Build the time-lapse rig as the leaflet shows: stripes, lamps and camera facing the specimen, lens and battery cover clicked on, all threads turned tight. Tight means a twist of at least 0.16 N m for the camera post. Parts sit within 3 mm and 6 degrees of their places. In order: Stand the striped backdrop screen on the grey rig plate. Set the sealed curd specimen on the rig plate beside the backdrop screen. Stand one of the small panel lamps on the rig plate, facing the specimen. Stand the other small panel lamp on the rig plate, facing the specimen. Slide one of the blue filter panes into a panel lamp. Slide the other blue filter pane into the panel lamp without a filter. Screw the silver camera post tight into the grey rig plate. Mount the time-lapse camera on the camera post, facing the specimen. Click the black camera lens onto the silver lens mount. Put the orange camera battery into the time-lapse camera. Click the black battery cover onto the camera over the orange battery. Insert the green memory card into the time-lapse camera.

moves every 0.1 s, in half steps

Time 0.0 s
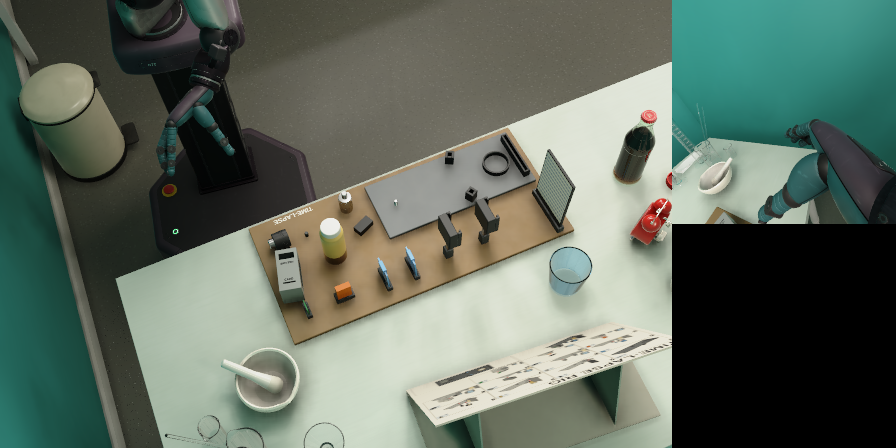C559 R409808469525560425409490461096t515488623i521606624m504606625r487607622l472604602e398706558

R499498501
B500503500
B500510500
R499500501 B500521500
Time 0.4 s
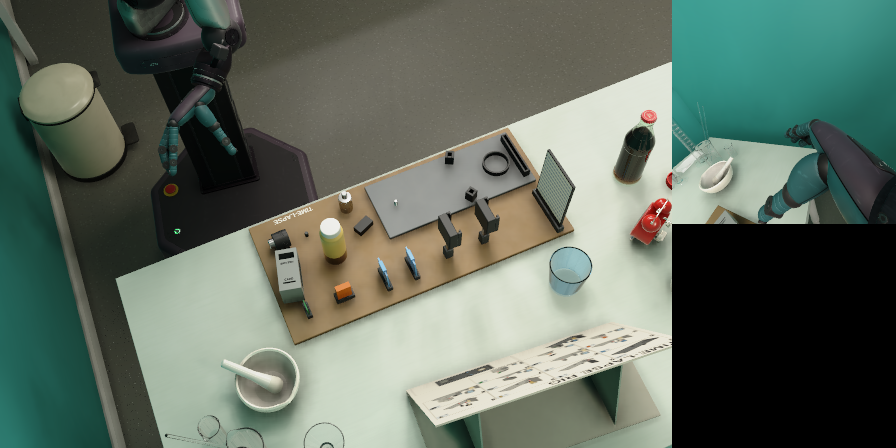C559 R411808470526561425409490461096t515488623i521606624m504606625r487607622l472604602e399706558

B500532500
R503500503 B500542499
B500550499
B500557499
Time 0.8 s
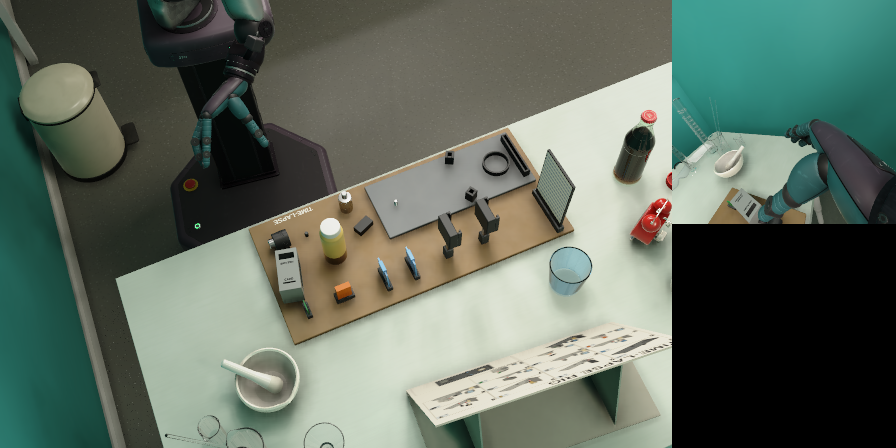C559 R429808474525561425408490461096t515488623i521606624m504606625r487607622l472604602e415706561

B500563499
B500567499
B500568499
B500568499
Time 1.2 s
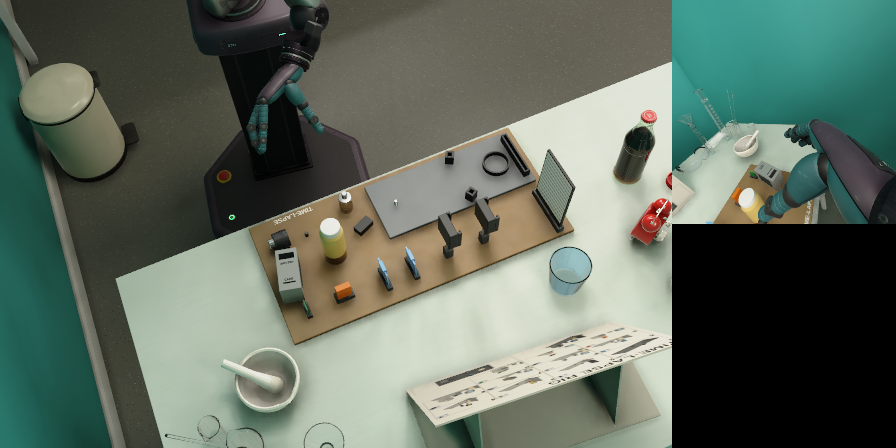C559 R456808480525561424408490461096t515488623i521606624m504606625r487607622l472604602e441706567

B500567499
B500564499
B500559500
B500553500
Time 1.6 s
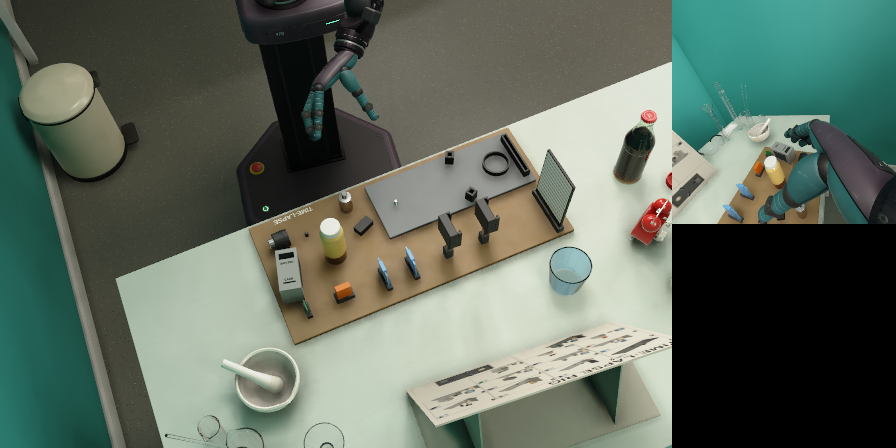C559 R481808486525561424408490462096t515488623i521606624m504606625r487607622l472604602e467706573

B500545500
B500536499
B500525499
B500515500
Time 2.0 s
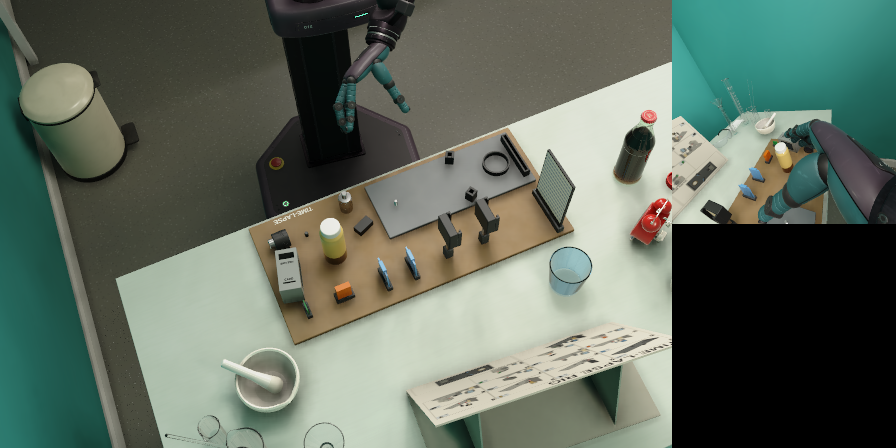C559 R494808488525561424408489462096t515488623i521606624m504606625r487607622l472604602e482706576

hold
hold
hold
hold
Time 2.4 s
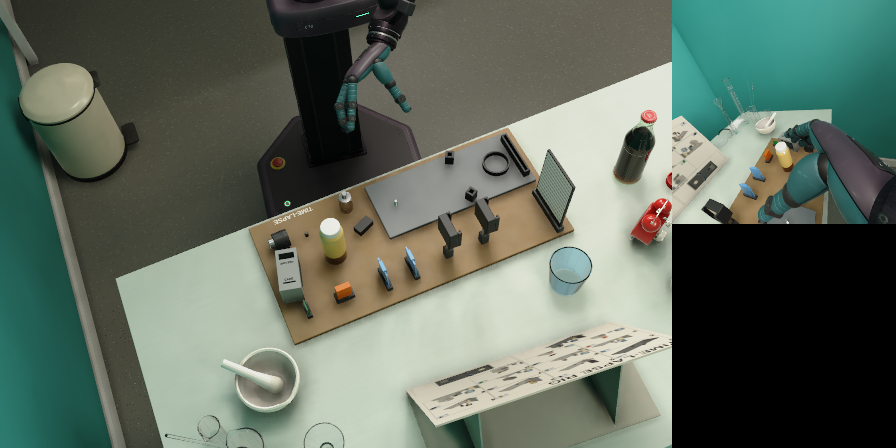C559 R494808488525561424408490462096t515488623i521606624m504606625r487607622l472604602e483706577

hold
hold
hold
hold
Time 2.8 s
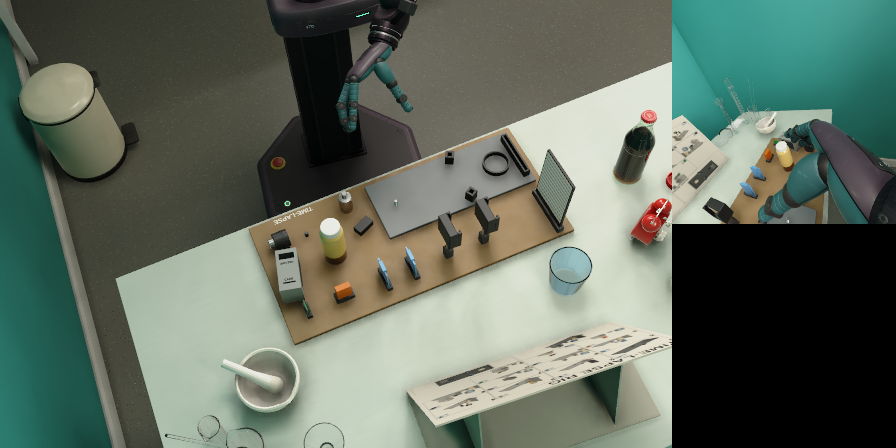C559 R494808489525561424408490462096t515488623i521606624m504606625r487607622l472604602e484706577

hold
Ri501500500r500495501
Rm501500500r500472499l501485506
Ri502500500m502500500r501440477l505454502
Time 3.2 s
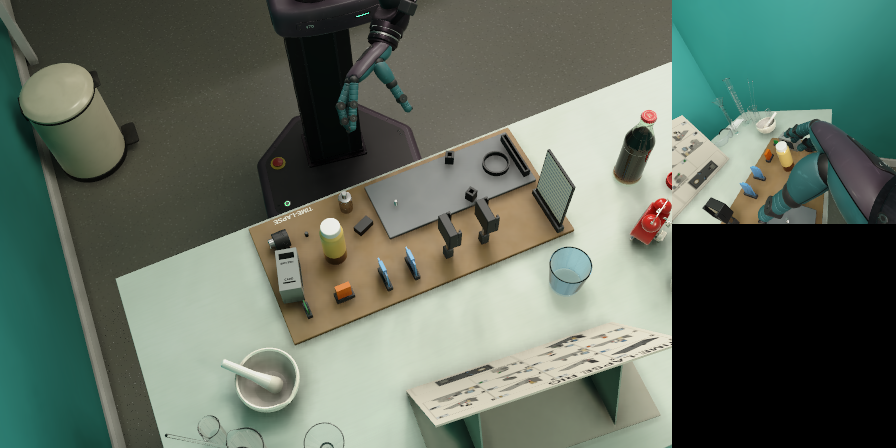C559 R494808489525561424408490462096t515488623i522605624m505606625r487586622l473594607e484706577

Rm502500500r502442452l507437477
Rr505468448l506454454
Rr502494469l504483458
Rr500500490l501500481
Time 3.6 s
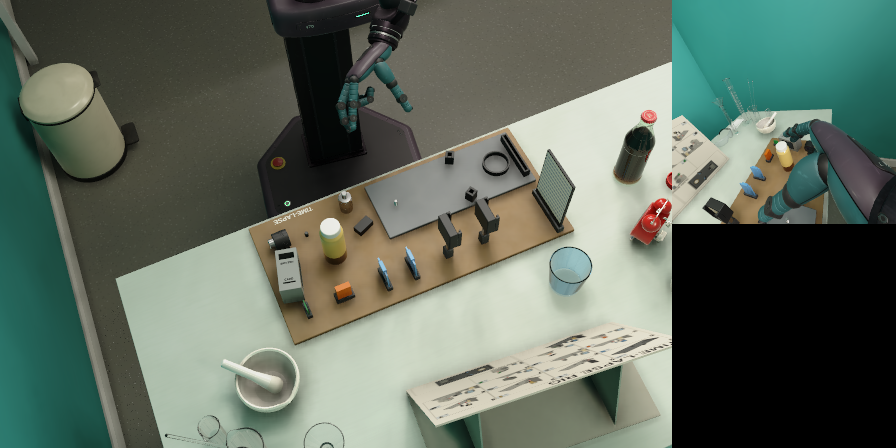C559 R494808489525561424408490462096t515488623i523606624m506606625r490540568l478538563e484706577

Rr500500498l500502495
R506500500t500509501i500488501m500491500r500500498l501501497
R523504498t500512501i500485501m500488500
R548510494499502499500t500514501i501487500m500488500r500500499
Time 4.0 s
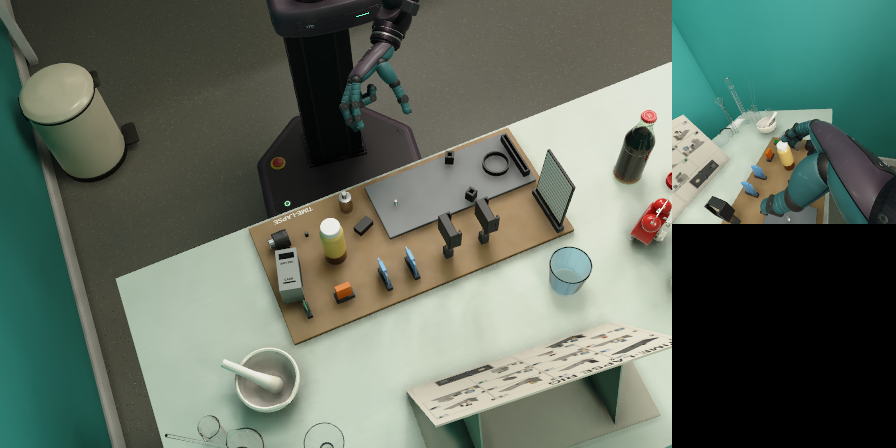C559 R496808488525560424408490462082t515498624i523592625m506597625r490540566l479539560e484706577

R577518487t500512500i501489500m500488500
R601522484497502497500t500513500i500488500m500488500
R619526479496502498500t500512500i500488500m500488500
R627528479494504497500t500511500i500488500m500488500
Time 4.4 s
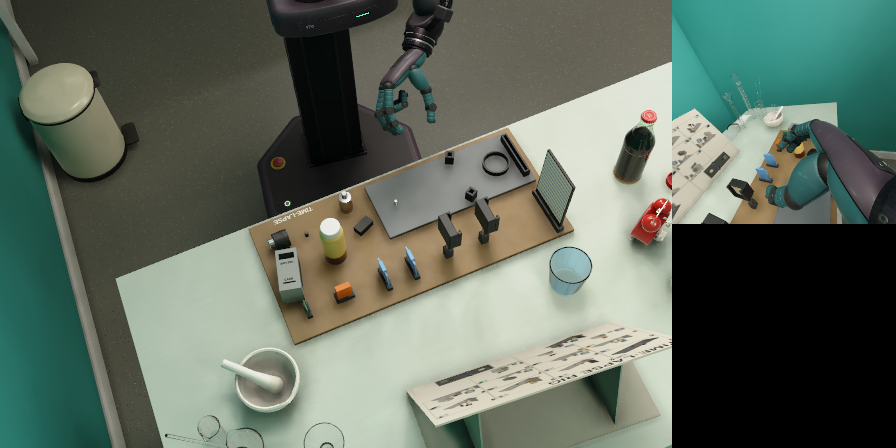C559 R513812485524559423408490463052t515513624i524578625m506582625r490540566l479539559e495711573

R631530478t500510500i500488500m500488500
R633530480496504496500t500509500i500495500m500488500
R633528480t500508500i500496500m500495500
R633528480496504496500t500503500i500498500m500496500e580566478
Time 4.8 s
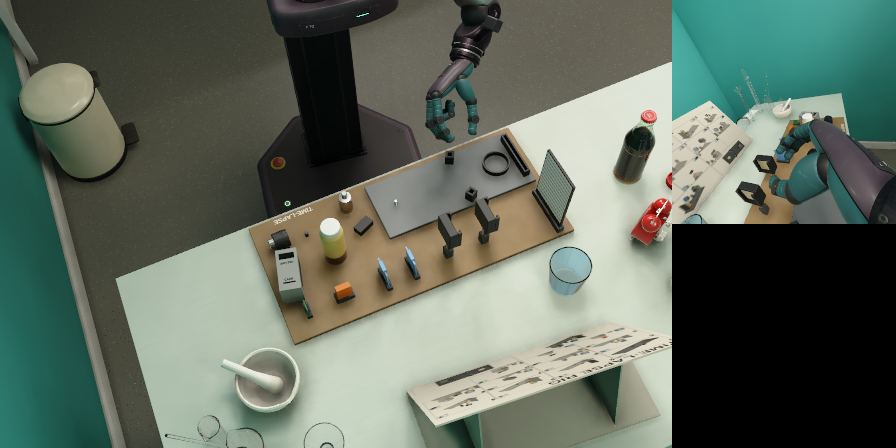C559 R535817482523557421407491466031t515524625i524569626m506570625r490540566l479539559e508720568

R633528480i500499500m500499500e580572481
R633528480494504497500t500505499i500496499m500495499
R633528480t500502500i500499500m500499500
R630528479494502497500t500505499i500497499m500498499
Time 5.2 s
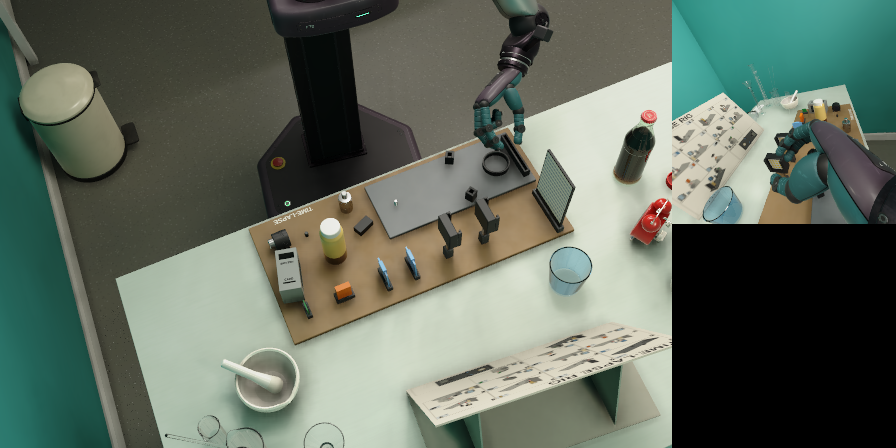C559 R557822478522555419406491468025t515526624i524567625m506567625r490540566l479539559e521732565

R620526480496502496500t500499500i500501500m500501500
R606522482
R583516487497502497500
R559510490
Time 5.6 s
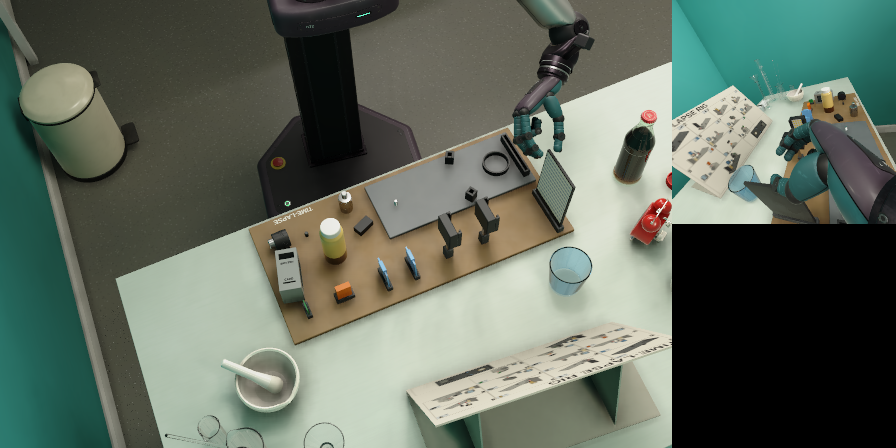C559 R574825476522553418405492470026t515526624i524567625m506567625r490540566l479539559e530745561

R531506496
hold
hold
hold
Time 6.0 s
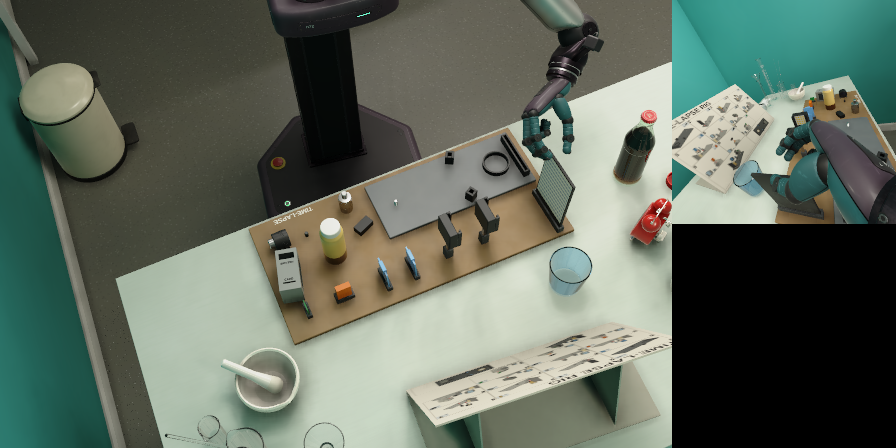C559 R577826475522553418405492470026t515526624i524567625m506567625r490540566l479539559e532748560

hold
hold
hold
R494496503
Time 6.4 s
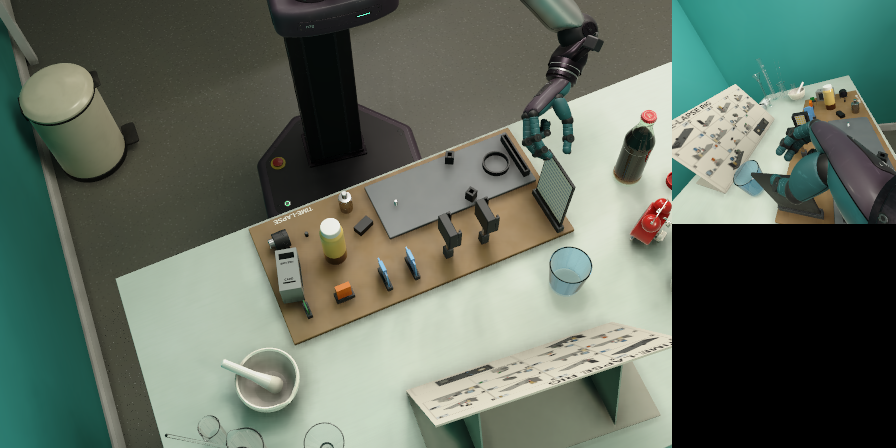C559 R577826475522553418405492470026t515526624i524567625m506567625r490540566l479539559e532748560

hold
hold
hold
R499496501
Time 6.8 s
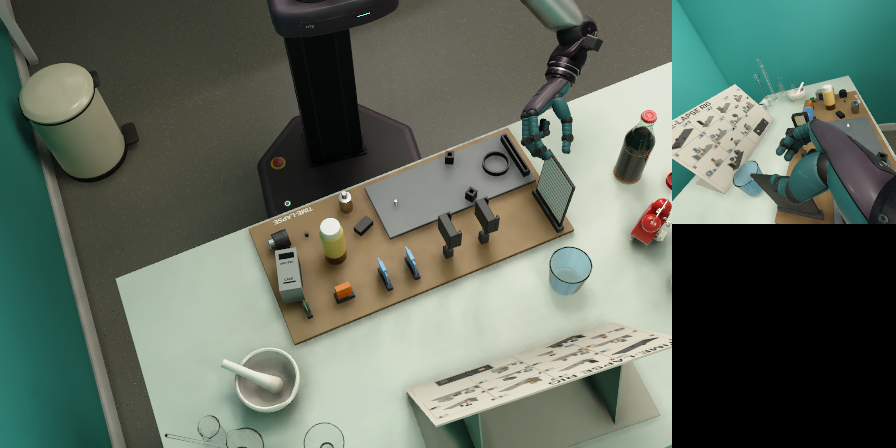C559 R577826475522553418405492470026t515526624i524567625m506567625r490540566l479539559e532748561

hold
R499498501t500501500i500499500m500499500
R497510503500500497500t500505500m500498500
R498526504t500501500m500499500
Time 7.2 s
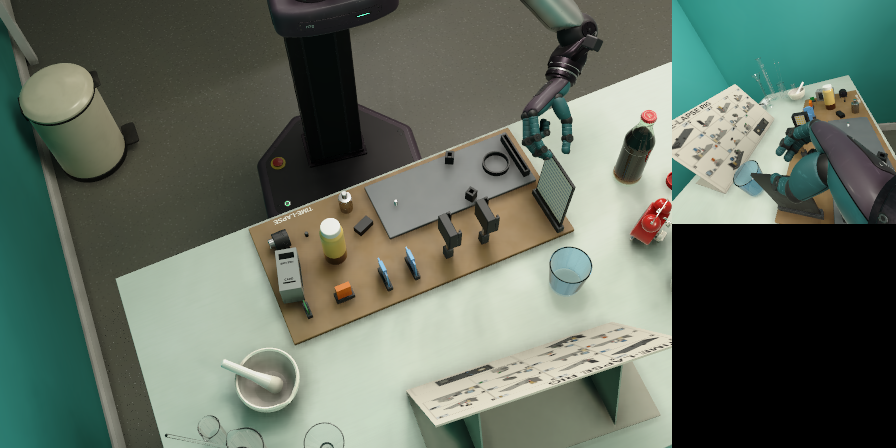C559 R577826475522553418405493470023t515528624i524566625m506566625r490540566l479539559e532748560

R498542504500500494500t500506499i499497500m500497499
R498550504502500493500t500499500i500500501m500501500
R498548504
R496542504t500497501i500501500e514526504
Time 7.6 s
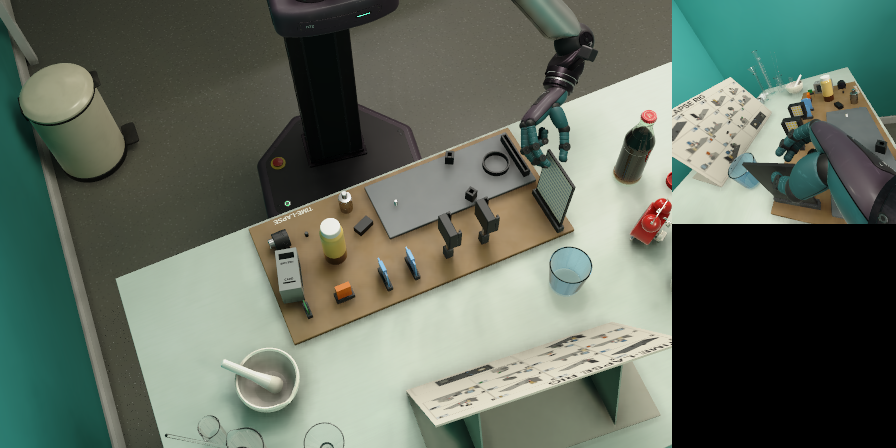C559 R577835476524553418405496470023t515529624i524566626m506566625r490540566l479539559e533752559

R497528503e511520503
hold
hold
Rt500504500i500497500m500497500
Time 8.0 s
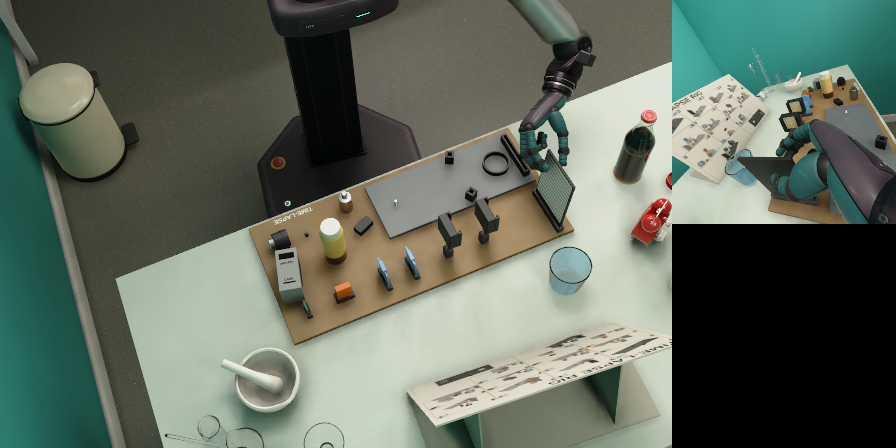C559 R577837476524553418405496470024t515527625i523566625m506567625r490540566l479539559e535754560

Rt500506500i500495500m500496500
Rt500506500m500496500
Rt500505500i500495500m500496500
Rt500505500i500495500m500496500
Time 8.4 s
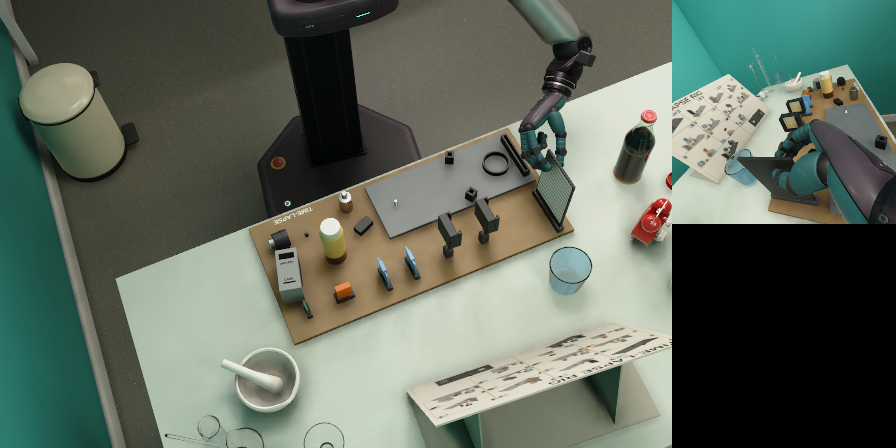C559 R577837476524553418405496470011t515534625i523560625m506561625r490540566l479539559e535754560

Rt500505500i500495500m500496500
Rt500505500i500495500m500496500
Rt500505500i500495500m500496500
Rt500502500i500497500m500496500
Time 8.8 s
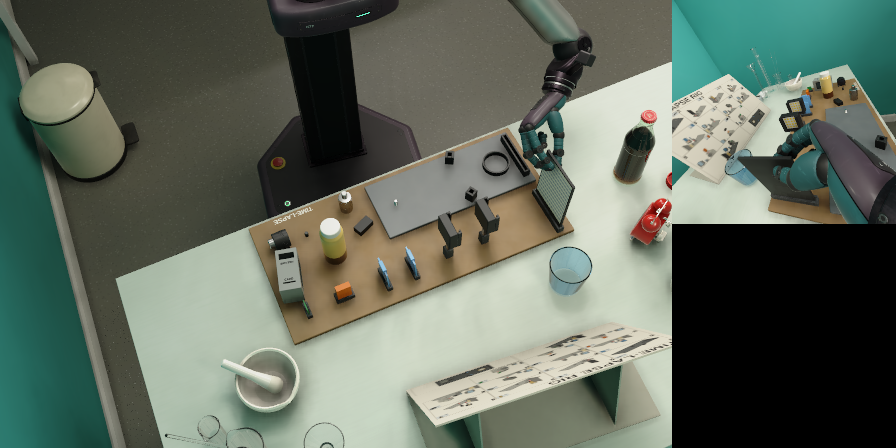C559 R577837476524553418405496470003t515538625i524555626m506557625r490540566l479539559e535754560

Rt500500499i500500499m500495500
Rt501516494i498492497m500495497r500500499
Rt504533485i497485494m499489493r500500497l500500497
Rt506545473i495478489m499482488
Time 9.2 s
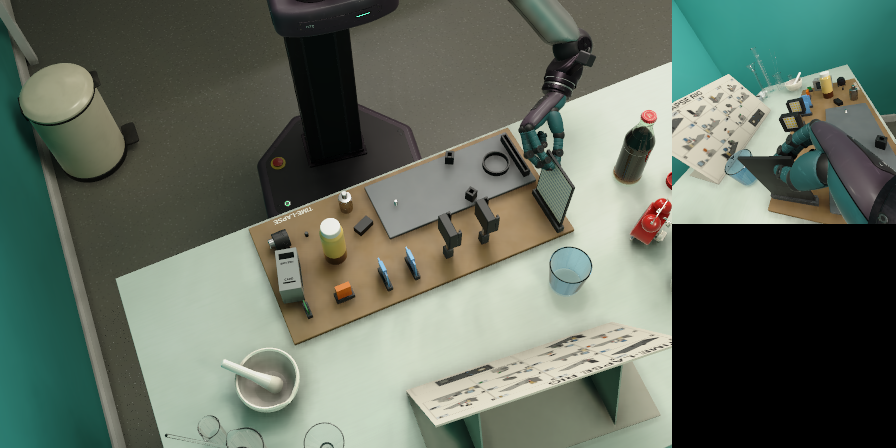C559 R577837476524553418405496470000t515541624i524554626m506555625r490540564l479540558e535754560

R497492503i494477488m499481488r500500497
R497484503r500500497l501500498
R497472503l501501498
R499464501r500500497l501501498
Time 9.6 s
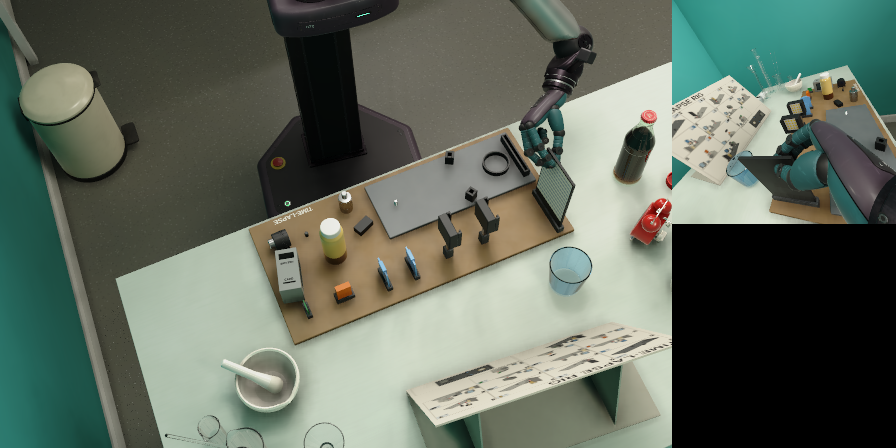C559 R577835476524553418405496470000t515541624i524554626m505555625r490540561l479540555e534753560

R499462501t507542474l500500498
R499462501r500501497l500500498
R497472503
Ri494477488l500501498
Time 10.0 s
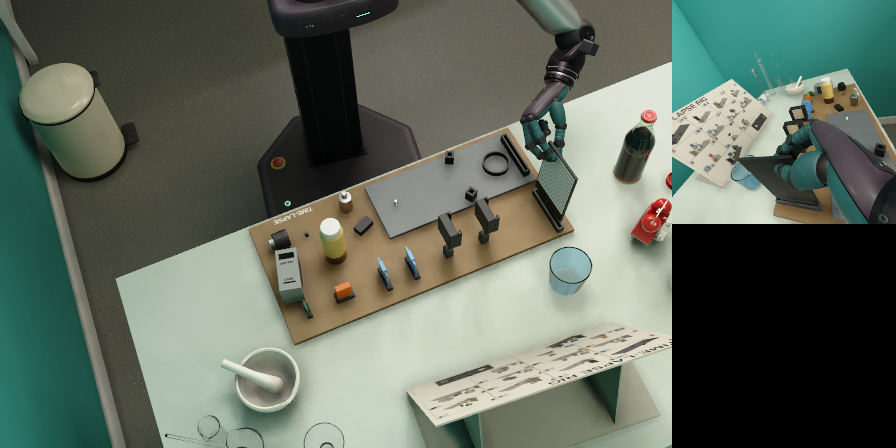C559 R577830476524553418405496470000t515541624i524554626m505555625r491541558l479540553e532749560

hold
Ri494476488r499501499
hold
hold
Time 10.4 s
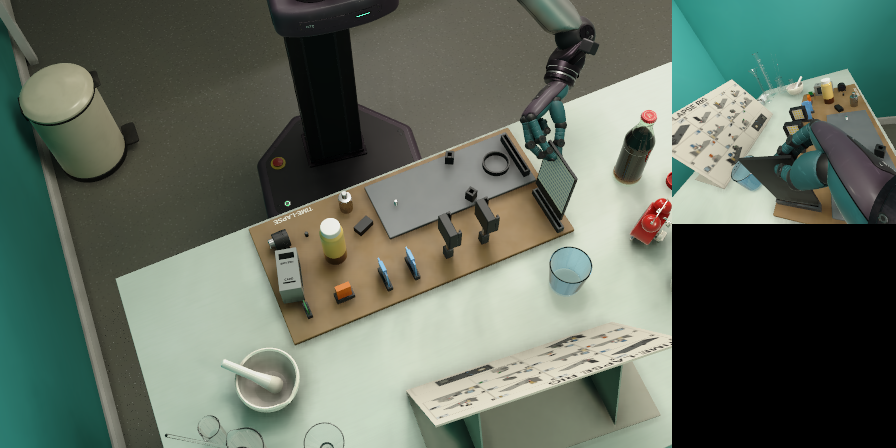C559 R577829476524553418405496470000t515541624i523554626m505555625r490542557l479541552e532749560

R494482511r500501499l500501499
R486470526499500499500
R473466560497500497500
R462476592496502496500
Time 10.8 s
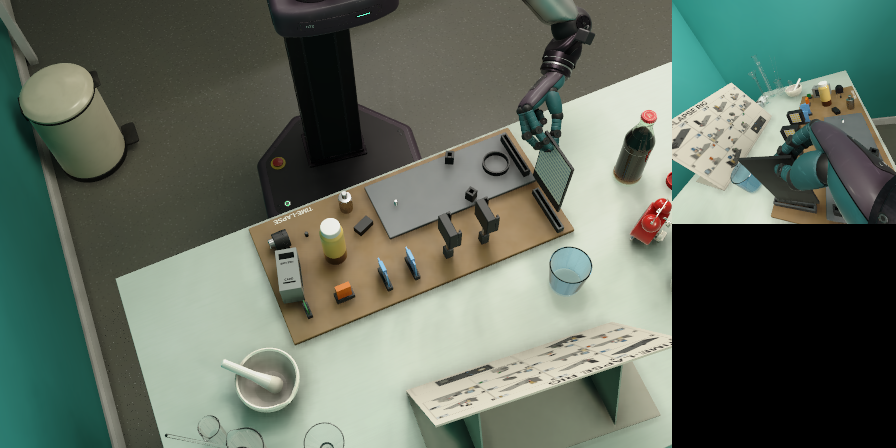C559 R575826481524552418405497470000t515541624i523554626m505555625r490542556l478542551e531745562

R450486618e484446563
R444490629494504497500
R446494628494504497500
R449500616
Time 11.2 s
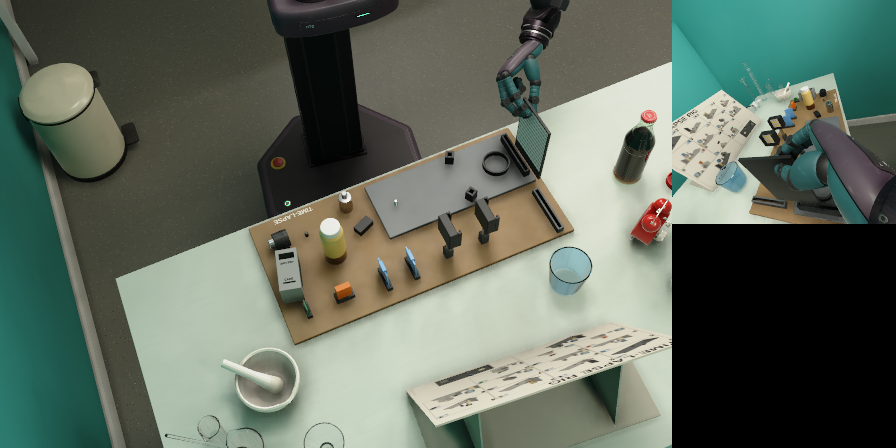C559 R567824501524549416404498471000t515541624i523554626m505555624r490542556l478542551e527736573

R463516585497502497500
R476530551
R489528524
hold
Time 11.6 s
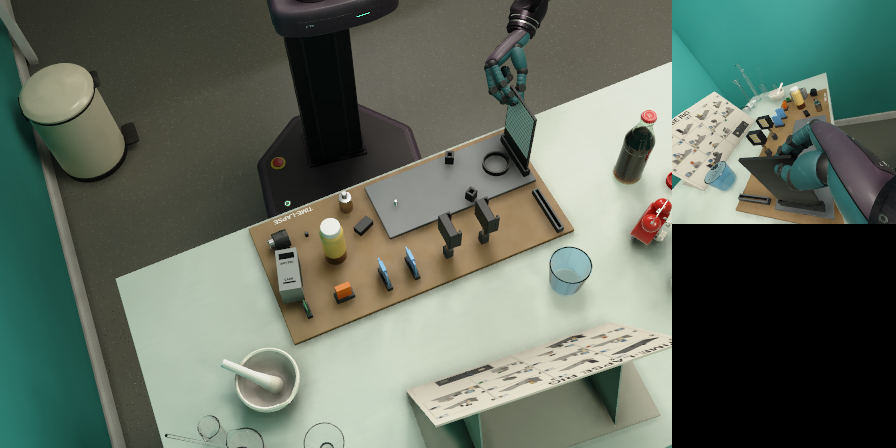C559 R563828510524548416404499472000t515541624i523554626m505555624r490542556l478542551e528735577

hold
hold
hold
R497502500
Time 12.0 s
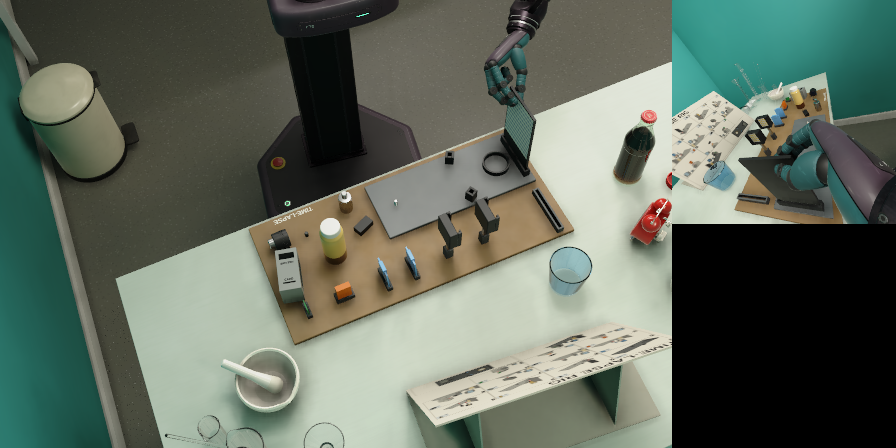C559 R563829510524548416404499472000t515541624i523554626m505555624r490542556l478542551e528735577

R497506500
R497508500i494475486r500501500
R497508500
R499506501
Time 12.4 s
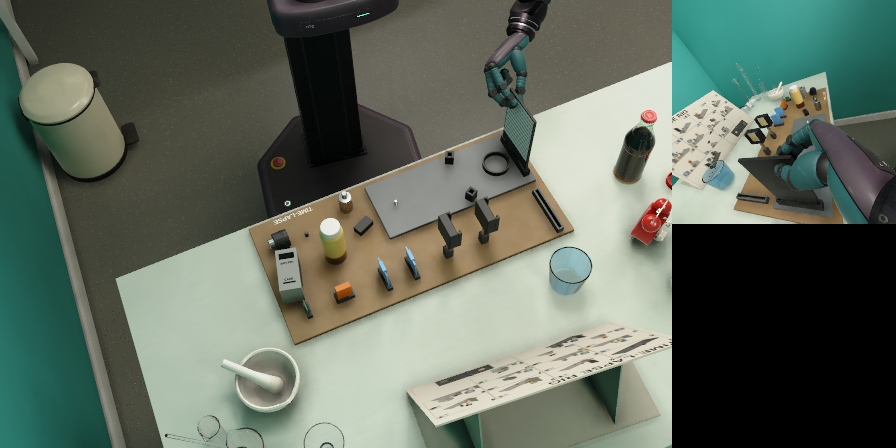C559 R563830510524548416404499472000t515541624i524554626m505555624r490543556l478542551e528736577

R499506501
R499506501
hold
hold
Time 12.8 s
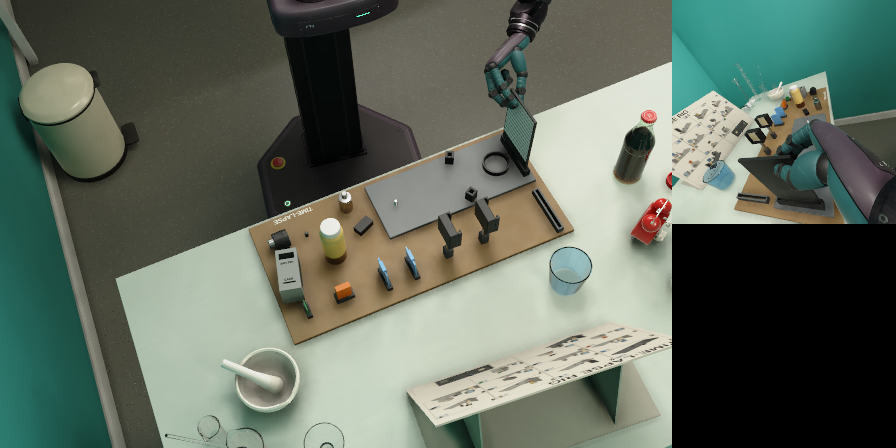C559 R563830509524548416404499472000t515541624i524554626m505555624r490543556l478542551e529737577

R497498503
R497492503
hold
hold
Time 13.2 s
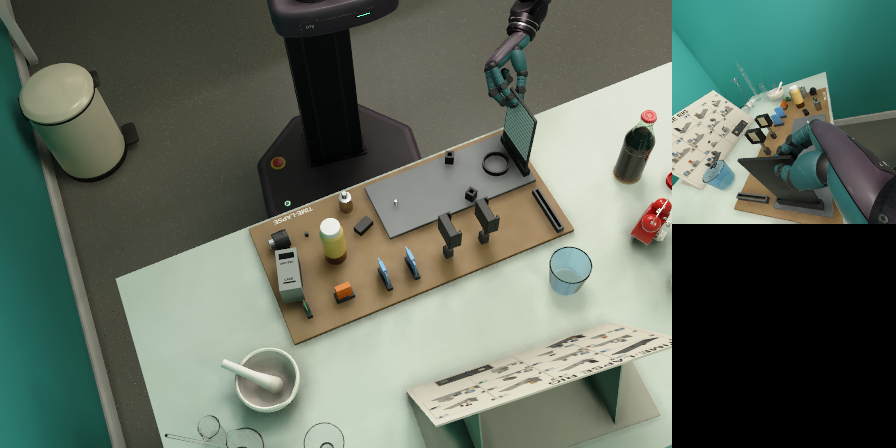C559 R563829510524549416404499472000t515541624i524554626m505555624r490543556l478542551e528736577

hold
hold
R496496501500502497500
R494496503502504493500
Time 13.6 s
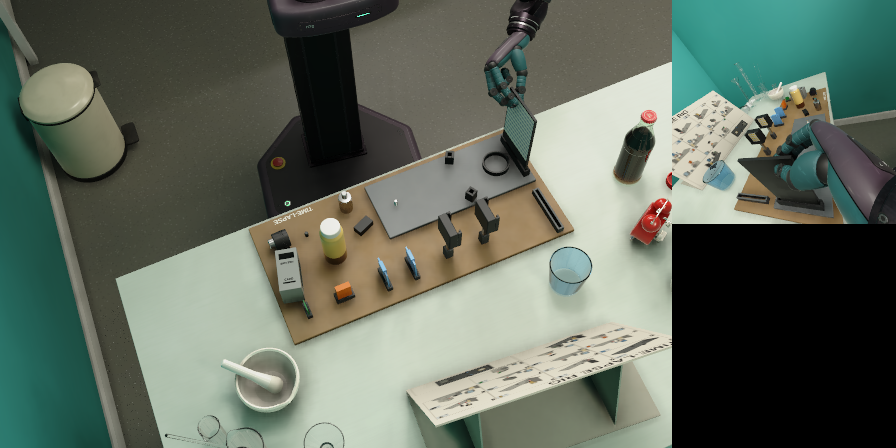C559 R563829510524548416404499472000t515541624i524554626m505555624r490543556l478542551e528736577

hold
R496500501
R499502501
R499506501
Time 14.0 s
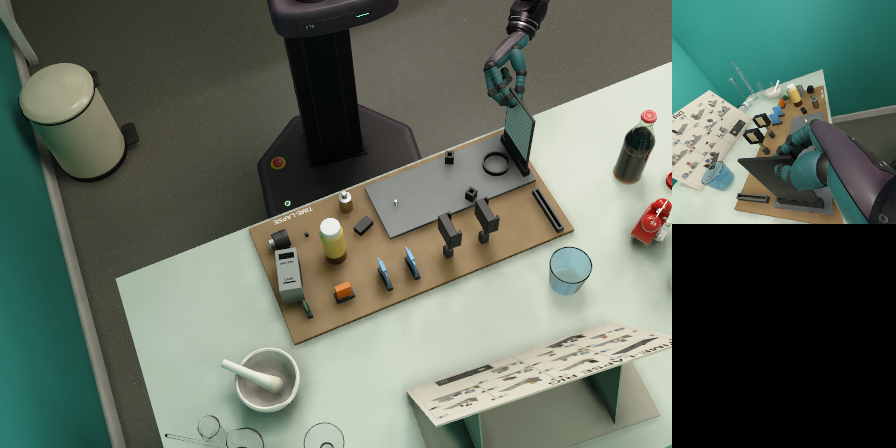C559 R563829510524549416404502473000t515541624i524554626m505555624r490543556l478542551e528735576

R499506499501500501500
R497506497504500502500
hold
R499502499
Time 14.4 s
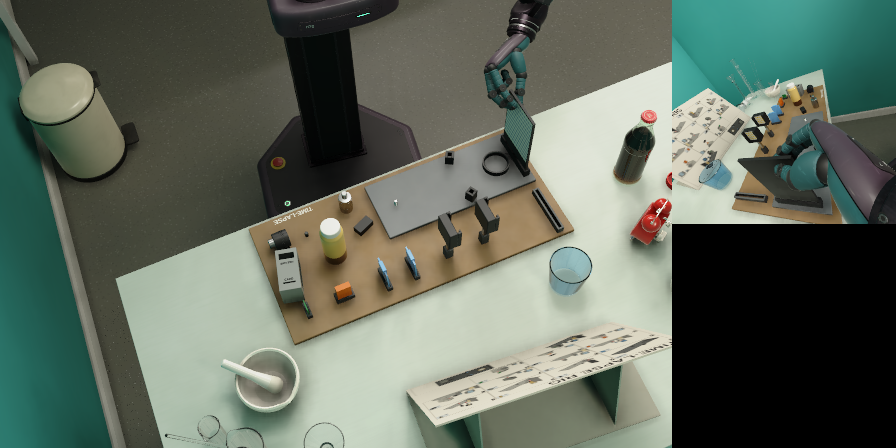C559 R563831509524550417404501474000t515541624i524554626m505555624r490543556l478542551e528736575

hold
hold
hold
R497506503
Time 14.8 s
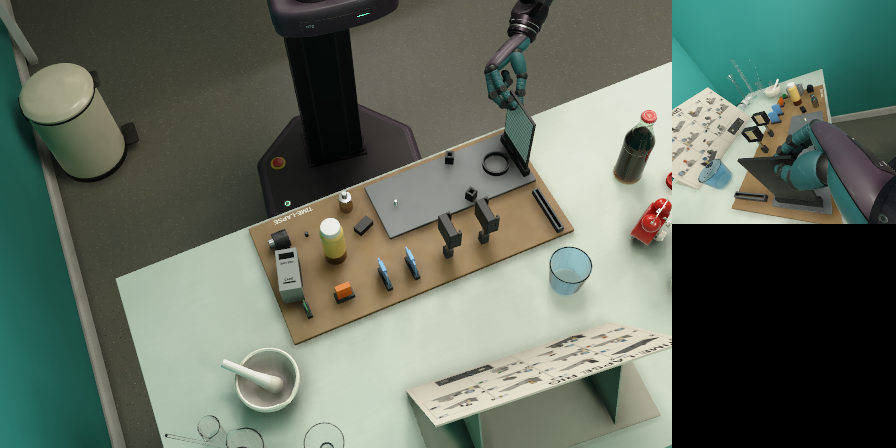C559 R563831509524550417404501474000t515541624i524554626m505555624r490543556l478542551e528736575

R497514503
R499522501
R499522501t505533483i495481491m500485492
R499516501t502512496i498493498m500495498
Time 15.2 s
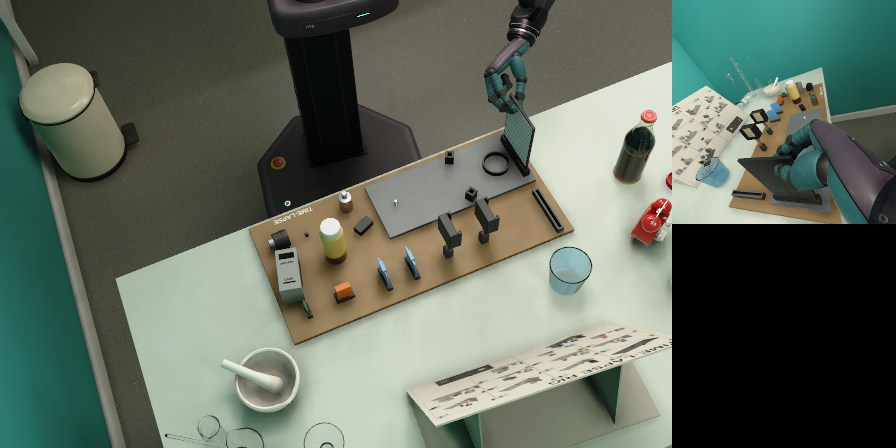C559 R563834509524550417404501474000t515541624i524554626m506555624r490543556l478542551e530738575

Rt500499500i500501500m499501500
Rt500497500i500503500m499503500
Rt500497499i500503499m500503499
hold
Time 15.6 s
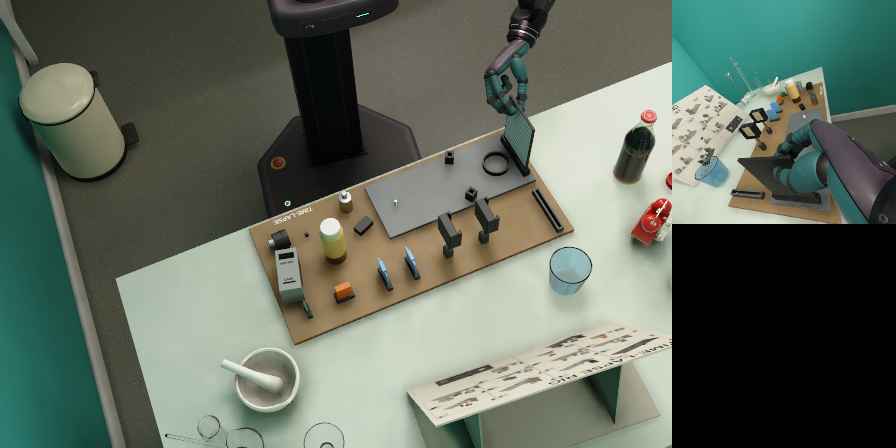C559 R563835509524550417404501473005t515537624i524557625m505559624r490543556l478542551e530739575

hold
Rt500498500m500498500r500500503l500499501
Rm501498501r500499504l501498505
Rm501499501r500498507l500498504
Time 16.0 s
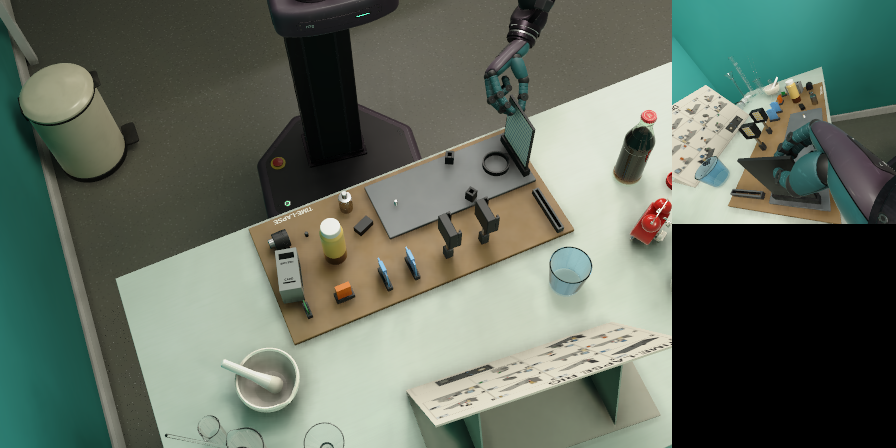C559 R563835509524550417404501473007t515535624i524558625m506557625r490542559l479540554e530739575

Rr500499504l501498506
Rr500500503
Rr500500502l500500504
R496498501l500500502
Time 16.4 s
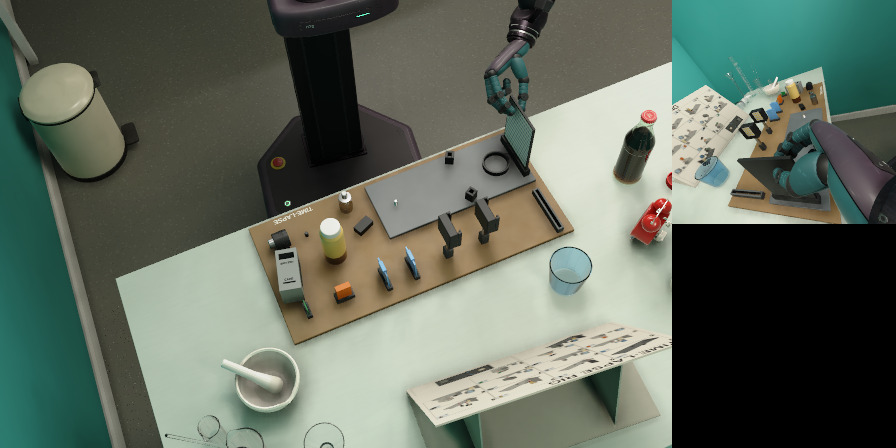C559 R563835509524550417404501473007t515535624i524558625m506558625r490541564l479539559e530739575

R494498500r500500502
R493498498r500499501
R492498500r500499501
R492498500r500499501
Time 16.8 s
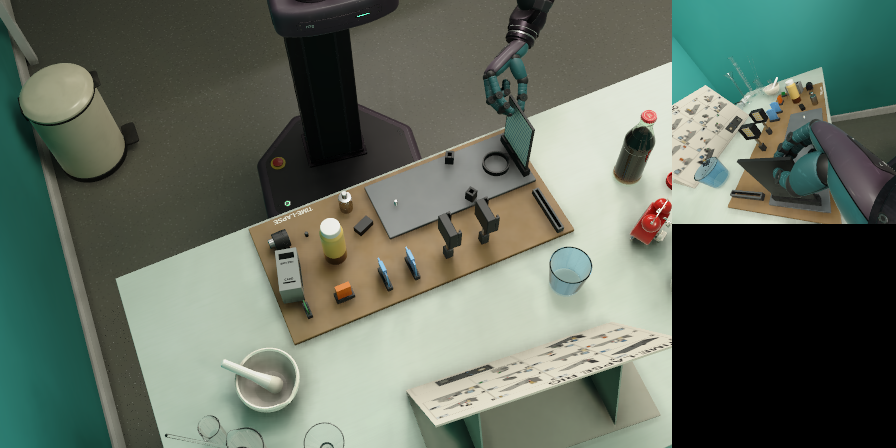C559 R562835509524550417404501473007t515535624i524558625m506558625r490540565l479539560e530738575

hold
hold
hold
hold
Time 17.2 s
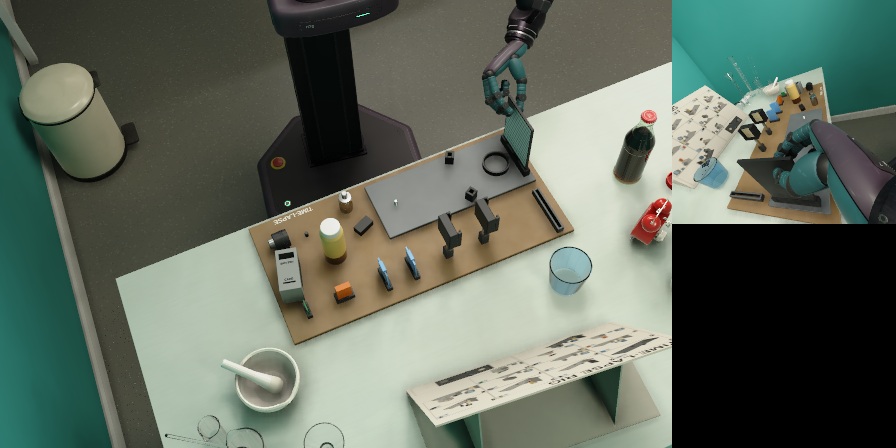C559 R562835509524550417404501473007t515535624i524558625m506558625r490540566l479539560e530738575

R496498501
hold
hold
hold
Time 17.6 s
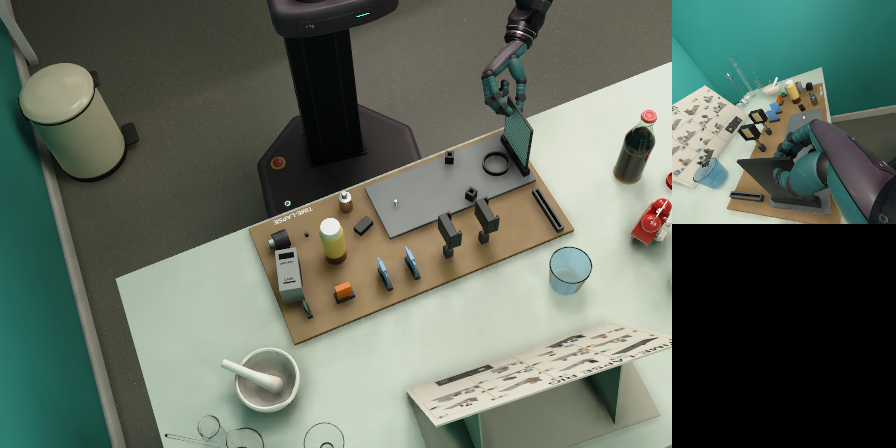C559 R562835509524550417404501473007t515535624i524558625m506558625r490540566l479539560e530738575

R497498500
hold
hold
Rt500493500i500508500m500508500
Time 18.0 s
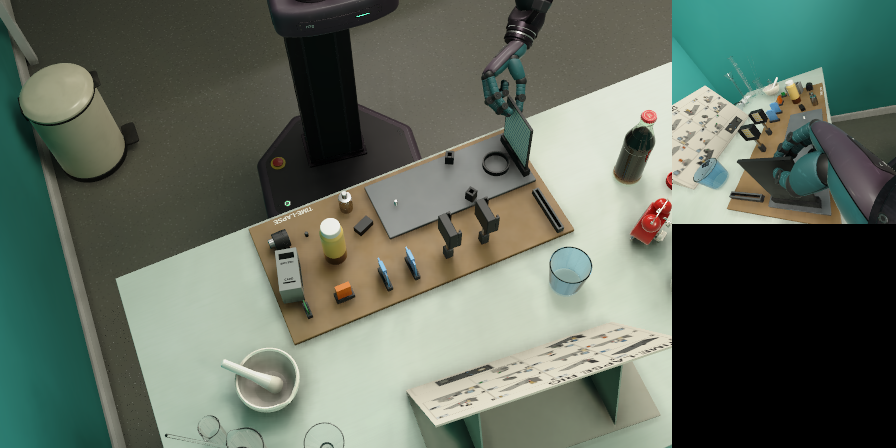C559 R561835508524550417404501473008t515535624i524558625m506558625r490540566l479539560e530738575

hold
hold
hold
R497488503
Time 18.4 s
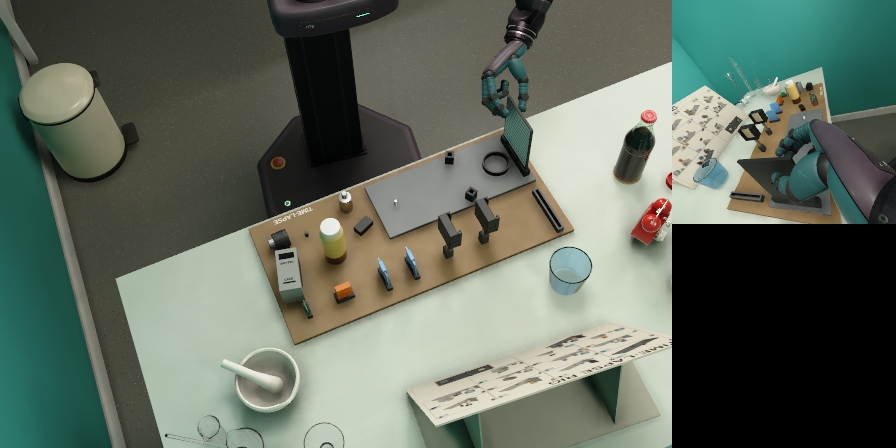C559 R562835508524550417404501473022t515529624i524565625m506565625r490540566l479539560e530738574

R497470503e488482511
R496440501e475464514
R496412501
R476408489500498500500t500487500i500512500m500513500
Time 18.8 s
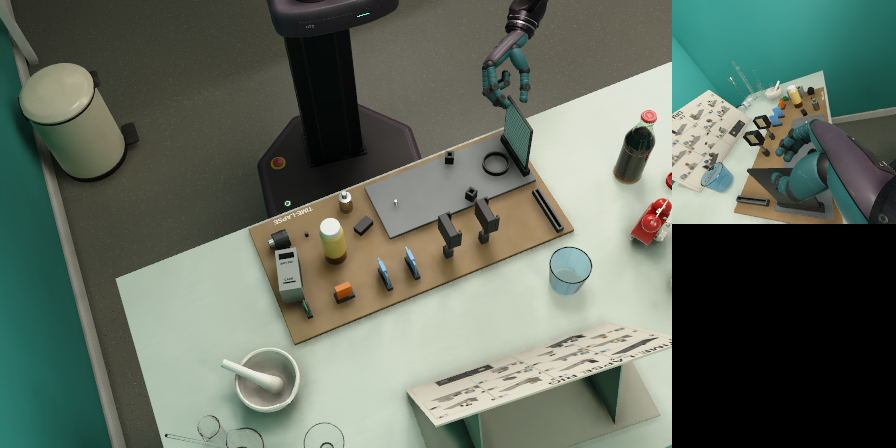C559 R561827509524550417404502473022t515528624i524566625m506565625r490540566l479539560e526733576

R443430470501496501500t500478500i500522500m500522500
R410462449501494501500
R391490437501492501500
R383508431501490501500
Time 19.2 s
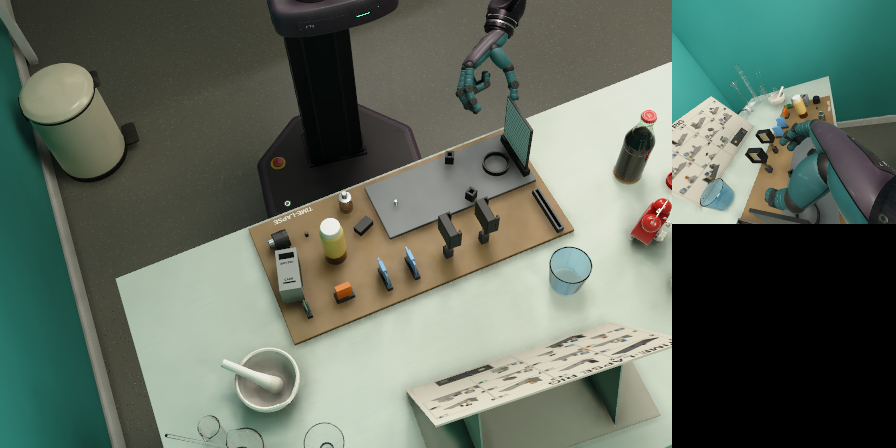C559 R548819500526551418405501470065t515507624i524587625m506587625r490540566l479539560e516724575

R379516429504490502500
R377518430504490502500
R377516430504490502500e470484476
R377518430503490503500e474490475
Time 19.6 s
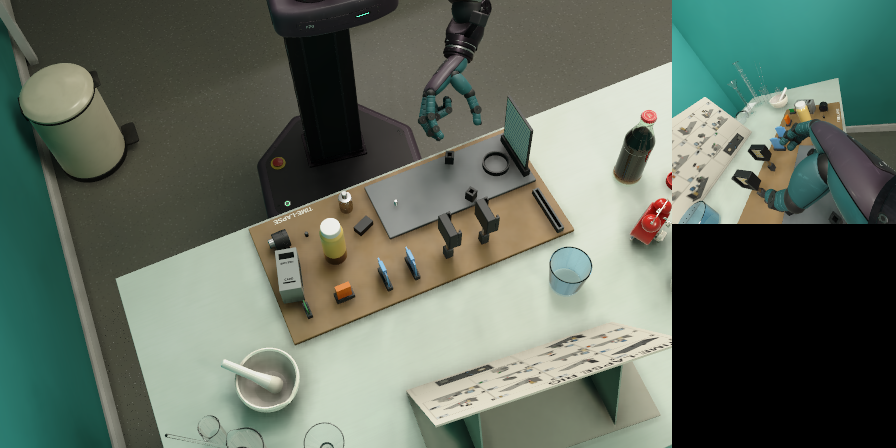C559 R529822488531553421407501464066t514506624i524587625m506587625r490540566l479539560e510720570

R379516432503490503500e477494469
R377518430504492502500e476498459
R377516430504492502500
R377518430504492502500
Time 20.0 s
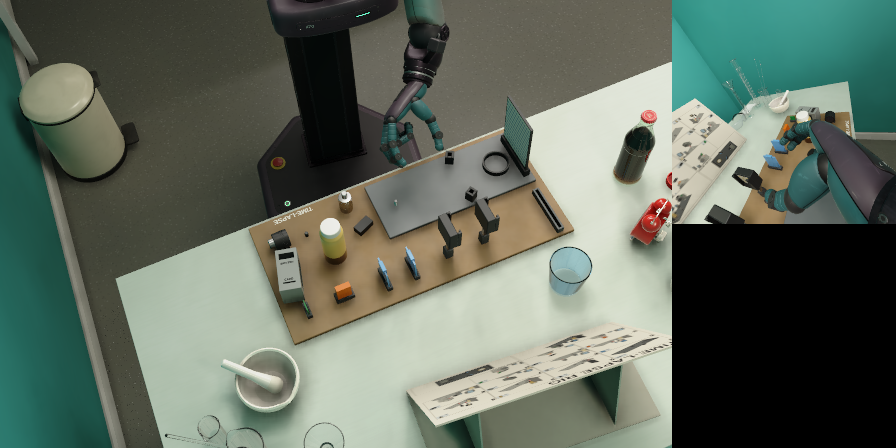C559 R513825478534555423408500460066t515506624i524587625m506587625r490540566l479539560e506720564

R376518432503490503500
R376518432503490503500
R377518430503490500500
R379518432503490500500
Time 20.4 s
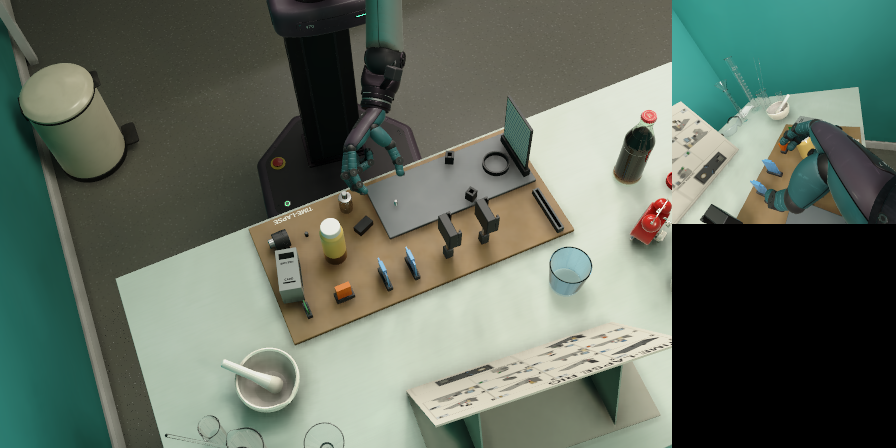C559 R491828464538556427411500454066t515506624i524587625m506587625r490540566l479539560e501721553

R379516432504490502500
R383516433503490503500
R390516438503490503500
R412522450501492501500
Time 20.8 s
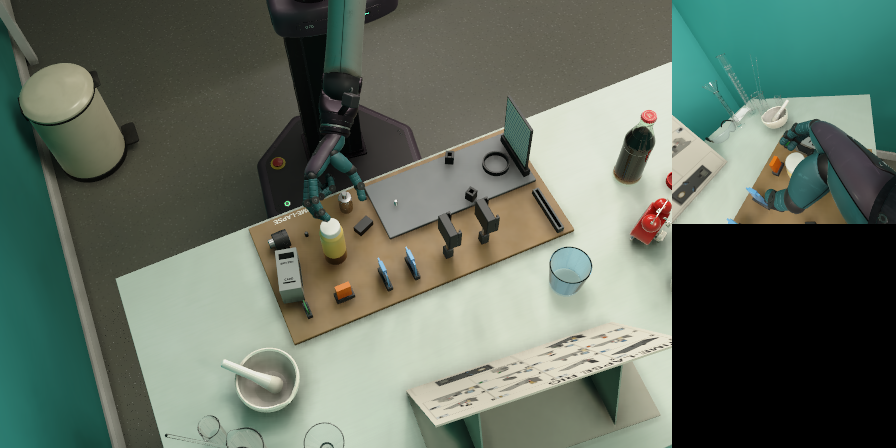C559 R473831453541558430414500450066t515506624i524587625m506587625r490540566l479539560e489724540

R441528467
R468530483
hold
hold
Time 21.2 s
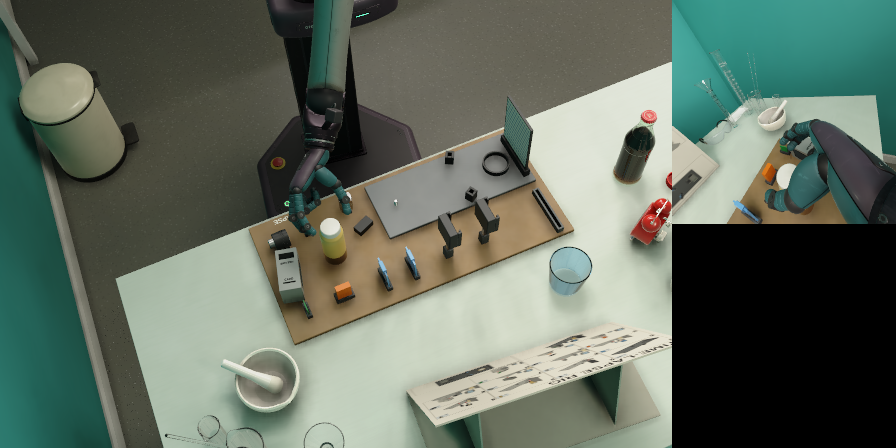C559 R467836449542558431415500448066t515506624i524587625m506587625r490540566l479539560e484728533

R497500503500500500500
hold
hold
R499520501t500501500i500498500m500499500
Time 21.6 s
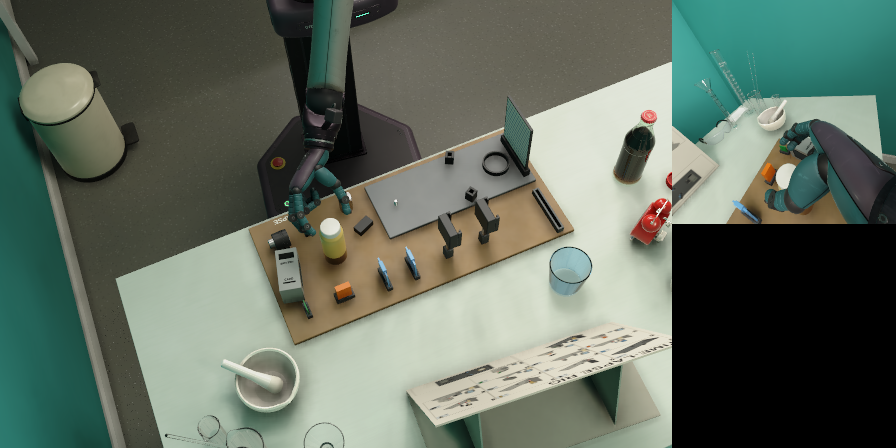C559 R467836450542559431415500448066t515506624i524587625m506587625r490540566l479539560e484728533

R499542501e514536471
R499564501
R501572501m500499500
R500568503
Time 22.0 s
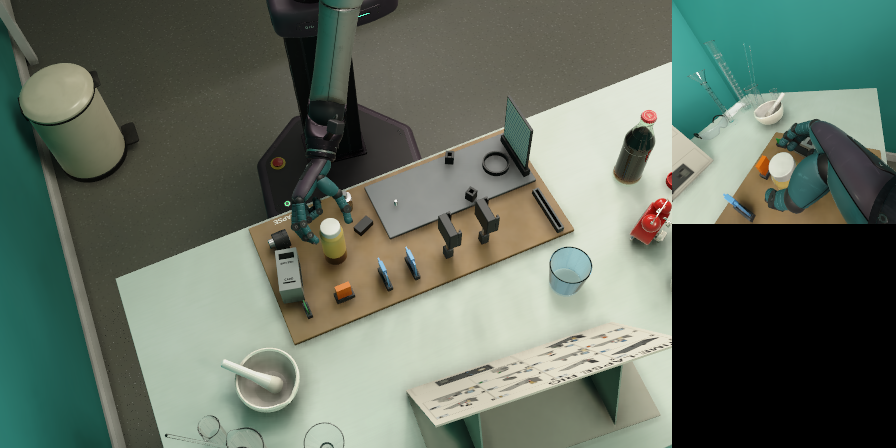C559 R467846450542559431415500448064t514507624i524586625m506586625r490540566l479539560e486735527

R500558503
R497536503
R499518501
R499504501
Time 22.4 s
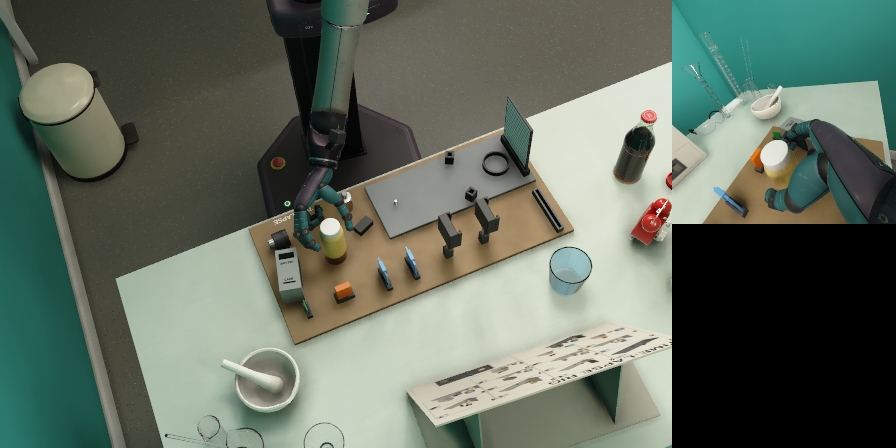C559 R467852450542558431414500448064t514507624i524586625m506586625r490540566l479539560e487741522

Rt501508500i500493500m500494500
Rt501513500i500488500m500488500
Rt500502500i500497500m500495500
Rt500512499i499495500m500495499r500500499l500500499
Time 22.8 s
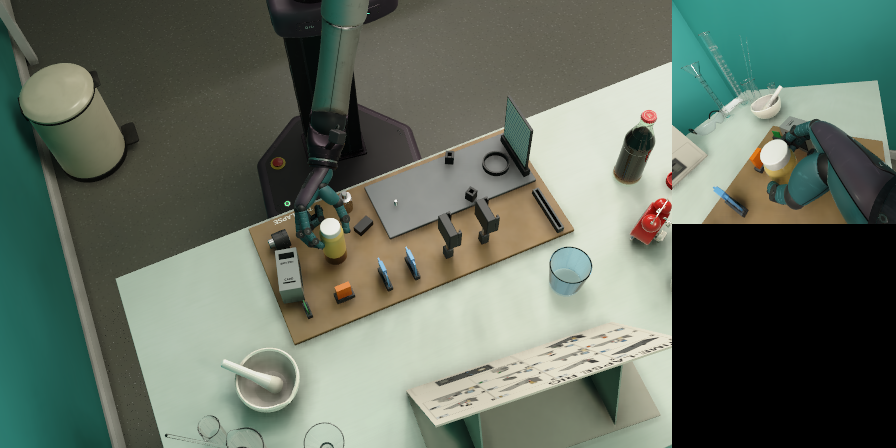C559 R467852450542559431414500448048t515515624i524578625m506578625r490540566l479539560e487741522

Rt502528494i498487498m500488497r500500497l500500498
Rt504543486i498478495m499480494l501500497
R499496501t504541485i498479495m499479493r500500497
R499488501t504539485i498479494m499478493r500500497l501501497
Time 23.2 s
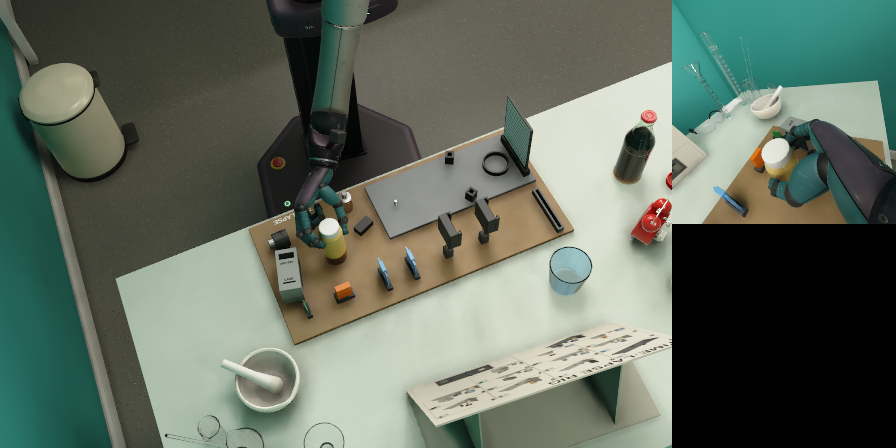C559 R467852450542559431415500448039t515521624i523575625m506577625r490540562l479539557e487741522

R499476501t503534489i498482496m500481495r500500497
R499462501t502527492i499485497m500485496r500500497l500500498
R499454501t501521495i499489498m500489497r500500497l500500498
R497462503t501515497i500492499m500492498l500500498
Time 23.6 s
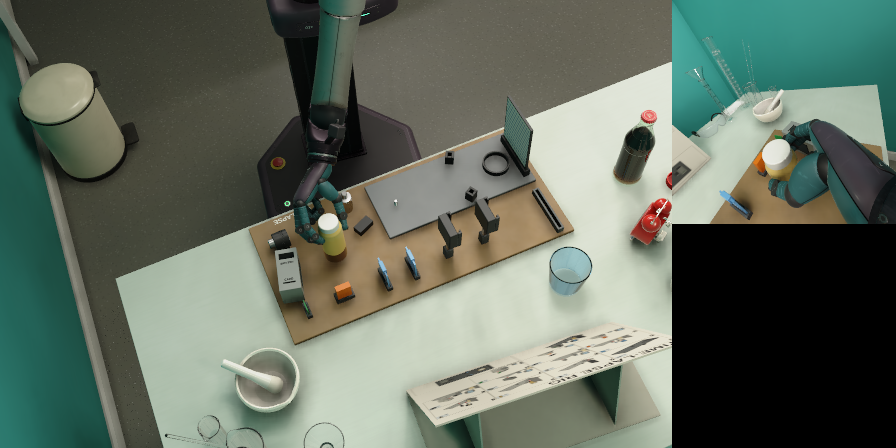C559 R467847450542559431415500448040t515520624i523574625m506576625r491540559l479540554e486737525

Rt500511498i500495499m500494499r500501498l500501498
Rt500508498i500496499m500495499
Rt501508499i500497500m500496499r499501499l500501499
Rt502511499i499496500m500494499r499501499l500501499
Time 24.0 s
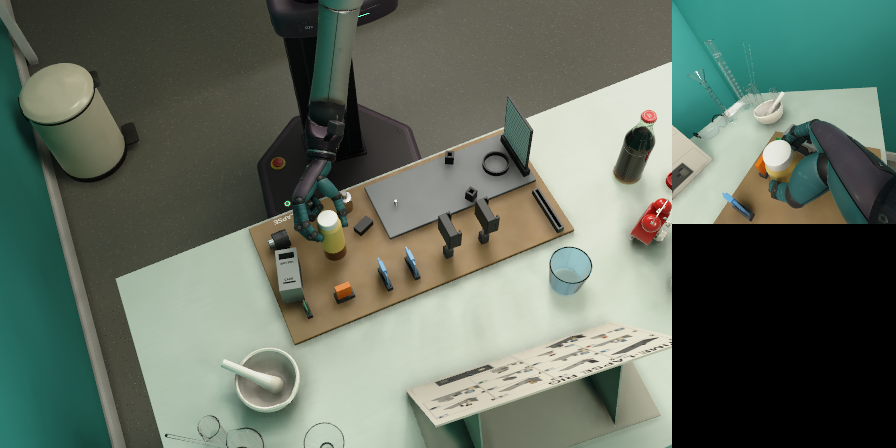C559 R467845450542559431415500448042t514519624i524575625m506577625r490541557l479541552e486735527

Rt502517497i499493499m500491498r499502499
R510496508500496500500t503521495i499491498m500489497
R526496517500492500500t502519495m500490497
R554494530501484501500t502518496m500489497
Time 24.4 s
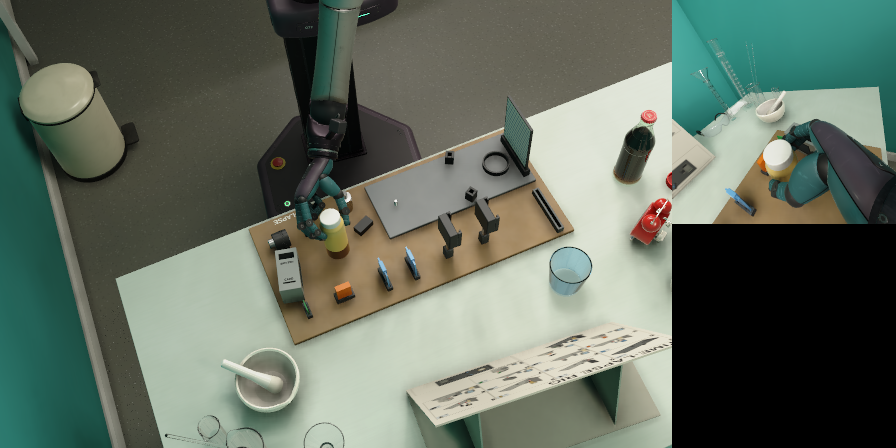C559 R470845451544559432416500446041t514520624i524574625m506576625r490543556l478541551e486735527

R579492545501476501500t502517497i499492499m500490498r500501499e526484525
R601492557503470503500
R616490565501466501500
R624490568503464503500t502517497i499493499
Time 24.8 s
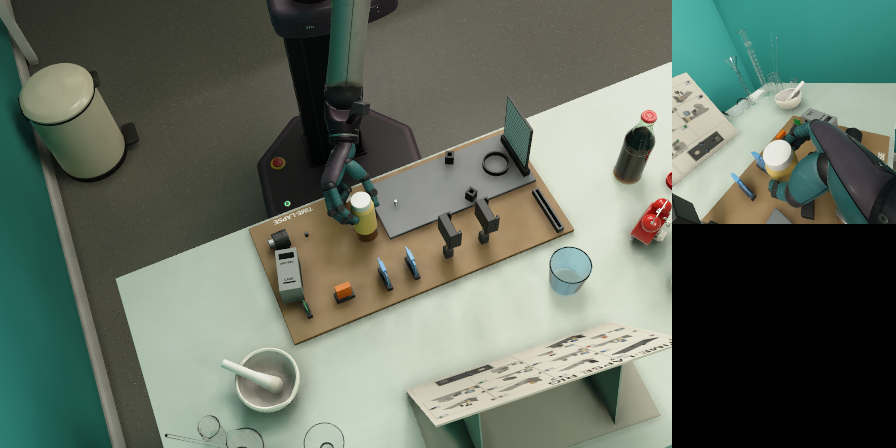C559 R486844460553560441426500433041t514519624i523574625m506576625r490543556l478541551e490732532

R625490570503462503500t502515497i499494499m500492498
R627490568503462503500t502514497
R624490568503462500500t502513498i500495499e532482538
R626490567503462500500m500493498e532484538
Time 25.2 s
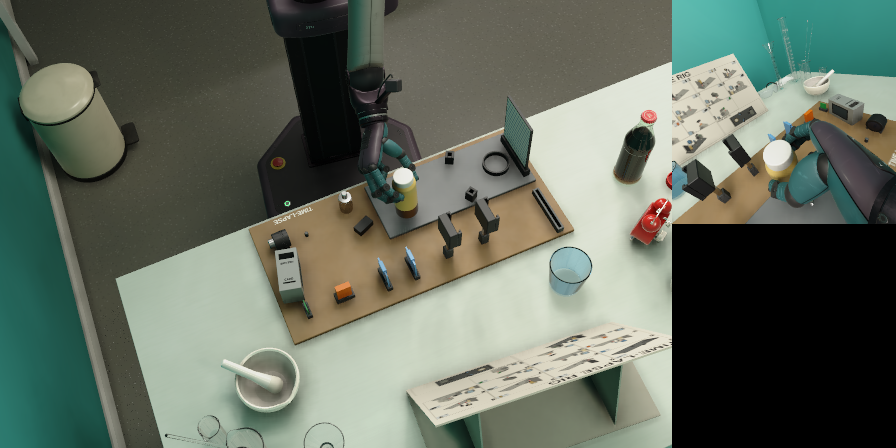C559 R507843472563562454441500419041t515519624i524574625m506576625r490543556l478541551e495728538

R626488567501462501500t502514498i500494499m500492498
R625490570503462503500t502515497
R625488570503462503500
R625490570503462503500
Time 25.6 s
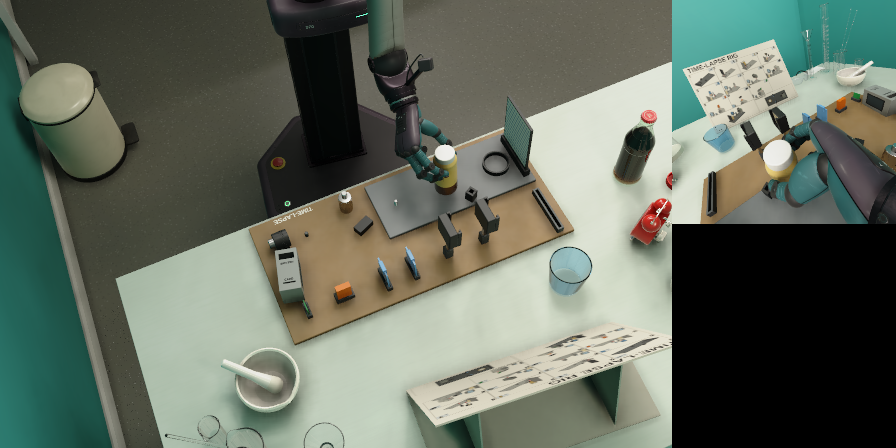C559 R528841484571564469460500408041t515519624i524574625m506576625r490543556l478541551e500726545

R627490568503462503500
R623490564501464501500
R616492562503466500500e525498531
R594504550503472500500e529508520
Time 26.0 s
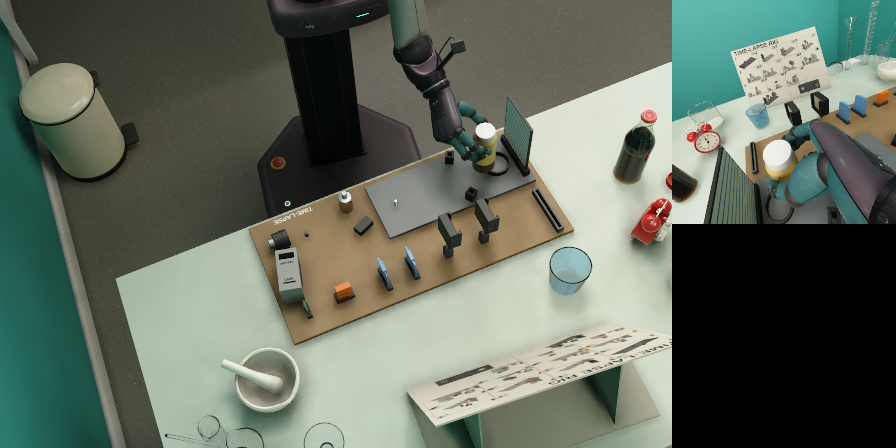C559 R549840495575565484479501402041t515519624i524574625m506576625r490543556l478541551e503725550

R562522536501482501500e531520502
R530530518e525526488
R510522508500496500500e516520488
hold
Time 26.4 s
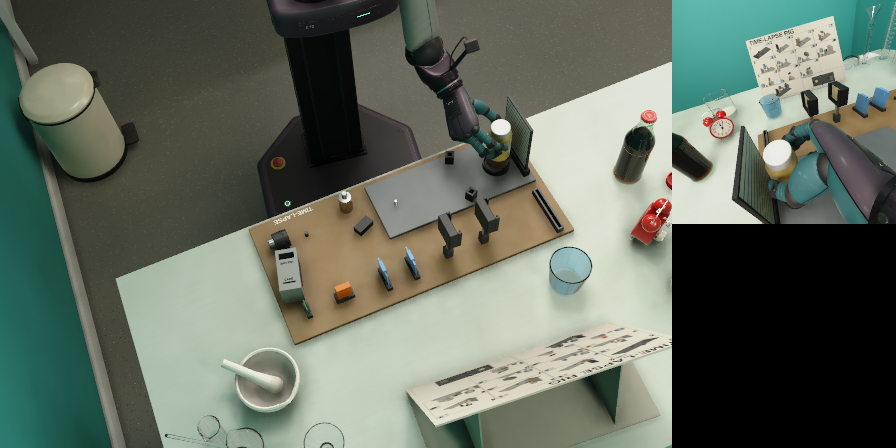C559 R555845498575565489485501401041t515519624i524574625m506576625r490543556l478541551e508728550

hold
hold
hold
R496498501499500501500
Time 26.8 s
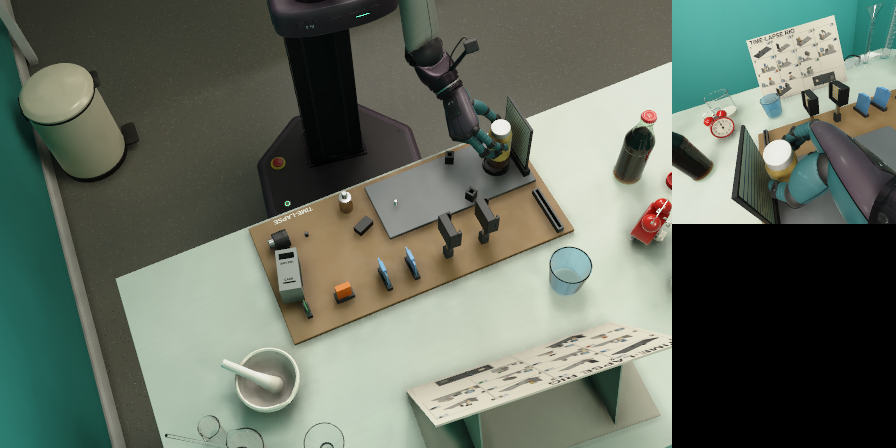C559 R555845498575565490485501401041t515519624i524574625m506576625r490543556l478541551e508728550

R497500503497500503500
R497506503
R497512503497500503500
R496518501
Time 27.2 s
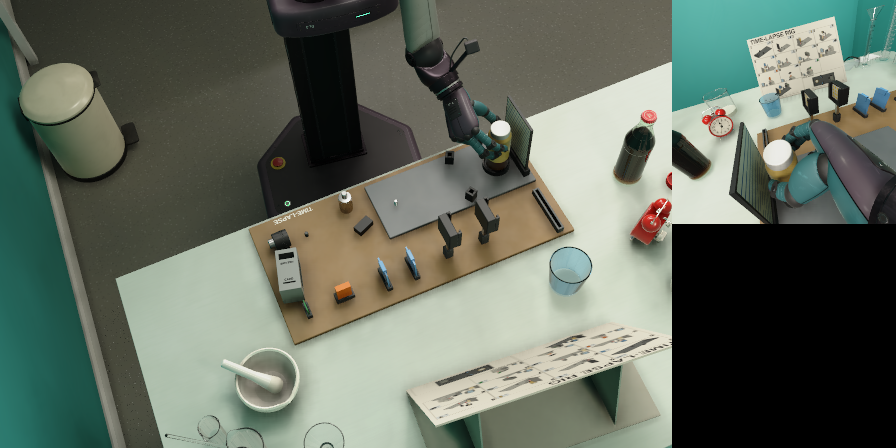C559 R555847498574566489485500401041t515519624i524574625m506576625r490543556l478541551e509729550

R497520503t501511498i499496499m500494498
R497516503t500504500i500498500m500498500
Rt500499500i500501500m500501500
Rt500497500i500503500m500503500
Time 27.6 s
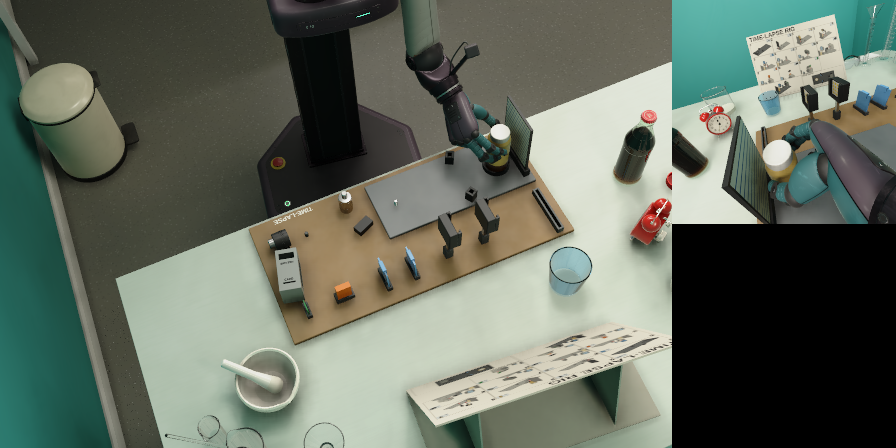C559 R555849499574566488485499401044t515517625i524575625m506577626r490543556l478541551e511732548

Rt500495500i500505500m500505500
Rt500492500i500508500m500507500r500498503l500500503
Rt500495500i500506500m500504500r500499503l500499503
Ri500503500r500498506l501498506
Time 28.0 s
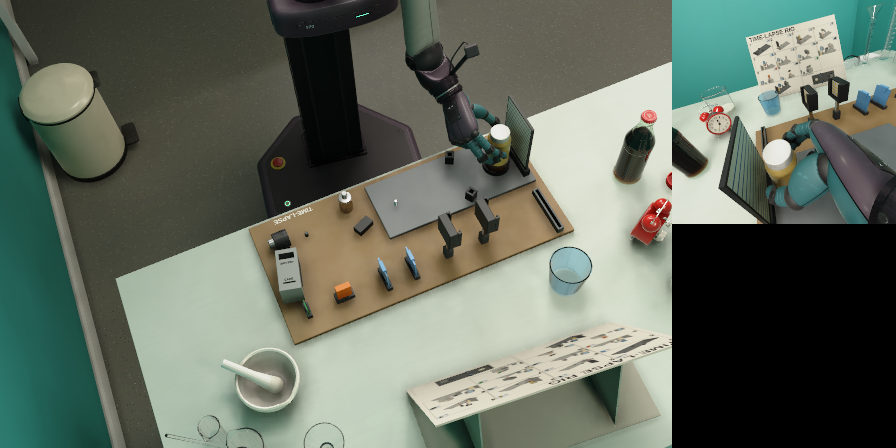C559 R555849499574566488485499401057t515511625i524583625m506584626r490542559l478541554e511732548

Rm500499500r500499504
Rl500500503
Rr500500502l500500502
Rr500500502l500500502
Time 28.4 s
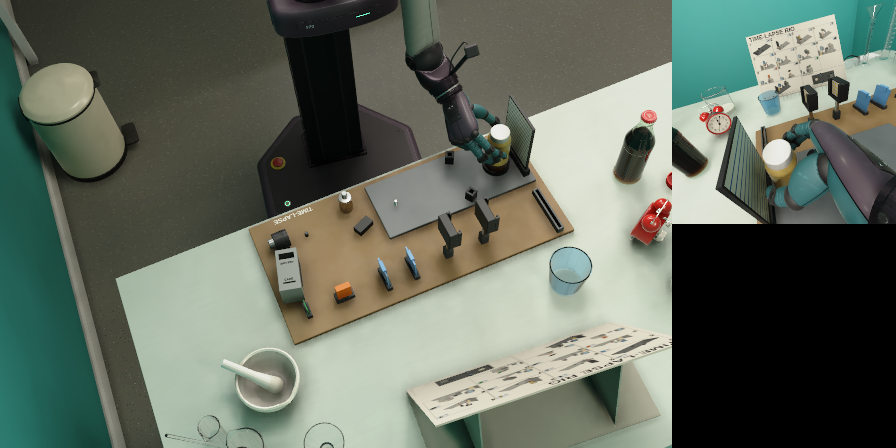C559 R555849499574566488485499401057t515511624i524583625m506583626r490541563l478540558e511732548

Rr500500502
Rr500500502
hold
R499488501r500499501
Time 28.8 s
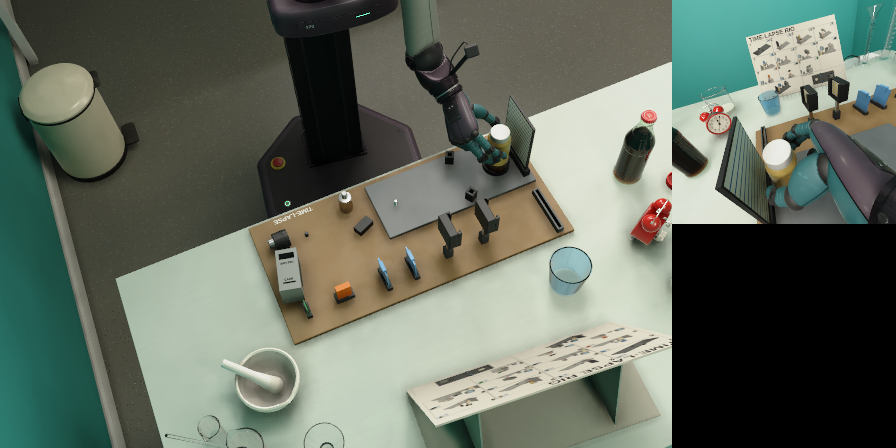C559 R555849499574566488485499401057t515511624i524583625m506583626r490541565l478539559e511732548

R499468501
R497440500
R497412500
R497390500
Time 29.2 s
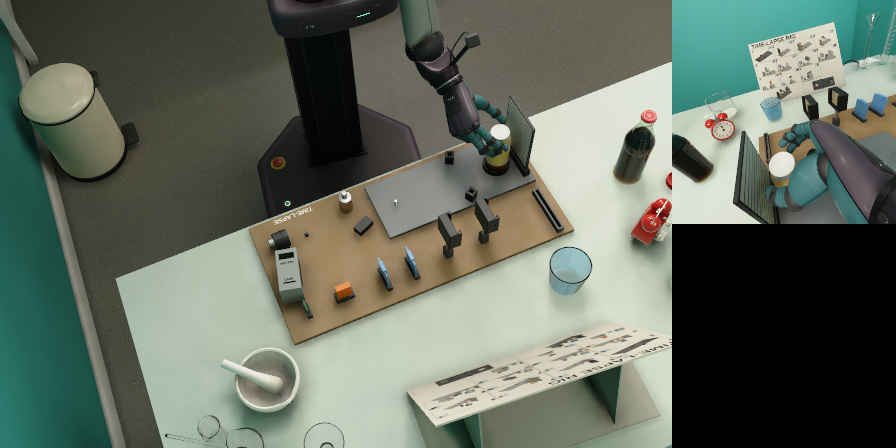C559 R555840498574566488485499401057t515511624i524583625m506583626r490540566l478539559e506726552

R497374500500502500500
R493380490500510500500
R489400473499522501500
R484438458499534501500t500505500i500495500m500495500
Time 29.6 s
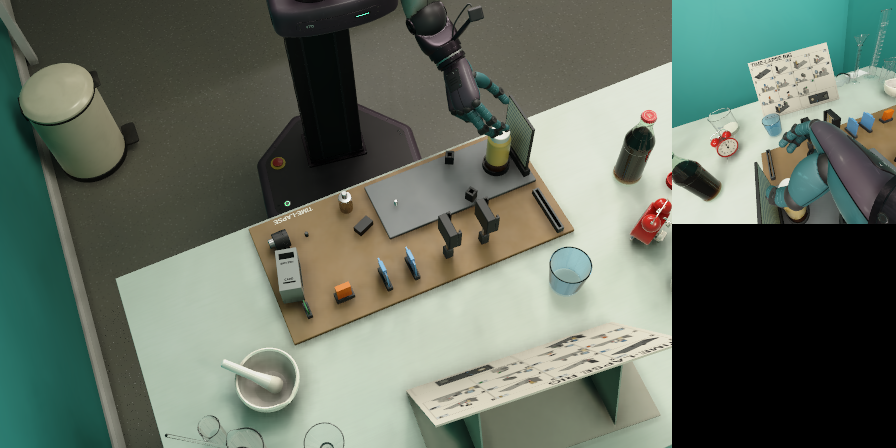C559 R554821496573567483478499402057t515511624i524583625m506583626r490540566l478539559e495713564

R484476447499542501500e539506546
R483504443500546500500i500495500m500495500e566524532
R483520440499548501500t500504500i500495500m500495500
R480524440499548501500t500504500
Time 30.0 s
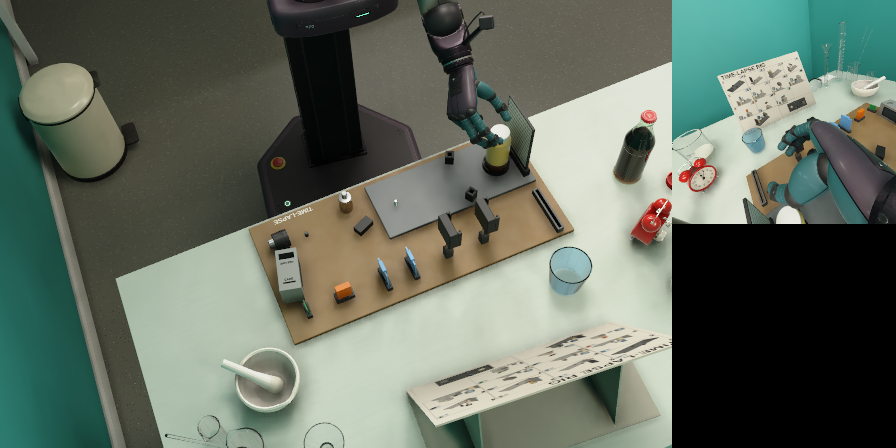C559 R551822485566567465454499411044t515516624i524576625m506576626r490540566l478539559e503715570

R480526440499548501500t500504500i500497500
R480526440499548501500t501507499i499496499m500496499
R482526438499548501500t501500500i500499500m500499500
R483526440497548500500t500499500
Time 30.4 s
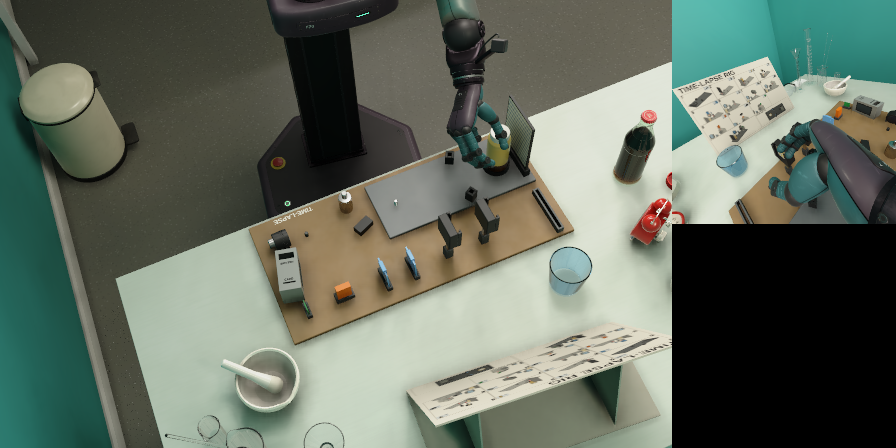C559 R548826474553567449433497426037t516521624i524573625m506573625r490540566l478539559e516724573

R483526440497548500500t500498500
R482526438499548501500
R480528437499548501500
R482528441500546500500
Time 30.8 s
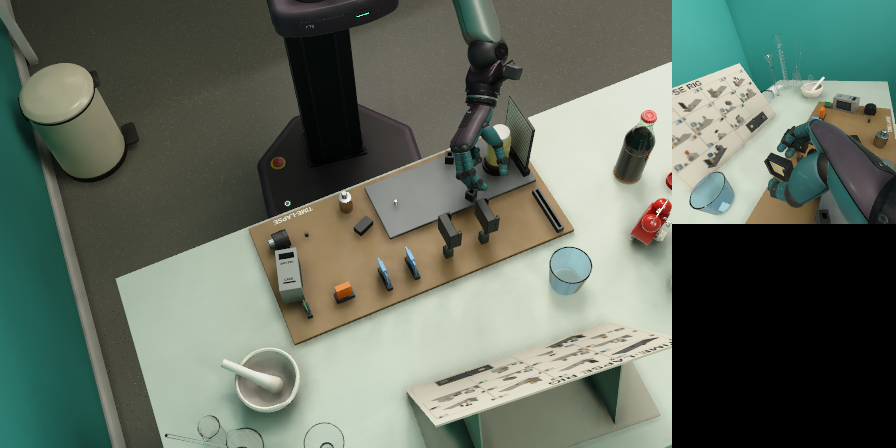C559 R546830463537567436416496447039t515520624i524574625m506573626r490540566l478539559e522732566

R483526445500544500500
R485520454500538500500e515548451
R489514464500530500500
R493510477500520500500
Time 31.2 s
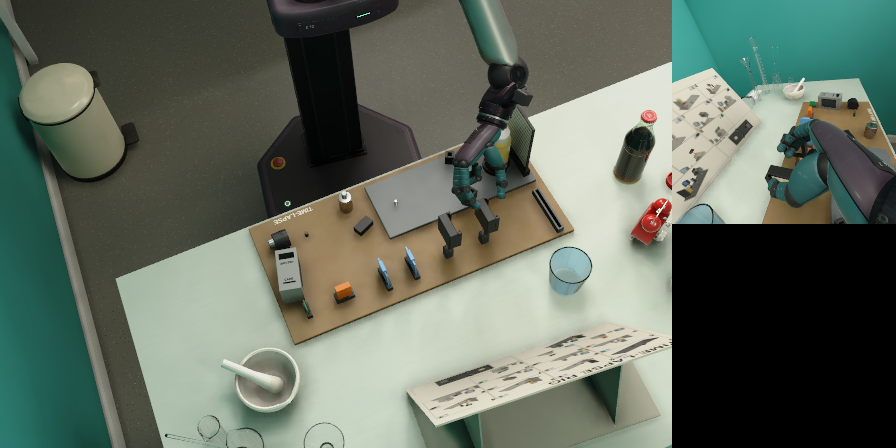C559 R543834455523567429406496465039t515520624i524574625m506573626r490540566l478539559e525740558

R494504487
hold
hold
hold
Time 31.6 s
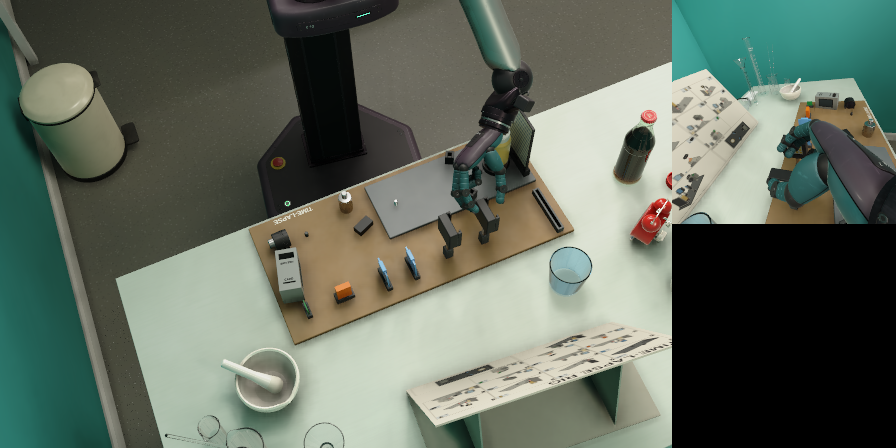C559 R543835454521567429405496468039t515520624i524574625m506573626r490540566l478539559e525742556

hold
R497512503t500503500i500498500m500498499
R497526503500500497500t500508499i500496499m500496499r500501499l501500499
R497542503t500503500i500498500m500498500r500501500l501500500
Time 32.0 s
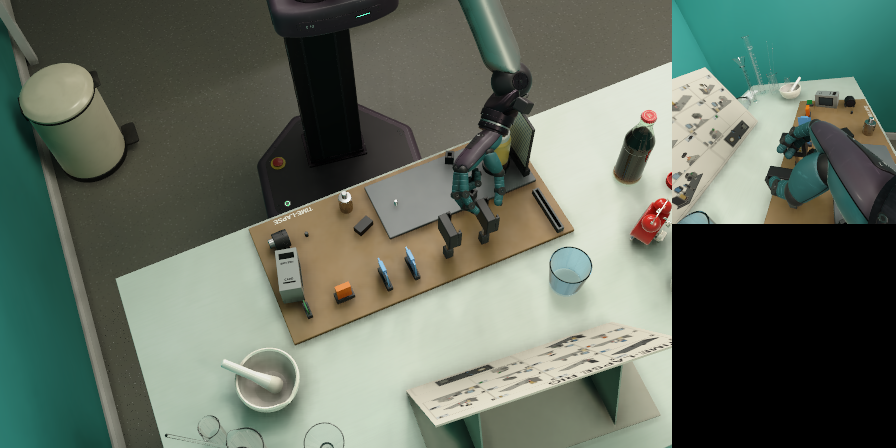C559 R543837454521567429405496468031t515524624i524571625m506571625r490540565l479539559e526743555

R499548501502500496500t500499500i500501500m501501500r500500501
R499546501
R499536501i500501500
R497522503
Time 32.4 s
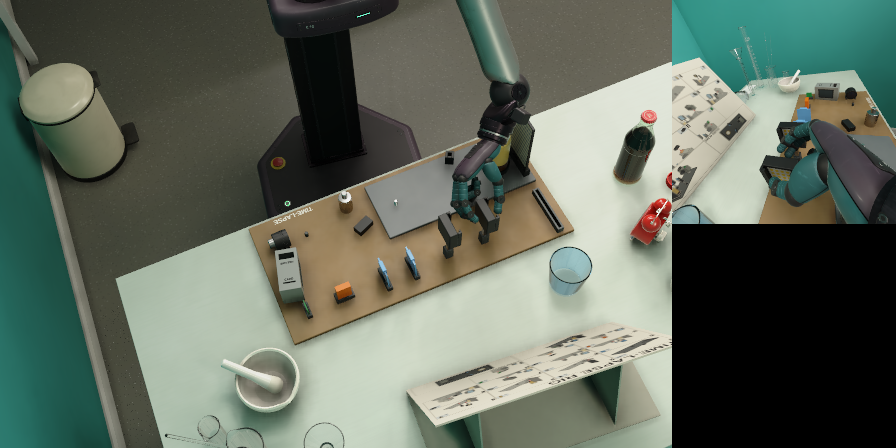C559 R543844454522567429405498468035t515522624i524572625m507572625r490540566l479539559e528748553

hold
hold
Rt500504500i500495500m500496500
hold
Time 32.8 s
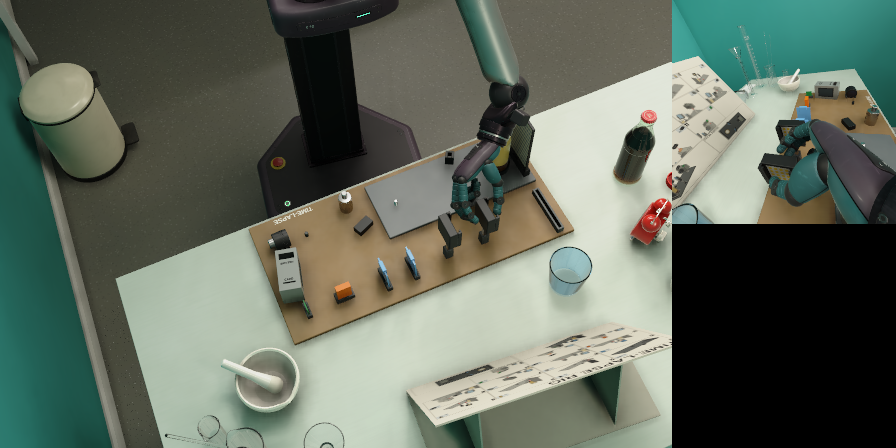C559 R543845454522567429405498468034t515522624i524571625m507571625r490540566l479539559e528748553

Ri500495500m500496500
Rt500503500i500495500m500496500
Ri500495500m500496500
Rt500503500i500495500m500496500
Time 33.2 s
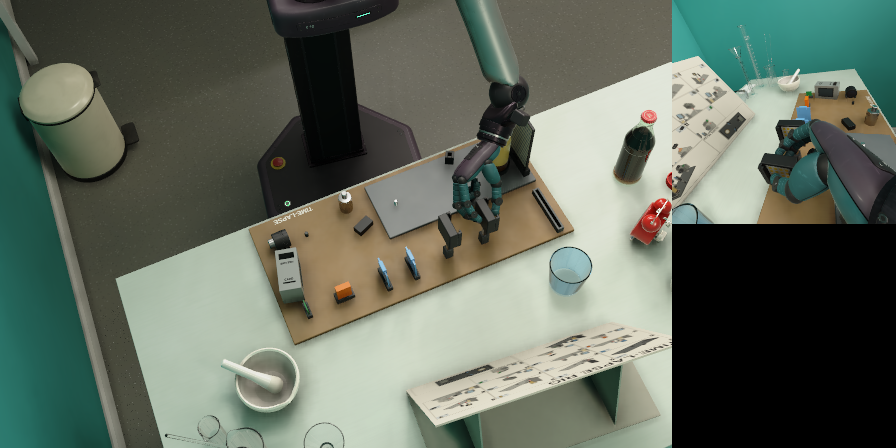C559 R543845454522567429405498468022t516527624i524564625m507565625r490540566l479539559e528748553

Rt500503500i500495500m500496500
Rt499503500i500495500m500496500
Rt499503500i500495500m500496500
Rt500501500i500499500m500496500
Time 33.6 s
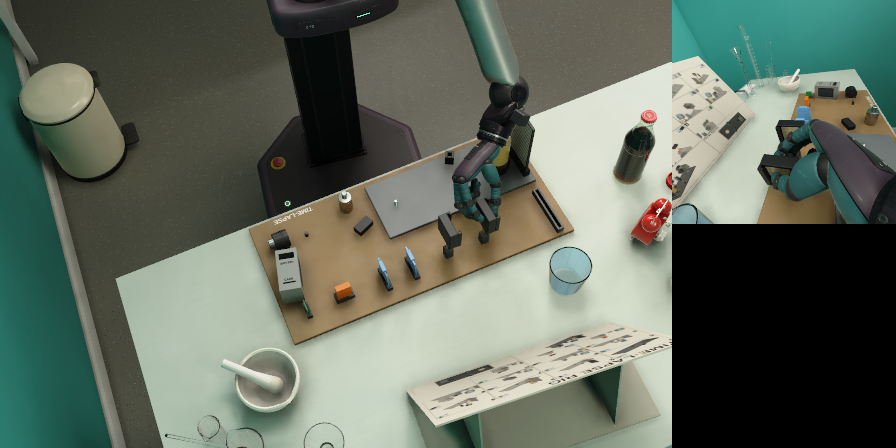C559 R543845454522567429405498468016t515529624i524559626m507561625r490540566l479539559e528748553

Rt500499500m500495500
Rt501508498i499494498m499497499r500500499
Rt502526491i497486495m499490495r500500497l500500498
Rt505540481i496479491m498483490
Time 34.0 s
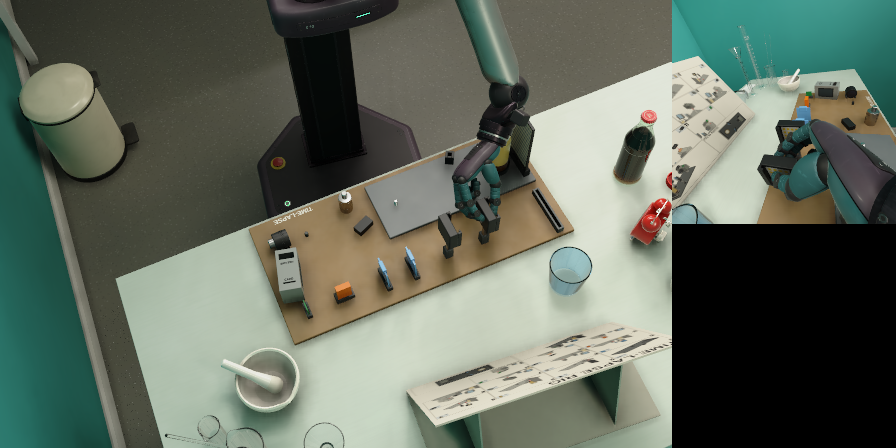C559 R543845454522567429405498468013t515531624i524558625m506559625r490540564l479539558e528748553

R499498501t506543478i495478490m499481489r500500497l500500497
R499490501t506542477i494477489m500480488r500500497
R499478501t505543477m503481489r500500497l501501498
R499462501r500500497l501501498
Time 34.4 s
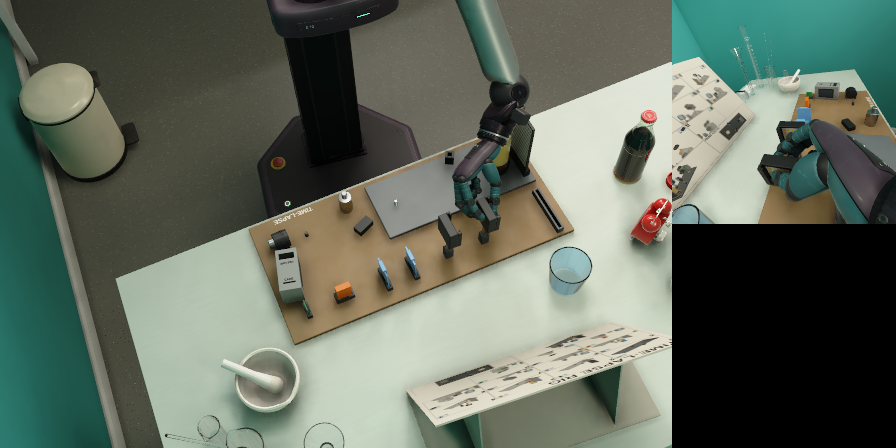C559 R543844454522567429405498468011t515532624i524558625m504558625r490540561l479540555e528748553

R497454503r500500497l500501498e489474512
R499450501
R497454503t505542478i495476489r500501497l500500498
R499468501
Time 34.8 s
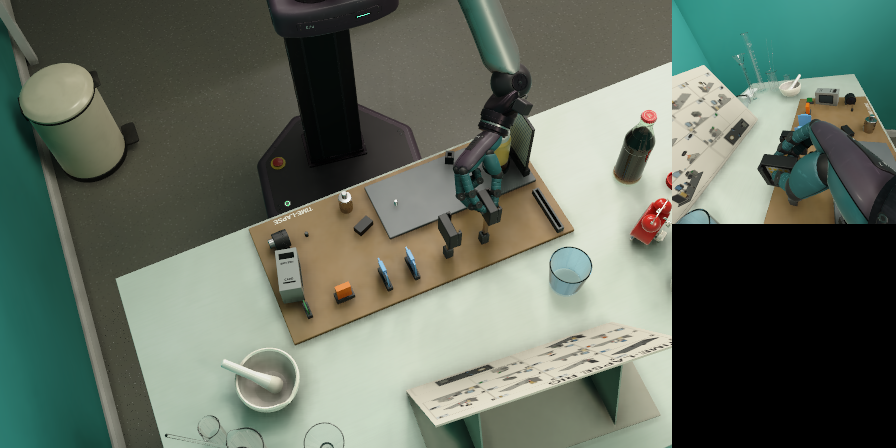C559 R543836454522567429405498468011t515532624i525558626m503558625r490540558l479541553e526743555

Rl500501498
hold
Ri494476488r499501499l500501499
hold
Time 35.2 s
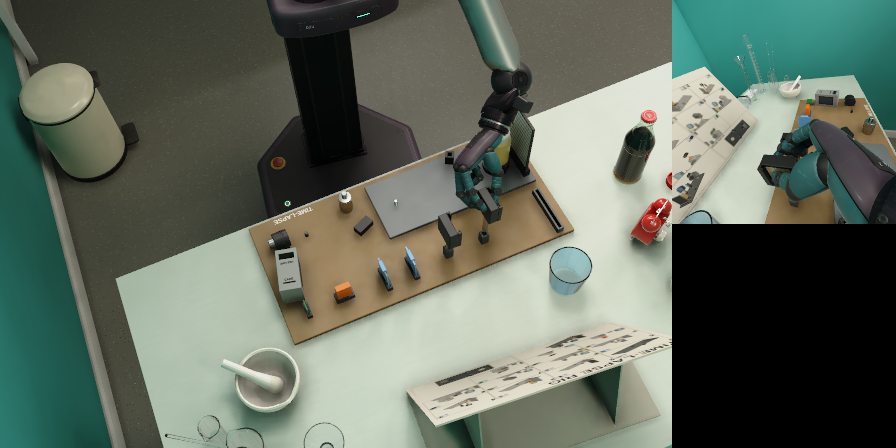C559 R543835454522567429405498468011t515532624i524558626m503558625r490541556l478542551e525742555

R497496503
R495496507499498499500r500502499
R494494517499492499500
R490492531499484499500
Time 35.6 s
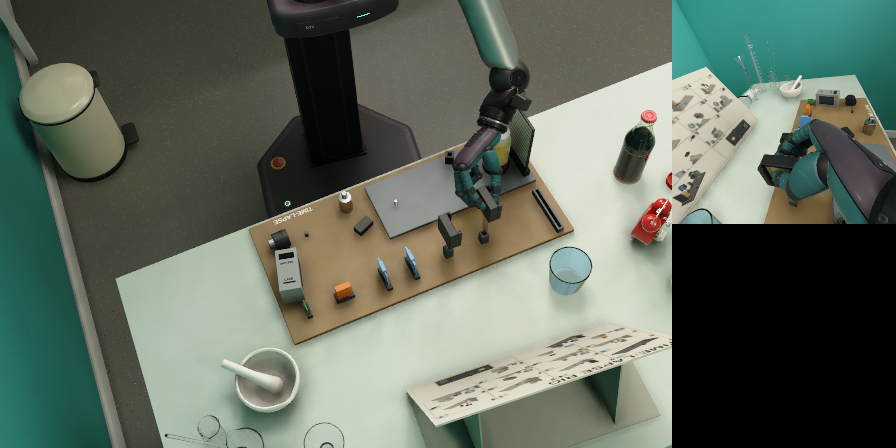C559 R543835455524567430406498466011t515532624i523558626m503558625r490543556l478542551e525741556

R487488545499474499500
R485484554499468499500
R483484564499462499500
R481482568500458497500t504542478m501480489e499462576
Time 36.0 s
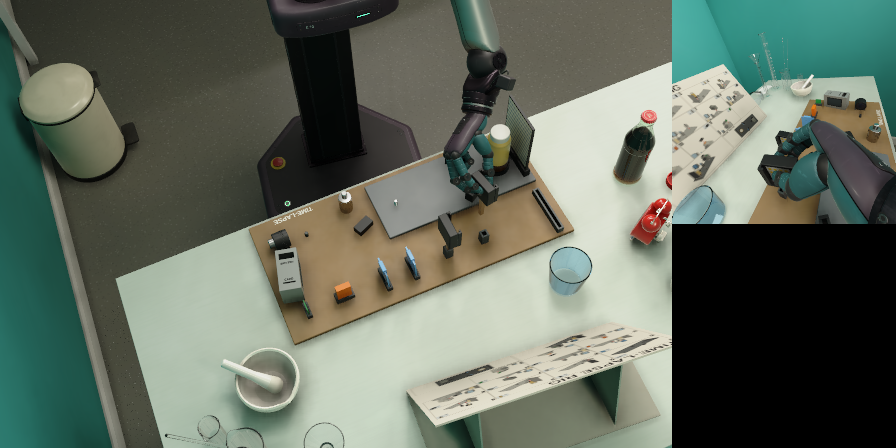C559 R541833464537566434414498449011t515532624i523558626m504558625r490543555l478542551e524735564

R479482573500458497500
R480486570501460499500
R480496564501464499500m497481490
R486508550501470499500
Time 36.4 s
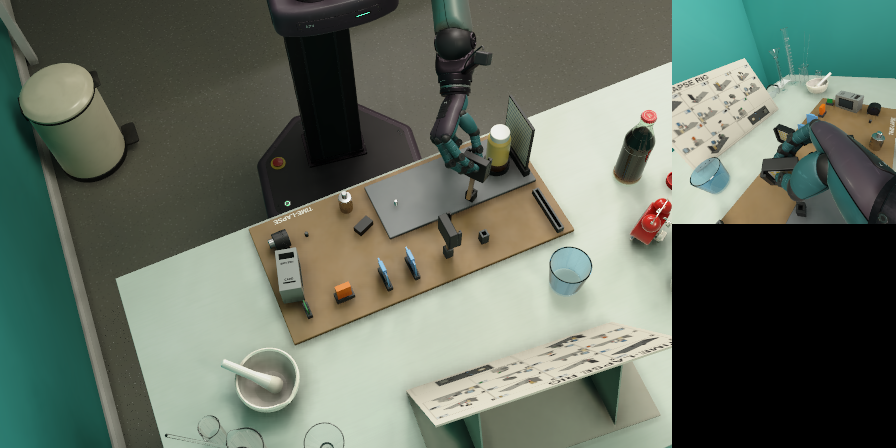C559 R539831475551566445427499432011t509532623i523556625m506560625r490543555l478542551e522729575

R491522532t511541478m497479489
R496526517500490500500i496478489m500478487
hold
hold
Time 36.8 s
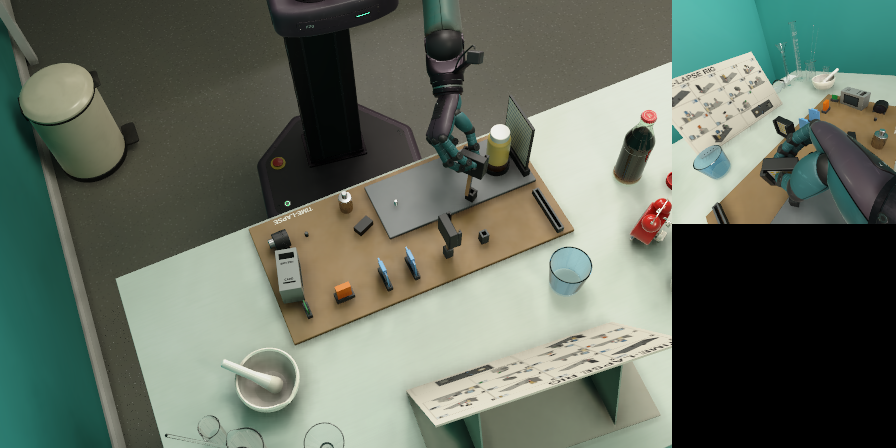C559 R538835478555566448432499427011t510532623i523556625m507560625r490543555l478542551e521729572

hold
R497498503
Rt512542478m498479488
hold
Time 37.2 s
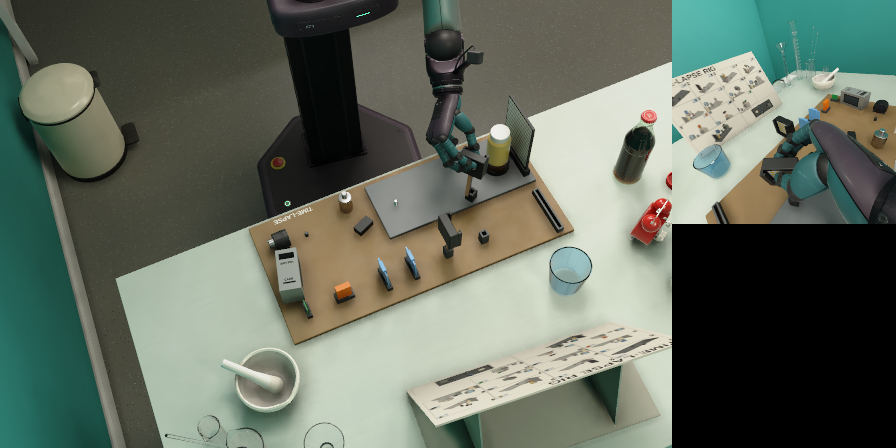C559 R538835478555566448432499427011t511532623i523556625m507560625r490543555l478542551e521729572

R499498501501500499500
R499498501503502497500
R497498500503504497500
R497498500504504496500t512542477
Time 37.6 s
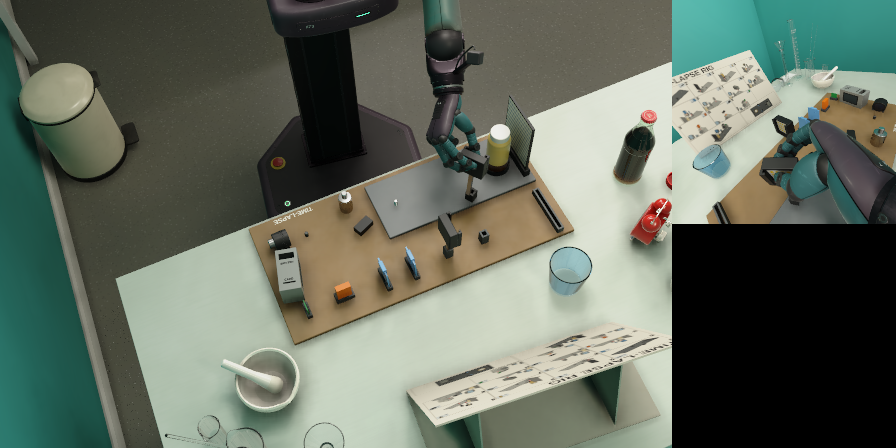C559 R538835478555566448431501428011t511532624i523556625m507559625r490543555l478542551e521729572

R499498501503504497500
R499498501504504496500
R497498503503506497500
R497498503504506496500
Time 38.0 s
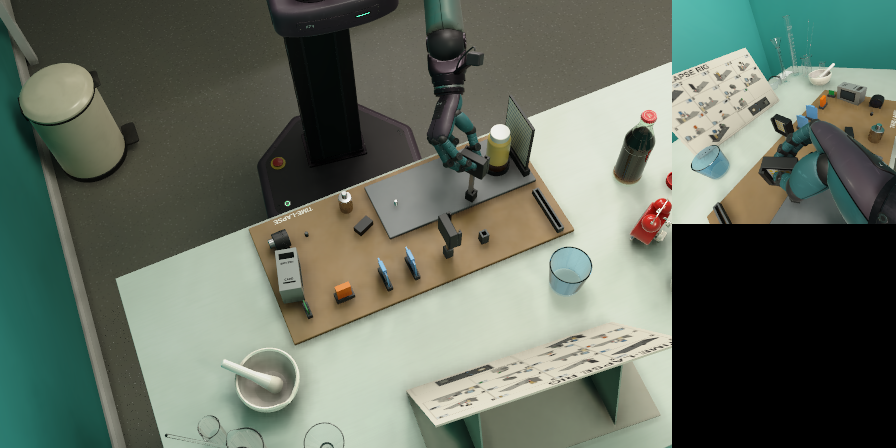C559 R538835478554566448429504430011t513531624i524556625m507559625r490543555l478542551e521728573

hold
R497498500504504496500
R497498500504504496500e505504509
R497498500504506496500t512542477i495477488e505504509
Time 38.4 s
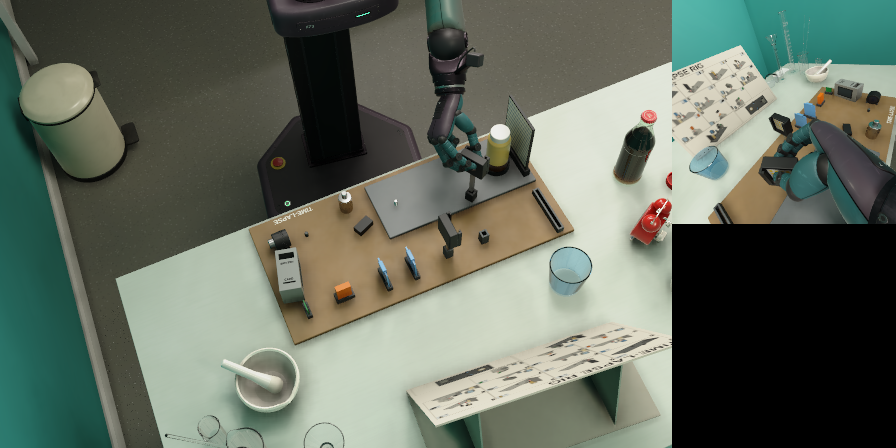C559 R538835478555566449427507432011t513531624i524556625m507559625r490543555l478542551e521728573

R499498501503506497500
R499498501503506497500
R499498501503504497500
R496498501503504494500i494475487
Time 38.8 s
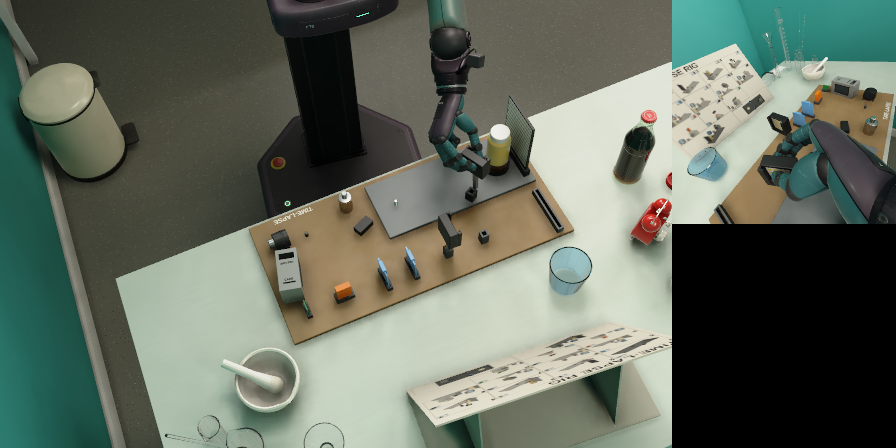C559 R539835478554566448425510434011t515531624i525557626m507559625r490543555l478542551e522729575

R496498501504504496500
R496498501504506496500
hold
R499498501503504497500
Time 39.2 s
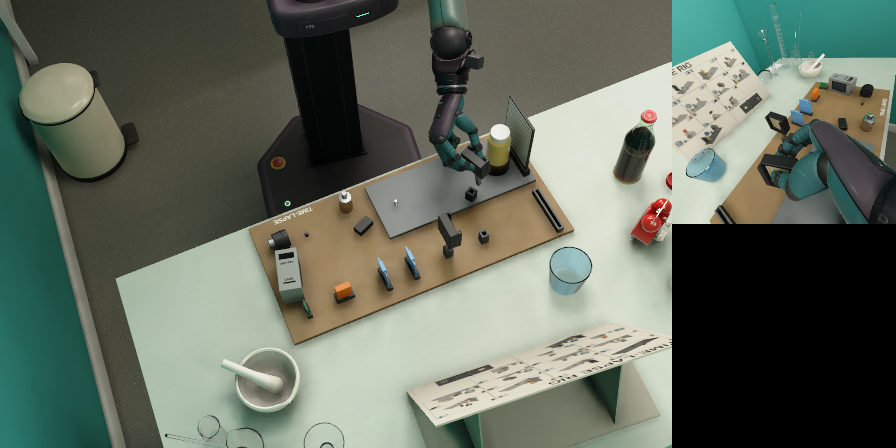C559 R539835478554567448424512436011t516531624i523557626m507558624r490543555l478542551e521728575

R499500501
R499502501
R499504501
R497506503
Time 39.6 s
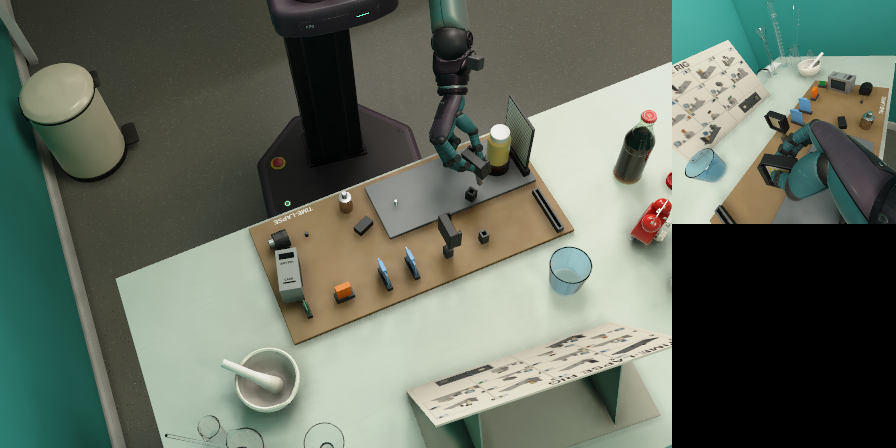C559 R539835478554567448423513437011t516531624i523558626m507558624r490543555l478542551e522729575

R496506501t507542477i496475487m498482490
R496506501
hold
hold
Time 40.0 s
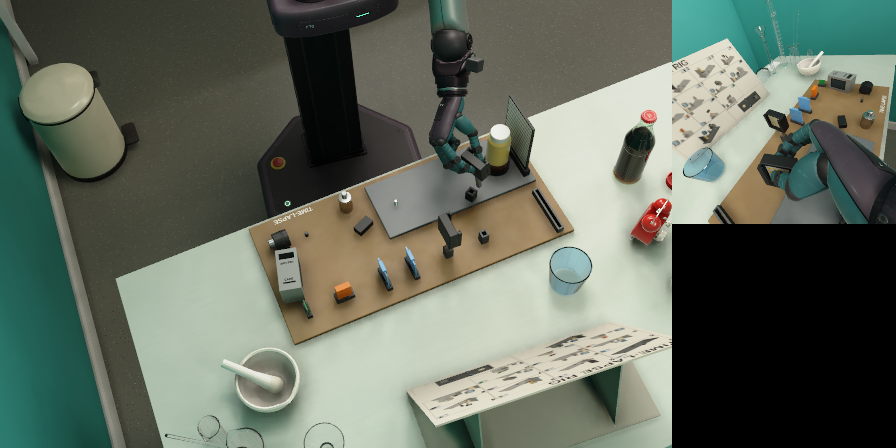C559 R539837478554567449423513437011t516531624i523557626m508558625r490543555l478542551e522729574

hold
R499492501
R499486501
R499486501
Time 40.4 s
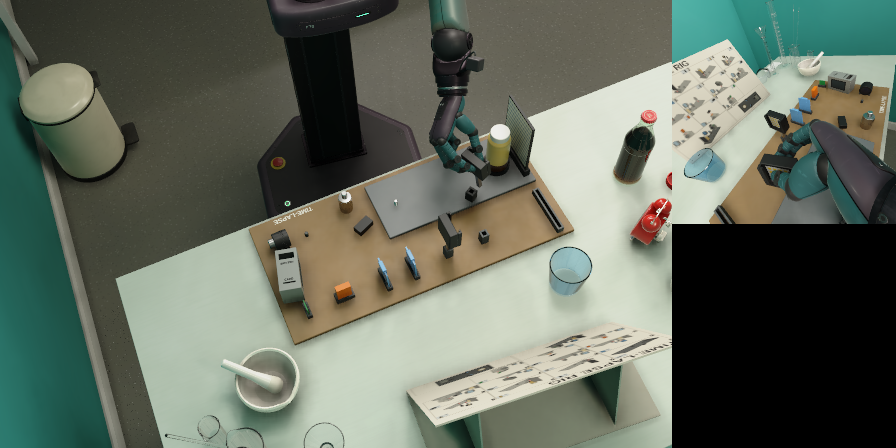C559 R539836478554567448423513437011t516531624i523557626m508558625r490543555l478542551e522729574

R497490503
hold
hold
hold
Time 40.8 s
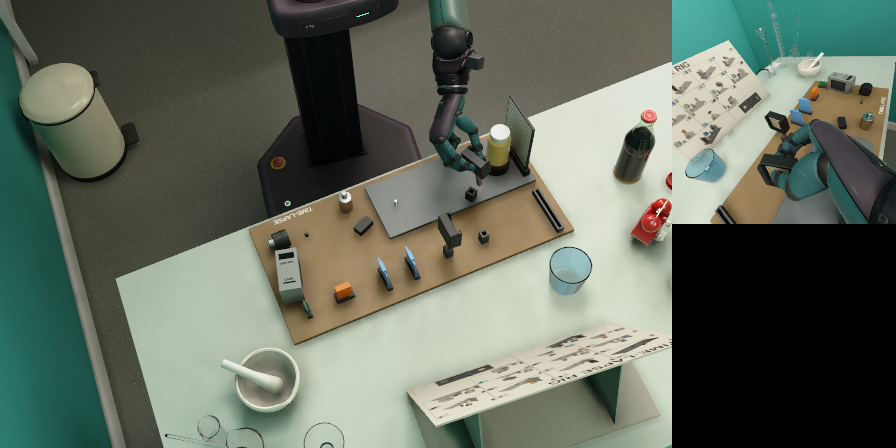C559 R539835478554567448423513437011t516531624i523557626m508558625r490543555l478542551e521728575

hold
R497498503499498501500
R497498503497496503500
R497498503496494504500
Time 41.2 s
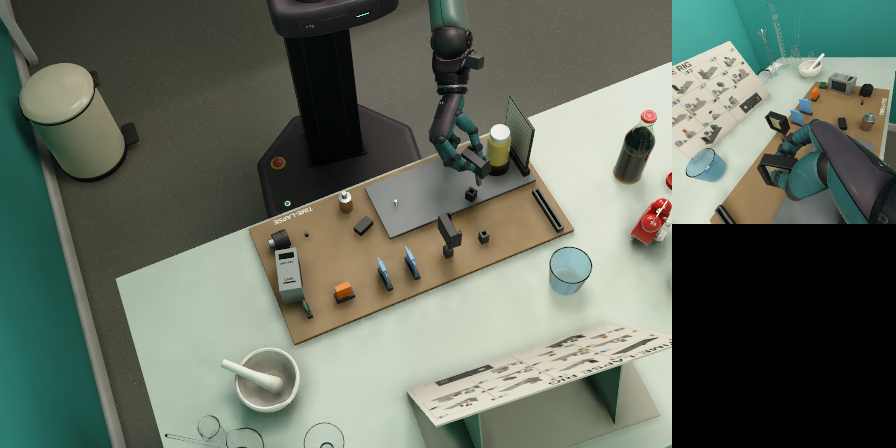C559 R539835478554567449424512436011t516531624i523557626m508558625r490543555l478542551e521728575

R496500501496494504500
R496500501496494504500
hold
R497498503497496503500
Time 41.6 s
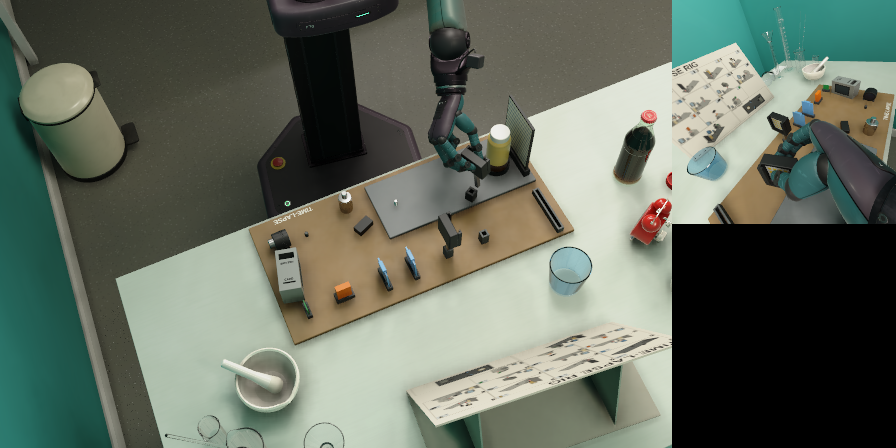C559 R538835478554567449426509434011t516531624i523557626m508558625r490543555l478542551e521729574

R497498503496494504500
R497498503496494504500t506542478i496476488
R497498500496494504500
R497498500496494504500
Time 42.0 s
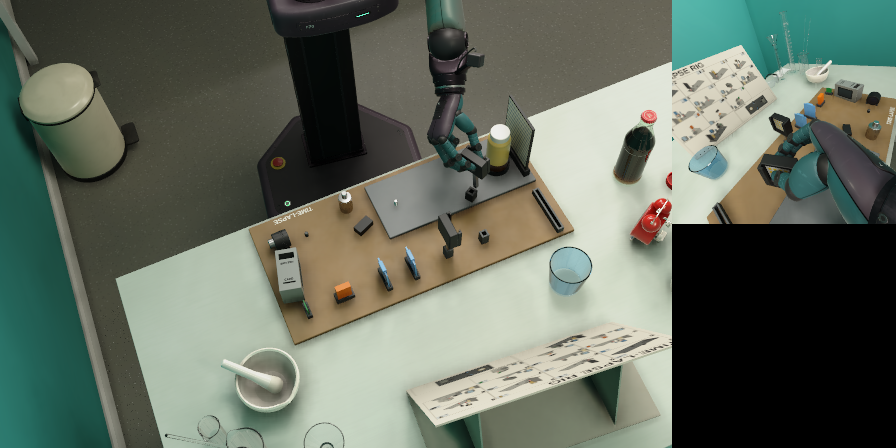C559 R538835478554567449428506431011t516531624i523558626m508558625r490543555l478542551e521729574

hold
R497498503497496503500
R497498503497496503500
R497500503496494504500
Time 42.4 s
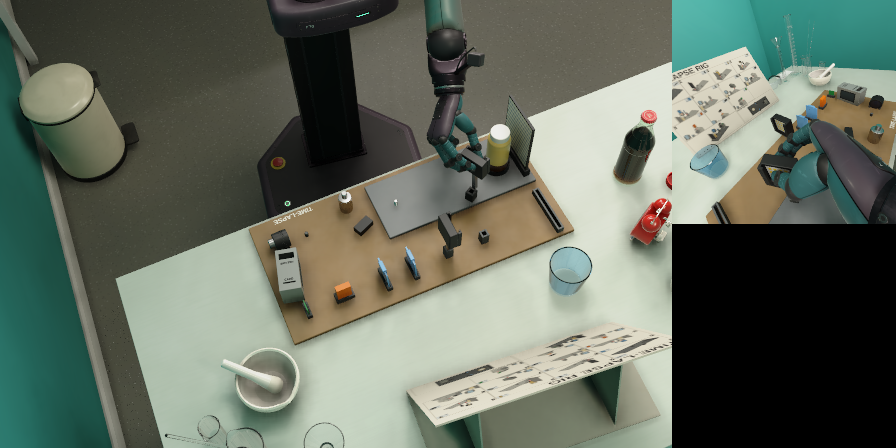C559 R538835478554567449430503429011t516531624i523558626m508558625r490543555l478542551e521729573

R497500503496494504500
R496500501496494504500
R497498503496494504500
hold
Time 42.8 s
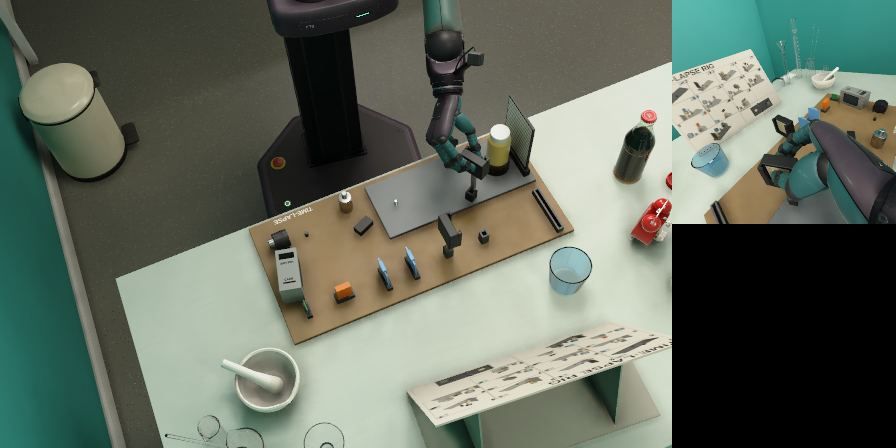C559 R538835478554567449432500427011t516531624i523558626m508558625r490543555l478542551e521729572

R497498503496494504500
hold
R496498501496494504500
hold
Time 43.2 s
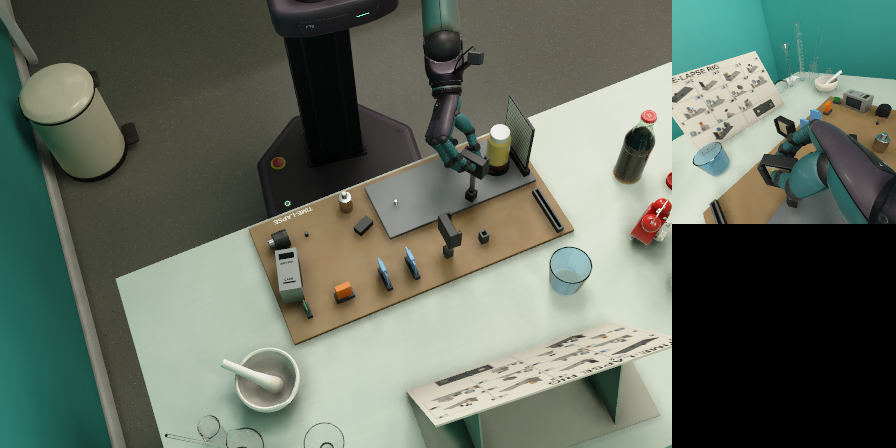C559 R538835478554567450434497425011t516531624i523558626m508558625r490543555l478542551e521729572

R499500501497496503500
R499502501
R499504501
R496504501
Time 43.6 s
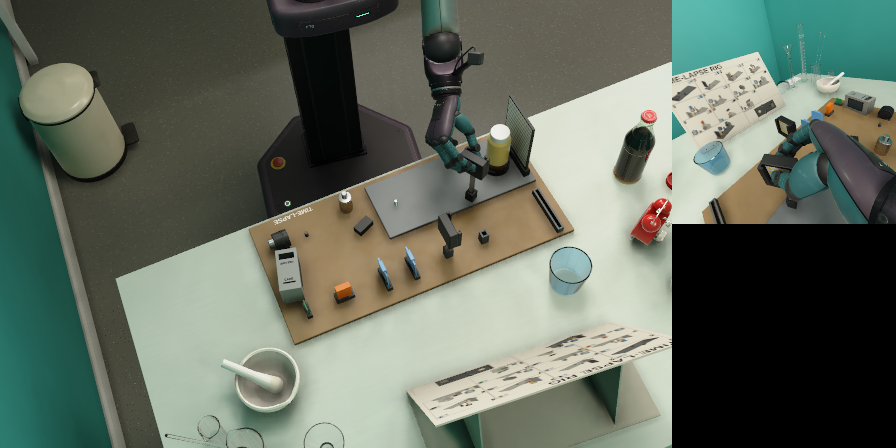C559 R538836478554567450435495424011t516531624i523558626m508558625r490543555l478542551e521730571

R496504501
R497504503
R497504503t505542477m496481489
hold
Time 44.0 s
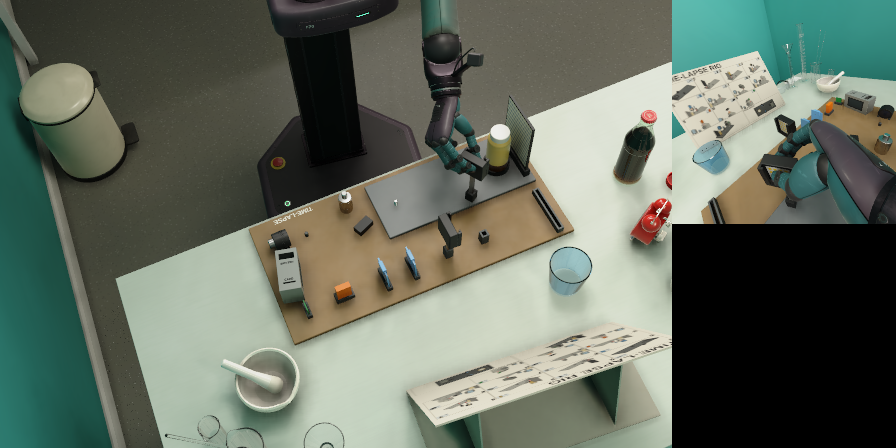C559 R538837478554567450435496424011t515531624i523557626m509558625r490543555l478542551e522730571

hold
hold
R499510501
R499520501500502500500
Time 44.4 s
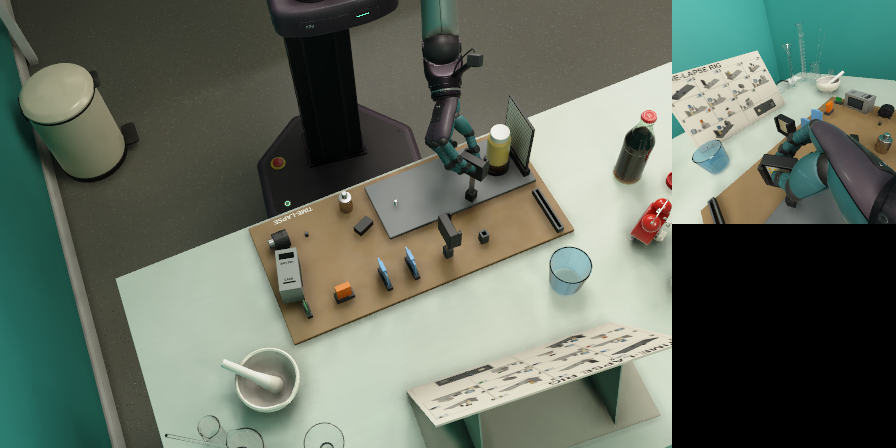C559 R538837478554567450435496424011t515531624i523557626m509558625r490543555l478542551e522730570

R499530501
R499530501t504533486i498482492m496484491e522528494
R497522503500502500500t501512497i499494498m498495498
Rt500499500i499501500m501501500
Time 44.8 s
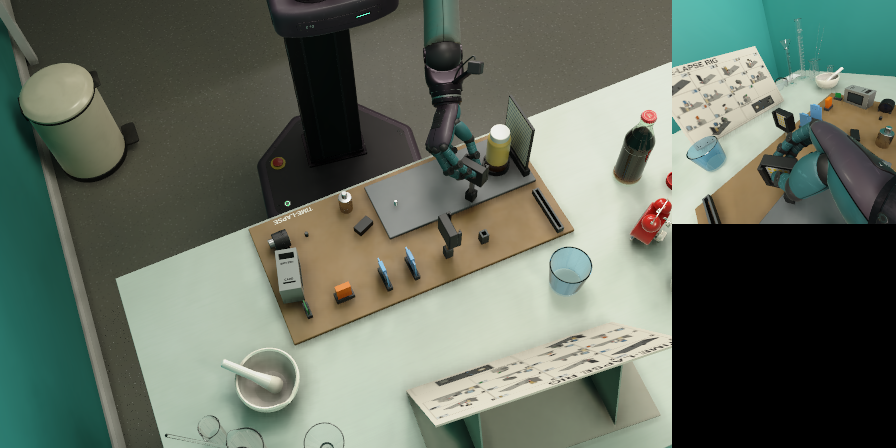C559 R538843478554567449434496425013t515530624i524558626m507558625r490543555l478542551e525734569

Rt500497500i498503500m502503500
Rt500496500i500505500m501505500
Rt500490499i500514499m501513499r500498504l501498502
Rt500493500i500512499m499511500l500499503
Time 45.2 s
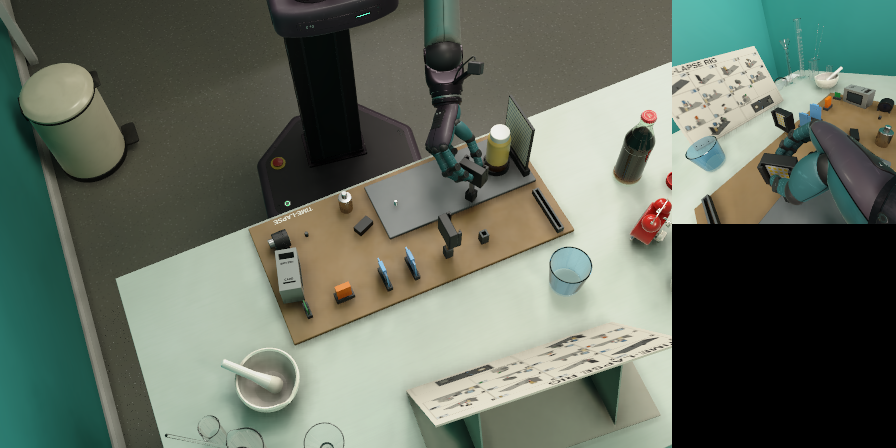C559 R538843478554567449434496425030t515523624i523568625m509568624r490542558l478541552e526735569

Rt500497500i500507499m498507500r500498507l501498506
Rm498501501r500500504l500500504
Ri500499500r500500502l500500502
Rr500500502l500500502
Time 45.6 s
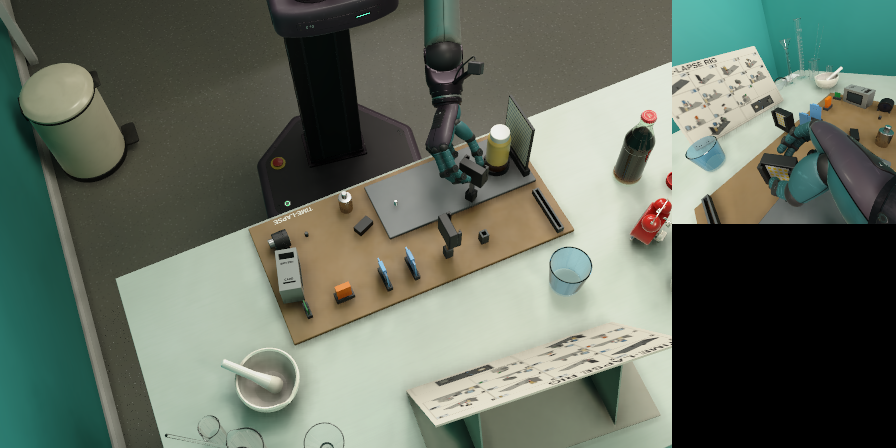C559 R538843478553567449434496425035t515522624i523571625m507571625r490541562l478540557e526735569

R497498500
Rr500500502
Rr500500502l501500501
hold
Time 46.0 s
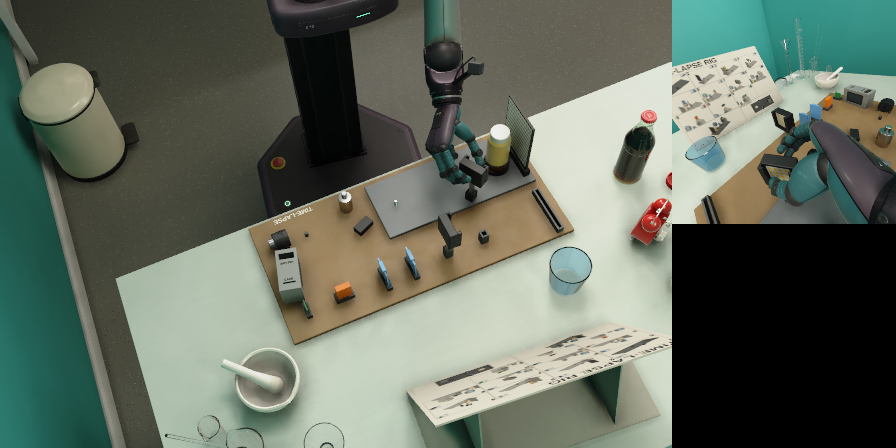C559 R538843478553567449434496425034t515522624i523571625m507571625r490541565l479540559e526735569

Rr500499501
Rl500499501
hold
hold
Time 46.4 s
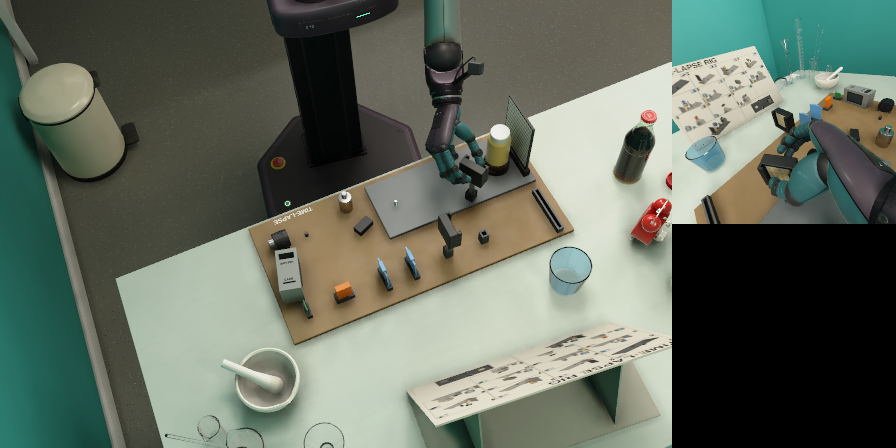C559 R538843478553567449434496425034t515522624i523571625m507571625r490540566l479539560e526735569

hold
hold
hold
hold
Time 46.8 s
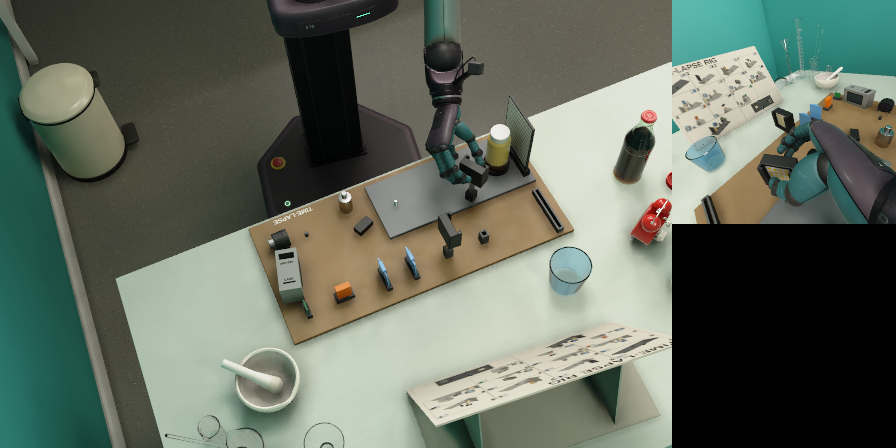C559 R538843478553567449434496425034t515522624i523571625m507571625r490540566l479539560e526735569

hold
R499480501
R499460501
R497428503
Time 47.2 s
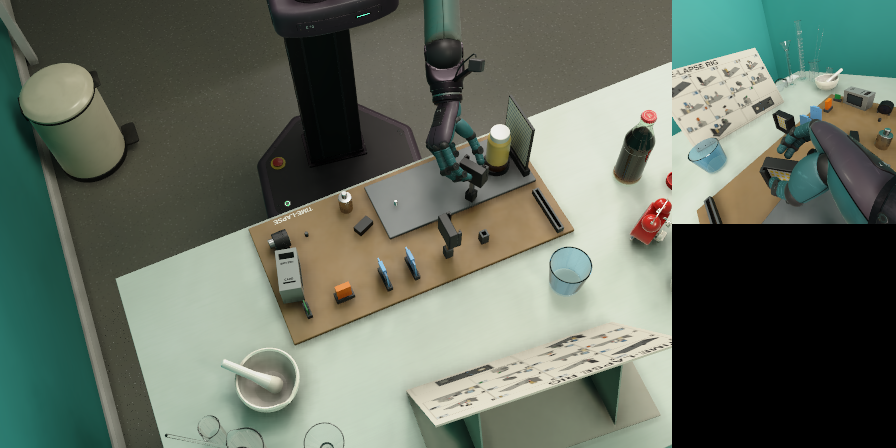C559 R538839478554567449434496425034t515522624i523571625m507571625r490540566l479539560e525733570

R496408501
R492390494500504500500
R488388481500510500500t500498501i501503501m500503500e468456566
R479418459500522500500
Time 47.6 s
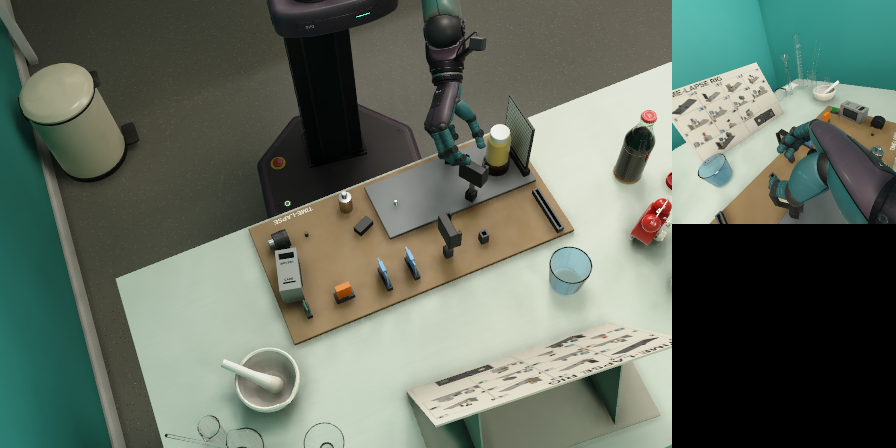C559 R537823476552568447432495427037t515521625i524573625m507573625r490540566l479539560e517724578

R472460436499532499500t500498500i500502500
R466504420499540499500
R462530413497544500500
R458544412500546500500
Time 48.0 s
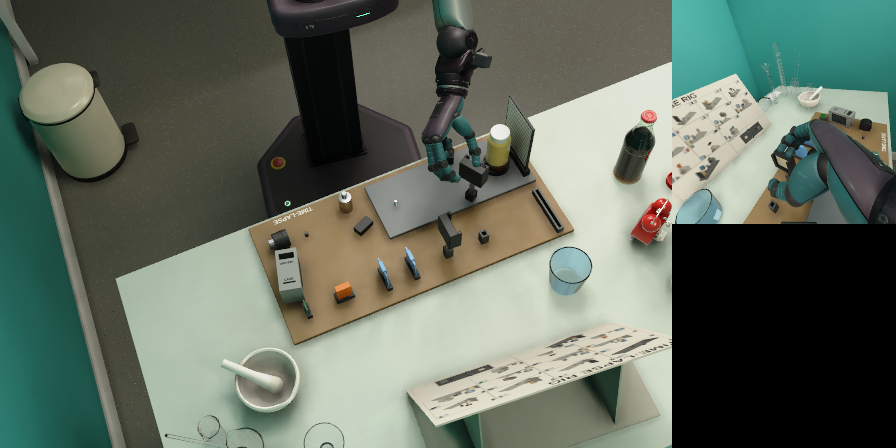C559 R532822463539567437418495443039t515519624i523574625m507574625r490540566l479539560e522729577

R457548414500546500500
R458546422500544500500
R465544432500538500500
R474544453500526500500
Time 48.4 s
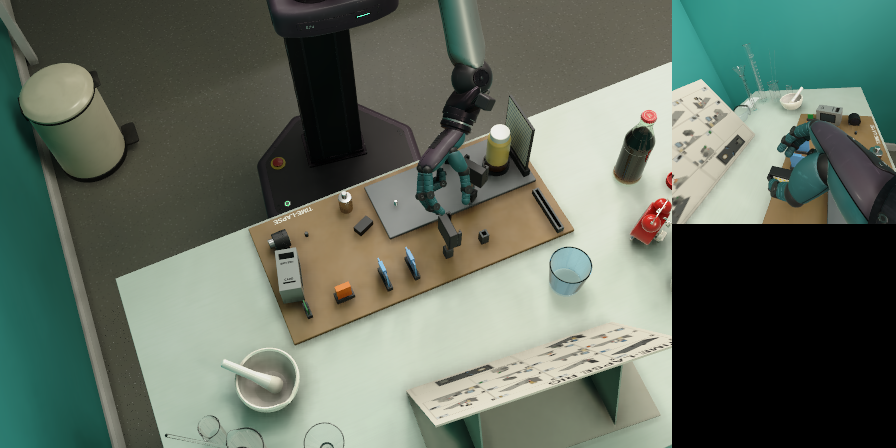C559 R526830449523567429407495464039t515519624i523574625m507574625r490540566l479539560e524737561

R483540472500516500500e516546461
R491530490
hold
hold
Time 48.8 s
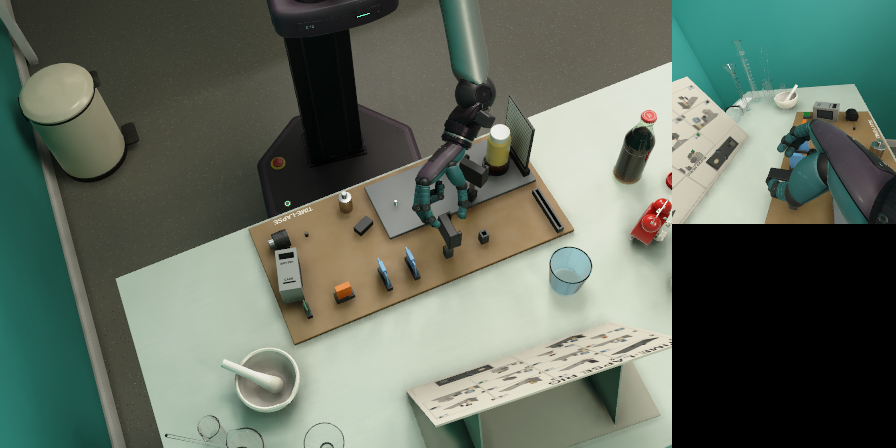C559 R524835447520567428405495469039t515519624i523574625m507574625r490540566l479539560e526743556

hold
R497512500t500501500m500499500
R499526501t500506499i500498500m500497499l500500499
R499542501t500501500i500501500m500499500l500501500
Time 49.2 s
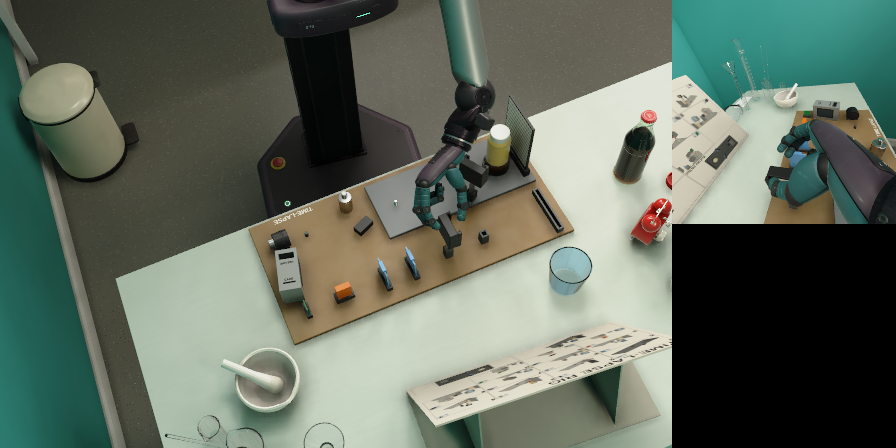C559 R524837447520567428405495469035t515522624i523573625m507572625r490540566l478539559e527744556

R499548501499502501500t500506499i500497500m500497499r500500499l500500499
R499544501t500499500i500499500m500500501r500501500l501500500
R497536503i500499500
R497522503m500501500r500500501
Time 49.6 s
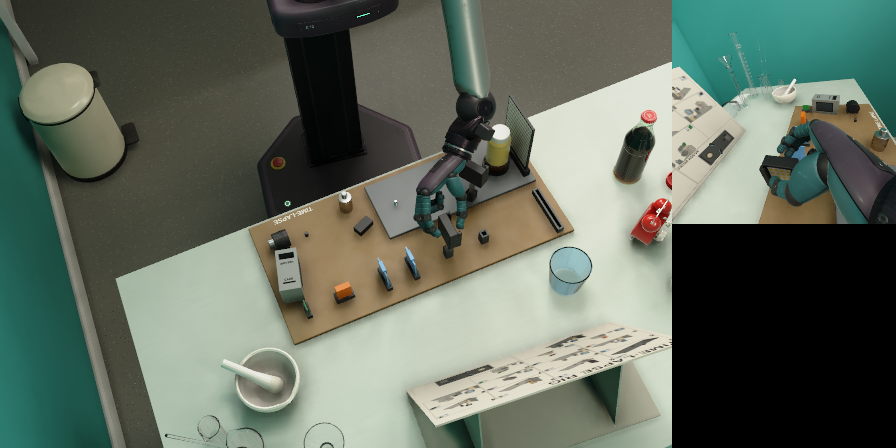C559 R524844447519567428405494470034t515523624i523572625m507572626r490540566l479539559e530750554

hold
hold
Rt500504500i500496500m500495500
hold
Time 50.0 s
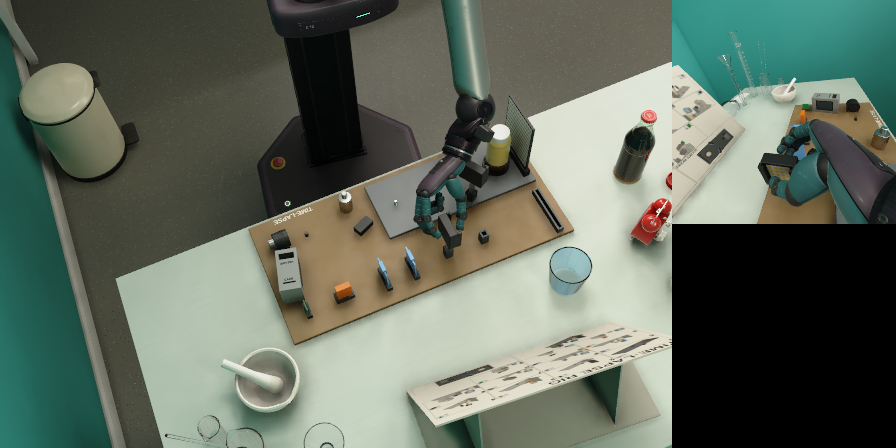C559 R524845447519567428405494470031t515524624i523570625m507570625r490540566l479539559e530751554

Ri500496500
Rt500503500i500496500m500495500
Ri500496500m500495500
Rt500503500i500496500m500495500
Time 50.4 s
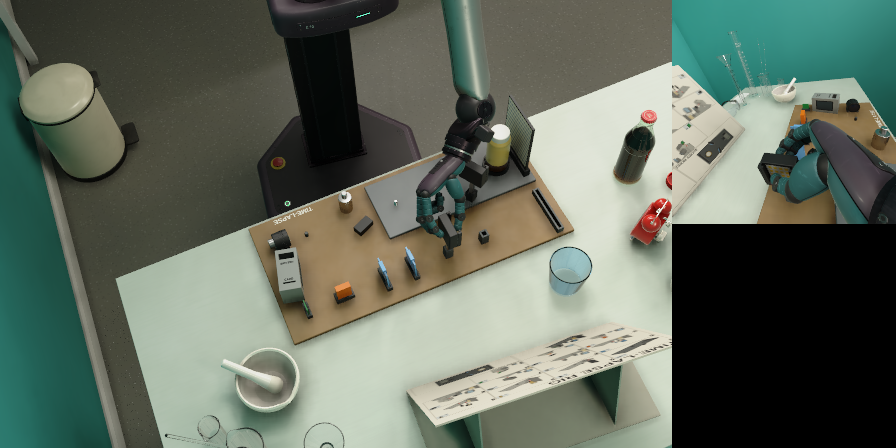C559 R524845447519567428405494470022t515527624i523565625m507564625r490540566l479539559e530751554

Rt500503500i500496500m500495500
Rt500503500i500496500m500495500
Rt500503500i500496500m500495500
Rt500499500i500495500m499500500
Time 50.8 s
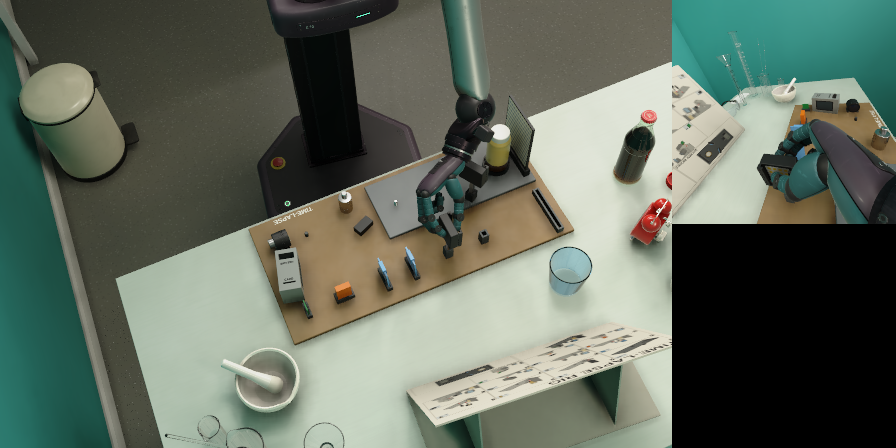C559 R524845447519567428405494470016t515529624i524560625m507560626r490540566l479539559e530751554

Ri500495500
R499498501t500508498i500497499m500495498
Rt502526491i498490495m500486494r500500497l500501498
Rt505540482i496482492m499480490l500500497
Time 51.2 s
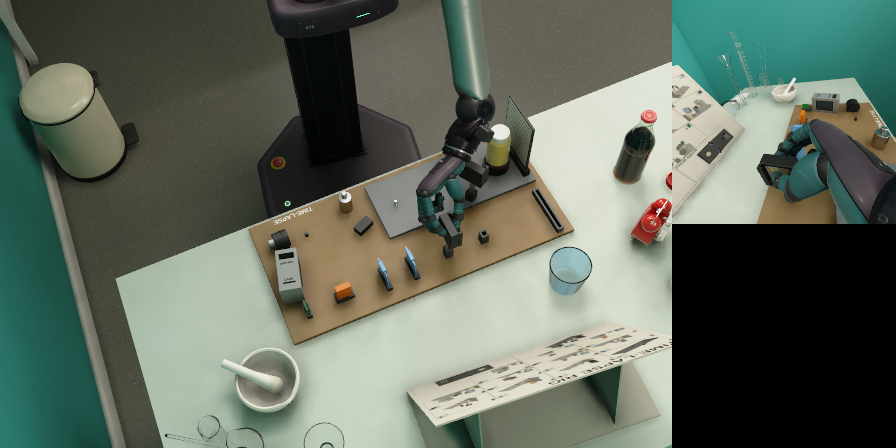C559 R524845447519567428405494470013t515531624i524558625m507558625r490540565l479539558e530751554

R499496501t506542478i496479490m498478488r500500497
R499488501r500500497l501500498
R499478501t506541478i498478490r500500497l501501498
R499464501m499478487r500500497l501501498
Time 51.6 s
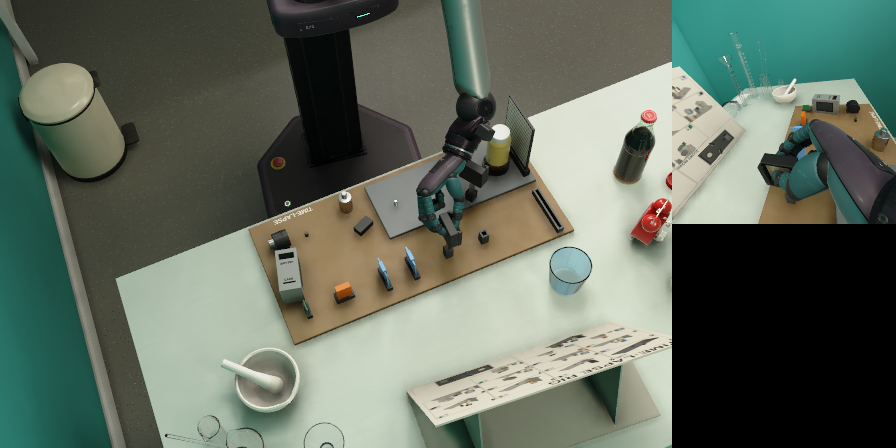C559 R524844447519567428405494470011t515532624i524558625m506559625r490540561l479540555e530750554

R497454503r500500497l500500498
R496452501e485466511
R496456501i494480490r500501497l500500498e487472509
R496468501e491482508
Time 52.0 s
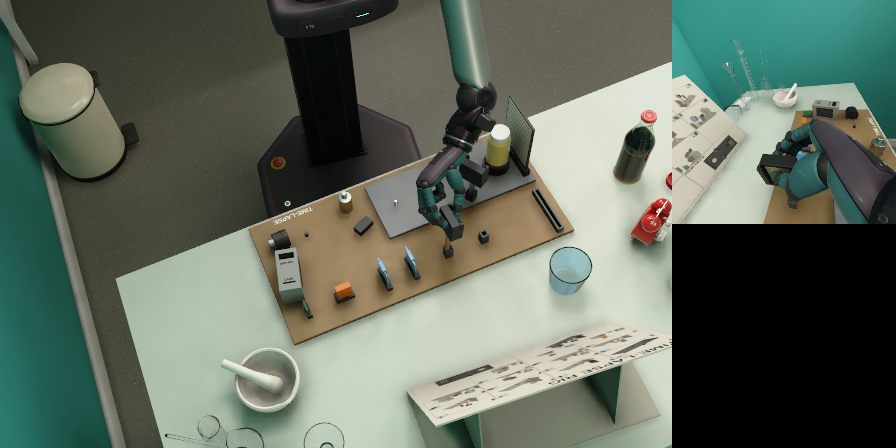C559 R524837447519567428405494470011t515531624i528557625m507559625r491540558l479540553e527745555

Re496490504
Rt507542477i491482492m498477487r499501499l500501499
hold
hold
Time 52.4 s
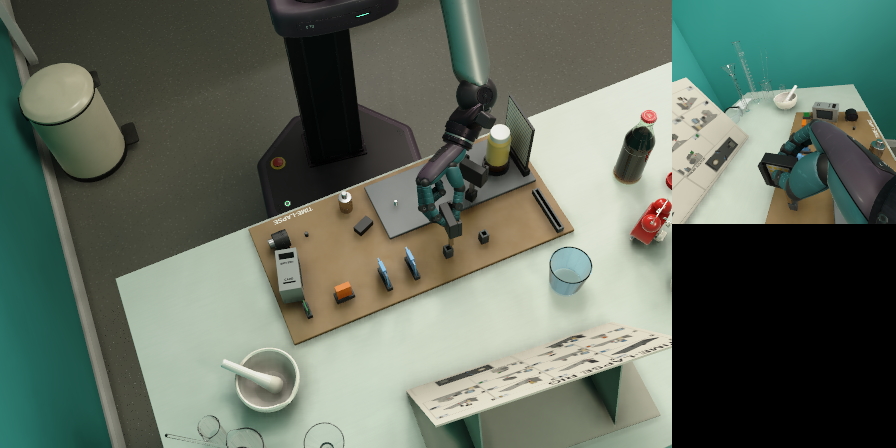C559 R524835447519567428405494470011t516533624i518559625m505558625r490541557l478541552e526743556

Rt507540478i500477489r500502499l500501499
R498496513500502500500
R501492534500508497500t502540478i501476488m499480488
R505484563500516497500
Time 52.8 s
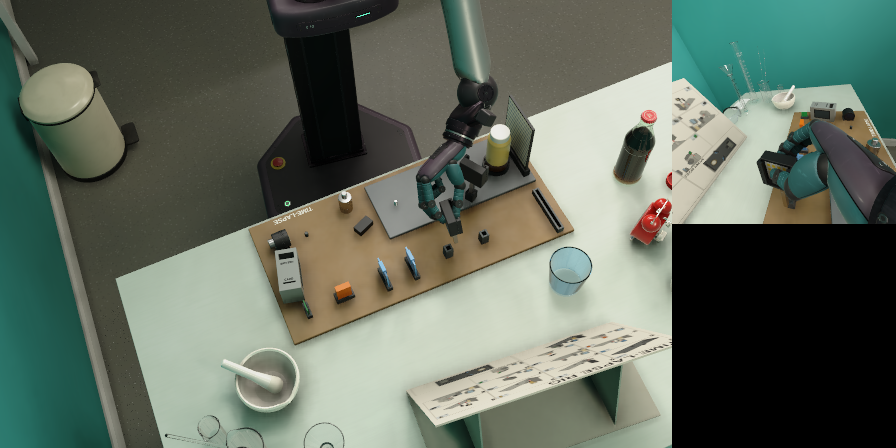C559 R524835449517567427404495472011t519532624i522559625m507557625r490543556l478542551e526743557

R511476593500524497500
R513472615500532497500e497464557
R515470632500536497500t500540478i498477489e497464562
R516468640502540496500e496464563
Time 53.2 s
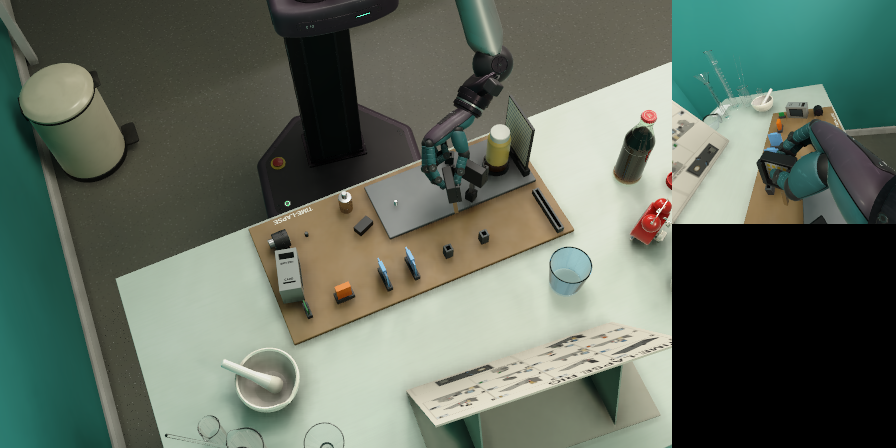C559 R526830467506566425401496489011t518532624i524559625m508558625r490543556l478542551e526737565

R517466644502540496500e491466562
R514468644502540496500i494480491m497478487e490468558
R516470645502540496500i494482492e492474553
R515488632500538497500
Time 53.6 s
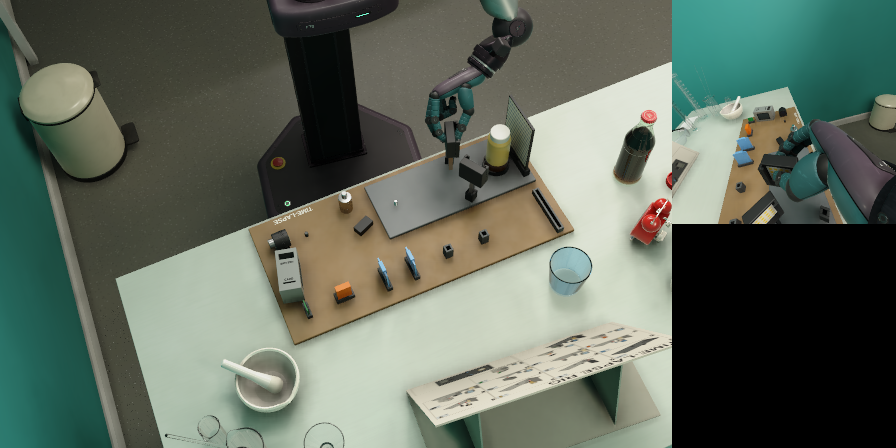C559 R528825491491567426401499511011t514532623i524558625m505559626r490543556l478542551e524731575

R512520611501532499500t506540479i498479491
R506548578501522499500
R502560544
R499548520500506500500
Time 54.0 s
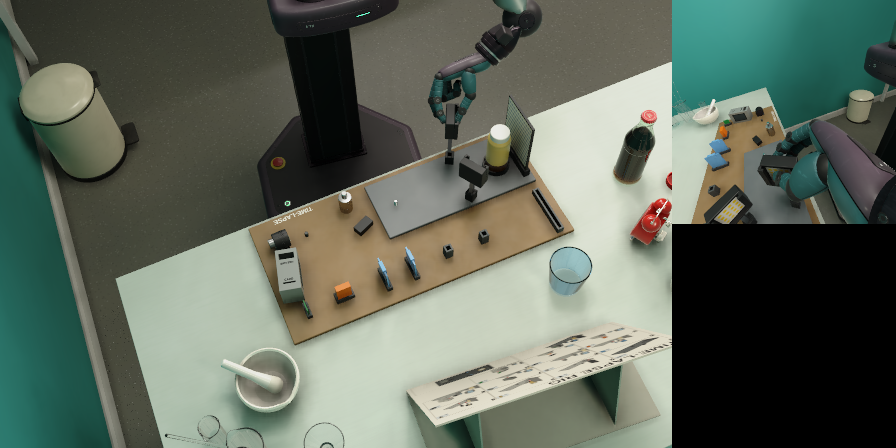C559 R529832503483567428403499522011t514532623i526557625m505559626r490543556l478542551e526733578

R498528507
Rt507541478m499477486
hold
hold
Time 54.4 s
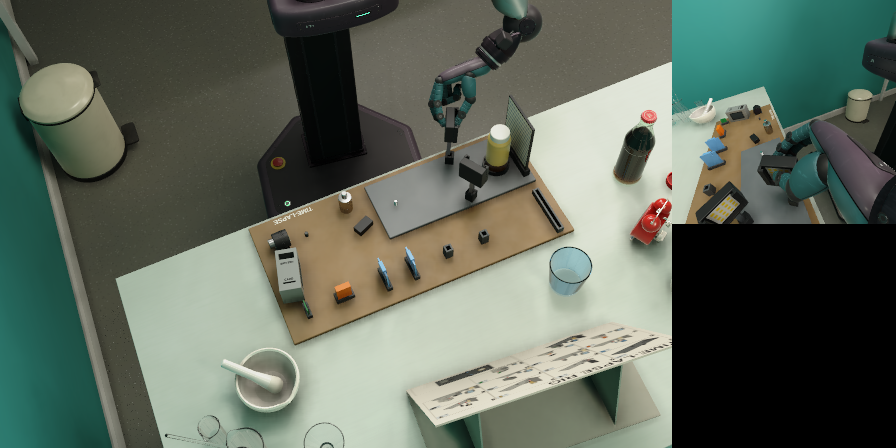C559 R529835503482567428403499523011t514532623i526557625m507559625r490543556l478542551e528736578

R497502503502504496500
R497506503502508493500
R497506503e494500481
R497504503t508541478m497476486e494500478
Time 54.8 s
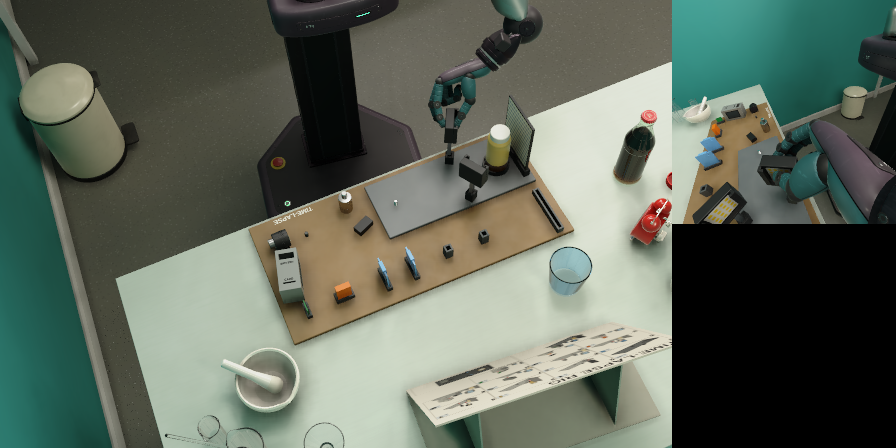C559 R529836504481568429404501526011t514532623i526557625m507559625r490543556l478542551e528735576

R497504503
R499504501
R499506501
R499506501
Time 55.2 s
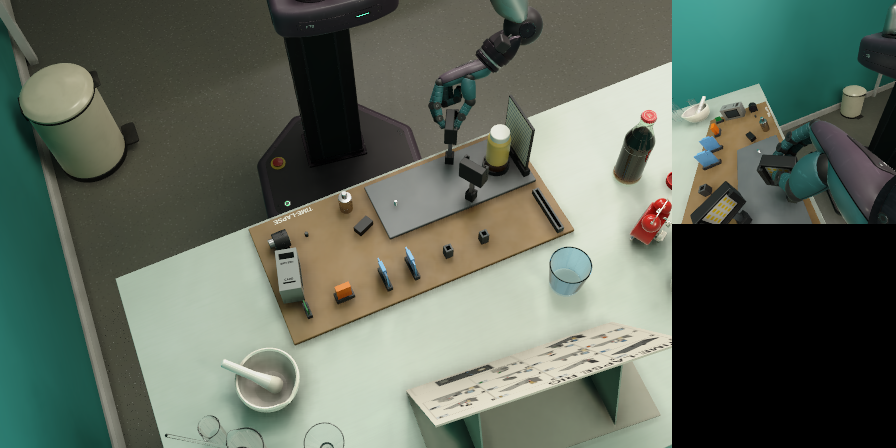C559 R529837504481568429404501527011t515532623i526557625m508559625r490543556l478542551e528735574

hold
hold
Rt508541478i494480490
hold
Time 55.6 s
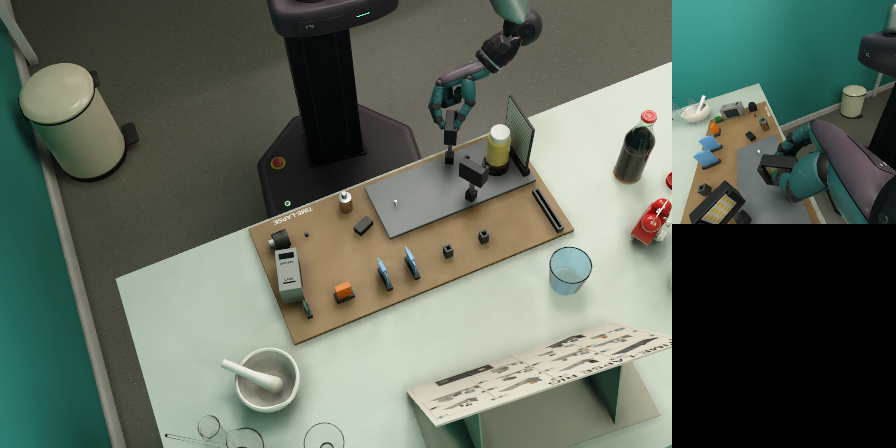C559 R529837504481568429404501527011t514532623i521558625m507559625r490543556l478542551e528736574

hold
hold
R499510501
R497520503499498499500
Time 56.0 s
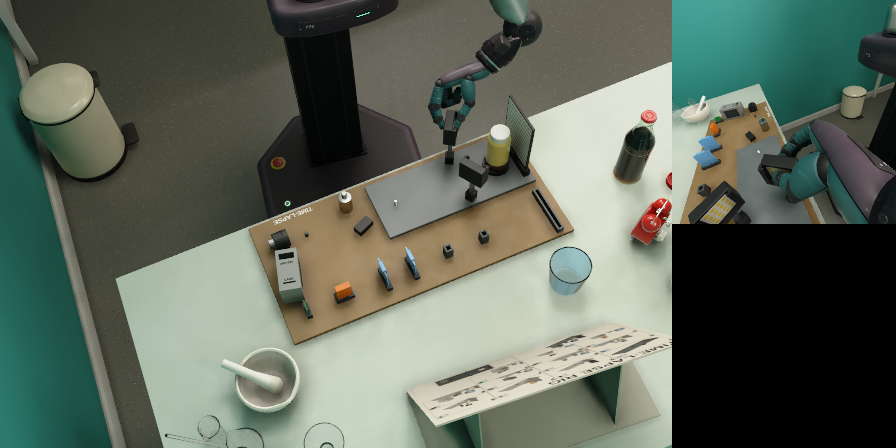C559 R529838504481568429404501527011t514532623i518558625m507558625r490543556l478542551e528736574

R497530503499496499500
R499532501500494500500t507532486i502482492m498482490
R499522501t502512497i501494498m499494497
Rt499499500i499501500m499501500
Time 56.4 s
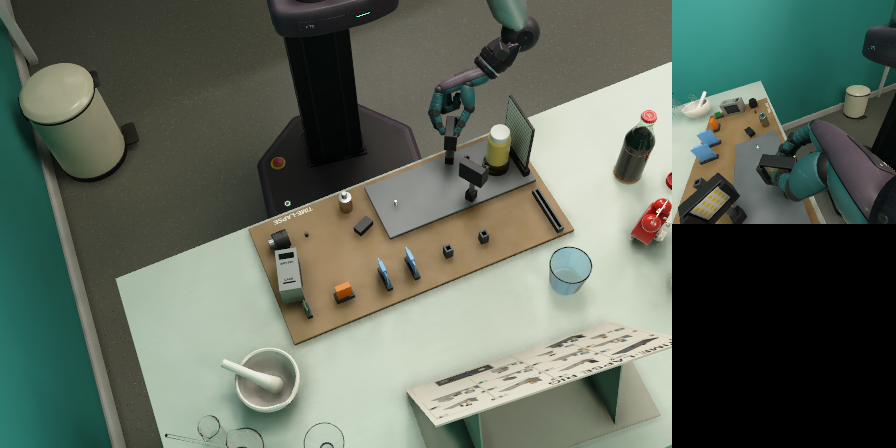C559 R529843504483568429403500524013t515530624i521558625m508559625r490543556l478542551e530739573

Rt499498499i496504500m498503500
Rt499496499i497505500m500505500
Rt500491500i500512500m500513500r500498504l500498504
Rt500493501i501510500m500510500r500499503l500499503
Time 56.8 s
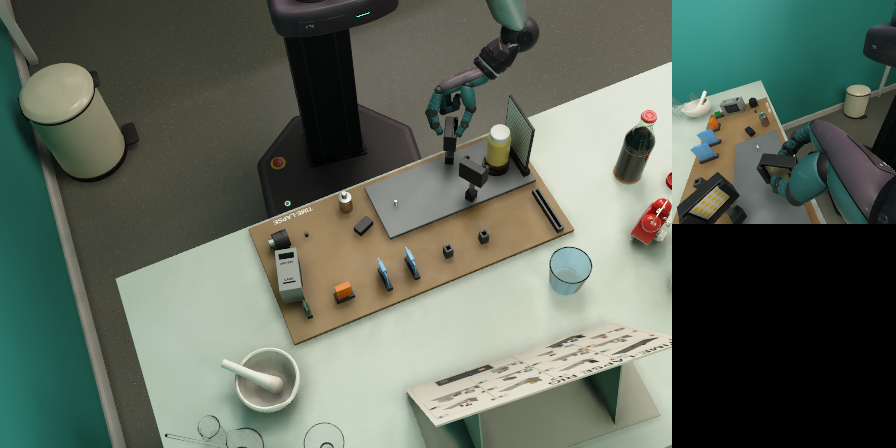C559 R529843504483568429403501524029t514523624i519567625m507568625r490542558l478540553e530739573

Rt501496501i503507500r500498507l501498506
Rr500500504
Rt501501500r500500504l500500503
Rt500501500i502500500r500500502l500500502
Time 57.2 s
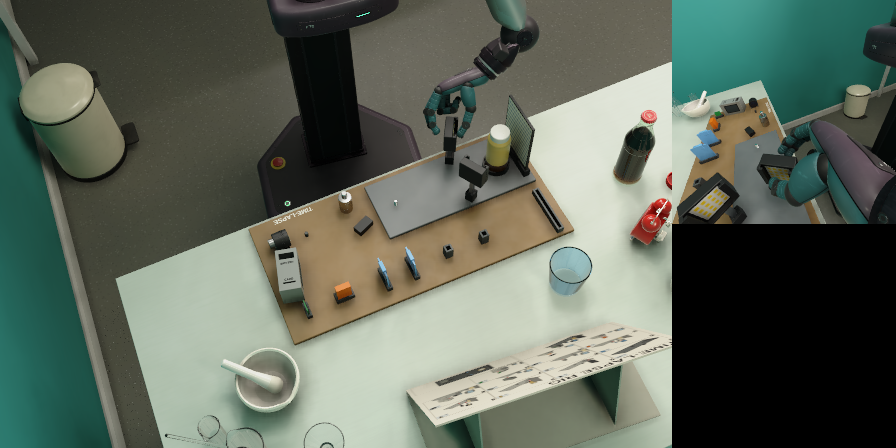C559 R529843504483568429403501524035t515522624i521571625m507571625r490541563l478540558e530739573

Ri502500500r500500502l500500502
hold
Rr500499501
Rr500499501
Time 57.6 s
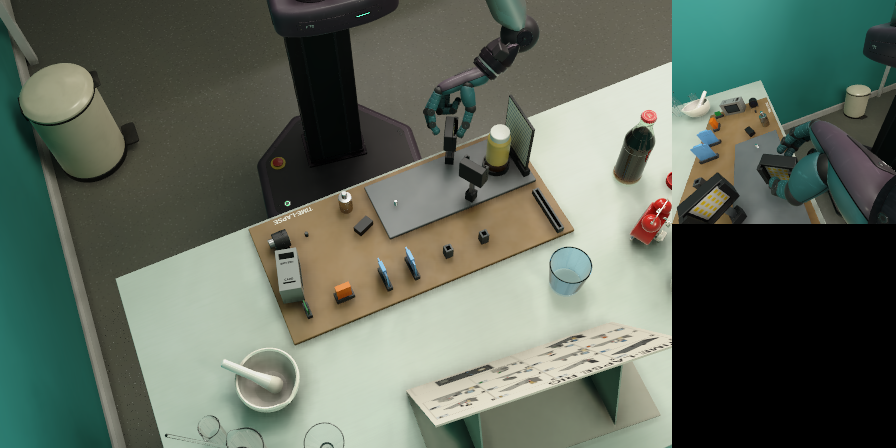C559 R529843504483568429403501524034t515522624i523571625m507571625r490541565l478539559e530739573

hold
hold
hold
hold
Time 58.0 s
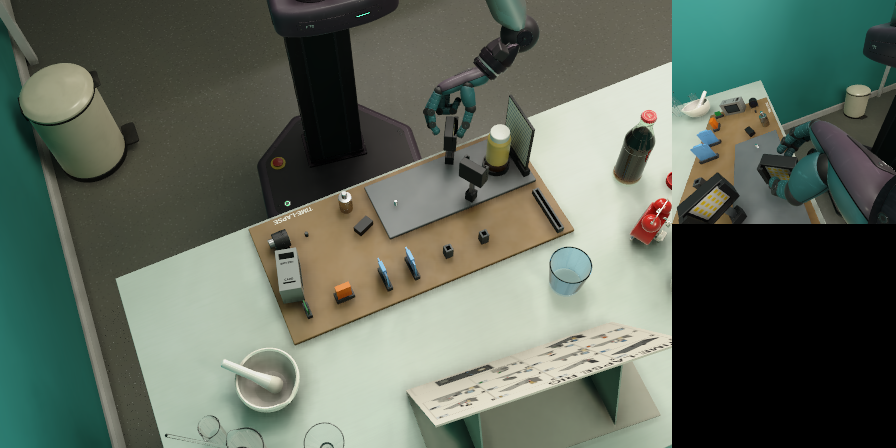C559 R529843504483568429403501524034t515522624i523571625m507571625r490540566l478539559e530739573

hold
R499476501
R499452501
R496416501
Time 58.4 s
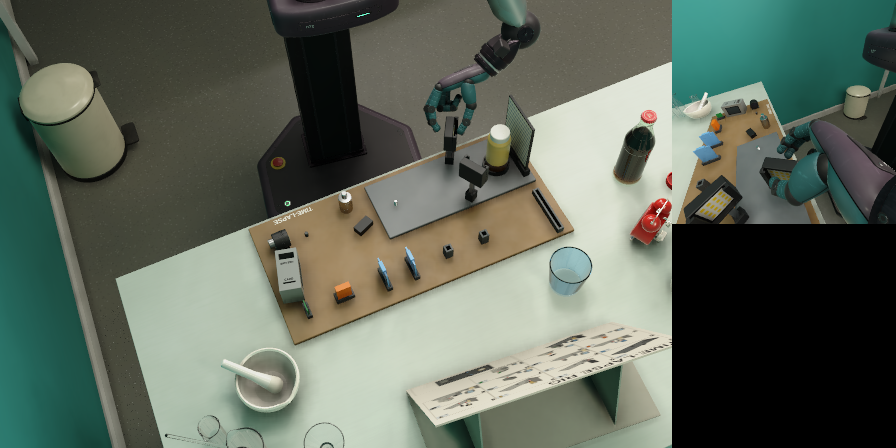C559 R529839504483568429403501524034t515522624i523571625m507571625r490540566l478539559e529737574

R496388501e448434523
R496366501e436426528
R497356503e432428529
R497352503e428430528
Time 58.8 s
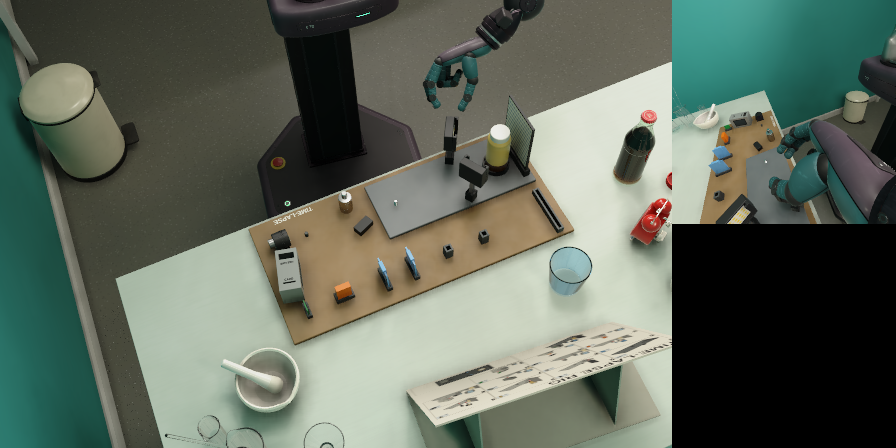C559 R529821504483568429403501524034t515522624i523571625m507571625r490540566l478539559e519726577

R495358494500500500500t500504500i500497500m500496500e431440522
R482400462506492500500t501510498i500496499m499495499r500500499
R468454426510482502500t500503500i500497500m499497500r500500501
R453508394517474504500t501511497i500495499m499495498r500500499l501500499
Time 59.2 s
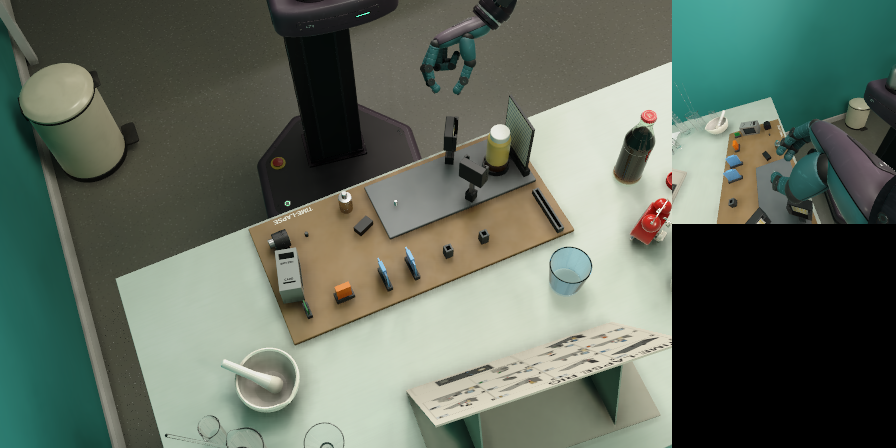C559 R526803497487571431402500518024t516528624i523567625m506567625r490540566l478539559e509718578

R449540379520470504500t499497501i500502501m500501501r500500501l501500500
R445554374520468504500i500501501
R447562373520466504500l500500501e506524432
R447562373520466501500e505528428
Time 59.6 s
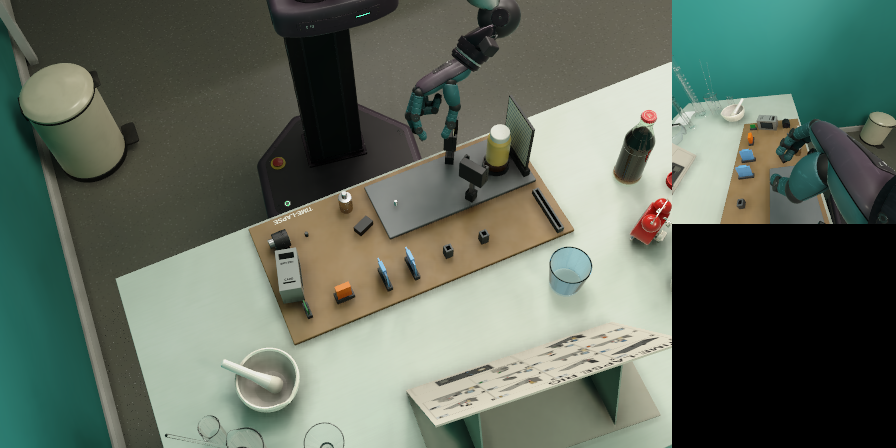C559 R519812476496578438400496501027t515526624i523568626m506568626r490540566l479539560e508720568

R447564373521466502500
R447562373521468502500
R447564373520468504500
R447564373520468501500
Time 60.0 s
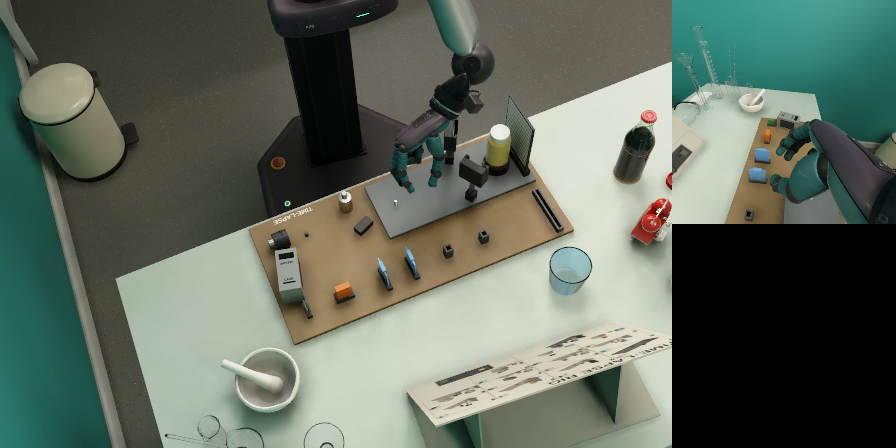C559 R511823456505585448402495483027t515526624i523568626m506568626r490540566l479539560e508725555

R449568379518468502500
R458576403514474501500e484556414
R472588436511482501500e502562431
R486592467
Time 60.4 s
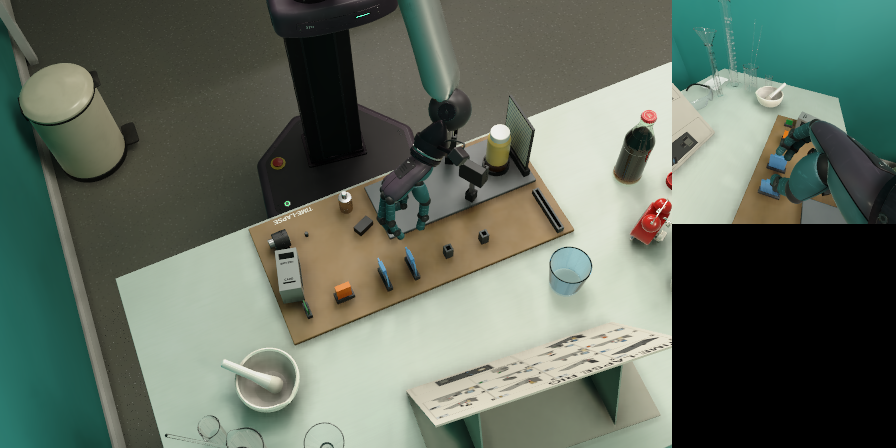C559 R506835441511590457405496469027t515526624i523568626m506568626r490540566l479539560e505734540

R494590487
R497578497
R497564503
R497542503
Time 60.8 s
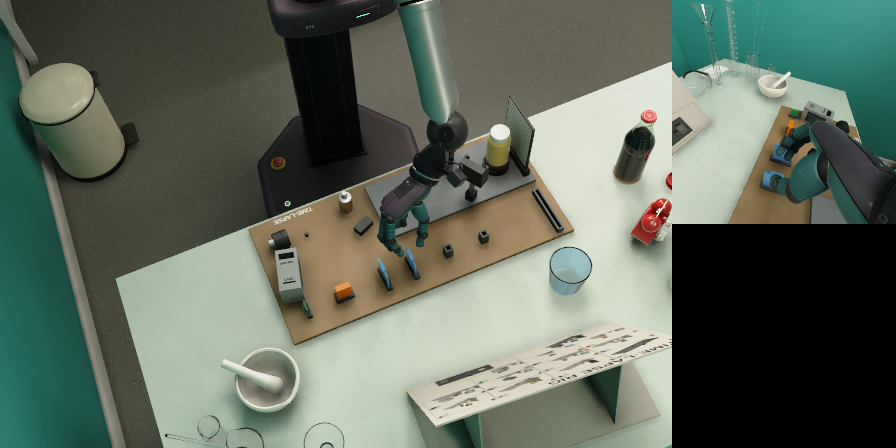C559 R505848440511590457405496468027t515526624i523568626m506568626r490540566l479539560e509742535

hold
R499506501
hold
hold
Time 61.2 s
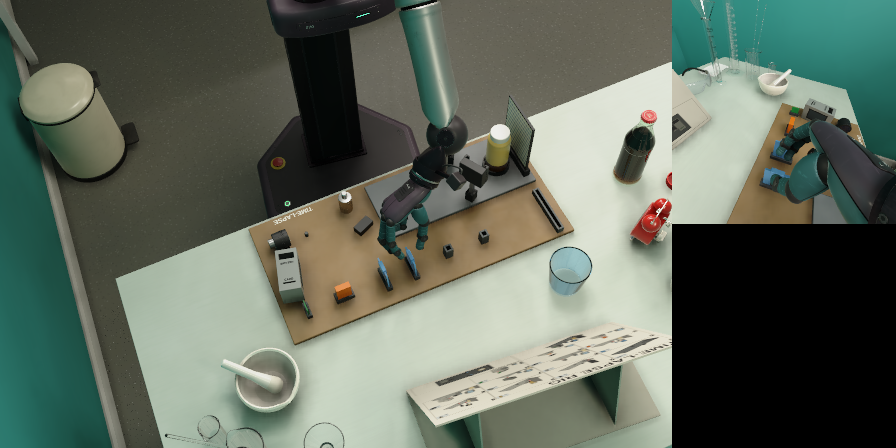C559 R505850439511590457405497468027t515526624i523568626m506568626r490540566l479539560e509744534

R499514501t500501500i500499500m500498500
R499528501
R499538501
R496536501
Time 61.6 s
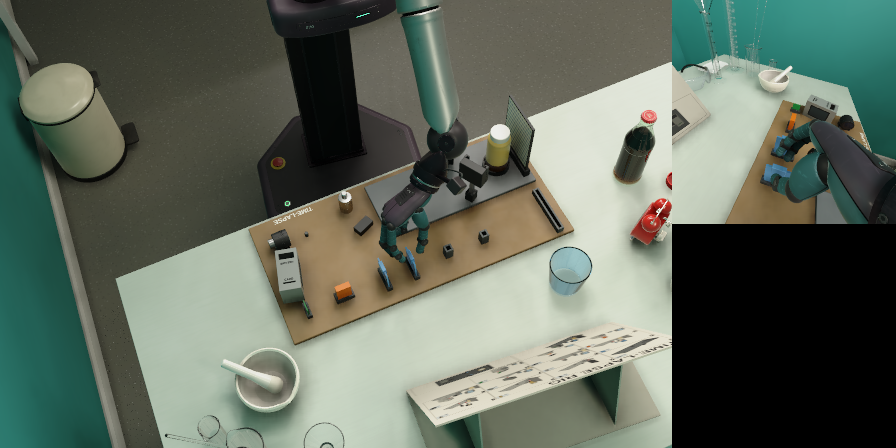C559 R506853439511590457405497468025t515527624i523567626m506566626r490540566l479539560e510746533

R496524501
R497512503
hold
Rt500505500i500494500m500494500
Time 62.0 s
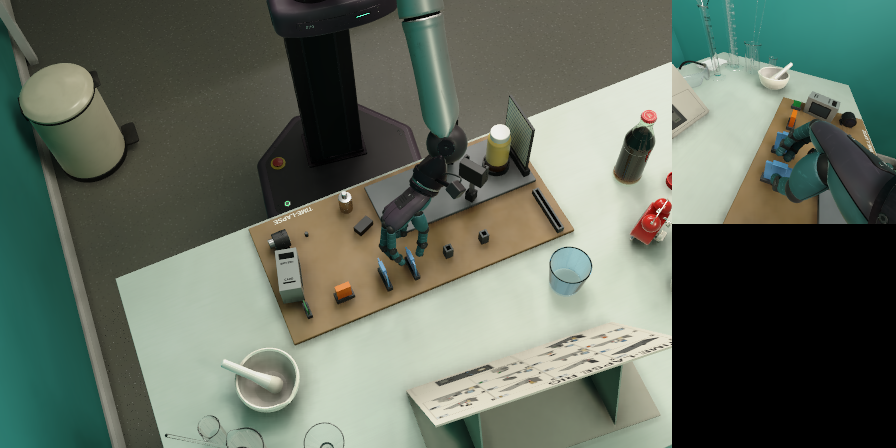C559 R505857440511590457405497468024t515527624i523567626m506566626r490540566l479539560e511748532

hold
Rt500505500i500494500m500494500
Rt500504500i500494500m500494500
Rt500504500i500494500m500494500
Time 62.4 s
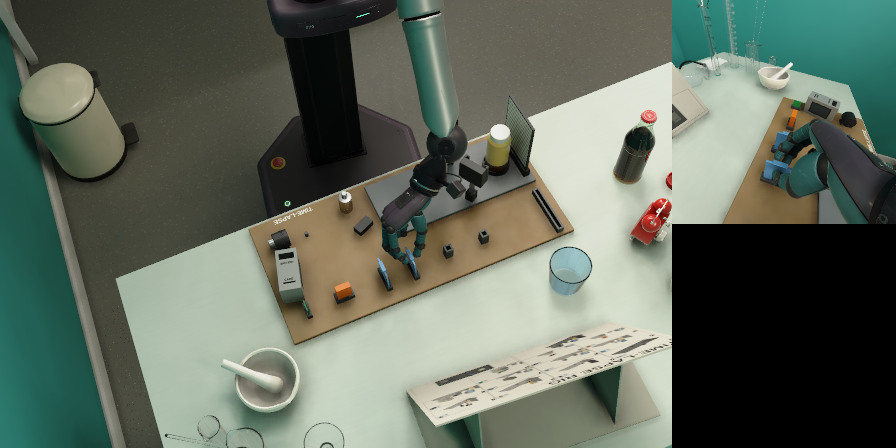C559 R505857440511590457405497468010t515533624i523558626m506558626r490540566l479539560e511748532

Rt500504500i500493499m500494499
Rt500505500i500493499m500494499
Rt501508498i499496499m500496498r500500499
Rt503525489i497489495m499489494r500500497l500500498
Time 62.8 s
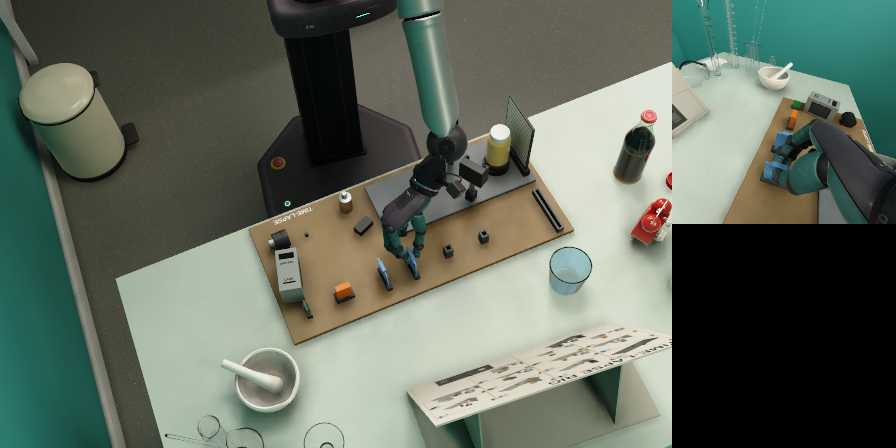C559 R505857440511590457405497468004t515535625i523554626m506554626r490540566l479539560e511748532

Rt505539478i496482491m499483489
R497496500t506542475i496479489m498480487r500500497l501500497
R497488500i497477489m499479487r500500497
R499476501i499477488r500500497l501501497e498488507
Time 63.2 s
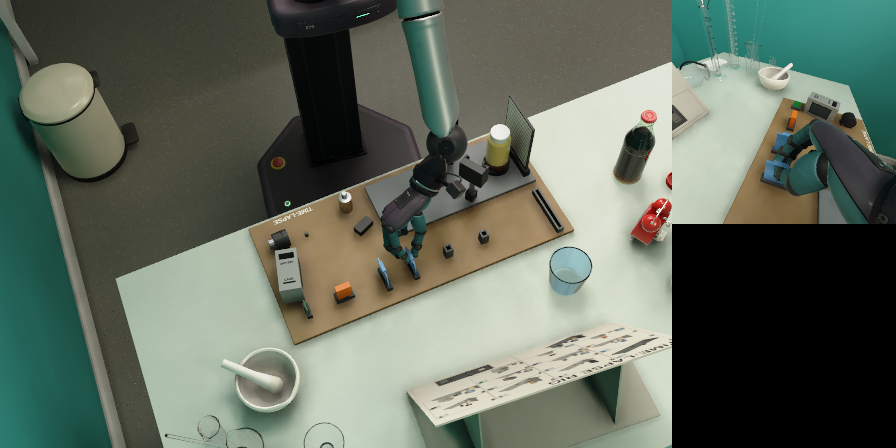C559 R505856439511590457405496468001t515538624i522554626m506554625r490540562l479539556e511748532

R497466503r500500497e495480510
R497462503r500500497l500500498e492476512
R497470503l500500498e493482507
Rr500501497l500500498
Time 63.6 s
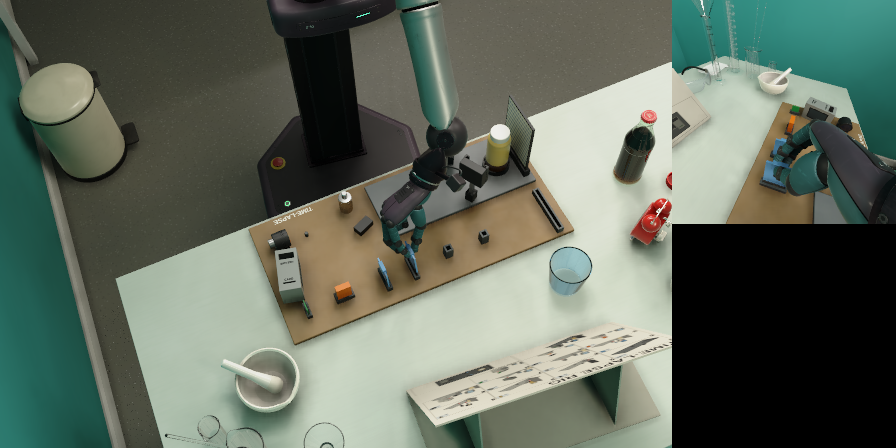C559 R505851440511590457405497468001t515538624i523554625m506554625r491540559l479540554e510745534

R499492501
Rl500501498
hold
Rr499501499
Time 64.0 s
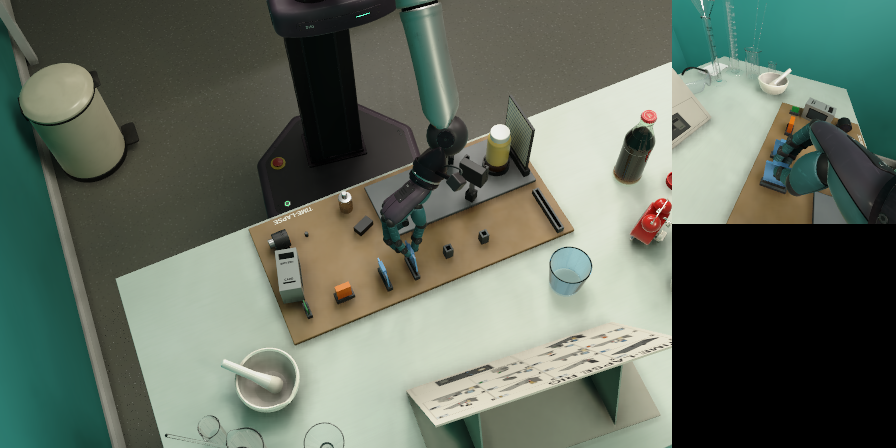C559 R505850440511590457405497468001t515538624i523554625m506554625r491541557l479541551e510744534

R504492507500496500500
R515482522500492500500
R532466541499484501500m498478486r500502499l500501500
R548450562499478501500
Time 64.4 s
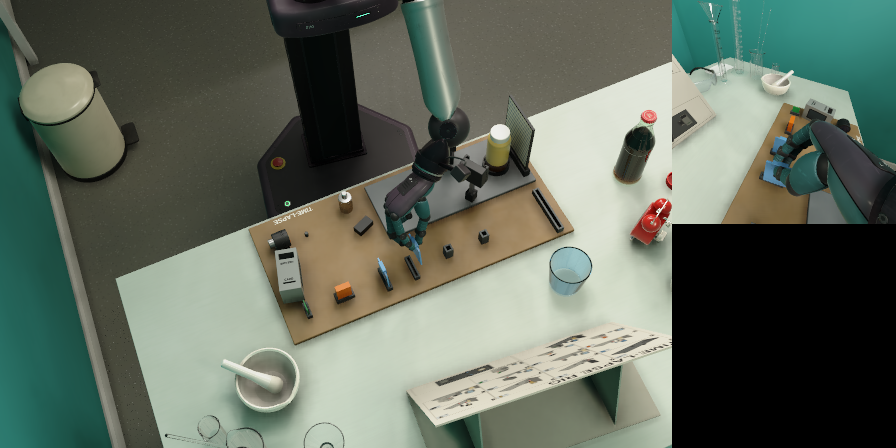C559 R509847443513590458407496463001t515538624i523554625m506554625r490543556l478542551e510742537

R563436575497472503500
R569428585497470503500e508432590
R574424590497468503500
R576422593497466503500
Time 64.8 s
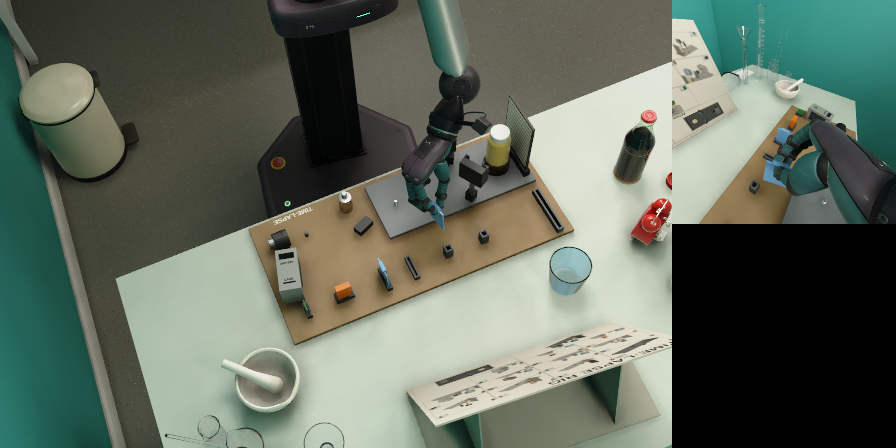C559 R520836457519589459415494448001t515538624i523554625m506554625r490543556l478542551e512731550

R578422594498466504500
R576422593497466506500
R575426591497468506500
R571430587497468503500e468452572
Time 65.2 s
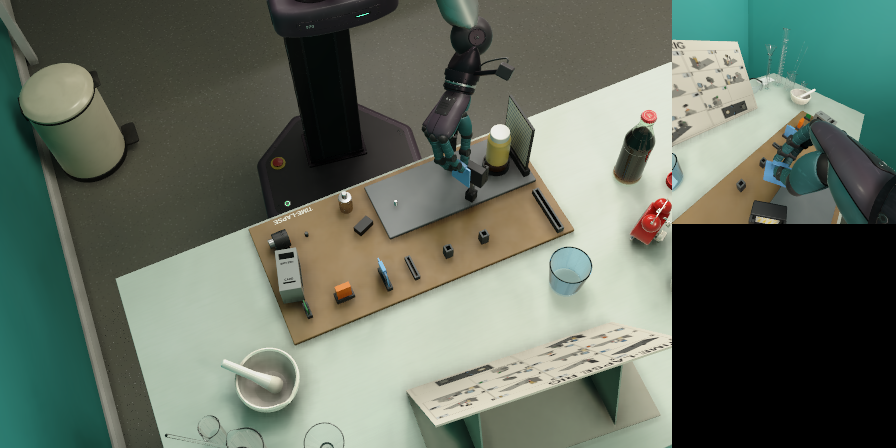C559 R533824472524589461426491433001t515538624i523554625m506554625r490543556l478542551e507720564

R557454572499474501500
R539486549499482501500
R520512528
R508516512
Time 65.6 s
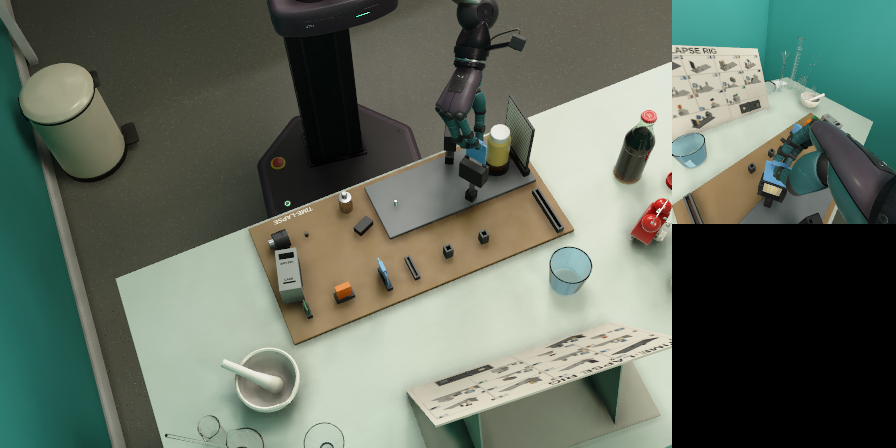C559 R540821480527589463434489426001t515538624i523554625m506554625r490543556l478542551e505716571

R501510504500498500500
hold
R497498503
hold
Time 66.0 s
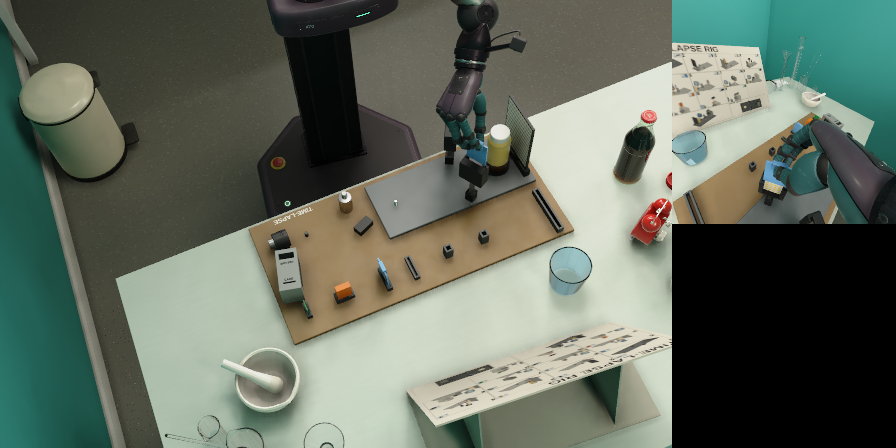C559 R540822480527589463434489426001t515538624i523554625m506554625r490543556l478542551e506717571

hold
R499502501
R497506500
R497508500
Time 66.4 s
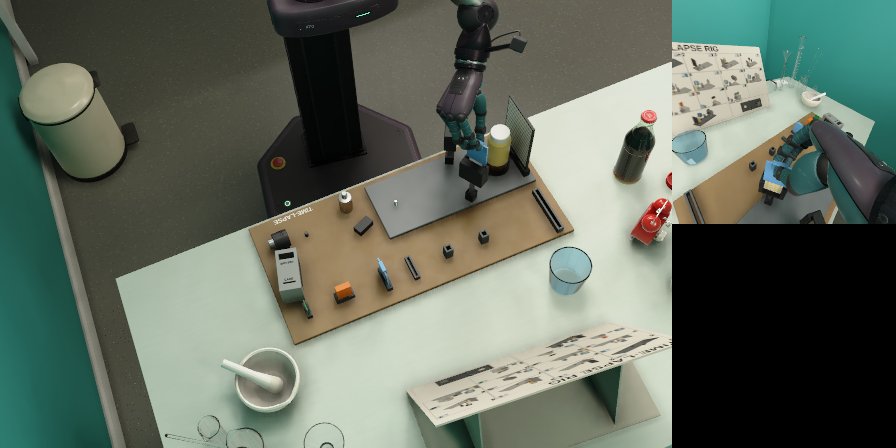C559 R540823480527589463434489426001t515538624i523554625m506554625r490543556l478542551e506717571

R496508501
R497506503
R497506503
hold
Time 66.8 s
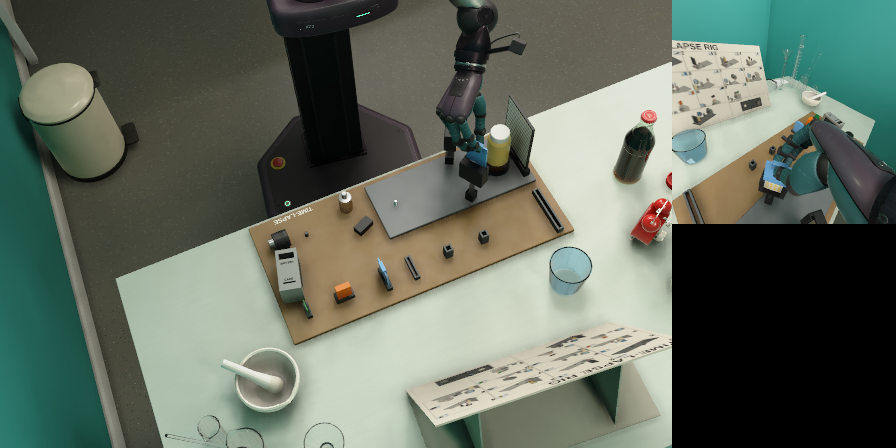C559 R540824480527589463434489426001t515538624i523554625m506554625r490543556l478542551e507718571

hold
hold
hold
R499508501
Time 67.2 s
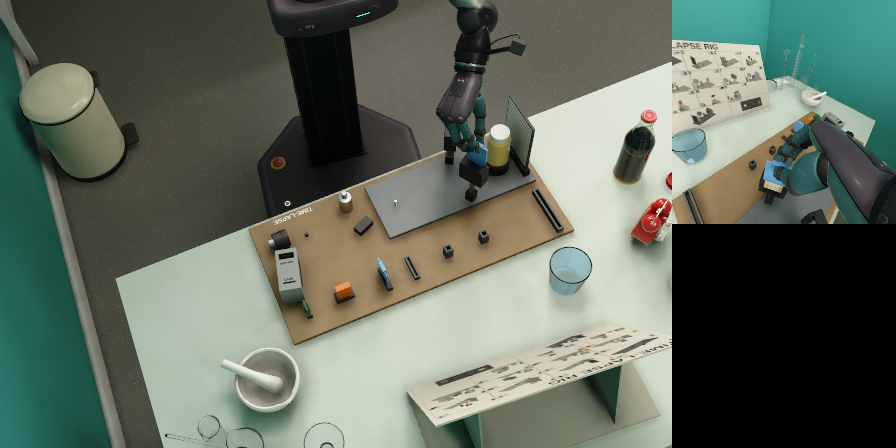C559 R540824480527589463434489426001t515538624i523554625m506554625r490543556l478542551e507718571

R499520501
R499528501t505540477i496478489
R497532503
R497532503
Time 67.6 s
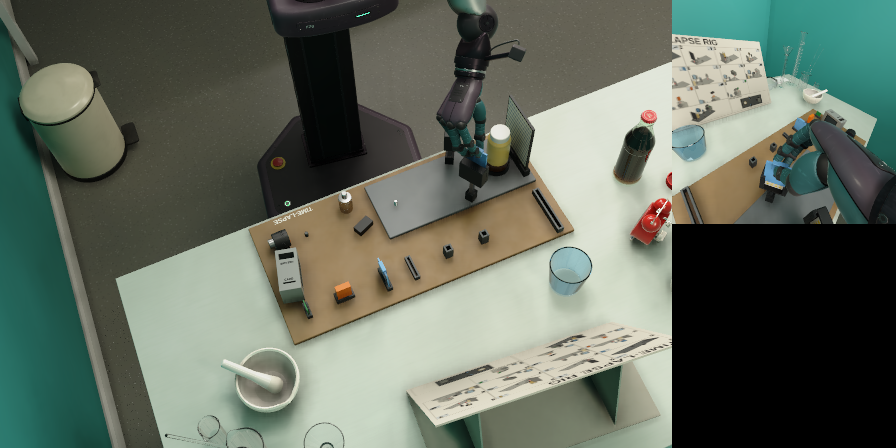C559 R540828480527589463434489426001t515538624i523554626m506554625r490543556l478542551e510720570

R497532503
R497530500
R497528500t503531485i497483492m499483490
Rt501511496i499494498m500494497
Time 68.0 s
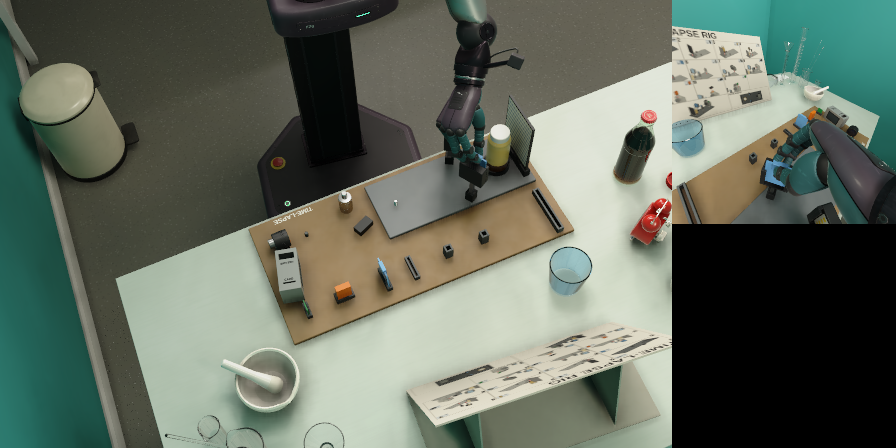C559 R540834480527589463434489426002t515537624i523554626m506554625r490543556l478542551e513723569

R497510503t500499500i500501500m500501500
Rt500497500i500503500m500503500
R497500503500498500500t500496500i500505500m500505500
Rt500493500i500509500m500509500r500498504l501498503
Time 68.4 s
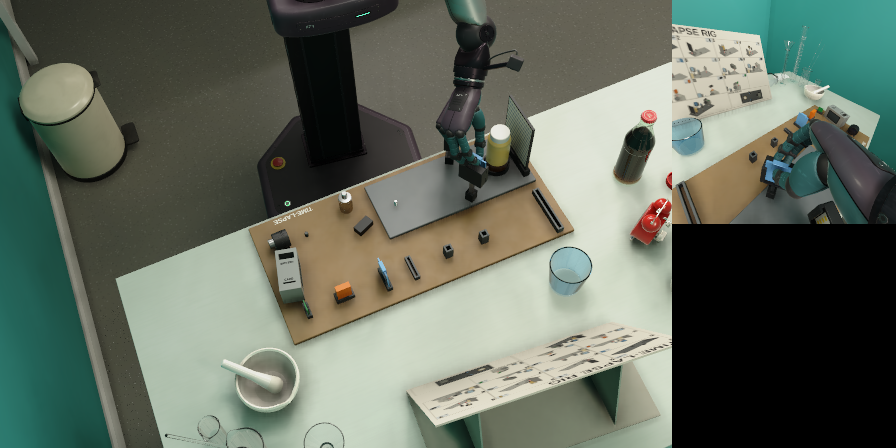C559 R540835480527589464434489425010t515533624i523558626m506558625r490543556l478542551e514724568

Rt500496500i500507500m500507500l500499503
Rm500504500r500498507l501498505
Ri501501500r500500504l500499503
Rr500500504
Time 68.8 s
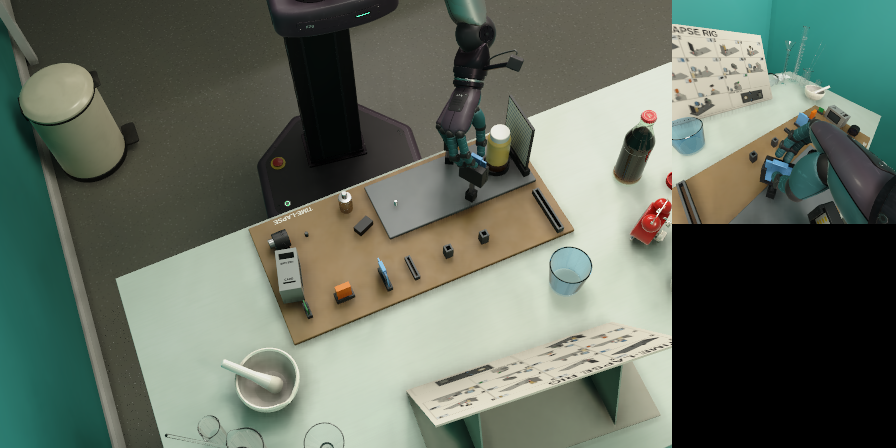C559 R540835480527589464435489425019t515530624i524564626m506564625r490541563l478540556e514724568

Rl500500502
Rr500500502
Rr500500502
Rl500500501
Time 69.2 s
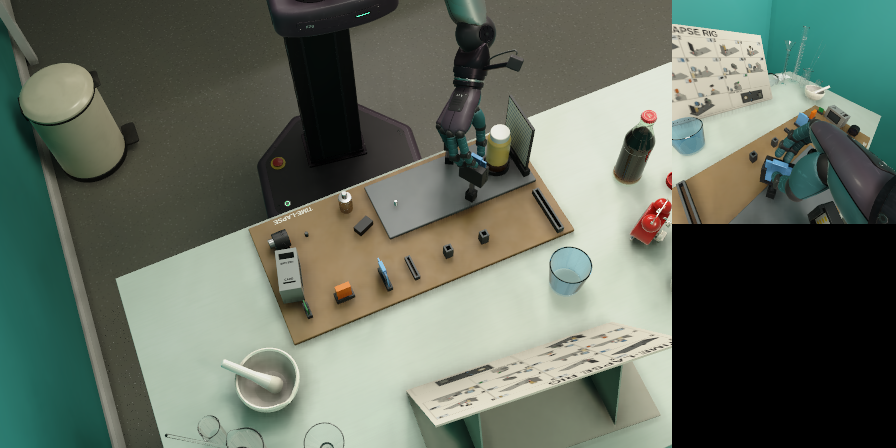C559 R540835480527589464435489425019t515530624i524564626m506564625r490541565l478540558e514724568

Rr500499501
R499486501l501500501
R499466501
R499436501e460466515
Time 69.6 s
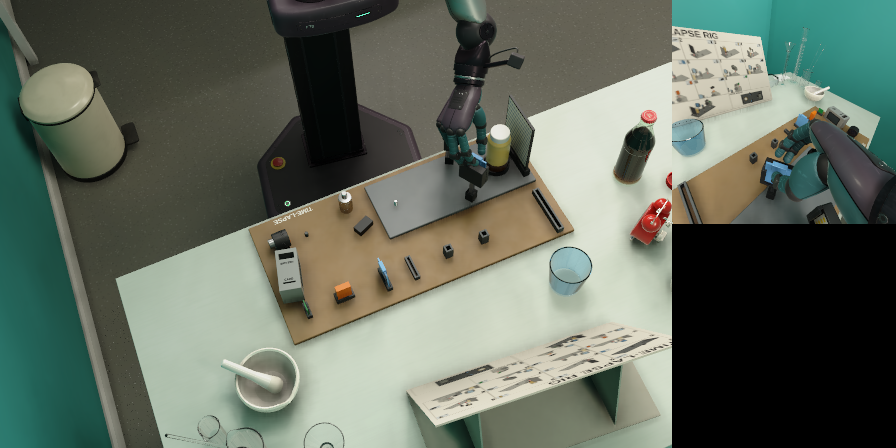C559 R540832480527589464435489425019t515530624i524564626m506564625r490540566l479540559e513723569

R496406501e441454521
R496382501
R496366501
R479384486500506500500t500496501i500504500m500504500
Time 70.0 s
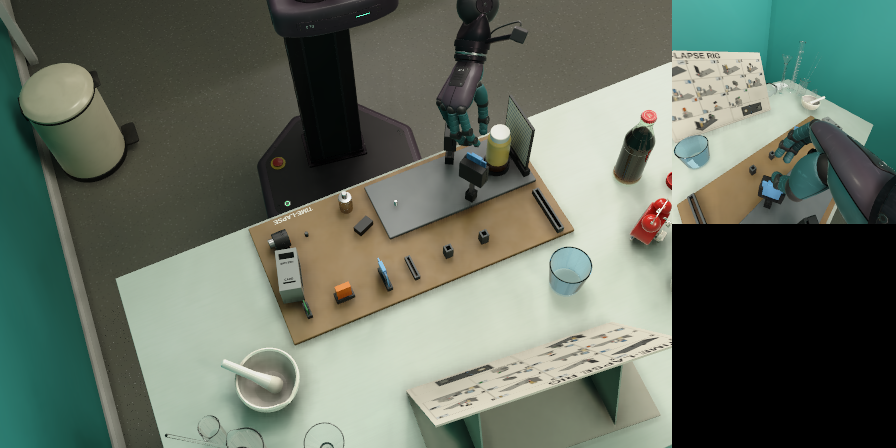C559 R540816480527589464435489425019t515530624i524564626m506564625r490540566l479540559e502715572

R452430462501514499500
R425482435503522497500t500497500
R409522418502528496500
R402542410502530496500e527530443
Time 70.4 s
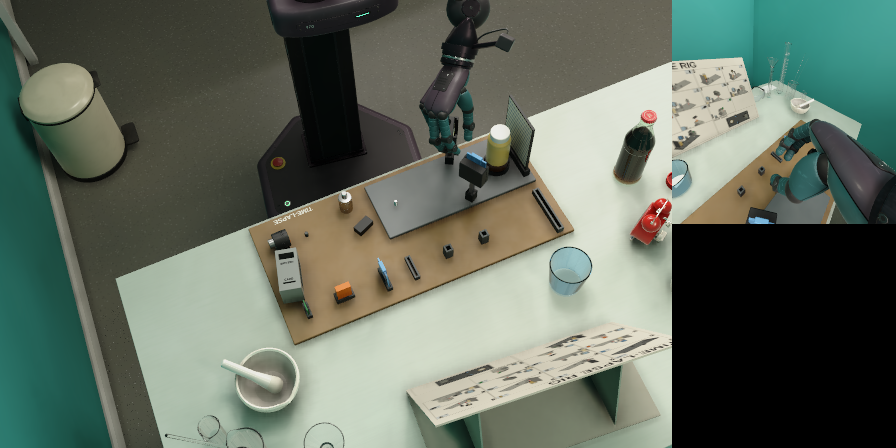C559 R529810470524589462426491433027t515526624i524568626m506568625r490540566l479540559e497713569

R400552410502530496500e531538436
R399554413502530496500
R399554413502530496500
R398552412502530496500
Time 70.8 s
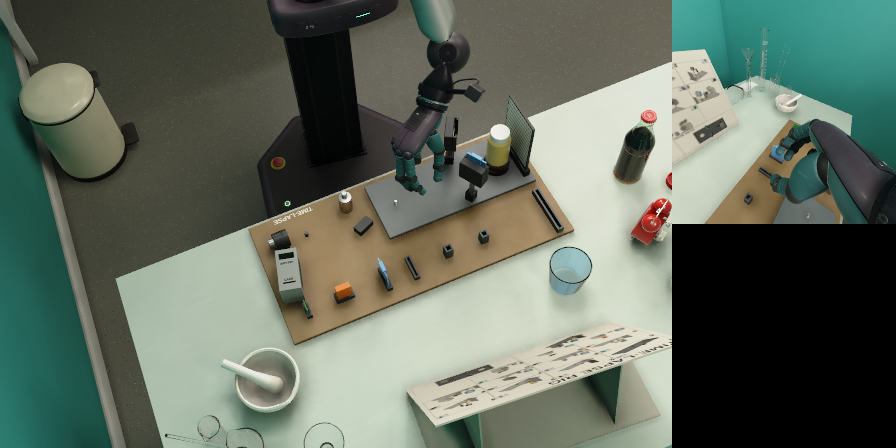C559 R515818456520589459417493445027t515526624i524568626m506568625r490540566l479540559e501719558

R398552412503530497500
R398554412503530497500
R401556414503530497500e497562411
R414562426500526497500
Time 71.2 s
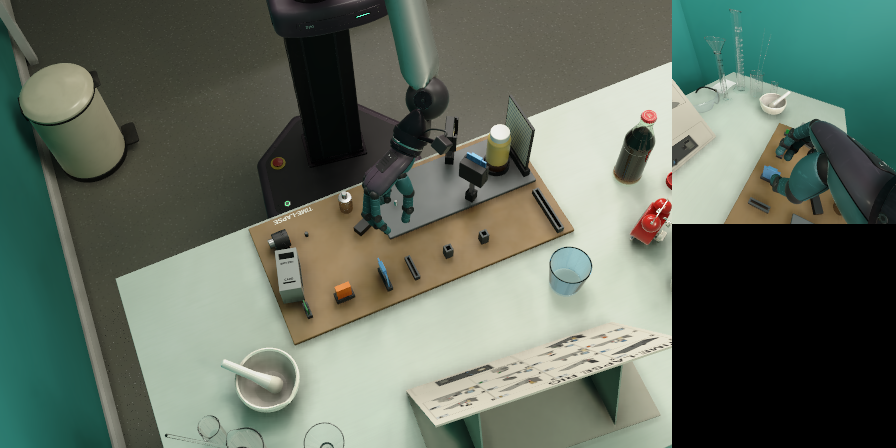C559 R497828440513590458408496462027t515526624i524568626m506568625r490540566l479540559e501727543

R439574447500518497500
R466582471499510499500
R484586488
R493580498
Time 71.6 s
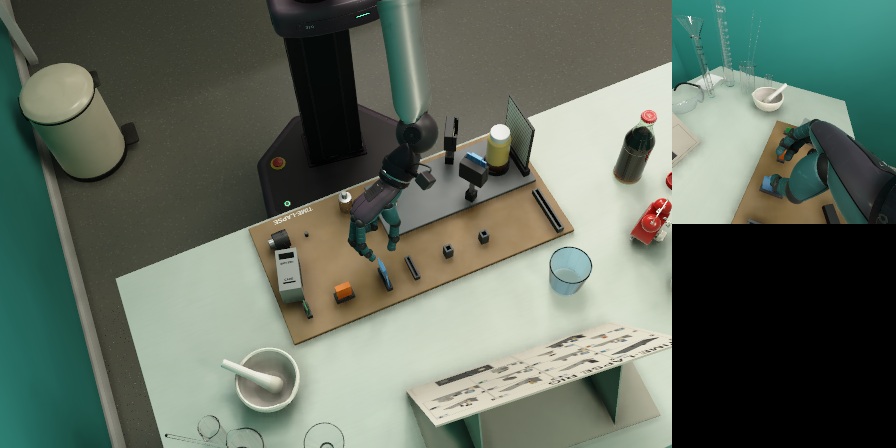C559 R492841434511590457405497468027t515526624i524568626m506568625r490540566l479540559e503737534

R496568501
R499550501
R499528501
hold
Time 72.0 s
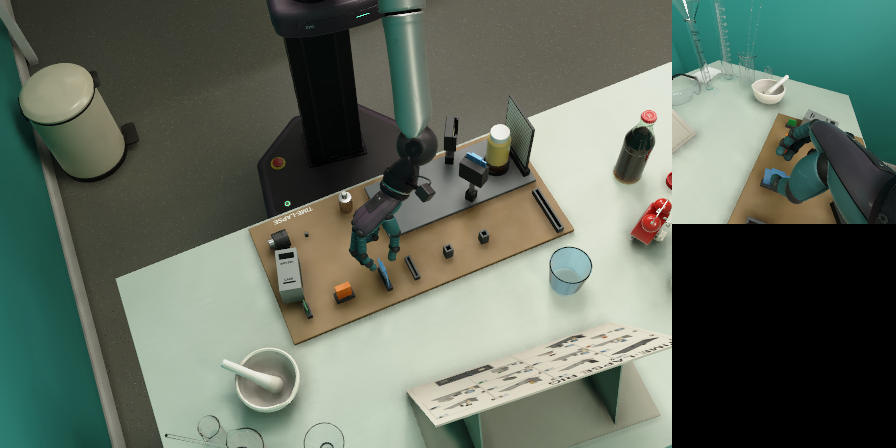C559 R492850434511590457405497468027t515526624i524568626m506568625r490540566l479540559e505744531

R497502503
hold
hold
hold
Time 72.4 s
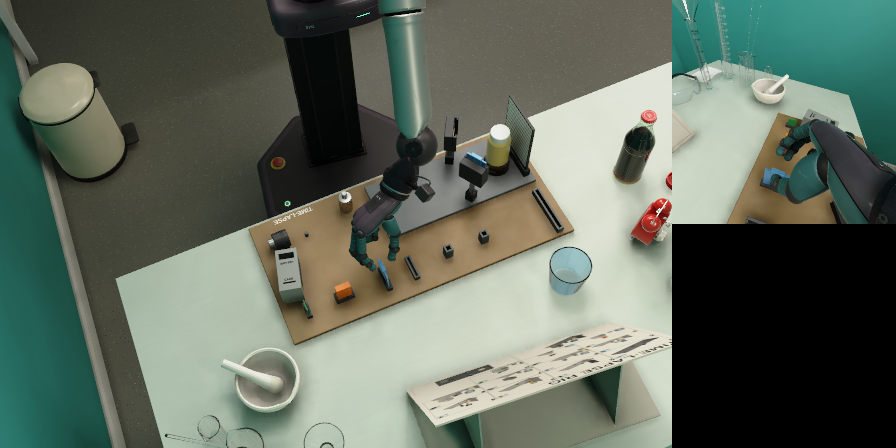C559 R491850434511590457405496468027t515526624i524568626m506568625r490540566l479540559e506744531

R499514501t500502500i500498500m500499500e509514498
R499528501t500501500i500499500e512524492
R499538501e515532489
R499536501e512528489
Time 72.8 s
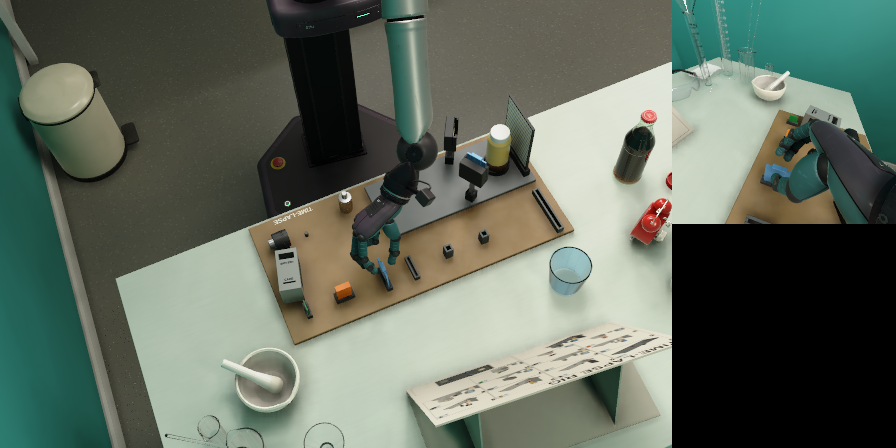C559 R492854434511590457405496468025t515527624i524567626m506567625r490540566l479540559e507747530

R497524503e506522489
Re503510494
hold
Rt500504500i500494500m500495500
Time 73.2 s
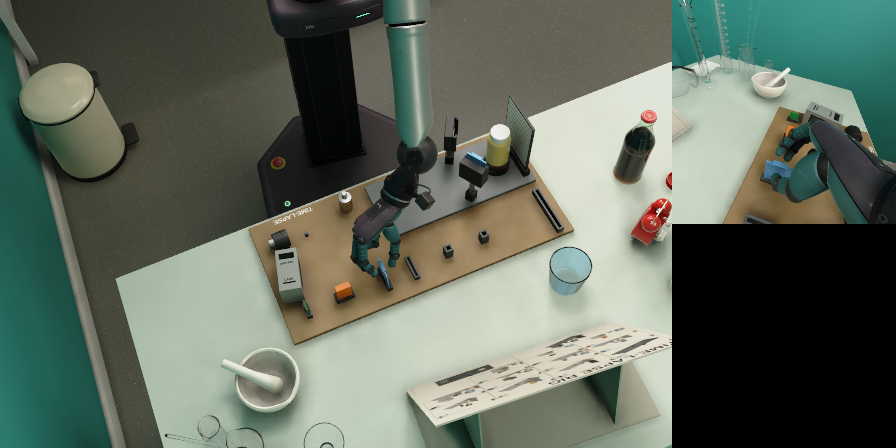C559 R491856434511590457405496468024t515527624i524566626m506567625r490540566l479540559e508749529

hold
Rt500504500i500494500m500495500
Rt500504500i500494500m500495500
Rt500504500i500494500m500495500
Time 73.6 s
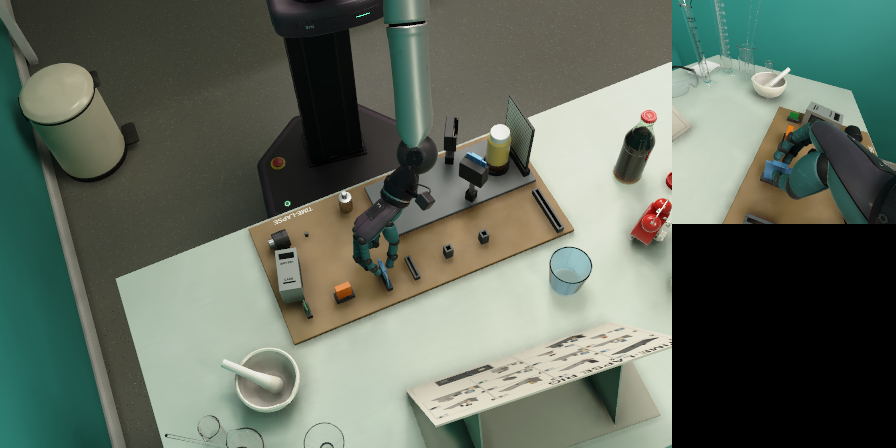C559 R491857434511590457405496468013t515532624i524559626m506561626r490540566l479540559e508749529

Rt500504500i500493499m500494499
Rt500504500i500493499m500494499
Rt500499500i500498500m500495500
Rm500498501
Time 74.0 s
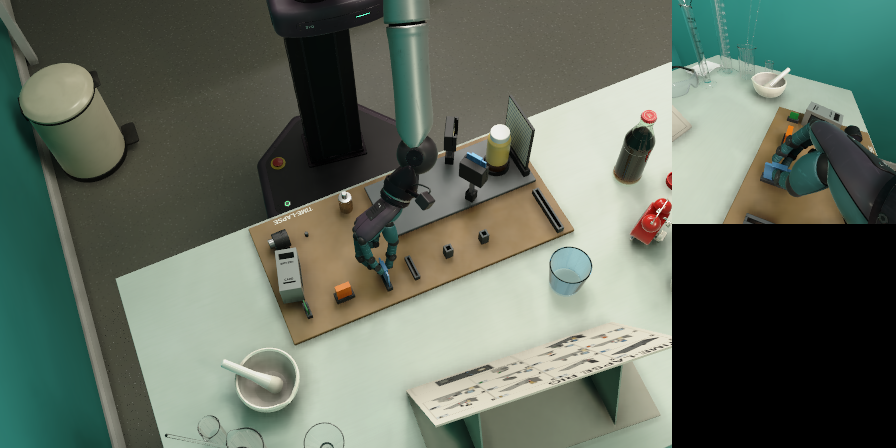C559 R491856434511590457405496468006t515533625i525553626m506554625r490540566l479540559e508749529

Rt502518494i497492497m500494497r500500499l500500499
Rt504535484i495484492m499488491r500500497l500500497
Rt506544475i494478488m498482487
Ri496477488m498481488r500500497l500500498
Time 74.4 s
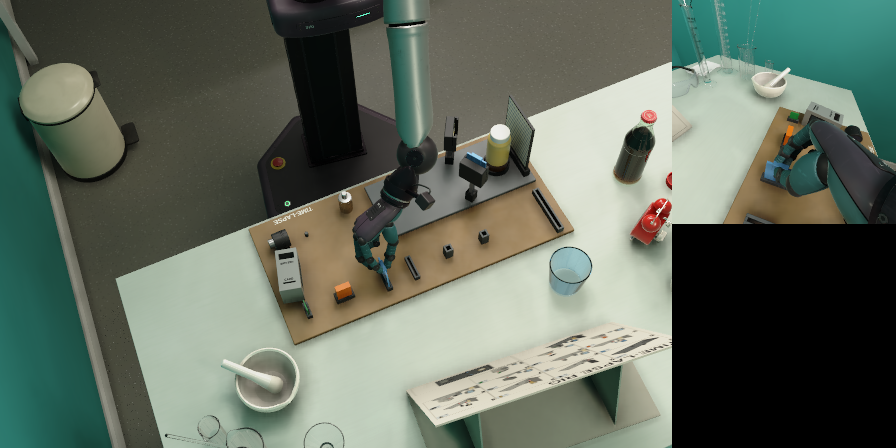C559 R492856434511590457405497468001t514537624i522553625m506554624r490540563l479540556e508749529

R497488503t507540476i497476487r500500497l501501498
R497476503i495477488m498481488r500500497l501501498
R497464500t506540477i494478488r500500497l500501498
R497462500
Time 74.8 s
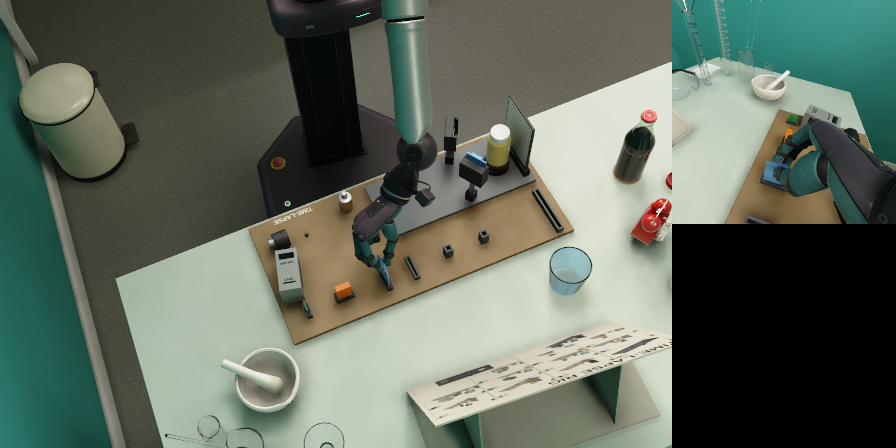C559 R491853434511589457405497468001t515537623i524553625m506554625r490540560l479541554e507747530

R499470501501500499500r500501497l500500498e493484507
Re497492506
Rl500501498
Rr499501499
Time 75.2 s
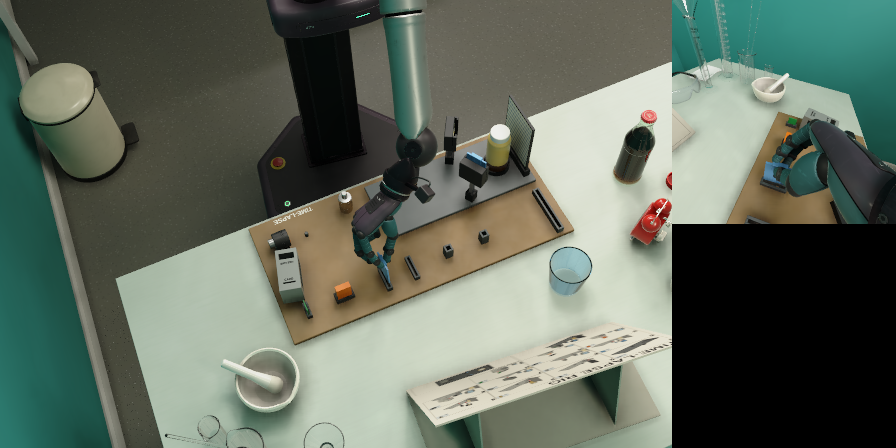C559 R492850434512590458405497468001t515537624i524552625m506554625r490541557l478541552e506745531

hold
hold
R506490516500504500500r500501499
R517480533500508500500
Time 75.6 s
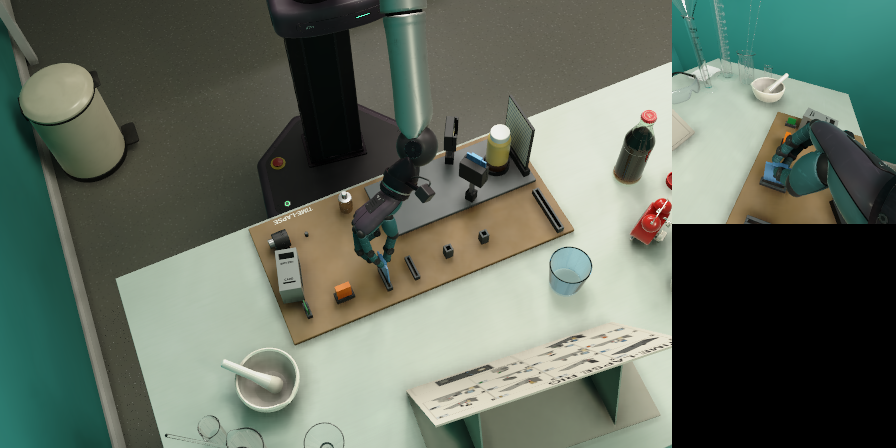C559 R492850435511590458405497469001t515537624i524552625m506554625r490542556l478542551e506744531

R533468557499514501500
R543458577500518503500
R552450590500522503500
R557446599501524501500
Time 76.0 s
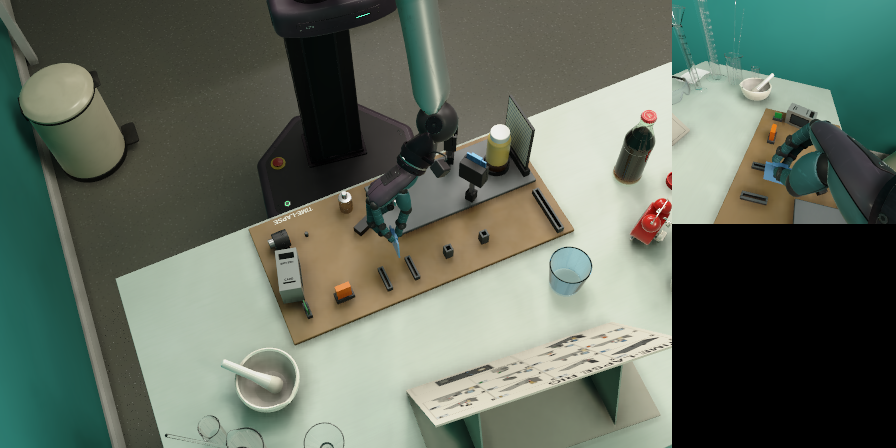C559 R499843447506590456403496478001t515537624i524552625m506554625r490542556l478542551e509739539

R562444604500524500500e521456570
R564442606500526500500e518458570
R564440606501526501500e516462569
R563440608501526501500
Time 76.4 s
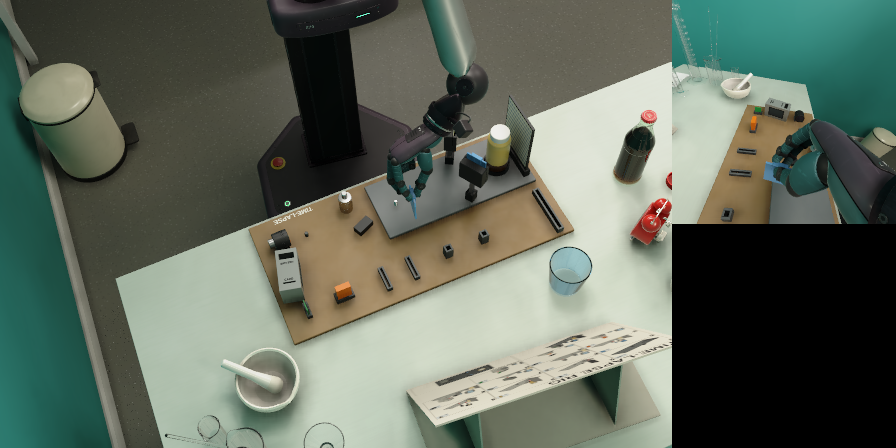C559 R509834464499590456400496492001t515537623i524552625m506554625r490542556l478542551e512731550

R561442606501526501500
R561442606501526501500
R564442606501526501500
R564440606501526501500
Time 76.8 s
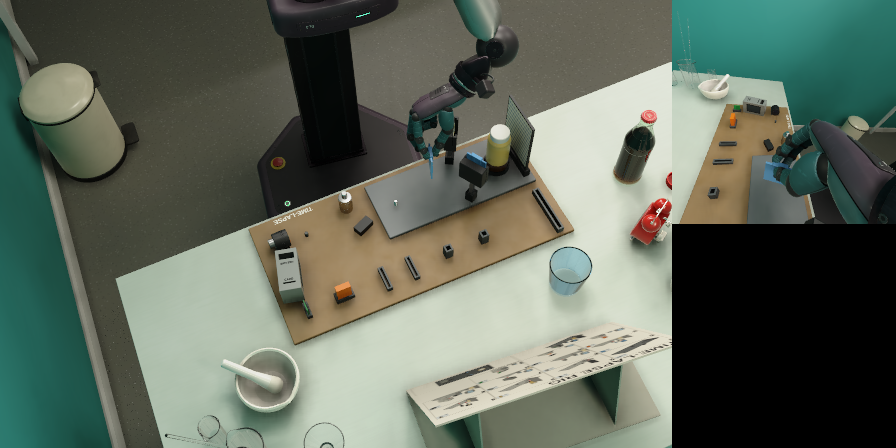C559 R519825481492590457400495506001t515537623i524552625m506554625r490542556l478542551e512726560

R564442606500526503500e497480538
R562444604499526501500m498480487r500501499e496484531
R556464595500524500500e505494523
R549488580500520500500e509504510
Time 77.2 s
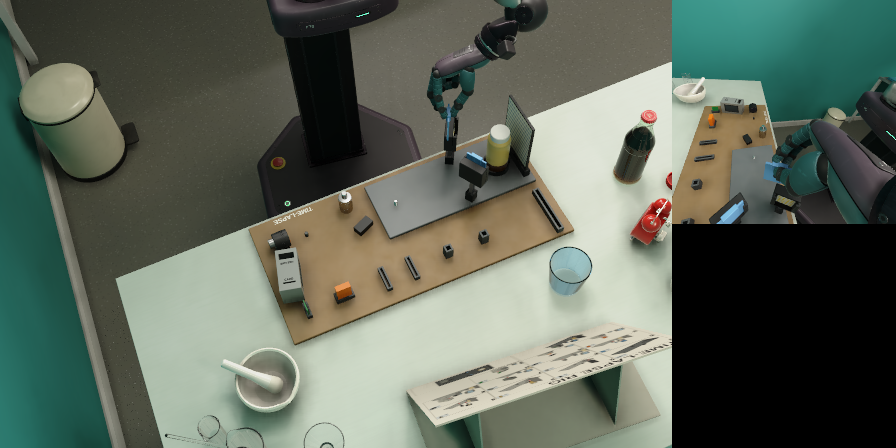C559 R529817498486589458402494520001t515537624i524552625m507554625r490543556l478542551e512723566

R533516557e512512492
R517532531501508501500e511516482
R502528511
R498516504
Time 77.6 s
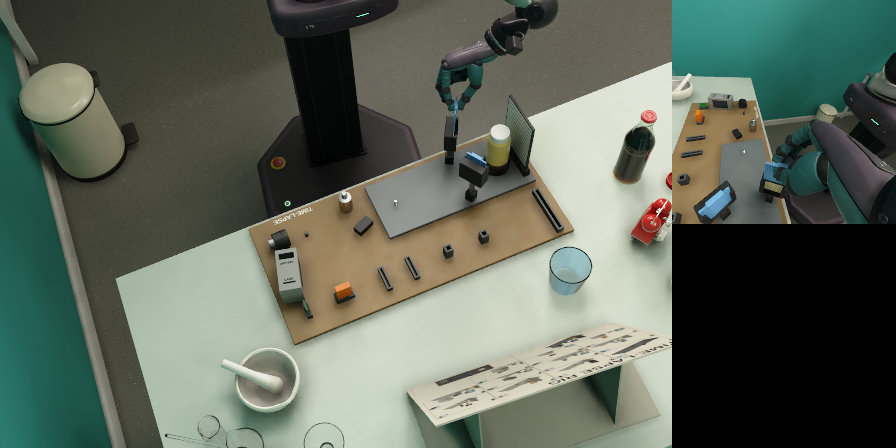C559 R532821503483590459403493525001t515537624i524552625m507554625r490543556l478542551e514725565

hold
hold
R499500501
hold
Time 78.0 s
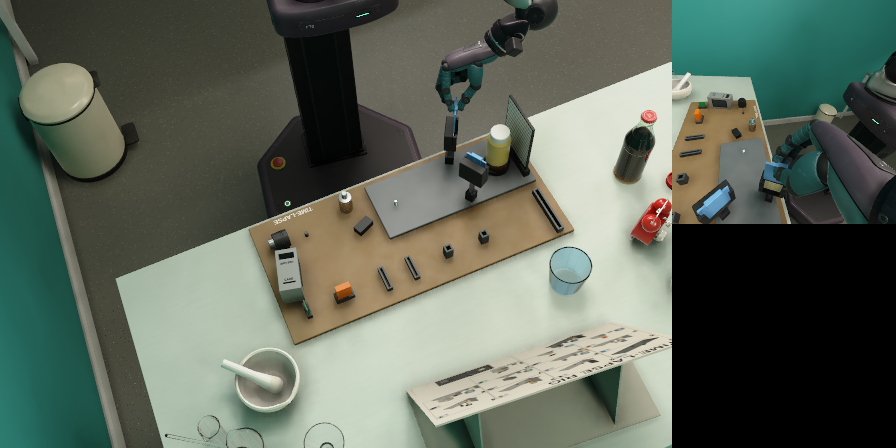C559 R532821503483590459403493525001t515537624i524552625m507554625r490543556l478542551e514725564

R497502500499500499500
R497504503499504496500e495500491
R497504503e492500485
R497504503499504496500e490500483
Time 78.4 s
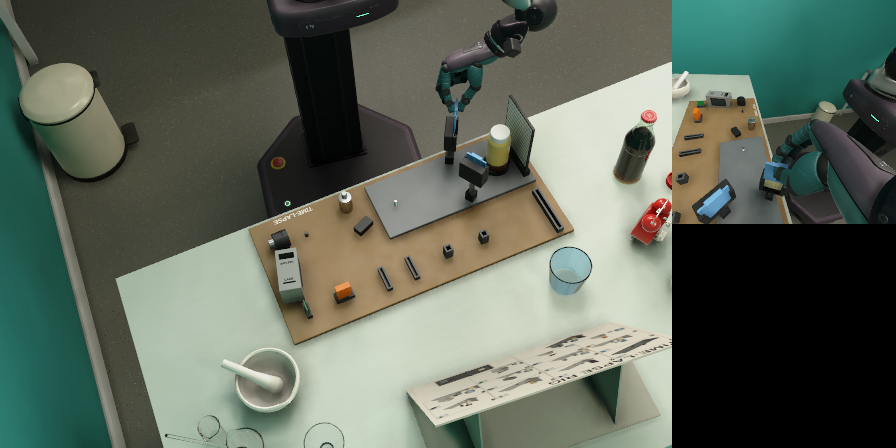C559 R532822503484590459404495527001t515537624i524552625m507554625r490543556l478542551e513725563

R497504500e494502487
R499504501e498502491
R499506501
R499506501
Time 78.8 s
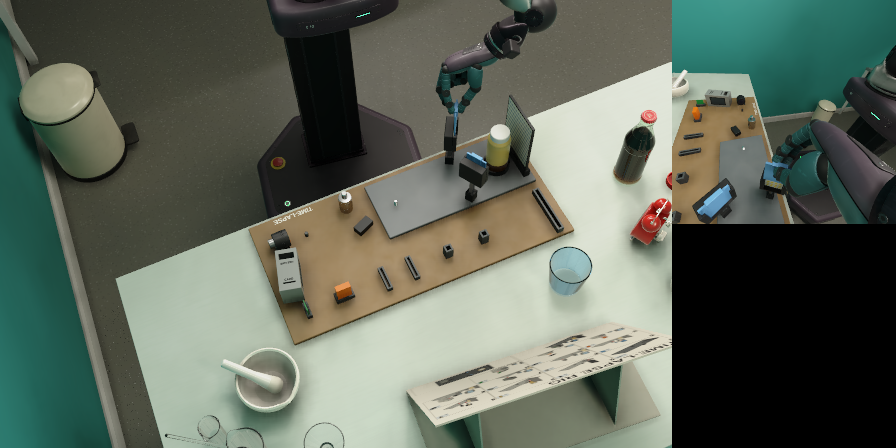C559 R532823503484590459404496527001t515537624i524552625m507554625r490543556l478542551e512725562

R497506503t507540477i494479489m497479486
hold
R497500503
hold
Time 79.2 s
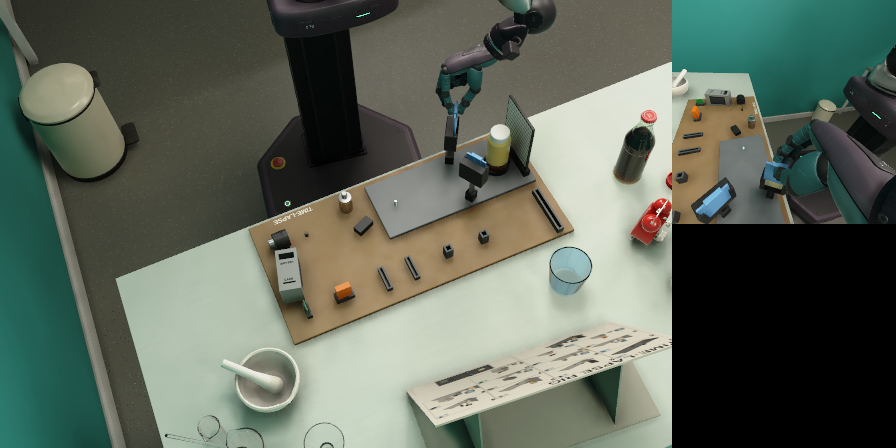C559 R532824503485590459404496527001t515537623i523553625m507554625r490543556l478542551e513725561

hold
R497508503500498500500
R497518503500496500500
R497526503500494500500
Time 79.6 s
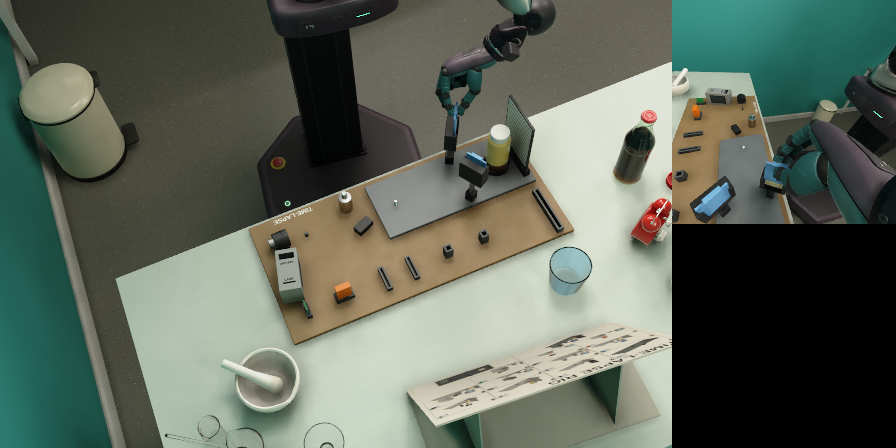C559 R532826503485590459403496526001t515537623i523553625m507554625r490543556l478542551e513726561

R497528503499492501500
R496530501499492501500
R494530503499492501500
R496530501
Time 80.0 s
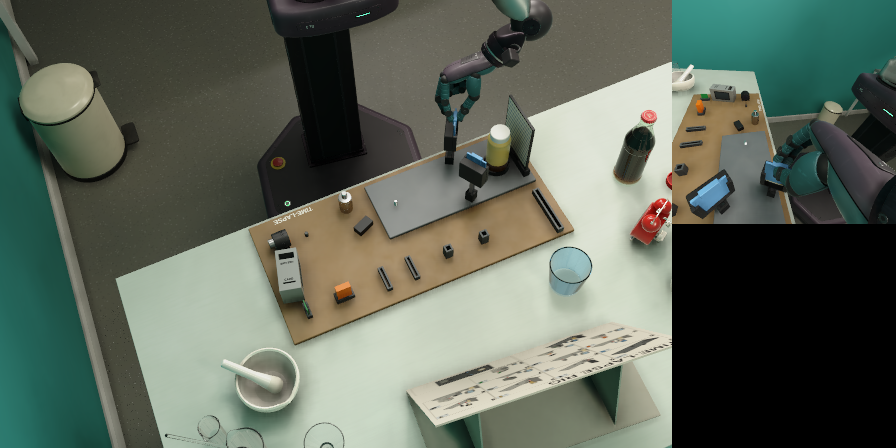C559 R532831503486589457402495521001t515537623i523553625m507554625r490543556l478542551e515728561

R497526503500494500500t505531486i496483492m498484490
R497518503t501511496i499494498m499494497
Rt500499500i498501500m500501500
Rt500498499i497504500m500503500
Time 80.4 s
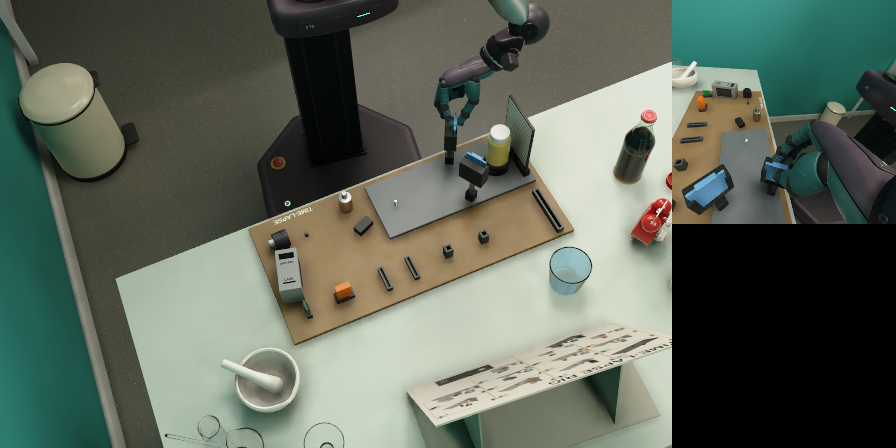C559 R532834503487589457402495519005t515534624i524554626m507555625r490543556l478542551e516729560

Rt500496500i498505500m500505500
Rt500494500i500510500m500509500r500498504l501498502
Rt500496501m500507501l500499503
Rt500499501i501505500r500498507l500498506
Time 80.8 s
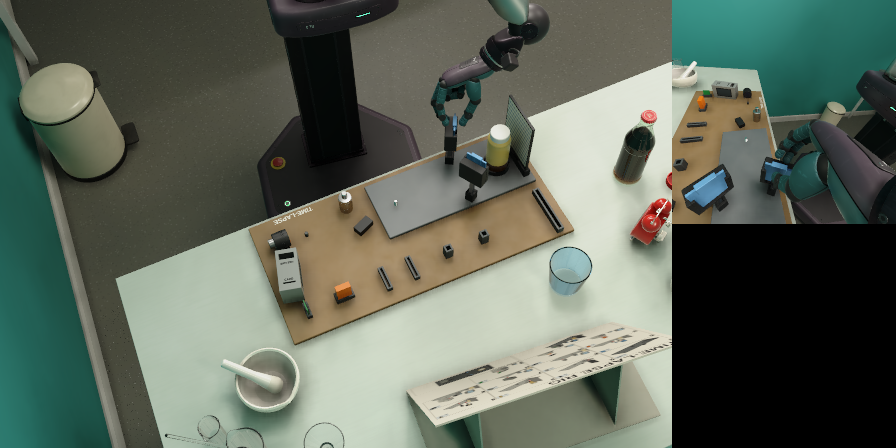C559 R532834503487589457402495519019t515529624i524563625m507563625r490541559l478540554e516729560

Ri500501500
Rr500500504l500500503
Rr500500502l501500502
Rr500500502
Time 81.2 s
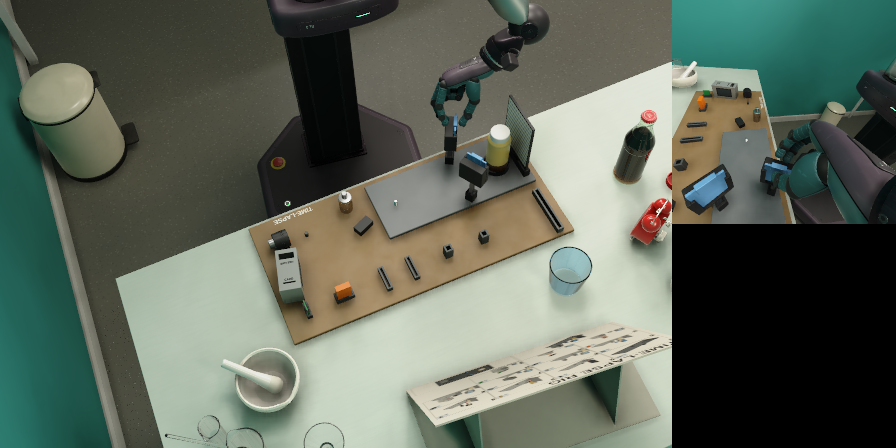C559 R532834503487589457402495519019t515530625i523564625m507564626r490540564l479540558e516729560

Rr500500502
Rl500500501
hold
R499488501
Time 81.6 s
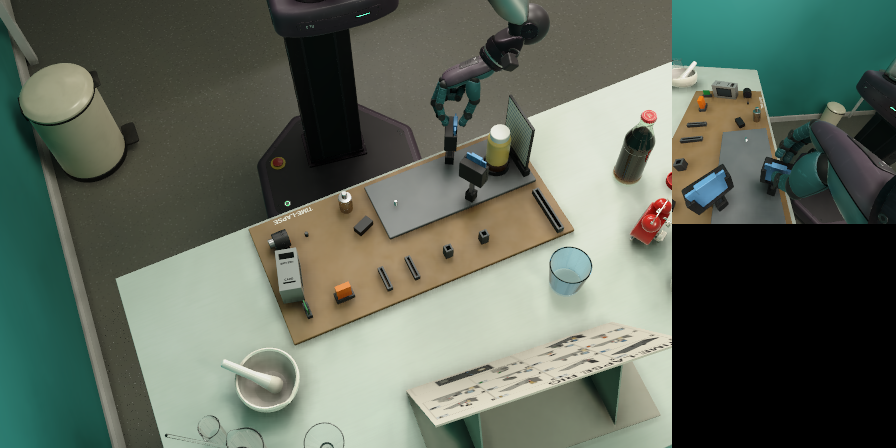C559 R532834503487589457402495519019t515530625i523564625m507564626r490541566l479539559e516729560

R496468501
R490454498501492501500t500489500i500511500m500511500
R479452495503480503500t500487500i500513500m500513500
R468466491505468506500
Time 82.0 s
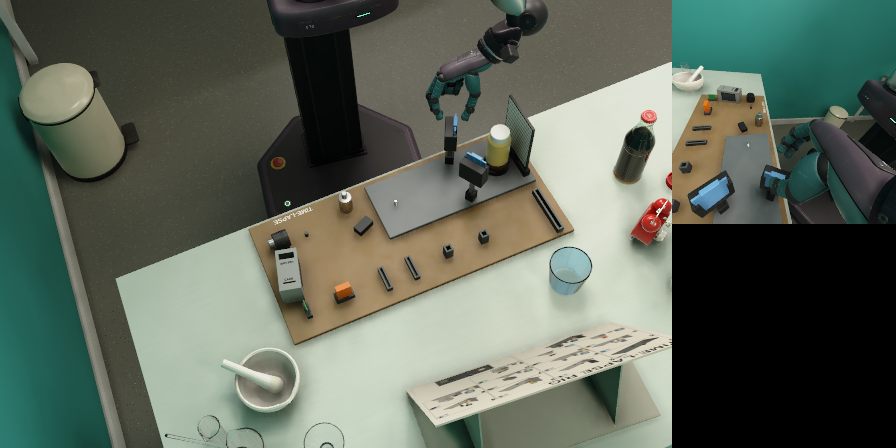C559 R530827503489590457401494513039t515520625i523574626m507574626r490541566l479539559e513725561

R461486487505458509500e472470520
R455504484507454510500e477476516
R454514485507452510500e478480515
R453518484508452509500e477480510
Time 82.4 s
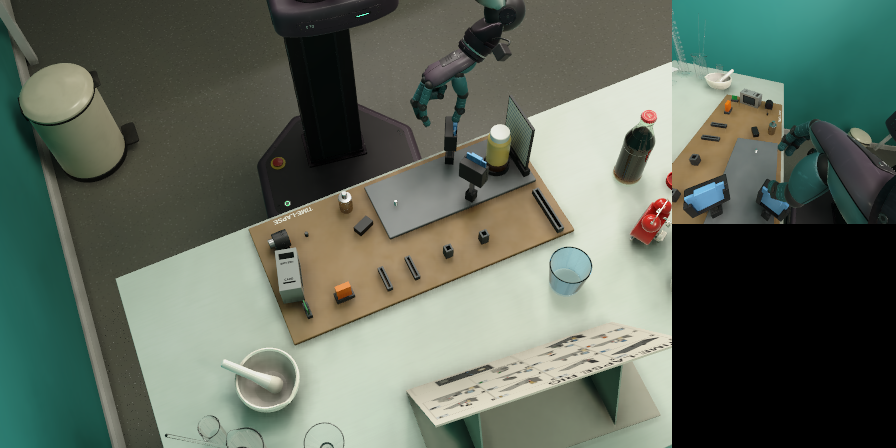C559 R525827500494591458401489491044t515517625i523576625m507577626r490541566l479539559e508721564

R453518484508452509500
R453518484508452509500
R454518485507452510500
R454518485507452510500
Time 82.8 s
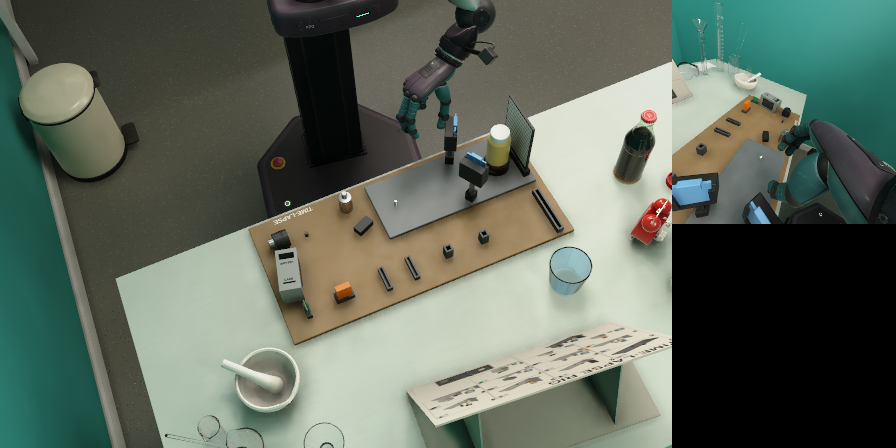C559 R517831497500592462409484461044t515517625i523576625m507577626r490541566l479539559e504718565

R454518482507452510500
R454518482508452509500
R454516482508452509500
R453518484508452509500
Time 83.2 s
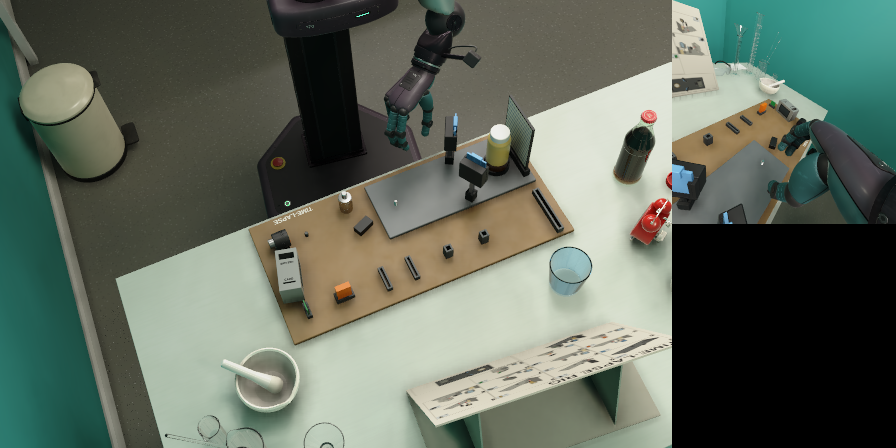C559 R510834494505594467424482437044t515517625i523576625m507577626r490541566l479539559e500716565

R454518485508452509500
R455518484508452509500
R455518484507452507500
R454518482505452509500
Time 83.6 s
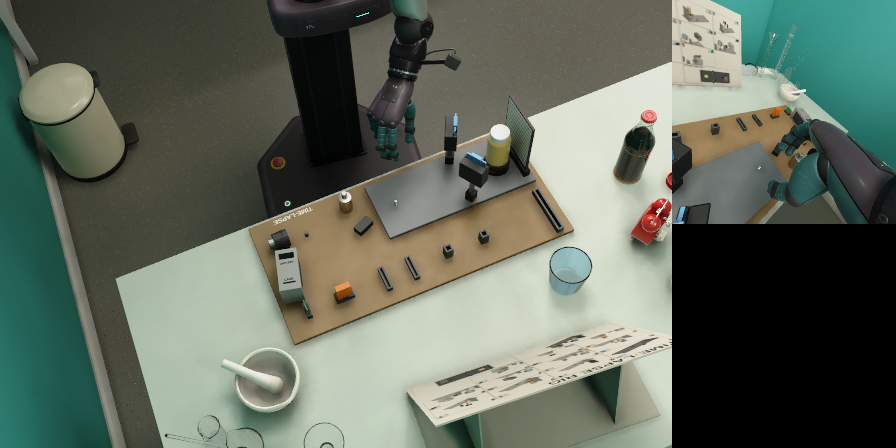C559 R503838491508596473445482418044t515517625i523576625m507577626r490541566l479539559e497714564

R455518484507452510500
R455518484507452510500
R455518484508452509500
R455518484508452509500
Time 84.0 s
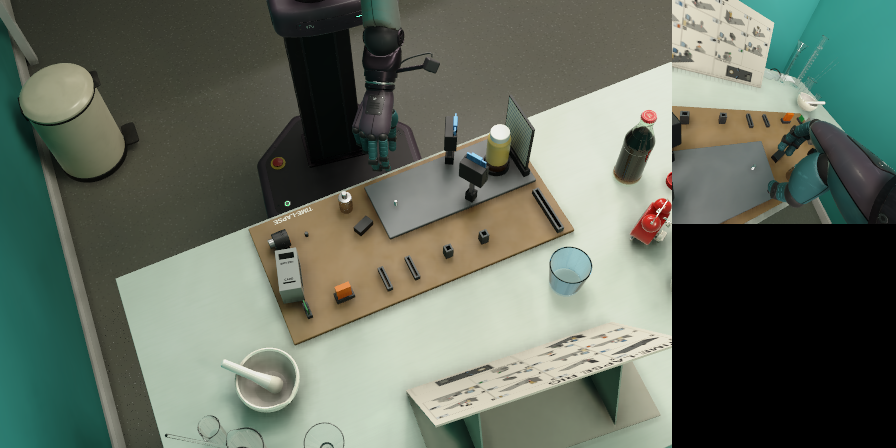C559 R496841488509597479470483406044t515517625i523576625m507577626r490541566l479539559e493714559

R454518485508450509500
R455518484508450509500
R457518482508450509500
R457516482508450509500
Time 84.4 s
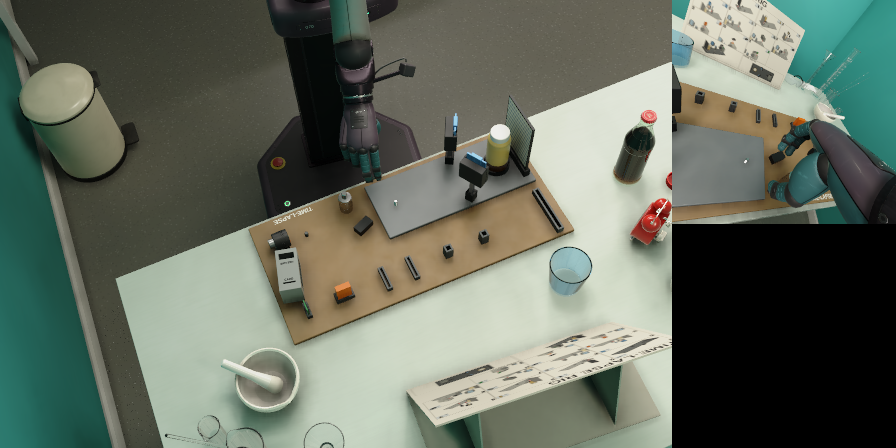C559 R489844485509599486497487401044t515517625i523576625m507577626r490541566l479539559e481714550

R457516482507450510500
R455518484508450509500
R457518482507452507500
R457518482508452509500
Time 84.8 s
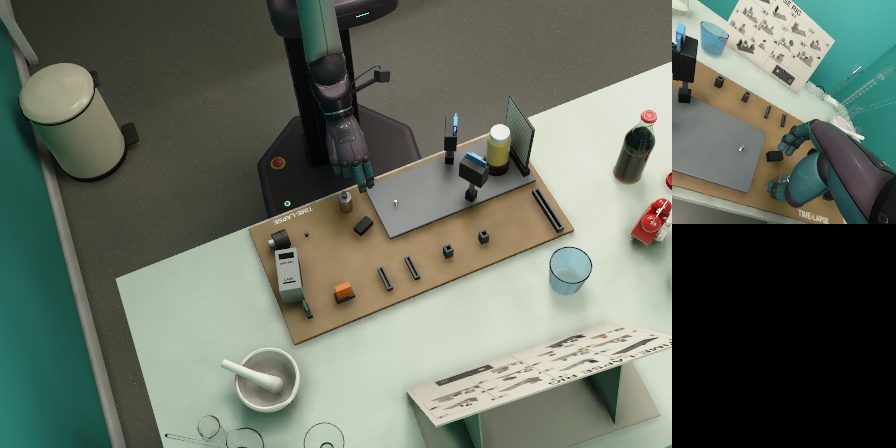C559 R483847482506600493525492404044t515517625i523576625m507577626r490541566l479539559e465716543

R457518482507452507500
R458518484508452509500
R461518487507454507500
R465514488505460509500
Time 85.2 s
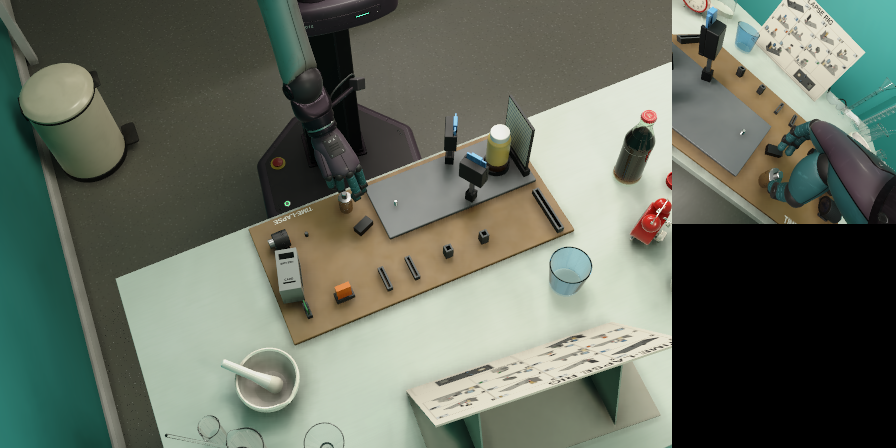C559 R476851479503600499550498413044t515517625i523576625m507577626r490541566l479539559e445720539

R471510491503470506500
R478504490501480504500
hold
hold
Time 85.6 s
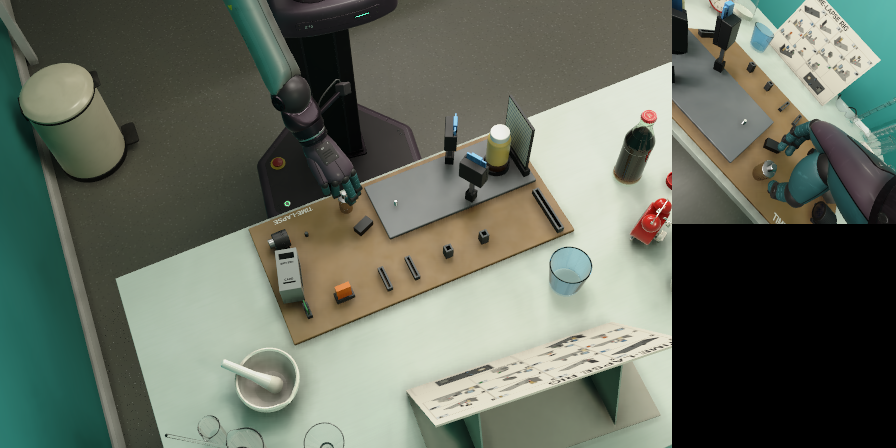C559 R473852478500600500559500419044t515517625i523576625m507577626r490541566l479539559e425727539

hold
hold
hold
hold
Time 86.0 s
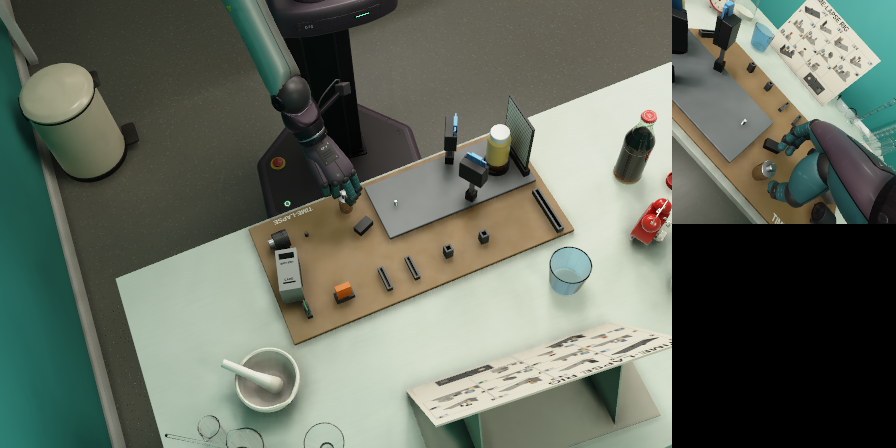C559 R473852478500600500559500420044t515517625i523576625m507577626r490541566l479539559e424728540

hold
R501500504
hold
R503500503
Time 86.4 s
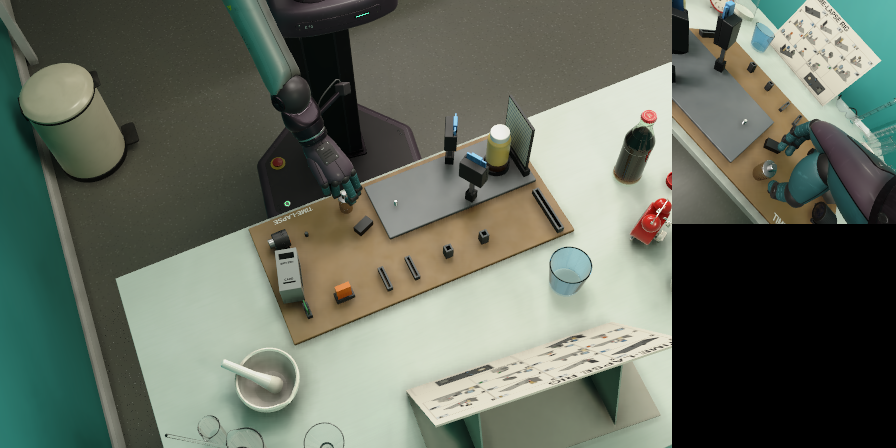C559 R473852478500600500559500420044t515517625i523576625m507577626r490541566l479539559e425728539

hold
hold
hold
hold
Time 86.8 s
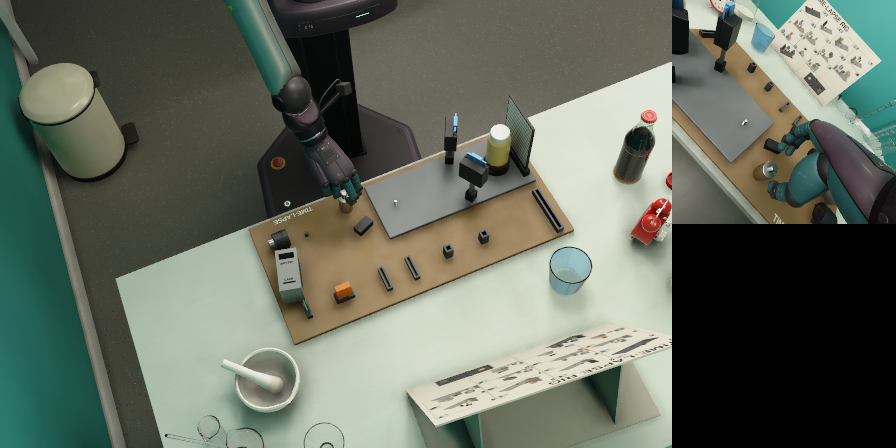C559 R473852478500600500559500420044t515517625i523576625m507577626r490541566l479539559e425728539

R500516503t500501500i500499500m500499500
R500532503
R500550503
R500554500
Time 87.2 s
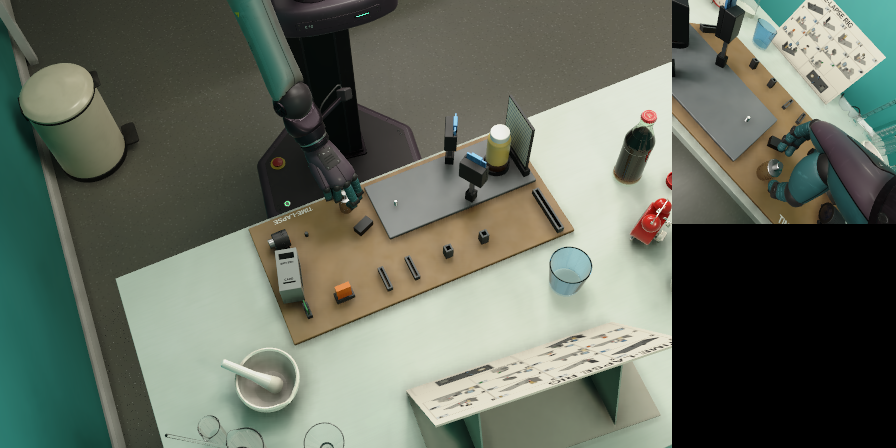C559 R473857478500600500559500420043t515518625i523576625m507576626r490541566l479539559e430728535

R499552501499500501500
R499542501
R499526501
hold
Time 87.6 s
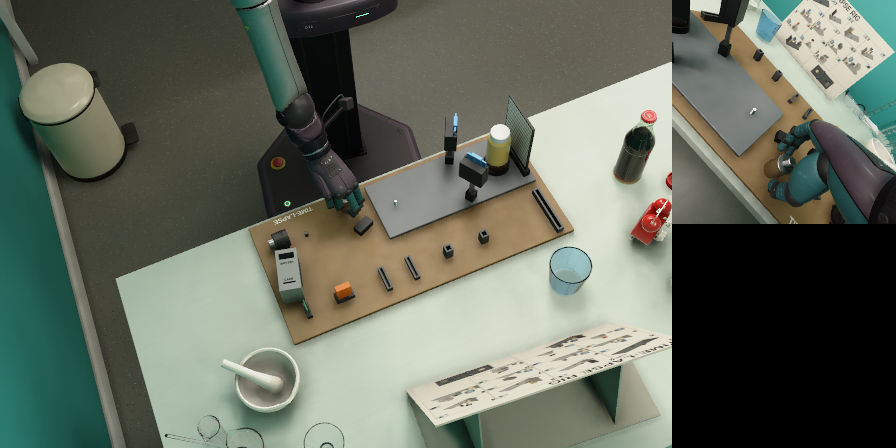C559 R473864478500600500559500420043t515518625i523576625m507576626r490541566l479539559e437731529

hold
Rt500506500i500495500m500494500
hold
Rt500506500i500495500m500494500
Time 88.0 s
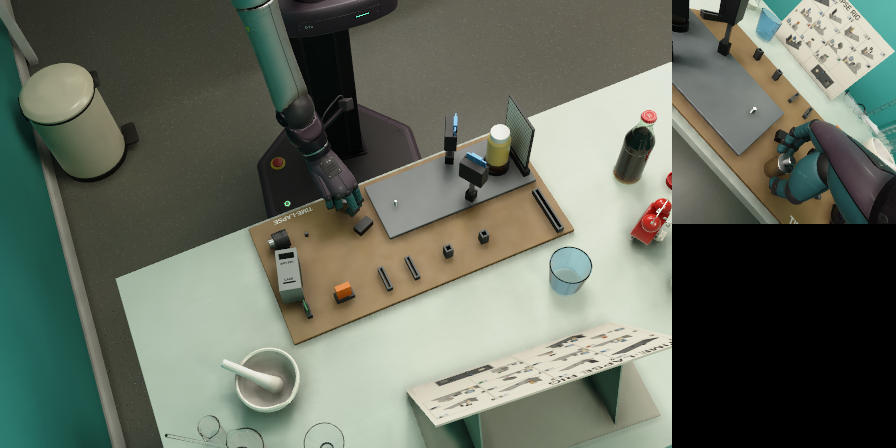C559 R473864478500600500559500420033t515523625i523571625m507571626r490541566l479539559e438732529

Rt500505500i500495500m500494500
Rt500505500i500495500m500494500
Rt500506500i500495500m500494500
Rt500503500i500495500
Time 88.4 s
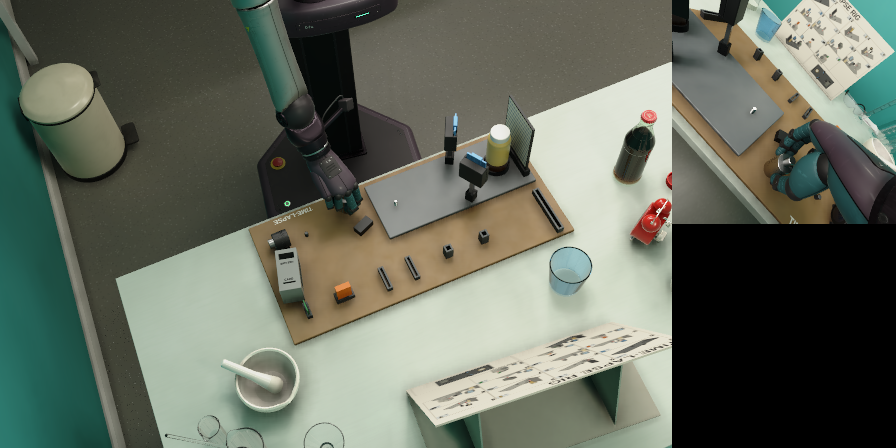C559 R473864478500600500559500420023t515527625i524566626m507565626r490541566l479539559e438732529

Rt500500499i500494500m500499499
Rt501509498i500496499m499495498r500500499
Rt502519494i499494497m499491496r500500497l500500498
Ri499495498l501500497
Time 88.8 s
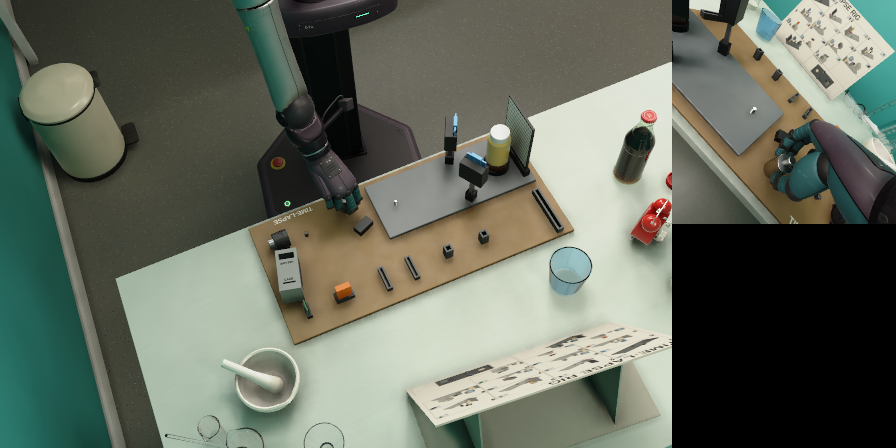C559 R473864478500600500559500420021t515529624i524565625m506564625r490541564l478539558e438732529

R500490503i499494498r500500497
R500480503t501516496i499493498r500500497l501501498
R499468501t501515496i499492498r500500497l500500498
R499462501r500500497l500500498
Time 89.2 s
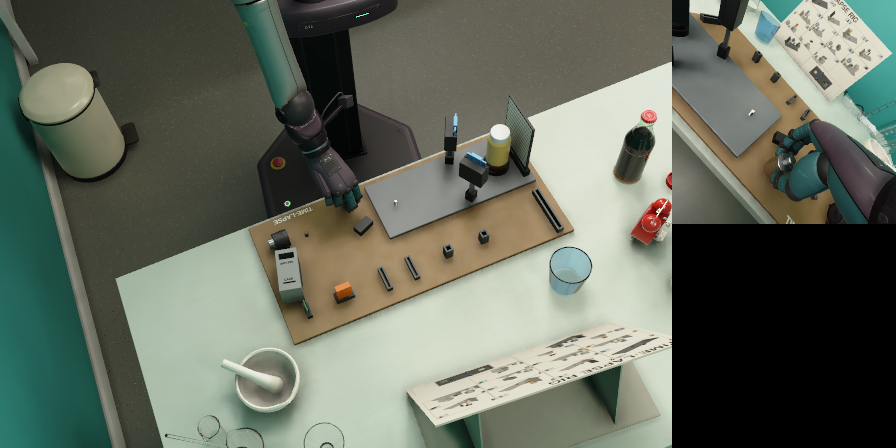C559 R473861478500600500559500420021t515529624i524565625m506564625r490540561l479540555e436730531

R500460503
R500462503t501517495r500501497l500501498
R500472503t501519494i498491497m500491496l500501498
Rt501521493i498490497m500489496l500501498
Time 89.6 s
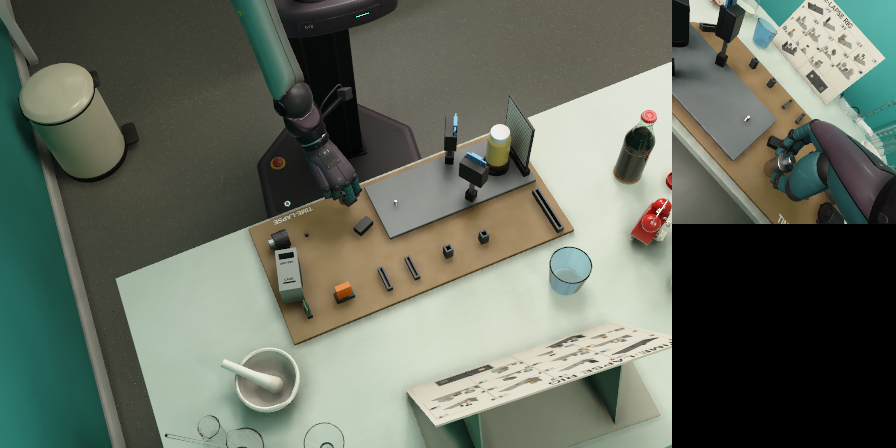C559 R473856478500600500559500420020t515529624i524565625m506564625r490541558l479541553e432727535

Rt501522493i498489497r499501498l500501498
hold
Rr499501499
hold
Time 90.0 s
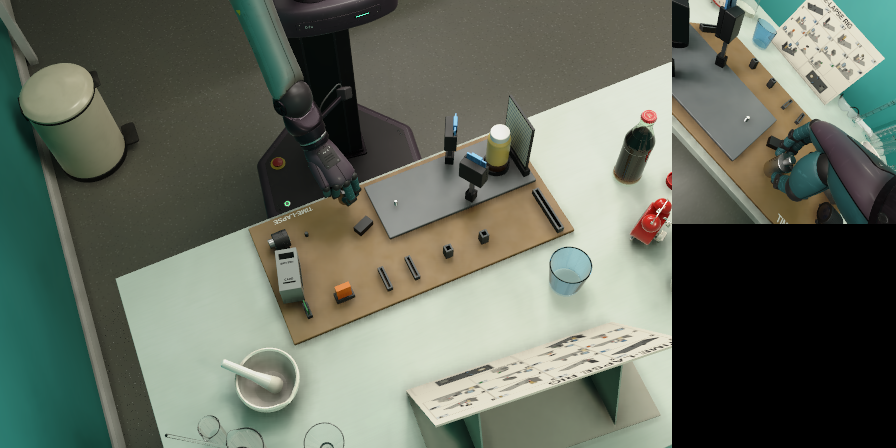C559 R473855478500600500559500420020t515529624i524565626m506564626r490542556l478542551e431727536

R511496501499496499500
R531494502499492499500
R561490499499484499500
R591486499497474500500
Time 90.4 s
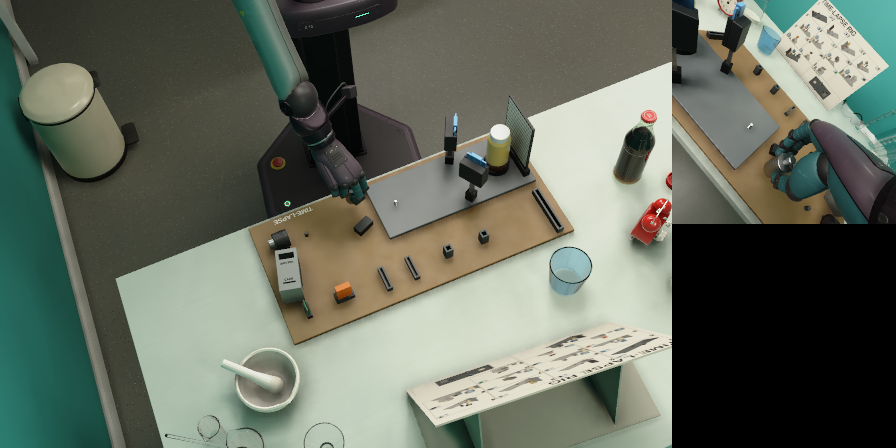C559 R477855478500600499562499422020t515529624i524565626m506564626r490542556l478542551e432728535

R612486498497468500500
R618486499497466500500
R601498498499472499500
R569518499499480499500
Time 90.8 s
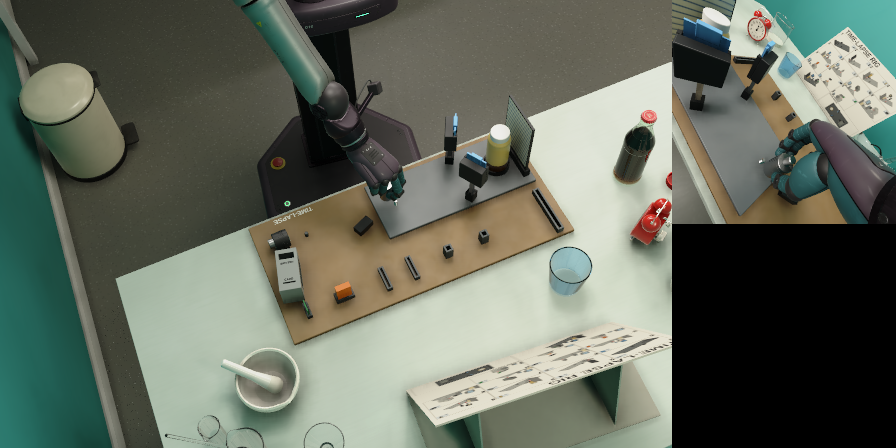C559 R497853477501600498576498435020t515529624i524565626m506564626r490542556l478542551e431732531

R538526500e550510471
R515520502
hold
hold
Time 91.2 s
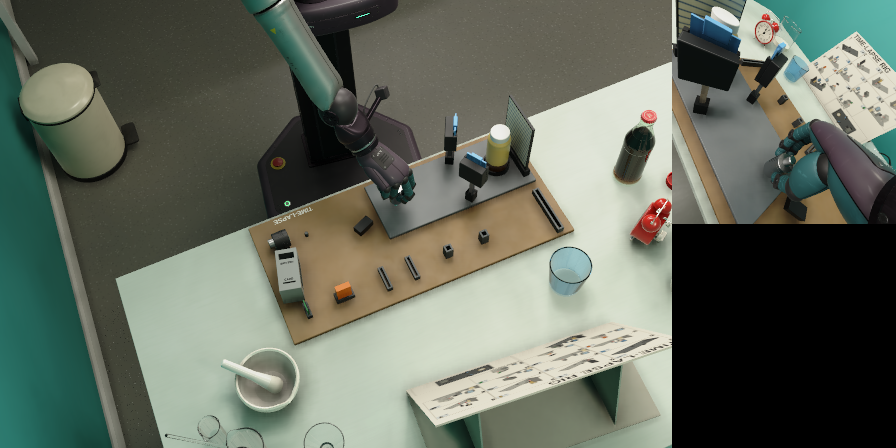C559 R500857477501600498578498437020t515529624i524565626m506564626r490542556l478542551e437734527

hold
hold
R499502501
R499506501
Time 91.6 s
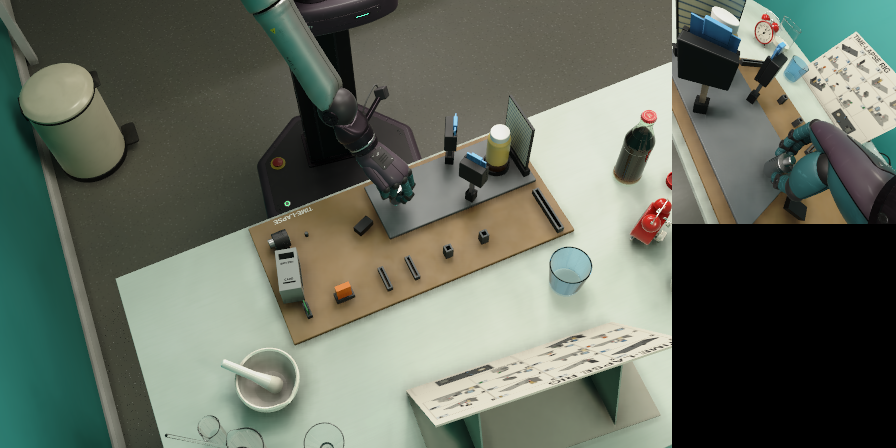C559 R500857477501600498578498438020t515529624i524565626m506564626r490542556l478542551e437734527

R499508501
R499508501
R499506501
R500504503
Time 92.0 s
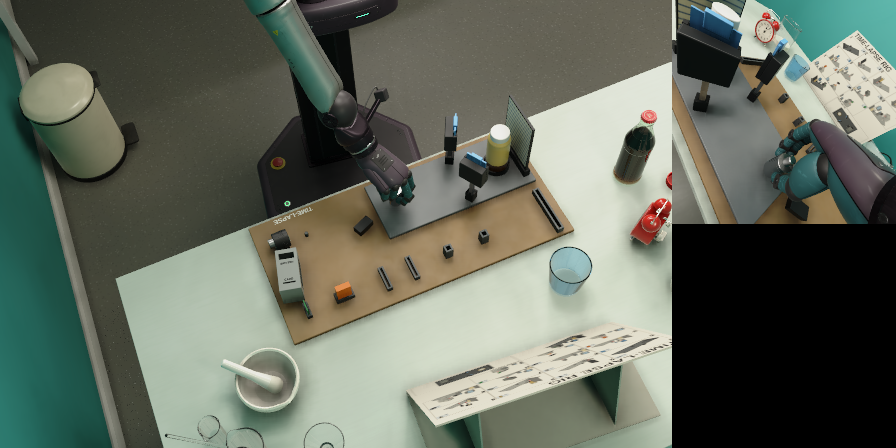C559 R500858477501600498578498438020t515529624i524565626m506564626r490542556l478542551e440734526

R500504503
hold
hold
hold
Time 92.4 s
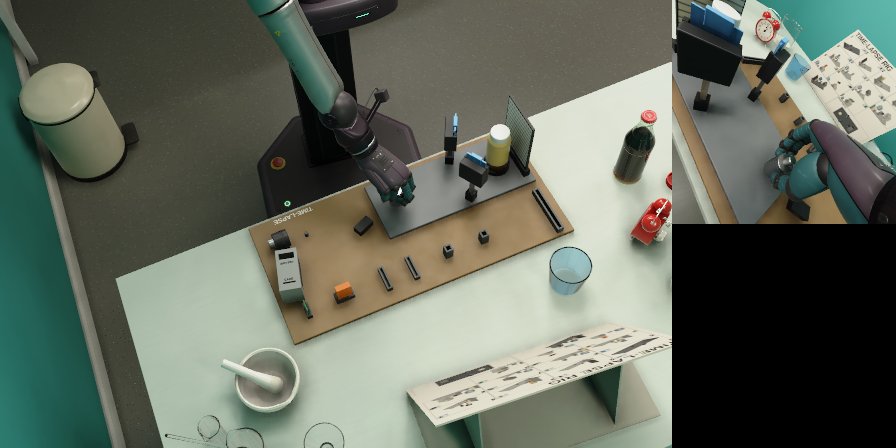C559 R500859477501600498578498438020t515529624i524565626m506564626r490542556l478542551e441734526

R499504501
R498510504500502500500
R500512506500518500500
R501508504500536500500
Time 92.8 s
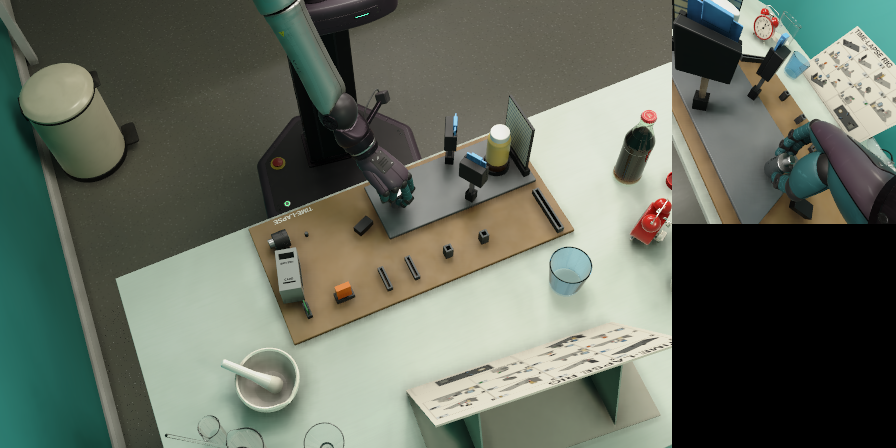C559 R500861477501600498575498434020t514530624i524565626m506565626r490542556l478542551e445733525

R501500501500550500500
R500498503499556501500
R499500501499560501500
R499500501499572501500
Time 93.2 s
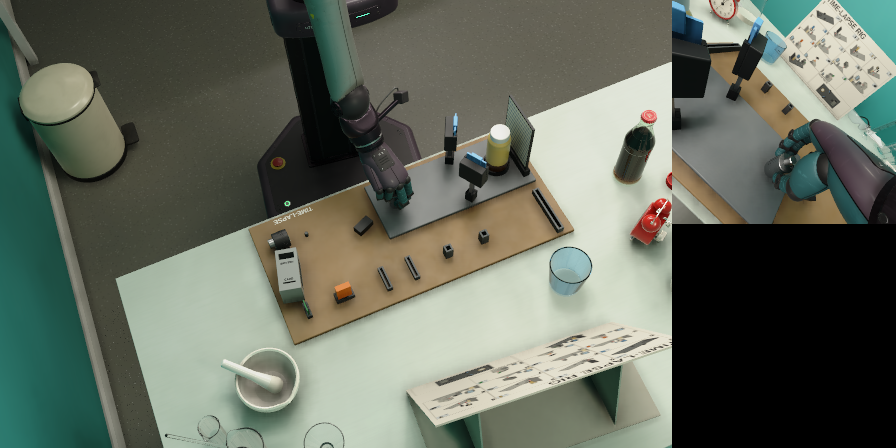C559 R500861477501600498552498414020t513530624i524564626m506565626r490542556l478542551e469728529

R499500501501586501500
R499500501501596501500
R497500503500600503500
R497502503500600503500t504521493i498489496r500501500
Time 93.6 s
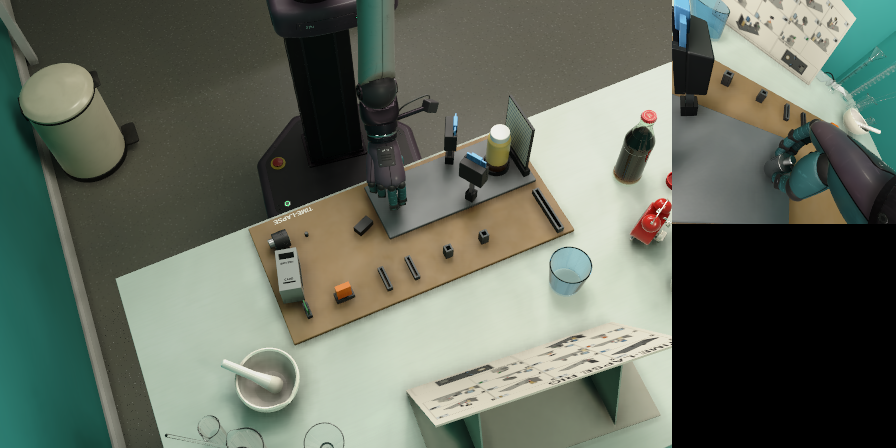C559 R500861477499600499502499400020t514529624i524564626m506564626r490542556l478542551e497728540

R497502503499600501500
R497502503500604500500e723650651
R501500501497610500500e701692653
R503498500499620501500
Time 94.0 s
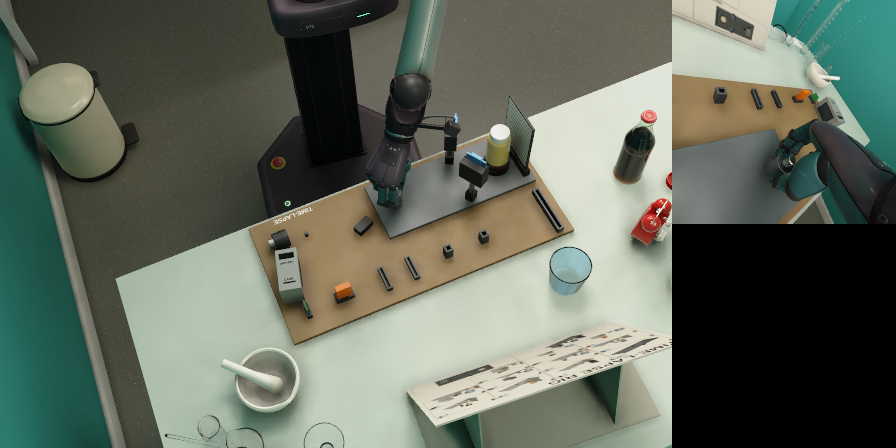C559 R500861477499600500447499415020t516529624i523564625m506563625r490543556l478542551e531747562

R503498500499632501500
R500498500499642501500
R500498500500648503500
R499498501500650503500
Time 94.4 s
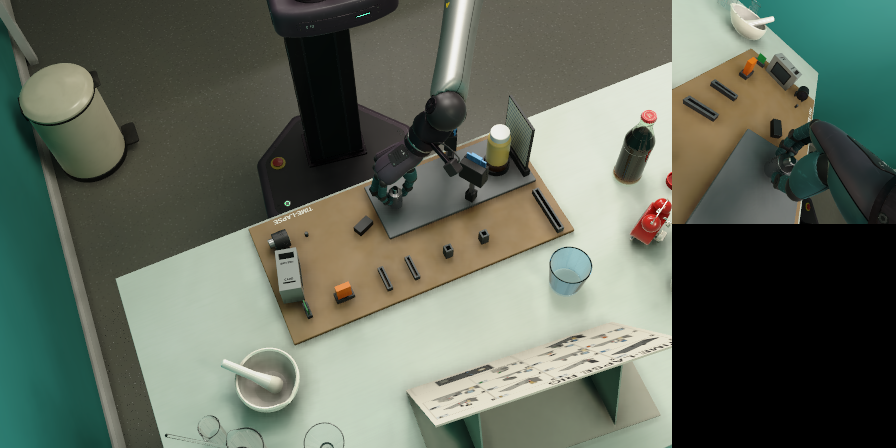C559 R500861477499600500403499477020t514529624i523564625m506564626r490543556l478542551e544775568

R497498500501650501500e463560382
R497498500501650501500
R496500501503650500500
R496498501503630500500
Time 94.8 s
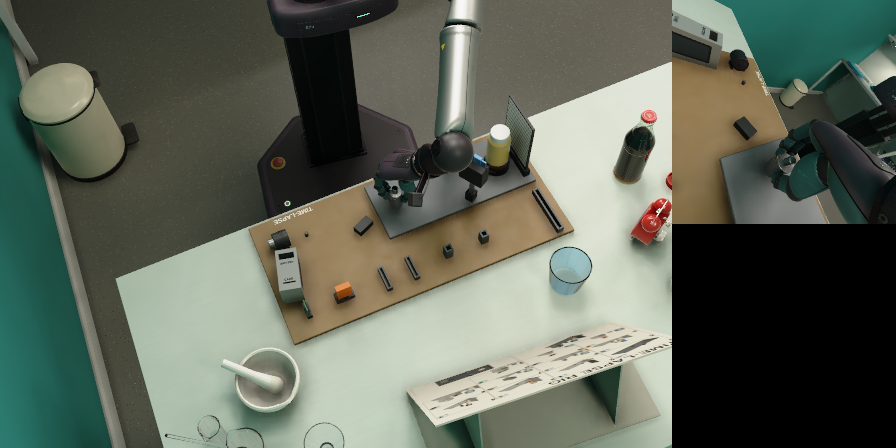C559 R500861477499600501417499556020t514529624i523565625m506564626r490543556l478542551e537783549

R497498503503586500500
R497498503
hold
hold
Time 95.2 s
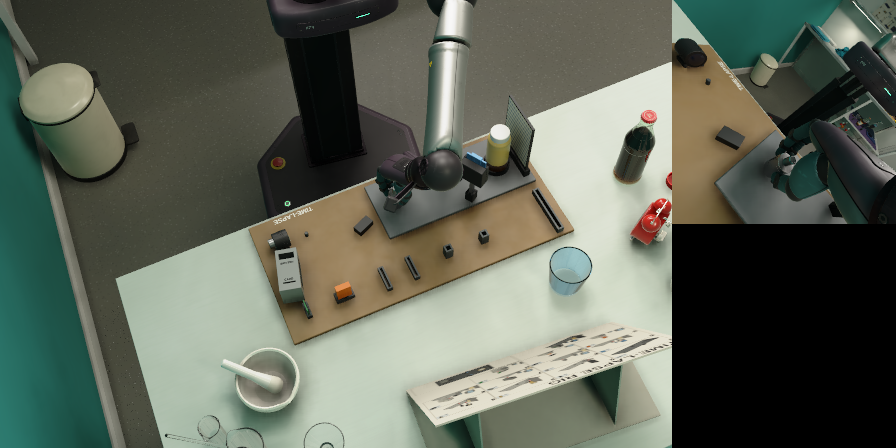C559 R500861477499600502435498576020t515529624i523565625m506564626r490543556l478542551e531783540

R497498503500502500500
hold
hold
Rt501517495i499491497m500491497
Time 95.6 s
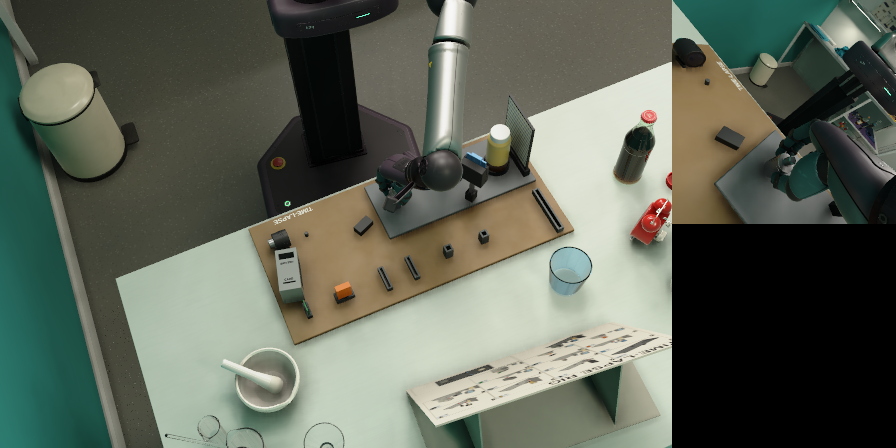C559 R500861477499600502436498577020t515529624i523565625m506564626r490543556l478542551e531783540

Rt500507499i500496499m500497499
Rt500499500i500501500m500501500
Rt500497500i500503500m500503500
Rt500496500i499505500m500505500
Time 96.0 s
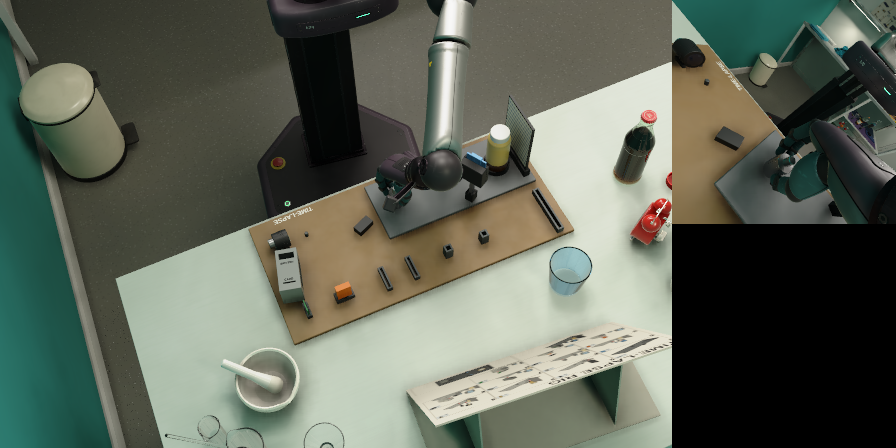C559 R500861477499600502436498577025t515526625i524567625m506566626r490543556l478542551e531783540

Rt500493499i500508500m500509499r500498504l500500502
Rt500495499i500505500m500506499r500499504l500499503
Rt500497500m500503500r500497504l501498506
R499500501500496500500r500499505l500499504
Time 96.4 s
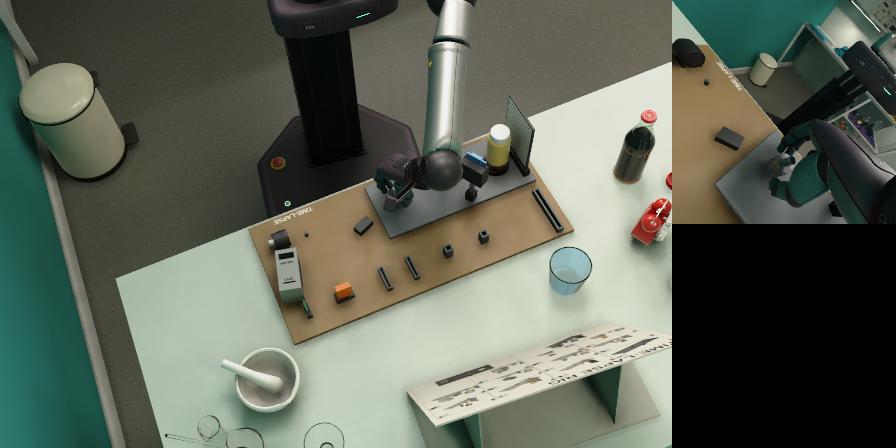C559 R500861477499600502436498577037t515521624i524573625m506573625r490540561l478540556e531783540

R499500501500458500500r500499505l500500503e524508532
R499500501499414499500t500501500m500499500r500501503l500500502
R500498503499374499500r500500502e565496611
R501496504500358500500
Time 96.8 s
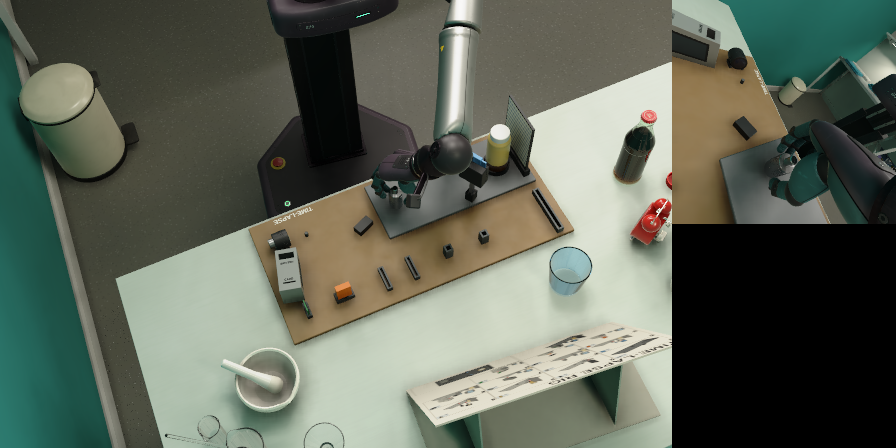C559 R500861477500600501408499540036t515521624i524573625m506572626r490540565l478540558e537783548

R498496504499352501500r500500501l501500501e556476633
R497496503499350501500
R497498503499350501500l501499501
R498498504499350501500
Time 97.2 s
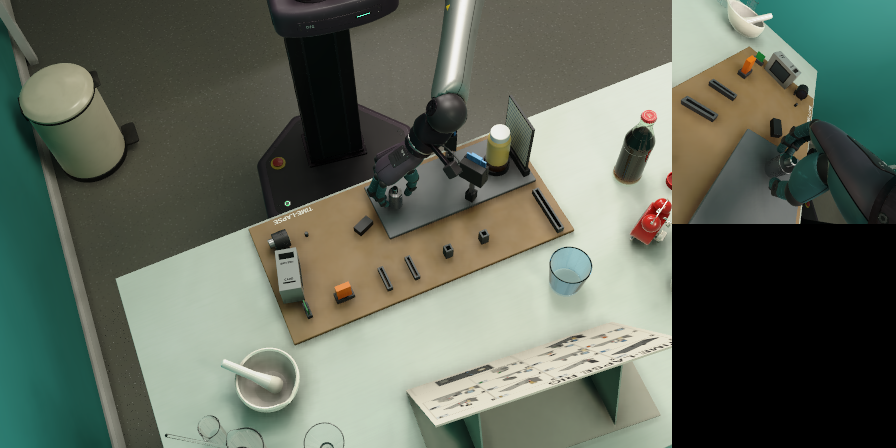C559 R500861477499600501409500459036t515521624i524573625m506572626r490540566l479539559e544776568

R497498506499360501500
R494500505499374501500
R494500505499386501500
R496498504497394500500
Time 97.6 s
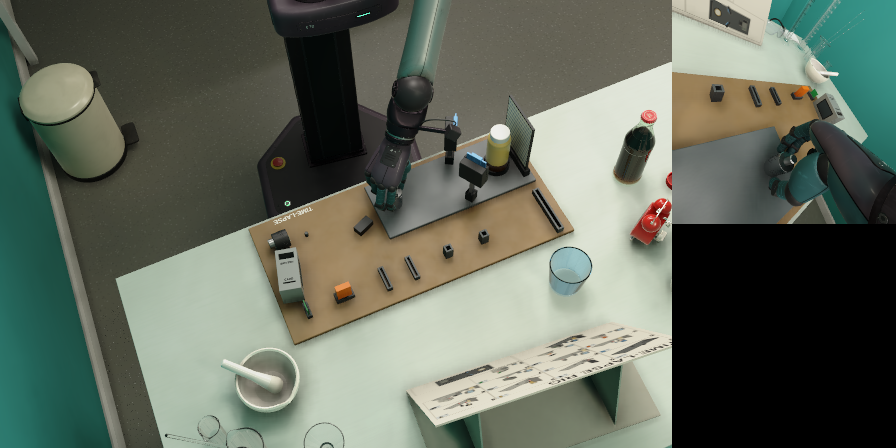C559 R499862477498600501457500410036t515521624i524573625m506572626r490540566l479539560e533750563

R500494503496400498500e292352360
R503490500497404497500
R507490499497404497500
R506492500499402496500
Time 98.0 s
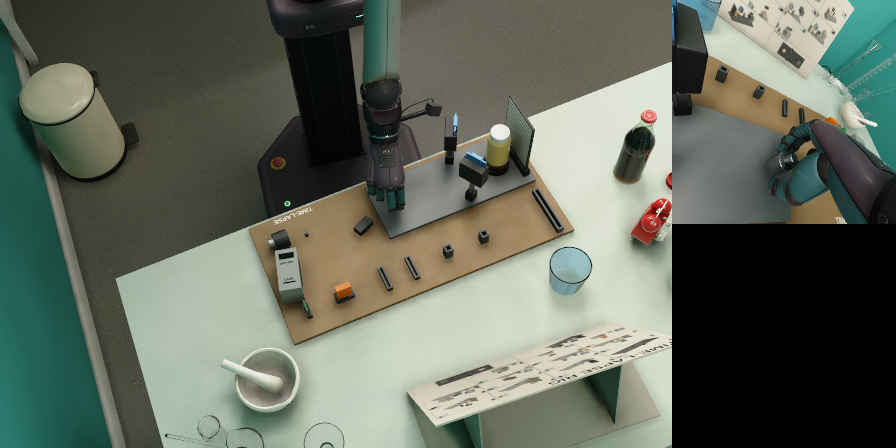C559 R500862477498600500510500401036t515521624i524573625m506572626r490540566l479539560e501730541

R503494500499402496500
R499494501499414496500
R497494500499426496500
R497496503500436497500
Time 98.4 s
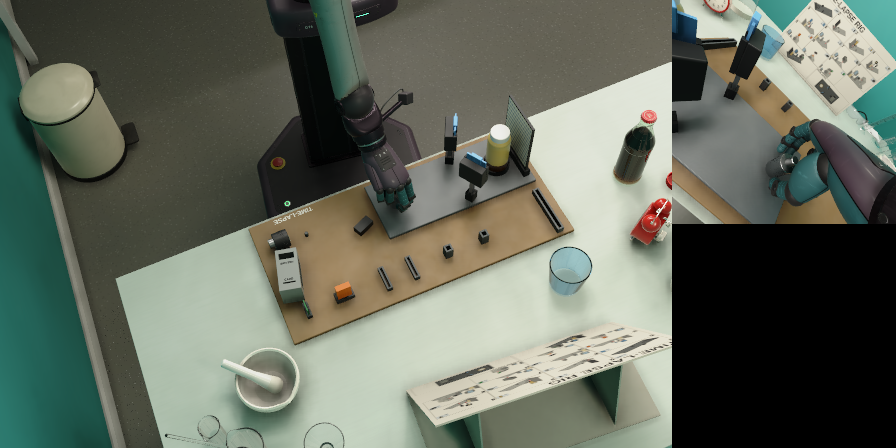C559 R500861478499600499555499417036t515521624i524573625m506572626r490540566l479539560e471728529

R497498503501440499500
R497502503501442499500
R496502501501446499500
R493498498501450499500e244648492
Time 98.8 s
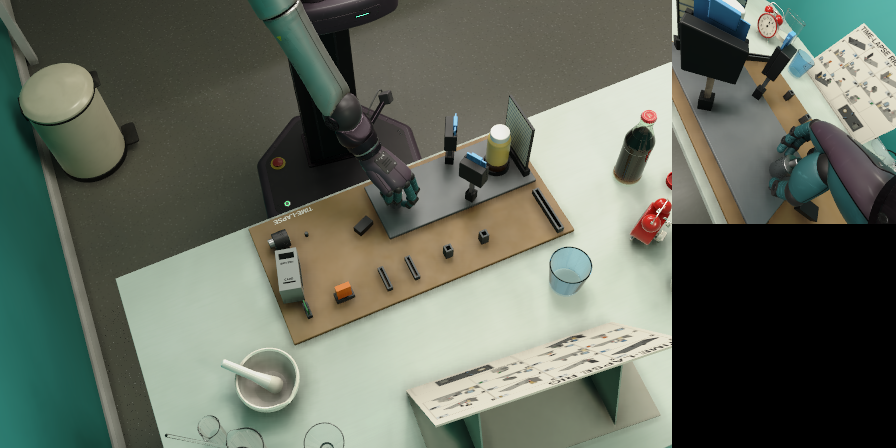C559 R501862479500600500579500439036t515521624i524573625m506572626r490540566l479539560e443735524

R490492492499454499500
R492490491499454499500
R496492496499454499500
R500496500499452499500
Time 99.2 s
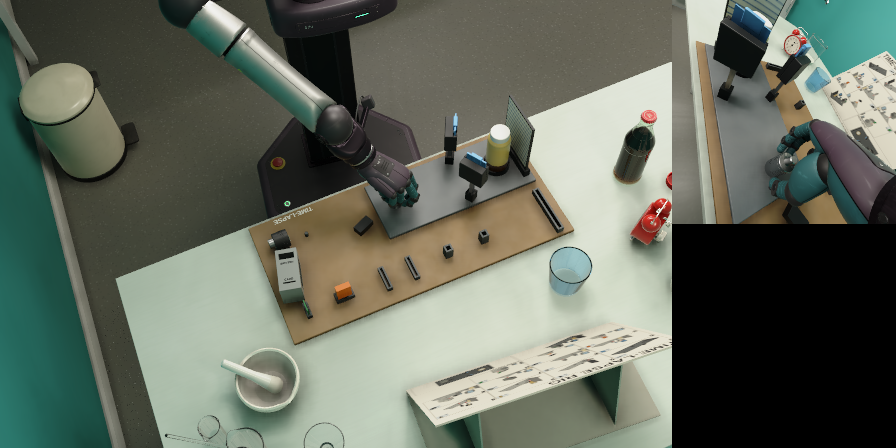C559 R500861477500600499592500462036t515521624i524573625m506572626r490540566l479539560e410761525

R501498501500438500500
R500500503500414500500
R499500501501390499500
R499500501501372499500
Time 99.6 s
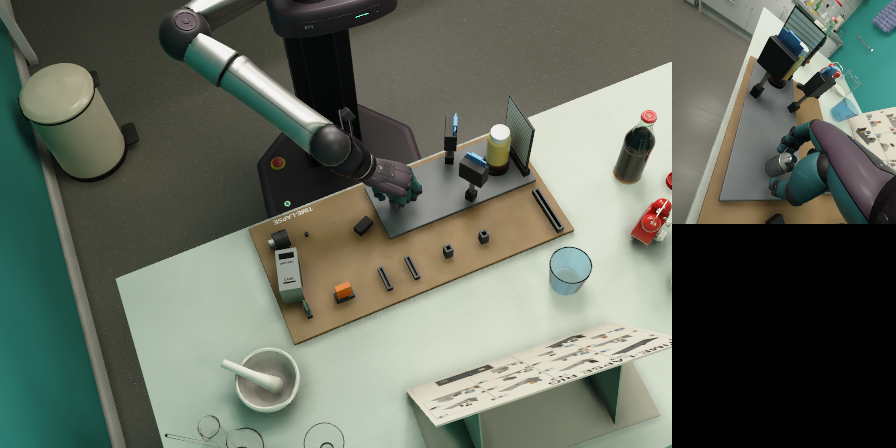C559 R499861477500600499600500508036t515521624i524573625m506572626r490540566l479539560e404782524

R500498503501360499500e581582437
R501498504500352500500
R501498504500350500500
R503498503500350503500
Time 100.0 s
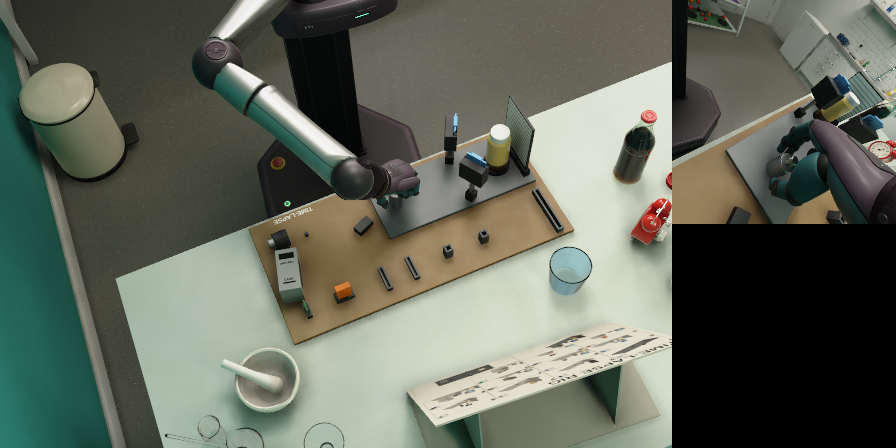C559 R499861477501600499563500578036t515521624i524573625m506572626r490540566l479539560e419792514

R501498501500350503500
R501498501500350503500
R501496501500364503500
R501496501500406503500
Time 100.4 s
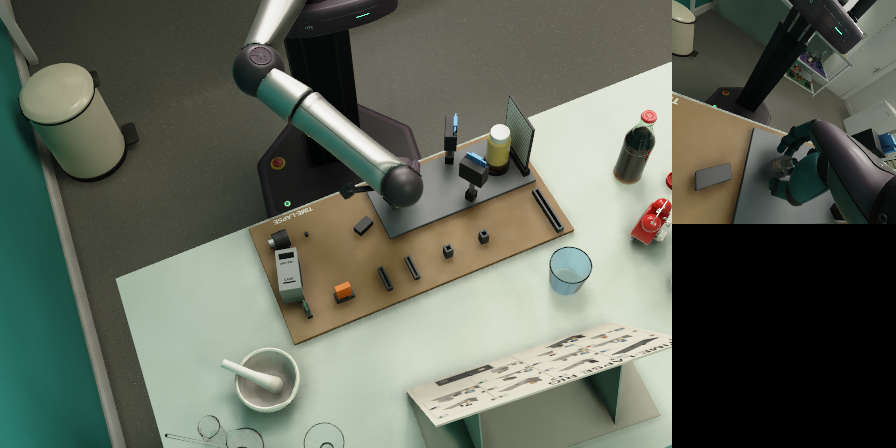C559 R500861477502600501488500599036t515521624i524573625m506572626r490540566l479539560e439789506

R500496500498450504500
hold
Rt500505500i500496500m500494500
hold
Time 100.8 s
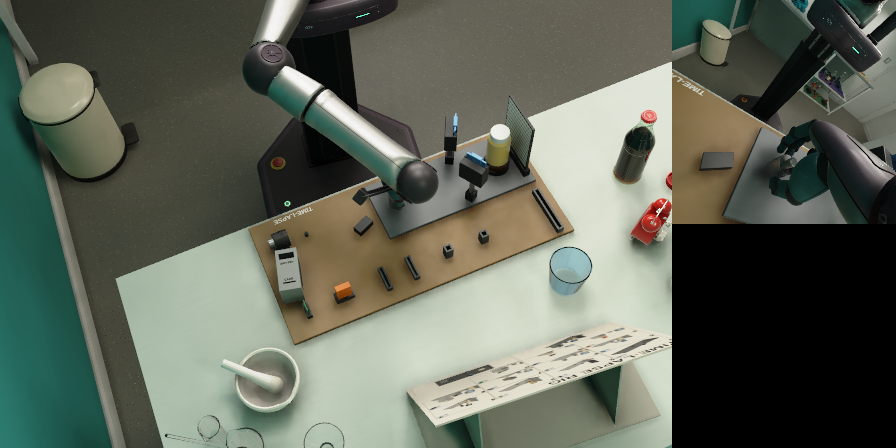C559 R500861477500600500474500597031t515524624i524571625m506569626r490540566l479539560e444787505

Rt500505500i500496500m500494500
Rt500504500i500496500m500494500
Rt500499500i500496500m500494500
Ri500496500m500499499
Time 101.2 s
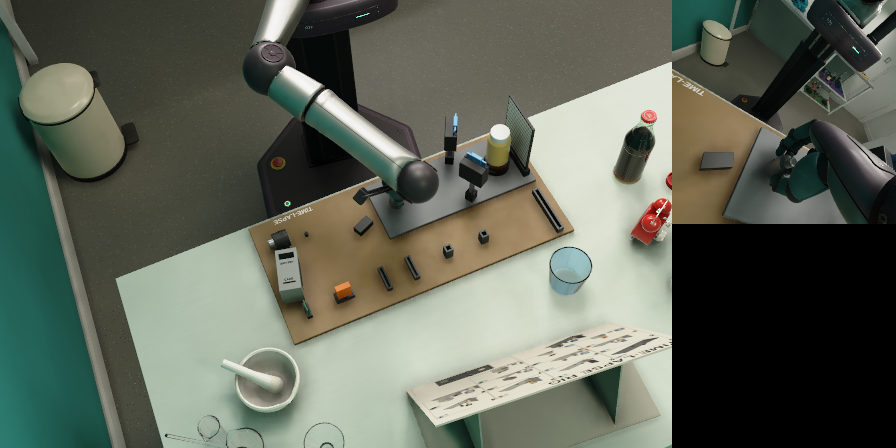C559 R500861477500600500474500597025t515525625i524566625m506564626r490540566l479539560e444787504

Ri500496500m500500499
Ri500496500
Ri500495500
Rt501507499i500498499m500496499
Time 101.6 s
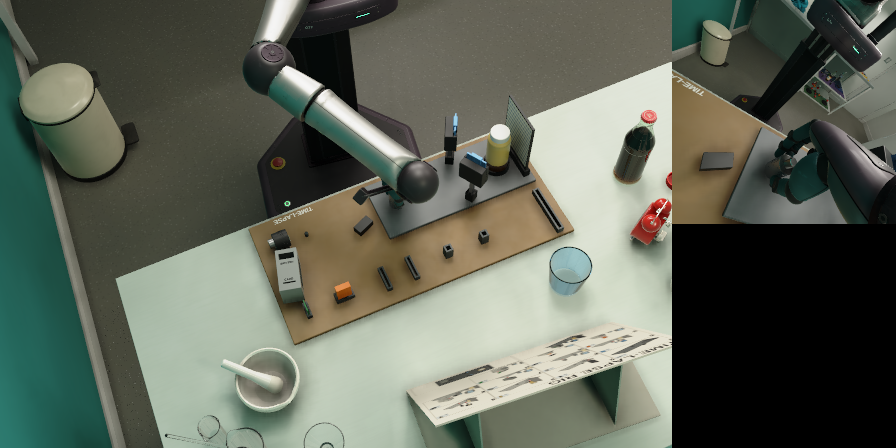C559 R500861477500600500474500597024t515524624i524563626m506565626r490540566l479539560e444787505

Rt501514497i499495498m500493498r500500497l500500498
hold
R499498501500514500500t501514496i499494498m499493497r500500497l501500497
R499498501500556500500i499493498r500500497
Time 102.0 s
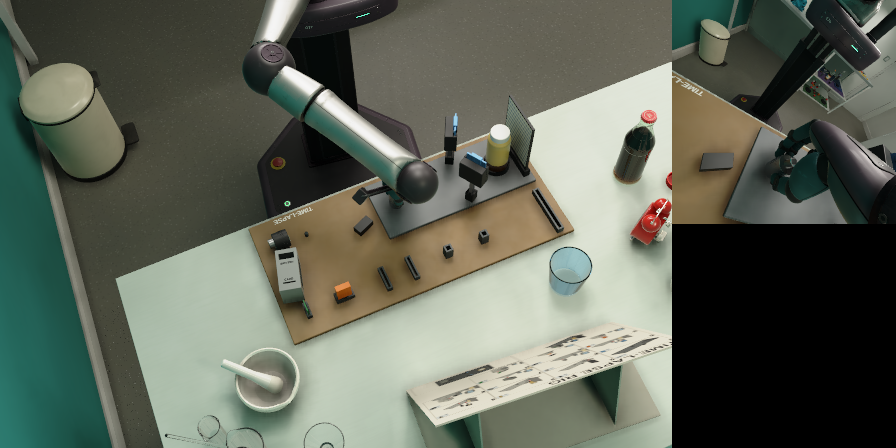C559 R500861477500600500477500597021t515527624i524562625m506564625r490540563l479539557e444787505

R499500501499600499500l501501497
R500500503499632499500r500500497
R498498504500644497500m500492497l500500498e376510542
R500498503501648499500t502516496i498492498m500491497r500501497l500500498
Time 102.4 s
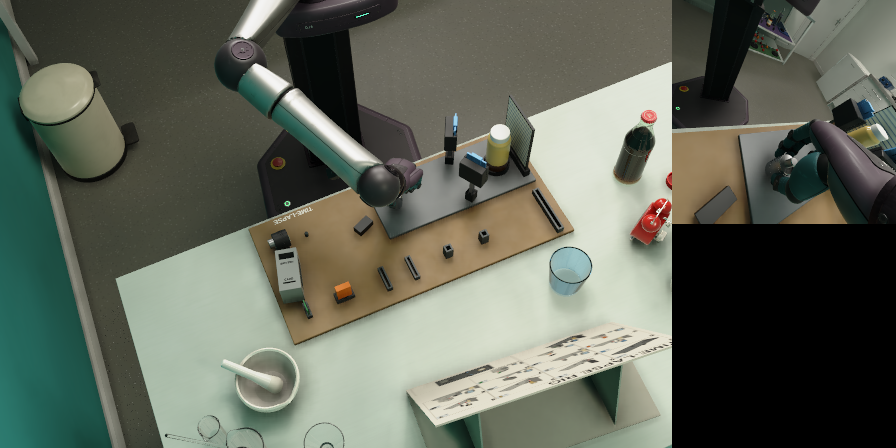C559 R500861477500600499545501589021t514528624i524562625m506564625r490540560l479540554e431788508

R499498501501650499500t502518495i498491497m500490496l500500498
R499498501500650497500t503519494r500501498l500501498e382468569
R499498501499650499500r500501498e397444571
R499498501499648499500i499490497l500501499
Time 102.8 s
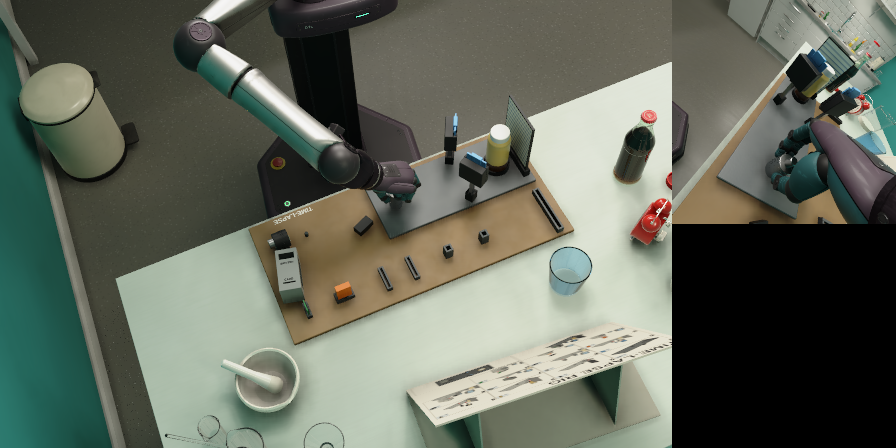C559 R500861477499600500597501526020t515528624i523563625m506564625r490541557l479541552e411784518

R499498501499640499500m499489496r500501499l500501499
R500498503497618497500
R500500503497594497500
R500500503499578499500t501518494r499501499
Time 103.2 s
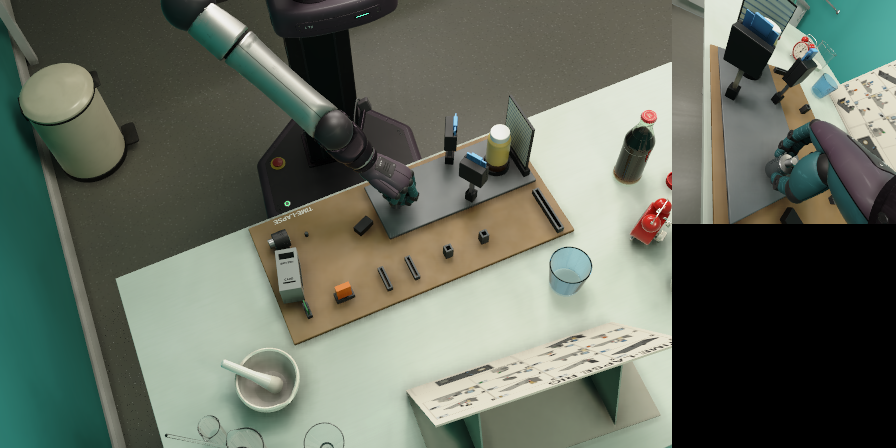C559 R500861477500600500592500462020t515528624i524562625m505564625r490542556l478541551e411761524

R498502504500570500500
R498502504500568500500e721338502
R497500503500566500500
R497498503499564501500
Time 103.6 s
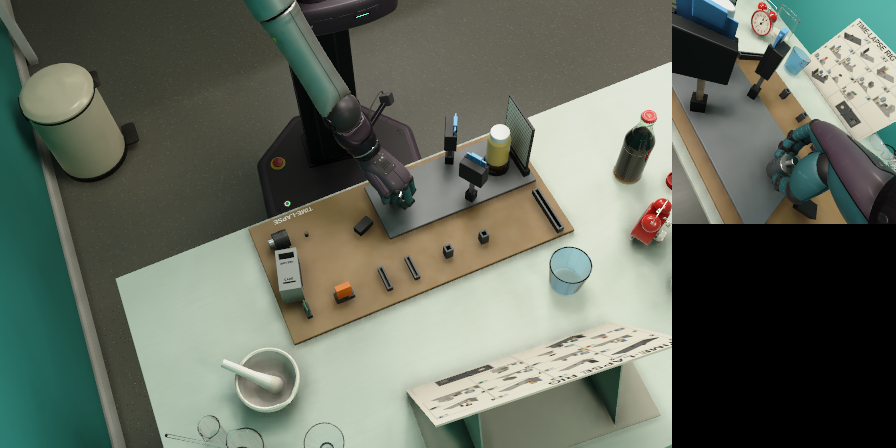C559 R500862477501600501575500434020t513528623i524562625m505564625r490543556l478541551e441736524

R496498501499562501500
R496498501499564501500t505518495i498491497m500489495
R496498501500574503500
R496498501500586503500
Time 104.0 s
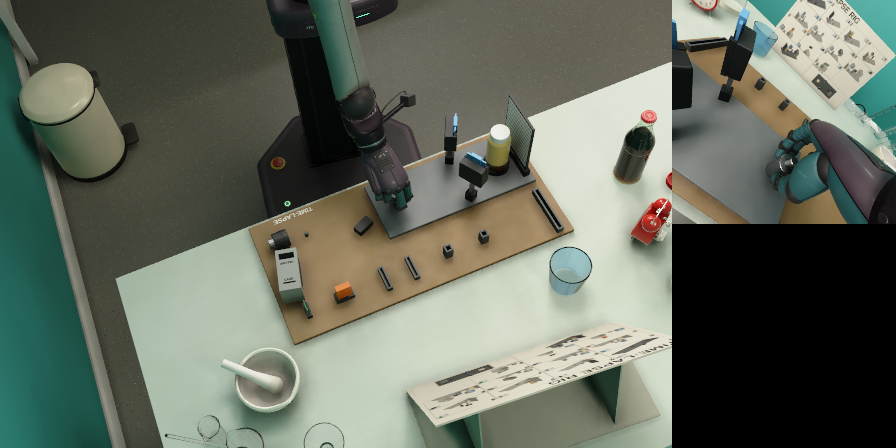C559 R500861477501600501546500411020t515528624i524562625m505564625r490543556l478541551e471728529

R497498503500594503500
R496500504500596503500
R496500504500596503500
R496500504500594503500t501518495
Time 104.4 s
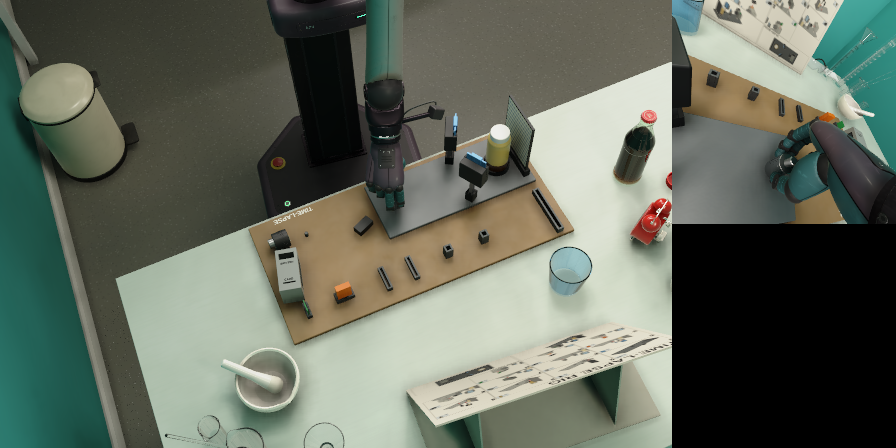C559 R500862477501600501488501401020t517528624i524563625m505563625r490543556l478541551e502730542

R497500503500598503500e731632647
R497498503500602503500t498518494i498489496m500490496
R499498501500608503500
R500498503500622503500
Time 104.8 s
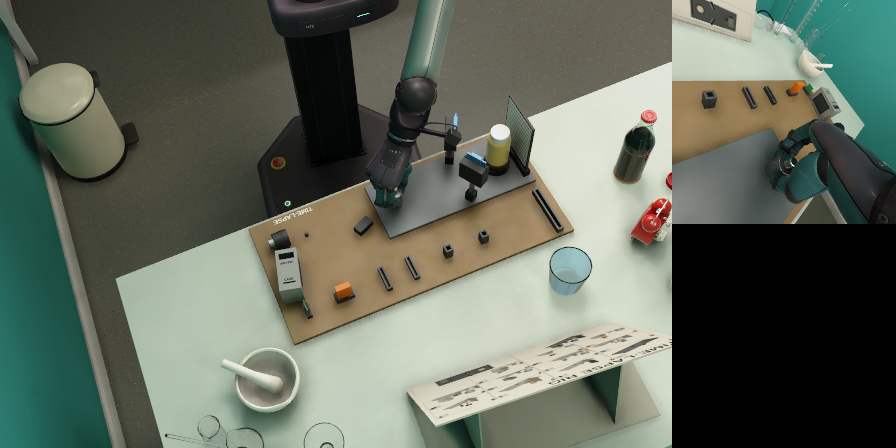C559 R500862476501600501436501423020t516527624i524562625m506563624r490543556l478541551e535752564

R500498503500634503500
R498498504500644503500
R498498504500648503500
R497498506501650501500e472566401
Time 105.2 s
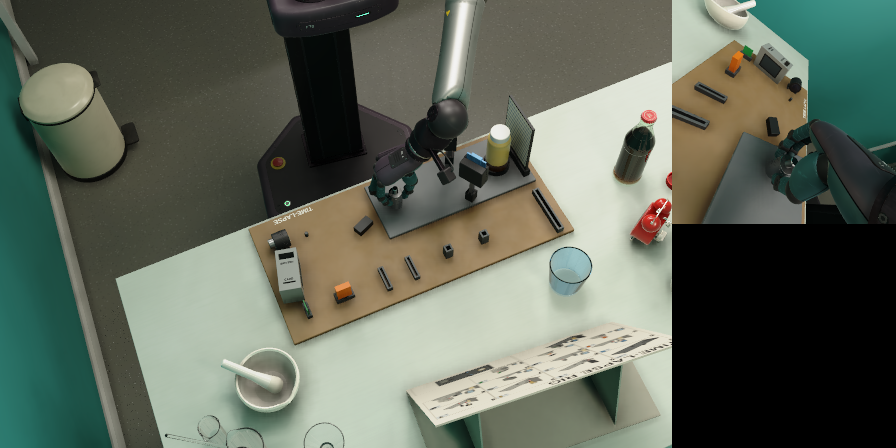C559 R500862476501600499400501492020t514528624i524562625m506564625r490543556l478541551e543778565

R497498506501650501500
R497498506503650500500
R497496506503638500500e435516384
R498496504503598500500t502516496i498493498m500491497
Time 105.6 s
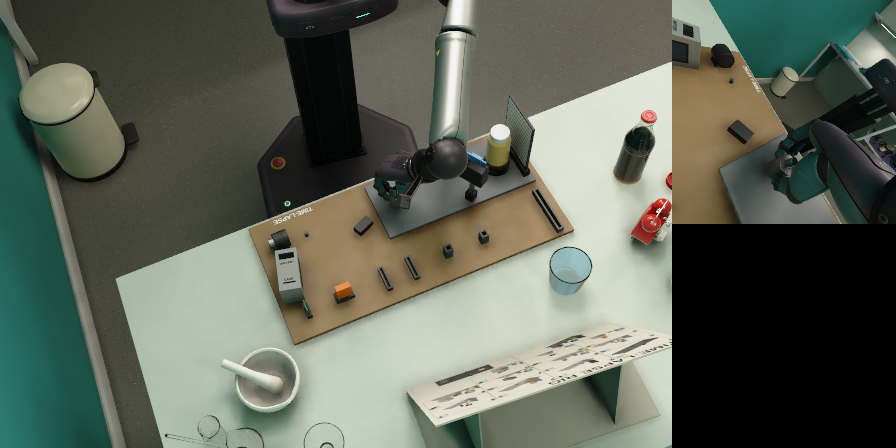C559 R499862477500600499426500567020t514528624i524562625m506564625r490543556l478541551e535783546

Rt501512497i499494498m500493497
hold
hold
Rt501514497m500492497
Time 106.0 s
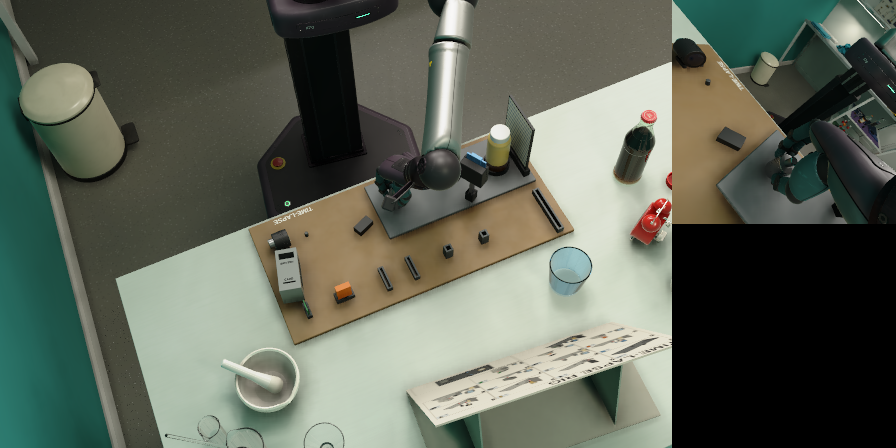C559 R500862477499600500436500577020t514528624i524562625m506564625r490543556l478541551e532784541

Rt501515496i498492498m500491497
Rt501507498i499496499m500496498
Rt500499500i500501500m499500500
Rt500497500i500502500m500502500
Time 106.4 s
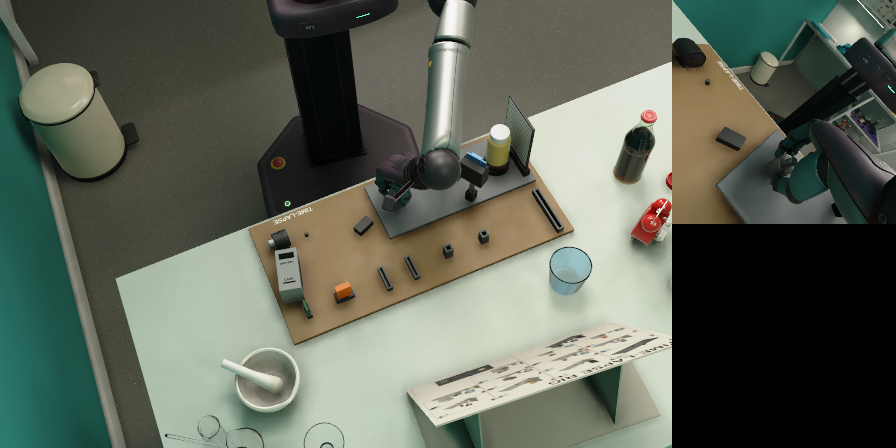C559 R500861477500600500436500577023t514526624i524563625m506565625r490543556l478541551e532784540

Rt500496500i500504500m500504500
Rt500494500i500508500m500507500r500499502l500499501
Rt500496500i500508500m500506500r500499504l500499503
Ri500505500r501497505l501497504
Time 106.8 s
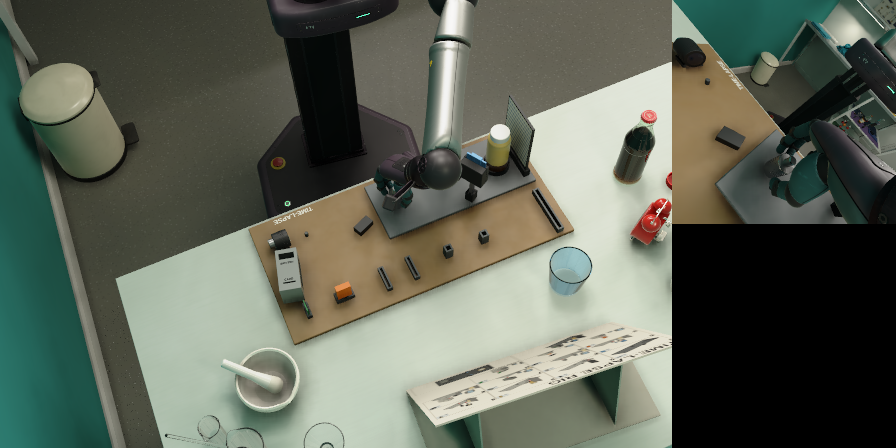C559 R500861477500600500436500577036t514521624i524572625m506572625r490541559l478540553e532784541

Rt501500500r500499506l501499505
R497500503499472499500
R499500501499426499500r500501503l500500503
R500498503499384499500r500500502e559494601
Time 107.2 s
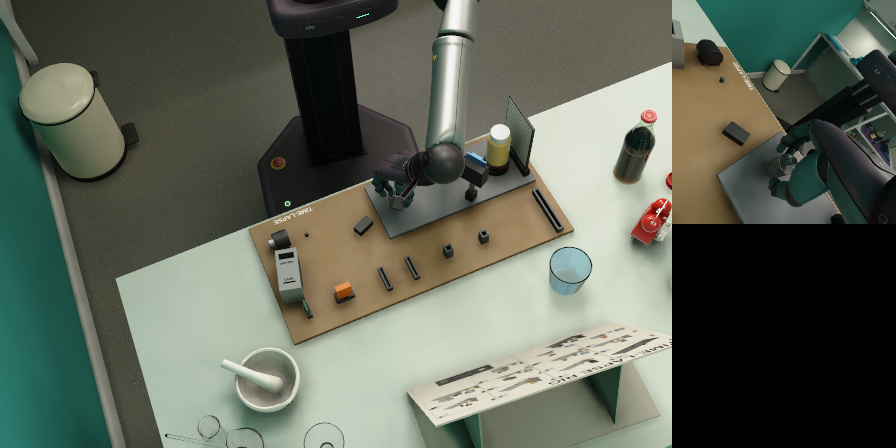C559 R500862477501600500421501562036t515521624i524572625m506572625r490541564l478539558e534784544

R499498501499360501500r500500502l500500502
R499496501499352501500
R497496500500350503500r500500501l501500501
R499496501500350503500e524436597
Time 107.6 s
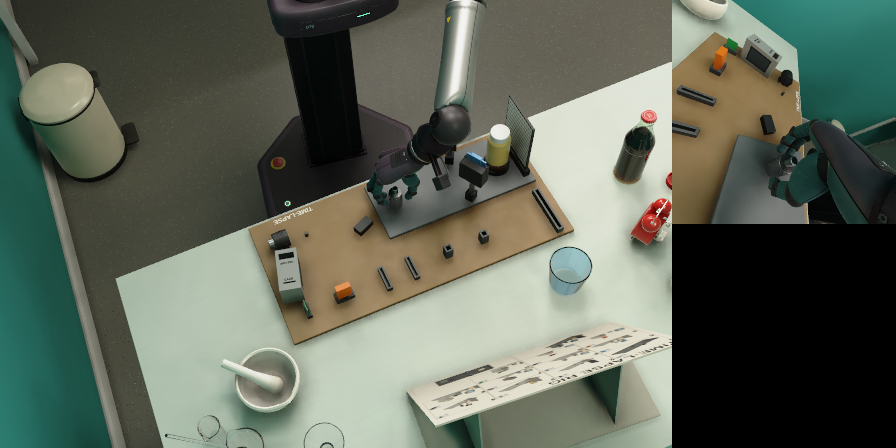C559 R500862477501600500401502485036t515521624i524572625m506572625r490541566l479539559e543779563

R497498503499350501500
R497498503497360503500
R496498504497372503500
R494500505497384503500
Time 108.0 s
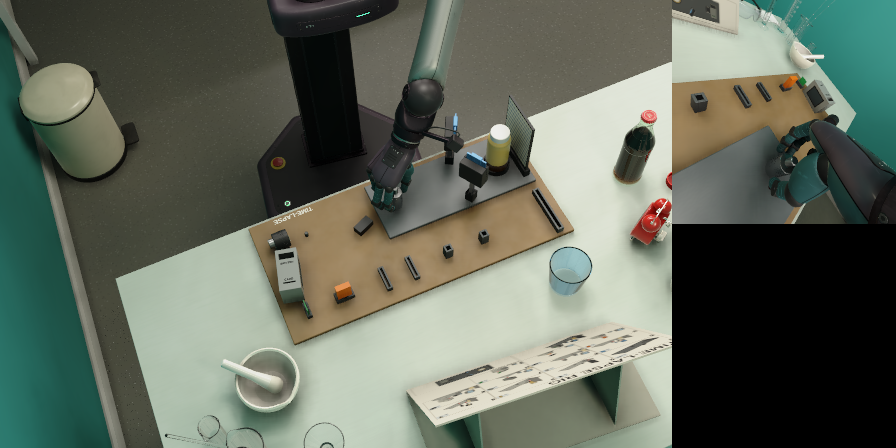C559 R500862477500600501440501420036t515521624i524572625m506572625r490541566l479539559e540760568

R496498504499394501500
R497494503497400500500e290342358
R503490500496404498500
R506490500496404496500
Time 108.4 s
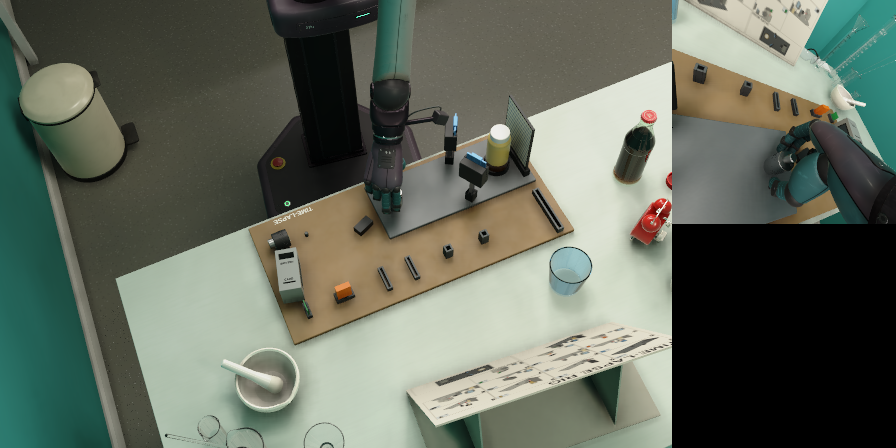C559 R499862477498600501492501400036t515521624i524572625m506572625r490541566l479539559e511733546

R506490500499402496500
R503492500499402496500
R500494500499408496500
R499496501500418497500
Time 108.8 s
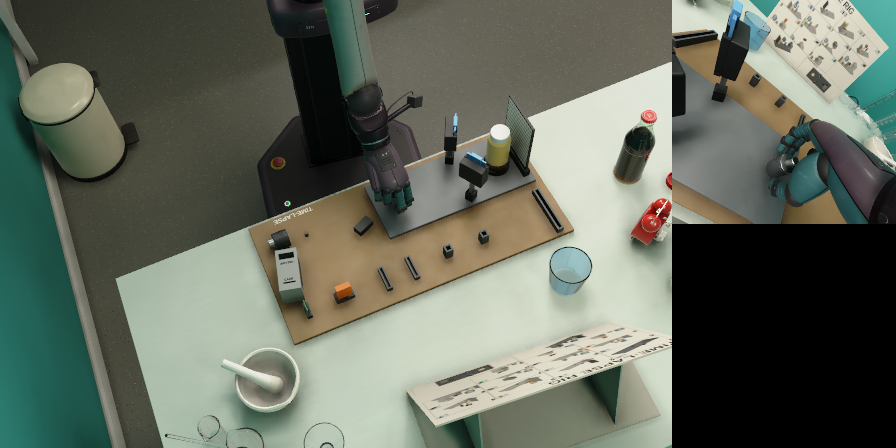C559 R500862477499600500544500410036t515521624i524572625m506572625r490541566l479539559e478727531

R497498503500426497500
R497500503501432499500
R496504504501434499500
R494500500501436499500
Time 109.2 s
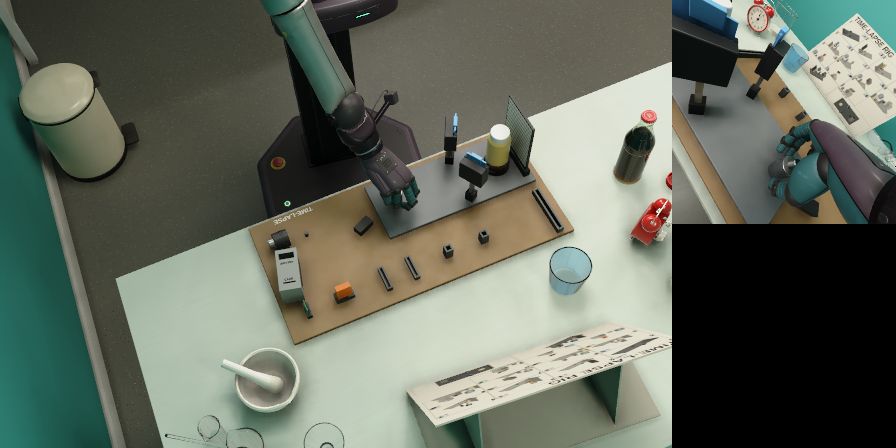C559 R501862478499600501572501431036t515521624i524572625m506572625r490541566l479539559e448733525

R492498497499438499500e255660495
R489492494499440499500e290676507
R490492495499438499500e348672511
R496496498500428497500e395672506
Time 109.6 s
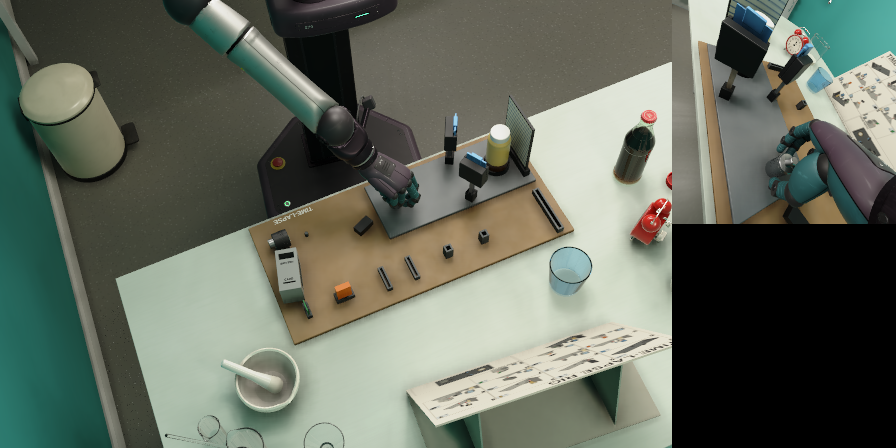C559 R500861477499600500593501464036t515521624i524572625m506572625r490541566l479539559e413758524

R499498501500408497500
R499498501501388499500e484654479
R500498503500370500500
R500500503500358500500
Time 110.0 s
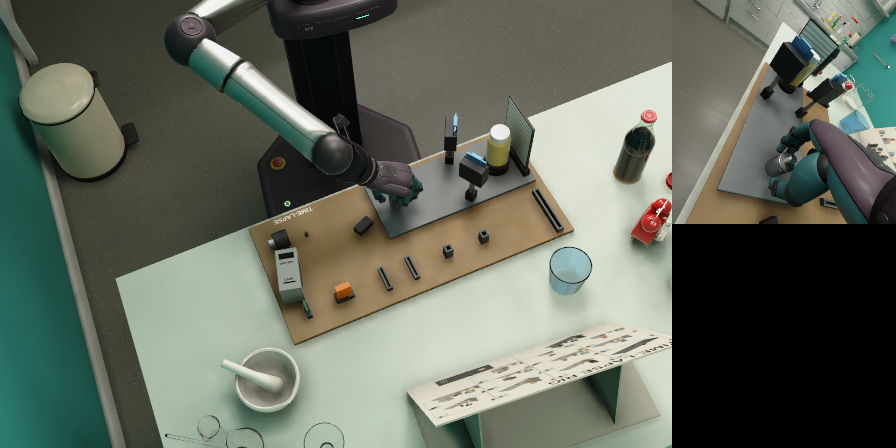C559 R499861477499600500599501515036t515521624i524572625m506572625r490541566l479539559e407783522

R501498504500352500500
R501500504501350499500e622532427
R501498504501350501500
R500498503501350501500e637504440
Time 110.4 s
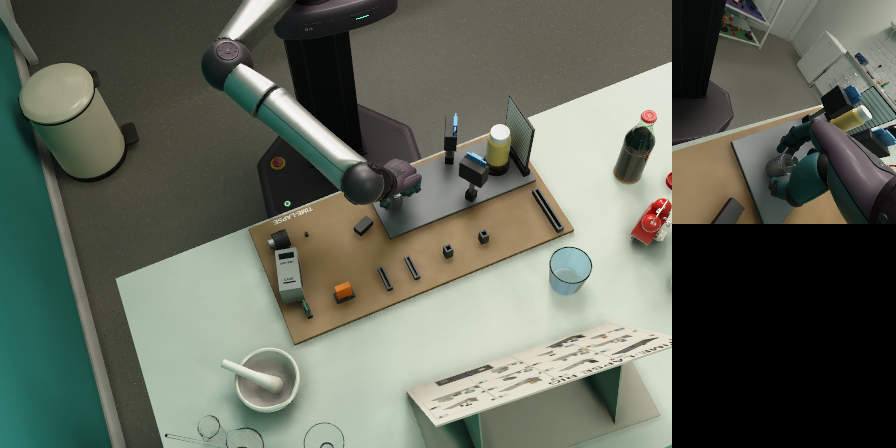C559 R499861477501600499547500588036t515521624i524572625m506572625r490541566l479539559e424790511

R501498501500350503500
R501498501500360503500e624468464
R501498501500400503500
R500496500
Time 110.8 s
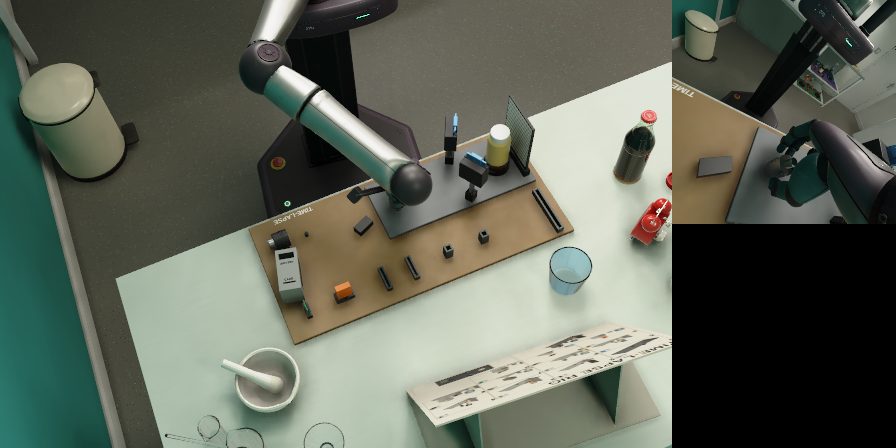C559 R500861477501600500479500598036t515521624i524572625m506572625r490541566l479539559e443787505

hold
Rt500504500i500495500m501495500
R499500501499498501500
Rt500504500i500495500m500495500
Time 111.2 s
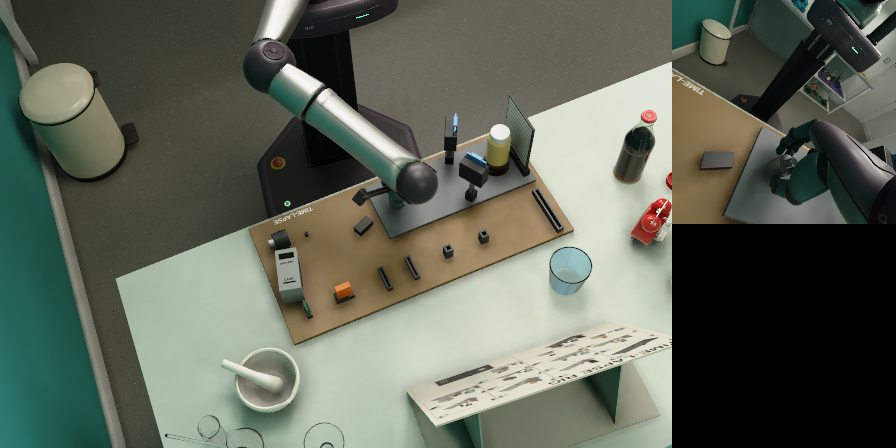C559 R500861477500600500474500597028t515525624i524568625m507568625r490541566l479539559e445786504

Rt500503500i500495500m500495500
Rt500503500i500495500m500495500
Rt500498500i500495500m500495500
Ri500495500m500500499
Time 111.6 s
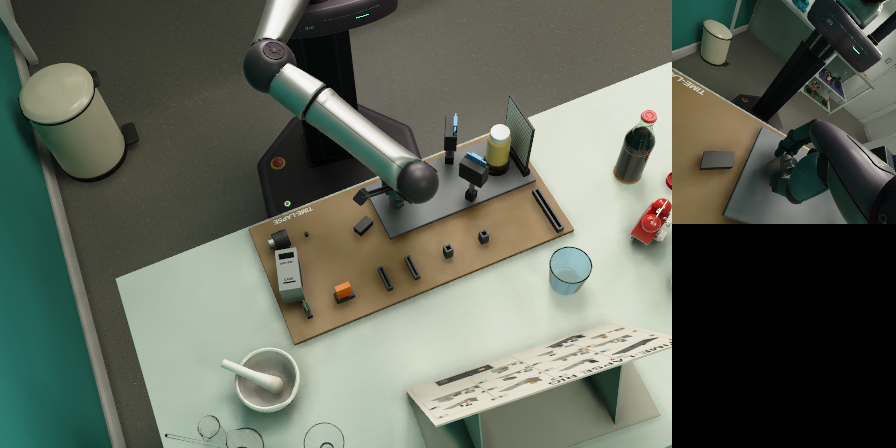C559 R500861477500600500474500596024t515525624i524563626m507564626r490541566l479539559e445786504

Rt500505499i499498499m500497498
Rt501514497i498495498m499494497r500500498l500500498
R500498500t501519495i498492497m499490497r500500497
R499498501500512500500t501514497i499493498m500492498l501500497
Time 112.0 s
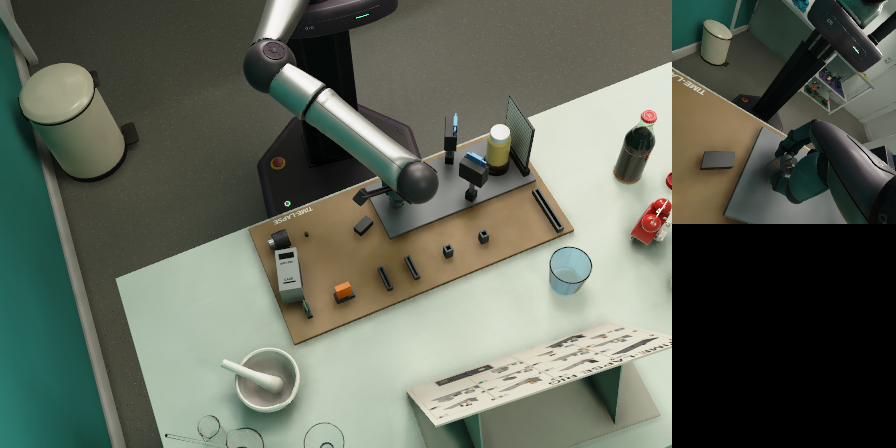C559 R499861477500600500474500597021t515527624i524562625m506564625r490541563l479539558e445786504

R500498503500552500500r500500497
R500498503500596500500m500492497r500500497l501501497
R500498503500630500500e399510529
R499498501500644500500r500500497l500500498
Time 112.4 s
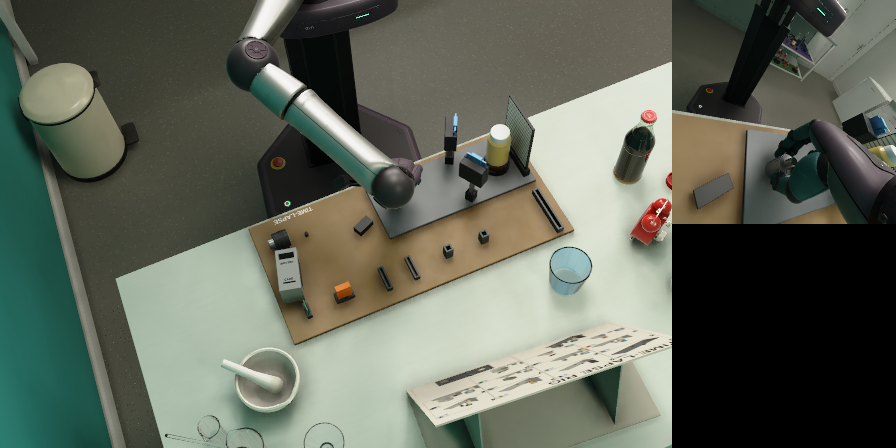C559 R500861477499600500524501597021t515527624i524562625m506564625r490540560l479540554e437786506

R499498501500648497500l500500498
R499498501500648497500t501515496i498492498m499491497r500501497l500500498e371482563
R499498501499648499500t501517495i498491497m499490496l500501498
R499498501499650499500t502519494i498490496m500489495e400444569
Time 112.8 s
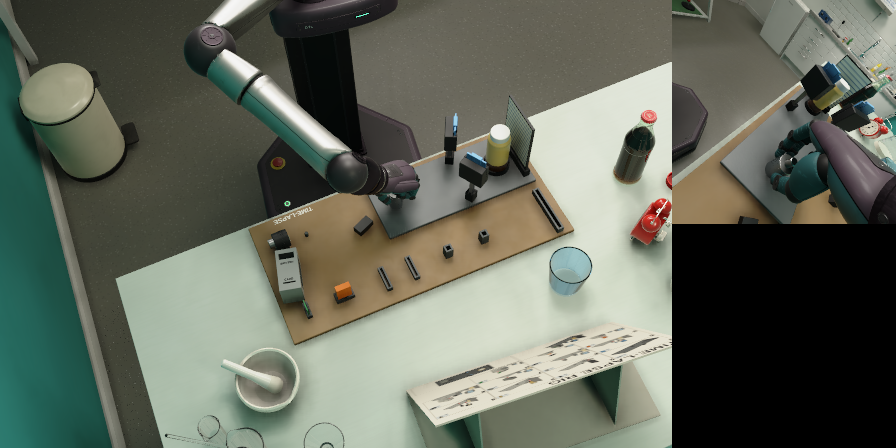C559 R500861477499600500588501548020t515528624i524562625m506564625r490541557l479540552e417784515

R500498500499650499500r499501499l500501499
R500498500499646499500l500501499
R500500503499628499500r500501499
R498500504499610499500
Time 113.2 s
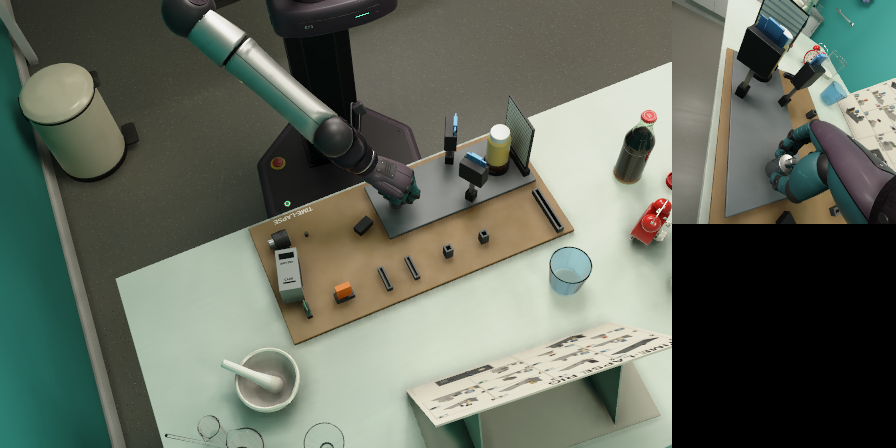C559 R500862477499600501598501479020t516528624i524562625m507564625r490542557l478541551e411765523

R500502506499596499500
R498500504499590499500
R497498503499588499500
R496498501497586500500i499492498m499488496r499501499e748398526
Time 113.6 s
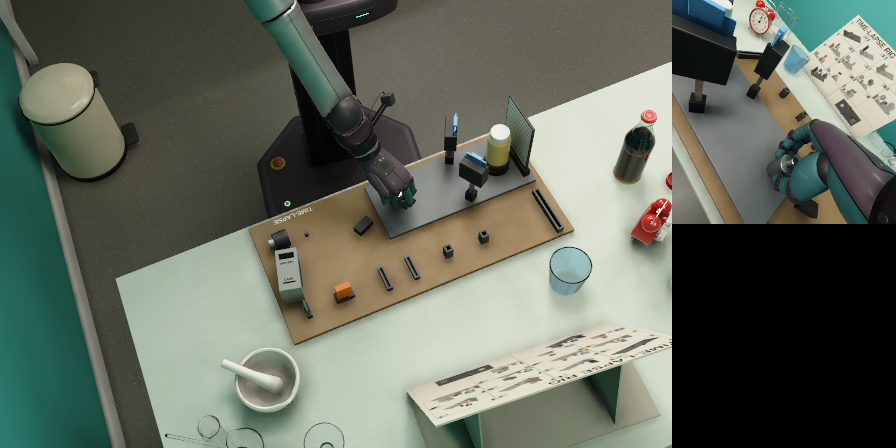C559 R501862477501600501569500428020t513528624i524562624m507565625r490542556l478541551e441736524

R496498501499588501500
R496498501498592504500
R496498501498596504500
R496498501498596504500
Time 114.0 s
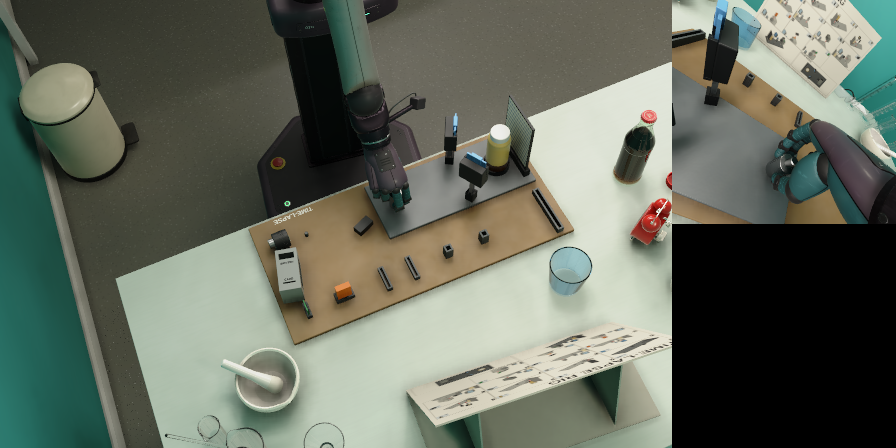C559 R500862477501600501531501405020t514528624i524562625m506565625r490543556l478541551e477728531

R496498501500588503500
R494500503500582503500
R496500504500576503500
R496502504500576503500
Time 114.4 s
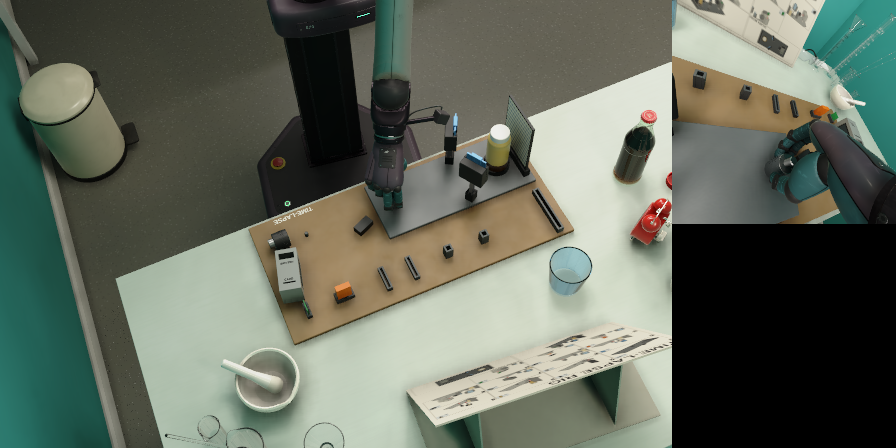C559 R500862477500600501478501402020t517528624i524563625m506563625r490543556l478541551e508732545

R498500504500578500500e719658652
R500498503500580500500e691690648
R501498501499584501500
R501498501500598503500t498519495i498490497
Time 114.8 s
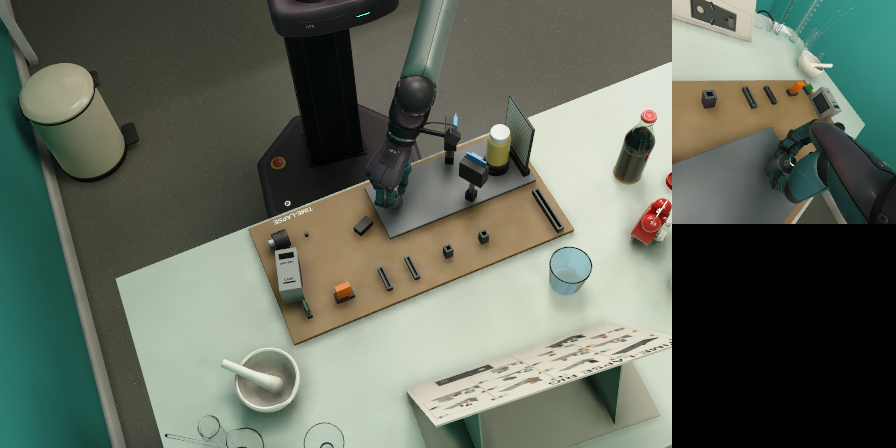C559 R500862477502600500437501422020t517528624i524562625m506563625r490543556l478541551e538757567

R501498501500616503500
R500498503501634501500
R497498503501644501500
R496498504501648501500
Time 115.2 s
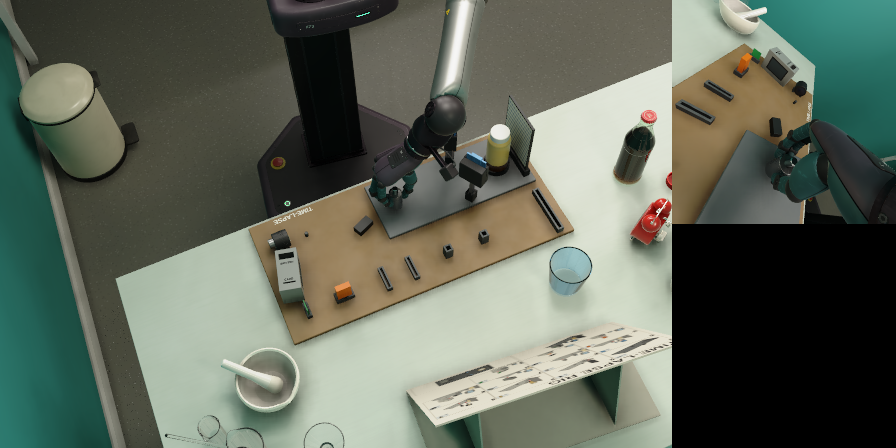C559 R500862476501600500401501484020t514528624i524562625m506564625r489543556l478541551e545782569

R496498504501648501500e456538378
R497498506501648501500
R498498504503648500500
R498498504503616500500e440502395
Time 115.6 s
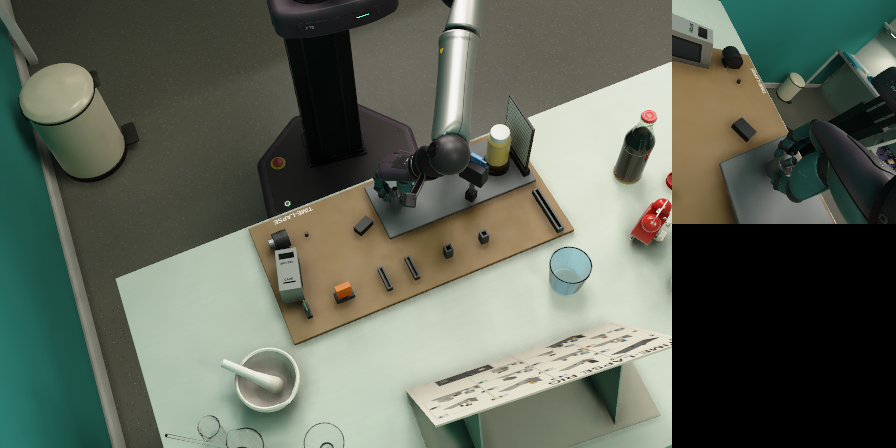C559 R500862477500600499421500562020t514528624i524562625m506564625r489543556l478541551e537787549

R498498504501570499500
R498498504501530499500
hold
hold
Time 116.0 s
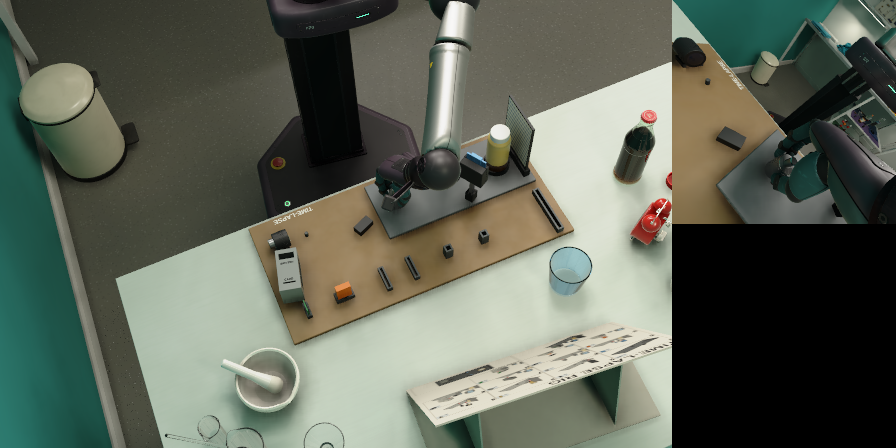C559 R500862477500600500436500577020t515528624i524562625m506564625r489543556l478541551e533787541

hold
Rt501513497i499494499m500492497
Rt500503499i500499499m500498499
Rt500499500i500502500m500501500
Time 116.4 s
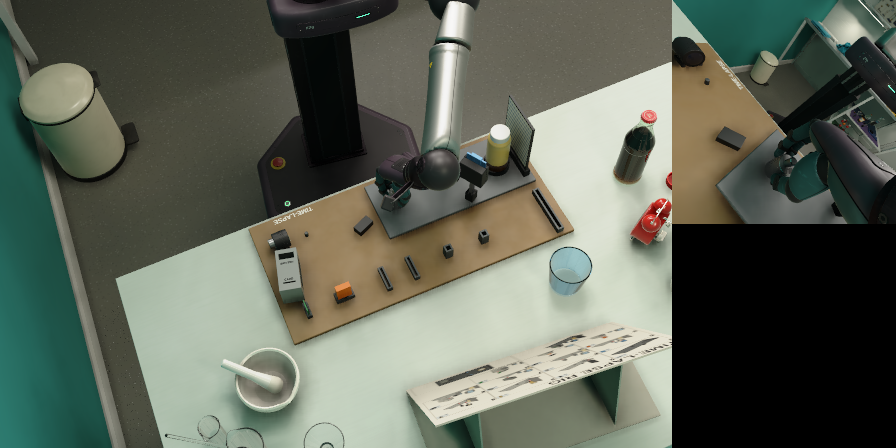C559 R500862477500600500437500577022t515527624i525563625m506565625r489543556l478541551e533787541

Rt500497500i500504500m500504500
Rt500494500i500508500m500507500r500499501l500500501
R499498501t500493500i499509500m500507500r500498504l500499504
Rt500497500i499506500l500499503
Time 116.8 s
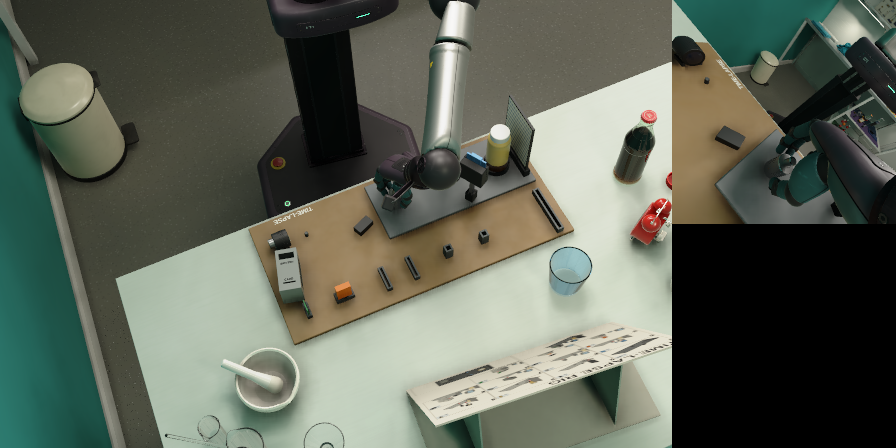C559 R500862477500600500436500577036t515520624i524572625m506572626r490541558l478541553e533787541

Rr500499506l501498505
R497498500500486500500l501500503
R497500500500444500500r500499504l500500503
R499500501497400500500r500499503l500500502e552504587
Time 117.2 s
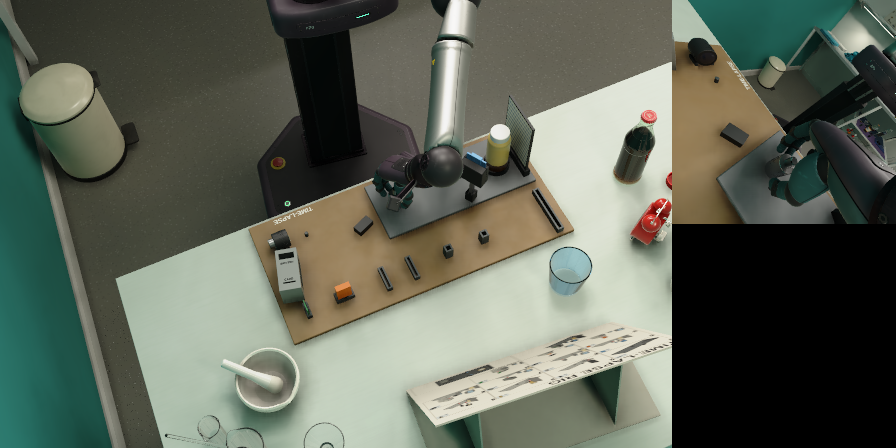C559 R500862477501600500425500567037t515521624i524573625m506573626r490540564l478540557e534787543

R500498503499368501500r500500502
R500496503499354501500r500500502l501500501e562492633
R499496501500350503500l501500501
R497496503499350501500e536462614
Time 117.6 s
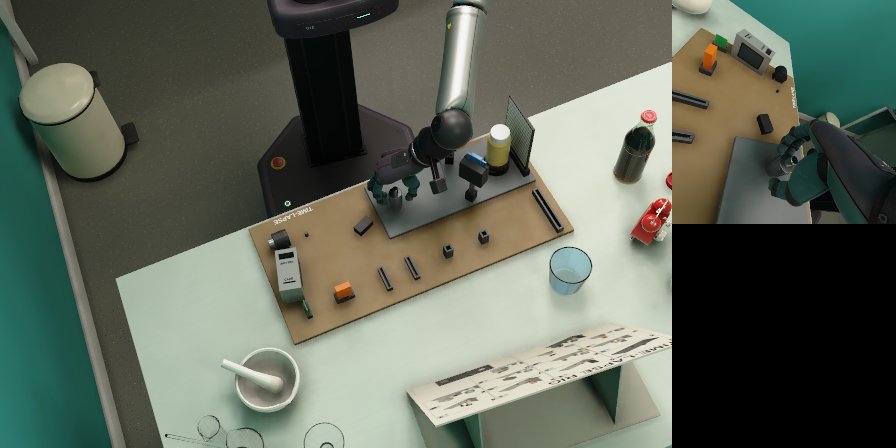C559 R500862477501600500400501493037t515521624i524573625m506573626r490540566l479540559e543785562

R497498503499354501500
R497496503497360503500
R496498504497378503500
R496498504497396503500
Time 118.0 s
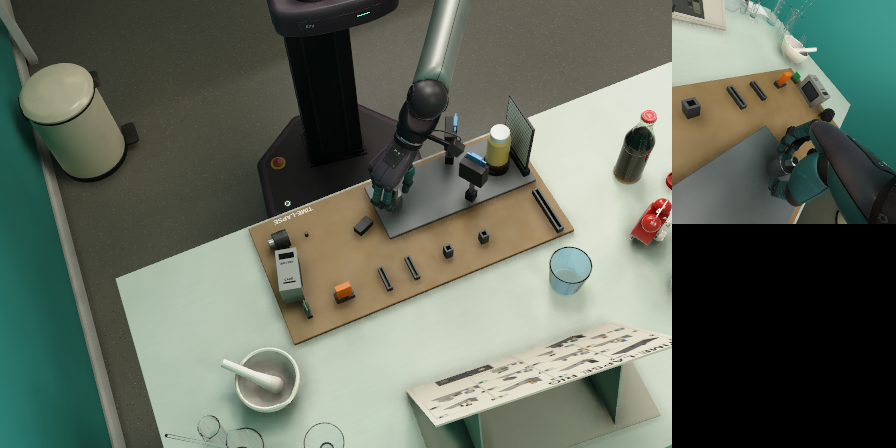C559 R500862477501600501432501427037t515521624i524573625m506573626r490540566l479540559e544770572

R494500505499410501500
R494500505499418501500
R496496504499422501500e299328356
R500492500497424500500
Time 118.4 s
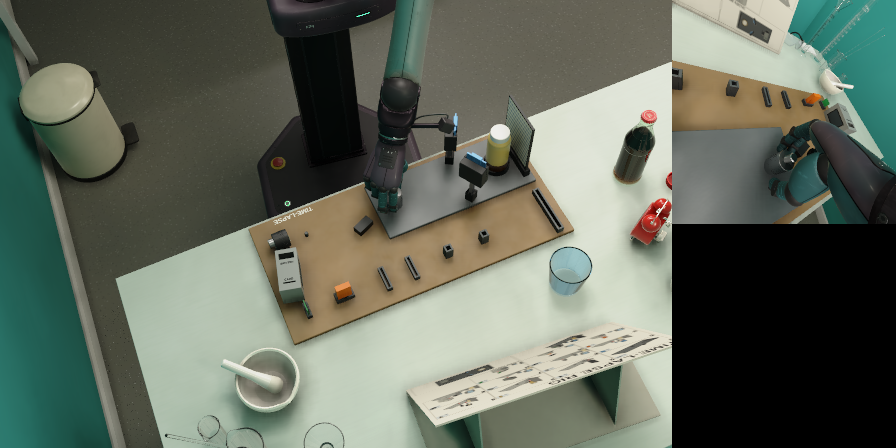C559 R499863478499600502472502404037t515521624i524573625m506573626r490540566l479540559e522740553

R506488497496424498500
R507490499497422497500
R506494500497416497500
R503496503500410497500
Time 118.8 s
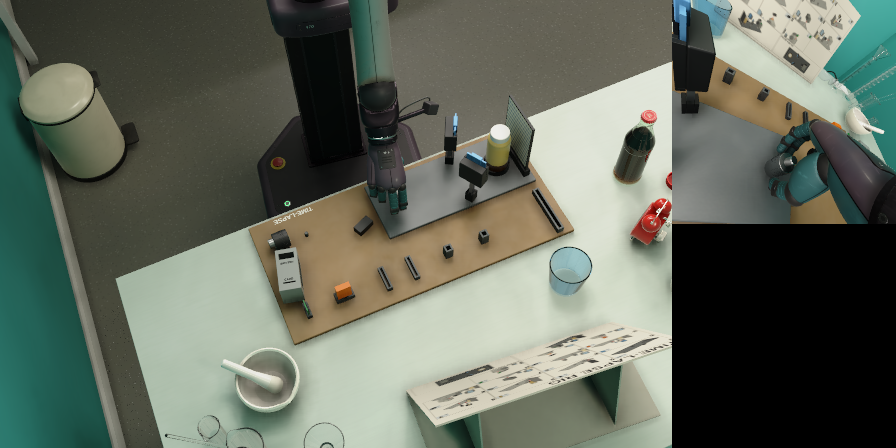C559 R500862477499600500516500401037t515521624i524573625m506573626r490540566l479540559e491728536

R500498503500408497500
R498498504500408497500
R498502504500410497500
R497504506503410497500
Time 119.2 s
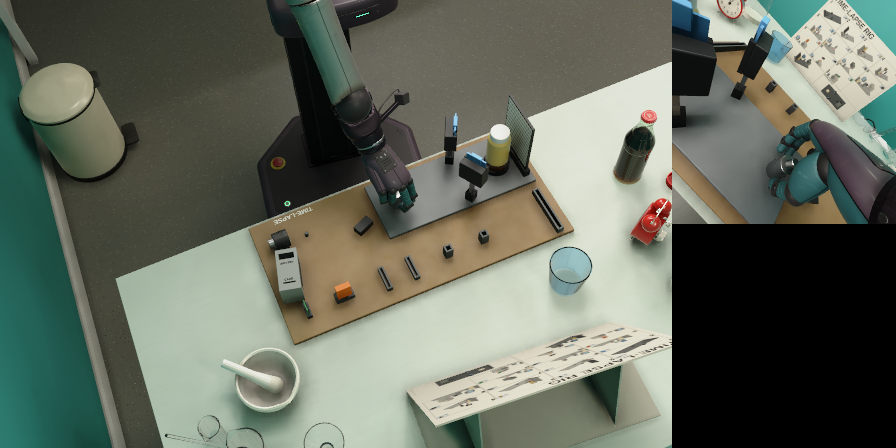C559 R501862478499600500563500422037t515521624i524573625m506573626r490540566l479540559e459730526

R494504503501412499500
R490498498500412500500e247662492
R490496495499412499500e286682502
R493496498500400497500
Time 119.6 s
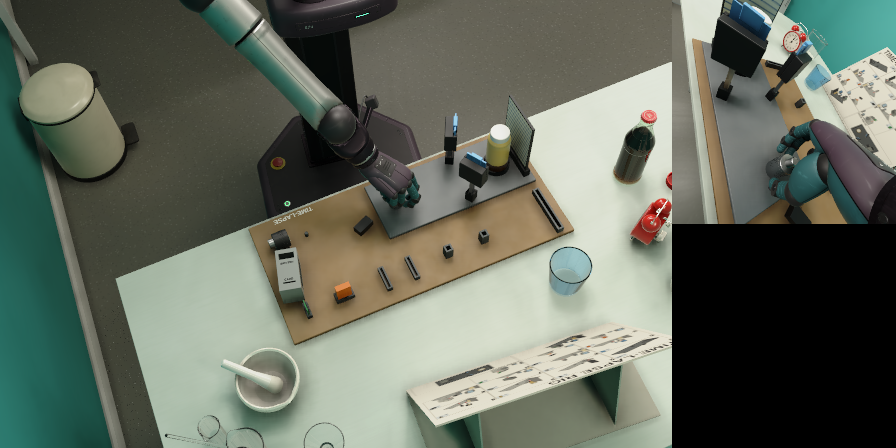C559 R500862477498600500590501456037t515521624i524573625m506573626r490540566l479540559e420750523

R497498500501382499500
R497498500501364499500
R499498501501354499500
R501498504503350497500
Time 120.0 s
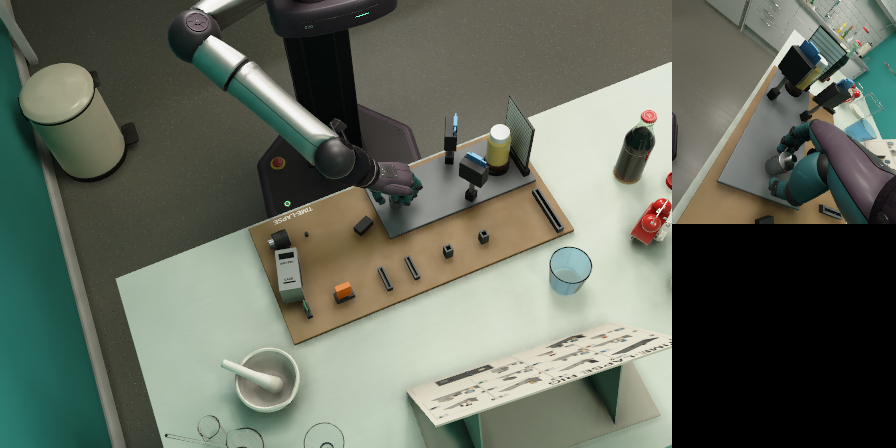C559 R499862477499600499597501524037t515521624i524573625m506573626r490540566l479540559e410779520

R503500506501350499500e607562430
R504500504503350500500
R503500503501350501500
R503498503501350501500
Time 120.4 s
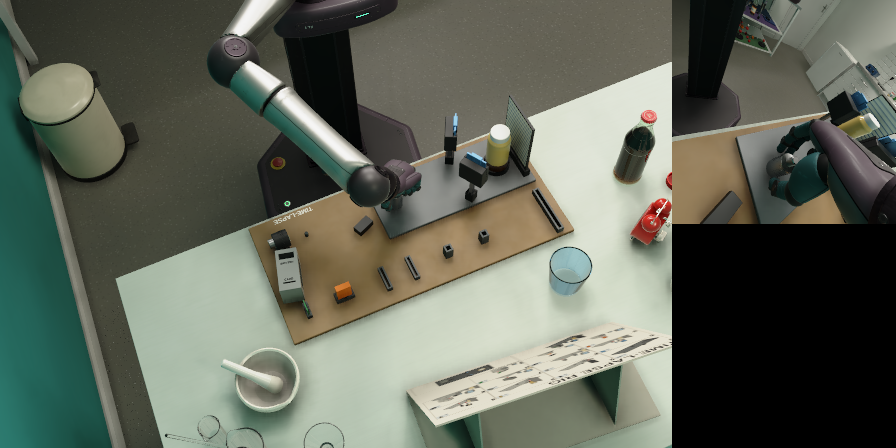C559 R499862477501600499537500593037t515521624i524573625m506573626r490540566l479540559e428786509

R503498503500350503500e626494461
R503496503500380503500
R503498503501424504500
hold
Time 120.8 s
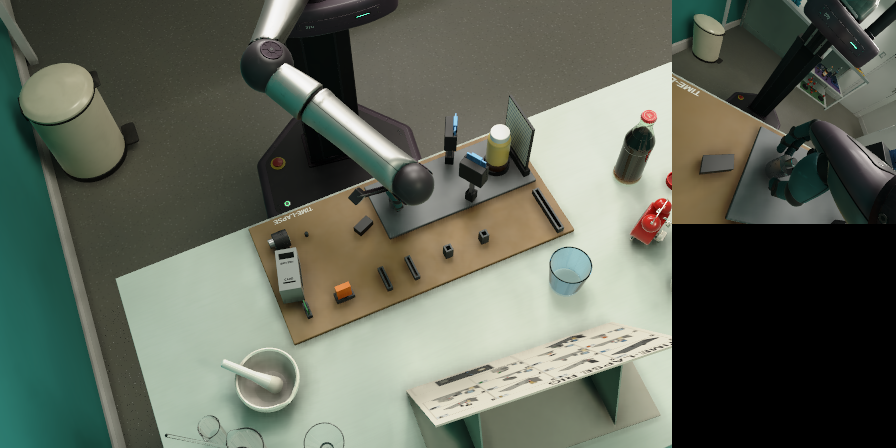C559 R499862477501600500477500597037t515521624i524573625m506573626r490540566l479540559e444785505

Rt500501500i500499500m500498500
Rt500505500i500495500m500494500
Rt500505500
Rt500505500i500495500m500494500
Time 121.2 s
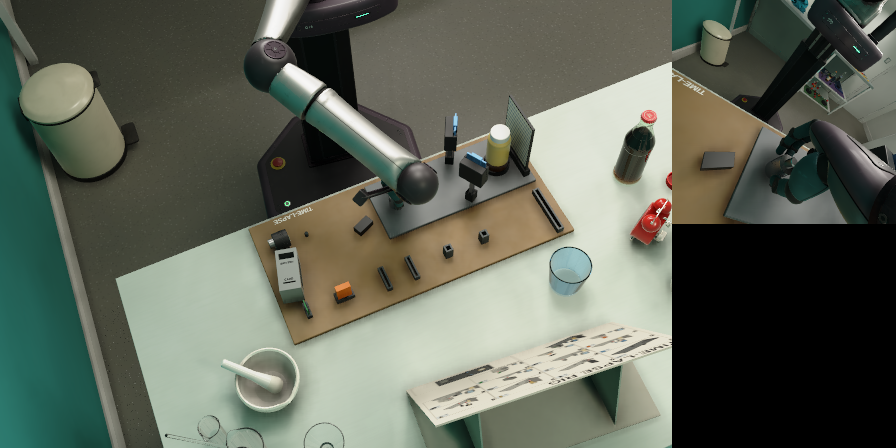C559 R499862477500600500474500597028t515525624i524568625m506567626r490540566l479540559e445785504

Rt500504500i500495500m500494500
Rt500504500i500495500m500494500
Rt500499500i500495500m500499500
Ri500495500m500500499
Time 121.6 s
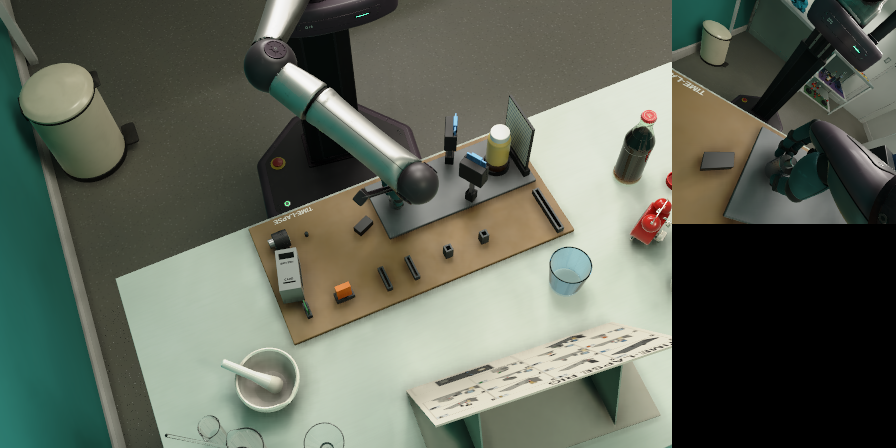C559 R499862477500600500474500597024t515525625i524563626m507565626r490540566l479540559e445785504

Rt500503500i500499500m500497499
Rt501512497i499496498m500492497r500500498l500500499
Rt501518495i498493497m499490496r500500497l500500497
R500500503499528499500
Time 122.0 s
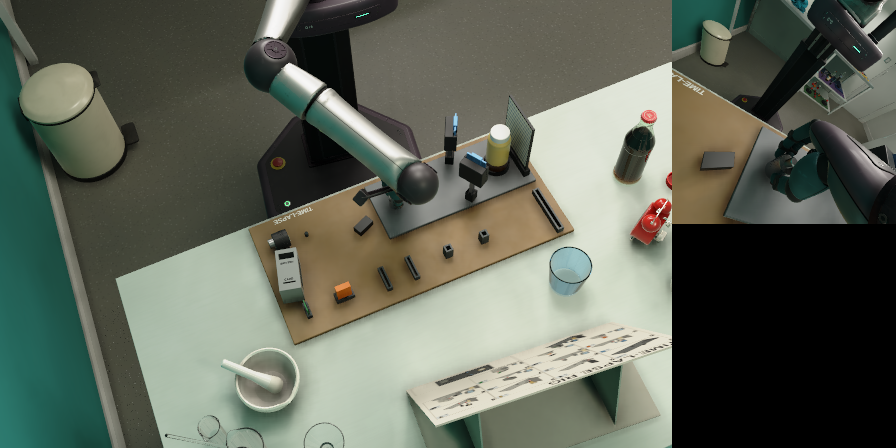C559 R499862477500600500474500597020t515528624i524562625m506564626r490540564l478540557e445785504

R500498503499574499500i499492498m499490497r500500497l501501498
R500498503499616499500r500500497l501501498e413510523
R500498503500638500500t501517495m500490496l501501498
R500498503501646499500t501518495i498492497m500489496r500500497l500500498e375508546
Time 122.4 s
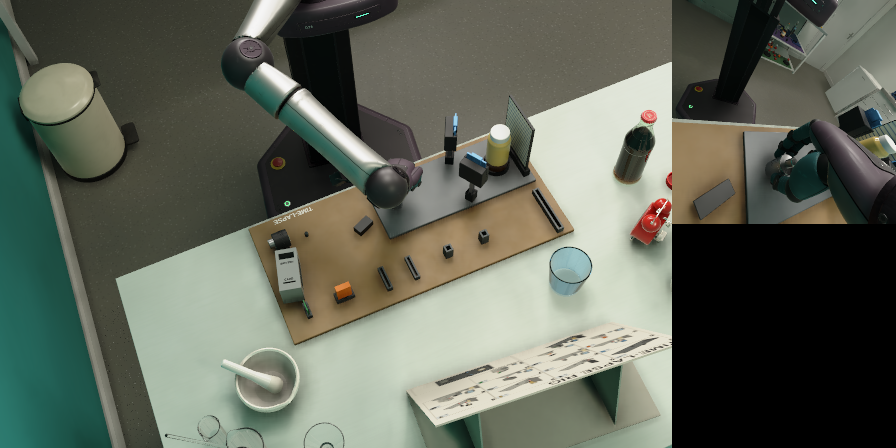C559 R500862477499600499534501594020t515528624i524562625m506564626r490540561l479541554e435786507

R499498501501648499500t502520494i498491497m500488495l500500498
R500498500500650497500t502522493i498490497r500501497l500500498
R500498500499650499500l500501498e386458571
R500498500499650499500r500501498
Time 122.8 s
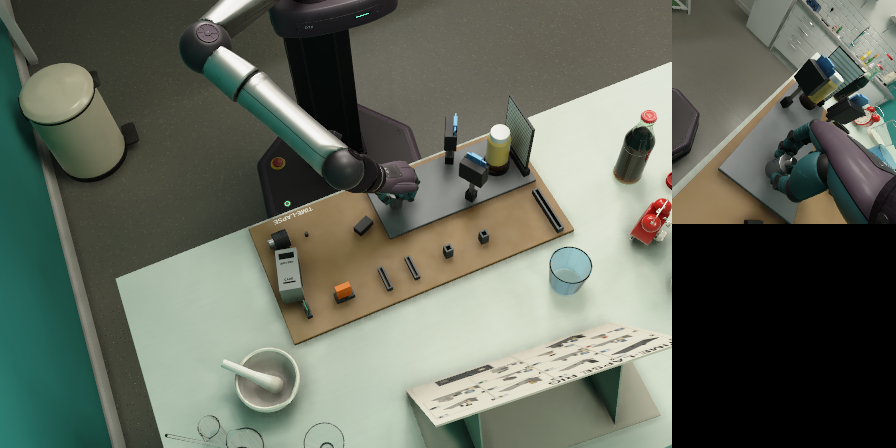C559 R500862477499600500593501538020t515528624i524562625m507564626r490541558l478541552e415783516

R499498501499650499500r500501498l500501499
R499500501499638499500
R500500503499620499500
R498502504499602499500r500502499
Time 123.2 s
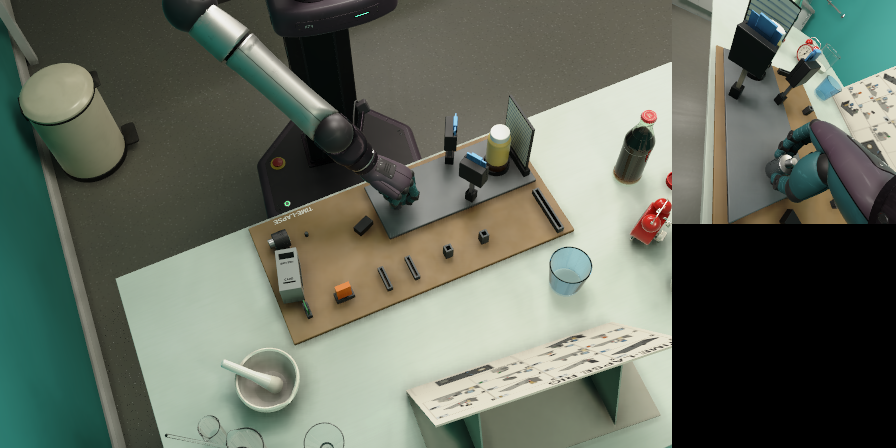C559 R500862477500600501593501464020t515528624i524561625m507564626r490541556l478542551e412762523

R500502506499592499500
R498500504499588501500e746336509
R497498503499588501500
R496498501497590503500t506521494i499492497m499486495
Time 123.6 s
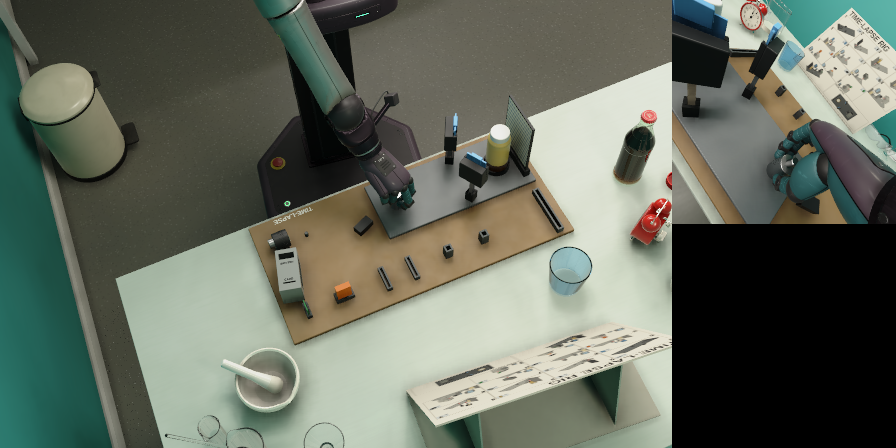C559 R501862477501600502565500424019t512528624i524561625m507565626r490543556l478542551e445734524

R494498500497592503500
R494498500498596504500
R496498501498596504500
R496498501498590504500
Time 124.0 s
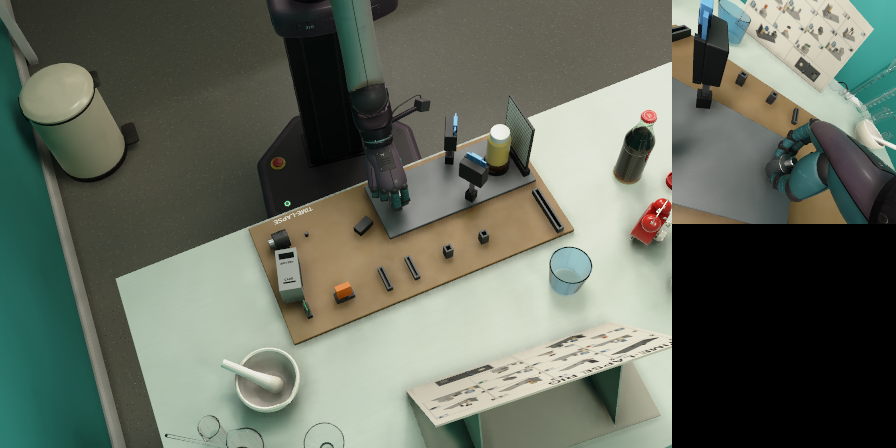C559 R500862477501600501517500401020t515528624i524562625m506564626r490543556l478542551e481728532

R496500504500582503500
R496500504500576503500
R496502504501572501500
R496502504501572501500t500521493i497489496e725632644
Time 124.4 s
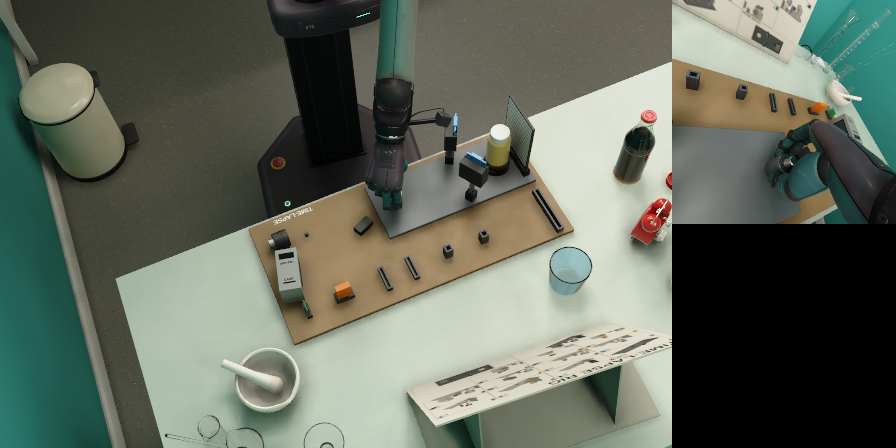C559 R500862477501600501473501404019t518528624i525563625m506563626r490543556l478542551e511733546

R500500503500574500500e712674653
R501498501499576501500e677698645
R501496501500582503500t497521493i498489497m499489495
R500498503500600503500
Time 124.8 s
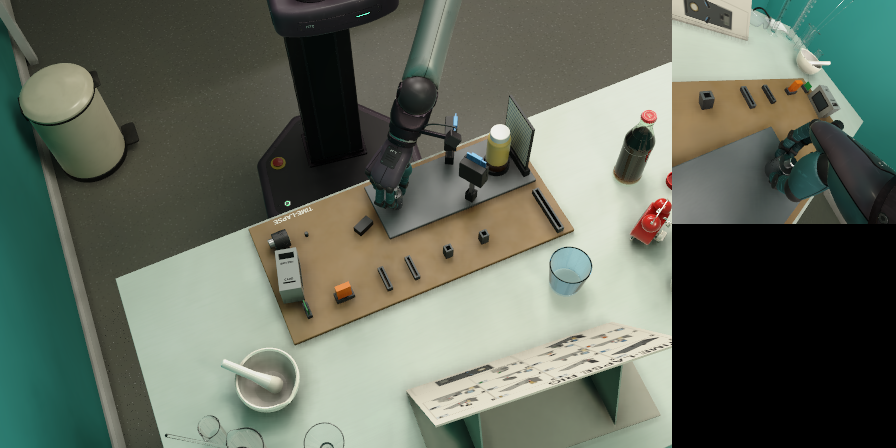C559 R500862477502600500435501424020t517528624i524562625m506563626r490543556l478542551e540760568

R500498503500618503500
R498498504500636503500
R498498504500644503500
R497498503501648501500e470560395
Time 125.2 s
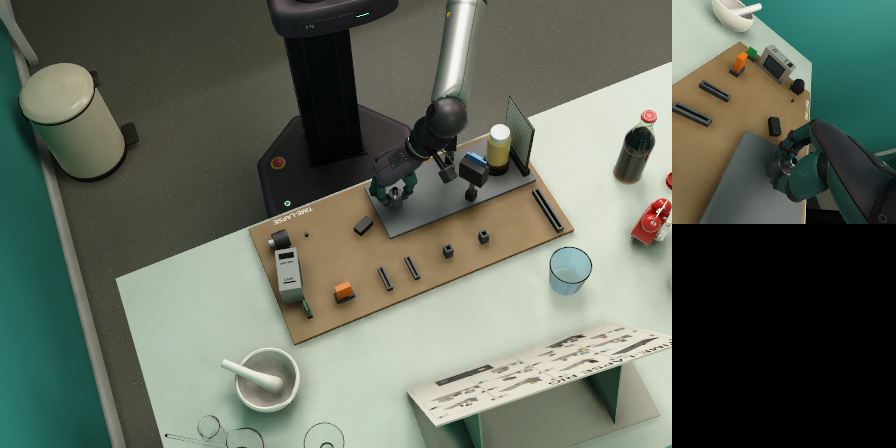C559 R500862476501600499401501488020t515528624i524562625m506564626r490543556l478542551e545784568

R497498506501648501500
R497498506503650500500
R497498506501644499500e433504372
R498498504501608499500
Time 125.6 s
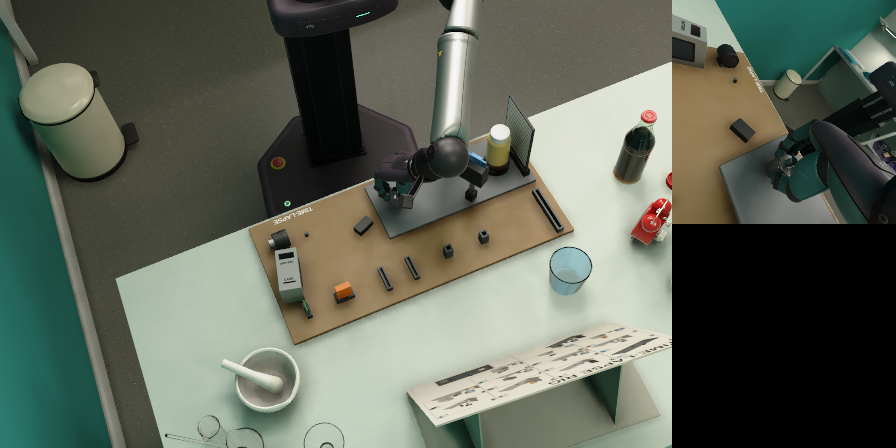C559 R500862477500600499424500565020t515528624i524562625m506564626r490543556l478542551e537788548

hold
R500496503501524499500
hold
hold
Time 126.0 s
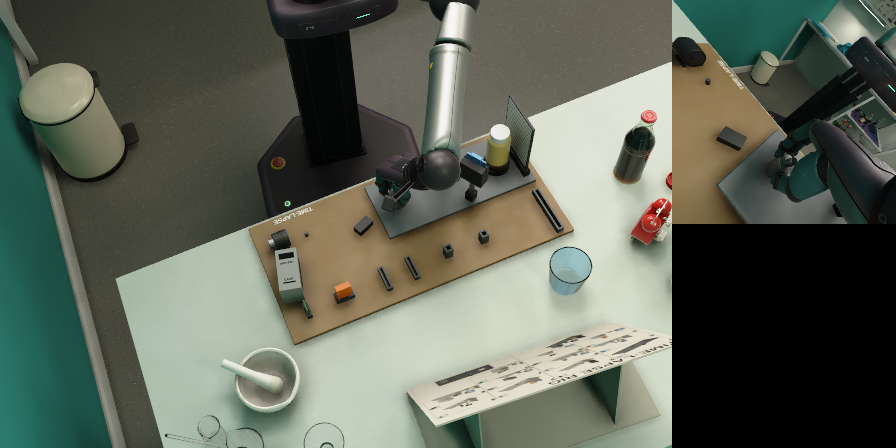C559 R500862477500600500437500577020t515528624i524562625m506564626r490543556l478542551e533788541

hold
Rt500512497i499495498m500493497
Rt500501500i500499500m500499500
Rt500498500i500502500m500502500
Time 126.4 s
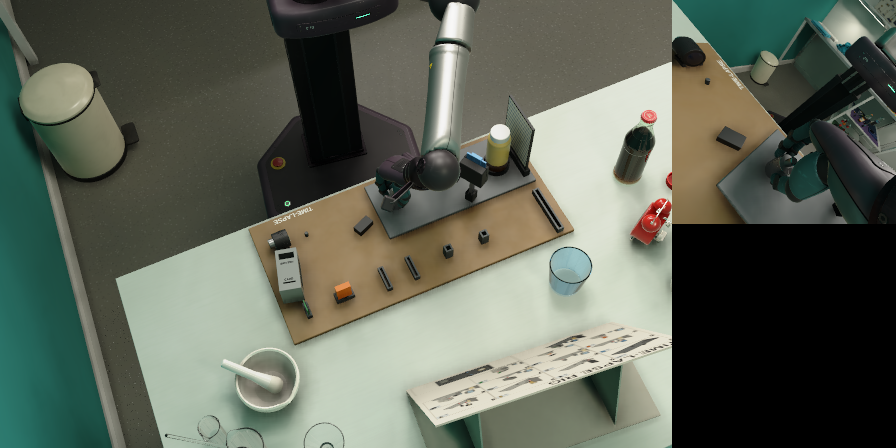C559 R500862477500600500437500577022t515527625i524563626m506565626r490543556l478542551e533788541

R500498503t500496500i500504500m500504500
Rt500492499i500509499m500508499r500499502l500499501
Rt500494500i499510500r500498504l500498503
Rt500498500i500506500r500499503l501498506
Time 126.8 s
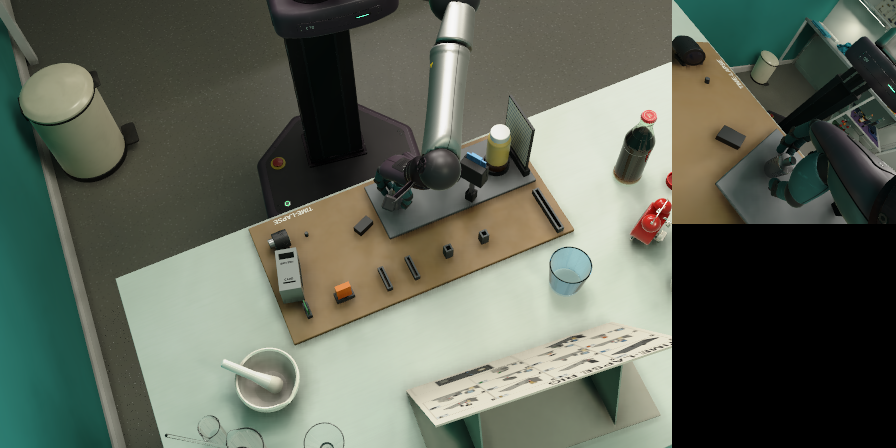C559 R500862477500600500436500577038t515520624i524573625m506572625r490541558l478540553e533788541

Ri500501500m501501500r500499506l500500504
R496498501500478500500l500500503
R499500501500434500500l500500502
R499500501500392500500r500500502e555504596
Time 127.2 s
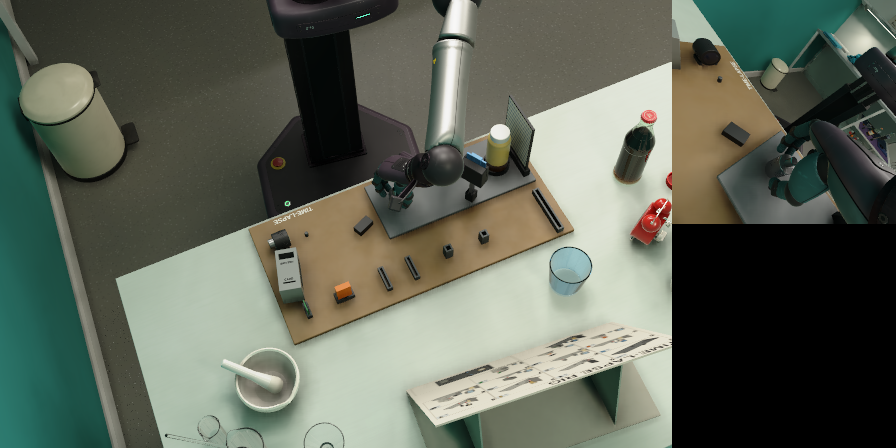C559 R500862477501600500423500564036t515521624i524573625m507573625r490541563l478540558e534787544

R500498503499364501500r500500502
R499496501499354501500l501500501e559496630
R499496501499350501500r500500502
R499496501499352501500
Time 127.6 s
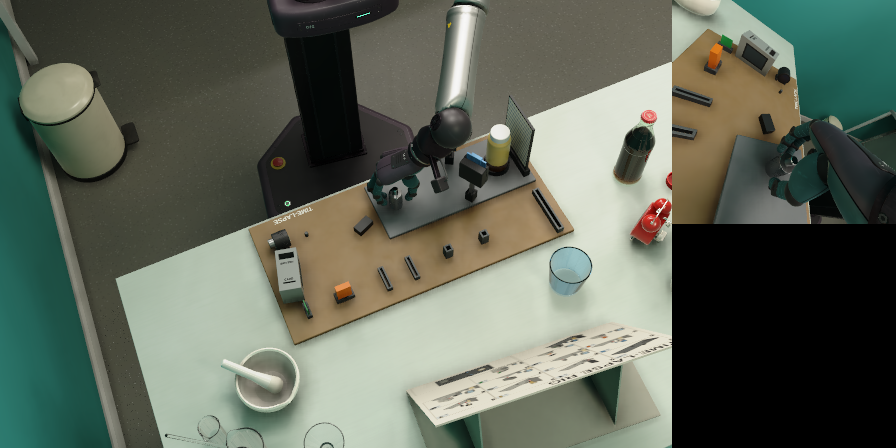C559 R500862477502600500401502489036t515521624i524572625m507573625r490541566l479540559e544786563

R499496501499354501500l500499501
R498496504497362503500e491382538
R496498504497382503500
R496498504497402503500
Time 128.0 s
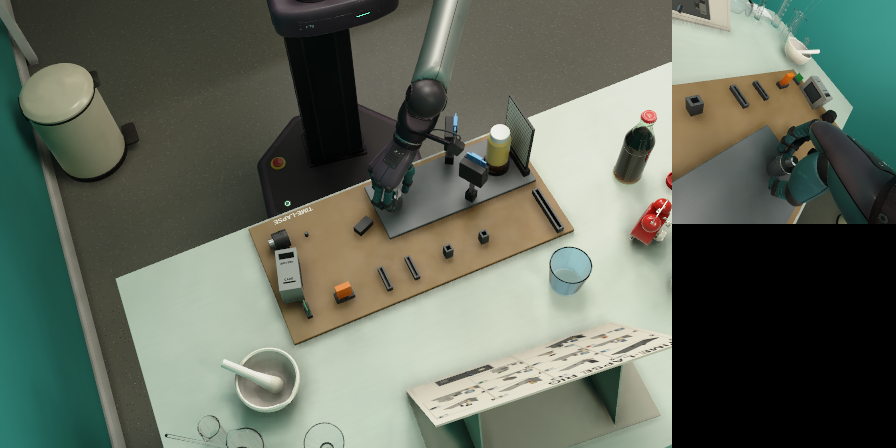C559 R500862477501600501434502425036t515521624i524572625m507573625r490541566l479539560e543769572

R493500504499416501500
R494500505499422501500
R496496504497426500500
R500490500497428500500e292372370
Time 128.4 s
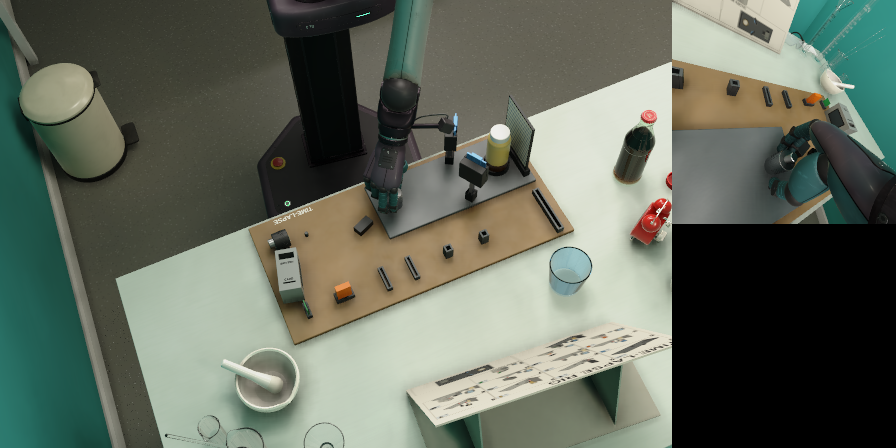C559 R499864478500600502467502406036t515521624i524572625m507573625r490541566l479539560e522740552

R506488497496430498500
R507490499497426497500
R504496502499418499500
R501496501500410497500
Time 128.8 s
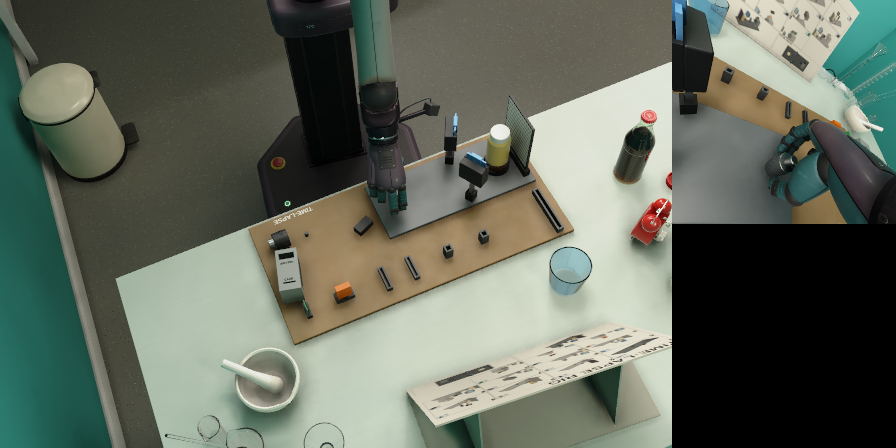C559 R500862477499600500514500401036t515521624i524572625m507573625r490541566l479539560e492728536

R500498503500406497500
R498498504500406497500
R498500504500406497500
R497502506501408499500
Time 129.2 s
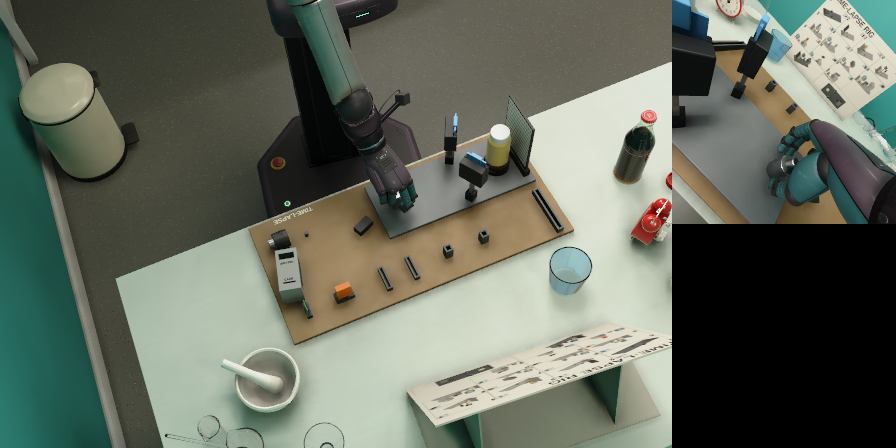C559 R501862478499600500563500422036t515521624i524572625m507573625r490541566l479539560e460730526

R494502503501408499500
R492500497500410500500e244662492
R490496495499410499500e282686501
R492496497500396497500e341700501
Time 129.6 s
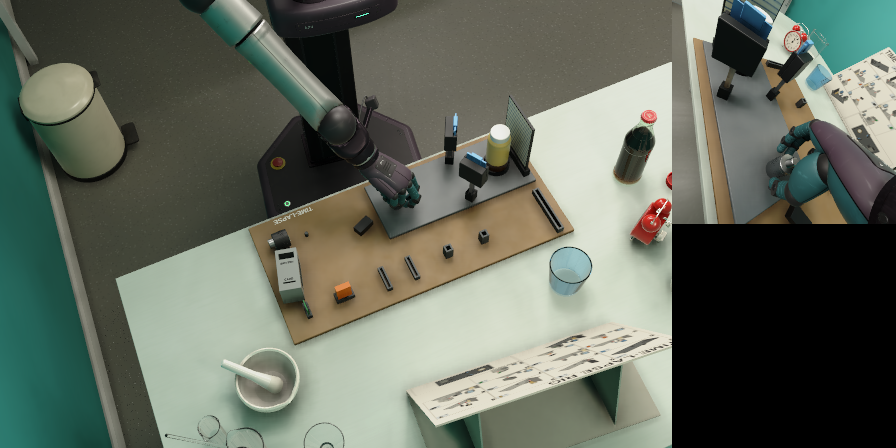C559 R500862477498600500593501463036t515521624i524572625m507573625r490541566l479539560e421751523

R497496500502378496500e407698487
R499498501502362496500
R499498501501354499500
R501498504501350499500
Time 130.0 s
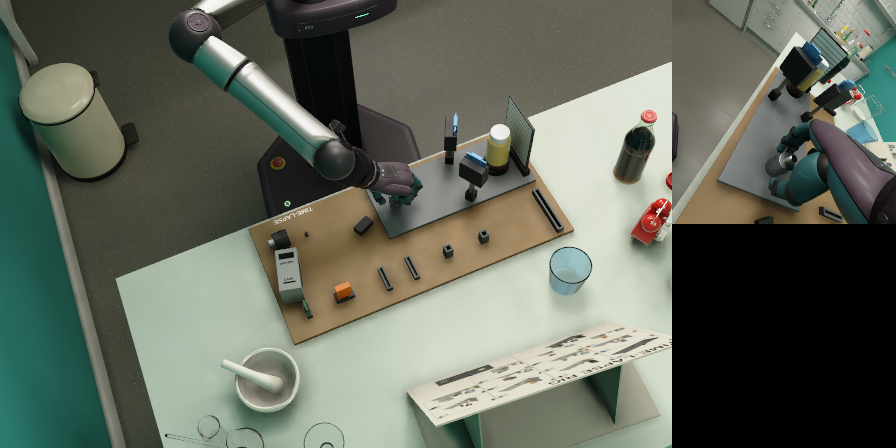C559 R499862477500600499596501526036t515521624i524572625m507573625r490541566l479539560e411778519

R501500504503350500500e610558430
R504500504503350500500
R504500504501350501500
R504500504501350501500e636506450
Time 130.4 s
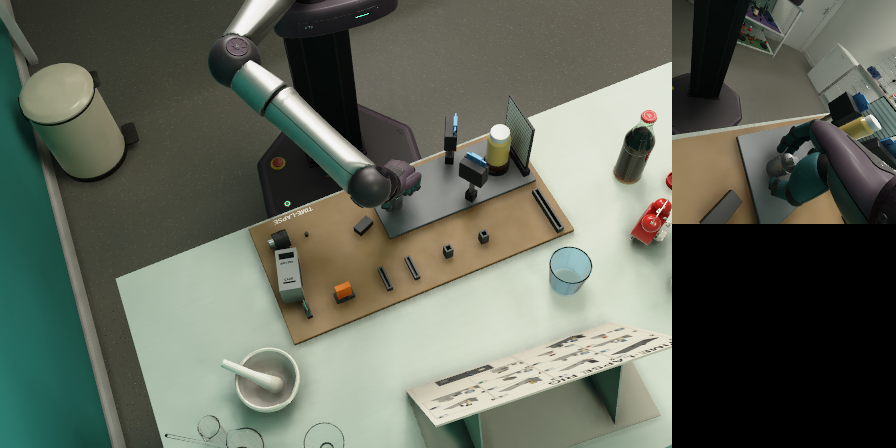C559 R499862477501600499536500593036t515521624i524572625m507573625r490541566l479539560e428786509

R503498503500352503500
R503498503500384503500
R504498502500428503500
R503498503
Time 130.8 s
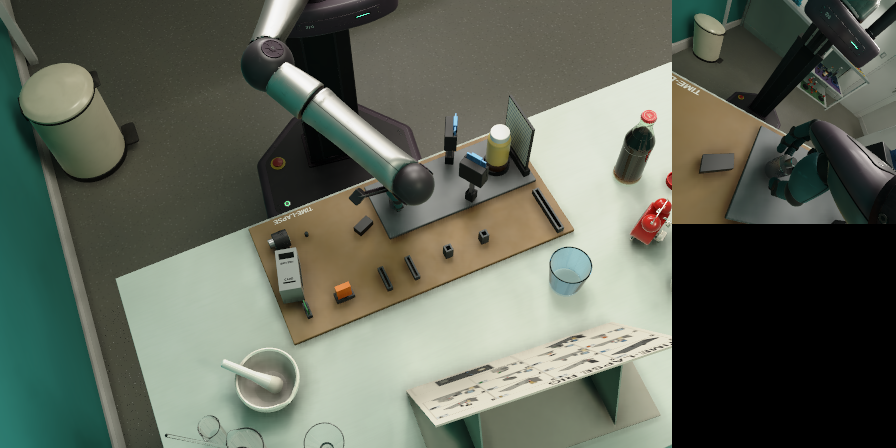C559 R499862477501600500476500597036t515521624i524572625m507573625r490541566l479539560e444785505

Rt500502500i500498500m500498500
Rt500505500i500496500m500495500
Ri500496500m500495500
Rt500504500i500496500m500495500
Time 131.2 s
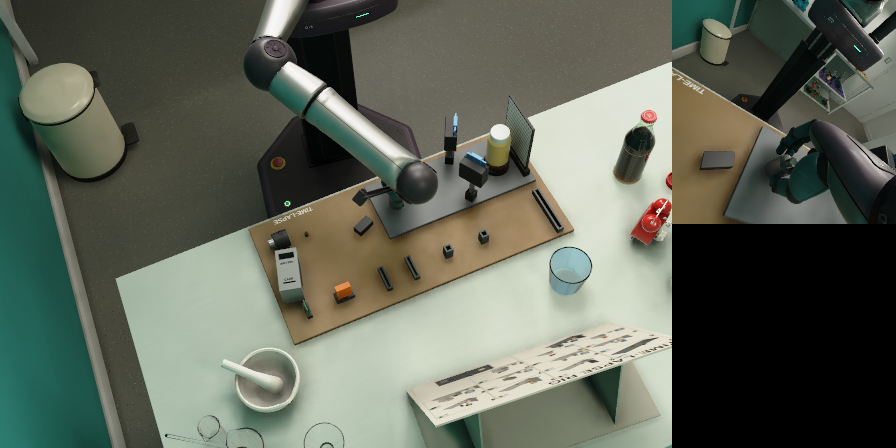C559 R500862477500600500474500597028t515525624i524569625m507568625r490541566l479539560e445784504

Rt500504500i500496500m500495500
Rt500499500i500496500m500495500
Ri500496500m500495500
Ri500496500m500500499
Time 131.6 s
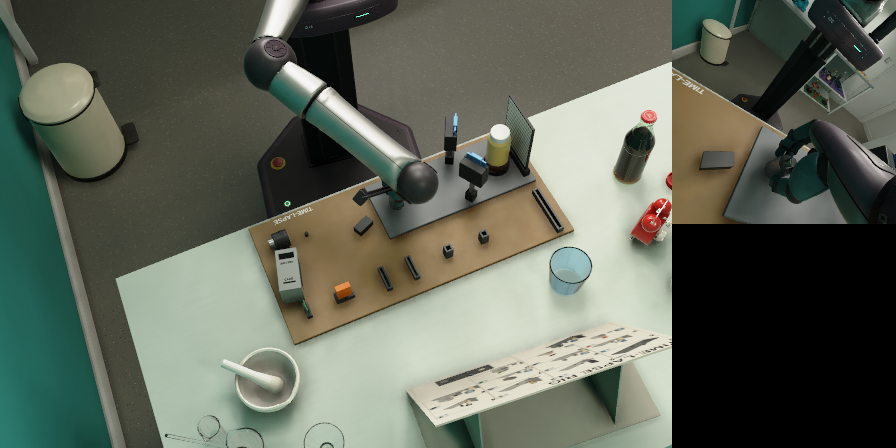C559 R500862477500600500474500597025t515525625i524564625m507564626r490541566l479539560e446784504

Ri500495500
Rt500503500i500499500m500497499
Rt500510498i499497499m499493499r500500498l500500499
Rt501514497i499495498m499492498r500500497l501500497
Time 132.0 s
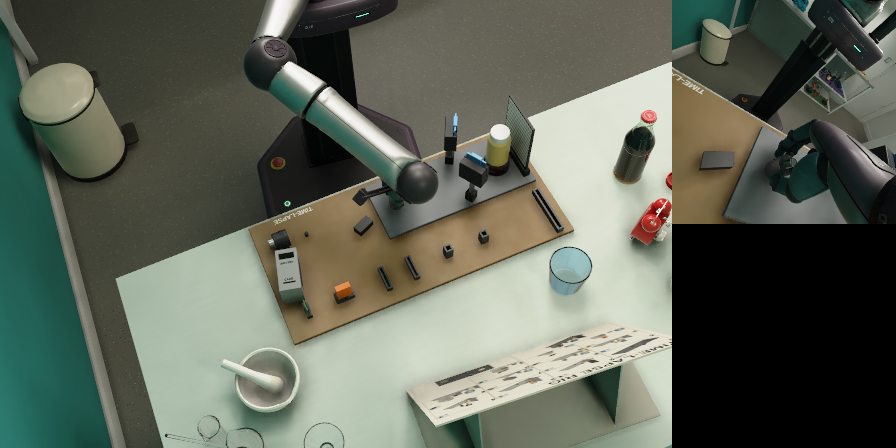C559 R500862477500600500474500597022t515526624i524563625m506564626r490541565l478539559e446784504

Rt501515496i499493498m499491497
R499500501500532500500r500500497l501501497e483510502
R499500501500574500500r500500497l501500497
R499500501500614500500l500500498e413518523
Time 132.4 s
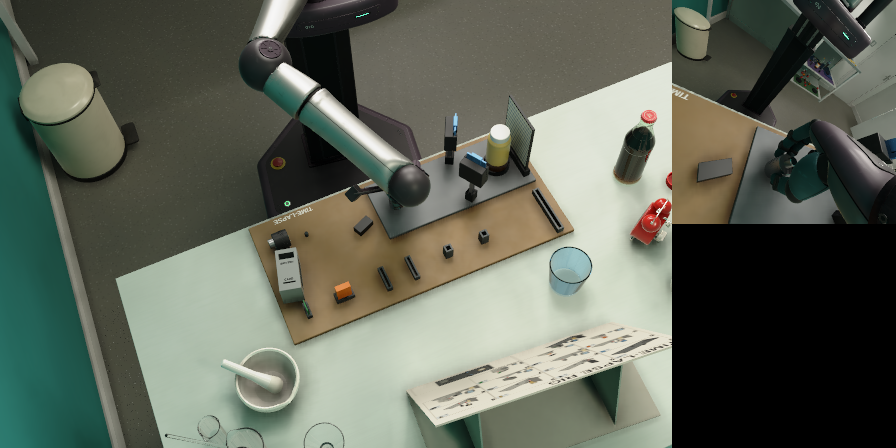C559 R500862477500600500496500600021t515527624i524562625m506564626r491541561l479539555e443785505

R499500501500632500500m500491496r500500497l500500498
R499498501500640500500t501516495i498492497m500490496l500500498
R499500501500642500500t502518495i498491497m500489496r499500497l500501498
R499498501500642497500t502519494i498490497m500488495l500501498e375482565
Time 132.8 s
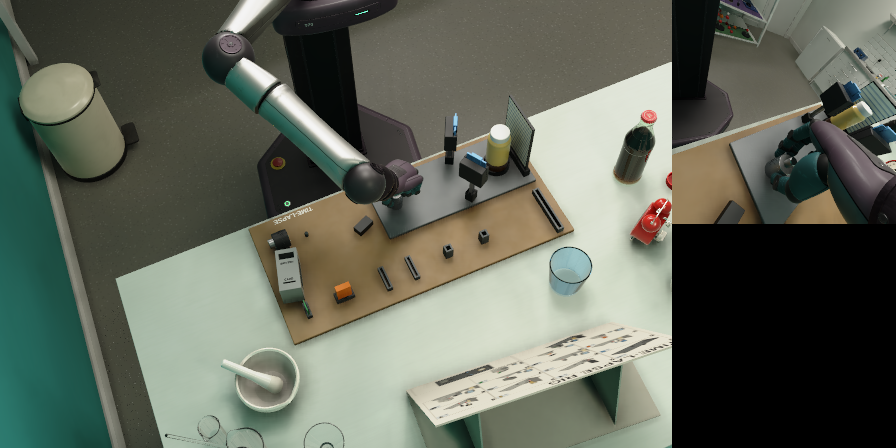C559 R500862477499600500566501575020t515528624i524562625m506563625r490540558l479540553e425785510

R499498501500642497500r500501498
R499498501500642497500l500501499
R499498501499642499500l500501499
R499500501499636499500r499501499
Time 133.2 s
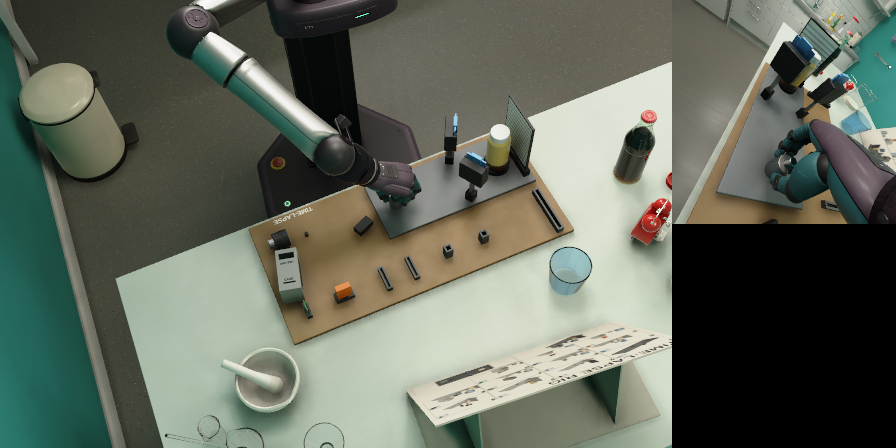C559 R500862477499600500600501505020t516528624i524562625m506563625r490541557l478541551e410777520

R498500504499628499500
R500502506499618499500
R500502506500606500500
R498500504500598500500
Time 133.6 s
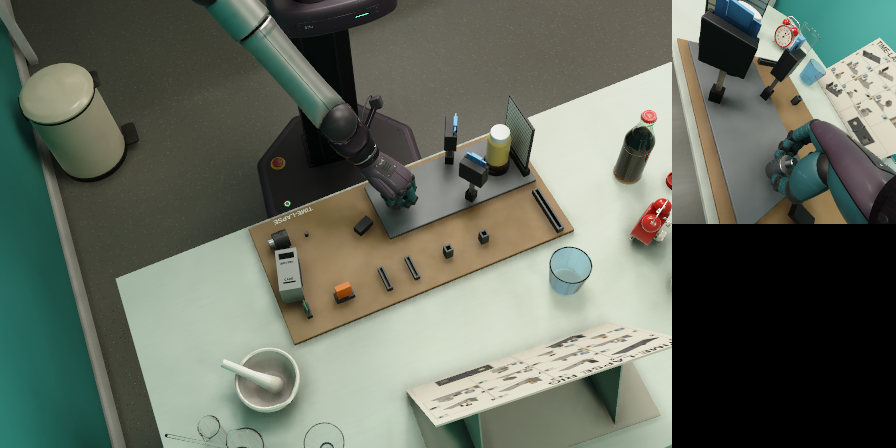C559 R501862477500600501583501444020t513527624i524561625m506563625r490542556l478541551e425747523

R497500503500596500500e757370518
R494498503497596500500t505520494i498493497r500501499
R494498503497598503500
R494498503497596503500
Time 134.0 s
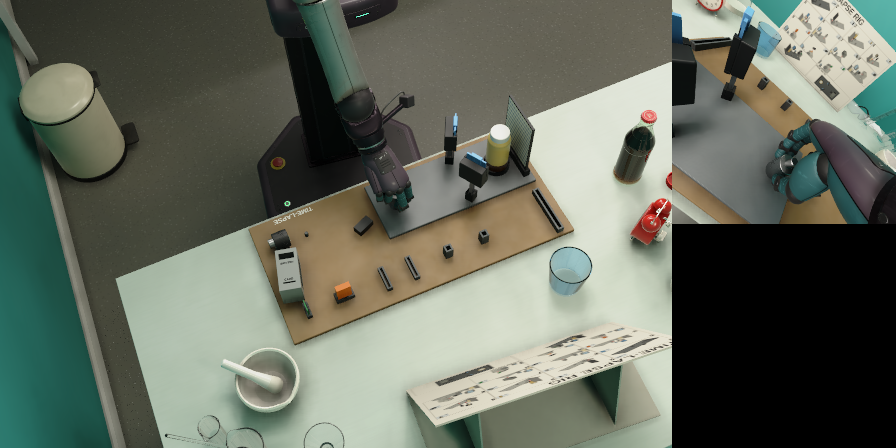C559 R500862477501600501542500409020t514528624i523562625m506564625r490543556l478541551e463729527

R494498503498592504500
R494498503500588503500
R496500504500586503500
R496500504500580503500
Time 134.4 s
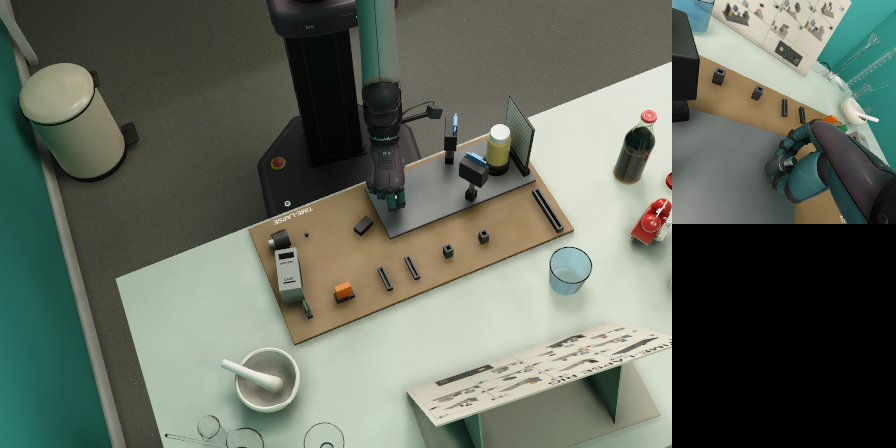C559 R500862477500600501494501400020t517528624i523563625m506563625r490543556l478541551e495729537

R496500504500574503500
R498500504500570500500t500518495i499489497
R500498503499566499500e701660647
R501498501497572500500t497518495e672692641
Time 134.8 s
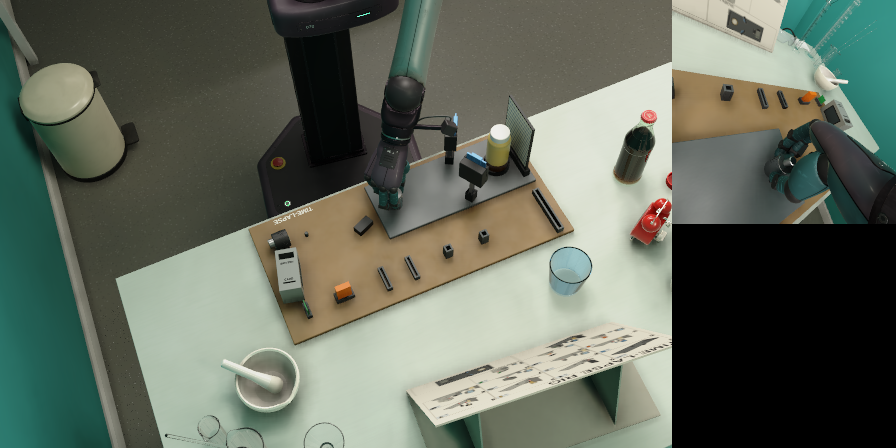C559 R500862477501600501456501410020t517528624i525562625m507563625r490543556l478541551e528744558

R501498501499584501500
R500498503500600503500
R498498504500616503500t503520494i498492497m499488495
R497498506500624503500
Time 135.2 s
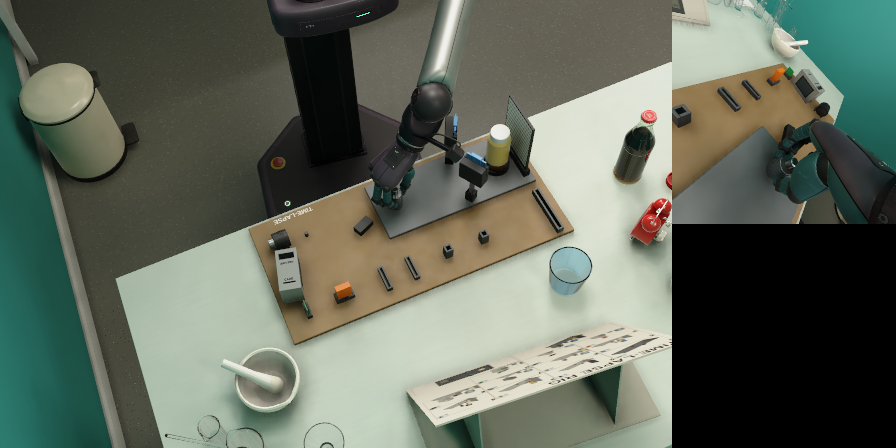C559 R500862476501600500416501447019t510528624i524561625m507564625r490543556l478541551e545775573

R497498506500598503500t508519494m499486494
R495496507
R495496507501524501500t512519495i498494498m499485494
hold
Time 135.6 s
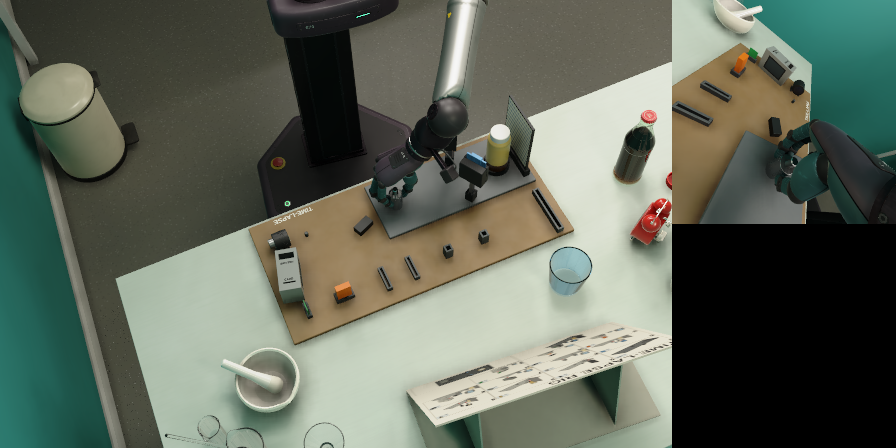C559 R500862476500600499403500477019t509528623i525561625m507564625r490543556l478541551e545785569

hold
Rt512519494i497492497
R500498503501504499500t512528490i497487496m498483492
R500498503500512500500t512534486i497483494m498480490e498510491
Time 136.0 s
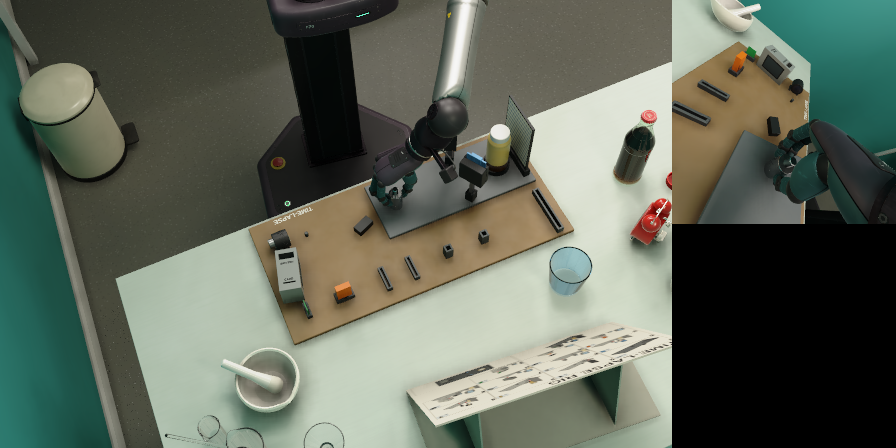C559 R500862477500600500402500478019t511528624i524562625m505562625r490543556l478541551e545785569

R499498501500520500500t513536484i496481493m499479489
R500498500500526500500t513536484i496480492
R499498499500528497500
R502498496499528499500
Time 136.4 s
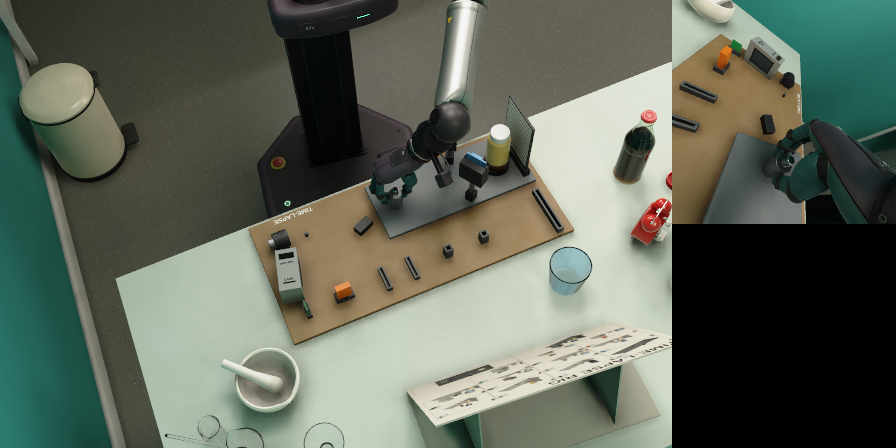C559 R499862478500600500400500492018t512528624i527562625m510562625r490543556l478541551e544787566

R500498494499524499500
Rt514537484m495478489
R502498496499508499500
R500498497t517537483i494481492
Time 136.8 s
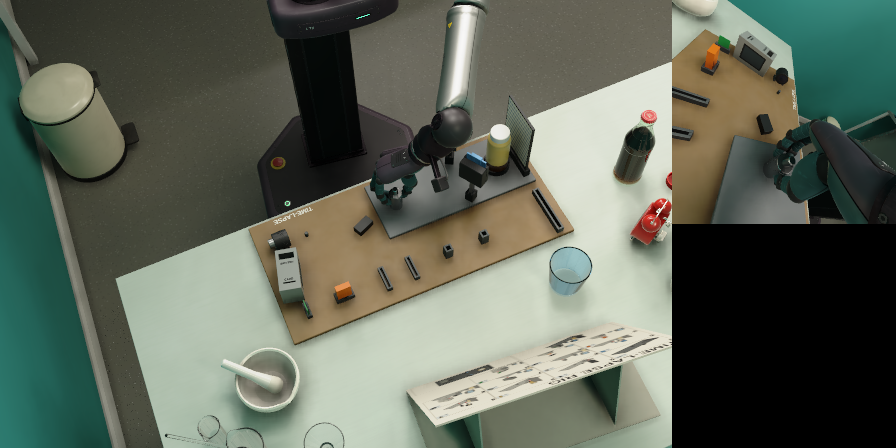C559 R500862477500600500400500500017t510529624i527561625m506561625r490543556l478541551e544787564

hold
hold
Rt511521493i497489496m500489495
Rt501502500i500499500m500499500
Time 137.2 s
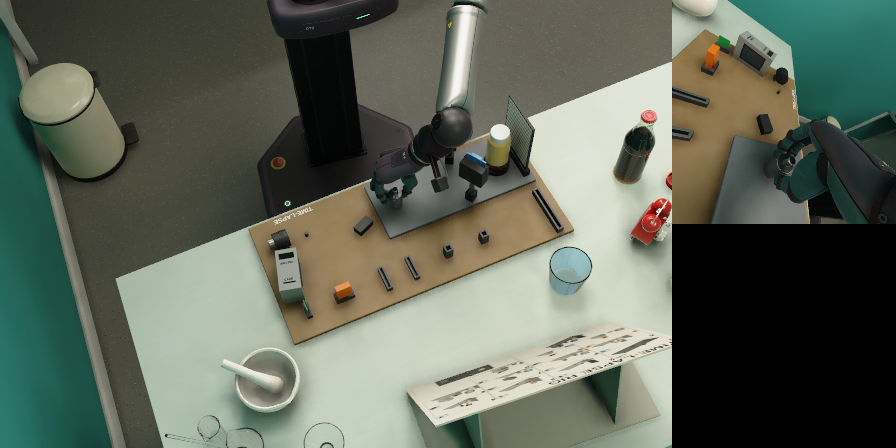C559 R500862477500600500400500500018t510529624i526562625m506561625r490543556l478541551e544787564

Rt500498500i501502500m500502500
Rt501496500i500504500m500504500
Rt503492500i500509500m500509500r500499502l500499501
Rt504492500i498510499m500510499r500499504l500499503
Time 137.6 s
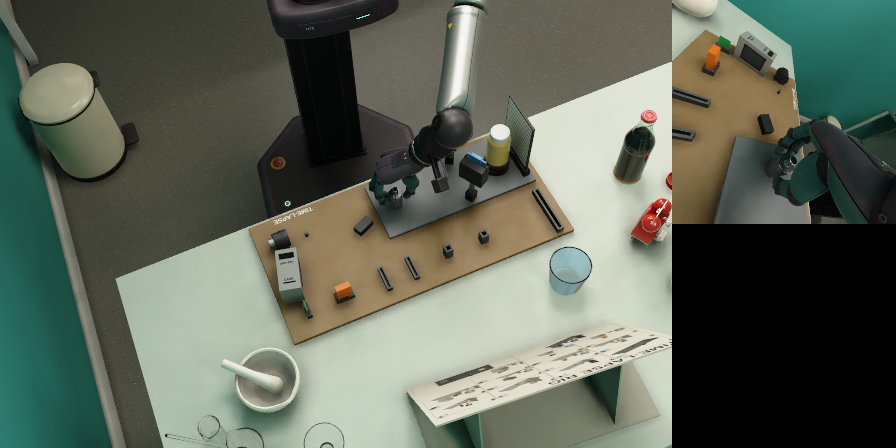C559 R500862477500600500400500501031t511523624i526569625m506569625r490542557l478541552e544787564

Rt504496501i498506500m500507500
Rm500502500r500499506l501499505
Rt502501500r500500504
Ri499499500r500500503l500500503
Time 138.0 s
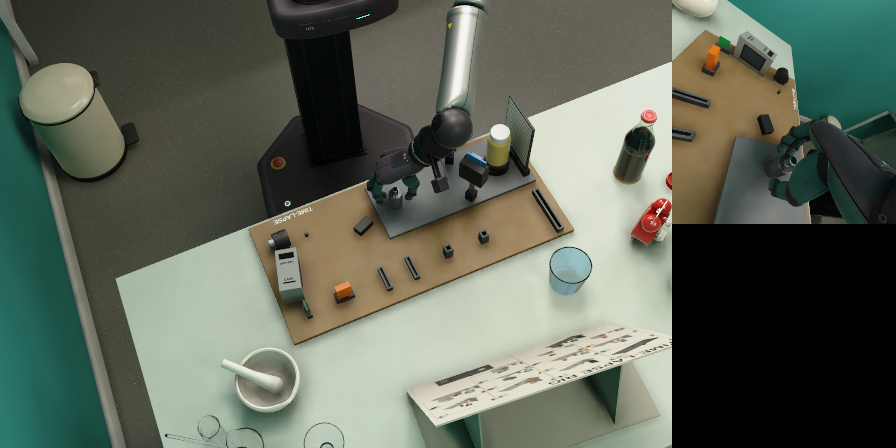C559 R500862477500600500400500501038t514520625i524573625m506573625r490541563l478540556e544787563

Rt501501500r500500502l500500502
Rr500500502
Rl501500501
Rr500499501l501500501
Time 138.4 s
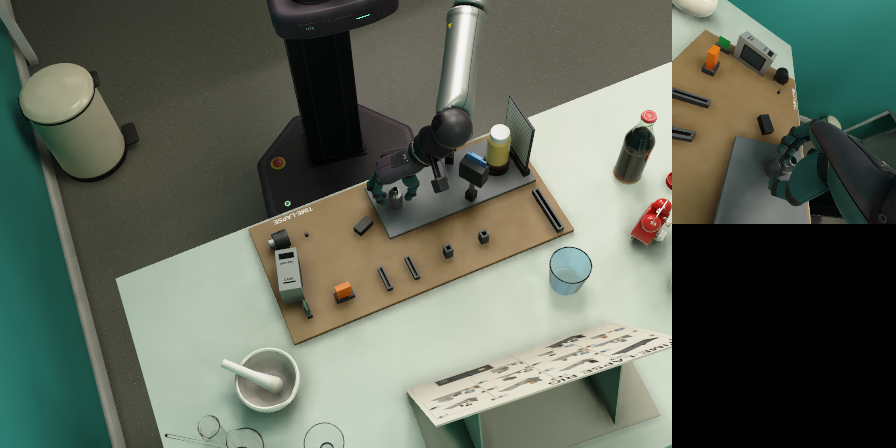C559 R500862477500600500400500501036t515521624i524572625m506573625r490541565l479540559e544787564

Rr500499501
hold
hold
R497498500
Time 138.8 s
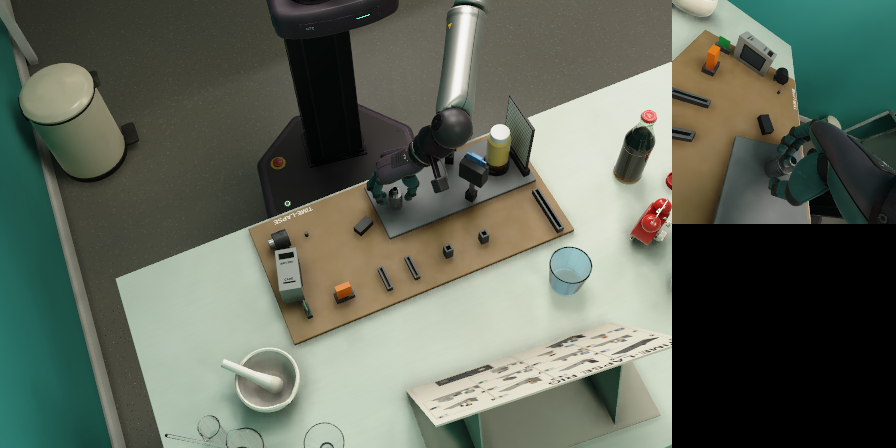C559 R500862477500600500400500501036t515521624i524572625m506573625r490540566l479539559e544787564

hold
hold
R496498501500466500500
R499498501500432500500
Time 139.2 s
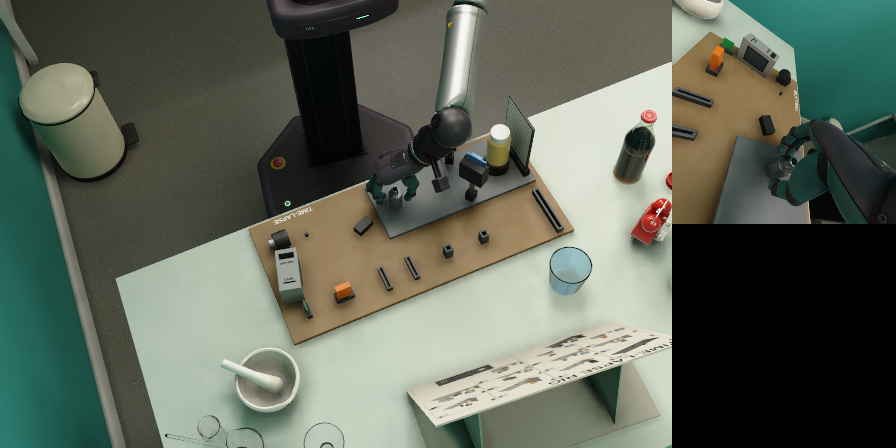C559 R500862476500600500400500493036t515521624i524572625m506573625r490540566l479540559e544787564

R498498504500404500500e515460564
R498498504500400500500
R497498503499426501500
hold
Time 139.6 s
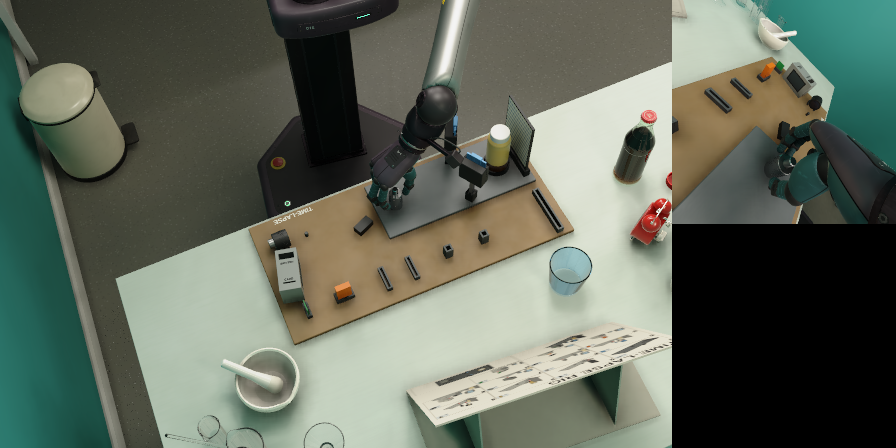C559 R500862477500600501414501449036t515521624i524572625m506573625r490540566l479540559e545778572

hold
R499498501t500505500i500495500m500495500
hold
Rt500505500i500495500m500495500
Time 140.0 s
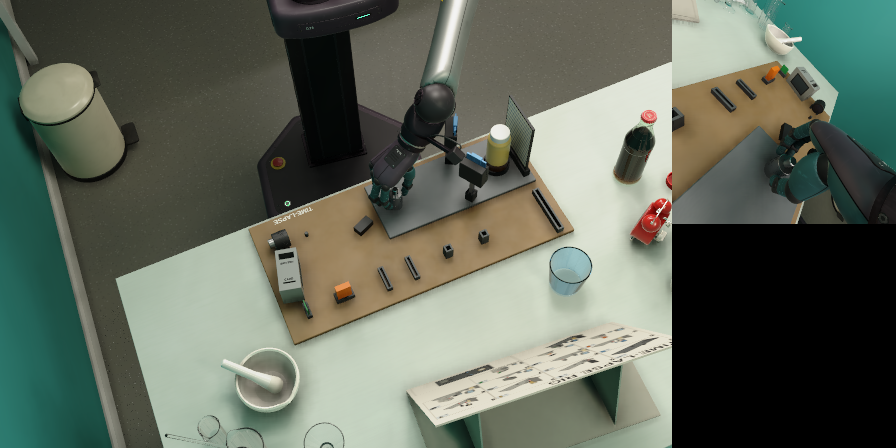C559 R500862477500600500417500444029t515525625i524569625m506569625r490540566l479540559e545777573

Rt500505500i500495500m500495500
Rt500500499i500495500m500495500
Rt500499500i500495500m500495500
Rt500502500i500499500m501500500
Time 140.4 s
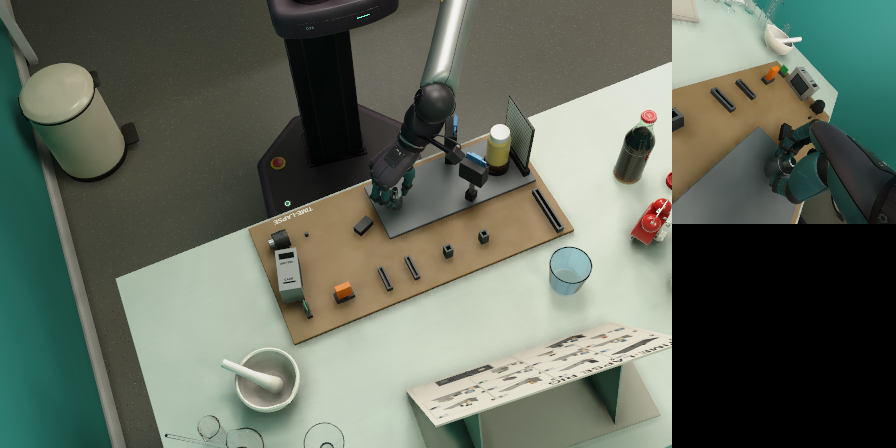C559 R500862477500600500417500444024t515525624i524563626m506564626r490540566l479540559e545777573

Rt501512498i499497499m500497499r500500499l500500499
Rt502520495i499494498m500494497r500500497l500500497
Rt502524493i499490497m499491496
R496498501500506500500t502522493r500500497
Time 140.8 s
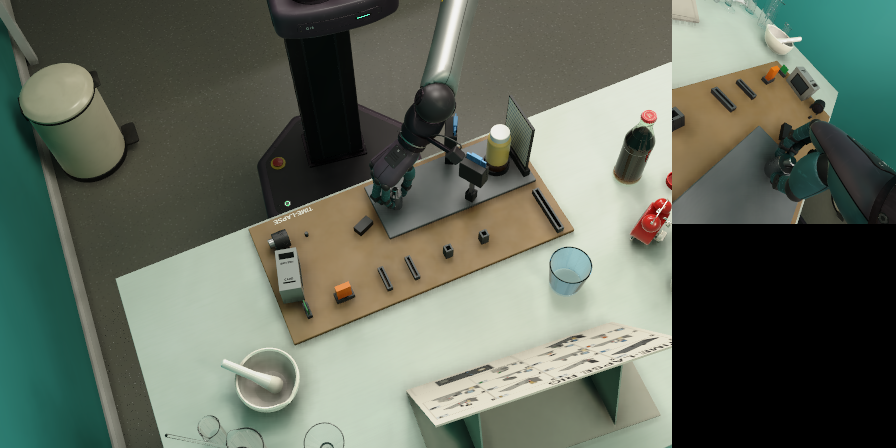C559 R500862477500600500417500444020t516528624i524563625m506564625r490540563l479540556e545777573

R496498501500542500500t502522493i498489497m500489496r500500497l501501498
R496498501500576500500l501501498
R496498501500574500500r500500497l501501498
R494498503500548500500t505522493l500500498
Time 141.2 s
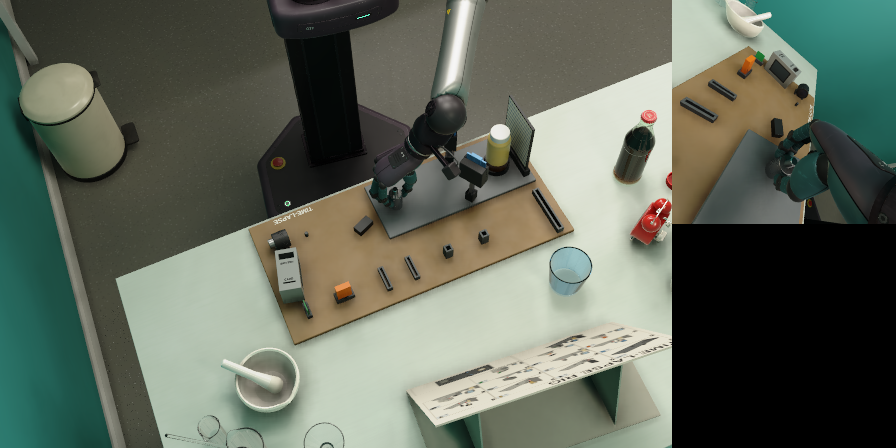C559 R500862476500600500404500474019t509529624i524561625m507565626r490540560l479541554e545783570

Rt509522493m499488495r500501497l500500498
hold
Rt512523493i498492497r500501498l500501498
hold
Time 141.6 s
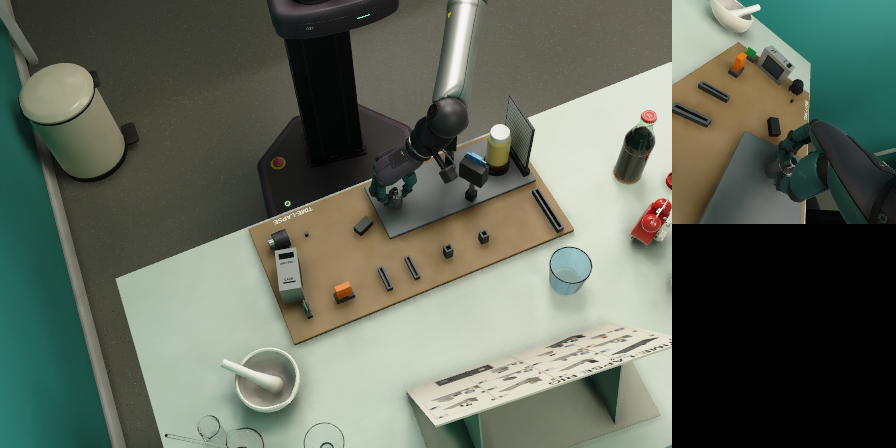C559 R500862477500600499402500478020t510528624i524562625m507564625r490541557l478541552e545784568

R497498503500504500500t513532487i497486495m498484493r500501499
R497498503500512500500t513537483i497483493m498482491
R497498503500520500500t514539482i497481493m499481491r499502499
R496498501501526499500
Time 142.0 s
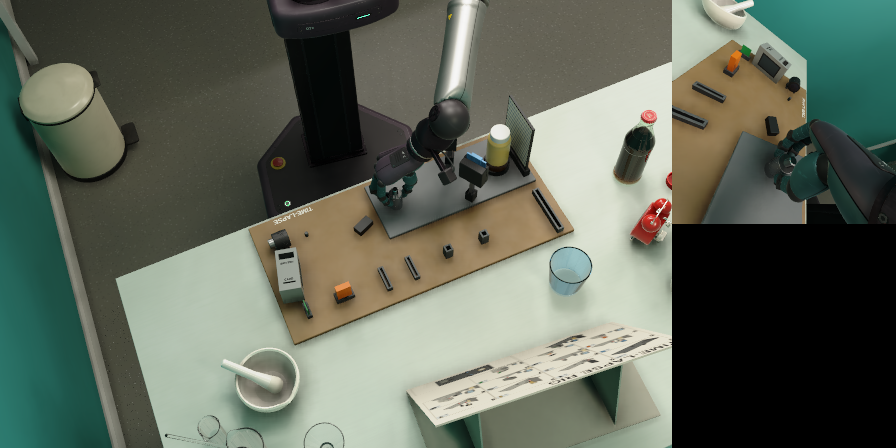C559 R500862477500600499401500485018t510530624i526561625m505563625r490543556l478542551e545785568

R496498501501528499500i495481492
R496498501501528499500e493516474
R496498501500524500500t516539482m499481491
hold
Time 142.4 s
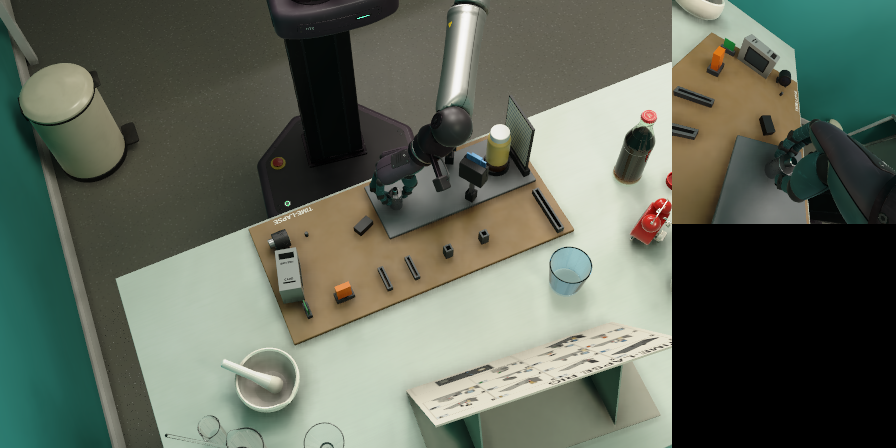C559 R500862477500600500400500498018t509529624i524561625m505563625r490543556l478542551e544787564

Rt518539481
hold
Rt520539481
hold
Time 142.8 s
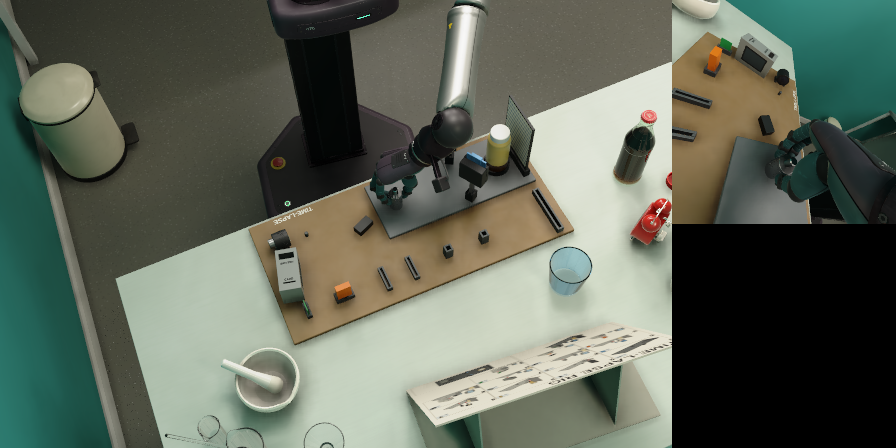C559 R500862476500600499400500500018t509529624i524561625m505563625r490543556l478542551e544788564

Rt516531488i497485495m501486494
Rt506511498i499495499m500495499
Rt500499500i500501500m500501500
Rt500497500i500503500m499503500
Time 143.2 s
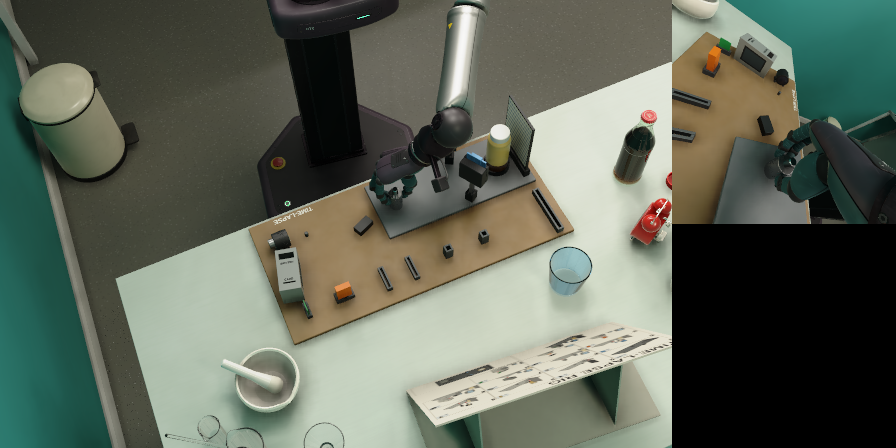C559 R500862477500600500400500500020t508528624i524562626m505564625r490543556l478542551e544788564

Rt500496499i500505499m499505499
Rt504492500i500510500m500510500r500498504l500499501
Rt506493500m501506500r500499503l501498505
Rt505497500i500505500r500498507l500499504
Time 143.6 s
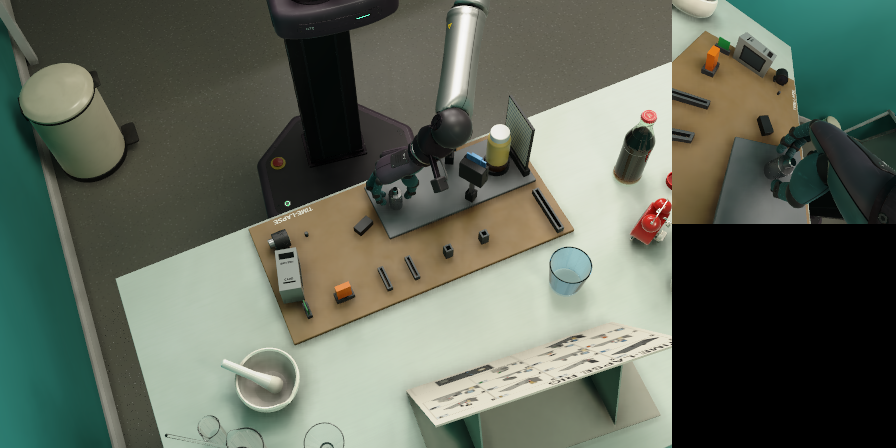C559 R500862477500600500400500501038t512519624i524572626m505573625r490542559l478540554e544787564

Rt503501500m501500500r500500504l500499503
Rm501500500r500500504l500500502
Rr500500502
Rt501501500r500500502l501500502
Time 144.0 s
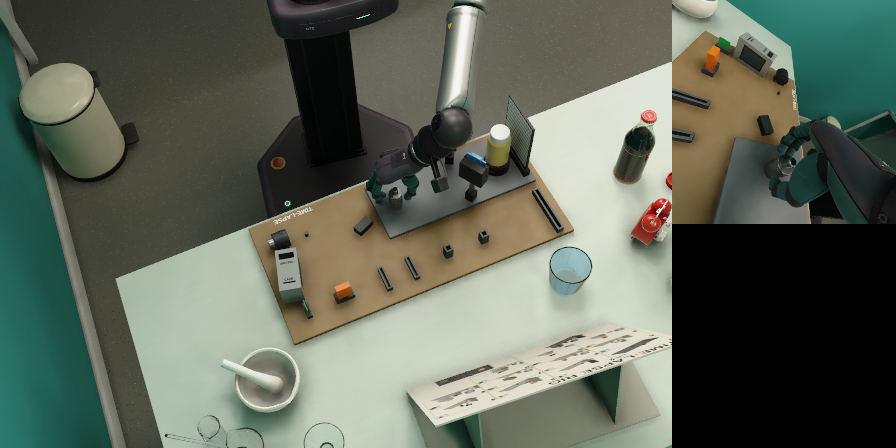C559 R500862477500600500400500501037t514521624i524573625m506572625r490541564l478540557e544787564

Rr500500502
Rl500500502
Rr500499501l500500502
R499488501
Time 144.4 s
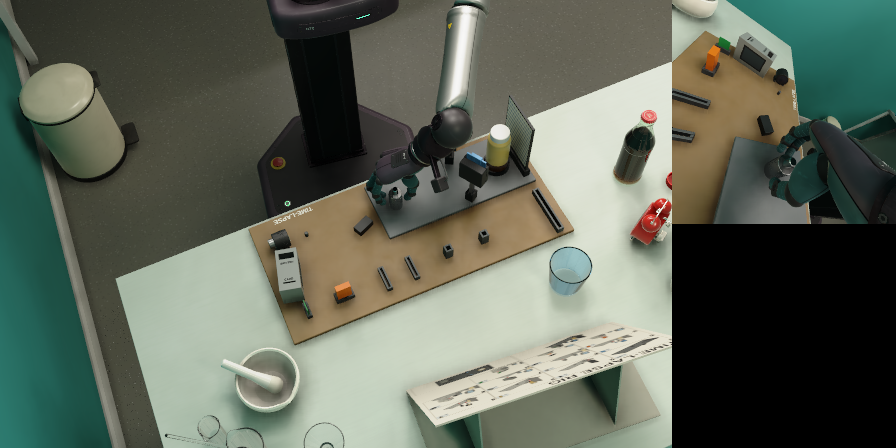C559 R500862477500600500400500501036t515521624i524573625m506572625r490541566l478539559e544787564

R499468501
R499438501
R497408503
R496384501
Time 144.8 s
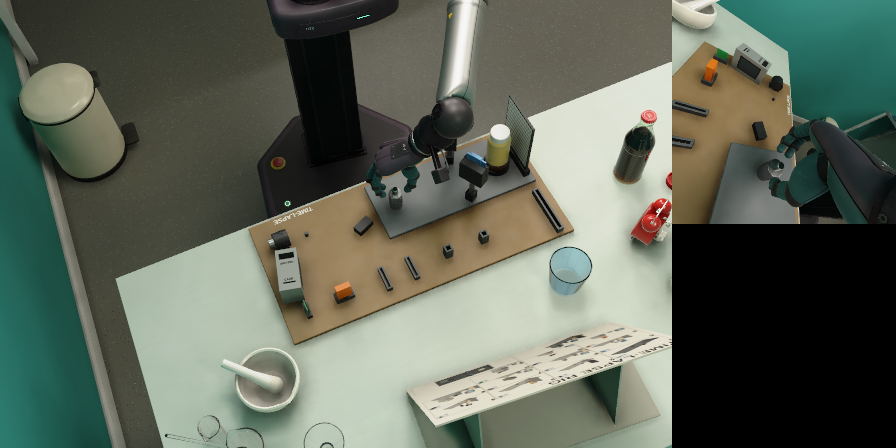C559 R500852477500600500400500500036t515521624i524573625m506572625r490540566l478539560e544783565

R494368500e494434511
R478382485503500500500t500487500i500512500m500513500e485442487
R447416459508496500500t500486500i500513500e474466448
R415458434513494502500
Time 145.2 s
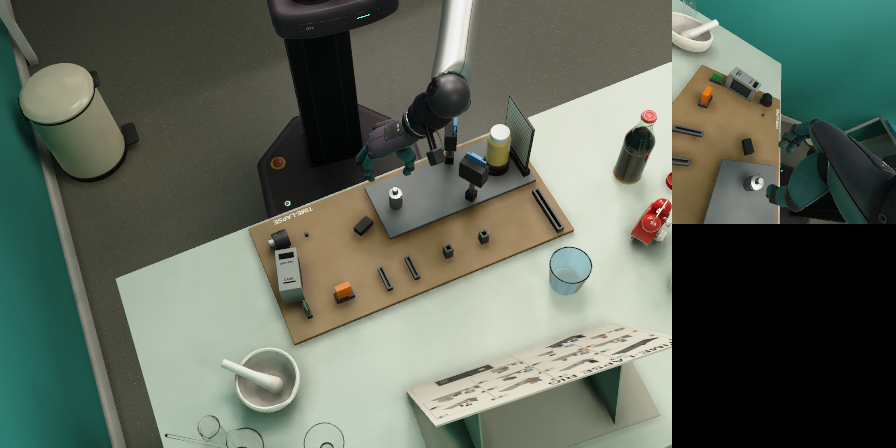C559 R496834473500600502400500500059t515510624i524584625m506584625r490540566l478539560e542773563

R395488417514492504500
R388506412514492504500m500501500
R387512411513492502500
R384514411513492502500
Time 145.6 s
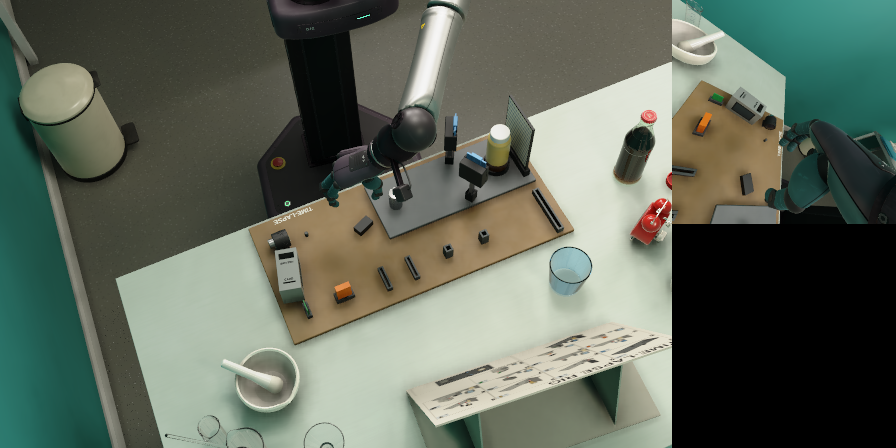C559 R478835459498599510400498495063t515507624i524585625m506585625r490540566l478539560e533773545

R385514410514492501500e413524387
R385514409515492502500e403530391
R387514411514490504500e396534394
R388516412514490504500e383534398
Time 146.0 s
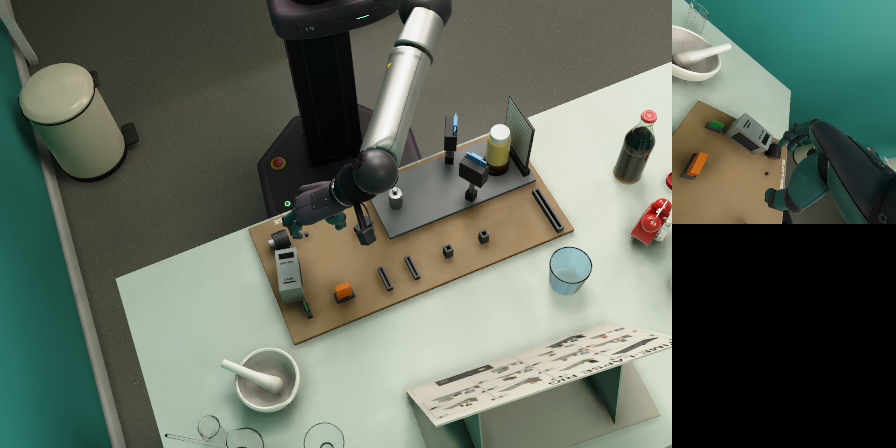C559 R462837445496598518400497491063t515507624i524585625m506586625r490540566l478539560e518777526

R389518414513492502500e370536405
R404532427511494501500e376542420
R433554450506496500500
R463568474503496500500
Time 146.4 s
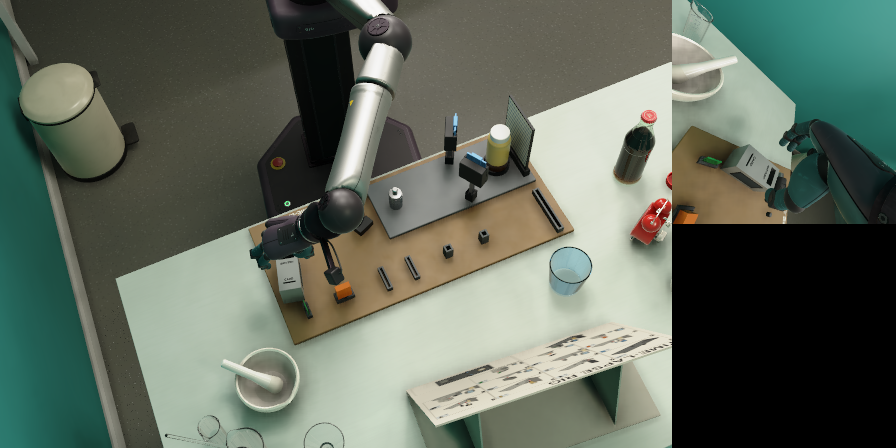C559 R447842433494597525401497487063t515507624i524585625m506586625r490540566l478539560e499783512

R486568491
R496552498
R499530501
R499512501
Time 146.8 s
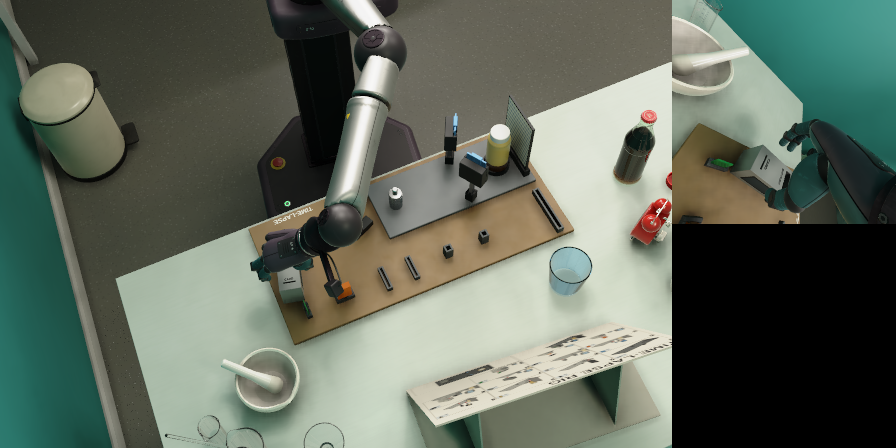C559 R445851431493597525401497486063t515507624i524585625m506586625r490540566l478539560e496789511

hold
hold
hold
R499516501t500502500i500499500m500499500
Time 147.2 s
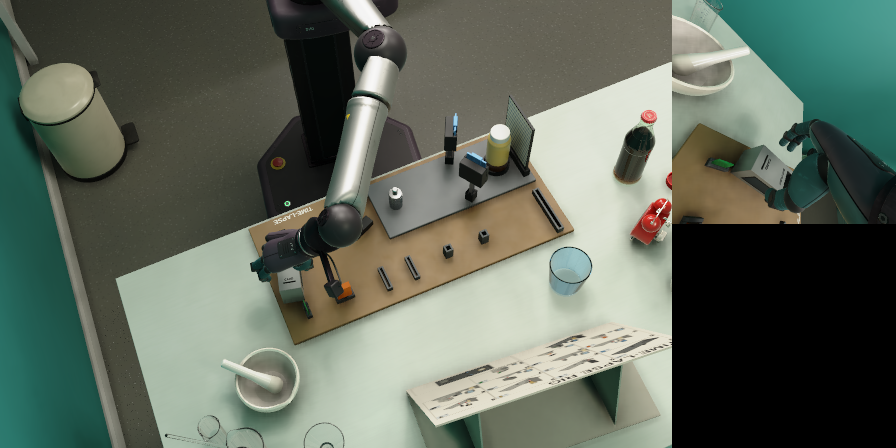C559 R445852431493597525401497486063t515507624i524585625m506586625r490540566l478539560e496789511

R499532501
R499544501
R499542501
R499528501
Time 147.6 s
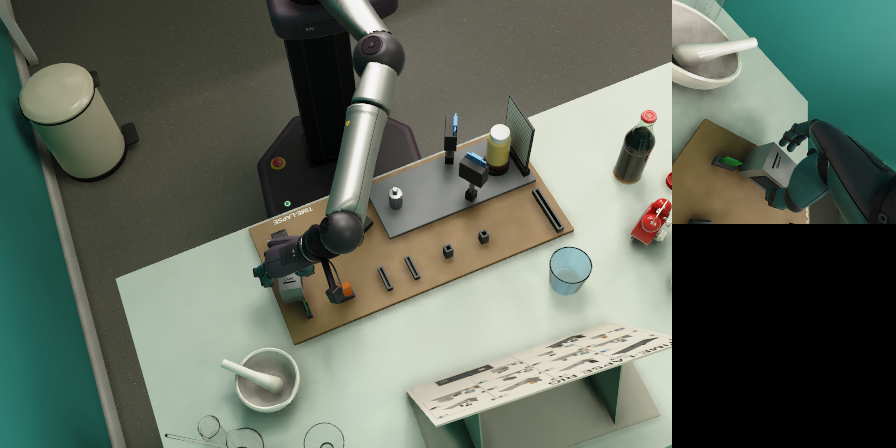C559 R445858431493597525401497486061t515509624i524585625m506585625r490540566l478539560e495792510

hold
hold
Rt500507500i500494500m500494500
Rt500513500i500488500m500488500
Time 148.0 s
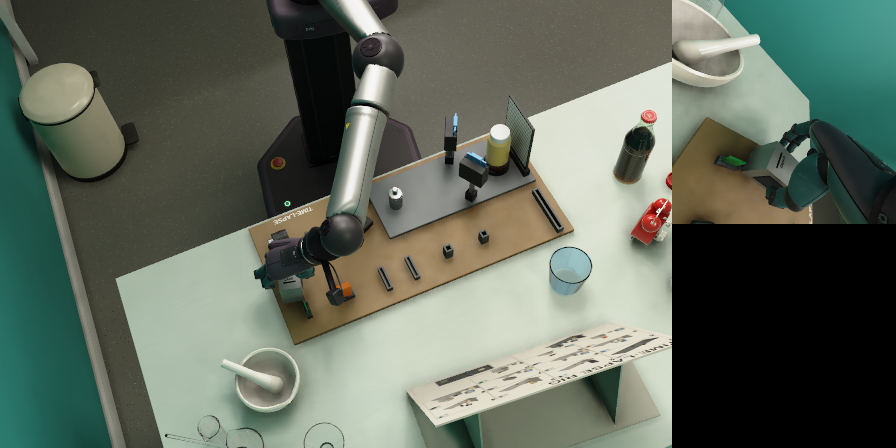C559 R445860431493597525401497486054t515513624i524581625m506581625r490540566l478539560e495793510

Ri500488500m500488500
Rt501510499i499495500m500496499r500500499l501500499
Rt502524494i498490498m500491497r500500497l501500498
Rt504539486i498482495m499484493l501500497
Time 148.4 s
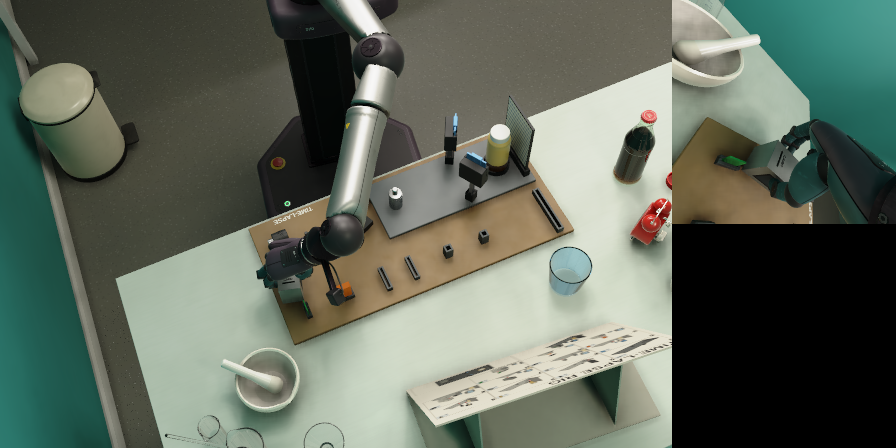C559 R445860431493597525401497486039t515521624i523575625m506575625r490540564l479540558e495793510

R498496504t504541484i498479494m499481493r500500497
R498484504t504541483i498476493m499478492r500500497l501500498
R497472503t504539485i498478494m500480493l500500498
R499458501t503534488i498480495m500482494r500500497l500500498
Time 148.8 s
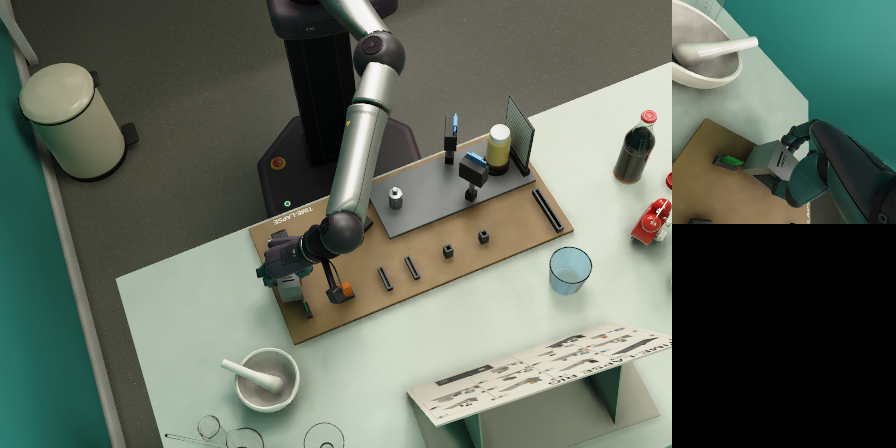C559 R445857431493597525401497486038t515521624i524574625m507574625r490540561l479540555e496792510

R497454503t502529491i498484497m499486496l500500498
R499462501t502524494i498487498m499489498r500501497l500501498
Rt501519496i499490498m499491498l500501498
Rt501515497i499491498m500492498r500501498l500501498
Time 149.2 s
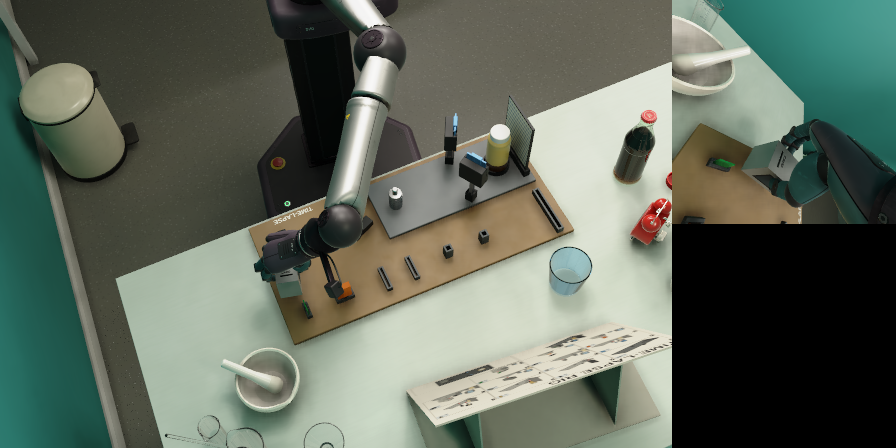C559 R445852431493597525401497486039t515521624i524574626m506574625r490541558l478541553e496788511

Rt501512498i500493499m500494499r500501498l500501498
Rm500494498
Rt501518496i499491498m500492497r500501499
R501496504500496500500t502521495i499489498m499490497r500502499
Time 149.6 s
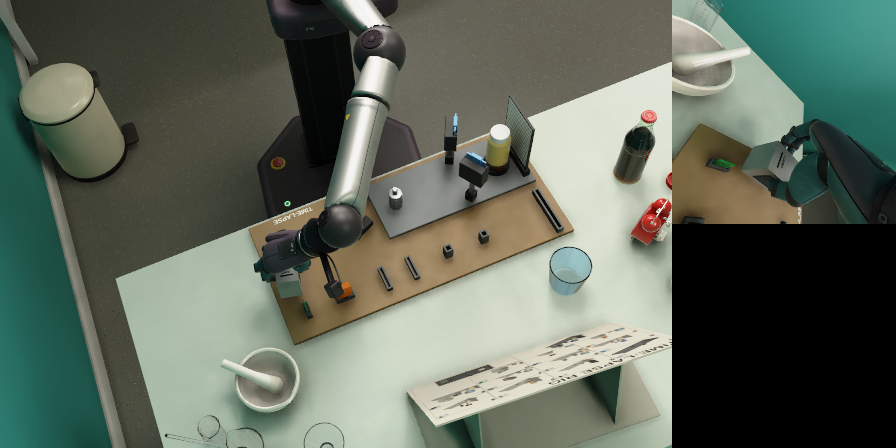C559 R445852431493597525401497486039t515520624i524574625m507574625r490542556l478541551e496788511

R505494509500490500500t502523495i499488498m499489497e526504514
R512492513501478501500t502525494i499487498m499488497e548496526
R519492518500468503500
R524490524501460501500t502524494i498488497m500489497
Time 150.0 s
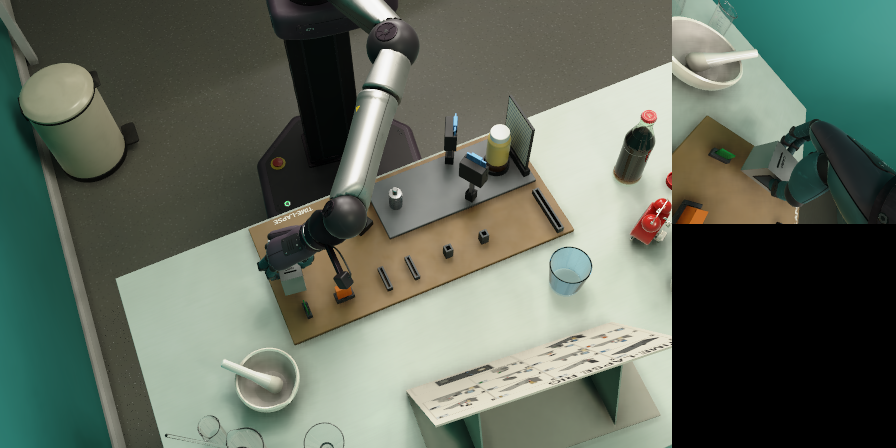C559 R447851433489596524404496473038t515520624i524574626m506574625r490543556l478542551e502788514

R527490527500454500500t502522495i498489498m500490497
R527490530500450500500t502520496i499490498
R528490531500448500500t501519496m500491497
R528488531500448503500
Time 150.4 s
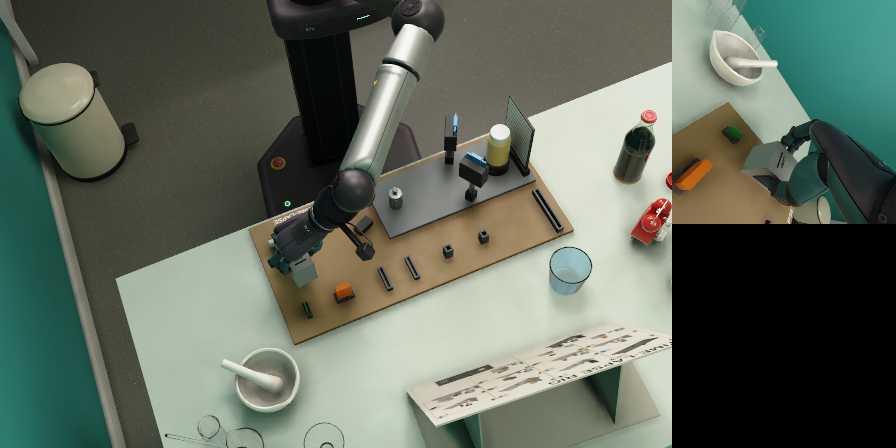C559 R451850437483596520415496448039t515520624i524574626m507574625r490543556l478542551e514782522

R530488530501450501500t501518496i499491498m500492498
R528488528501450501500
R528490528501450501500m499492498e530442545
R526490528500448500500e521436541
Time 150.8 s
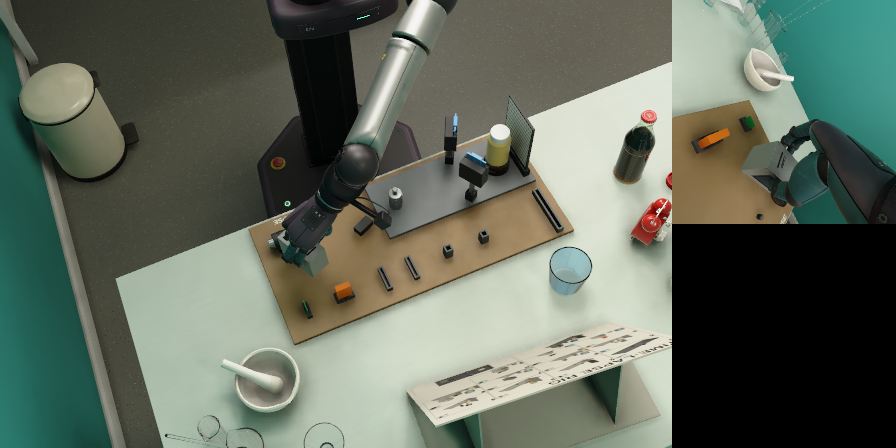C559 R456849441477596515433496426039t515520624i524574625m506574626r490543556l478542551e521772530

R527490530500448500500e510428537
R527488530500450500500e494414532
R527488530500450500500e479404527
R527488530501450501500e461396522
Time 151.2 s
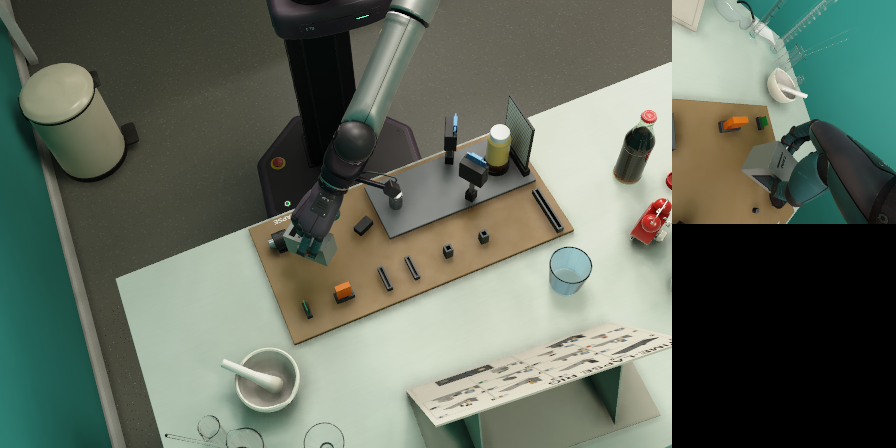C559 R461847446474596508457496410039t515520624i524574625m506574626r490543556l478542551e522759536

R527490530501450501500e444392516
R527490530500448500500e424390512
R527490530500448500500e406390507
R527488530500448500500
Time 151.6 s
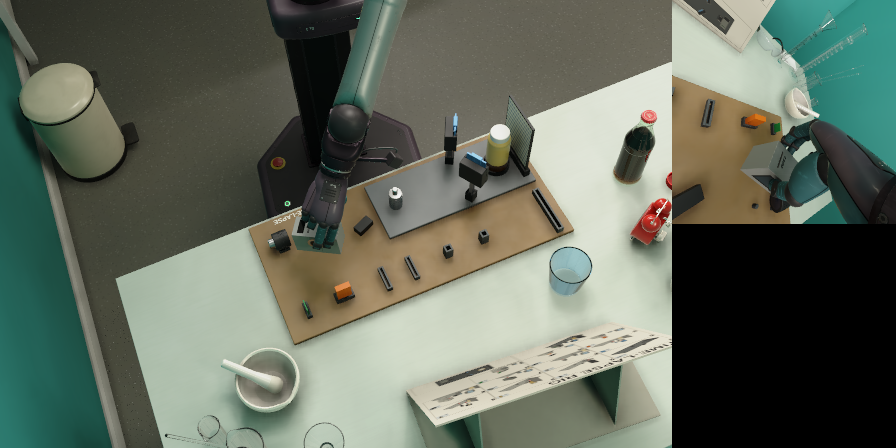C559 R465846450472596501485496401039t515520624i524574625m506574626r490543556l478542551e511741538

R526488528500450500500
R526488528500450500500
R526488528500448500500
R527486530500448500500
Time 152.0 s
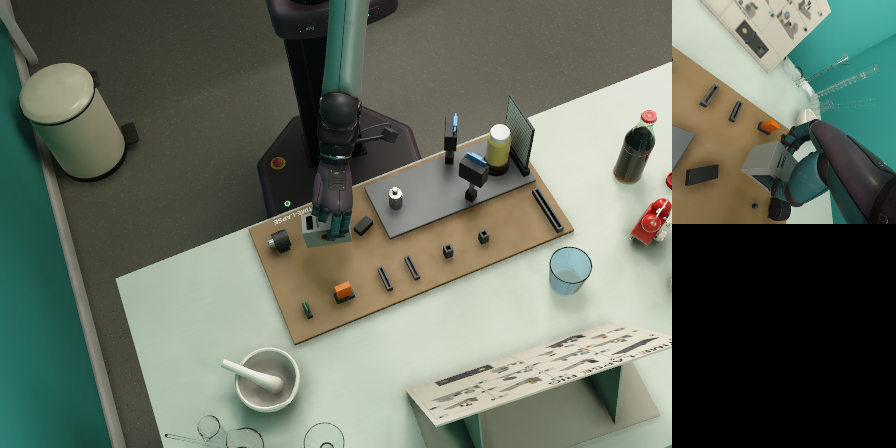C559 R469845454472596493513497401039t515520624i524574625m506574626r490543556l478542551e491727538

R527486530500448500500
R527486530500448500500
R526488528500448500500
R526488528500450500500
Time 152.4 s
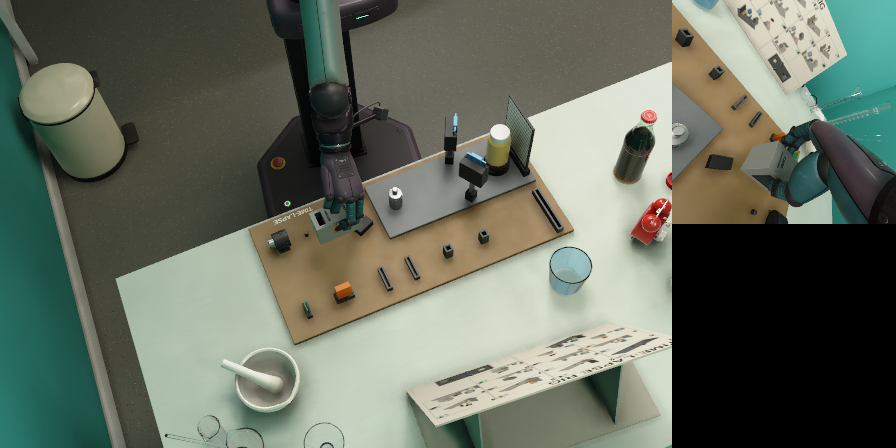C559 R474843459474596485541497409039t515520624i524574625m506574626r490543556l478542551e470720539

R526488528499450499500
R527488530500450497500
R527488530500448497500
R526490528500448500500
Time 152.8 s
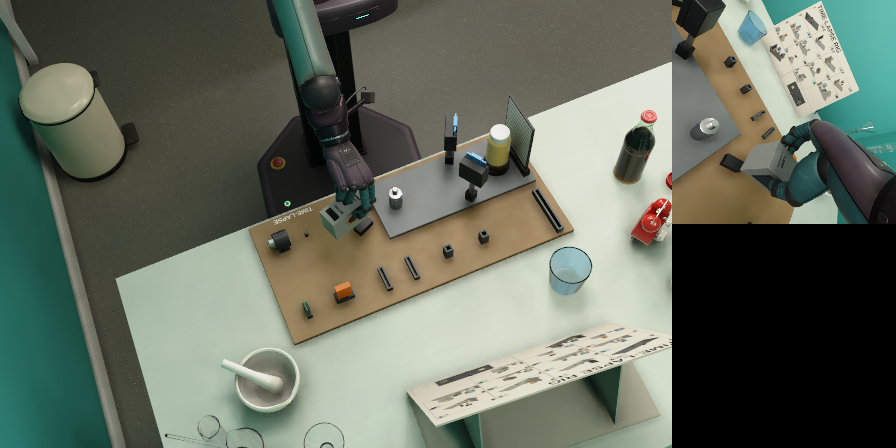C559 R478842462479596479563497422039t515520624i524574625m506574626r490543556l478542551e451720540

R524490529500448500500
R526490528500450500500
R524490529500450500500
R526490528499450499500
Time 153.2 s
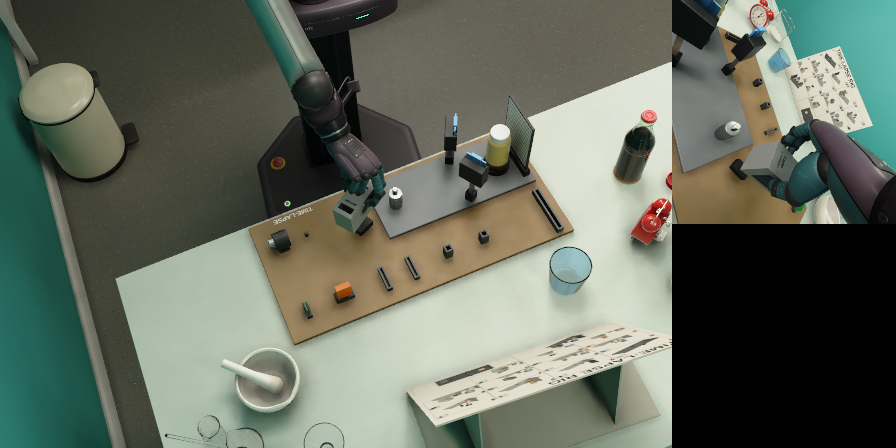C559 R483840467486595473584497446039t515520624i524574625m506574626r490543556l478542551e432724541

R526490528499448499500
R526488528499448499500
R524488527500448500500
R526488528500450500500
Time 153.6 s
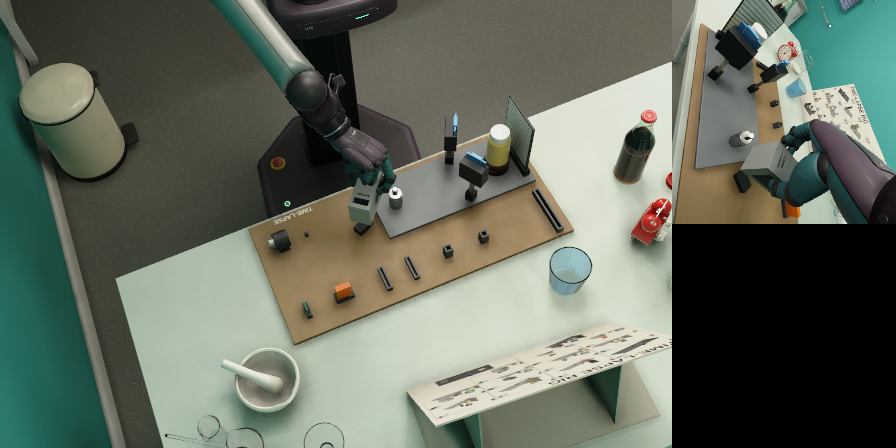C559 R487839471495595470596497473039t515520624i524574625m506574626r490543556l478542551e413736541

R524488527500450500500
R526488528499450499500
R526488528499448499500
R527488527500448500500
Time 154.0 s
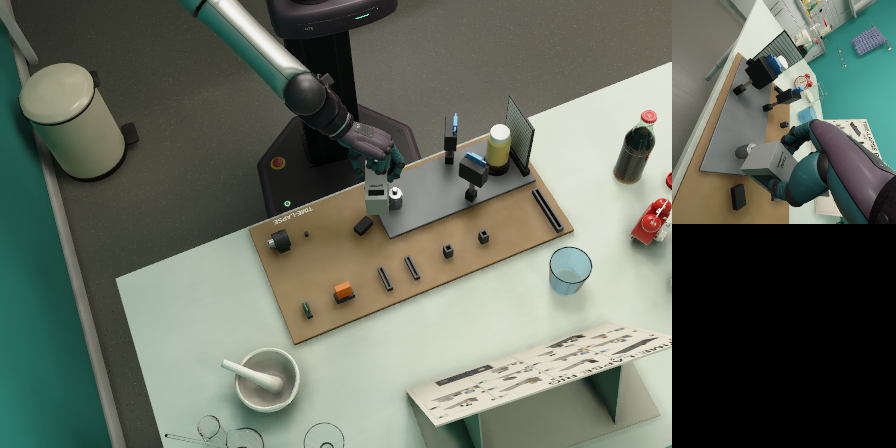C559 R492837476503595469600497501039t515520624i524574625m506574626r490543556l478542551e403749540

R527490527500448500500
R527490527500450500500
R524494527500454500500
R519504521500462500500
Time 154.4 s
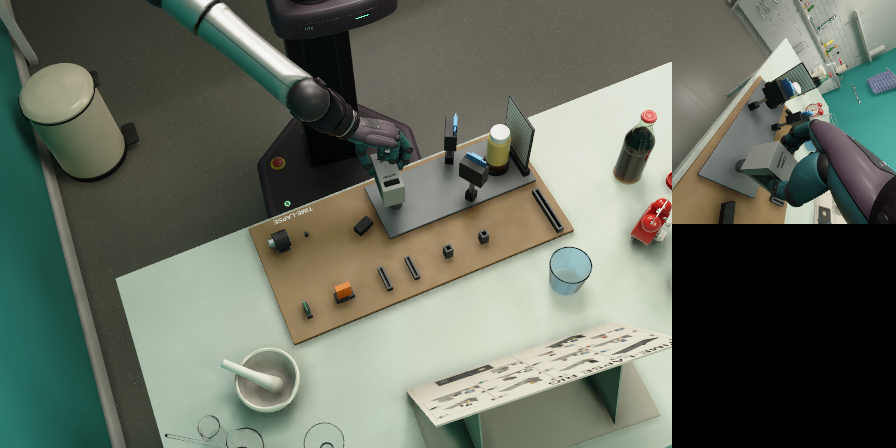C559 R496836480512595471596497529039t515520624i524574625m506574626r490543556l478542551e399759536

R513522515499474501500
R508530509500486500500
hold
R501510504500498500500
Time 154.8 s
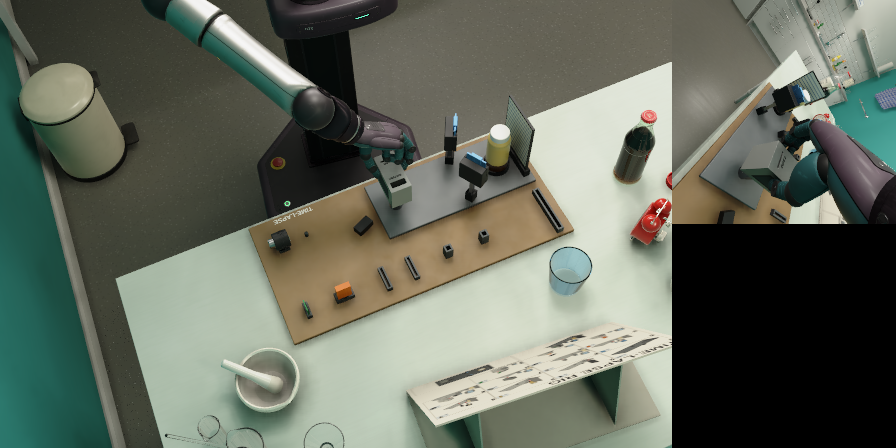C559 R498840481514595472593497537039t515520624i524574625m506574626r490543556l478542551e400764533

hold
hold
hold
hold
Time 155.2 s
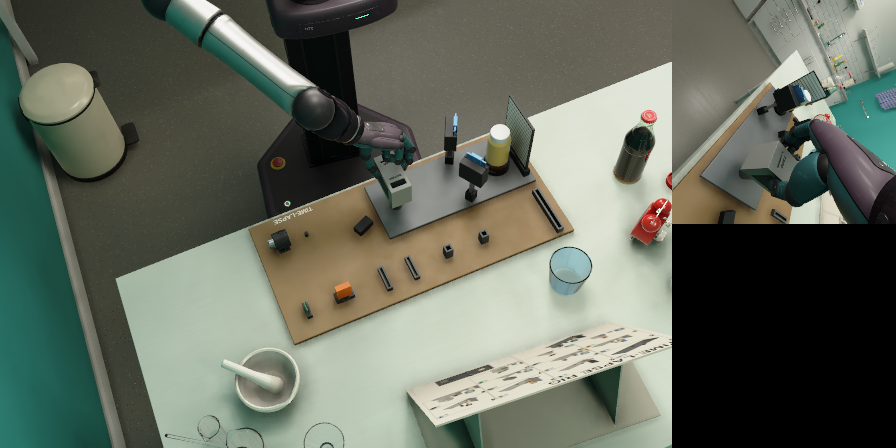C559 R498840481514595472593497537039t515520624i524574625m506574626r490543556l478542551e400764533

hold
R501498501
hold
Rt501519495m500491497
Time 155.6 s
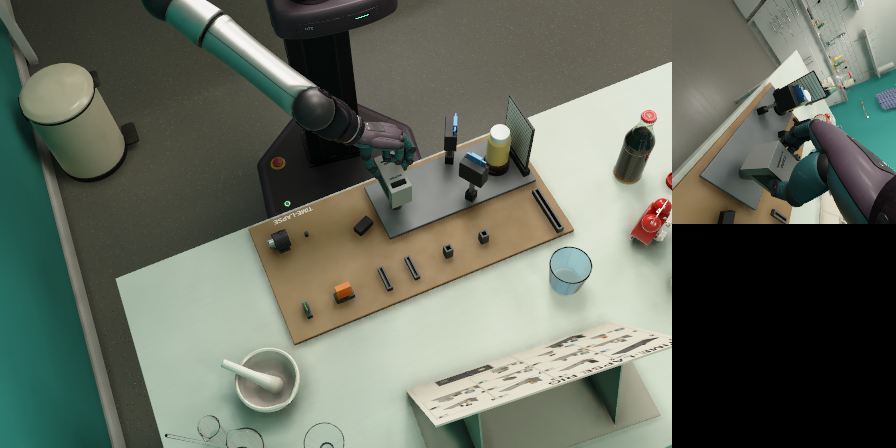C559 R498840481514595472593497537039t515520624i524574625m506574626r490543556l478542551e400764533

hold
hold
R504500502t501522495i499489498m500490497
R506502500t501524495i499488498m499489497
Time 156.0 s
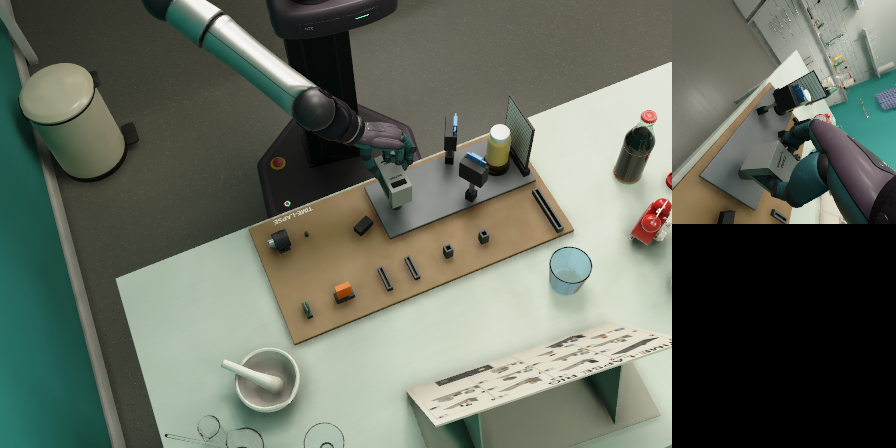C559 R498841481514595472593497537039t515520624i524574625m507574625r490543556l478542551e400764533

Rt501524494
R503502500
R501502501t502521495i498489498m500490497
R500504503t502520496i498490498
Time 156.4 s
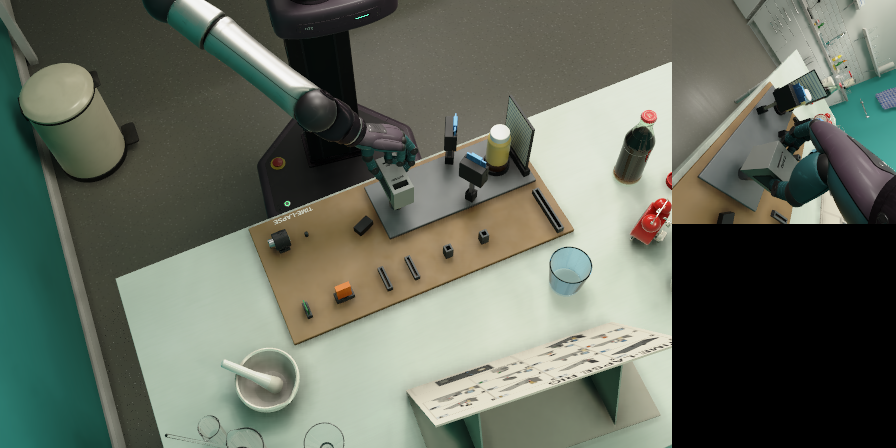C559 R498841480514595472593497537039t514520624i524574626m506574626r490543556l478542551e401764532

R500506503t502518496m500491497
R500506503i499491498
Rt501518496
hold
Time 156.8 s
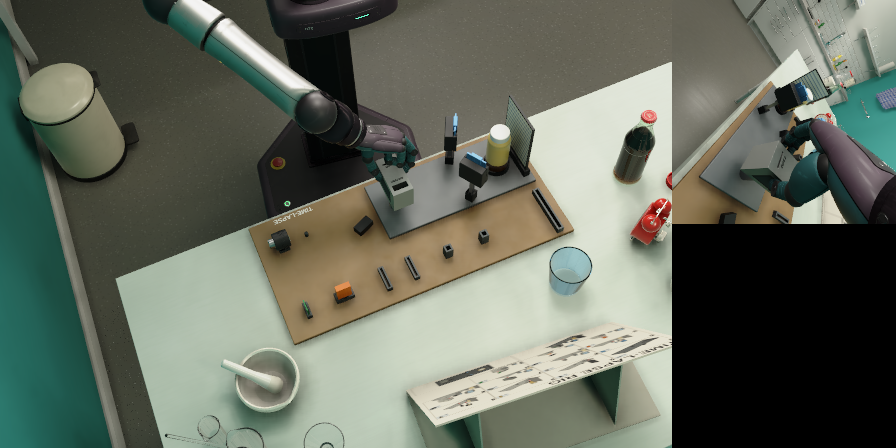C559 R498843481514595472593497537039t515520624i524574625m506574625r490543556l478542551e401765532

Rt501519496
hold
Rt501520495i499490498
hold
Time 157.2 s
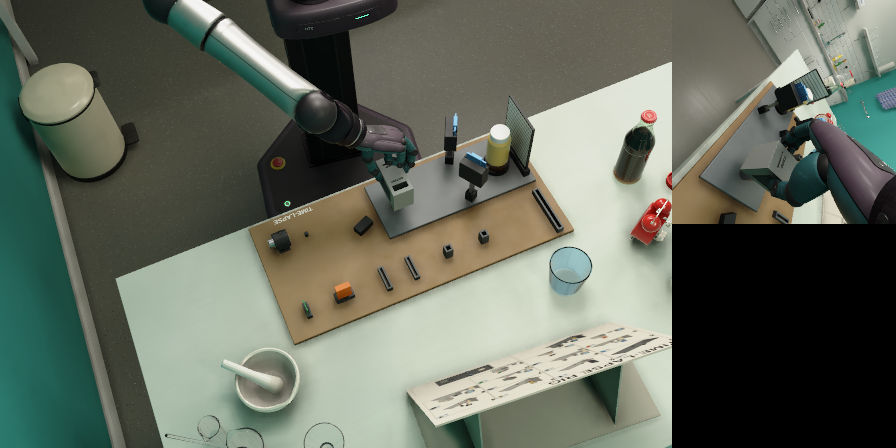C559 R498843481514595472593497537039t515520624i524574625m506574625r490543556l478542551e401765532

R500502503
R500508503499500499500
R500514503
R498516504496498498500t501521495i499489498m500490497
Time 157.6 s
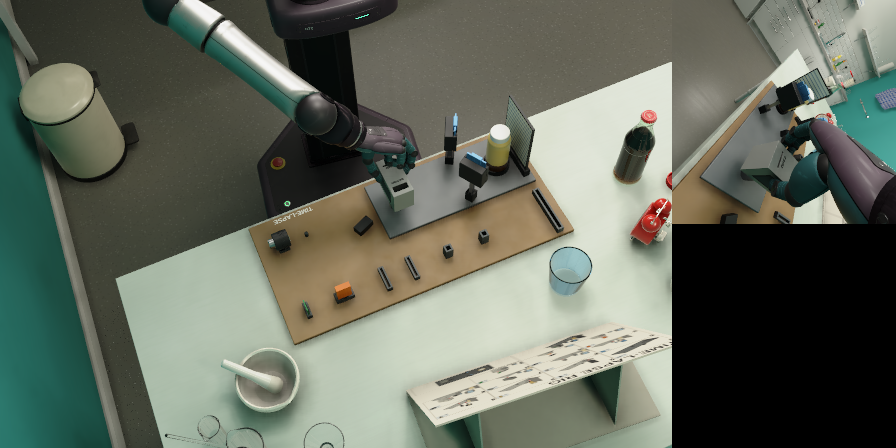C559 R499844481514595472593497537039t515520624i524574625m506574625r490543556l478542551e400766532

R498514504t501511498i500495499m500495499
Rt500499500i499500500m499500500
R500504503500500500500t500498500i500502500m500502500
Rt500496500i500504500m500504500
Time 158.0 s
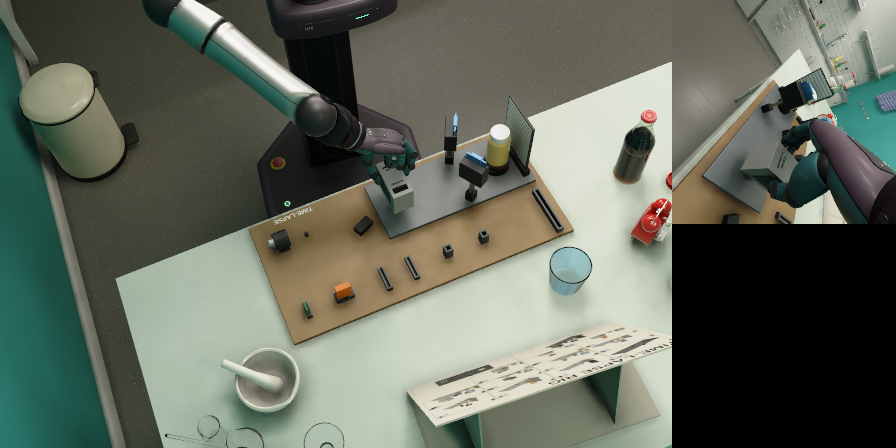C559 R498846481515594471592497538043t515518624i524575625m506576626r490543556l478542551e400767532

R500500500t500493500i500508500m500508500r500499502l500499501
Ri500506500m500506500r500496503l501497503
Rt500496500r500498506l501498505
Rr500499504
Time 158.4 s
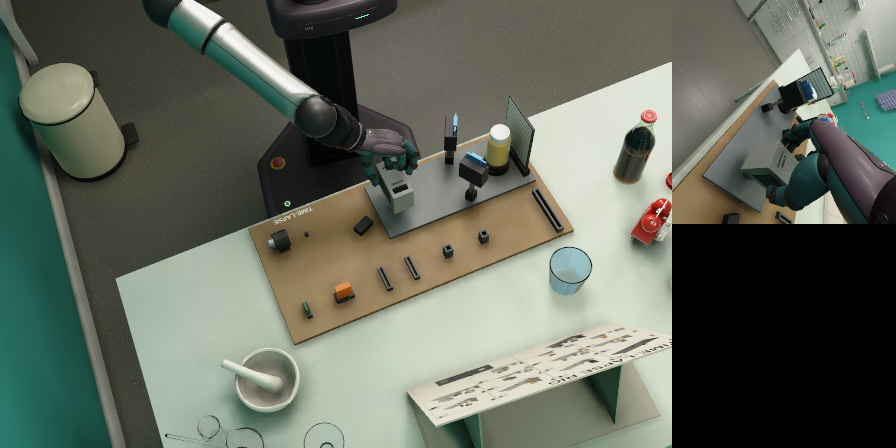C559 R498846481515595471592497538056t515511624i524582625m506582626r490540560l479539555e400767532

Rr500500503l500500502
Rr500500502l500501503
Rt500501500r500500502l500500504
Rr500500502l500500502
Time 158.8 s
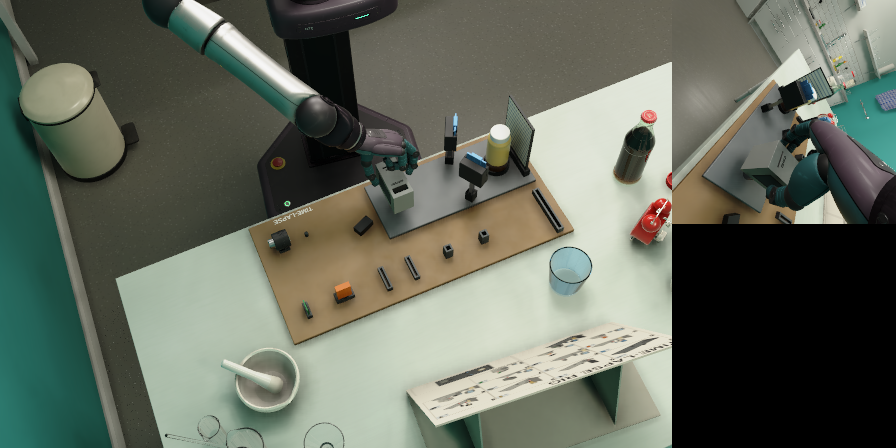C559 R498846481515595471592497538056t515511624i524582625m506582626r490540563l478539559e400767532

Rr500500502l500500501
Rr500500502
R500496503r500500502l501500501
R500476503
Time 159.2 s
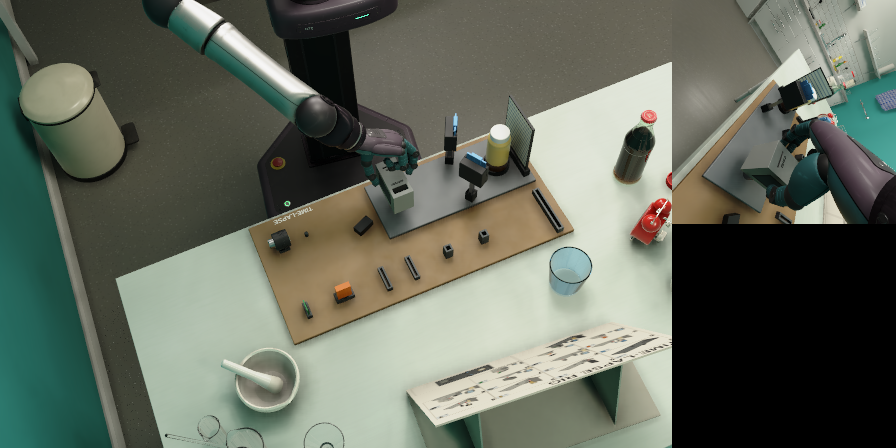C559 R498846481515595471592497538055t515512624i524582625m506582626r490540566l479539559e400767532

R497454503500502500500
R486432496501510499500
R471426491502522496500i500499500m500499500
R455448484505534493500
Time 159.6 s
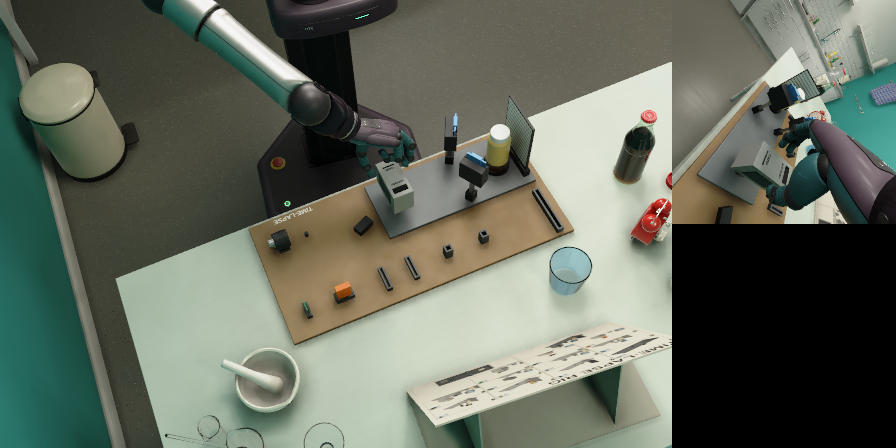C559 R496836480514595471595496532055t515512624i524582625m506582626r490540566l479539560e399762535

R444480480506542489500
R437508479509548489500
R436522477509550489500
R433526477508550490500
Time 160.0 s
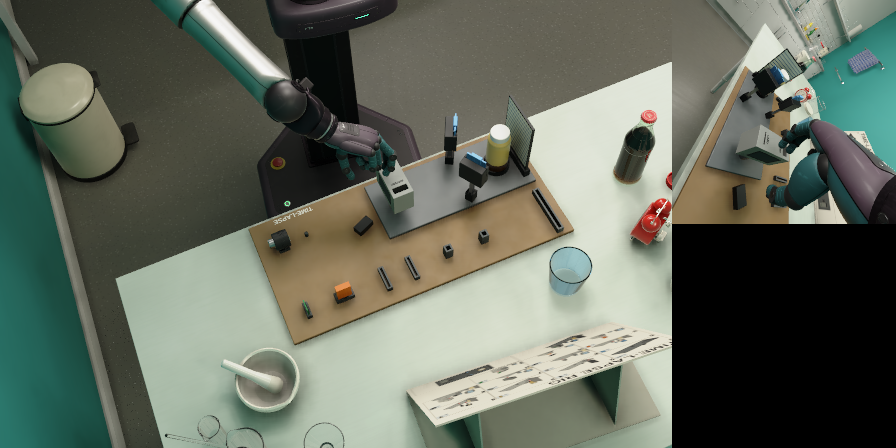C559 R486836476512595472599489505054t515512624i524581625m506581626r490540566l479539560e394759543

R433526477506550489500
R433526477506550489500
R436526477506550489500
R435526476508548490500
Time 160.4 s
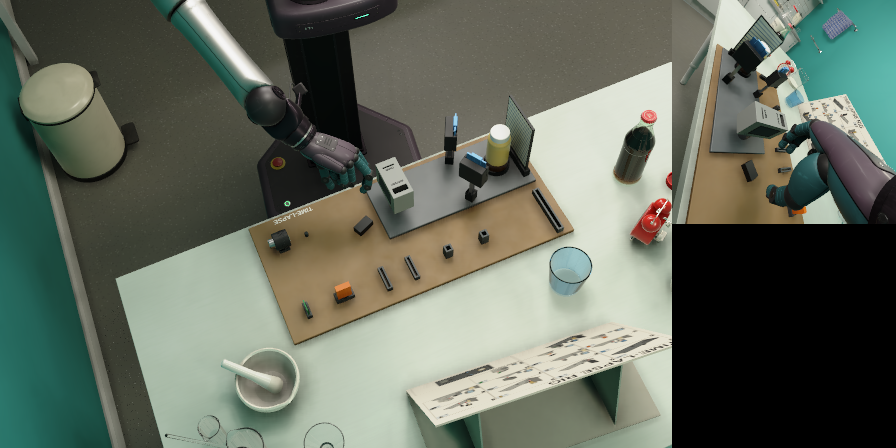C559 R475841471510596473596483477054t515512624i524581625m506581626r490540566l479539560e391758549

R435526476508548490500
R433526477508550490500
R433526477508550490500
R435526478508550490500
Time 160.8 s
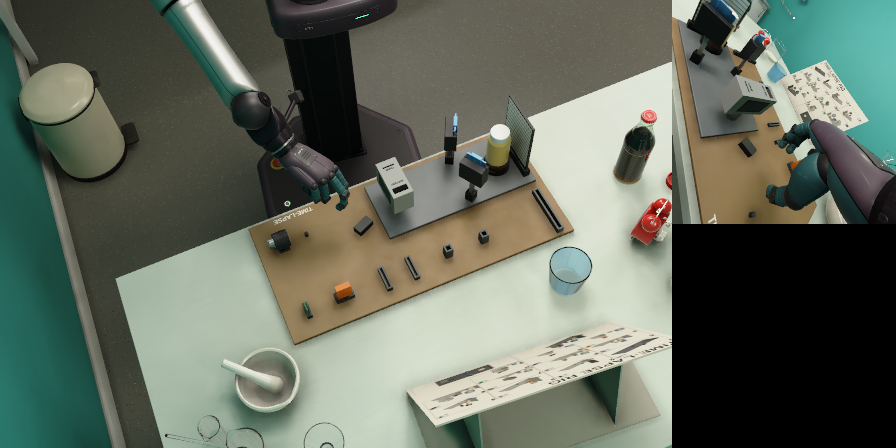C559 R464845467508597475585480451054t515512624i524581625m506581626r490540566l479539560e390756552

R436526477506550489500
R436526477506550489500
R435526476506550489500
R433526477508550490500
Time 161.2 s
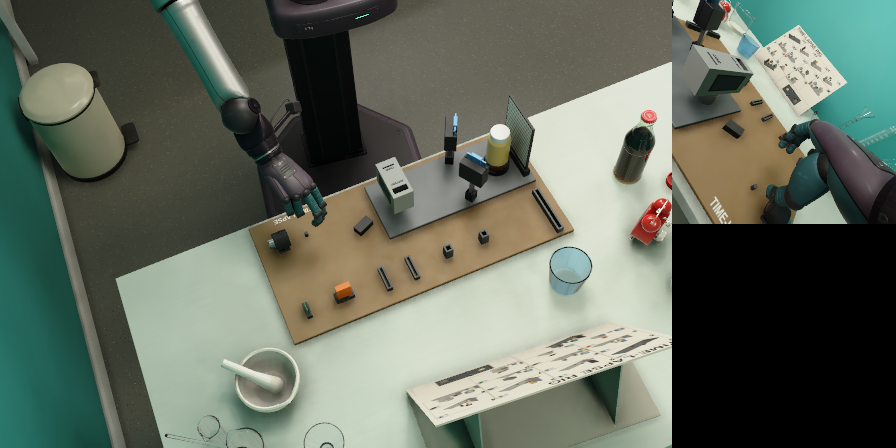C559 R453850463508597477566478428054t515512624i524581625m506581626r490540566l479539560e390754553

R435524478508548490500
R437524479508546490500
R443522479506542492500
R453518484505536493500
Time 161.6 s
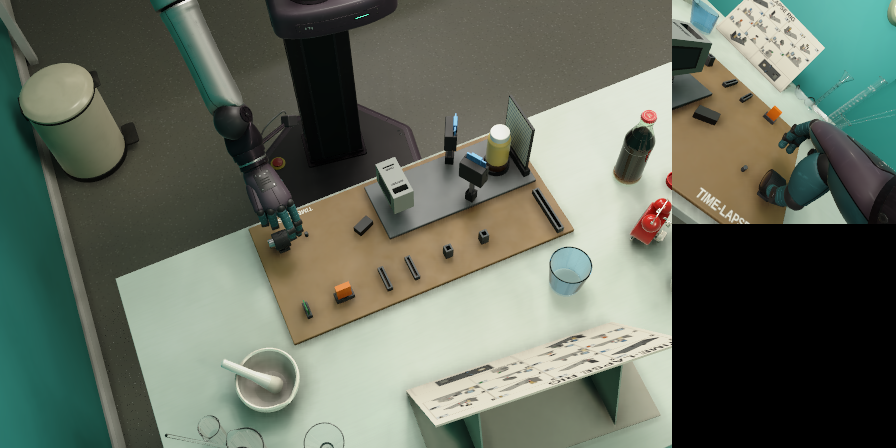C559 R443854459508598479544478413054t515512624i524581625m506581626r490540566l479539560e393751551

R465512488504528496500
R479506495
R492502500501508499500
hold
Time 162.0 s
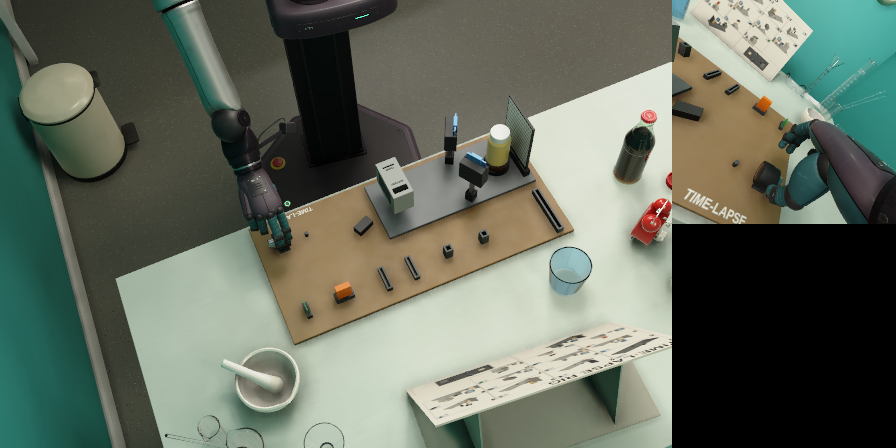C559 R440856458507598480536479409054t515512624i524581625m506581626r490540566l479539560e395750549

hold
hold
hold
hold
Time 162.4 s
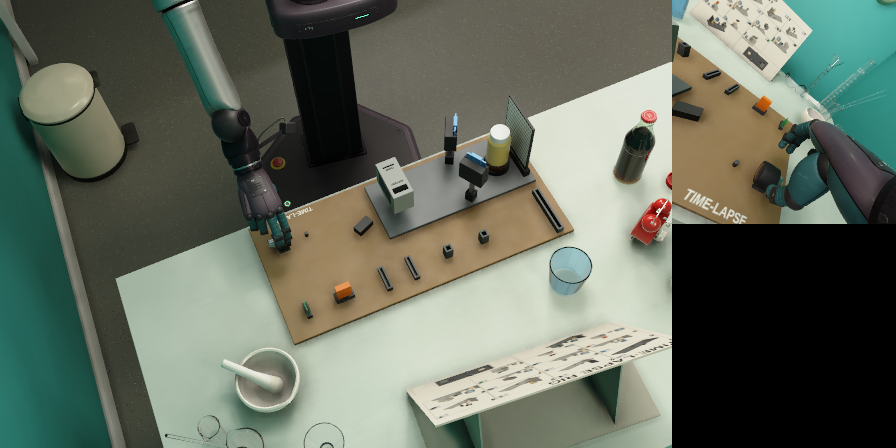C559 R440856458507598480535479409054t515512624i524581625m506581626r490540566l479539560e395750549

R503498503
hold
hold
R503512503t501503500i500498500m500498499
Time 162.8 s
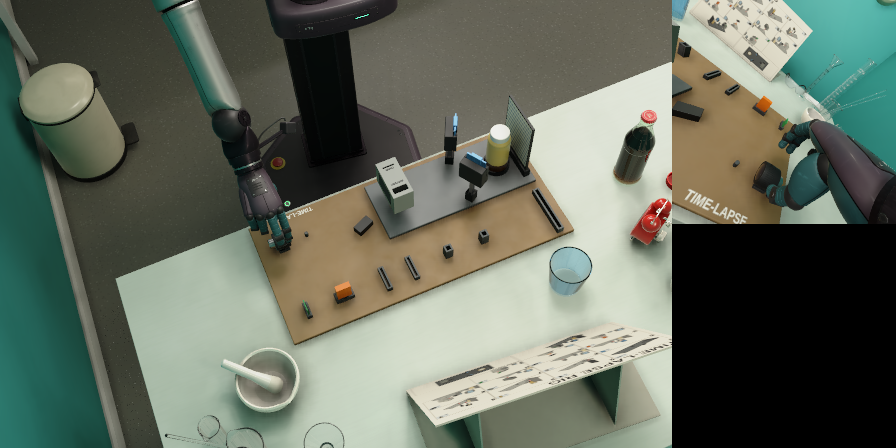C559 R440856458507598480535479409054t515512624i524581625m506581626r490540566l479539560e395750549

R503526503t501509499i500496500m500495499r500500498l500500498
R503542503t500504500i500498500m500498500r499500500l500500499
R501546501499498501500t500499500i500501500m500501500l500500501
R500544503r500500501l500500501
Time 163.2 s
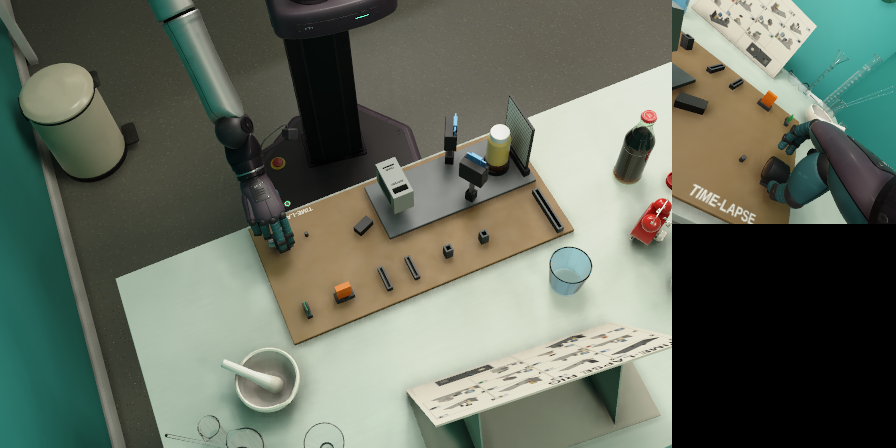C559 R440862458507598480536479409048t515516624i524579625m506579625r490540566l479539560e394754547

R500536503t500497500i500501500m500501500
R500522503
hold
R501502501
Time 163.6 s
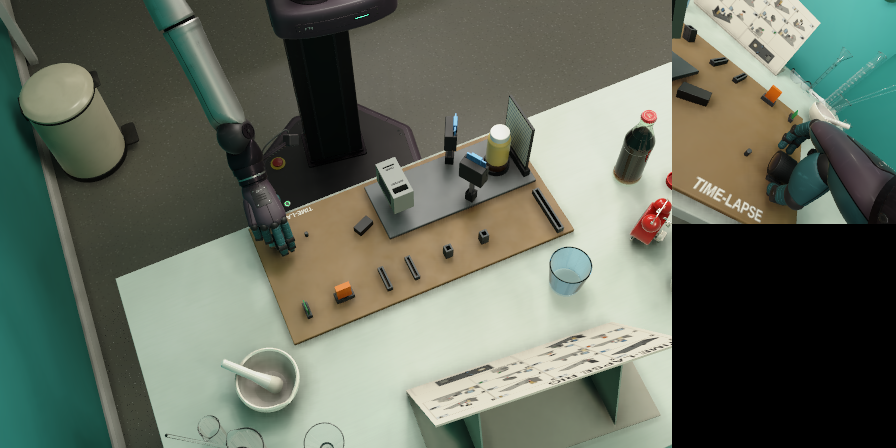C559 R440866458507598480536479409051t515514624i524580625m506580625r490540566l479539560e392758546

Rt500506500i500494500m500494500
Rt500502500i500497500m500497500
Rt501513498i499494499m500495499r500500499l500500499
Rt500504500i500495500m500496500r500500501l501500500
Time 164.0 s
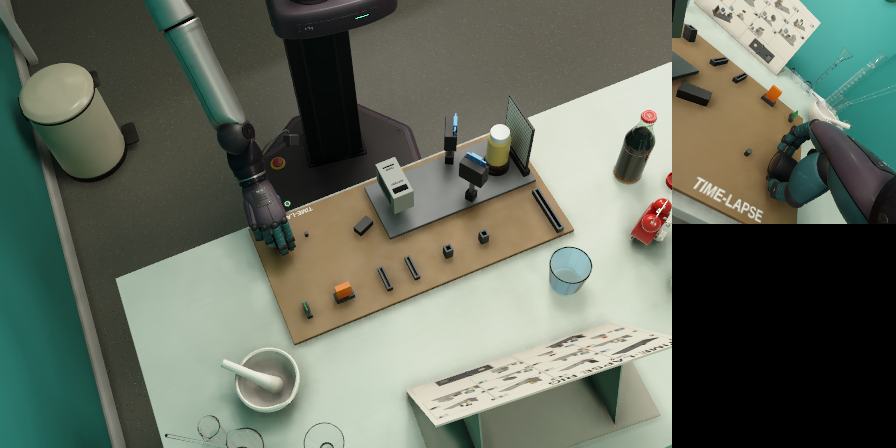C559 R440866458507598480536479409038t516522624i523574625m506575625r490540565l479539559e393758545

Rt500503500m500496500r500500501l501500500
Rt499496501i500496501m500496501
Ri500501500m500496500
Rt501511498i499494498m500495498r500500499l500500499
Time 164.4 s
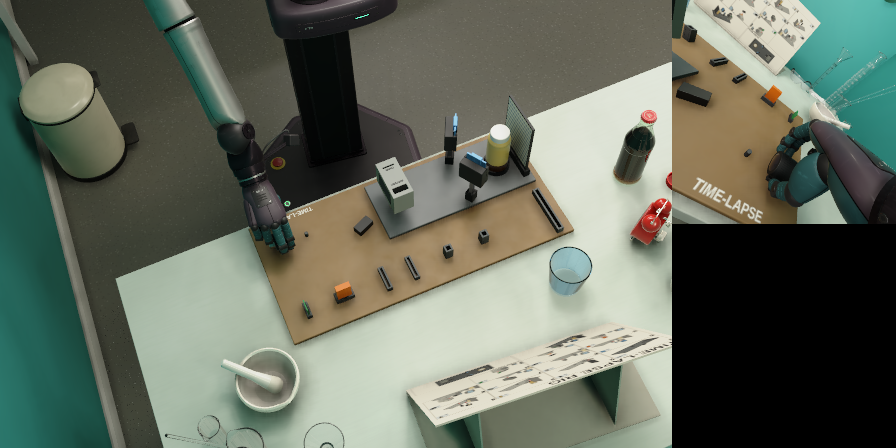C559 R440866458507598480536479409037t515520624i524572626m506571626r490540566l479539559e393758545

Rt503530491i498485496m499488495r500500497l500500498
Rt505543482i498478493m499481491l500500497
R500496503t504542482i498478493m499480492r500500497
R501488501i498477493m499479492r500500497l501500497
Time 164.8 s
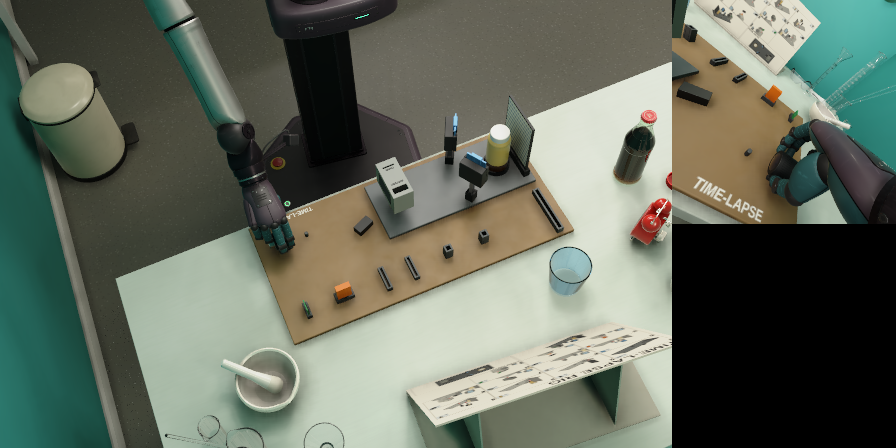C559 R440866458507598480536479409031t515524624i524570625m506570624r490540563l479539557e392758546

R501476501t504539483i497478493m499480492r500500497
R501464501t504535486i498481494m500482493r500500497l500500498
R501460501t503530490i498484496m500486496r500500497l500500498
R500470503t502526492i499486497m500488496l500500498
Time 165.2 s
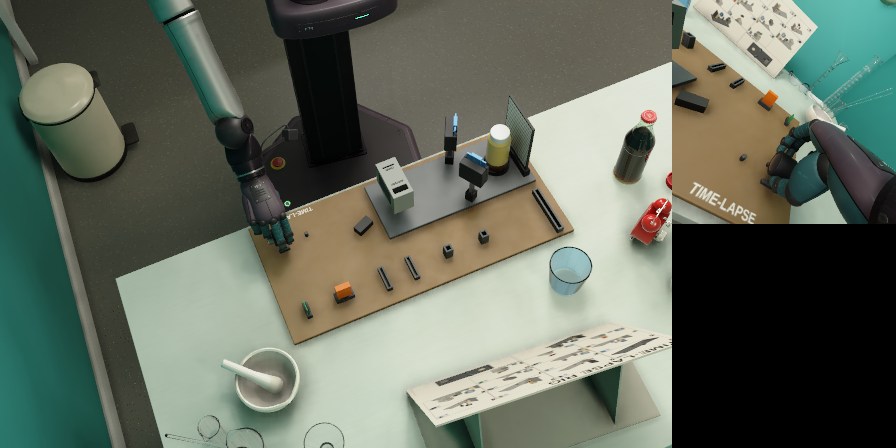C559 R440861458507598480536479409031t515524624i523570625m506570625r491540559l479539554e393755547

R500482503t502522494i499488497m500490497r500501498l500501498
Rt501518495i499490497m500491497
Rt501516496i499491498m500493498r499501498l500501499
Rt501516496i499492498r499501499l500501499
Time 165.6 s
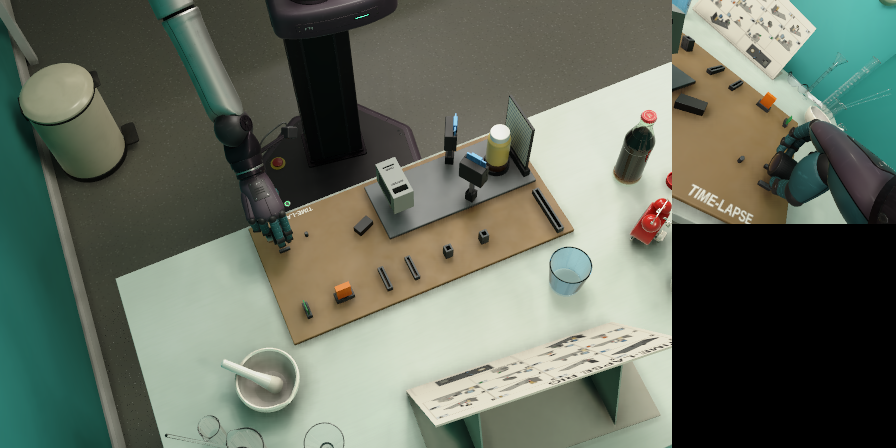C559 R440860458507598480536479409032t515523624i524570625m506570625r490541557l479541552e394753548

Rt502520495i499489498m500490497
Rt502525493i499487497m500488496r500502499l500501499
Rt502527491i498486496m499487495
Rt502527492
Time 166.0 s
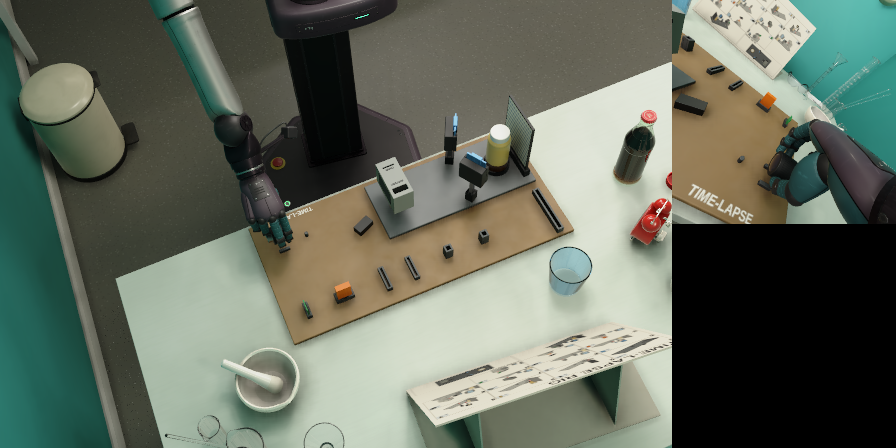C559 R440860458507598480536479409032t515523624i524569625m507570625r490542556l478542551e394753548

R499498501t503526492
Rm500488496
hold
R501498501i499488497m500489496
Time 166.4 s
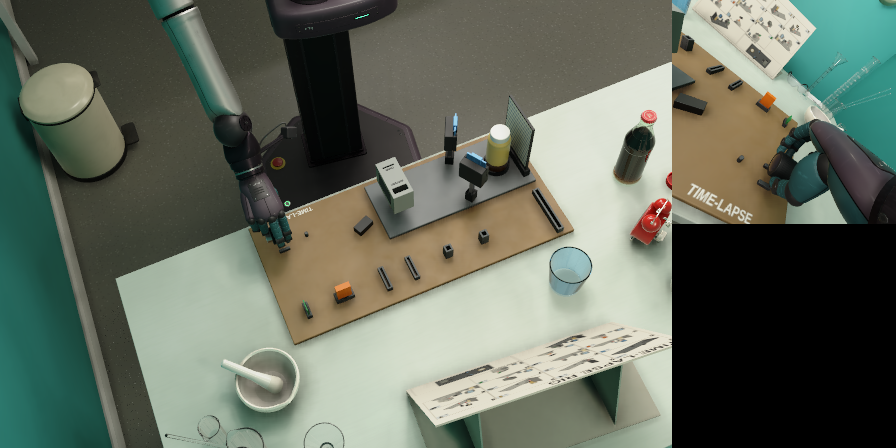C559 R440860458507598480536479409032t515523624i523569625m506570625r490543556l478542551e394753548

hold
Rt502525493
R501486504
R503466503i499488497
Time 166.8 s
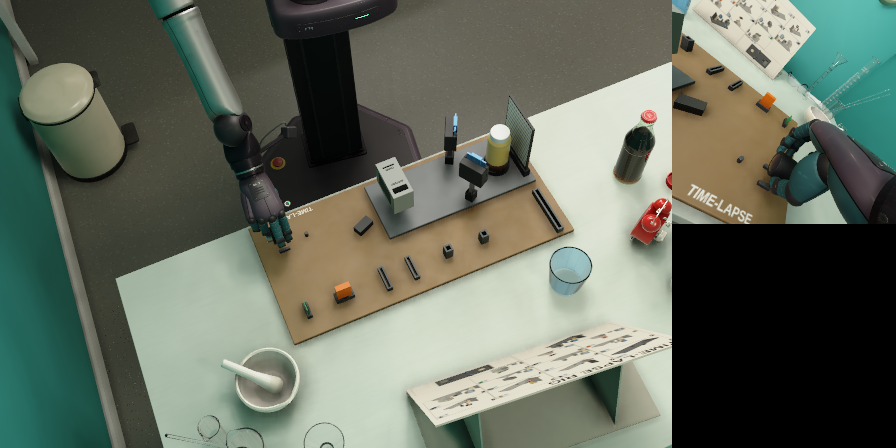C559 R440860458507598480536479409032t515523624i523569625m506570625r490543556l478542551e394753548

R514440506t502524493m500490497
R533420513
R563416521t502523493i499489497
R593426531
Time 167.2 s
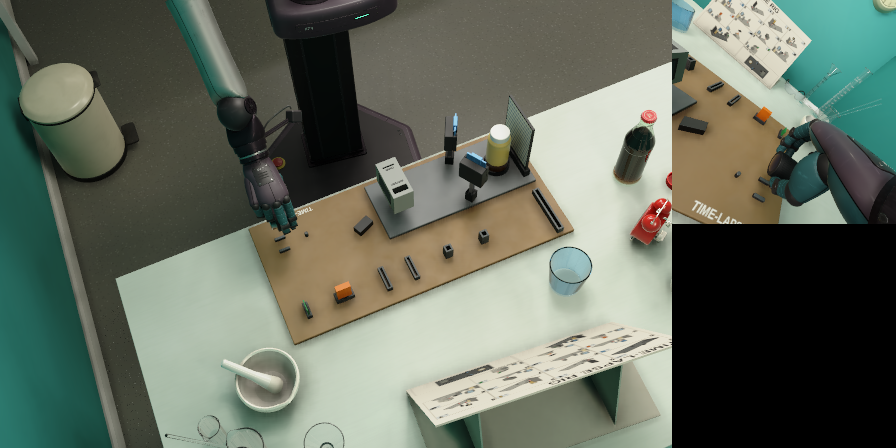C559 R446847460507598480536479409032t515523624i524569625m507570625r490543556l478542551e399743550

R616442538
R628454543
R632458545501500499500
R632460545
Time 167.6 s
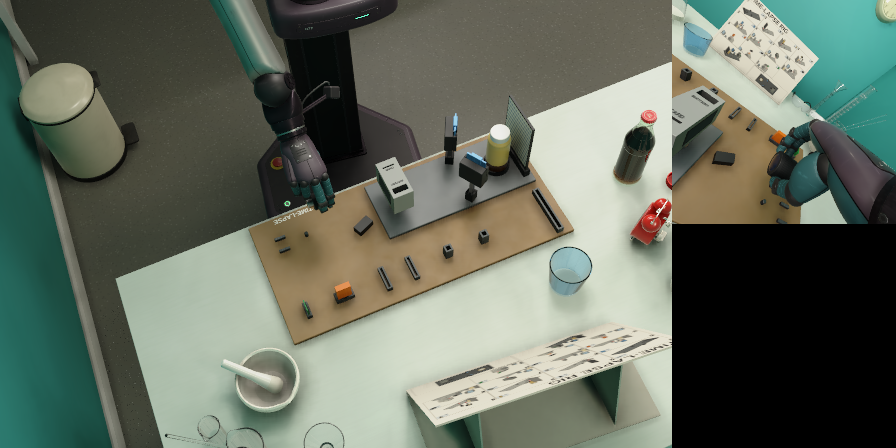C559 R466840466507598480536479409032t515523624i524570625m507570625r490543556l478542551e415729548

R632458545
R632458545
R632458545e620448510
R632458545e615454517
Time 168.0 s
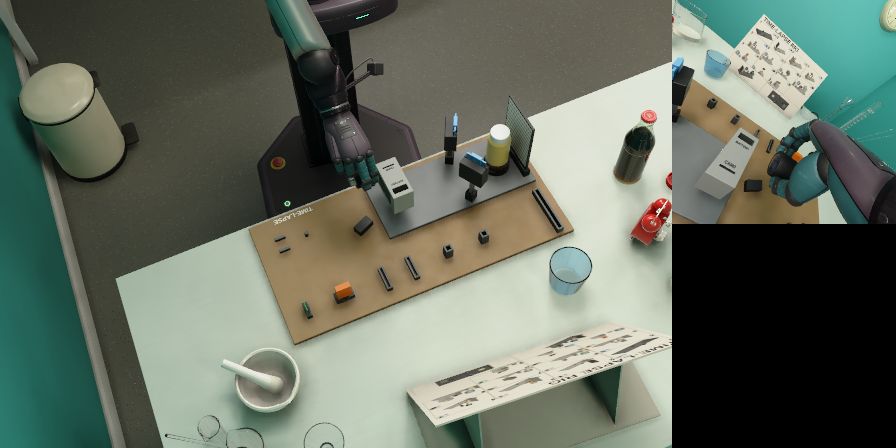C559 R488833474508598481536479409032t515523624i524570625m507570625r490543556l478542551e436718548

R631464543e612462520
R632472545499500499500e611470518
R618496541
R592532533
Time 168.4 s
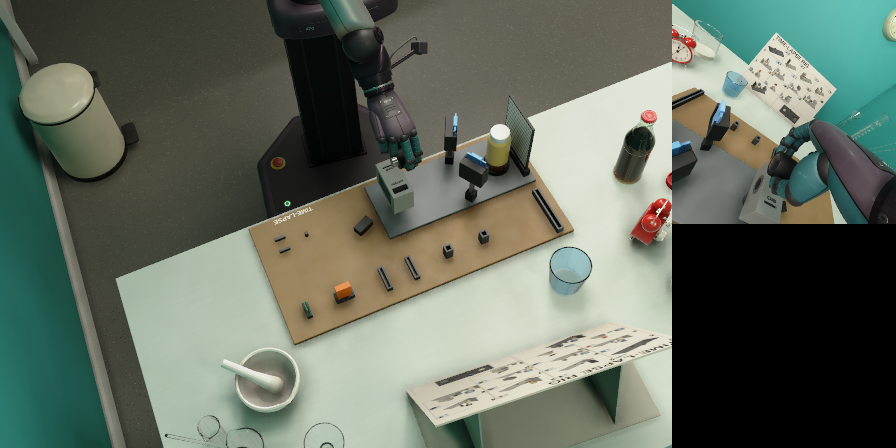C559 R506829480508598480536479409032t515523624i524570625m507570625r490543556l478542551e453713550

R560560521
R529570511
R511564506
R501556504
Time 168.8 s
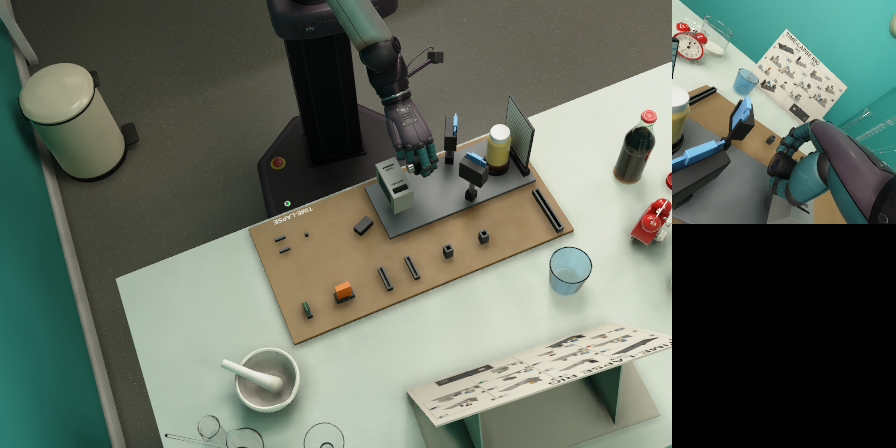C559 R514841482508598480535479409032t515523624i524570625m507570625r490543556l478542551e458719540

R498552504
R499548501
R499538501
R499522501
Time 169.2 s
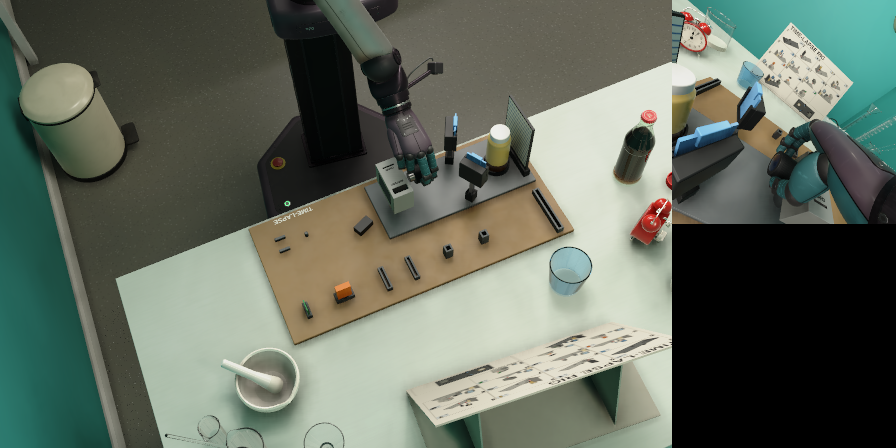C559 R514848482508598480536479409032t515523624i524570625m507570625r490543556l478542551e458726532

hold
hold
hold
hold
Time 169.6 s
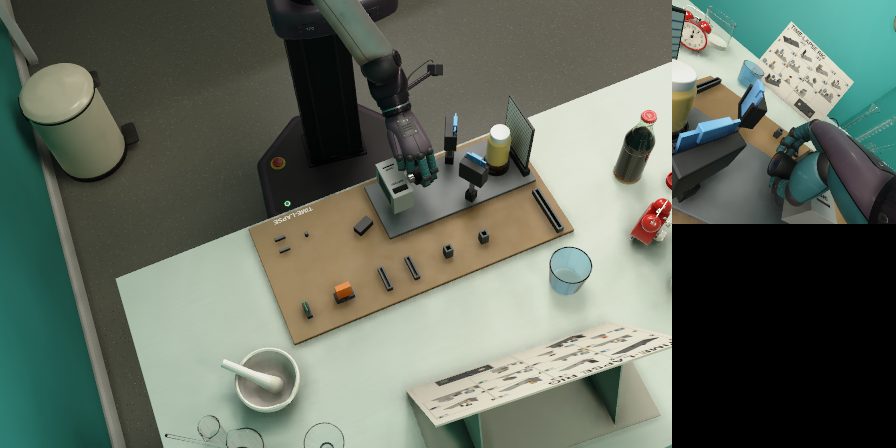C559 R514849483508598480536478409032t515523624i524570625m507570625r490543556l478542551e458727531

hold
R497500500
hold
hold
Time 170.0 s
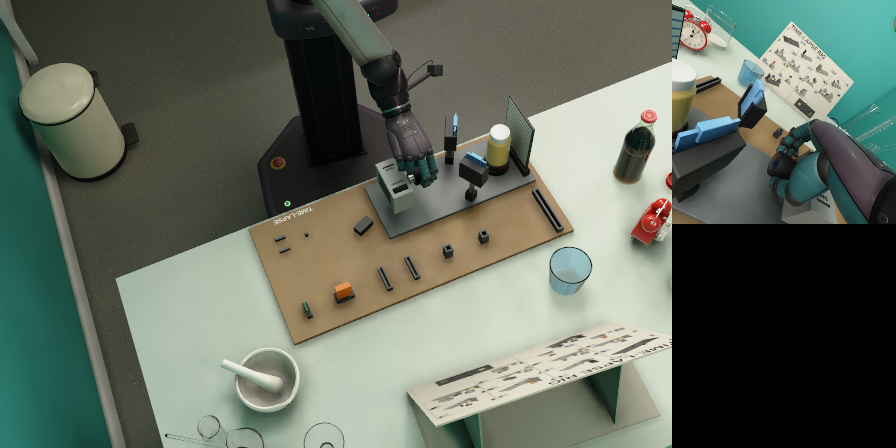C559 R514849482508598480536478409032t515523624i524570625m507570625r490543556l478542551e458727531

R496498501
hold
Rt503523493i499488497m499489496
hold
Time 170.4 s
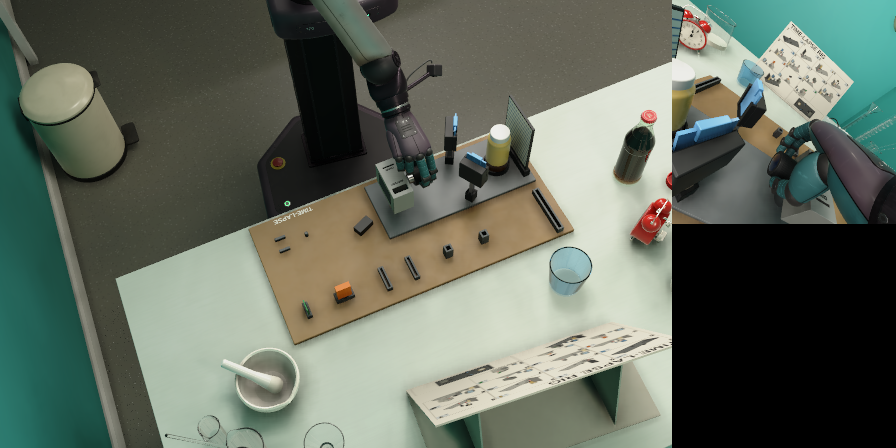C559 R514849482508598480536478409032t515523624i524570625m507570625r490543556l478542551e458727531

hold
R494498500
R489498499
R487498498
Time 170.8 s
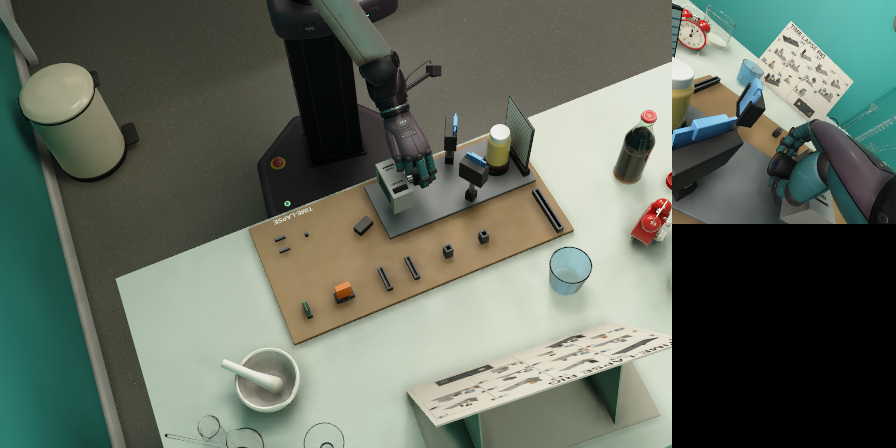C559 R513849482508598480536478409032t516523624i524570625m506570625r490543556l478542551e457727531

R489498499
R490498501
R492498500
hold
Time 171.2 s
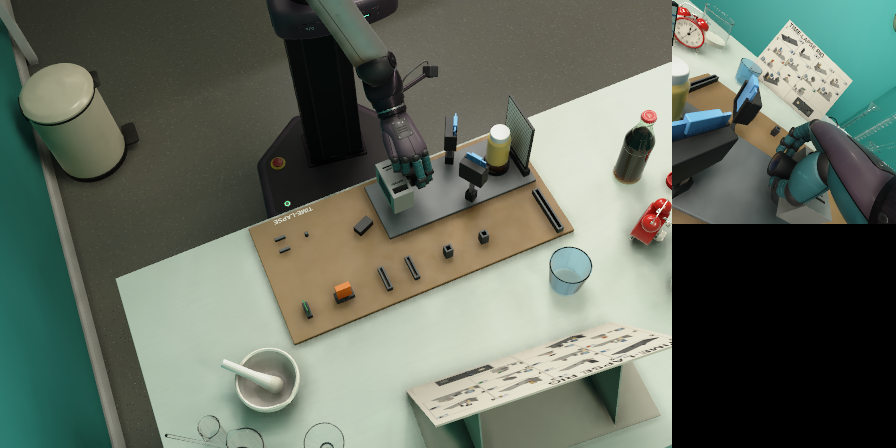C559 R512849482508598480536478409032t516523624i524570625m506570625r490543556l478542551e456727531

hold
hold
hold
R493498501
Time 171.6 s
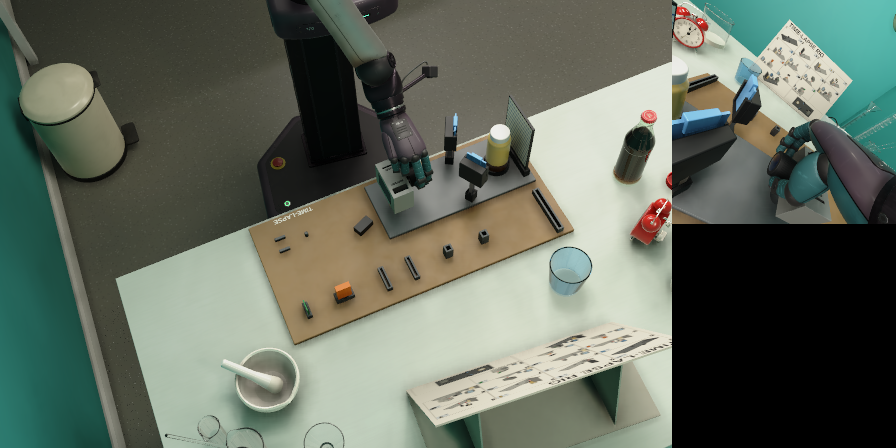C559 R511849482508598480536478409032t516523624i524570625m506570625r490543556l478542551e456727531

R487498498
R483498496
R482498495
hold
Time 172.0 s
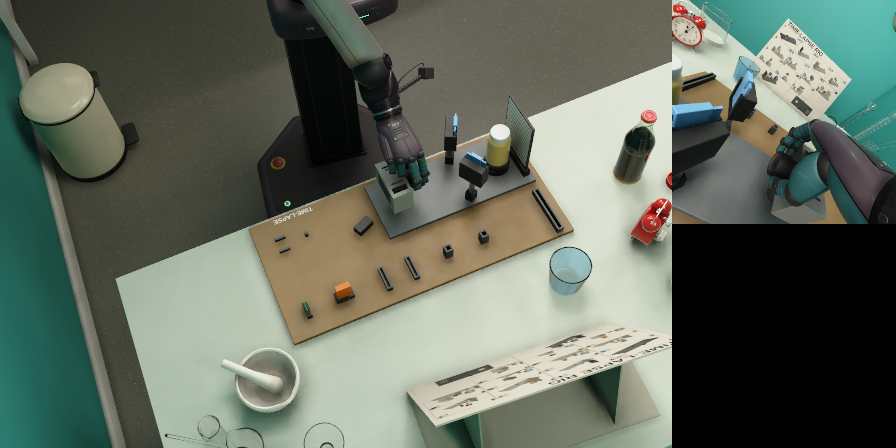C559 R510849481508598480536478409032t516523624i524570625m507570625r490543556l478542551e454727531

hold
hold
R494500500
hold
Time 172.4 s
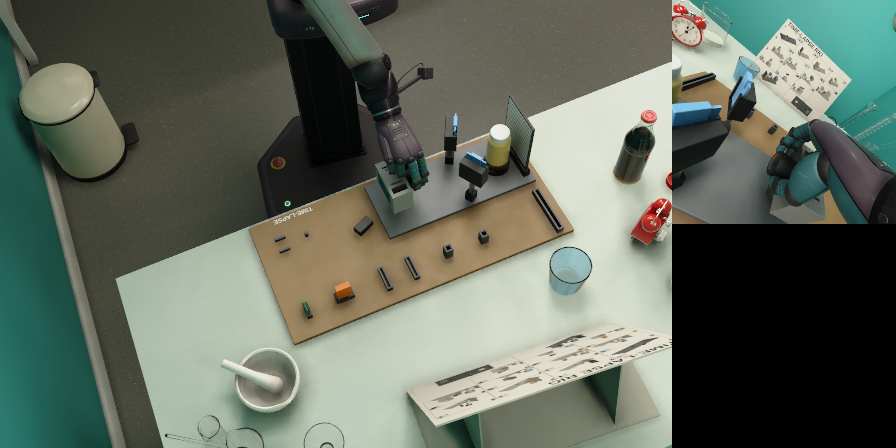C559 R509849481508598480536478409032t516523624i524570625m507570625r490543556l478542551e454727531

hold
R500500500
R506500503e500504494
Rt500524493m499490497e500504494
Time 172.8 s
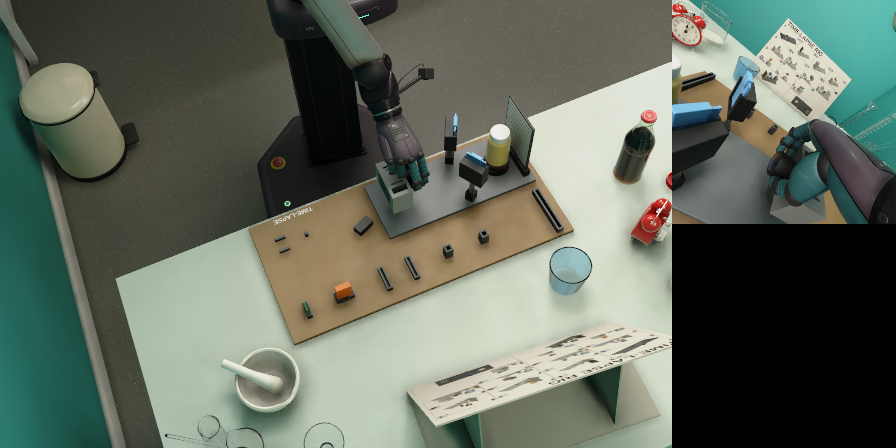C559 R510849481508598480536479409032t516523624i524570625m506570625r490543556l478542551e454727531

R504498504
hold
hold
hold
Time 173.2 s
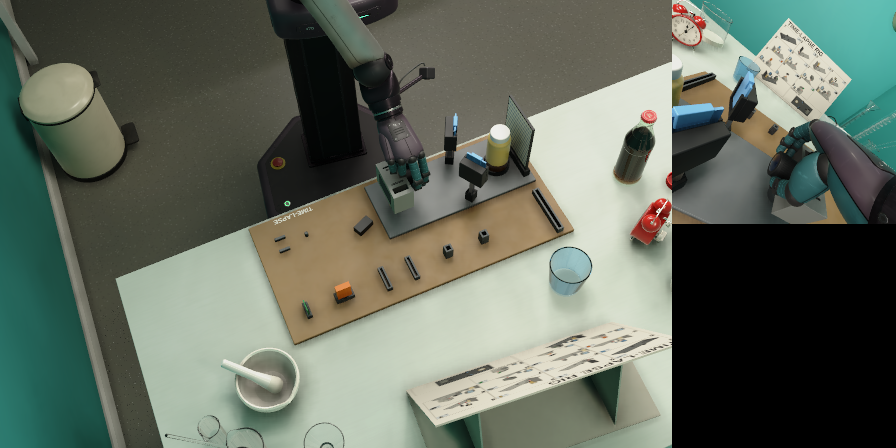C559 R510849481508598480535478409032t515523624i524570625m506570625r490543556l478542551e454727530

hold
Rt502518496i499491498m500492498
Rt501506499i500497499m500497499
Rt500499500i500501500m500501500
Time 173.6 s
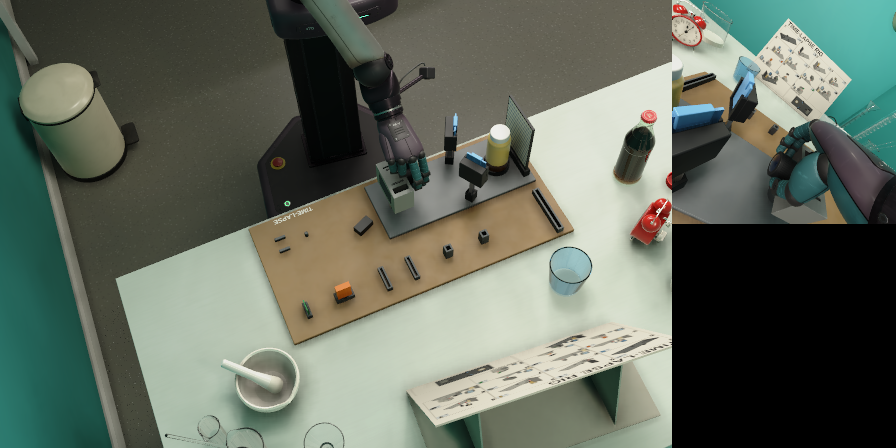C559 R510849481508598480536478409033t515522624i524570625m506570625r490543556l478542551e454727530

Rt500497500i500503500m500503500
Rt500496500i500505500m500505500
Rt500495500i500507500m500506500r500500503l500498504
R499500501i500505500r500499504l500499503
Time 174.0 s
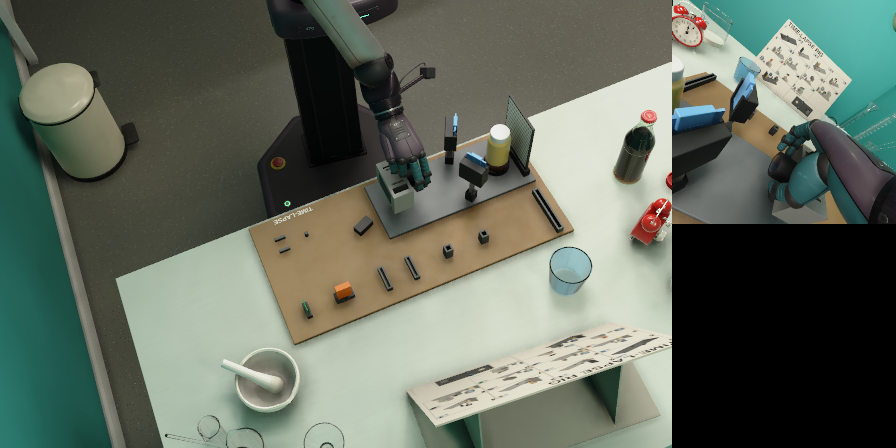C559 R510849481508598480536478409044t514517624i524576625m506576625r490542558l478541553e454727530

Rt500498500i500502500r500498507l501498506
R499496501l500500503
R499478501r500501503l500500503
R497454500r500500502l500500502
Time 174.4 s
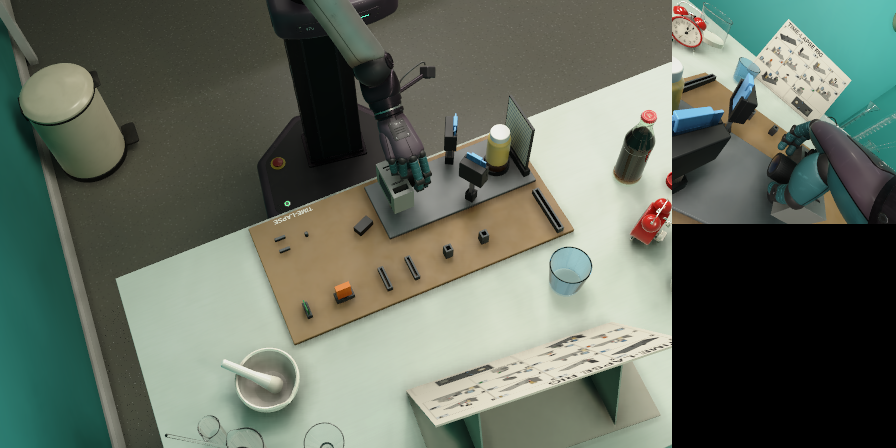C559 R510848481508598480536478409047t514516624i524577625m506578625r490541564l478540557e454727531

R493424495r500500502
R485408487503500500500t501505500i500495500m500495500r500499502l501499502
R465422456504500502500
R444452426507500502500t500505500i500495500m500495500
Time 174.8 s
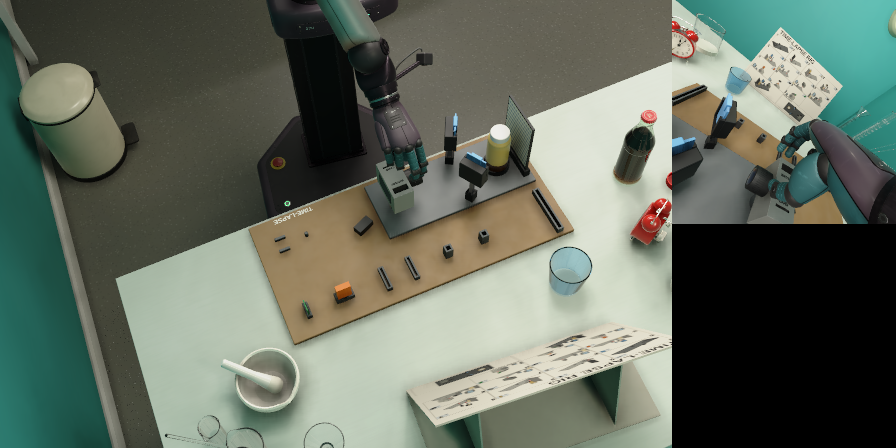C559 R508835477508598481536480409038t515520624i524573625m506573625r490540566l479539559e455717543

R427492402508500503500t500504500i500495500m500495500
R420520391508500503500t500504500i500495500m500495500
R419536390508500503500t500504500i500497500
R419540390508500503500
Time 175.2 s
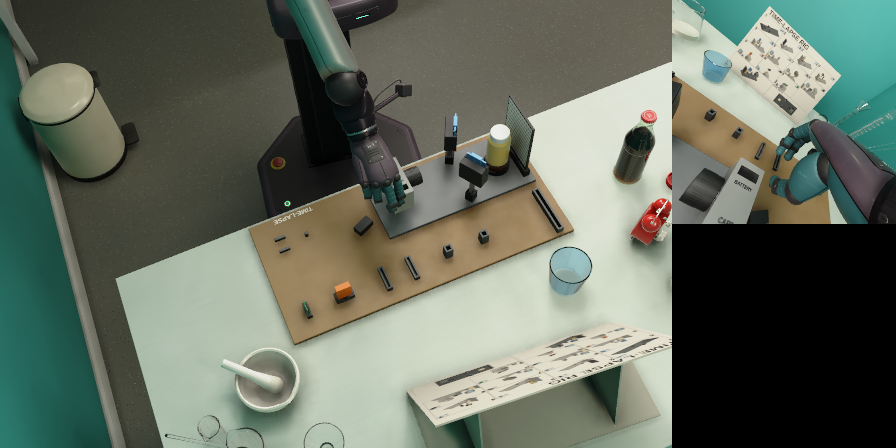C559 R496838459506599486536485408029t515524624i524568625m506568625r490540566l479539559e450721538

R417542391508500503500t501512498i499494499m500494498r500500498l500500498
R417542391508500503500t500503499i499498499m500498499r499500500l500501500
R417542391507500502500t500499500i500501500m500501500r500500501l500500501
R420542391507500502500l500500501
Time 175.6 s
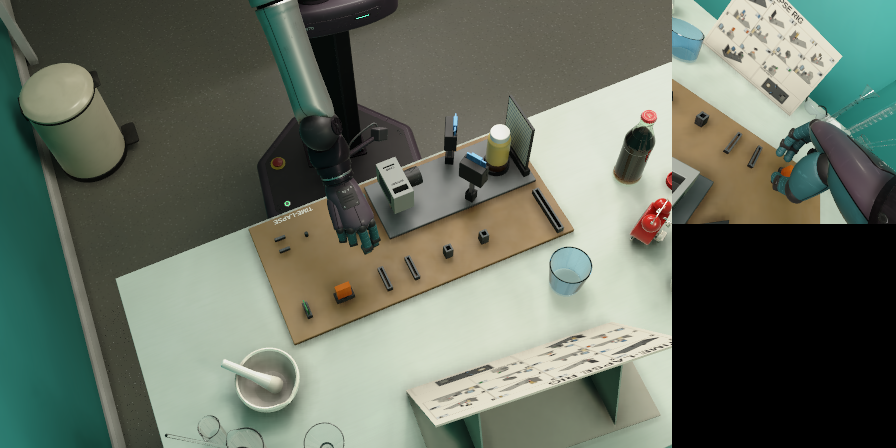C559 R484844444504600491537490407022t515529623i523566625m506566624r490540566l479539559e445731528

R424540399506500503500
R432540410506502503500
R452540435
R469540460501500501500
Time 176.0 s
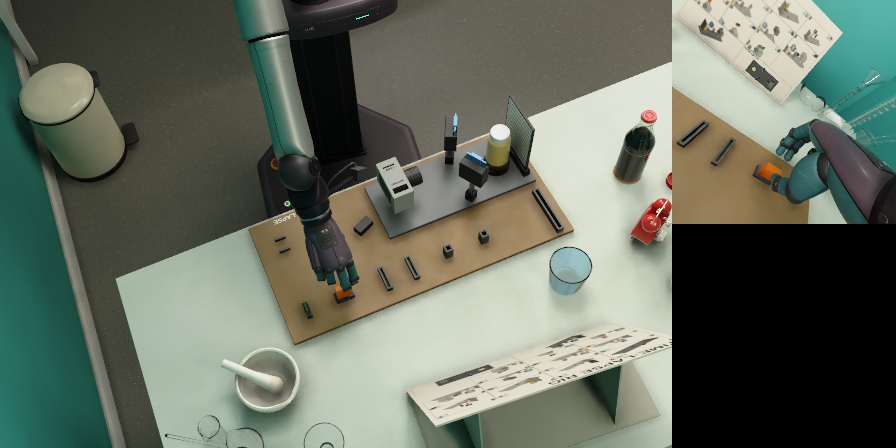C559 R473852427503600495536494407026t515526624i524567625m506567625r490540566l479539560e444742520

R487530482501500501500
hold
hold
hold
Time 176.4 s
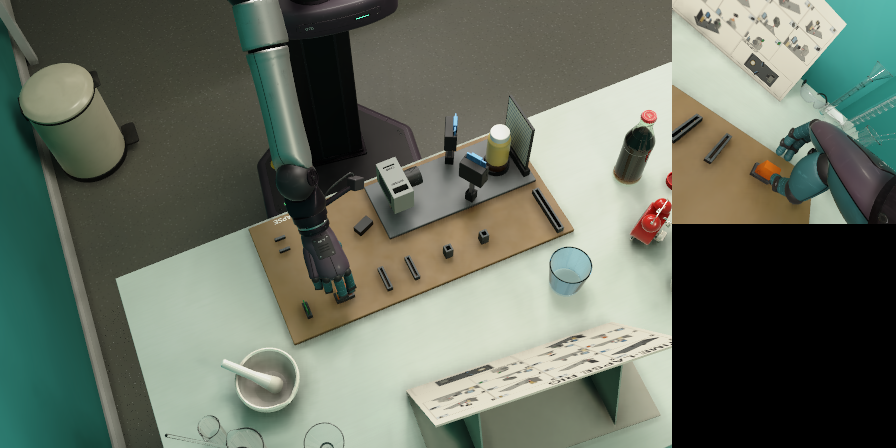C559 R471855425502600496536495407026t515526624i524567625m506567625r490540566l479539560e443746517

R500498503
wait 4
R501498501
hold
hold
R500510503t500502500i500499500
R500522503t501509498i499496499m500496499r500500498l500500498
R500530503t500504500i500499500m500499500r500500499l501500500
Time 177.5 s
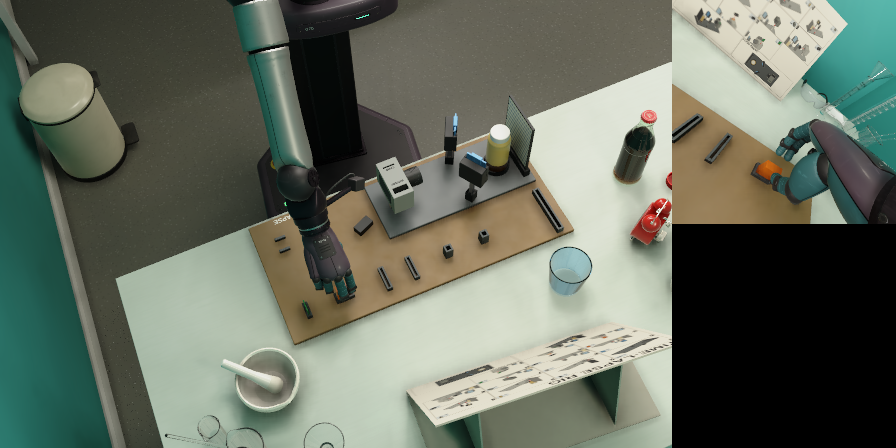C559 R472856426502600496536495407022t516529624i523566625m506566625r490540566l478539559e443747517

R500528503t501510498i499496499m500495499r500500498l500500498
R500518503t499495501i501501501m500501501r500500501l500500501
hold
hold
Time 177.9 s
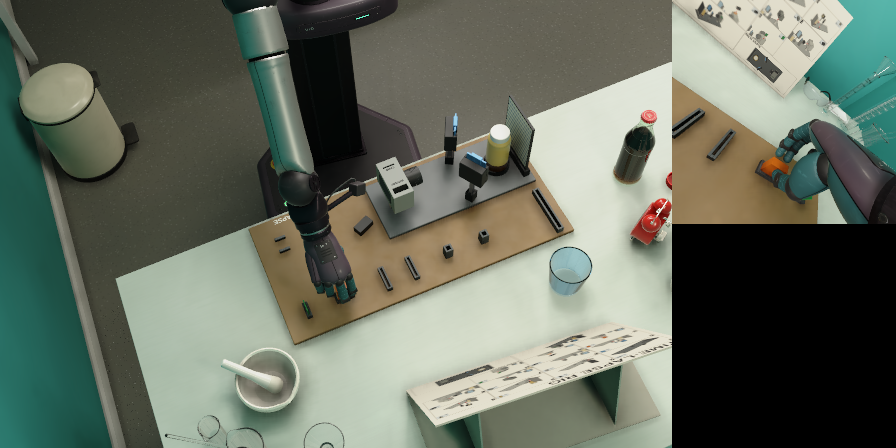C559 R472860426502600496536495407018t516532623i523565625m506564625r490540565l478539559e442749515

Rt500502501i500495500m500496500
hold
Rt500505500i500494500m500495500
Rt500505500i500495500m500495500
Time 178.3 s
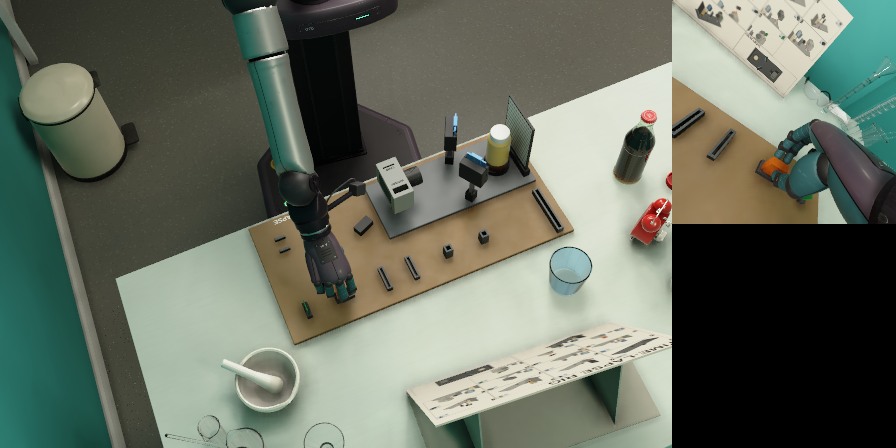C559 R472860426502600496536495407015t515531625i524561625m506562625r490540566l478539559e442749515

Rt500505500i500495500m500495500
Rt500504500m500496500
Rt501508497i499496498m500497498
Rt502522491i497489496m499491495r500500497l501500498
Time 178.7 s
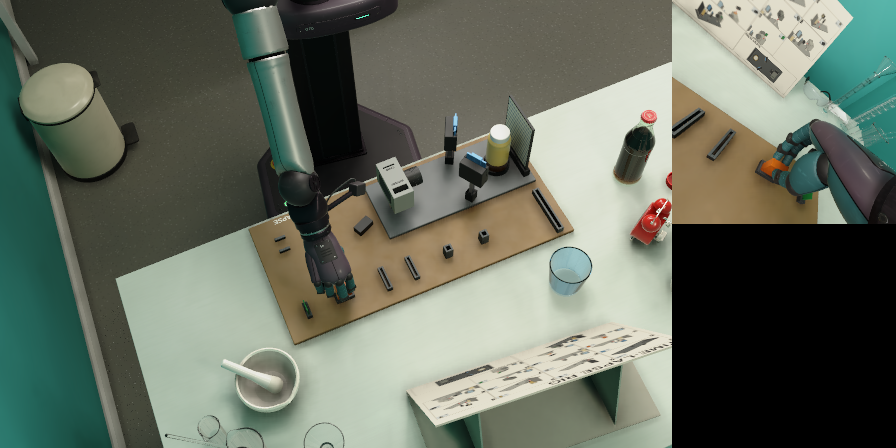C559 R472860426502600496536495407009t515534625i524557626m506558626r490540566l478539559e442749515

Rt503530486i497486494m499487493
R499490501t503527488m499488494r500500497l501500497
R499478501t503527488i497484494m500487494r500500497
R499468501l501500497
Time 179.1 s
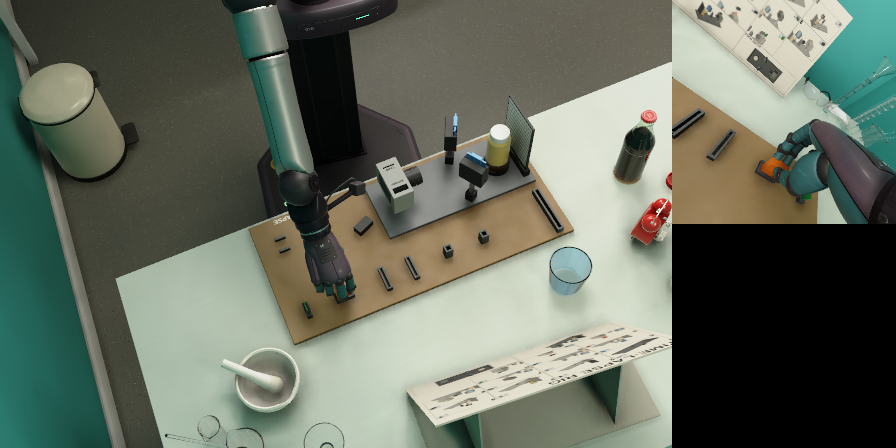C559 R472859426502600496536495407006t515536624i524557626m506558625r490540562l479539556e442749516

R500464503t503526489i497485494r500500497
R500472503t503524490i498486494m499488494r500500497l500500498
Rt502522491i498488495m498489495l500500498
Rt502520493i497490496m498490496r500501497l500501498
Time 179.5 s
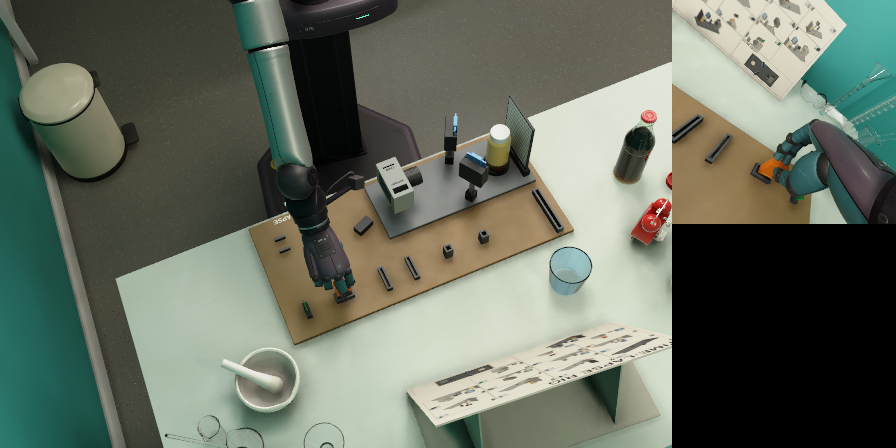C559 R472855426502600495536495407006t515536624i525556625m507558625r491540559l479539554e443746517

Rt502519493i497491496m499491496
Rt502518493r499501498l500501499
Rt502517494m500492496r499501499l500501499
R507492510t502518494
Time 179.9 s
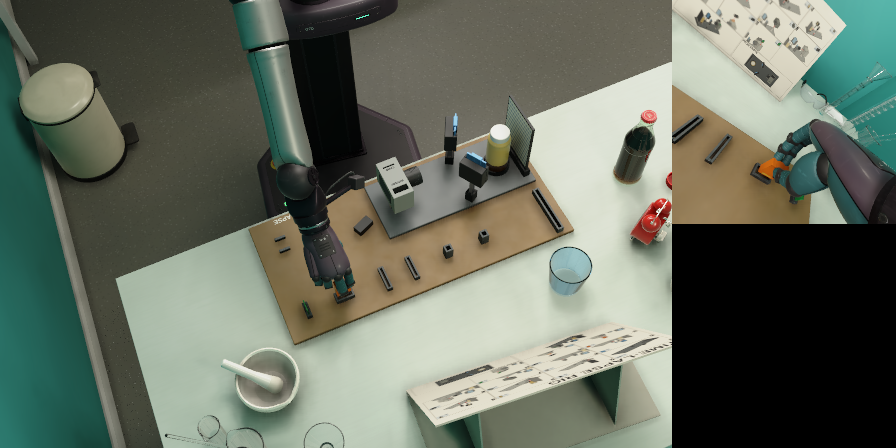C559 R472855426502600496536495407007t515535624i523557625m507558625r490541557l479541552e443746517

R516482523t503520492i498490496m499490495r500501499l500501499
R533464545t503521492r500502499
R548448567500502500500
R561434585t503522492i498489496
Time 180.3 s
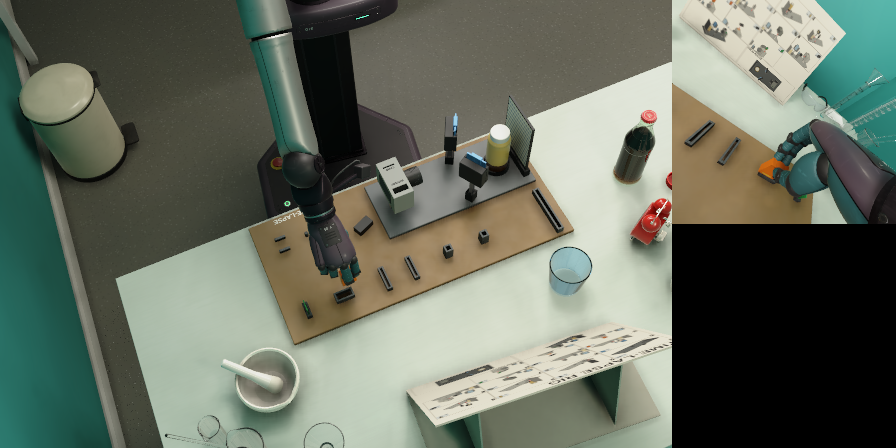C559 R476850431502600495536495407007t515536624i523557625m507557625r490543556l478542551e446740521

R569428597t503522491
R573424601500502500500
R573422604501504501500t503521492
R573422604
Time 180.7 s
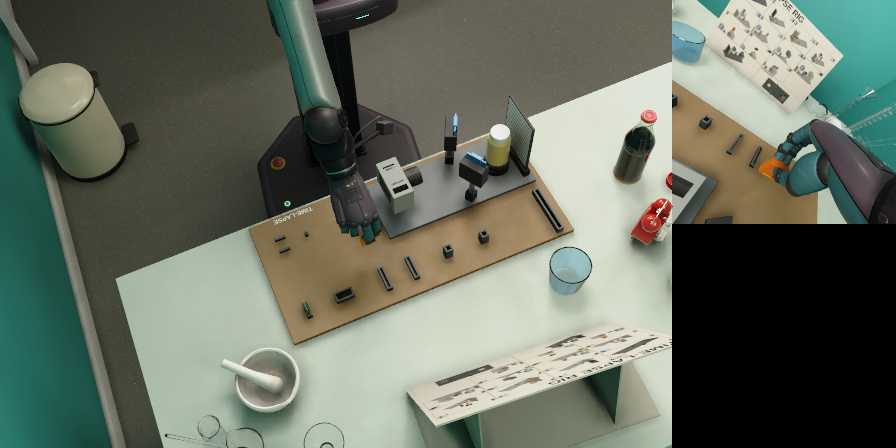C559 R486840445502600495535495407006t515536624i523557625m507558625r490543556l478542551e455725533

R574420603503504500500
R572432600
R568450595501502499500t502520492i498489496
R553480576
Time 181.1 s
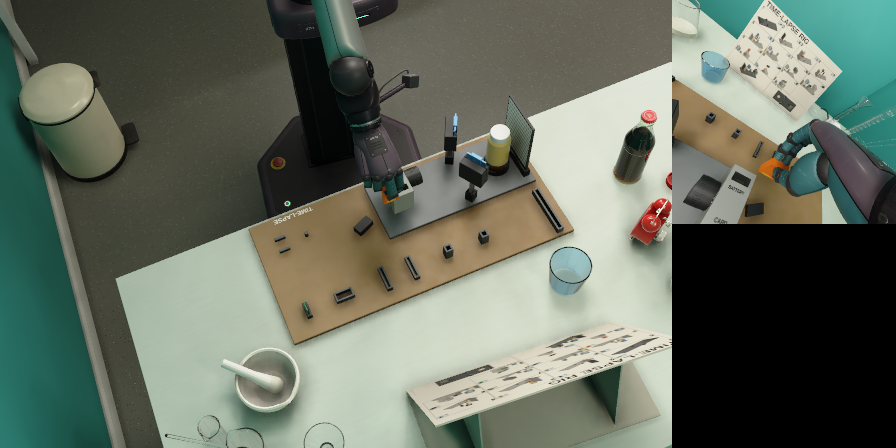C559 R499827464502600496533495406007t515536624i524557625m507557625r490543556l478542551e467713549

R533512548
R513528523
R502526509
Rt502519493i498490496
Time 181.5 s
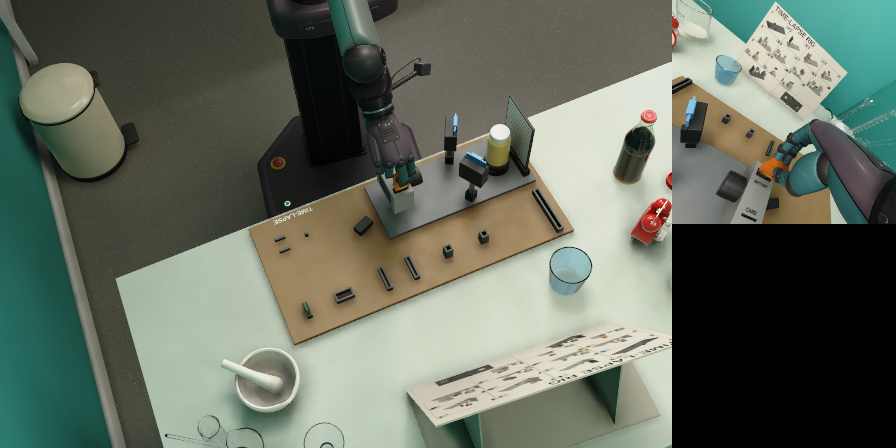C559 R503830470502600496533496406007t515536624i524557625m507557625r490543556l478542551e470713551

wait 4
R499498501
hold
R497498500
hold
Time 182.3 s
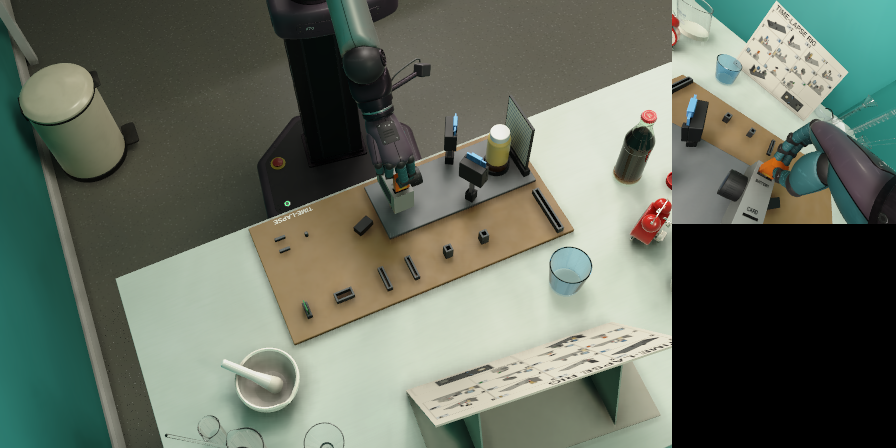C559 R503830470502600496533496406007t515536624i524557625m507557625r490543556l478542551e470713551

hold
hold
R497502503
R496504504
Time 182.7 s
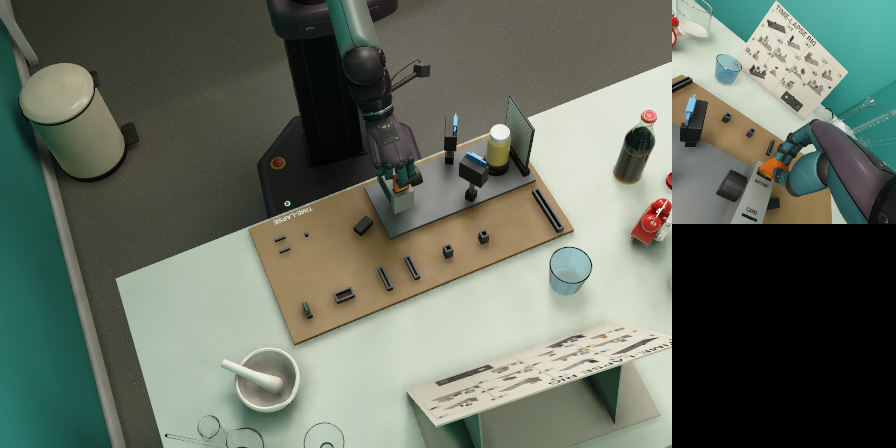C559 R503830469502600496533496406007t515536624i524557625m507557625r490543556l478542551e470713551

hold
R496504504
R497504503
R497506503
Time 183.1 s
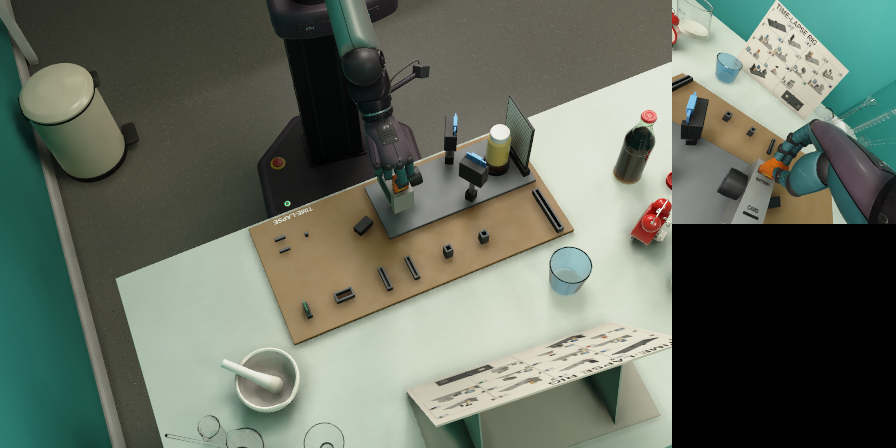C559 R503831470502600496533496406007t515536624i524557625m507557625r490543556l478542551e470713550

R499506501
R499506501
hold
hold
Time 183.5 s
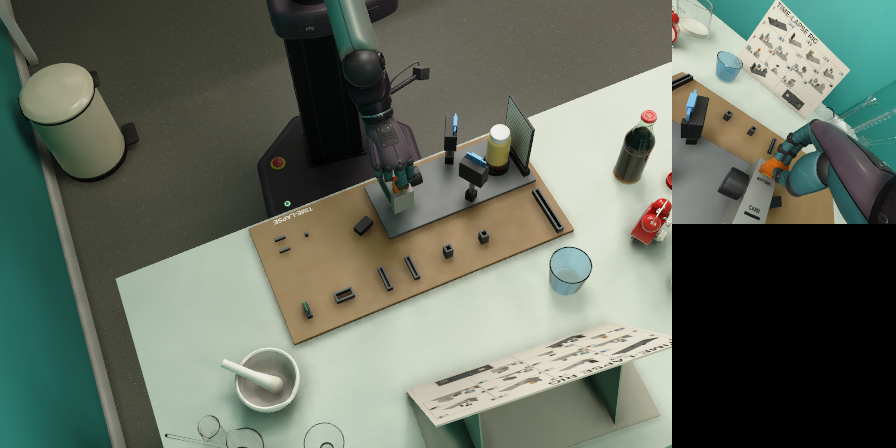C559 R503833470502600496533496406007t515536624i524557625m507557625r490543556l478542551e469714549

hold
R499508501
R499518501
R499528501500498500500
R499530501
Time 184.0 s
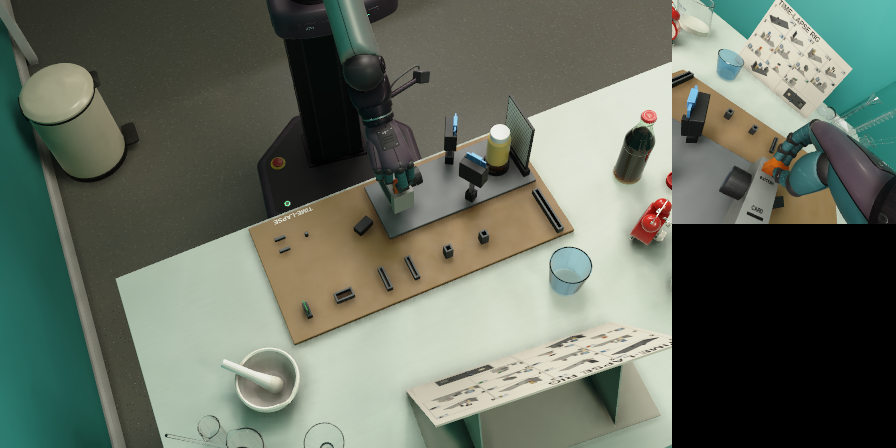C559 R503836470502600496534496406007t515536624i524557625m507557625r490543556l478542551e469715547

R499530501i499491497
R500528503500498500500t502515495i499493498m499492496
Rt500505499i499498499m499497499
R499510501t500499500i499501500m500501500
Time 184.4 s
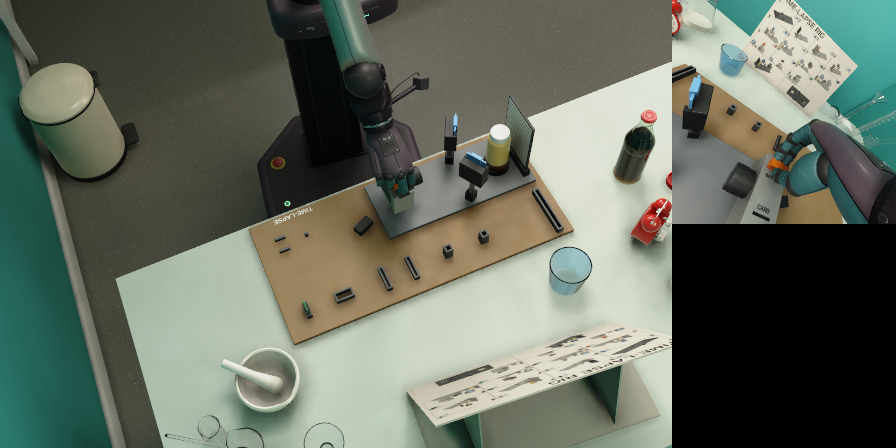C559 R503840470502600497534496406008t515534625i524558626m507558625r490543556l478542551e468717543

Rt500497500i500503500m500503500
Rt500496500i500505500m501505500
Rt500494500i500507500m500507500r500498504l500499504
Rt500496500i500505500m500505500r500499503l500499503
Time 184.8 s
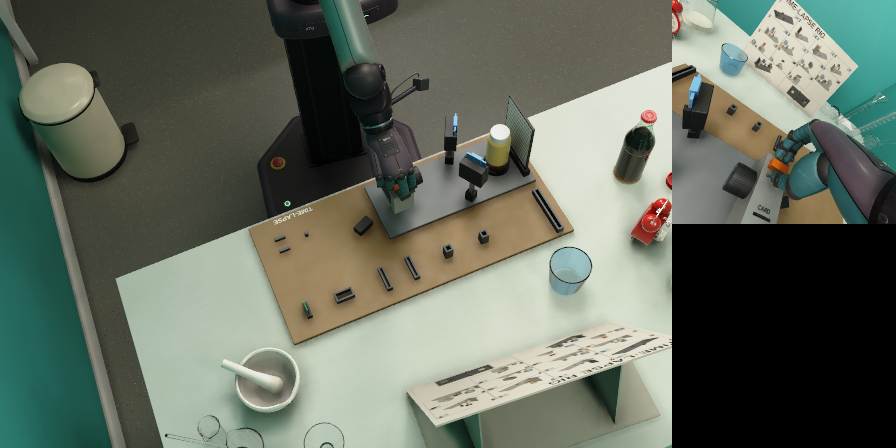C559 R503840470502600496534496406019t515530624i524564626m507564625r490542558l478541553e468718543

Ri500502500m499502500r500498506l501498506
Rr500499504l500500503
Rt500499500r500500504l500500503
Rr500500502l500500502
Rr500500502
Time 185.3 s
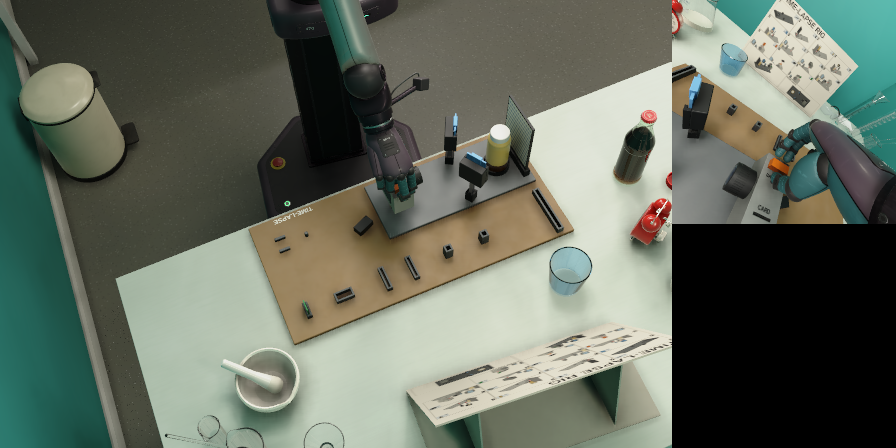C559 R503840470502600496534496406022t515528624i524565626m506565625r490541564l478540558e468718543

Rt500501500r500500502
Rr500500502l501500501
Rr500499501
R494490503500498500500r500499501
R489474499500494500500l500499501
R476470497500486500500t500492500i500508500m500507500
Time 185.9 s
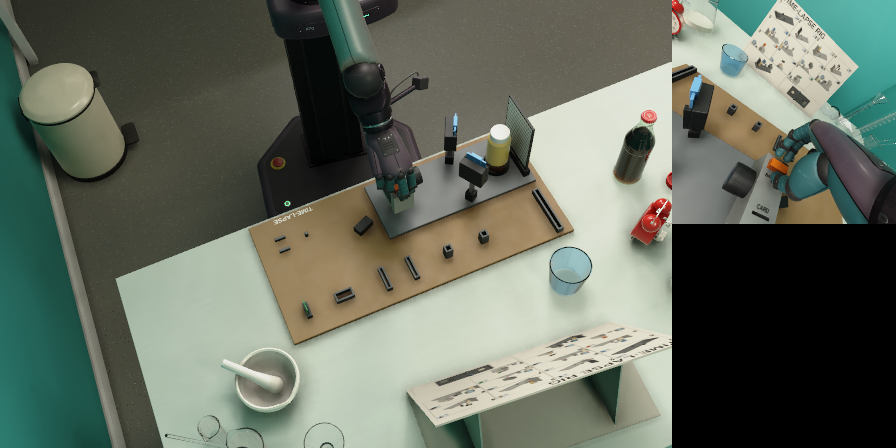C559 R503839470502600497535496407021t515529624i524565626m506565625r490540566l479539559e467717543

R456478494500476500500
R441492491499466499500i500506500m500506500
R428500487499460499500
R421510485497456497500
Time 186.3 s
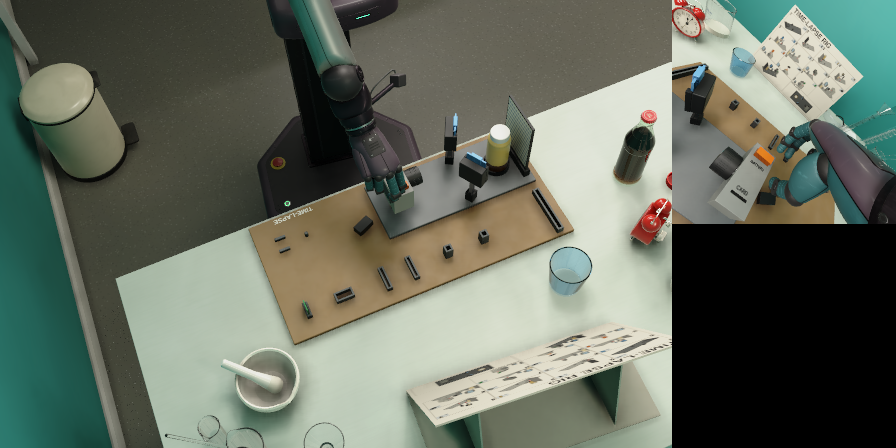C559 R495837468502600497550496414036t515522624i524572626m506572625r490540566l479539560e448719541

R420528483496454498500
R427554485496458498500
R447578489499470499500
R469592496
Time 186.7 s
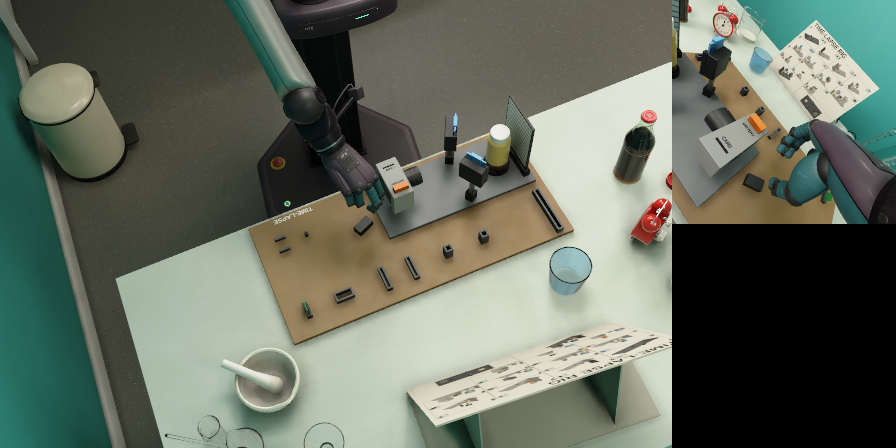C559 R483844465503600496569495428036t515521624i524572626m506572625r490540566l479539560e423732537

R489592499500494500500
R496584501
R500572503
R500556503500500500500
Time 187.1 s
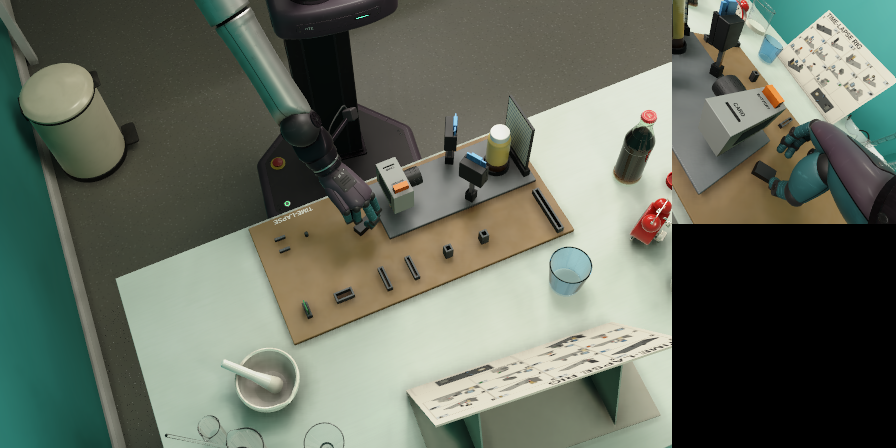C559 R482858465504600496571495430036t515521624i524572626m506572625r490540566l479539560e419744530

R500534503
hold
hold
hold
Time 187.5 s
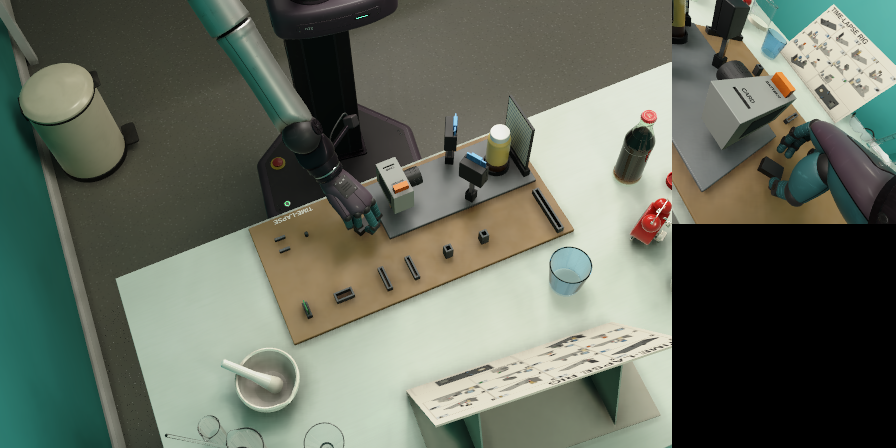C559 R482863465504600496571495430036t515521624i524572626m506572625r490540566l479539560e418747527

R500512503t500501500i500498500m500498500
R501524501t500505499i500497499r500500499l500500499
R501532501t500501500i500499500m500499500r499500500
R501530501r499500500
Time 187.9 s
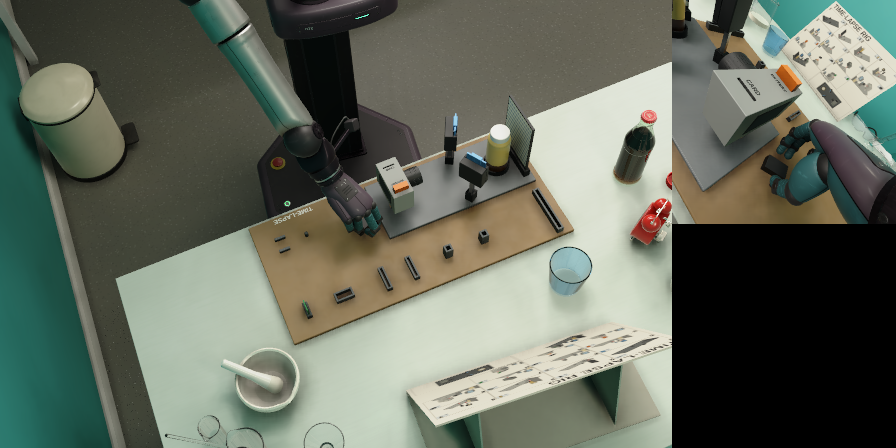C559 R482866465504600496571495430032t515524624i524570625m506571625r490540566l478539559e418749526

R500522503r500500501
Rl501500501
hold
Rt500506500i500493500m500494500
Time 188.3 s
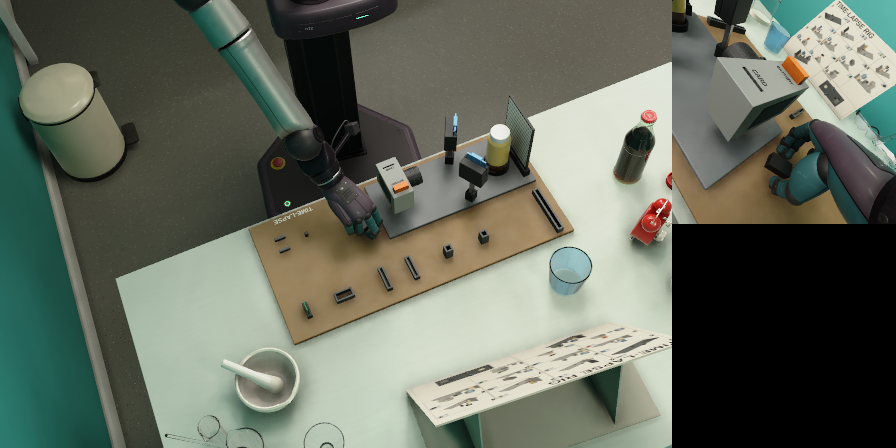C559 R482869465504600496571495430033t515523624i524571626m506571625r490540567l479539560e417752525

Rt500504499i500497499m500498499r500500499
Rt501518495i499491497m500491497r500500497l500501498
Rt500503500i500495500m500495500r500500499l500501500
Ri500498501m500497501
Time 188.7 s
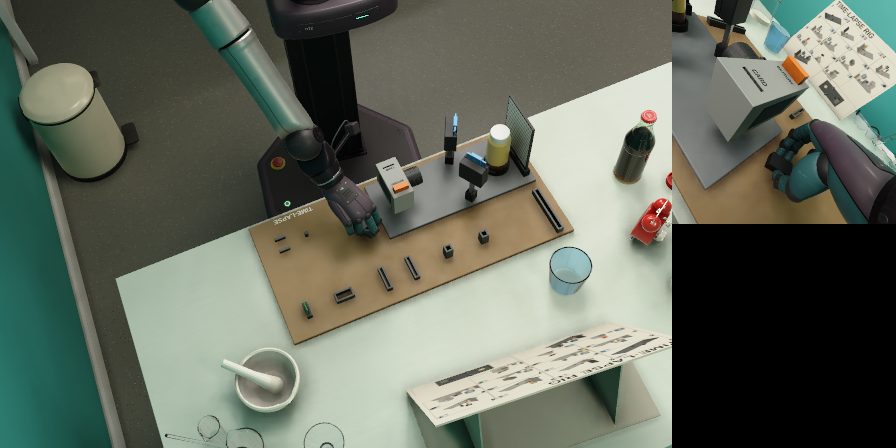C559 R482869465504600496571495430018t515532623i523564625m506565624r490540565l479539559e417752525

Rt501507498i499498499m500497499l500499500
Rt503527490i498491496m499491495r500501498l500500497
Rt505540479i498483493m499484491r500500497
R500496503t505536481i498482493m499483492r500500497l501501497
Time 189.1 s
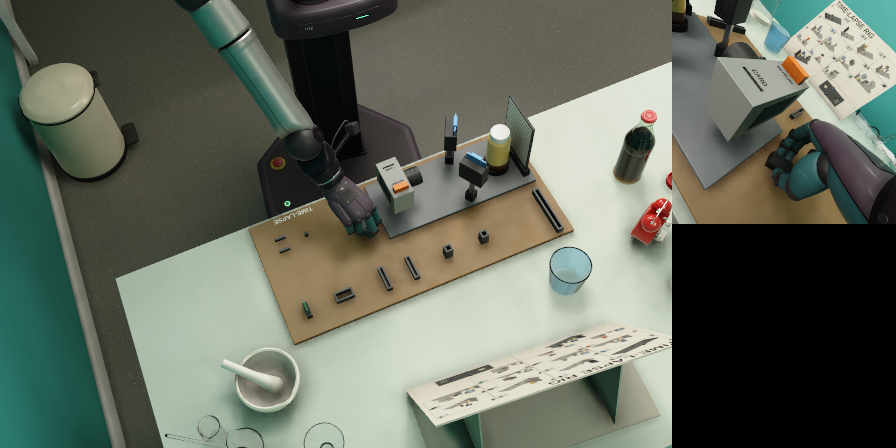C559 R482869465504600496571495430015t516534622i523564624m506564624r490540563l479540557e417752525

R500488503t505537481i498478492m499480491r500500497l501501498
R500476503i497478492r500500497l501501498
R500466500r500500497l500500498
R500462500i496480492r500500497l500500498
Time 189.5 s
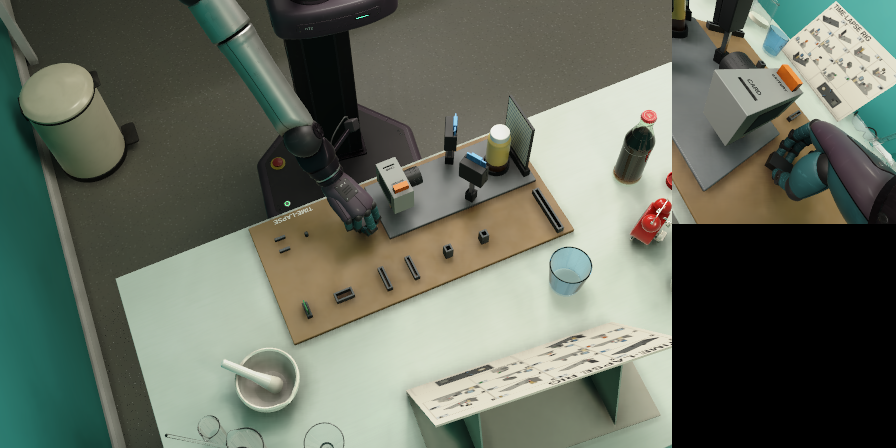C559 R482866465504600496571495430014t516534623i523564625m504563624r490540560l479540554e418749526

R499470501t504536481m501483492l500500498
Rt503534482i499481492m502484492r500501498l500501498
Rt503534483i500481493m502485493r500501498l500501498
hold
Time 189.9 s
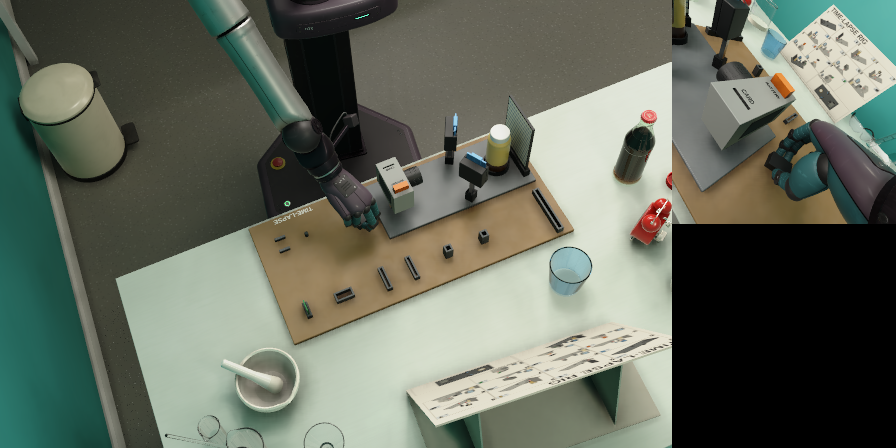C559 R482862465504600496571495430015t516533623i524563625m507563624r490541557l478541552e418747528

Rt502533484i497483494r499501499
Rt502532485
R501488501t502530486i497484494m498485493r500502499
R501472501
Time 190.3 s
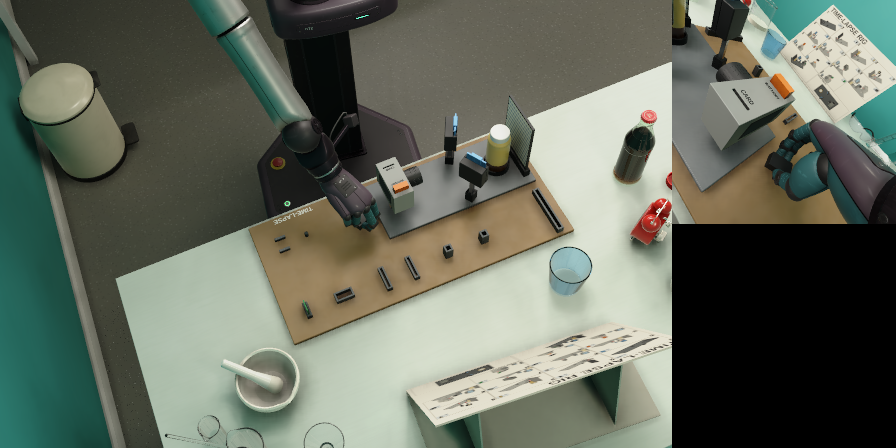C559 R482862465504600496571495430015t515533623i523563625m507563624r490542556l478541551e418746528

R501446501i499485494
R500420503
R506400503500502500500e530422548
R514386506500508500500e551408556
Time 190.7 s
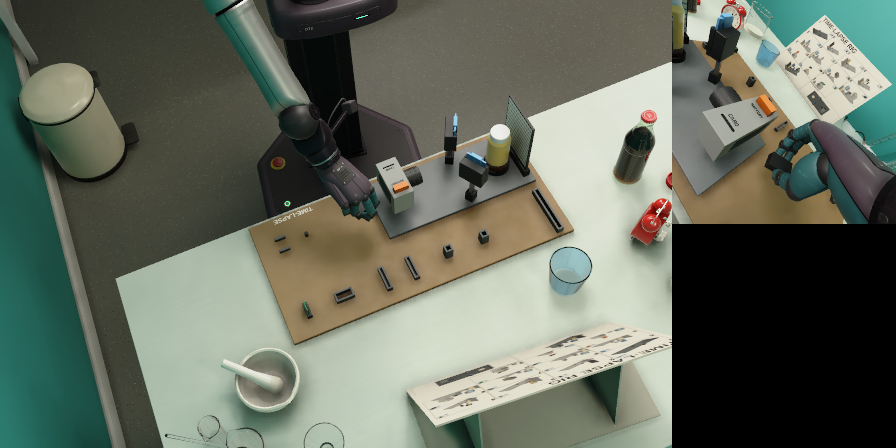C559 R482849465504600496570495429015t515533623i524563625m507563625r490543556l478541551e420738533

R533392510500518500500e581402553
R553410514500530500500e610404546
R568436519501538501500
R573456518500542500500
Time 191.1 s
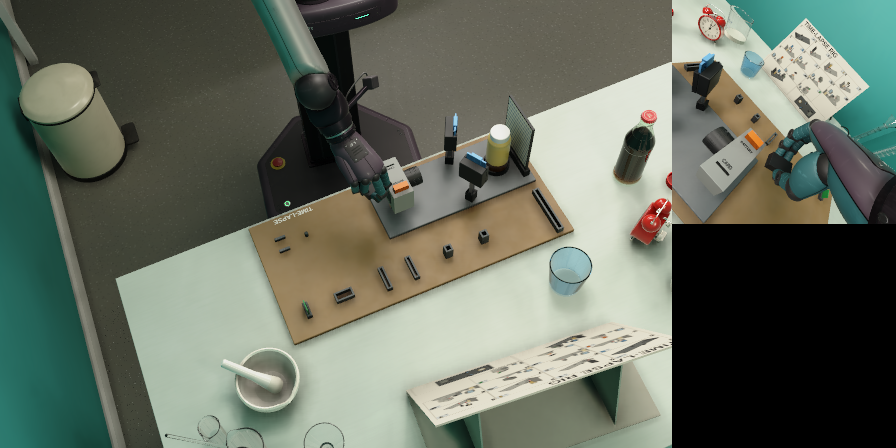C559 R490836467503600496558495419015t515533623i524563625m507563625r490543556l478541551e435723541

R573470518500542500500
R566480516499540501500
R555492513499532501500
R536510510499522501500
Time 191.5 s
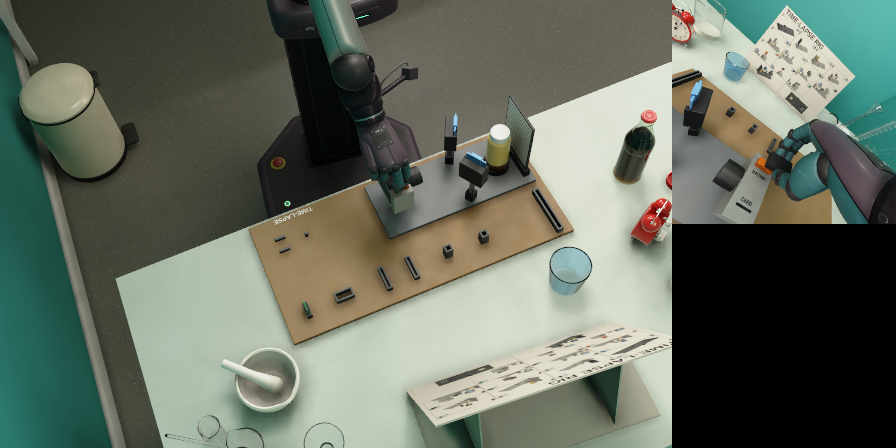C559 R501833470502600496540495408015t515533623i524563625m507563625r490543556l478541551e461715547

R518520505t504530486
R506520503
hold
hold
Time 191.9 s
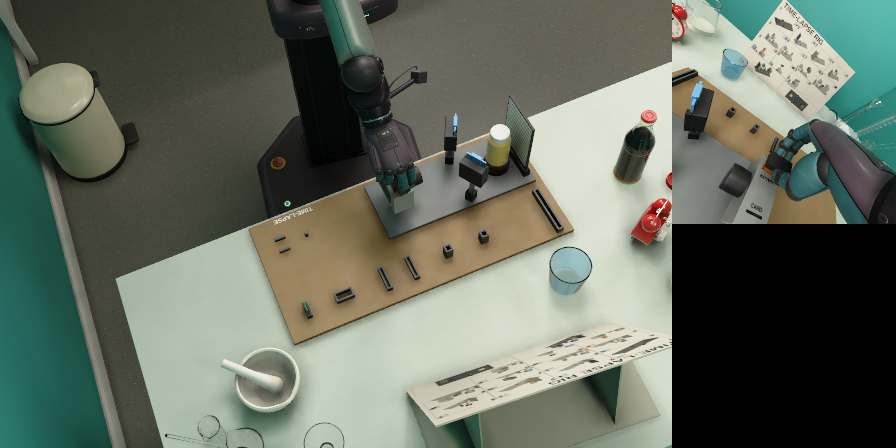C559 R503836470501600496537495407015t515533623i524563625m507563625r490543556l478541551e467715546

hold
R497502503
R497506503
R497508503
R497508503
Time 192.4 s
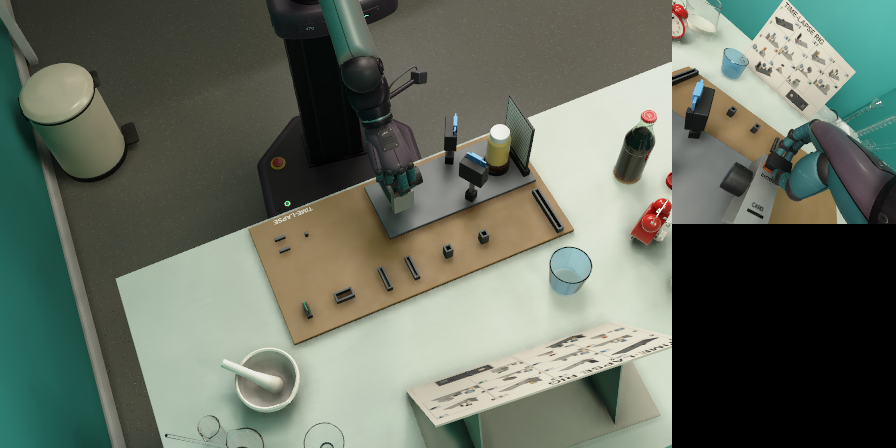C559 R503837470501600495537495407015t515533623i524563625m507563625r490543556l478541551e466716545

R497508503
R497506503
hold
R499502501
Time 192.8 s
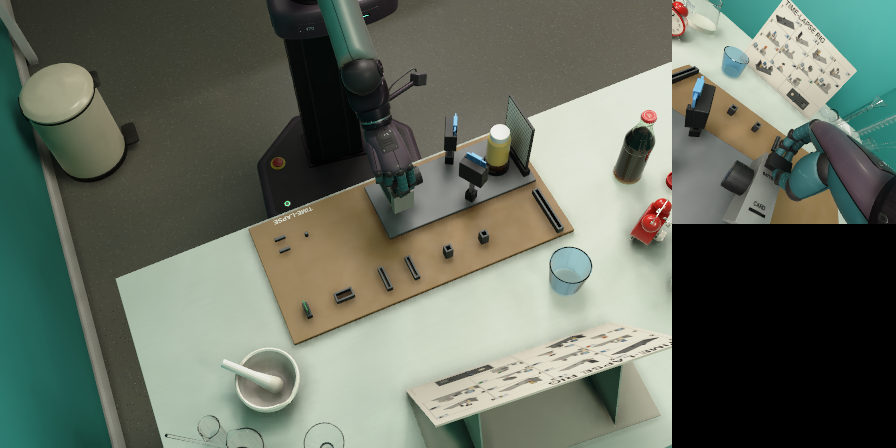C559 R502838470501600495537495407015t515533623i524563625m507563625r490543556l478541551e466716544

hold
hold
hold
R500504503500502500500
R501510501500504503500t503524490i498488496m499488495
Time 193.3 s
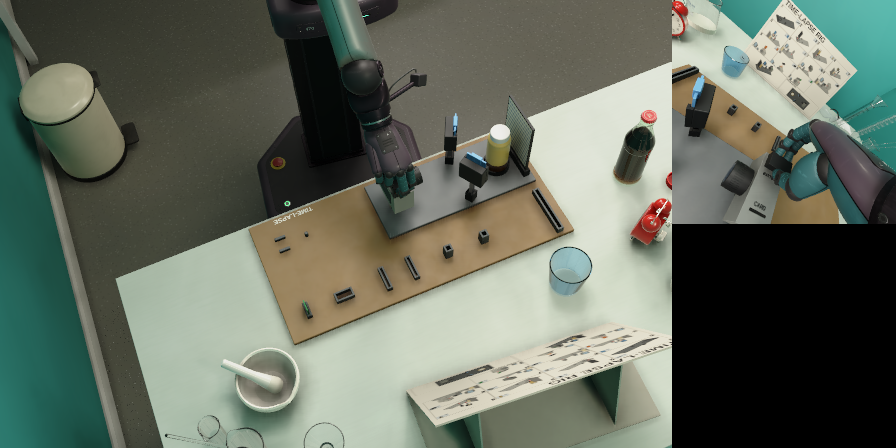C559 R502838470501600495537495407015t515533623i524563625m507563625r490543556l478541551e466717544

R501512501t501508498i499496499m500496499
Rt500499500i500501500m500501500
Rt500497500i500503500m500503500
Rt500496500i500505500m500505500
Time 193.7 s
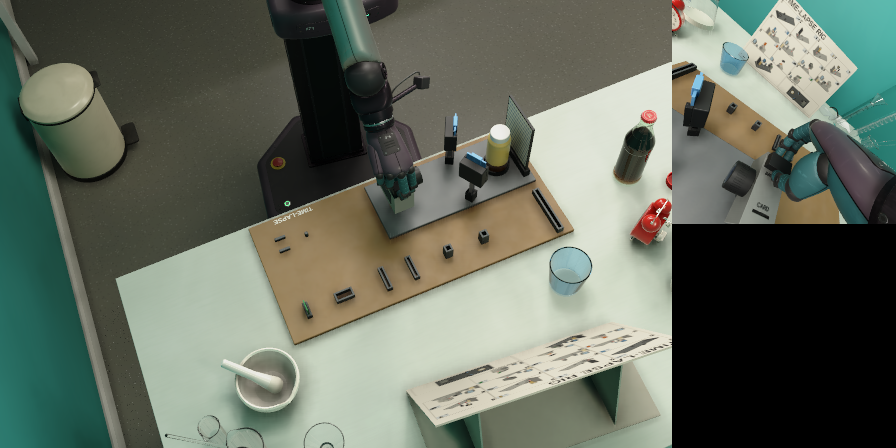C559 R503840470500600495535496407019t515531623i524565625m507565625r490543556l478541551e469717544

Rt500493500i500506500m500506500r500498504l500500503
Ri500503500m499503500r500499504l500499503
Rt500496501r500498507l501498506
Rt500499501i500499501
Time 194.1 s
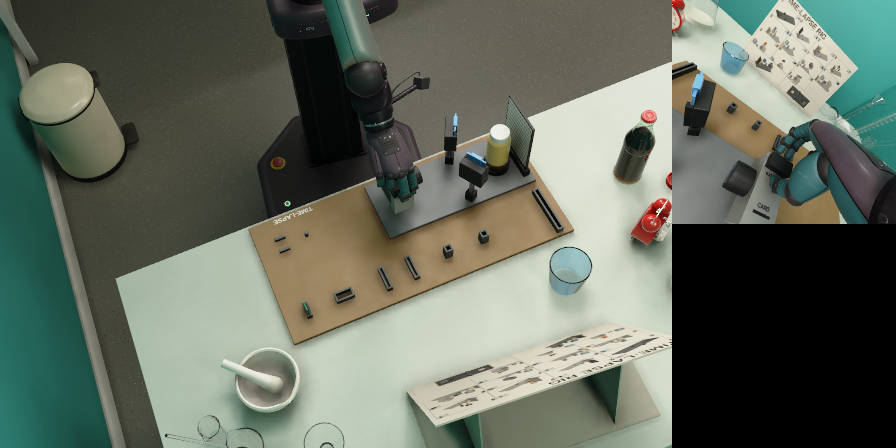C559 R503840470500600495535496407031t515524624i524570625m506570625r490541561l478540555e469717543

Rr499500503l500500503
Rr500500502l500500502
Rr500500502
hold
Rr500500501l500500501
hold
R497490503
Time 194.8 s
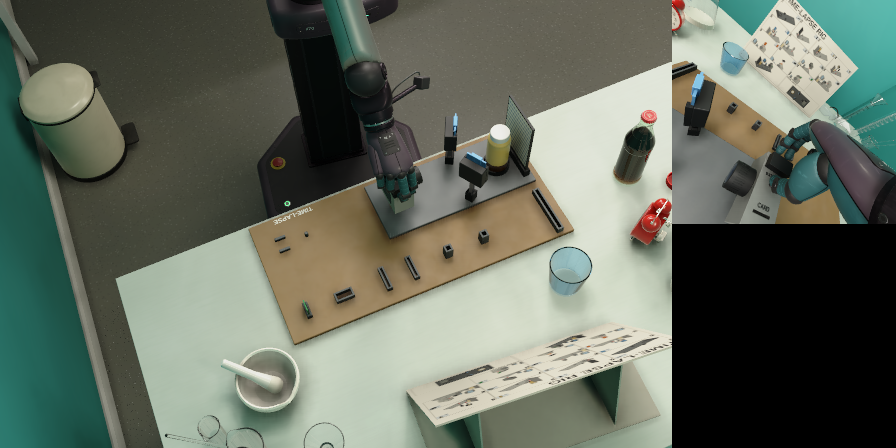C559 R503840470500600495535496407030t515524624i524569626m506570625r490541566l478539559e469717544

R495472507
R494466517504500499500
R487474531507498499500
R486494535510498499500
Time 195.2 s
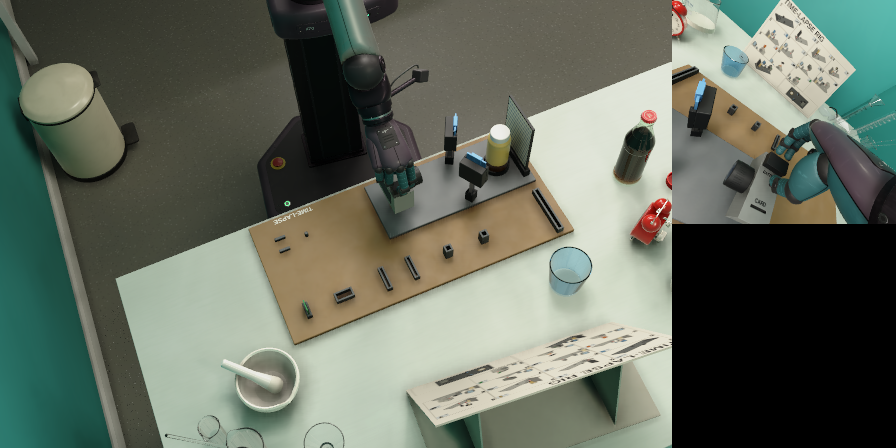C559 R502836472500600497536497407030t515524624i524569626m506570625r490541566l478539559e469715548

R489510524
R497516511
R497518503
R497522503
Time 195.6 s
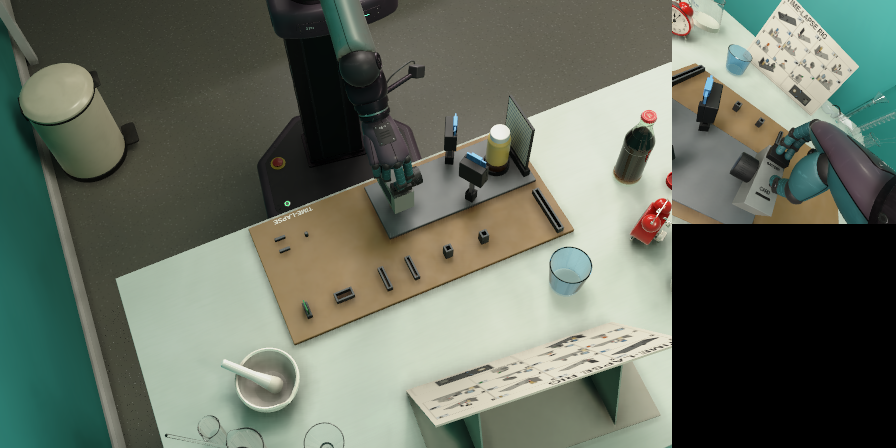C559 R501837474501600499536499407030t515524624i524569626m506570625r490541566l478539559e467714548

R497524503m500500501
R497524506
R495524507i499499500
Ri499500500
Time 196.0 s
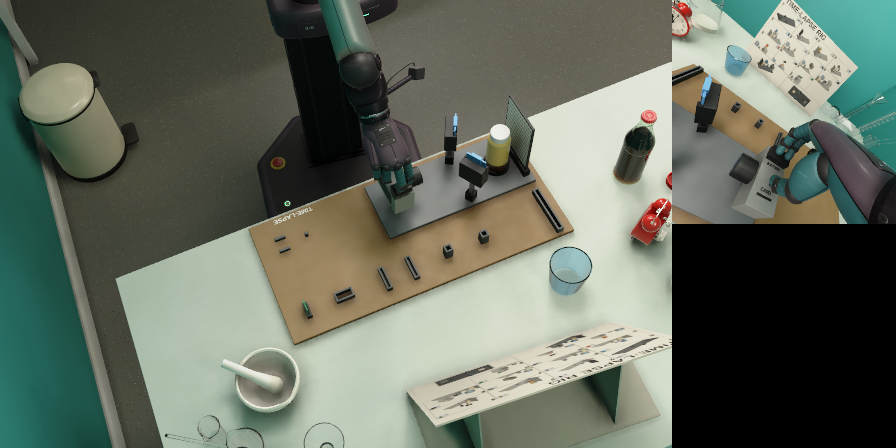C559 R501837474501600498536497407030t515524624i524569625m506569625r490541566l478539559e466715546

Rm501500501
hold
Rm501501502
R495518510
R494502505506502503500i499501501m501502502
R490488501506506503500t500505500i500497501m500497501
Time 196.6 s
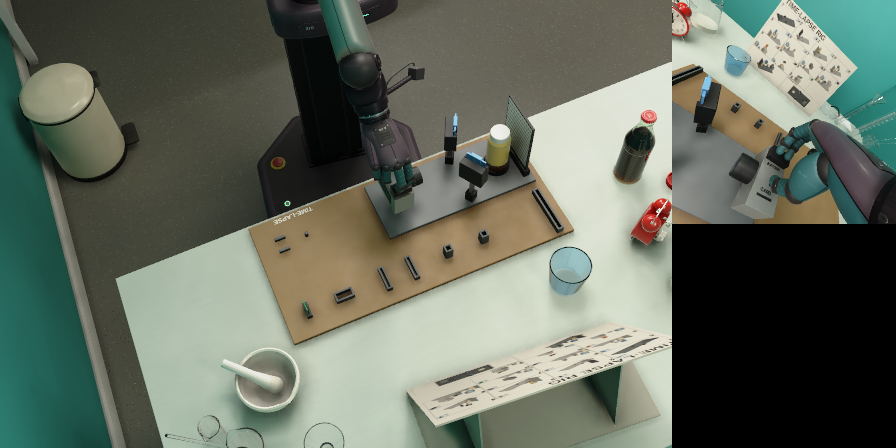C559 R501837474501600498536497407030t515524624i524569625m506569625r490541566l478539559e466715547

R477490486504518502500i500496500m500496500
R465498467501530501500t500505500i500494500m500494500
R453508451499540501500t500509498i499495499m500495499l501500499
R447518445497546503500t501520493i499490497m499491496r500500497l501500498
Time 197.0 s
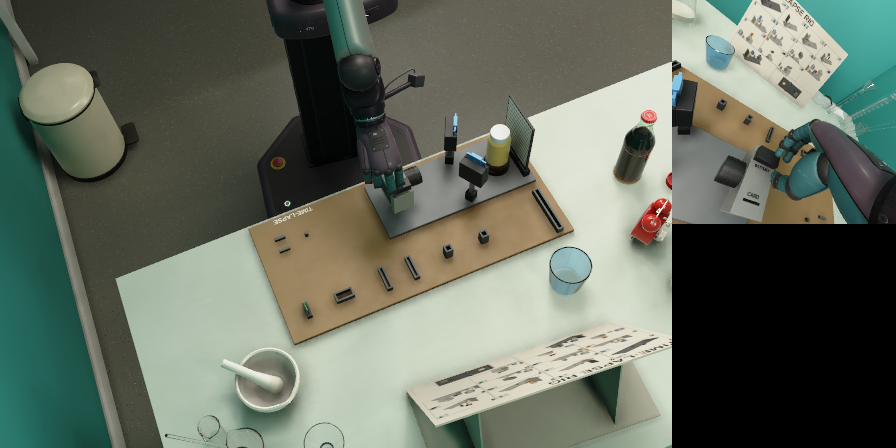C559 R497837470500600499523499403017t515531624i523563625m507563625r490541566l479539559e474715548

R445522442496548501500t500499500i501500500m499500500r500500501l501500500
R445526442496550501500i501503501m500503501l500500501
R443524441494550503500r500500502
R445524442496550504500
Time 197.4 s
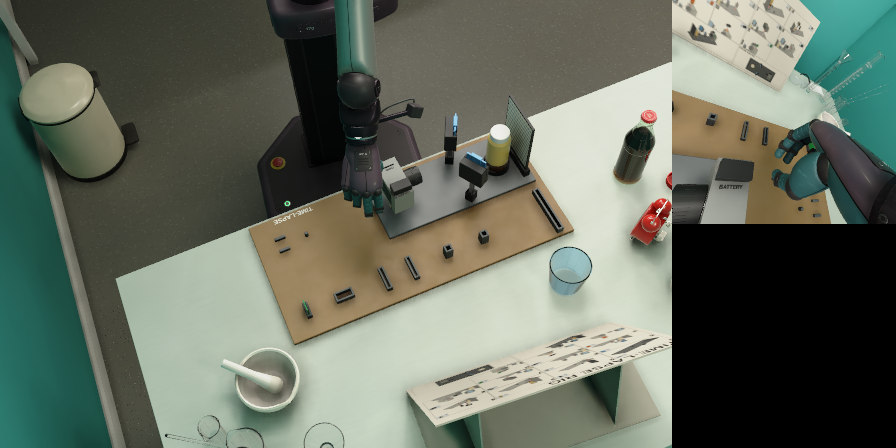C559 R488841460499600498496498400017t515531624i524563625m506563625r490541566l479539559e489722545

R446524441496548504500
R446524441494548503500
R445524439494548503500
R443524441496550501500
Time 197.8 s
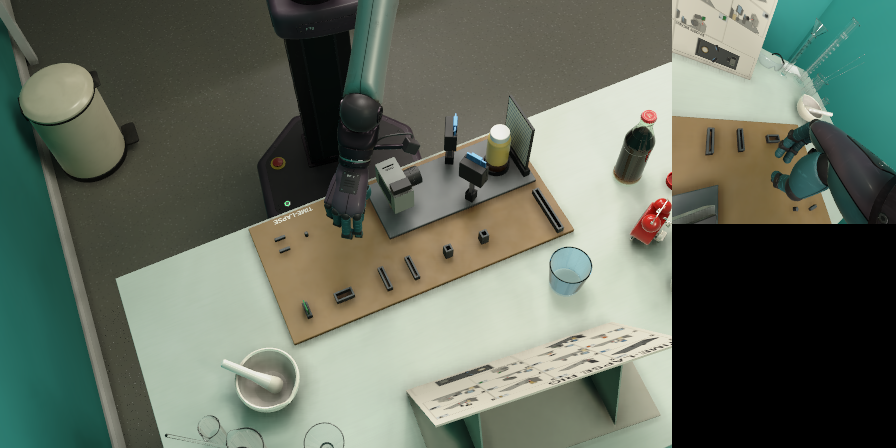C559 R480845450497600496469495405018t515530624i524563625m506563625r490541566l479539559e507736541

R445524439496550501500
R446524441496550501500
R446524441494548503500
R445524442494548503500
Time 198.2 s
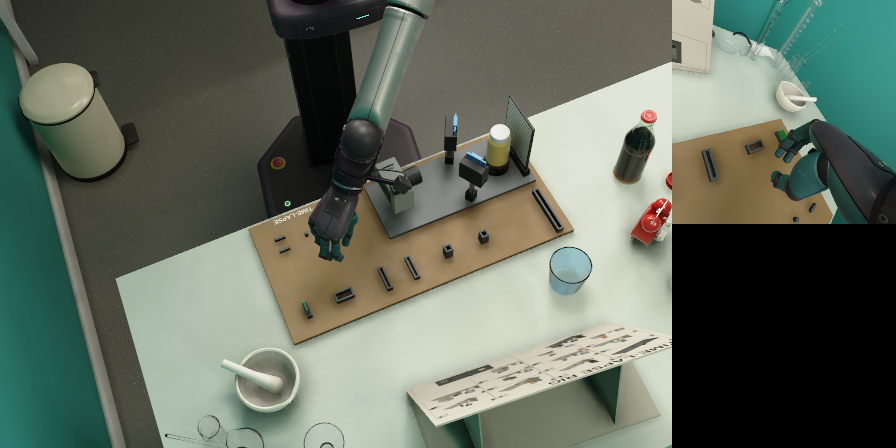C559 R472849441495600496446494416018t515530624i524563625m506563625r490541566l479539559e521757536

R445526442494548503500
R443526441496550501500
R443526441496550501500
R445526442496550501500
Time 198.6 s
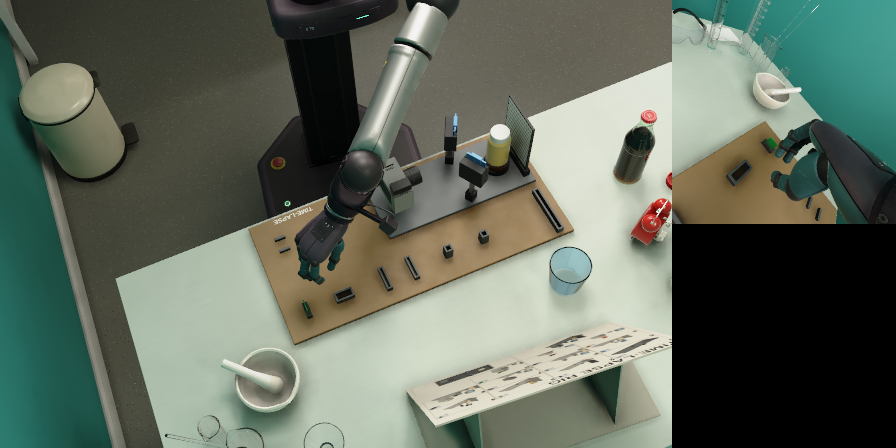C559 R463853429493600495423491436018t515530624i524563625m506563625r490541566l479539559e521777529

R447524445496546501500
R453522451497542503500
R461518460499534501500
R469514472499526501500
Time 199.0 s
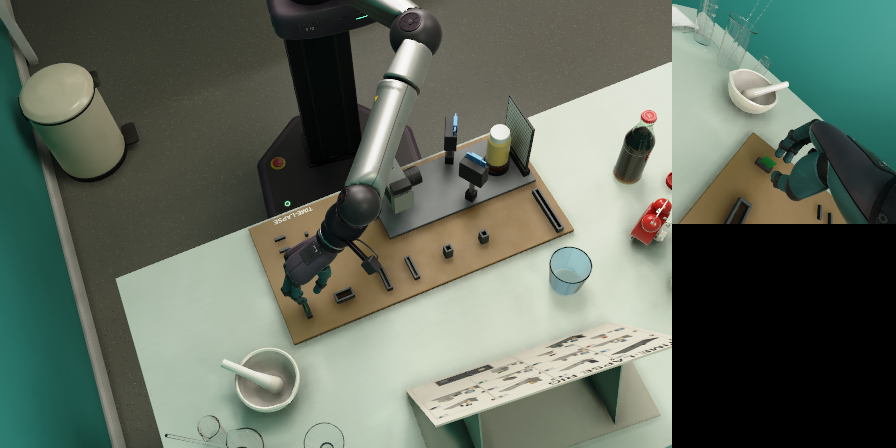C559 R456857421491599495411489455018t515530624i524563625m506563625r490541566l479539559e512790520

R480508483
hold
hold
hold
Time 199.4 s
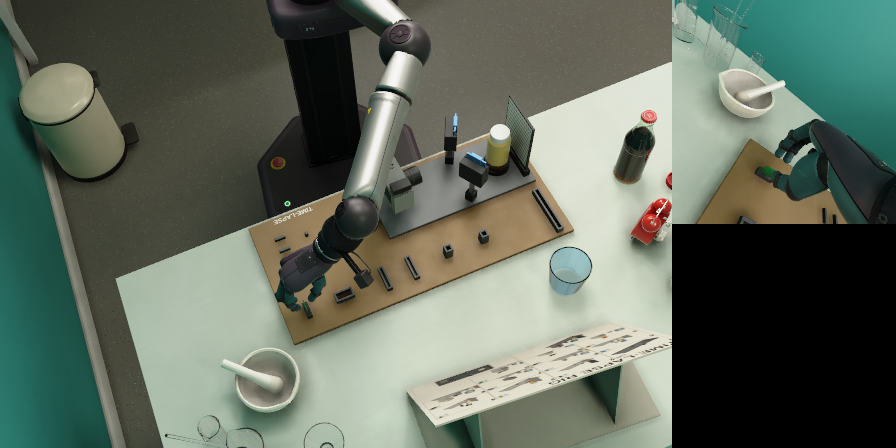C559 R453858418490599495408489463018t515530624i524563625m506563625r490541566l479539559e508793517

hold
R499512501t500503500i500499500m500499500
R499524501497500500500t500510498i499496499m500496499r500500498l500500498
R499532501t500504499i499498499m500498499r500500499l500499500
R499530501t501510497i499495498m500495498r500500498l500500498
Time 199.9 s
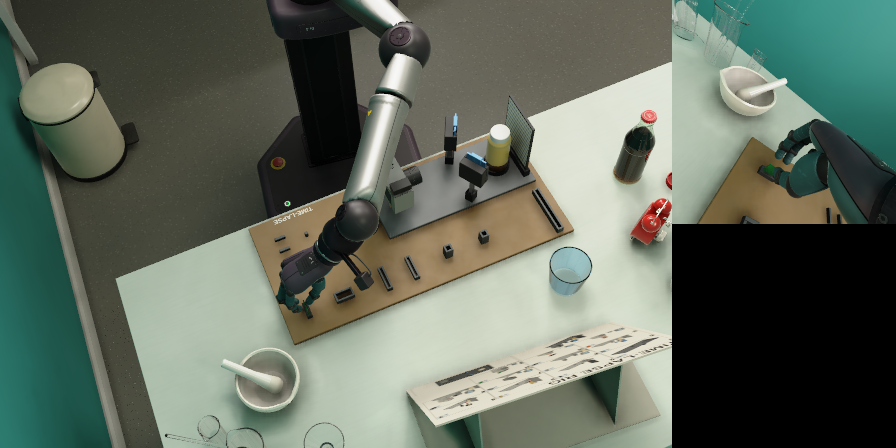C559 R453861418490599495408488463009t515537623i523560624m506561624r490540565l479539558e508795517

R498520504t500495501i501501501m500501501r500500501l500500501
hold
Rt499493502
R499500501t499502501i500496500m500496500
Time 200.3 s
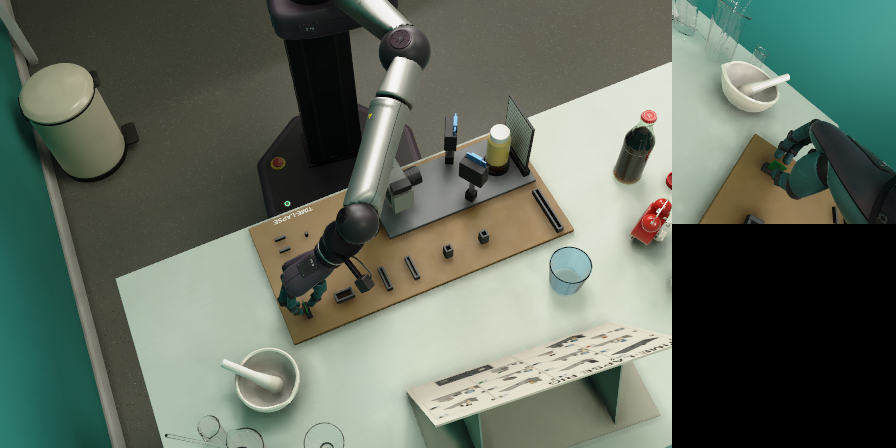C559 R453864418490599494408488463014t515533624i524561625m506561625r490540566l478539559e508796517

Ri500495500
Rt500505500i500495500m500495500
Rt500505500i500495500m500496500
Rt500505500i500495500m500496500
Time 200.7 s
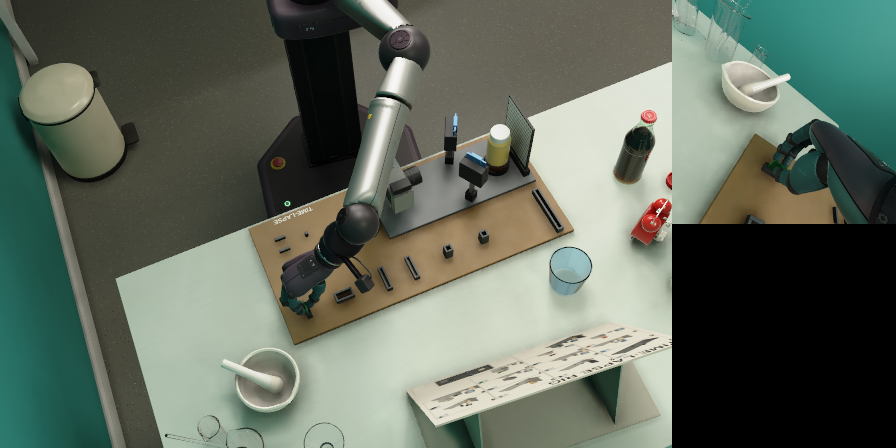C559 R453864418490599494408488463003t515538624i524556626m506556625r490540566l478539559e508796517

Rt500504500i500495500m500495500
Rt501507498i499496499m500497499
Rt503524489i496489494m499490494r500500498l501500498
Rt506538478i495482490m498484489r500500497
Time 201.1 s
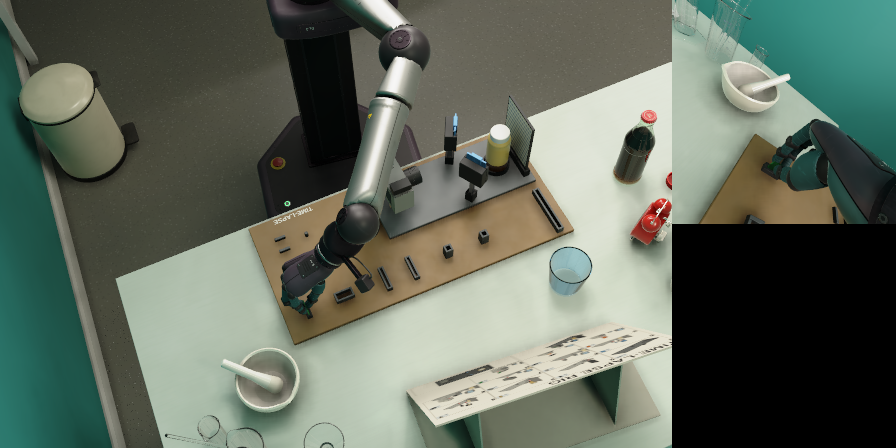C559 R453864418490599494408488463000t515540624i524553626m506553625r490540565l479539559e508796517

Rt507541474i495479489m498481488l501500497
R497496503i496478489m498481488r500500497e499508499
R497488503r500500497l501500498
R497478503t506539475l500500498
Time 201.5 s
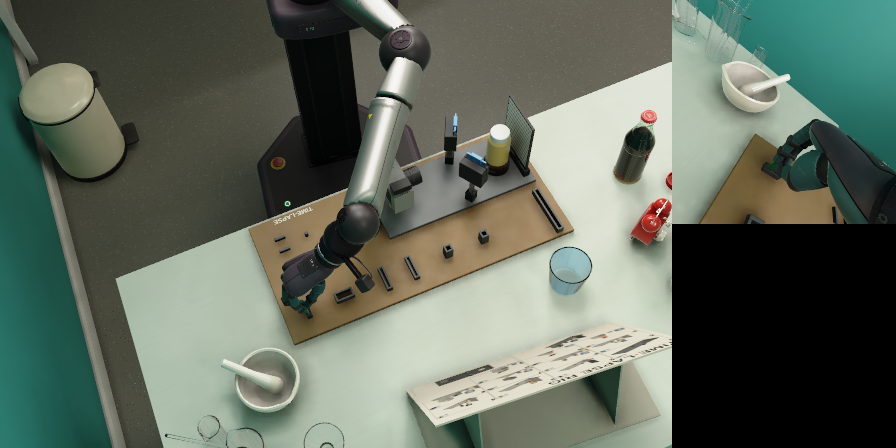C559 R453864418490599494408488463000t515543623i523553625m506553625r490540562l479539556e508797517

R499470501i495478488r500500497l500500498
R499466501
R499474501r500501497l500501498
hold
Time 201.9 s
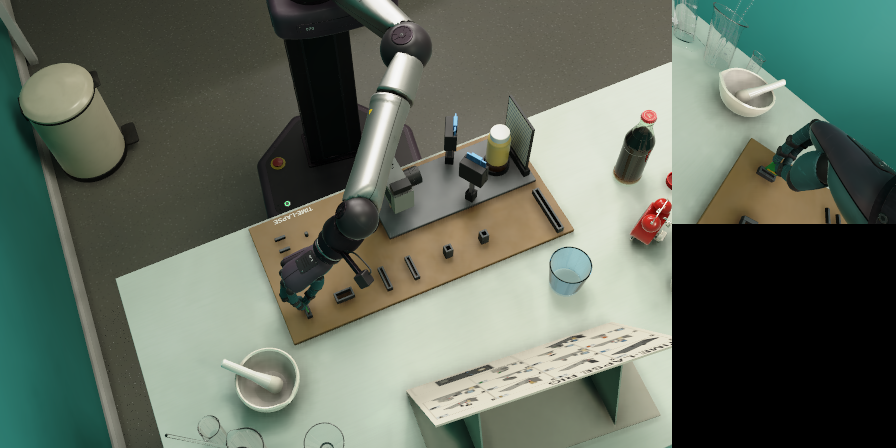C559 R453859418490599494408488463000t515542623i524553625m506553625r491540559l479540554e509794517

hold
Rr499501498l500501498
hold
hold
R505494512499492501500
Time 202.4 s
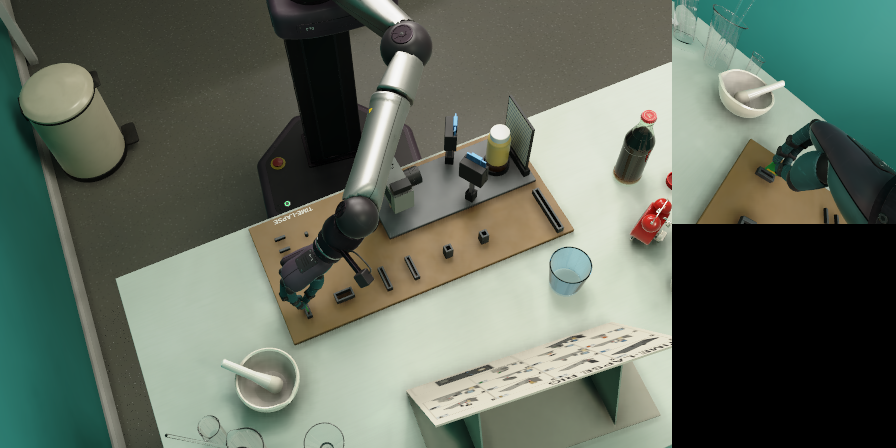C559 R453859418490599494408488463000t515542623i524553625m506553625r490542556l478541551e509794517

R513488523499484501500
R526480541499474501500
R534474555499466501500
R541472566499458501500
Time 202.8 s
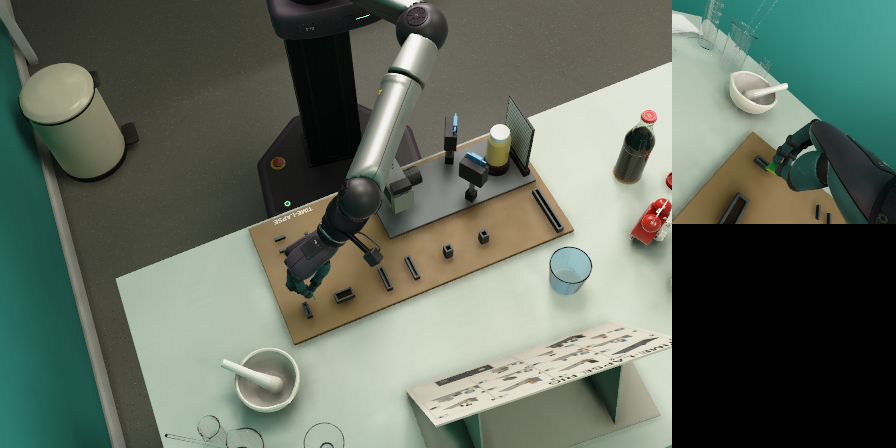C559 R457856424490599492414487450000t515542623i524553625m506553625r490542556l478541551e516788523

R543470571497454500500
R545468573499452501500
R544468576499452501500
R544468576499452501500
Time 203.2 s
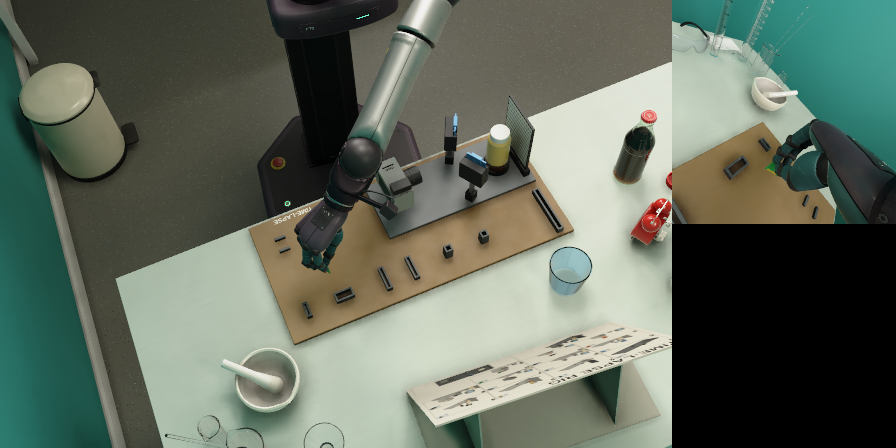C559 R465851436492599488431486429000t515542623i524553625m506553625r490542556l478541551e524771534

R546470577499452501500
R546470574497452500500
R546470574497450500500
R546468574497450500500
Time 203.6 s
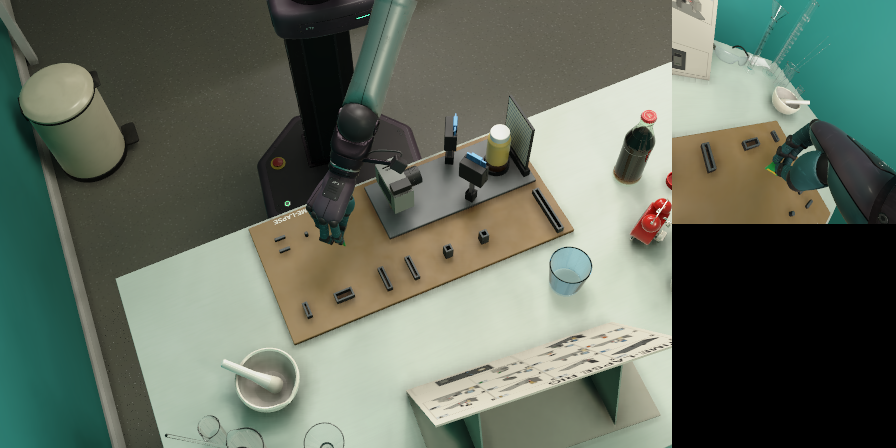C559 R472846448496599485452485413000t515542623i524553625m506553625r490542556l478541551e515744540

R547464573496450501500
R549462572496450501500
R549464572496450501500
R549464572497450500500t506538476m498480487r500501500l500501500
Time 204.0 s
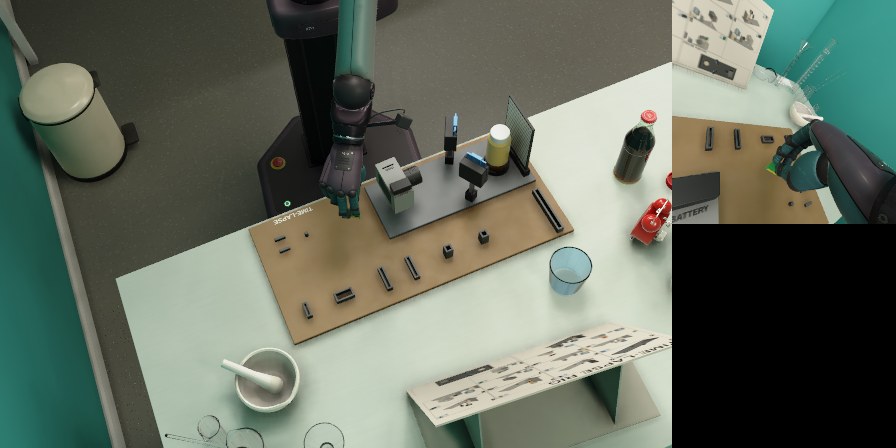C559 R480841460499598482479482404000t515542623i524553625m506553625r490542556l478541551e494724545

R549464572497450500500
R547464573497452500500
R547466573497452500500
R546468574497452500500
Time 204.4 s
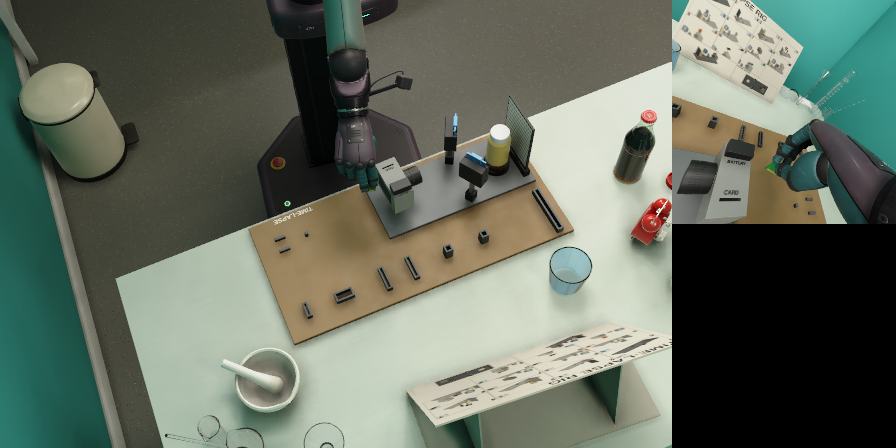C559 R488835471503598481506480402000t515542623i524553625m506553625r490543556l478542551e479715551

R546468572500452500500
R543472569500454500500
R538480563500458500500
R526502547499468499500
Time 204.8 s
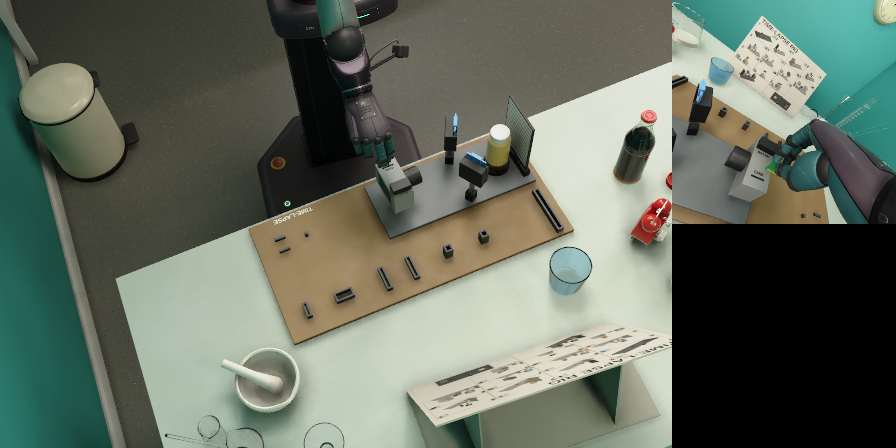C559 R495831482508598481530480407000t515542623i524553625m506553625r490543556l478542551e469710558

R516520529499480499500
R506526513
hold
R500506503
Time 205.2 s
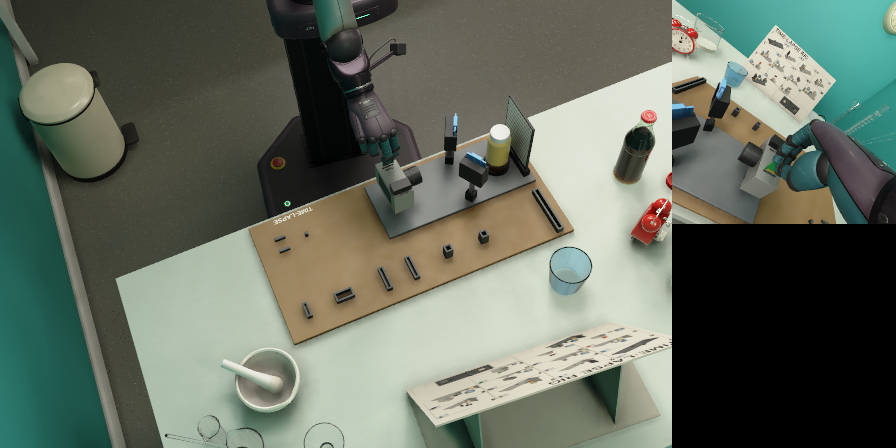C559 R497834484509598481536479409000t515542623i524553625m506553625r490543556l478542551e467711555

hold
hold
hold
R497502500500498500500
R497506500501496501500
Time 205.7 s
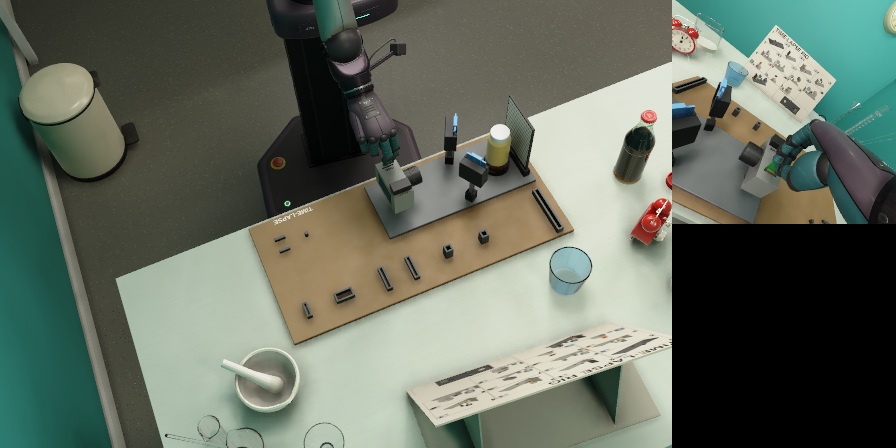C559 R497835485509598482536479409000t515542623i524553625m506553625r490543556l478542551e467711555

R497508500
R497508500
R497506503
R497504503
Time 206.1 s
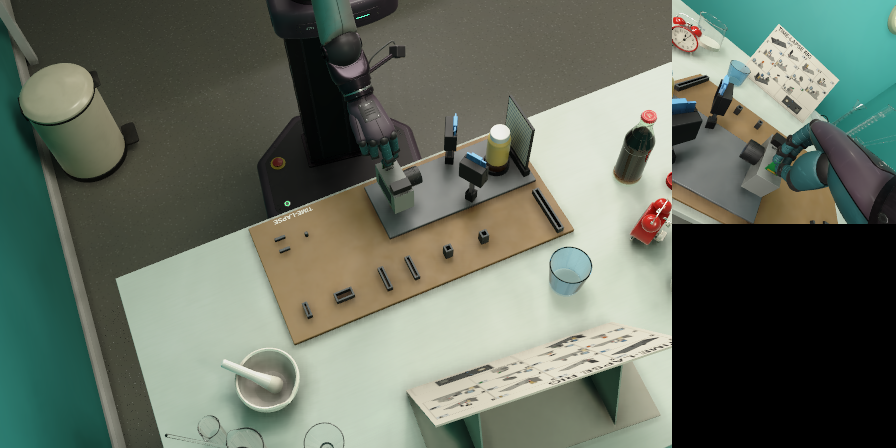C559 R497836484509598482537480409000t515542623i524553625m506553625r490543556l478542551e466712553

R497504503
hold
hold
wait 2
R499506501500502500500
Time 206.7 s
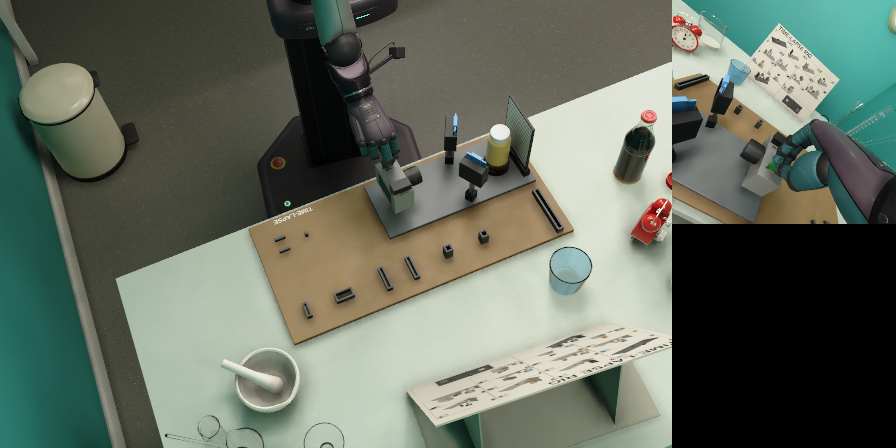C559 R497837484509598482537480409000t515542623i524553625m506553625r490543556l478542551e467712552

R501512501501504499500
R501518501503506500500
R501516501503506500500t504530484i496484492m498484490
Rt501511496i499494498m499494497
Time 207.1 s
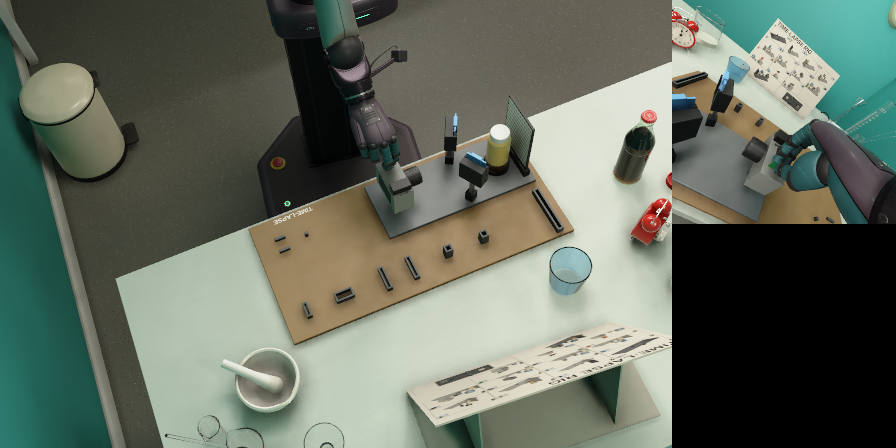C559 R497839484509598483535481408000t515542623i523553625m507553625r490543556l478542551e468713550

R499504501500504500500t500499500i500501500m500501500
Rt500497500i500503500m500503500
R499498501t500496500i500505500m500505500
Rt500492500i500508500m500508500r500500503l501498502
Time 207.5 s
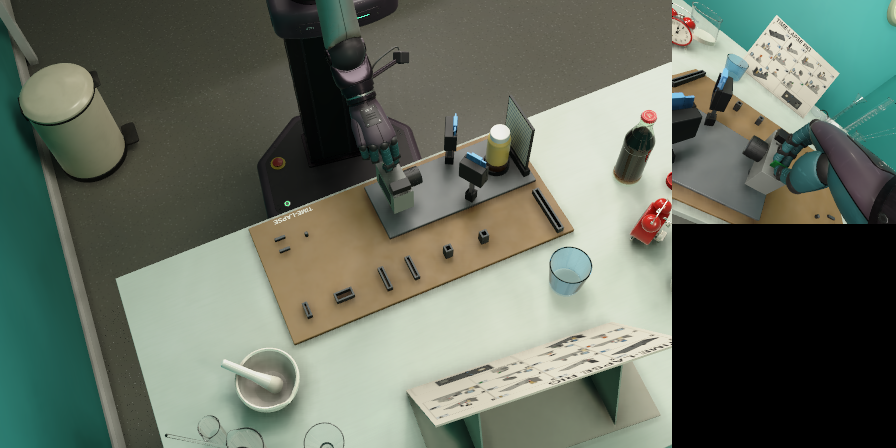C559 R497840484508598483533481408003t515539624i523556625m507556625r490543556l478542551e469713550

Rm500506500r500499504l500499503
Ri500504500r500498507l501498505
Ri500501500r500499504l500499503
Rr500501503l501498503
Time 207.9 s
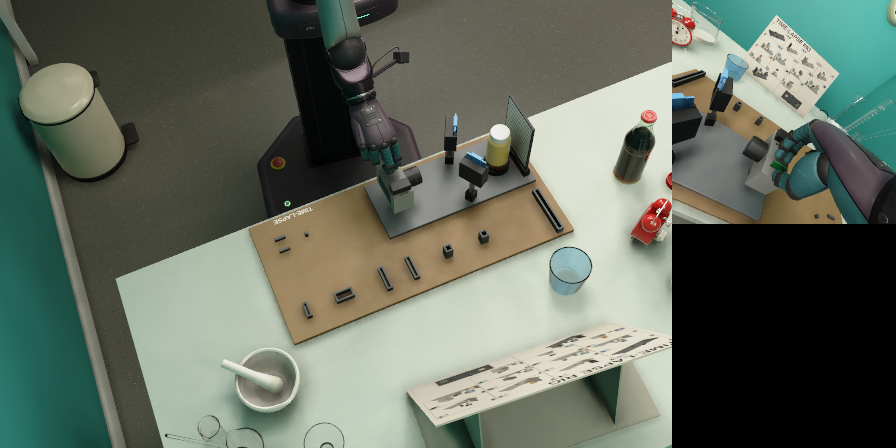C559 R497840484508598483533481408015t515532624i524562625m507562625r490541562l478540555e469713550

Rr500500502l501499503
R499490501r500500502
R496474501
R486454496t500487500i500513500m500513500r500499501l500500501
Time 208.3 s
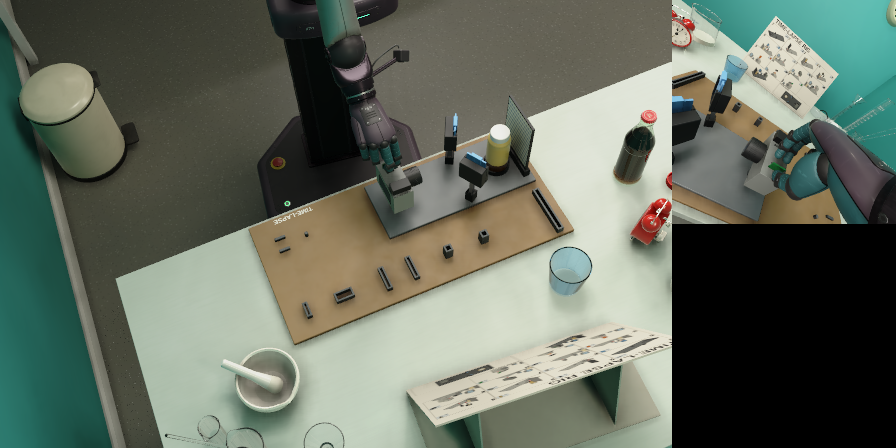C559 R497839484508598483533482408016t515532624i524562625m507562625r490541565l479539558e469713551

R472438490497498500500t500485500i500515500m500515500r500499501
R454426482494498500500r500499501
R439420474494498500500
R431420471494498500500
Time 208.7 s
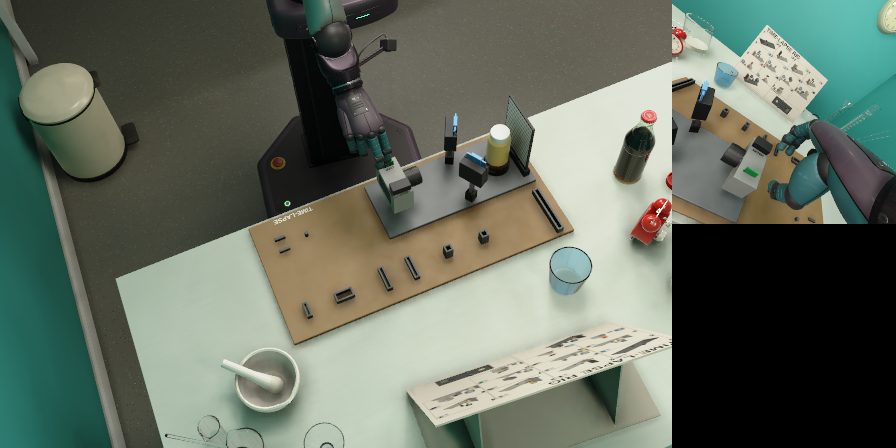C559 R490826481509598481534479408045t515517624i524577625m507577625r490540566l479539559e462708560

R432426473494498500500
R442438477494498500500
R454450482494498500500
R468466489
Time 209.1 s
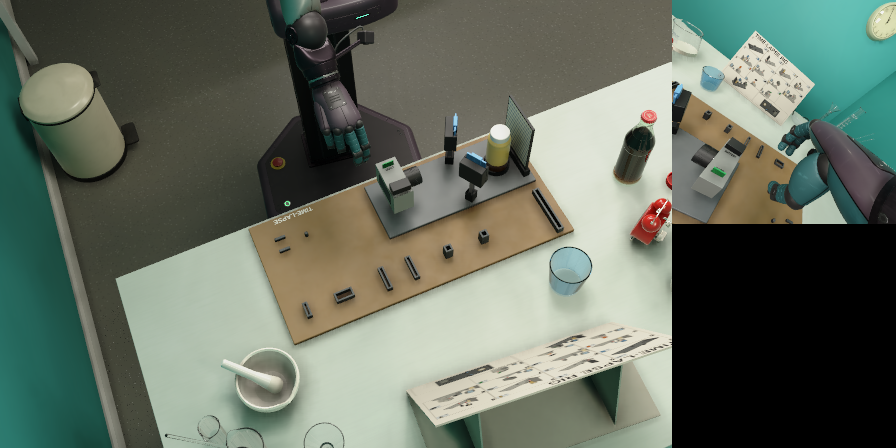C559 R481816477509597478535476409046t515517624i524577625m507577625r490540566l479539559e452706568

hold
hold
hold
R499498501
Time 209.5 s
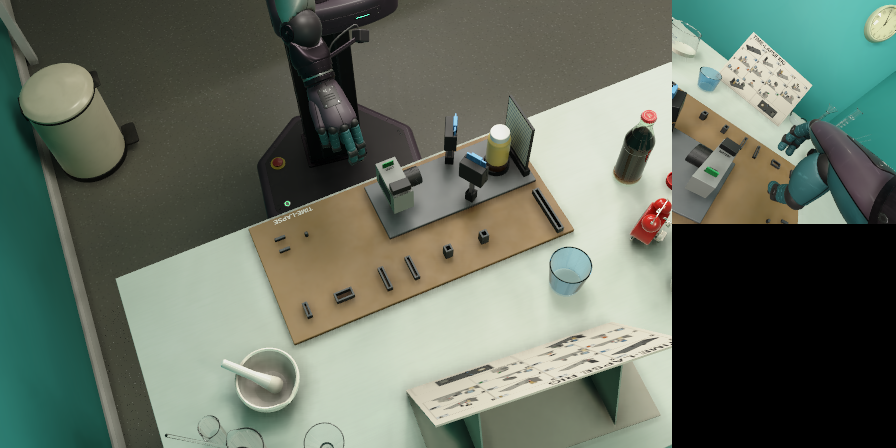C559 R480815476509597478536476410046t515517624i524577625m507577625r490540566l479539559e450706569

R499498501
hold
hold
hold
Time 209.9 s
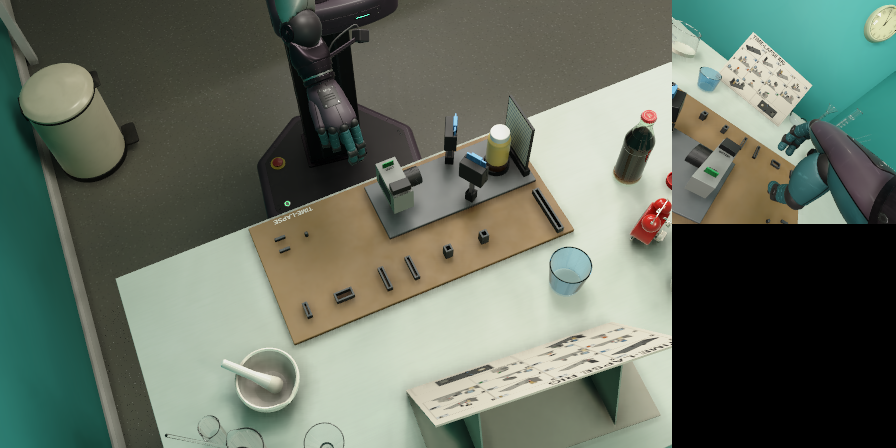C559 R480815476509597478535476410046t515517624i524577625m507577625r490540566l479539559e450706569

hold
hold
hold
hold
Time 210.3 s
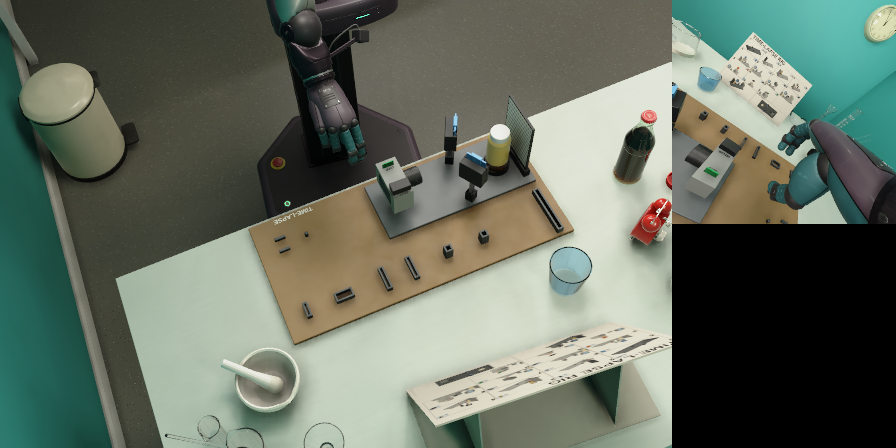C559 R480815476509597478535476410046t515517624i524577625m507577625r490540566l479539559e450706569

done
